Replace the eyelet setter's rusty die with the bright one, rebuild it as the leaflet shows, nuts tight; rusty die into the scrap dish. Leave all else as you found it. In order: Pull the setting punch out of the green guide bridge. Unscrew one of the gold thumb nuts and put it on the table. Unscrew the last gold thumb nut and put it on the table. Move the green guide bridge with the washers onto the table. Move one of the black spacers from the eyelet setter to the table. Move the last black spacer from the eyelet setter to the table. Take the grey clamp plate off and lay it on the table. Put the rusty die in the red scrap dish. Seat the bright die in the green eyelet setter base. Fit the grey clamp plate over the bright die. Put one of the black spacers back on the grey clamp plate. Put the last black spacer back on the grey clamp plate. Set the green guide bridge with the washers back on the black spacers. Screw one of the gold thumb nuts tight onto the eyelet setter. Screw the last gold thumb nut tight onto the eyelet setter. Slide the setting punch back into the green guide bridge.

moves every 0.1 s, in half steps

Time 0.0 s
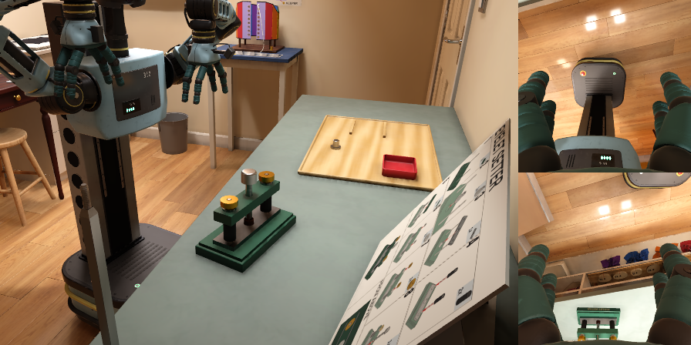C524 R411550481500600500551500586112t519434631i519566631m481566631r481434631e342521504 L466568540500600500449500414112t519566631i519434631m481434631r481566631e473529614

R499498504 L500498502
R499492504 L500494502
R500480502e502482500 L500480502e500482498
R500462502e502464498 L499462504e500464500
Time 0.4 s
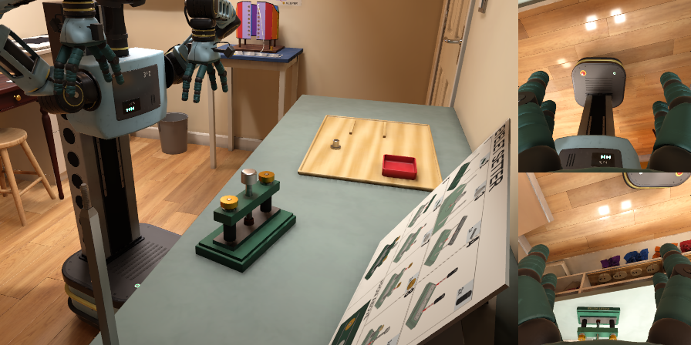C524 R411548481500600500551500586112t519434631i519566631m481566631r481434631e343520504 L466567539500600500449500414112t519566631i519434631m481434631r481566631e473528614

R500446502e502448500 L499444504e500448500
R499438504e504444501 L499440504e498446498
R499440504e502446500 L499442504e498448498
R499452504e498450498 L500454502e502452498
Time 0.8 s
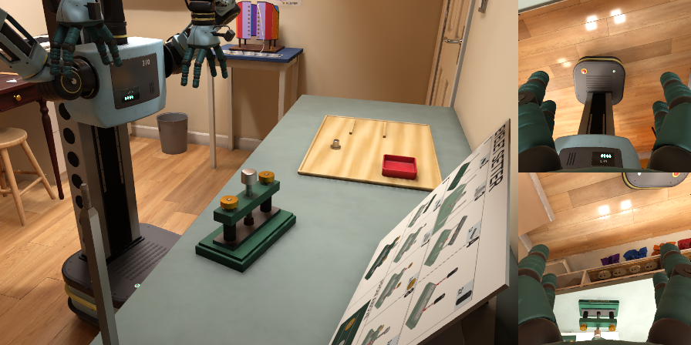C524 R411538482500600500551500586112t519434631i519566631m481566631r481434631e343511504 L466557540500600500449500414112t519566631i519434631m481434631r481566631e473519614

Re497466497 L500472502e504466501
hold
hold
hold
hold
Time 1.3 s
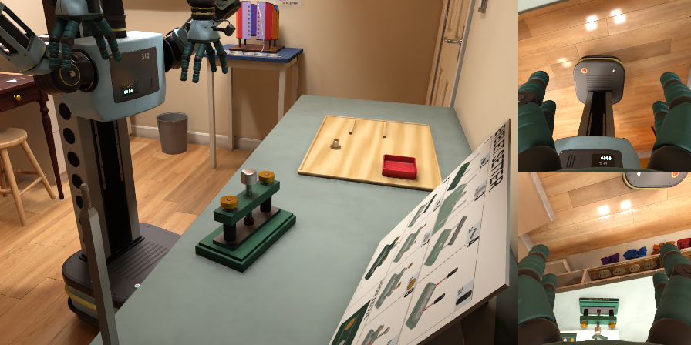C524 R411536482500600500551500586112t519434631i519566631m481566631r481434631e342507504 L466554540500600500449500414112t519566631i519434631m481434631r481566631e473515614

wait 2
R496498501500500498500
R488498497501502494500
R477498495504504491500
R467500493507504487500
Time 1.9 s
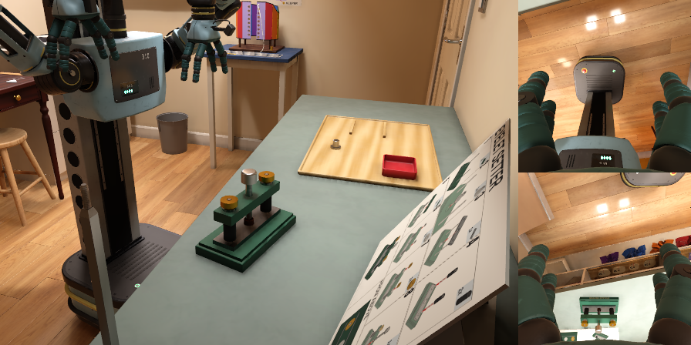C524 R410536481503600501551497586112t519434631i519566631m481566631r481434631e340508503 L466554540500600500449500414112t519566631i519434631m481434631r481566631e473515614

R461502491510504484500
R459508491513502478500
R459514493516500475500
R464520496516496473500
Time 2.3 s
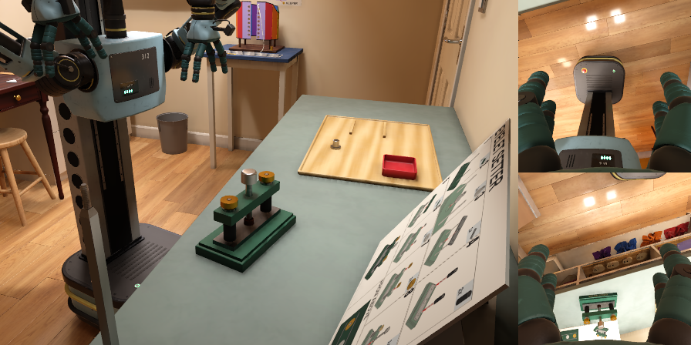C524 R403538479515598508552485584112t519434631i519566631m481566631r481434631e331517500 L466554540500600500449500414112t519566631i519434631m481434631r481566631e473515614

R471524502519492471500
R485528511519486469500e467594466
R500530520519480469500e483602457
R516530528519474469500e503602449
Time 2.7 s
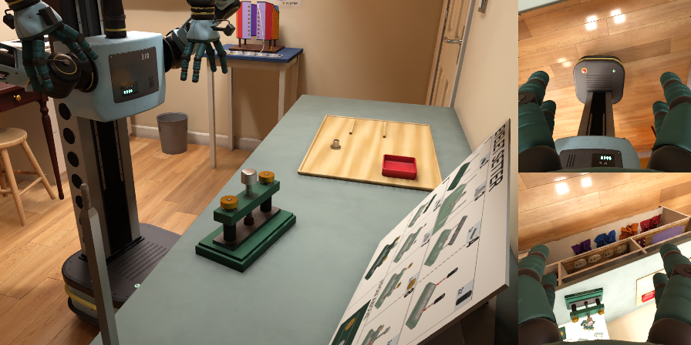C524 R400542480532592521541466585112t519434631i519566631m481566631r481434631e324534495 L466554540500600500449500414112t519566631i519434631m481434631r481566631e473515614

R531528536518468473500e522596446
R543526544515462479500e542588442
R552524552512460484500e556570443 L499500504
R558520560508458490500e567552447
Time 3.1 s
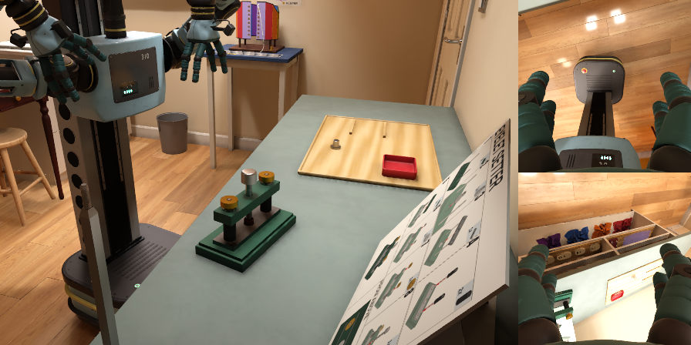C524 R407547487539584537518454587112t519434631i519566631m481566631r481434631e329549485 L466554539500600500449500414112t519566631i519434631m481434631r481566631e473515614

R561514567503458495500e576532451
R559508575496458499500e581512457 Le498500500
R556504578489458504500e585490466
R550500581482460506500e582470473
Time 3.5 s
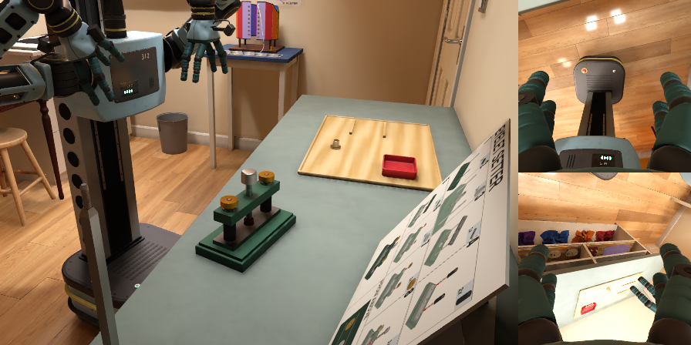C524 R417549498530584546495454588112t519434631i519566631m481566631r481434631e343553478 L466554540500600500449500414112t519566631i519434631m481434631r481566631e473515614

R543498581475462511500e576448482
R533500573471470512500e563436493
R523500562466474513500e551428503
R513502550464482513500e541426511
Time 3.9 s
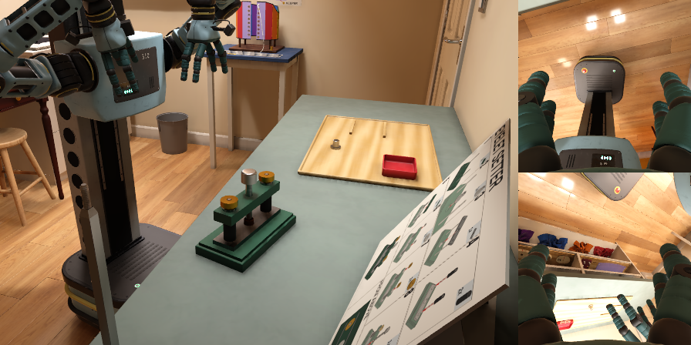C524 R423550511515592536480468592112t519434631i519566631m481566631r481434631e355543475 L466554540500600500449500414112t519566631i519434631m481434631r481566631e473514614

R508502539464486515500e529426517
R502502527464492513500e520428523
R500502518467496511500e510432527
R497500512471500510500e504440528
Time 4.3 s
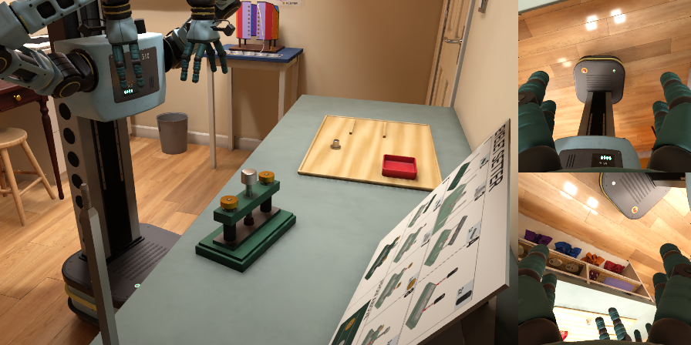C524 R424551516505599516475486596112t519434631i519566631m481566631r481434631e359530479 L466554540500600500449500414112t519566631i519434631m481434631r481566631e473514614

R495500505475502509500e501450525
R493498503478504507500
R496498501483504504500e498470518
R498498502489502504500
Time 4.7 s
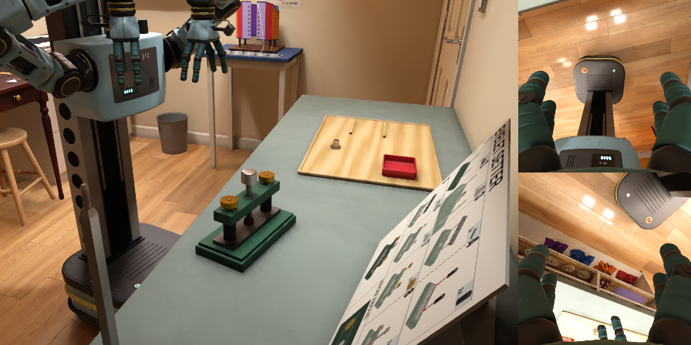C524 R423551516501600502477498597112t519434631i519566631m481566631r481434631e359523483 L466554540500600500449500414112t519566631i519434631m481434631r481566631e473514614

hold
hold
hold
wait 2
R497498505
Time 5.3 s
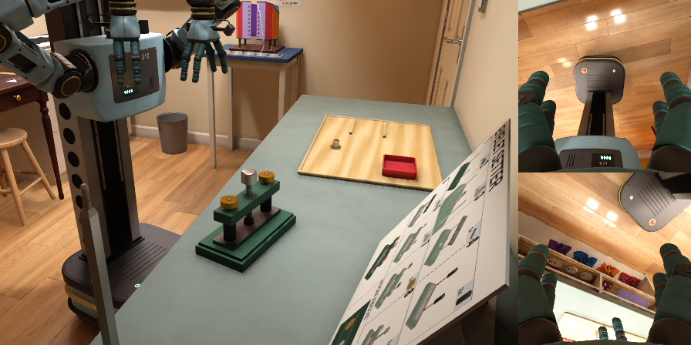C524 R423551515500600500478500597112t519434631i519566631m481566631r481434631e359522484 L466554540500600500449500414112t519566631i519434631m481434631r481566631e473515614

hold
hold
R499498504
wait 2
B501499499
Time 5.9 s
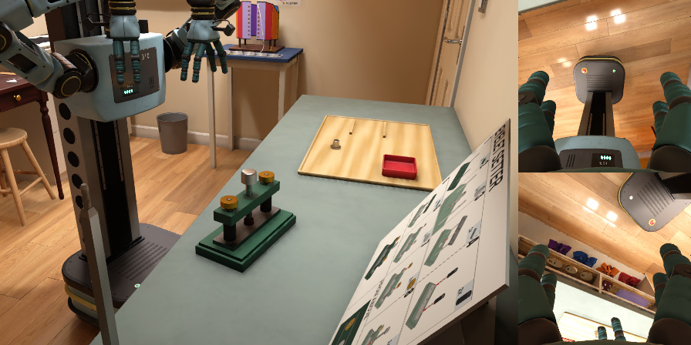C524 R423551516500600500478500597112t519434631i519566631m481566631r481434631e359521484 L466554540500600500449500414112t519566631i519434631m481434631r481566631e473515614

B505496497
B513491492
B522485486
B530479481
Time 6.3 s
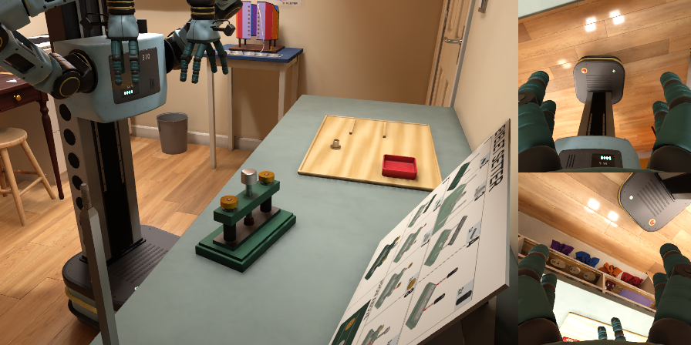C524 R423550510500600500480500598112t519434631i519566631m481566631r481434631e359521479 L467554533500600500447500415112t519566631i519434631m481434631r481566631e476515607

B537474476
B543469472
B548465468
B553461466
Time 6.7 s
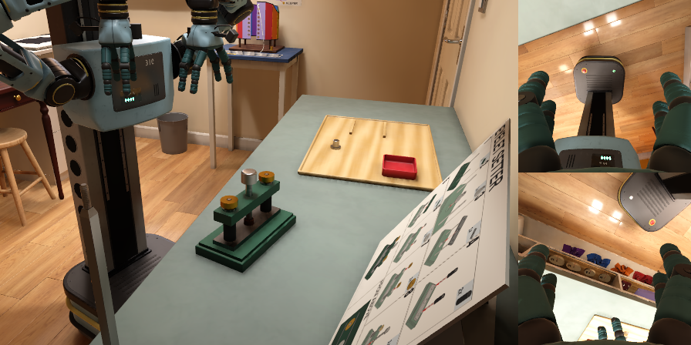C524 R425550488500600500487500599112t519434631i519566631m481566631r481434631e358521462 L470554507500600500441500419112t519566631i519434631m481434631r481566631e484515580

B556459464
B558458462
B558458462
B557458462
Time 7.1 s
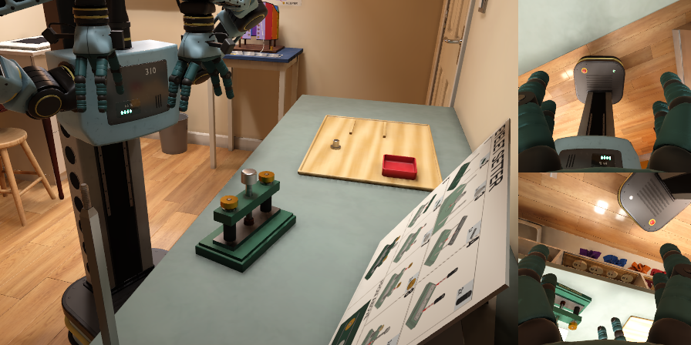C524 R423551456500600501498499600112t519434631i519566631m481566631r481434631e354522438 L470555471500600500433500426112t519566631i519434631m481434631r481566631e493515543

B555459464
B552462466
B548466469
B542470473
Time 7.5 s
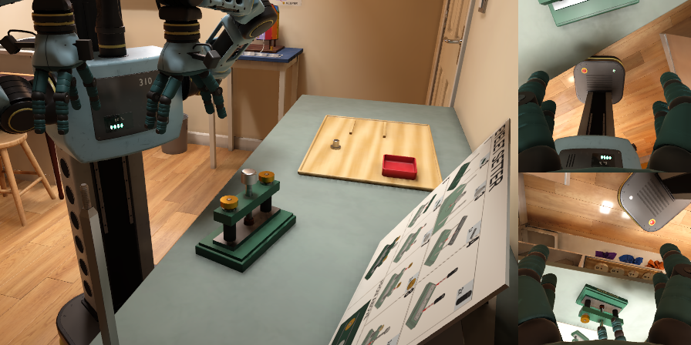C524 R419551428500600501508499600112t519434631i519566631m481566631r481434631e348521417 L467555438500600501426500433112t519566631i519434631m481434631r481566631e497514507

R501498506498500500500 B535474477
B528480482
R499498506 B521486486
B512492492
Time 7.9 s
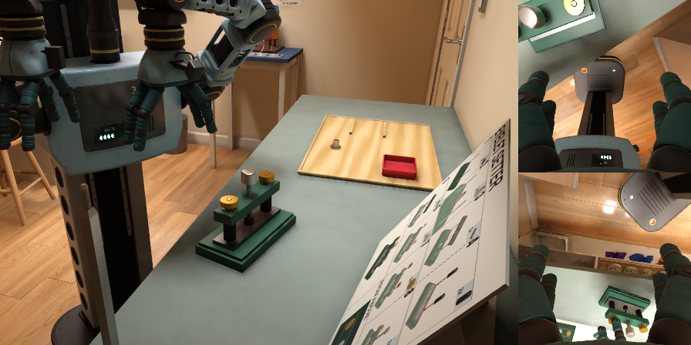C524 R415551412500600500513500599112t519434631i519566631m481566631r481434631e344521406 L464554420500600501422500437112t519566631i519434631m481434631r481566631e497514488

hold
hold
hold
hold
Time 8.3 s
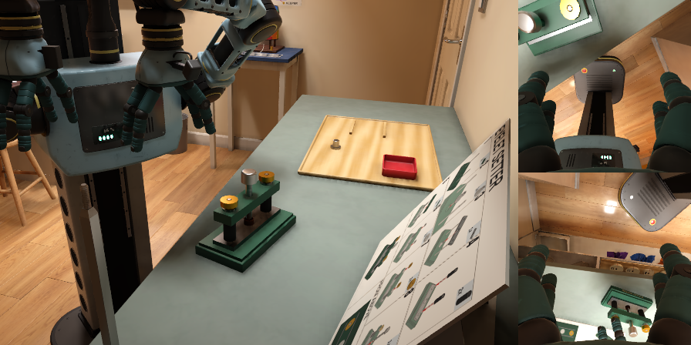C524 R415550412500600500514500599112t519434631i519566631m481566631r481434631e344521405 L463554419500600500422500438112t519566631i519434631m481434631r481566631e497514486

hold
L509504504t500490500i500510500m500510500r500490500
L520508513500504500500t500488500i500512500m500512500r500488500
L538516521500510500500t500489500i500511500m500512500r500488500
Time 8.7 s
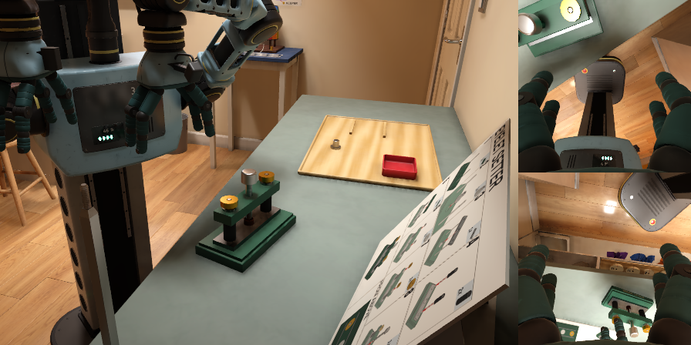C524 R415551411500600500514500599112t519434631i519566631m481566631r481434631e344522405 L465555419500600500422500438101t519558632i519441632m481441632r481559632e498515486

L556524527500522500500t500489500i500511500m500511500r500489500
L572530536500540500500t500489500i500511500m500511500r500489500
L580532546500560500500t500489500i500511500m500511500r500489500
L581530559500582500500t500489500i500511500m500511500r500489500
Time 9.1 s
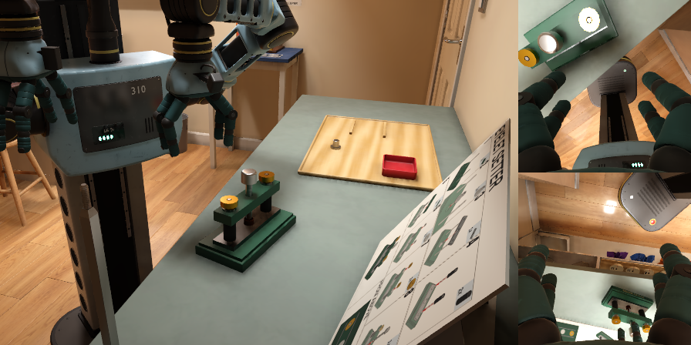C524 R415551411500600500514500599112t519434631i519566631m481566631r481434631e344522405 L476560424500600500410500455076t519545631i519453631m481453631r481547631e508518492

L579526567500596500500t500489500i500511500m500511500r500489500e570534563
L572520573500606500500t500489500i500511500m500511500r500489500e563534567
L561516575500608500500t500488500i500511500m500511500r500489500
L550510579502610500500t500488500i500512500m500512500r500488500
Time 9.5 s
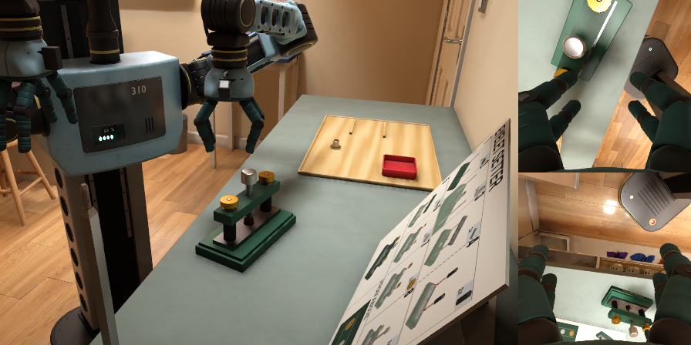C524 R415551412500600500514500599112t519434631i519566631m481566631r481434631e344522405 L488564436500600499401500514051t519532631i519465632m481465632r481535632e520524504

L541506583502610498500t500488500i500512500m500512500r500488500
L534502587502610498500t500494500i500512500m500511500r500488500
L527500590502610498500t500495499i500506499m500506499r500494499e533532573
L520498597502610500500t500496499i500505499m500505499r500495499e526530575
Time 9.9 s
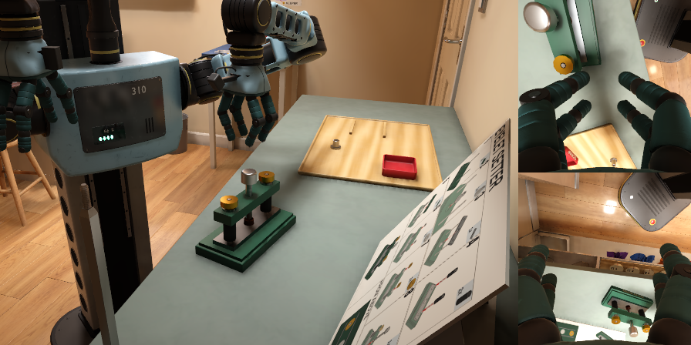C524 R415551412500600500514500599112t519434631i519566631m481566631r481434631e344522405 L495565450500600499430501571028t519522631i519478632m481477632r481522631e527531516

L512498603502608500500t500489497i500514495m500515495r500486495e521530580
L505498608502598500500t500497499i500506498m500506498r500494498e516532584
L498498608502586500500t500502501i500499501m500499501r500501501e510532582
L494498599502564498500e504526575
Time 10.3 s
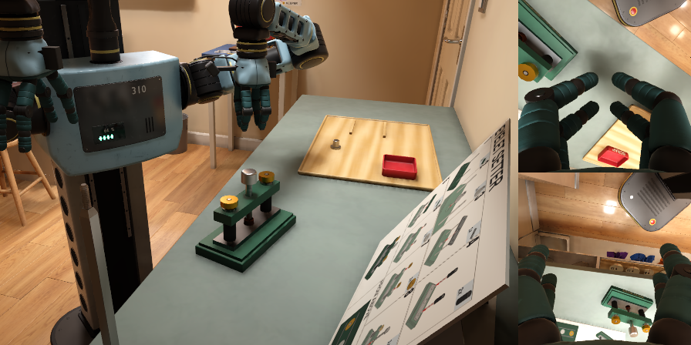C524 R415551412500600500514500599112t519434631i519566631m481566631r481434631e344522405 L497565468500600499482501598015t519516630i519485629m481485629r481515629e531536531

L491498588504544501500t500504501i500495502m500495502e500522566
L491498568504524501500
L492498547
L494498525
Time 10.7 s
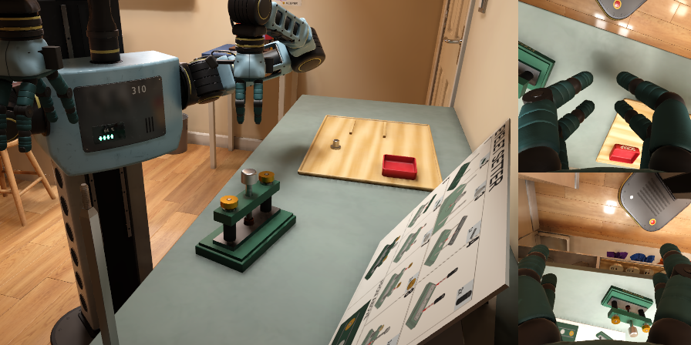C524 R415551412500600500514500599112t519434631i519566631m481566631r481434631e344522405 L496565480500600499502501600024t519520631i519480631m481480631r481520631e530540541

hold
hold
hold
hold
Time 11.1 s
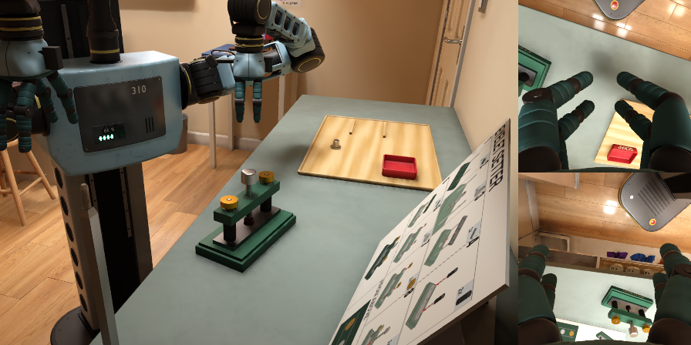C524 R415551412500600500514500599112t519434631i519566631m481566631r481434631e344522405 L495565481500600500502500600024t519520631i519480631m481480631r481520631e530540542

hold
L497498503
hold
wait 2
R514500503t500506500i500494500m500494500r500506500
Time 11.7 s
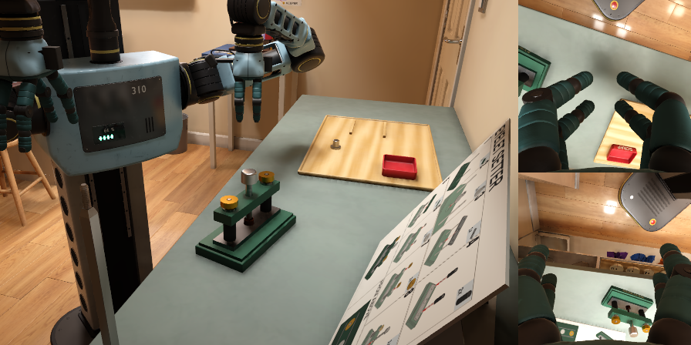C524 R415551412500600500514500599112t519434631i519566631m481566631r481434631e344522405 L495565482500600500502500600024t519520631i519480631m481480631r481520631e530540542

R532500503t500512500i500488500m500488500r500512500
R562502506t500512500
R587504505t500511500i500489500m500489500r500511500
R611506506t500511500i500489500m500489500r500511500
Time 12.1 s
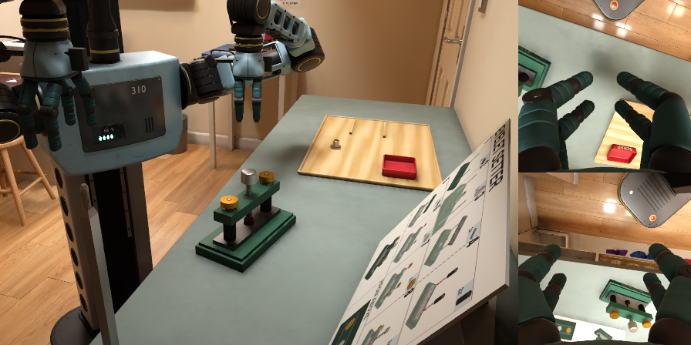C524 R426551412499600500514500599088t519448631i519553631m481553631r481447631e351517404 L495565482500600500502500600024t519520631i519480631m481480631r481520631e530540542

R623508507t500511500i500489500m500489500r500511500
R629510508t500511500i500489500m500489500r500511500
R629512508t500511500i500489500m500489500r500511500e618474514
R629516510t500511500i500489500m500489500r500511500e619482518
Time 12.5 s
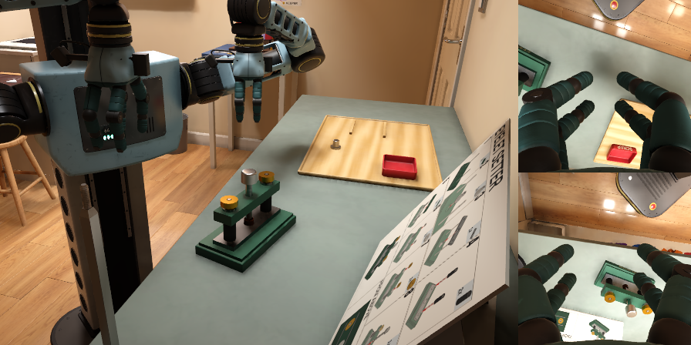C524 R448553413498600500514500599062t519462631i519540632m481540632r481460632e372511405 L495565482500600500502500600024t519520631i519480631m481480631r481520631e530540542

R628518514t500511500i500489500m500489500r500511500e620492523
R629520518t500505500i500489500m500489500r500511500e621502527
R629520520t500505500i500495500m500495500r500505500
R628518524t500504499i500494499m500494499r500506499
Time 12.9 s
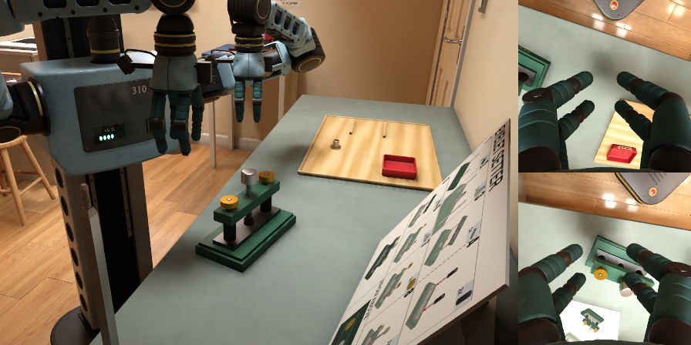C524 R471556416498600500514500599044t519470632i519530632m481530632r481470632e393510409 L495565482500600500502500600024t519520631i519480631m481480631r481520631e530540542

R627516526t500510498i500487497m500487497r500513497
R625516526t500501499i500498499m500498499r500502499
R621516525t500499500i500500501m500500501r500500501
R604518521i500504501m500504501r500496501
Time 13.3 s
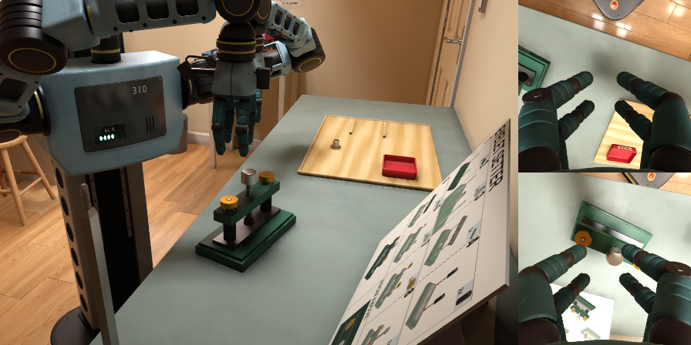C524 R493559420498600500514500599036t519474630i519526631m481526631r481474631e415517419 L495565482500600500502500600024t519520631i519480631m481480631r481520631e530540542

R582520518t500499501
R549522511
R523520507
R506514501
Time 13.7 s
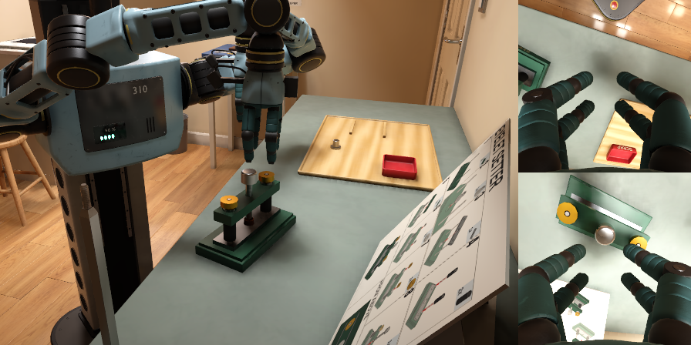C524 R502563422499600500514500599038t519473631i519527631m481527631r481473631e427525428 L495565482500600500502500600024t519520631i519480631m481480631r481520631e530540542

hold
R496502501500500498500
hold
R496498501
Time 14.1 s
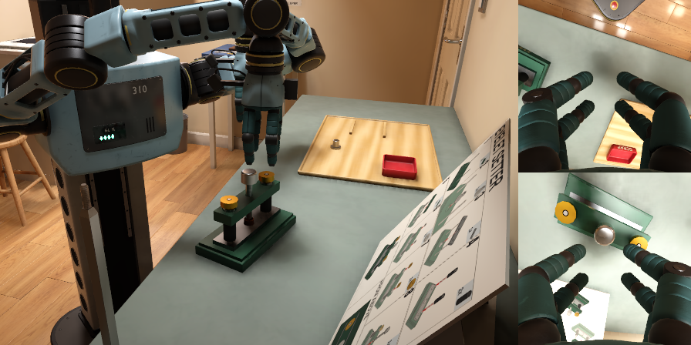C524 R502563422500600500514500599038t519473631i519527631m481527631r481473631e427525428 L495565482500600500502500600024t519520631i519480631m481480631r481520631e530540542

R496500499
R494512501
R493526503
R491544502
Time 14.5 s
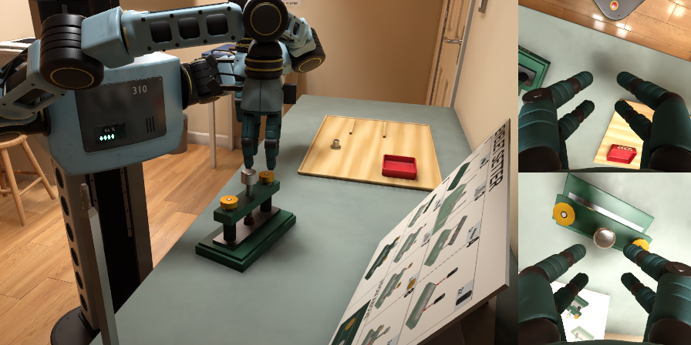C524 R501566422500600500514500599038t519473631i519527631m481527631r481473631e426525426 L495565482500600500502500600024t519520631i519480631m481480631r481520631e530540542

R493554503
R494550501
R496536501
R496518499
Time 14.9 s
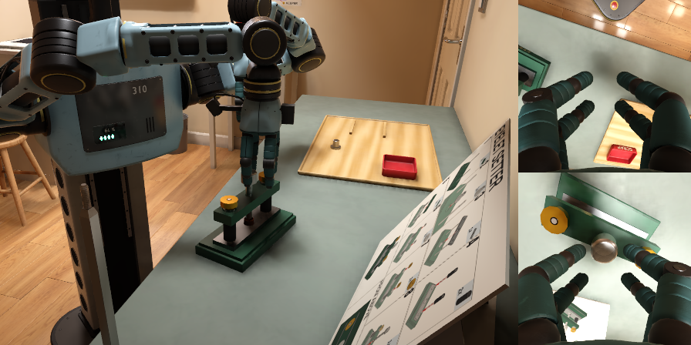C524 R501574422500600500514500599038t519473631i519527631m481527631r481473631e424526422 L495565482500600500502500600024t519520631i519480631m481480631r481520631e530540542

hold
hold
R496500501
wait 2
R496500499t500506500i500494500m500494500r500506500
R496502499t500503499i500497499m500497499r500503499
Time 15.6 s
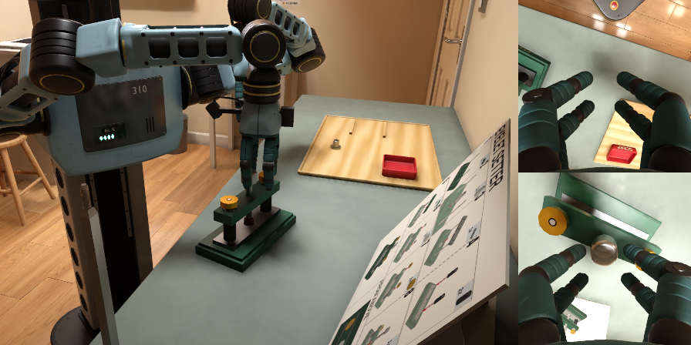C524 R501575422500600500514500599036t519474631i519527631m481527631r481473631e424526422 L495565482500600500502500600024t519520631i519480631m481480631r481520631e530540542

Rt500510497i500485496m500485496r500515496
Rt500505500i500495500m500495500r500505500
Rt500503501
Rt500497501i500504501m500499502r500501502
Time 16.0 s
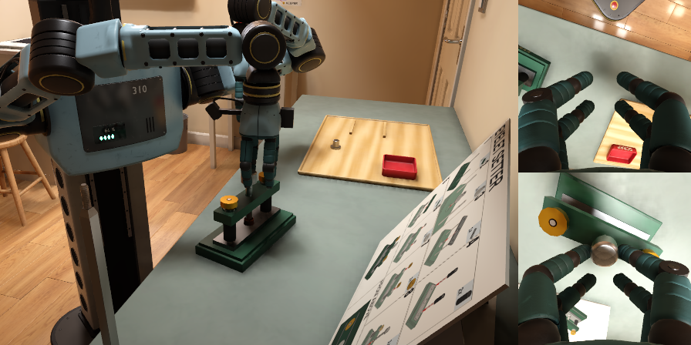C524 R501575422500600500514500599025t519480631i519521631m481518630r481482630e424526422 L495565482500600500502500600024t519520631i519480631m481480631r481520631e530540542

Rt500501500i500498500m500500501r500500501
Rt500511497i500484495m500486495r500514495
Rt500520492i500471487m500474487r500526487
Rt500523489i500466482m500469482r500531482
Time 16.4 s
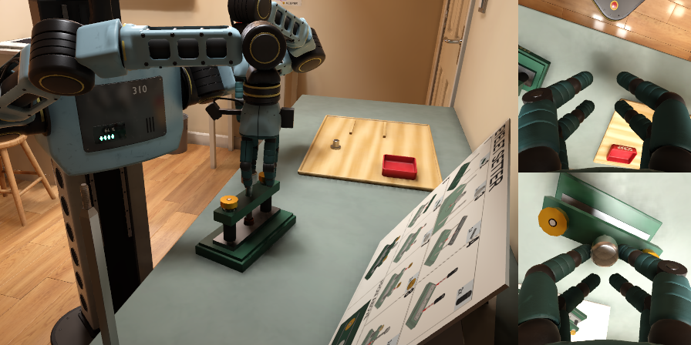C524 R501575422500600500514500599022t519481631i519519631m481508627r481492627e424526422 L495565482500600500502500600024t519520631i519480631m481480631r481520631e530540542

Rm500479487r500521487
Rt500522490i500465481m500480488r500520488
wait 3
R496498501
R492498498
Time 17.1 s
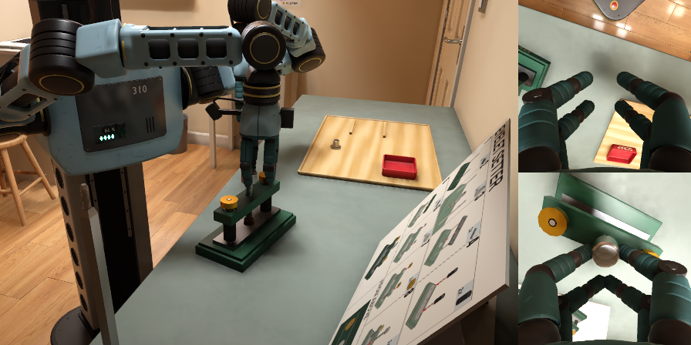C524 R501575422500600500514500599020t519483630i519519631m481505626r481495626e424526421 L495565482500600500502500600024t519520631i519480631m481480631r481520631e530540542

hold
hold
hold
R496482499
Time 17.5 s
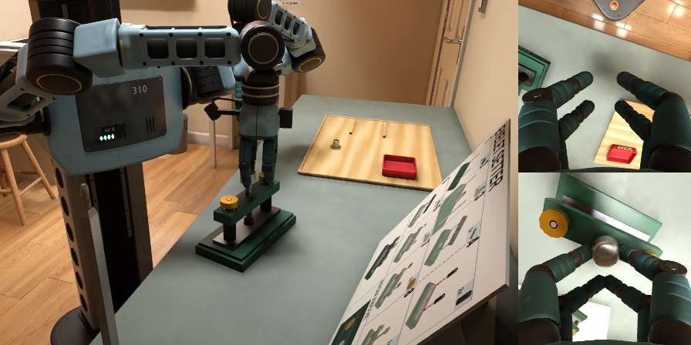C524 R500575422500600500514500599020t519483630i519519631m481505626r481495626e423525421 L495565482500600500502500600024t519520631i519480631m481480631r481520631e530540542

R496466499
R496446501
R496436501
R496438501
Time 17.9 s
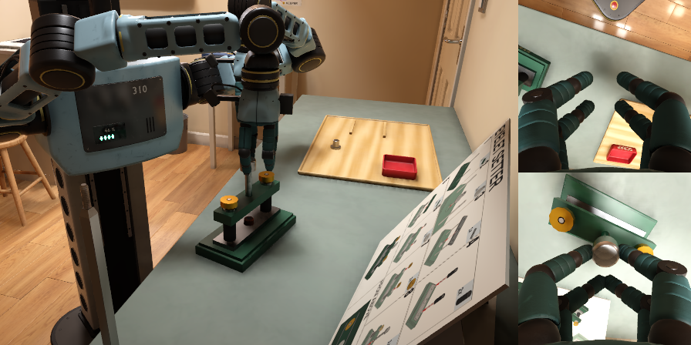C524 R500568422500600500514499599020t519483630i519519631m481505626r481495626e424524423 L495565482500600500502500600024t519520631i519480631m481480631r481520631e530540542

R491446502
R476460507
R455474517
R424488528e426446457
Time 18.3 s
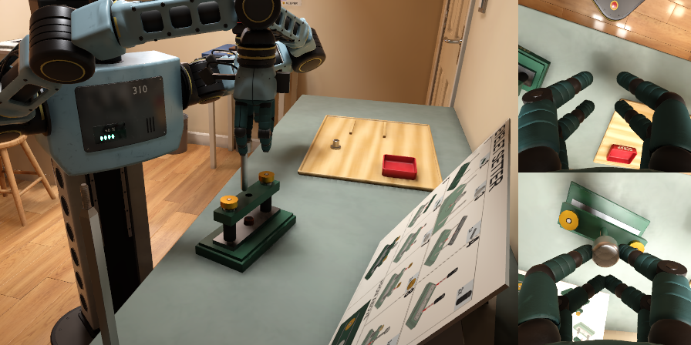C524 R497560423500600500514500599020t519483630i519519631m481505626r481495626e422521424 L495565482499600500502500600024t519520631i519480631m481480631r481520631e530540542

R396498536e401440449
R376504542
R369508547
R367510546
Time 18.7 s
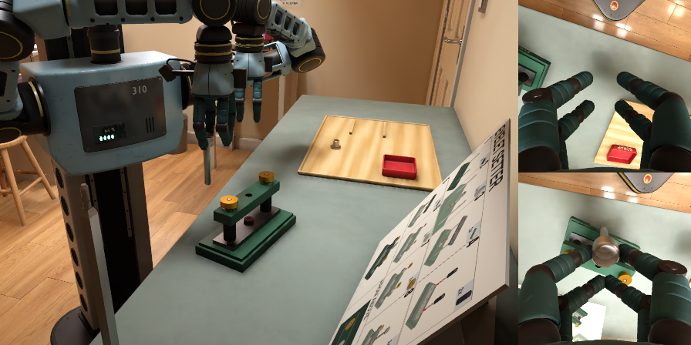C524 R479561429501600499514500599020t519483630i519519631m481505626r481495626e403511415 L495565482499600500502500600024t519520631i519480631m481480631r481520631e530540542

R367512544
R365512544
R367508544
R372504543
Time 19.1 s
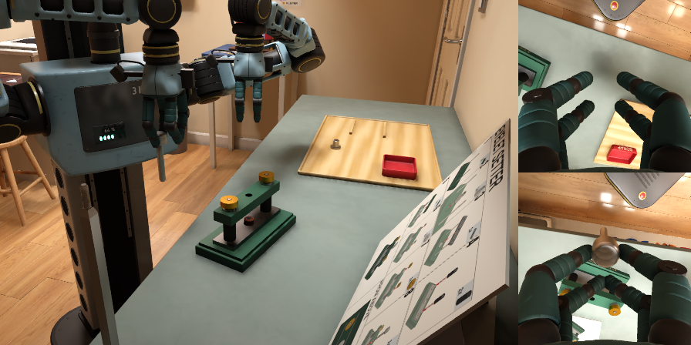C524 R457563437502600500514500599020t519483630i519519631m481505626r481495626e384507410 L495565482499600500502500600024t519520631i519480631m481480631r481520631e530540542

R383502539
R405502532
R431502524
R462500514
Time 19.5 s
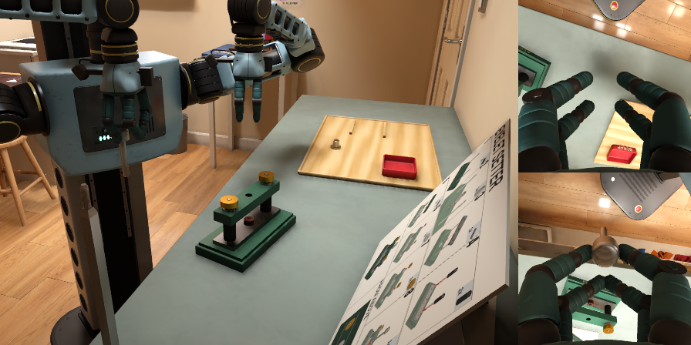C524 R440564443501600500514500599020t519483630i519519631m481505626r481495626e371507409 L495565482499600500502500600024t519520631i519480631m481480631r481520631e530540542

hold
R493498503
hold
hold
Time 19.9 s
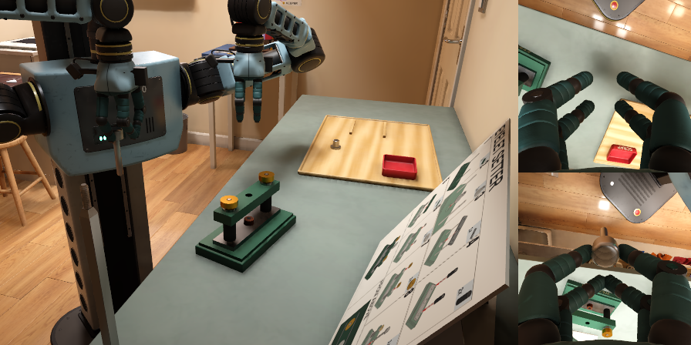C524 R438564443500600500514500599020t519483630i519519631m481505626r481495626e369507409 L495565482500600500502500600024t519520631i519480631m481480631r481520631e530540542

L500500490
L506500475500502500500
L514502448500504500500
L518502426500508498500
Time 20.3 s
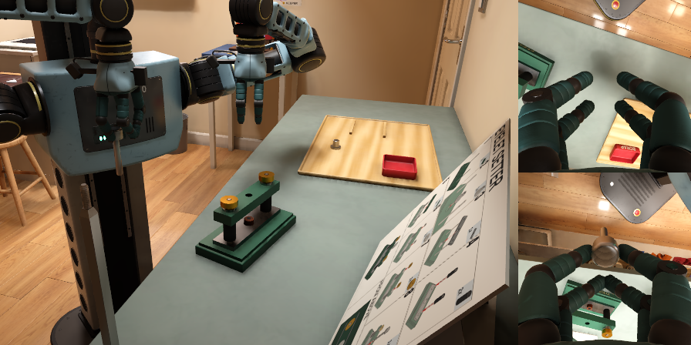C524 R438564444500600500514500599020t519483630i519519631m481505626r481495626e369507409 L496565478499600501503499600024t519520631i519480631m481480631r481520631e531539539

L523502405498512498500e502484425
L524502393498516498500e498484416
L524506384498520500500e493486410
L520510382498522500500
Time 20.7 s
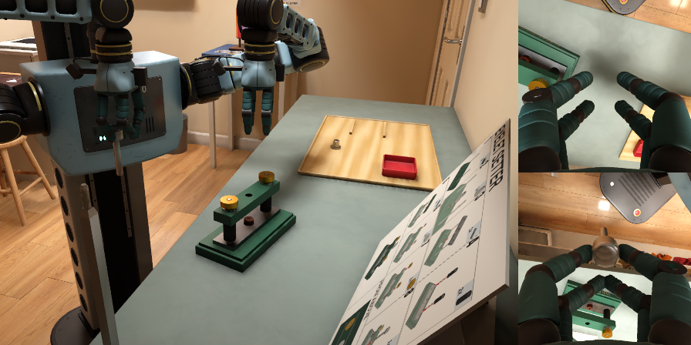C524 R438564443500600500514500599020t519483630i519519631m481505626r481495626e369507409 L501565460499600501512499599024t519520631i519480631m481480631r481520631e531537525

L516516383496520499500
L515520388497516497500
L511524406497512497500
L508526428
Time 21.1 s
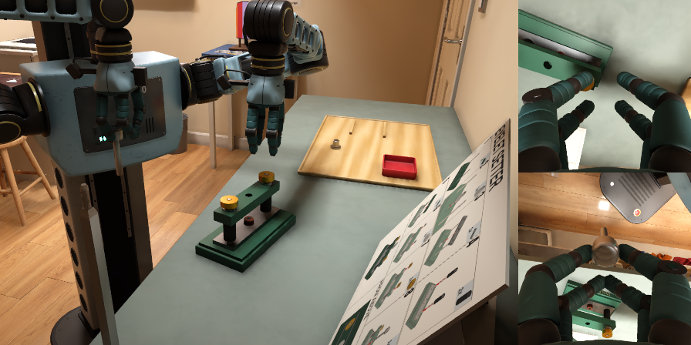C524 R438564443500600500514500599020t519483630i519519631m481505626r481495626e369507409 L504569441499600502522499598024t519520631i519480631m481480631r481520631e528537509

Rt500521491i500464480 L504526456
L500524480
L499516494
hold
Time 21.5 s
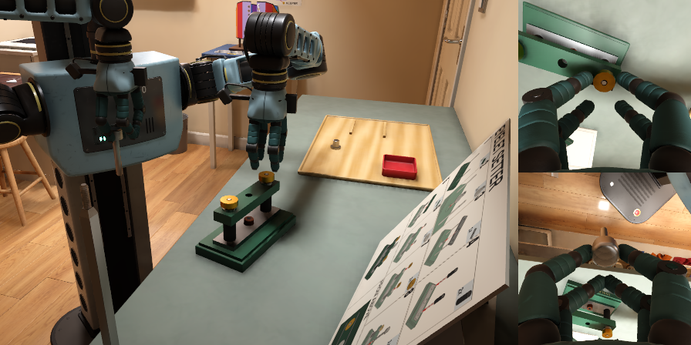C524 R438564443500600500514500599020t519483630i519519631m481505626r481495626e369507409 L504573435500600501523499597024t519520631i519480631m481480631r481520631e527538505

L500502502
hold
hold
L498506502500502500500
L498516502
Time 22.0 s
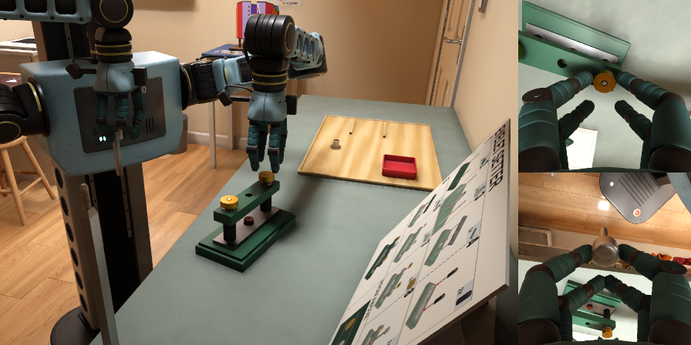C524 R438564443500600500514500599020t519483630i519519631m481505626r481495626e369507409 L504573435500600500523500597024t519520631i519480631m481480631r481520631e527539505

L498528502
L498534502
L498530502
L498520502
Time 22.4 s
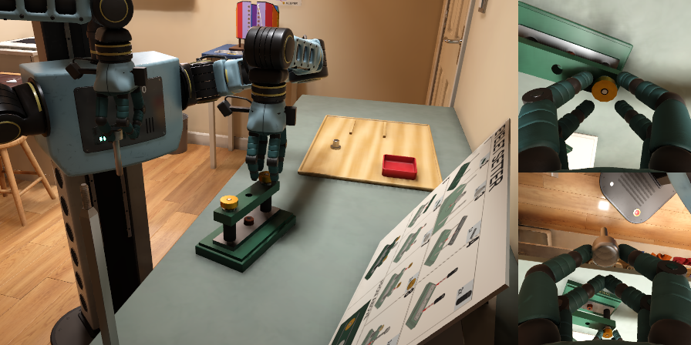C524 R438564443500600500514500599020t519483630i519519631m481505626r481495626e369507409 L504579435500600500524500597024t519520631i519480631m481480631r481520631e528541506

L498512502
hold
L500500502
hold
hold
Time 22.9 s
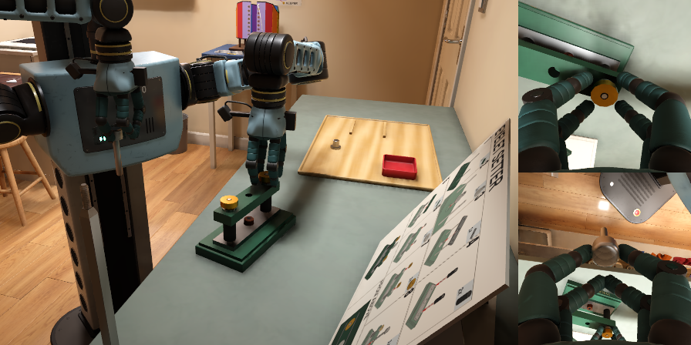C524 R438564443500600500514500599020t519483630i519519631m481505626r481495626e369507409 L504580435500600500524500597024t519520631i519480631m481480631r481520631e528542506

Lt500495500i500505500m500505500r500494500
L498498502500496500500
Li500505500m500505500
L498500502500494500500t500495500i500505500m500505500r500494500
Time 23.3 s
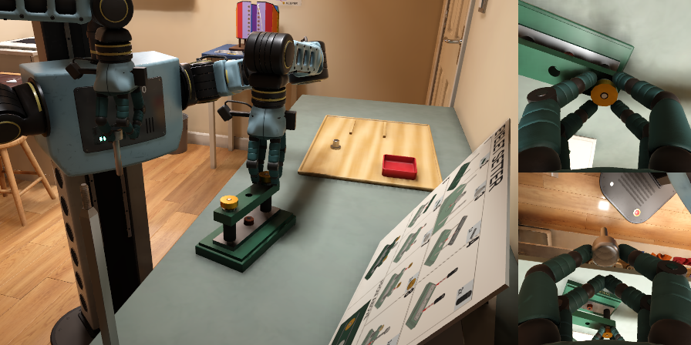C524 R438564443500600500514500599020t519483630i519519631m481505626r481495626e369507409 L504580435500600500522500597014t519515631i519485631m481485631r481515631e528542506

L500500502500494500500t500495500i500505500m500505500r500494500
L500500502500486500500i500505500m500505500r500494500e500494502
L500498502500446500500t500495500i500505500m500505500r500494500
L498498502500400500500t500495500i500500499m500505500r500497500
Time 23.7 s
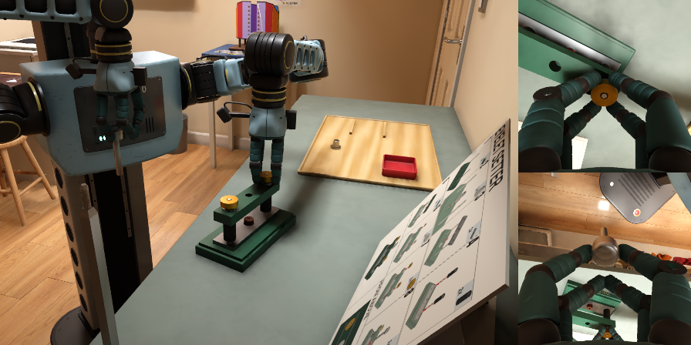C524 R438564443500600500514500599020t519483630i519519631m481505626r481495626e369507409 L504580435500600500504500600006t519511631i519489631m481489632r481509632e528541506

L498498502500366500500t500498499i500504498m500504498r500496498
L500498500498354500500t500495497i500509496m500509495r500491495e495482503
L500498500498350500500t500490495i500517493m500516492r500484492
L500498502500350500500t500489495i500517493m500516492r500484492
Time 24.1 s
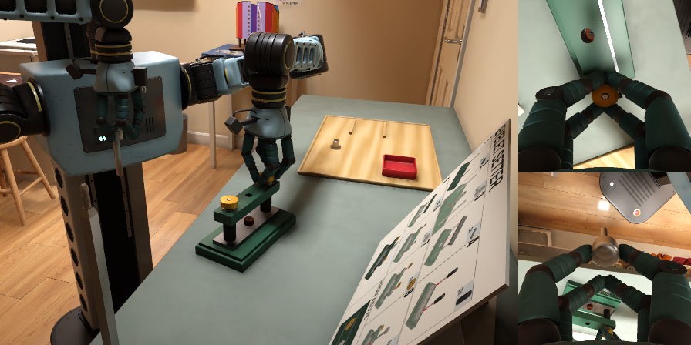C524 R438564443500600500514500599020t519483630i519519631m481505626r481495626e369507409 L504580435500600500427500569000t519508630i519494629m481493630r481506630e528538507

L500496502500348500500i500514494m500515493
L500496502500348500500e495480503
L498496502500348498500i500512494
L498498502500350498500
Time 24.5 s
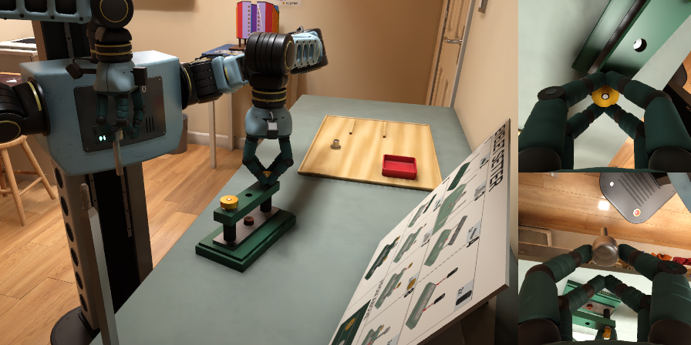C524 R438564443500600500514500599020t519483630i519519631m481505626r481495626e369507409 L504580435500600500401500486000t519507630i519494630m481494630r481506630e527535507

L498498502500350500500
L500498502498350500500e493480505
L500496502500350500500
Rt500521492i500464479 L500496500500350500500
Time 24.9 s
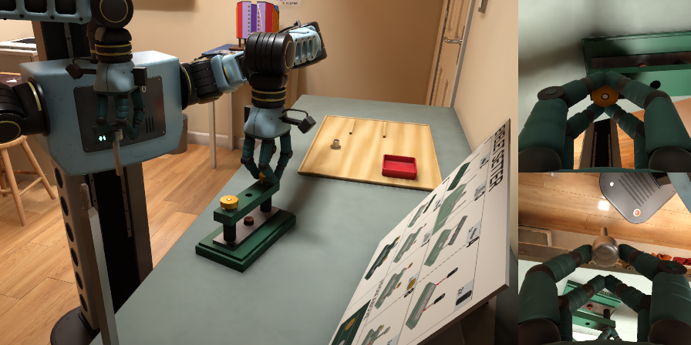C524 R438564443500600500514500599020t519483630i519519631m481505626r481495626e369507409 L504580435500600500449500414000t519507630i519494630m481494630r481506630e526532508

L500496500500348500500
L500498500500348498500e489476502
L500498500500348498500
L500498500500350500500
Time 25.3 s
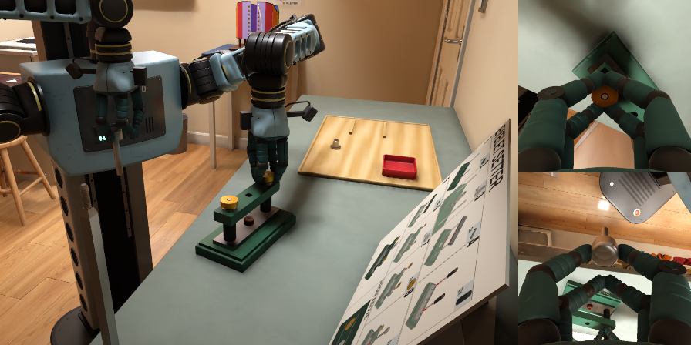C524 R437564443500600500514500599020t519482631i519519631m481505626r481495626e369507409 L504580435500600500536500407000t519507630i519494630m481493630r481505630e524529509

L500498502500350500500
L500496502500350500500e487474503
L500496502500350500500
L500496502500348500500t499493497i500513494r500485492
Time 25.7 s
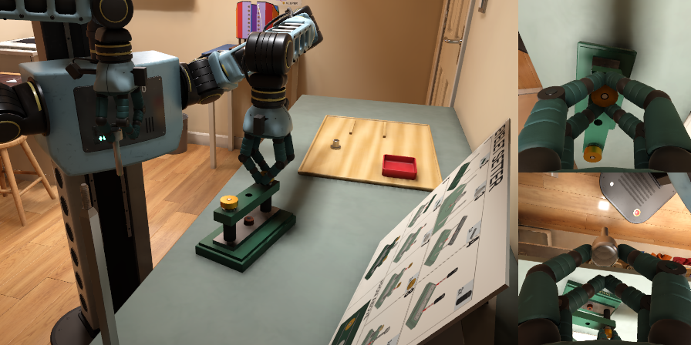C524 R438564443500600500514500599020t519482631i519519631m481505626r481495626e369507409 L504580435500600500595500469000t519507630i519494630m481493630r481505630e523525510

L500496502500348500500
L500498502500350500500e480470500
L500498502500350500500
L500496502500358500500
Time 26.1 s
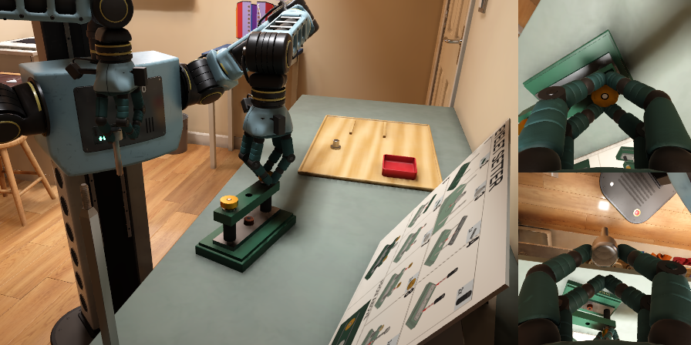C524 R438564443500600500514500599020t519482631i519519631m481505626r481495626e369507409 L504580435500600500583500555000t519507630i519494630m481493630r481505630e520520510

L500496502500398500500
hold
L500498502
hold
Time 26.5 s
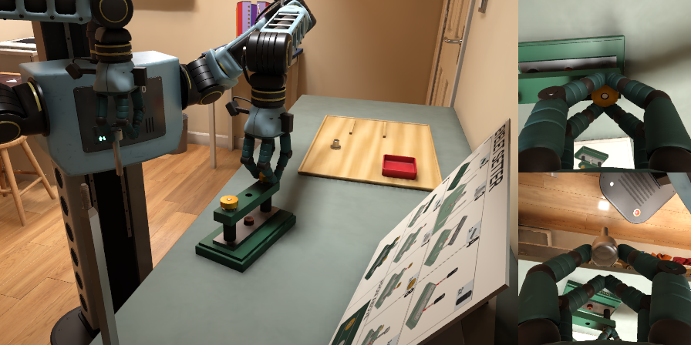C524 R438564443500600500514500599020t519482631i519519631m481505626r481495626e369507409 L504580435500600500560500580000t519507630i519494630m481493630r481505630e518518510

L500498502500500500500
Lt499494497i500510495m500511495r500488494
L500498502500506500500t500498499i500503498m500504498r500496498
L500498502500518500500t500501500i500499500m500499500r500501500
L500498502500560500500t500503500i500497500m500497500r500503500
L500498502500602500500t500505500i500495500m500495500r500505500
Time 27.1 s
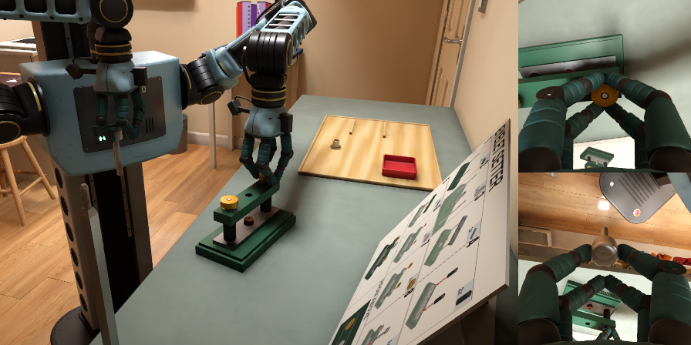C524 R438564443500600500514500599020t519482631i519519631m481505626r481495626e369507409 L504580435500600500569500572000t519508630i519492630m481492630r481508631e518518510

L500498502500636500500t499510501i500491500m500491500r500510500
L500498502500646500500t499510501i500491500m500490501r500510500e515524497
L500500502500650500500t499509501m500490501r500507500
L498500502500650500500t500502500i500498500m500496500r500502500
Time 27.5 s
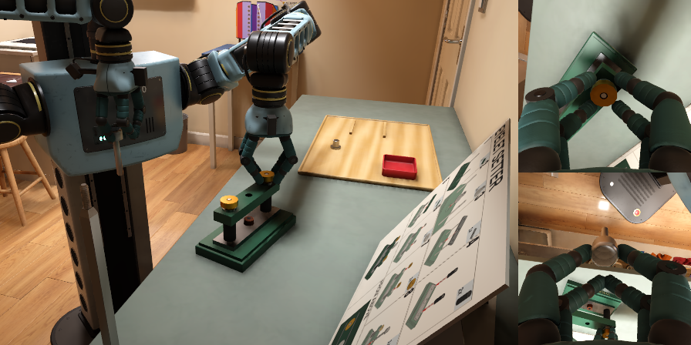C524 R438564443500600500514500599020t519482631i519519631m481505626r481495626e369507409 L504580435500600500600500498020t518519631i519483631m481483631r481517631e521523510

L498500502500650500500t500498500m500500501
L500498502498650500500m500502500
L500500502498650500500e511522496
L498500502498652500500i500500501
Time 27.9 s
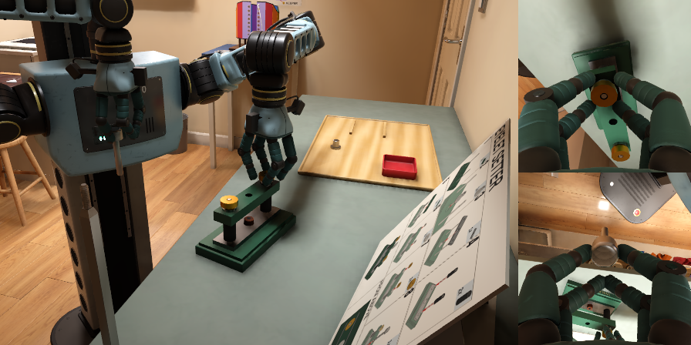C524 R438564443500600500514500599020t519482631i519519631m481505626r481495626e369507409 L504580435500600500561500421018t518517631i519483630m481482631r481517631e524527509

L498500502500652500500
L498498502500650500500
L500498502500650500500e507518495
L500500502500650500500
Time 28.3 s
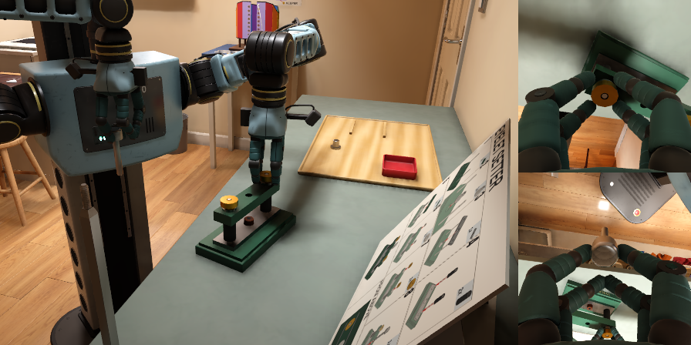C524 R438564443500600500514500599020t519482631i519519631m481505626r481495626e369507409 L504580435500600500476500403018t518517631i519482631m481482631r481517631e525531508

L498500502498650500500
L498500502498650500500
L500498502500650500500e505518495
L500498502500650500500
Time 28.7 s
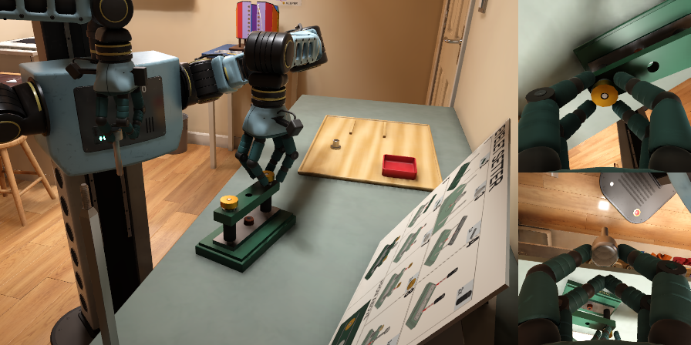C524 R438564443500600500514500599020t519482631i519519631m481505626r481495626e369507409 L504580435500600500409500459018t518517631i519482631m481482631r481517631e527535508

L500498502500650500500
L498500502500650500500e505516497
L500500502500650500500
L498500502500650500500
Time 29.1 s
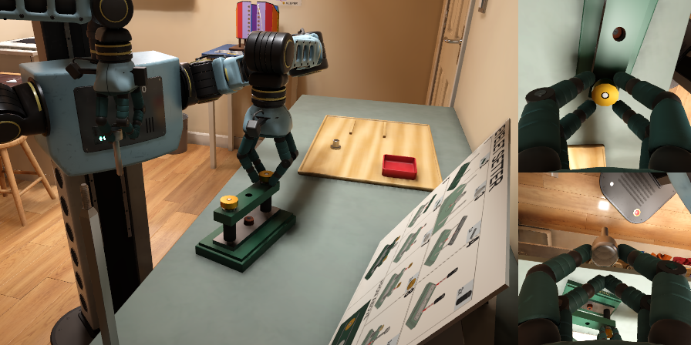C524 R438564443500600500514500599020t519482631i519519631m481505626r481495626e369507409 L504580435500600500411500545018t518517631i519482631m481482631r481517631e527537507

L498498500500650500500
L498498500500652500500e503514497
L500498502500652500500
L500500502500642500500
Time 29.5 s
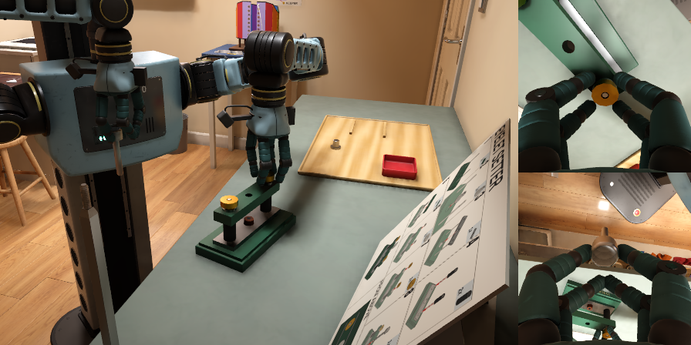C524 R438564443500600500514500599020t519482631i519519631m481505626r481495626e369507409 L504580435500600500480500598018t518517631i519482631m481482631r481517631e528540506

L500500502500600500500
L498500502500552500500
L498500502
hold
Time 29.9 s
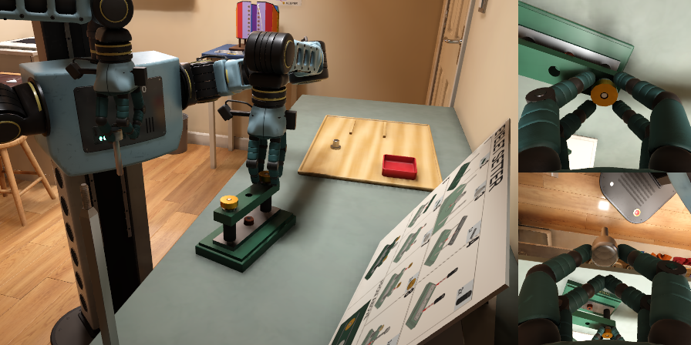C524 R438564443500600500514500599020t519482631i519519631m481505626r481495626e369507409 L504580435500600500524500597018t518517631i519482631m481482631r481517631e528541506

hold
L498498502500494500500t500495500i500506500m500505500r500496500
L498498502500482500500
L500498502500440500500m500505500r500496500
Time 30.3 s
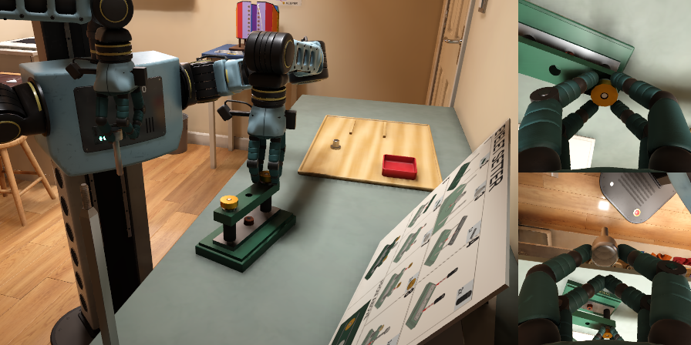C524 R438564443500600500514500599020t519482631i519519631m481505626r481495626e369507409 L504580435500600500518500598010t518513631i519487631m481486631r481514631e528541506

L500498500500396500500t500495500i500506499m500505500r500496500e497486503
L500498500500364500500t500495500i500506499m500505500r500496500
L500500502500352498500t500495500m500505500r500496500
L500500502500350500500t500501500i500499500m500503500r500501500
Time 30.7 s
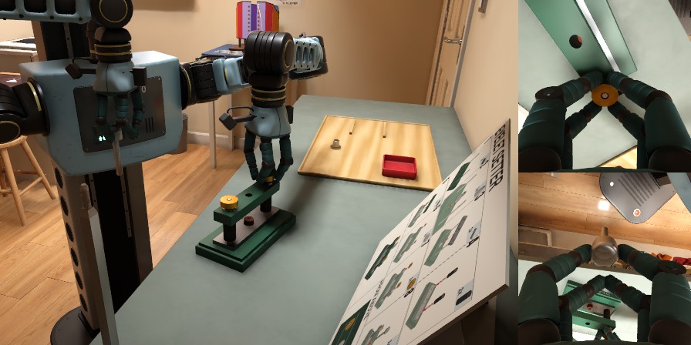C524 R437564443500600500514500599020t519482631i519519631m481505626r481495626e369507409 L504580435500600500444500583003t519510632i519490631m481490632r481511631e528539506

L500500502500350500500t500495498i500506498m500506497r500495498e495482503
L500500502500350500500t500491496i500512495m500512494r500489495
L500498502500348500500t500488494i500516492m500516492r500484493
L498498502498348500500
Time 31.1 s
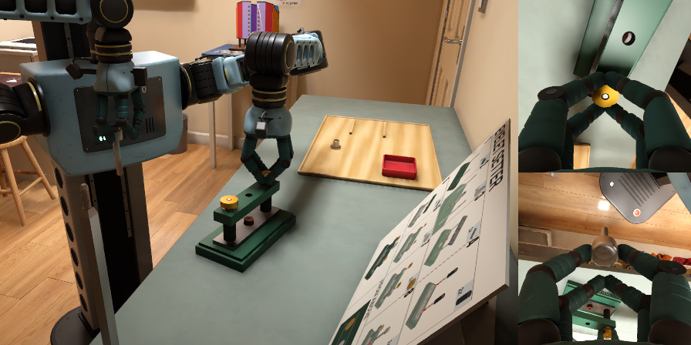C524 R438564443500600500514500599020t519482631i519519631m481505626r481495626e369507409 L504580435499600500400499508000t519506630i519494630m481494630r481507629e527536507

L498496502498348498500t500491496i500513493m500513494e495480505
L498496502500350498500r500488494
L498496502500350500500
L498496502500350500500e491478502
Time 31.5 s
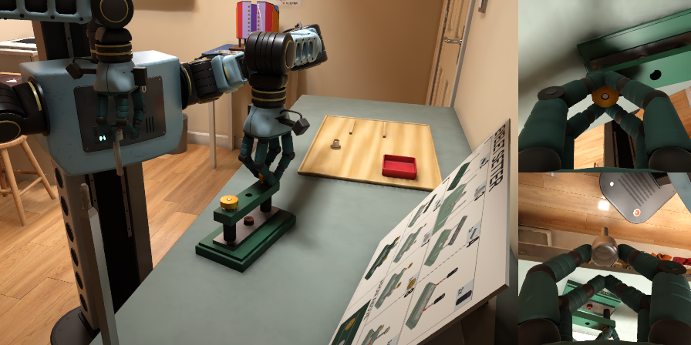C524 R438564443500600500514500599020t519482631i519519631m481505626r481495626e369507409 L504580435500600500432500427000t519506630i519495630m481494630r481507629e526533508

L500496500500350500500
L500496500500350500500
L500496500500348498500
L500496500500348498500e489476502
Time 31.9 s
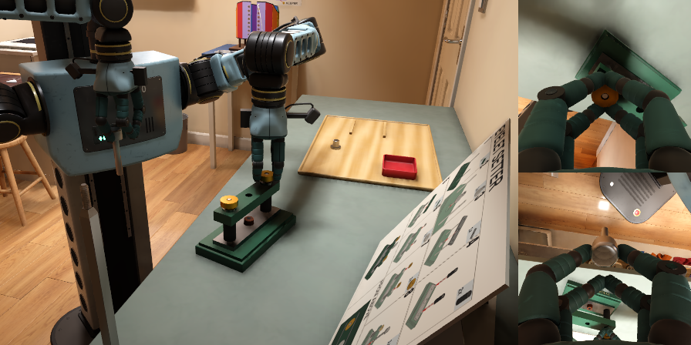C524 R438564443500600500514500599020t519482631i519519631m481505626r481495626e369507409 L504580435500600500514500401000t519506630i519494630m481494630r481507629e525530509

L500496500500348498500
L500496500500350500500
R500500502 L500496502498350500500e487474503
L500496502500350500500
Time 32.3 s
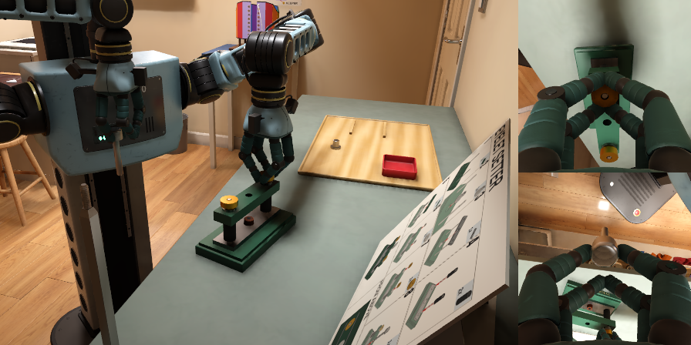C524 R438564443500600500514500599020t519482631i519519631m481505626r481495626e369507409 L504580435500600500586500449000t519506630i519494630m481494630r481507629e523526509

L500496502500348500500
L500496500500348500500
L500496502500348500500e481472502
L500496502500350500500
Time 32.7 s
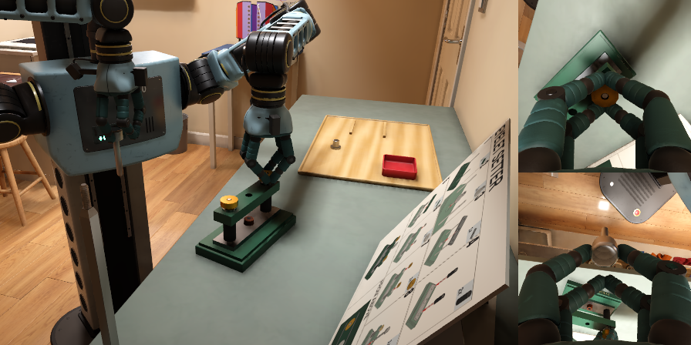C524 R438564443500600500514500599020t519482631i519519631m481505626r481495626e370507409 L504580435500600500593500536000t519506630i519494630m481494630r481507629e521522510

L500496502500358500500
L500496502500400500500
L502496502500446500500i500513494r500488494
Lm500513493
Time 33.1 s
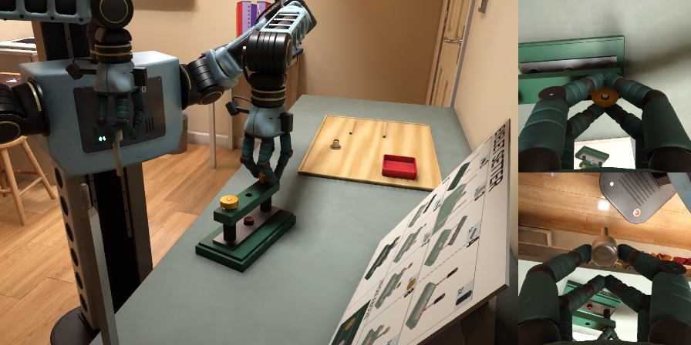C524 R438564443500600500514500599020t519482631i519519631m481505626r481495626e369507409 L504580435500600500560500580000t520503629i519495630m481494630r481507629e518518510

hold
hold
L500500502500500500500
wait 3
L500500502500500500500
hold
Rm500481488r500519488 Lt499495497i500512494
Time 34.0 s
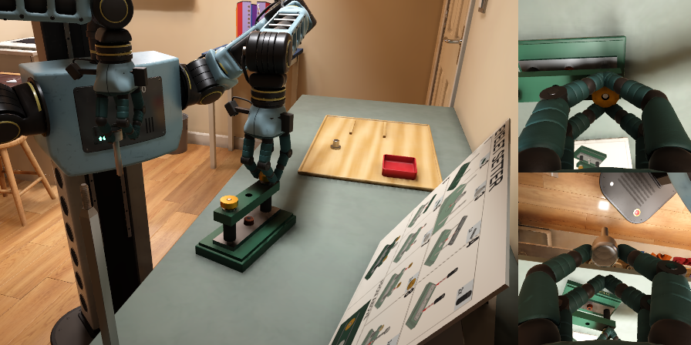C524 R438564443500600500514500599020t519482631i519519631m481505626r481495626e370507409 L504580435500600500559500581000t520503628i519496630m481495629r481507629e518518510

Rm500482488r500518488 Lt499496497i500511494
Rt500522490 Li500510493
L500498502500504500500t499499498i500507495m500510495r500490495
L502496502500512500500t499507501i500496499m500500499r500499499
L502496502500544500500t499515503i500486502m500490501r500508501
Rm500481488r500519488 L502496502500590500500t499517503i500483503m500488502r500511502
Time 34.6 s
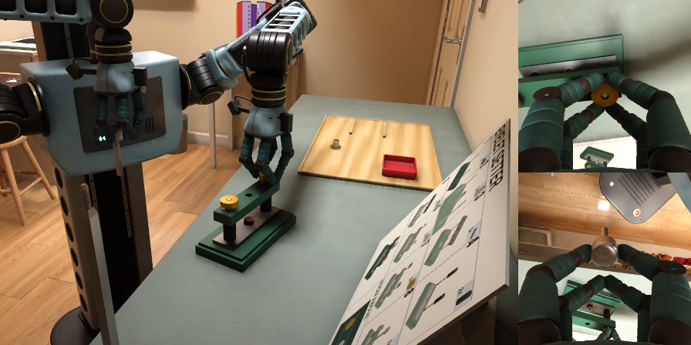C524 R438564443500600500514500599020t519482631i519519631m481505626r481495626e370507409 L504580435500600500570500572008t519513630i519489630m481491630r481510630e518518510

L500496502500626500500t499514502i500486502m500487502r500511502
L498498502500644500500t500506501i500493501m500491501r500507501
L498500502500650500500t500500501i500499500m500497500r500502500e515526495
L498500502500650500500t500497500i500502500
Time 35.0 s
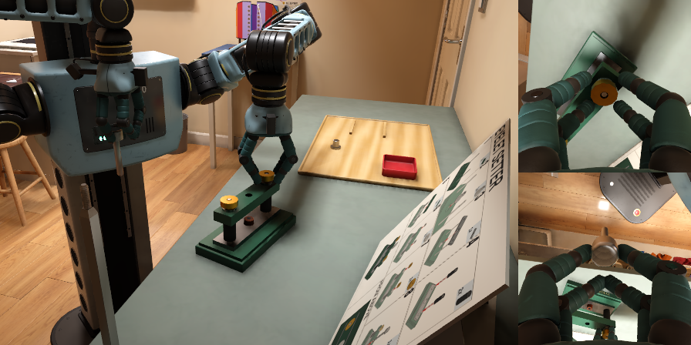C524 R438564443500600500514500599020t519482631i519519631m481505626r481495626e369507409 L504580435500600500600500496026t519521631i519479631m481481631r481518631e522523510

L500500502500650500500m500502500
L500498502500650500500i500502500
L500500502500652500500t500499500e511522496
L498500502498650500500t500499500i500501500
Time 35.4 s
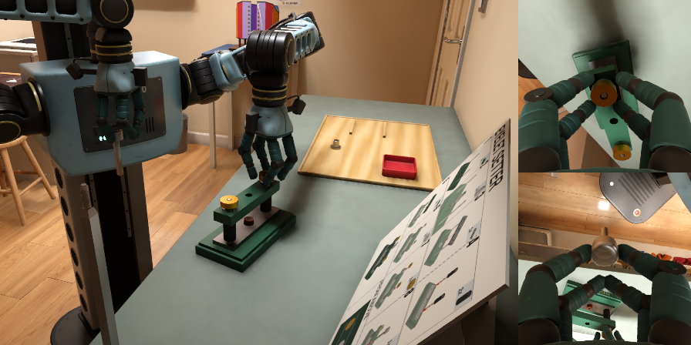C524 R438564443500600500514500599020t519482631i519519631m481505626r481495626e369507409 L504580435500600500559501419021t518519631i519481631m481483631r481518631e524527509

L498500502498650500500t500499500i500501500r500499500
L498498502498650500500t500499500
L500498502500650500500t500499500i500501500
L500498502500650500500t500499500e505518495
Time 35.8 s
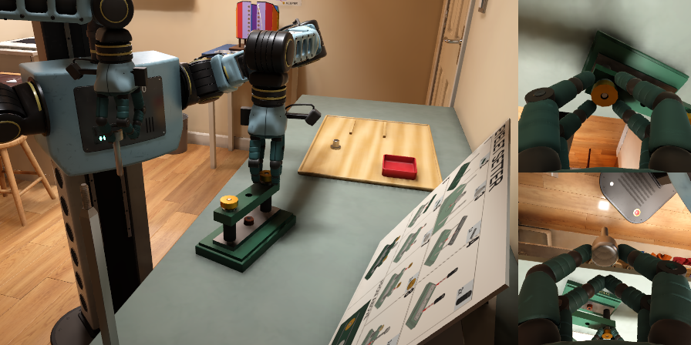C524 R438564443500600500514500599020t519482631i519519631m481505626r481495626e369507409 L504579435500600500474500403019t518518631i519482631m481483631r481517631e526531508

L500500502500650500500
L498500502500650500500
L498500502498650500500
L498498502500650500500e505516495
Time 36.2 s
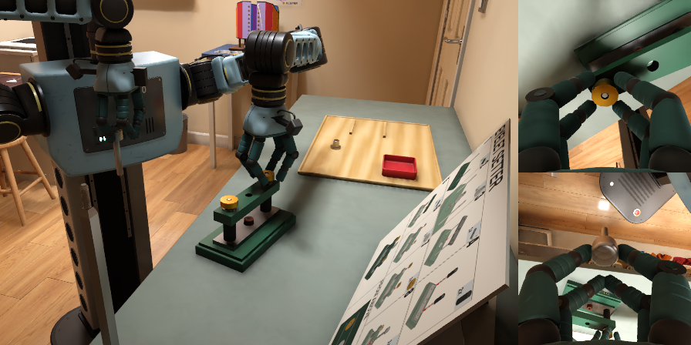C524 R438564443500600500514500599020t519482631i519519631m481505626r481495626e369508409 L504580435500600500408500460018t518517631i519483631m481483631r481517631e527535507

L500498502500652500500
L500498502500652500500
L500500502500650500500e503514495
L498500502500650500500
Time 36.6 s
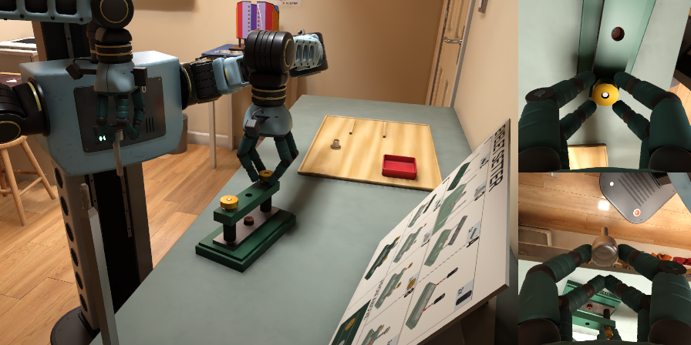C524 R438564443500600500514500599020t519482631i519519631m481505626r481495626e369507409 L504580435500600500412500547018t518517631i519483631m481483631r481517631e527537507

L498500502500650500500
L498500502500650500500
L500500500500650500500
L500498500500650500500e501512494
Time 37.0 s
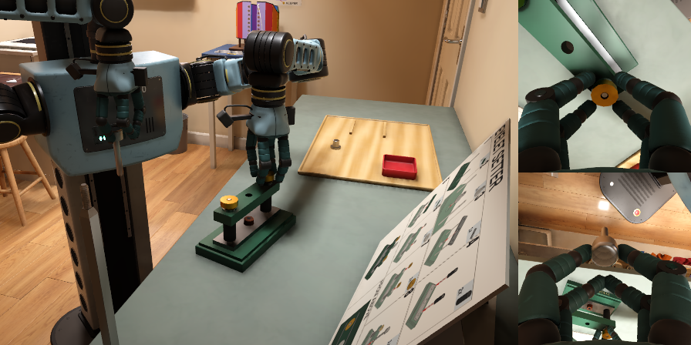C524 R438564443500600500514500599020t519482631i519519631m481505626r481495626e369507409 L504580435500600500481500598018t518517631i519483631m481483631r481517631e528540506

L500498502500620500500
L498498502500572500500
hold
hold
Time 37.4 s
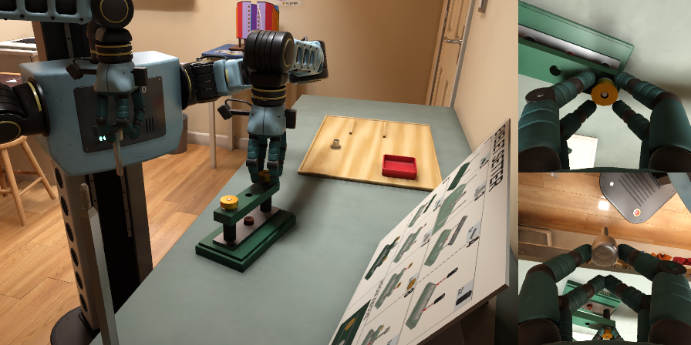C524 R438564443500600500514500599020t519482631i519519631m481505626r481495626e369507409 L504579435500600500524500597018t518517631i519483631m481483631r481517631e528541506

hold
L498500502500498500500t500499500i500502500m500501500r500499500
L498500502500494500500t500495500i500506500m500505500r500495500
L498500502500480500500
L500498502500440500500t500495500i500506500m500505500r500495500
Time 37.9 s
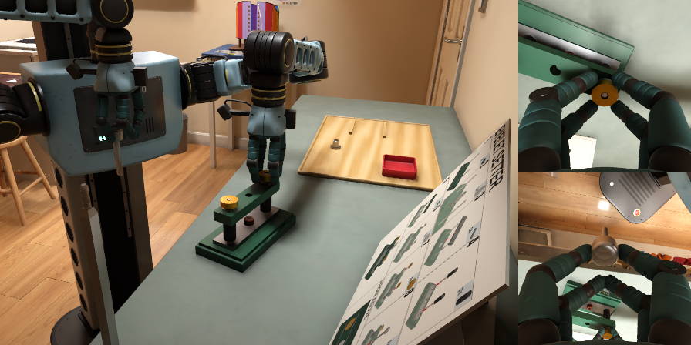C524 R438564443500600500514500599020t519482631i519519631m481505626r481495626e369507409 L504580435500600500520500598011t518514631i519486631m481486631r481514631e528541506

L500498502500396500500t500495500i500506500m500505500r500495500
L500498502500364500500t500497500i500506500m500505500r500495500e497486503
L500500502500352500500t500500499i500501500m500505500r500495500
L500498502500350500500t500502500m500505500r500495500
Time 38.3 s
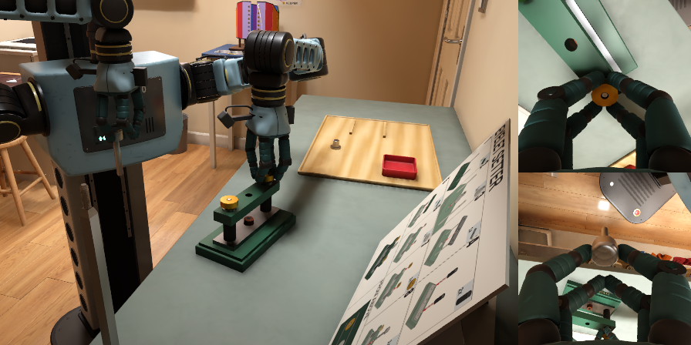C524 R438564443500600500514500599020t519482631i519519631m481505626r481495626e369507409 L504580435500600500453500588002t519511631i519492631m481490631r481509631e528539506

L500498502500350500500t500499500i500501500r500497500e495482503
L500498502500350500500t500494499i500508497m500506497r500494497
L500498502500350500500t500490497i500514494m500512494r500488494
L498498502500350500500t500488495i500517491m500516491r500483491
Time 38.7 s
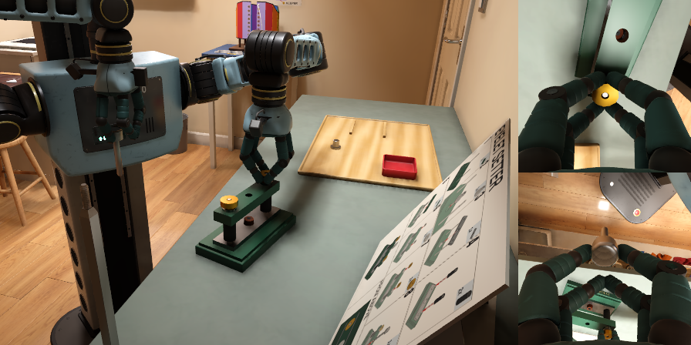C524 R438564443500600500514500599020t519482631i519519631m481505626r481495626e369507409 L504580435500600501402500519000t519509631i519494631m481493631r481507631e527537507

L498498502500350498500i500516492m500516492e493480503
L498498502500348498500
L498496502500348498500
L498496502498348500500
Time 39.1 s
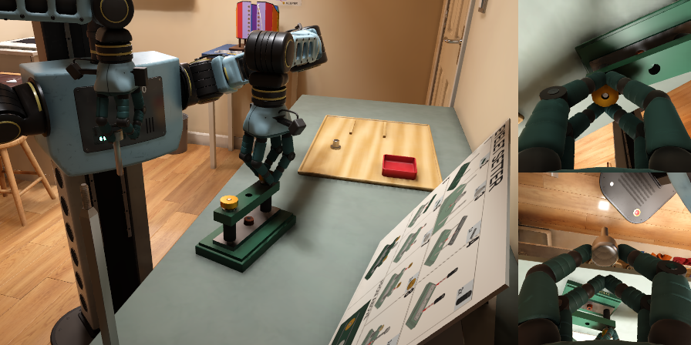C524 R438564444500600500514500599020t519482631i519519631m481505626r481495626e369507409 L504580435500600501424500435000t519507630i519495630m481494631r481506630e526534508

L498498502498350500500e493478505
L498498500500350500500
L500498500500350500500
L500496500500350498500
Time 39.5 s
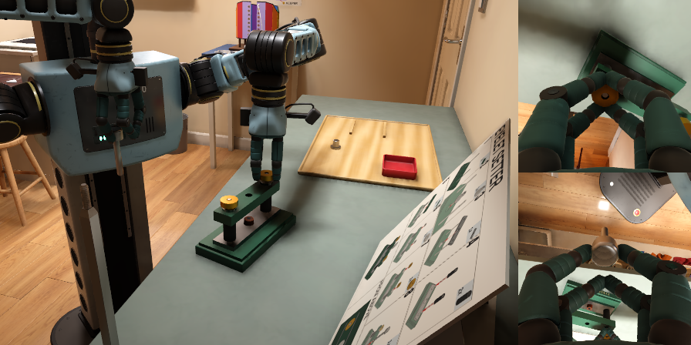C524 R438564444500600500514500599020t519482631i519519631m481505626r481495626e370507409 L504580435500600500504500400000t519507630i519495630m481494631r481506630e525530509

L500498500500350498500e487476501
L500498500500348500500
L500498500500348500500
L500498502500348500500
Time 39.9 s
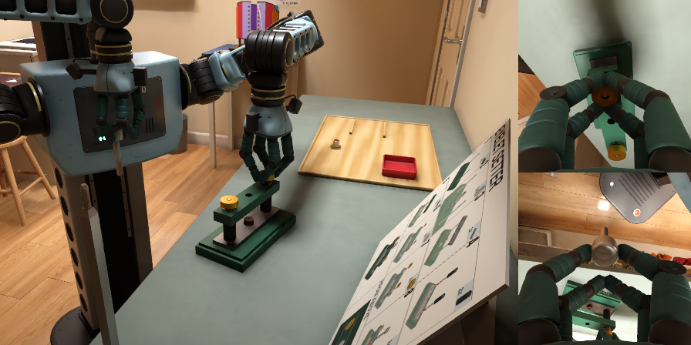C524 R438564444500600500514500599020t519482631i519519631m481505626r481495626e370507409 L504580435500600500580500441000t519507630i519495630m481494631r481506630e523526509

L500496502500350500500e484472500
L500496502500350500500
L500496502500350500500
L500498502500348500500
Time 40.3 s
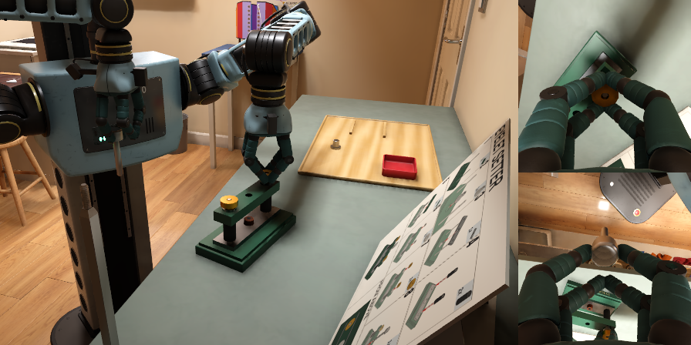C524 R438564443500600500514500599020t519482631i519519631m481505626r481495626e369508409 L504579435500600500597500526000t519507630i519495630m481494631r481506630e521522510

L500498502500358500500
L500496502500400500500e484478498
L500498502500448500500
L500498502500482500500
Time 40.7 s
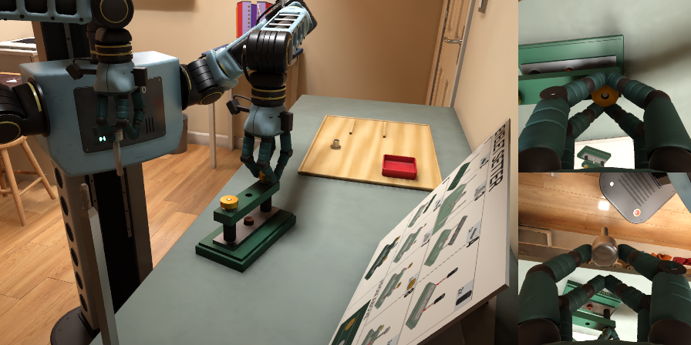C524 R438564443500600500514500599020t519482631i519519631m481505626r481495626e369507409 L504579435500600500561500579000t519507630i519495630m481494631r481506630e518518510

Li500516492r500486493
Lt499493497i500514494m500513494r500489495
L500498502500502500500t499496498i500508496m500508496r500493497
L500498502500506500500t500499500i500503499m500503499r500498499
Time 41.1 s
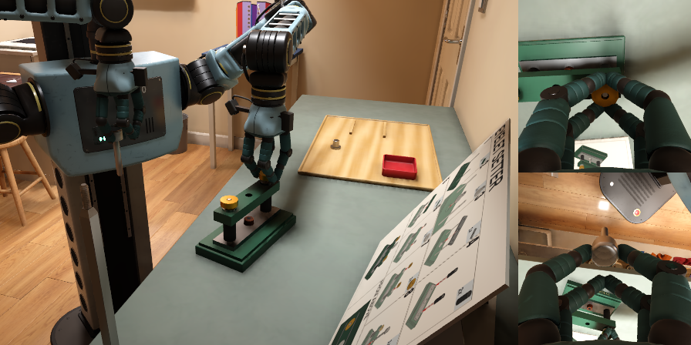C524 R438564443500600500514500599020t519482631i519519631m481505626r481495626e369507409 L504579435500600500560500580000t519507630i519495631m481494631r481506631e518518510

L500498502500520500500t500501500i500499500m500499500r500501500
L500498502500560500500t500503500i500497500m500497500r500503500
L500498502500604500500t500505500i500495500m500495500r500504500
L500498502500634500500t500510500i500490499m500490500r500509499
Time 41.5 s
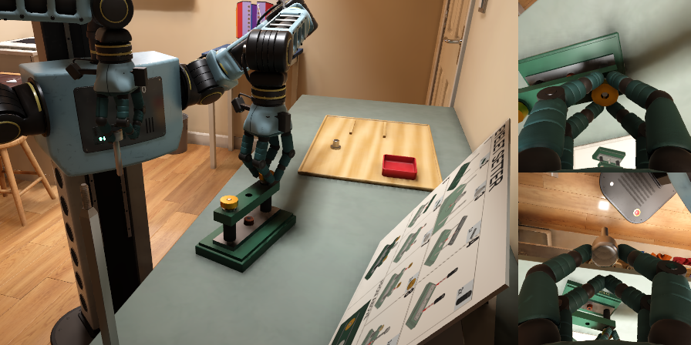C524 R438564443500600500514500599020t519482631i519519631m481505626r481495626e369507409 L504579435500600500580500560004t519510630i519490632m481491631r481510631e519520510

L500500502500646500500t499510500i500490499m500489500r500509499
L500500502500650500500i500491499m500490500r500506500e515524497
L500500502500652500500t500501500i500497500m500496500
L498498502500652500500m500501500
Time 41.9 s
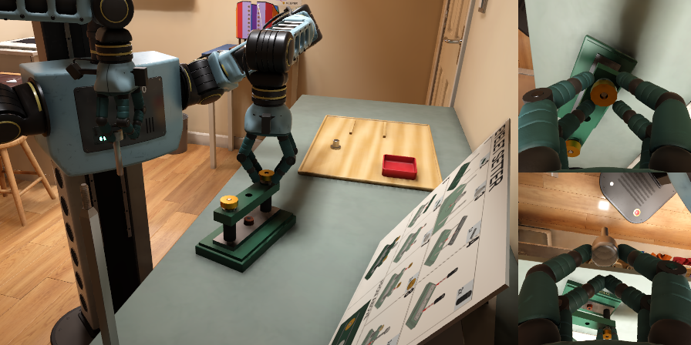C524 R438564443500600500514500599020t519482631i519519631m481505626r481495626e369507409 L504579435500600500597500476022t518520631i519481631m481481631r481518631e522524509

L498498502500650500500t500498500i500502500
L498498502500650500500r500499500
L500500502500650500500i500501500e509520496
L500500502500650500500
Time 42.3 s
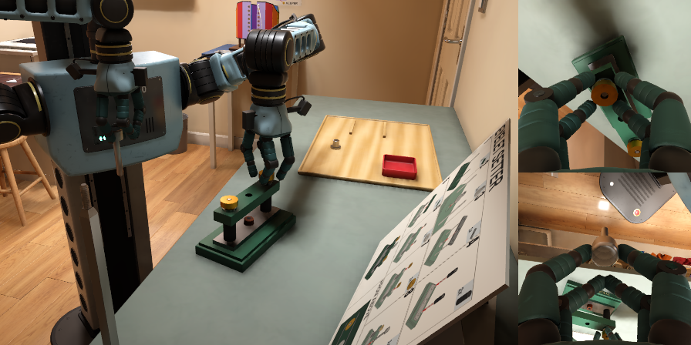C524 R438564443500600500514500599020t519482631i519519631m481505626r481495626e369507409 L504579435500600501542500409019t518518631i519483631m481483631r481517631e524529508

L498500502500650500500
L498498502500650502500
L498500502500650502500e507520495
L500500502500650502500
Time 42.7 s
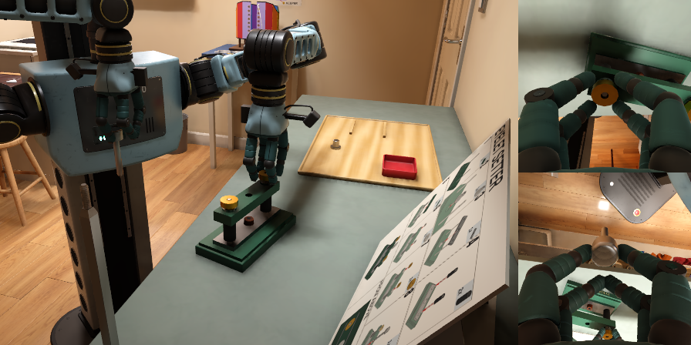C524 R438564443500600500514500599020t519482631i519519631m481505626r481495626e369507409 L504579435500600501455501411019t518518631i519483631m481483631r481517631e526532508

L500500502498650500500
L498498502498650500500
L498498502500650500500e505516497
L498500502500650500500
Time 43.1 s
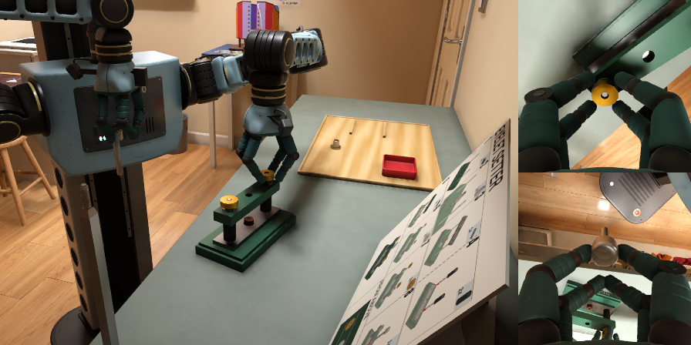C524 R438564443500600500514500599020t519482631i519519631m481505626r481495626e369507409 L504579435500600500402500479019t518518631i519483631m481483631r481517631e527536507

L500498502500652500500
L500500502500652500500
L500498502500650500500e503514495
L500500502500650500500
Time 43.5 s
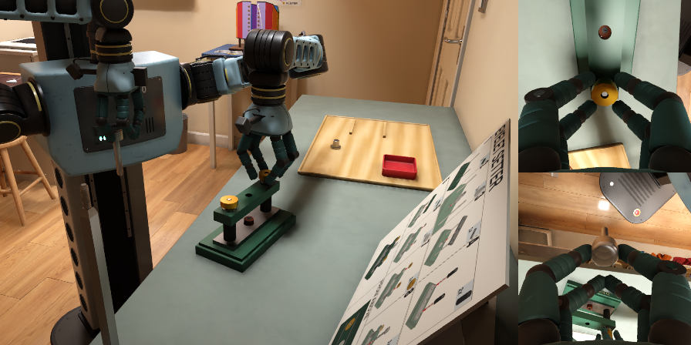C524 R438564443500600500514500599020t519482631i519519631m481505626r481495626e369507409 L504579435500600500423500564019t518518631i519483631m481483631r481517631e528539506

L498498500500650500500
L498500502500650500500
L498500502502642500500e501510496
L500500502502600500500
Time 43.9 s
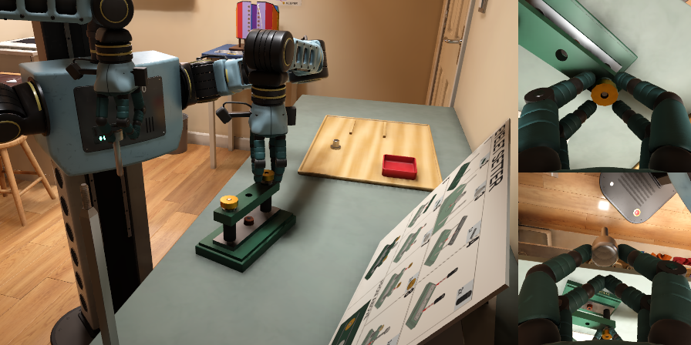C524 R438564443500600500514500599020t519482631i519519631m481505626r481495626e369507409 L504579435500600500500500600019t518518631i519483631m481483631r481517631e528541506

L498498500500554500500
hold
hold
hold
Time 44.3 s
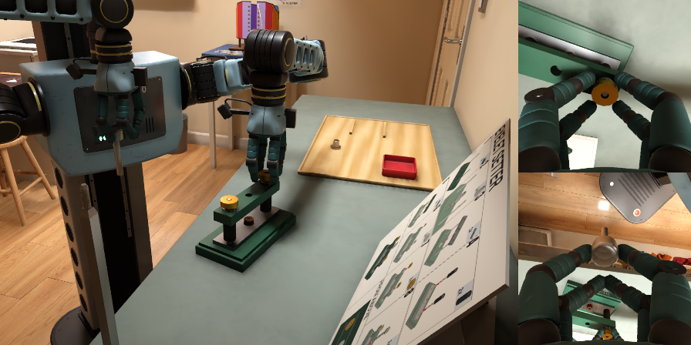C524 R438564443500600500514500599020t519482631i519519631m481505626r481495626e369507409 L504579435500600500524500597019t518518631i519483631m481483631r481517631e528541506

L500500502500492500500t500496500i500504500m500504500r500496500
L499500504500480500500
L499498504500440500500i500504500m500504500r500496500
L498498502500396500500t500496500i500504500m500504500r500496500
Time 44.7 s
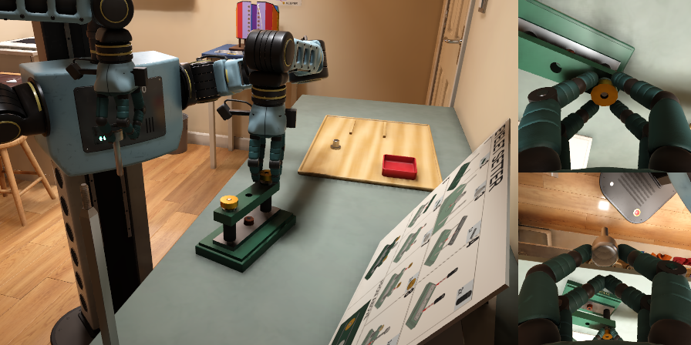C524 R438564443500600500514500599020t519482631i519519631m481505626r481495626e369507409 L504579435500600500512500599012t518514631i519486631m481486631r481513631e528541506

L498498502500364500500i500504500m500504500r500496500
L500498502500352500500t500496500i500501500m500504500r500496500e496484501
L500498502500350500500t500496500i500498500m500504500r500501500
L500498502500350500500t500498499i500503499m500504498r500497499
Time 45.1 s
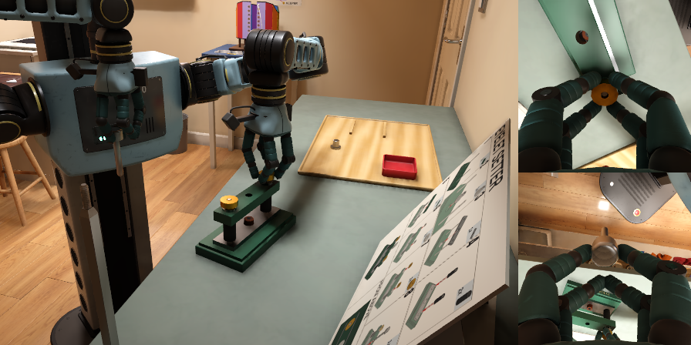C524 R438564443500600500514500599020t519482631i519519631m481505626r481495626e369507409 L504579435500600500434500576007t518511631i519488631m481490631r481510631e528539506

L500498502500350500500t500494498i500511496m500510496r500490496
L500498502500350498500t500491496i500518493m500515493r500483493e495480505
L498498502500350498500r500485493
L498498502500350498500t500491496i500514494
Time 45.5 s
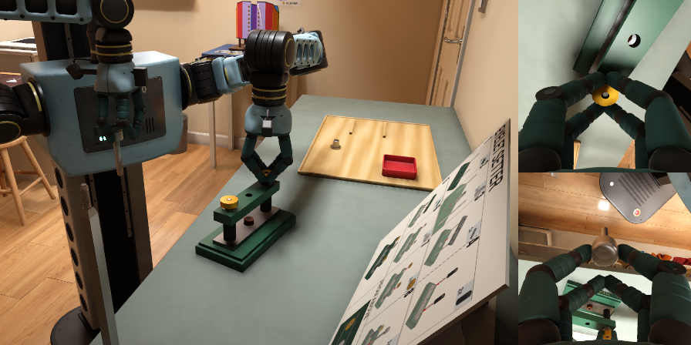C524 R438564443500600500514500599020t519482631i519519631m481505626r481495626e369507409 L504579435500600501400500496000t519508630i519494629m481494630r481506630e527536507

L498498502498350500500t500491496i500510496m500513494
L498498502498348500500e493478505
L498498502498348500500r500488494
L500498502500348500500
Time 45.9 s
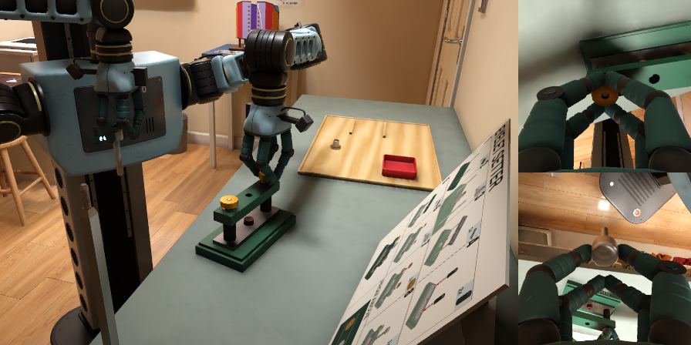C524 R438564444500600500514500599020t519482631i519519631m481505626r481495626e369507409 L504579435500600500441500419000t519507630i519494630m481494630r481506630e526532508

L500498500500350500500
L500498500500350500500
L500498500500350498500e489476502
L500498502500350500500
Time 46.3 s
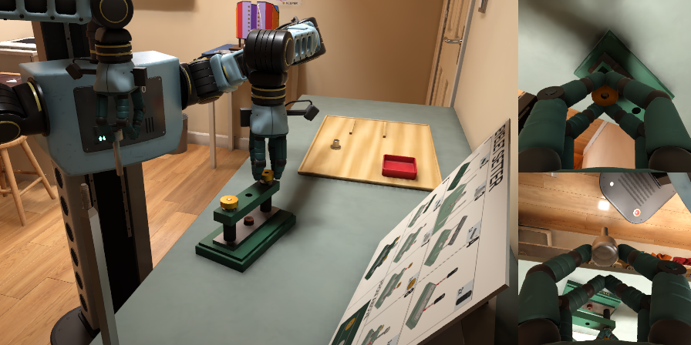C524 R438564443500600500514500599020t519482631i519519631m481505626r481495626e370507409 L504579435500600500526500403000t519507629i519494630m481494630r481506630e525530509

L500498502500350500500i500511495r500487494
L500498502500348500500
L500498502500348500500e485474501
L500498502500348500500
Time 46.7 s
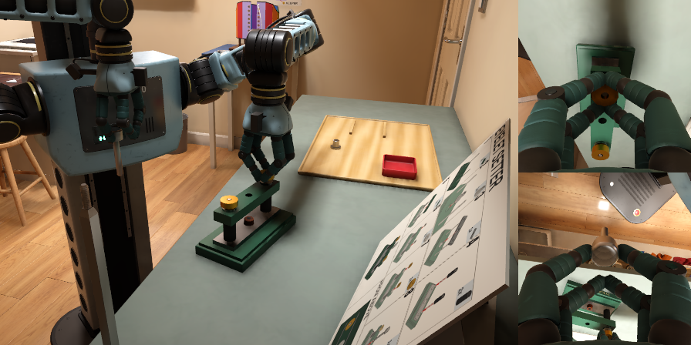C524 R438564443500600500514500599020t519482631i519519631m481505626r481495626e370507409 L504579435500600500592500460000t519507629i519494630m481494630r481506630e523526509

L500498502500350500500
L500498502500350500500
L500498502500350500500e480470500
L500498502500358500500
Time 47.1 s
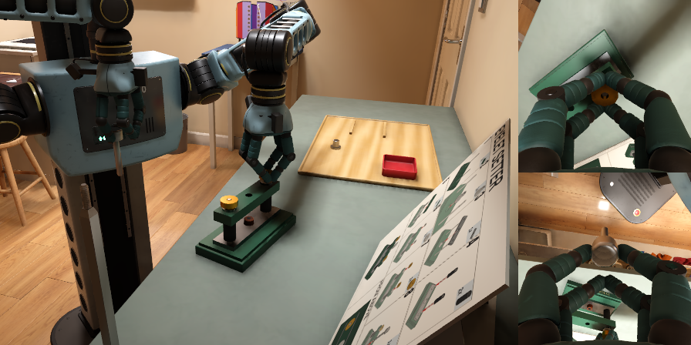C524 R438564443500600500514500599020t519482631i519519631m481505626r481495626e370507409 L504579435500600500589500547000t519507629i519494630m481494630r481506630e520521510

L500498502500398500500
hold
hold
hold
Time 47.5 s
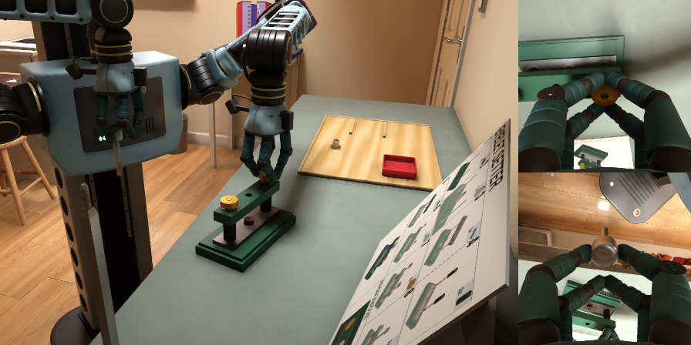C524 R438564443500600500514500599020t519482631i519519631m481505626r481495626e370507409 L504579435500600500560500580000t519507629i519494630m481494630r481506630e518518510

L500498502500500500500
Lt499494498i501509496m501510495r501490496
L500498502500506500500t500498500i500503499m500504499r500497499
L500498502500520500500t500501500i500499500m500499500r500501500
L500498502500560500500t500503500i500497500m500497500r500503500
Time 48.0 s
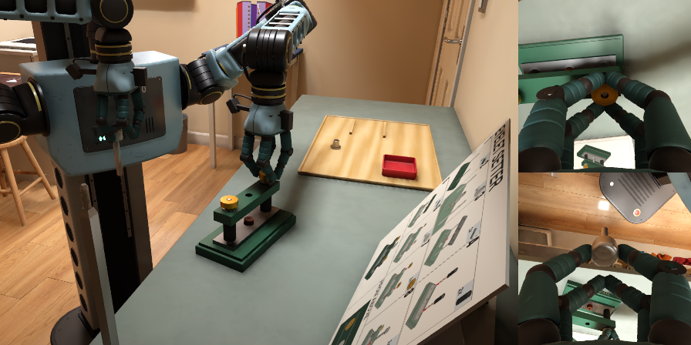C524 R438564443500600500514500599020t519482631i519519631m481505626r481495626e369507409 L504579435500600500565500576000t520507630i519492630m481493630r481507630e518518510

L500498502500604500500t500505500i500495500m500495500r500505500
L500500502500634500500t499509500i500492500m500490500r500509500
L500500502500646500500t499510501i500492500m500489501r500510500
L498500502500650500500t499508501i500492500m500490501r500506501e513524495
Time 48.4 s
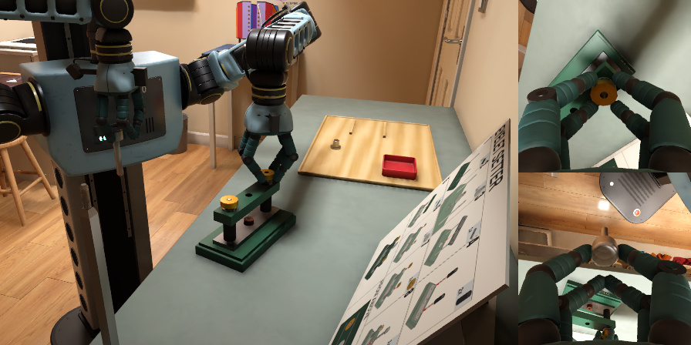C524 R438564443500600500514500599020t519482631i519519631m481505626r481495626e369507409 L504579435500600500600500510017t519517630i519484631m481484631r481516631e521523510

L497498503500652500500t500502501i500497501m500496501
L498498502500650500500i500500501m500501500
L498500502500650500500t500498500i500502500m500502500
L500500500500650500500
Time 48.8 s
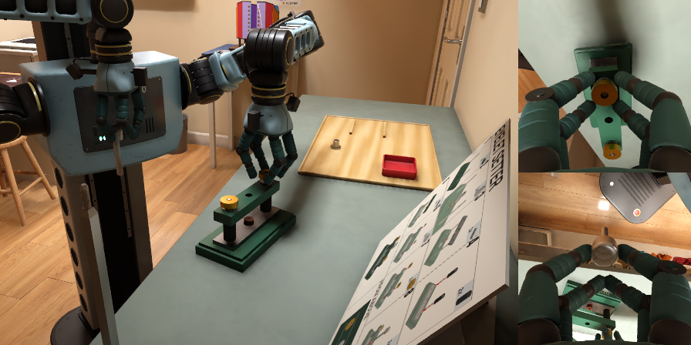C524 R438564443500600500514500599020t519482631i519519631m481505626r481495626e369507409 L504579435500600500570500428019t519517631i519482631m481482631r481518631e524527509

L500500502500650500500e509520496
L500498502500650500500
L497498503500650500500
L498498502500650500500
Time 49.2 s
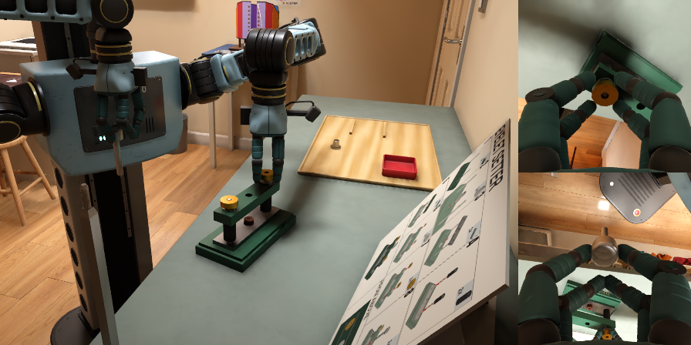C524 R438564443500600500514500599020t519482631i519519631m481505626r481495626e369507409 L504579435500600501487501401018t519517631i519483631m481483631r481517631e525530508

L498500502500650500500e507518497
L500500500500652500500
L500500502500652500500
L498498502500650502500
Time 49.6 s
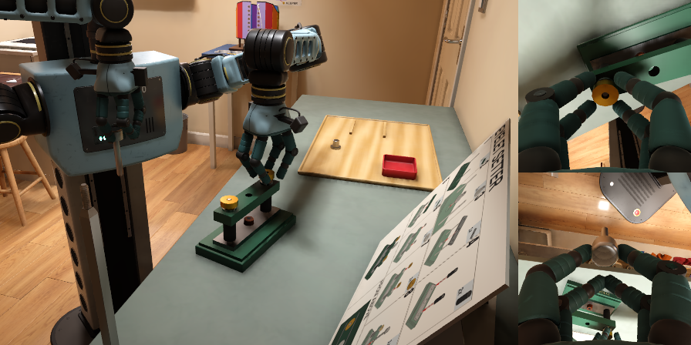C524 R438564443500600500514500599020t519482631i519519631m481505626r481495626e369507409 L504579435500600501414501448018t519517631i519483631m481483631r481517631e526534507

L498500502500650502500e505518495
L498500502500650502500
L500500502500650500500
L500498502500650500500
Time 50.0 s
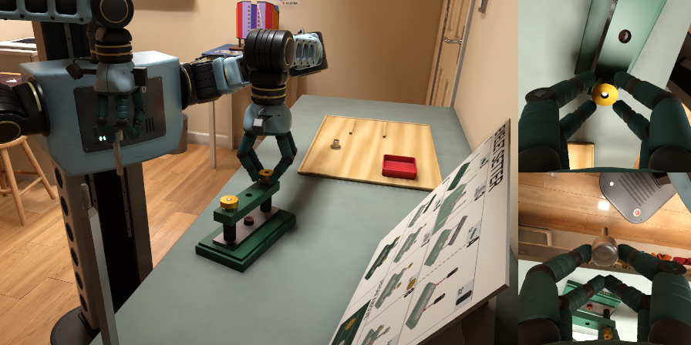C524 R438564443500600500514500599020t519482631i519519631m481505626r481495626e369507409 L504579435500600500406500534018t519517631i519483631m481483631r481517631e527537507

L500498502500650500500e503514495
L498500502500650500500
L498500502500650500500
L498500502500652500500
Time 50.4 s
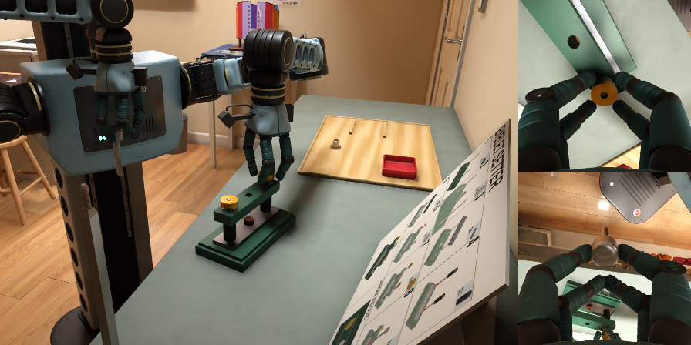C524 R438564443500600500514500599020t519482631i519519631m481505626r481495626e369507409 L504579435500600500468500595018t519517631i519483631m481483631r481517631e528540506

L500498500500644500500e501512496
L500498500500602500500
hold
L498498502
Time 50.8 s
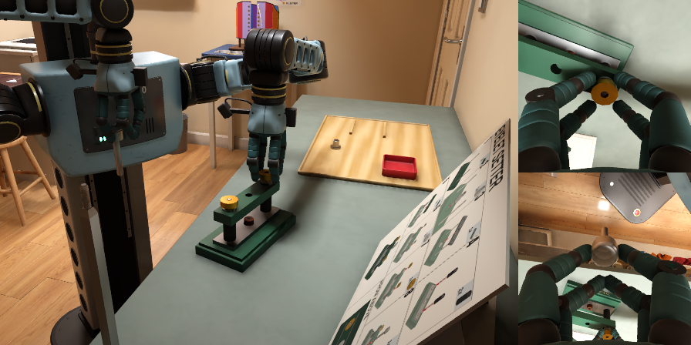C524 R438564443500600500514500599020t519482631i519519631m481505626r481495626e369508409 L504579435500600500523500597018t519517631i519483631m481483631r481517631e528541506

hold
hold
L498500502500494500500t500495500i500504500m500505500r500494500
L498500502500482500500
L498500502500440500500t500495500i500504500m500505500r500494500
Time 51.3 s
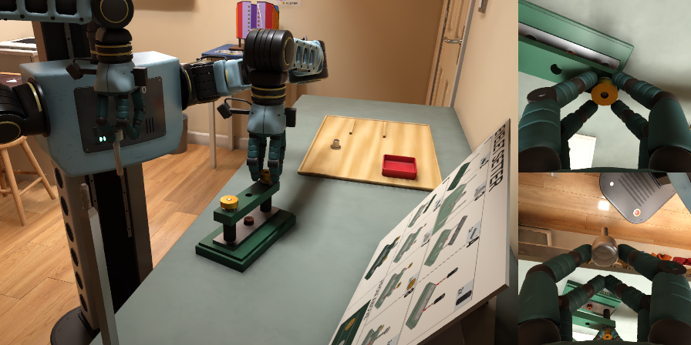C524 R438564443500600500514500599020t519482631i519519631m481505626r481495626e369508409 L504579435500600500520500598012t519514631i519485631m481486631r481514632e528541506

L498498502500396500500t500495500i500504500m500505500r500494499
L500498502500364500500t500495500i500504500m500505500r500494500e497486503
L500498502500354500500t500495500i500504500m500505500r500494500
L500498502500350500500t500499500i500501500m500501500r500499500
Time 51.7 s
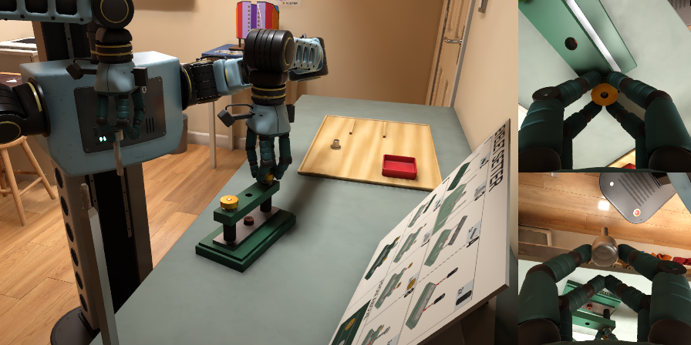C524 R438564444500600500514500599020t519482631i519519631m481505626r481495626e369508409 L504579435500600500453500588005t519510632i519489631m481490632r481509632e528539506

L498500502500350500500t500495497i500506497m500507497r500494497
L498500500500350500500t500491495i500513494m500513493r500488493e495482503
L500500500500350500500t500489494i500516492m500516491r500485491
L500498502500348498500m500515492r500486492
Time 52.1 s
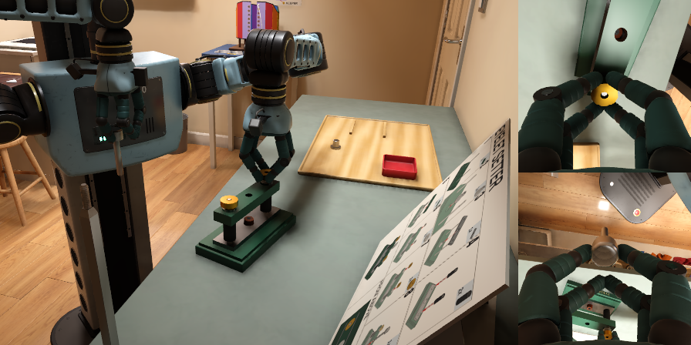C524 R438564444500600500514500599020t519482631i519519631m481505626r481495626e369507409 L504579435499600501402499519001t519508630i519491630m481493630r481506630e527537507

L500498502500348498500m500513494r500486493
L498496502498350498500e495480505
L498496502498350498500
L500496502500350500500
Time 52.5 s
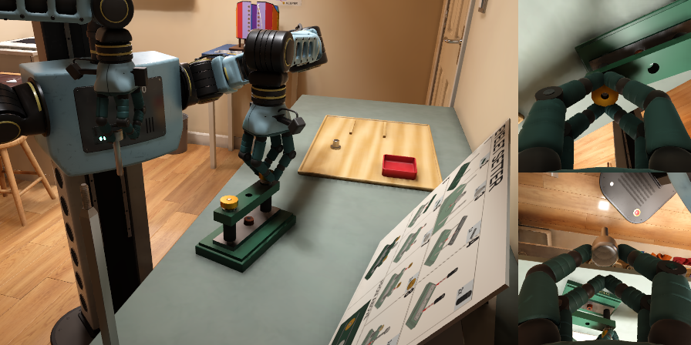C524 R438564443500600500514500599020t519482631i519519631m481505626r481495626e369507409 L504579435500600500424500435000t519506629i519493629m481494629r481506630e526534508

L500496502500350500500e491478502
L500498502500350500500
L500496502500348498500
L500496502500348498500
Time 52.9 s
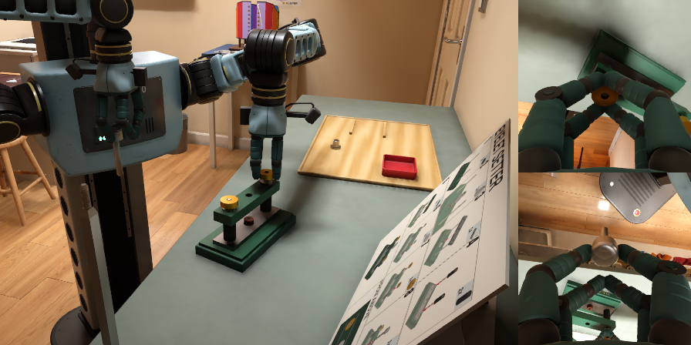C524 R438564443500600500514500599020t519482631i519519631m481505626r481495626e369507409 L504579435499600500503500400000t519506629i519493629m481494629r481506630e525530509

L500498502500350498500e487474501
L500498502500350498500
L500498502500350500500
L500496502500348500500
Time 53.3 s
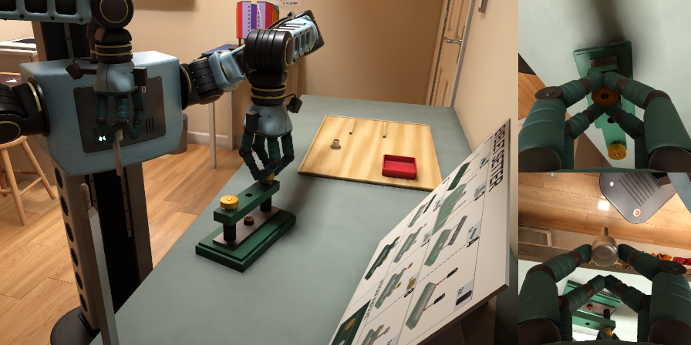C524 R438564443500600500514500599020t519482631i519519631m481505626r481495626e369507409 L504579435500600500580500440000t519505629i519493629m481494629r481506630e523526509

L500496502500350500500
L500494502500350498500e484472500
L500494502500350500500
L500494502500348500500
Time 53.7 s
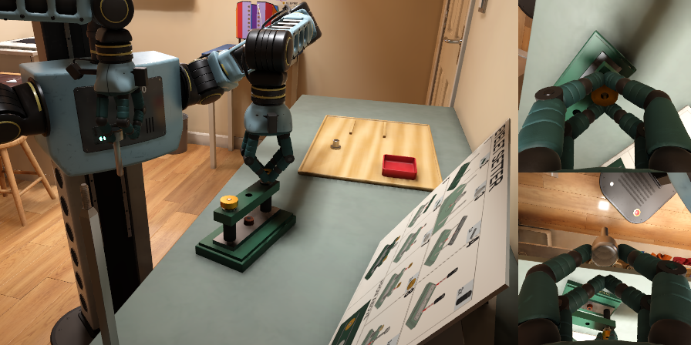C524 R438564443500600500514500599020t519482631i519519631m481505626r481495626e370507409 L504579435500600500597500525000t519505629i519493629m481494629r481506630e521522510

L499494504500358500500
L500494502500400500500e484478498
L500494502500448500500
L500494502500482500500
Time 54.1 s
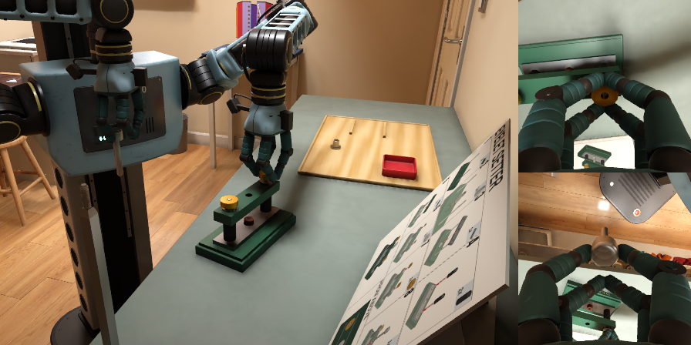C524 R438564443500600500514500599020t519482631i519519631m481505626r481495626e369507409 L504579435500600500561500579000t519505629i519493629m481494629r481506630e519518510

hold
hold
L500498502
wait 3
L500498502
hold
hold
Rm500482488r500518488 Lr500487493
Rt500522491 Lm500511494r500488494
L500498502500504500500t499496498i500509495m500508495r500491494
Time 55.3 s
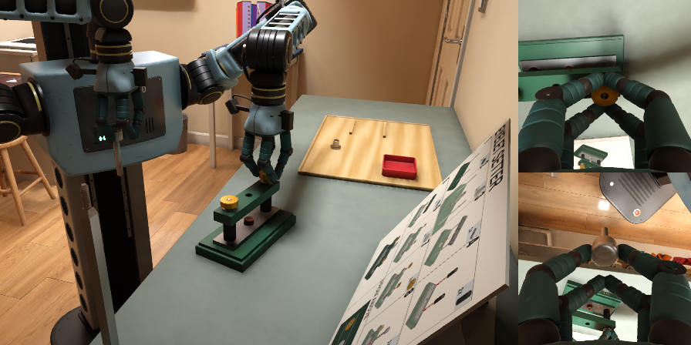C524 R438564443500600500514500599020t519482631i519519631m481505626r481495626e370507409 L504579435500600500560500580000t519505629i519493629m481494629r481506630e518518510

L500494502500510500500t499503501i500501499m500499499r500500499
L500494502500542500500t499510502i500492501m500490501r500510501
Rm500481488r500519488 L500494502500586500500t499512502i500490502m500488502r500512502
L498496502500624500500t499512502i500490502m500487502r500512502
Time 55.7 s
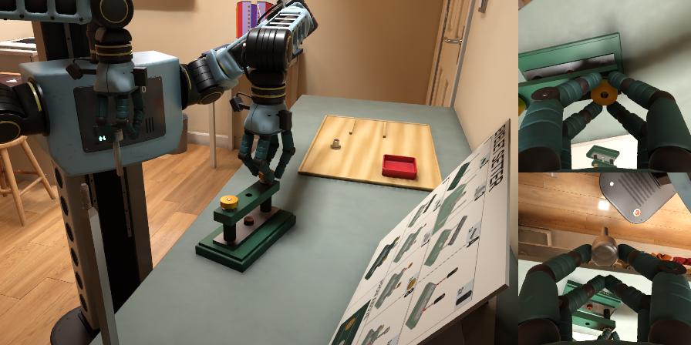C524 R438564443500600500514500599020t519482631i519519631m481505626r481495626e370507409 L504578435500600500576500565009t519513630i519487630m481488630r481512630e519519510

L498500502500644500500i500493501r500507501
L498500502500650500500t500501500i500497500m500497501r500502500
L500500502500650500500i500500499m500501500e513524495
L500500502500650500500i500501500
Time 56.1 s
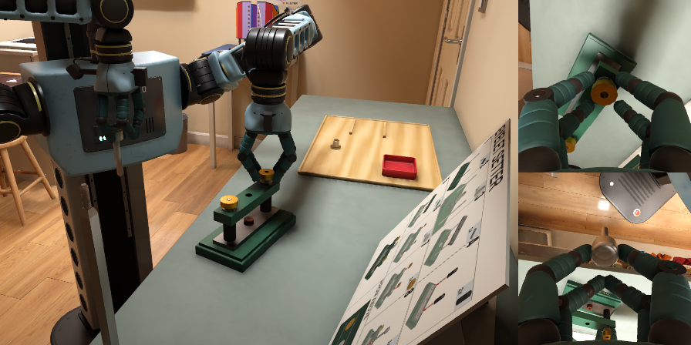C524 R438564443500600500514500599020t519482631i519519631m481505626r481495626e369507409 L504578435500600500599500484021t518518631i519482631m481481631r481518631e522525509

L498500502500650500500t500499500m500502500r500499500
L498500502500652500500t500499500
L498500502500650500500r500499500e510522494
L500500502500650500500
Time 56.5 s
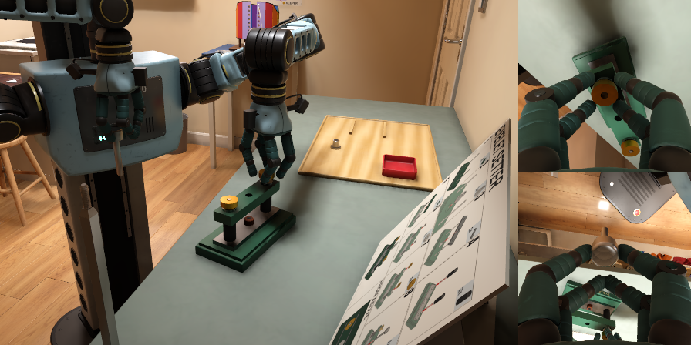C524 R438564443500600500514500599020t519482631i519519631m481505626r481495626e369507409 L504579435500600500549500413019t518517631i519482631m481482631r481518631e524529509

L500498502500650500500
L500498502500650500500
L498500502500650500500e505518495
L498500502500650500500
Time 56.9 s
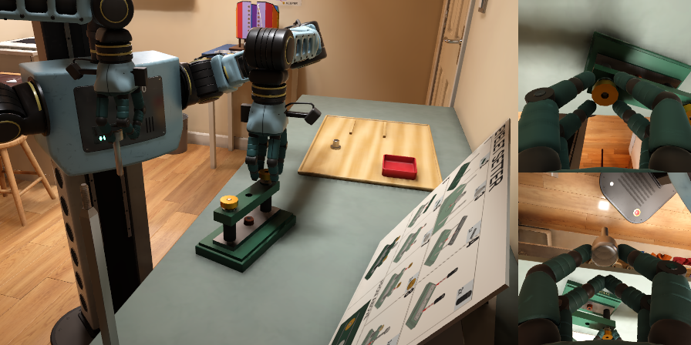C524 R438564443500600500514500599020t519482631i519519631m481505626r481495626e369507409 L504579435500600501463500407018t518517631i519482631m481483631r481517631e526532508

L498500502500650500500
L498498502500652500500
L500500502500650502500e505518495
L500500502500650502500
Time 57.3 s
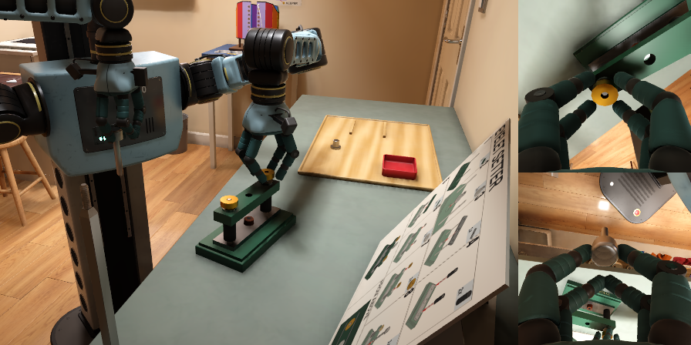C524 R438564443500600500514500599020t519482631i519519631m481505626r481495626e369507409 L504579435500600501404500471018t518517631i519482631m481483631r481517631e527535507

L500500502500650502500
L498500502500650500500
L498500502500650500500e503514495
L498500502500650500500
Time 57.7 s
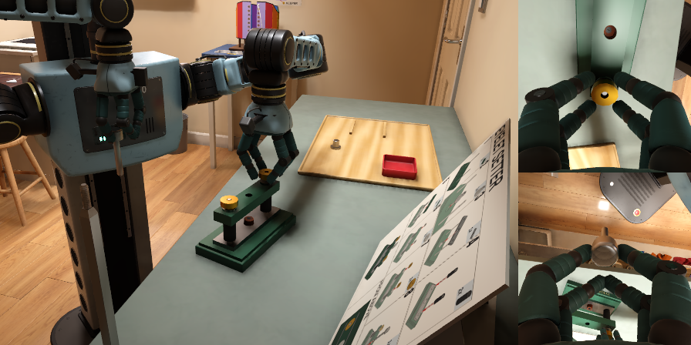C524 R438564443500600500514500599020t519482631i519519631m481505626r481495626e369507409 L504579435500600501417500556018t518517631i519482631m481483631r481517631e528539506

L498500502500652500500
L500500502500652500500
L500500502500650500500e501512494
L500500500500618500500
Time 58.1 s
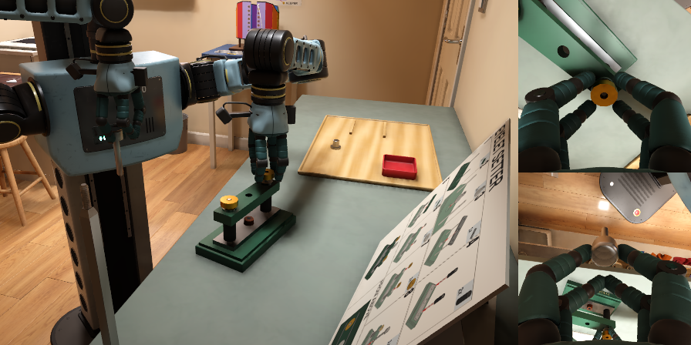C524 R438564443500600500514500599020t519482631i519519631m481505626r481495626e369507409 L504579435500600500493500600018t518517631i519482631m481483631r481517631e528541506

L498498502500570500500
L498498502
hold
hold
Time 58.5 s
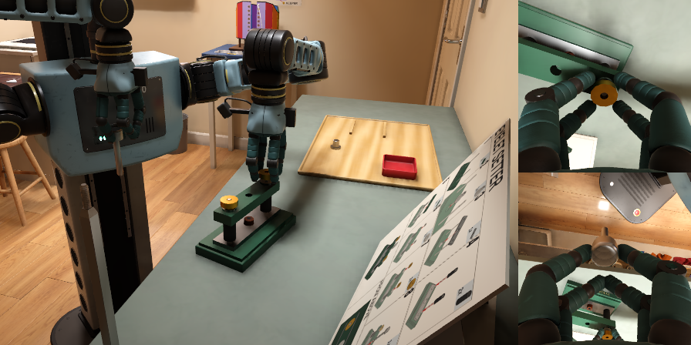C524 R438564443500600500514500599020t519482631i519519631m481505626r481495626e369507409 L504579435500600500524500597018t518517631i519482631m481483631r481517631e528541506

Lt500499500i500501500m500501500r500499500
L498500502500494500500t500495500i500505500m500505500r500495500
L498500502500482500500
L498500502500440500500t500495500i500505500m500505500r500495500
L500498500500398500500t500495500i500505500m500505500r500495500
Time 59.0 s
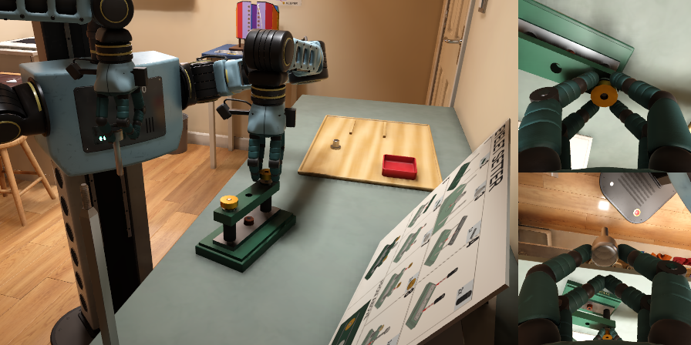C524 R438564443500600500514500599020t519482631i519519631m481505626r481495626e369507409 L504579435500600500512500599009t518512631i519487631m481487631r481513631e528541506

L500498500500364500500t500495500i500505500m500505500r500495500
L500498502500354500500t500501500i500505500m500500499r500495500e497482505
L500500502500350500500t500502500i500505500m500498500r500495500
L500498502500350500500i500506500r500495500
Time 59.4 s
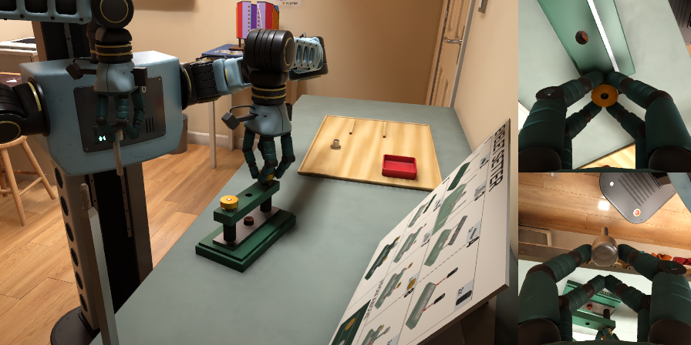C524 R438564443500600500514500599020t519482631i519519631m481505626r481495626e369507409 L504579435500600501435500576004t518511631i519491632m481489631r481509632e528539506

L498500502500348500500t500494498i500506497m500508498r500494497
L498500502500348498500t500490497i500512494m500514495r500488494
L498500502500350498500t500487495i500516491m500518492r500484491e495482505
L500498502500350498500
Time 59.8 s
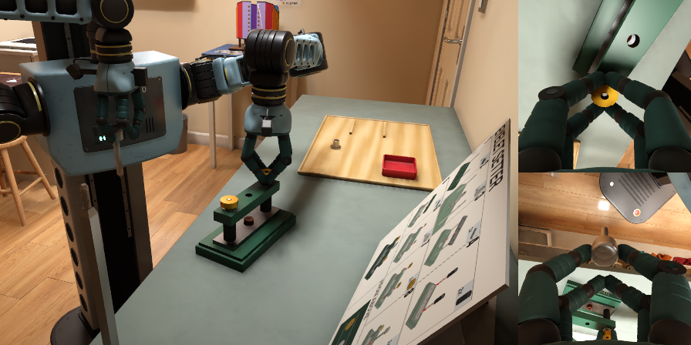C524 R438564443500600500514500599020t519482631i519519631m481505626r481495626e370507409 L504579435500600501400500496000t519507630i519494631m481493630r481506631e527537507

L500498502498350498500m500514493
L498498502498350500500
L498498502500350500500e493478505
L498498500500350500500m500510495
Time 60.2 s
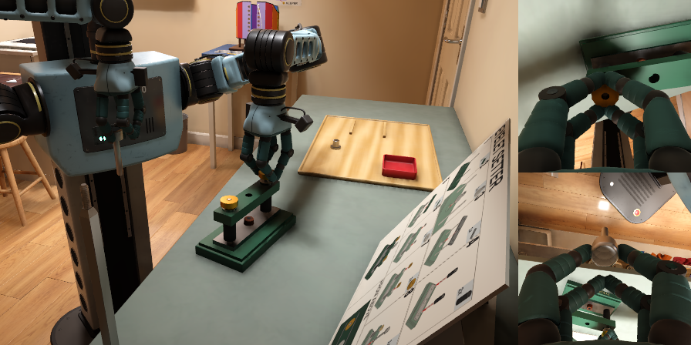C524 R438564443500600500514500599020t519482631i519519631m481505626r481495626e369507409 L504579435500600500440500420000t519506630i519494630m481497628r481503629e526534508

L500498500500348498500
L500498500500348498500
L500498502500350500500
L500498502500350500500e489476504
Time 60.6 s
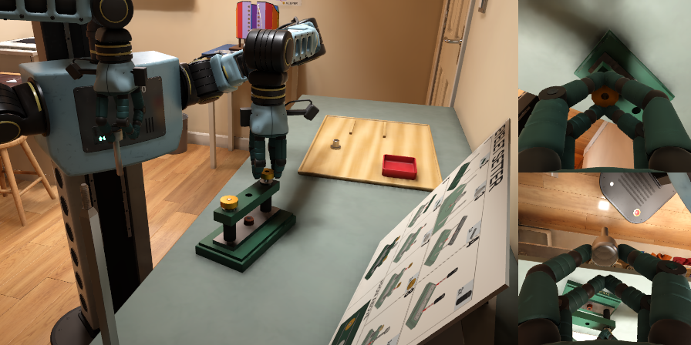C524 R438564443500600500514500599020t519482631i519519631m481505626r481495626e369507409 L504579435500600500526500403000t520505629i519495630m481496629r481503629e525530508

L500498502500350500500
L500498502500350498500
L500496502500350498500
L500496502500350500500
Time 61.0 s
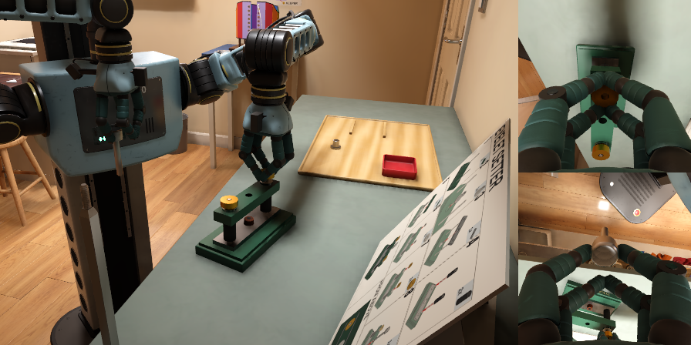C524 R438564443500600500514500599020t519482631i519519631m481505626r481495626e369508409 L504579435500600500591500459000t520505629i519495630m481496629r481503629e523526509

L500496502500348500500e485472501
L500496502500348500500
L500496502500350500500
L500496502500358500500
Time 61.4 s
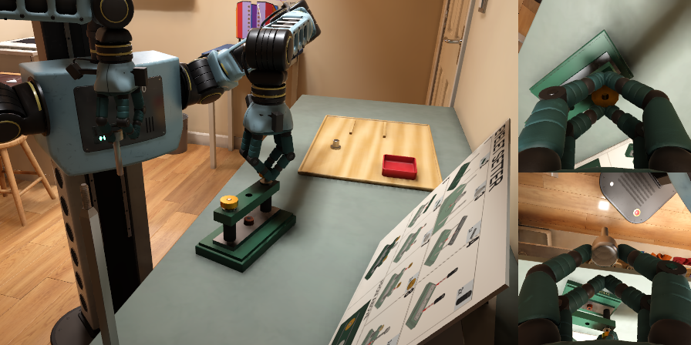C524 R438564443500600500514500599020t519482631i519519631m481505626r481495626e370507409 L504579435500600500589500546000t520505629i519495630m481497628r481503629e521521510

L500496502500400500500
L500498502500448500500
hold
L498498502500496500500
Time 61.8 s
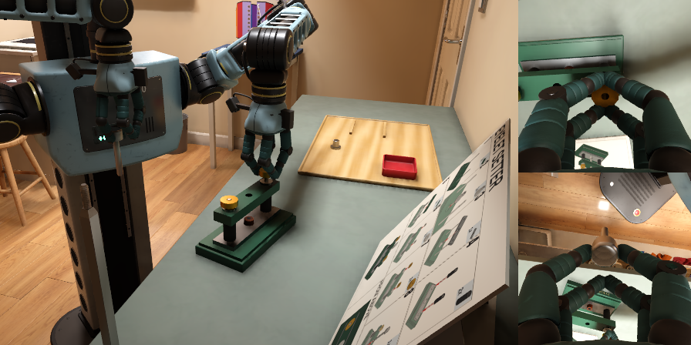C524 R438564443500600500514500599020t519482631i519519631m481505626r481495626e370507409 L504578435500600500560500580000t520505629i519495630m481497628r481503629e519519510

hold
hold
L500486502
L499472504500502500500
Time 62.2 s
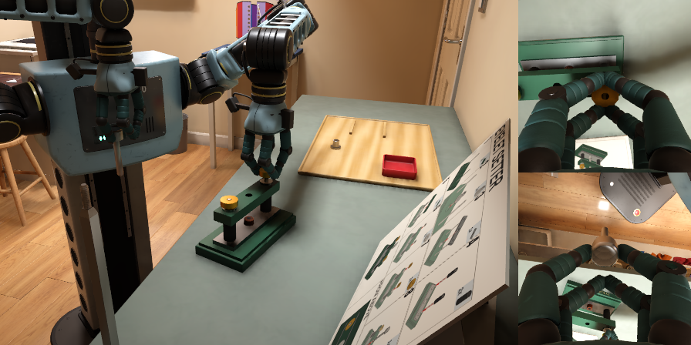C524 R438564443500600500514500599020t519482631i519519631m481505626r481495626e370507409 L504578435500600500560500580000t520505629i519495630m481497628r481503629e519519510

L499464512500508500500e492488508
L497468522500520500500
L498484538500546500500
L497500552500576500500
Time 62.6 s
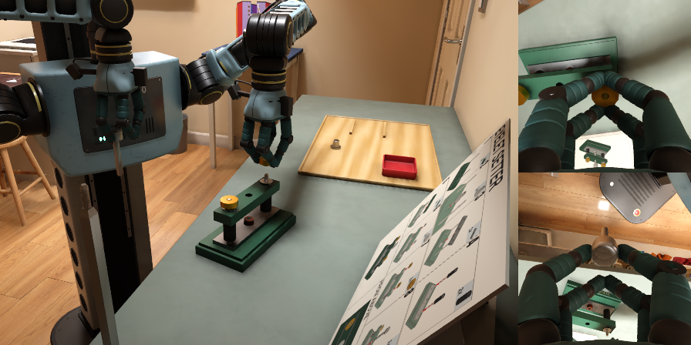C524 R438564443500600500514500599020t519482631i519519631m481505626r481495626e369507409 L504573438500600500568500573000t520505629i519495630m481497628r481503629e519518513

L497514559500604500500
L498520557500620500500
L495524552500628500500e526532539
L494526546502630500500
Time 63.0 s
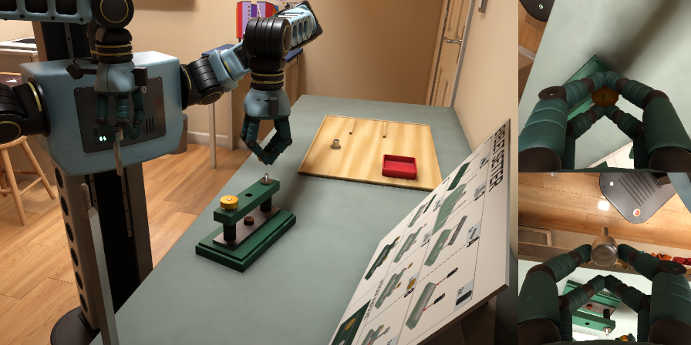C524 R438564444500600500514499599020t519482631i519519631m481505626r481495626e369507409 L504576448500600500599500516000t520505629i519495630m481497628r481503629e524523521

L495526540502632500500
L496528536502632500500
L498530534500632500500
L498532534500630500500e515532526
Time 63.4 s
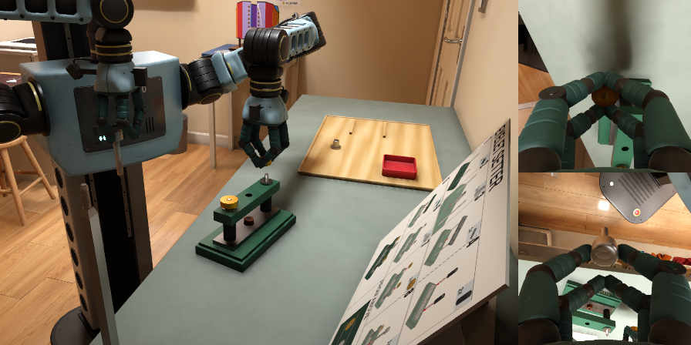C524 R438564443500600500514499599020t519482631i519519631m481505626r481495626e369507409 L503581454500600500581500441000t520505629i519495630m481497628r481503629e528529526

L498532534500630500500e512530527
L499534533500632500500e511530525
L499538533500632500500e512534527
L499544533500630500500e511534525
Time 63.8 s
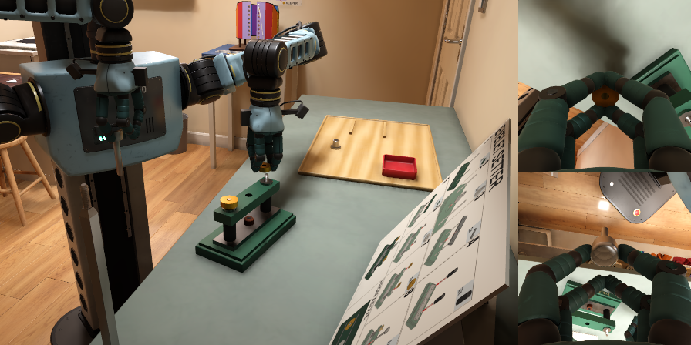C524 R438564444500600500514500599020t519482631i519519631m481505626r481495626e369507409 L503587460500600500516500401000t520505629i519495630m481497628r481503629e530535531

L499554531500626500500e510536527
L500564529500616500500
L500564520500586500500
L499558512500550500500
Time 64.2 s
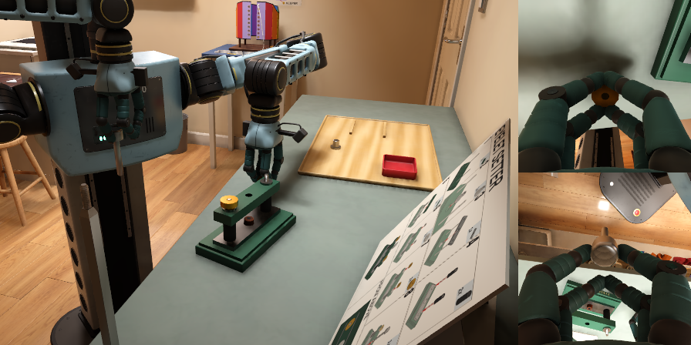C524 R438564444500600500514500599020t519482631i519519631m481505626r481495626e369507409 L504598464500600500450500414000t520505629i519495630m481497628r481503629e532541535

L499542506500522500500
L498528502
L498514502
hold
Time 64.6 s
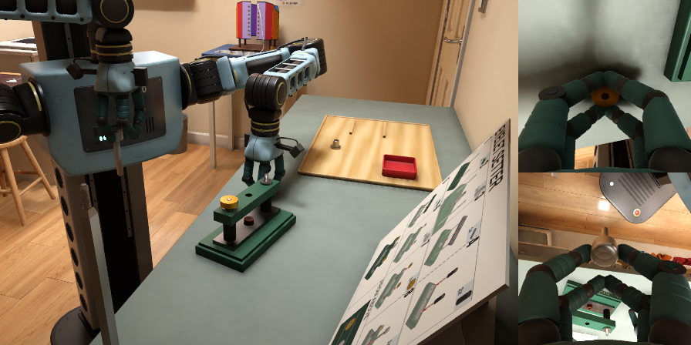C524 R438564444500600500514500599020t519482631i519519631m481505626r481495626e369507409 L504604465500600500441500419000t520505629i519495630m481497628r481503629e532544535

L498500502
hold
hold
Lt500505500i500497500m500506497r500493497
Lt500504499
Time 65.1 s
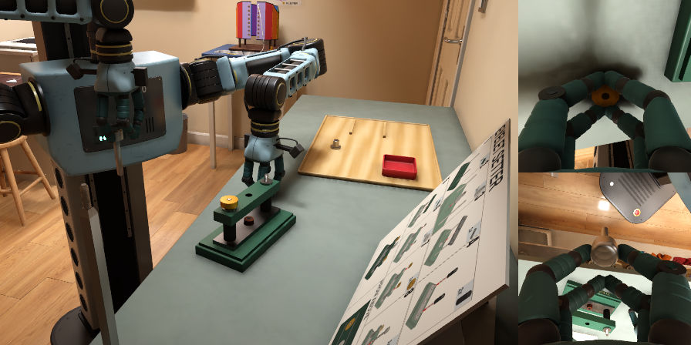C524 R438564444500600500514500599020t519482631i519519631m481505626r481495626e370507409 L504604465500600500441500419000t520507629i519494630m481497628r481503629e532544536

Lt500504499
Lt499504499i500497500
Lt499505499r500492496
Lt499506501i500497500m500505498r500495498
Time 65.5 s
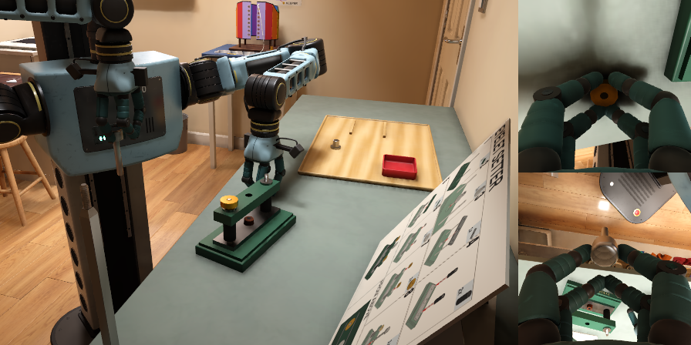C524 R438564444500600500514500599020t519482631i519519631m481505626r481495626e370507409 L504604465500600500442500419006t519512628i519490630m481497628r481504629e532544536

Lt499509503
Lt501511503i500496500
Lt501509502i500496500
Lt501508501
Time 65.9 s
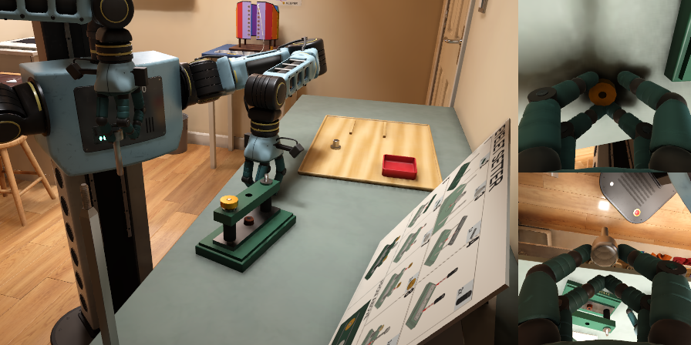C524 R438564444500600500514500599020t519482631i519519631m481505626r481495626e370507409 L504604465500600500442500419020t520521631i519485630m481497629r481506630e532544536

Lt501508501i500496500
Lt501509501i500496500
Lt501509501i500495501
Lt500509501i500494501
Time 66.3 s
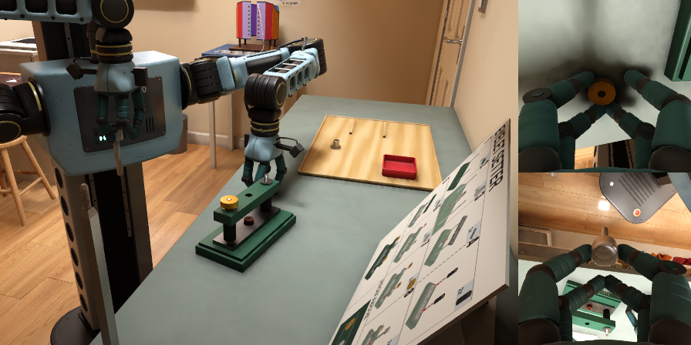C524 R438564444500600500514500599020t519482631i519519631m481505626r481495626e370507409 L504604465500600500442500419032t520529631i519481631m481496629r481506631e532544536

Lt499509500i500494501
hold
Lt498498500i500502500m500500499r500498498
L498494502t499488500i500503500m500486502r500512500
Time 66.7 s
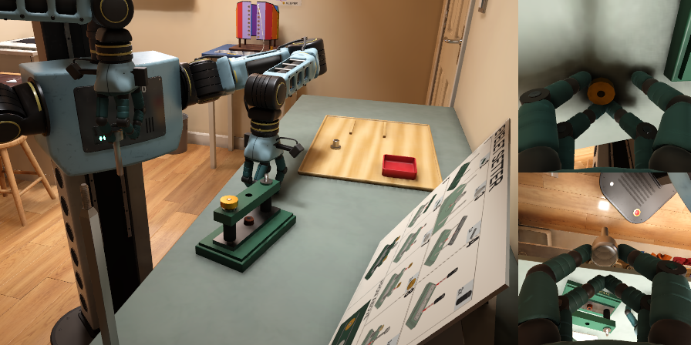C524 R438564444500600500514500599020t519482631i519519631m481505626r481495626e370507409 L504604465500600500442500419039t519534631i519478631m481494629r481507631e532544536

L498482502
L498468502t500488499
L499462506t500499499i500505499m500500499r500500499
L497470516t500502500i500501500m500498500r500502500
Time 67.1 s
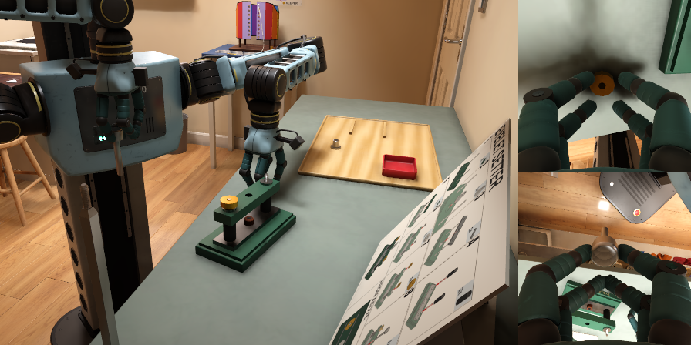C524 R438564443500600500514500599020t519482631i519519631m481505626r481495626e370507409 L503599466500600500442500419024t519523631i519483631m481484631r481517631e532543536

L493488529t500498500i500503499m500502499r500497499
L490502537t500492498i500508497m500507497r500492497
L488508536t500488497i500514495m500514495r500486495
L490506526t500500501i500497501m500496501r500504501
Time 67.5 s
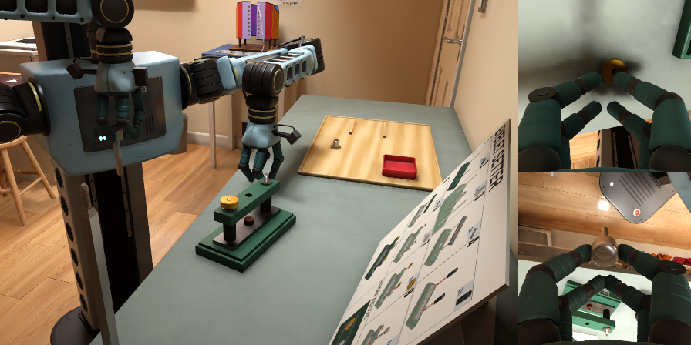C524 R438564444500600500514500599020t519482631i519519631m481505626r481495626e369507409 L502599471500600500441500419008t519515629i519491628m481491628r481508628e532544541

L493504515t500502502
Lm500490503
hold
hold
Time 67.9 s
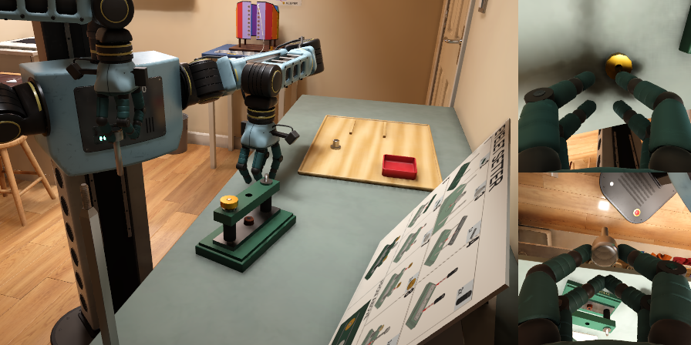C524 R438564443500600500514500599020t519482631i519519631m481505626r481495626e370507409 L502599472500600500442500419020t519519631i519482631m481482631r481518631e531545543

L492490490500502500500t500501500i500497500m500497500r500502500
L482478478500510500500
L469460454500532500500m500498500e499460438
L459446436500558500500
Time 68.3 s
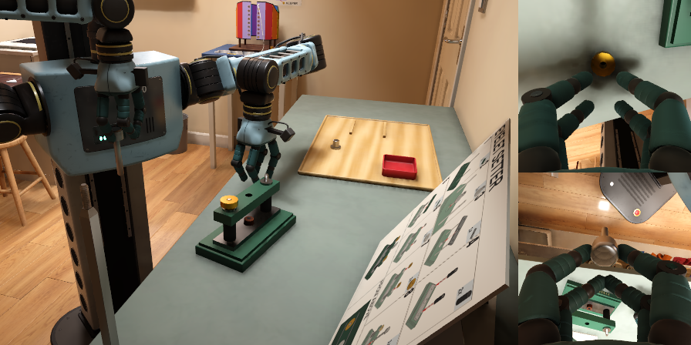C524 R438564444500600500514500599020t519482631i519519631m481505626r481495626e370507409 L499595468500600501433500425024t519520631i519480631m481480631r481520631e532542538

L454438420500592500500
L456438414500618500500
L463446416498634500500e484474404
L469452419498640502500e481482412
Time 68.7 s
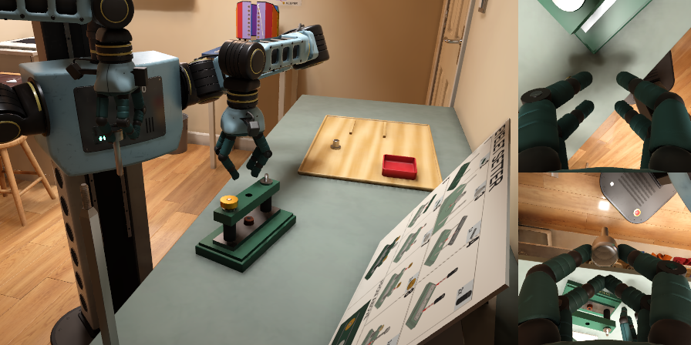C524 R438564443500600500514500599020t519482631i519519631m481505626r481495626e370507409 L492585453500600501401500484024t519520631i519480631m481480631r481520631e530535520

L477460421498640502500e481490420
L481464420500640502500e479498420
L487468419498640502500e477504421
L490470416498642502500e472508422
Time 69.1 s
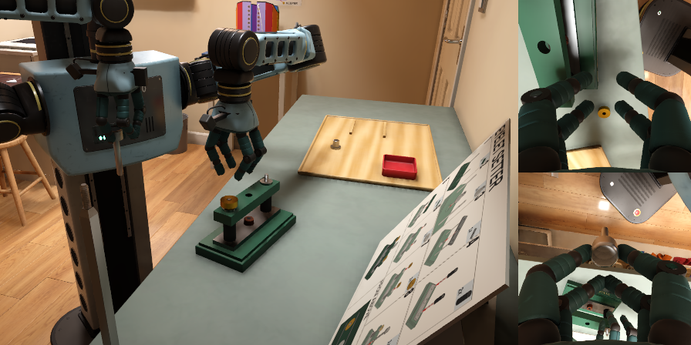C524 R438564443500600500514500599020t519482631i519519631m481505626r481495626e370507409 L489579439500600501422499563024t519520631i519480631m481480631r481520631e526534506

L493472410498642500500e466508421
L495472405498638500500e459510417
L496470397498626500500e448504413
L499470395498608500500
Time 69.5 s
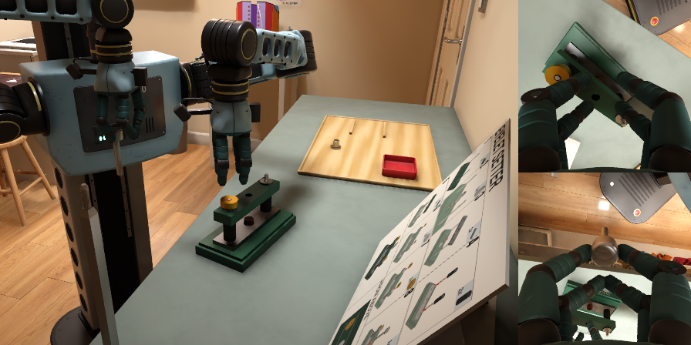C524 R438564443500600500514500599020t519482631i519519631m481505626r481495626e370507409 L488574422500600501491498600024t519520631i519480631m481480631r481520631e519535492

L498474409498576500500
L497482432496544499500
L499498459496520499500
L500512482
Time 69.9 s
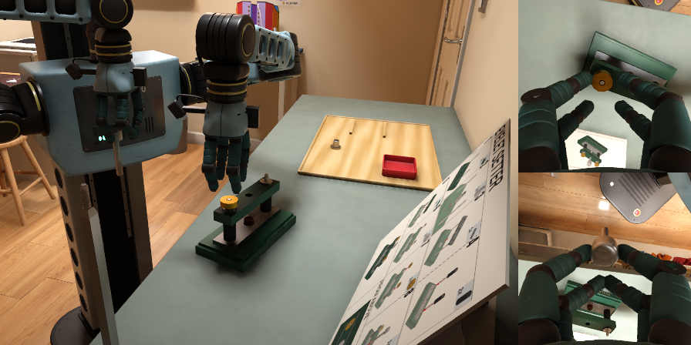C524 R437564443500600500514500599020t519482631i519519631m481505626r481495626e370507409 L487572410499600501519499598024t519520631i519480631m481480631r481520631e510535481

L501514494
L502508500
hold
hold
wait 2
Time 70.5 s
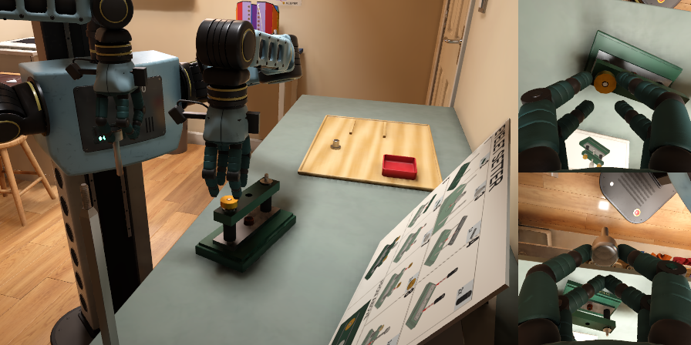C524 R438564443500600500514500599020t519482631i519519631m481505626r481495626e369507409 L488573410500600500519500598024t519520631i519480631m481480631r481520631e510536481

L500508502500504500500
L502516502500508500500
L502528502500508500500
L499532504
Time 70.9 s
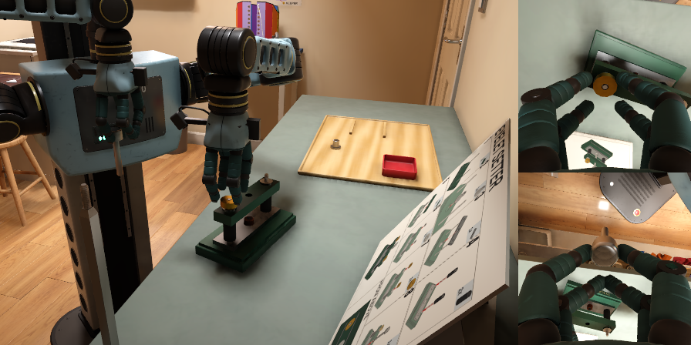C524 R438564443500600500514500599020t519482631i519519631m481505626r481495626e369507409 L488576410500600500522500597024t519520631i519480631m481480631r481520631e511537481

L497530503
L499522504
L500514502
hold
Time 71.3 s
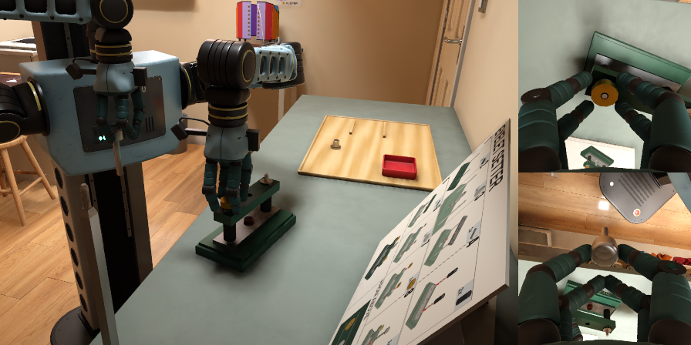C524 R438564443500600500514500599020t519482631i519519631m481505626r481495626e369507409 L488580410500600500523500597024t519520631i519480631m481480631r481520631e512539481

hold
hold
Lt500495500i500504500m500505500r500496500
L500498502500496500500
Lt500495500i500504500r500496500
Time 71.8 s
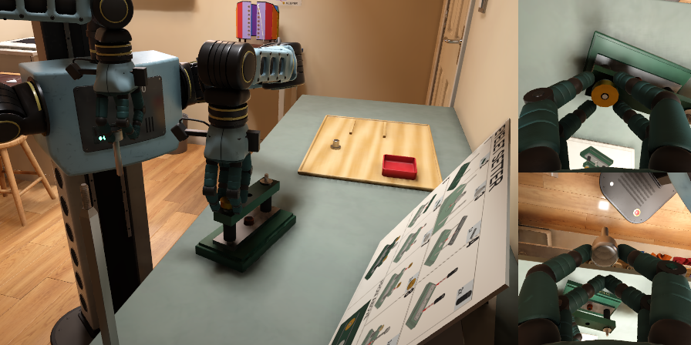C524 R438564443500600500514500599020t519482631i519519631m481505626r481495626e369507409 L488580410500600500522500598017t519516631i519482631m481483631r481517631e512539481

L500498502500494500500t500495500i500504500m500505500r500496500
L500498502498494500500t500495500i500504500m500505500r500496500
L500498502498486500500t500495500i500504500r500496500
L500498502500446498500t500494500i500504500m500505500r500496500
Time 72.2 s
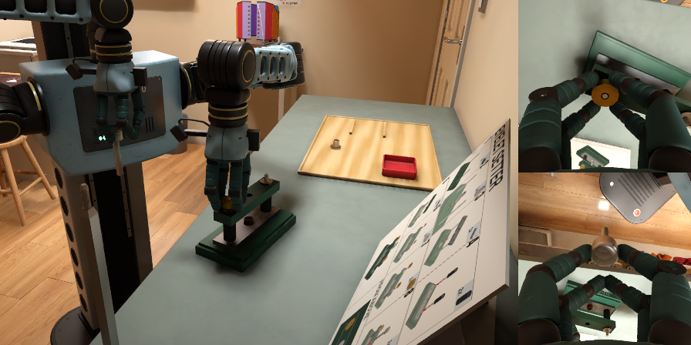C524 R438564443500600500514500599020t519482631i519519631m481505626r481495626e369507409 L488580410500600500516500599009t519511632i519487631m481488631r481513631e512539481

L500500502500400500500t500500499i500504500m500505500r500496500
L500500502500366500500t500500499i500504500m500502500r500496500
L500500502500354500500i500504500m500499500r500496500e495484503
L500498502500350500500i500504500r500496500
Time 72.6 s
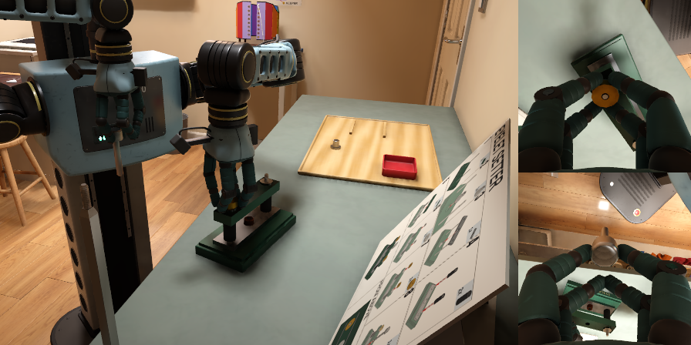C524 R438564443500600500514499599020t519482631i519519631m481505626r481495626e370507409 L488580410500600501443500582004t519511631i519491631m481490631r481509631e512537482

L500498502498350500500i500504500r500496500
L500498502498350500500i500501500m500501500r500497500
L500498502498350500500t500496498i500506497m500508497r500494497
L500498502500348500500t500491497i500512494m500514494r500488494
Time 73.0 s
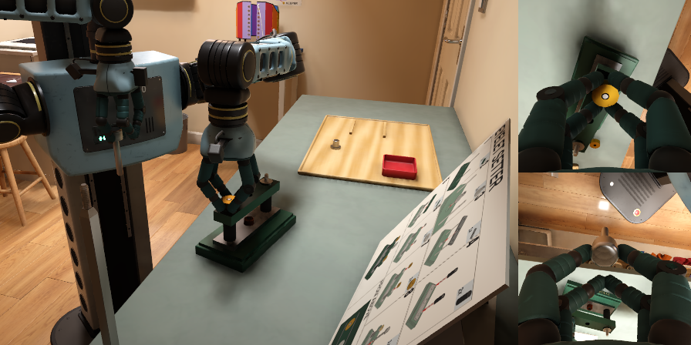C524 R438564443500600500514500599020t519482631i519519631m481505626r481495626e369507409 L488580410500600500400500507002t519510630i519492631m481491631r481507631e511535482

L500498502500348500500t500489495i500516491m500517492r500484491e492482500
L500498502500348500500t500491496i500515492m500514493
L500498502500350500500i500513494r500484492
L500496502500350500500r500486493
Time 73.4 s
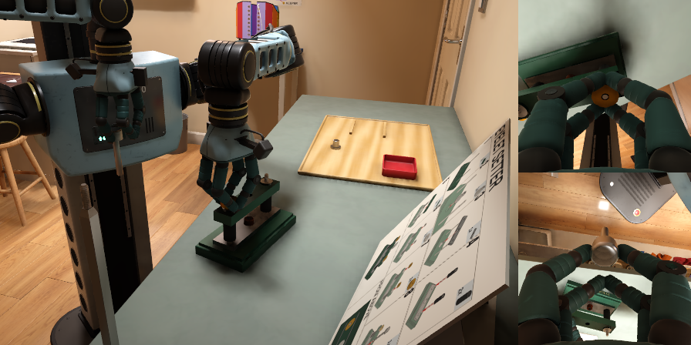C524 R438564443500600500514500599020t519482631i519519631m481505626r481495626e369507409 L488580410500600500432500426000t519507629i519495629m481493630r481506630e510532483

L500498500500350498500
L500498500500350498500t499493497e485476501
L500498500498350498500
L500496500498350500500
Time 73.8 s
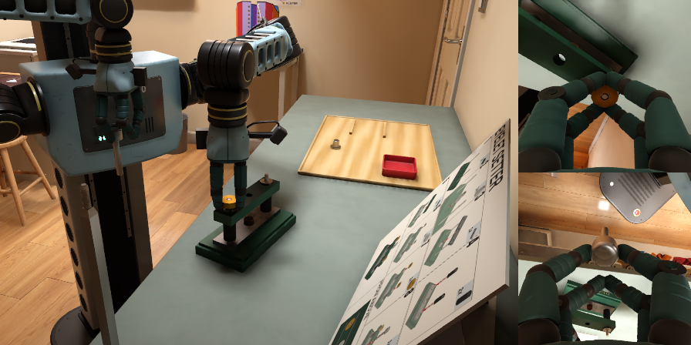C524 R438564443500600500514500599020t519482631i519519631m481505626r481495626e370507409 L488580410500600500515500401000t519507629i519495630m481493630r481506630e508528483

L500498502498348500500
L500498502500348500500
L500498502500348500500
L502496500500350500500
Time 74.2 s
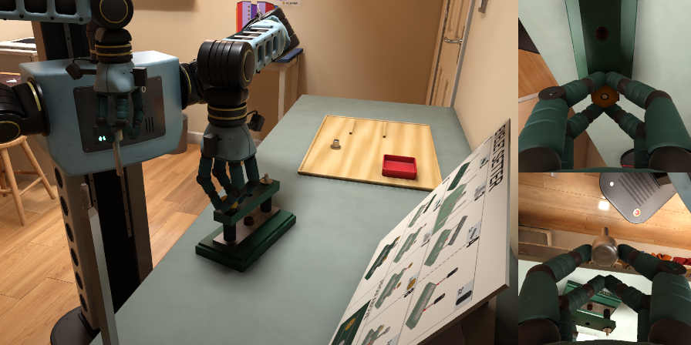C524 R438564443500600500514499599020t519482631i519519631m481505626r481495626e370507409 L488580410500600500587500450000t519507629i519495630m481493630r481506630e506525484

L502498502500350500500e479474502
L500496502500350500500
L500496502500350500500
L502498502500350500500
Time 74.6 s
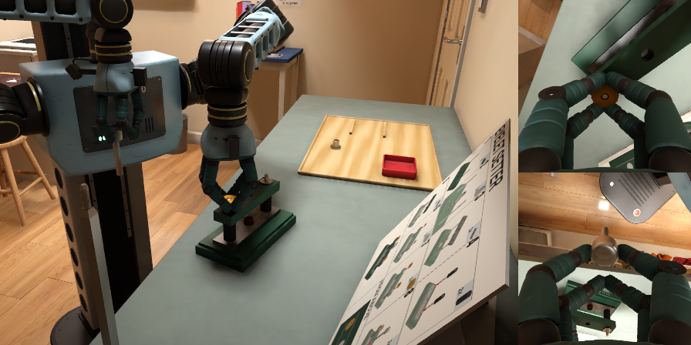C524 R438564443500600500514500599020t519482631i519519631m481505626r481495626e370507409 L488580410500600500593500536000t519507629i519495630m481493630r481506630e503520485

L502498502500358500500
L502498502500398500500
hold
hold
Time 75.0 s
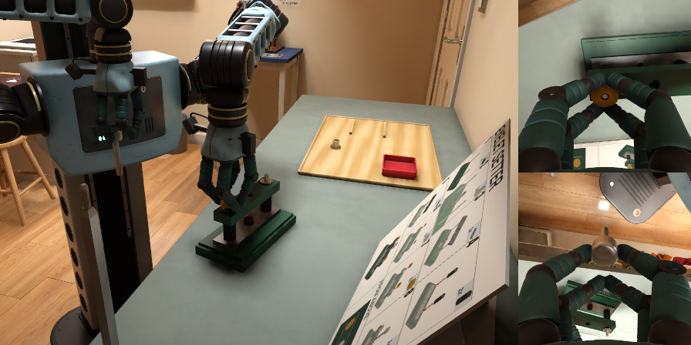C524 R437564443500600500514500599020t519482631i519519631m481505626r481495626e370507409 L488580410500600500560500580000t519507629i519495630m481493630r481506630e500517485

Lt500495498i500510496m500512495r500489495
Lt500494497i500511494m500513493r500487493
Lt500495498i500509496m500511495r500489495
L502498502500506500500t500498499i500503498m500504498r500496498
L502498502500518500500t500501500i500499500m500499500r500501500
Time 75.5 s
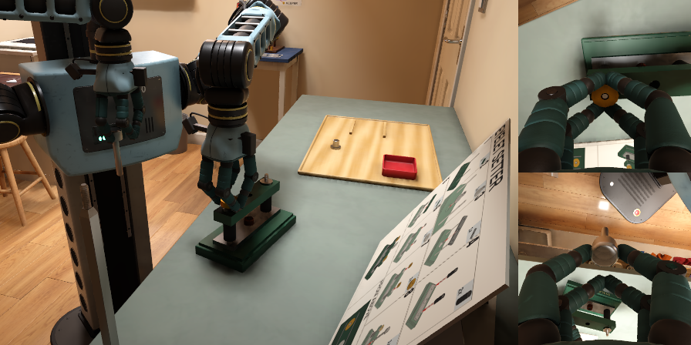C524 R437564443500600500514499599020t519482631i519519631m481505626r481495626e369507409 L488580410500600500561500579000t519508630i519494630m481493630r481506630e500517485

L502498502500560500500t500503500i500497500m500497500r500503500
L500498502500604500500t499505500i500495500m500495500r500505500
L500498502500638500500t499509501i500491500m500491501r500509500
L500500502500648500500t499510501i500491500m500490501r500510500
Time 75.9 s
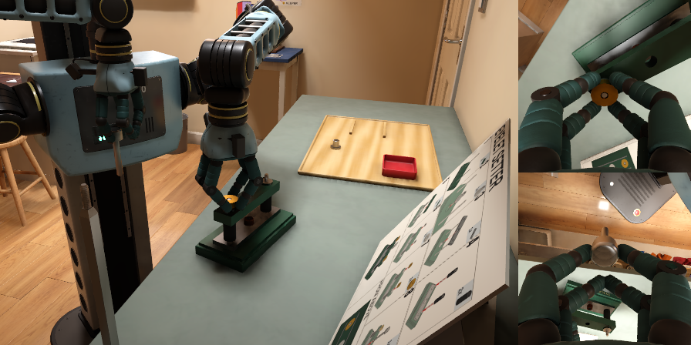C524 R438564443500600500514499599020t519482631i519519631m481505626r481495626e369507409 L488580410500600500595500531012t519514630i519487631m481487631r481513631e503520485

L500500502500650500500t499509501i500491500m500491501r500506500
L497500503500650500500t500502501i500497500m500497500e515520497
L499498504500650500500t500498500
L499498504500650500500i500502500m500502500
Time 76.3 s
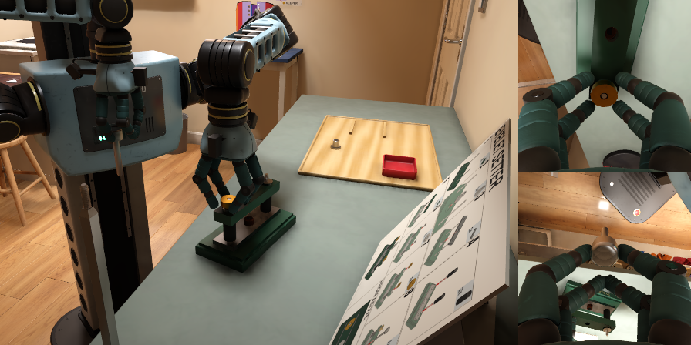C524 R438564443500600500514500599020t519482631i519519631m481505626r481495626e369507409 L488580410500600500584500446020t518518631i519482631m481482631r481517631e506524484

L500500502500650500500t500498500
L500500502500652500500
L500500502500652500500
L500498502500650500500
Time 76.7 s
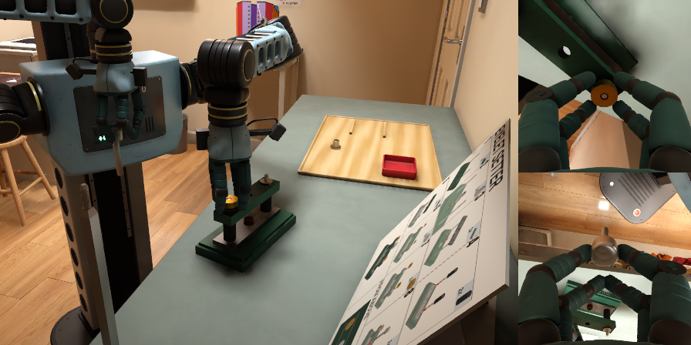C524 R438564443500600500514500599020t519482631i519519631m481505626r481495626e369507409 L488580410500600501509500400018t518517631i519483631m481483631r481517631e508528484

L500500502500650500500e507518495
L500498502500650500500
L500500502500650500500
L500500502500650500500
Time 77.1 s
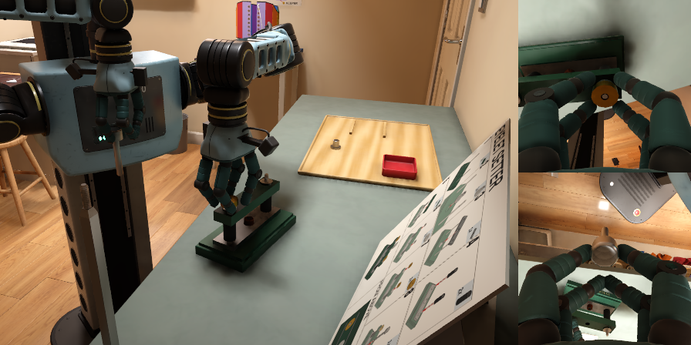C524 R438564443500600500514500599020t519482631i519519631m481505626r481495626e369507409 L488580410501600500428501430018t518517631i519483631m481483631r481517631e510531483

L500500502500650502500
L500498502500650502500
L500498502500650500500
L500498502500650500500e501512496
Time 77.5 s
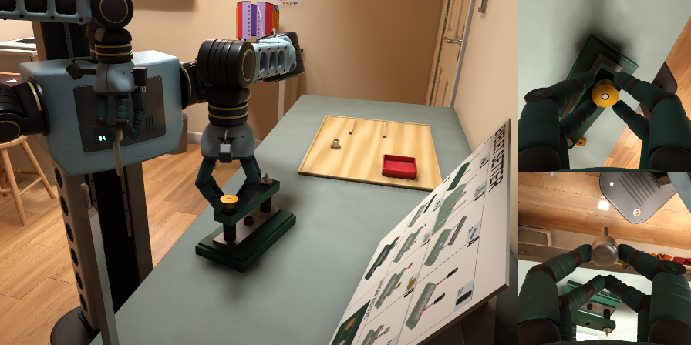C524 R438564443500600500514500599020t519482631i519519631m481505626r481495626e369507409 L488580410500600500401500512018t518517631i519483631m481483631r481517631e511535482

L500500502500650500500
L500500502500650500500
L500500502500650500500
L500498502500652500500
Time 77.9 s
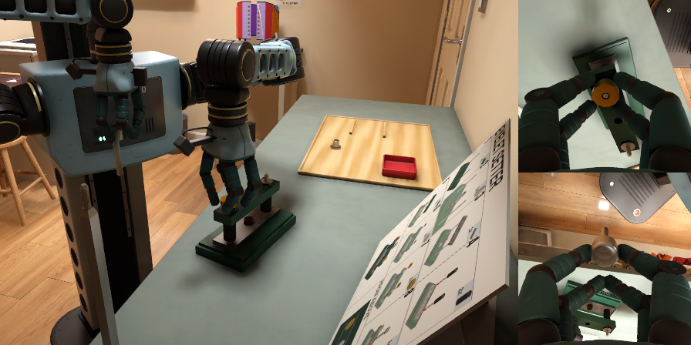C524 R438564443500600500514500599020t519482631i519519631m481505626r481495626e369507409 L488580410500600500448500585018t518517631i519483631m481483631r481517631e511537482

L499500504502652500500
L500498502500642500500
L500500502500600500500
L500500502500552500500
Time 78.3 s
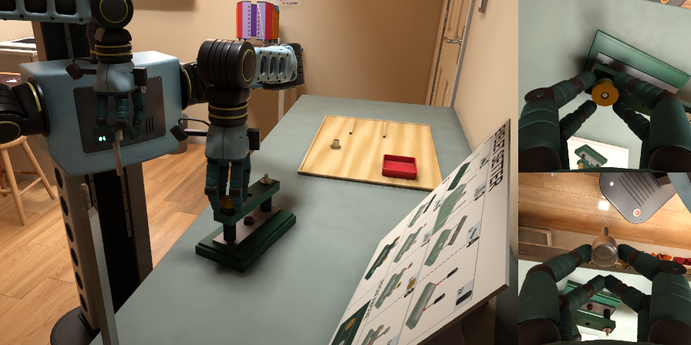C524 R438564443500600500514500599020t519482631i519519631m481505626r481495626e369507409 L488580410500600500520500598018t518517631i519483631m481483631r481517631e512539481

hold
hold
hold
L500498502500494500500t500495500i500504500m500505500r500496500
L500498502500482500500
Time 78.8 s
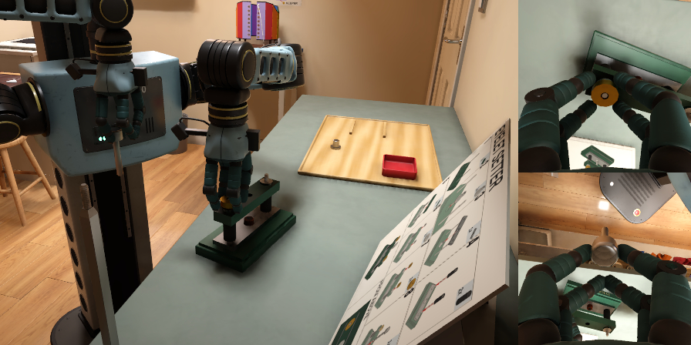C524 R438564443500600500514500599020t519482631i519519631m481505626r481495626e369507409 L488580410500600500523500597017t518516631i519483631m481484631r481517631e512539481

L498498502500440500500t500495500i500504500m500505500r500496500e497488503
L498498502500396500500t501500500i500504500m500505500r500496500
L500498502500364500500t500501500i500504500m500505500r500496500
L499498504500352500500i500504500m500505500r500496500
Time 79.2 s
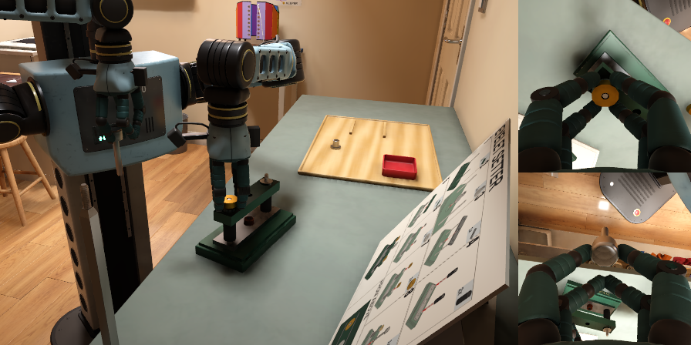C524 R438564443500600500514500599020t519482631i519519631m481505626r481495626e369507409 L488580410500600500473500596009t519513631i519488631m481490631r481512631e511537481

L500498502498350500500i500504500m500501500r500501500
L500498502498350500500i500504500
L500498502500350500500t500496499i500503499m500505498r500496499
L499498504500350500500t500492497i500508496m500512495r500489496e493482503
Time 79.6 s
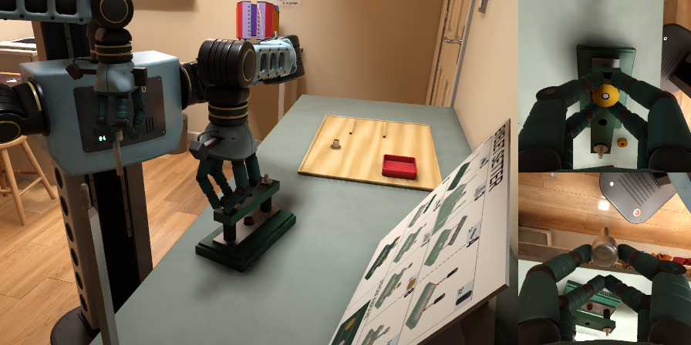C524 R438564443500600500514500599020t519482631i519519631m481505626r481495626e369507409 L488580410500600500408500540005t518513631i519492631m481491631r481512631e511536482

L497498503500350500500t500489495i500513493m500517492r500483493
L498498502498348498500i500513493
L498498502500348500500t500493497i500512494m500515492
L498498502500348500500
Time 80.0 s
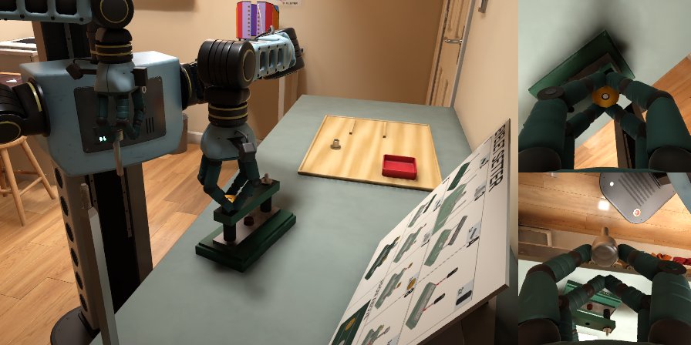C524 R438564443500600500514500599020t519482631i519519631m481505626r481495626e369507409 L488580410500600500412500453000t519508629i519495629m481494630r481507630e510533483

L498498502500350500500m500515492
L498496500500350498500e487478501
L500496500500350498500
L500496500498350498500
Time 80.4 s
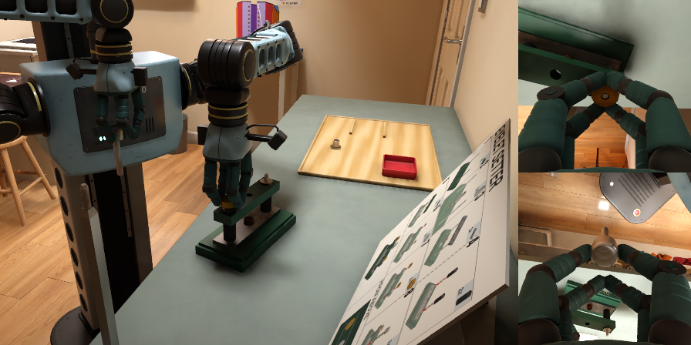C524 R438564444500600500514500599020t519482631i519519631m481505626r481495626e369507409 L488580410500600501482501402000t519508629i519495629m481494630r481507630e509529483

L500498500498350500500
L500498500498348500500
L500496500500348500500e483476502
L500496500500348500500
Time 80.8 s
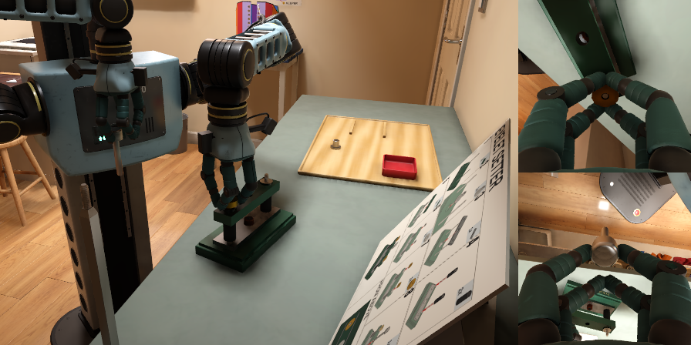C524 R438564443500600500514500599020t519482631i519519631m481505626r481495626e369507409 L487580410500600500566500424000t519508629i519495629m481494630r481507630e507526484

L502496500500350500500
L502498500500350500500
L502498500500350500500
L502496502500348500500
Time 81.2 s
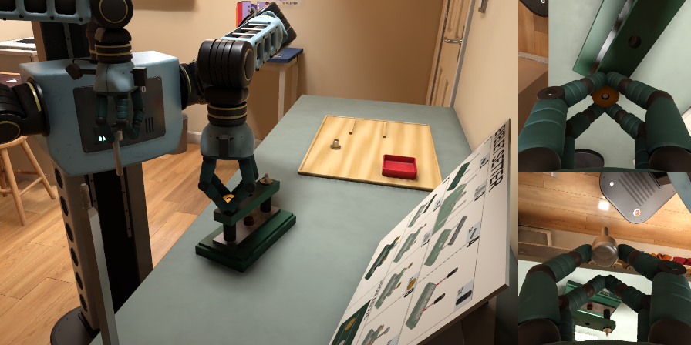C524 R438564443500600500514500599020t519482631i519519631m481505626r481495626e369507409 L487580410500600500600500504000t519508629i519495629m481494630r481507630e504522485

R500498502 L502496502500348500500e475474501
L502496502500358500500
L502498502500400500500
L502498502500446500500
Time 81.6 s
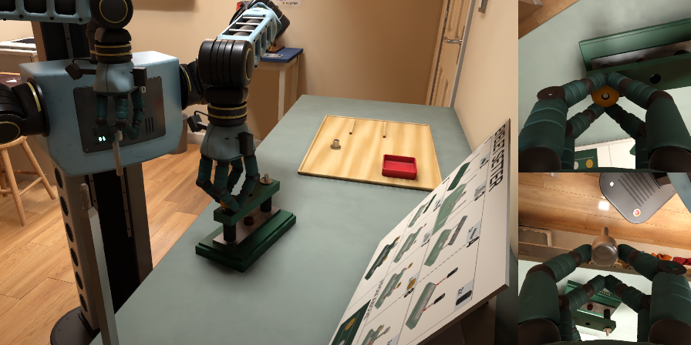C524 R437564443500600500514499599020t519482631i519519631m481505626r481495626e369507409 L488580410500600500565500576000t519508629i519495629m481494630r481507630e501518485

hold
Lt500495498i500509496m500512494r500489495
Lt500494498i500511495m500514493r500488494
L502498502500502500500
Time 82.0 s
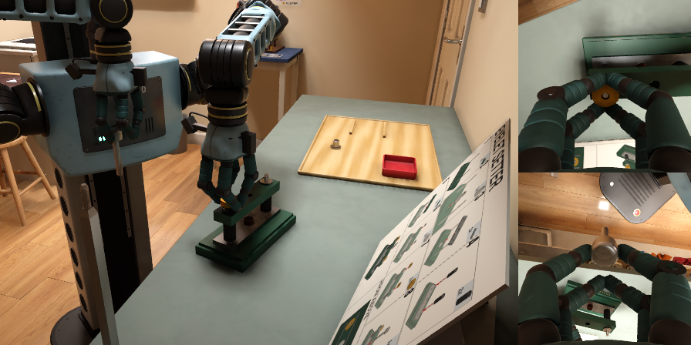C524 R437564443500600500514500599020t519482631i519519631m481505626r481495626e369507409 L488580410500600500559500581000t519508629i519495629m481494630r481507630e500517485

L501498504500508500500t499497499i500506497m500508496r500493497
L501498504500520500500t499504501i500496500m500497499r500503500
L501498504500560500500t499509502i500489502m500490501r500509502
L500498502500604500500t500510502i500489502m500489501r500510501
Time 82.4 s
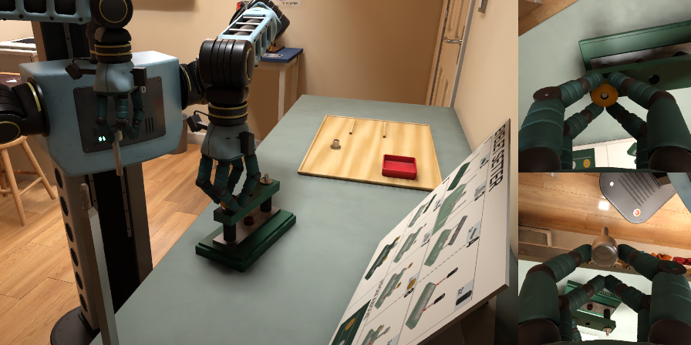C524 R437564443500600500514499599020t519482631i519519631m481505626r481495626e369507409 L488580410500600500574500568008t519513631i519489630m481490630r481511630e501518485

L500498502500636500500t500508501i500489501m500488501r500510501
L500500502500648500500t500503500i500494500m500491500r500505500
L500500502500650500500i500498500m500498500
L498500502500650500500t500499500i500501500
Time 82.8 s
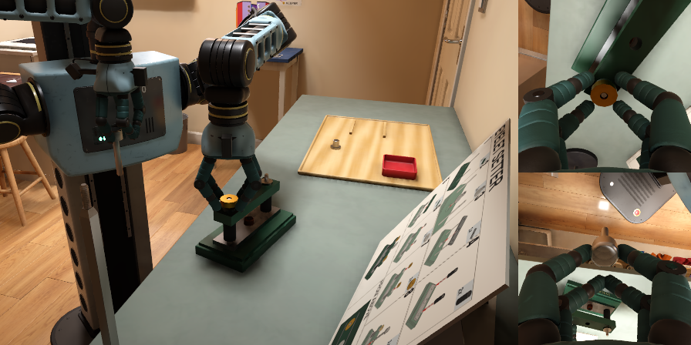C524 R438564443500600500514500599020t519482631i519519631m481505626r481495626e369507409 L488580410500600500599500487020t519518631i519482631m481481631r481518631e505522485

L500498502500650500500r500499500e513520495
L499498504500650500500m500502500
L499498504500650500500
L497500503500650500500
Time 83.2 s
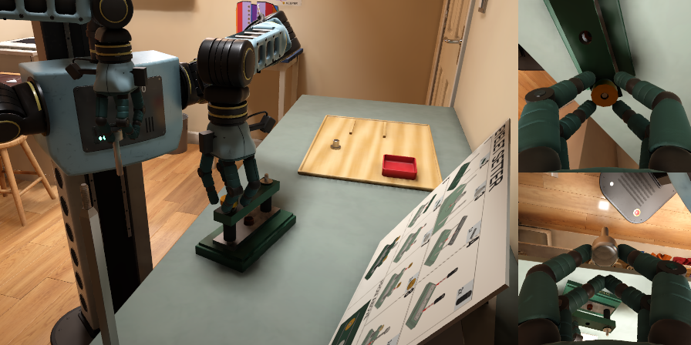C524 R438564443500600500514500599020t519482631i519519631m481505626r481495626e369507409 L488580410500600501552500415018t519517631i519483631m481483631r481517631e507526484

L500500502500650500500
L500500502500650500500
L500500502500650500500
L500498502500650500500e506516499
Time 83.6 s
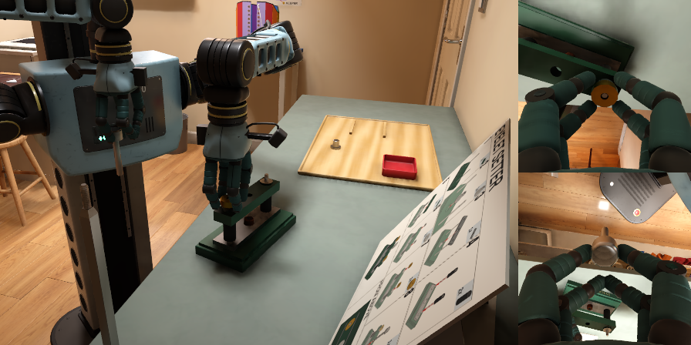C524 R438564443500600500514500599020t519482631i519519631m481505626r481495626e369507409 L488580410500600501466501406018t519517631i519483631m481483631r481517631e509530483

L500500502500652502500
L500498502500652502500
L500500502500650500500
L500498502500650500500
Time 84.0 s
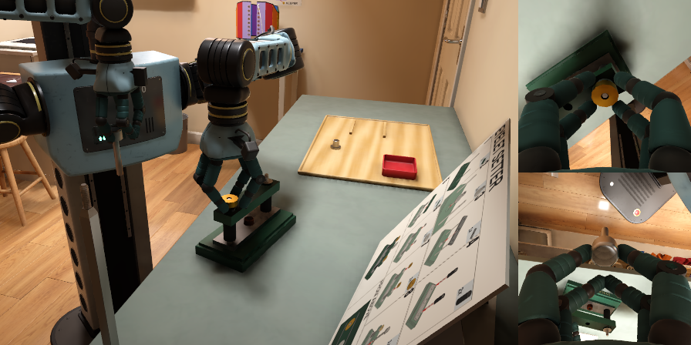C524 R438564443500600500514500599020t519482631i519519631m481505626r481495626e369507409 L488580410500600500405500468018t519517631i519483631m481483631r481517631e510533482

L500500502500650500500
L500500502500650500500
L500500502500650502500e503512497
L500498502500650502500
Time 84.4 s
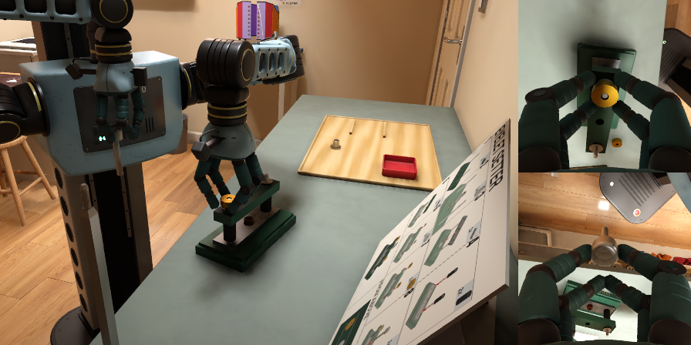C524 R438564443500600500514500599020t519482631i519519631m481505626r481495626e369507409 L488580410500600500416500554018t519517631i519483631m481483631r481517631e511536482

L500498502500650500500
L500498502500650500500
L500500502500650500500
L500500502500642500500
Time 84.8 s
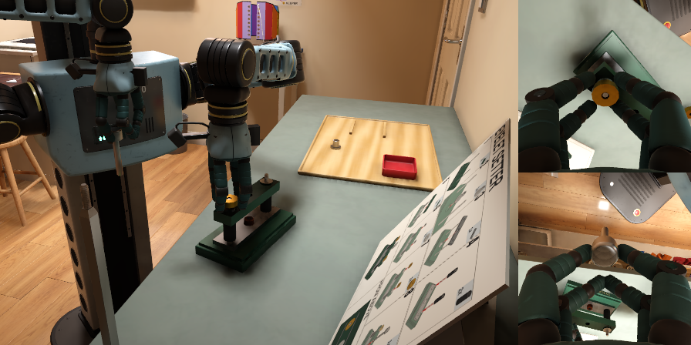C524 R438564443500600500514500599020t519482631i519519631m481505626r481495626e369507409 L488580410500600500489500599018t519517631i519483631m481483631r481517631e512538481

L499500504500602500500
hold
L500498502
hold
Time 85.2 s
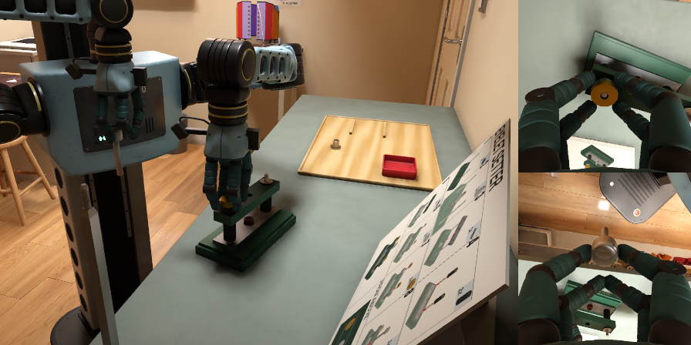C524 R438564443500600500514500599020t519482631i519519631m481505626r481495626e369507409 L488580410500600500523500597018t519517631i519483631m481483631r481517631e512539481

L500498502500500500500
hold
Lt500495500i500505500m500504500r500496500
L500498502500494500500
L500498502500482500500t500495500i500505500m500504500r500496500
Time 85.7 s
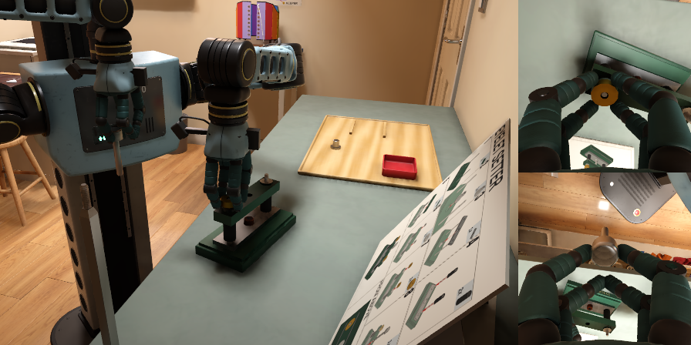C524 R438564443500600500514500599020t519482631i519519631m481505626r481495626e369507409 L488580410500600500521500598011t519513631i519486631m481486631r481514631e512539481

L498498502500440500500t500495500i500505500m500504500r500495500
L498500502500396500500t500499500i500505500m500504500e496486501
L500500502500364500500i500505500m500504500r500496500
L500500502500352500500t500502500i500505500m500504500r500495500
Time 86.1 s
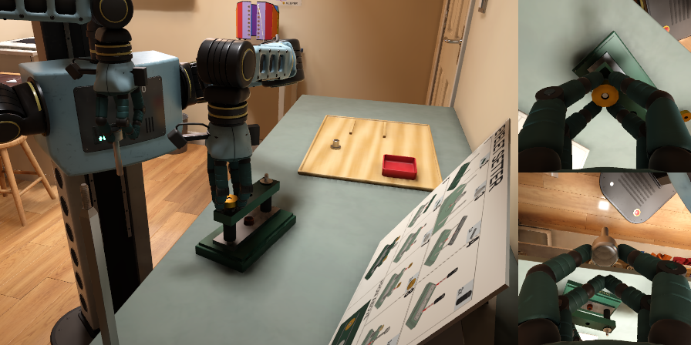C524 R438564443500600500514500599020t519482631i519519631m481505626r481495626e369507409 L488580410500600500463500593004t519512631i519491631m481490631r481510631e511537481

L500498502500350500500i500505500m500504500
L500498502500350500500m500505500r500495500
L499498504498350500500t500496499i500504498m500504498r500496498
L499500504498350498500t500492497i500510495m500509495r500490495
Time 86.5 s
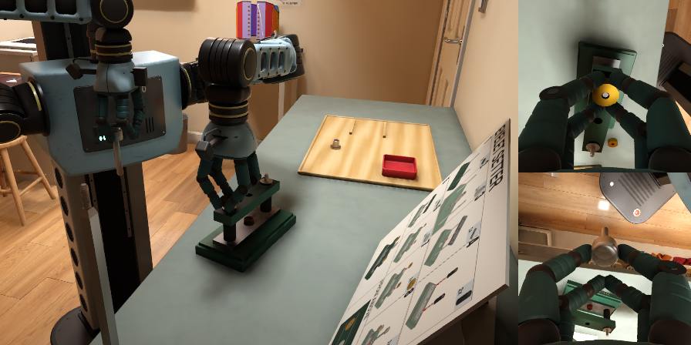C524 R438564443500600500514500599020t519482631i519519631m481505626r481495626e369507409 L488580410500600500404500529002t519511631i519493632m481492631r481508632e511536482

L498500502500350498500t500489495i500515491m500514492r500485491e493482505
L498498502500350500500i500516491m500515492r500484492
L500498502500348500500t500492497i500515492
L500496502498348500500i500514493
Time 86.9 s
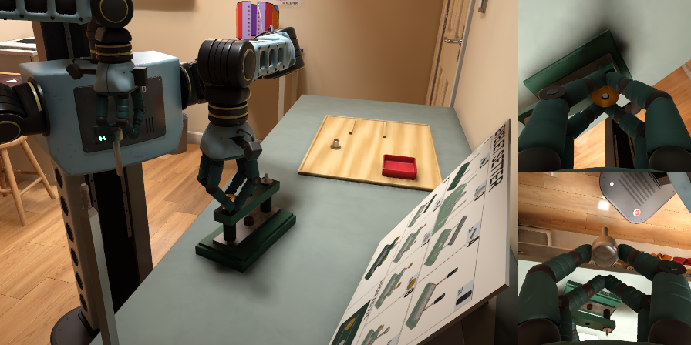C524 R438564443500600500514500599020t519482631i519519631m481505626r481495626e369507409 L488580410500600500418500443000t519508630i519495630m481493630r481506630e510533483

L500496502500350500500
L500496502500350500500
L500498500500350500500e487478501
L500496500500348498500
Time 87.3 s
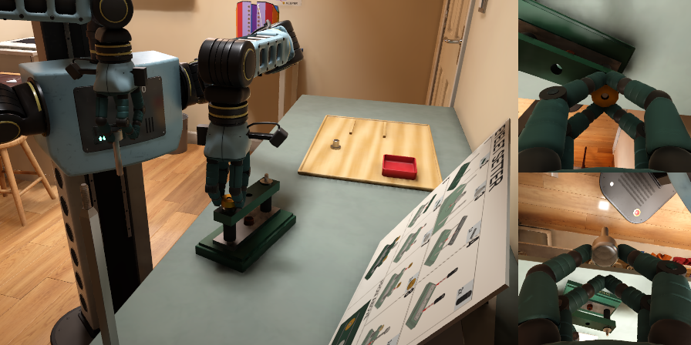C524 R438564443500600500514500599020t519482631i519519631m481505626r481495626e369507409 L488580410500600500493500400000t519507630i519495630m481493630r481506630e509530483

L500496502500350498500
L500496500500350498500
L500498502500350500500
L500498502500348500500
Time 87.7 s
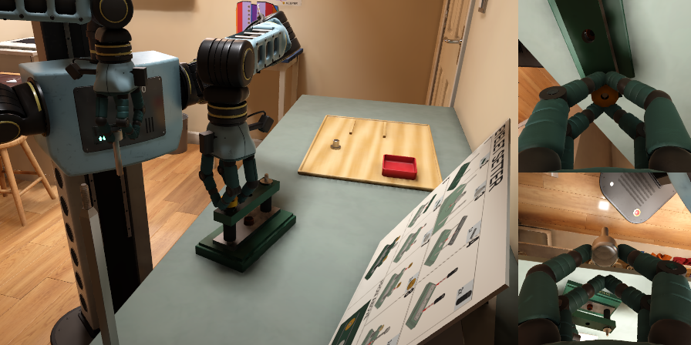C524 R438564443500600500514500599020t519482631i519519631m481505626r481495626e369507409 L488580410500600500573500432000t519507630i519495630m481493630r481506630e507526484

L500496502498348500500e483476502
L500496502500350500500
L502496502500350500500
L502498502500350500500
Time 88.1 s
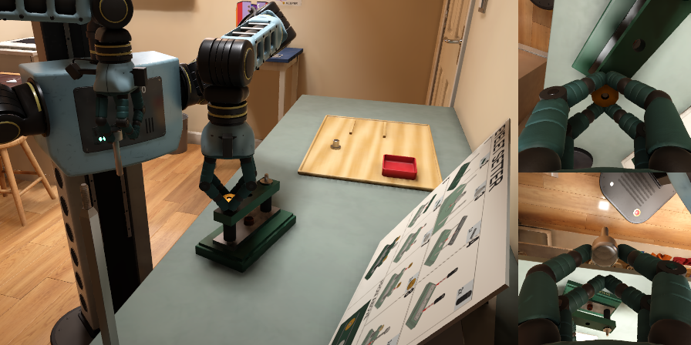C524 R438564443500600500514500599020t519482631i519519631m481505626r481495626e369507409 L488580410500600500599500515000t519507630i519495630m481493630r481506630e504522485

L502498502500348500500
L502498502500358500500e475474501
L502498502500398500500
hold
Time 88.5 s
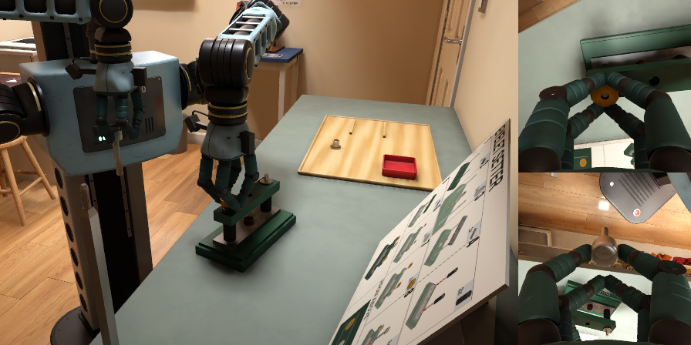C524 R437564443500600500514500599020t519482631i519519631m481505626r481495626e369507409 L488580410500600500562500578000t519507630i519495630m481493630r481506630e501518485

hold
hold
hold
L500498502500506500500t499495498i500511495m500511495r500490495
L500498502500520500500t500498499i500504498m500504498r500496498
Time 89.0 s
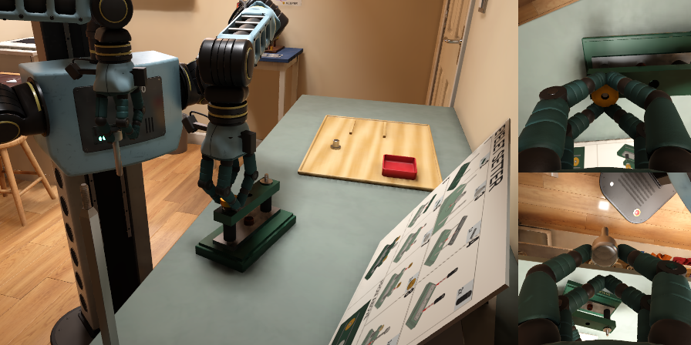C524 R437564443500600500514499599020t519482631i519519631m481505626r481495626e369507409 L488580410500600500560500580000t519507630i519495630m481493630r481506630e500517485

L500498502500560500500t500501500i500499500m500499500r500501500
L502498502500604500500t500503500i500497500m500496500r500503500
L500498502500636500500t500506500i500496500m500494500r500504500
L499498504500648500500t499510501i500491500m500490501r500509500
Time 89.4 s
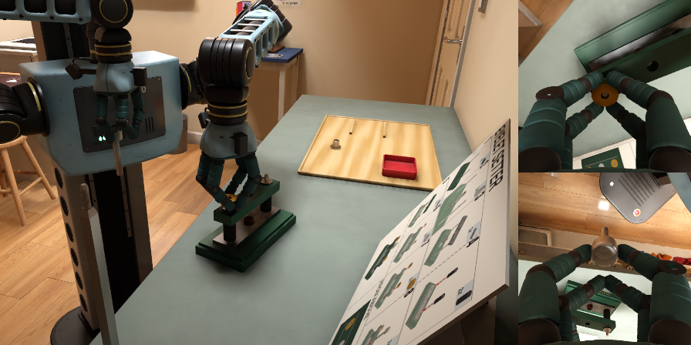C524 R438564443500600500514500599020t519482631i519519631m481505626r481495626e369507409 L488579410500600500591500542004t519510630i519490631m481491630r481510631e503520485

L500500502500650500500t499510501i500491499m500490501r500510500
L499500504500650500500i500491499m500492501r500507500
L500500502500650500500t500501500i500497499m500498500r500502500
L499498504500650500500t500498500i500500501
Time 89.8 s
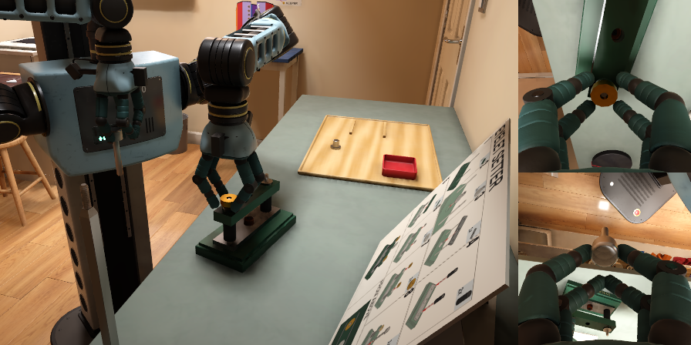C524 R438564443500600500514500599020t519482631i519519631m481505626r481495626e369507409 L488579410500600500589500455022t518519631i519481630m481481631r481518631e506524484

L500498502500650500500e511520496
L500500502500650500500m500501500
L500500502500650500500i500501500
L500500502500650500500
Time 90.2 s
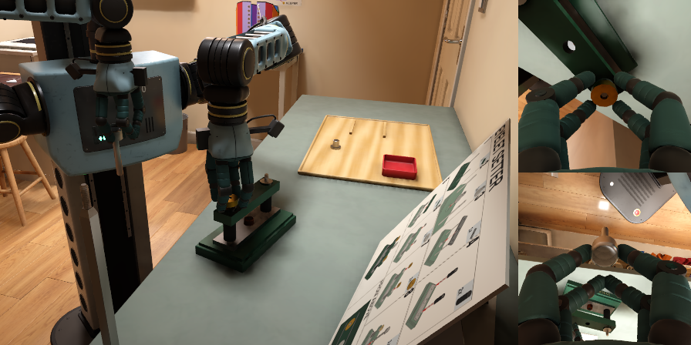C524 R438564443500600500514500599020t519482631i519519631m481505626r481495626e369507409 L488579410500600501521501402018t519517631i519482632m481483631r481517631e508528483

L500500502500650500500
L500498502500650500500
L500498502500652502500e507516497
L500498502500652502500
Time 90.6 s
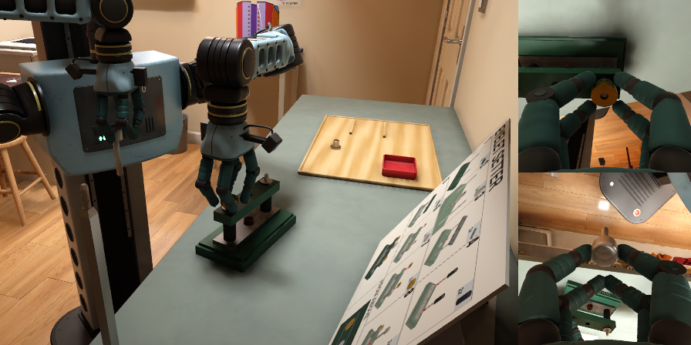C524 R438564443500600500514500599020t519482631i519519631m481505626r481495626e369507409 L488579410500600501437501423018t519517631i519483631m481483631r481517631e510532483

L499500504500650500500
L500500502500650500500
L500500502500650500500
L500500502500650500500
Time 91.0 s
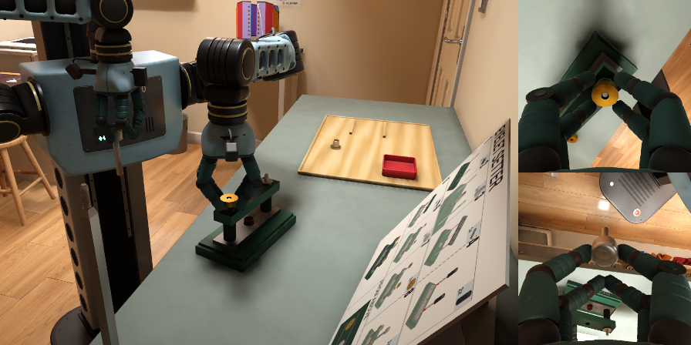C524 R438564443500600500514500599020t519482631i519519631m481505626r481495626e369507409 L488579410500600501400500501018t519517631i519483631m481483631r481517631e511534482

L500498502500650500500
L499498504500650500500
L500498502500650500500e501510496
L500500502500650502500
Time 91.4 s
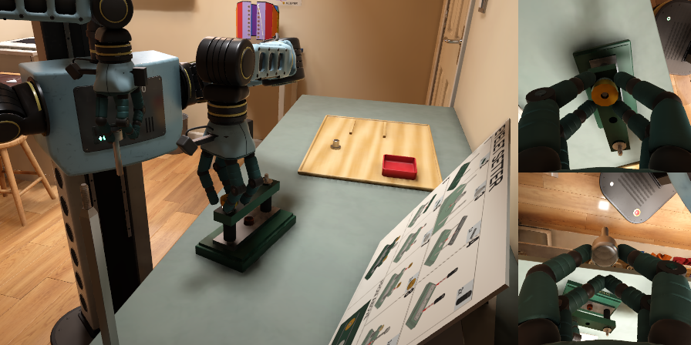C524 R438564443500600500514500599020t519482631i519519631m481505626r481495626e369507409 L488579410501600500438500579018t519517631i519483631m481483631r481517631e511537482

L500500502502650500500
L500500502502642500500
L500498502500602500500
L500500502500554500500
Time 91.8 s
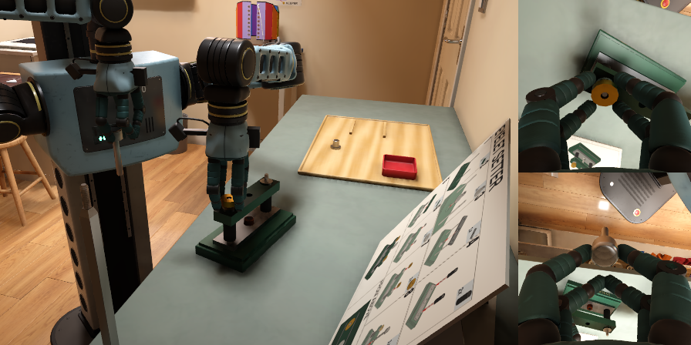C524 R438564443500600500514500599020t519482631i519519631m481505626r481495626e369507409 L488579410500600500516500599018t519517631i519483631m481483631r481517631e512539481

hold
hold
hold
L498498502500494500500t500496500i500505500m500504500r500496500
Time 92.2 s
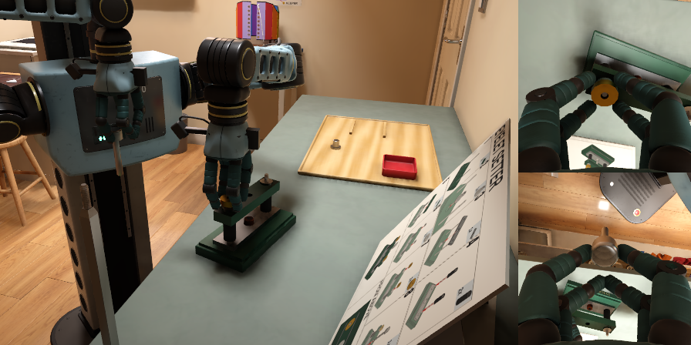C524 R438564443500600500514500599020t519482631i519519631m481505626r481495626e369507409 L488580410500600500523500597018t519517631i519483631m481483631r481517631e512539481

L498498502500480500500
L500498502500440500500t500496500i500505500m500504500r500496500
L500498502500396500500t500496500i500505500m500505500r500496500
L500498502498364500500t500496500i500505500r500496500e497486503
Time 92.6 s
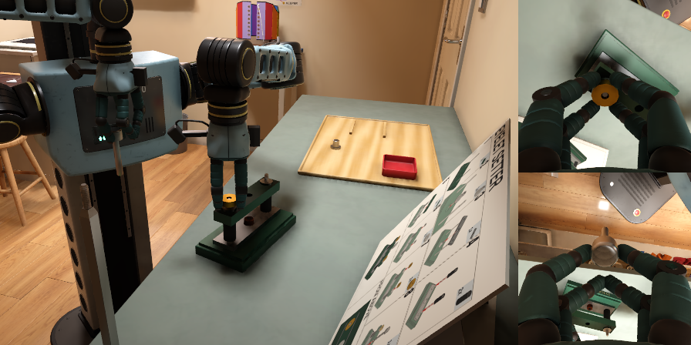C524 R438564443500600500514500599020t519482631i519519631m481505626r481495626e369507409 L488579410500600501484499599007t519512631i519489631m481488631r481512631e511539481

L500498502498352500500t500496500i500506500m500504500r500496500
L499498504498350500500t500501500i500506500m500500501r500496500
L499498504500350500500t500498499i500503499m500503499r500498499
L500498502500350500500t500494498i500508496m500509497r500492497
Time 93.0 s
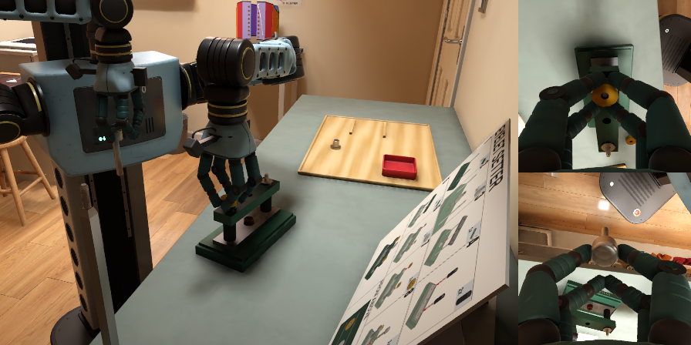C524 R438564443500600500514500599020t519482631i519519631m481505626r481495626e369507409 L488579410500600500413500550001t519511631i519493631m481490631r481509631e511536482

L500498502500350500500t500489496i500514492m500515493r500487494e495482505
L500498502498348500500t500490496i500516492m500516493r500485493
L500498502498348500500t500491496
L500496502500348500500
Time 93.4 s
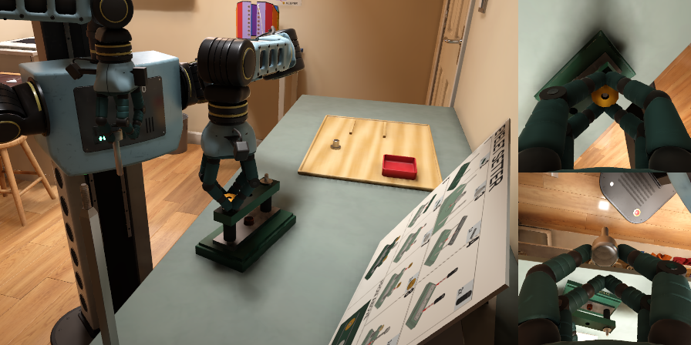C524 R438564443500600500514500599020t519482631i519519631m481505626r481495626e369507409 L488579410500600500407500463000t519507630i519495630m481494630r481507630e510533483

L500498502500350500500i500514493
L498498502500350500500
L498498502500350500500e489478502
L500496502500348500500
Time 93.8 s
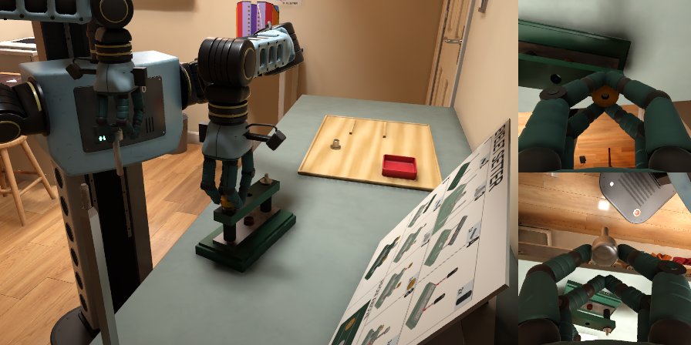C524 R438564443500600500514500599020t519482631i519519631m481505626r481495626e369507409 L488579410500600500471500404000t519507630i519495630m481494630r481506630e510531483

Rt500522490i500465480 L500496500500348500500
L500498502500350498500
L500498500500350498500
L500498502500350500500
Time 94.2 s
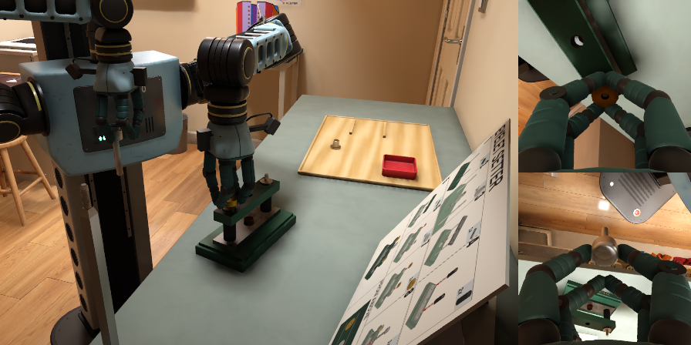C524 R438564443500600500514500599020t519482631i519519631m481505626r481495626e369507409 L488579410500600500557500418000t519507630i519495630m481493630r481506630e508527484

L500496500500348500500
L500498502500348500500e481476502
L500496502500350500500
L500498502500350500500
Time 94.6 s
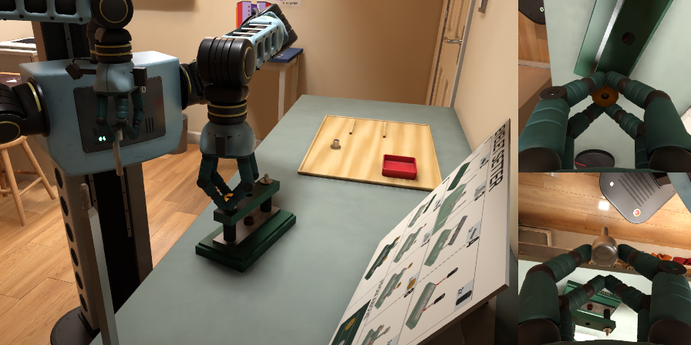C524 R438564443500600500514500599020t519482631i519519631m481505626r481495626e369507409 L487579410500600500600500493000t519507630i519495630m481493630r481506630e505523485

L502498502500350500500
L502498502500348500500
L502496502500358500500
L500498502500398500500
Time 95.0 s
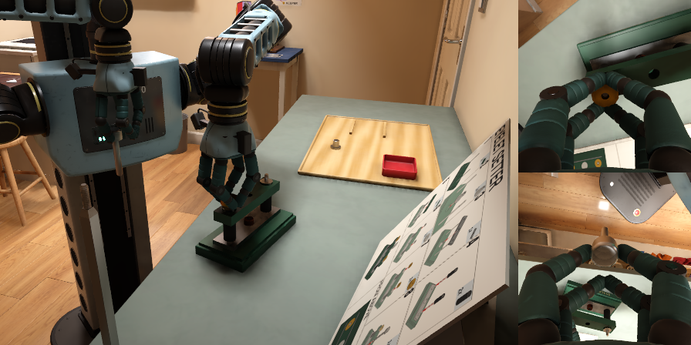C524 R437564443500600500514500599020t519482631i519519631m481505626r481495626e369507409 L488579410500600500570500572000t519507630i519495630m481494630r481506630e502519485

hold
hold
hold
hold
L502498502500506500500t499493497i500511495m500510495r500490495
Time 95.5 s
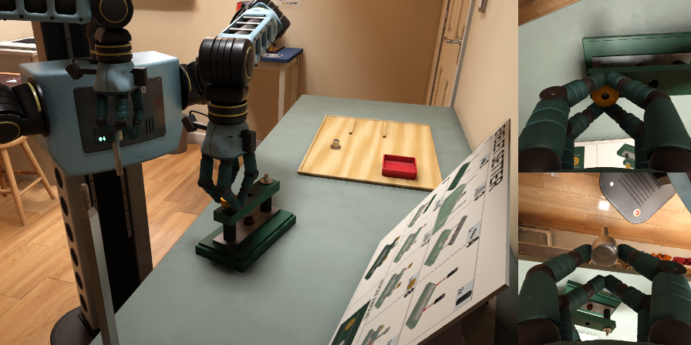C524 R438564443500600500514500599020t519482631i519519631m481505626r481495626e369507409 L488579410500600500559500581000t519507630i519495630m481494630r481506630e501518485

L502498502500518500500t500498499i500504498m500503498r500497498
L500498502500560500500t500501500i500499500m500499500r500501500
L500498502500604500500t500504500i500497500m500497500r500503500
L500498502500636500500t500506500i500496500m500495500r500504500e515518497
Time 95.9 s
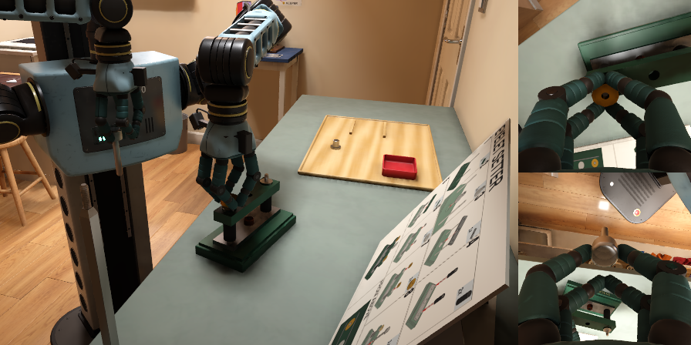C524 R437564443500600500514500599020t519482631i519519631m481505626r481495626e369507409 L488579410500600500580500560000t519508630i519492631m481493630r481509630e502520485

L500498502500646500500t499510500i500490499m500490500r500508500
L499498504500650500500t499510501i500490499m500489501r500508500
L499500504500650500500i500491499m500490501r500506501
L500500502500650500500t500501501i500497500m500497501
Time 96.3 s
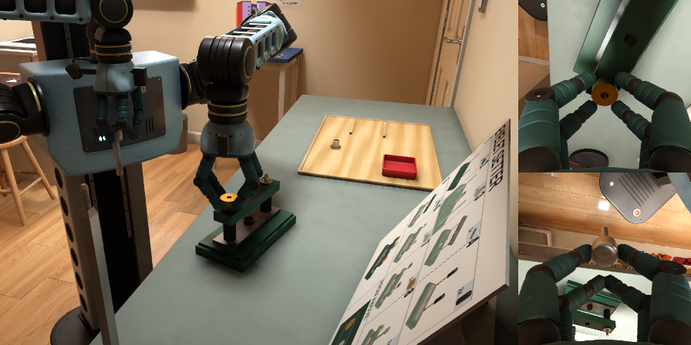C524 R438564443500600500514500599020t519482631i519519631m481505626r481495626e369507409 L488579410500600500597500477021t519519631i519482631m481482631r481516630e505523484

L500500502500650500500i500501500
L500498502500650500500t500498500m500502500
L500500502498650500500
L499500504500650500500t500499500e509518498
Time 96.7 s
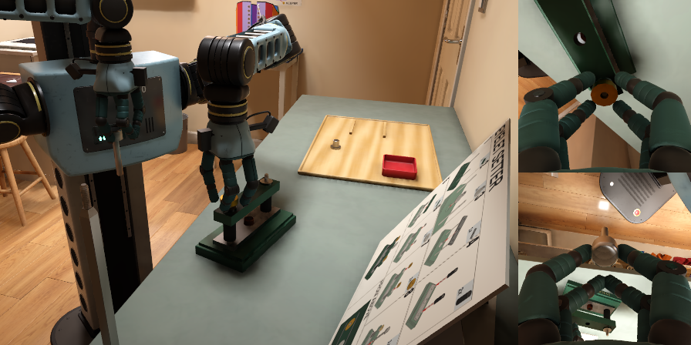C524 R438564443500600500514500599020t519482631i519519631m481505626r481495626e369507409 L488579410500600500543500410019t519518631i519483630m481482631r481518631e508528483

L500500502500652500500i500500501
L500498502500652500500
L500498502500650500500
L500500502500650502500
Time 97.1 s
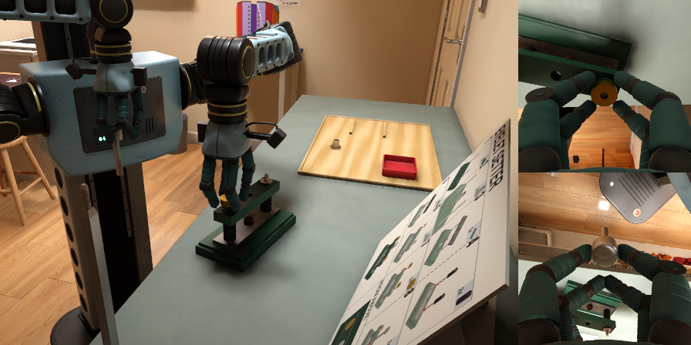C524 R438564443500600500514500599020t519482631i519519631m481505626r481495626e369507409 L488579410500600500456500410018t519517631i519483631m481483631r481518631e509531483

L499500504500650500500
L500500502500650500500
L500498502500650500500e503512497
L500500502500650500500
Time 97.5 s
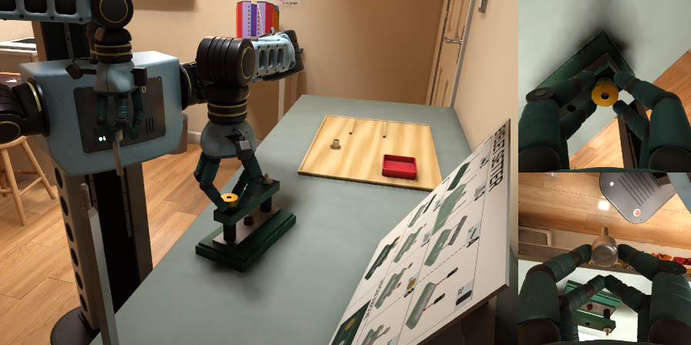C524 R438564443500600500514500599020t519482631i519519631m481505626r481495626e369507409 L488579410500600501402501478018t519517631i519483631m481483631r481518631e510534482

L500498502500650502500
L500500502500650502500
L500500502500650500500
L500500502500652500500
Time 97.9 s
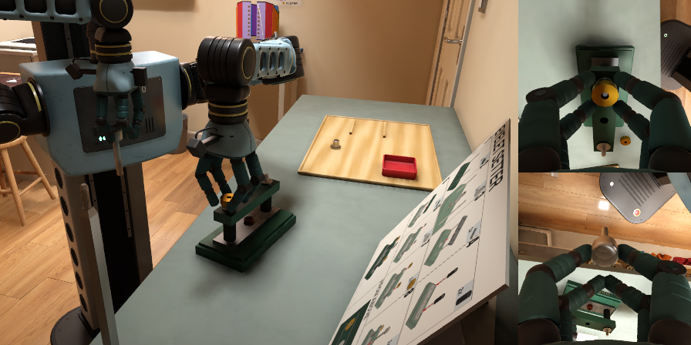C524 R438564443500600500514500599020t519482631i519519631m481505626r481495626e369507409 L488579410500600500422500563018t519517631i519483631m481483631r481518631e511537482

L499498504500652500500
L499498504500650500500
L500498502500642500500e500506498
L500500502500600500500
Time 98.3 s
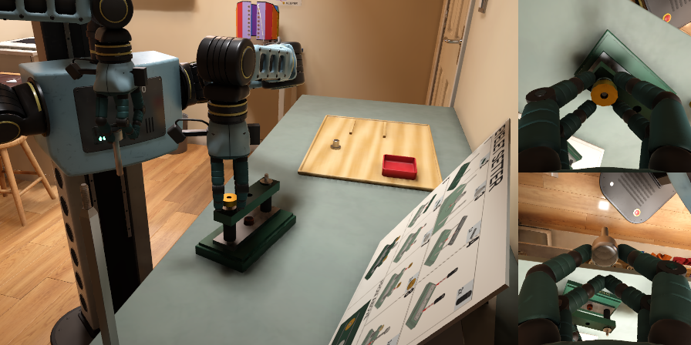C524 R438564443500600500514500599020t519482631i519519631m481505626r481495626e369507409 L488579410500600500500500600018t519517631i519483631m481483631r481518631e512539481

L500498502500552500500
L500498502500516500500
hold
hold
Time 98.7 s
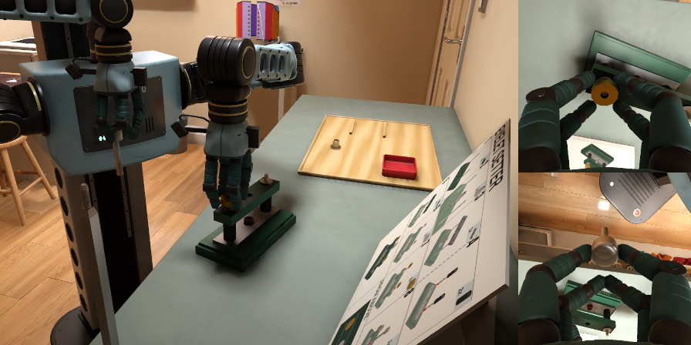C524 R438564443500600500514500599020t519482631i519519631m481505626r481495626e369507409 L488579410500600500523500597018t519517631i519483631m481483631r481518631e512539481

L500500502500494500500t500495500i500506500m500505500r500495500
L498500502500482500500
L498500502500440500500t500495500i500506500m500505500r500495500
L500498502500396500500t500495500i500506500m500505500r500495500
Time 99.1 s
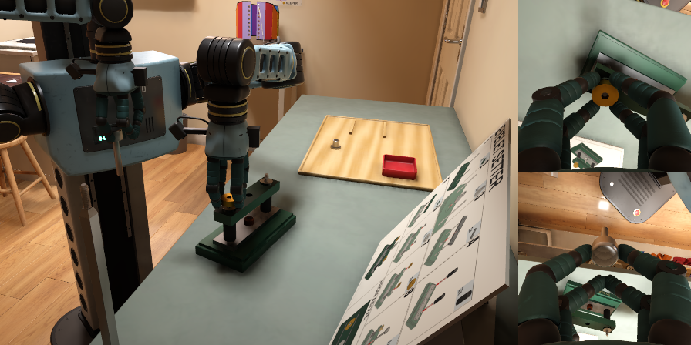C524 R438564443500600500514500599020t519482631i519519631m481505626r481495626e369507409 L488579410500600500503500600008t519512631i519488632m481487631r481513631e512539481

L500498502500364500500t500495500i500506500m500505500r500495500
L500498502500354500500t500499500i500501500m500505500r500500499
L500500502500350500500t500497499i500504499m500503499r500497499
L500498502500350500500t500493497i500510495m500510496r500490496e495484503
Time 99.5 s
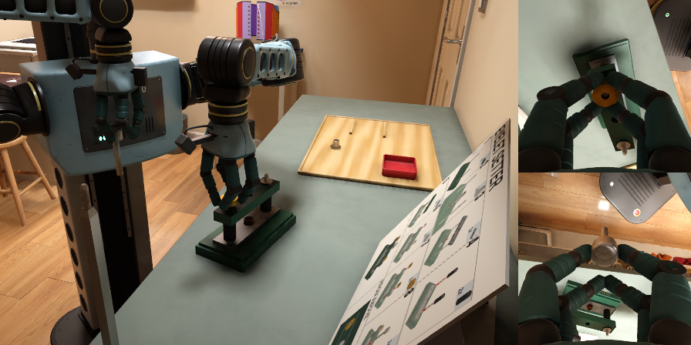C524 R438564443500600500514500599020t519482631i519519631m481505626r481495626e369507409 L488579410500600500426500567001t519510631i519492631m481491631r481510631e511537481

L499498504500350500500t500489495i500516492m500515492r500484493
L499498504500350500500t500489495i500516492m500516492r500484493
L500498502498348498500m500514493
L500498502500348498500
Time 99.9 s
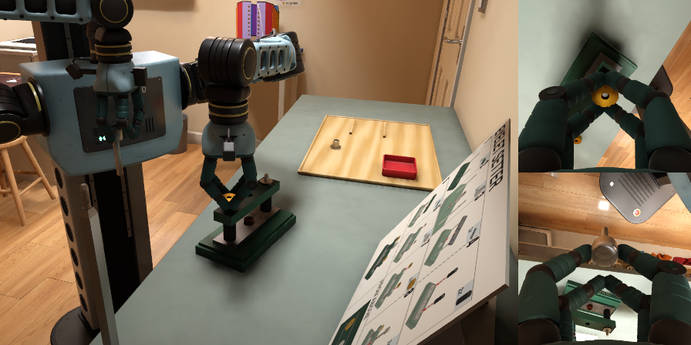C524 R438564443500600500514500599020t519482631i519519631m481505626r481495626e369507409 L488579410500600500401500484000t519507630i519495630m481494630r481506630e511534482

L498498502500348498500
L498498502500350500500e491480502
L500498502498350500500
L500498502498350500500
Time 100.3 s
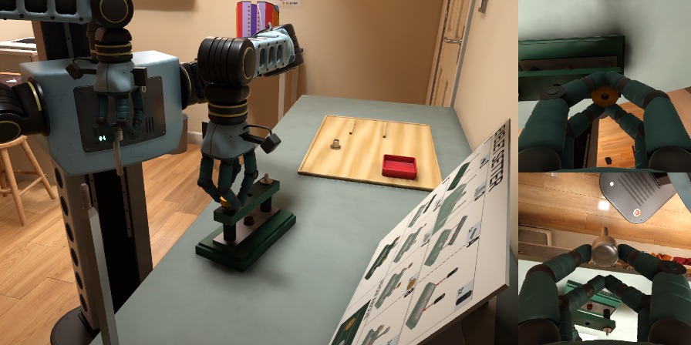C524 R438564443500600500514500599020t519482631i519519631m481505626r481495626e369507409 L488579410500600500450500413000t519507630i519495630m481494630r481506630e510531483

L500498502500350500500
L500498500500350500500
L500498500500348500500
L500498500500348498500e484476500
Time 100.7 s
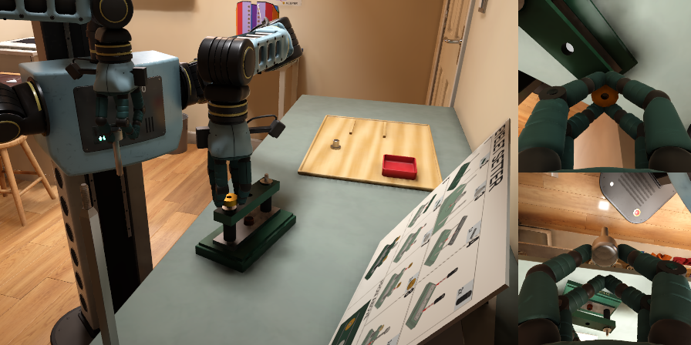C524 R438564443500600500514500599020t519482631i519519631m481505626r481495626e369507409 L488579410500600500537500407000t519507630i519495630m481493630r481506630e509528484

L500498502500348500500
L500498502500350500500
L500498502500350500500
L500496502500350500500
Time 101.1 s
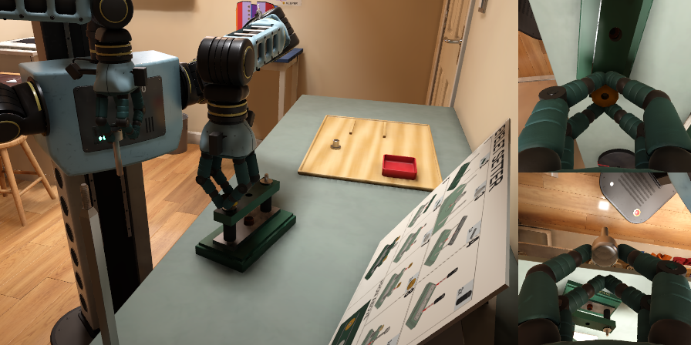C524 R438564443500600500514499599020t519482631i519519631m481505626r481495626e369507409 L488579410500600500596500471000t519507630i519495630m481494630r481506630e506524484

L500496502500350500500
L500494502500350500500e477474501
L500494502500350500500
L500494502500358500500
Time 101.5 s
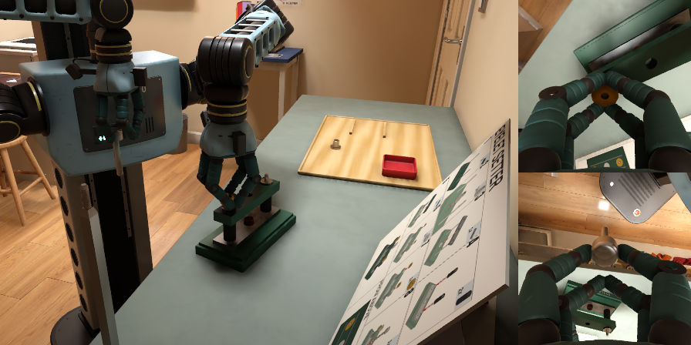C524 R438564443500600500514500599020t519482631i519519631m481505626r481495626e369507409 L488579410500600500583500556000t519507630i519495630m481494630r481506630e503520485

L500494502500398500500
hold
hold
hold
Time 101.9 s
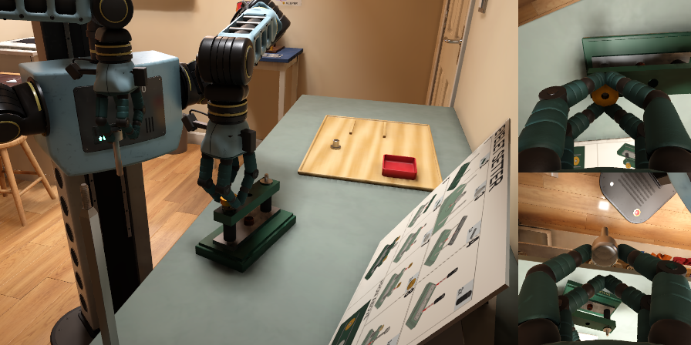C524 R438564443500600500514500599020t519482631i519519631m481505626r481495626e369507409 L488579410500600500560500580000t519507630i519495630m481494630r481506630e501518485

hold
L500498502
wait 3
L500496502500504500500
L500494502500518500500t499494497i500510494m500509495r500491495
L500494502500560500500t499502500i500499499m500499499r500501499
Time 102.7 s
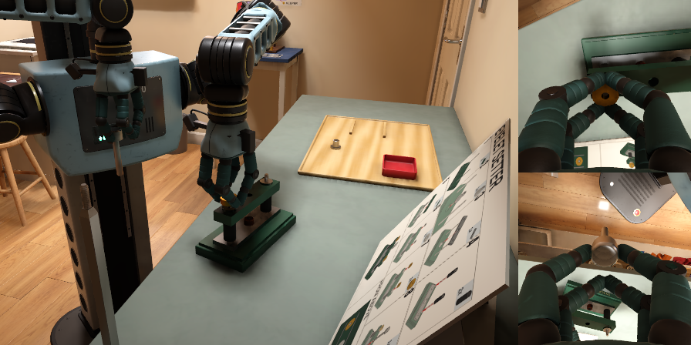C524 R438564443500600500514499599020t519482631i519519631m481505626r481495626e369507409 L488579410500600501564500577000t519507630i519494630m481495629r481506629e501518485

L499494504500604500500t499509501i500490500m500490501r500509501
L501496504500634500500t499511501i500489501m500487502r500512502
L499498504500646500500t499511501i500489501m500487502r500511502
L500500502500650500500i500494501m500491502r500506501
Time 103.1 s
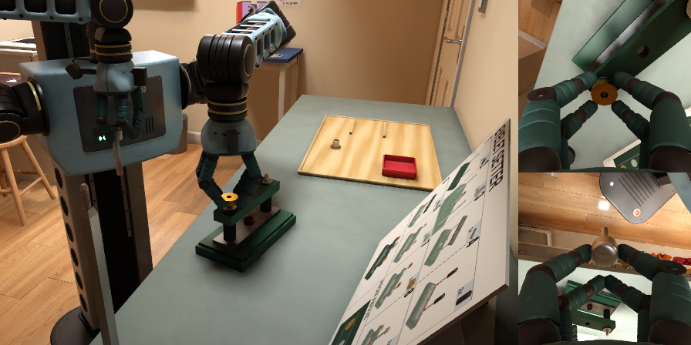C524 R438564443500600500514500599020t519482631i519519631m481505626r481495626e369507409 L488578410500600500599500510019t518518631i519483631m481483631r481517631e504522485

L500500502500650500500t500501500i500498500m500498500r500502500
L500500502500650500500m500501500r500499500
L500500502500650500500t500498500i500501500
L500500502500652500500e509520496
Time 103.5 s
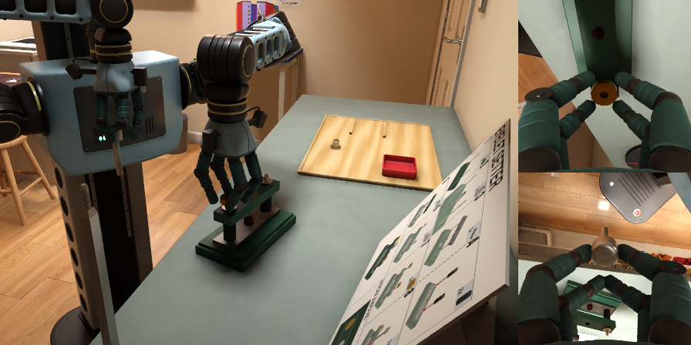C524 R438564443500600500514500599020t519482631i519519631m481505626r481495626e369507409 L488578410500600500570500429019t518518631i519482631m481482631r481517631e507526484

L500500502500650500500
L499500504500650500500
L499500504500650500500
L500500502500650500500
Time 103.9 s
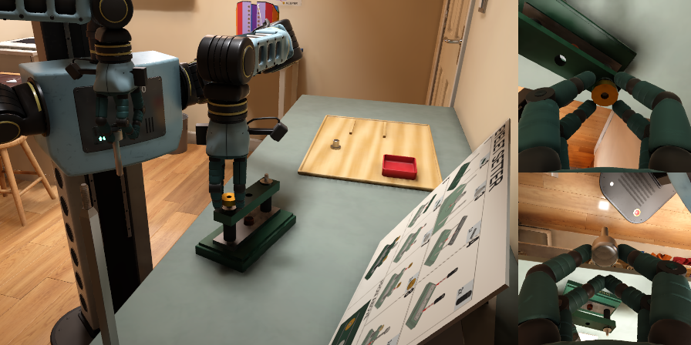C524 R438564443500600500514500599020t519482631i519519631m481505626r481495626e369507409 L488579410500600500488500401018t518517631i519483631m481483631r481517631e509529483

L500500502500650500500
L498500502500650500500
L498500502500652500500e505514497
L500500502500652500500
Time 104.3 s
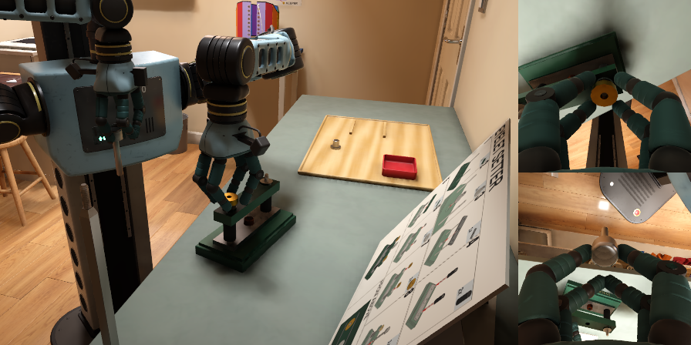C524 R438564443500600500514500599020t519482631i519519631m481505626r481495626e369507409 L488579410500600500415500448018t518517631i519483631m481483631r481517631e510533482

L500500502500650500500
L499500504500650500500
L500498502500650502500
L500500502500650500500
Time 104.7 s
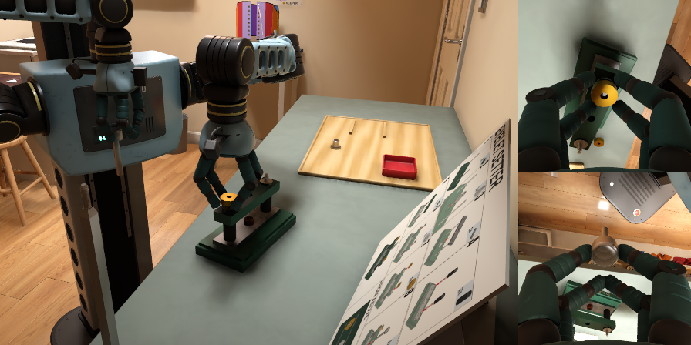C524 R438564443500600500514500599020t519482631i519519631m481505626r481495626e369507409 L488579410500600500406500534018t518517631i519483631m481483631r481517631e511535482

L502500502500650500500
L500500502500650500500
L500500502502650500500e499508496
L500498502502650500500
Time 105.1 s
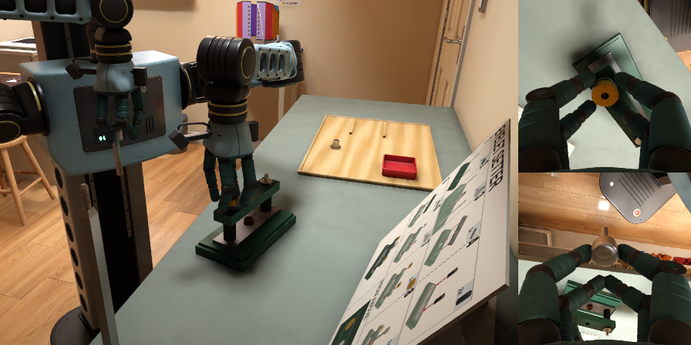C524 R438564443500600500514500599020t519482631i519519631m481505626r481495626e369507409 L488579410500600500468500595018t518517631i519483631m481483631r481517631e512538481

L500500502500642500500
L500500502500602500500
hold
hold
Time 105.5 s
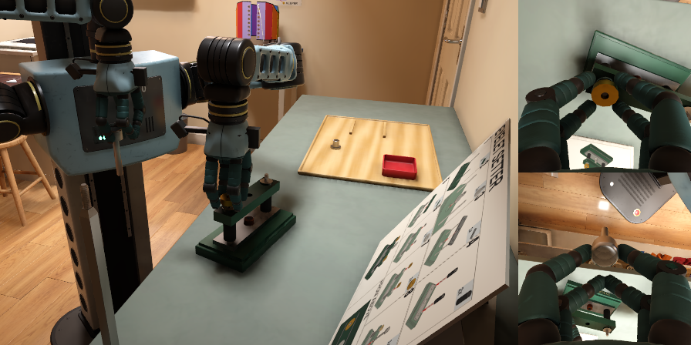C524 R438564443500600500514500599020t519482631i519519631m481505626r481495626e369507409 L488579410500600500523500597018t518517631i519483631m481483631r481517631e512539481

hold
L497498503500500500500
Lt500495500i500505500m500505500r500494500
L499498504500494500500
L500498502500482500500t500495500i500506500m500505500r500494500
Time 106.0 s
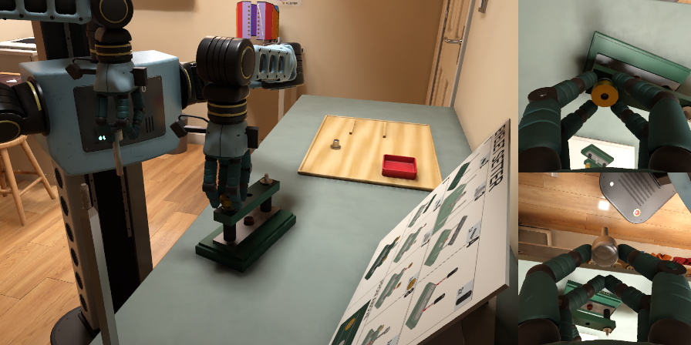C524 R438564443500600500514500599020t519482631i519519631m481505626r481495626e369507409 L488579410500600500522500597012t518514631i519486631m481485631r481513631e512539481

L500498502500440500500t500495500i500506500m500505500r500494500
L500500502500396500500t500495500i500505500m500505500r500494500
L500500502500364500500t500494500i500506500m500505500r500494500
L500500502498354500500t500496500i500506500m500505500
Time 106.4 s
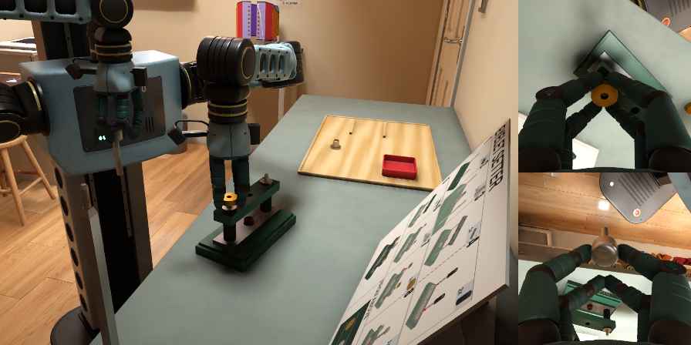C524 R438564443500600500514500599020t519482631i519519631m481505626r481495626e369507409 L488579410500600501473499596002t518509632i519491632m481490631r481508632e511538481

L500500502498350500500t500497499i500505498m500505498r500495498e497484503
L500500502500350500500t500493496i500511494m500510495r500489494
L500500502500350500500t500487494i500518490m500518491r500481490
L500498502500350500500i500518491
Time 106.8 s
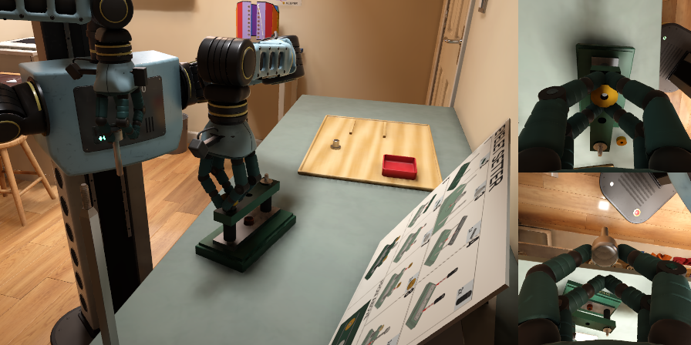C524 R438564443500600500514500599020t519482631i519519631m481505626r481495626e369507409 L488579410500600501408500540000t519506630i519494630m481494630r481505631e511536482

L500498502500350500500
L500496502500348500500t499491496
L500498502500348500500
L500498502500350498500e493480505
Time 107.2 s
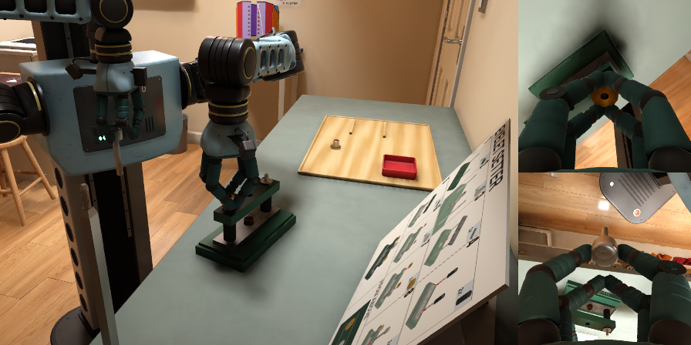C524 R438564443500600500514500599020t519482631i519519631m481505626r481495626e369507409 L488579410499600500412500453000t520504630i519495630m481497629r481502630e511534482

L500498502500350498500
L500498502500350498500
L500498502500350498500
L500500502500350500500
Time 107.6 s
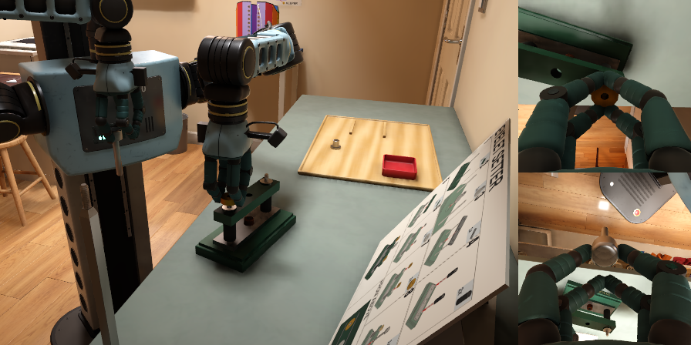C524 R437564443500600500514500599020t519482631i519519631m481505626r481495626e369507409 L488579410500600501482500402000t520504630i519495631m481497629r481502630e509530483

L500498502500350500500e489478504
L500498502500350500500
L500498502500350498500
L500498502500350498500
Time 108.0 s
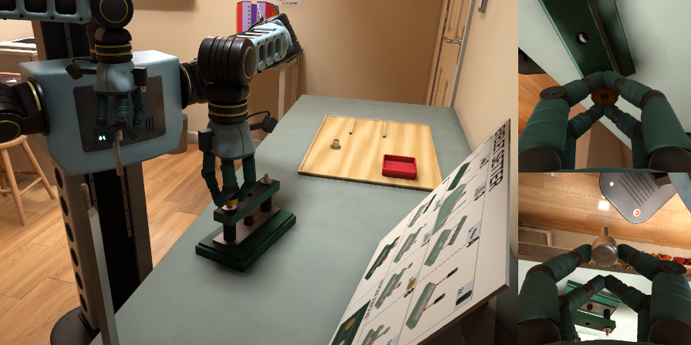C524 R438564443500600500514500599020t519482631i519519631m481505626r481495626e369507409 L488579410500600500565500424000t520504630i519495631m481497629r481502630e508527484

L500498502500348500500
L500496502500348500500
L499496504500350500500
L500496502500350500500e479474503
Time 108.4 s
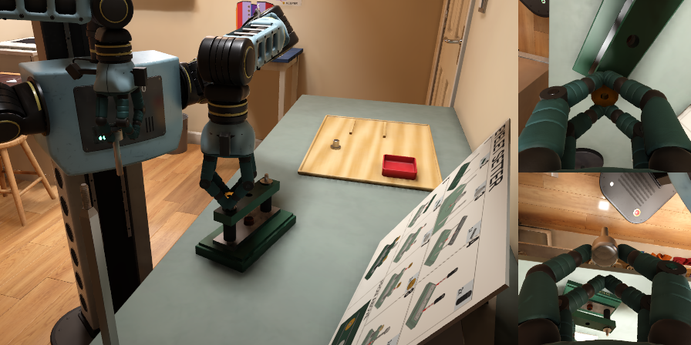C524 R438564443500600500514500599020t519482631i519519631m481505626r481495626e369507409 L488579410500600500600500504000t520504630i519495631m481497629r481502630e505523484

L499496504500350500500
L500494502500358500500
L499496504500400500500
L500498502500448500500
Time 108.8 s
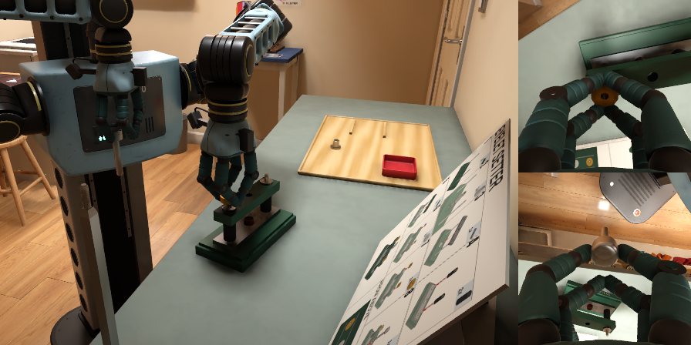C524 R438564443500600500514500599020t519482631i519519631m481505626r481495626e369507409 L488578410500600500565500576000t520504630i519495631m481497629r481502630e502519485

hold
hold
hold
L500484502
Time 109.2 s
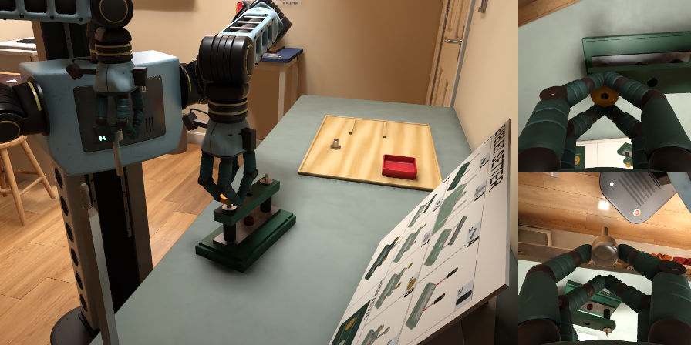C524 R438564443500600500514500599020t519482631i519519631m481505626r481495626e369507409 L488578410500600500560500580000t520504630i519495631m481497629r481502630e502518485

L501474504
L512468509
L527476516500502500500
L557488529500510500500
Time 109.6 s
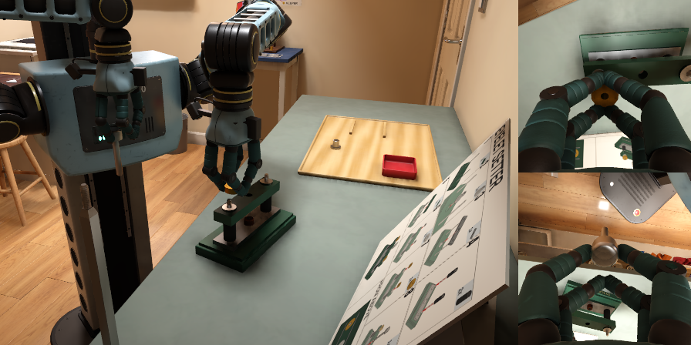C524 R437564443500600500514499599020t519482631i519519631m481505626r481495626e369507409 L490574411500600500560500580000t520504630i519495631m481497629r481502630e502517487

L581502541500518500500
L599516551500530500500
L604524558500540498500
L597530561500546498500
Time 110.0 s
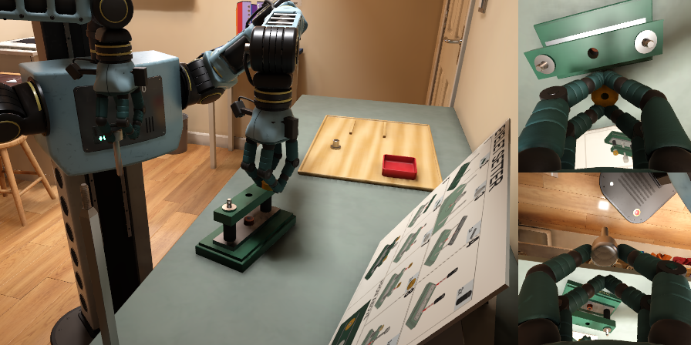C524 R438564443500600501514499599020t519482631i519519631m481505626r481495626e369507409 L507577420500600500574500567000t520504630i519495631m481497629r481502630e511519495

L587534560500548500500
L575540560500548500500
L570546563500548500500
L569552567500546498500e538526558
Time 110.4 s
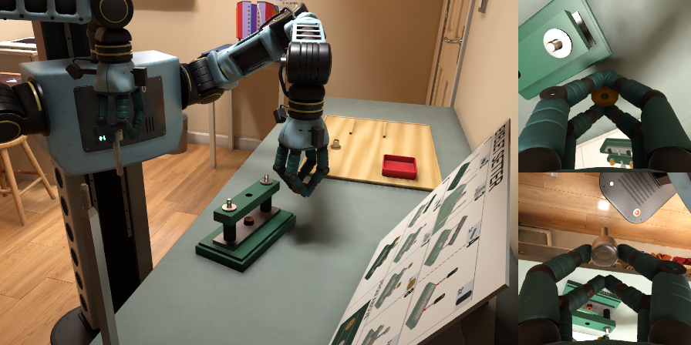C524 R438564443500600501514499599020t519482631i519519631m481505626r481495626e369507409 L521584430499600499590501543000t520504630i519495631m481497629r481502630e520523505

L572558571500546498500e536528559
L572564571502540498500
L569568567502534500500e535546555
L552568551502522500500e531550538
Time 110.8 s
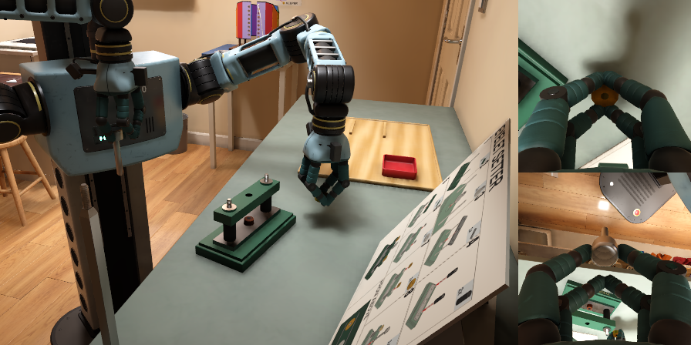C524 R438564444500600500514500599020t519482631i519519631m481505626r481495626e369507409 L533596441499600500598501521000t520504630i519495631m481497629r481502630e527529516

L532562532e523544524
L513546515500504498500
L503530507
L497516503
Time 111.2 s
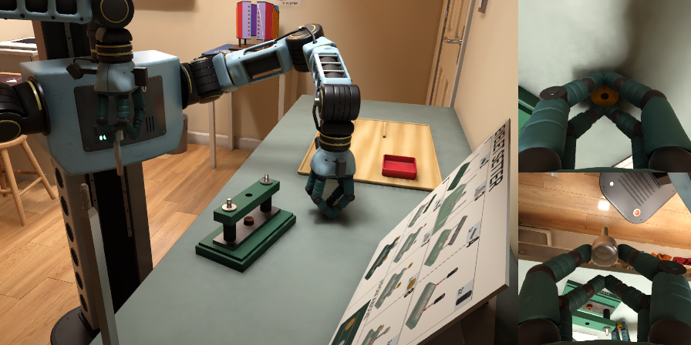C524 R438564444500600500514500599020t519482631i519519631m481505626r481495626e369507409 L536604444500600500598500518000t520504630i519495631m481497629r481502630e530535519

hold
hold
hold
Lt500504499i500497500m500507497r500491496
hold
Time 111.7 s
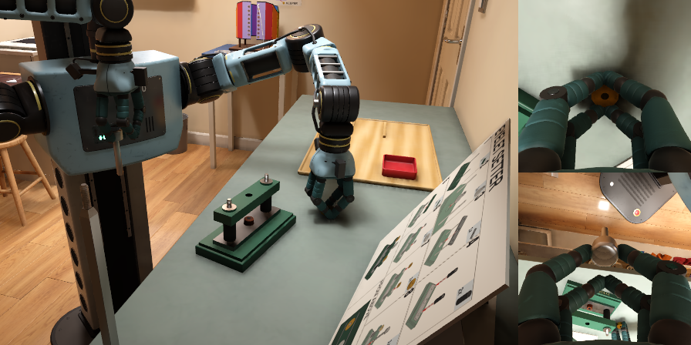C524 R438564443500600500514500599020t519482631i519519631m481505626r481495626e369507409 L536604444500600500598500518000t520505630i519495630m481497629r481503630e530535519

Lt500504499
Lt499504499i500497500m500508496
Lt499504499i500497500
L498500500t499504499m500505497r500495497
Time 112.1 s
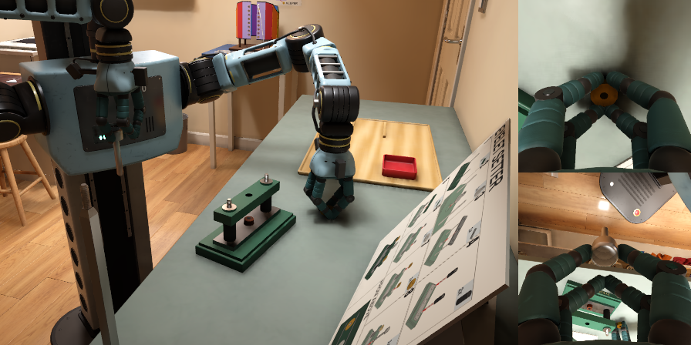C524 R438564444500600500514500599020t519482631i519519631m481505626r481495626e370507409 L536604444500600500598500518003t520510629i519491630m481497630r481503630e530535519

Lt499506501i500497500
hold
Lt501510503i500495501
Lt501509502i500495501
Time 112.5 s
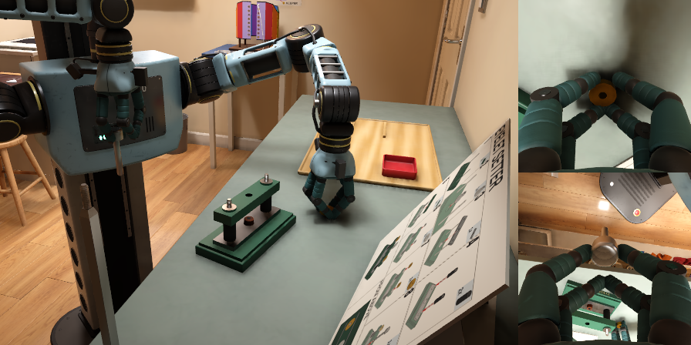C524 R438564444500600500514500599020t519482631i519519631m481505626r481495626e370507409 L536604444500600500598500518013t519517630i519488630m481497629r481504630e530535519

Li500494501
Lt500508501i500493502
Lt500509501i500493502
Lt500509501i500493502
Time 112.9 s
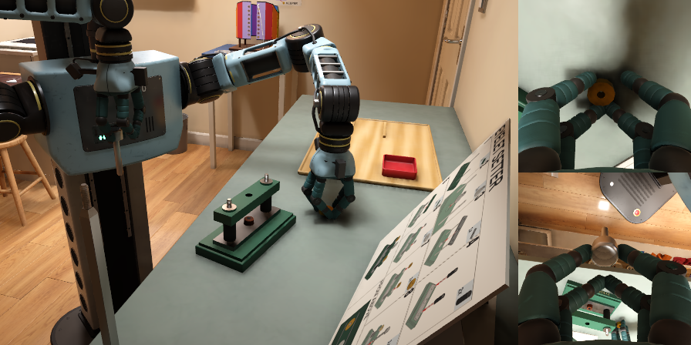C524 R438564444500600500514500599020t519482631i519519631m481505626r481495626e369507409 L536604444500600500598500518026t520526631i519483631m481496629r481505630e530535519

hold
Lt501501500i500494501
Lt501495499i500494501
Lt501491499i500494501
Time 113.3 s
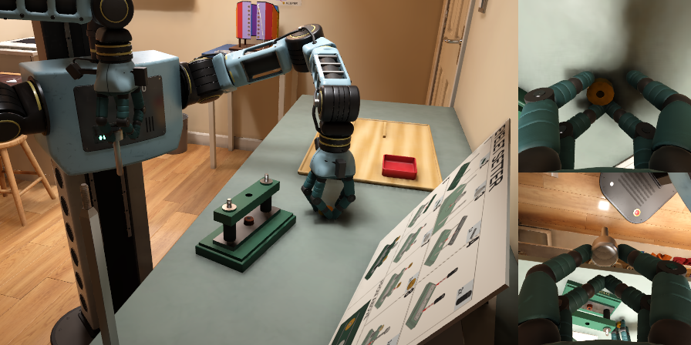C524 R438564444500600500514500599020t519482631i519519631m481505626r481495626e370507409 L536604444500600500598500518032t520529631i519481631m481495630r481506631e530535519

Lt500490498i500493501
Lt499495500
Lt499500500i500493501
L498496502t498498501i500502499m500487501r500512500
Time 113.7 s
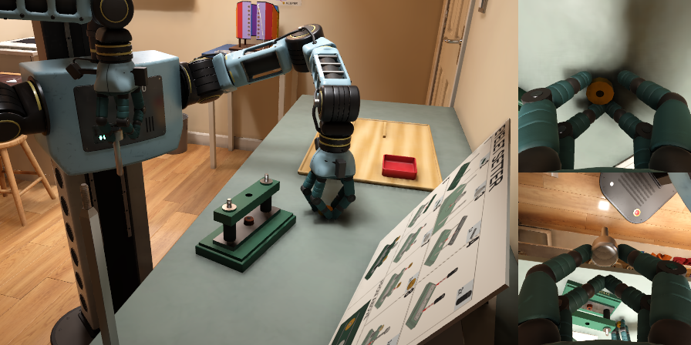C524 R438564444500600500514500599020t519482631i519519631m481505626r481495626e370507409 L536604444500600500598500518026t520521630i519479631m481495630r481506631e530535519

L498482502i500503499m500486501r500513500
L498470502i500505499
L498460502i500502500m500494501r500506500
L496466509
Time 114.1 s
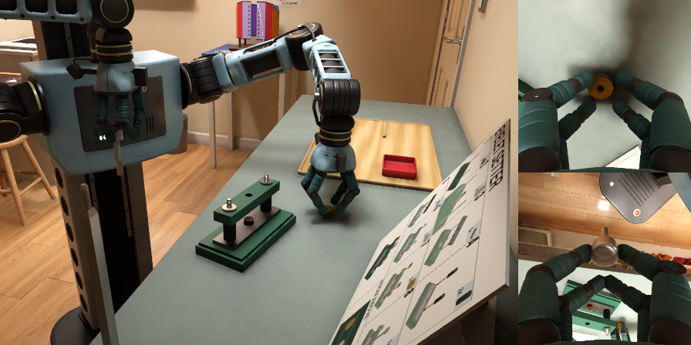C524 R438564443500600500514500599020t519482631i519519631m481505626r481495626e369507409 L536600444500600500598500518021t518519631i519482631m481482631r481518631e529534520

L491482521
L488500534
L489510541
L490510535
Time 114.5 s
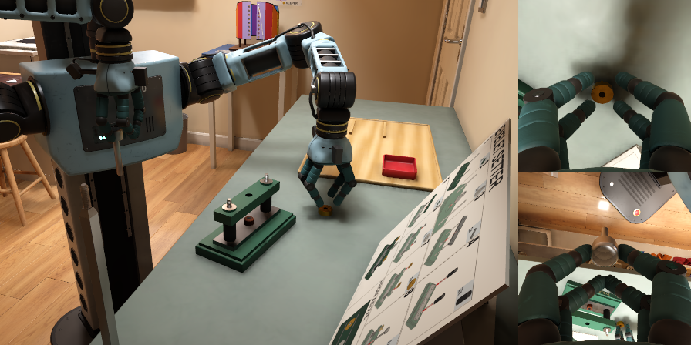C524 R438564443500600500514500599020t519482631i519519631m481505626r481495626e369507409 L535599449500600500598500518021t518519631i519481631m481482631r481518631e530534525

L493504521
hold
hold
hold
hold
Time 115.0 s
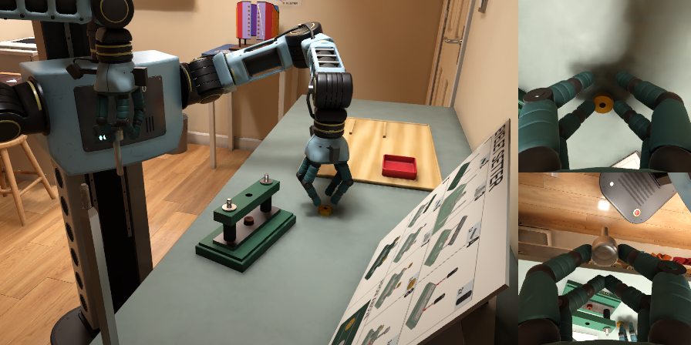C524 R438564443500600500514500599020t519482631i519519631m481505626r481495626e369507409 L534599451500600500598500518021t518519631i519481631m481482631r481518631e530534527

L498486502t500511500i500489500m500489500r500511500
L496468501500502500500t500514500i500486500m500485500r500515500
L491438494500510500500i500487500
L483416486500518500500
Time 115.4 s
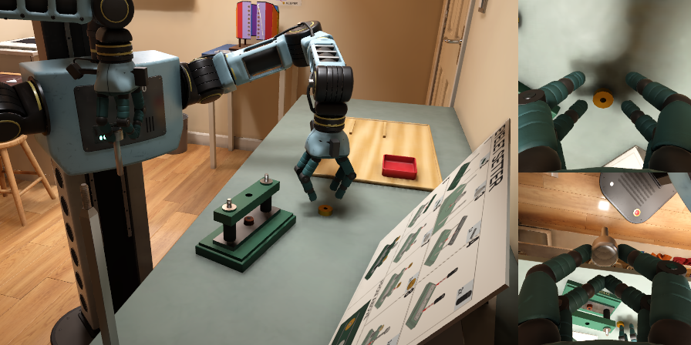C524 R438564444500600500514500599020t519482631i519519631m481505626r481495626e369507409 L534595451500600500599500517044t518531631i519470631m481470631r481530631e530533527

L469408473500528500500e482462471
L457412464500536500500
L444426455500542500500
L437442451500544500500
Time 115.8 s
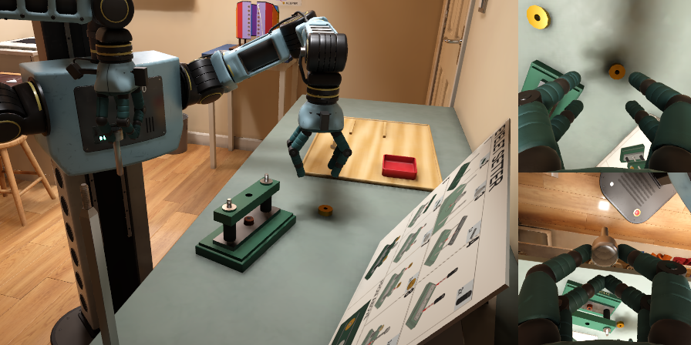C524 R438564443500600500514500599020t519482631i519519631m481505626r481495626e370507409 L528580446500600500600500497049t518533631i519467631m481467631r481533631e527527522

L433456450500544500500
L428464453500546500500
L425468452498546500500
L419474451498544500500
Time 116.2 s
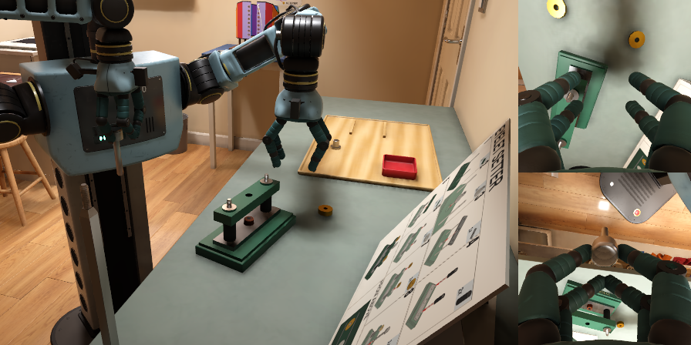C524 R438564443500600500514500599020t519482631i519519631m481505626r481495626e370507409 L516573437500600501596500470049t518533631i519467631m481467631r481533631e523523513

L412484444500542502500
L407492438500538502500
L415502440500528502500e462492432
L431510450498518500500
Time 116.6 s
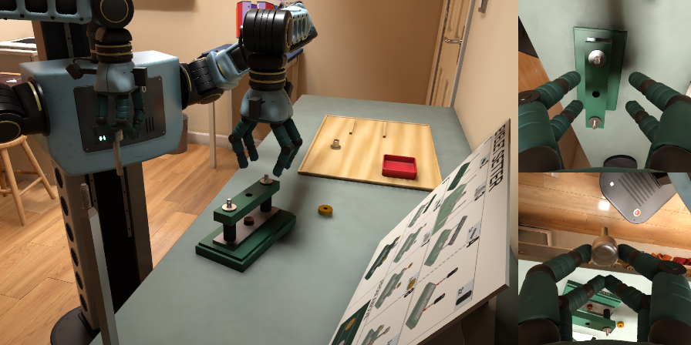C524 R438564443500600500514500599020t519482631i519519631m481505626r481495626e370507409 L501571427500600501586500449049t518533631i519467631m481467631r481533631e517522501

L457518470
L478522487
L495516497
hold
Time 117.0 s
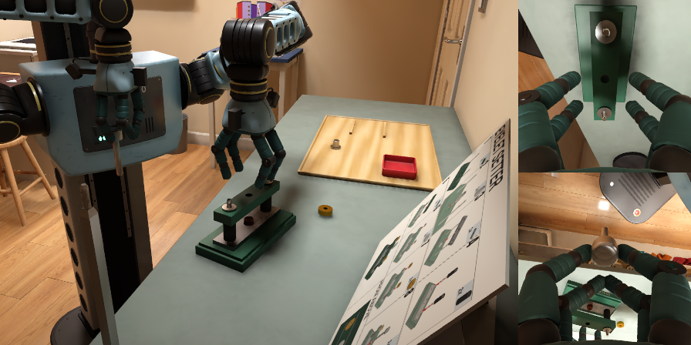C524 R438564443500600500514500599020t519482631i519519631m481505626r481495626e369507409 L496574423500600500584500446049t518533631i519467631m481467631r481533631e515522497

L500502502
hold
hold
L500512502
L500526502
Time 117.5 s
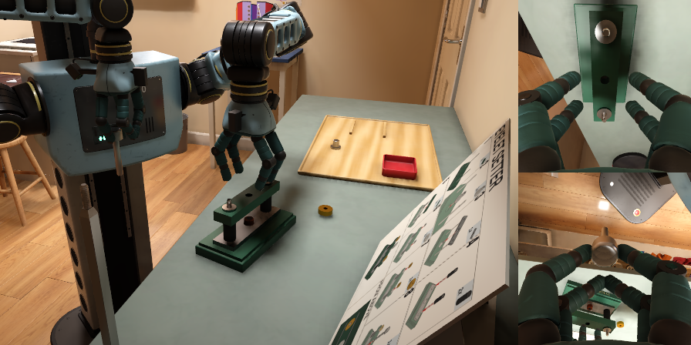C524 R438564443500600500514500599020t519482631i519519631m481505626r481495626e369507409 L496575423500600500584500446049t518533631i519467631m481467631r481533631e515522497

L500542502500502500500
L500550502
L500544502
L500532502
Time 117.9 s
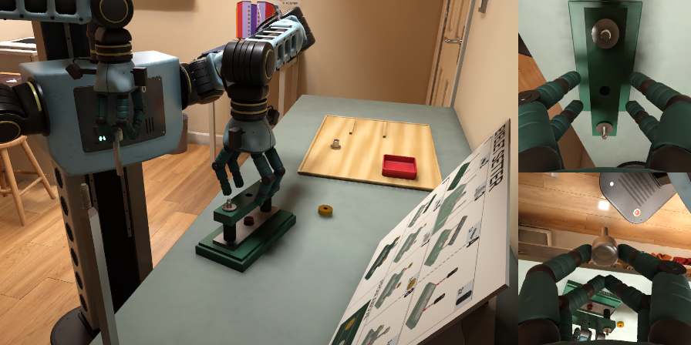C524 R438564443500600500514500599020t519482631i519519631m481505626r481495626e369507409 L496583423500600500584500446049t518533631i519467631m481467631r481533631e516525496

L500518502
hold
hold
hold
Lt500494500i500506500m500506500r500494500
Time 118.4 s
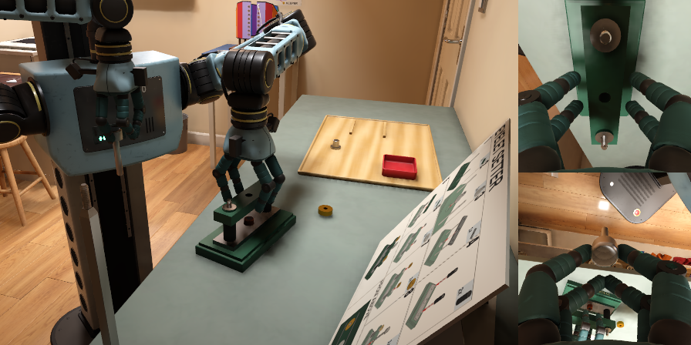C524 R438564443500600500514500599020t519482631i519519631m481505626r481495626e369507409 L496585423500600500584500446049t518533631i519467631m481467631r481533631e517526496

L500500502t500488500i500512500m500512500r500488500
Lt500488500i500512500m500512500r500488500
Lt500497499i500505499m500505499r500495499
Lt500490497i500517495m500517495r500484495
Lt500480492i500531486m500531486r500470487
Lt500474489i500538480m500538480r500463481
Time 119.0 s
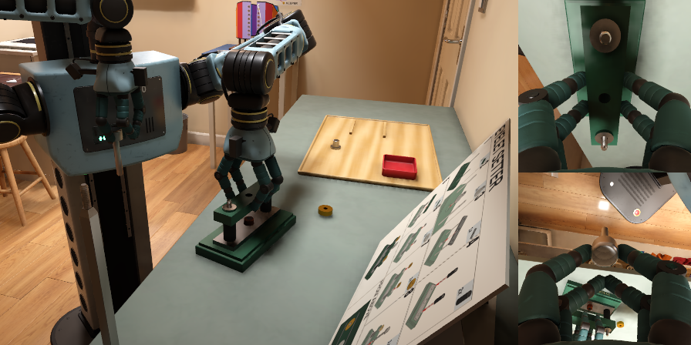C524 R438564443500600500514500599020t519482631i519519631m481505626r481495626e369507409 L496586423500600500584500446029t518523630i519477631m481477631r481523630e517526496

Lm500536481
hold
hold
Lt500476490m500536481
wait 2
L498490502
L498480502
L498464502
L500452502
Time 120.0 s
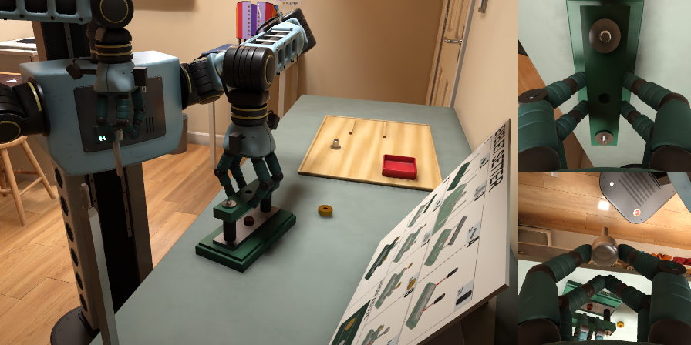C524 R438564443500600500514500599020t519482631i519519631m481505626r481495626e369507409 L496583423500600500584500446029t518522630i519477631m481477631r481523630e517525496

L500448502
L499450504
L501460506
L504470511
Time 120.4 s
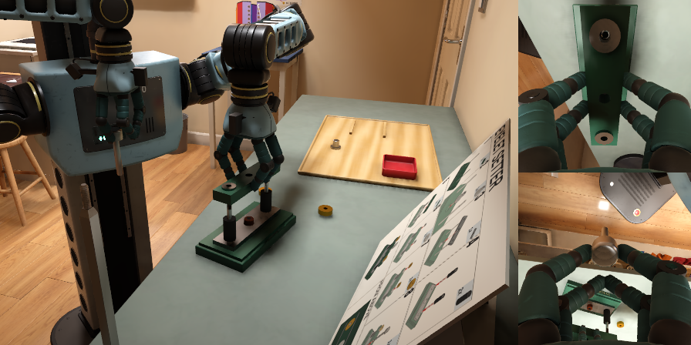C524 R438564443500600500514500599020t519482631i519519631m481505626r481495626e369507409 L496575423500600500584500446029t518522630i519477631m481477631r481523630e515523497

L511478523
L520482537
L531484554
L541486566
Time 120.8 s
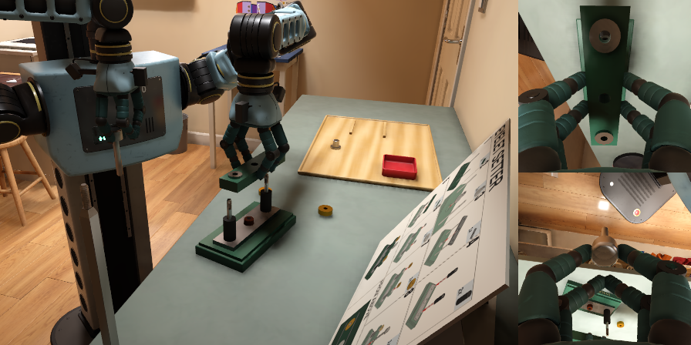C524 R438564443500600501514499599020t519482631i519519631m481505626r481495626e369507409 L499572428500600500584500446029t518522630i519477631m481477631r481523630e518522502

L549490576e531502574
L553492584e531506581
L557498586e528512584
L557502584
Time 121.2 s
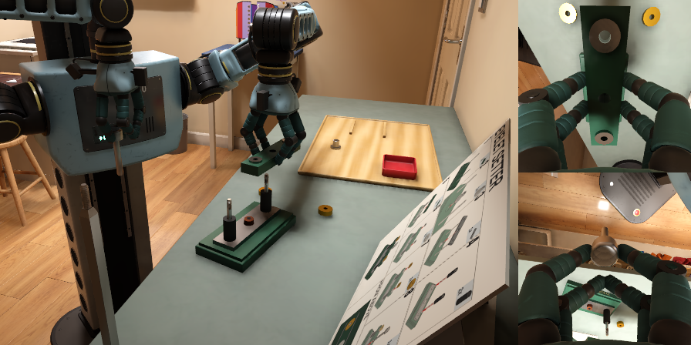C524 R438564443500600501514499599020t519482631i519519631m481505626r481495626e369507409 L508571441500600499584499446029t518522630i519477631m481477631r481523630e523523516

L560512581
L559520575
L555532566502500500500
L547542556
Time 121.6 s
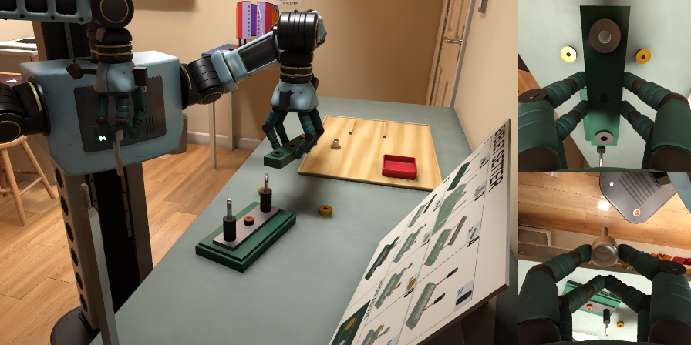C524 R438564444500600501514499599020t519482631i519519631m481505626r481495626e369507409 L518574454500600499584500446029t518522630i519477631m481477631r481523630e528529530

L539554546
L533566538
L524578530
L518584522e507530522
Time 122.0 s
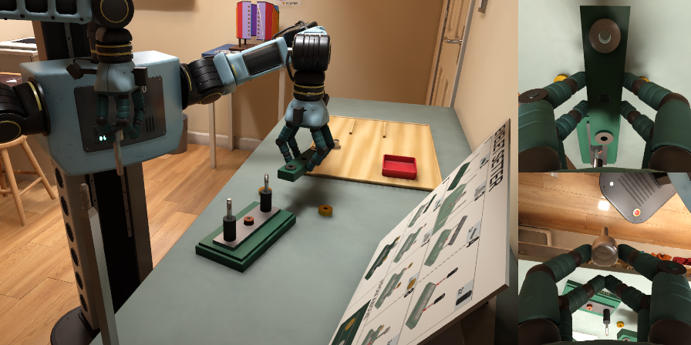C524 R438564444500600500514500599020t519482631i519519631m481505626r481495626e369507409 L525586461500600500584500446029t518522630i519477631m481477631r481523630e530536537

L509580514
L504572509
L499556504
L497544503
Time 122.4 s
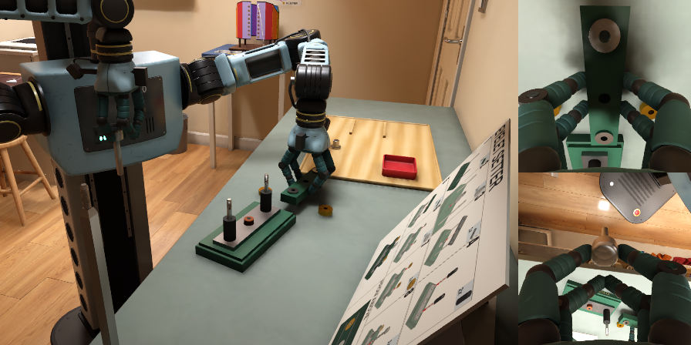C524 R438564444500600500514500599020t519482631i519519631m481505626r481495626e369507409 L527599463500600500584500446029t518522630i519477631m481477631r481523630e531540539

L498528502
L498518502
L498508500
hold
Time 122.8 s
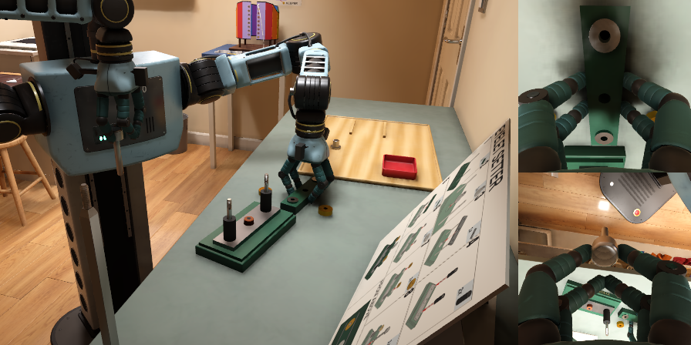C524 R438564444500600500514500599020t519482631i519519631m481505626r481495626e369507409 L527604463500600500584500446029t518522630i519477631m481477631r481523630e531541539

hold
L498500502t500482493i500529487m500528487r500472488
L498500502500498500500t500494498i500510497m500510497r500490497
Lt500501500i500499500m500499500r500501500
Lt500503500i500497500m500497500r500503500
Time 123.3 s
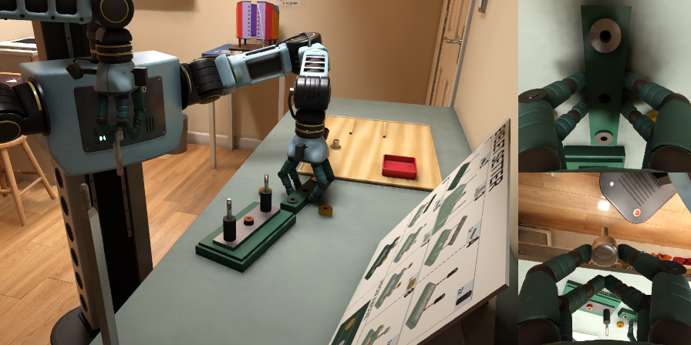C524 R438564444500600500514500599020t519482631i519519631m481505626r481495626e369507409 L527604463500600500584500446033t518524630i519476631m481475631r481524631e531541539

Lt500504500i500496500m500496500r500504500
hold
hold
L498484500t500501500i500498500m500498500r500502500
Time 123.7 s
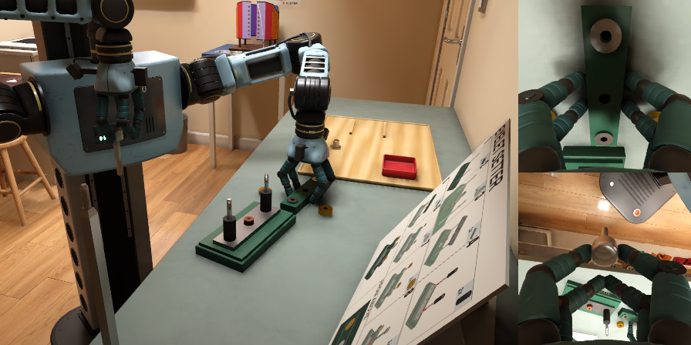C524 R438564444500600500514500599020t519482631i519519631m481505626r481495626e369507409 L527604463500600500584500446039t518528630i519472631m481472631r481527631e531541539

L498468500i500498500m500498500
L496454499t500501500r500502500
L493448494t500502500
L484444478t500502500m500499500
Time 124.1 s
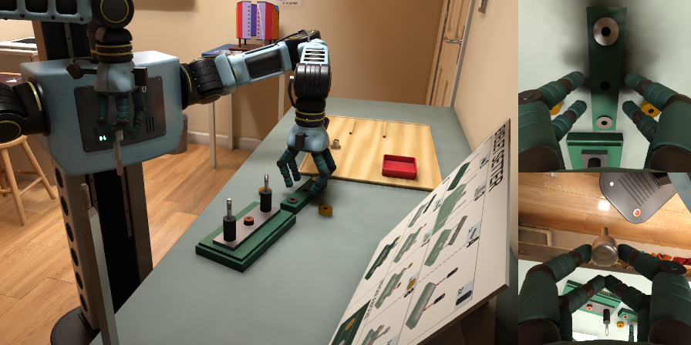C524 R438564444500600500514500599020t519482631i519519631m481505626r481495626e369507409 L526596462500600500584500446042t518529630i519471631m481471631r481529631e531540539

L473438457t500501501e493460456
L457432435e488450432
L444428422e483446418
L430430417i500499500e477448411
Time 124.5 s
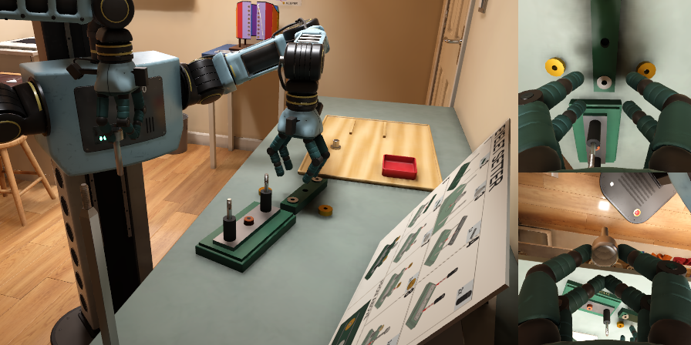C524 R438564443500600500514500599020t519482631i519519631m481505626r481495626e370507409 L519585452500600501584500446043t518530631i519471631m481471631r481529631e529532529

L423434415
L420440417498502500500
L426444420
L438458431
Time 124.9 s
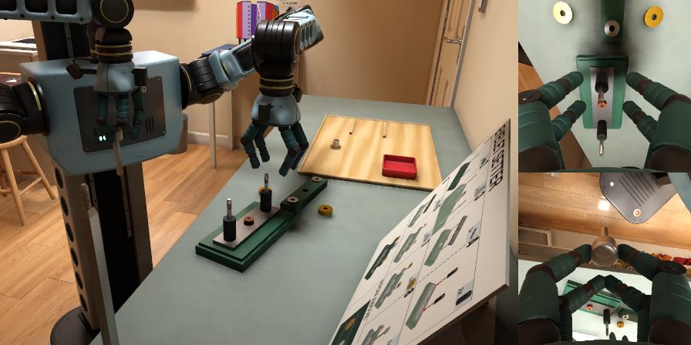C524 R438564443500600500514500599020t519482631i519519631m481505626r481495626e370507409 L506575437500600501584500446043t518530631i519470631m481470631r481529631e524524513

L452474446
L470494467
L485510484
L495512497
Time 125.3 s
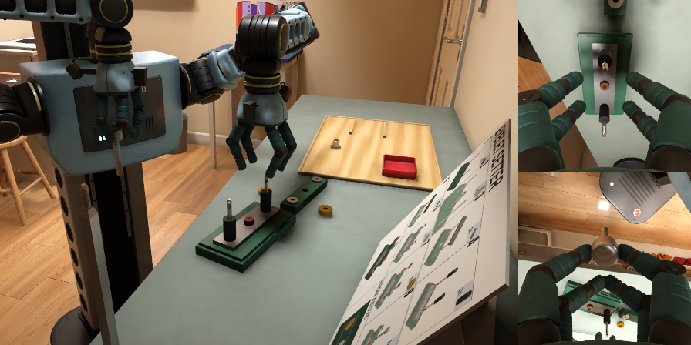C524 R438564443500600500514500599020t519482631i519519631m481505626r481495626e369507409 L501574431500600500584500446043t518530631i519470631m481470631r481529631e520523505

hold
hold
hold
L500510502t500495500i500504501m500504501r500496501
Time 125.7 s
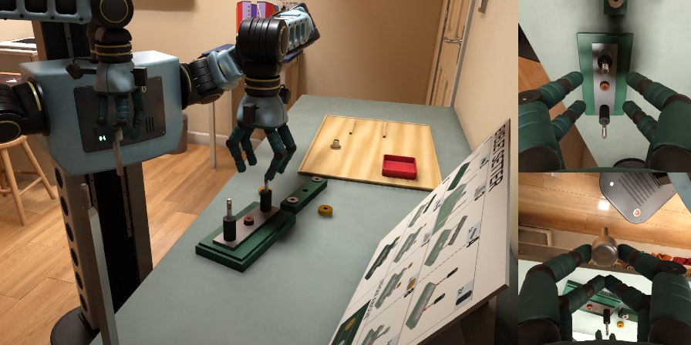C524 R438564443500600500514500599020t519482631i519519631m481505626r481495626e369507409 L501574431500600500584500446043t518530631i519470631m481471631r481529631e520523505

L500524502
L500542502t500495500i500504500m500505500r500496500
L500554502t500497499i500505499m500505499r500496499
L500558502t500489497i500516495m500516495r500484495
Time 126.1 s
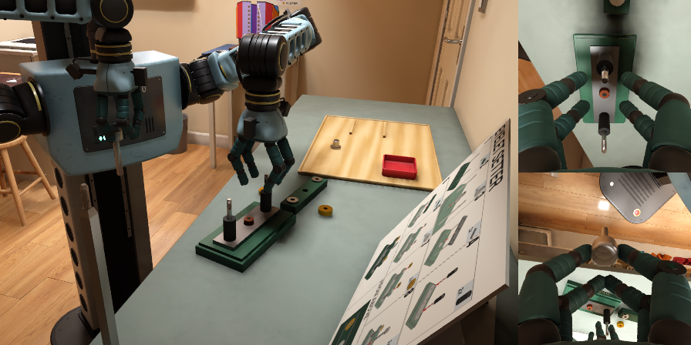C524 R438564443500600500514500599020t519482631i519519631m481505626r481495626e369507409 L501582431500600500584500446032t518524631i519475631m481476631r481525631e521525505

L500556502t501500500i500502500m500501500r500499500e507514495
L498544502t500502501
L498532502
hold
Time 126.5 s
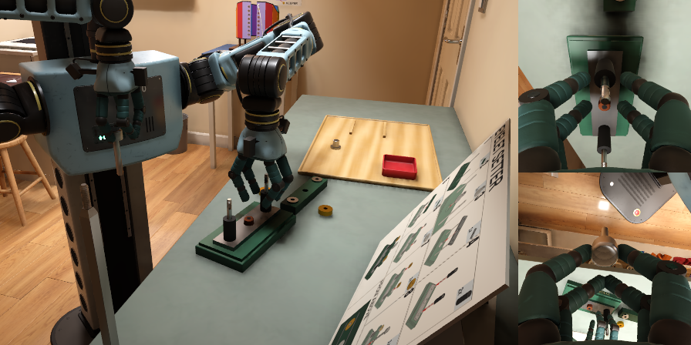C524 R438564443500600500514500599020t519482631i519519631m481505626r481495626e369507409 L501589431500600500584500446030t518524631i519477631m481477631r481523631e522527504

L500506502
hold
Li500499500
hold
Lt500494500i500506500m500506500r500495500
L500500502t500497500i500502500m500502500r500498500
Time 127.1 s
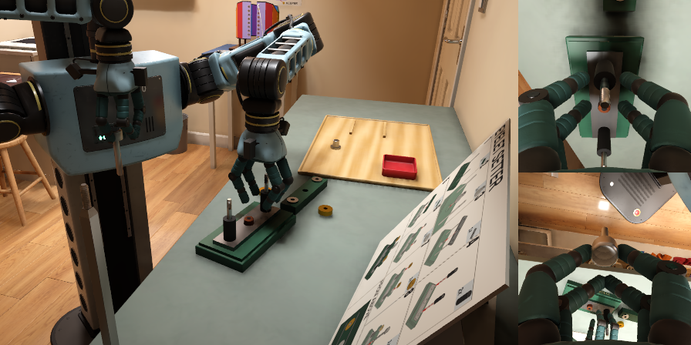C524 R438564443500600500514500599020t519482631i519519631m481505626r481495626e369507409 L501590431500600500584500446027t518521631i519478631m481478631r481522631e522528505

Lt500495498i500507498m500507498r500493498
L498502502t500495500i500505500m500505500r500496500
hold
L498500502i500500501m500503501r500498501
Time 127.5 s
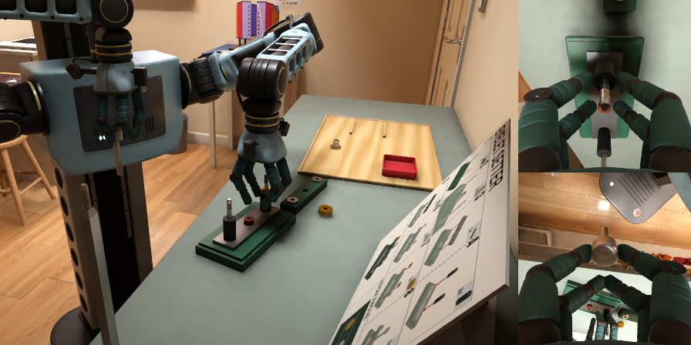C524 R438564443500600500514500599020t519482631i519519631m481505626r481495626e369507409 L501590431500600500584500446019t518517631i519482631m481484631r481518631e523528504

Lt500502500i500498500m500504500r500497501
Lr500496500
Lr500495500
Lt500495499i500505499m500503499r500497499
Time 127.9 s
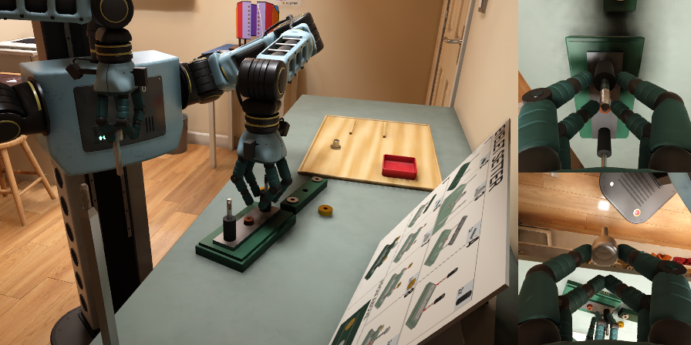C524 R438564443500600500514500599020t519482631i519519631m481505626r481495626e369507409 L501590431500600500584500446023t518519631i519480631m481487631r481514631e523528504

Lt500491498i500511497m500507497r500493497
Lt500495500i500504500m500500501r500499500
Lt500499500m500501500r500498500
Lt500496498i500507498m500504499r500495499
Lt500492497i500513495m500510496r500490496
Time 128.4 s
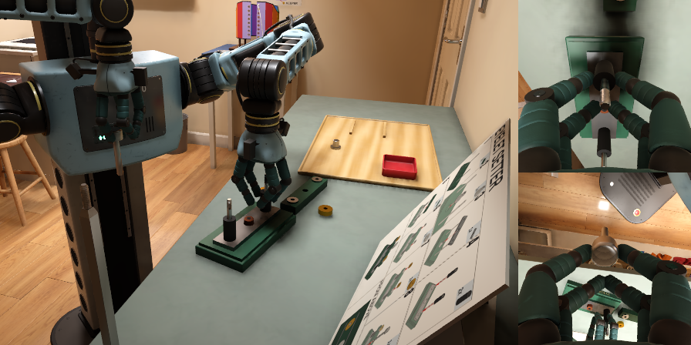C524 R438564443500600500514500599020t519482631i519519631m481505626r481495626e369507409 L501590431500600500584500446019t518517631i519482631m481490630r481510630e523528505

Lt500491496i500514494m500511495r500489495
Lt500490497i500515495m500510496r500490496
hold
Li500514495
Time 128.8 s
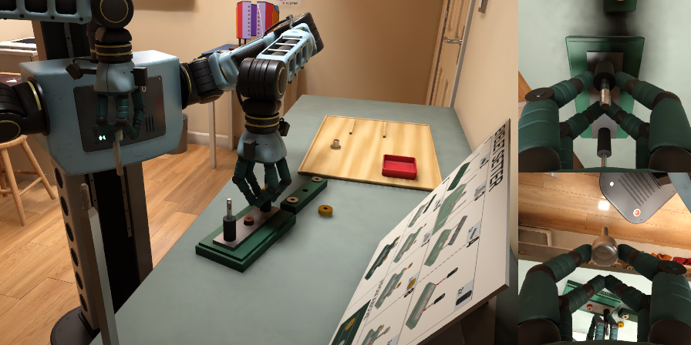C524 R438564443500600500514500599020t519482631i519519631m481505626r481495626e369507409 L501590431500600500584500446017t518516631i519483631m481494629r481506629e523528505

hold
hold
L500484502
L500468502
L500450502
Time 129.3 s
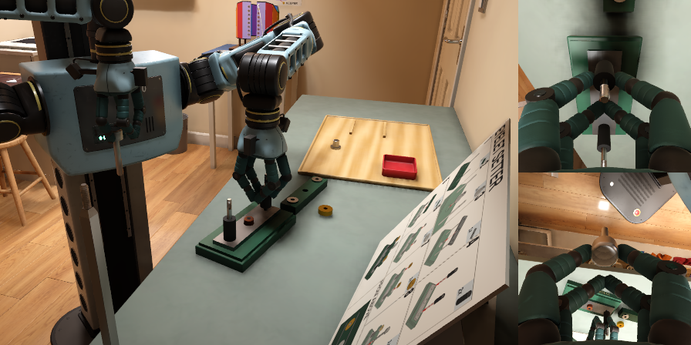C524 R438564443500600500514500599020t519482631i519519631m481505626r481495626e369507409 L501587431500600500584500446017t518516631i519483631m481494629r481506629e522527505

L498438502
L498432502
L498430502
L498432502
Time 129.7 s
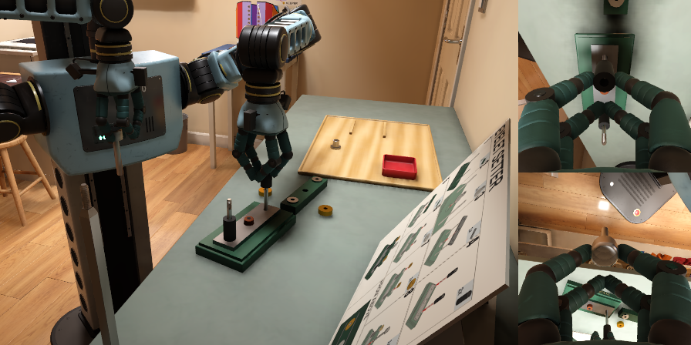C524 R438564443500600500514500599020t519482631i519519631m481505626r481495626e369507409 L501576431500600500584500446017t518516631i519483631m481494629r481506629e521524506

L498436500
L497450487
L494468470
L493490441
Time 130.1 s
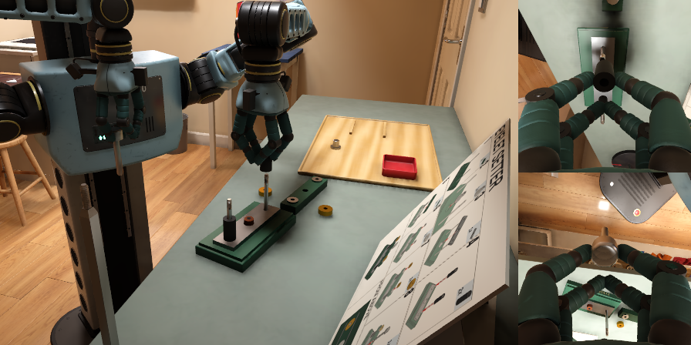C524 R438564444500600500514500599020t519482631i519519631m481505626r481495626e370507409 L501568428500600500584500446017t518516631i519483631m481494629r481506629e518521503

L490508414
L487520395
L480528385
L467538390
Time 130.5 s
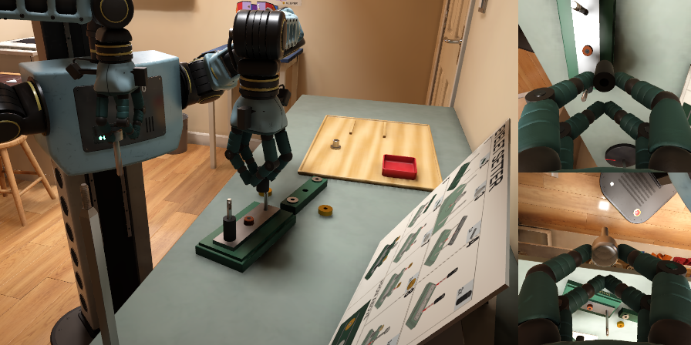C524 R438564443500600500514500599020t519482631i519519631m481505626r481495626e370507409 L499571410499600501584501446017t518516631i519483631m481494629r481506629e510524488

L453552399
L439564413
L431576423
L431584433
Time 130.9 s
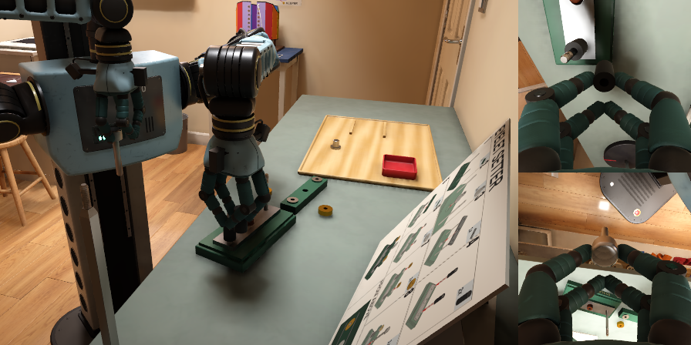C524 R438564443500600500514500599020t519482631i519519631m481505626r481495626e370507409 L489582395500600501584501446017t518516631i519483631m481494629r481506629e496533472

L436588445
L453580463
L472568479
L489548493
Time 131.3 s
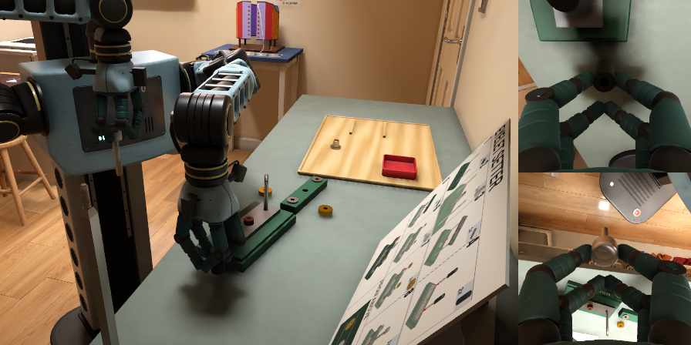C524 R437564443500600500514500599020t519482631i519519631m481505626r481495626e369507409 L481595388500600501584500446017t518516631i519483631m481494629r481506629e487542465

L496532499
L500514502
hold
hold
hold
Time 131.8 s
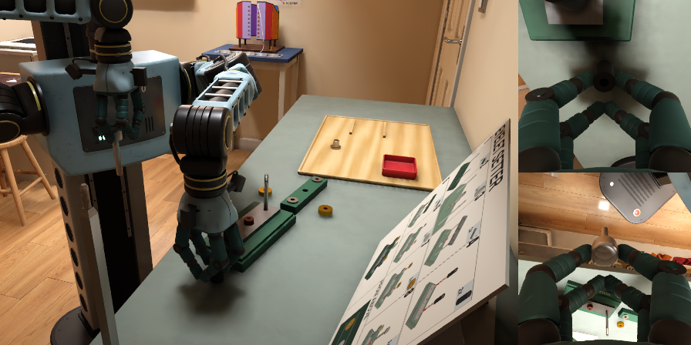C524 R437564443500600500514499599020t519482631i519519631m481505626r481495626e369507409 L481598388500600500584500446017t518516631i519483631m481494629r481506629e487543465

hold
hold
L501500504
hold
hold
L501500504
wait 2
L499500504500494500500t500493498i500511496m500506497r500494497
L499498504500490500500t500498499i500504499m500502499r500498499
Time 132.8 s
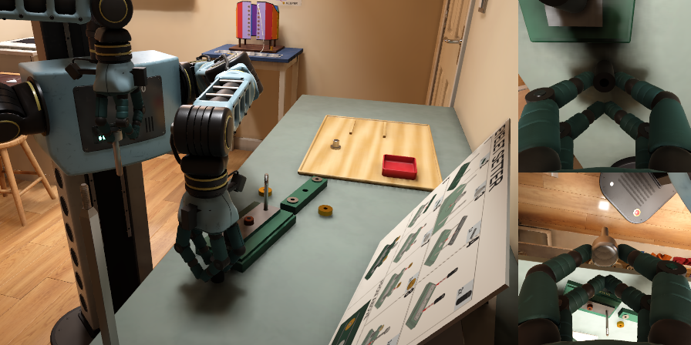C524 R437564443500600500514499599020t519482631i519519631m481505626r481495626e369507409 L481598388500600500584500446017t518516631i519483631m481494629r481506629e488543465

Lt500501500i500499500m500499500r500501500
Lt500503500i500497500m500497500r500503500
Lt500505500i500495500m500495500r500505500
Lt500507500i500492500m500488501r500512501
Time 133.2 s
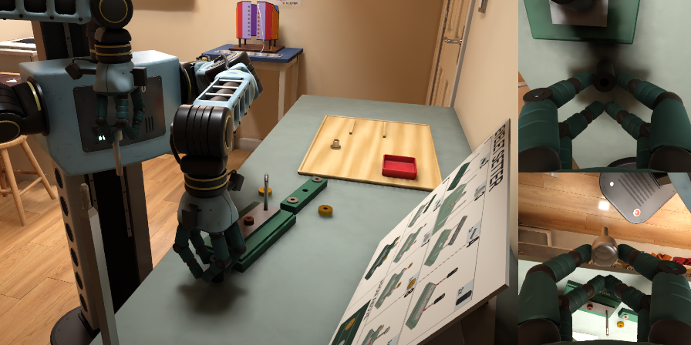C524 R437564443500600500514499599020t519482631i519519631m481505626r481495626e369507409 L481598389500600500586500449023t518519631i519480631m481491629r481509629e488543465

Lt500504500i500496500m500488502r500512502
Lt500501500i500499500m500489502r500510502
L502496502t500501500i500500499m500492501r500508501
L502484502i500500499
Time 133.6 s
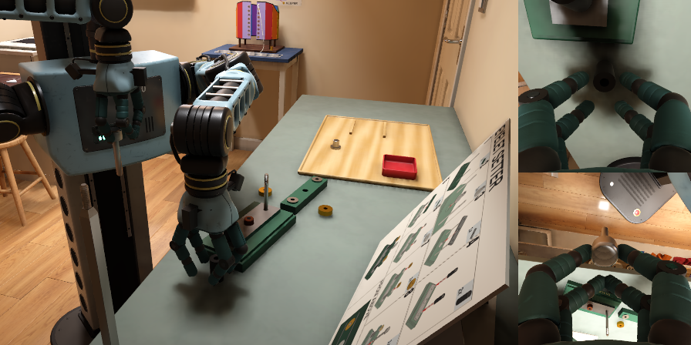C524 R437564443500600500514499599020t519482631i519519631m481505626r481495626e369507409 L481598389500600500586500449031t518523631i519476631m481479631r481520631e488543465

L499470504i500499500
L500454508
L502442517i500500501
L510430537500502500500
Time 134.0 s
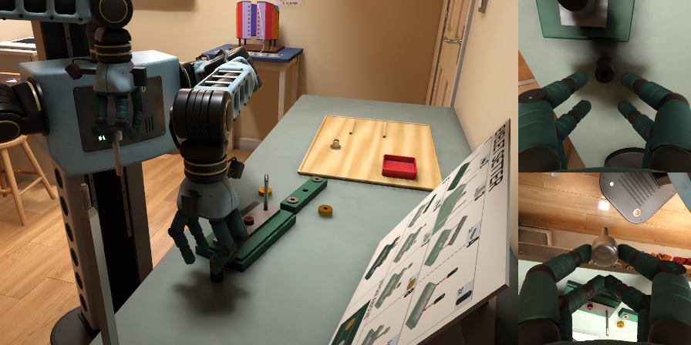C524 R437564443500600501514499599020t519482631i519519631m481505626r481495626e369507409 L481592389500600500586500449033t518524631i519475631m481476631r481524631e488540466

L516420557500504500500e551436546
L519414572500506502500e560430561
L518416576500506502500
L514434567
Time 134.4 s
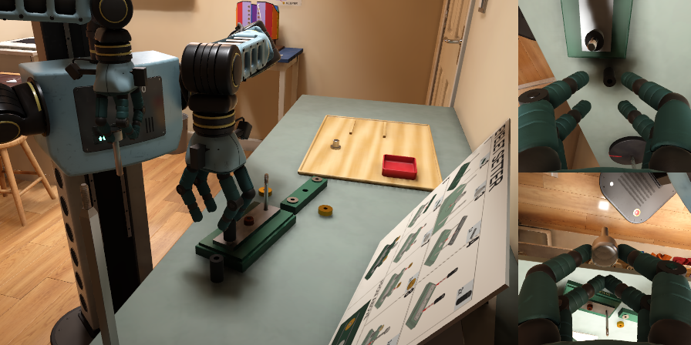C524 R438564443500600501514499599020t519482631i519519631m481505626r481495626e369507409 L484578399500600499585499447032t518524631i519476631m481476631r481524631e498529475

L509456551
L505486534502502500500
L502506519
L500514508
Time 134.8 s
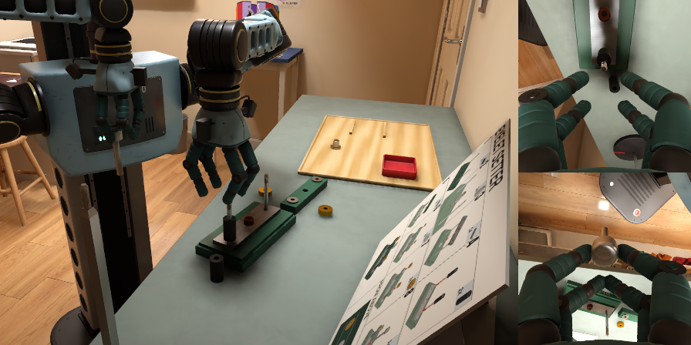C524 R438564443500600501514499599020t519482631i519519631m481505626r481495626e369507409 L485573406500600499584499446032t518524631i519476631m481476631r481524631e502525481

hold
hold
hold
hold
L500510502
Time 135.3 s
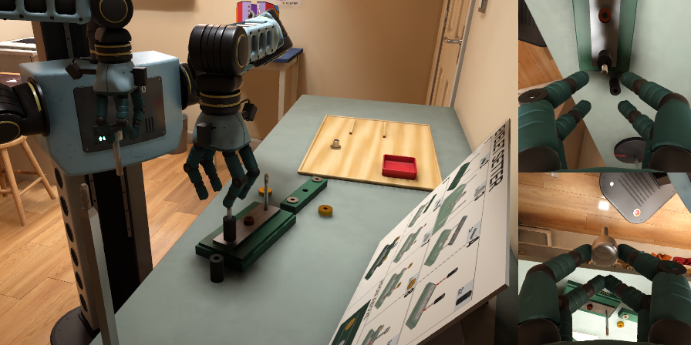C524 R438564443500600500514500599020t519482631i519519631m481505626r481495626e369507409 L485575406500600500584500446032t518524631i519476631m481476631r481524631e503525481

L500522502
L500540502
L500552502
L499558504
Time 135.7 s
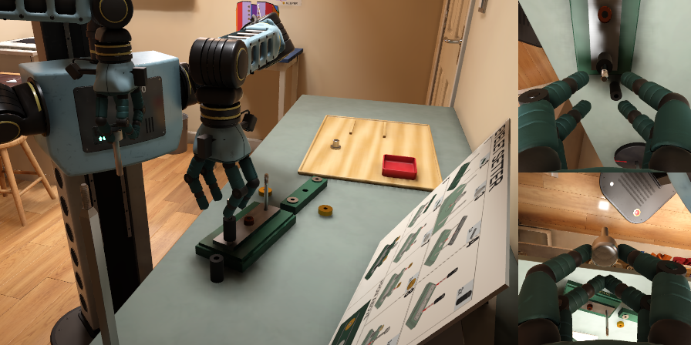C524 R438564443500600500514500599020t519482631i519519631m481505626r481495626e369507409 L485580406500600500584500446032t518524631i519476631m481476631r481524631e504527481

L499556504
L499544504
L500532502
hold
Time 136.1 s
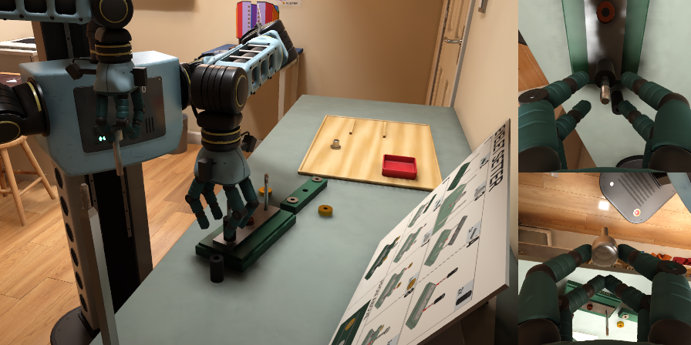C524 R438564443500600500514500599020t519482631i519519631m481505626r481495626e369507409 L485589406500600500584500446032t518524631i519476631m481476631r481524631e506530480

L500506502
hold
hold
hold
L498500502t500488500i500511500m500511500r500489500
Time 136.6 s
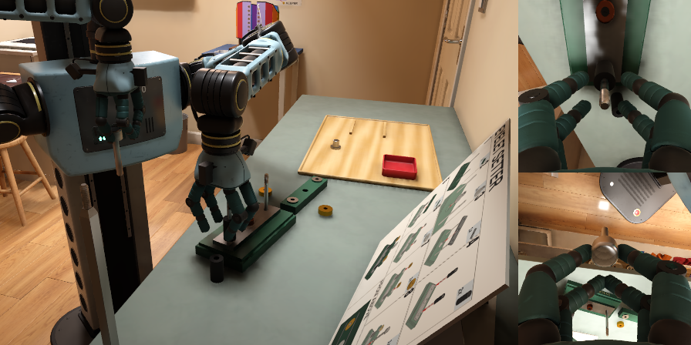C524 R438564443500600500514500599020t519482631i519519631m481505626r481495626e369507409 L485590406500600500584500446032t518524631i519476631m481476631r481524631e506530480

Lt500497499i500506499m500505499r500496499
Lt500496500i500505500m500504500r500497500
L500500502t500499500m500505500r500495500
Lt500501500m500504500r500496500
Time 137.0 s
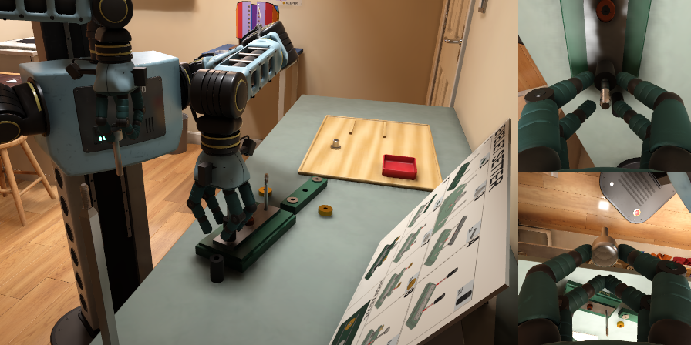C524 R438564443500600500514500599020t519482631i519519631m481505626r481495626e369507409 L485590406500600500584500446021t518519631i519482631m481484631r481517631e506530480

Lt500501500m500504500
Lt500498500i500503499m500501500r500499500
Lt500494498i500508497m500505498r500495498
Lt500491497i500513495m500510496r500490496
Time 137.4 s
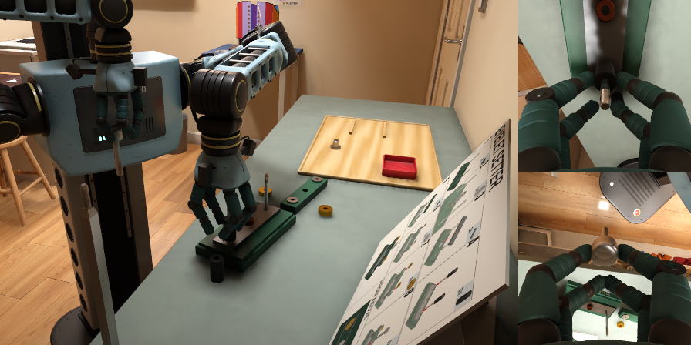C524 R438564443500600500514500599020t519482631i519519631m481505626r481495626e369507409 L485590406500600500584500446018t518518631i519483631m481487630r481513630e506530480

Lt500491497i500514495m500511496r500489496
hold
hold
L500484502
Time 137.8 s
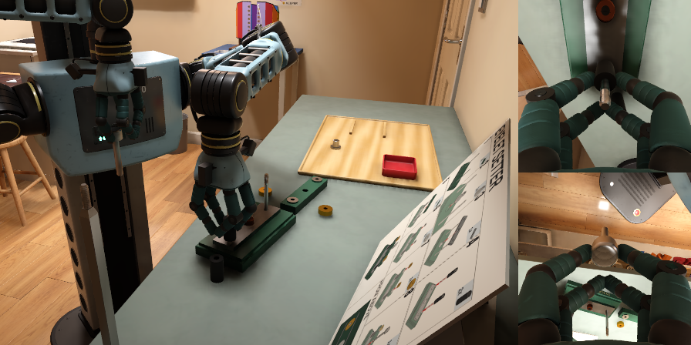C524 R438564443500600500514500599020t519482631i519519631m481505626r481495626e369507409 L485590406500600500584500446017t518517631i519484631m481494628r481507628e506530480

L500468502
L500450502
L500438502
L500432502
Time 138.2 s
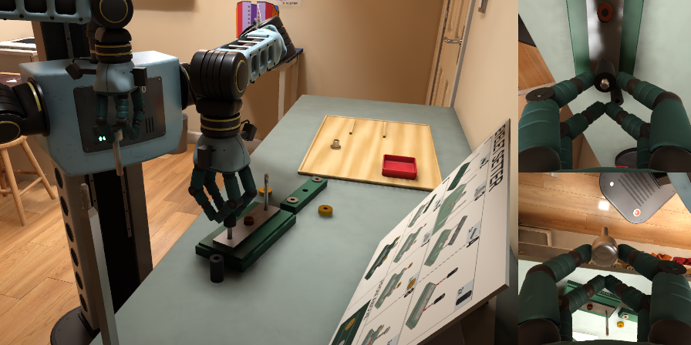C524 R438564443500600500514500599020t519482631i519519631m481505626r481495626e369507409 L485582406500600499584500446017t518517631i519484631m481494628r481507628e505528480

L500430502
L499432504
L501438504
L510452510
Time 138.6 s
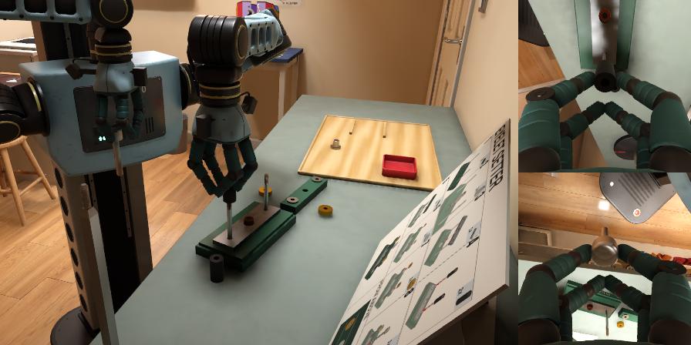C524 R438564443500600500514500599020t519482631i519519631m481505626r481495626e369507409 L485570406500600499584500446017t518517631i519484631m481494628r481507628e502524481

L523470517
L548494535
L569514548
L587532560
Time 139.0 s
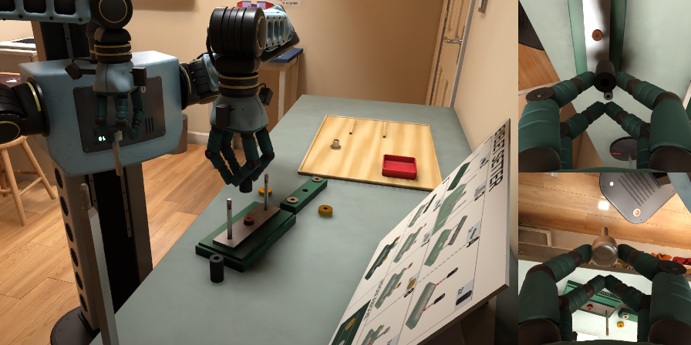C524 R437564443500600501514499599020t519482631i519519631m481505626r481495626e369507409 L494570412500600499584500446017t518517631i519484631m481494628r481507628e507523486

L594546566e565512566
L594560566e561518565
L591570561
L593576553
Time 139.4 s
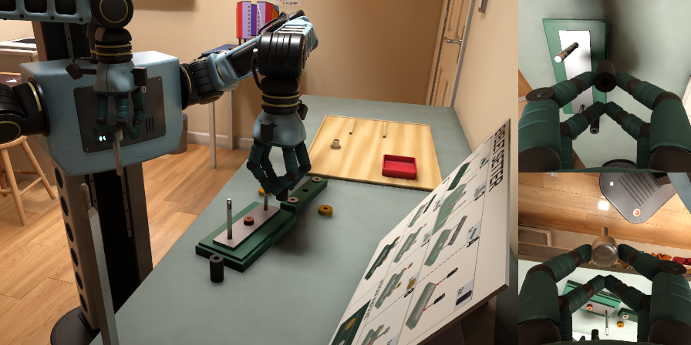C524 R438564443500600501514499599020t519482631i519519631m481505626r481495626e369507409 L510580422500600499584500446017t518517631i519484631m481494628r481507628e518526498

L592576545
L588570536
L577562529
L553552520
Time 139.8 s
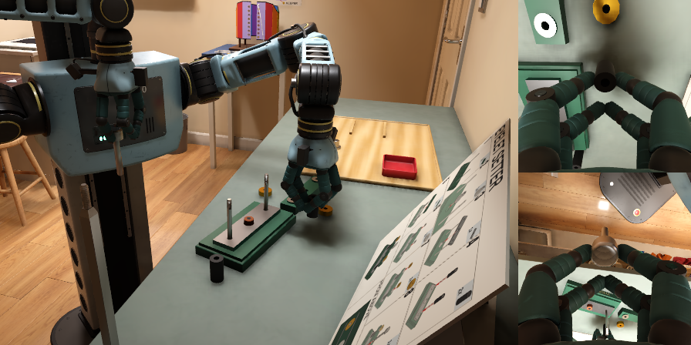C524 R438564443500600500514500599020t519482631i519519631m481505626r481495626e369507409 L525592428499600499584500446017t518517631i519484631m481494628r481507628e525533505

L530542513
L511530507
L502522502
hold
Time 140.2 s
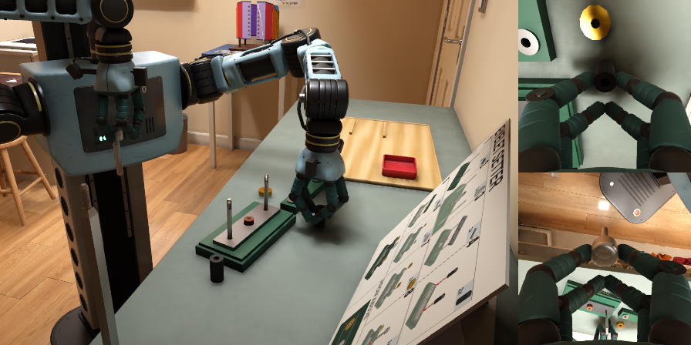C524 R438564443500600500514500599020t519482631i519519631m481505626r481495626e369507409 L528598429500600500584500446017t518517631i519484631m481494628r481507628e526536506

L498506502
hold
hold
L500498502500496500500t500496499i500507498m500502499r500498499
L500498502500492500500t500499500i500499500m500500499r500499500
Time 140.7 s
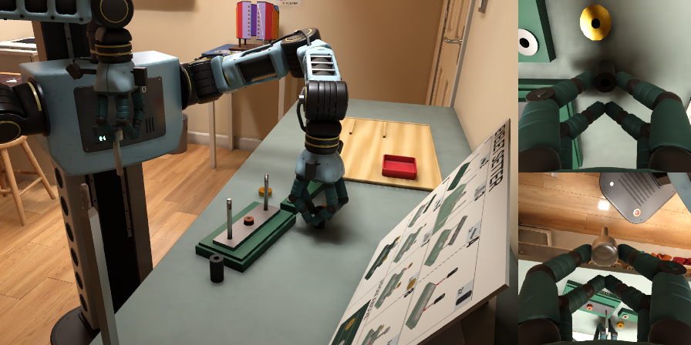C524 R438564443500600500514500599020t519482631i519519631m481505626r481495626e369507409 L528598429500600500585500447017t518517631i519484631m481494628r481507628e526536506

L498498502500492500500t500502500i500498500m500498500r500502500
L498498502500494500500t500504500i500496500m500496500r500505500
Lt500506500i500495500m500490501r500510501
Lt500506500i500495500m500488502r500511502
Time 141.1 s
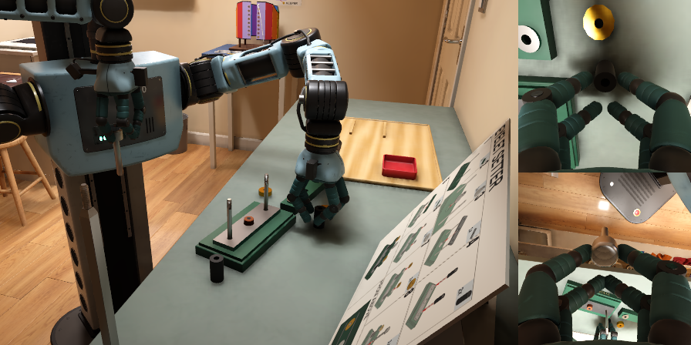C524 R438564443500600500514500599020t519482631i519519631m481505626r481495626e369507409 L528598429500600500586500449027t518522631i519479631m481488628r481513629e526536506

Lt500502500i500497500m500489502r500510502
Li500499500m500493502r500507502
Lm500495501
L498498500m500497501r500503501
hold
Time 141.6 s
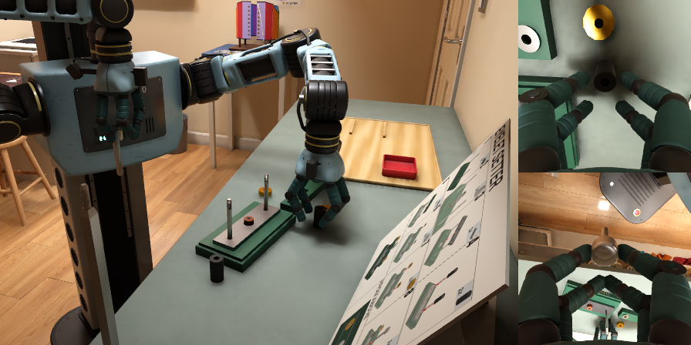C524 R438564443500600500514500599020t519482631i519519631m481505626r481495626e369507409 L528598429500600500586500450030t518523631i519477631m481478631r481521631e526536506

L496498499
hold
hold
hold
L500484502
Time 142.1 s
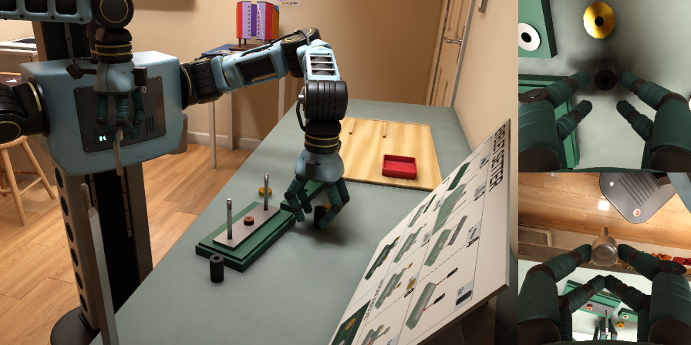C524 R438564443500600500514500599020t519482631i519519631m481505626r481495626e369507409 L527598429500600500586500449030t518523631i519477631m481478631r481522631e526536505

L500468502
L500454502
L498452502
L498466502
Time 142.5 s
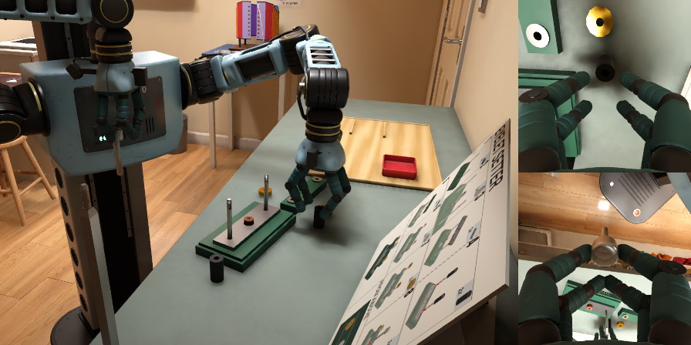C524 R438564443500600500514500599020t519482631i519519631m481505626r481495626e369507409 L527592429500600500586500450030t518523631i519477631m481478631r481522631e526534506

hold
hold
hold
hold
L498498502t500506502i500494502m500493502r500507502
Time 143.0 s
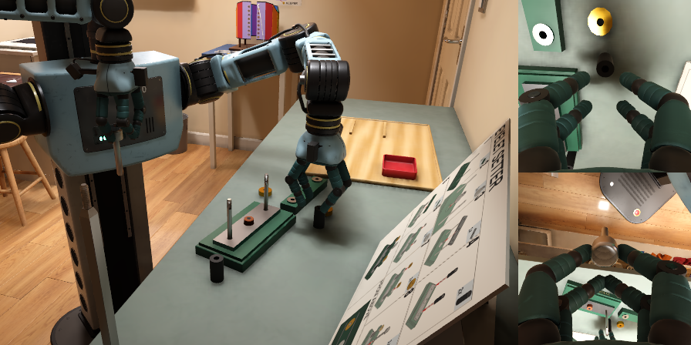C524 R438564443500600500514500599020t519482631i519519631m481505626r481495626e369507409 L527590429500600500586500450030t518523631i519477631m481478631r481522631e525533506

Lt500520504i500480504m500479504r500521504
Lt500534502i500466502m500465502r500535502
Lt500536498i500463498m500463498r500537498
Lt500525496i500472496m500473496r500528496
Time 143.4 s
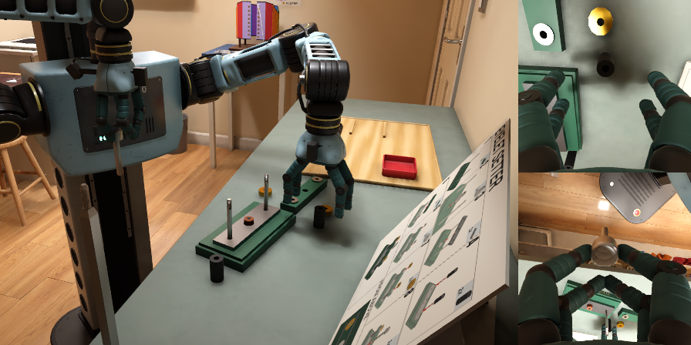C524 R438564443500600500514500599020t519482631i519519631m481505626r481495626e369507409 L527590429500600500586500450098t518558633i519445634m481444634r481556634e525533506

hold
Rm500482488r500518488
hold
L500496502t500495500i500506500m500506500r500494500
L498486502t500487500i500512500m500512500r500488500
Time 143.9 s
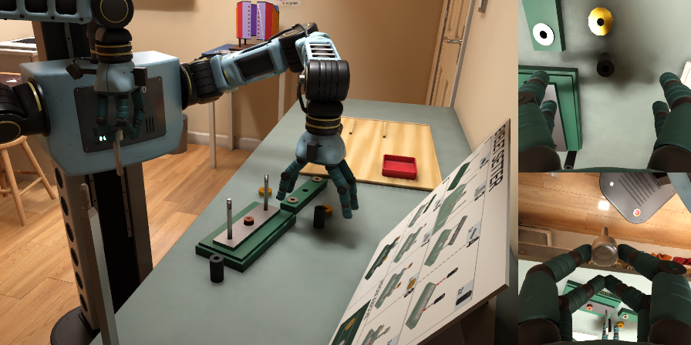C524 R438564443500600500514500599020t519482631i519519631m481505626r481495626e369507409 L527590429500600500586500449112t518565631i519435631m481436631r481565631e525533506

L498470502i500512500m500512500r500488500
Rm500481488r500519488 L490448500t500488500i500511500m500511500r500489500
L482430496500502500500t500488498i500511500m500511500r500489500e483470492
L466428495t500488493i500511497m500512495r500488497
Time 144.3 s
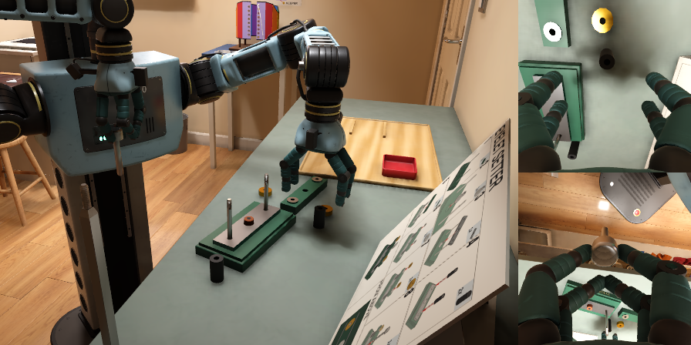C524 R438564443500600500514500599020t519482631i519519631m481505626r481495626e369507409 L526583429500600500586500449083t518549631i519449631m481450631r481551631e524530506

L449440491500504500500t500486487i500511492m500512490r500489492
L425454485t500494491i500514486m500514485r500486486
L406464481500504500500t500495492i500506491m500505491r500495491
L392474478502504500500t500495495i500505492m500505493r500495492
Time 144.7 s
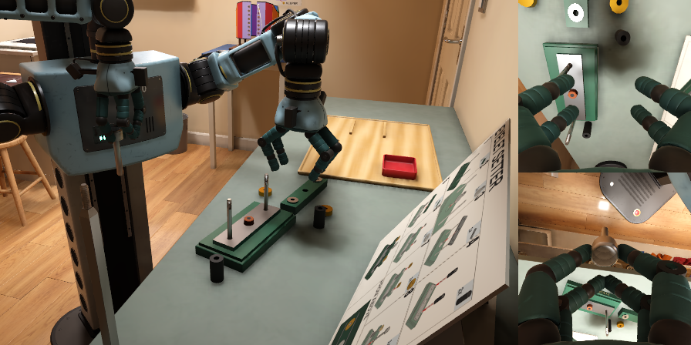C524 R438564443500600500514500599020t519482631i519519631m481505626r481495626e369507409 L515574426500600500585500448056t518537620i519464621m481465620r481536621e520525503

L390482478502504500500t500498498i500501498m500499499r500499498
L403492483t500498500i500504499m500505499r500495499
L425504487t500499499i500503497m500503498r500496497
L454514494t500497499i500503499m500504499r500497499
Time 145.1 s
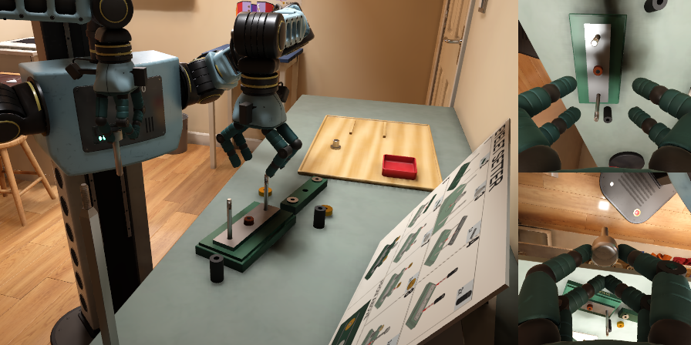C524 R438564443500600500514500599020t519482631i519519631m481505626r481495626e369507409 L498572423500600501584500446050t518533617i519467618m481467618r481533618e515522497

L478520499t500495498i500505498m500506498r500495498
L491516502t500501500i500499500m500499500r500502500
Lt500501499i500500498m500499498r500500498
Lm500498499
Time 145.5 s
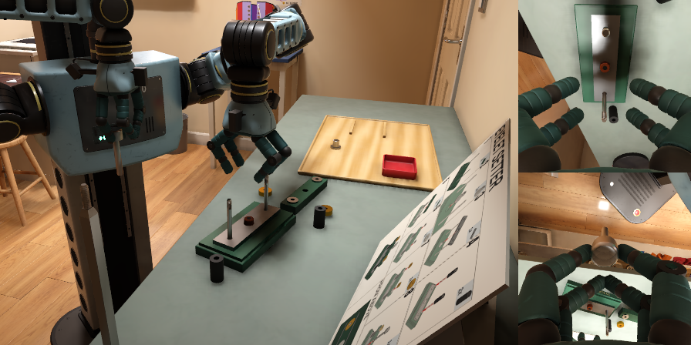C524 R438564443500600500514500599020t519482631i519519631m481505626r481495626e369507409 L496575423500600501584500446047t518532616i519468617m481469616r481532617e515523496

hold
hold
L500510502
L500524502
L500542502498502500500
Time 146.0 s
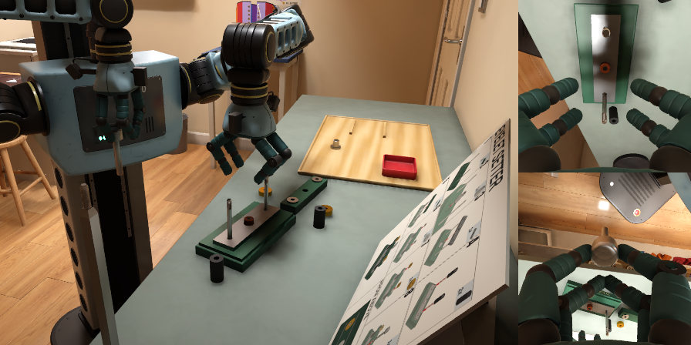C524 R438564443500600500514500599020t519482631i519519631m481505626r481495626e369507409 L496576423500600501584500446047t518531615i519468615m481469615r481531615e516524496

L500554502e507514497
L500562502
L500566502500500500500
L500566502
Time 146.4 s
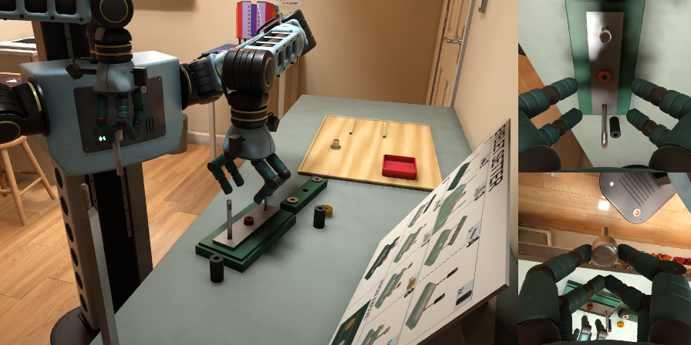C524 R438564443500600500514500599020t519482631i519519631m481505626r481495626e369507409 L496586422500600500584500445047t518531615i519468615m481469615r481531615e517526496

L500566502
L500562502
L500558502
L500544502
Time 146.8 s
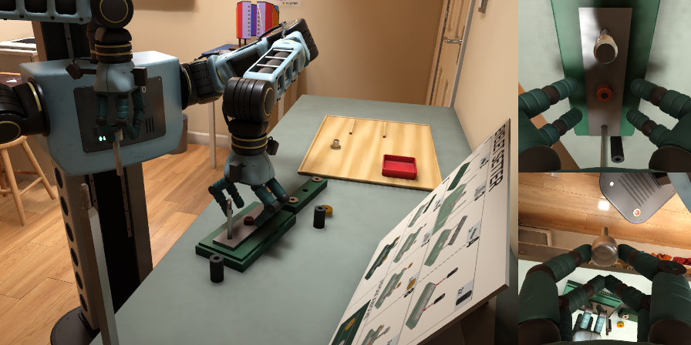C524 R438564443500600500514500599020t519482631i519519631m481505626r481495626e369507409 L496598422500600500584500446047t518531615i519468615m481469615r481531615e519531494

L500532502
hold
hold
hold
Lt500495495i500505495m500505495r500495495
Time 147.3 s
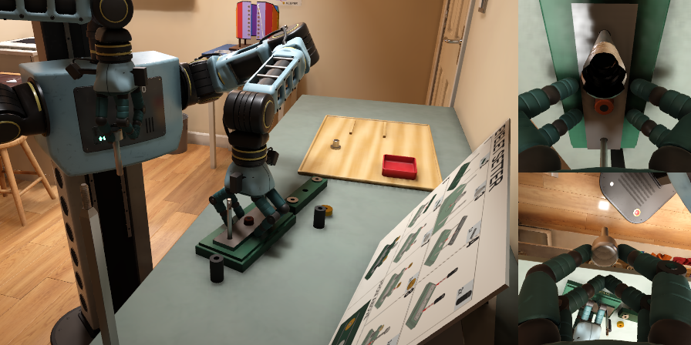C524 R438564443500600500514500599020t519482631i519519631m481505626r481495626e369507409 L496602422500600500584500446047t518531615i519468615m481469615r481531615e519532494

Lt500490494i500510494m500510494r500490494
hold
Lt500500501i500501500m500501500r500499500
L500502502t500498499i500505497m500505497r500496497
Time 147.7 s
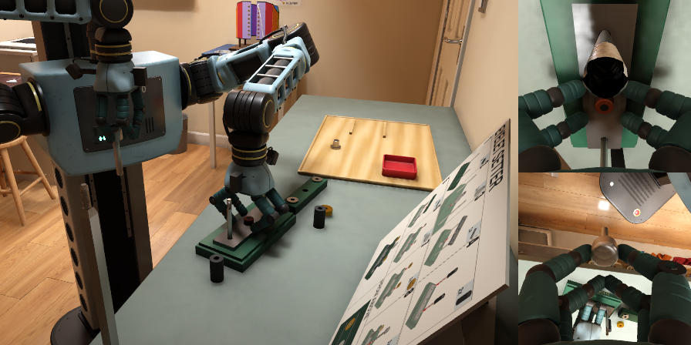C524 R438564443500600500514500599020t519482631i519519631m481505626r481495626e369507409 L496601422500600500584500446031t518523610i519476610m481476610r481524610e519532494

Lt500495497i500506496m500506496r500494496
Li500507495
Lt500494497i500507496m500507496r500493496
L498500502t500494497i500508496m500508496r500492496
Lt500493497i500509496m500509496
Li500510495m500510495r500491495
hold
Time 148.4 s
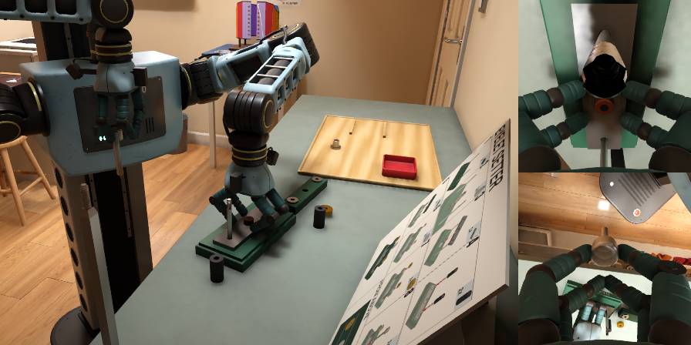C524 R438564443500600500514500599020t519482631i519519631m481505626r481495626e369507409 L496602422500600500584500446031t519523609i519476609m481476609r481523609e519532494

L500502502t500492496i500511494m500511494r500489494
hold
Lt500491495i500513493m500513493r500488493
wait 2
L500486502
L500470502
L500450502
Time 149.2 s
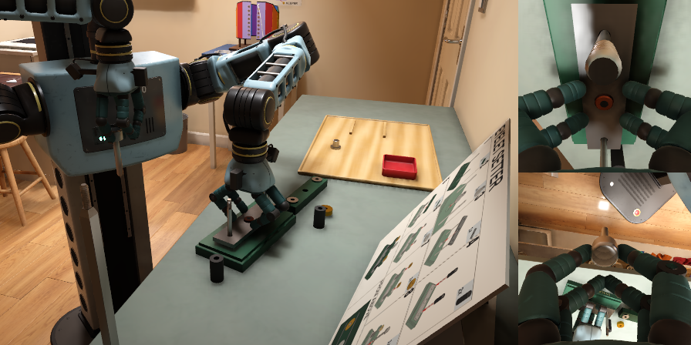C524 R438564443500600501514499599020t519482631i519519631m481505626r481495626e369507409 L496599423500600500584500446031t519523609i519476609m481476609r481523609e519532494

L498436502
L498428502
L498426502
L500428502
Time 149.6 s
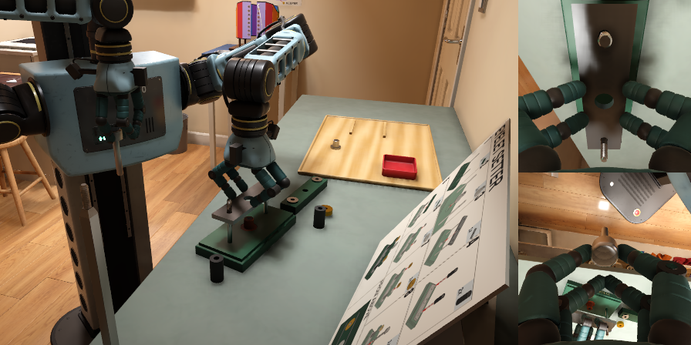C524 R438564443500600500514500599020t519482631i519519631m481505626r481495626e369507409 L496587423500600500584500446031t519523609i519476609m481476609r481523609e518528496

L500432502
L505442495
L513456489
L532478476
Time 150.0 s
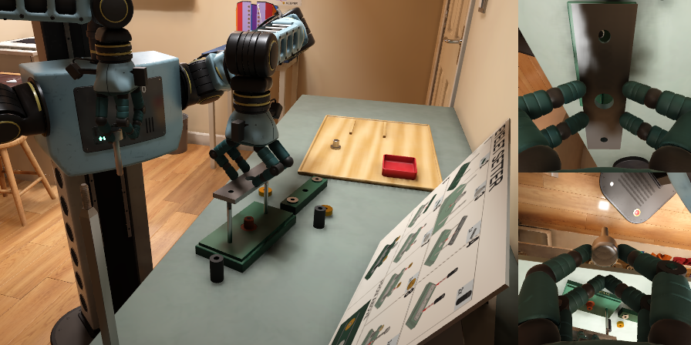C524 R438564443500600500514500599020t519482631i519519631m481505626r481495626e369507409 L497578421500600500584500446031t519523609i519476609m481476609r481523609e516525496

L549500466
L560532462
L566562463
L564586463
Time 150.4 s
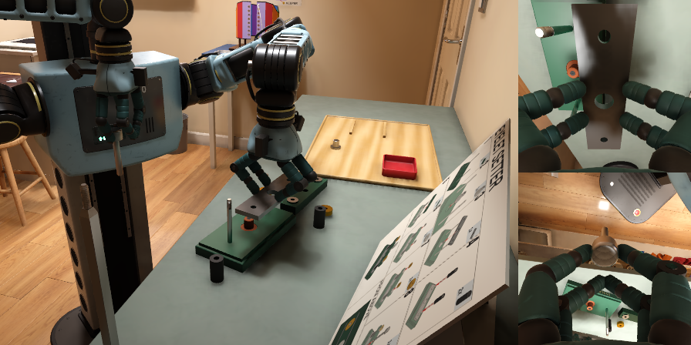C524 R438564443500600500514500599020t519482631i519519631m481505626r481495626e369507409 L507584415499600501584501445031t519523609i519476609m481476609r481523609e515529491

L562598459
L555598455498502498500
L549592456
L534576467
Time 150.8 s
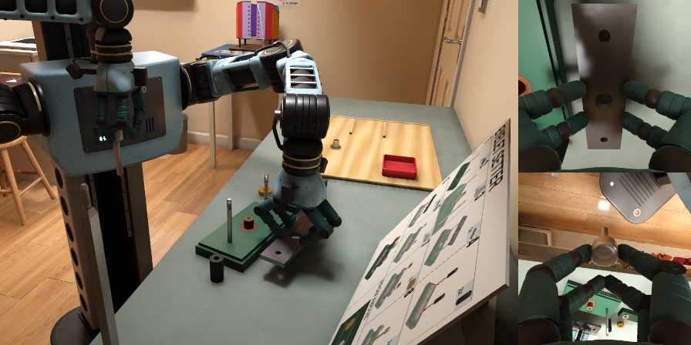C524 R438564443500600500514500599020t519482631i519519631m481505626r481495626e369507409 L517600407499600501583501445031t519523609i519476609m481476609r481523609e514539484

L521560480
L508542492
L502526498
L500514502
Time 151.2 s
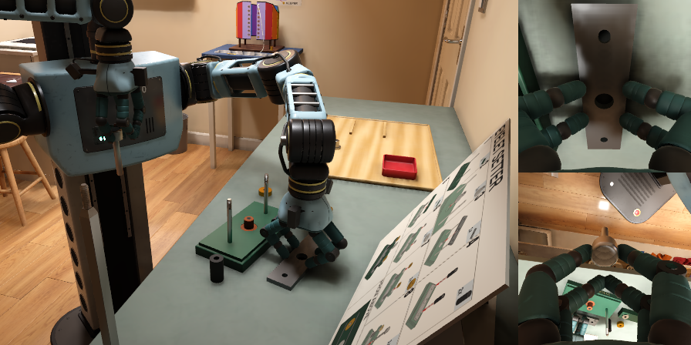C524 R438564443500600500514500599020t519482631i519519631m481505626r481495626e369507409 L519608405500600500583500445031t519523609i519476609m481476609r481523609e513544481

L500504502
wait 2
L500504502500498500500t500493496i500510494m500510494r500490495
L500502502t500498499i500504499m500504499r500497499
Lt500501500i500499500m500499500r500501500
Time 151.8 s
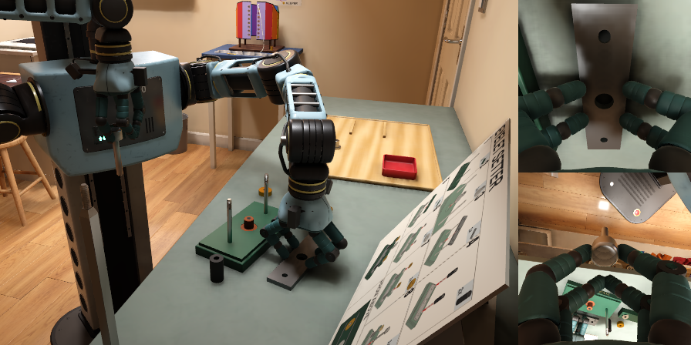C524 R438564443500600500514500599020t519482631i519519631m481505626r481495626e369507409 L519608405500600500584500445031t519523609i519476609m481476609r481523609e513544481

Lt500503501i500498501m500498501r500503501
Lt500504502i500496502m500496502r500504502
Lt500510507i500490508m500490508r500510507
Li500488509m500488509r500508506
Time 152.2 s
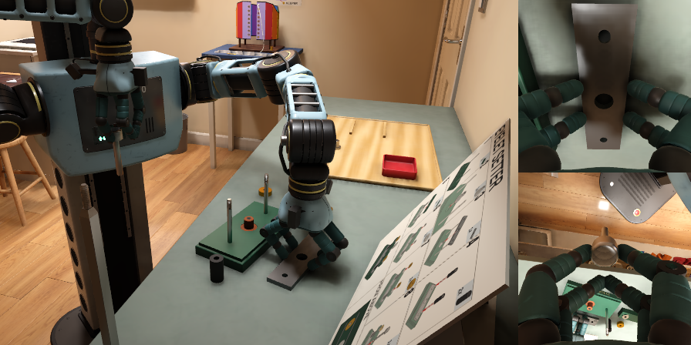C524 R438564443500600500514500599020t519482631i519519631m481505626r481495626e369507409 L519608405500600500584500446042t519529614i519471613m481471613r481529613e513544481

Lt500505504i500489508m500488508r500505504
L500498502t500499499i500497502m500498502r500499500
L498492502t500497499i500503499m500504499r500496499
L498480502t500493498i500511496m500511496r500490497
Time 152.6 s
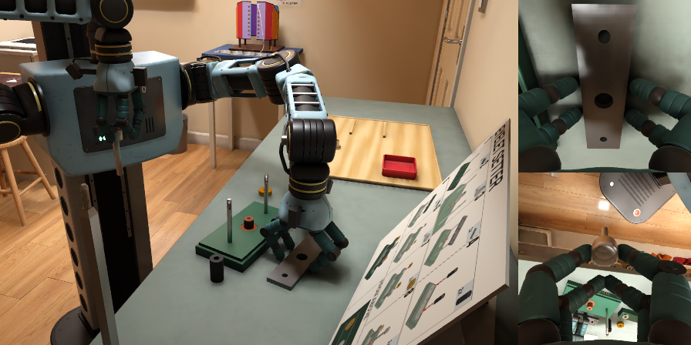C524 R438564443500600500514500599020t519482631i519519631m481505626r481495626e369507409 L519607405500600501584501446046t519530614i519468616m481468616r481529614e513544481

L500458502t500491497i500517493m500517493r500486494
L500446502t500491496i500515493m500515493r500487494
L502450500t500504500i500496500m500495500r500506501
L503464497m500490502
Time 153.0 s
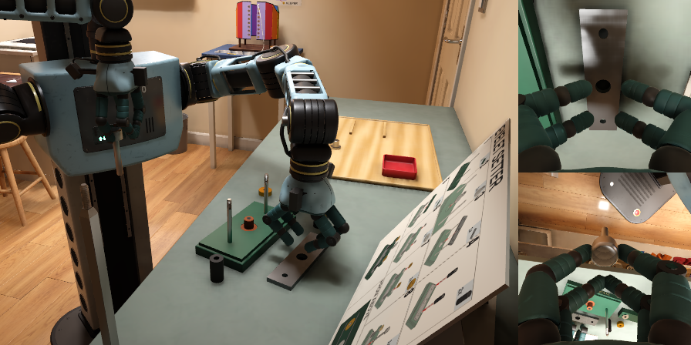C524 R438564443500600500514500599020t519482631i519519631m481505626r481495626e369507409 L519599405500600500584500446030t519525612i519479612m481479612r481521611e512541481

L503482484t500507502
L507494471
L506498464
L505498466
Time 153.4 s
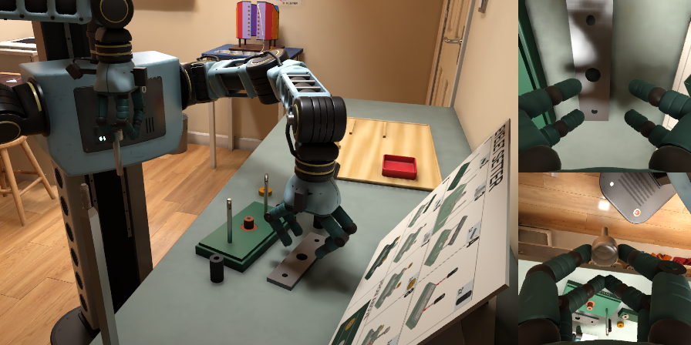C524 R438564443500600500514500599020t519482631i519519631m481505626r481495626e369507409 L520598400499600501584501446042t519529613i519471614m481471613r481529614e507543476

L500500480i500499500
L500500492
hold
hold
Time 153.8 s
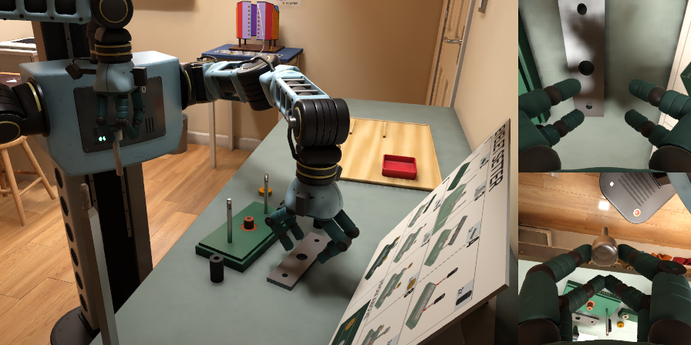C524 R438564443500600500514500599020t519482631i519519631m481505626r481495626e369507409 L521598397500600500584500446042t519529613i519471614m481471613r481529614e503545472

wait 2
Lt500505506i500495506m500495506r500505506
Lt500516514i500483514m500483514r500517514
Lt500529517i500471517m500471517r500529517
Lt500528512i500470512m500470513r500530512
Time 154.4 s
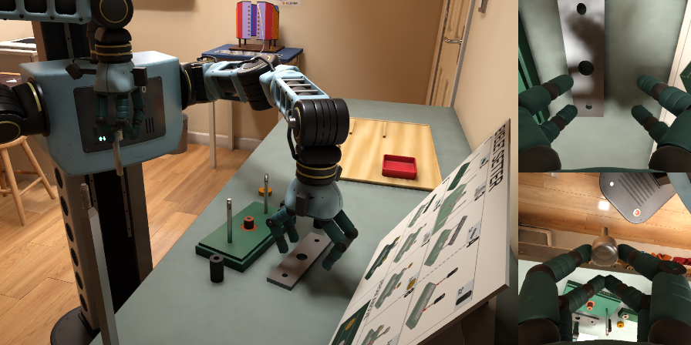C524 R438564443500600500514500599020t519482631i519519631m481505626r481495626e369507409 L521598397500600500584500446072t519545627i519457626m481457625r481543626e503545472

Lt500518505i500480506m500480506r500520506
hold
Rm500482488r500518488 Lt500505500i500495500m500495500r500505500
hold
L497498503t500496500i500505500m500506500r500494500
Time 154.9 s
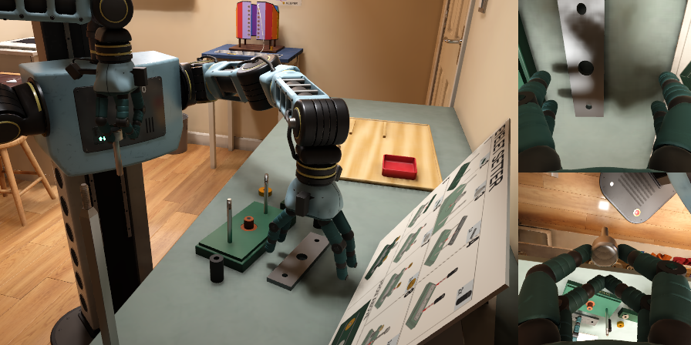C524 R438564443500600500514500599020t519482631i519519631m481505626r481495626e369507409 L521598397500600500584500446112t519566632i519435631m481435631r481565631e503545472

L496492507t500489500i500511500m500512500r500488500
L493486515i500511500
Rm500481488r500519488 L488474526t500491499i500510499m500510499r500489499
L482464537t500490499i500510499m500510499r500489499
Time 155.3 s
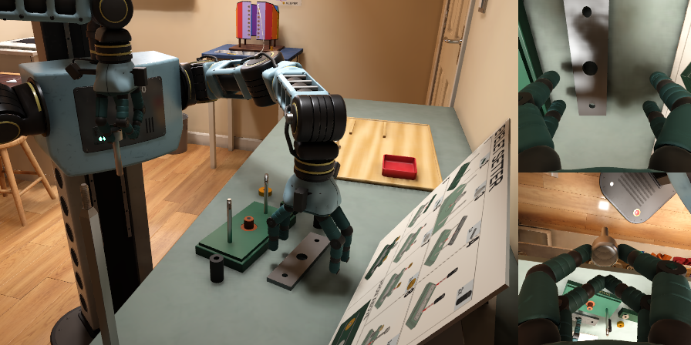C524 R438564443500600501514499599020t519482631i519519631m481505626r481495626e369507409 L520596399500600500584500446092t519554632i519446632m481447631r481553631e505543474

L475452550t500490500i500511500m500511500r500489500e539448554
L469444557t500489500i500512500m500512500r500488500
L460440561t500488500i500512500m500512500r500487500
L454440561t500489500i500511500m500512500r500488500
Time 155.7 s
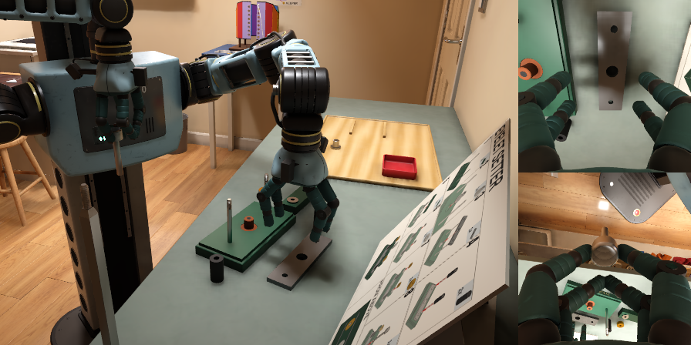C524 R438564443500600501514499599020t519482631i519519631m481505626r481495626e369507409 L515587407501600500584499446066t519541631i519459631m481460631r481540631e512534484

L443446555t500488500i500512500m500512500r500488500
L435452545t500488500i500512500m500512500r500488500
L427458535t500493500i500511500m500506500r500495500
L426460527t500494500i500505500m500505500r500495500
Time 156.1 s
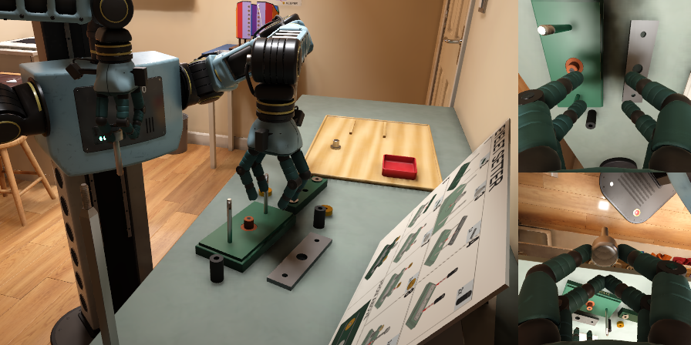C524 R438564443500600501514499599020t519482631i519519631m481505626r481495626e369507409 L505579416501600500584499446039t519527631i519472631m481472631r481527631e515527492

L434462520t500498499i500502499
L448466515t500493498i500509497m500511497r500489497
L461478510500500500500t500497499i500505499m500505499r500496499
L474490508t500492498i500513497m500512497r500489497
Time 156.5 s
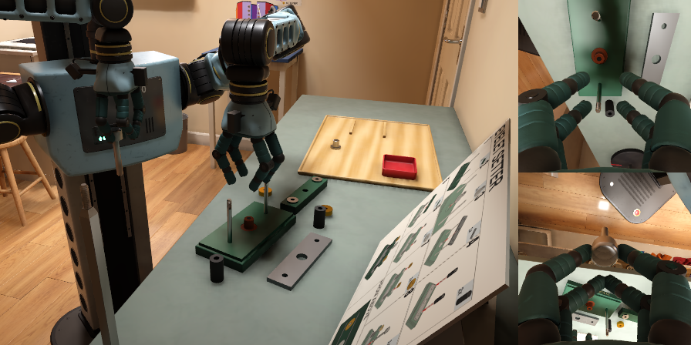C524 R438564443500600500514500599020t519482631i519519631m481505626r481495626e369507409 L495573418501600500584499446027t519522630i519478630m481479630r481521630e513523493

L485504505t500502501i500497501m500497501r500503501
L493510505
L498512502r500506502
hold
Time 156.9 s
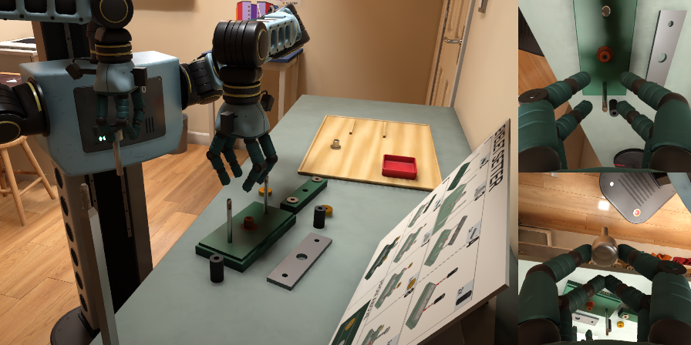C524 R438564443500600500514500599020t519482631i519519631m481505626r481495626e369507409 L493574419501600500584499446030t519523631i519477630m481477631r481522631e513523493

L500502502
hold
hold
L500512502
L500526502
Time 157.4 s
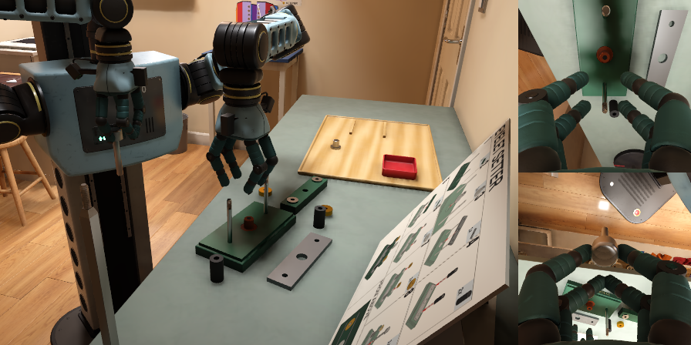C524 R438564443500600500514500599020t519482631i519519631m481505626r481495626e369507409 L493575419501600500584499446032t519524631i519476631m481476631r481524631e513524493

L500544502
L500556502
L500564502
L500568502
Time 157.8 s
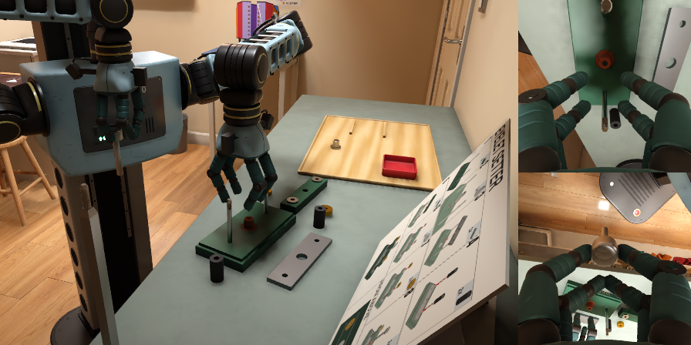C524 R438564443500600500514500599020t519482631i519519631m481505626r481495626e369507409 L493584419501600500584500446032t519524631i519476631m481476631r481524631e515527492

L500566502
L500560502
L500546502
L500534502e503510497
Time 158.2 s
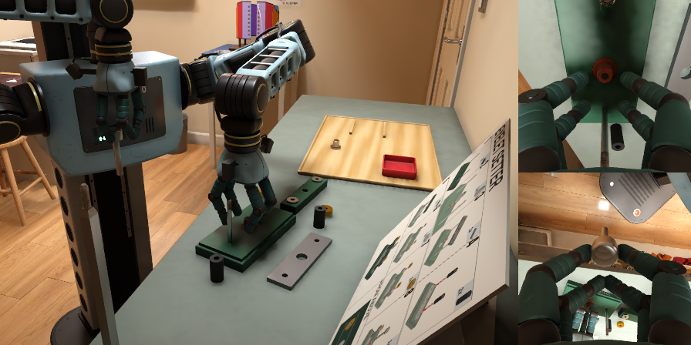C524 R438564443500600500514500599020t519482631i519519631m481505626r481495626e369507409 L493595419501600500584500446032t519524631i519476631m481476631r481524631e516531491

Le500502498
hold
hold
hold
L500500502t500494500i500505500m500505500r500494500
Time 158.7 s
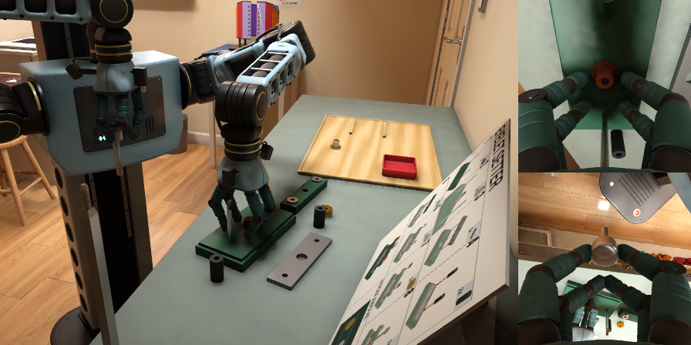C524 R438564443500600500514500599020t519482631i519519631m481505626r481495626e369507409 L493597419501600500584500446032t519524631i519476631m481476631r481524631e516531491

Lt500488500i500511500m500511500r500488500
L500502502t500488500i500511500m500511500r500488500
Lt500495500i500510500m500510500r500495500
Lt500501500i500499500m500505500r500495500
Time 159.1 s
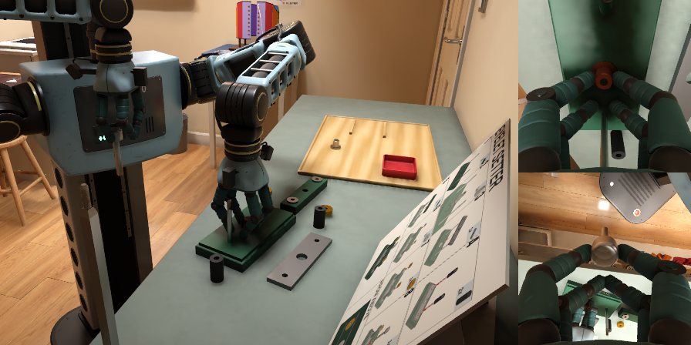C524 R438564443500600500514500599020t519482631i519519631m481505626r481495626e369507409 L493598419501600500584499446015t519515632i519484631m481486631r481513631e516531491

Lt500496499i500504499m500502499r500497499
Lt500491497i500509496m500506497r500490496
Lt500488495i500516493m500512494r500486493
Lt500488495i500517493m500512494r500487493
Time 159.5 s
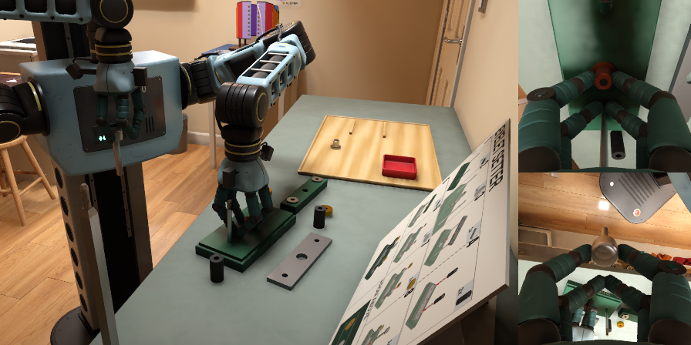C524 R438564443500600500514500599020t519482631i519519631m481505626r481495626e369507409 L493598419501600500584500446013t519513631i519484631m481492629r481506629e516531491

Li500517493r500490495
Li500517493
Lr500492496
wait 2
L497482503
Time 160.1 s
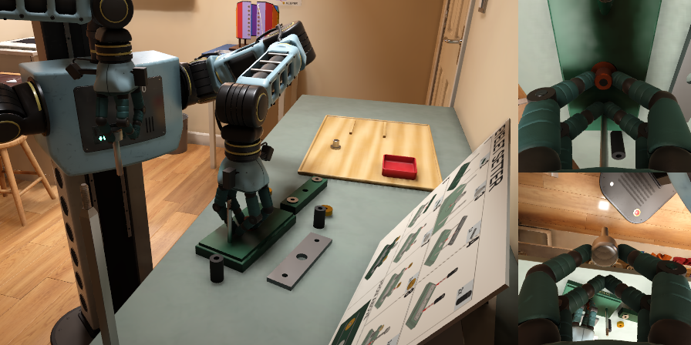C524 R438564443500600500514500599020t519482631i519519631m481505626r481495626e369507409 L493598419501600500584500446012t519513631i519484631m481493628r481505628e516531491

L502466502
L518444502500498502500
L541432501
L574426508500498500500
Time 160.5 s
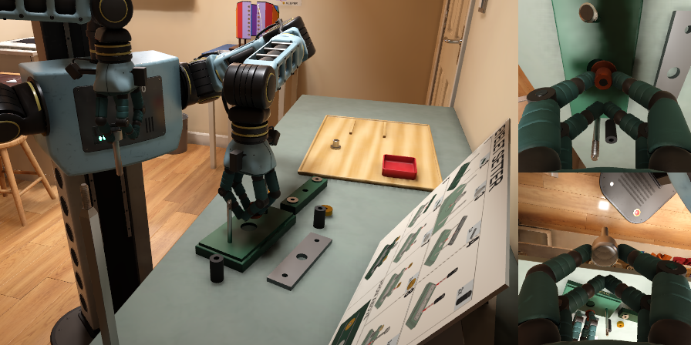C524 R437564443500600500514500599020t519482631i519519631m481505626r481495626e369507409 L497588419500600500584500446012t519513631i519484631m481493628r481505628e516529492

L598430518500496500500
L610438539500494500500
L610448559500494500500
L598458585500492498500
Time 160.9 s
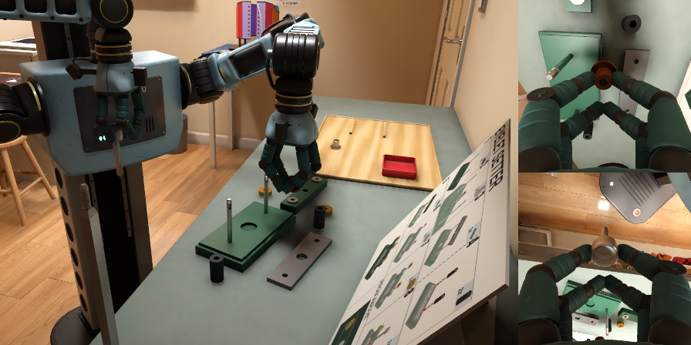C524 R438564443500600501514499599020t519482631i519519631m481505626r481495626e369507409 L516578425499600499586500449012t519513631i519484631m481493628r481505628e520528500

L586468603500492498500e534494598
L574478617502490498500
L571488622502490498500
L571496622502488498500
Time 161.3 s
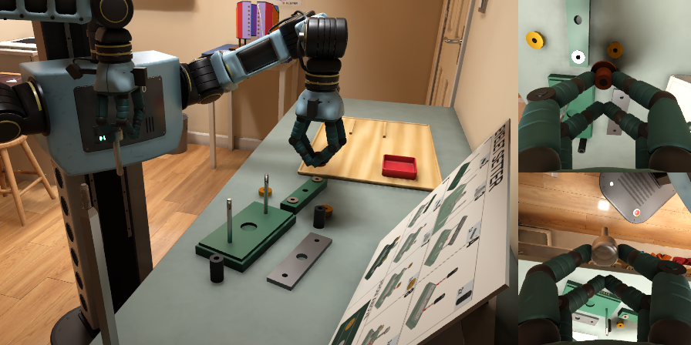C524 R438564444500600501514499599020t519482631i519519631m481505626r481495626e369507409 L529575444500600499589499454012t519513631i519484631m481493628r481505628e526528519

L576504619502488500500
L581510614502488500500
L588514610502488500500
L594518603502488498500e502536574
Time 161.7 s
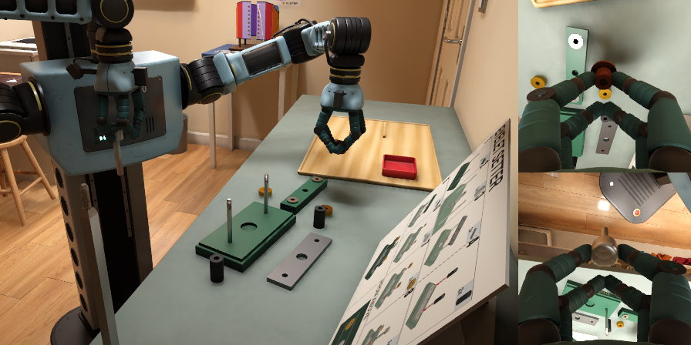C524 R438564444500600501514499599020t519482631i519519631m481505626r481495626e369507409 L544576464499600499592500460012t519513631i519484631m481493628r481505628e529534537

L599520598502488498500e499532561
L603524590502490498500
L606526587502490498500
L609528582502492498500
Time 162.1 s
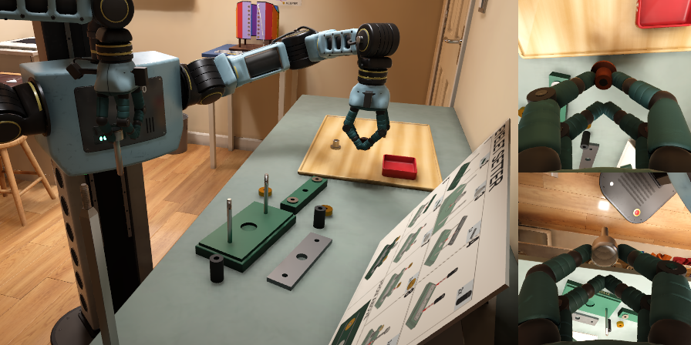C524 R438564444500600500514500599020t519482631i519519631m481505626r481495626e369507409 L562580479499600499594500466012t519513631i519484631m481493628r481505628e529540546

L611530580502492498500
L612532576502494498500
L609534571503494497500
L597532561
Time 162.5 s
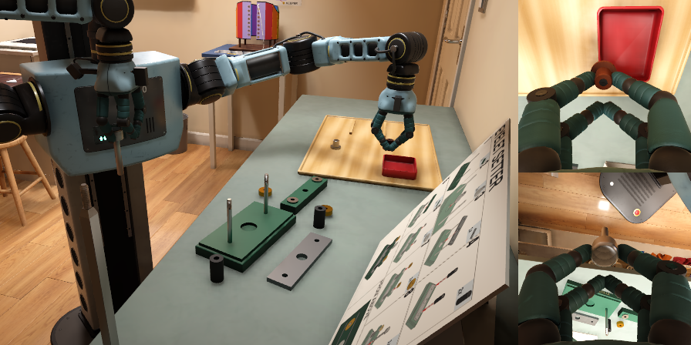C524 R438564444500600500514500599020t519482631i519519631m481505626r481495626e369507409 L581586492498600499595501469012t519513631i519484631m481493628r481505628e530543547

L577530548501498496500
L548526531e505502485
L523524515e501500494
L507514506
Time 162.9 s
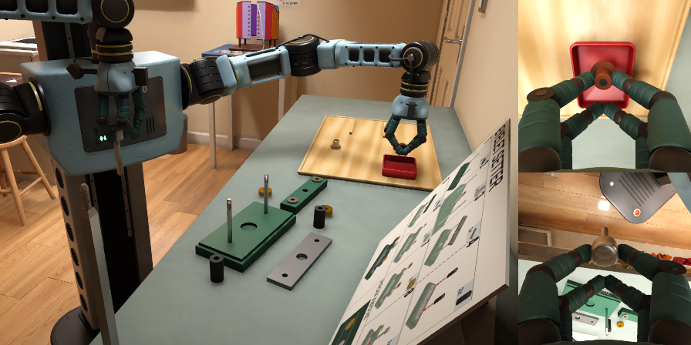C524 R438564444500600500514500599020t519482631i519519631m481505626r481495626e369507409 L590591497499600499595501470012t519513631i519484631m481493628r481505628e531544545

hold
hold
hold
L493508496
L489518493500498498500
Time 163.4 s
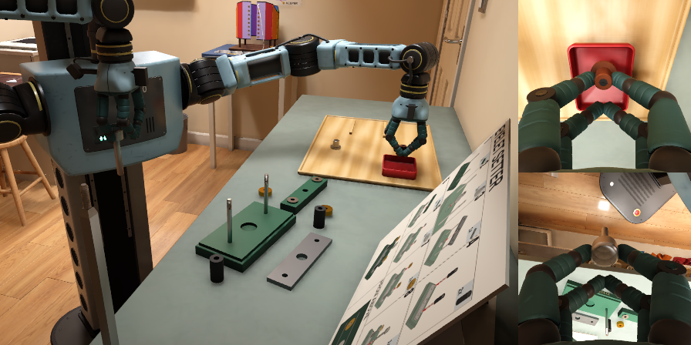C524 R438564444500600500514500599020t519482631i519519631m481505626r481495626e369507409 L590592497500600500595500470012t519513631i519484631m481493628r481505628e531544545

L491530494
L495534497
L496534499
L496526499
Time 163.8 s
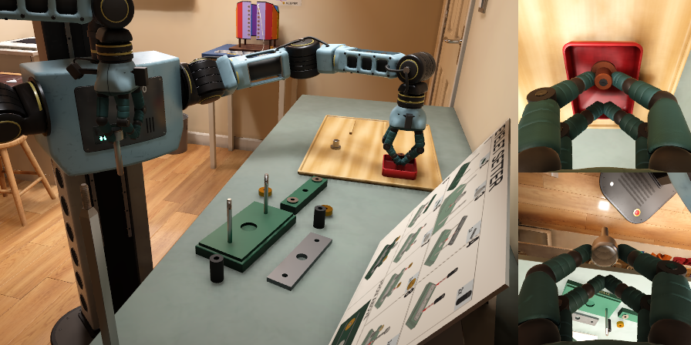C524 R438564444500600500514500599020t519482631i519519631m481505626r481495626e369507409 L589598496500600500596500471012t519513631i519484631m481493628r481505628e531546546

L496516501
hold
L498500502
hold
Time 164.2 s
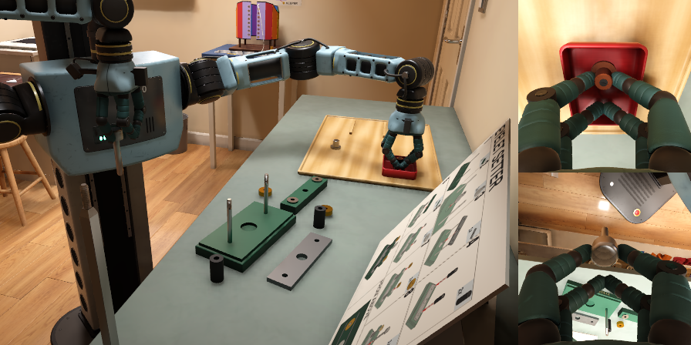C524 R438564444500600500514500599020t519482631i519519631m481505626r481495626e369507409 L589600496500600500596500471012t519513631i519484631m481493628r481505628e531547546

hold
L498498500500496500500t500492497i500514495m500506497r500494497
L498498500500492500500t500497499i500505498m500502499r500498499
L498498500500492500500t500501500i500499500m500499500r500501500
L498498502500494500500t500503500i500497500m500497500r500503500
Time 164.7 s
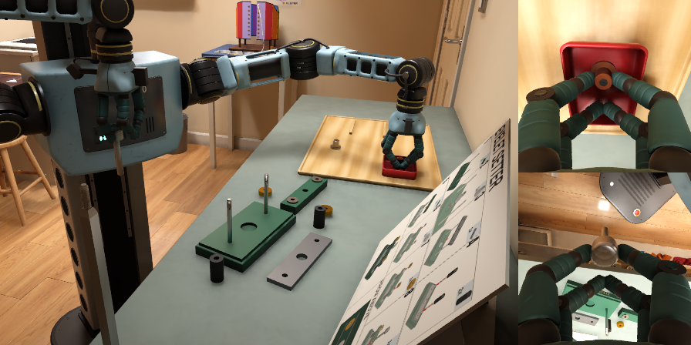C524 R438564444500600500514500599020t519482631i519519631m481505626r481495626e369507409 L589600496500600500597500474014t519514631i519483631m481492628r481506628e531546546

Lt500505500i500495500m500495500r500505500
Lt500506500i500494500m500491502r500510502
Li500496500m500491502r500511502
Li500499500m500492502r500510502
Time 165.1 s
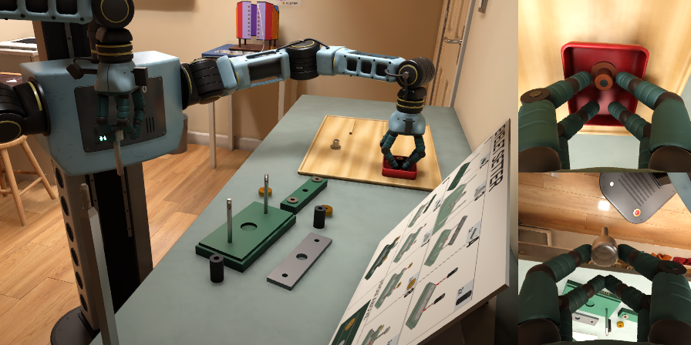C524 R438564444500600500514500599020t519482631i519519631m481505626r481495626e369507409 L589600496500600500597500475026t519520631i519478631m481485630r481514629e531546546

Li500501500
L496498499m500497501r500504501
L496496499
Li500501500
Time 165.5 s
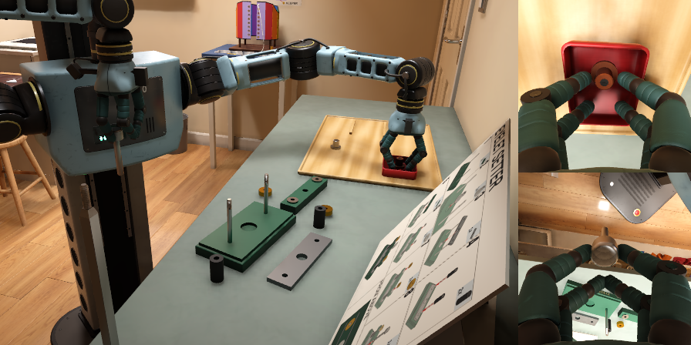C524 R438564444500600500514500599020t519482631i519519631m481505626r481495626e369507409 L589600496500600500597500475026t519521631i519479631m481480631r481520631e531546546

Lm500499500
hold
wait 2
Le502512498
Le504522499
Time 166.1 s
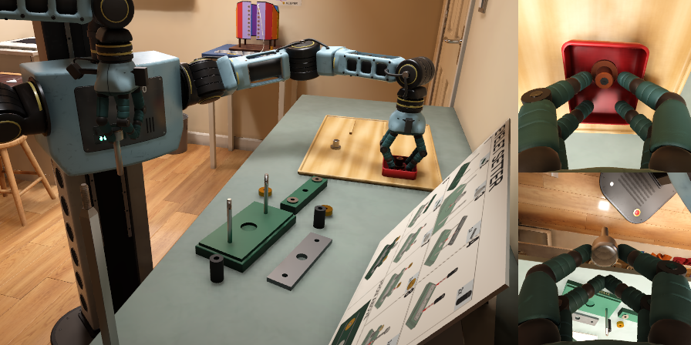C524 R438564444500600500514500599020t519482631i519519631m481505626r481495626e369507409 L589600496500600500597500475025t519521631i519479631m481480631r481520631e531547546

Le504532501
hold
Le505526497
Le505526495
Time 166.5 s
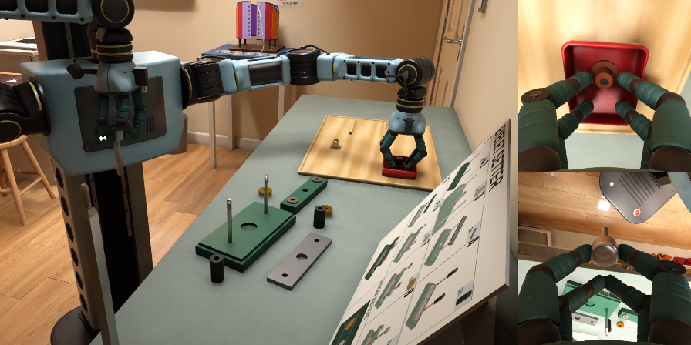C524 R438564444500600500514500599020t519482631i519519631m481505626r481495626e369507409 L589600496500600500597500475025t519521631i519479631m481480631r481520631e532551546

hold
hold
hold
hold
L496484499t500503500i500496500m500496500r500504500
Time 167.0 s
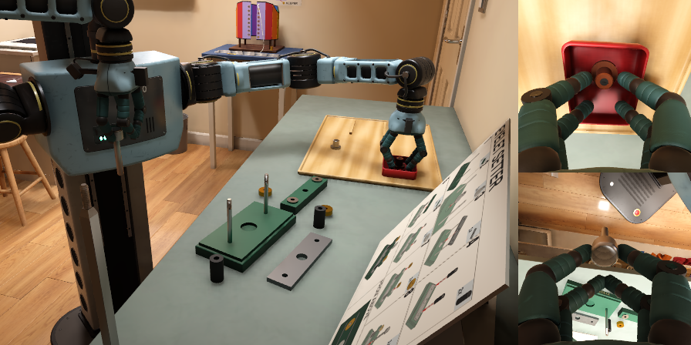C524 R438564444500600500514500599020t519482631i519519631m481505626r481495626e369507409 L589600496500600500597500475025t519521631i519479631m481480631r481520631e532554546

L496468501
L493456505i500497500m500497500
L485454511500502500500
L463464529500504500500
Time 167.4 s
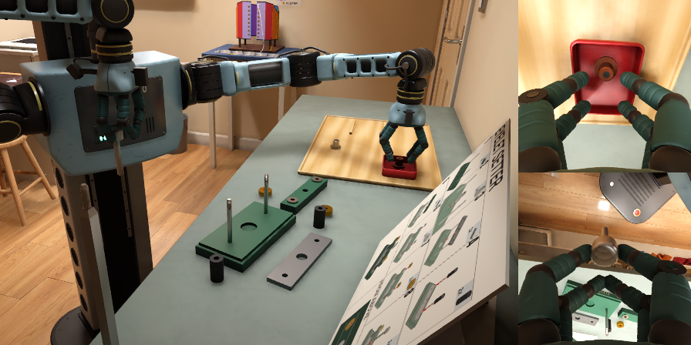C524 R438564444500600500514500599020t519482631i519519631m481505626r481495626e369507409 L588594496500600500597500475031t519524631i519476631m481476631r481524631e532553547

L442474549500508500500
L420486572500516500500
L407494586500524502500
L403498595500528502500
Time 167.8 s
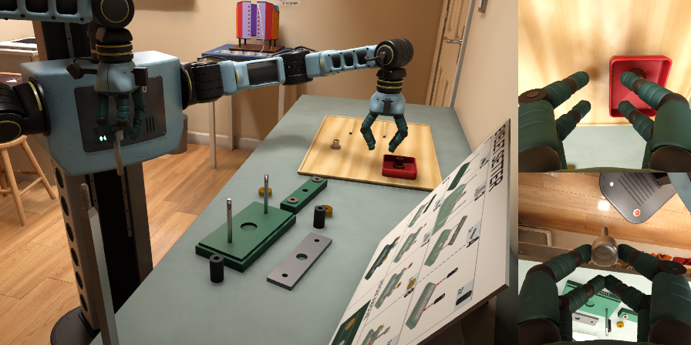C524 R438564444500600500514500599020t519482631i519519631m481505626r481495626e369507409 L577591507501600500594499467031t519524631i519476631m481476631r481524631e526555561

L403496597502530502500
L408492600502530502500e425532588
L417488598501528504500e425530578
L432486585501520504500e433520563
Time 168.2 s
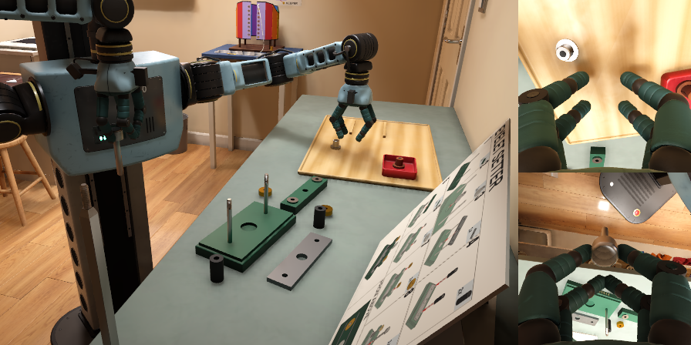C524 R438564444500600501514500599020t519482631i519519631m481505626r481495626e369507409 L562590524502600500587498451031t519524631i519476631m481476631r481524631e513560578

L448486566501514504500e447502546
L469494538e468496526
L485506513e482492515
L497518497e492486508
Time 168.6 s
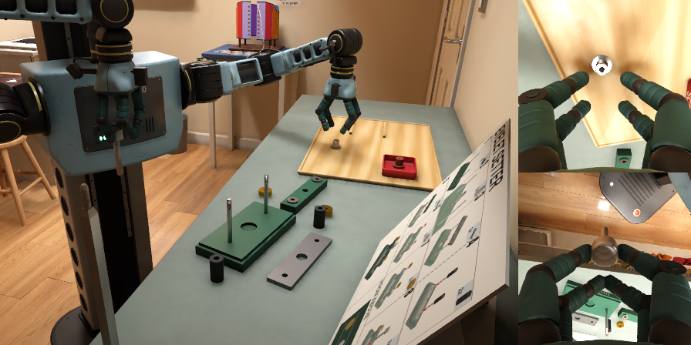C524 R438564444500600500514500599020t519482631i519519631m481505626r481495626e369507409 L555589532500600500584500446031t519524631i519476631m481476631r481524631e506561584

L499526494e495484505
L499520496e494488507
hold
hold
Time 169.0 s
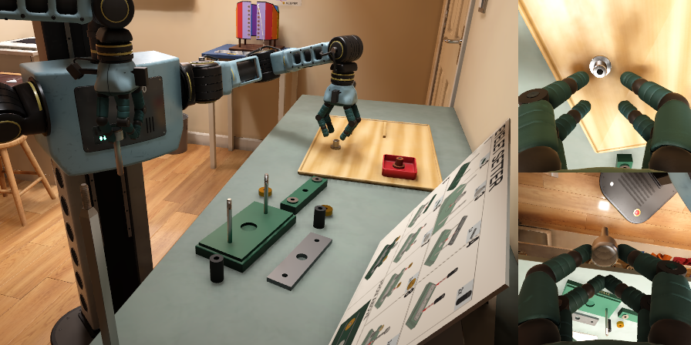C524 R438564444500600500514500599020t519482631i519519631m481505626r481495626e369507409 L555592531500600500584500446031t519524631i519476631m481476631r481524631e505558584

hold
L492508500
L485518501
L485528501
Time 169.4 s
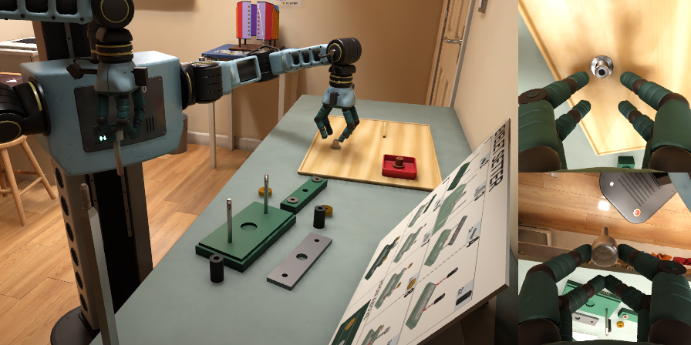C524 R438564444500600500514500599020t519482631i519519631m481505626r481495626e369507409 L554594531500600500584500446031t519524631i519476631m481476631r481524631e504558585

L489532502
L496532501
L498526502
hold
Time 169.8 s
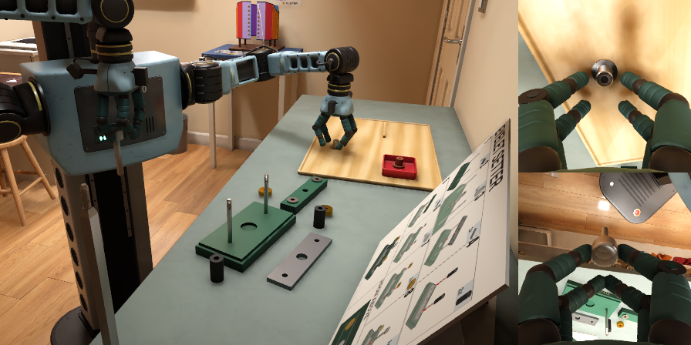C524 R438564444500600500514500599020t519482631i519519631m481505626r481495626e369507409 L554600531499600500584501446031t519524631i519476631m481476631r481524631e503558586

L496506501
hold
hold
L498498500
Lt500494500i500506500m500506500r500495500
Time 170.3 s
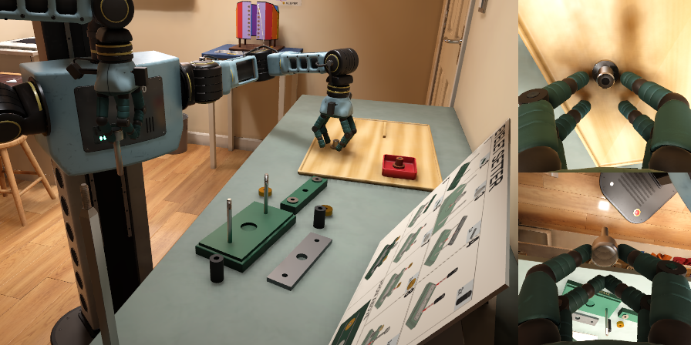C524 R438564444500600500514500599020t519482631i519519631m481505626r481495626e369507409 L554600531500600500584500446031t519524631i519476631m481476631r481524631e502558586

L500498500t500488500i500512500m500512500r500489500
L500500500t500488500i500512500r500489500
Lt500499500i500502500m500502500r500497500
Lt500497498i500506497m500505498r500495498
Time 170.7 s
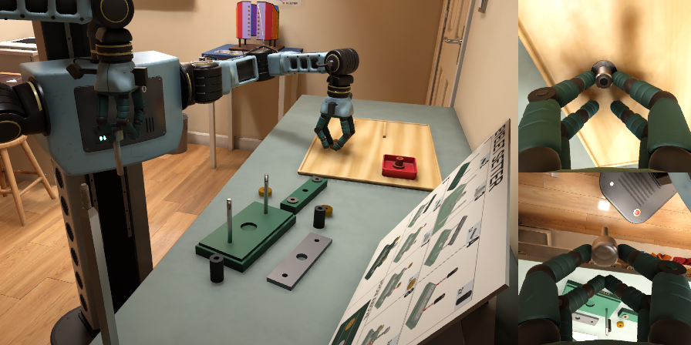C524 R438564444500600500514500599020t519482631i519519631m481505626r481495626e369507409 L554600531500600500584500446016t519516631i519483632m481485631r481515631e503558586

Lt500493496i500512494m500510495r500491495
Lt500490496i500516493m500514494r500487494
hold
Lt500490496i500515494m500507497
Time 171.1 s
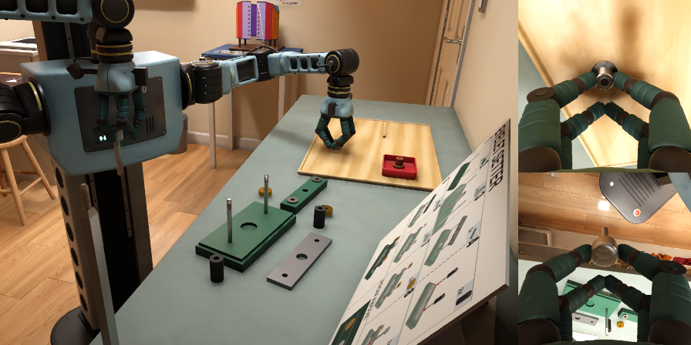C524 R438564444500600500514500599020t519482631i519519631m481505626r481495626e369507409 L554601531499600500584500446013t519514630i519485630m481494627r481507627e503558586

hold
hold
Lr500494498
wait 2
L498486502
L496476499
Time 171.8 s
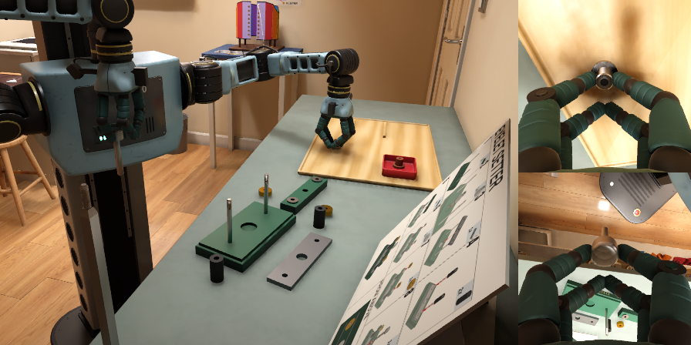C524 R438564444500600500514500599020t519482631i519519631m481505626r481495626e369507409 L554600531499600500584500446012t519514630i519485630m481494627r481507627e503558586

L490470488
L482472471
L467470444500502498500
L453468418
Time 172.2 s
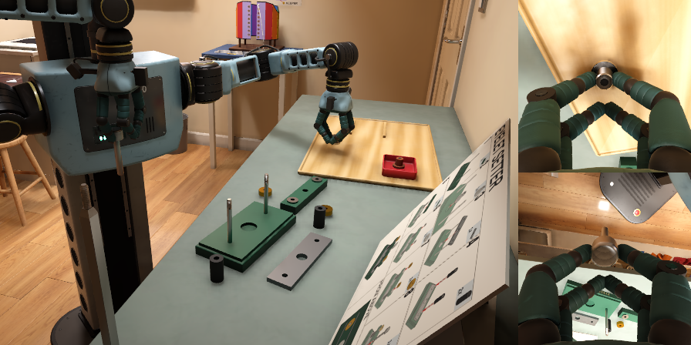C524 R438564444500600500514500599020t519482631i519519631m481505626r481495626e369507409 L552596527500600500584500446012t519514630i519485630m481494627r481507627e505558585

L439466396
L433468385
L430468380
L430470380
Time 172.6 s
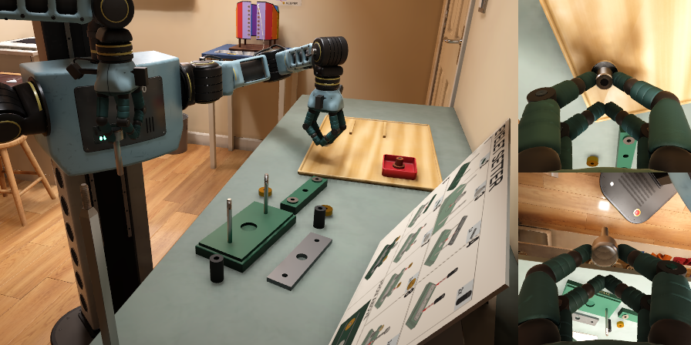C524 R438564444500600500514500599020t519482631i519519631m481505626r481495626e370507409 L541590508501600501584500445012t519514630i519485630m481494627r481507627e515556576

L430470380
L431470378
L431468378498500502500e562486387
L429468378
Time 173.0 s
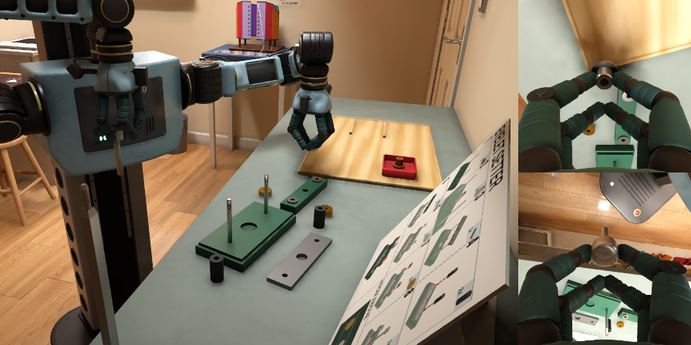C524 R438564444500600500514500599020t519482631i519519631m481505626r481495626e370507409 L530585488501600501584500445012t519514630i519485630m481494627r481507627e527555559

L431466378
L431466378
L431466378
L431464378e506454370
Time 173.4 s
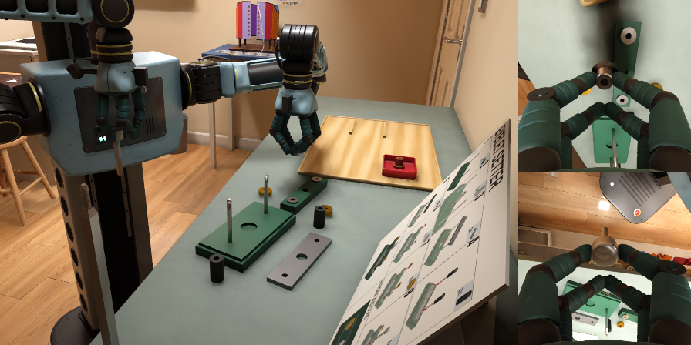C524 R438564444500600500514500599020t519482631i519519631m481505626r481495626e370507409 L518580467500600501584500445012t519514630i519485630m481494627r481507627e533551536

L433462379e490434377
L435462379e477432380
L433464379e465434382
L433470379e455444381
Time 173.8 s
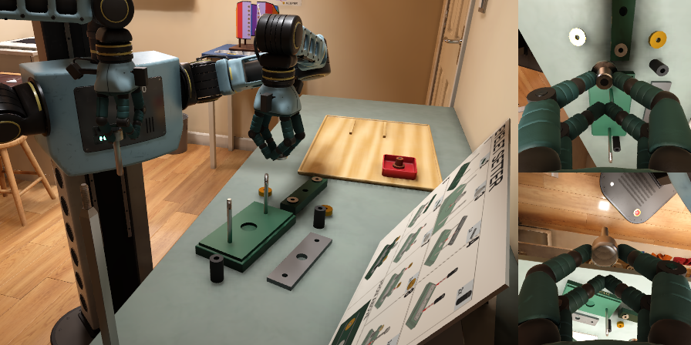C524 R438564444500600500514500599020t519482631i519519631m481505626r481495626e370507409 L507573446500600501584501445012t519514630i519485630m481494627r481507627e530540515

L436484381e449460386
L441504387e449480397
L450534403
L458564421
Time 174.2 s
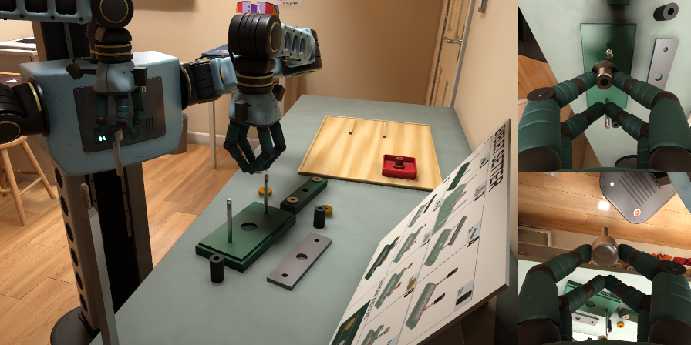C524 R438564443500600500514500599020t519482631i519519631m481505626r481495626e370507409 L497573426500600501584501445012t519514630i519485630m481494627r481507627e522535496

L471590446
L483604467
L491594484
L495570495
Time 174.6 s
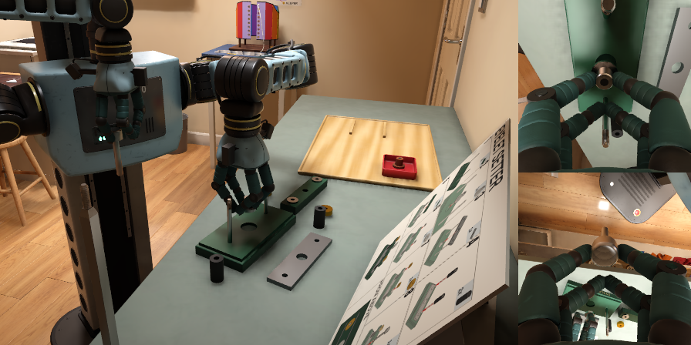C524 R438564443500600500514500599020t519482631i519519631m481505626r481495626e369507409 L493589419500600501584500445012t519514630i519485630m481494627r481507627e520541490

L498540500
L500516502
hold
hold
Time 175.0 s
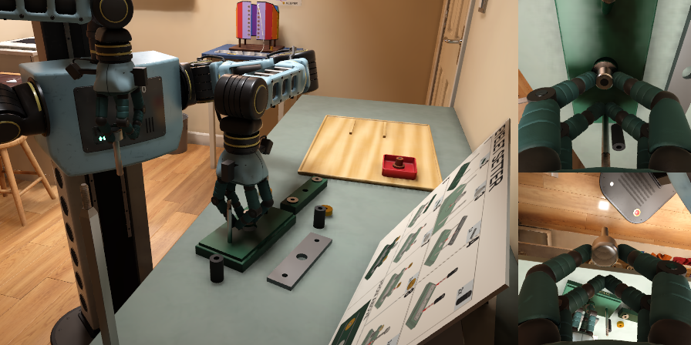C524 R438564443500600500514500599020t519482631i519519631m481505626r481495626e369507409 L493594418500600500584500445012t519514630i519485630m481494627r481507627e521544490

hold
hold
hold
L502500502
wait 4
L500502502
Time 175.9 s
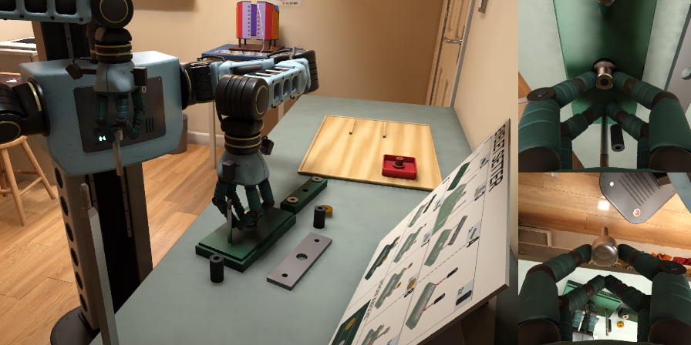C524 R438564443500600500514500599020t519482631i519519631m481505626r481495626e369507409 L493595419500600500584500445012t519514630i519485630m481494627r481507627e521544490

L500506502
L500508502
L500508502
L500508502
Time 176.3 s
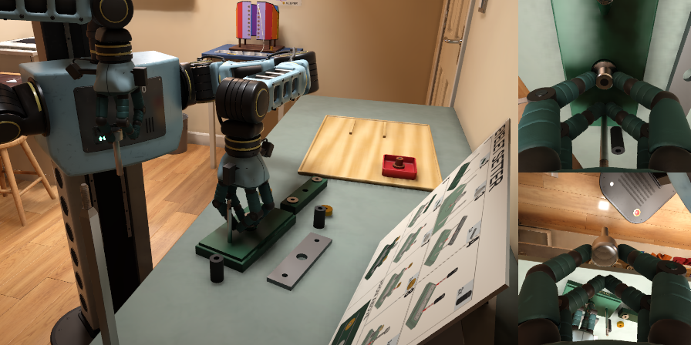C524 R438564443500600500514500599020t519482631i519519631m481505626r481495626e369507409 L493596418500600500584500445012t519514630i519485630m481494627r481507627e521544490

L500508502
L498508502
L498508502
hold
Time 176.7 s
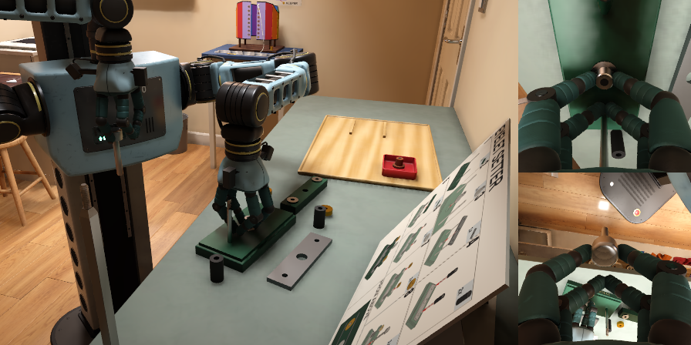C524 R438564443500600500514500599020t519482631i519519631m481505626r481495626e369507409 L493598418500600500584500445012t519514630i519485630m481494627r481507627e521545490

hold
hold
L500500502500494500500t500495499i500508498m500503499r500497499
L500498502500490500500t500501500i500501500m500501500r500501500
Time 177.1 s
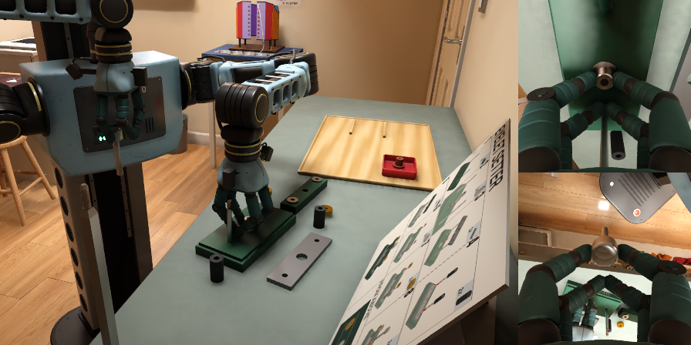C524 R438564443500600500514500599020t519482631i519519631m481505626r481495626e369507409 L493598418500600500585500447013t519514630i519485630m481494627r481507627e521545490

Lt500502500i500498500m500498500r500502500
Lt500504500i500496500m500496500r500504500
hold
hold
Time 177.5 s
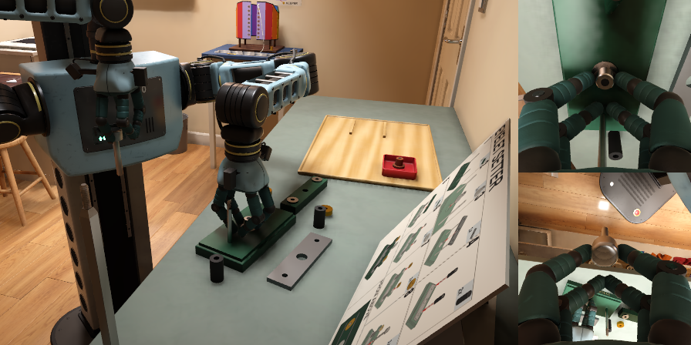C524 R438564443500600500514500599020t519482631i519519631m481505626r481495626e369507409 L493598418500600500586500449020t519518630i519482631m481491628r481510627e521545490

Lm500493502r500506502
L500498502t500503500i500497500m500490502r500509502
L500488502t500504501m500489503r500510503
L500478502i500497500
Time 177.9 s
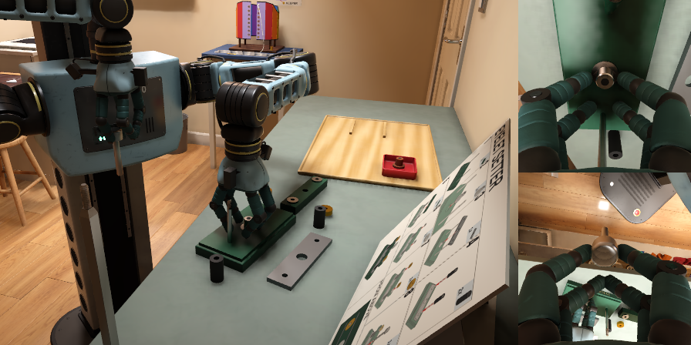C524 R438564443500600500514500599020t519482631i519519631m481505626r481495626e369507409 L493597419500600500586500449026t519521631i519479631m481482630r481519630e521545490

L500470502r500505501
L497470503m500497501r500503501
L498478502
hold
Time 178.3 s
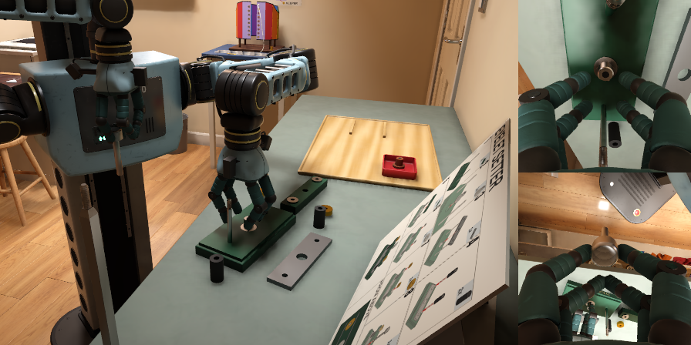C524 R438564443500600500514500599020t519482631i519519631m481505626r481495626e369507409 L493593419500600500586500449028t519522631i519478631m481478631r481522631e521543490

hold
L500498502
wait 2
Lt500507502i500493502m500493502r500506502
Lt500521504i500479504m500479504r500521504
Lt500534502i500465503m500465502r500535502
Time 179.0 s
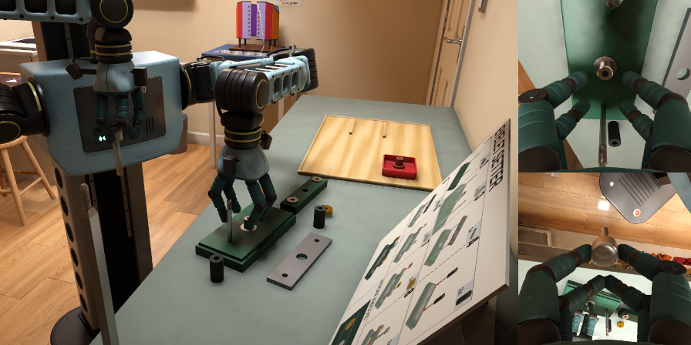C524 R438564443500600500514500599020t519482631i519519631m481505626r481495626e369507409 L493592419500600500586500449041t519529634i519472633m481472633r481528633e520543490

Lt500536498i500463499m500463499r500538499
Lt500525496i500472496m500472496r500528496
Li500485496
Rm500482488r500518488
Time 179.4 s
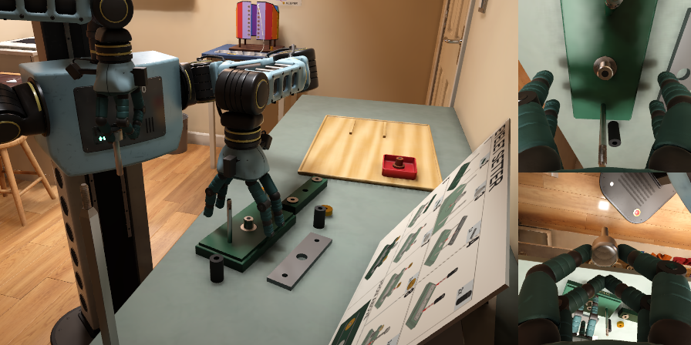C524 R438564443500600500514500599020t519482631i519519631m481505626r481495626e369507409 L493592419500600500586500449112t519565632i519437632m481436632r481564632e520543490

hold
L500498502t500495500i500505500m500505500r500495500
L508496500t500488500i500512500m500512500r500488500
L519492496i500512500r500488500
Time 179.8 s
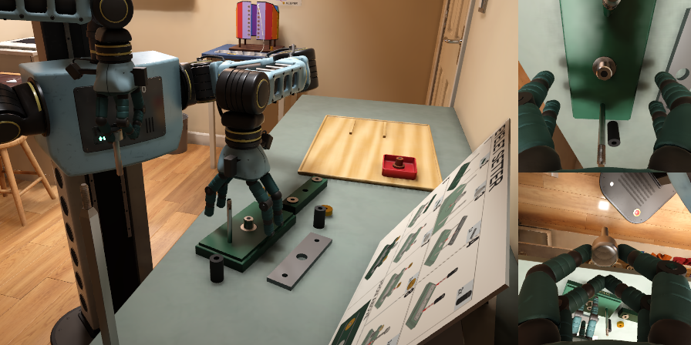C524 R438564443500600500514500599020t519482631i519519631m481505626r481495626e369507409 L494592418500600500586500449100t519558632i519442632m481441632r481559632e520543490

Rm500481488r500519488 L537488490t500490499i500511499m500511499r500489499
L555484482500502500500t500490500i500511500m500510500r500489500
L570484472500504500500t500489497i500511496m500511498r500489497
L580486462t500488491i500512490m500512492r500488491
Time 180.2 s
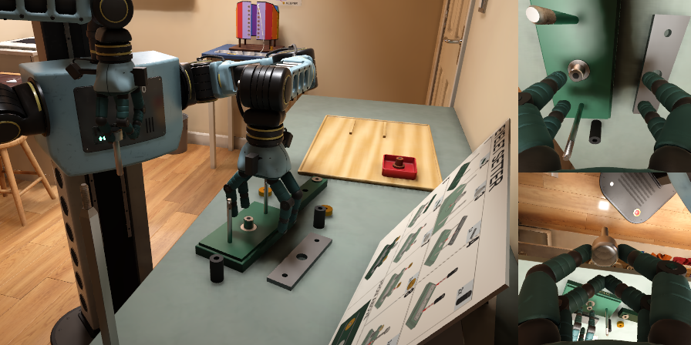C524 R438564443500600500514500599020t519482631i519519631m481505626r481495626e369507409 L504590415499600500585501448074t519545630i519455630m481454631r481546630e520543489

L579500456498506498500t500486485i500515485m500513487r500486486
L575516455t500495491i500506491m500506491r500494491
L562532461498504498500t500495493i500505493m500505492r500495493
L546540469m500504496r500497497
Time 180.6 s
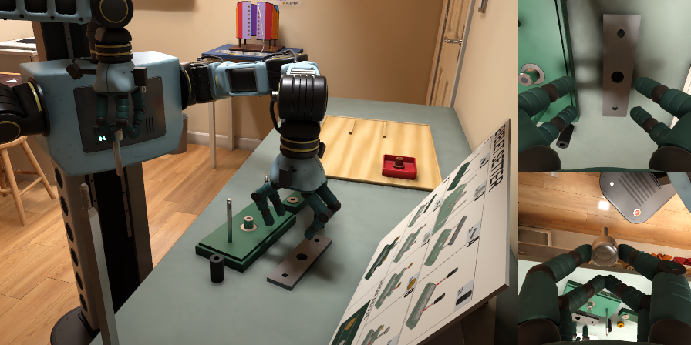C524 R438564443500600500514500599020t519482631i519519631m481505626r481495626e369507409 L516593407499600501584501446054t519535618i519465618m481464620r481536619e516545484

L529538480498502498500t500497499i500503499m500504499r500497499
L512532490t500498498i500503498m500504497r500497497
L505518497t500497499i500504499m500504499r500496499
L500508502t500501500i500499500m500500499r500500499
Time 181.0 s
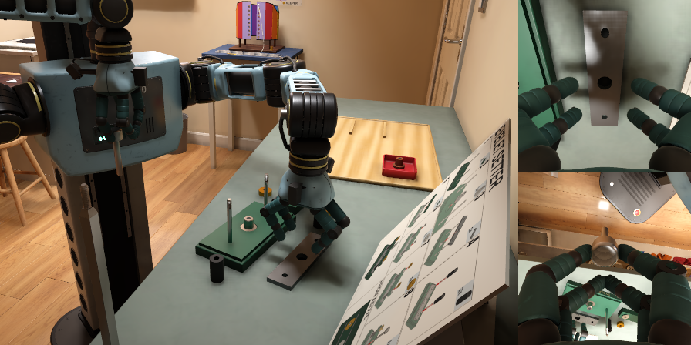C524 R438564443500600500514500599020t519482631i519519631m481505626r481495626e369507409 L519598405500600500584500445047t519532616i519468616m481468617r481532617e515548481

Lt500500499i500500499m500500498r500499498
hold
Lr500500499
L500502502
L500512502
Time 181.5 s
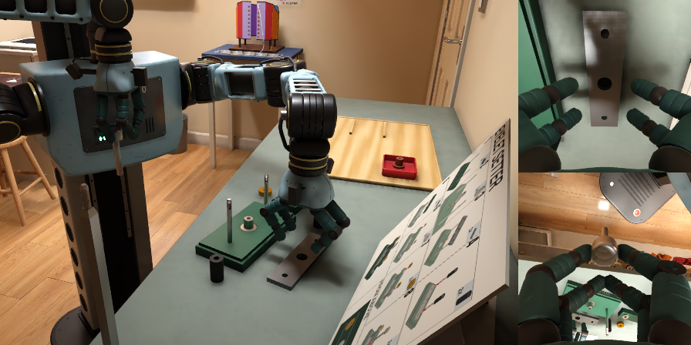C524 R438564443500600500514500599020t519482631i519519631m481505626r481495626e369507409 L519598405500600500584500445047t519532615i519468616m481468615r481532615e515548482

L498524502
L498538502
L498546500
L500542502
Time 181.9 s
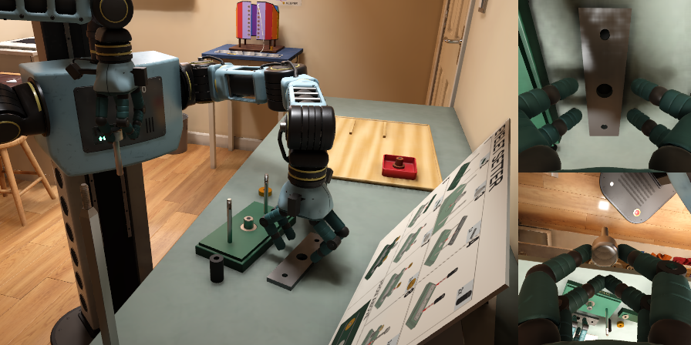C524 R438564443500600500514500599020t519482631i519519631m481505626r481495626e369507409 L519603405500600500584500445047t519532615i519468616m481468615r481532616e515550482

L500532502
L500516502
hold
hold
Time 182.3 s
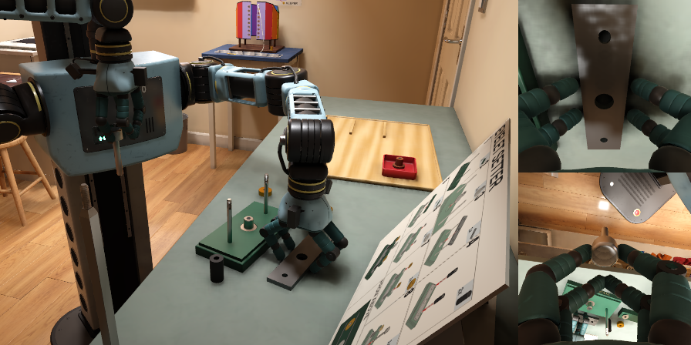C524 R438564443500600500514500599020t519482631i519519631m481505626r481495626e369507409 L519608405500600500584500445047t519532615i519468615m481468615r481532616e516552482

hold
Lt500495495i500505495m500505495r500494495
Lt500490494i500510494m500510494r500490494
hold
Lt500500501i500501500m500501500r500499500
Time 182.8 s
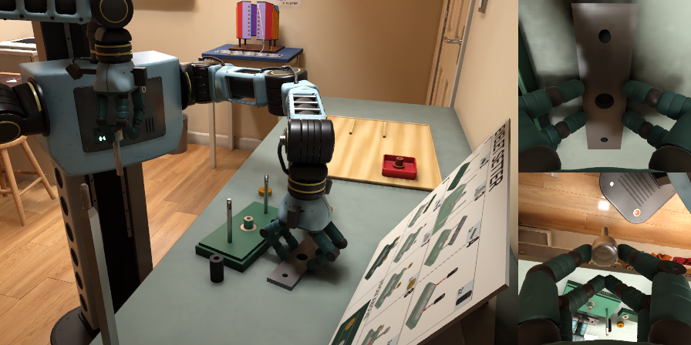C524 R438564443500600500514500599020t519482631i519519631m481505626r481495626e369507409 L519607405500600500584500445032t519523610i519475611m481475610r481525611e516552481

L499502504t500500501i500503500m500503500r500497500
Lt500497498i500505497m500505497r500495497
L500504502t500495496i500507495m500506495r500494495
L500502502m500506495r500494495
Lt500493497i500508496m500508496r500492496
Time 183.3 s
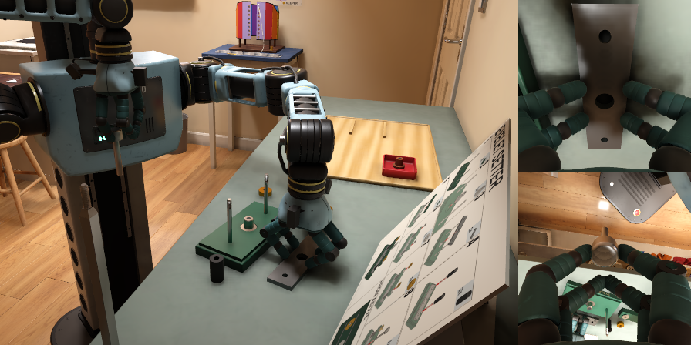C524 R438564443500600500514500599020t519482631i519519631m481505626r481495626e369507409 L519608405500600500584500445031t519523609i519476609m481476609r481524609e516552482

Lt500493497i500509496m500509496r500491496
Lt500492497m500510496
Lt500492496i500510495m500510495r500490495
L498502502i500511494m500511494r500489494
hold
Lt500491495i500513493m500513493r500488493
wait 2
L500488502
L497472503
L495440505
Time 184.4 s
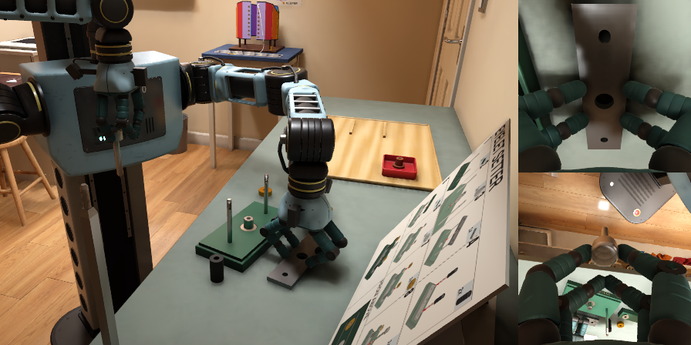C524 R438564443500600500514499599020t519482631i519519631m481505626r481495626e369507409 L519606405500600500584500445031t519523609i519476609m481476609r481523609e515552482

L490416510
L479398520
L466394531
L449398544
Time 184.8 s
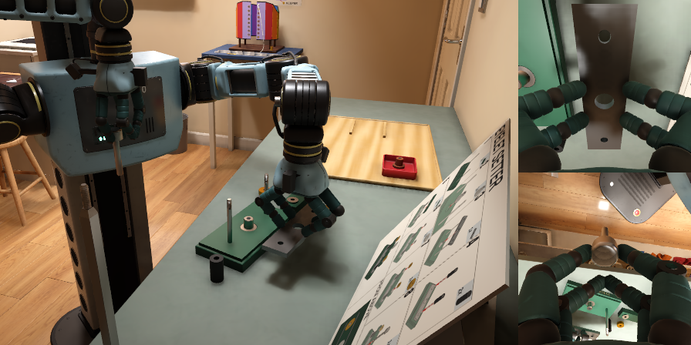C524 R438564443500600500514499599020t519482631i519519631m481505626r481495626e369507409 L516591407501600500584499445031t519523609i519476609m481476609r481523609e516545484

L433408553
L423426561
L419446562502500502500
L426472555
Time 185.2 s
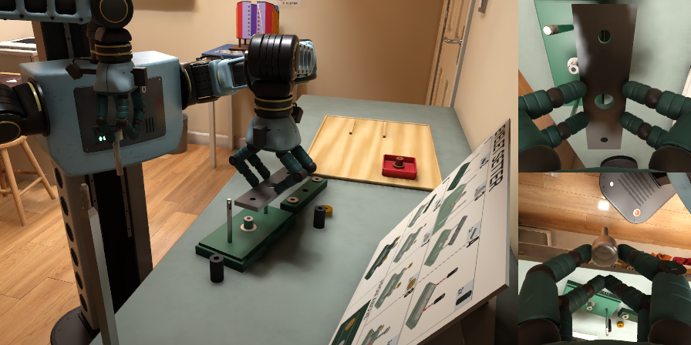C524 R438564443500600501514499599020t519482631i519519631m481505626r481495626e369507409 L504578417501600499584499445031t519523609i519476609m481476609r481523609e519538490

L441492546
L461510530
L480518516
L492516507
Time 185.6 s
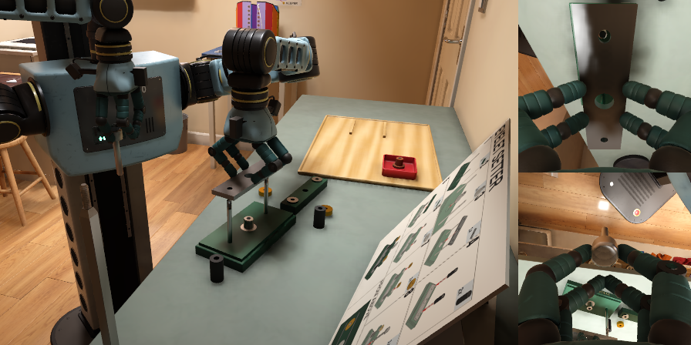C524 R438564443500600501514499599020t519482631i519519631m481505626r481495626e369507409 L496578422500600500584499445031t519523609i519476609m481476609r481523609e521538493

L497508503
hold
hold
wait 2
L500502502
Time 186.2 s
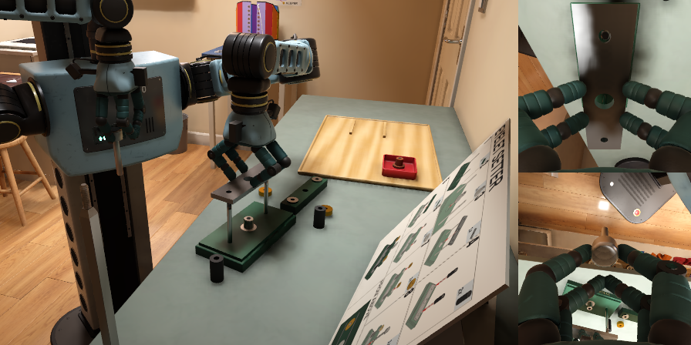C524 R438564443500600500514500599020t519482631i519519631m481505626r481495626e369507409 L496579423500600500584500445031t519523609i519476609m481476609r481523609e521539493

L500506500
L500510500
L498510502
L498512502
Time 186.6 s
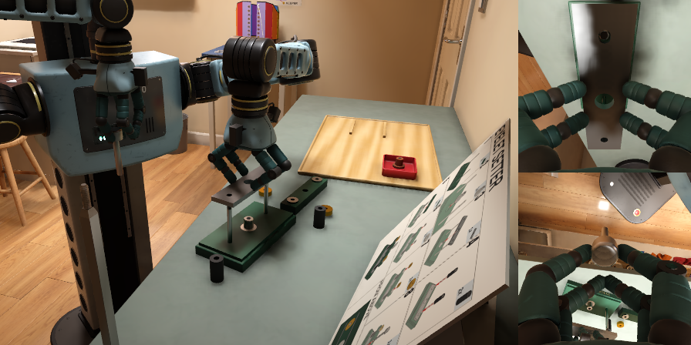C524 R438564443500600500514500599020t519482631i519519631m481505626r481495626e369507409 L496581422500600500584500445031t519523609i519476609m481476609r481523609e522539493

L499512504
L500512502
L500512502
L498512502
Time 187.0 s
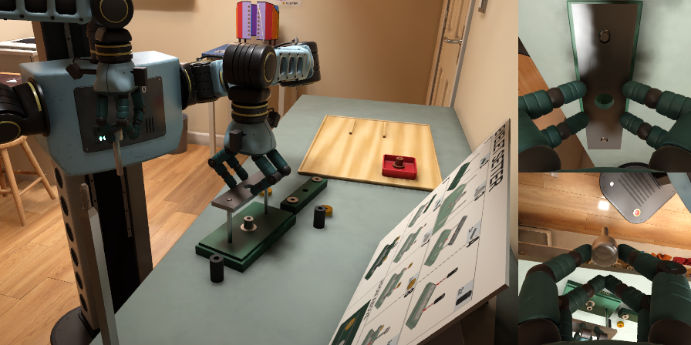C524 R438564443500600500514500599020t519482631i519519631m481505626r481495626e369507409 L496583423500600500584500445031t519523609i519476609m481476609r481523609e522540493

L498512502
L498512502
L500512502
L500512502
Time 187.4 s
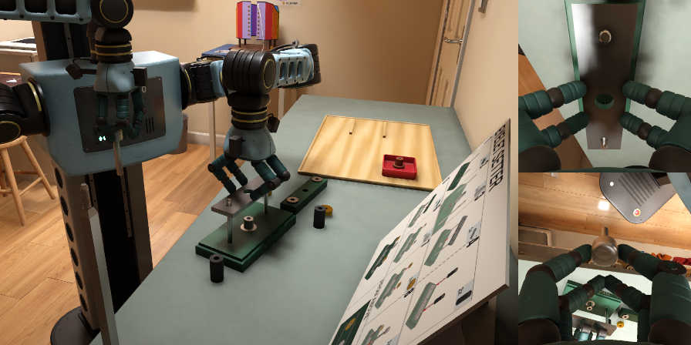C524 R438564443500600500514500599020t519482631i519519631m481505626r481495626e369507409 L496586422500600500584500445031t519523609i519476609m481476609r481523609e522541493

L500512502
L500512502
L500512502
L498512502
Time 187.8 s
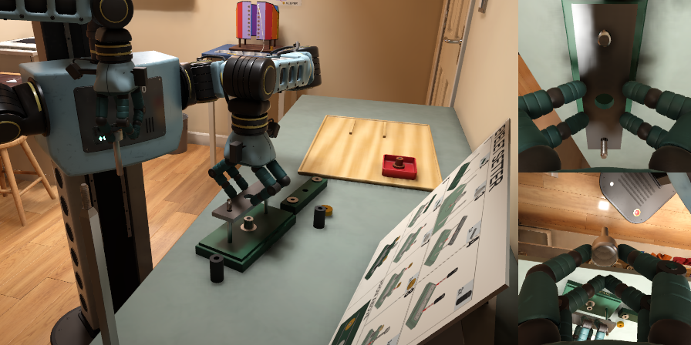C524 R438564443500600500514500599020t519482631i519519631m481505626r481495626e369507409 L496588422500600500584500445031t519523609i519476609m481476609r481523609e523542494

L498512502
L498512502
L500512502
L500512502
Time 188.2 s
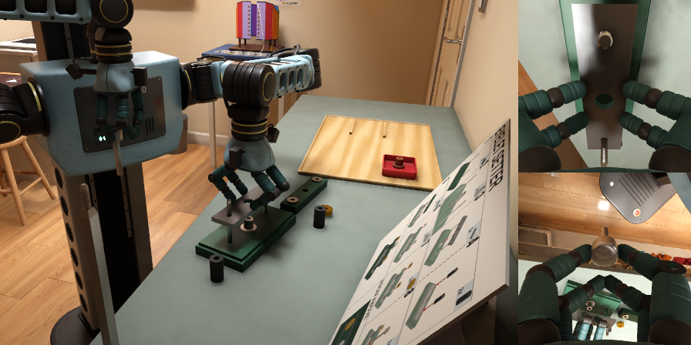C524 R438564443500600500514500599020t519482631i519519631m481505626r481495626e369507409 L496591422500600500584500445031t519523609i519476609m481476609r481523609e523543494

L500512502
L500512502
L500512502
L498512502
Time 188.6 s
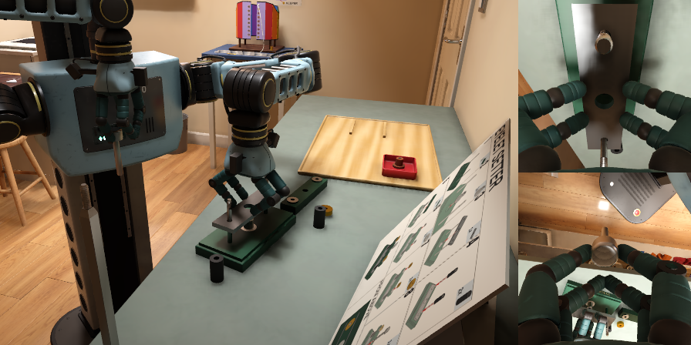C524 R438564443500600500514500599020t519482631i519519631m481505626r481495626e369507409 L496593422500600500584500445031t519523609i519476609m481476609r481523609e523544494

L498512502
L500512502
L500512502
L500512502
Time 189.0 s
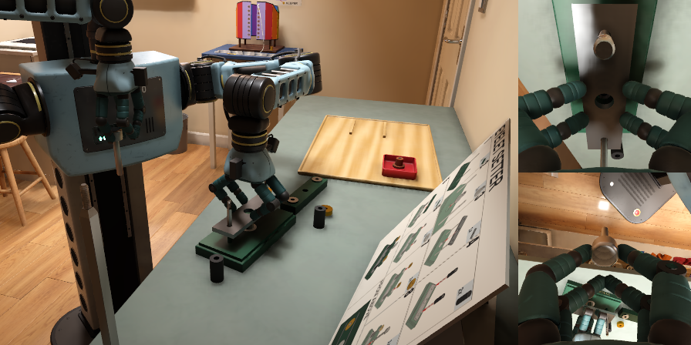C524 R438564443500600500514500599020t519482631i519519631m481505626r481495626e369507409 L496595422500600500584500445031t519523609i519476609m481476609r481523609e524546494

L500512502
L500512502
L500512502
L498512502
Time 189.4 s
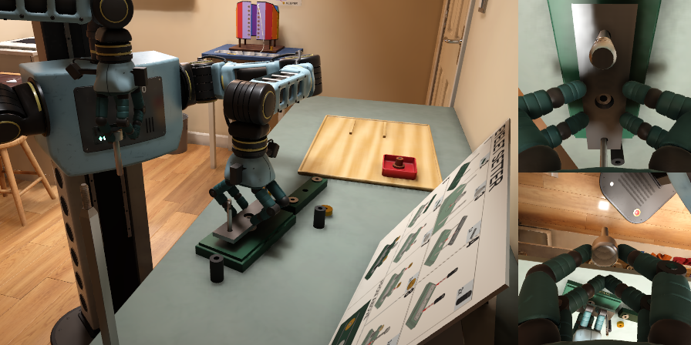C524 R438564443500600500514500599020t519482631i519519631m481505626r481495626e369507409 L496598422500600500584500445031t519523609i519476609m481476609r481523609e524547494

L498512502
L498512502
L500512502
L500512502
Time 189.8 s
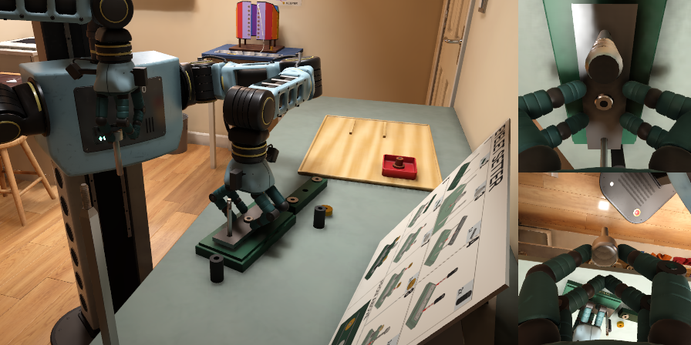C524 R438564443500600500514500599020t519482631i519519631m481505626r481495626e369507409 L496600422500600500584500445031t519523609i519476609m481476609r481523609e524548494

L500510502
L498506502
hold
L500498502
L500498502
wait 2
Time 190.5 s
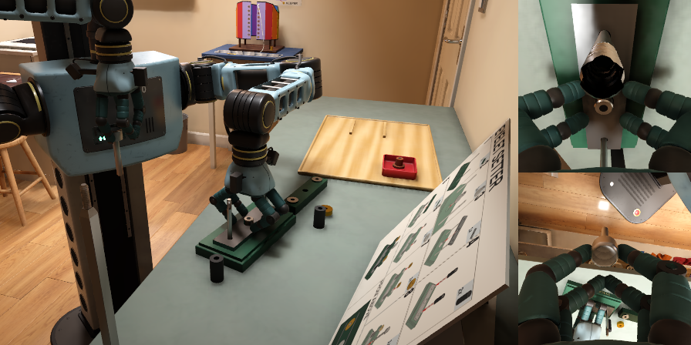C524 R438564443500600500514500599020t519482631i519519631m481505626r481495626e369507409 L496602422500600500584500445031t519523609i519476609m481476609r481523609e524548494

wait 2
Lt500495498i500507497m500507497r500493497
L498496502498498500500t500501500i500500499m500500499r500501500
Lt500502500i500498500m500498500r500502500
Lt500503502i500497502m500497502r500503502
L500498502500500500500t500508506i500492507m500492507r500508506
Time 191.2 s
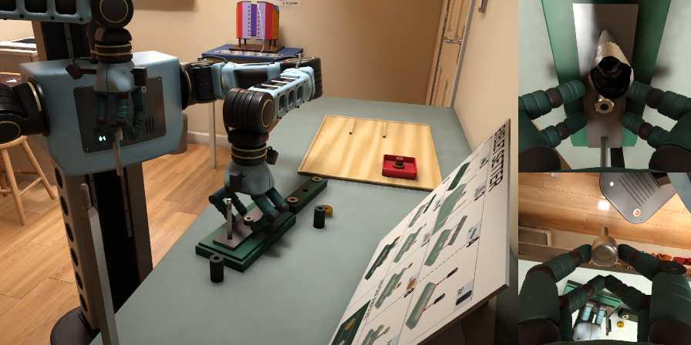C524 R438564443500600500514500599020t519482631i519519631m481505626r481495626e369507409 L496601422500600499584500446035t519525610i519474610m481475610r481525610e524548494

Li500493506
hold
Lt500500499i500500499m500500499r500501500
L498490502r500499499
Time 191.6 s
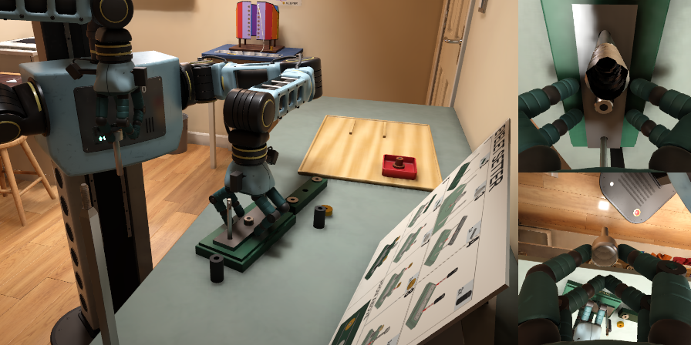C524 R438564443500600500514500599020t519482631i519519631m481505626r481495626e369507409 L496601423500600500584500446045t519530614i519469614m481469615r481531615e524548494

L498480502i500502499m500502498
L500472502
L500472502
L500480502
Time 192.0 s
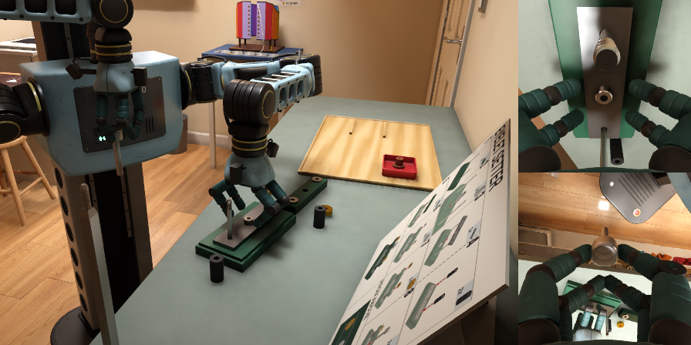C524 R438564443500600500514500599020t519482631i519519631m481505626r481495626e369507409 L496597423500600500584500446042t519529613i519471614m481471613r481530614e524547494

hold
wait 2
Lt500501501
Lt500505506i500495505m500495506r500504505
Lt500517514i500483514m500484514r500516514
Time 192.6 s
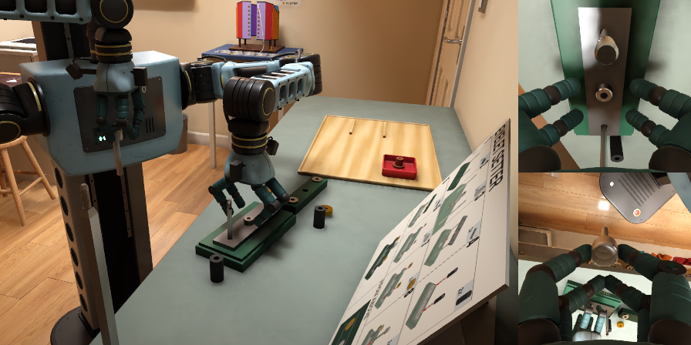C524 R438564443500600500514500599020t519482631i519519631m481505626r481495626e369507409 L496596422500600500584500446047t519532617i519469616m481468616r481532616e524546494

Lt500528517i500471517m500471517r500529517
Lt500528512i500470513m500470513r500531513
Li500477505m500478505r500523505
Lt500510500m500488501
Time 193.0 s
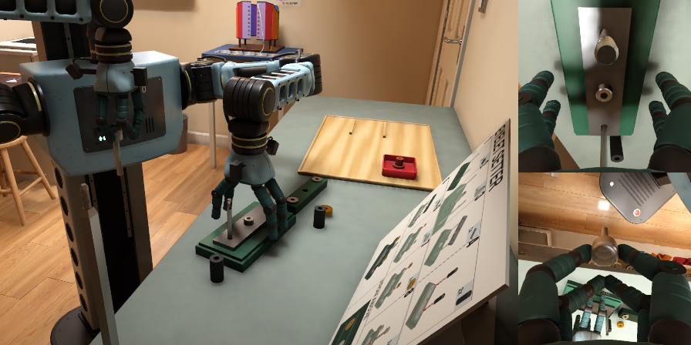C524 R438564443500600500514500599020t519482631i519519631m481505626r481495626e369507409 L496596422500600500584500446109t519562631i519437631m481438631r481563631e524546494

Rm500482488r500518488
hold
L500496502t500495500i500507500m500507500r500493500
L500488502t500488500i500513500m500512500r500487500
L500476502t500488500m500512500
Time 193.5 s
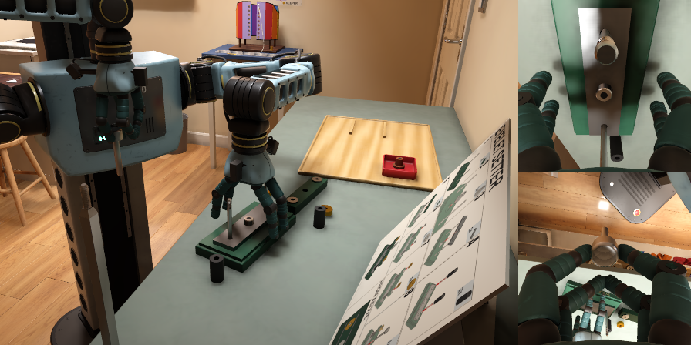C524 R438564443500600500514500599020t519482631i519519631m481505626r481495626e369507409 L496596423500600500584500446104t519560631i519440631m481440631r481560631e524546494

Rm500481488r500519488 L503456503t500489500i500512500m500511500r500488500
L507438504t500488500i500512500m500511500r500488500
L520420504t500488500i500512500m500511500r500488500
L533414509t500489500i500512500m500511500r500488500
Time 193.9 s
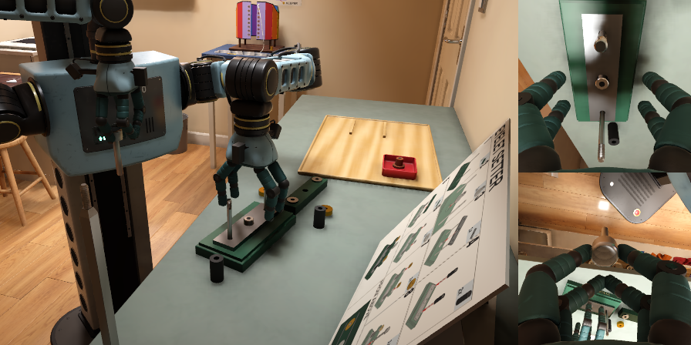C524 R438564443500600500514500599020t519482631i519519631m481505626r481495626e369507409 L497587423500600500584500446075t519545631i519454631m481453631r481546631e523542494

L551418511t500489500i500512500m500511500r500488500
L564432514t500488500i500512500m500511500r500488500
L570450516t500488500i500512500m500511500r500488500
L568466515t500489500i500512500m500512500r500488500
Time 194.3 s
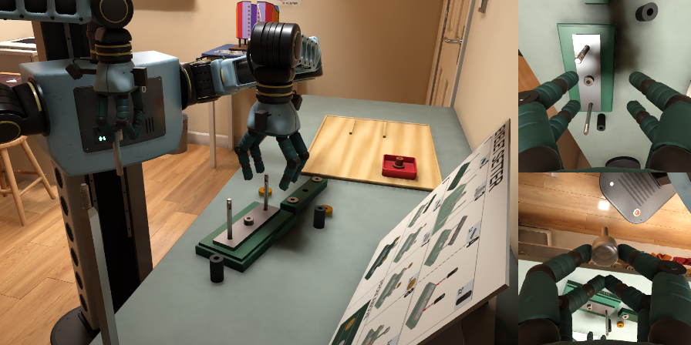C524 R438564443500600500514500599020t519482631i519519631m481505626r481495626e369507409 L507574425500600499584500446048t519531631i519467631m481465632r481533631e524538497

L568490517t500495500i500505500m500511500r500495500
L566514515t500496500i500505500m500506500r500495500
L570540518t500498499m500503499
L568558517t500492498i500511497m500509497r500489497
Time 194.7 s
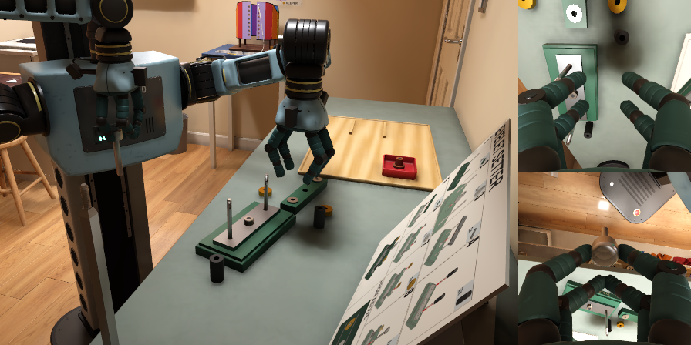C524 R438564443500600500514500599020t519482631i519519631m481505626r481495626e369507409 L519575427500600500584500446035t519525631i519474631m481474631r481526631e526540501

L556568515t500497499i500504499m500506499r500496499
L538570513t500501500i500501500m500501500r500500501
L519558506i500497501m500497501r500503501
L507542504t500503501r500503501
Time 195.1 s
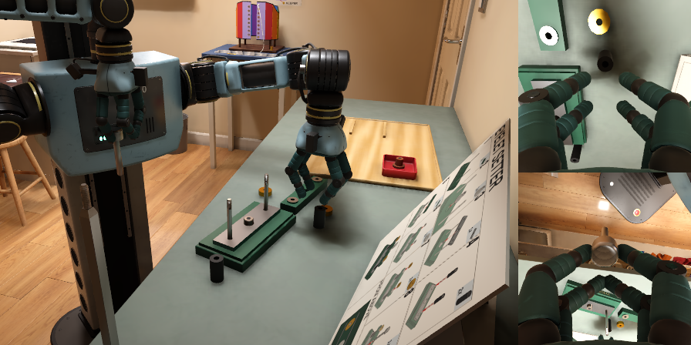C524 R438564443500600500514500599020t519482631i519519631m481505626r481495626e369507409 L527587429500600500584500446029t519523630i519478631m481478631r481523631e529545505

L500522502
hold
hold
L500500502
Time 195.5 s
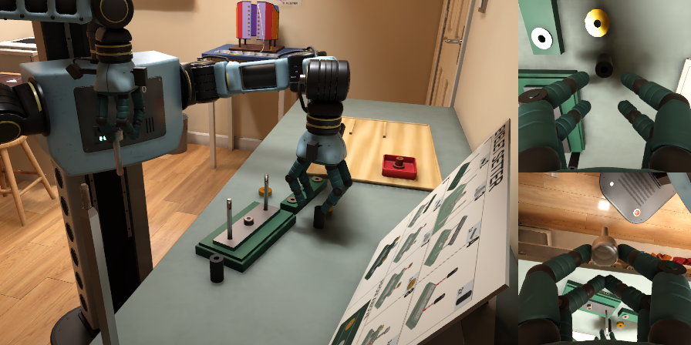C524 R438564443500600500514500599020t519482631i519519631m481505626r481495626e369507409 L528590429500600500584500446032t519524631i519476631m481476631r481524631e529546505

hold
hold
L498508502
L496518501
L498530502
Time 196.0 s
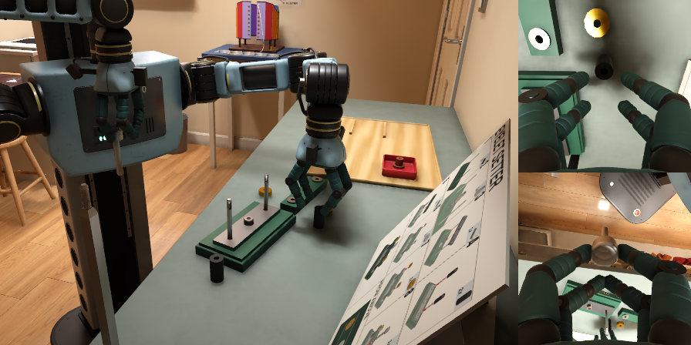C524 R438564443500600500514500599020t519482631i519519631m481505626r481495626e369507409 L528592429500600500584500446032t519524631i519476631m481476631r481524631e529547505

L498538502
L498534502
L498524502
L498512502
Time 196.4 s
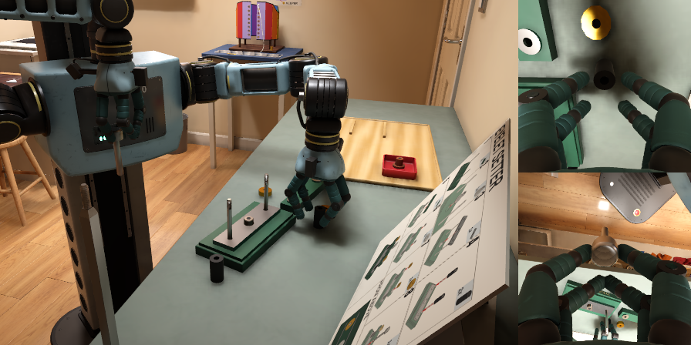C524 R438564443500600500514500599020t519482631i519519631m481505626r481495626e369507409 L528598429500600500584500446032t519524631i519476631m481476631r481524631e530549506

hold
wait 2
L500500502t500494500i500505500m500505500r500494500
Lt500497500i500501500m500502500r500498500
Lt500495499i500507499m500507499r500492498
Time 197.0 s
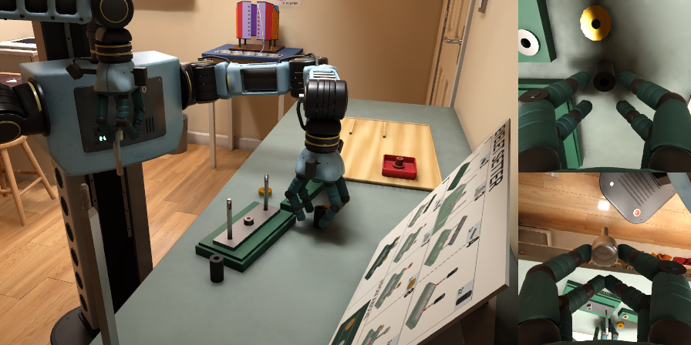C524 R438564443500600500514500599020t519482631i519519631m481505626r481495626e369507409 L528598429500600500584500446026t519521631i519479631m481479631r481521631e530550506

L498500502t500495500i500504500m500504500r500495500
Lm500504500
Lt500496501i500504501m500504501r500497501
Lt500501500i500499500m500504500r500496500
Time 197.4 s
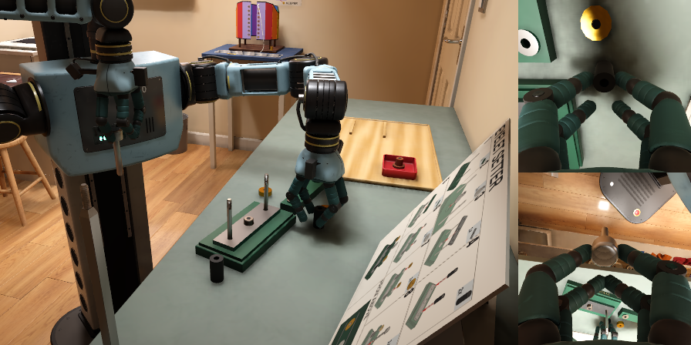C524 R438564443500600500514500599020t519482631i519519631m481505626r481495626e369507409 L528598429500600500584500446019t519517631i519482631m481483631r481516631e530550506

Lm500504500
Lt500496498i500505498m500503498r500496498
Lt500492498i500511497m500507497r500493497
Lt500489496i500515495m500510495r500489495
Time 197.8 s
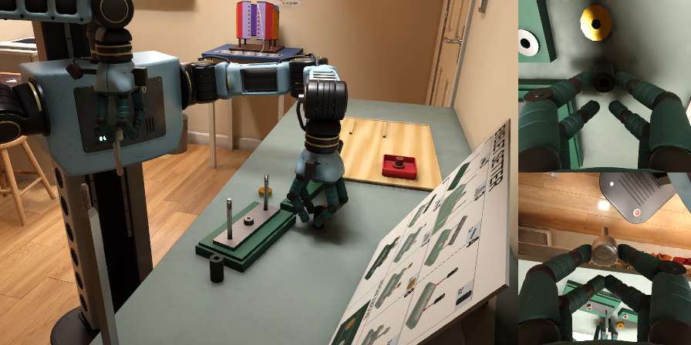C524 R438564443500600500514500599020t519482631i519519631m481505626r481495626e369507409 L528598429500600500584500446018t519516631i519482631m481487630r481512630e530550506

Lt500491497
Lt500491497m500506498
L498496502r500497499
L498486502
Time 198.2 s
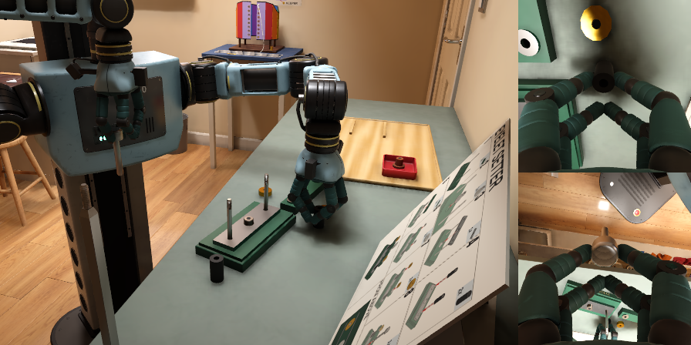C524 R438564443500600500514500599020t519482631i519519631m481505626r481495626e369507409 L528598429500600500584500446016t519515630i519483631m481493628r481506627e530550506

L496474499
L487460493
L473452484
L449442470
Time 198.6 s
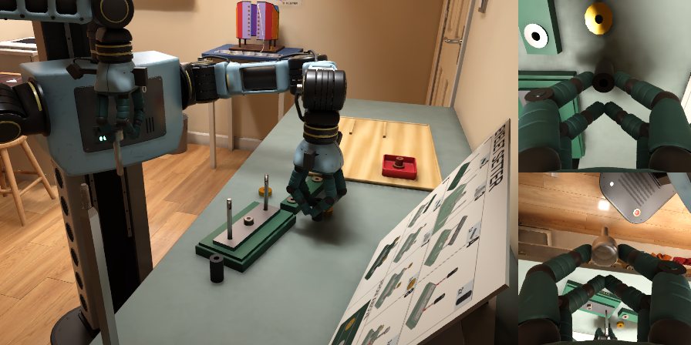C524 R438564444500600500514500599020t519482631i519519631m481505626r481495626e369507409 L526593428500600499584500446016t519515630i519483631m481493628r481506628e529548504

L428434455
L414428446e456458429
L404428442
L398432443
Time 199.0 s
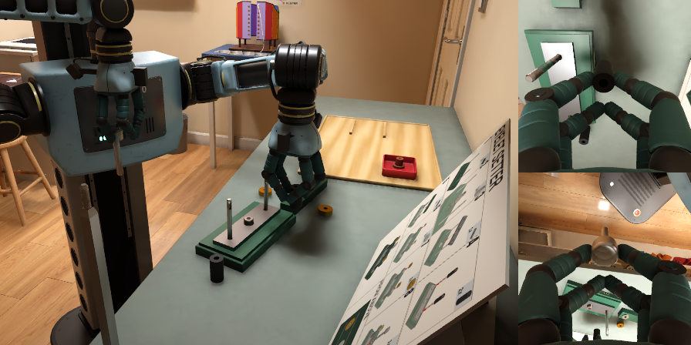C524 R438564443500600500514500599020t519482631i519519631m481505626r481495626e369507409 L513581419500600500584500446016t519515630i519483631m481493628r481506628e523541494

L396436444500500500500
L395442448
L396448452
L410460462
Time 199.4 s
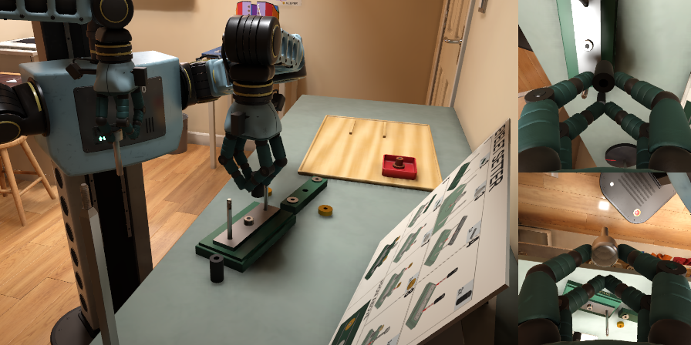C524 R438564443500600500514500599020t519482631i519519631m481505626r481495626e370507409 L495571410500600501584500446016t519515630i519483631m481493628r481506628e511535482

L428476474
L456496486
L479510493
L492512498
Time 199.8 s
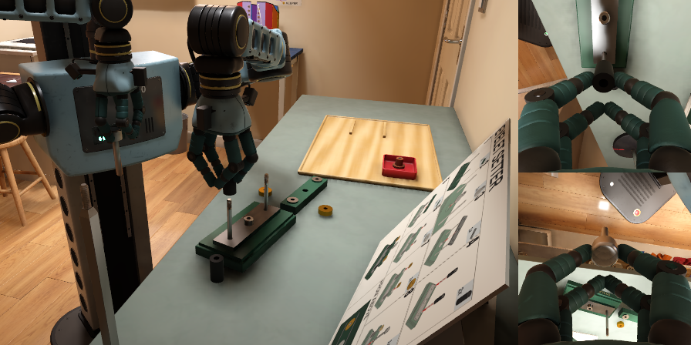C524 R437564443500600500514500599020t519482631i519519631m481505626r481495626e369507409 L485569406500600500584500446016t519515630i519483631m481493628r481506628e505534477

hold
hold
hold
hold
L501502504
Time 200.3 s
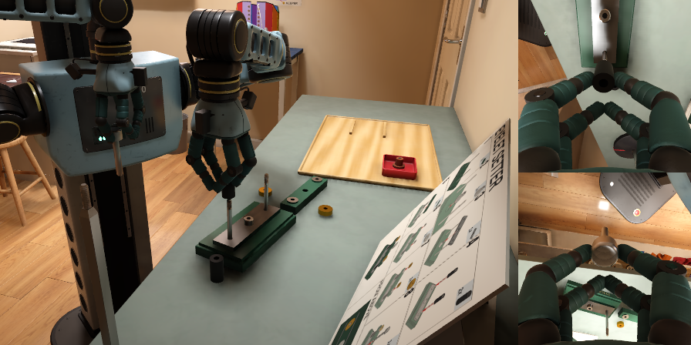C524 R438564443500600500514500599020t519482631i519519631m481505626r481495626e369507409 L485570406500600500584500446016t519515630i519483631m481493628r481506628e505534477

L501506504
L501510504500502500500
L502512502
L500512502
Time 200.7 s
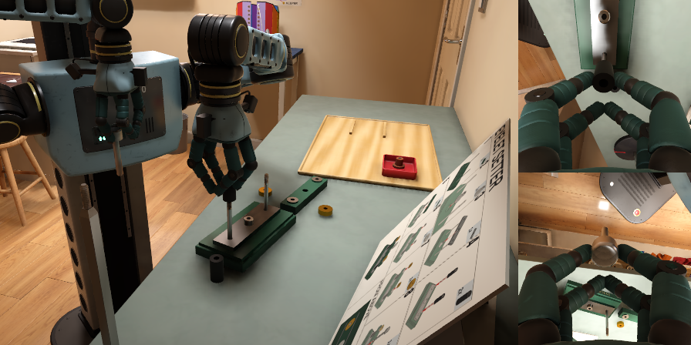C524 R438564443500600500514500599020t519482631i519519631m481505626r481495626e369507409 L485572406500600500584500445016t519515630i519483631m481493628r481506628e506535477

L500512502
L500512502
L499512504
L499514504
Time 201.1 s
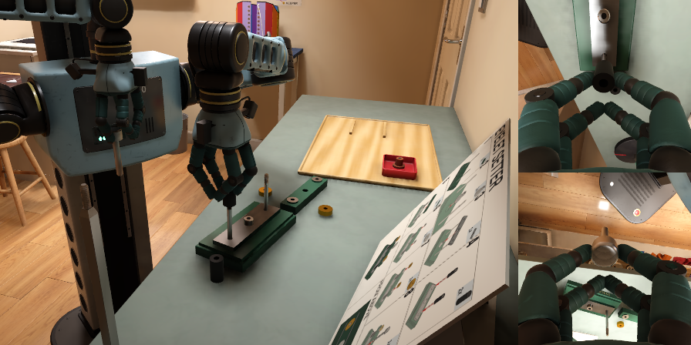C524 R438564443500600500514500599020t519482631i519519631m481505626r481495626e369507409 L485574406500600500584500445016t519515630i519483631m481493628r481506628e506536477

L499514504
L500512502
L500512502
L500512502
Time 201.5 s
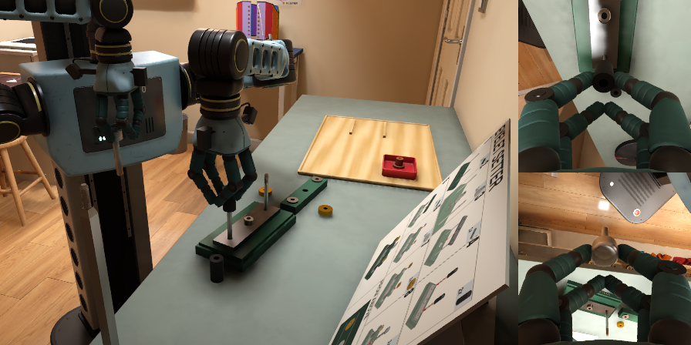C524 R438564443500600500514500599020t519482631i519519631m481505626r481495626e369507409 L485576406500600500584500445016t519515630i519483631m481493628r481506628e507537478

L500512502
L500512502
L500512502
L500512502
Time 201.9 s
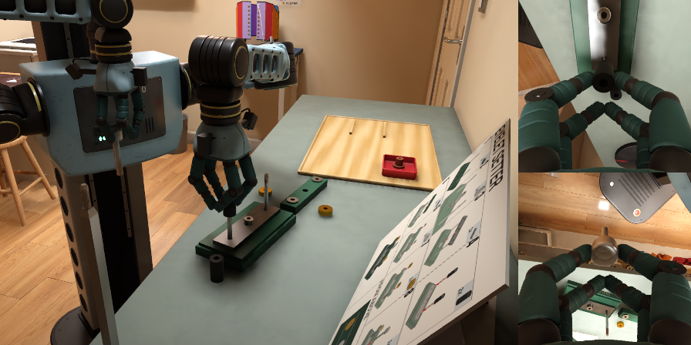C524 R438564443500600500514500599020t519482631i519519631m481505626r481495626e369507409 L485579406500600500584500445016t519515630i519483631m481493628r481506628e508538478

L500512502
L499512504
L499512504
L500512502
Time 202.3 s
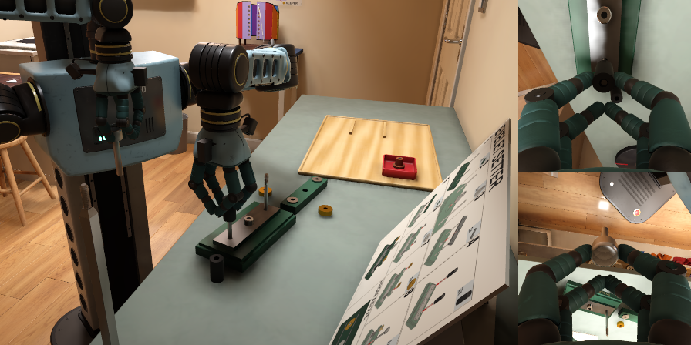C524 R438564443500600500514500599020t519482631i519519631m481505626r481495626e369507409 L485581406500600500584500445016t519515630i519483631m481493628r481506628e508539478

L500512502
L500512502
L499512504
L500512502
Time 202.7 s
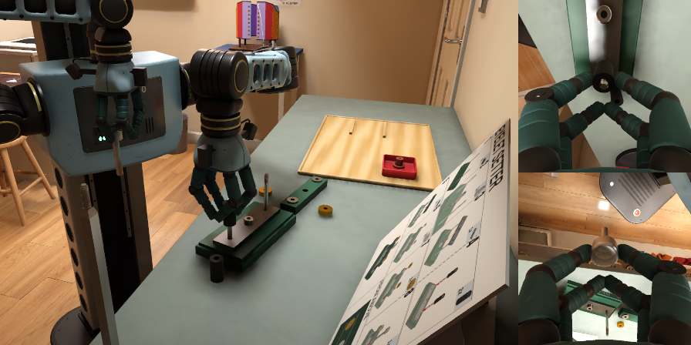C524 R438564443500600500514500599020t519482631i519519631m481505626r481495626e369507409 L485583406500600500584500445016t519515630i519483631m481493628r481506628e509540478

L500512502
L500512502
L500512502
L500512502
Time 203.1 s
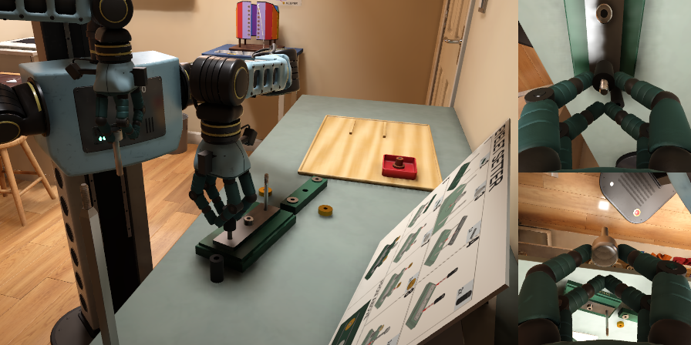C524 R438564443500600500514500599020t519482631i519519631m481505626r481495626e369507409 L485586406500600500584500445016t519515630i519483631m481493628r481506628e509541478

L500512502
L499512504
L499512504
L500512502
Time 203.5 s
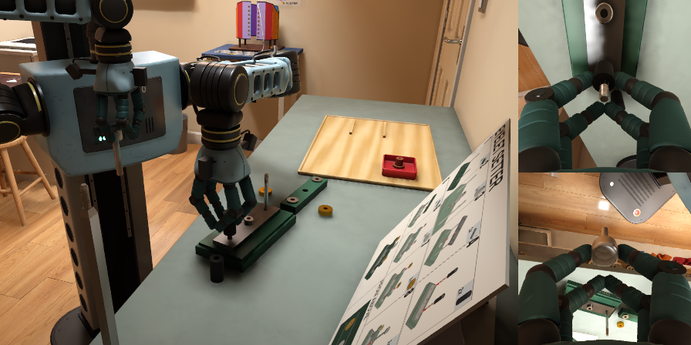C524 R438564443500600500514500599020t519482631i519519631m481505626r481495626e369507409 L485588406500600500584500445016t519515631i519483631m481493628r481506628e510542478

L500514502
L500514502
L500512502
Lt500493498i500515495
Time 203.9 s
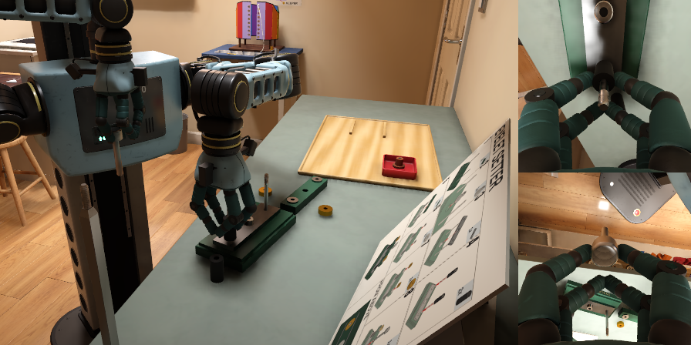C524 R438564443500600500514500599020t519482631i519519631m481505626r481495626e369507409 L485590406500600500584500445016t519515631i519483631m481493628r481506628e510543478

L500502502
hold
hold
L500500502500494500500t500496498i500507497m500501499r500498499
L500498502500490500500t500499500i500499500m500501500r500501500
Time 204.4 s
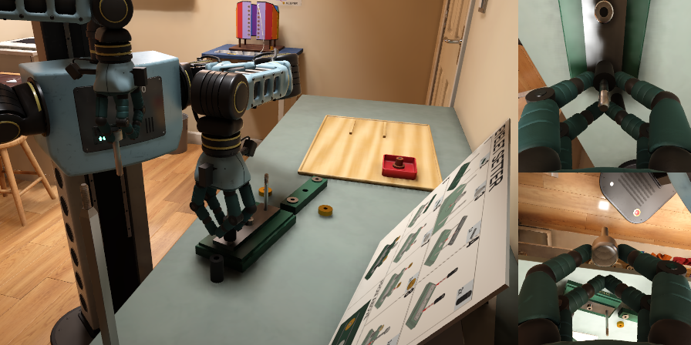C524 R438564443500600500514500599020t519482631i519519631m481505626r481495626e369507409 L485590406500600500584500446016t519516631i519483631m481493628r481506628e510544478

Lt500502500i500498500m500498500r500502500
Lt500504500i500496500m500496500r500504500
Lt500507500i500494500m500490501r500510501
Li500494500m500489502r500511502
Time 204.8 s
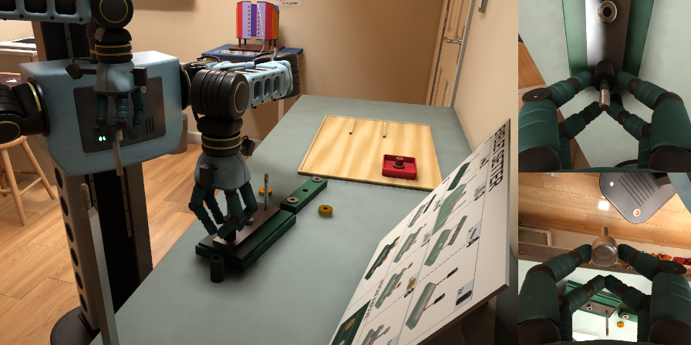C524 R438564443500600500514500599020t519482631i519519631m481505626r481495626e369507409 L485590406500600500586500449024t519520631i519480631m481489628r481510628e510543478

Lt500503500i500498500m500490502r500511502
Lt500502500i500499500m500491502r500509502
L500486502t500501500
L500474502r500504501
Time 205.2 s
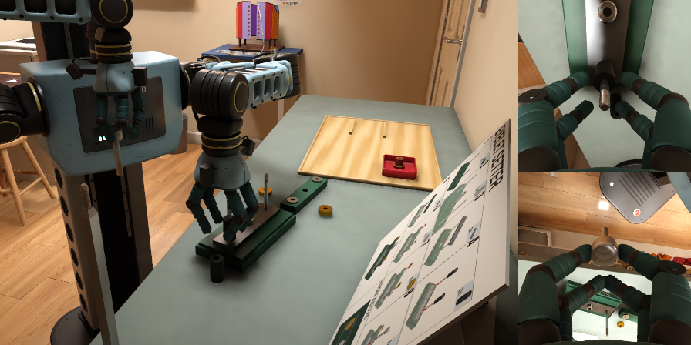C524 R438564443500600500514500599020t519482631i519519631m481505626r481495626e369507409 L485590406500600500586500449031t519524631i519476631m481478630r481522630e510543478

L498462502
L495460497
L486464479
L478470460500502500500
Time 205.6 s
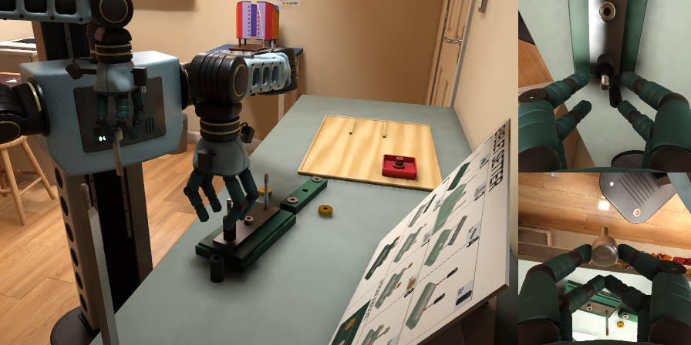C524 R438564443500600500514500599020t519482631i519519631m481505626r481495626e369507409 L485584405500600500586500449031t519524631i519476631m481477631r481523631e508541477

L468482450
L468492450500504500500m500499500
L477502458498504500500
L491512465
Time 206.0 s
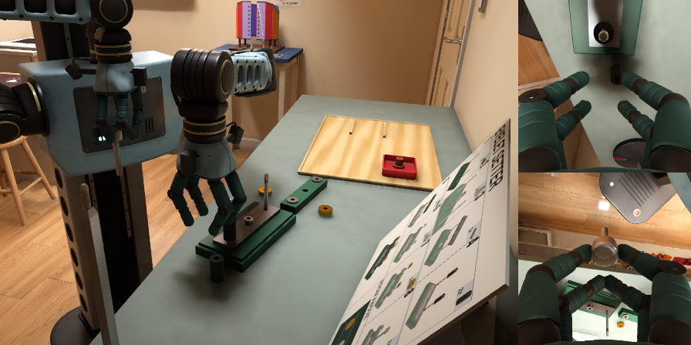C524 R437564443500600500514500599020t519482631i519519631m481505626r481495626e369507409 L480582396500600501585501447031t519524631i519476631m481476631r481523631e496540469

L504526462498504500500
L509536459
L507540467
L504536482
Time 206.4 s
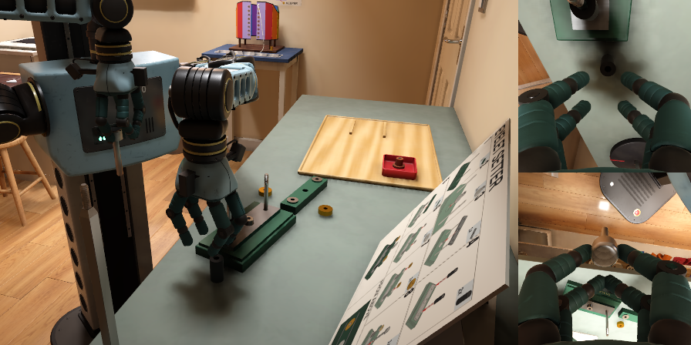C524 R438564443500600500514500599020t519482631i519519631m481505626r481495626e369507409 L480587389499600501584501446031t519524631i519476631m481476631r481523631e486544464

hold
L502510502
hold
hold
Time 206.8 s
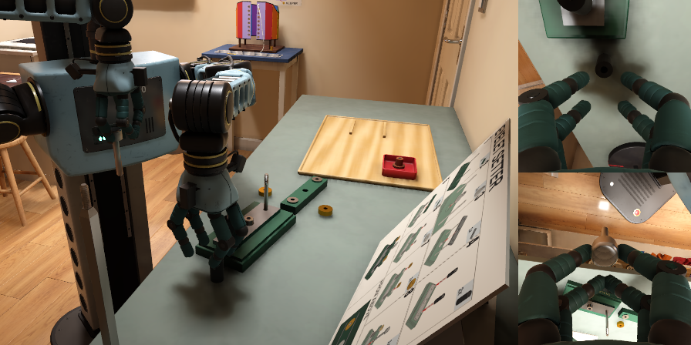C524 R438564443500600500514500599020t519482631i519519631m481505626r481495626e369507409 L481590388500600501584501446031t519524631i519476631m481476631r481523631e486545464

hold
L499508504
L499518504498500500500
L499530504
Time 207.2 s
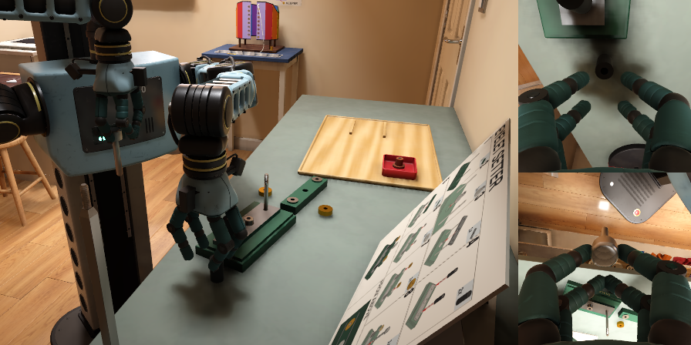C524 R437564443500600500514499599020t519482631i519519631m481505626r481495626e369507409 L481592388500600500584500446031t519524631i519476631m481476631r481523631e487546464

L499536504
L499534504
L499526504
hold
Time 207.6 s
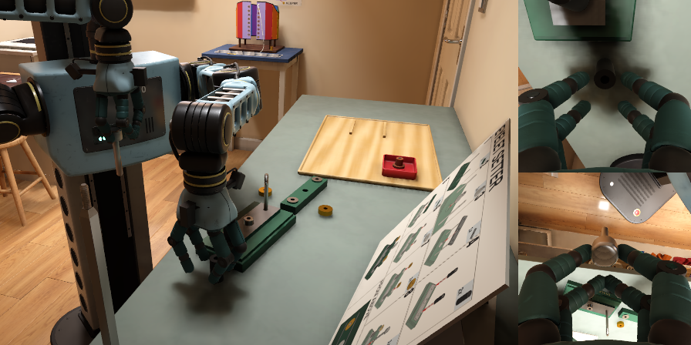C524 R437564443500600501514499599020t519482631i519519631m481505626r481495626e369507409 L480598389500600500584500446031t519524631i519476631m481476631r481523631e489548465

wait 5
L501498504
hold
hold
hold
L499500504t500494500i500506500m500505500r500495500
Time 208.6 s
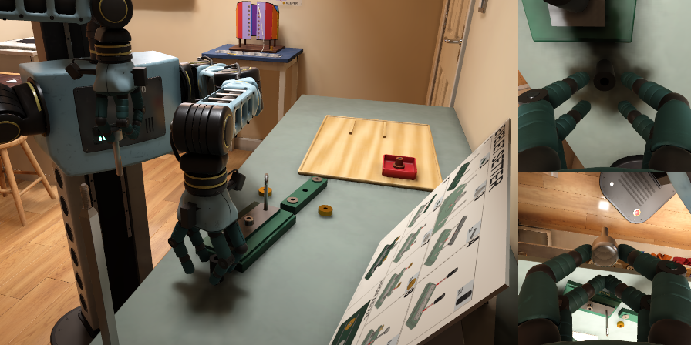C524 R437564443500600500514499599020t519482631i519519631m481505626r481495626e369507409 L481598389500600500584500446031t519524631i519476631m481476631r481523631e490548465

L499502504t500488500i500511500m500511500r500489500
Lt500494500i500505500m500506500r500494500
Lt500496499i500506499m500506499r500494499
Lt500495497i500510496m500508497r500492497
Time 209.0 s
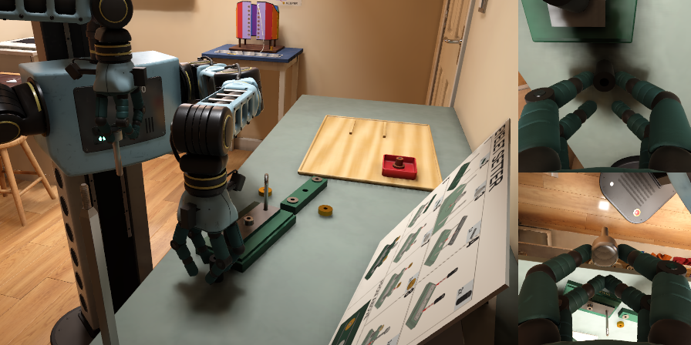C524 R437564443500600500514500599020t519482631i519519631m481505626r481495626e369507409 L481598389500600500584500446019t519517631i519482631m481483631r481516631e490549465

Lt500493497i500513495m500510496r500489496
hold
Lt500492498i500513496m500507498r500493498
Lm500504499
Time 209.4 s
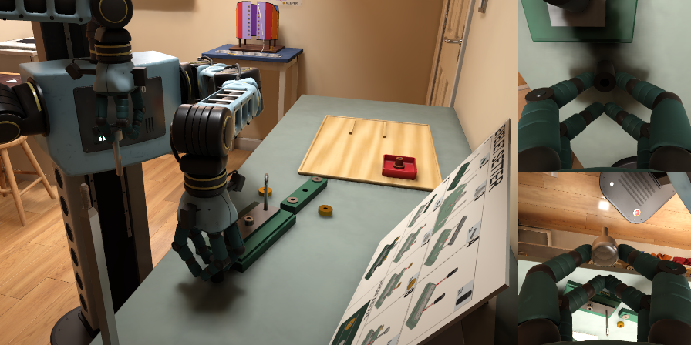C524 R437564443500600500514499599020t519482631i519519631m481505626r481495626e369507409 L481598389500600500584500446016t519516630i519484631m481492627r481507627e490549465

hold
Li500513495
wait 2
L501486504
L503472505
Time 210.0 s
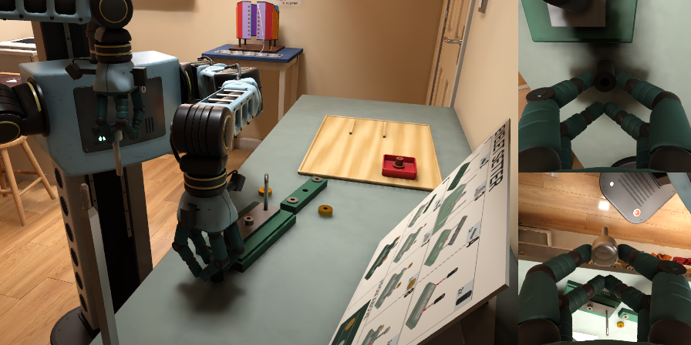C524 R437564443500600500514499599020t519482631i519519631m481505626r481495626e369507409 L481598389500600500584500446016t519516631i519484631m481493628r481506628e490549465

L510452510
L520438521
L537418537
L549404554
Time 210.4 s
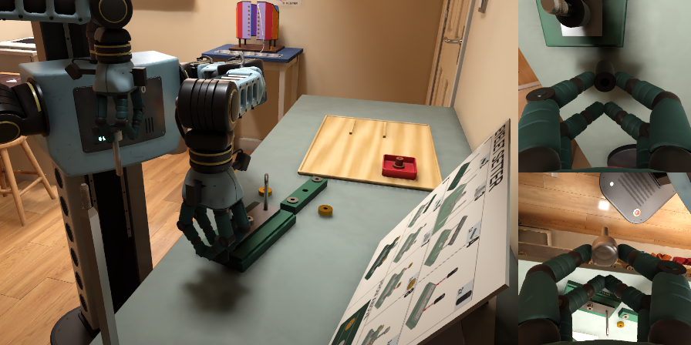C524 R437564443500600501514499599020t519482631i519519631m481505626r481495626e369507409 L484588391500600500584500446016t519516631i519484631m481493628r481506628e493544467

L554398569
L552402581
L540422597
L531442611
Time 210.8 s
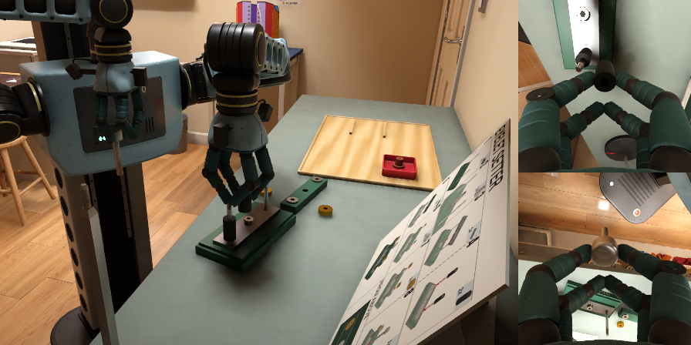C524 R438564443500600501514499599020t519482631i519519631m481505626r481495626e369507409 L492572404500600499584499446016t519516631i519484631m481493628r481506628e506536477

L530464623e582470600
L535476627e575474607
L538488615
L534496594
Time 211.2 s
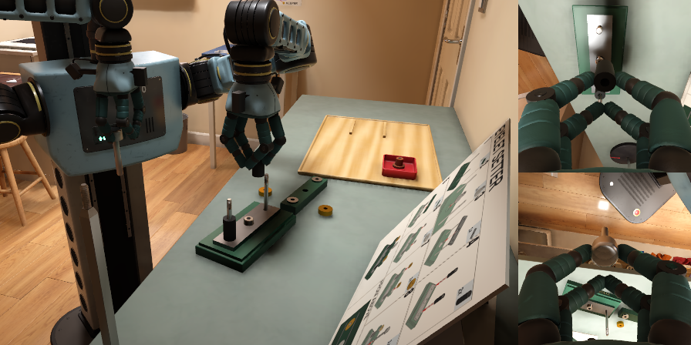C524 R438564443500600501514499599020t519482631i519519631m481505626r481495626e369507409 L498567424501600498584498446016t519516631i519484631m481493628r481506628e520532495

L524510559
L514518530
L504516511
hold
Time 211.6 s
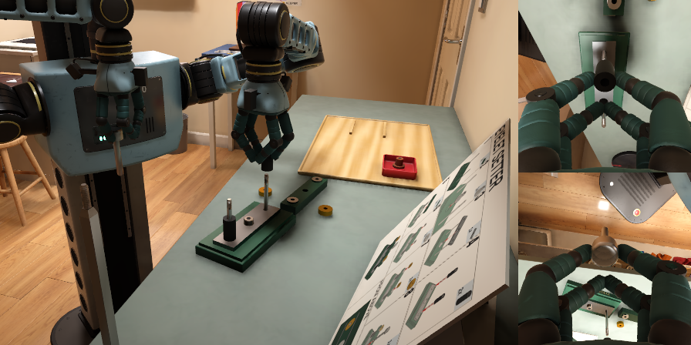C524 R438564443500600500514499599020t519482631i519519631m481505626r481495626e369507409 L502569431500600499584500446016t519516631i519484631m481493628r481506628e524533502

hold
hold
L500500502
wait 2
L498500500
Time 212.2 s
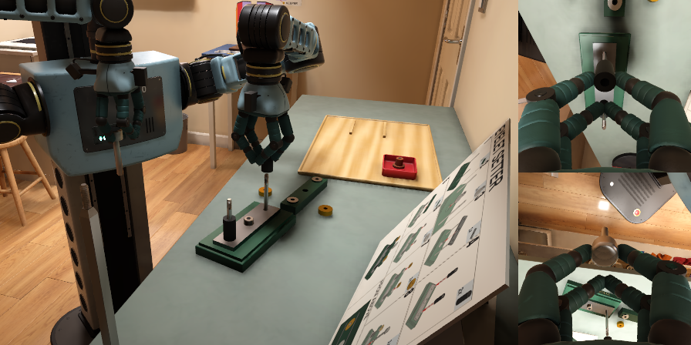C524 R438564443500600500514500599020t519482631i519519631m481505626r481495626e369507409 L502569432500600500584500446016t519516631i519484631m481493628r481506628e524533502

hold
hold
hold
L500500502
L498504502
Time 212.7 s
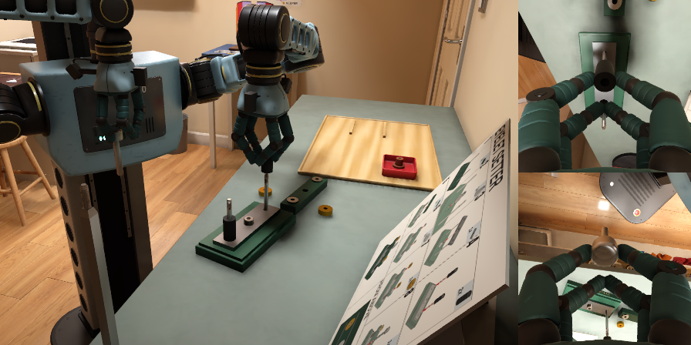C524 R438564443500600500514500599020t519482631i519519631m481505626r481495626e369507409 L502570431500600500584500446016t519516631i519484631m481493628r481506628e524534502

L498508502
L498510502
L500510502
L500512502
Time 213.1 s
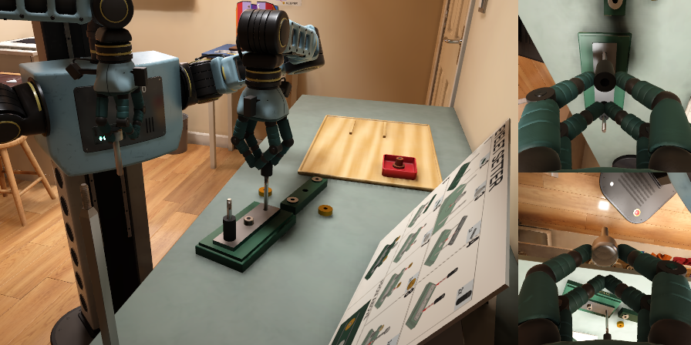C524 R438564443500600500514500599020t519482631i519519631m481505626r481495626e369507409 L501571431500600500584500446016t519516631i519484631m481493628r481506628e524534502

L500512502
L498512502
L498512502
L498512502
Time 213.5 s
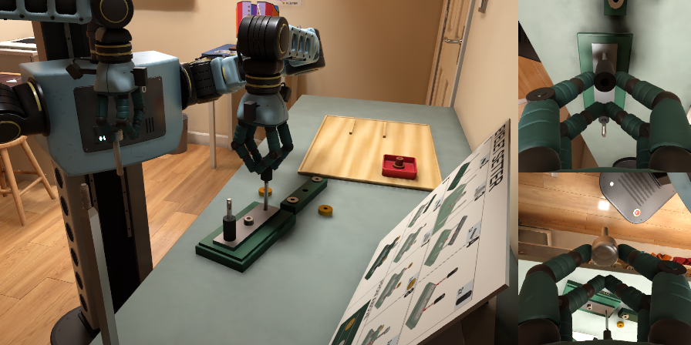C524 R438564443500600500514500599020t519482631i519519631m481505626r481495626e369507409 L501574431500600500584500446016t519516631i519484631m481493628r481506628e525535502

L500512502
L500512502
L500512502
L498512502
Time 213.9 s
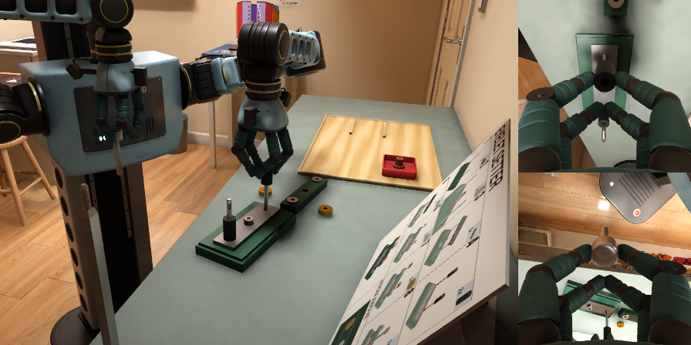C524 R438564443500600500514500599020t519482631i519519631m481505626r481495626e369507409 L502576431500600500584500446016t519516631i519484631m481493628r481506628e525536502

L498512502
L498514502
L498514502
L500514502
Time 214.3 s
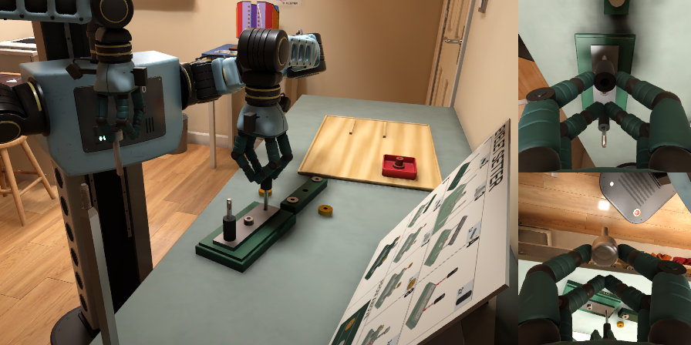C524 R438564443500600500514500599020t519482631i519519631m481505626r481495626e369507409 L501579431500600500584500446016t519516631i519484631m481493628r481506628e526537503

L500512502
L500512502
L500512502
L500512502
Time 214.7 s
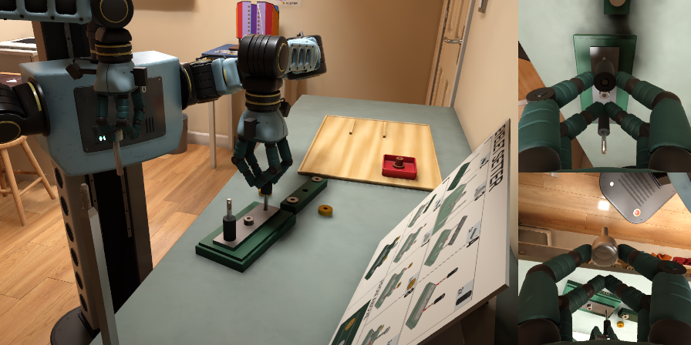C524 R438564443500600500514500599020t519482631i519519631m481505626r481495626e369507409 L501581431500600500584500446016t519516631i519484631m481493628r481506628e526538503

L498512502
L498512502
L498512502
L500512502
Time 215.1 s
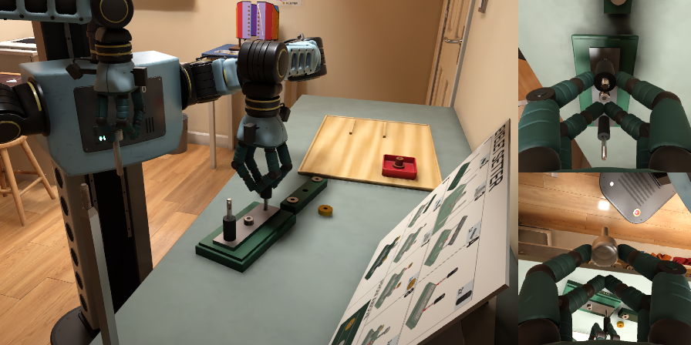C524 R438564443500600500514500599020t519482631i519519631m481505626r481495626e369507409 L501583431500600500584500446016t519516631i519484631m481493628r481506628e526539503

L500512502
L500512502
L498512500
L498512500
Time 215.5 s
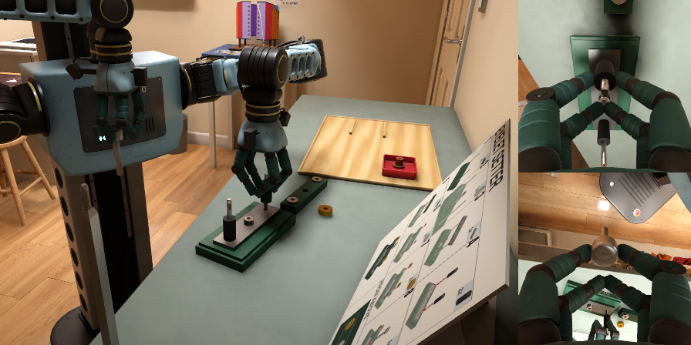C524 R438564443500600500514500599020t519482631i519519631m481505626r481495626e369507409 L501586431500600500584500446016t519516631i519484631m481493628r481506628e527540503

L498512502
L500512502
L500512502
L500512502
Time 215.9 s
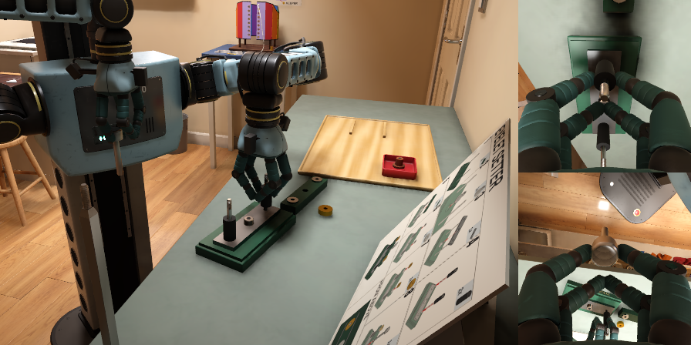C524 R438564443500600500514500599020t519482631i519519631m481505626r481495626e369507409 L502588431500600500584500446016t519516631i519484631m481493628r481506628e527541503

L498512502
L498512502
L498512502
L500508502
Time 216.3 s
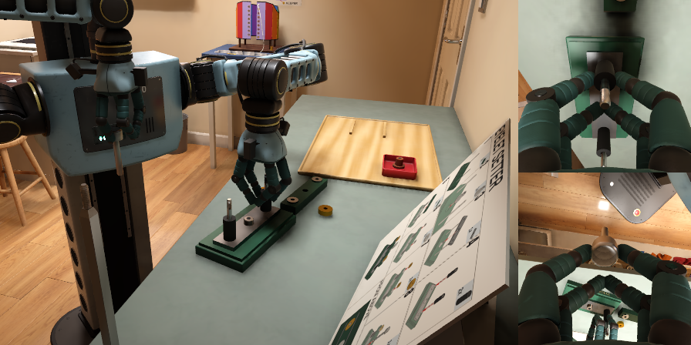C524 R438564443500600500514500599020t519482631i519519631m481505626r481495626e369507409 L501590431500600500584500446016t519516631i519484631m481493628r481506628e527542503

hold
hold
L500500502500496500500t500496499i500507498m500501500r500499500
L500500502500492500500t500499500i500499500m500499500r500499500
Lt500502500i500498500m500498500r500502500
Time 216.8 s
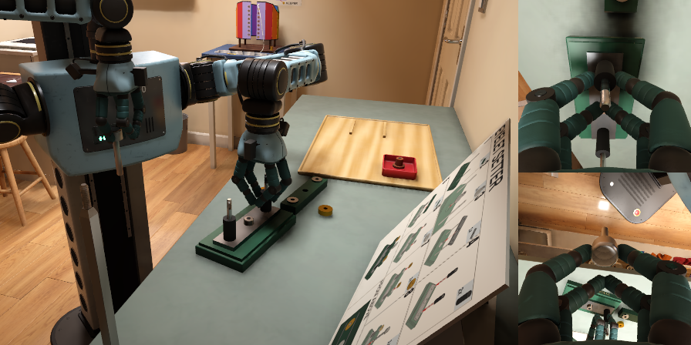C524 R438564443500600500514500599020t519482631i519519631m481505626r481495626e369507409 L501590431500600500585500447017t519517631i519483631m481492628r481507628e527542503

Lt500504500i500496500m500496500r500504500
L498498502500498500500t500506500i500494500m500491501r500511501
Lt500506500m500490502r500512502
Lt500503500i500497500m500490502r500511502
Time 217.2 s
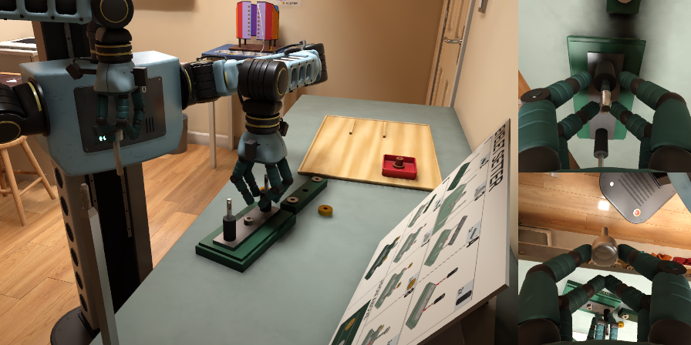C524 R438564443500600500514500599020t519482631i519519631m481505626r481495626e369507409 L501590431500600500586500449028t519522631i519478631m481485629r481514629e527542503

L498496500t500504500i500496500m500489502r500511502
L498484502t500510500i500490500m500485502r500515502
L500470502r500513501
L501460506
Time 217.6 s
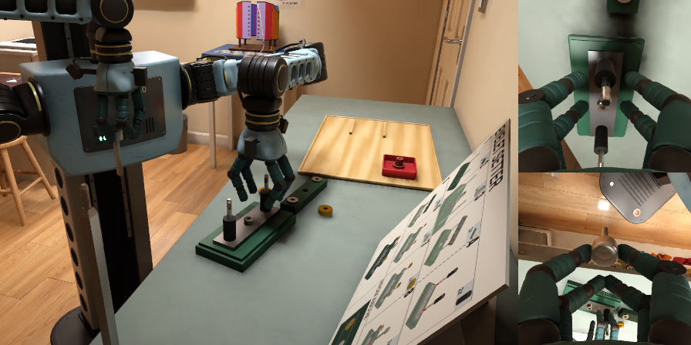C524 R438564443500600500514500599020t519482631i519519631m481505626r481495626e369507409 L501588431500600500586500449044t519531631i519471631m481472631r481529631e527541503

L507464514
L521476533m500498500
L541492556500502500500
L562506581m500499500e526508586
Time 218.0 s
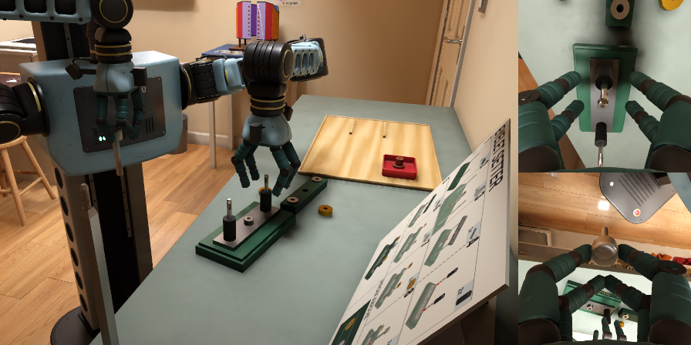C524 R438564443500600501514499599020t519482631i519519631m481505626r481495626e369507409 L505584436500600500586500449049t519533631i519468631m481468631r481533631e529540508

L575518595500504500500
L582524602500504498500
L583530605502506498500
L573532594
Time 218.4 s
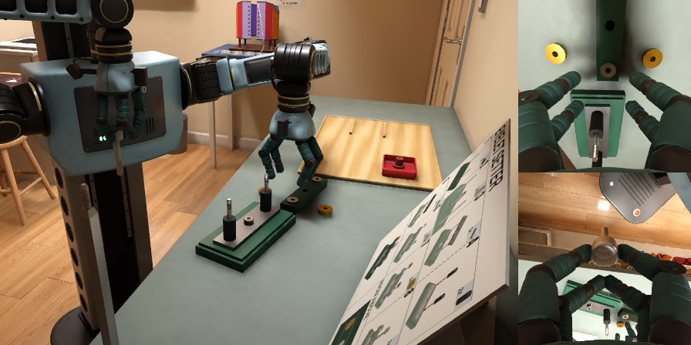C524 R438564444500600501514499599020t519482631i519519631m481505626r481495626e369507409 L518587452500600499585499447049t519533631i519467631m481467631r481533631e533544527

L558532579
L536532551
L518530529
L506520511
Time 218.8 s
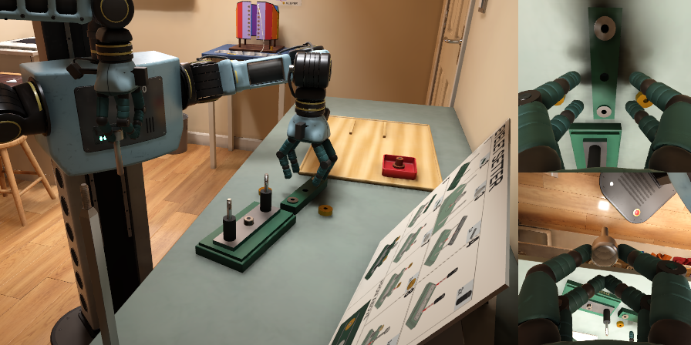C524 R438564444500600500514500599020t519482631i519519631m481505626r481495626e369507409 L526593463500600500584500446049t519533631i519467631m481467631r481533631e533549538

hold
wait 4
L498498500
L496498499
hold
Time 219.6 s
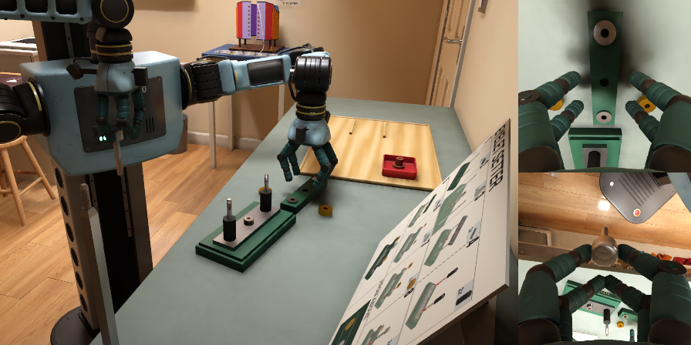C524 R438564444500600500514500599020t519482631i519519631m481505626r481495626e369507409 L527594463500600500584500446049t519533631i519467631m481467631r481533631e533549538

hold
hold
L498508500
L498520500
L498534500
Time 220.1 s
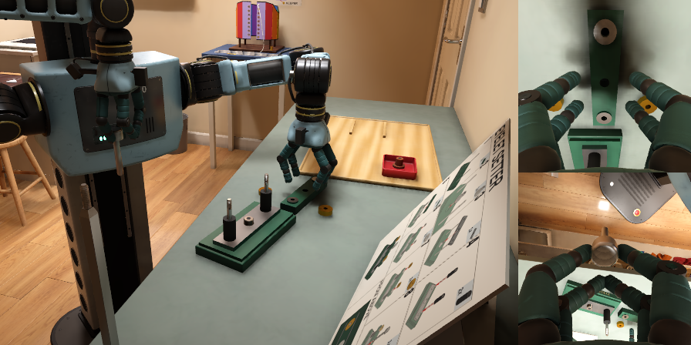C524 R438564444500600500514500599020t519482631i519519631m481505626r481495626e369507409 L527596463500600500584500446049t519533631i519467631m481467631r481533631e533549538

L498540502
L498538502
L498528502
hold
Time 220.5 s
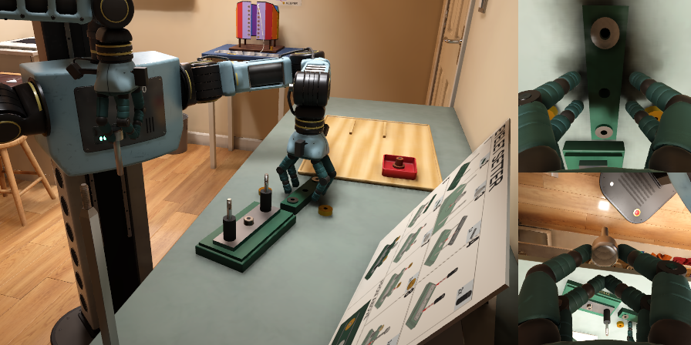C524 R438564444500600500514500599020t519482631i519519631m481505626r481495626e369507409 L526602463500600500584500446049t519533631i519467631m481467631r481533631e533551538

hold
hold
hold
L500502500t500488500i500512500m500512500r500488500
L500504500
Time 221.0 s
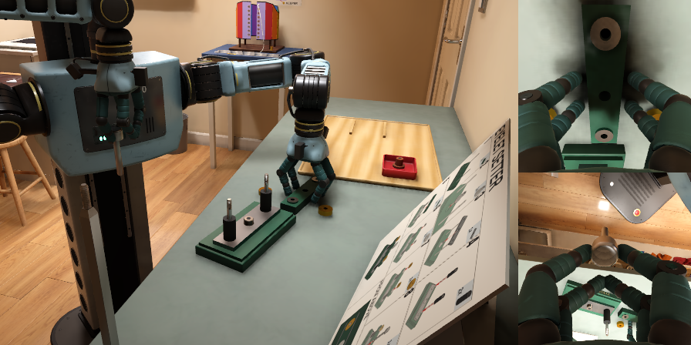C524 R438564444500600500514500599020t519482631i519519631m481505626r481495626e369507409 L527603463500600500584500446040t519528631i519472631m481472631r481529631e533552539

Lt500488500i500512500m500512500r500488500
Lt500495498i500509497m500510497r500491497
L498500502t500486494i500523491m500524490r500478491
Lt500477489i500536481m500537481r500465482
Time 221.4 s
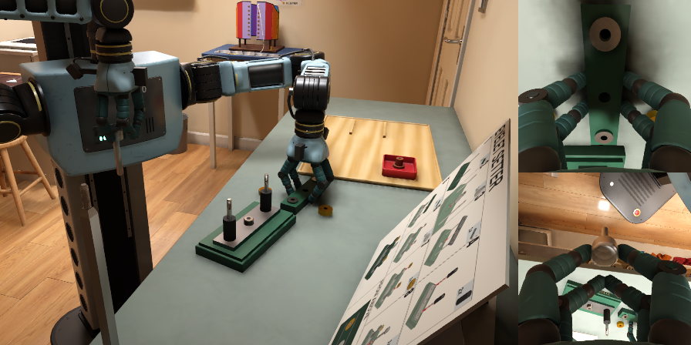C524 R438564444500600500514500599020t519482631i519519631m481505626r481495626e369507409 L527604463500600500584500446030t519523630i519477631m481477631r481523631e533552539

Lt500475489i500537480m500538480r500463480
Lr500464481
Li500536481
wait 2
L498490502
L498480502
L498462500
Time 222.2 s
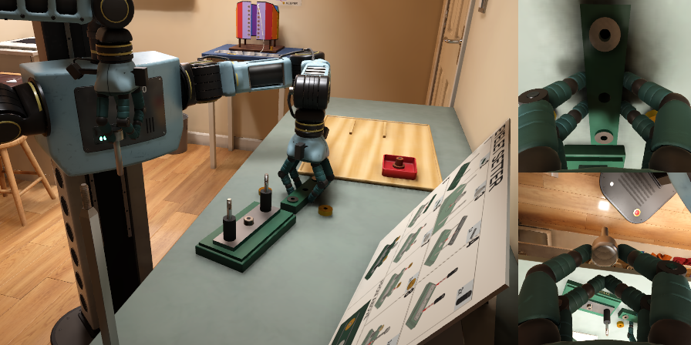C524 R438564444500600500514500599020t519482631i519519631m481505626r481495626e369507409 L527603463500600500584500446029t519523630i519477630m481477631r481523630e533552539

L496446499
L493426496
L490414492e498468481
L485406484e498462473
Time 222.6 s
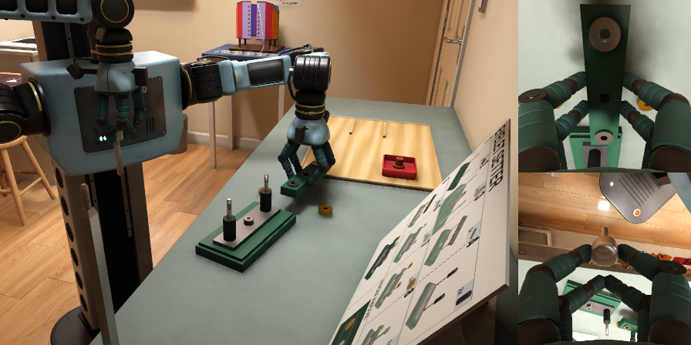C524 R438564444500600500514500599020t519482631i519519631m481505626r481495626e369507409 L526592462500600500584500446029t519523630i519477630m481477631r481523630e533548537

L479408477e496458462
L472416469
L466428462
L456442451
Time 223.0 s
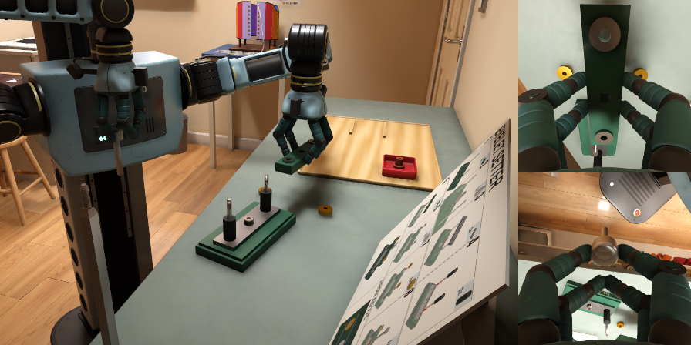C524 R438564444500600500514500599020t519482631i519519631m481505626r481495626e369507409 L522577458500600501584500446029t519523630i519477630m481477631r481523630e532542530

L447454441498502500500
L439464433
L434470428
L433478424
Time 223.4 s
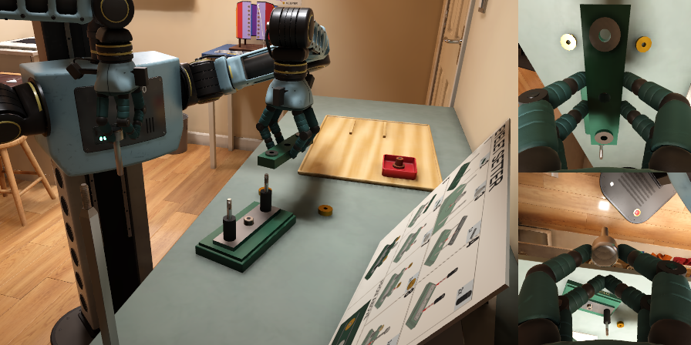C524 R438564443500600500514500599020t519482631i519519631m481505626r481495626e369507409 L513571446501600500584500445029t519523630i519477630m481477631r481523630e530537518

L435488422
L438498421
L442504421
L448508429
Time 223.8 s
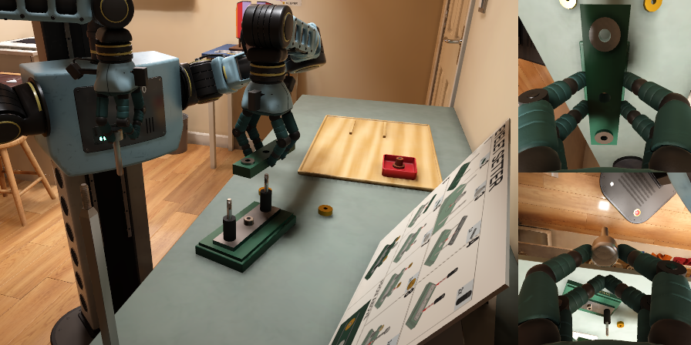C524 R438564443500600500514500599020t519482631i519519631m481505626r481495626e369507409 L502570433501600501584500445029t519523630i519477630m481477631r481523630e525534503

L458512439
L469514454
L480516469e484500472
L489516483e493502486
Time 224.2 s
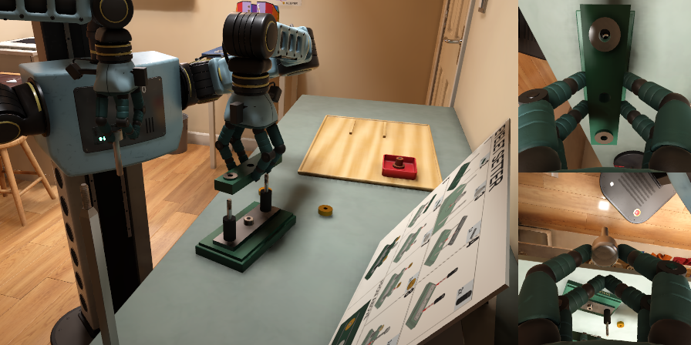C524 R438564443500600500514500599020t519482631i519519631m481505626r481495626e369507409 L496572423501600500584500445029t519523630i519477630m481477631r481523630e520534494

L495516495e499502496
Lt500477491i500537481m500537480
hold
hold
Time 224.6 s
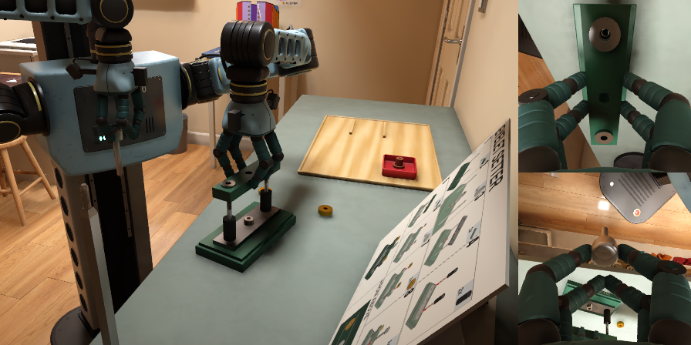C524 R438564443500600500514500599020t519482631i519519631m481505626r481495626e369507409 L496575422501600500584499445029t519523630i519477630m481477631r481523630e520534494

hold
hold
L500498502
L499498504
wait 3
L500498502
L500502502
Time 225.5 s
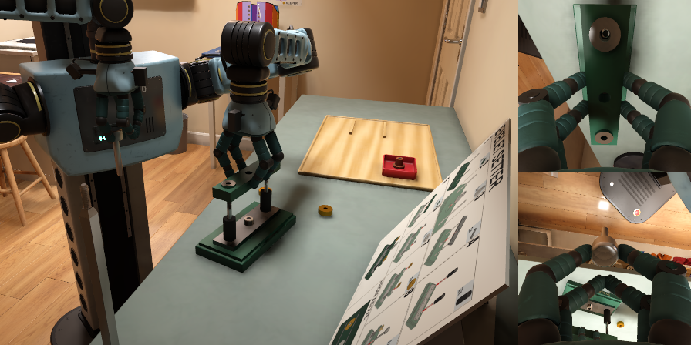C524 R438564443500600500514500599020t519482631i519519631m481505626r481495626e369507409 L496575423501600500584499445029t519523630i519477630m481477631r481523630e520534494

L500504500
L500508500
L500508502
L498510502
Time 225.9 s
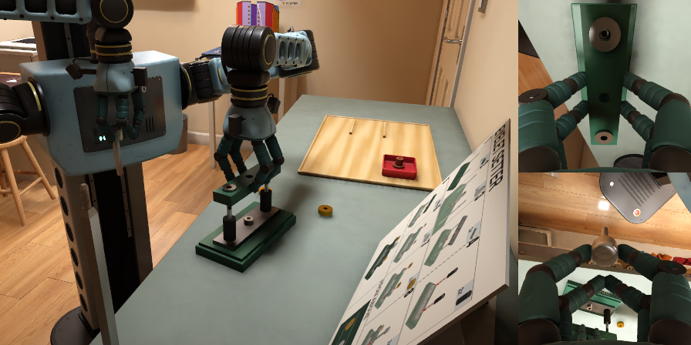C524 R438564443500600500514500599020t519482631i519519631m481505626r481495626e369507409 L496577422501600500584499445029t519523630i519477630m481477631r481523630e520535494

L498510502500500502500
L498510502
L500510502
L499510504
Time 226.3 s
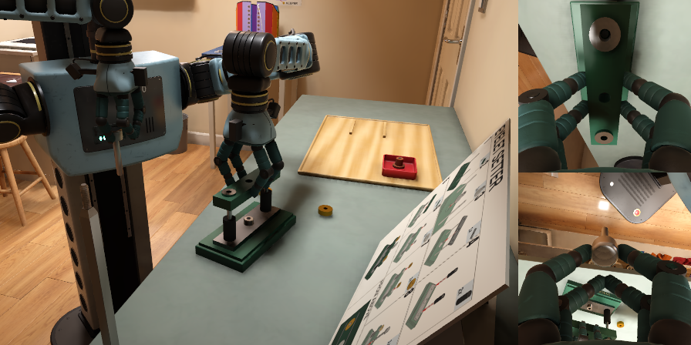C524 R438564443500600500514500599020t519482631i519519631m481505626r481495626e369507409 L496579422500600500584500445029t519523630i519477630m481477631r481523630e521536494

L499510504
L500510502
L500510502
L500510502
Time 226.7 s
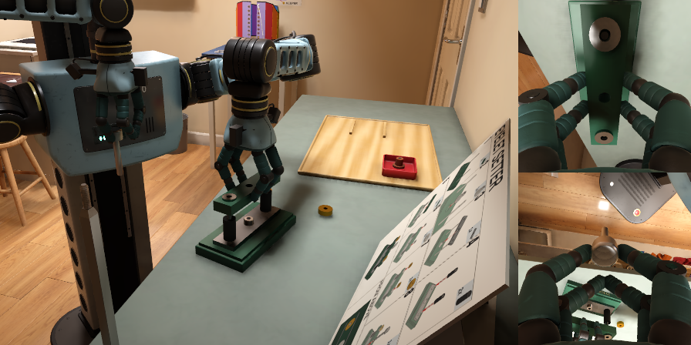C524 R438564443500600500514500599020t519482631i519519631m481505626r481495626e369507409 L496581423500600500584500445029t519523630i519477630m481477631r481523630e521537494

L498510502
L498510502
L498510502
L500510502
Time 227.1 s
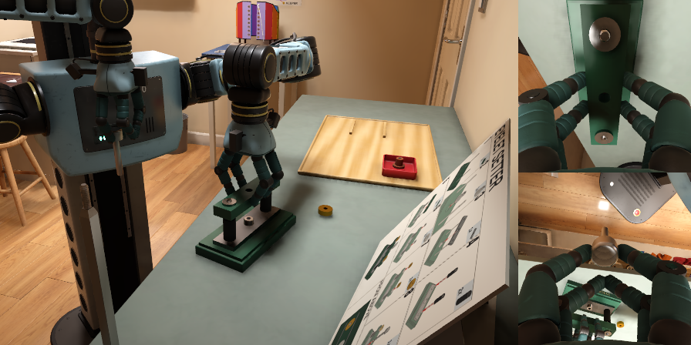C524 R438564443500600500514500599020t519482631i519519631m481505626r481495626e369507409 L496583422500600500584500445029t519523630i519477630m481477631r481523630e522538494

L500510502
L500510502
L498510502
hold
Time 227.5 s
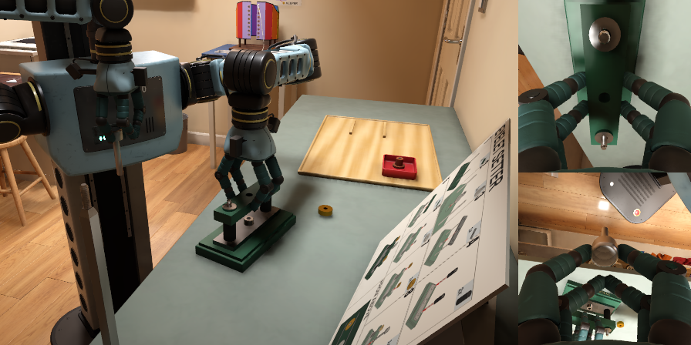C524 R438564443500600500514500599020t519482631i519519631m481505626r481495626e369507409 L496586422500600500584500445029t519523630i519477630m481477631r481523630e522539494

hold
hold
L500500502500498500500t500488497i500520493m500521493r500480493
Lt500501500i500501500m500499500r500499500
Lt500502500i500498500m500498500r500502500
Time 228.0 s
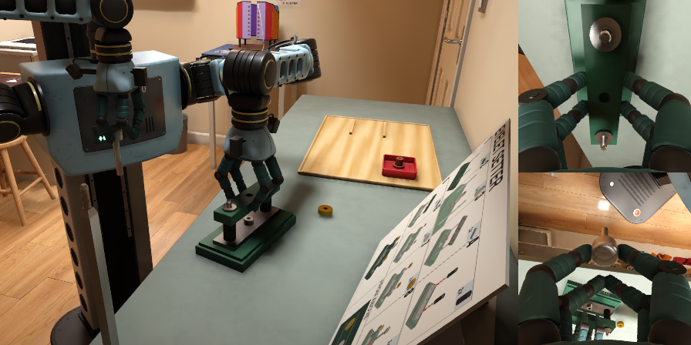C524 R438564443500600500514500599020t519482631i519519631m481505626r481495626e369507409 L496586422500600500584500446032t519524630i519476631m481476631r481524631e522539494

Lt500504500i500496500m500496500r500504500
hold
hold
L498498502i500498500m500498500r500502500
L498496502t500502500i500497500m500497500r500503500
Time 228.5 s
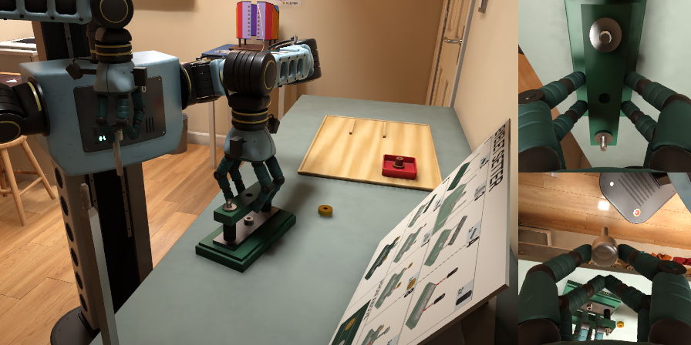C524 R438564443500600500514500599020t519482631i519519631m481505626r481495626e369507409 L496586422500600500584500446039t519527630i519472631m481472631r481527631e522539494

L498484502t500502501
L500468502t500502501
L501456504
L507452506500498500500
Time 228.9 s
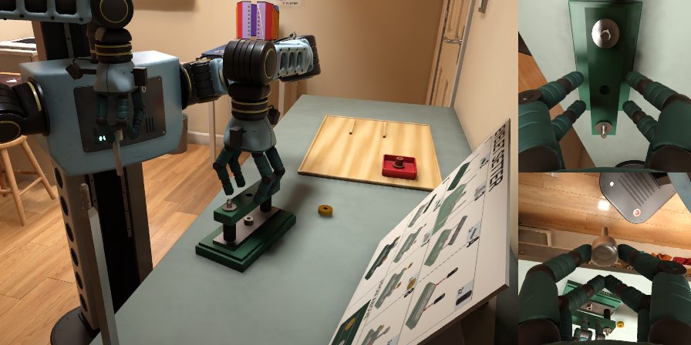C524 R438564443500600500514500599020t519482631i519519631m481505626r481495626e369507409 L496581423500600500584500446043t519530631i519470631m481470631r481529631e521537494

L528454514500492500500
L552458526500486498500
L575470539500476500500
L588484546500466500500
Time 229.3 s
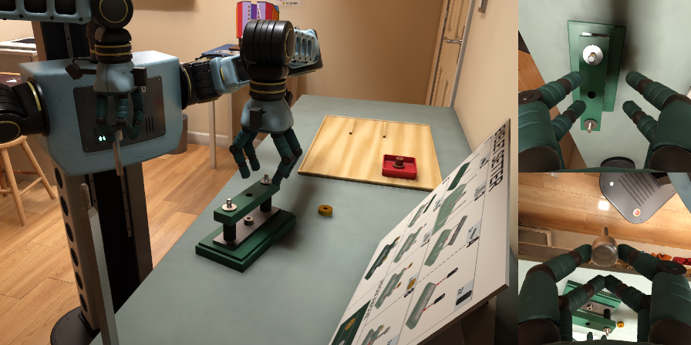C524 R438564443500600501514499599020t519482631i519519631m481505626r481495626e369507409 L505574427500600500589500455043t519530631i519470631m481470631r481530631e523535498

L588502548500458500500
L581518549500454498500
L574530547500454498500
L570538546502454498500
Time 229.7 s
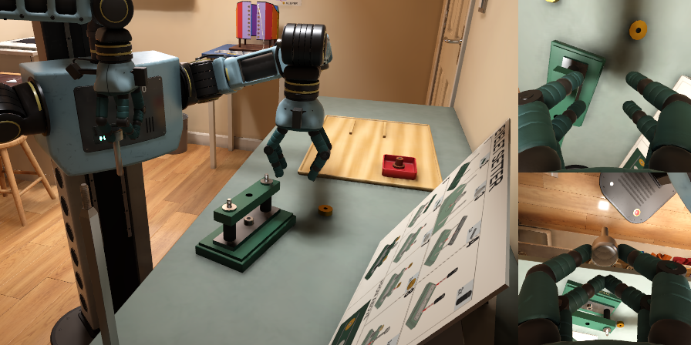C524 R438564443500600500514499599020t519482631i519519631m481505626r481495626e369507409 L519577435500600499598500480043t519530631i519470631m481470631r481530631e528537509

L568544546502456500500
L570552546500456500500
L566566543500462500500e515524551
L557574537500470498500
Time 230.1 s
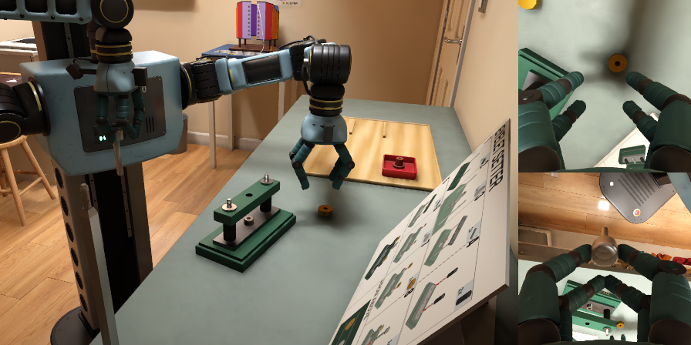C524 R438564444500600500514500599020t519482631i519519631m481505626r481495626e369507409 L531587442499600500600501505043t519530631i519470631m481470631r481530631e531542518

L538568525500482498500
L517554514500490498500
L505532505
hold
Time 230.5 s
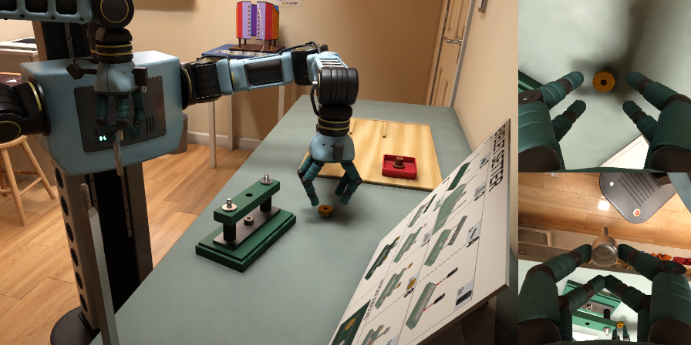C524 R438564443500600500514500599020t519482631i519519631m481505626r481495626e369507409 L535596445500600500599500511043t519530631i519470631m481470631r481530631e533545521

hold
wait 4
L496498499
hold
hold
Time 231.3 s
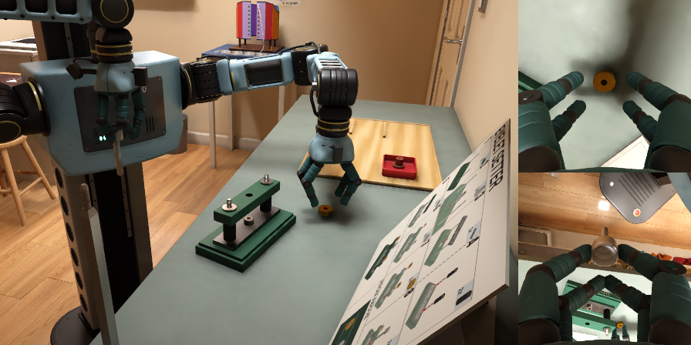C524 R438564443500600500514500599020t519482631i519519631m481505626r481495626e369507409 L535596444500600500599500511043t519530631i519470631m481470631r481530631e533545521

hold
L498506502t500495500i500505500m500505500r500495500
L497516503i500510500
L497526503t500495500i500504500m500505500
L497532503t500495500i500504500m500505500r500496500
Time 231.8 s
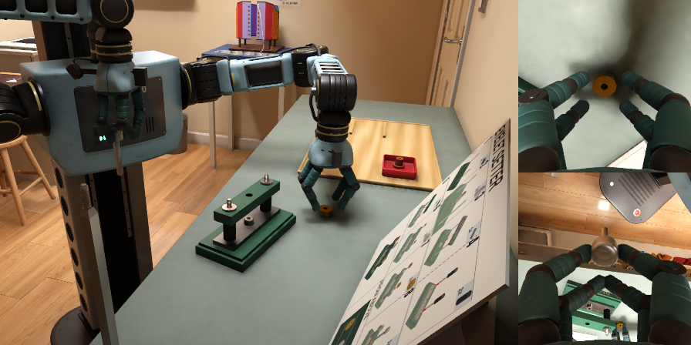C524 R438564444500600500514500599020t519482631i519519631m481505626r481495626e369507409 L535599445500600500599500511032t519525631i519477631m481475631r481525631e533546521

L498528502t500495500i500503500m500505500r500496500
L498522502m500505500r500496500
L498512502t500497499i500504499m500504499r500496499
Lt500489496i500515495m500516495r500485495
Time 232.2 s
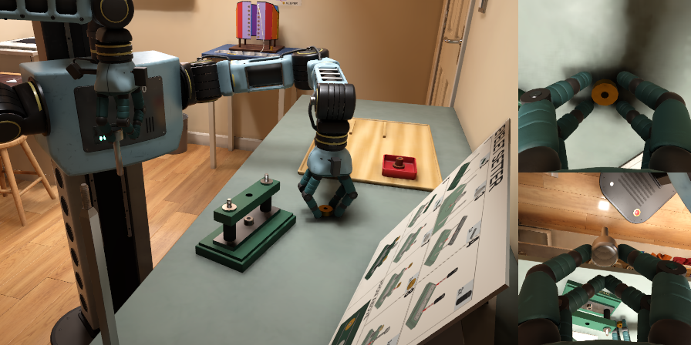C524 R438564443500600500514500599020t519482631i519519631m481505626r481495626e369507409 L535603445500600500599500511023t519520631i519480630m481480631r481521630e533548521

Lt500496499i500504499m500505499r500496499
Lt500502501i500498501m500498501r500501501
hold
Lt500498501i500500502m500501502r500499502
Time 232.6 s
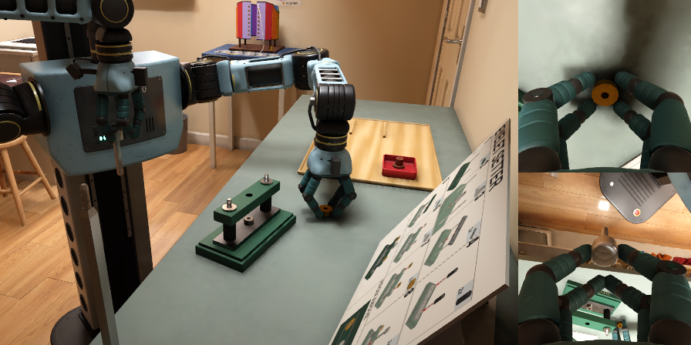C524 R438564444500600500514500599020t519482631i519519631m481505626r481495626e369507409 L535603445500600500599500511021t519519631i519482630m481482631r481518630e533548521

L498500500t500496501m500503501r500497501
Lt500495500m500504500
L500500500t500495500i500504500m500505500r500496500
L500500500t500494500i500505500m500505500r500495500
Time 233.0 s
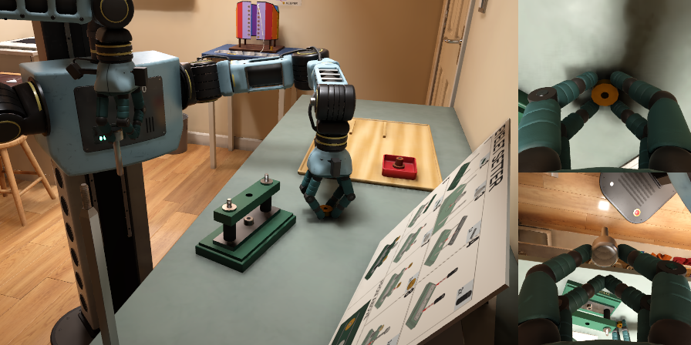C524 R438564443500600500514500599020t519482631i519519631m481505626r481495626e369507409 L535603445500600500599500511011t519513631i519486631m481487631r481514631e533548521

Lm500505500
Lt500495500i500505500m500505500r500495500
Lt500500499i500499500m500501500r500495500
Li500499500r500498500
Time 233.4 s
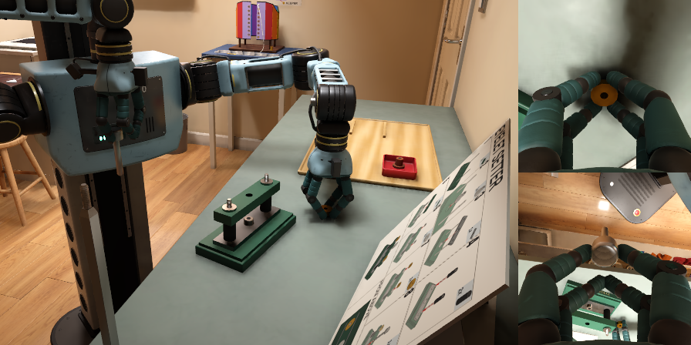C524 R438564444500600500514500599020t519482631i519519631m481505626r481495626e369507409 L535603445500600500599500511006t519510631i519488631m481489632r481510631e533548521

Lt500495498i500507497m500507497r500495498
Lt500491497i500513495m500513494r500491495
Li500513495r500490495
hold
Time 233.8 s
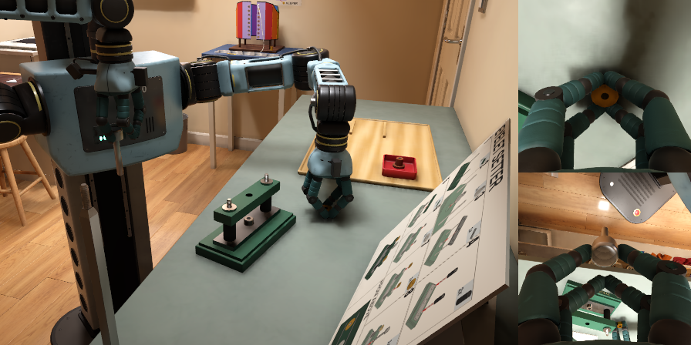C524 R438564444500600500514500599020t519482631i519519631m481505626r481495626e369507409 L535604445500600500599500511000t519506630i519492630m481494629r481507630e533548521

Lt499494498r500492497
hold
hold
L498484502
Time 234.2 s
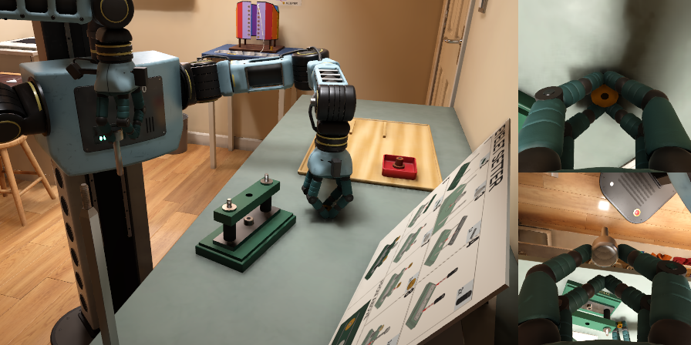C524 R438564444500600500514500599020t519482631i519519631m481505626r481495626e369507409 L535604445500600500599500511000t519505630i519492630m481494629r481507630e533548521

L496468499
L484448490500496500500
L470434477500490500500
L452424459500480500500
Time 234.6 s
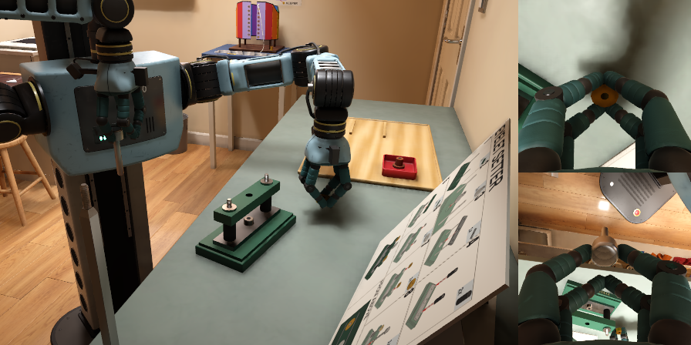C524 R438564444500600500514500599020t519482631i519519631m481505626r481495626e369507409 L532595442500600500599500514000t519505630i519492630m481494629r481507630e533545520

L440422448500468500500t499494497i500510496m500509496r500491496
L433428442500460500500t499493497i500511495m500511495r500489495
L433438444500456500500t499492496i500513494m500513494r500488494
L436450445500454500500t499491496i500514494r500487494
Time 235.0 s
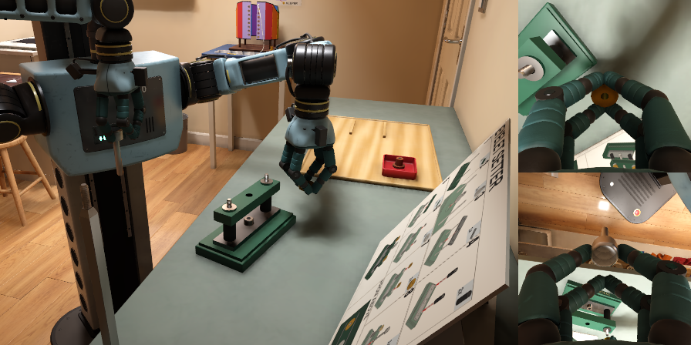C524 R438564443500600500514500599020t519482631i519519631m481505626r481495626e369507409 L521583432500600500593500537000t519505630i519493630m481495630r481507630e529540509

L438458447500454502500e466468439
L436468447500454502500m500512494r500488494
L432474446500454500500i500514493
L426478447498454500500
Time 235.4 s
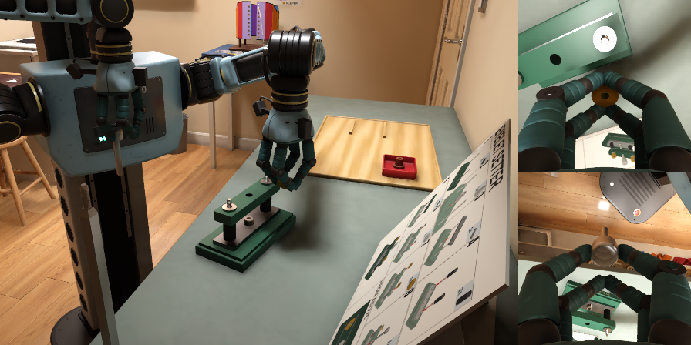C524 R438564443500600500514500599020t519482631i519519631m481505626r481495626e369507409 L510578423500600501579500561000t520505630i519493630m481497629r481505629e523535499

L420478447498456500500
L409476447498458500500
L403474450500462500500
L411478456498472500500
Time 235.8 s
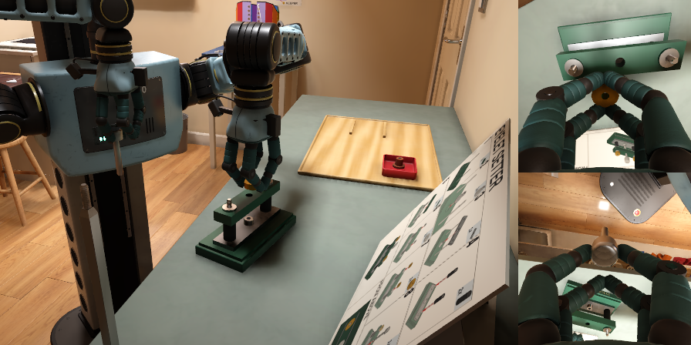C524 R438564443500600500514500599020t519482631i519519631m481505626r481495626e369507409 L495574414500600501562499579000t520505630i519493630m481497629r481505629e514531488

L427486467498484502500
L455500480
L477512493
L492514498
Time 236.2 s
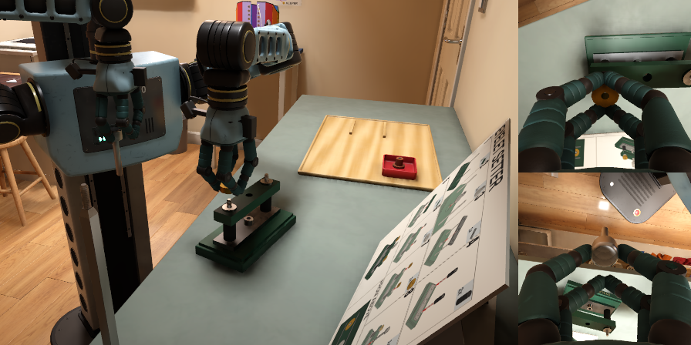C524 R438564443500600500514500599020t519482631i519519631m481505626r481495626e369507409 L487574410500600500558500581000t520505630i519493630m481497629r481505629e509530483

L498508502500500500500
hold
hold
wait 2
L501498504
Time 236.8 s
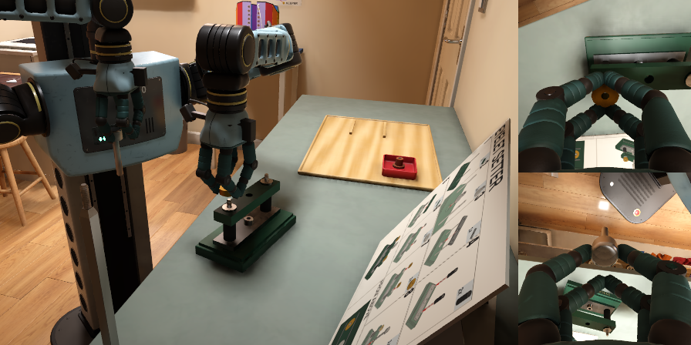C524 R438564443500600500514500599020t519482631i519519631m481505626r481495626e369507409 L487575410500600500558500582000t520505630i519493630m481497629r481505629e509531482

hold
L501498504
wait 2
L500502502
L500506502
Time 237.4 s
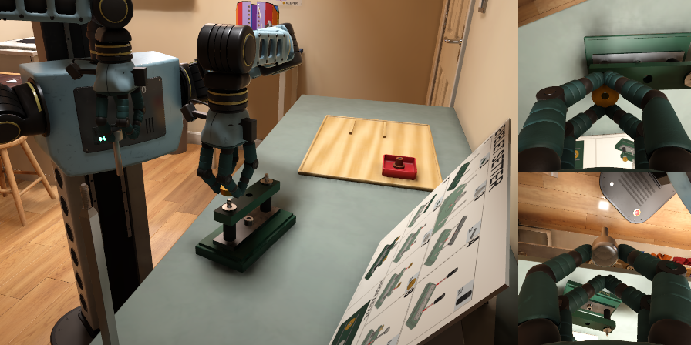C524 R438564443500600500514500599020t519482631i519519631m481505626r481495626e369507409 L488575410500600500558500581000t520505630i519493630m481497629r481505629e509531483

L500510502
L500512502
L500512502
L500512502
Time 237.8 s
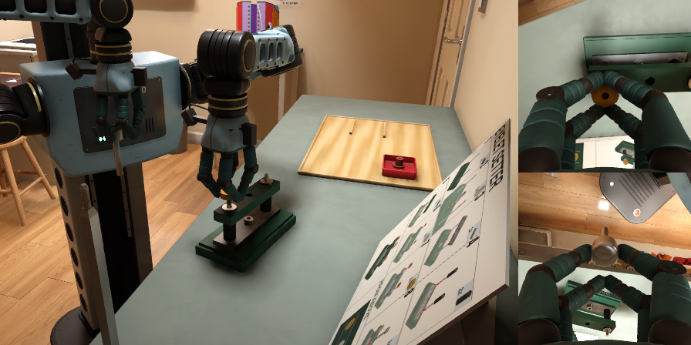C524 R438564443500600500514500599020t519482631i519519631m481505626r481495626e369507409 L488577410500600500558500581000t520505630i519493630m481497629r481505629e510532483

L500512502
L500512502
L500510502
hold
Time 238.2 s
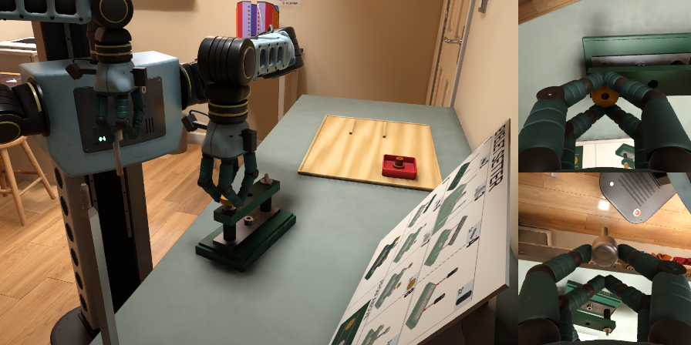C524 R438564443500600500514500599020t519482631i519519631m481505626r481495626e369507409 L488579410500600500558500581000t520504630i519494630m481497629r481505629e510533483

hold
L499500504498548500500
L499500504498598500500
L499500504498638500500
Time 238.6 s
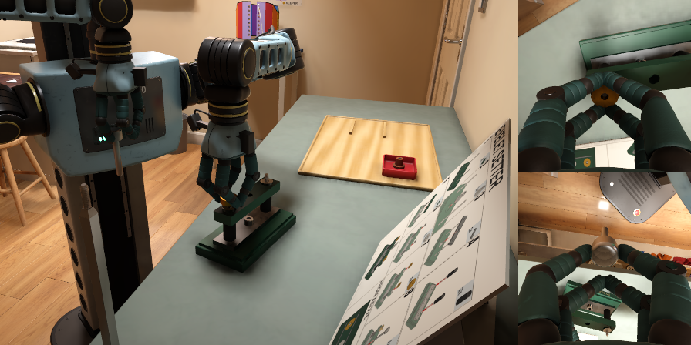C524 R438564443500600500514500599020t519482631i519519631m481505626r481495626e369507409 L488579410500600500575500566000t520503629i519494630m481497629r481505629e511533483

L499500504500650498500
L499500504500652498500
L499502504500652498500
L501502504500650500500
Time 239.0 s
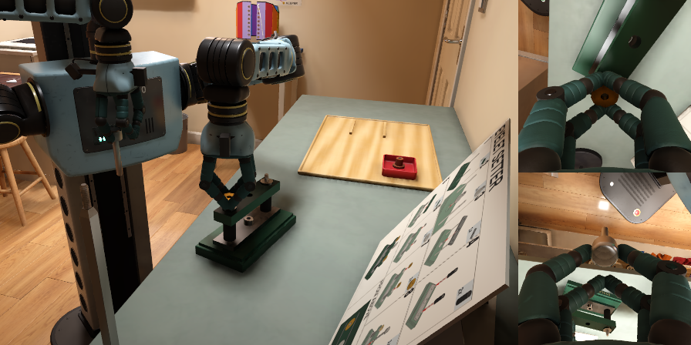C524 R437564443500600500514499599020t519482631i519519631m481505626r481495626e369507409 L488579410500600500599500483000t520503629i519494630m481497629r481505629e511536482

L502502502500650500500
L502502502500650500500
L502502502500652500500
L502502502500652500500
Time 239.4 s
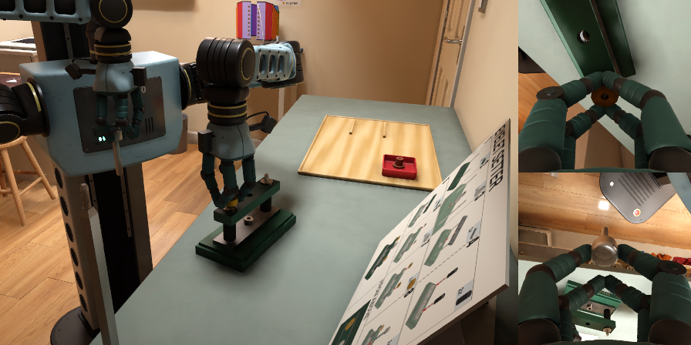C524 R437564443500600500514500599020t519482631i519519631m481505626r481495626e369507409 L488579410500600500548500412000t520503629i519494630m481497629r481505629e512539481

L502502502500652500500
L502502502498652500500
L502502502498652500500
L502502502500650500500
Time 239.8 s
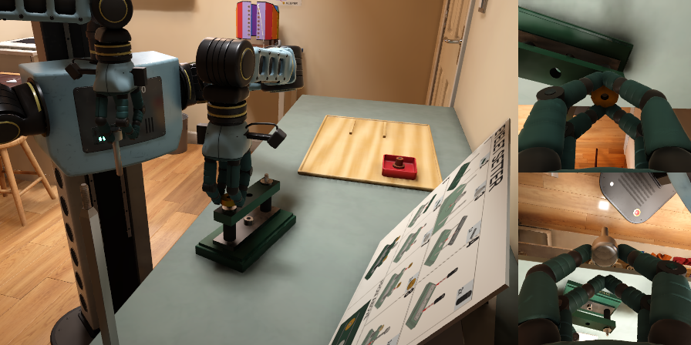C524 R437564443500600500514500599020t519482631i519519631m481505626r481495626e369507409 L488580410500600500461500408000t520503629i519494630m481497629r481505629e512541481

L502502502500650500500
L502502502500650500500
L502502502500652500500
L500502502500652500500
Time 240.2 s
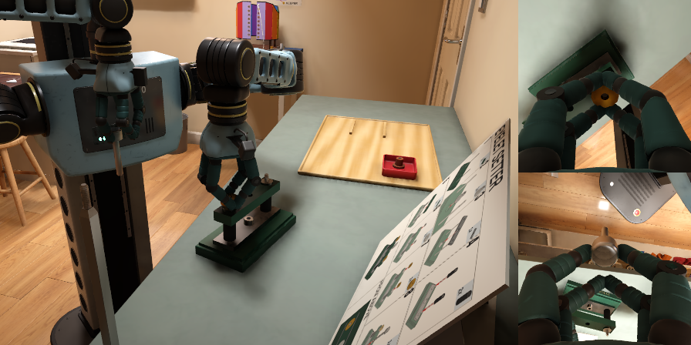C524 R438564443500600500514500599020t519482631i519519631m481505626r481495626e369507409 L488580410500600500404500473000t520503629i519494630m481497629r481505629e512542480

L500502502500652500500
L500502502500652500500
L500502502500650500500
L500502502502650500500
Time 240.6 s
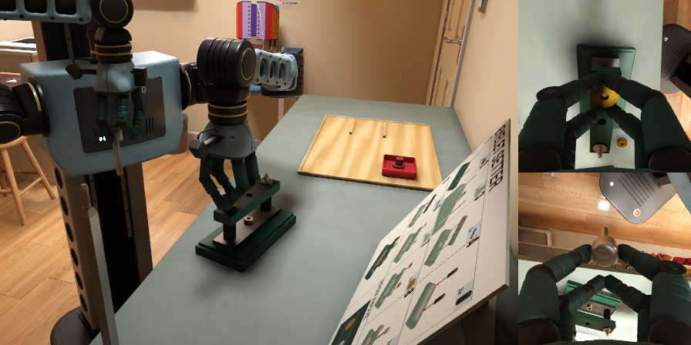C524 R438564443500600500514500599020t519482631i519519631m481505626r481495626e369507409 L488580410500600499419501559000t520503629i519494630m481497629r481505629e512544480

L500502502502650500500
L500502502500652500500
L500502502500644500500
L500502502500602498500
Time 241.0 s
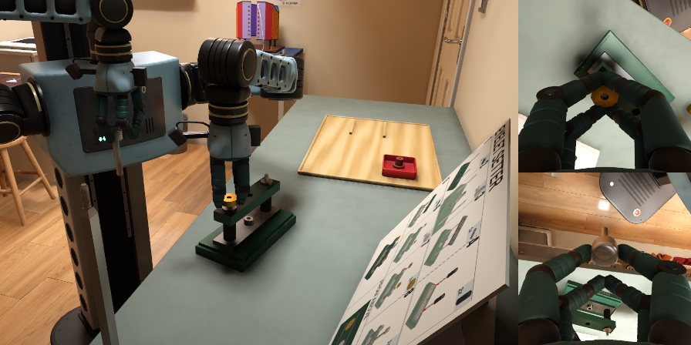C524 R438564443500600500514500599020t519482631i519519631m481505626r481495626e369507409 L488580410500600500495500600000t520503629i519494630m481497629r481505629e512545480

L500502502500554498500
hold
hold
hold
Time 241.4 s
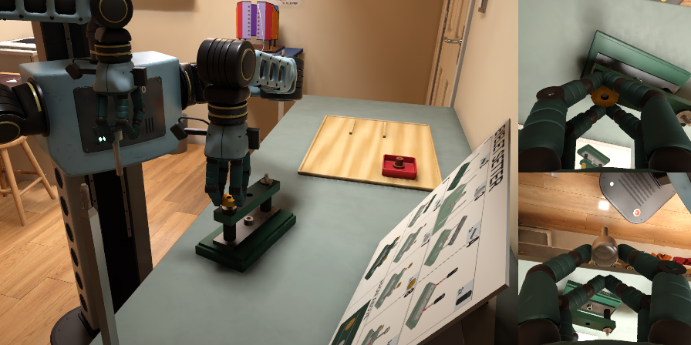C524 R437564443500600500514500599020t519482631i519519631m481505626r481495626e369507409 L488580410500600500519500598000t520503629i519494630m481497629r481505629e512545480

L500498502500500500500
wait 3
L500502502500492500500r500488494
L499502504500480500500t499497498i500509496m500507497r500492496
L499502504500438500500t499506500i500499499m500496500r500502499e501482506
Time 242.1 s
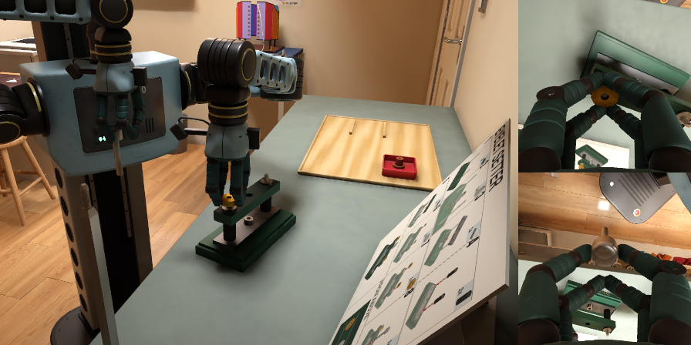C524 R438564443500600500514500599020t519482631i519519631m481505626r481495626e369507409 L488580410500600500515500599000t520503629i519494630m481497629r481505629e512545480

L499502504500396500500t499514502i500490502m500486502r500512502
L499502504500364500500t499515502i500487502m500484502r500514502
L500502502500352500500t499513502i500487502m500484502r500515503
L502500502500350500500t500505500i500490501m500491501
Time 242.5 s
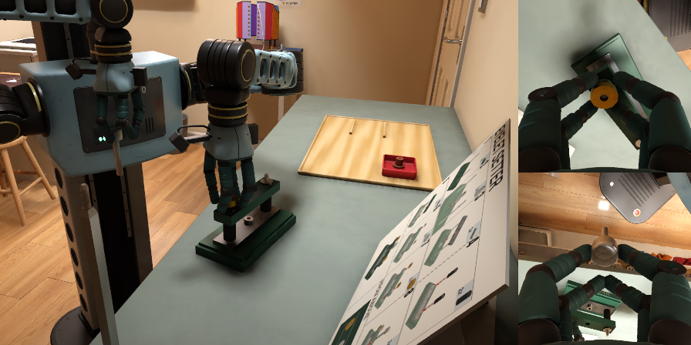C524 R438564443500600500514500599020t519482631i519519631m481505626r481495626e369507409 L488580410500600500448500586018t519518631i519483631m481483631r481517631e512542480

L502498502500350500500t500501500i500497500m500498500r500503500
L500498502500350500500t500498500i500501500m500502500r500499500
L500498502498350500500r500497500
L500498502500350500500
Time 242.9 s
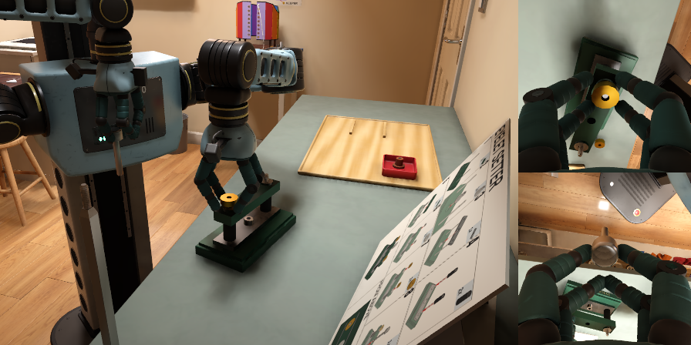C524 R438564443500600500514500599020t519482631i519519631m481505626r481495626e369507409 L488580410500600500401500513021t519518631i519481631m481481631r481519631e512541481

L500498502500350500500i500502500r500498500e497484503
L500498502500350500500t500499500m500501500
L500498502500350498500m500501500
L500496502500350500500
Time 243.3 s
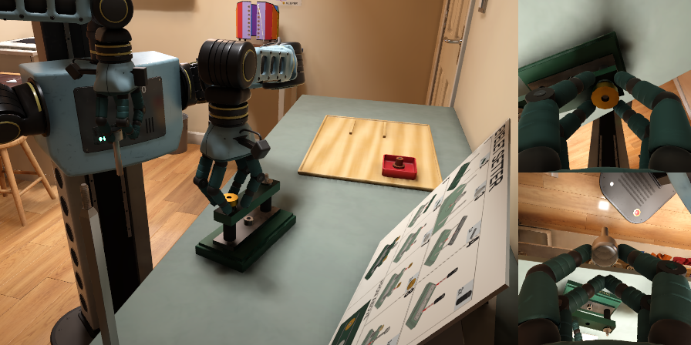C524 R438564443500600500514500599020t519482631i519519631m481505626r481495626e369507409 L488580410500600500427500431018t519517631i519483631m481482631r481518632e512539481

L499498504500350500500
L497498503500350500500
L500498502500350500500
L500498502500350500500
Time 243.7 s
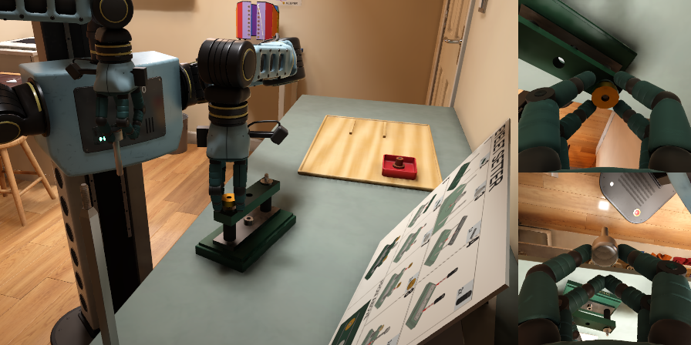C524 R438564443500600500514500599020t519482631i519519631m481505626r481495626e369507409 L488580410500600500508500400018t519517631i519483631m481483631r481518631e512537482

L500498502500350500500
L500498502500350500500
L498498502500350500500e491480502
L498498502500350500500
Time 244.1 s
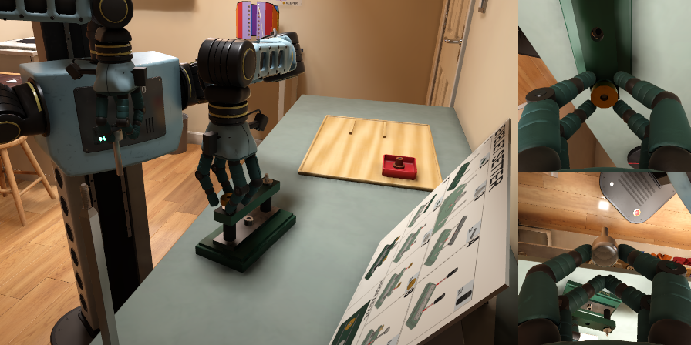C524 R438564443500600500514500599020t519482631i519519631m481505626r481495626e369507409 L488580410500600500583500444018t519517631i519483631m481483631r481518631e511534483

L500498502500350500500
L500498502500350500500
L500498502500350500500
L500498502500350500500
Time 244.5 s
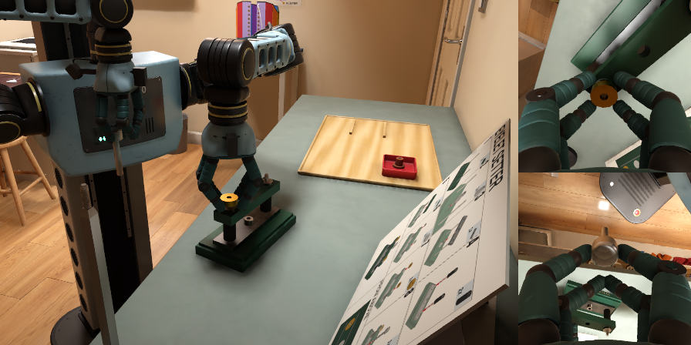C524 R438564443500600500514500599020t519482631i519519631m481505626r481495626e369507409 L488580410500600500595500530018t519517631i519483631m481483631r481518631e509531483

L500498502500358500500
L499498504500400502500
L499498504500446500500
hold
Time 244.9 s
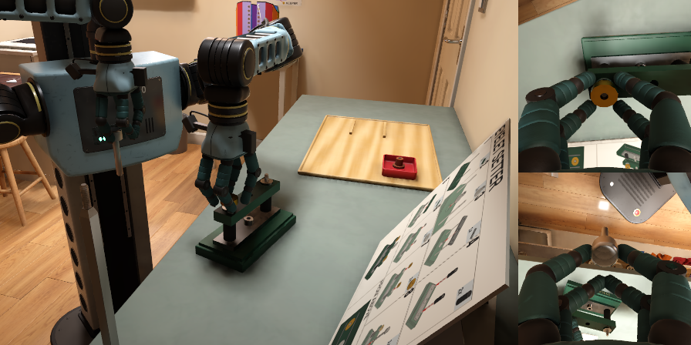C524 R438564443500600500514500599020t519482631i519519631m481505626r481495626e369507409 L488579410500600500557500582018t519517631i519483631m481483631r481518631e509529484

L500500502
hold
L500500502498502500500t500494500i500505500m500505500r500494500
L500498502498508502500
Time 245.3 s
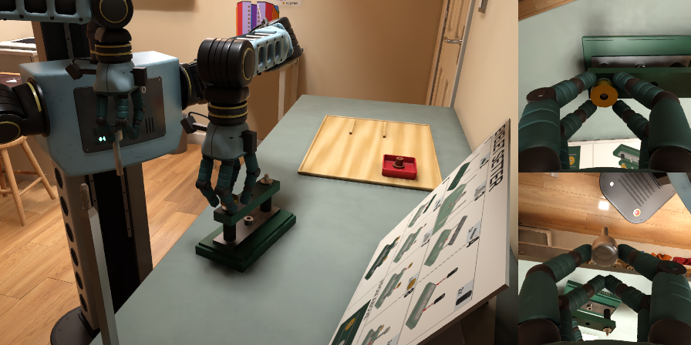C524 R438564443500600500514500599020t519482631i519519631m481505626r481495626e369507409 L488580410500600500556500583014t519514631i519485631m481484631r481516632e508528484

L500498502498520502500t500494500i500505500m500505500r500494500
L498498502500560500500t500494500i500506500m500505500r500494500
L500500502500602500500t500494500i500506500m500505500r500494500
L500500502500634500500t500494500i500506500m500505500r500494500
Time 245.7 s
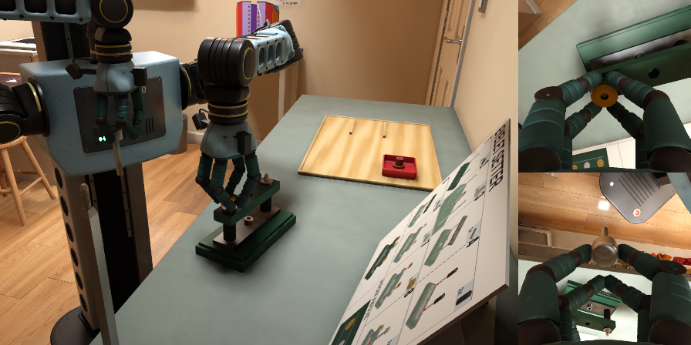C524 R438564443500600500514500599020t519482631i519519631m481505626r481495626e369507409 L488579410500600500584500555002t519508632i519490632m481490631r481509632e509530484

L500500502500646500500i500501500m500505500r500499500
L500500502500650498500t499498499i500503499m500502499r500497499
L500500502500650498500t499494497i500509496m500508496r500491496
L500500502500650498500t499491495i500515493m500513493r500485493
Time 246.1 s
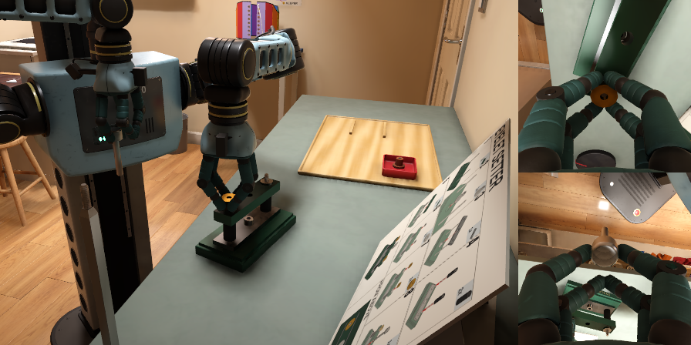C524 R438564443500600500514500599020t519482631i519519631m481505626r481495626e369507409 L488580410500600500595500470000t519506631i519491632m481491631r481508632e510533483

L500500502500650500500t500489494i500518491m500517492r500482491e503512497
L500500502500650500500
L499498504498650500500
L499498504498650500500
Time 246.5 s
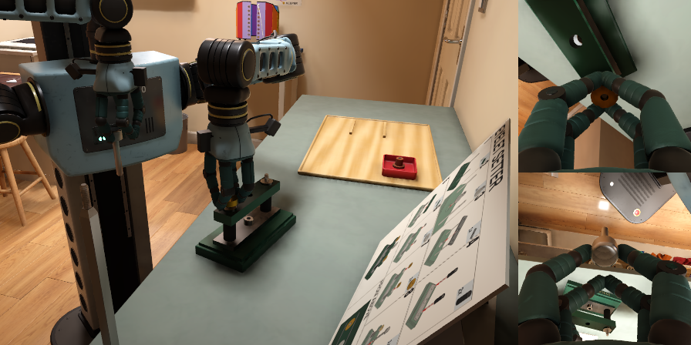C524 R437564443500600500514500599020t519482631i519519631m481505626r481495626e369507409 L488580410500600500536500407000t520501629i519494630m481494630r481506631e511535482

L500498502498650500500
L500498502500650500500
L500498502500650500500
L500498502500652500500
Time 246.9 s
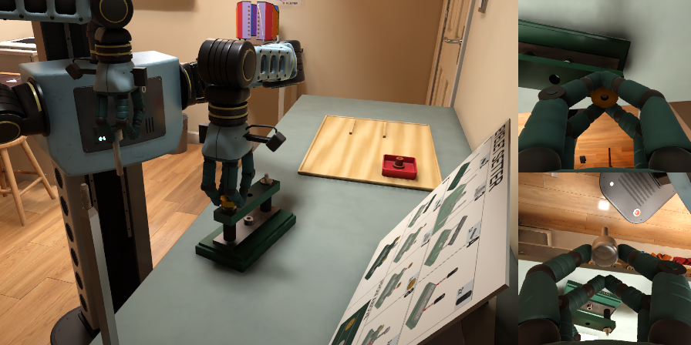C524 R438564443500600500514500599020t519482631i519519631m481505626r481495626e369507409 L488580410500600500450500413000t520501629i519494630m481494630r481506631e512538482

L500498502498652500500
L500498502498650500500
L500498502498650500500
L500498502498650500500
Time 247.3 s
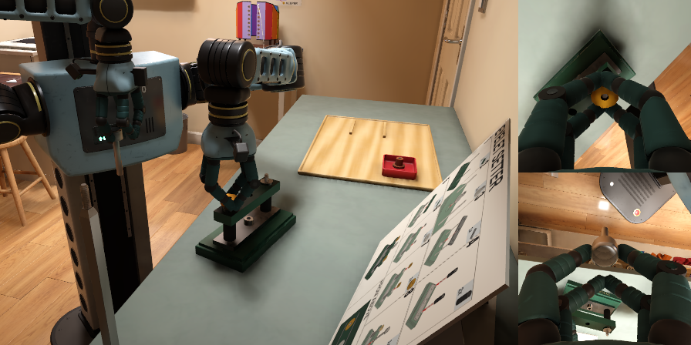C524 R438564443500600500514500599020t519482631i519519631m481505626r481495626e369507409 L488580410500600500401500485000t520501629i519494630m481494630r481506631e512540481

L500498502500650500500
L500498502500650500500
L500498502500650500500
L500498502498650500500
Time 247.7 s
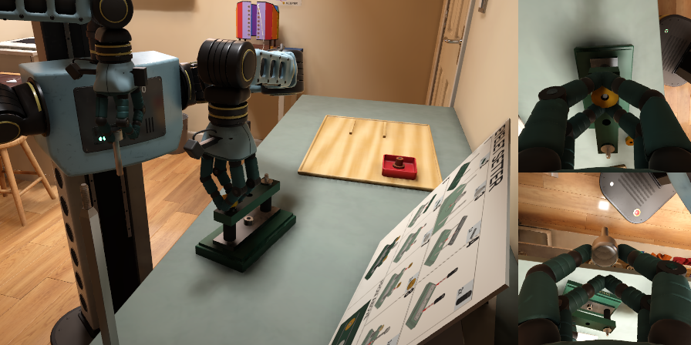C524 R438564443500600500514500599020t519482631i519519631m481505626r481495626e369507409 L488580410500600500426500568000t520501629i519494630m481494630r481507631e512542480

L500498502498650500500
L500498502498650500500
L500498502500642500500
L500498502500602500500
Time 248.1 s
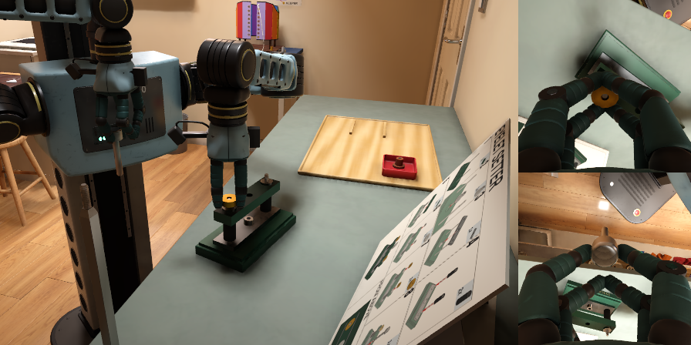C524 R438564443500600500514500599020t519482631i519519631m481505626r481495626e369507409 L488580410500600500504500600000t520501629i519494630m481494630r481507631e512544480

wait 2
Lt499497499i500510495m500509496r500488494
L500498502500500500500
Lm500508496r500489495
L500498502500494500500t499501500i500505497m500504497r500493496
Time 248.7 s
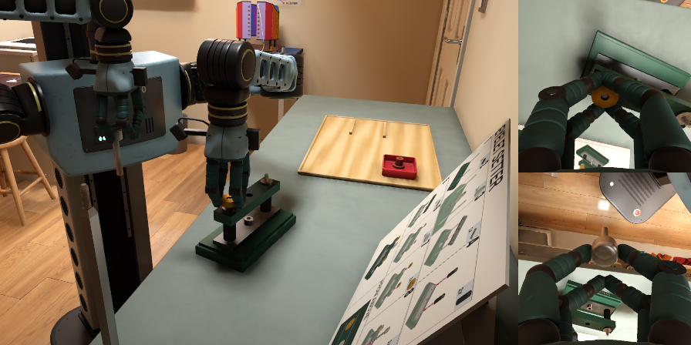C524 R438564443500600500514500599020t519482631i519519631m481505626r481495626e369507409 L488580410500600500518500598000t520502629i519494630m481494630r481507631e512544480

L500498502500482500500t499509502i500496500m500495500r500503499
L500498502500440500500t499514502i500490501m500490501r500509500e499492504
L500498502500396500500t499515502i500489501m500489501r500510500
L499498504500364500500t499512500i500489500m500490501r500510500
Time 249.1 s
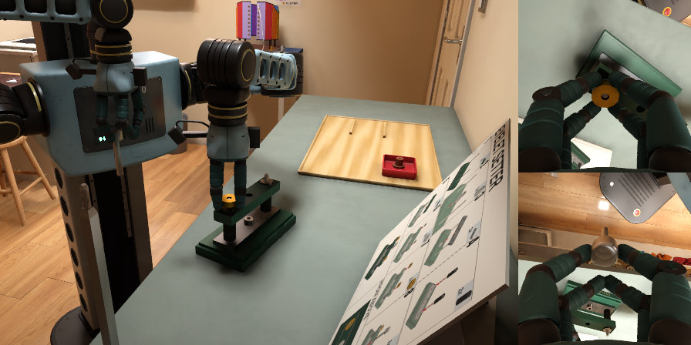C524 R438564443500600500514500599020t519482631i519519631m481505626r481495626e369507409 L488580410500600500488500599011t519514631i519487631m481487631r481513631e512543480

L499498504500354500500t499505500i500494500m500495500r500507500
L499500504500350500500t499500500i500498500m500499500r500502500
L500500502500350500500t500498500i500501500
L500498502498350500500r500498500
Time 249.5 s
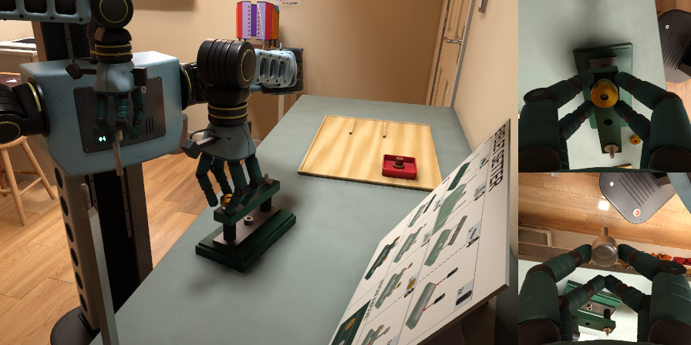C524 R438564443500600500514500599020t519482631i519519631m481505626r481495626e369507409 L488580410500600500416500554020t518518631i519482631m481482631r481518631e512542480

L500498502498350500500
L500498502498350500500
L500498502500348500500e497486503
L500498502500350500500
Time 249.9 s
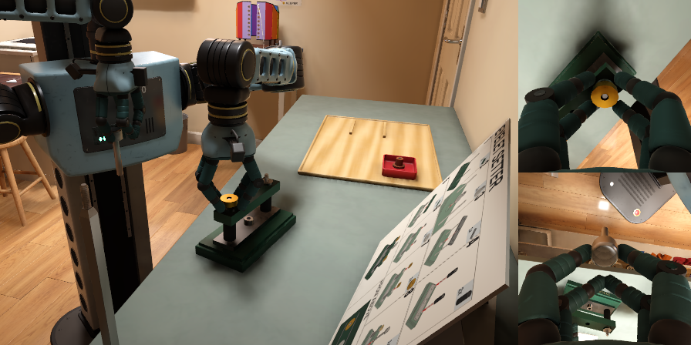C524 R438564443500600500514500599020t519482631i519519631m481505626r481495626e369507409 L488580410500600500405500468018t519517631i519483631m481483631r481517631e512540481

L500498502500350500500
L500500502500350500500
L500500502500348500500
L499500504500348500500
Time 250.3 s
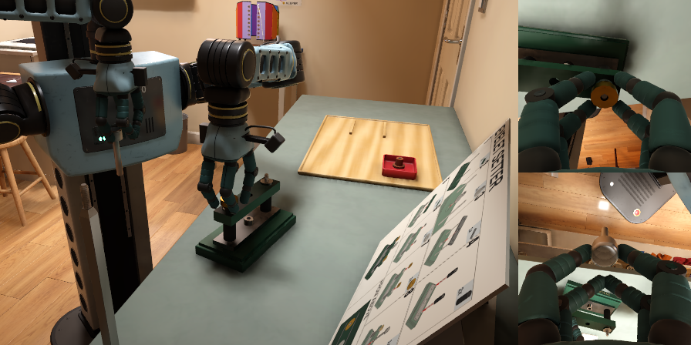C524 R438564443500600500514500599020t519482631i519519631m481505626r481495626e369507409 L488580410500600500466500406018t519517631i519483631m481483631r481517631e512538481

L499498504500350500500
L500498502500350500500
L500498502500350500500e493482503
L500498502500350500500
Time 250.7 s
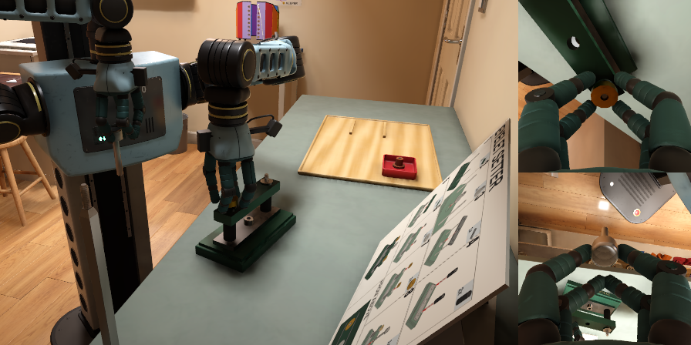C524 R438564443500600500514500599020t519482631i519519631m481505626r481495626e369507409 L488580410500600500552500415018t519517631i519483631m481483631r481517631e511536482

L500498502500350500500
L500498502500350500500
L500498502500350500500
L500500502500350500500
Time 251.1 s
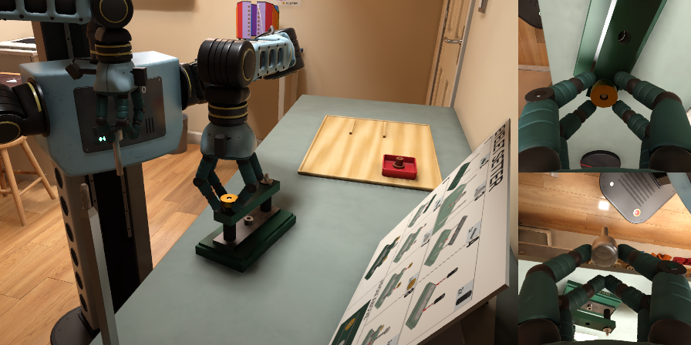C524 R438564443500600500514500599020t519482631i519519631m481505626r481495626e369507409 L488580410500600500599500487018t519517631i519483631m481483631r481517631e510533483

L500500502500350500500
L500498502500348500500
L500498502500356502500
L498498502498398500500
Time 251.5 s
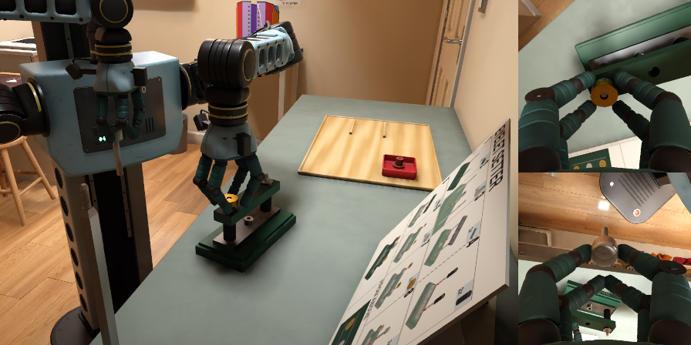C524 R438564443500600500514500599020t519482631i519519631m481505626r481495626e369507409 L488580410500600500572500569018t519517631i519483631m481483631r481517631e509530483

hold
L499498504500484500500
hold
hold
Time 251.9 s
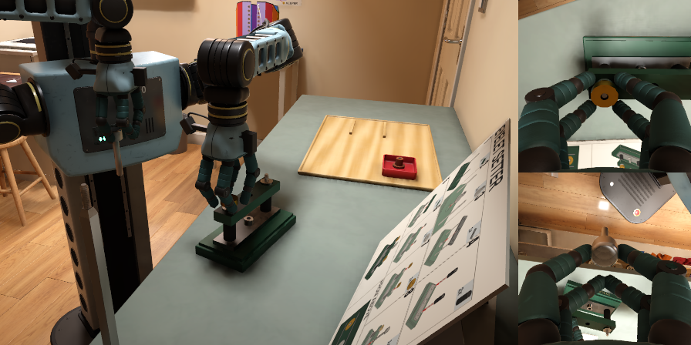C524 R438564443500600500514500599020t519482631i519519631m481505626r481495626e369507409 L488580410500600500554500584018t519517631i519483631m481483631r481517631e509529484

L500500502500506500500t500495500i500505500m500505500r500496500
L500500502500520500500
L500500502500560500500t500495500r500496500
L500498502500604500500t500495500i500505500m500505500r500496500
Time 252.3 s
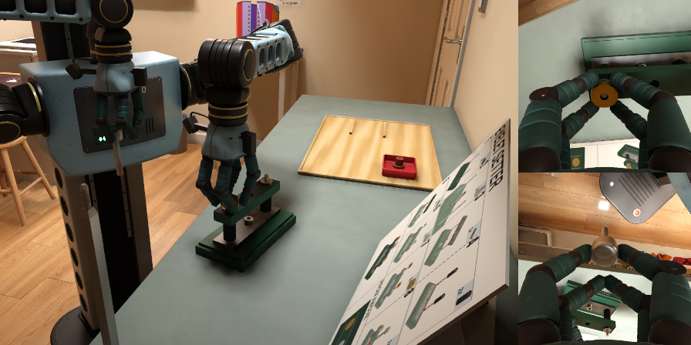C524 R438564443500600500514500599020t519482631i519519631m481505626r481495626e369507409 L488580410500600500564500577010t519513631i519487631m481487631r481514631e509530483

L500498502498636500500t500495500i500505500m500505500r500496500e505512497
L500500502500648500500t500495500i500505500r500496500
L500500502498650500500t500495500i500501500m500505500r500496500
L500500502500650500500t500495500m500505500r500496500
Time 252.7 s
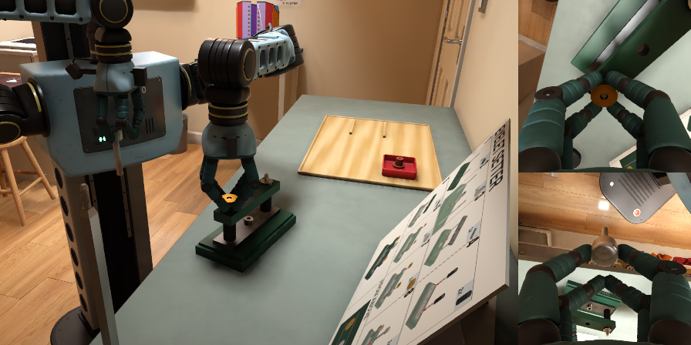C524 R438564443500600500514500599020t519482631i519519631m481505626r481495626e369508409 L488580410500600500600500504003t519508632i519490632m481490631r481510631e510532483

L500500502500650500500t500498499i500502499m500502499r500499500
L500500502500650498500t499495497i500509496m500507496r500494497
L499500504498652500500t499492495i500515493m500513493r500488494
L499498504498652500500t499490494i500518491m500517491r500485492
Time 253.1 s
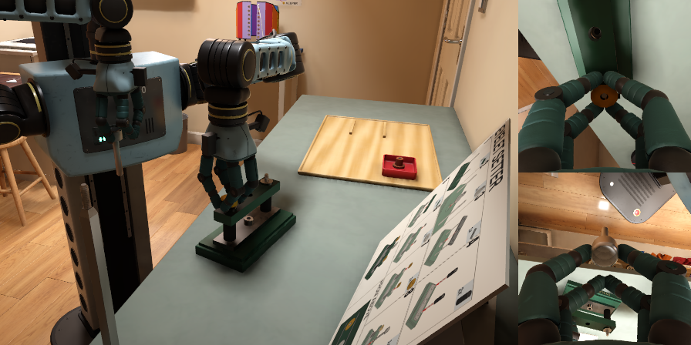C524 R437564443500600500514500599020t519482631i519519631m481505626r481495626e369508409 L488580410500600500566500425000t519505630i519491631m481493630r481508630e511535482

L500498502500652500500t499491496m500515493
L500498502500650498500i500515493
L500498502498650498500
L500498502498650500500
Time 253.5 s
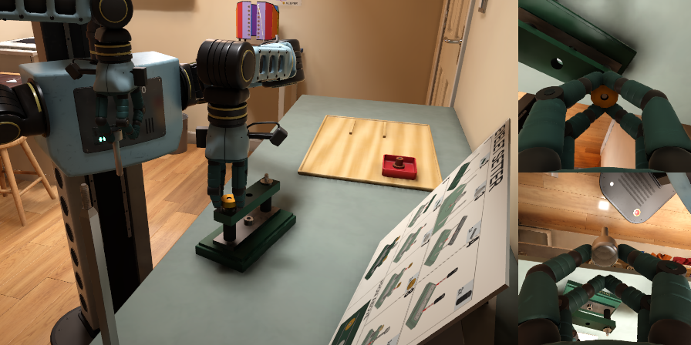C524 R438564443500600500514500599020t519482631i519519631m481505626r481495626e369508409 L488580410500600500482500402000t519504630i519492630m481495630r481507630e512538481

L502496502500650500500
L502498502500650500500
L500498502500652500500
L500498502500652500500e500502500
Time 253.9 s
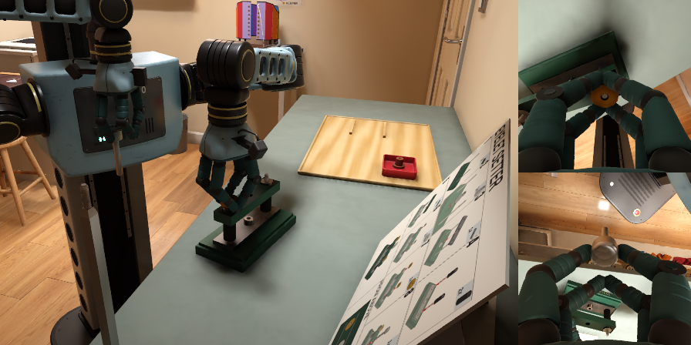C524 R437564443500600500514500599020t519482631i519519631m481505626r481495626e369508409 L488580410500600500412500453000t519504630i519492630m481495630r481507630e512540481

L500496502500652500500
L500496502500650500500
L500496502500650500500
L500496502500650500500
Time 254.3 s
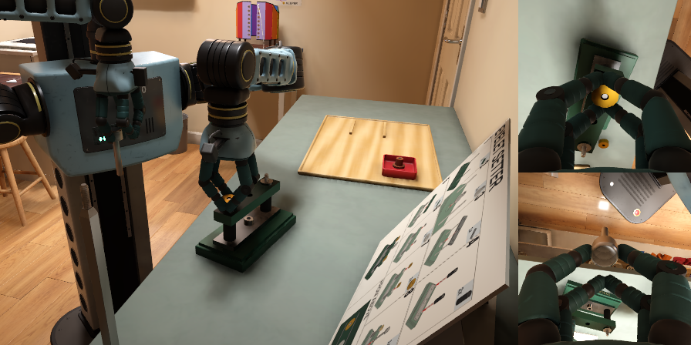C524 R438564443500600500514500599020t519482631i519519631m481505626r481495626e369507409 L488580410500600500408500539000t519504630i519492630m481495630r481507630e512541481

L500496502500650500500
L500496502500650500500
L500496502500652500500
L500496502500644500500
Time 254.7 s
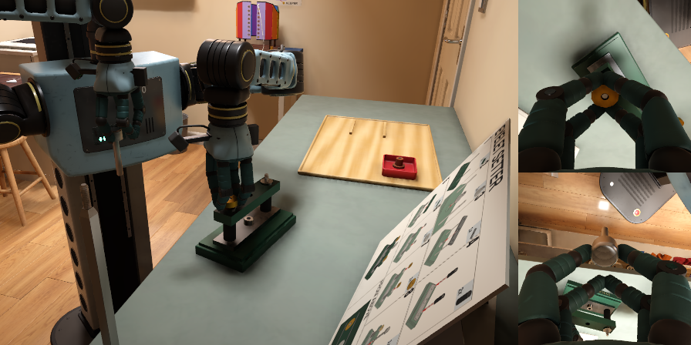C524 R438564443500600500514500599020t519482631i519519631m481505626r481495626e369507409 L488580410500600500473500596000t519504630i519492630m481495630r481507630e512543480

L500496502500602500500
hold
L500496502500516500500
hold
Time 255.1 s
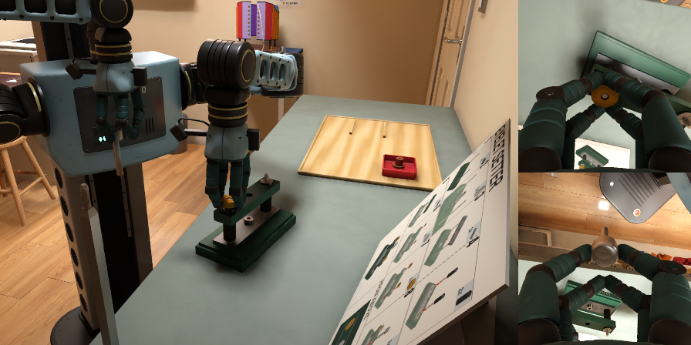C524 R438564443500600500514500599020t519482631i519519631m481505626r481495626e369507409 L488580410500600500518500598000t519505630i519492630m481495630r481507630e512544480

hold
L500496502500494500500m500512494
L500496502500482500500t499497498i500509495m500507496r500492496
L500496502500440500500t499506500i500499499m500496499r500502499
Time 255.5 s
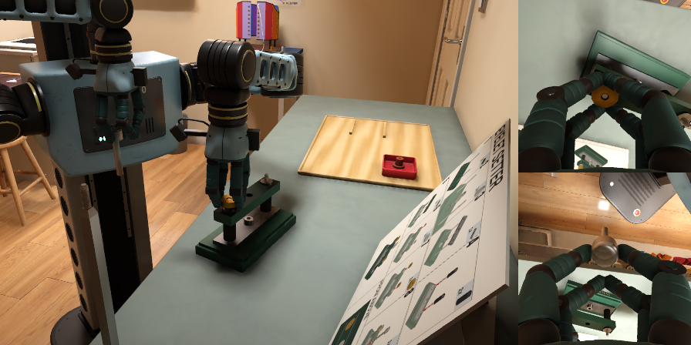C524 R438564443500600500514500599020t519482631i519519631m481505626r481495626e369507409 L488580410500600500514500599000t519504630i519493630m481495630r481507630e512543480

L500496502500396500500t499512501i500491501m500489501r500509501
L499496504500364500500t499512501i500489501m500488501r500510501
L499498504500354500500t500510501i500488502m500489502r500510502
L499500504500350500500t500504501m500495501r500508501
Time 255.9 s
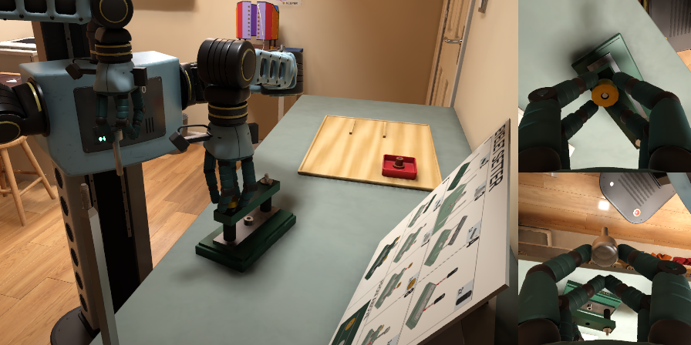C524 R438564443500600500514500599020t519482631i519519631m481505626r481495626e369507409 L488580410500600500448500585016t518517631i519484631m481484631r481516631e512543480

L500500502500350500500i500498500m500499500r500502500
L500500502500348500500t500499500i500501500
L500498502500350500500r500498500e499484506
L500498502498350500500
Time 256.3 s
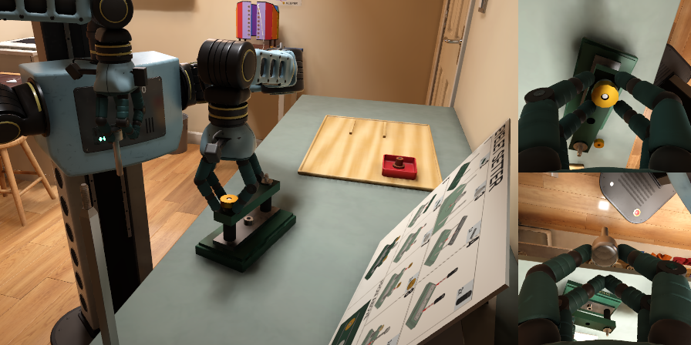C524 R438564443500600500514500599020t519482631i519519631m481505626r481495626e369507409 L488580410500600500401500513019t518518631i519482631m481482631r481518631e512541481

L500498502498350500500
L499498504500350500500
L500498502500350500500
L500498502500350500500
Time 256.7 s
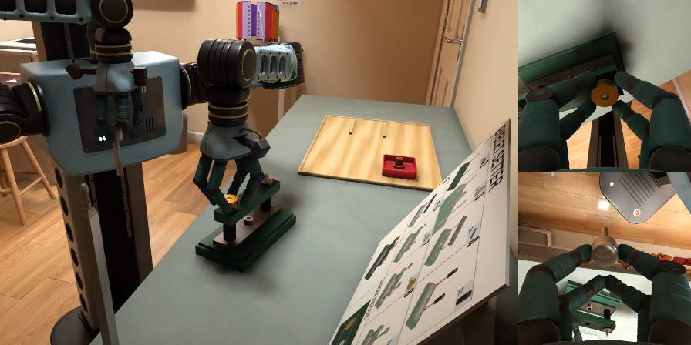C524 R438564443500600500514500599020t519482631i519519631m481505626r481495626e369507409 L488580410500600500428500431019t518518631i519483631m481483631r481517631e512539481

L500500502500348500500
L499500504500348500500
L500498502500350500500
L500498502500350500500
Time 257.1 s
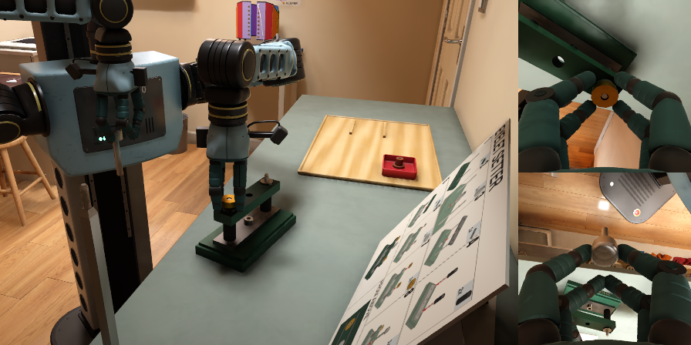C524 R438564443500600500514500599020t519482631i519519631m481505626r481495626e369507409 L488580410500600500510500400019t518518631i519483631m481483631r481517631e512537482

L500498502500350502500
L500498502500350500500
L500498502500350500500
L498498502500350500500e491480502
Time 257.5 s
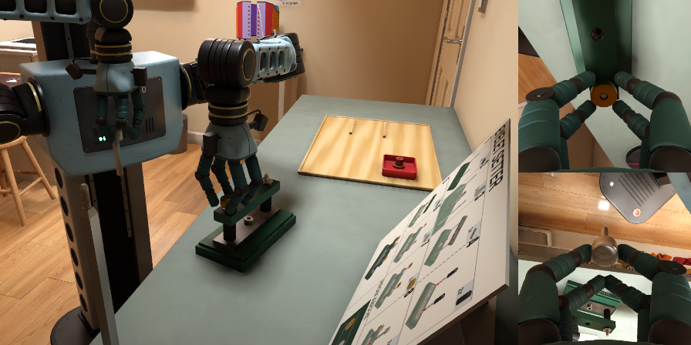C524 R438564443500600500514500599020t519482631i519519631m481505626r481495626e369507409 L488580410500600500584500445019t518518631i519483631m481483631r481517631e511535482

L500500502500348502500
L500498502500348502500
L500498502500350502500
L500498502500350500500
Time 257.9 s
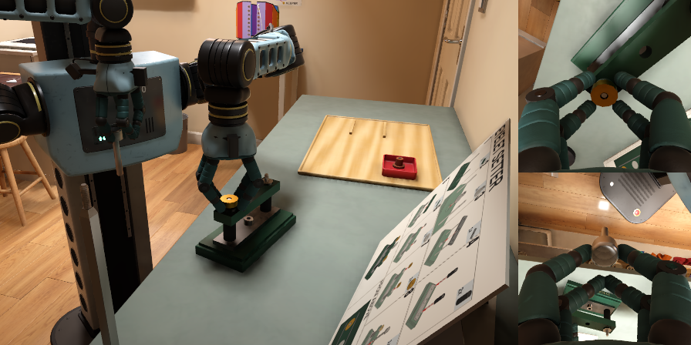C524 R438564443500600500514500599020t519482631i519519631m481505626r481495626e369507409 L488580410500600499595500531019t518518631i519483631m481483631r481517631e510531483

L499500504500358500500
L499498504500400500500
L499498504500448500500
L500498502
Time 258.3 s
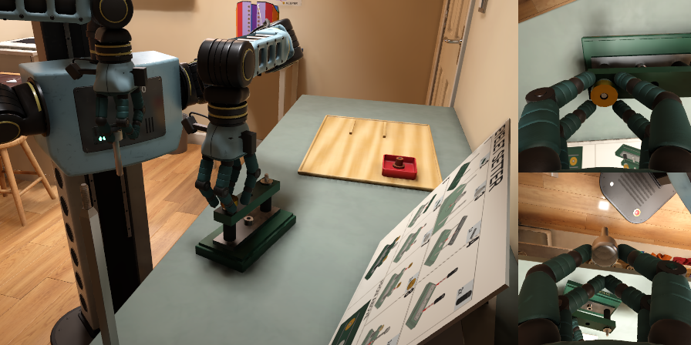C524 R438564443500600500514500599020t519482631i519519631m481505626r481495626e369507409 L488580410500600500556500583019t518518631i519483631m481483631r481517631e509529484

L500500502500496500500
hold
hold
L500498502500506500500t500495500i500505500m500505500r500495500
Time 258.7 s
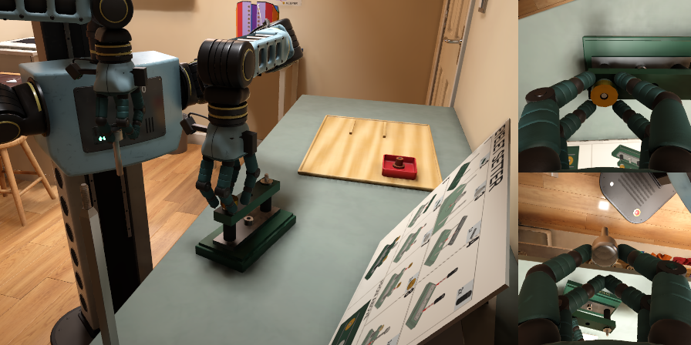C524 R438564443500600500514500599020t519482631i519519631m481505626r481495626e369507409 L488580410500600500555500584018t518517631i519483631m481483631r481517631e509529484

L500498502500520500500
L498498502500560500500t500495500i500505500r500495500
L498500502500604500500t500495500i500506500m500505500r500494500
L500500502500636500500t500495500i500506500m500505500r500495500
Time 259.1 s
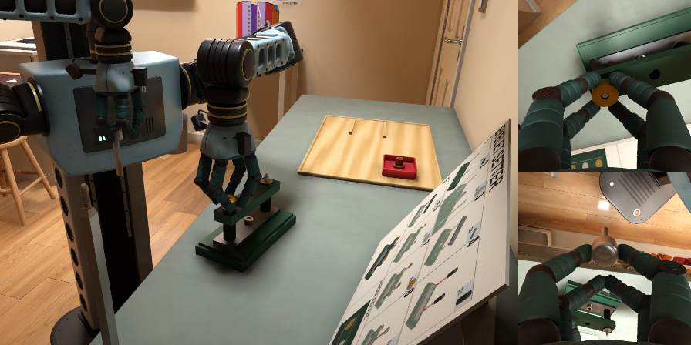C524 R438564443500600500514500599020t519482631i519519631m481505626r481495626e369507409 L488580410500600500583500556006t519511631i519489631m481488631r481511631e509530483

L500500502500648500500t500495500i500506500r500495500
L500498502500650500500t500499500i500502499m500501500r500497499
L500500502500650500500t500496498i500509496m500506497r500491496
L500500502500650500500t500492495i500515492m500512494r500485492
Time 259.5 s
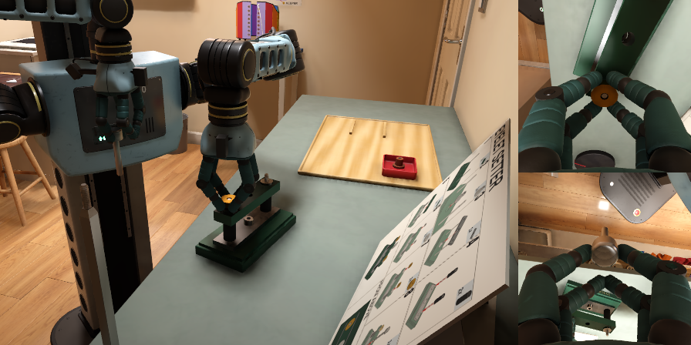C524 R438564443500600500514500599020t519482631i519519631m481505626r481495626e369507409 L488580410500600500596500471002t519509631i519490632m481490631r481510631e511534483

L500500502500650500500t500490495i500518491m500515493r500482491
L500498502498650500500
L500496502498650500500t499492497m500512494e501508496
L500496502498652500500m500512494
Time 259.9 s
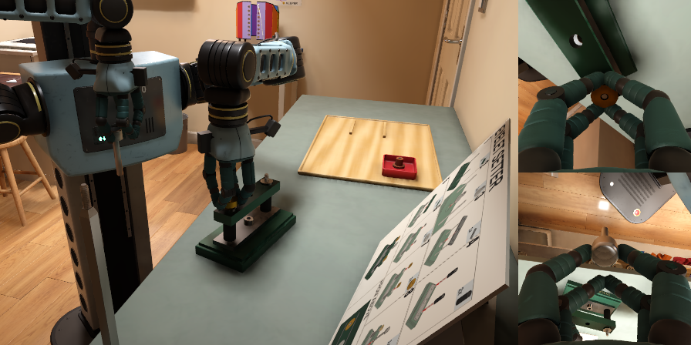C524 R438564443500600500514500599020t519482631i519519631m481505626r481495626e369507409 L488580410500600500537500407000t519506630i519493630m481493630r481506630e512536482

L500498502500652500500
L500498502500652500500
L500498502500650500500
L500498502498650500500
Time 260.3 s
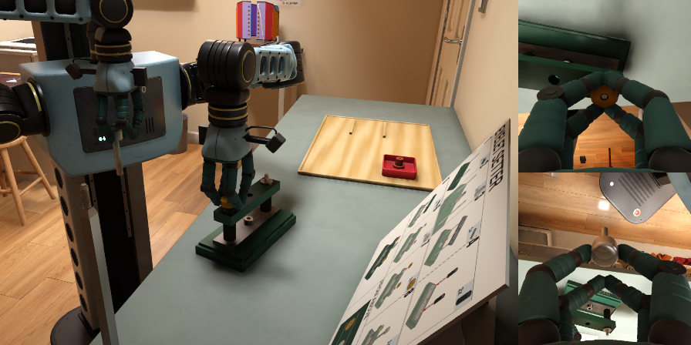C524 R438564443500600500514500599020t519482631i519519631m481505626r481495626e369507409 L488580410500600500450500413000t519505630i519493630m481493630r481506630e512538481

L500498502498650500500
L500498502498650500500
L500498502500650500500
L500498502500650500500
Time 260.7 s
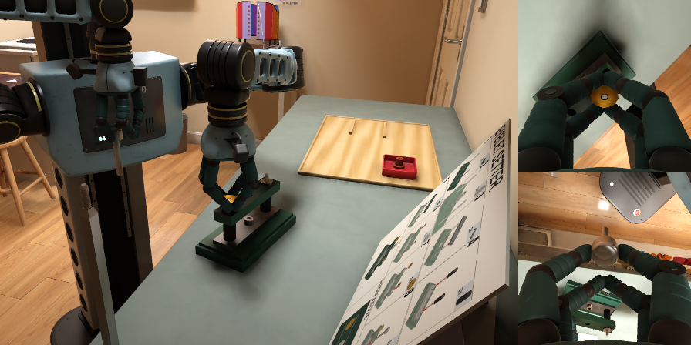C524 R438564443500600500514500599020t519482631i519519631m481505626r481495626e369507409 L488580410500600500401500484000t519505630i519493630m481493629r481506630e512541481

L500498502500652500500
L500498502500652500500
L500498502500652500500
L500498502500650500500
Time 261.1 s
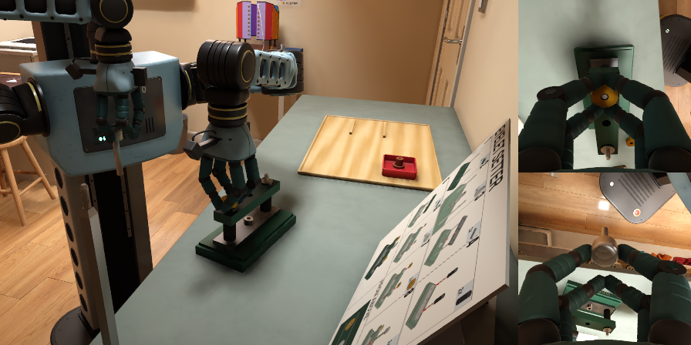C524 R438564443500600500514500599020t519482631i519519631m481505626r481495626e369507409 L488580410500600500426500568000t519505630i519493630m481494629r481506630e512542480

L500498502500650500500
L500498502500650500500
L500498502500642500500
L500498502500602500500
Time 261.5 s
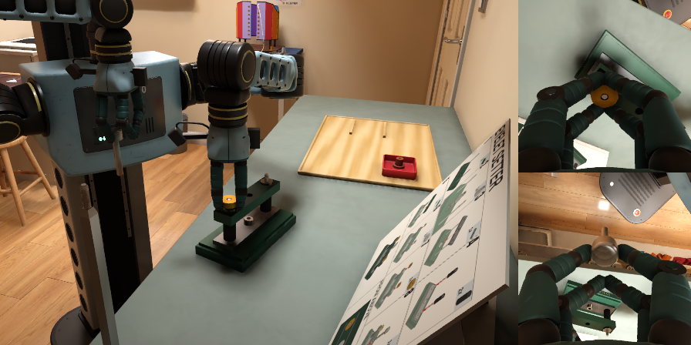C524 R438564443500600500514500599020t519482631i519519631m481505626r481495626e369507409 L488580410500600500504500600000t519505630i519493630m481494629r481506630e512544480

hold
L500496502500518500500
Lt499496498i500510496m500508497r500491496
hold
L500498502500498500500
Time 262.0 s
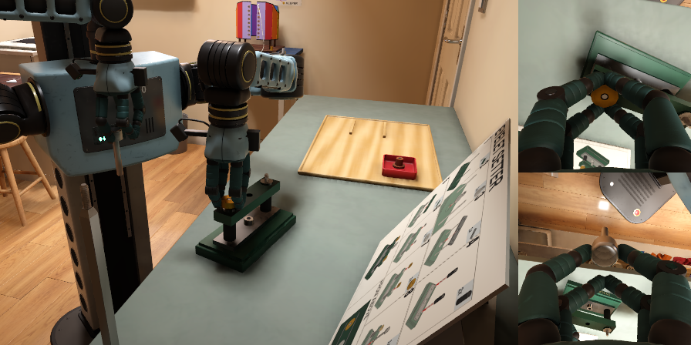C524 R438564443500600500514500599020t519482631i519519631m481505626r481495626e369507409 L488580410500600500518500598000t519506630i519493630m481493630r481506630e512544480

L500498502500494500500t499499499i500505497m500503498r500496498
L500498502500480500500t499506500i500496499m500496500r500504500
L500498502500440500500t499510501i500490501m500490501r500510501
L500498502500396500500t499510501i500489501m500490501r500511501e498486502
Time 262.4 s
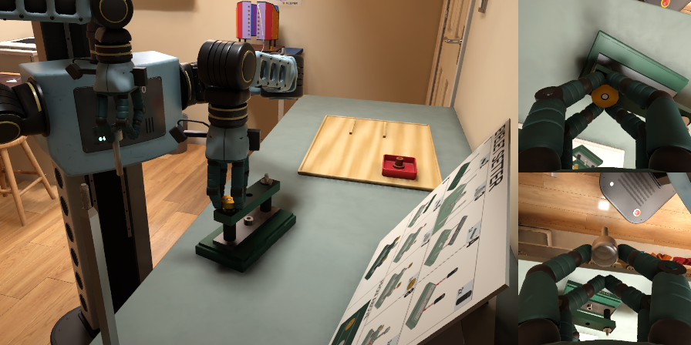C524 R438564443500600500514500599020t519482631i519519631m481505626r481495626e369507409 L488580410500600500506500600004t519511630i519491630m481490630r481509630e512544480

L500498502500366500500t500509501i500490501m500490501r500511501
L500498502500354500500t500503501m500496501
L499498504500350500500i500498500m500499500r500502500
L499500504500348500500t500499500i500501500r500499500
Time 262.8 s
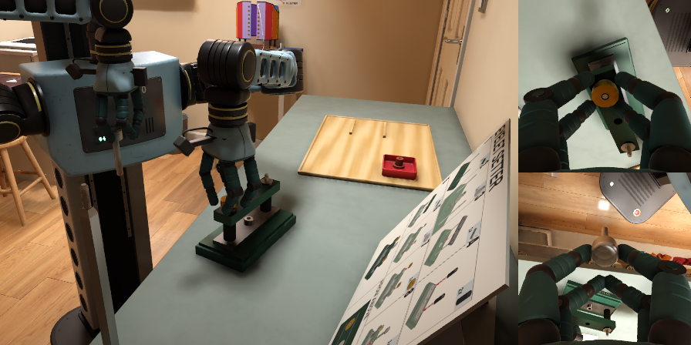C524 R438564443500600500514500599020t519482631i519519631m481505626r481495626e369507409 L488580410500600500431500572020t518518631i519481631m481482631r481519631e512542480

L500500502500348500500
L500498502500350500500
L500498502500350500500
L500498502500350500500
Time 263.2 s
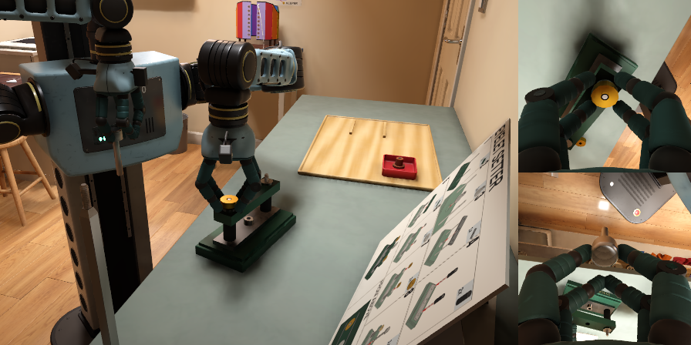C524 R438564443500600500514500599020t519482631i519519631m481505626r481495626e369507409 L488580410499600500400499490018t518517631i519483631m481483631r481517631e512541481

L500498502500350500500
L500498502500350500500
L499498504500350500500
L499498504500350500500
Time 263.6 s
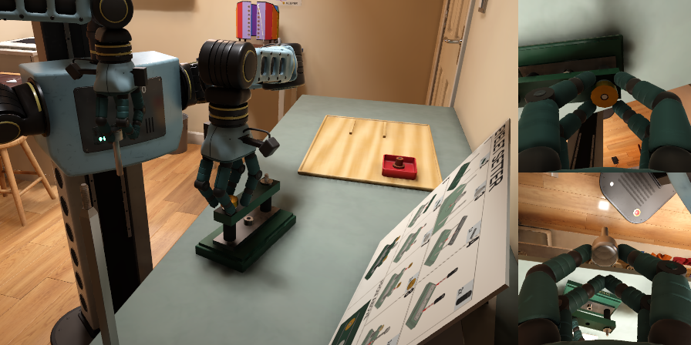C524 R438564443500600500514500599020t519482631i519519631m481505626r481495626e369507409 L488580410499600500445499416018t518517631i519483631m481483631r481517631e512539481

L500500502500350500500
L500500502502350500500
L498500502502348500500e492482500
L498498502500348500500
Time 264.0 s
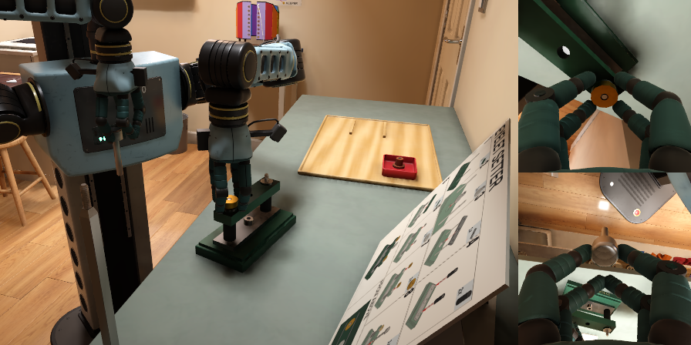C524 R438564443500600500514500599020t519482631i519519631m481505626r481495626e369507409 L488580410499600500531500405018t518517631i519483631m481483631r481517631e512537482

L500498502500350500500
L500498502500350500500
L500498502502350500500
L500498502502350500500
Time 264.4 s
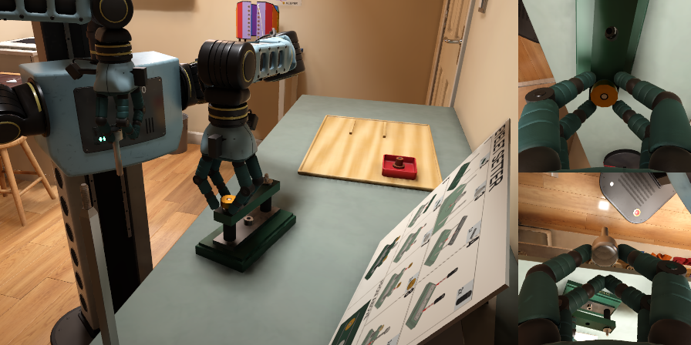C524 R438564443500600500514500599020t519482631i519519631m481505626r481495626e369508409 L488580410500600500594500465018t518517631i519483631m481483631r481517631e511534483

L500498502500350500500
L500500502500350500500
L499498504500350500500
L499498504500358500500
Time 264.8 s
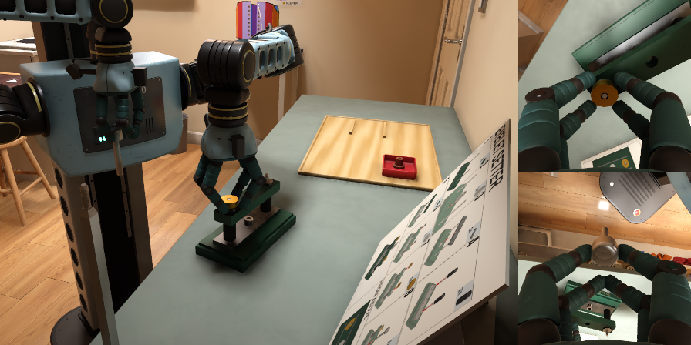C524 R438564443500600500514500599020t519482631i519519631m481505626r481495626e369508409 L488580410500600500586500551018t518517631i519483631m481483631r481517631e510531483

L500498502500398500500
hold
hold
hold
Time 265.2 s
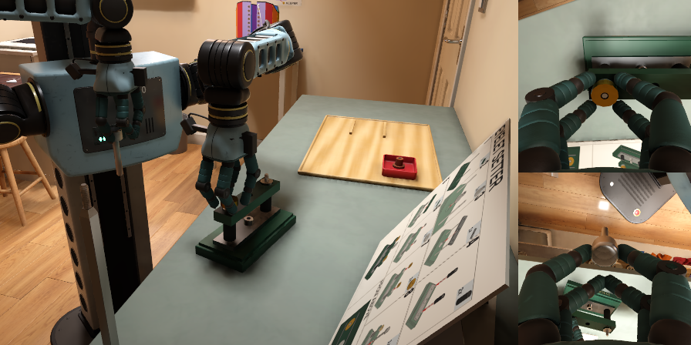C524 R438564443500600500514500599020t519482631i519519631m481505626r481495626e369508409 L488580410500600500555500584018t518517631i519483631m481483631r481517631e509530483

hold
L499500504500506500500t500495500i500504500m500504500r500495500
L497500503500518500500
L497500503500556500500t500495500i500504500m500504500
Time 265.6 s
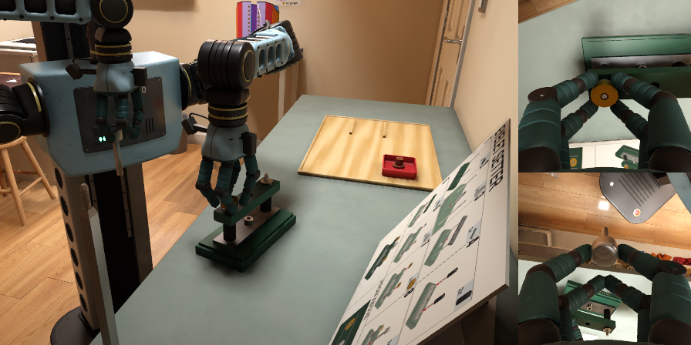C524 R438564443500600500514500599020t519482631i519519631m481505626r481495626e369508409 L488580410500600500560500580011t518513631i519486631m481486631r481514631e509530483

L500498502498594500500t500495500i500504500m500504500r500495500
L500498502500624500500t500495500i500504500m500504500r500495500
L500498502500634500500t500495500i500504500m500504500r500501500
L500500502500636500500t500495500i500504500m500505500r500502500
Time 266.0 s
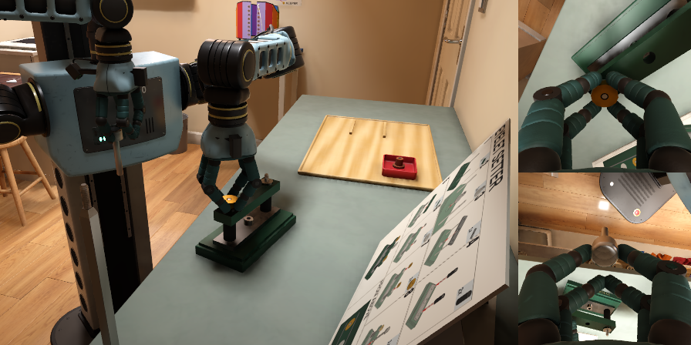C524 R438564443500600500514500599020t519482631i519519631m481505626r481495626e369508409 L488580410500600500598500522003t519508631i519490631m481489631r481511631e510532483

L500500502500636500500t500495500i500505500m500505500
L500500502498636500500i500499500m500505500
L500500502498638500500t500498499i500502499m500502499r500499499e503510497
L500500502500638500500t499494497i500508496m500507496r500492497
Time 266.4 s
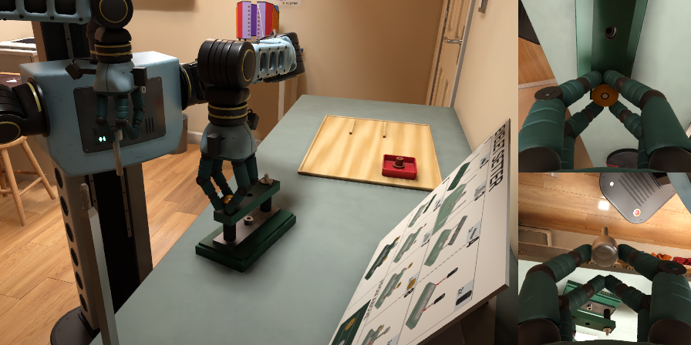C524 R438564443500600500514500599020t519482631i519519631m481505626r481495626e369508409 L488580410500600500583500444000t520506632i519490631m481491632r481512631e511535482

L500500502500638500500t499491495i500514493m500513493r500487494
L500500502500636500500t499489494i500517492m500516492r500484493
L500498502498636500500
L500498502498638500500r500488495
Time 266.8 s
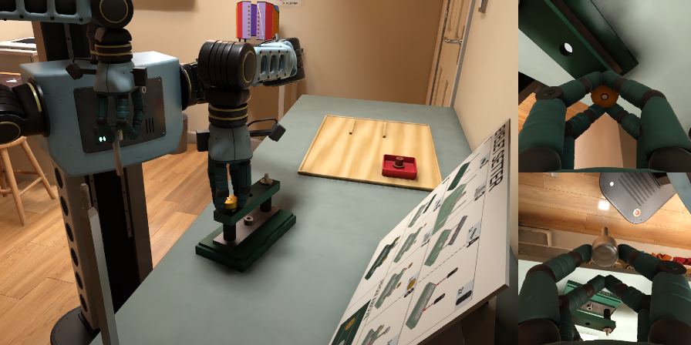C524 R438564443500600500514500599020t519482631i519519631m481505626r481495626e369508409 L488580410500600500516500401000t520504630i519492630m481495629r481508629e511537482

L500498502498638500500
L500498502498638500500
L500496502498636500500
L500498502500636500500
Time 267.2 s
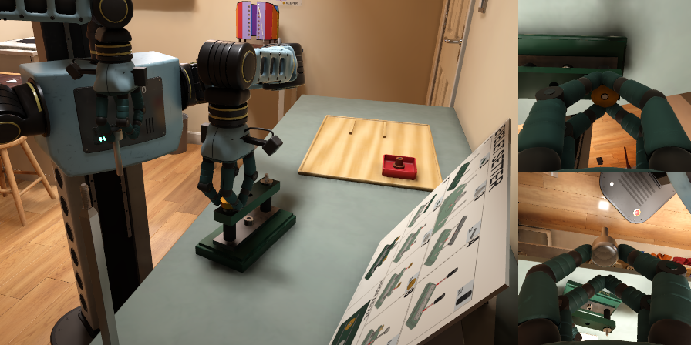C524 R438564443500600500514500599020t519482631i519519631m481505626r481495626e369508409 L488580410500600500439500421000t520504630i519492630m481495629r481508629e512539481

L500498502500632500500
L500498502498610500500
L500498502498582500500
L500496502498562500500
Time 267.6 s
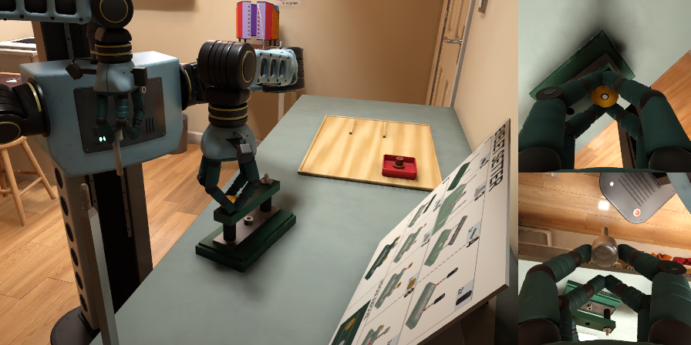C524 R438564443500600500514500599020t519482631i519519631m481505626r481495626e369508409 L488580410500600500404500472000t520504630i519492630m481495629r481508629e512541481

L500496502500554500500
L500496502500552500500t499494498i500511496m500507497r500493497
L500498502500550500500
L500498502500550500500
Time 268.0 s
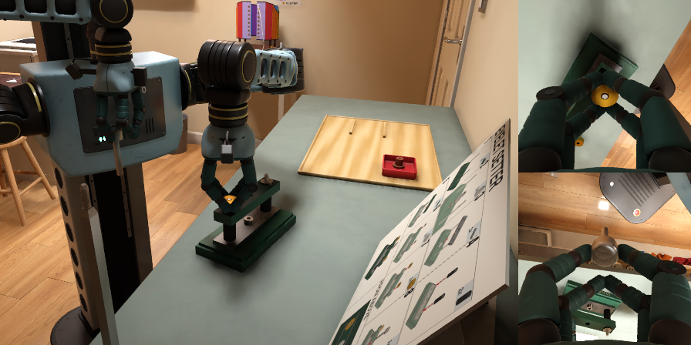C524 R438564443500600500514500599020t519482631i519519631m481505626r481495626e369508409 L488580410500600500400500502000t520504631i519492631m481495630r481508630e512542481

L500498502500550500500t499494497i500511495
L498498502500552500500
L498498502500552500500
L500498502500552500500
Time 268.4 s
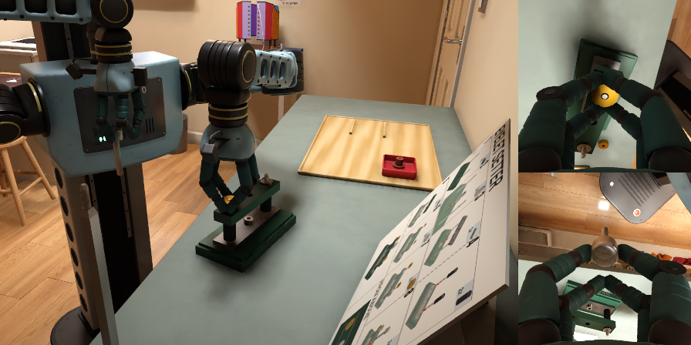C524 R438564443500600500514500599020t519482631i519519631m481505626r481495626e369508409 L488580410500600500405500533000t520504630i519492631m481495630r481508630e512542481

L500498502500550500500
L500498502500550500500
L500498502500550500500
L498498502500552500500
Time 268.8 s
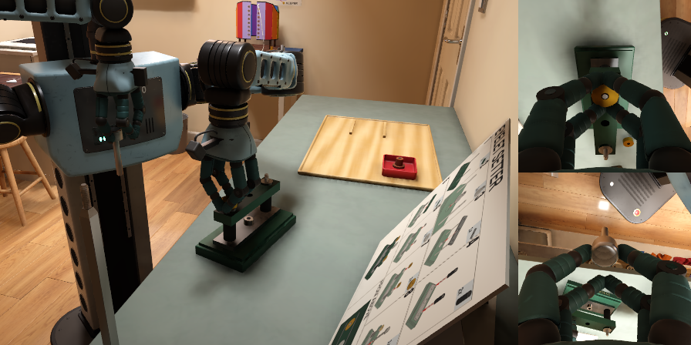C524 R438564443500600500514500599020t519482631i519519631m481505626r481495626e369508409 L488580410500600500419500559000t520504630i519492631m481496630r481509630e512543480

L498498502498552500500
L498498502498552500500i500512494m500508496r500491496
L500498502500552500500t499493496i500514493m500509495r500490495
L500498502500550500500t499492495i500515492m500511494r500488494
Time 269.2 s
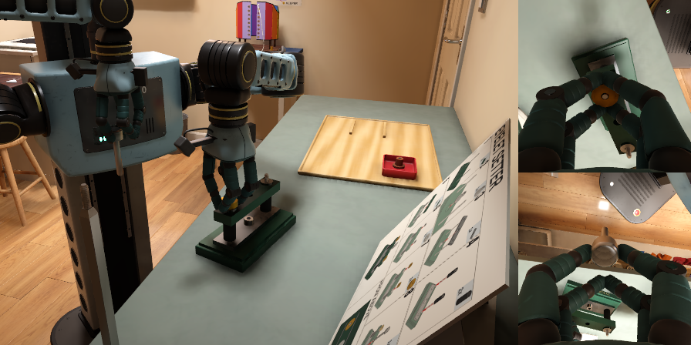C524 R438564443500600500514500599020t519482631i519519631m481505626r481495626e369508409 L488580410500600500441500581000t520503630i519492631m481496629r481509630e512543480

L498496502500550500500t499491496i500516492r500487494
L497496503500552500500m500511494
L497496503500550500500
L497496503500540500500t499492496
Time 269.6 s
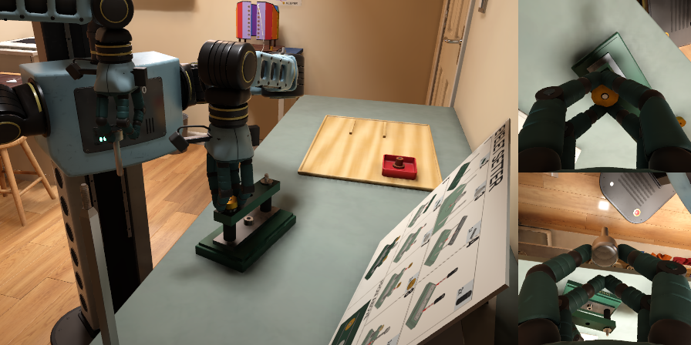C524 R438564443500600500514499599020t519482631i519519631m481505626r481495626e369508409 L488580410500600500468500595000t520502630i519491631m481497629r481509630e512544480

L498496502500530500500
L497498503500522500500t499492496i500517492m500511494r500486494
L497498503500518500500
L497496503500518500500
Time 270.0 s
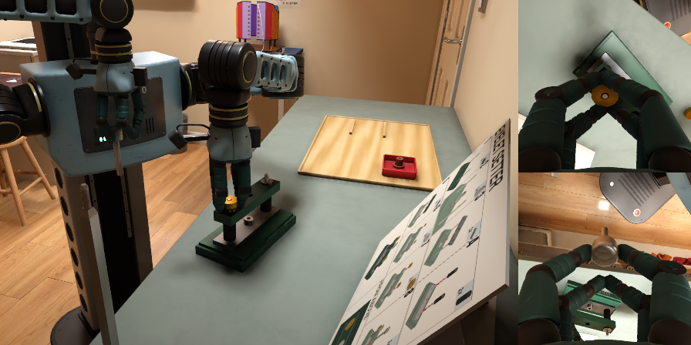C524 R438564443500600500514500599020t519482631i519519631m481505626r481495626e369508409 L488580410500600500480500598000t520502630i519490631m481498629r481509630e512544480

L497496503500518500500i500518492
L497496503500518500500
L497498503500518500500
L497498503500518500500
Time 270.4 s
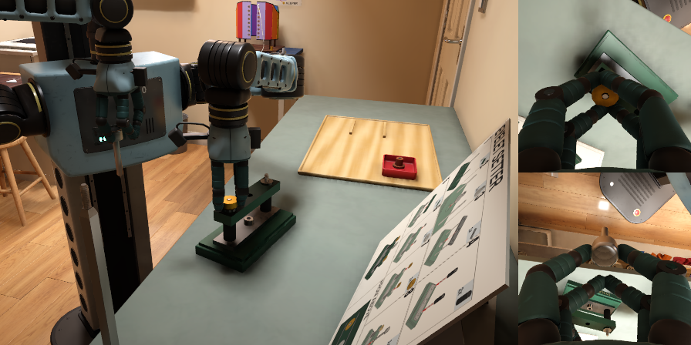C524 R438564443500600500514500599020t519482631i519519631m481505626r481495626e369508409 L488580410500600500490500600000t521501630i519490631m481498629r481509630e512544480

L497498503500518500500
L497498503500518500500
L497498503500520500500
L497498503500530500500
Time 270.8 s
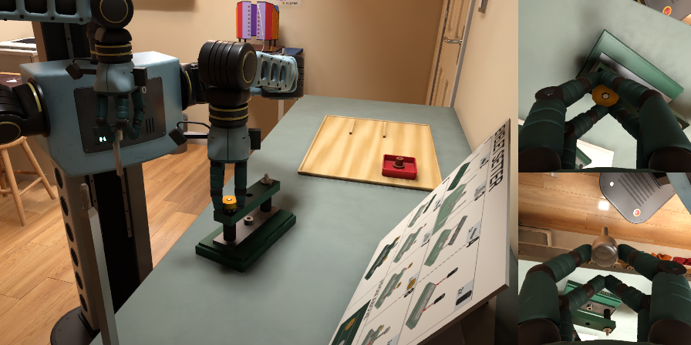C524 R438564443500600500514500599020t519482631i519519631m481505626r481495626e369508409 L488580410500600500501500600000t521501630i519490631m481499628r481509630e512544480

L497496503500538500500
L497496503500532500500
hold
hold
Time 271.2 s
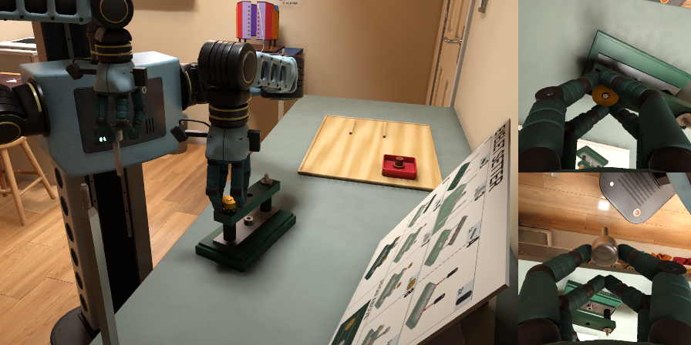C524 R438564443500600500514499599020t519482631i519519631m481505626r481495626e369508409 L488580410500600500517500599000t521501629i519490631m481499628r481510631e512544480

Lt497493496i500519491
Lr500484493
Lt498493496r500485493
L497496503500496500500t498499498i500513494m500503498r500490495
L497496505500482500500t498508501i500502498m500492502r500499499
L497496505500440500500t498515502i500494500m500484503r500506501e500490502
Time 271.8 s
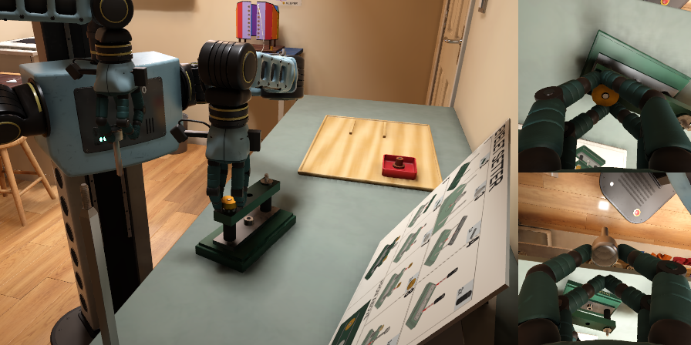C524 R438564443500600500514500599020t519482631i519519631m481505626r481495626e369508409 L488580410500600500511500599000t521504629i519490631m481498628r481511631e512544480

L497496503500396500500t498516502i500493500m500482503r500506500
L498498502500364500500t498514501i500493500m500481503
L496500499500352500500t499506500i500495499m500484502r500503500
L498500502500350500500t499501500i500498500m500494501
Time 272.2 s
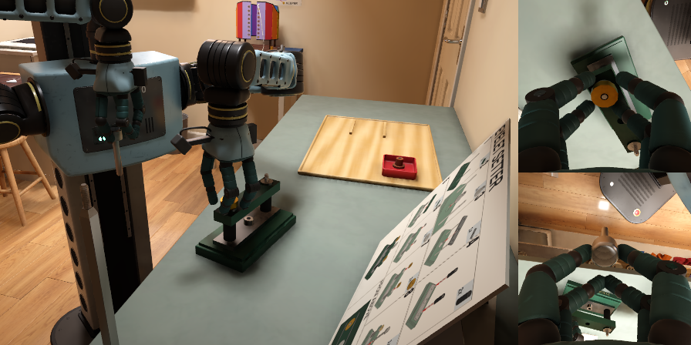C524 R437564443500600500514499599020t519482631i519519631m481505626r481495626e369507409 L487580410500600500438500579021t519519631i519482631m481479631r481516631e512543480

L502498502500350500500t500498500m500501500
L501498504500350500500t500498500i500501500m500504500
L502498502500350500500
L500498502500350500500
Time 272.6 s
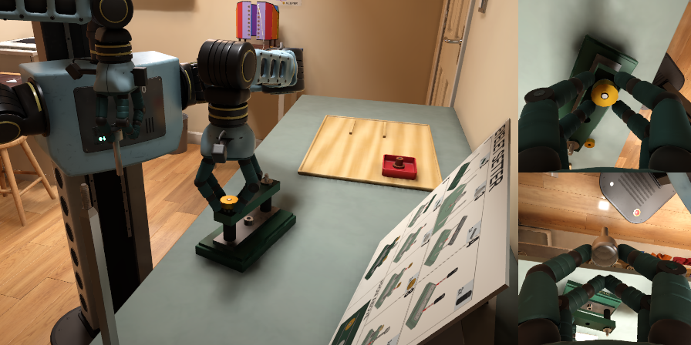C524 R438564443500600500514500599020t519482631i519519631m481505626r481495626e369507409 L488580410500600500400500501019t519517631i519482631m481482631r481517631e512542481

L500498502500350500500
L500498502500350500500m500501500
L500500502500350500500e497484503
L500500502500348500500
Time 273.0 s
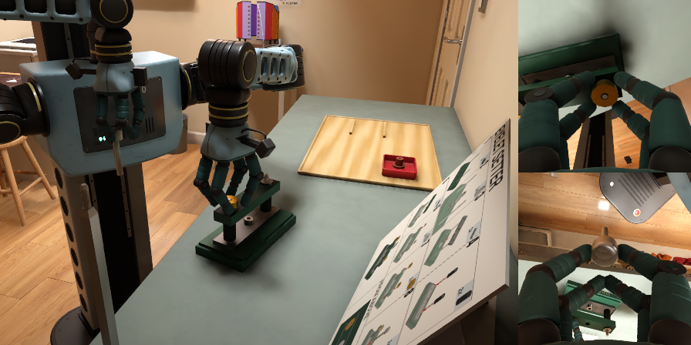C524 R438564443500600500514500599020t519482631i519519631m481505626r481495626e369507409 L488580410500600500436500423019t519517631i519482631m481483631r481517631e512540481

L497500503500348500500
L499498504500350500500
L498498502500350500500
L500498502500350500500
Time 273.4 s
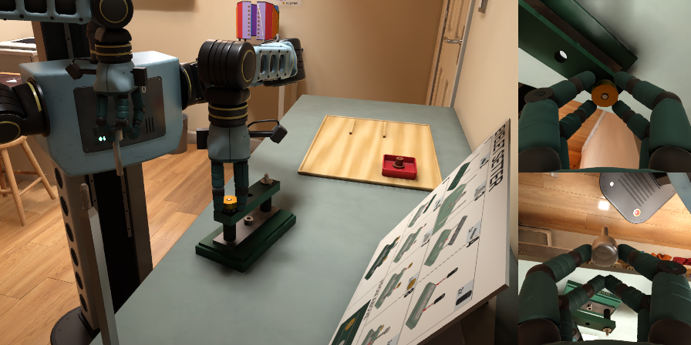C524 R438564443500600500514500599020t519482631i519519631m481505626r481495626e369507409 L488580410500600499521499402019t519517631i519482631m481483631r481517631e512537482

L500498502502350500500
L500498502502350500500
L500498502500350500500
L500498502500350500500
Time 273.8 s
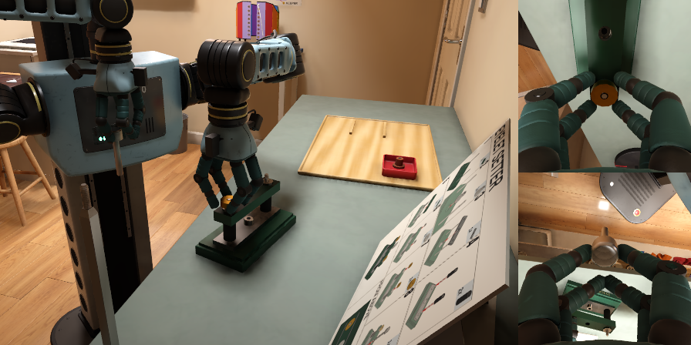C524 R438564443500600500514500599020t519482631i519519631m481505626r481495626e369507409 L488580410500600500589500455019t519517631i519482631m481483631r481517631e511535482

L500500502500350500500
L500500502500348502500e493480505
L500498502500348500500
L500498502500350500500
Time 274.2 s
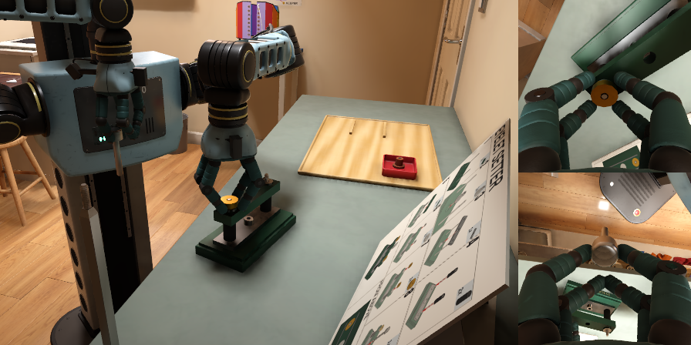C524 R438564443500600500514500599020t519482631i519519631m481505626r481495626e369507409 L488580410500600500591500542018t519517631i519482631m481483631r481517631e510532483

L500498502500358500500
L500498502500400500500
L499498504500446500500
hold
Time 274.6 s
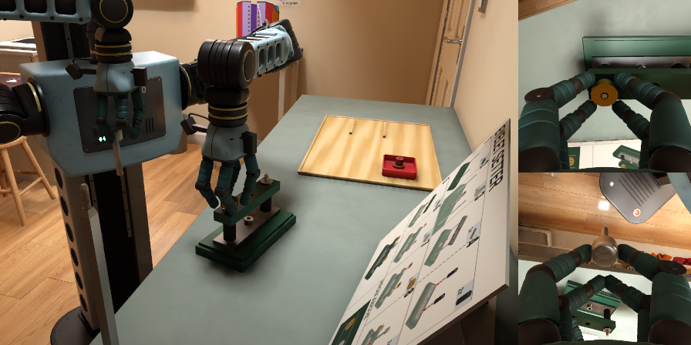C524 R438564443500600500514500599020t519482631i519519631m481505626r481495626e369507409 L488580410500600500555500584018t519517631i519482631m481483631r481517631e509529483

hold
hold
L500500502500508502500t500495500i500505500m500505500r500495500
L498500502500514502500
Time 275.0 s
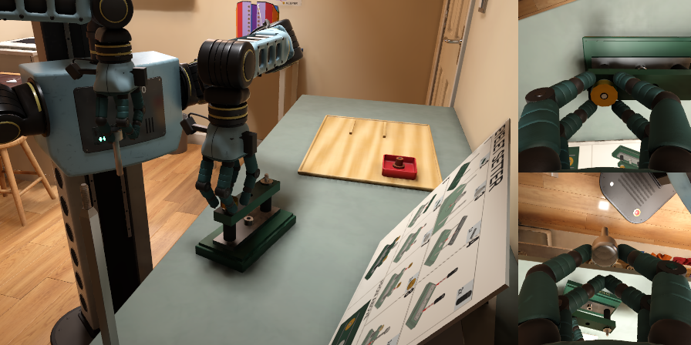C524 R438564443500600500514500599020t519482631i519519631m481505626r481495626e369507409 L488580410500600500556500583015t519515631i519484631m481485631r481515631e509529484

L500500502498528500500t500495500m500505500
L500498502498540500500t500495500i500505500m500505500r500495500
L500498502500548500500t500495500i500505500m500505500r500495500
L498498502500550500500t500495500i500505500m500505500r500495500
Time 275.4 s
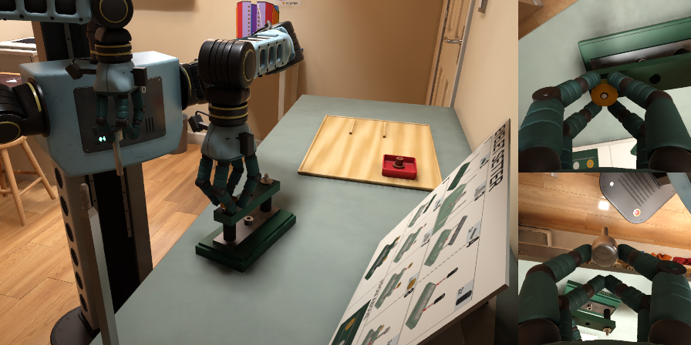C524 R438564443500600500514500599020t519482631i519519631m481505626r481495626e369507409 L488580410499600500573501568005t519509631i519488632m481490631r481511632e510530484

L500500502500552500500t500499499i500502499m500501499r500498499
L500500502500552500500t500497498i500507497m500506497r500493497
L500500502500552500500t500491496i500514494m500513494r500486494
L500498502500550500500t500489495i500517492m500517492r500483492
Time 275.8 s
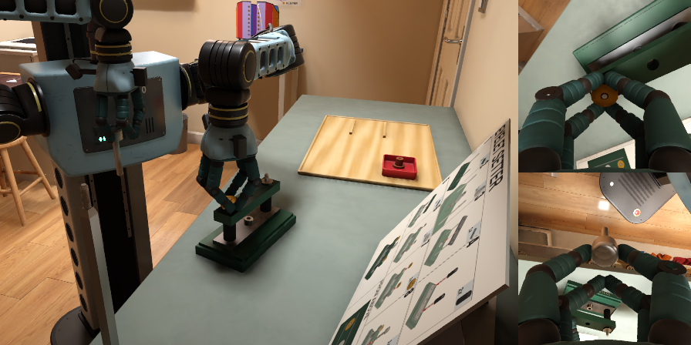C524 R438564443500600500514500599020t519482631i519519631m481505626r481495626e369508409 L488580410499600500591501542000t519506630i519492630m481494630r481507630e510532483

L500498502498550500500m500515493
L500498502498550500500t499492497
L500498502498552500500
L500498502500550498500
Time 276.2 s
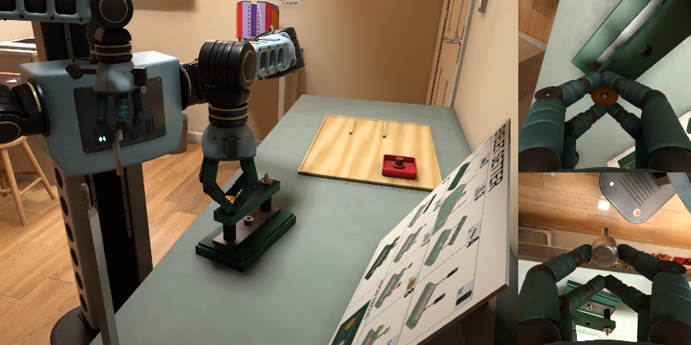C524 R438564443500600500514500599020t519482631i519519631m481505626r481495626e369507409 L488580410499600499599501514000t520503629i519491631m481497629r481508631e511533483

L500498502500542498500
L500498502500488500500
hold
Li500517492r500483492
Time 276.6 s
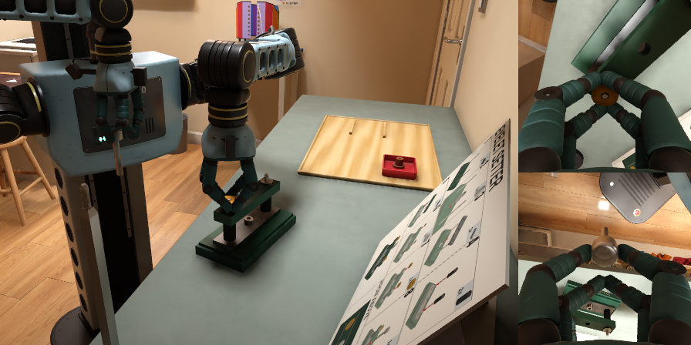C524 R438564443500600500514500599020t519482631i519519631m481505626r481495626e369507409 L488580410500600500599501515000t520503629i519491631m481497629r481508631e510533483

hold
hold
L500498502500496500500t499495497i500515493m500511494r500485492
L500498502500492500500t499501499i500508496m500503498r500492496
Lt499510501i500497499m500492501r500503499
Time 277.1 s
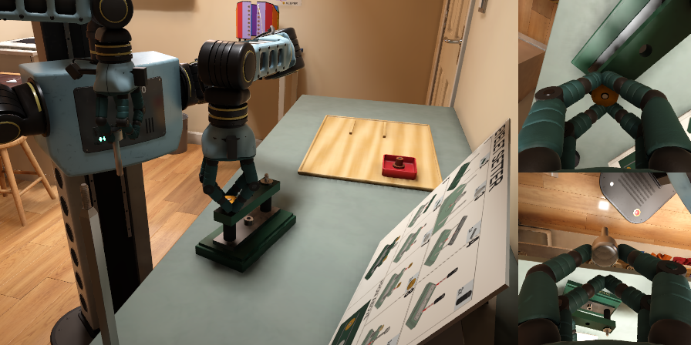C524 R438564443500600500514500599020t519482631i519519631m481505626r481495626e369507409 L488580410499600500598501518000t520504629i519491630m481497629r481508631e510533483

Lt499513502i500492501m500487502r500509501
Lt499514502i500491501m500486502
Lt499511502i500491501m500487502r500508501
Lt499504501i500496501m500492501r500504500
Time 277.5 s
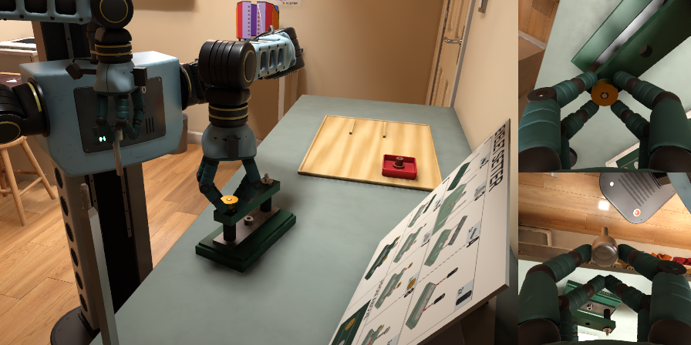C524 R438564443500600500514500599020t519482631i519519631m481505626r481495626e369507409 L488580410499600500598501519018t519518631i519483631m481484631r481516631e510533483

L499496504t500503500i500496500m500495500r500504500
L499484504t500501500i500498500m500498500
L499472504
L502464509
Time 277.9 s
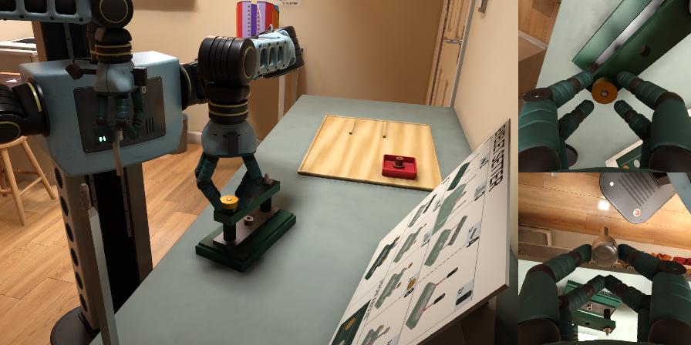C524 R438564443500600500514500599020t519482631i519519631m481505626r481495626e369507409 L488578410499600500598501519024t519520631i519480631m481480631r481519631e510532483

L504466519
L510472545500498500500
L516478575
L520488603
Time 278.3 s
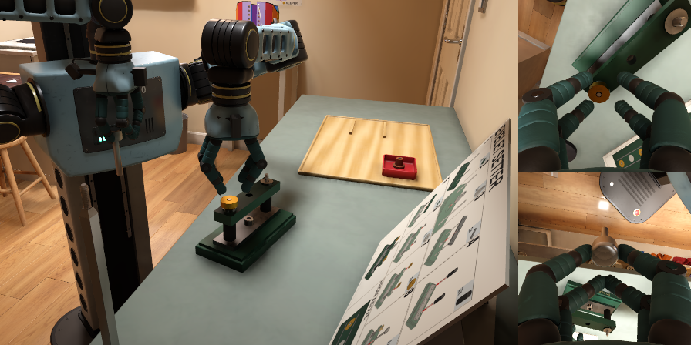C524 R437564443500600501514499599020t519482631i519519631m481505626r481495626e369508409 L489573416500600499598500520024t519520631i519480631m481480631r481520631e513529488

L520498621500498500500
L514512630
L510526631502496500500
L515542626
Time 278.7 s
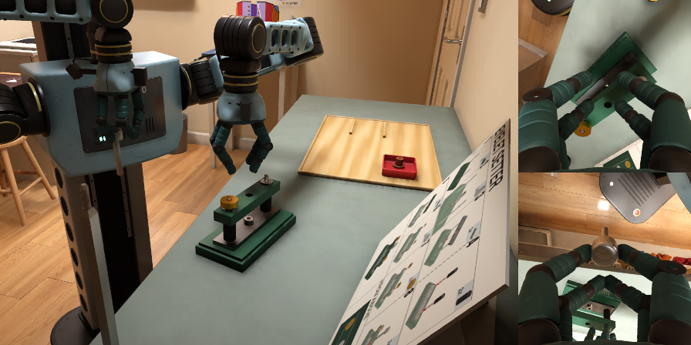C524 R438564443500600501514499599020t519482631i519519631m481505626r481495626e369508409 L492575437500600498598500521024t519520631i519480631m481480631r481520631e524530507

L523554620504496501500
L537564611
L547570603
L550570587502498500500
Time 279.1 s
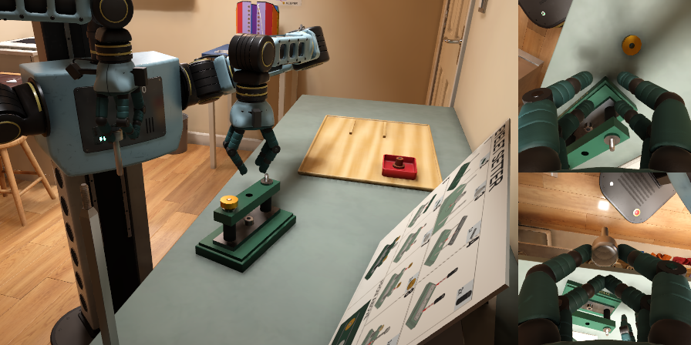C524 R438564443500600501514499599020t519482631i519519631m481505626r481495626e369508409 L498585456500600498597500523024t519520631i519480631m481480631r481520631e531537525

L546568570502498500500
L531558546
L515544524e500514527
L504526509e500504508
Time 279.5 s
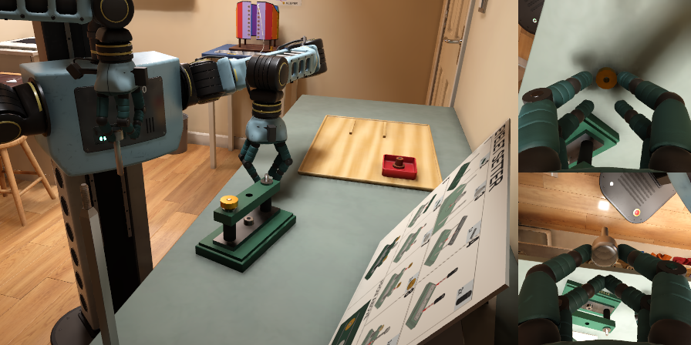C524 R438564444500600500514500599020t519482631i519519631m481505626r481495626e369508409 L504595465499600499597501524024t519520631i519480631m481480631r481520631e532544537

hold
hold
hold
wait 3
L496498499
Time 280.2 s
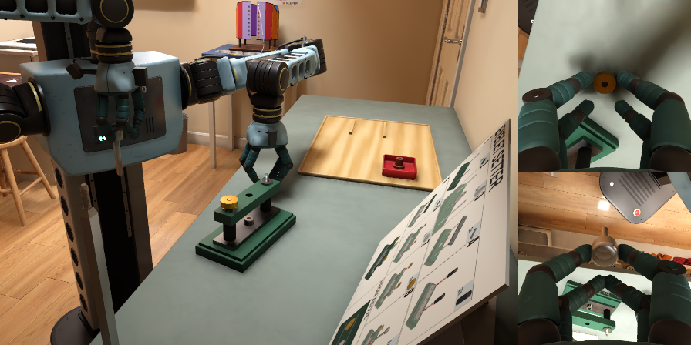C524 R438564444500600500514500599020t519482631i519519631m481505626r481495626e369507409 L505597466500600499597501524024t519520631i519480631m481480631r481520631e532544537

hold
hold
hold
hold
L500508502
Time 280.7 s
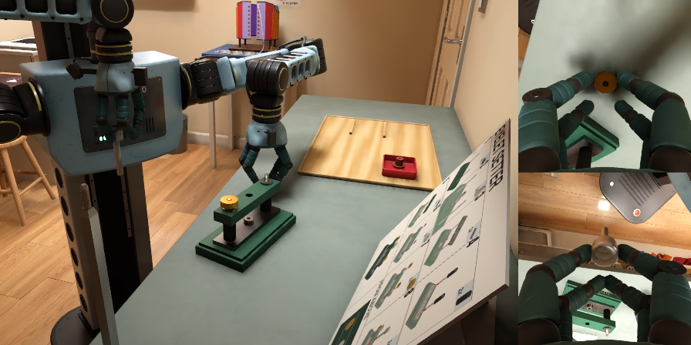C524 R438564444500600500514500599020t519482631i519519631m481505626r481495626e369507409 L504597465500600499597501524024t519520631i519480631m481480631r481520631e532544537

L500516502
L500526502
L500530502
L498528500
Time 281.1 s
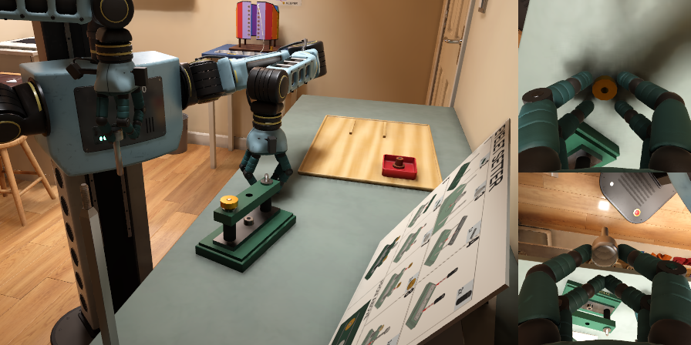C524 R438564444500600500514500599020t519482631i519519631m481505626r481495626e369507409 L505601465500600499597501524024t519520631i519480631m481480631r481520631e533545537

L498520500
hold
L498504502
hold
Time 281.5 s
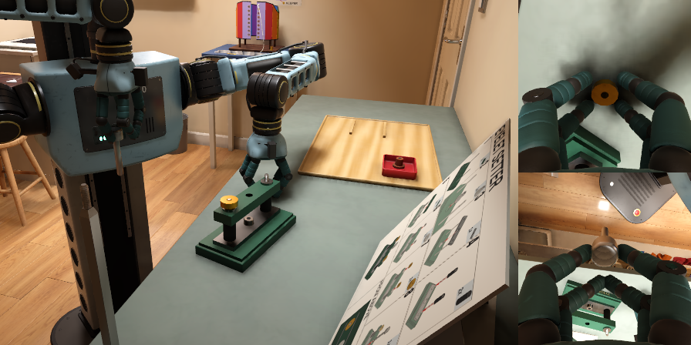C524 R438564444500600500514500599020t519482631i519519631m481505626r481495626e369507409 L505603465500600499597501524024t519520631i519480631m481480631r481520631e533546537

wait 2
Lt500494500i500506500m500506500r500494500
L498500502
Lt500494500r500494500
Lt500494500i500506500m500506500r500494500
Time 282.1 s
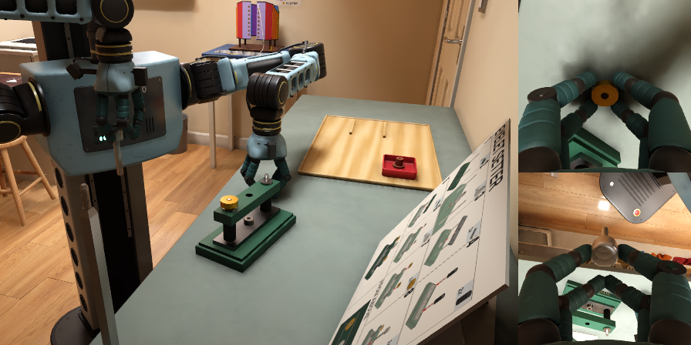C524 R438564444500600500514500599020t519482631i519519631m481505626r481495626e369507409 L505604465500600499597501524014t519515631i519485631m481485631r481515631e533546537

Lt500494500i500506500m500506500r500494500
Lt500494500m500506500r500494500
Lt500498500i500506500m500501500r500494500
L498500500t500500499i500506499r500499499
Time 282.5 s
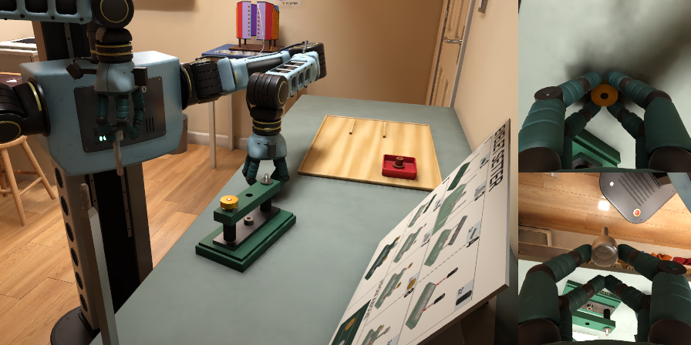C524 R438564444500600500514500599020t519482631i519519631m481505626r481495626e369507409 L505603466500600499597500524004t519510632i519490632m481488632r481510632e533546537

Lt500495498i500505498m500507497r500494497
Lt500491496i500510494m500514494r500488494
Lt500488495i500515492m500519492r500483492
Lt500490495r500484492
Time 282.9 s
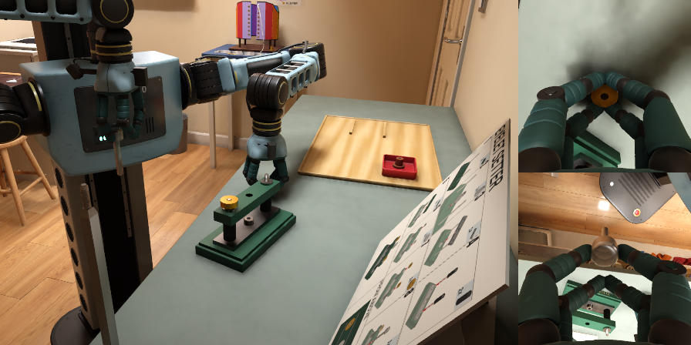C524 R438564443500600500514500599020t519482631i519519631m481505626r481495626e369507409 L505604465500600499597501524000t519506630i519494630m481493630r481507630e533546537

hold
Lt499493497
hold
hold
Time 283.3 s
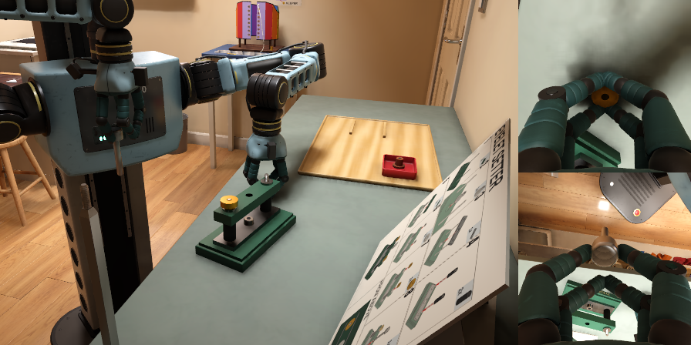C524 R438564444500600500514500599020t519482631i519519631m481505626r481495626e369507409 L505604465500600499597501524000t520503629i519495629m481495630r481506630e533546537

L500486502
L498470500500498500500
L498444491500492500500
L494424480502482500500
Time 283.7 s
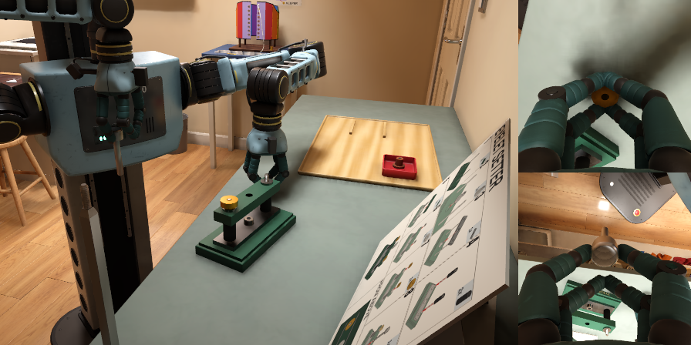C524 R438564444500600500514500599020t519482631i519519631m481505626r481495626e369507409 L505599465500600499597501525000t519503629i519495629m481495630r481506630e533545537

L493410457502462500500
L492408437502444500500e488444434
L493410419500428500500
L495416411500422498500
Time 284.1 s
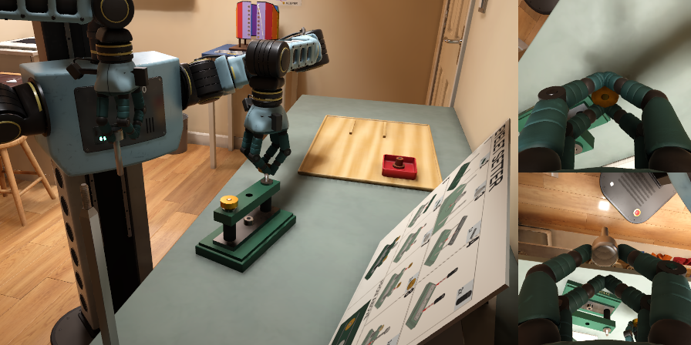C524 R438564443500600500514500599020t519482631i519519631m481505626r481495626e370508409 L504584456499600500586500551000t519503629i519495629m481495630r481506630e531537527

L496424409500428498500
L497438411498440500500
L499460422498458500500
L499482438498474500500
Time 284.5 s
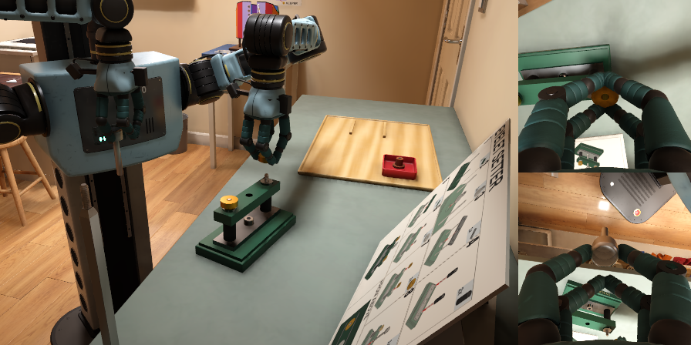C524 R438564443500600500514500599020t519482631i519519631m481505626r481495626e369508409 L504573440499600501561500580000t519503629i519495629m481495630r481506630e526529512

L500504463
L500518484
L501518496
hold
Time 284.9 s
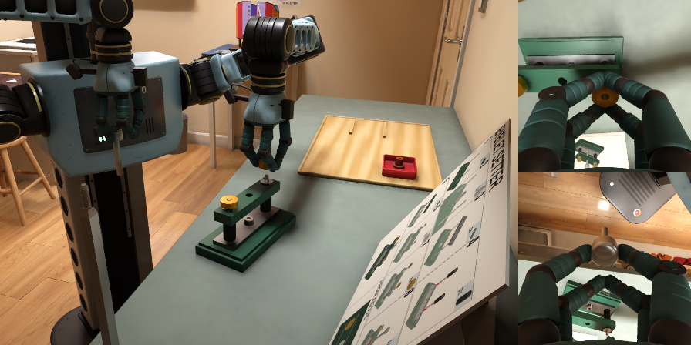C524 R438564443500600500514500599020t519482631i519519631m481505626r481495626e369508409 L504575435500600501556500583000t519503629i519495629m481495630r481506630e524529508

hold
L498498502498500500500
L498498502
hold
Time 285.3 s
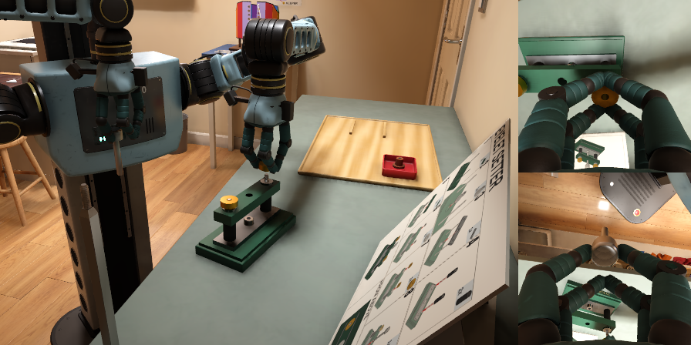C524 R438564443500600500514500599020t519482631i519519631m481505626r481495626e369508409 L504575435500600500556500583000t519503629i519495629m481495630r481506630e525530508

hold
L500504502
L500508502
L500512502
L500512502
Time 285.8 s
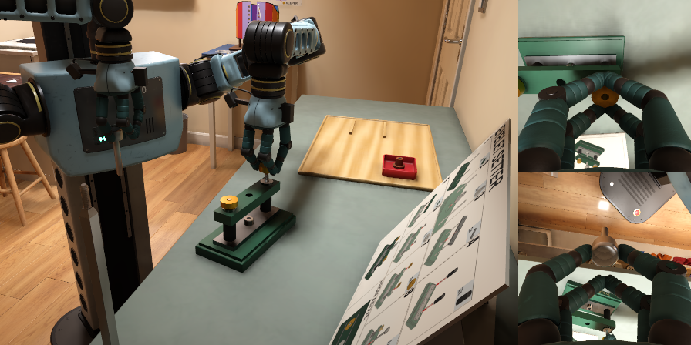C524 R438564443500600500514500599020t519482631i519519631m481505626r481495626e369508409 L504576435500600500556500583000t519503629i519495629m481495630r481506630e525530508

L498512502
L498512502
L498512502
L500510502
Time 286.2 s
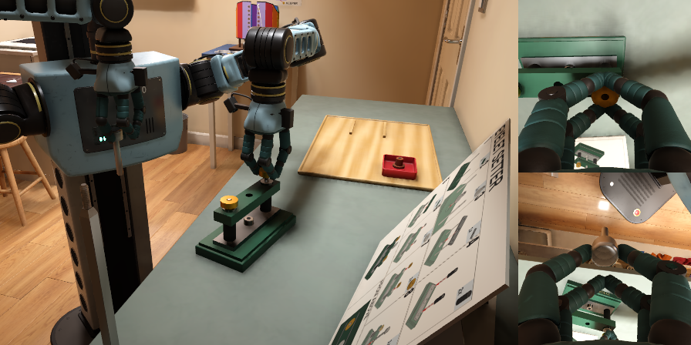C524 R438564443500600500514500599020t519482631i519519631m481505626r481495626e369508409 L504579435500600500556500583000t519503629i519495629m481495630r481506630e525531508

L500506502
hold
L498500502
hold
hold
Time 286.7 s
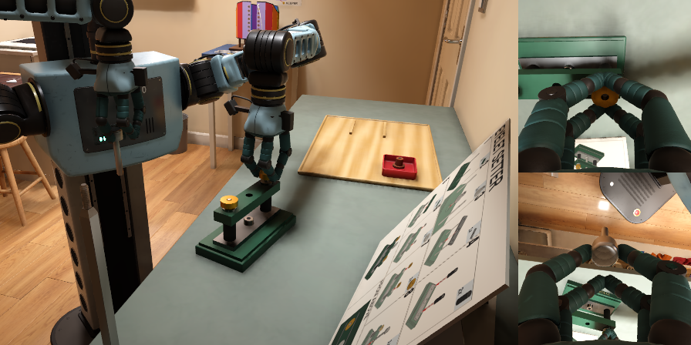C524 R438564443500600500514500599020t519482631i519519631m481505626r481495626e369508409 L504579435500600500556500583000t519503629i519495629m481495630r481506630e525531508

L500500502500550500500
L500500502500600500500
L500500502500640500500
L500502502500650500500e505516495
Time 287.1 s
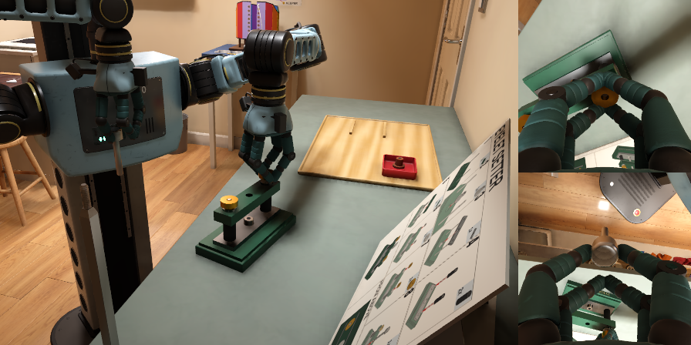C524 R438564443500600500514500599020t519482631i519519631m481505626r481495626e369508409 L504579435500600500592500539000t519503629i519495629m481495630r481506630e526533508

L500502502500650498500
L500500502500650498500
L500502502500650498500
L500502502500652500500
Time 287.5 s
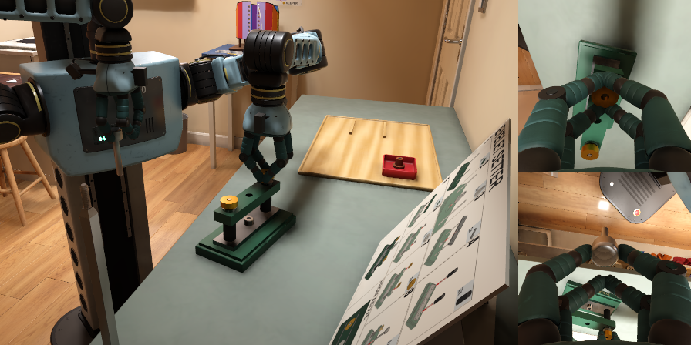C524 R438564443500600500514500599020t519482631i519519631m481505626r481495626e369507409 L504579435500600500588500453000t519503629i519495629m481495630r481506630e527536507

L500502502500652500500
L500502502500652500500
L500502502500652500500e501512494
L500502500500652498500
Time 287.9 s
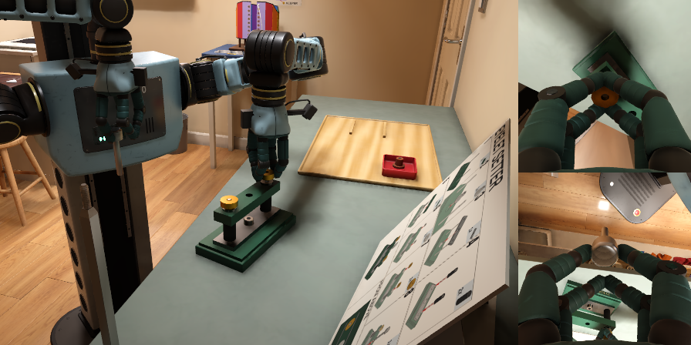C524 R438564443500600500514500599020t519482631i519519631m481505626r481495626e369508409 L504580435500600500517500402000t519503629i519495629m481495630r481506630e528539506

L500502502500652498500
L500502502498650500500
L500502502500650500500
L498502502500650500500
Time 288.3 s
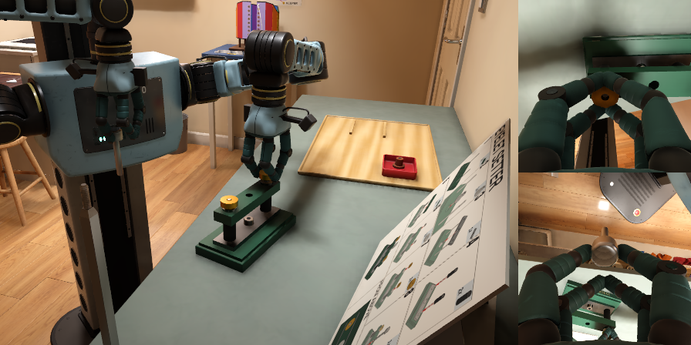C524 R438564443500600500514500599020t519482631i519519631m481505626r481495626e369508409 L504580435500600500434500425000t519503629i519495629m481496629r481506630e528542506

L498502502500652500500e501510494
L498502502500652500500
L498502502500652500500
L498502502498652500500
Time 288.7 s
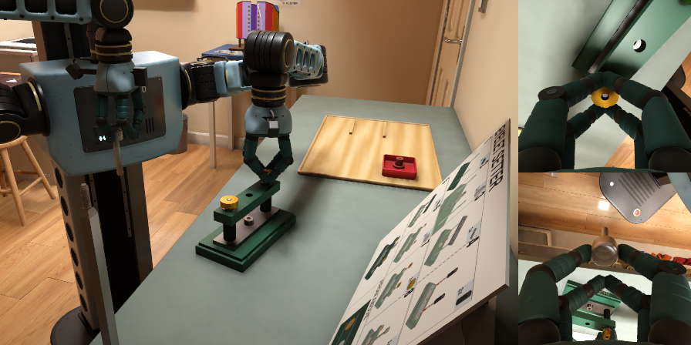C524 R438564443500600500514500599020t519482631i519519631m481505626r481495626e369507409 L504580435500600500400500505000t519503629i519495629m481495630r481506630e529544505

L498502502500652500500e500504500
L500502502500652500500e499494504
L500502502500650500500
L500502502500650500500
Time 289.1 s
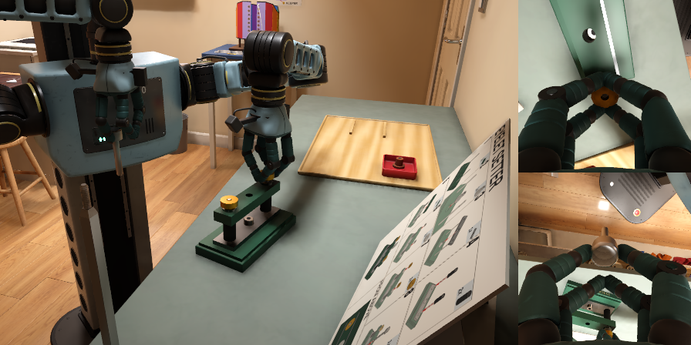C524 R437564443500600500514500599020t519482631i519519631m481505626r481495626e369508409 L504580435500600500442500581000t519503629i519495629m481495630r481506630e528544505

L500502502500652500500e501510496
L500504502500644500500
L500504502500602500500
hold
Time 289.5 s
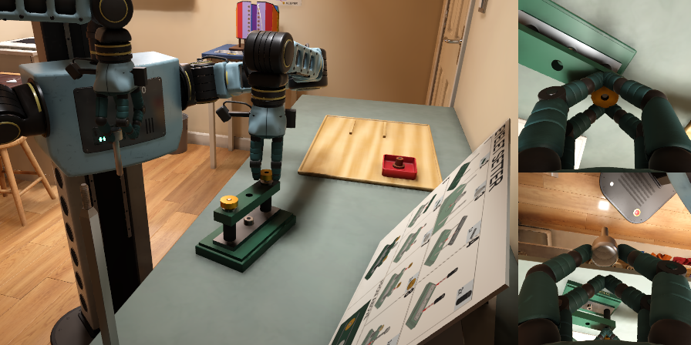C524 R438564443500600500514500599020t519482631i519519631m481505626r481495626e369508409 L504580435500600499514501599000t519503629i519495629m481495630r481506630e529545505

L500502502
L500502502500504500500
hold
hold
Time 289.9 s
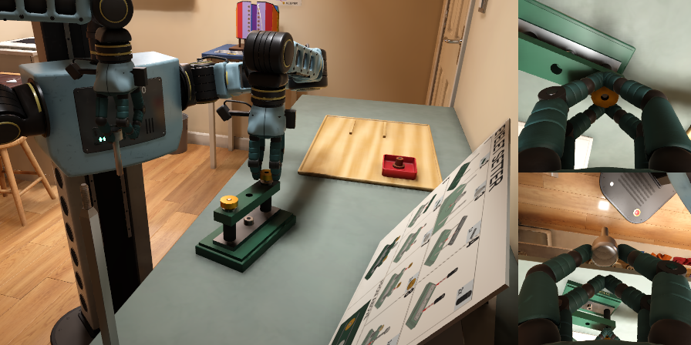C524 R438564443500600500514500599020t519482631i519519631m481505626r481495626e369508409 L504580435500600500518500598000t519503629i519495629m481495630r481506630e529546505

L500498502
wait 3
L500502502500494500500i500512494
L500504502500480500500t499497499i500508496m500508496r500490496
L500504502500440500500t499506501i500497499m500497499r500501499
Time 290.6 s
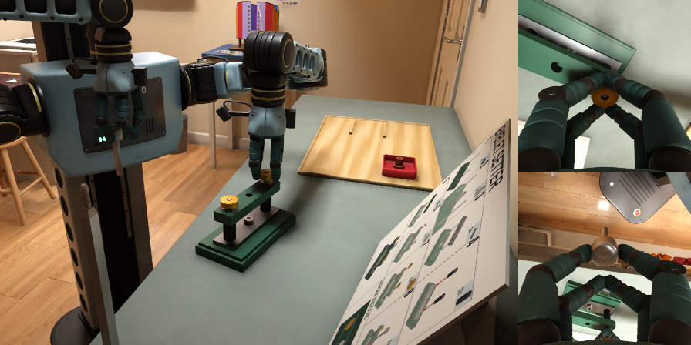C524 R438564443500600500514500599020t519482631i519519631m481505626r481495626e369508409 L504580435500600500511500599000t519504629i519495629m481495630r481506630e529545505

L500502502500396500500t499514502i500488501m500488501r500511501
L500502502500364500500t499515502i500486502m500487501r500513501
L500502502500352500500t499513502i500486503m500487502r500514502
L498500502500350500500t500505500i500490502m500493501r500510501e499486506
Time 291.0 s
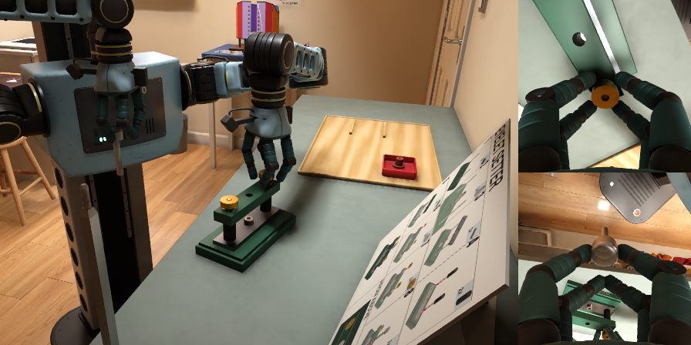C524 R438564443500600500514500599020t519482631i519519631m481505626r481495626e369508409 L504580435500600500438500579021t518519631i519482631m481482631r481518631e529545505

L498498502500350500500t500501500i500497501m500498501r500503501
L498496502500350500500t500498500i500501500m500501500r500499500
L500496502498350500500r500497500
L500498502498350500500
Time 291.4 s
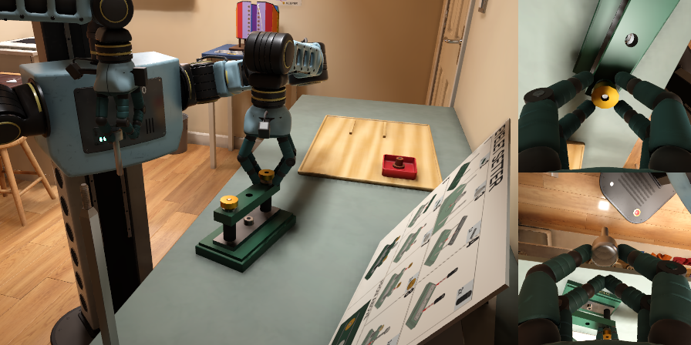C524 R438564443500600500514500599020t519482631i519519631m481505626r481495626e369508409 L504580435500600500400500501021t518518631i519481632m481482631r481519631e528542505

L498498502498350500500t500499500i500502500m500501500e498484508
L498498502500350500500m500501500r500499500
L498498502500350500500
L500498502500350500500
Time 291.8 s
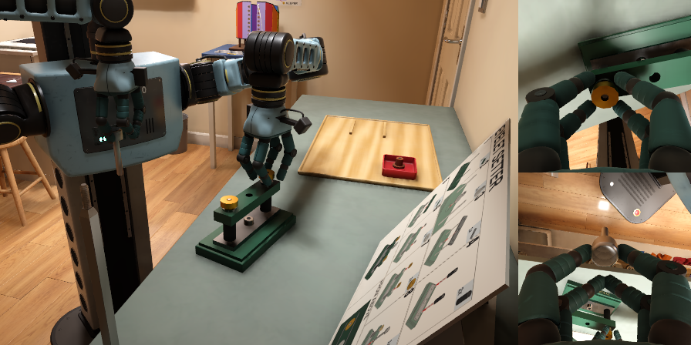C524 R438564443500600500514500599020t519482631i519519631m481505626r481495626e369508409 L504580435500600500436500423019t518517631i519482632m481483631r481517631e528540506

L498500502500350500500e495482503
L498498502500350500500
L498498502500350500500
L498498502500350500500
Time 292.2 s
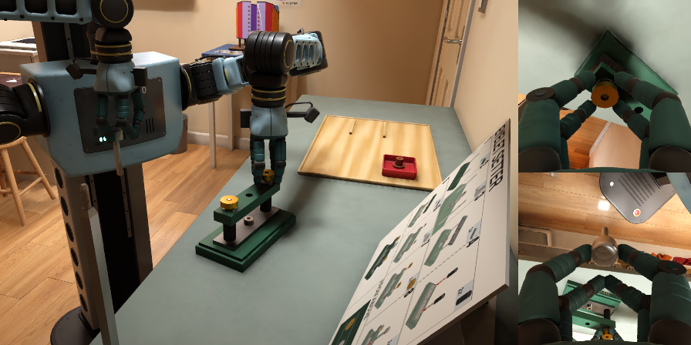C524 R438564443500600500514500599020t519482631i519519631m481505626r481495626e369508409 L504580435500600500520500402018t518517631i519483632m481483631r481517631e527537507

L500498502500350500500
L500498502500350500500e493480503
L500498502500350500500
L498498502500350500500
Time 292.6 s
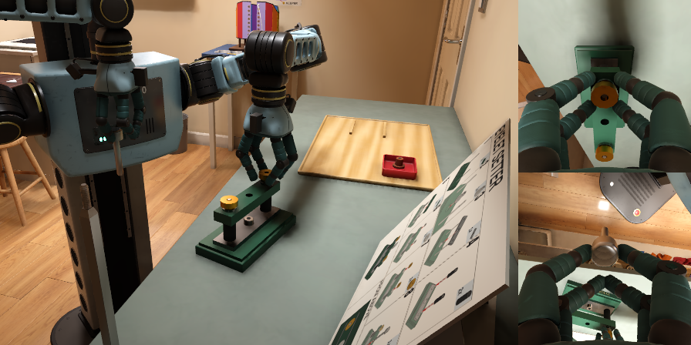C524 R438564443500600500514500599020t519482631i519519631m481505626r481495626e369508409 L504580435500600500589500455018t518517631i519483632m481483631r481517631e526534508

L498498502500350500500
L498498500500350500500e490478500
L500498502500350500500
L500498502500350500500
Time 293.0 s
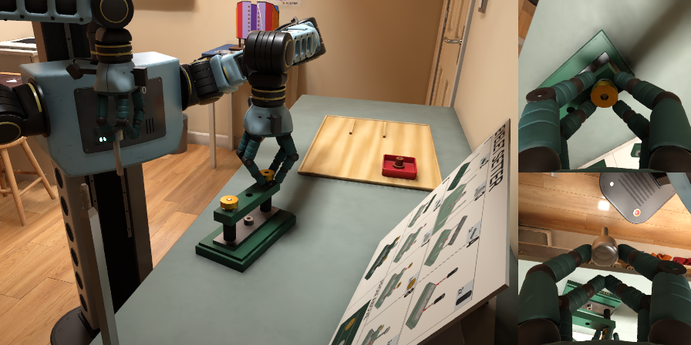C524 R438564443500600500514500599020t519482631i519519631m481505626r481495626e369508409 L504580435500600500591500541018t518517631i519483632m481483631r481517631e525530509

L500498502500358500500
L498498502500400500500
hold
L498498502500484500500
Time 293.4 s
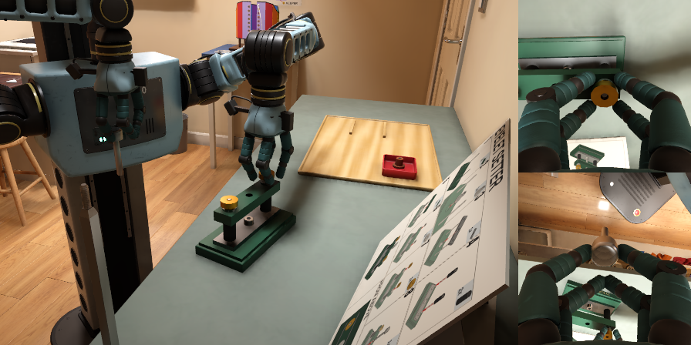C524 R438564443500600500514500599020t519482631i519519631m481505626r481495626e369508409 L504579435500600500556500583018t518517631i519483632m481483631r481517631e524528509

L500500502
hold
hold
hold
L498498502500506500500t500494500i500506500m500505500r500495500
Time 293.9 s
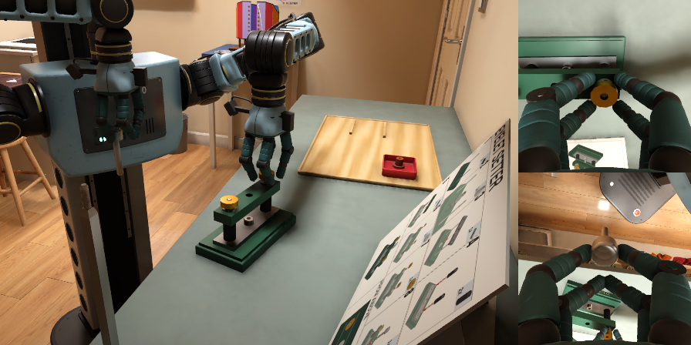C524 R438564443500600500514500599020t519482631i519519631m481505626r481495626e369508409 L504580435500600500556500583018t518517631i519483632m481483631r481517631e524528509

L498498502500520500500
L498498502500560500500t500494500i500506500m500505500r500495500
L500500500500604500500t500494500i500506500m500505500r500494500e505512497
L500500500500634500500t500494500i500506500m500505500r500495500
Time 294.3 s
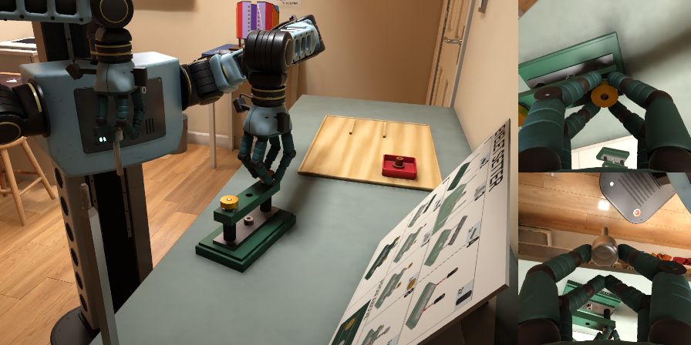C524 R438564443500600500514500599020t519482631i519519631m481505626r481495626e369508409 L504580435500600500584500555004t519509631i519489632m481488631r481511631e524529509

L500500502500646500500t500494500i500506500m500499500r500494500
L500500502500650500500t500498499i500504498m500503499r500497499
L498500500500650500500t500495497i500510495m500509496r500491496
L498500502500650500500t500491494i500516491m500516493r500486492
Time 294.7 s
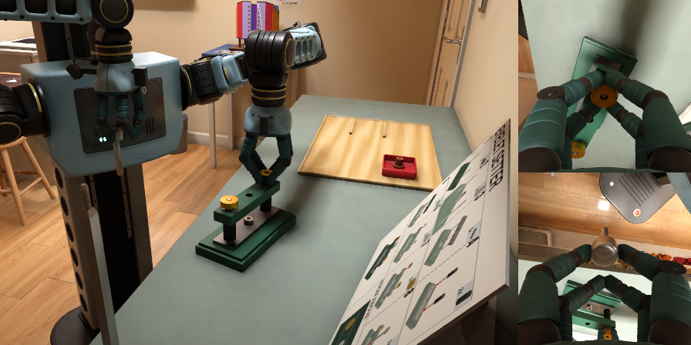C524 R438564443500600500514500599020t519482631i519519631m481505626r481495626e369508409 L504580435500600500595500470000t519506631i519492631m481489631r481509631e526533508

L498500502500650500500t499490495i500517491m500517492r500484492e505516495
L498498502500650500500
L498496502498650500500
L498496502498650500500
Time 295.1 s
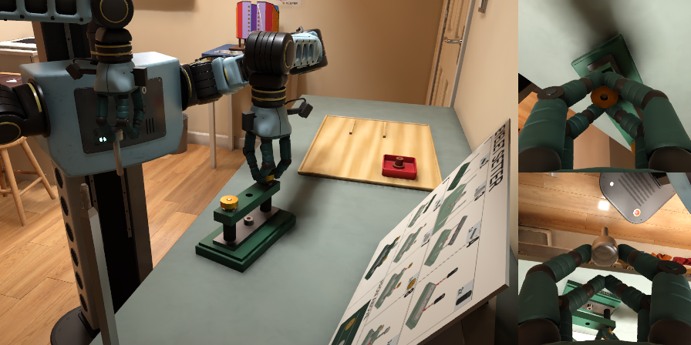C524 R438564443500600500514500599020t519482631i519519631m481505626r481495626e369508409 L504580435500600500537500407000t519505630i519493631m481494629r481507630e527536507

L498496502498650500500
L500496502500650500500e503514495
L500496502500650500500
L500496502500650500500
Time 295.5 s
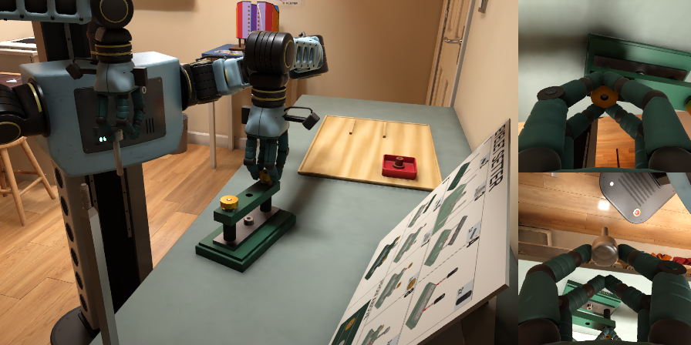C524 R438564443500600500514500599020t519482631i519519631m481505626r481495626e369508409 L504580435500600500450500413000t519505630i519493631m481494629r481507630e528539507

L500496502498650500500
L500496502498650500500e503514497
L500496502500650500500
L500496502500650500500
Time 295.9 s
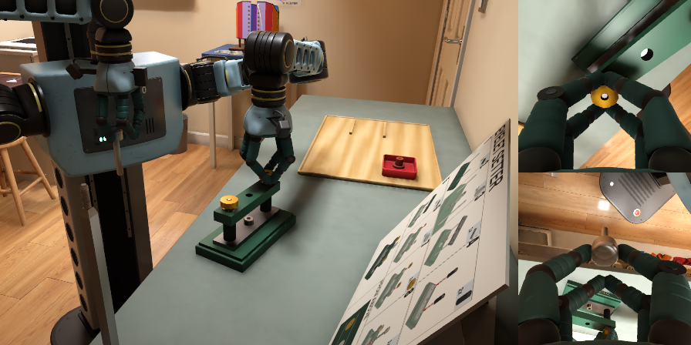C524 R438564443500600500514500599020t519482631i519519631m481505626r481495626e369508409 L504580435500600500401500484000t519505630i519493631m481494629r481507630e528541506

L500496502500650500500
L500496502500650500500e501508496
L500496502500650500500
L498496502500650500500
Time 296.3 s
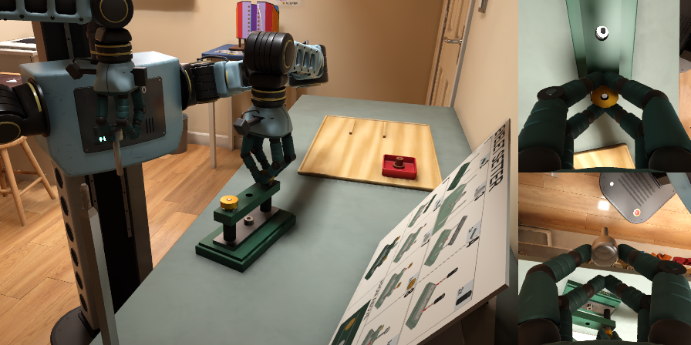C524 R438564443500600500514500599020t519482631i519519631m481505626r481495626e369508409 L504580435500600500426500567000t519505630i519493631m481494629r481507630e529543505

L500496502500650500500
L500496502500650500500
L500496502500642500500
L500496502500600500500
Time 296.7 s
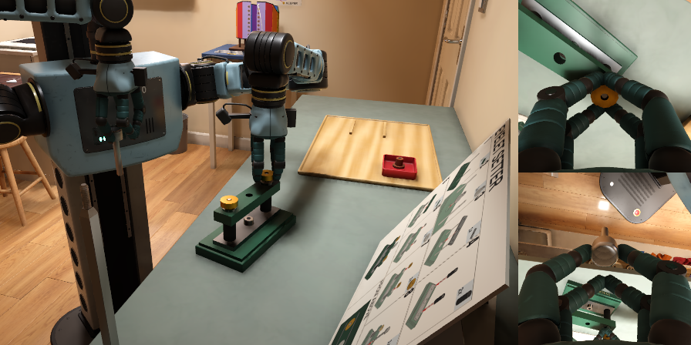C524 R438564443500600500514500599020t519482631i519519631m481505626r481495626e369508409 L504580435500600500503500600000t519505630i519493631m481494629r481507630e529546504

L500496502500554500500
hold
hold
hold
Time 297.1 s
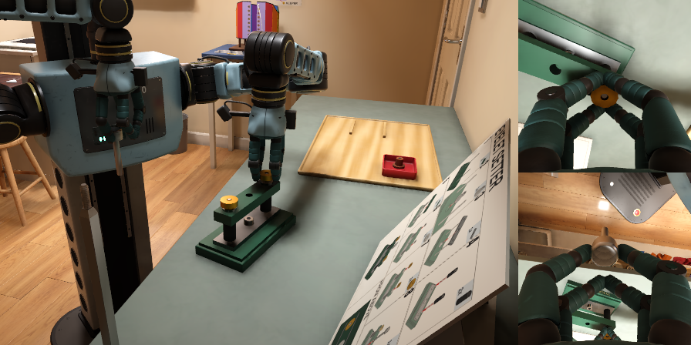C524 R438564443500600500514500599020t519482631i519519631m481505626r481495626e369508409 L504580435500600500518500598000t519505630i519493631m481494629r481507630e529547504

L498496502498492500500t500493496r500487493
L498496502498480500500t500497498i500509495m500506497r500492496e499490504
L500496502500438500500t499506500i500498499m500496500r500502499
L500496502500396500500t499511502i500491501m500490502r500509501
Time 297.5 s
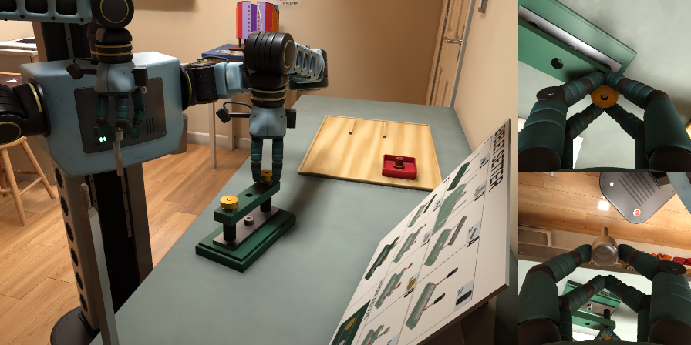C524 R438564443500600500514500599020t519482631i519519631m481505626r481495626e369508409 L504580435500600500497500600000t519508630i519492630m481492630r481508630e529546505

L500496502500364500500t499512502i500489501m500489502r500511501
L500498502500352500500t500510501i500489501m500490501r500511501
L498500502500350500500t500504500i500492500m500495500r500508500
L498500502500350500500t500500499i500498500m500499500r500502500e497484503
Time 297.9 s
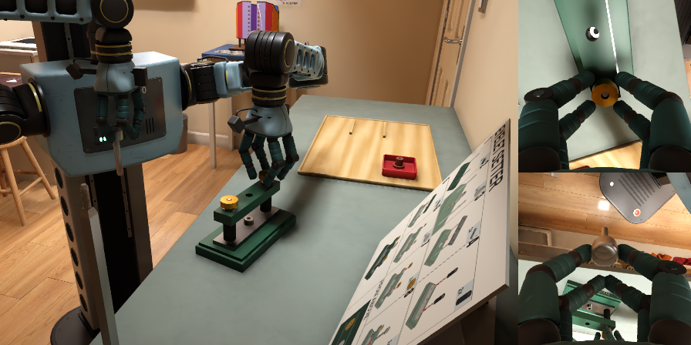C524 R438564443500600500514500599020t519482631i519519631m481505626r481495626e369508409 L504580435500600500422500563021t519519631i519481631m481482631r481519631e529544505

L498498502500350500500t500499500i500501500r500499500
L498498502500350500500t500499500
L500498502500348500500
L500498502500350500500
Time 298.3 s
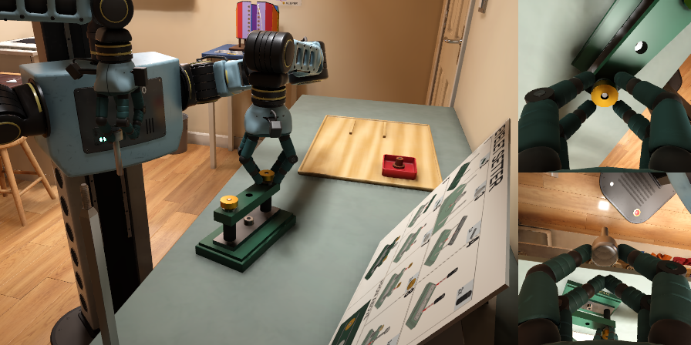C524 R438564443500600500514500599020t519482631i519519631m481505626r481495626e369508409 L504580435500600500402500478019t519517631i519482631m481483631r481517631e528542506

L500498502500350500500e497482505
L498500502500350500500
L498498502500350500500
L498498502500350500500
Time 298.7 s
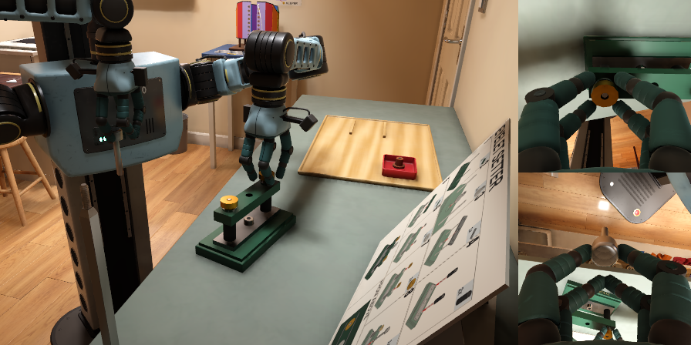C524 R438564443500600500514500599020t519482631i519519631m481505626r481495626e369508409 L504580435499600500456500410019t519517631i519483631m481483631r481517631e528539507

L500498502500348500500
L500500502500348500500
L498498502500350500500e493480503
L498498502500350500500
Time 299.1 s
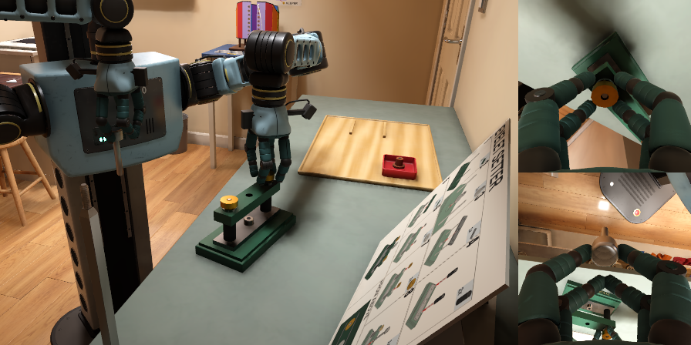C524 R438564443500600500514500599020t519482631i519519631m481505626r481495626e369508409 L504580435500600499543500410019t519517631i519483631m481483631r481517631e527537507

L498498502502350500500
L498498500500350500500
L500498500500350500500
L500498502500350500500e491476502
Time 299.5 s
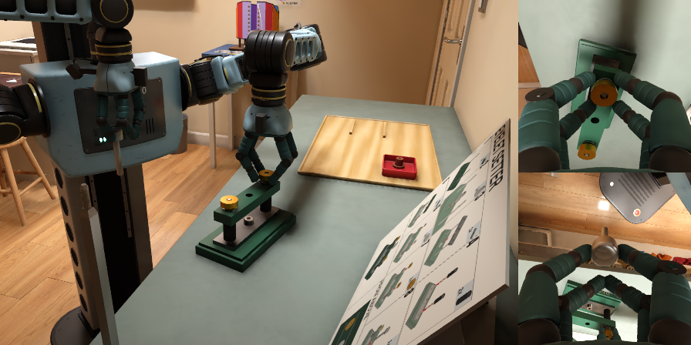C524 R438564443500600500514500599020t519482631i519519631m481505626r481495626e369508409 L504580435500600500597500477018t519517631i519483631m481483631r481517631e526533508

L498500502500350500500
L498500502500348500500
L498500502500348500500
L500498502500358502500
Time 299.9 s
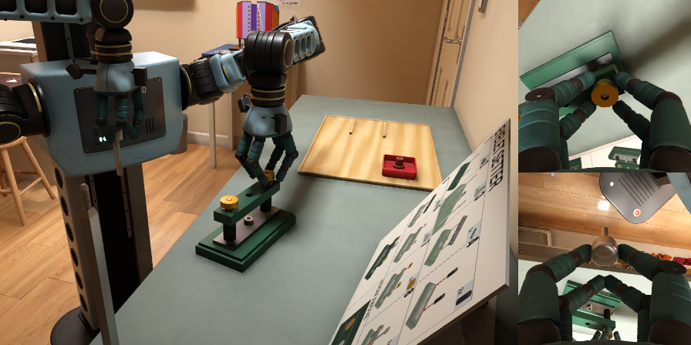C524 R438564443500600500514500599020t519482631i519519631m481505626r481495626e369508409 L504580435500600500579500562018t519517631i519483631m481483631r481517631e525529509

L500498502500400502500
L500498502500448502500
hold
hold
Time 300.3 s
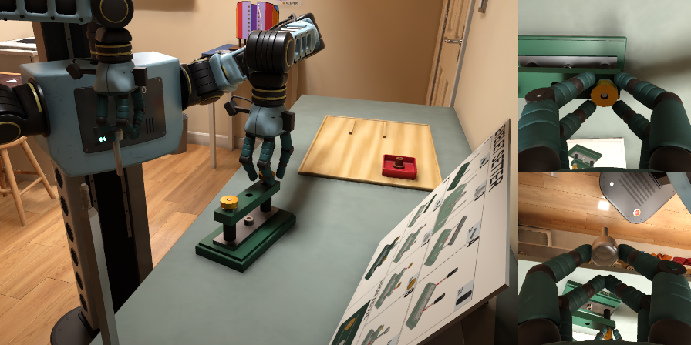C524 R438564443500600500514500599020t519482631i519519631m481505626r481495626e369508409 L504580435500600500554501584018t519517631i519483631m481483631r481517631e524528509

hold
L498498502500506498500t500496500i500505500m500505500r500496500
L498498502500518498500
L498500502500560498500t500495500i500505500m500505500r500496500
L498500502500604500500t500495500i500505500m500505500r500496500e503510495
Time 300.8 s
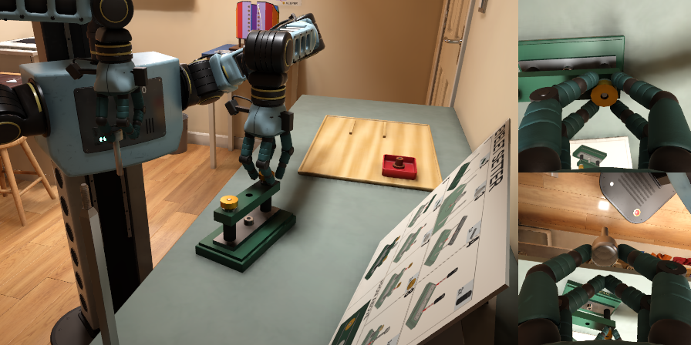C524 R438564443500600500514500599020t519482631i519519631m481505626r481495626e369508409 L504580435500600500563500577011t519514631i519487631m481487631r481514631e524529509

L498500502500636500500t500495500i500505500m500505500r500496500
L500500502500648500500t500495500i500505500m500502500r500496500
L500500502500650500500t500501500i500501500m500499500r500495500
L500500500500650500500t500498499i500506498m500505498r500494498
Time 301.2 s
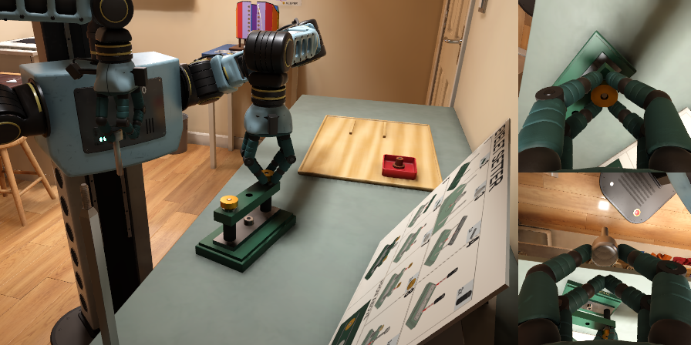C524 R438564443500600500514500599020t519482631i519519631m481505626r481495626e369508409 L504580435500600500600500505002t519509631i519490632m481490631r481511631e526532508

L498498502500650500500t500493497i500512495m500513495r500488495
L498498502500650500500t500488495i500518491m500518492r500485492e504516493
L498498502500650500500t500490496i500516492
L500498502500652498500i500515492
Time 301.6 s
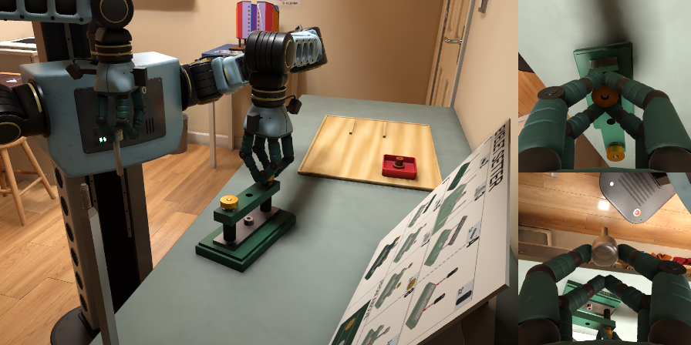C524 R438564443500600500514500599020t519482631i519519631m481505626r481495626e369508409 L504580435499600500567501425000t519506630i519493631m481495630r481507630e527535507

L500498502498652500500
L500498502498652500500
L500498500500650500500r500486493e503512495
L498498500500650500500
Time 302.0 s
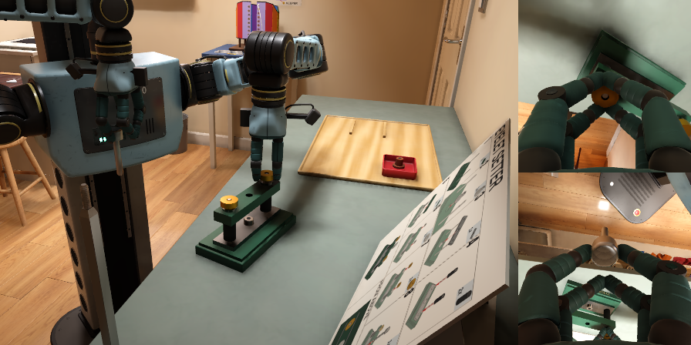C524 R438564444500600500514500599020t519482631i519519631m481505626r481495626e369508409 L504580435500600500483500402000t520503629i519494630m481495630r481507630e528538507

L498498500500650500500
L498498500498650500500
L498498502498650500500
L498498502500652500500
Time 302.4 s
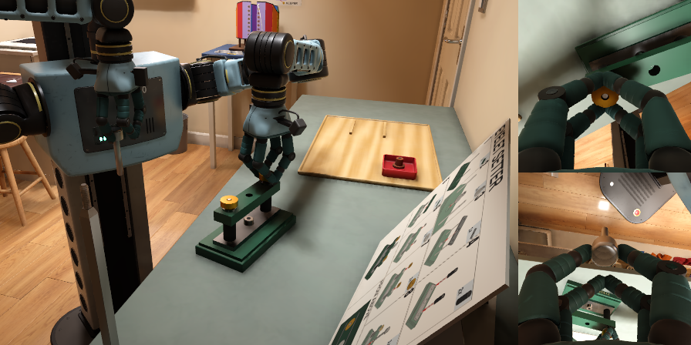C524 R438564444500600500514500599020t519482631i519519631m481505626r481495626e369508409 L504580435500600500413500452000t520503629i519494630m481495630r481507630e528541506

L498498502500652500500e501510496
L498498502500652500500
L498498502500650500500
L498498502500650500500
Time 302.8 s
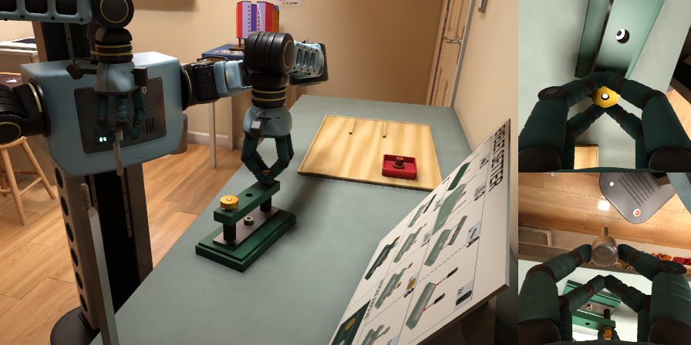C524 R438564443500600500514500599020t519482631i519519631m481505626r481495626e369508409 L504580435500600500408500539000t520503629i519494630m481495630r481507630e528543505

L498498502500650500500
L498498502500650500500e501510496
L498498502500650500500
L498498502500642500500
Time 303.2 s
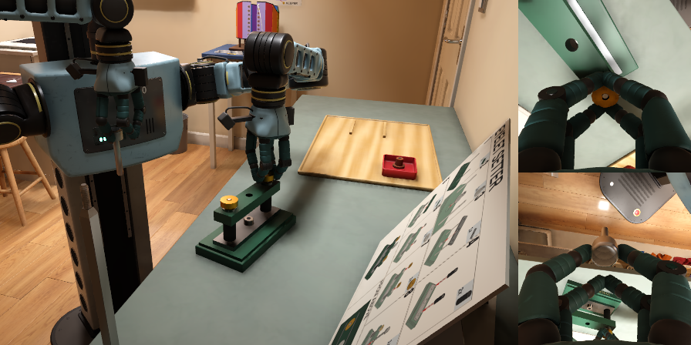C524 R438564443500600500514500599020t519482631i519519631m481505626r481495626e369508409 L504580435500600500472500596000t520503629i519494630m481495630r481507630e529545505

L498498502500602500500
L500498502500554500500
hold
hold
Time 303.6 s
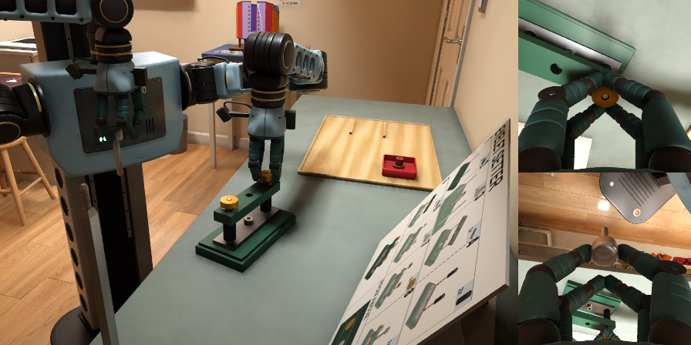C524 R438564443500600500514500599020t519482631i519519631m481505626r481495626e369508409 L504580435500600500517500599000t520503629i519494630m481495630r481507630e529546504

hold
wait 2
L500498502500494500500t499496498i500512494m500511494r500488494
L500498502500482500500t499503500i500503498m500502498r500497498
L500498502500440500500t499511502i500492501m500492501r500506501
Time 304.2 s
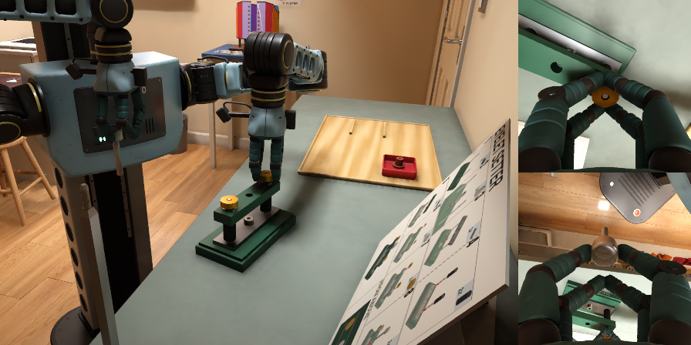C524 R438564443500600500514500599020t519482631i519519631m481505626r481495626e369508409 L504580435500600500510500599000t520505629i519494630m481494630r481507630e529546504

L500498502500396500500t499513502i500489501m500489501r500510501
L499498504500364500500t499513502i500487501m500488501r500511501e499484506
L497498503500354500500i500489501r500510501
L498498502500350500500t500502500i500495500m500497500r500505500
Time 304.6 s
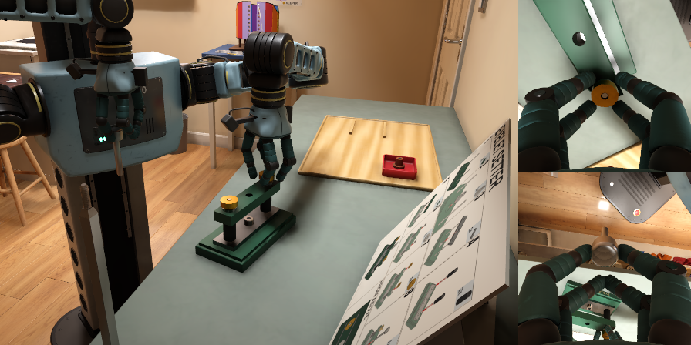C524 R438564443500600500514500599020t519482631i519519631m481505626r481495626e369508409 L504580435500600500438500578021t518519631i519482631m481482631r481518631e528544505

L498498502500350500500t500499500i500499500r500501500
L500500502498350500500i500502500r500498500
L500498502498350500500
L498498502498350500500e497484503
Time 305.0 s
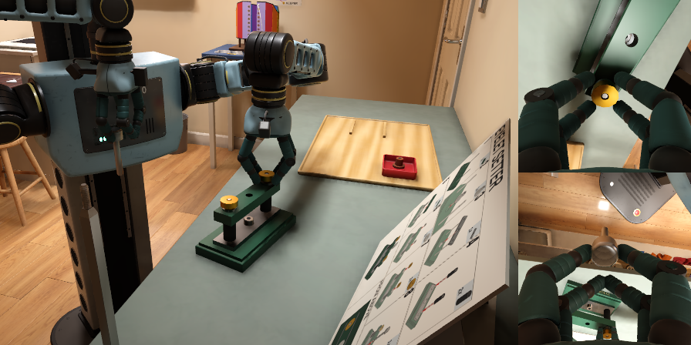C524 R438564443500600500514500599020t519482631i519519631m481505626r481495626e369508409 L504580435500600500400500501019t519517631i519482631m481482631r481518631e528543505

L498498502500348500500
L498498502500348500500
L500500502500350500500
L500498502500350500500e495482503
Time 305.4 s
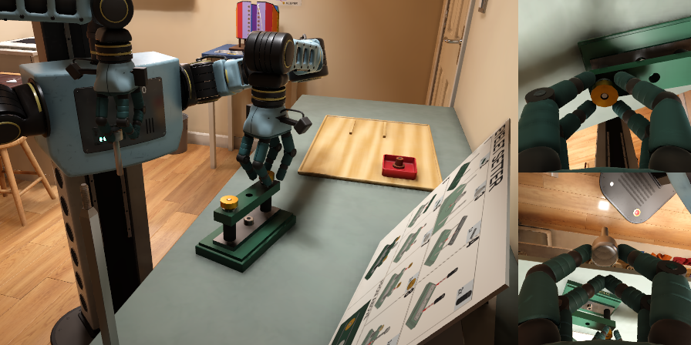C524 R438564443500600500514500599020t519482631i519519631m481505626r481495626e369508409 L504580435500600500437500422018t519517631i519483631m481482631r481517631e528540506

L500498502500350500500
L498498502500350500500
L498498502500350500500
L498500502500350500500
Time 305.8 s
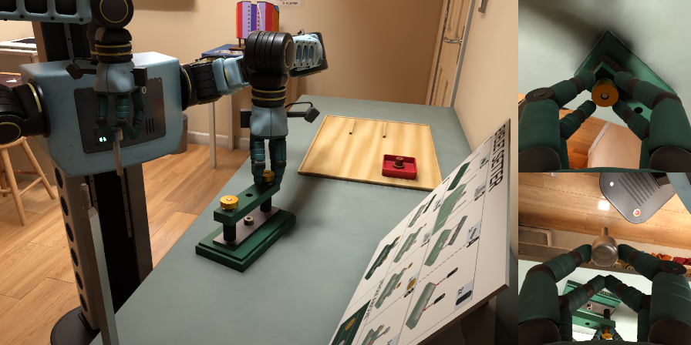C524 R438564443500600500514500599020t519482631i519519631m481505626r481495626e369508409 L504580435500600500521500402018t519517631i519483631m481482631r481517631e527537507

L498500500500348500500e493480503
L500500502500348500500
L500498502500350500500
L498498502500350500500
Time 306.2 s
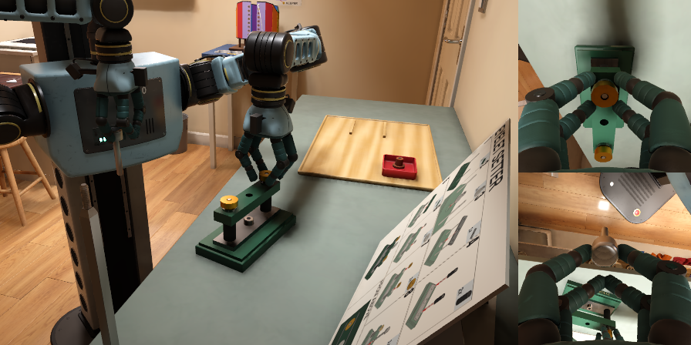C524 R438564443500600500514500599020t519482631i519519631m481505626r481495626e369508409 L504580435500600500590500456018t519517631i519483631m481482631r481517631e526534508

L498498502500350500500
L498498500500350500500e492478500
L500498502500350500500
L500498502500350500500
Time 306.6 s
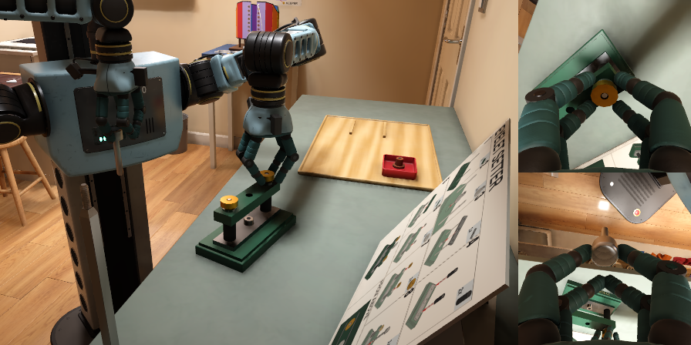C524 R438564443500600500514500599020t519482631i519519631m481505626r481495626e369508409 L504580435501600500590500543018t519517631i519483631m481482631r481517631e525531508

L498498502500358502500
L500498502500398502500
hold
hold
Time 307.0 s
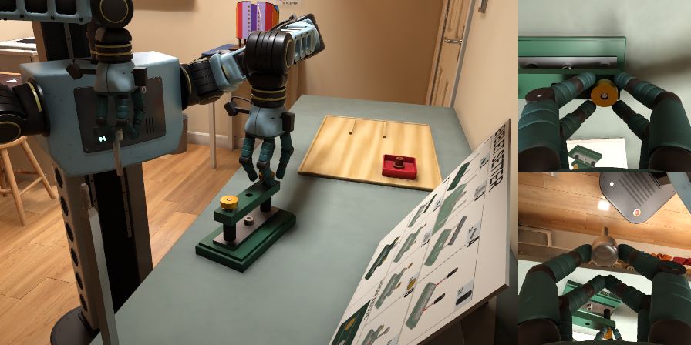C524 R438564443500600500514500599020t519482631i519519631m481505626r481495626e369508409 L504580435500600500554500584018t519517631i519483631m481482631r481517631e524528509

hold
L498500502
Lt500495500i500505500m500504500r500495500
L498500502500506498500
L498498502500518498500t500495500i500505500
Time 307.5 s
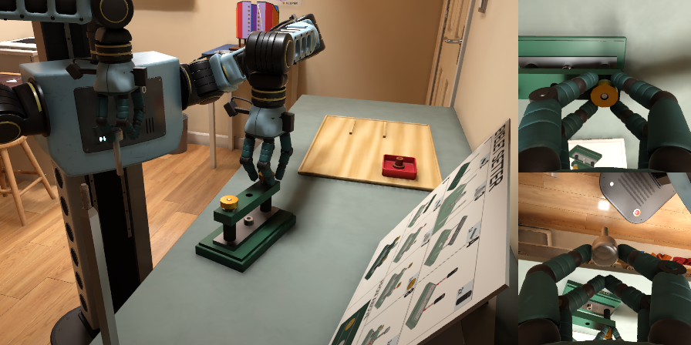C524 R438564443500600500514500599020t519482631i519519631m481505626r481495626e369508409 L504580435500600500556500583011t519513631i519486631m481485631r481514631e524528509

L498498502500560500500t500495500i500505500m500504500r500495500
L498498500500604500500t500495500i500505500m500504500r500495500e503510497
L500500500500636500500t500495500i500505500m500504500r500501500
L500500502500646500500t500495500i500505500m500504500r500502500
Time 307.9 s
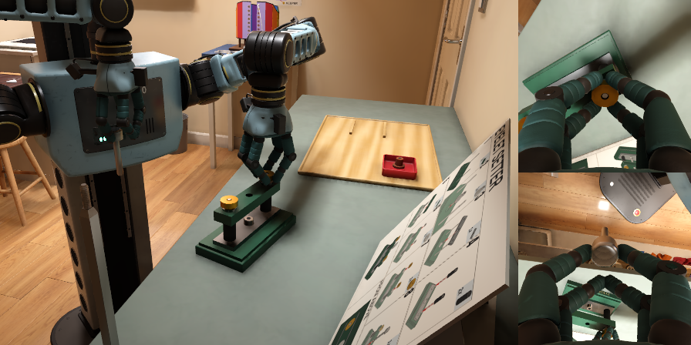C524 R438564444500600500514500599020t519482631i519519631m481505626r481495626e369508409 L504580435500600500593500538001t519508631i519491631m481489631r481511631e525530509

L500500502500650500500t500496500i500500499m500504501
L498500500500650500500t500498499i500504498m500502499r500496499
L500500500500652498500t500495497i500510495m500508496r500489496
L498500502500650498500t499491495i500516493m500513493r500483493e504516493
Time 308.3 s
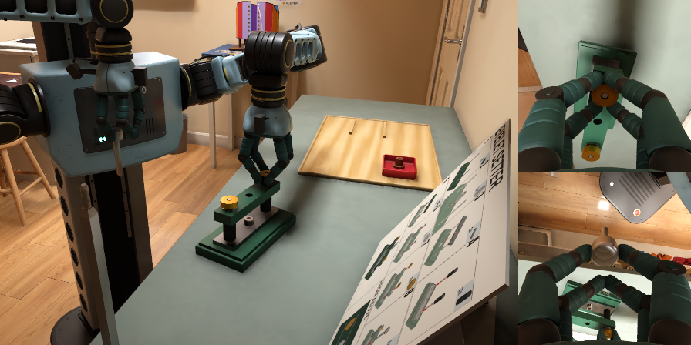C524 R438564444500600500514500599020t519482631i519519631m481505626r481495626e369508409 L504580435500600500587500451000t520506631i519491631m481491631r481509630e526534508

L498500502500650500500t499490495i500517492m500515493r500484493
L498500502500650500500
L498498502500652500500t499492496
L498498502500652500500m500511495e503514495
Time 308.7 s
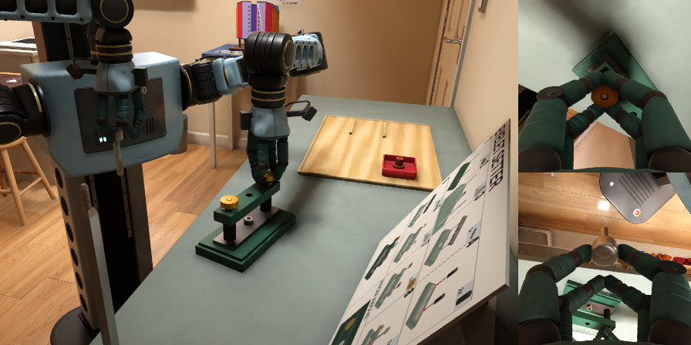C524 R438564443500600500514500599020t519482631i519519631m481505626r481495626e369508409 L504580435500600500516500401000t519505630i519493631m481494629r481507630e527537507

L498498502500652500500
L500498502500650500500
L500498502500650500500
L498498502500650500500
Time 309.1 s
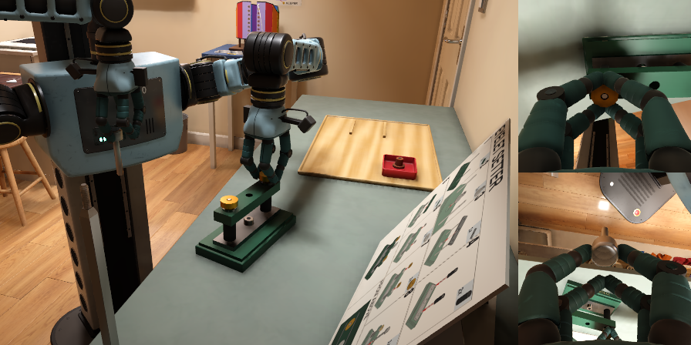C524 R438564443500600500514500599020t519482631i519519631m481505626r481495626e369508409 L504580435500600500433501426000t519504630i519493631m481494629r481507630e528540506

L498500502500650500500e503512497
L498498502500652500500
L498498502500652500500
L498498502500652502500
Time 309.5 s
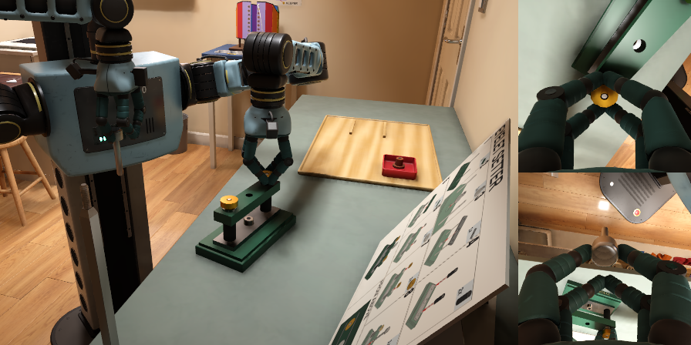C524 R438564443500600500514500599020t519482631i519519631m481505626r481495626e369508409 L504580435501600500400501506000t519504630i519493631m481494629r481507630e528542505

L500498502500650502500
L500498502500650500500e501510496
L498500500500650500500
L498498502500650500500
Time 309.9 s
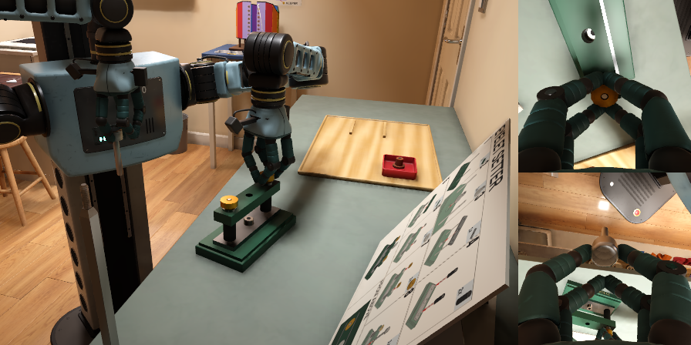C524 R438564443500600500514500599020t519482631i519519631m481505626r481495626e369508409 L504580435500600500442500582000t519504630i519493631m481494629r481507630e529544505

L498498502500650500500
L498498502500642500500
L498498502500602498500
hold
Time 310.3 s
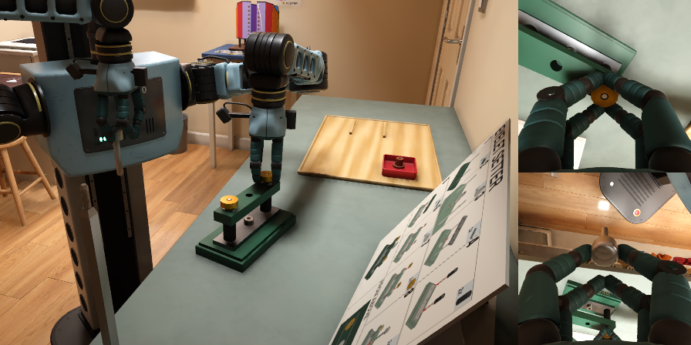C524 R438564443500600500514500599020t519482631i519519631m481505626r481495626e369508409 L504580435500600500513500599000t519504630i519493631m481494629r481507630e529547504

L498498502500518500500
Lt499495498i500511495m500506497r500492496
hold
hold
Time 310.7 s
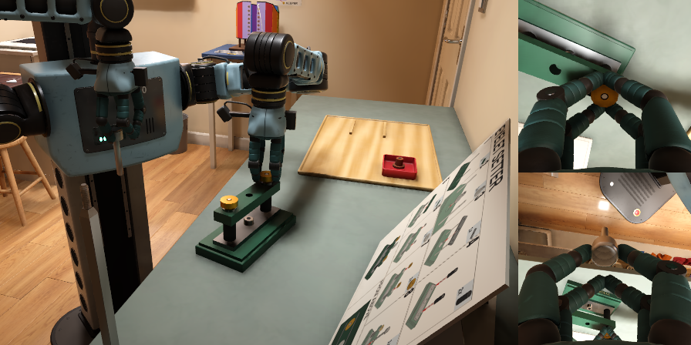C524 R438564443500600500514500599020t519482631i519519631m481505626r481495626e369508409 L504580435500600500517500599000t519505630i519493631m481494630r481507630e529547504

L498498502500494498500m500506497
L498498502500480498500t499499498i500506497m500502498r500496498
L498498502500440500500t499506500i500497499m500495500r500504500e499490504
L498498502500396500500t499511500i500491500m500490501r500509501
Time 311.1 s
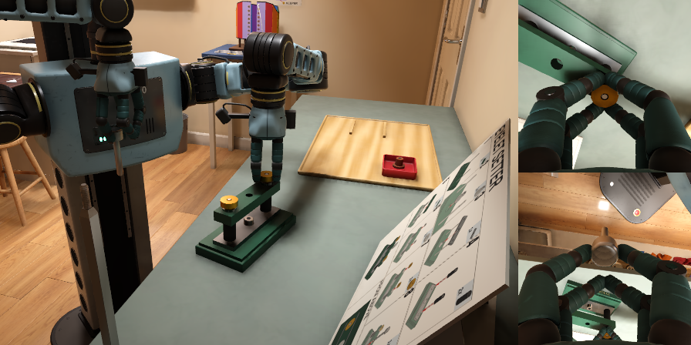C524 R438564443500600500514500599020t519482631i519519631m481505626r481495626e369508409 L504580435500600500497500600000t519508630i519492630m481491629r481508630e529546504

L498498502500364500500t500511501i500489501m500490502r500511502
L498498502500352500500t500510501i500490501m500491501r500510501
L500500500500350500500t500504501i500494501m500496501
L500500502500350500500t500500501i500499500m500499500r500502500e499486506
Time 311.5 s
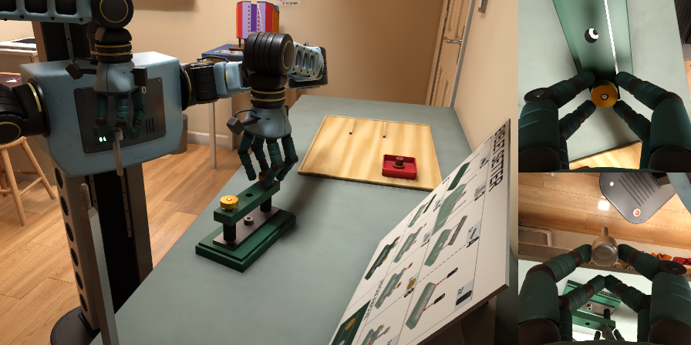C524 R438564443500600500514500599020t519482631i519519631m481505626r481495626e369508409 L504580435500600500422500563021t519519631i519482631m481482631r481519631e528544505

L500500502500350500500t500499500r500499500
L498498502498350500500t500499500
L498498502498350498500i500501500
L498498502500350498500
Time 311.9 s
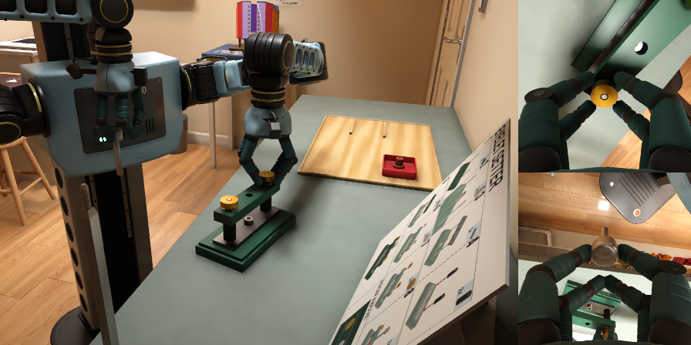C524 R438564443500600500514500599020t519482631i519519631m481505626r481495626e369508409 L504580435500600500402500478019t519517631i519483631m481482631r481517631e528542505

L500498502500350500500e497484503
L500498502500350500500
L500500502498350500500
L498500502500348500500
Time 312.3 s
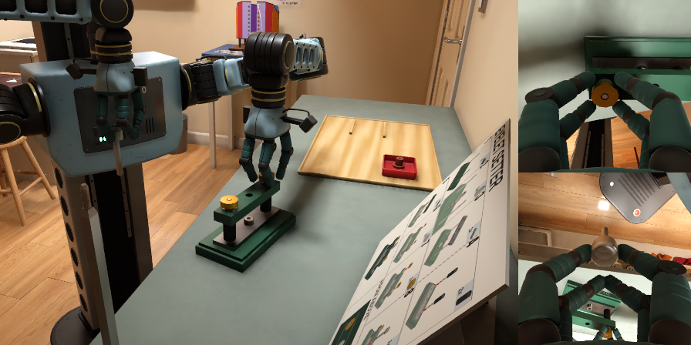C524 R438564443500600500514500599020t519482631i519519631m481505626r481495626e369508409 L504580435500600500456500410018t519517631i519483631m481482631r481517631e528540506

L498500502500348500500e495482503
L498498502500348500500
L500498502500350498500
L498498502500350500500
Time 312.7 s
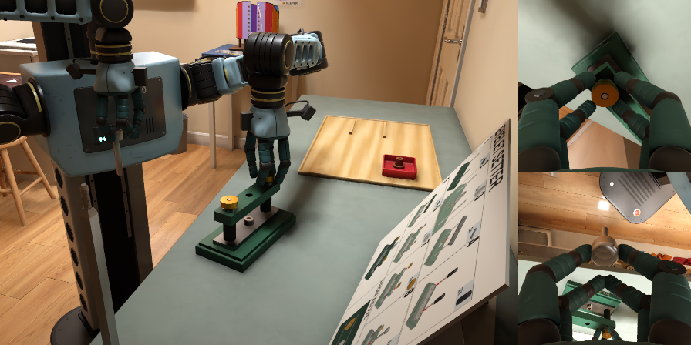C524 R438564443500600500514500599020t519482631i519519631m481505626r481495626e369508409 L504580435500600500543500410018t519517631i519483631m481482631r481517631e527537507

L500498502500350500500
L500498500500350500500e493480503
L498498500500350500500
L498498502500350500500
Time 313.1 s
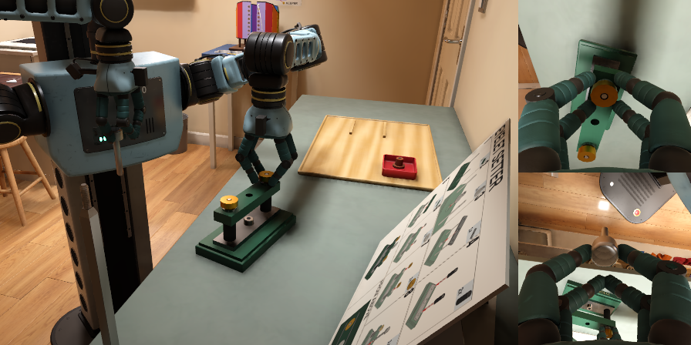C524 R438564443500600500514500599020t519482631i519519631m481505626r481495626e369508409 L504580435500600500597500477018t519517631i519483631m481482631r481517631e526534508

L498498502500350500500
L500498502500350500500
L500500502500350500500e489478502
L500500502500358500500
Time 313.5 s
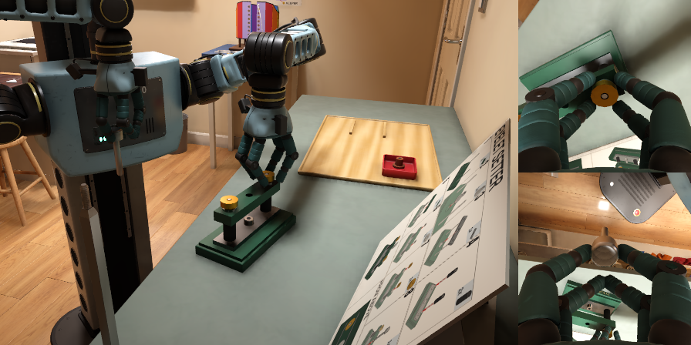C524 R438564443500600500514500599020t519482631i519519631m481505626r481495626e369508409 L504580435500600500579500561018t519517631i519483631m481482631r481517631e525530508

L498498502500398500500
L498498502
hold
hold
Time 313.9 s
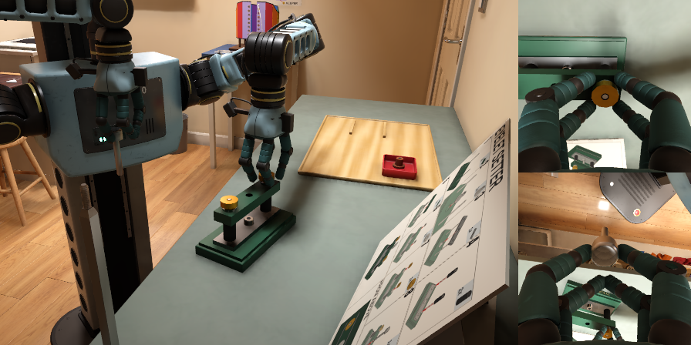C524 R438564443500600500514500599020t519482631i519519631m481505626r481495626e369508409 L504580435500600500554500584018t519517631i519483631m481482631r481517631e524528509

hold
L500498502500506500500t500494500i500505500m500505500r500495500
L500498502500518500500
L500498502500556500500t500494500
L500500502500594500500t500494500i500505500m500505500r500495500
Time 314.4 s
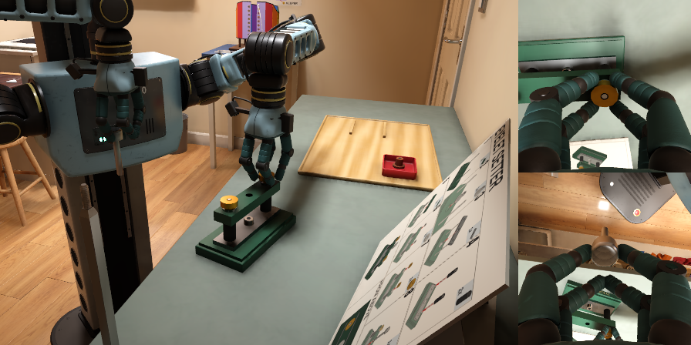C524 R438564443500600500514500599020t519482631i519519631m481505626r481495626e369508409 L504580435500600500563500577009t519512631i519487631m481486631r481513631e524529509

L498500502500624500500t500494500i500505500m500505500r500495500
L500500502500634500500t500494500i500505500r500495500
L500500500500638500500i500505500m500499500r500500499e505516495
L498500500500638500500t500497498i500504498m500505498r500496498
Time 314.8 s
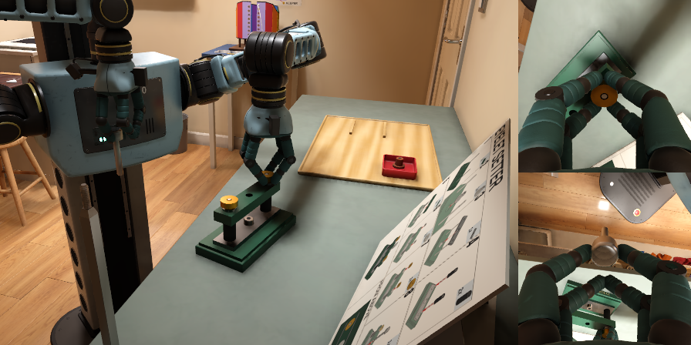C524 R438564443500600500514500599020t519482631i519519631m481505626r481495626e369508409 L504580435500600500599500513000t519507632i519490632m481489632r481510631e526532508

L498500502500638500500t499493496i500510495m500511495r500490495
L498500502500638500500t499490494i500516491m500517492r500484492
L498498502500636500500
L500498502500636500500i500514493
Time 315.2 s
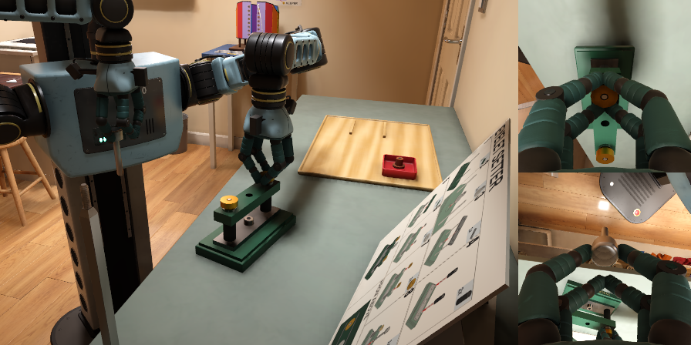C524 R438564443500600500514500599020t519482631i519519631m481505626r481495626e369508409 L504580435500600501577500436000t519504630i519492630m481493629r481507629e527535507

L498498502498638500500r500487494e503512495
L498496502498638500500
L498498502498638500500
L500498502500638500500
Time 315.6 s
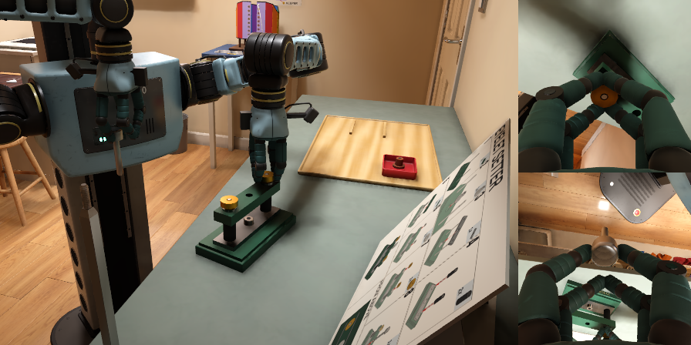C524 R438564443500600500514500599020t519482631i519519631m481505626r481495626e369508409 L504580435500600500506500400000t519504630i519492630m481494629r481507630e527538507

L500498502500638500500
L500496502500636500500e501510494
L500496502500636500500
L500496502500632500500
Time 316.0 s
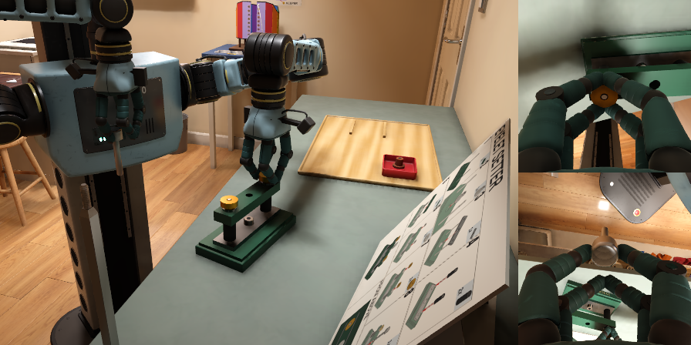C524 R438564443500600500514500599020t519482631i519519631m481505626r481495626e369508409 L504580435500600500431500427000t519504630i519492630m481494629r481507630e528540506

L500498502500610500500
L500496502500582500500
L500496502500562500500
L500496502500552500500
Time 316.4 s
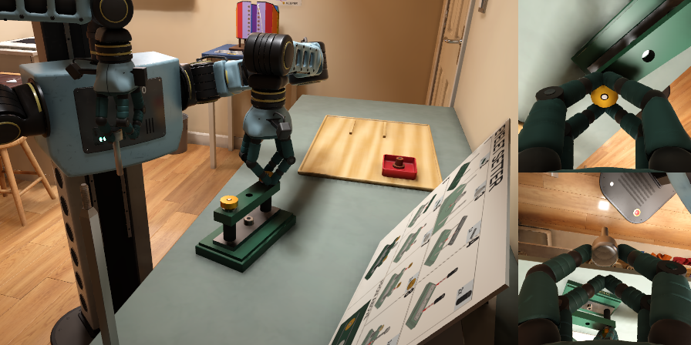C524 R438564443500600500514500599020t519482631i519519631m481505626r481495626e369508409 L504580435500600500403500475000t519504630i519492630m481494629r481507630e528542506

L500496502500550500500
L500496502500550500500
L500496502500552500500
L500496502500552500500
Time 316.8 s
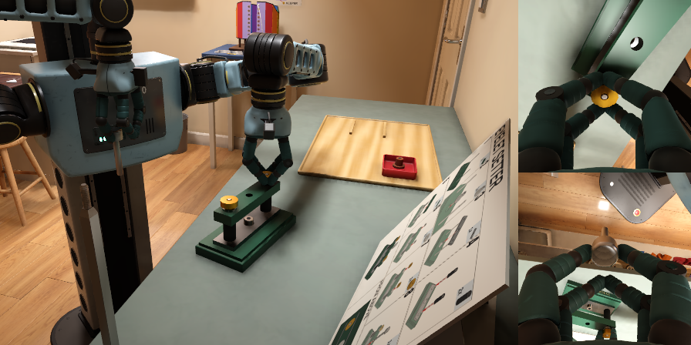C524 R438564443500600500514500599020t519482631i519519631m481505626r481495626e369508409 L504580435500600500400500506000t519504630i519492630m481494629r481507630e528543505

L500496502500550500500e500500500
L500496502500550500500
L500496502500550500500
L500496502500552500500
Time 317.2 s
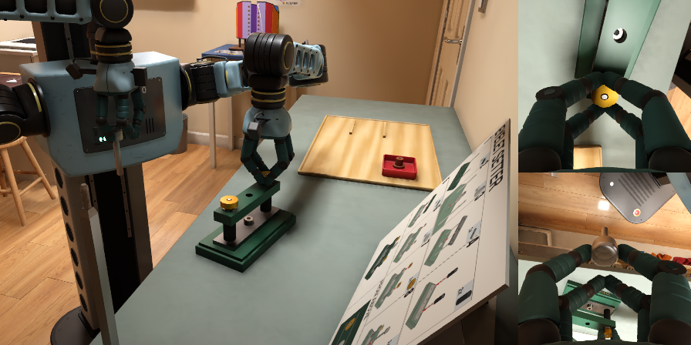C524 R438564443500600500514500599020t519482631i519519631m481505626r481495626e369508409 L504581435500600500406500535000t519504630i519492630m481494629r481507630e528543505

L500496502500550500500
L500496502500550500500
L500496502500550500500
L500496502500552500500
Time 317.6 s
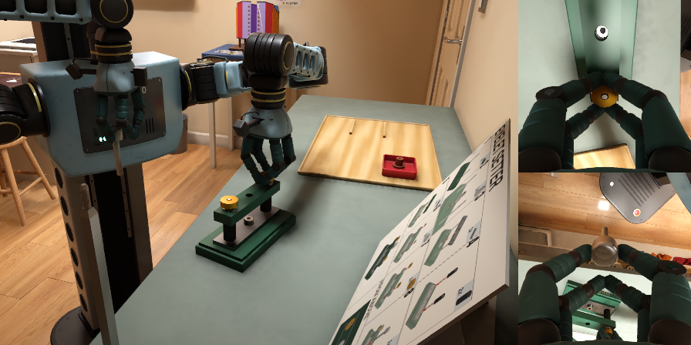C524 R438564443500600500514500599020t519482631i519519631m481505626r481495626e369508409 L504580435500600500421500562000t519504630i519492630m481494629r481507630e529544505

L500496502500552500500
L500496502500552500500
L500496502500550500500
L498496502500550500500
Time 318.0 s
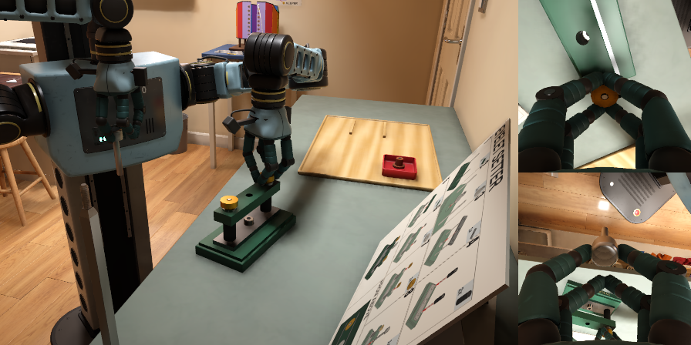C524 R438564443500600500514500599020t519482631i519519631m481505626r481495626e369508409 L504581435500600500444500583000t519504630i519492630m481494629r481507630e529545505

L498496502500550500500e498498498
L500496502500552500500
L500496502500552500500
L500496502500552500500
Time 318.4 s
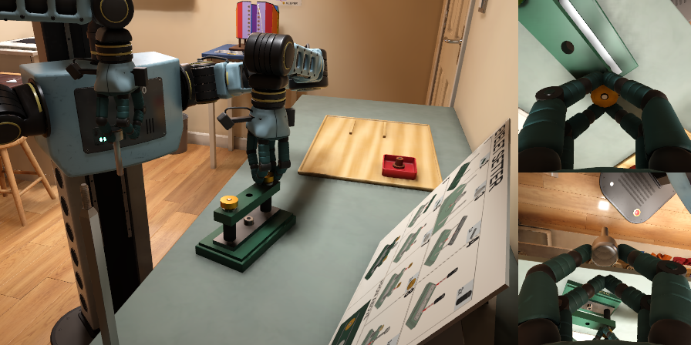C524 R438564443500600500514500599020t519482631i519519631m481505626r481495626e369508409 L504581435500600500471500596000t519504630i519492630m481495629r481507630e529545505

L498496502500552500500
L498496502500552500500
L498496502500552500500
L498496502500548500500
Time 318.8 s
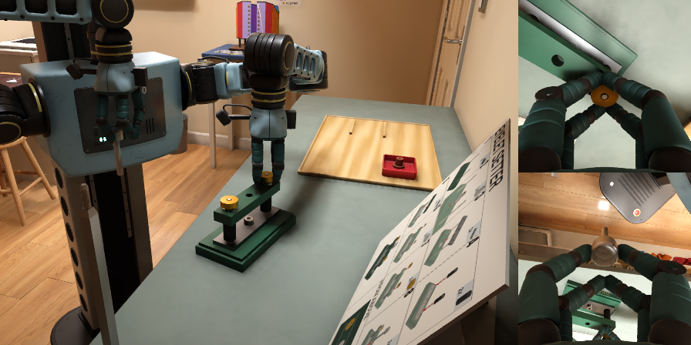C524 R438564443500600500514500599020t519482631i519519631m481505626r481495626e369508409 L504581435500600500501500600000t519504629i519491630m481495629r481508630e529546504

L498496502500534500500
hold
hold
hold
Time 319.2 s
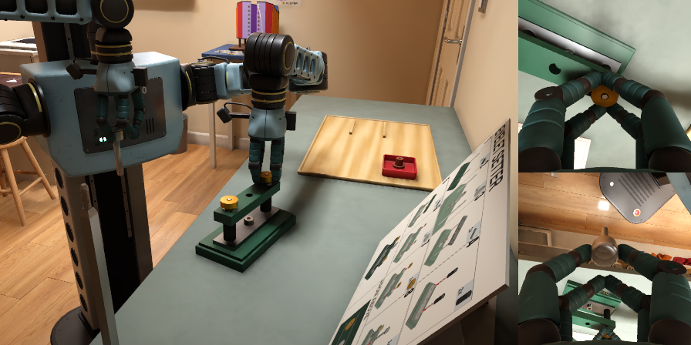C524 R438564443500600500514500599020t519482631i519519631m481505626r481495626e369508409 L504581435500600500515500599000t520503629i519491631m481496629r481508630e529547504

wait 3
L497494503
hold
hold
L497494503498496500500t499495497i500513493m500507496r500488494
L497494503498484500500t499503500i500505497m500499499r500496498
L497494503500442500500t499511502i500496500m500491502r500506501
L498494502500398500500t499514502i500492501m500488502r500509501e498486502
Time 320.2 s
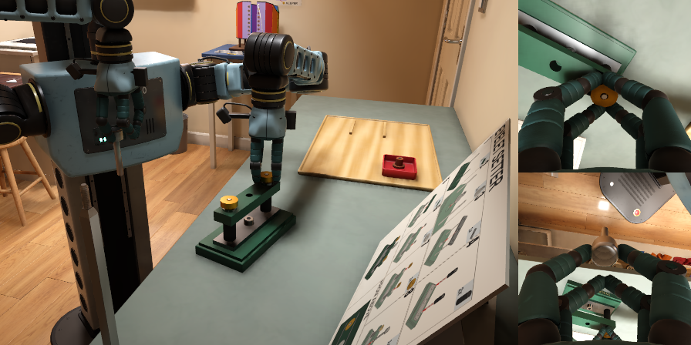C524 R438564443500600500514500599020t519482631i519519631m481505626r481495626e369508409 L504580435500600500504500600000t519506629i519490630m481493629r481508630e529547504

L498494502500366500500t499514502i500491501m500488502r500510501
L498498502500354500500m500490502
L500500502500350500500t500502500i500497500m500496501r500503500
L500500502500350500500t500499500i500499500m500499500
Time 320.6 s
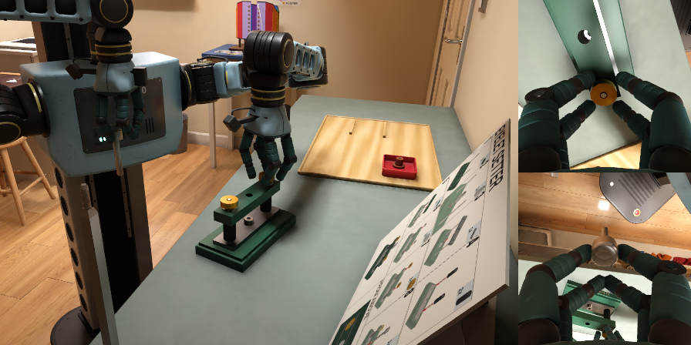C524 R438564443500600500514500599020t519482631i519519631m481505626r481495626e369508409 L504580435500600500429500571021t519519631i519482631m481481631r481518631e529544505

L500500502500350500500i500501500m500501500r500499500e497484503
L498498502500350500500
L498498502498350498500m500501500
L498498502500350498500
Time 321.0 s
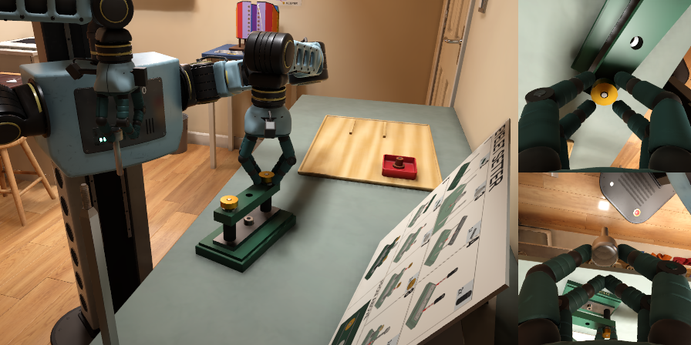C524 R438564443500600500514500599020t519482631i519519631m481505626r481495626e369508409 L504580435500600500401500489019t519518631i519483631m481482631r481517631e528542506

L500498502500350500500
L500500500500348500500
L500498502498348500500e497482505
L498498502500350498500
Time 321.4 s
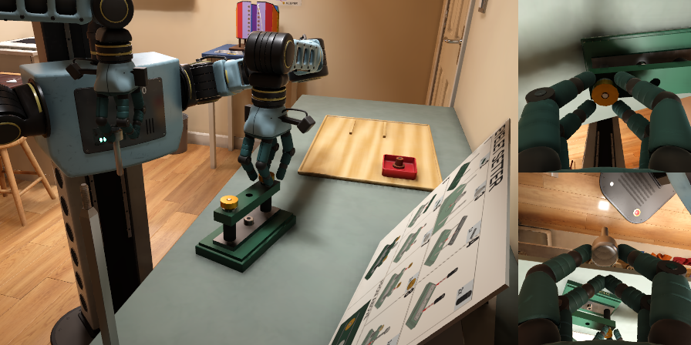C524 R438564443500600500514500599020t519482631i519519631m481505626r481495626e369508409 L504580435500600500447500415018t519518631i519483631m481482631r481517631e528540506

L498498502500350500500
L498500502500350500500
L498500502500350500500
L500498502500350500500e493478503
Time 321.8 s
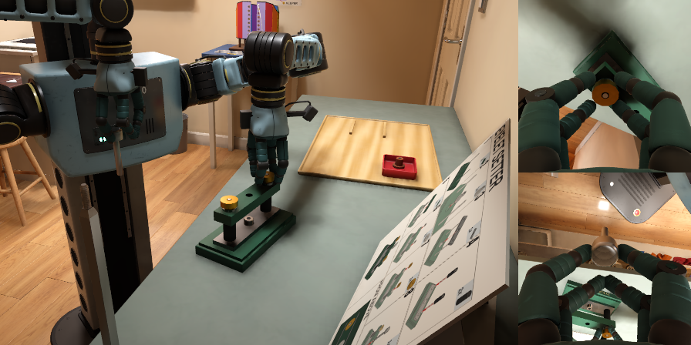C524 R438564443500600500514500599020t519482631i519519631m481505626r481495626e369508409 L504580435500600500533500405018t519517631i519483631m481482631r481517631e527537507

L500498502500350500500
L500498502500348500500
L498500502500350500500
L498498500500350500500
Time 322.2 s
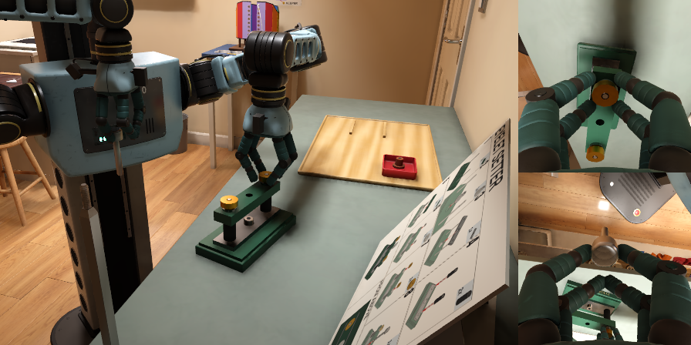C524 R438564443500600500514500599020t519482631i519519631m481505626r481495626e369508409 L504580435500600500594500467018t519517631i519483631m481482631r481517631e526534508

L498498500500350500500
L498498502500350500500e489476502
L500498502500350500500
L500498502500358500500
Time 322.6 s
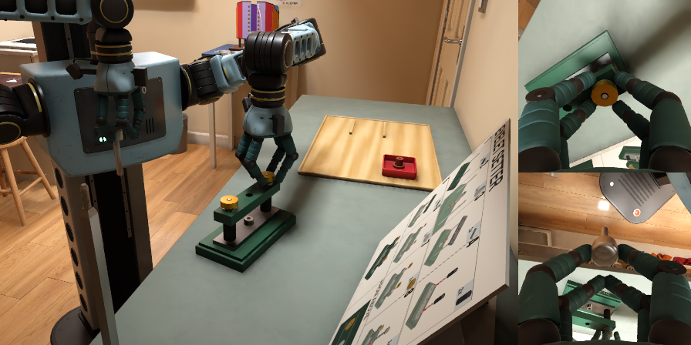C524 R438564443500600500514500599020t519482631i519519631m481505626r481495626e369508409 L504580435500600500585500552018t519517631i519483631m481482631r481517631e525530509

L500498502500398500500
L498500502500446500500
hold
hold
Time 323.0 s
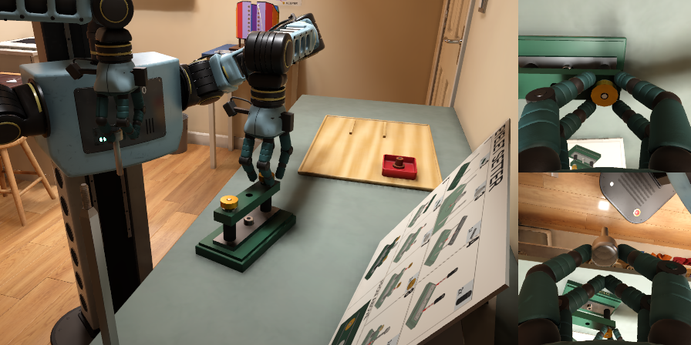C524 R438564443500600500514500599020t519482631i519519631m481505626r481495626e369508409 L504580435500600500553500584018t519517631i519483631m481482631r481517631e524528509

L500498502
hold
hold
L500500502
L500502502
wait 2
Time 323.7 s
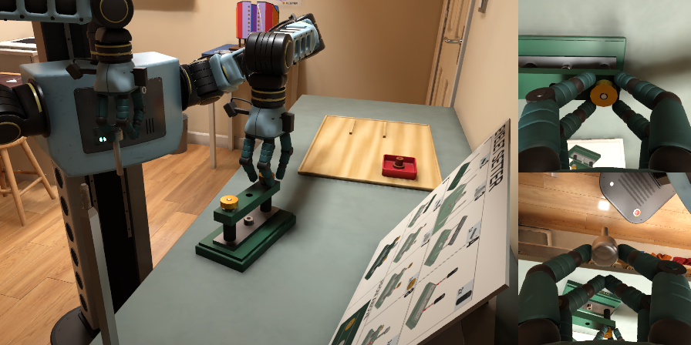C524 R438564443500600500514500599020t519482631i519519631m481505626r481495626e369508409 L504580435500600500554500584018t519517631i519483631m481482631r481517631e524528509

hold
L500498500500506500500t500494500i500505500m500506500r500495500
L500498500500514500500
L500498500500528500500t500494500i500505500m500506500r500495500
L498498502500540500500t500494500i500505500m500506500r500495500
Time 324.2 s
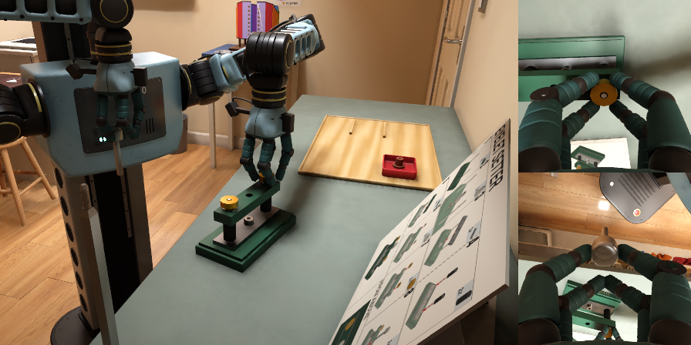C524 R438564443500600500514500599020t519482631i519519631m481505626r481495626e369508409 L504580435500600500560500580009t519512631i519487631m481487631r481513631e524529509

L498498502500548500500t500494500i500505500m500506500r500495500
L498500502500550500500t500494500i500503500m500506500r500495500
L498500502500550500500t500494499i500500499m500506499r500495500
L498500502500550500500t500496498i500505498m500504498r500497499
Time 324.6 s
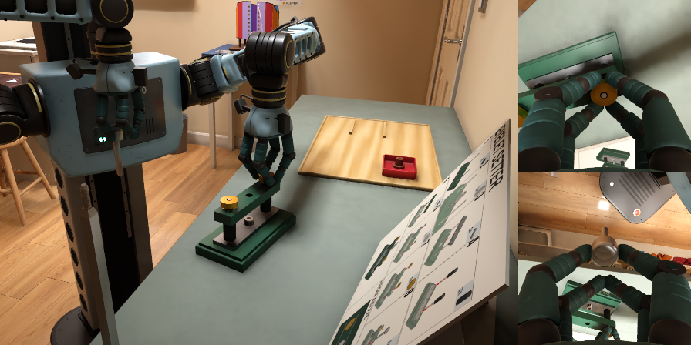C524 R438564443500600500514500599020t519482631i519519631m481505626r481495626e369508409 L504580435500600500580500560003t519508632i519488632m481492632r481509632e525530509

L498500502500552500500t499493496i500511495m500510495r500491495
L498500502500552500500t499490494i500518492m500514492r500485492
L498498502500552500500t499490495i500519491m500515492r500485492
L499498504500552500500
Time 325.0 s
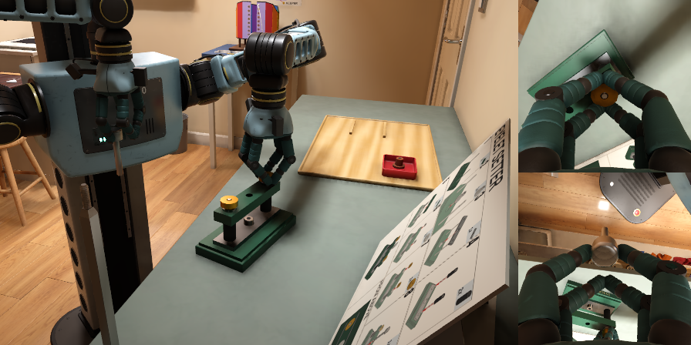C524 R438564443500600500514500599020t519482631i519519631m481505626r481495626e369508409 L504580435500600500594500533000t520505630i519492630m481495630r481507630e525532508

L500498502500550500500i500515493
L500498502500550500500r500486493e500500500
L499496504500550500500
L499496504498552500500
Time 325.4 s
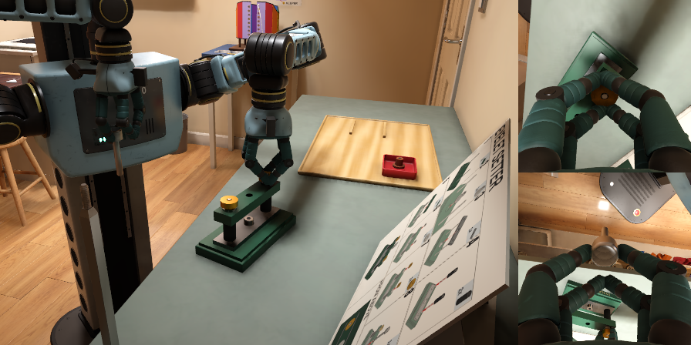C524 R438564443500600500514500599020t519482631i519519631m481505626r481495626e369508409 L504581435500600500600500503000t520501629i519492630m481499628r481505630e526532508

L499496504500552500500
L501496504500550500500
L502496502500540500500
L502496502500530500500
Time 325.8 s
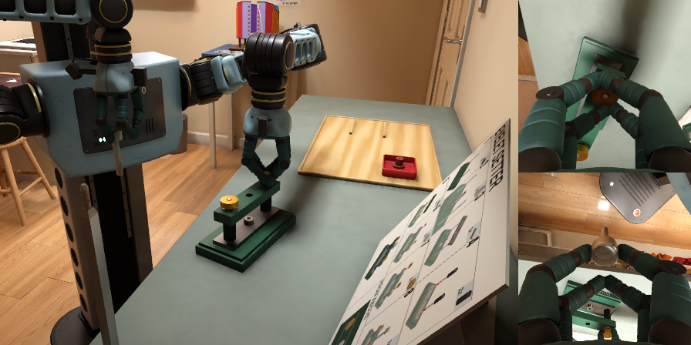C524 R437564443500600500514499599020t519482631i519519631m481505626r481495626e369508409 L504580435500600500597501475000t520499628i519492631m481502627r481509631e526533508

L500498502500488500500
hold
Lt498498499i500517492r500482491
hold
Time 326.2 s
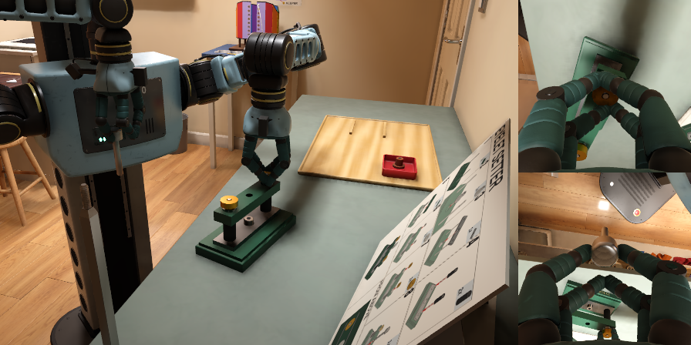C524 R438564443500600500514500599020t519482631i519519631m481505626r481495626e369508409 L504580435499600500598501479000t520499628i519493630m481502627r481509631e526533508

hold
L502498502500494500500t499499499i500513494m500505498r500485493
L500498502500490500500t499506501i500504497m500496501r500494496
Lt499515503i500494500m500485504r500505499
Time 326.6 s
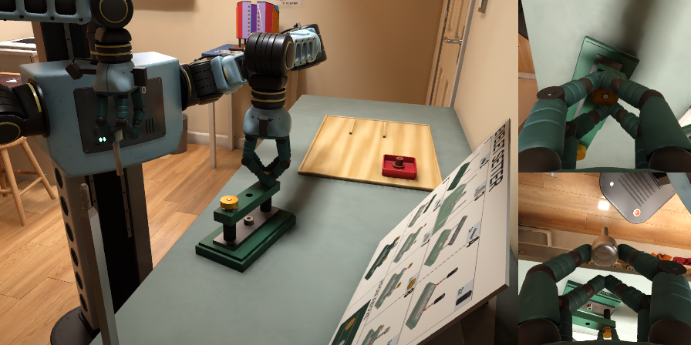C524 R438564443500600500514500599020t519482631i519519631m481505626r481495626e369508409 L504580435499600501598501482000t520500628i519493630m481501627r481508631e526533508

L500498502498494500500t499517503i500490500m500482504r500509500
Lt499518504i500490501m500479505r500510501
L499498504t498514502i500491501m500480504r500507501
Lt499505501i500497501m500486502r500503501
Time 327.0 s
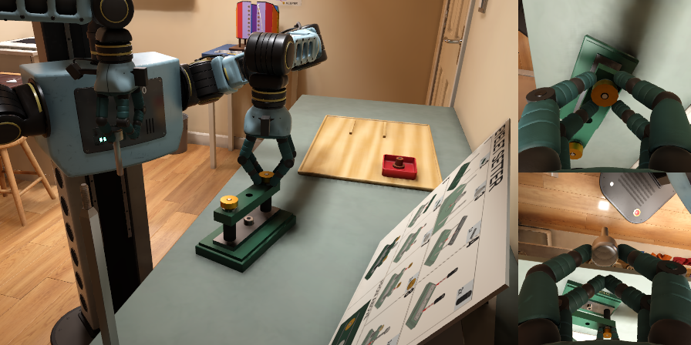C524 R438564443500600500514500599020t519482631i519519631m481505626r481495626e369508409 L504580435499600500599501484019t519519631i519483631m481483631r481517631e526533508

L500496502t499505500i500494500m500492500r500506500
L498484502t500508500i500490500m500492500r500510500
L500472502t500507500i500491500
L503464507m500497500
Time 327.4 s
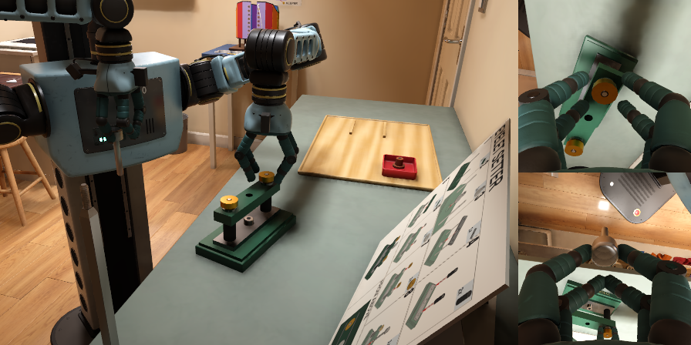C524 R438564443500600500514500599020t519482631i519519631m481505626r481495626e369508409 L504578435499600500599501484036t518527631i519475631m481473632r481525631e526533508

L511466515
L530472533
L551480554r500501500
L571490577
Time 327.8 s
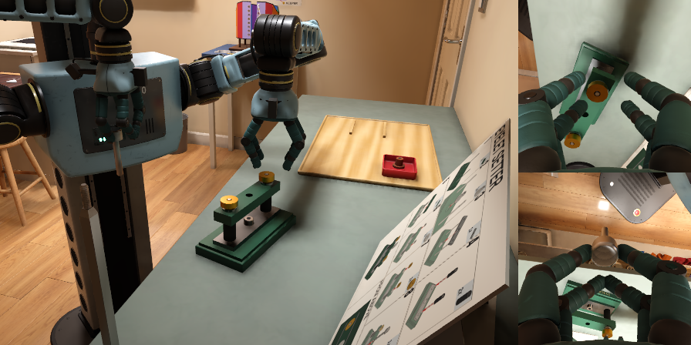C524 R438564443500600501514499599020t519482631i519519631m481505626r481495626e369508409 L508573440499600499599501484039t518528631i519472631m481472632r481528631e527532513

L580500592
L582512602502500498500
L577522605e512532603
L564526607
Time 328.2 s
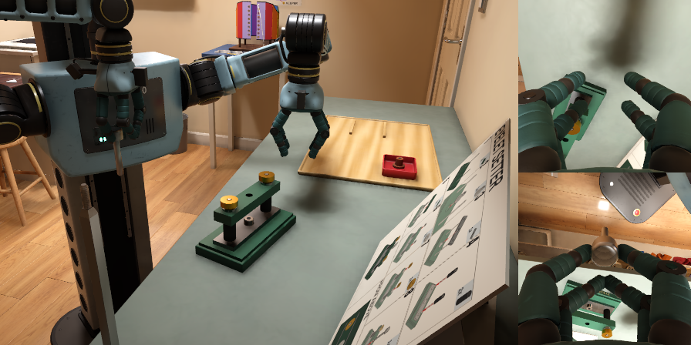C524 R438564444500600501514499599020t519482631i519519631m481505626r481495626e369508409 L522575456499600499599500484039t518528631i519472631m481472632r481528631e531537530

L553522602
L539516584
L525510561
L513504534
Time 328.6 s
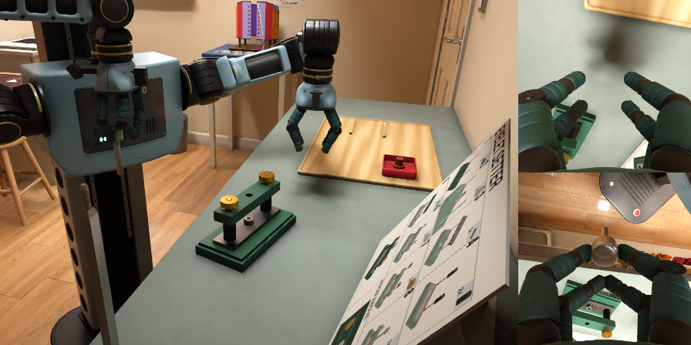C524 R438564444500600500514500599020t519482631i519519631m481505626r481495626e369508409 L530578471500600499599500484039t518528631i519472631m481472632r481528631e530543545

hold
hold
hold
hold
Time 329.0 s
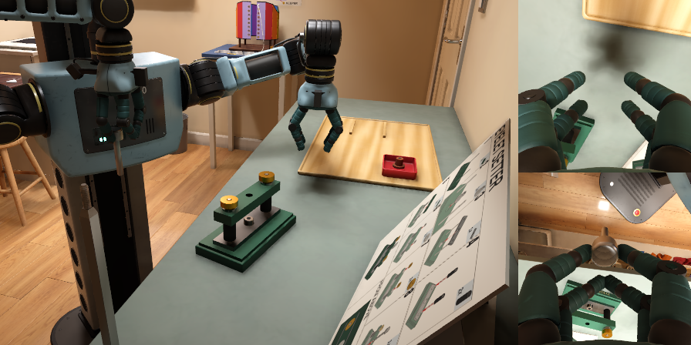C524 R438564444500600500514500599020t519482631i519519631m481505626r481495626e369508409 L531578473500600500599500484039t518528631i519472631m481472632r481528631e530544546

hold
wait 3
R511496496 L496500501
R529494488
R558490478
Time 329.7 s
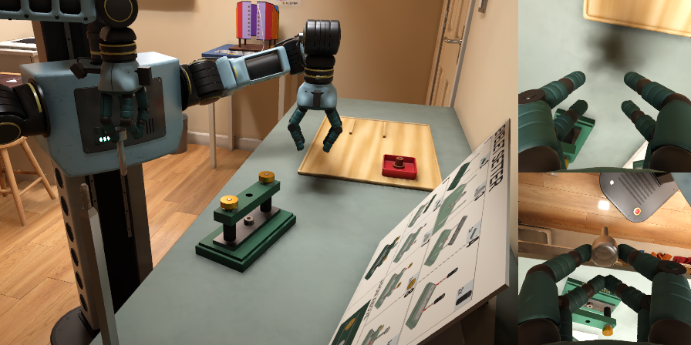C524 R441563442500600501514499599020t519482631i519519631m481505626r481495626e371508409 L531578473500600500599500484039t518528631i519472631m481472632r481528631e530544546

R583486467 L498498500
R602480457
R613476451
R616476446
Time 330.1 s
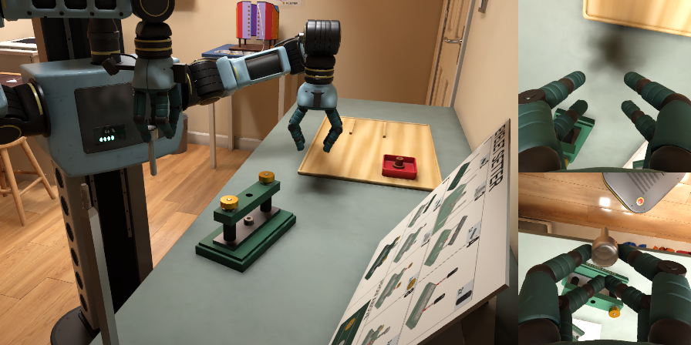C524 R459560435499600501514499599020t519482631i519519631m481505626r481495626e384508410 L531578473500600500599500484039t518528631i519472631m481472632r481528631e530544546

R618476446
R620482451
R622488457
R625496464
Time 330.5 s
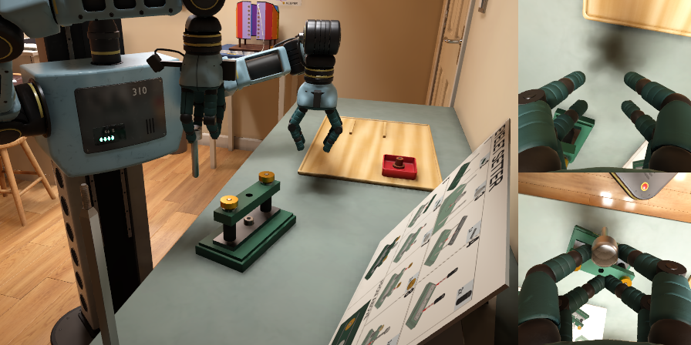C524 R480557426499600501514499599020t519482631i519519631m481505626r481495626e402512414 L531578473500600500599500484039t518528631i519472631m481472632r481528631e530544546

R623502470
R608508477
R586514482
R551518491
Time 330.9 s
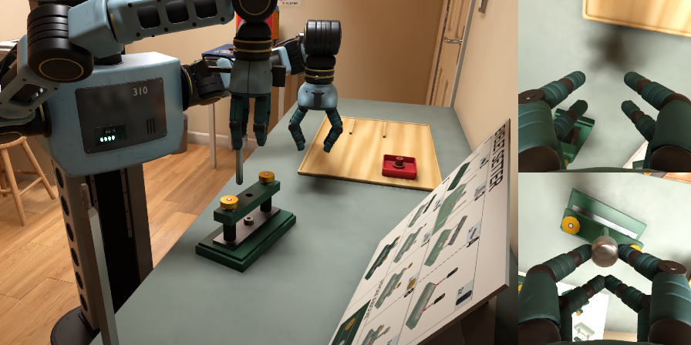C524 R498559422499600501514499599020t519482631i519519631m481505626r481495626e422521425 L531578473500600500599500484039t518528631i519472631m481472632r481528631e530544546

R524520495
R506514499
hold
hold
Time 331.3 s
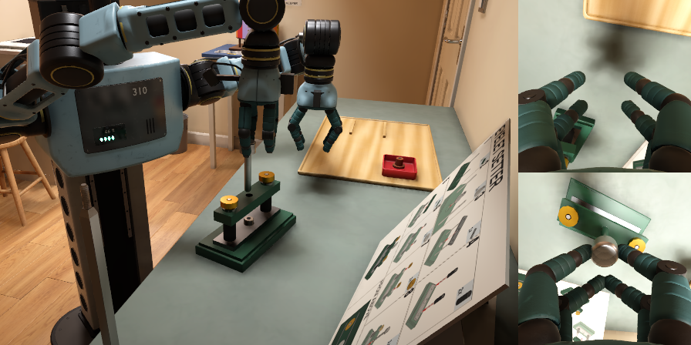C524 R500561422500600500514500599020t519482631i519519631m481505626r481495626e425524427 L531578473500600500599500484039t518528631i519472631m481472632r481528631e530544546

hold
hold
R496500499
R498504500
R498508500
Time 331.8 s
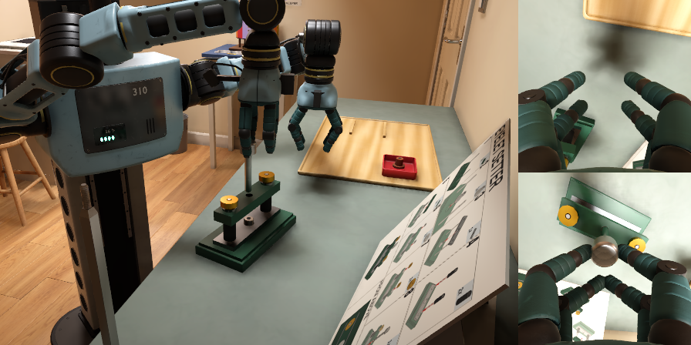C524 R500562422500600500514500599020t519482631i519519631m481505626r481495626e425524427 L531578473500600500599500484039t518528631i519472631m481472632r481528631e530544546

R498512502
R498512502
R496512501
R496512501
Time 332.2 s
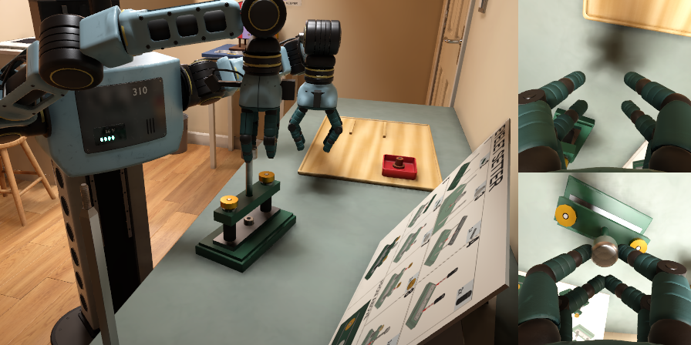C524 R501564422500600500514500599020t519482631i519519631m481505626r481495626e425525426 L531578473500600500599500484039t518528631i519472631m481472632r481528631e530544546

R496512501
R496512501
R496512499
R496512499
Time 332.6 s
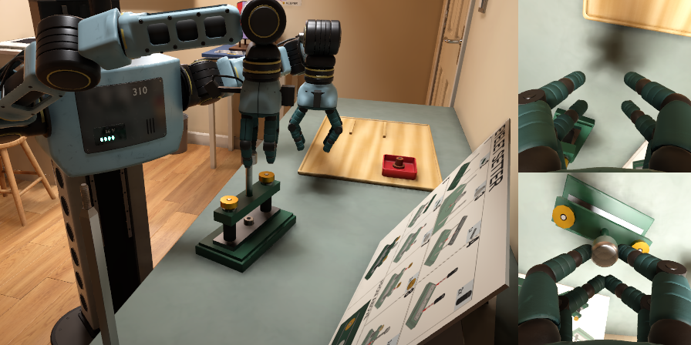C524 R501566422500600500514500599020t519482631i519519631m481505626r481495626e425525425 L531578473500600500599500484039t518528631i519472631m481472632r481528631e530544546

R496512501
R496512501
R496512501
R496512501
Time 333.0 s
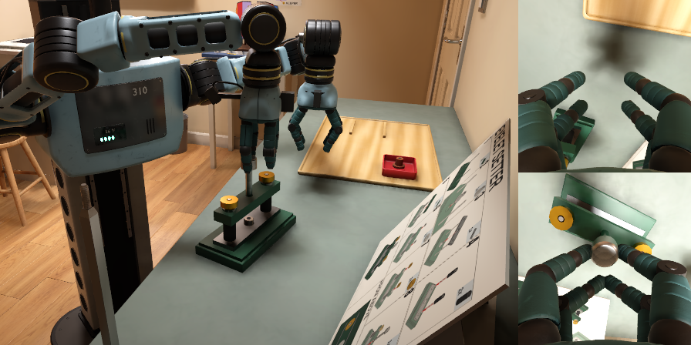C524 R501569422500600500514500599020t519482631i519519631m481505626r481495626e424525424 L531578473500600500599500484039t518528631i519472631m481472632r481528631e530544546

R496510499
R496512501
R496512501
R496512501
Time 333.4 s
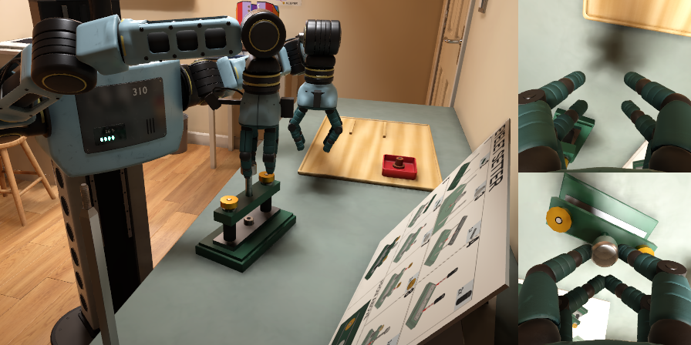C524 R500571422500600500514500599020t519482631i519519631m481505626r481495626e424526423 L531578473500600500599500484039t518528631i519472631m481472632r481528631e530544546

R496510501
R496512501
R498512502
R498512500
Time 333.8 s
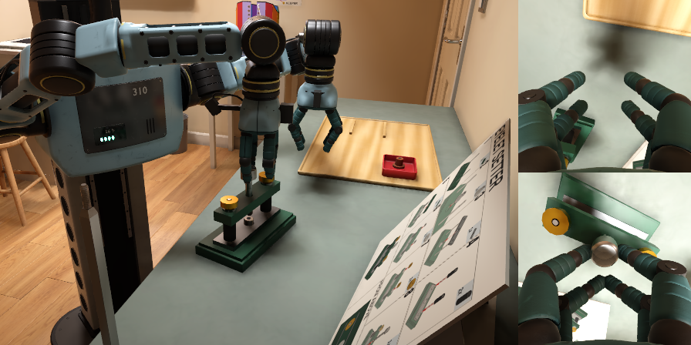C524 R500574422500600500514500599020t519482631i519519631m481505626r481495626e424526422 L531578473500600500599500484039t518528631i519472631m481472632r481528631e530544546

R498510500
R496506501
R496502501
hold
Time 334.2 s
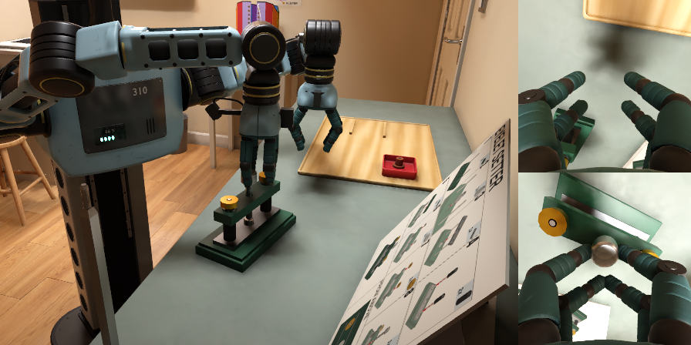C524 R501575422500600500514500599020t519482631i519519631m481505626r481495626e424527421 L531578473500600500599500484039t518528631i519472631m481472632r481528631e530544546

hold
R496498501500496500500t500511496i500481492m500490495r500510495
R496498501500492500500t500499500i500499500m500501500r500501500
R496498501500492500500t500498500i500502500m500502500r500498500
Rt500496500i500504500m500504500r500496500
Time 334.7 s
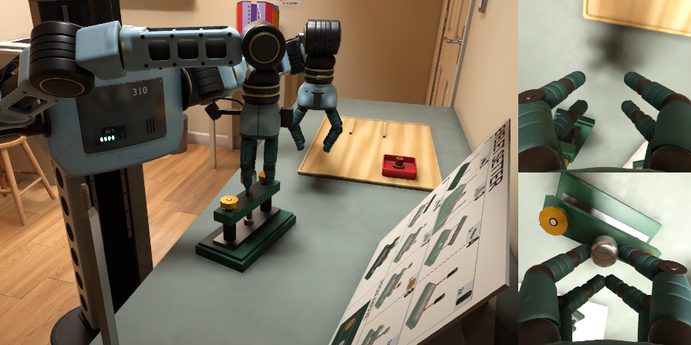C524 R500575422500600500511500599024t519480631i519520631m481507627r481494627e424527421 L531578473500600500599500484039t518528631i519472631m481472632r481528631e530544546

Rt500494500i500507500m500511502r500488502
Rt500493500i500507500m500513503r500486503
Rt500497500i500503500m500513503r500486503
R498496500t500496500i500504500m500513503r500487503
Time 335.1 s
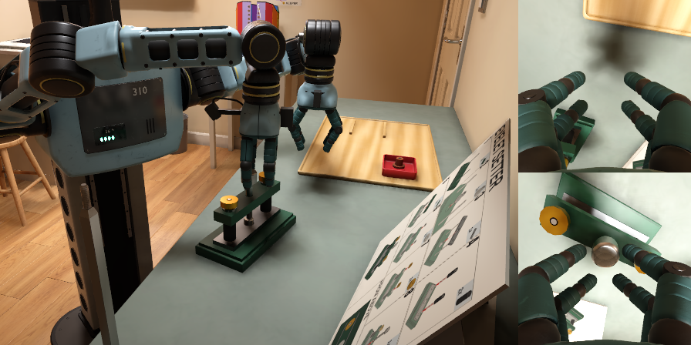C524 R500575422500600500510500599037t519473631i519527631m481518629r481481629e424527421 L531578473500600500599500484039t518528631i519472631m481472632r481528631e530544546

R496486499t500487500i500514500m500521502r500479502
R496474501
R496458501t500490500i500511500
R491446504
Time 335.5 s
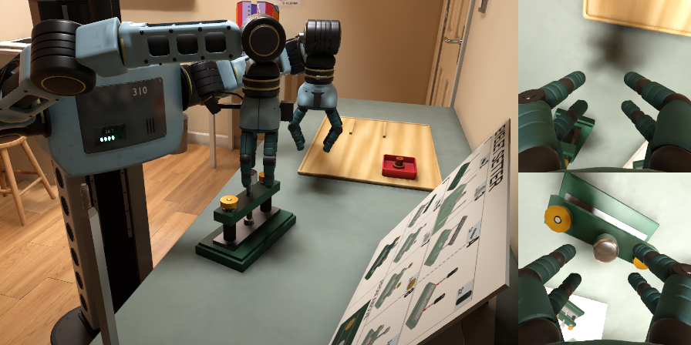C524 R500571422500600500510500599061t519461631i519538631m481537631r481463631e424526422 L531578473500600500599500484039t518528631i519472631m481472632r481528631e530544546

R479434510500502500500m500503500
R466424517500504500500
R454412525500508500500r500499500e469450511
R448406531500512500500
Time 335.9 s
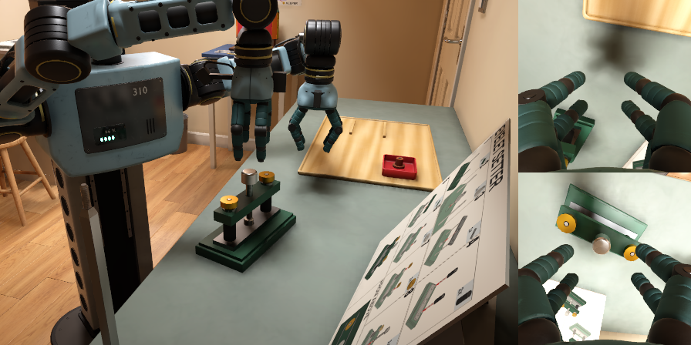C524 R496559424500600500512500599063t519460631i519540631m481539631r481461631e421520424 L531578473500600500599500484039t518528631i519472631m481472632r481528631e530544546

R449406536500512500500
R455416535500510500500
R465434529
R475454521
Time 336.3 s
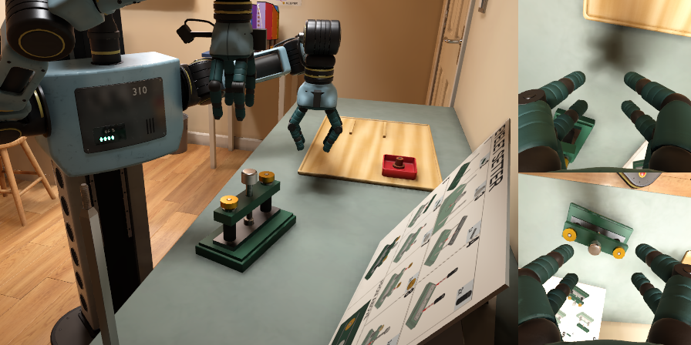C524 R489544430501600500518500598063t519460631i519540631m481540631r481460631e415512427 L531578473500600500599500484039t518528631i519472631m481472632r481528631e530544546

R485474511
hold
hold
R496500501
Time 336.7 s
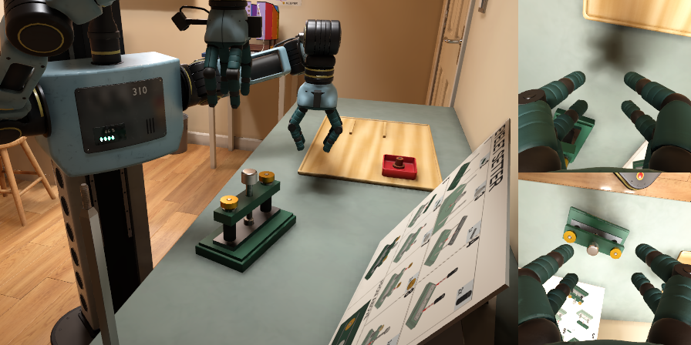C524 R488541431500600500518500598063t519460631i519540631m481540631r481460631e415511428 L531578473500600500599500484039t518528631i519472631m481472632r481528631e530544546

hold
hold
hold
hold
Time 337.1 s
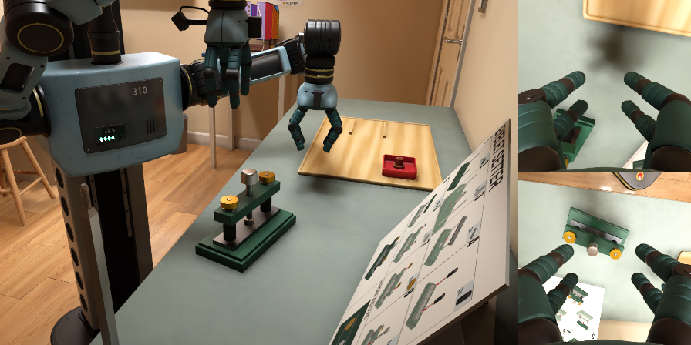C524 R487541431500600500518500598063t519460631i519540631m481540631r481460631e415511428 L531578473500600500599500484039t518528631i519472631m481472632r481528631e530544546

hold
hold
hold
hold
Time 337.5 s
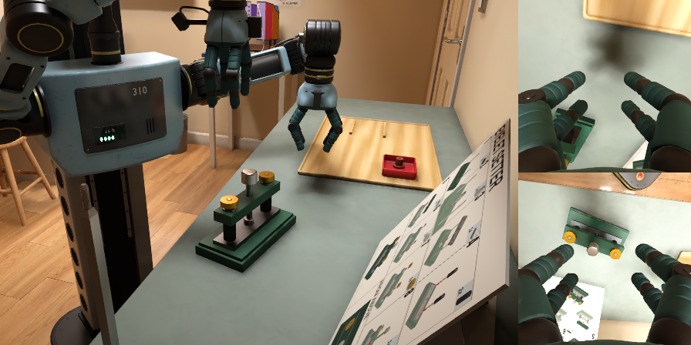C524 R487541431500600500518500598063t519460631i519540631m481540631r481460631e415511428 L531578473500600500599500484039t518528631i519472631m481472632r481528631e530544546

done
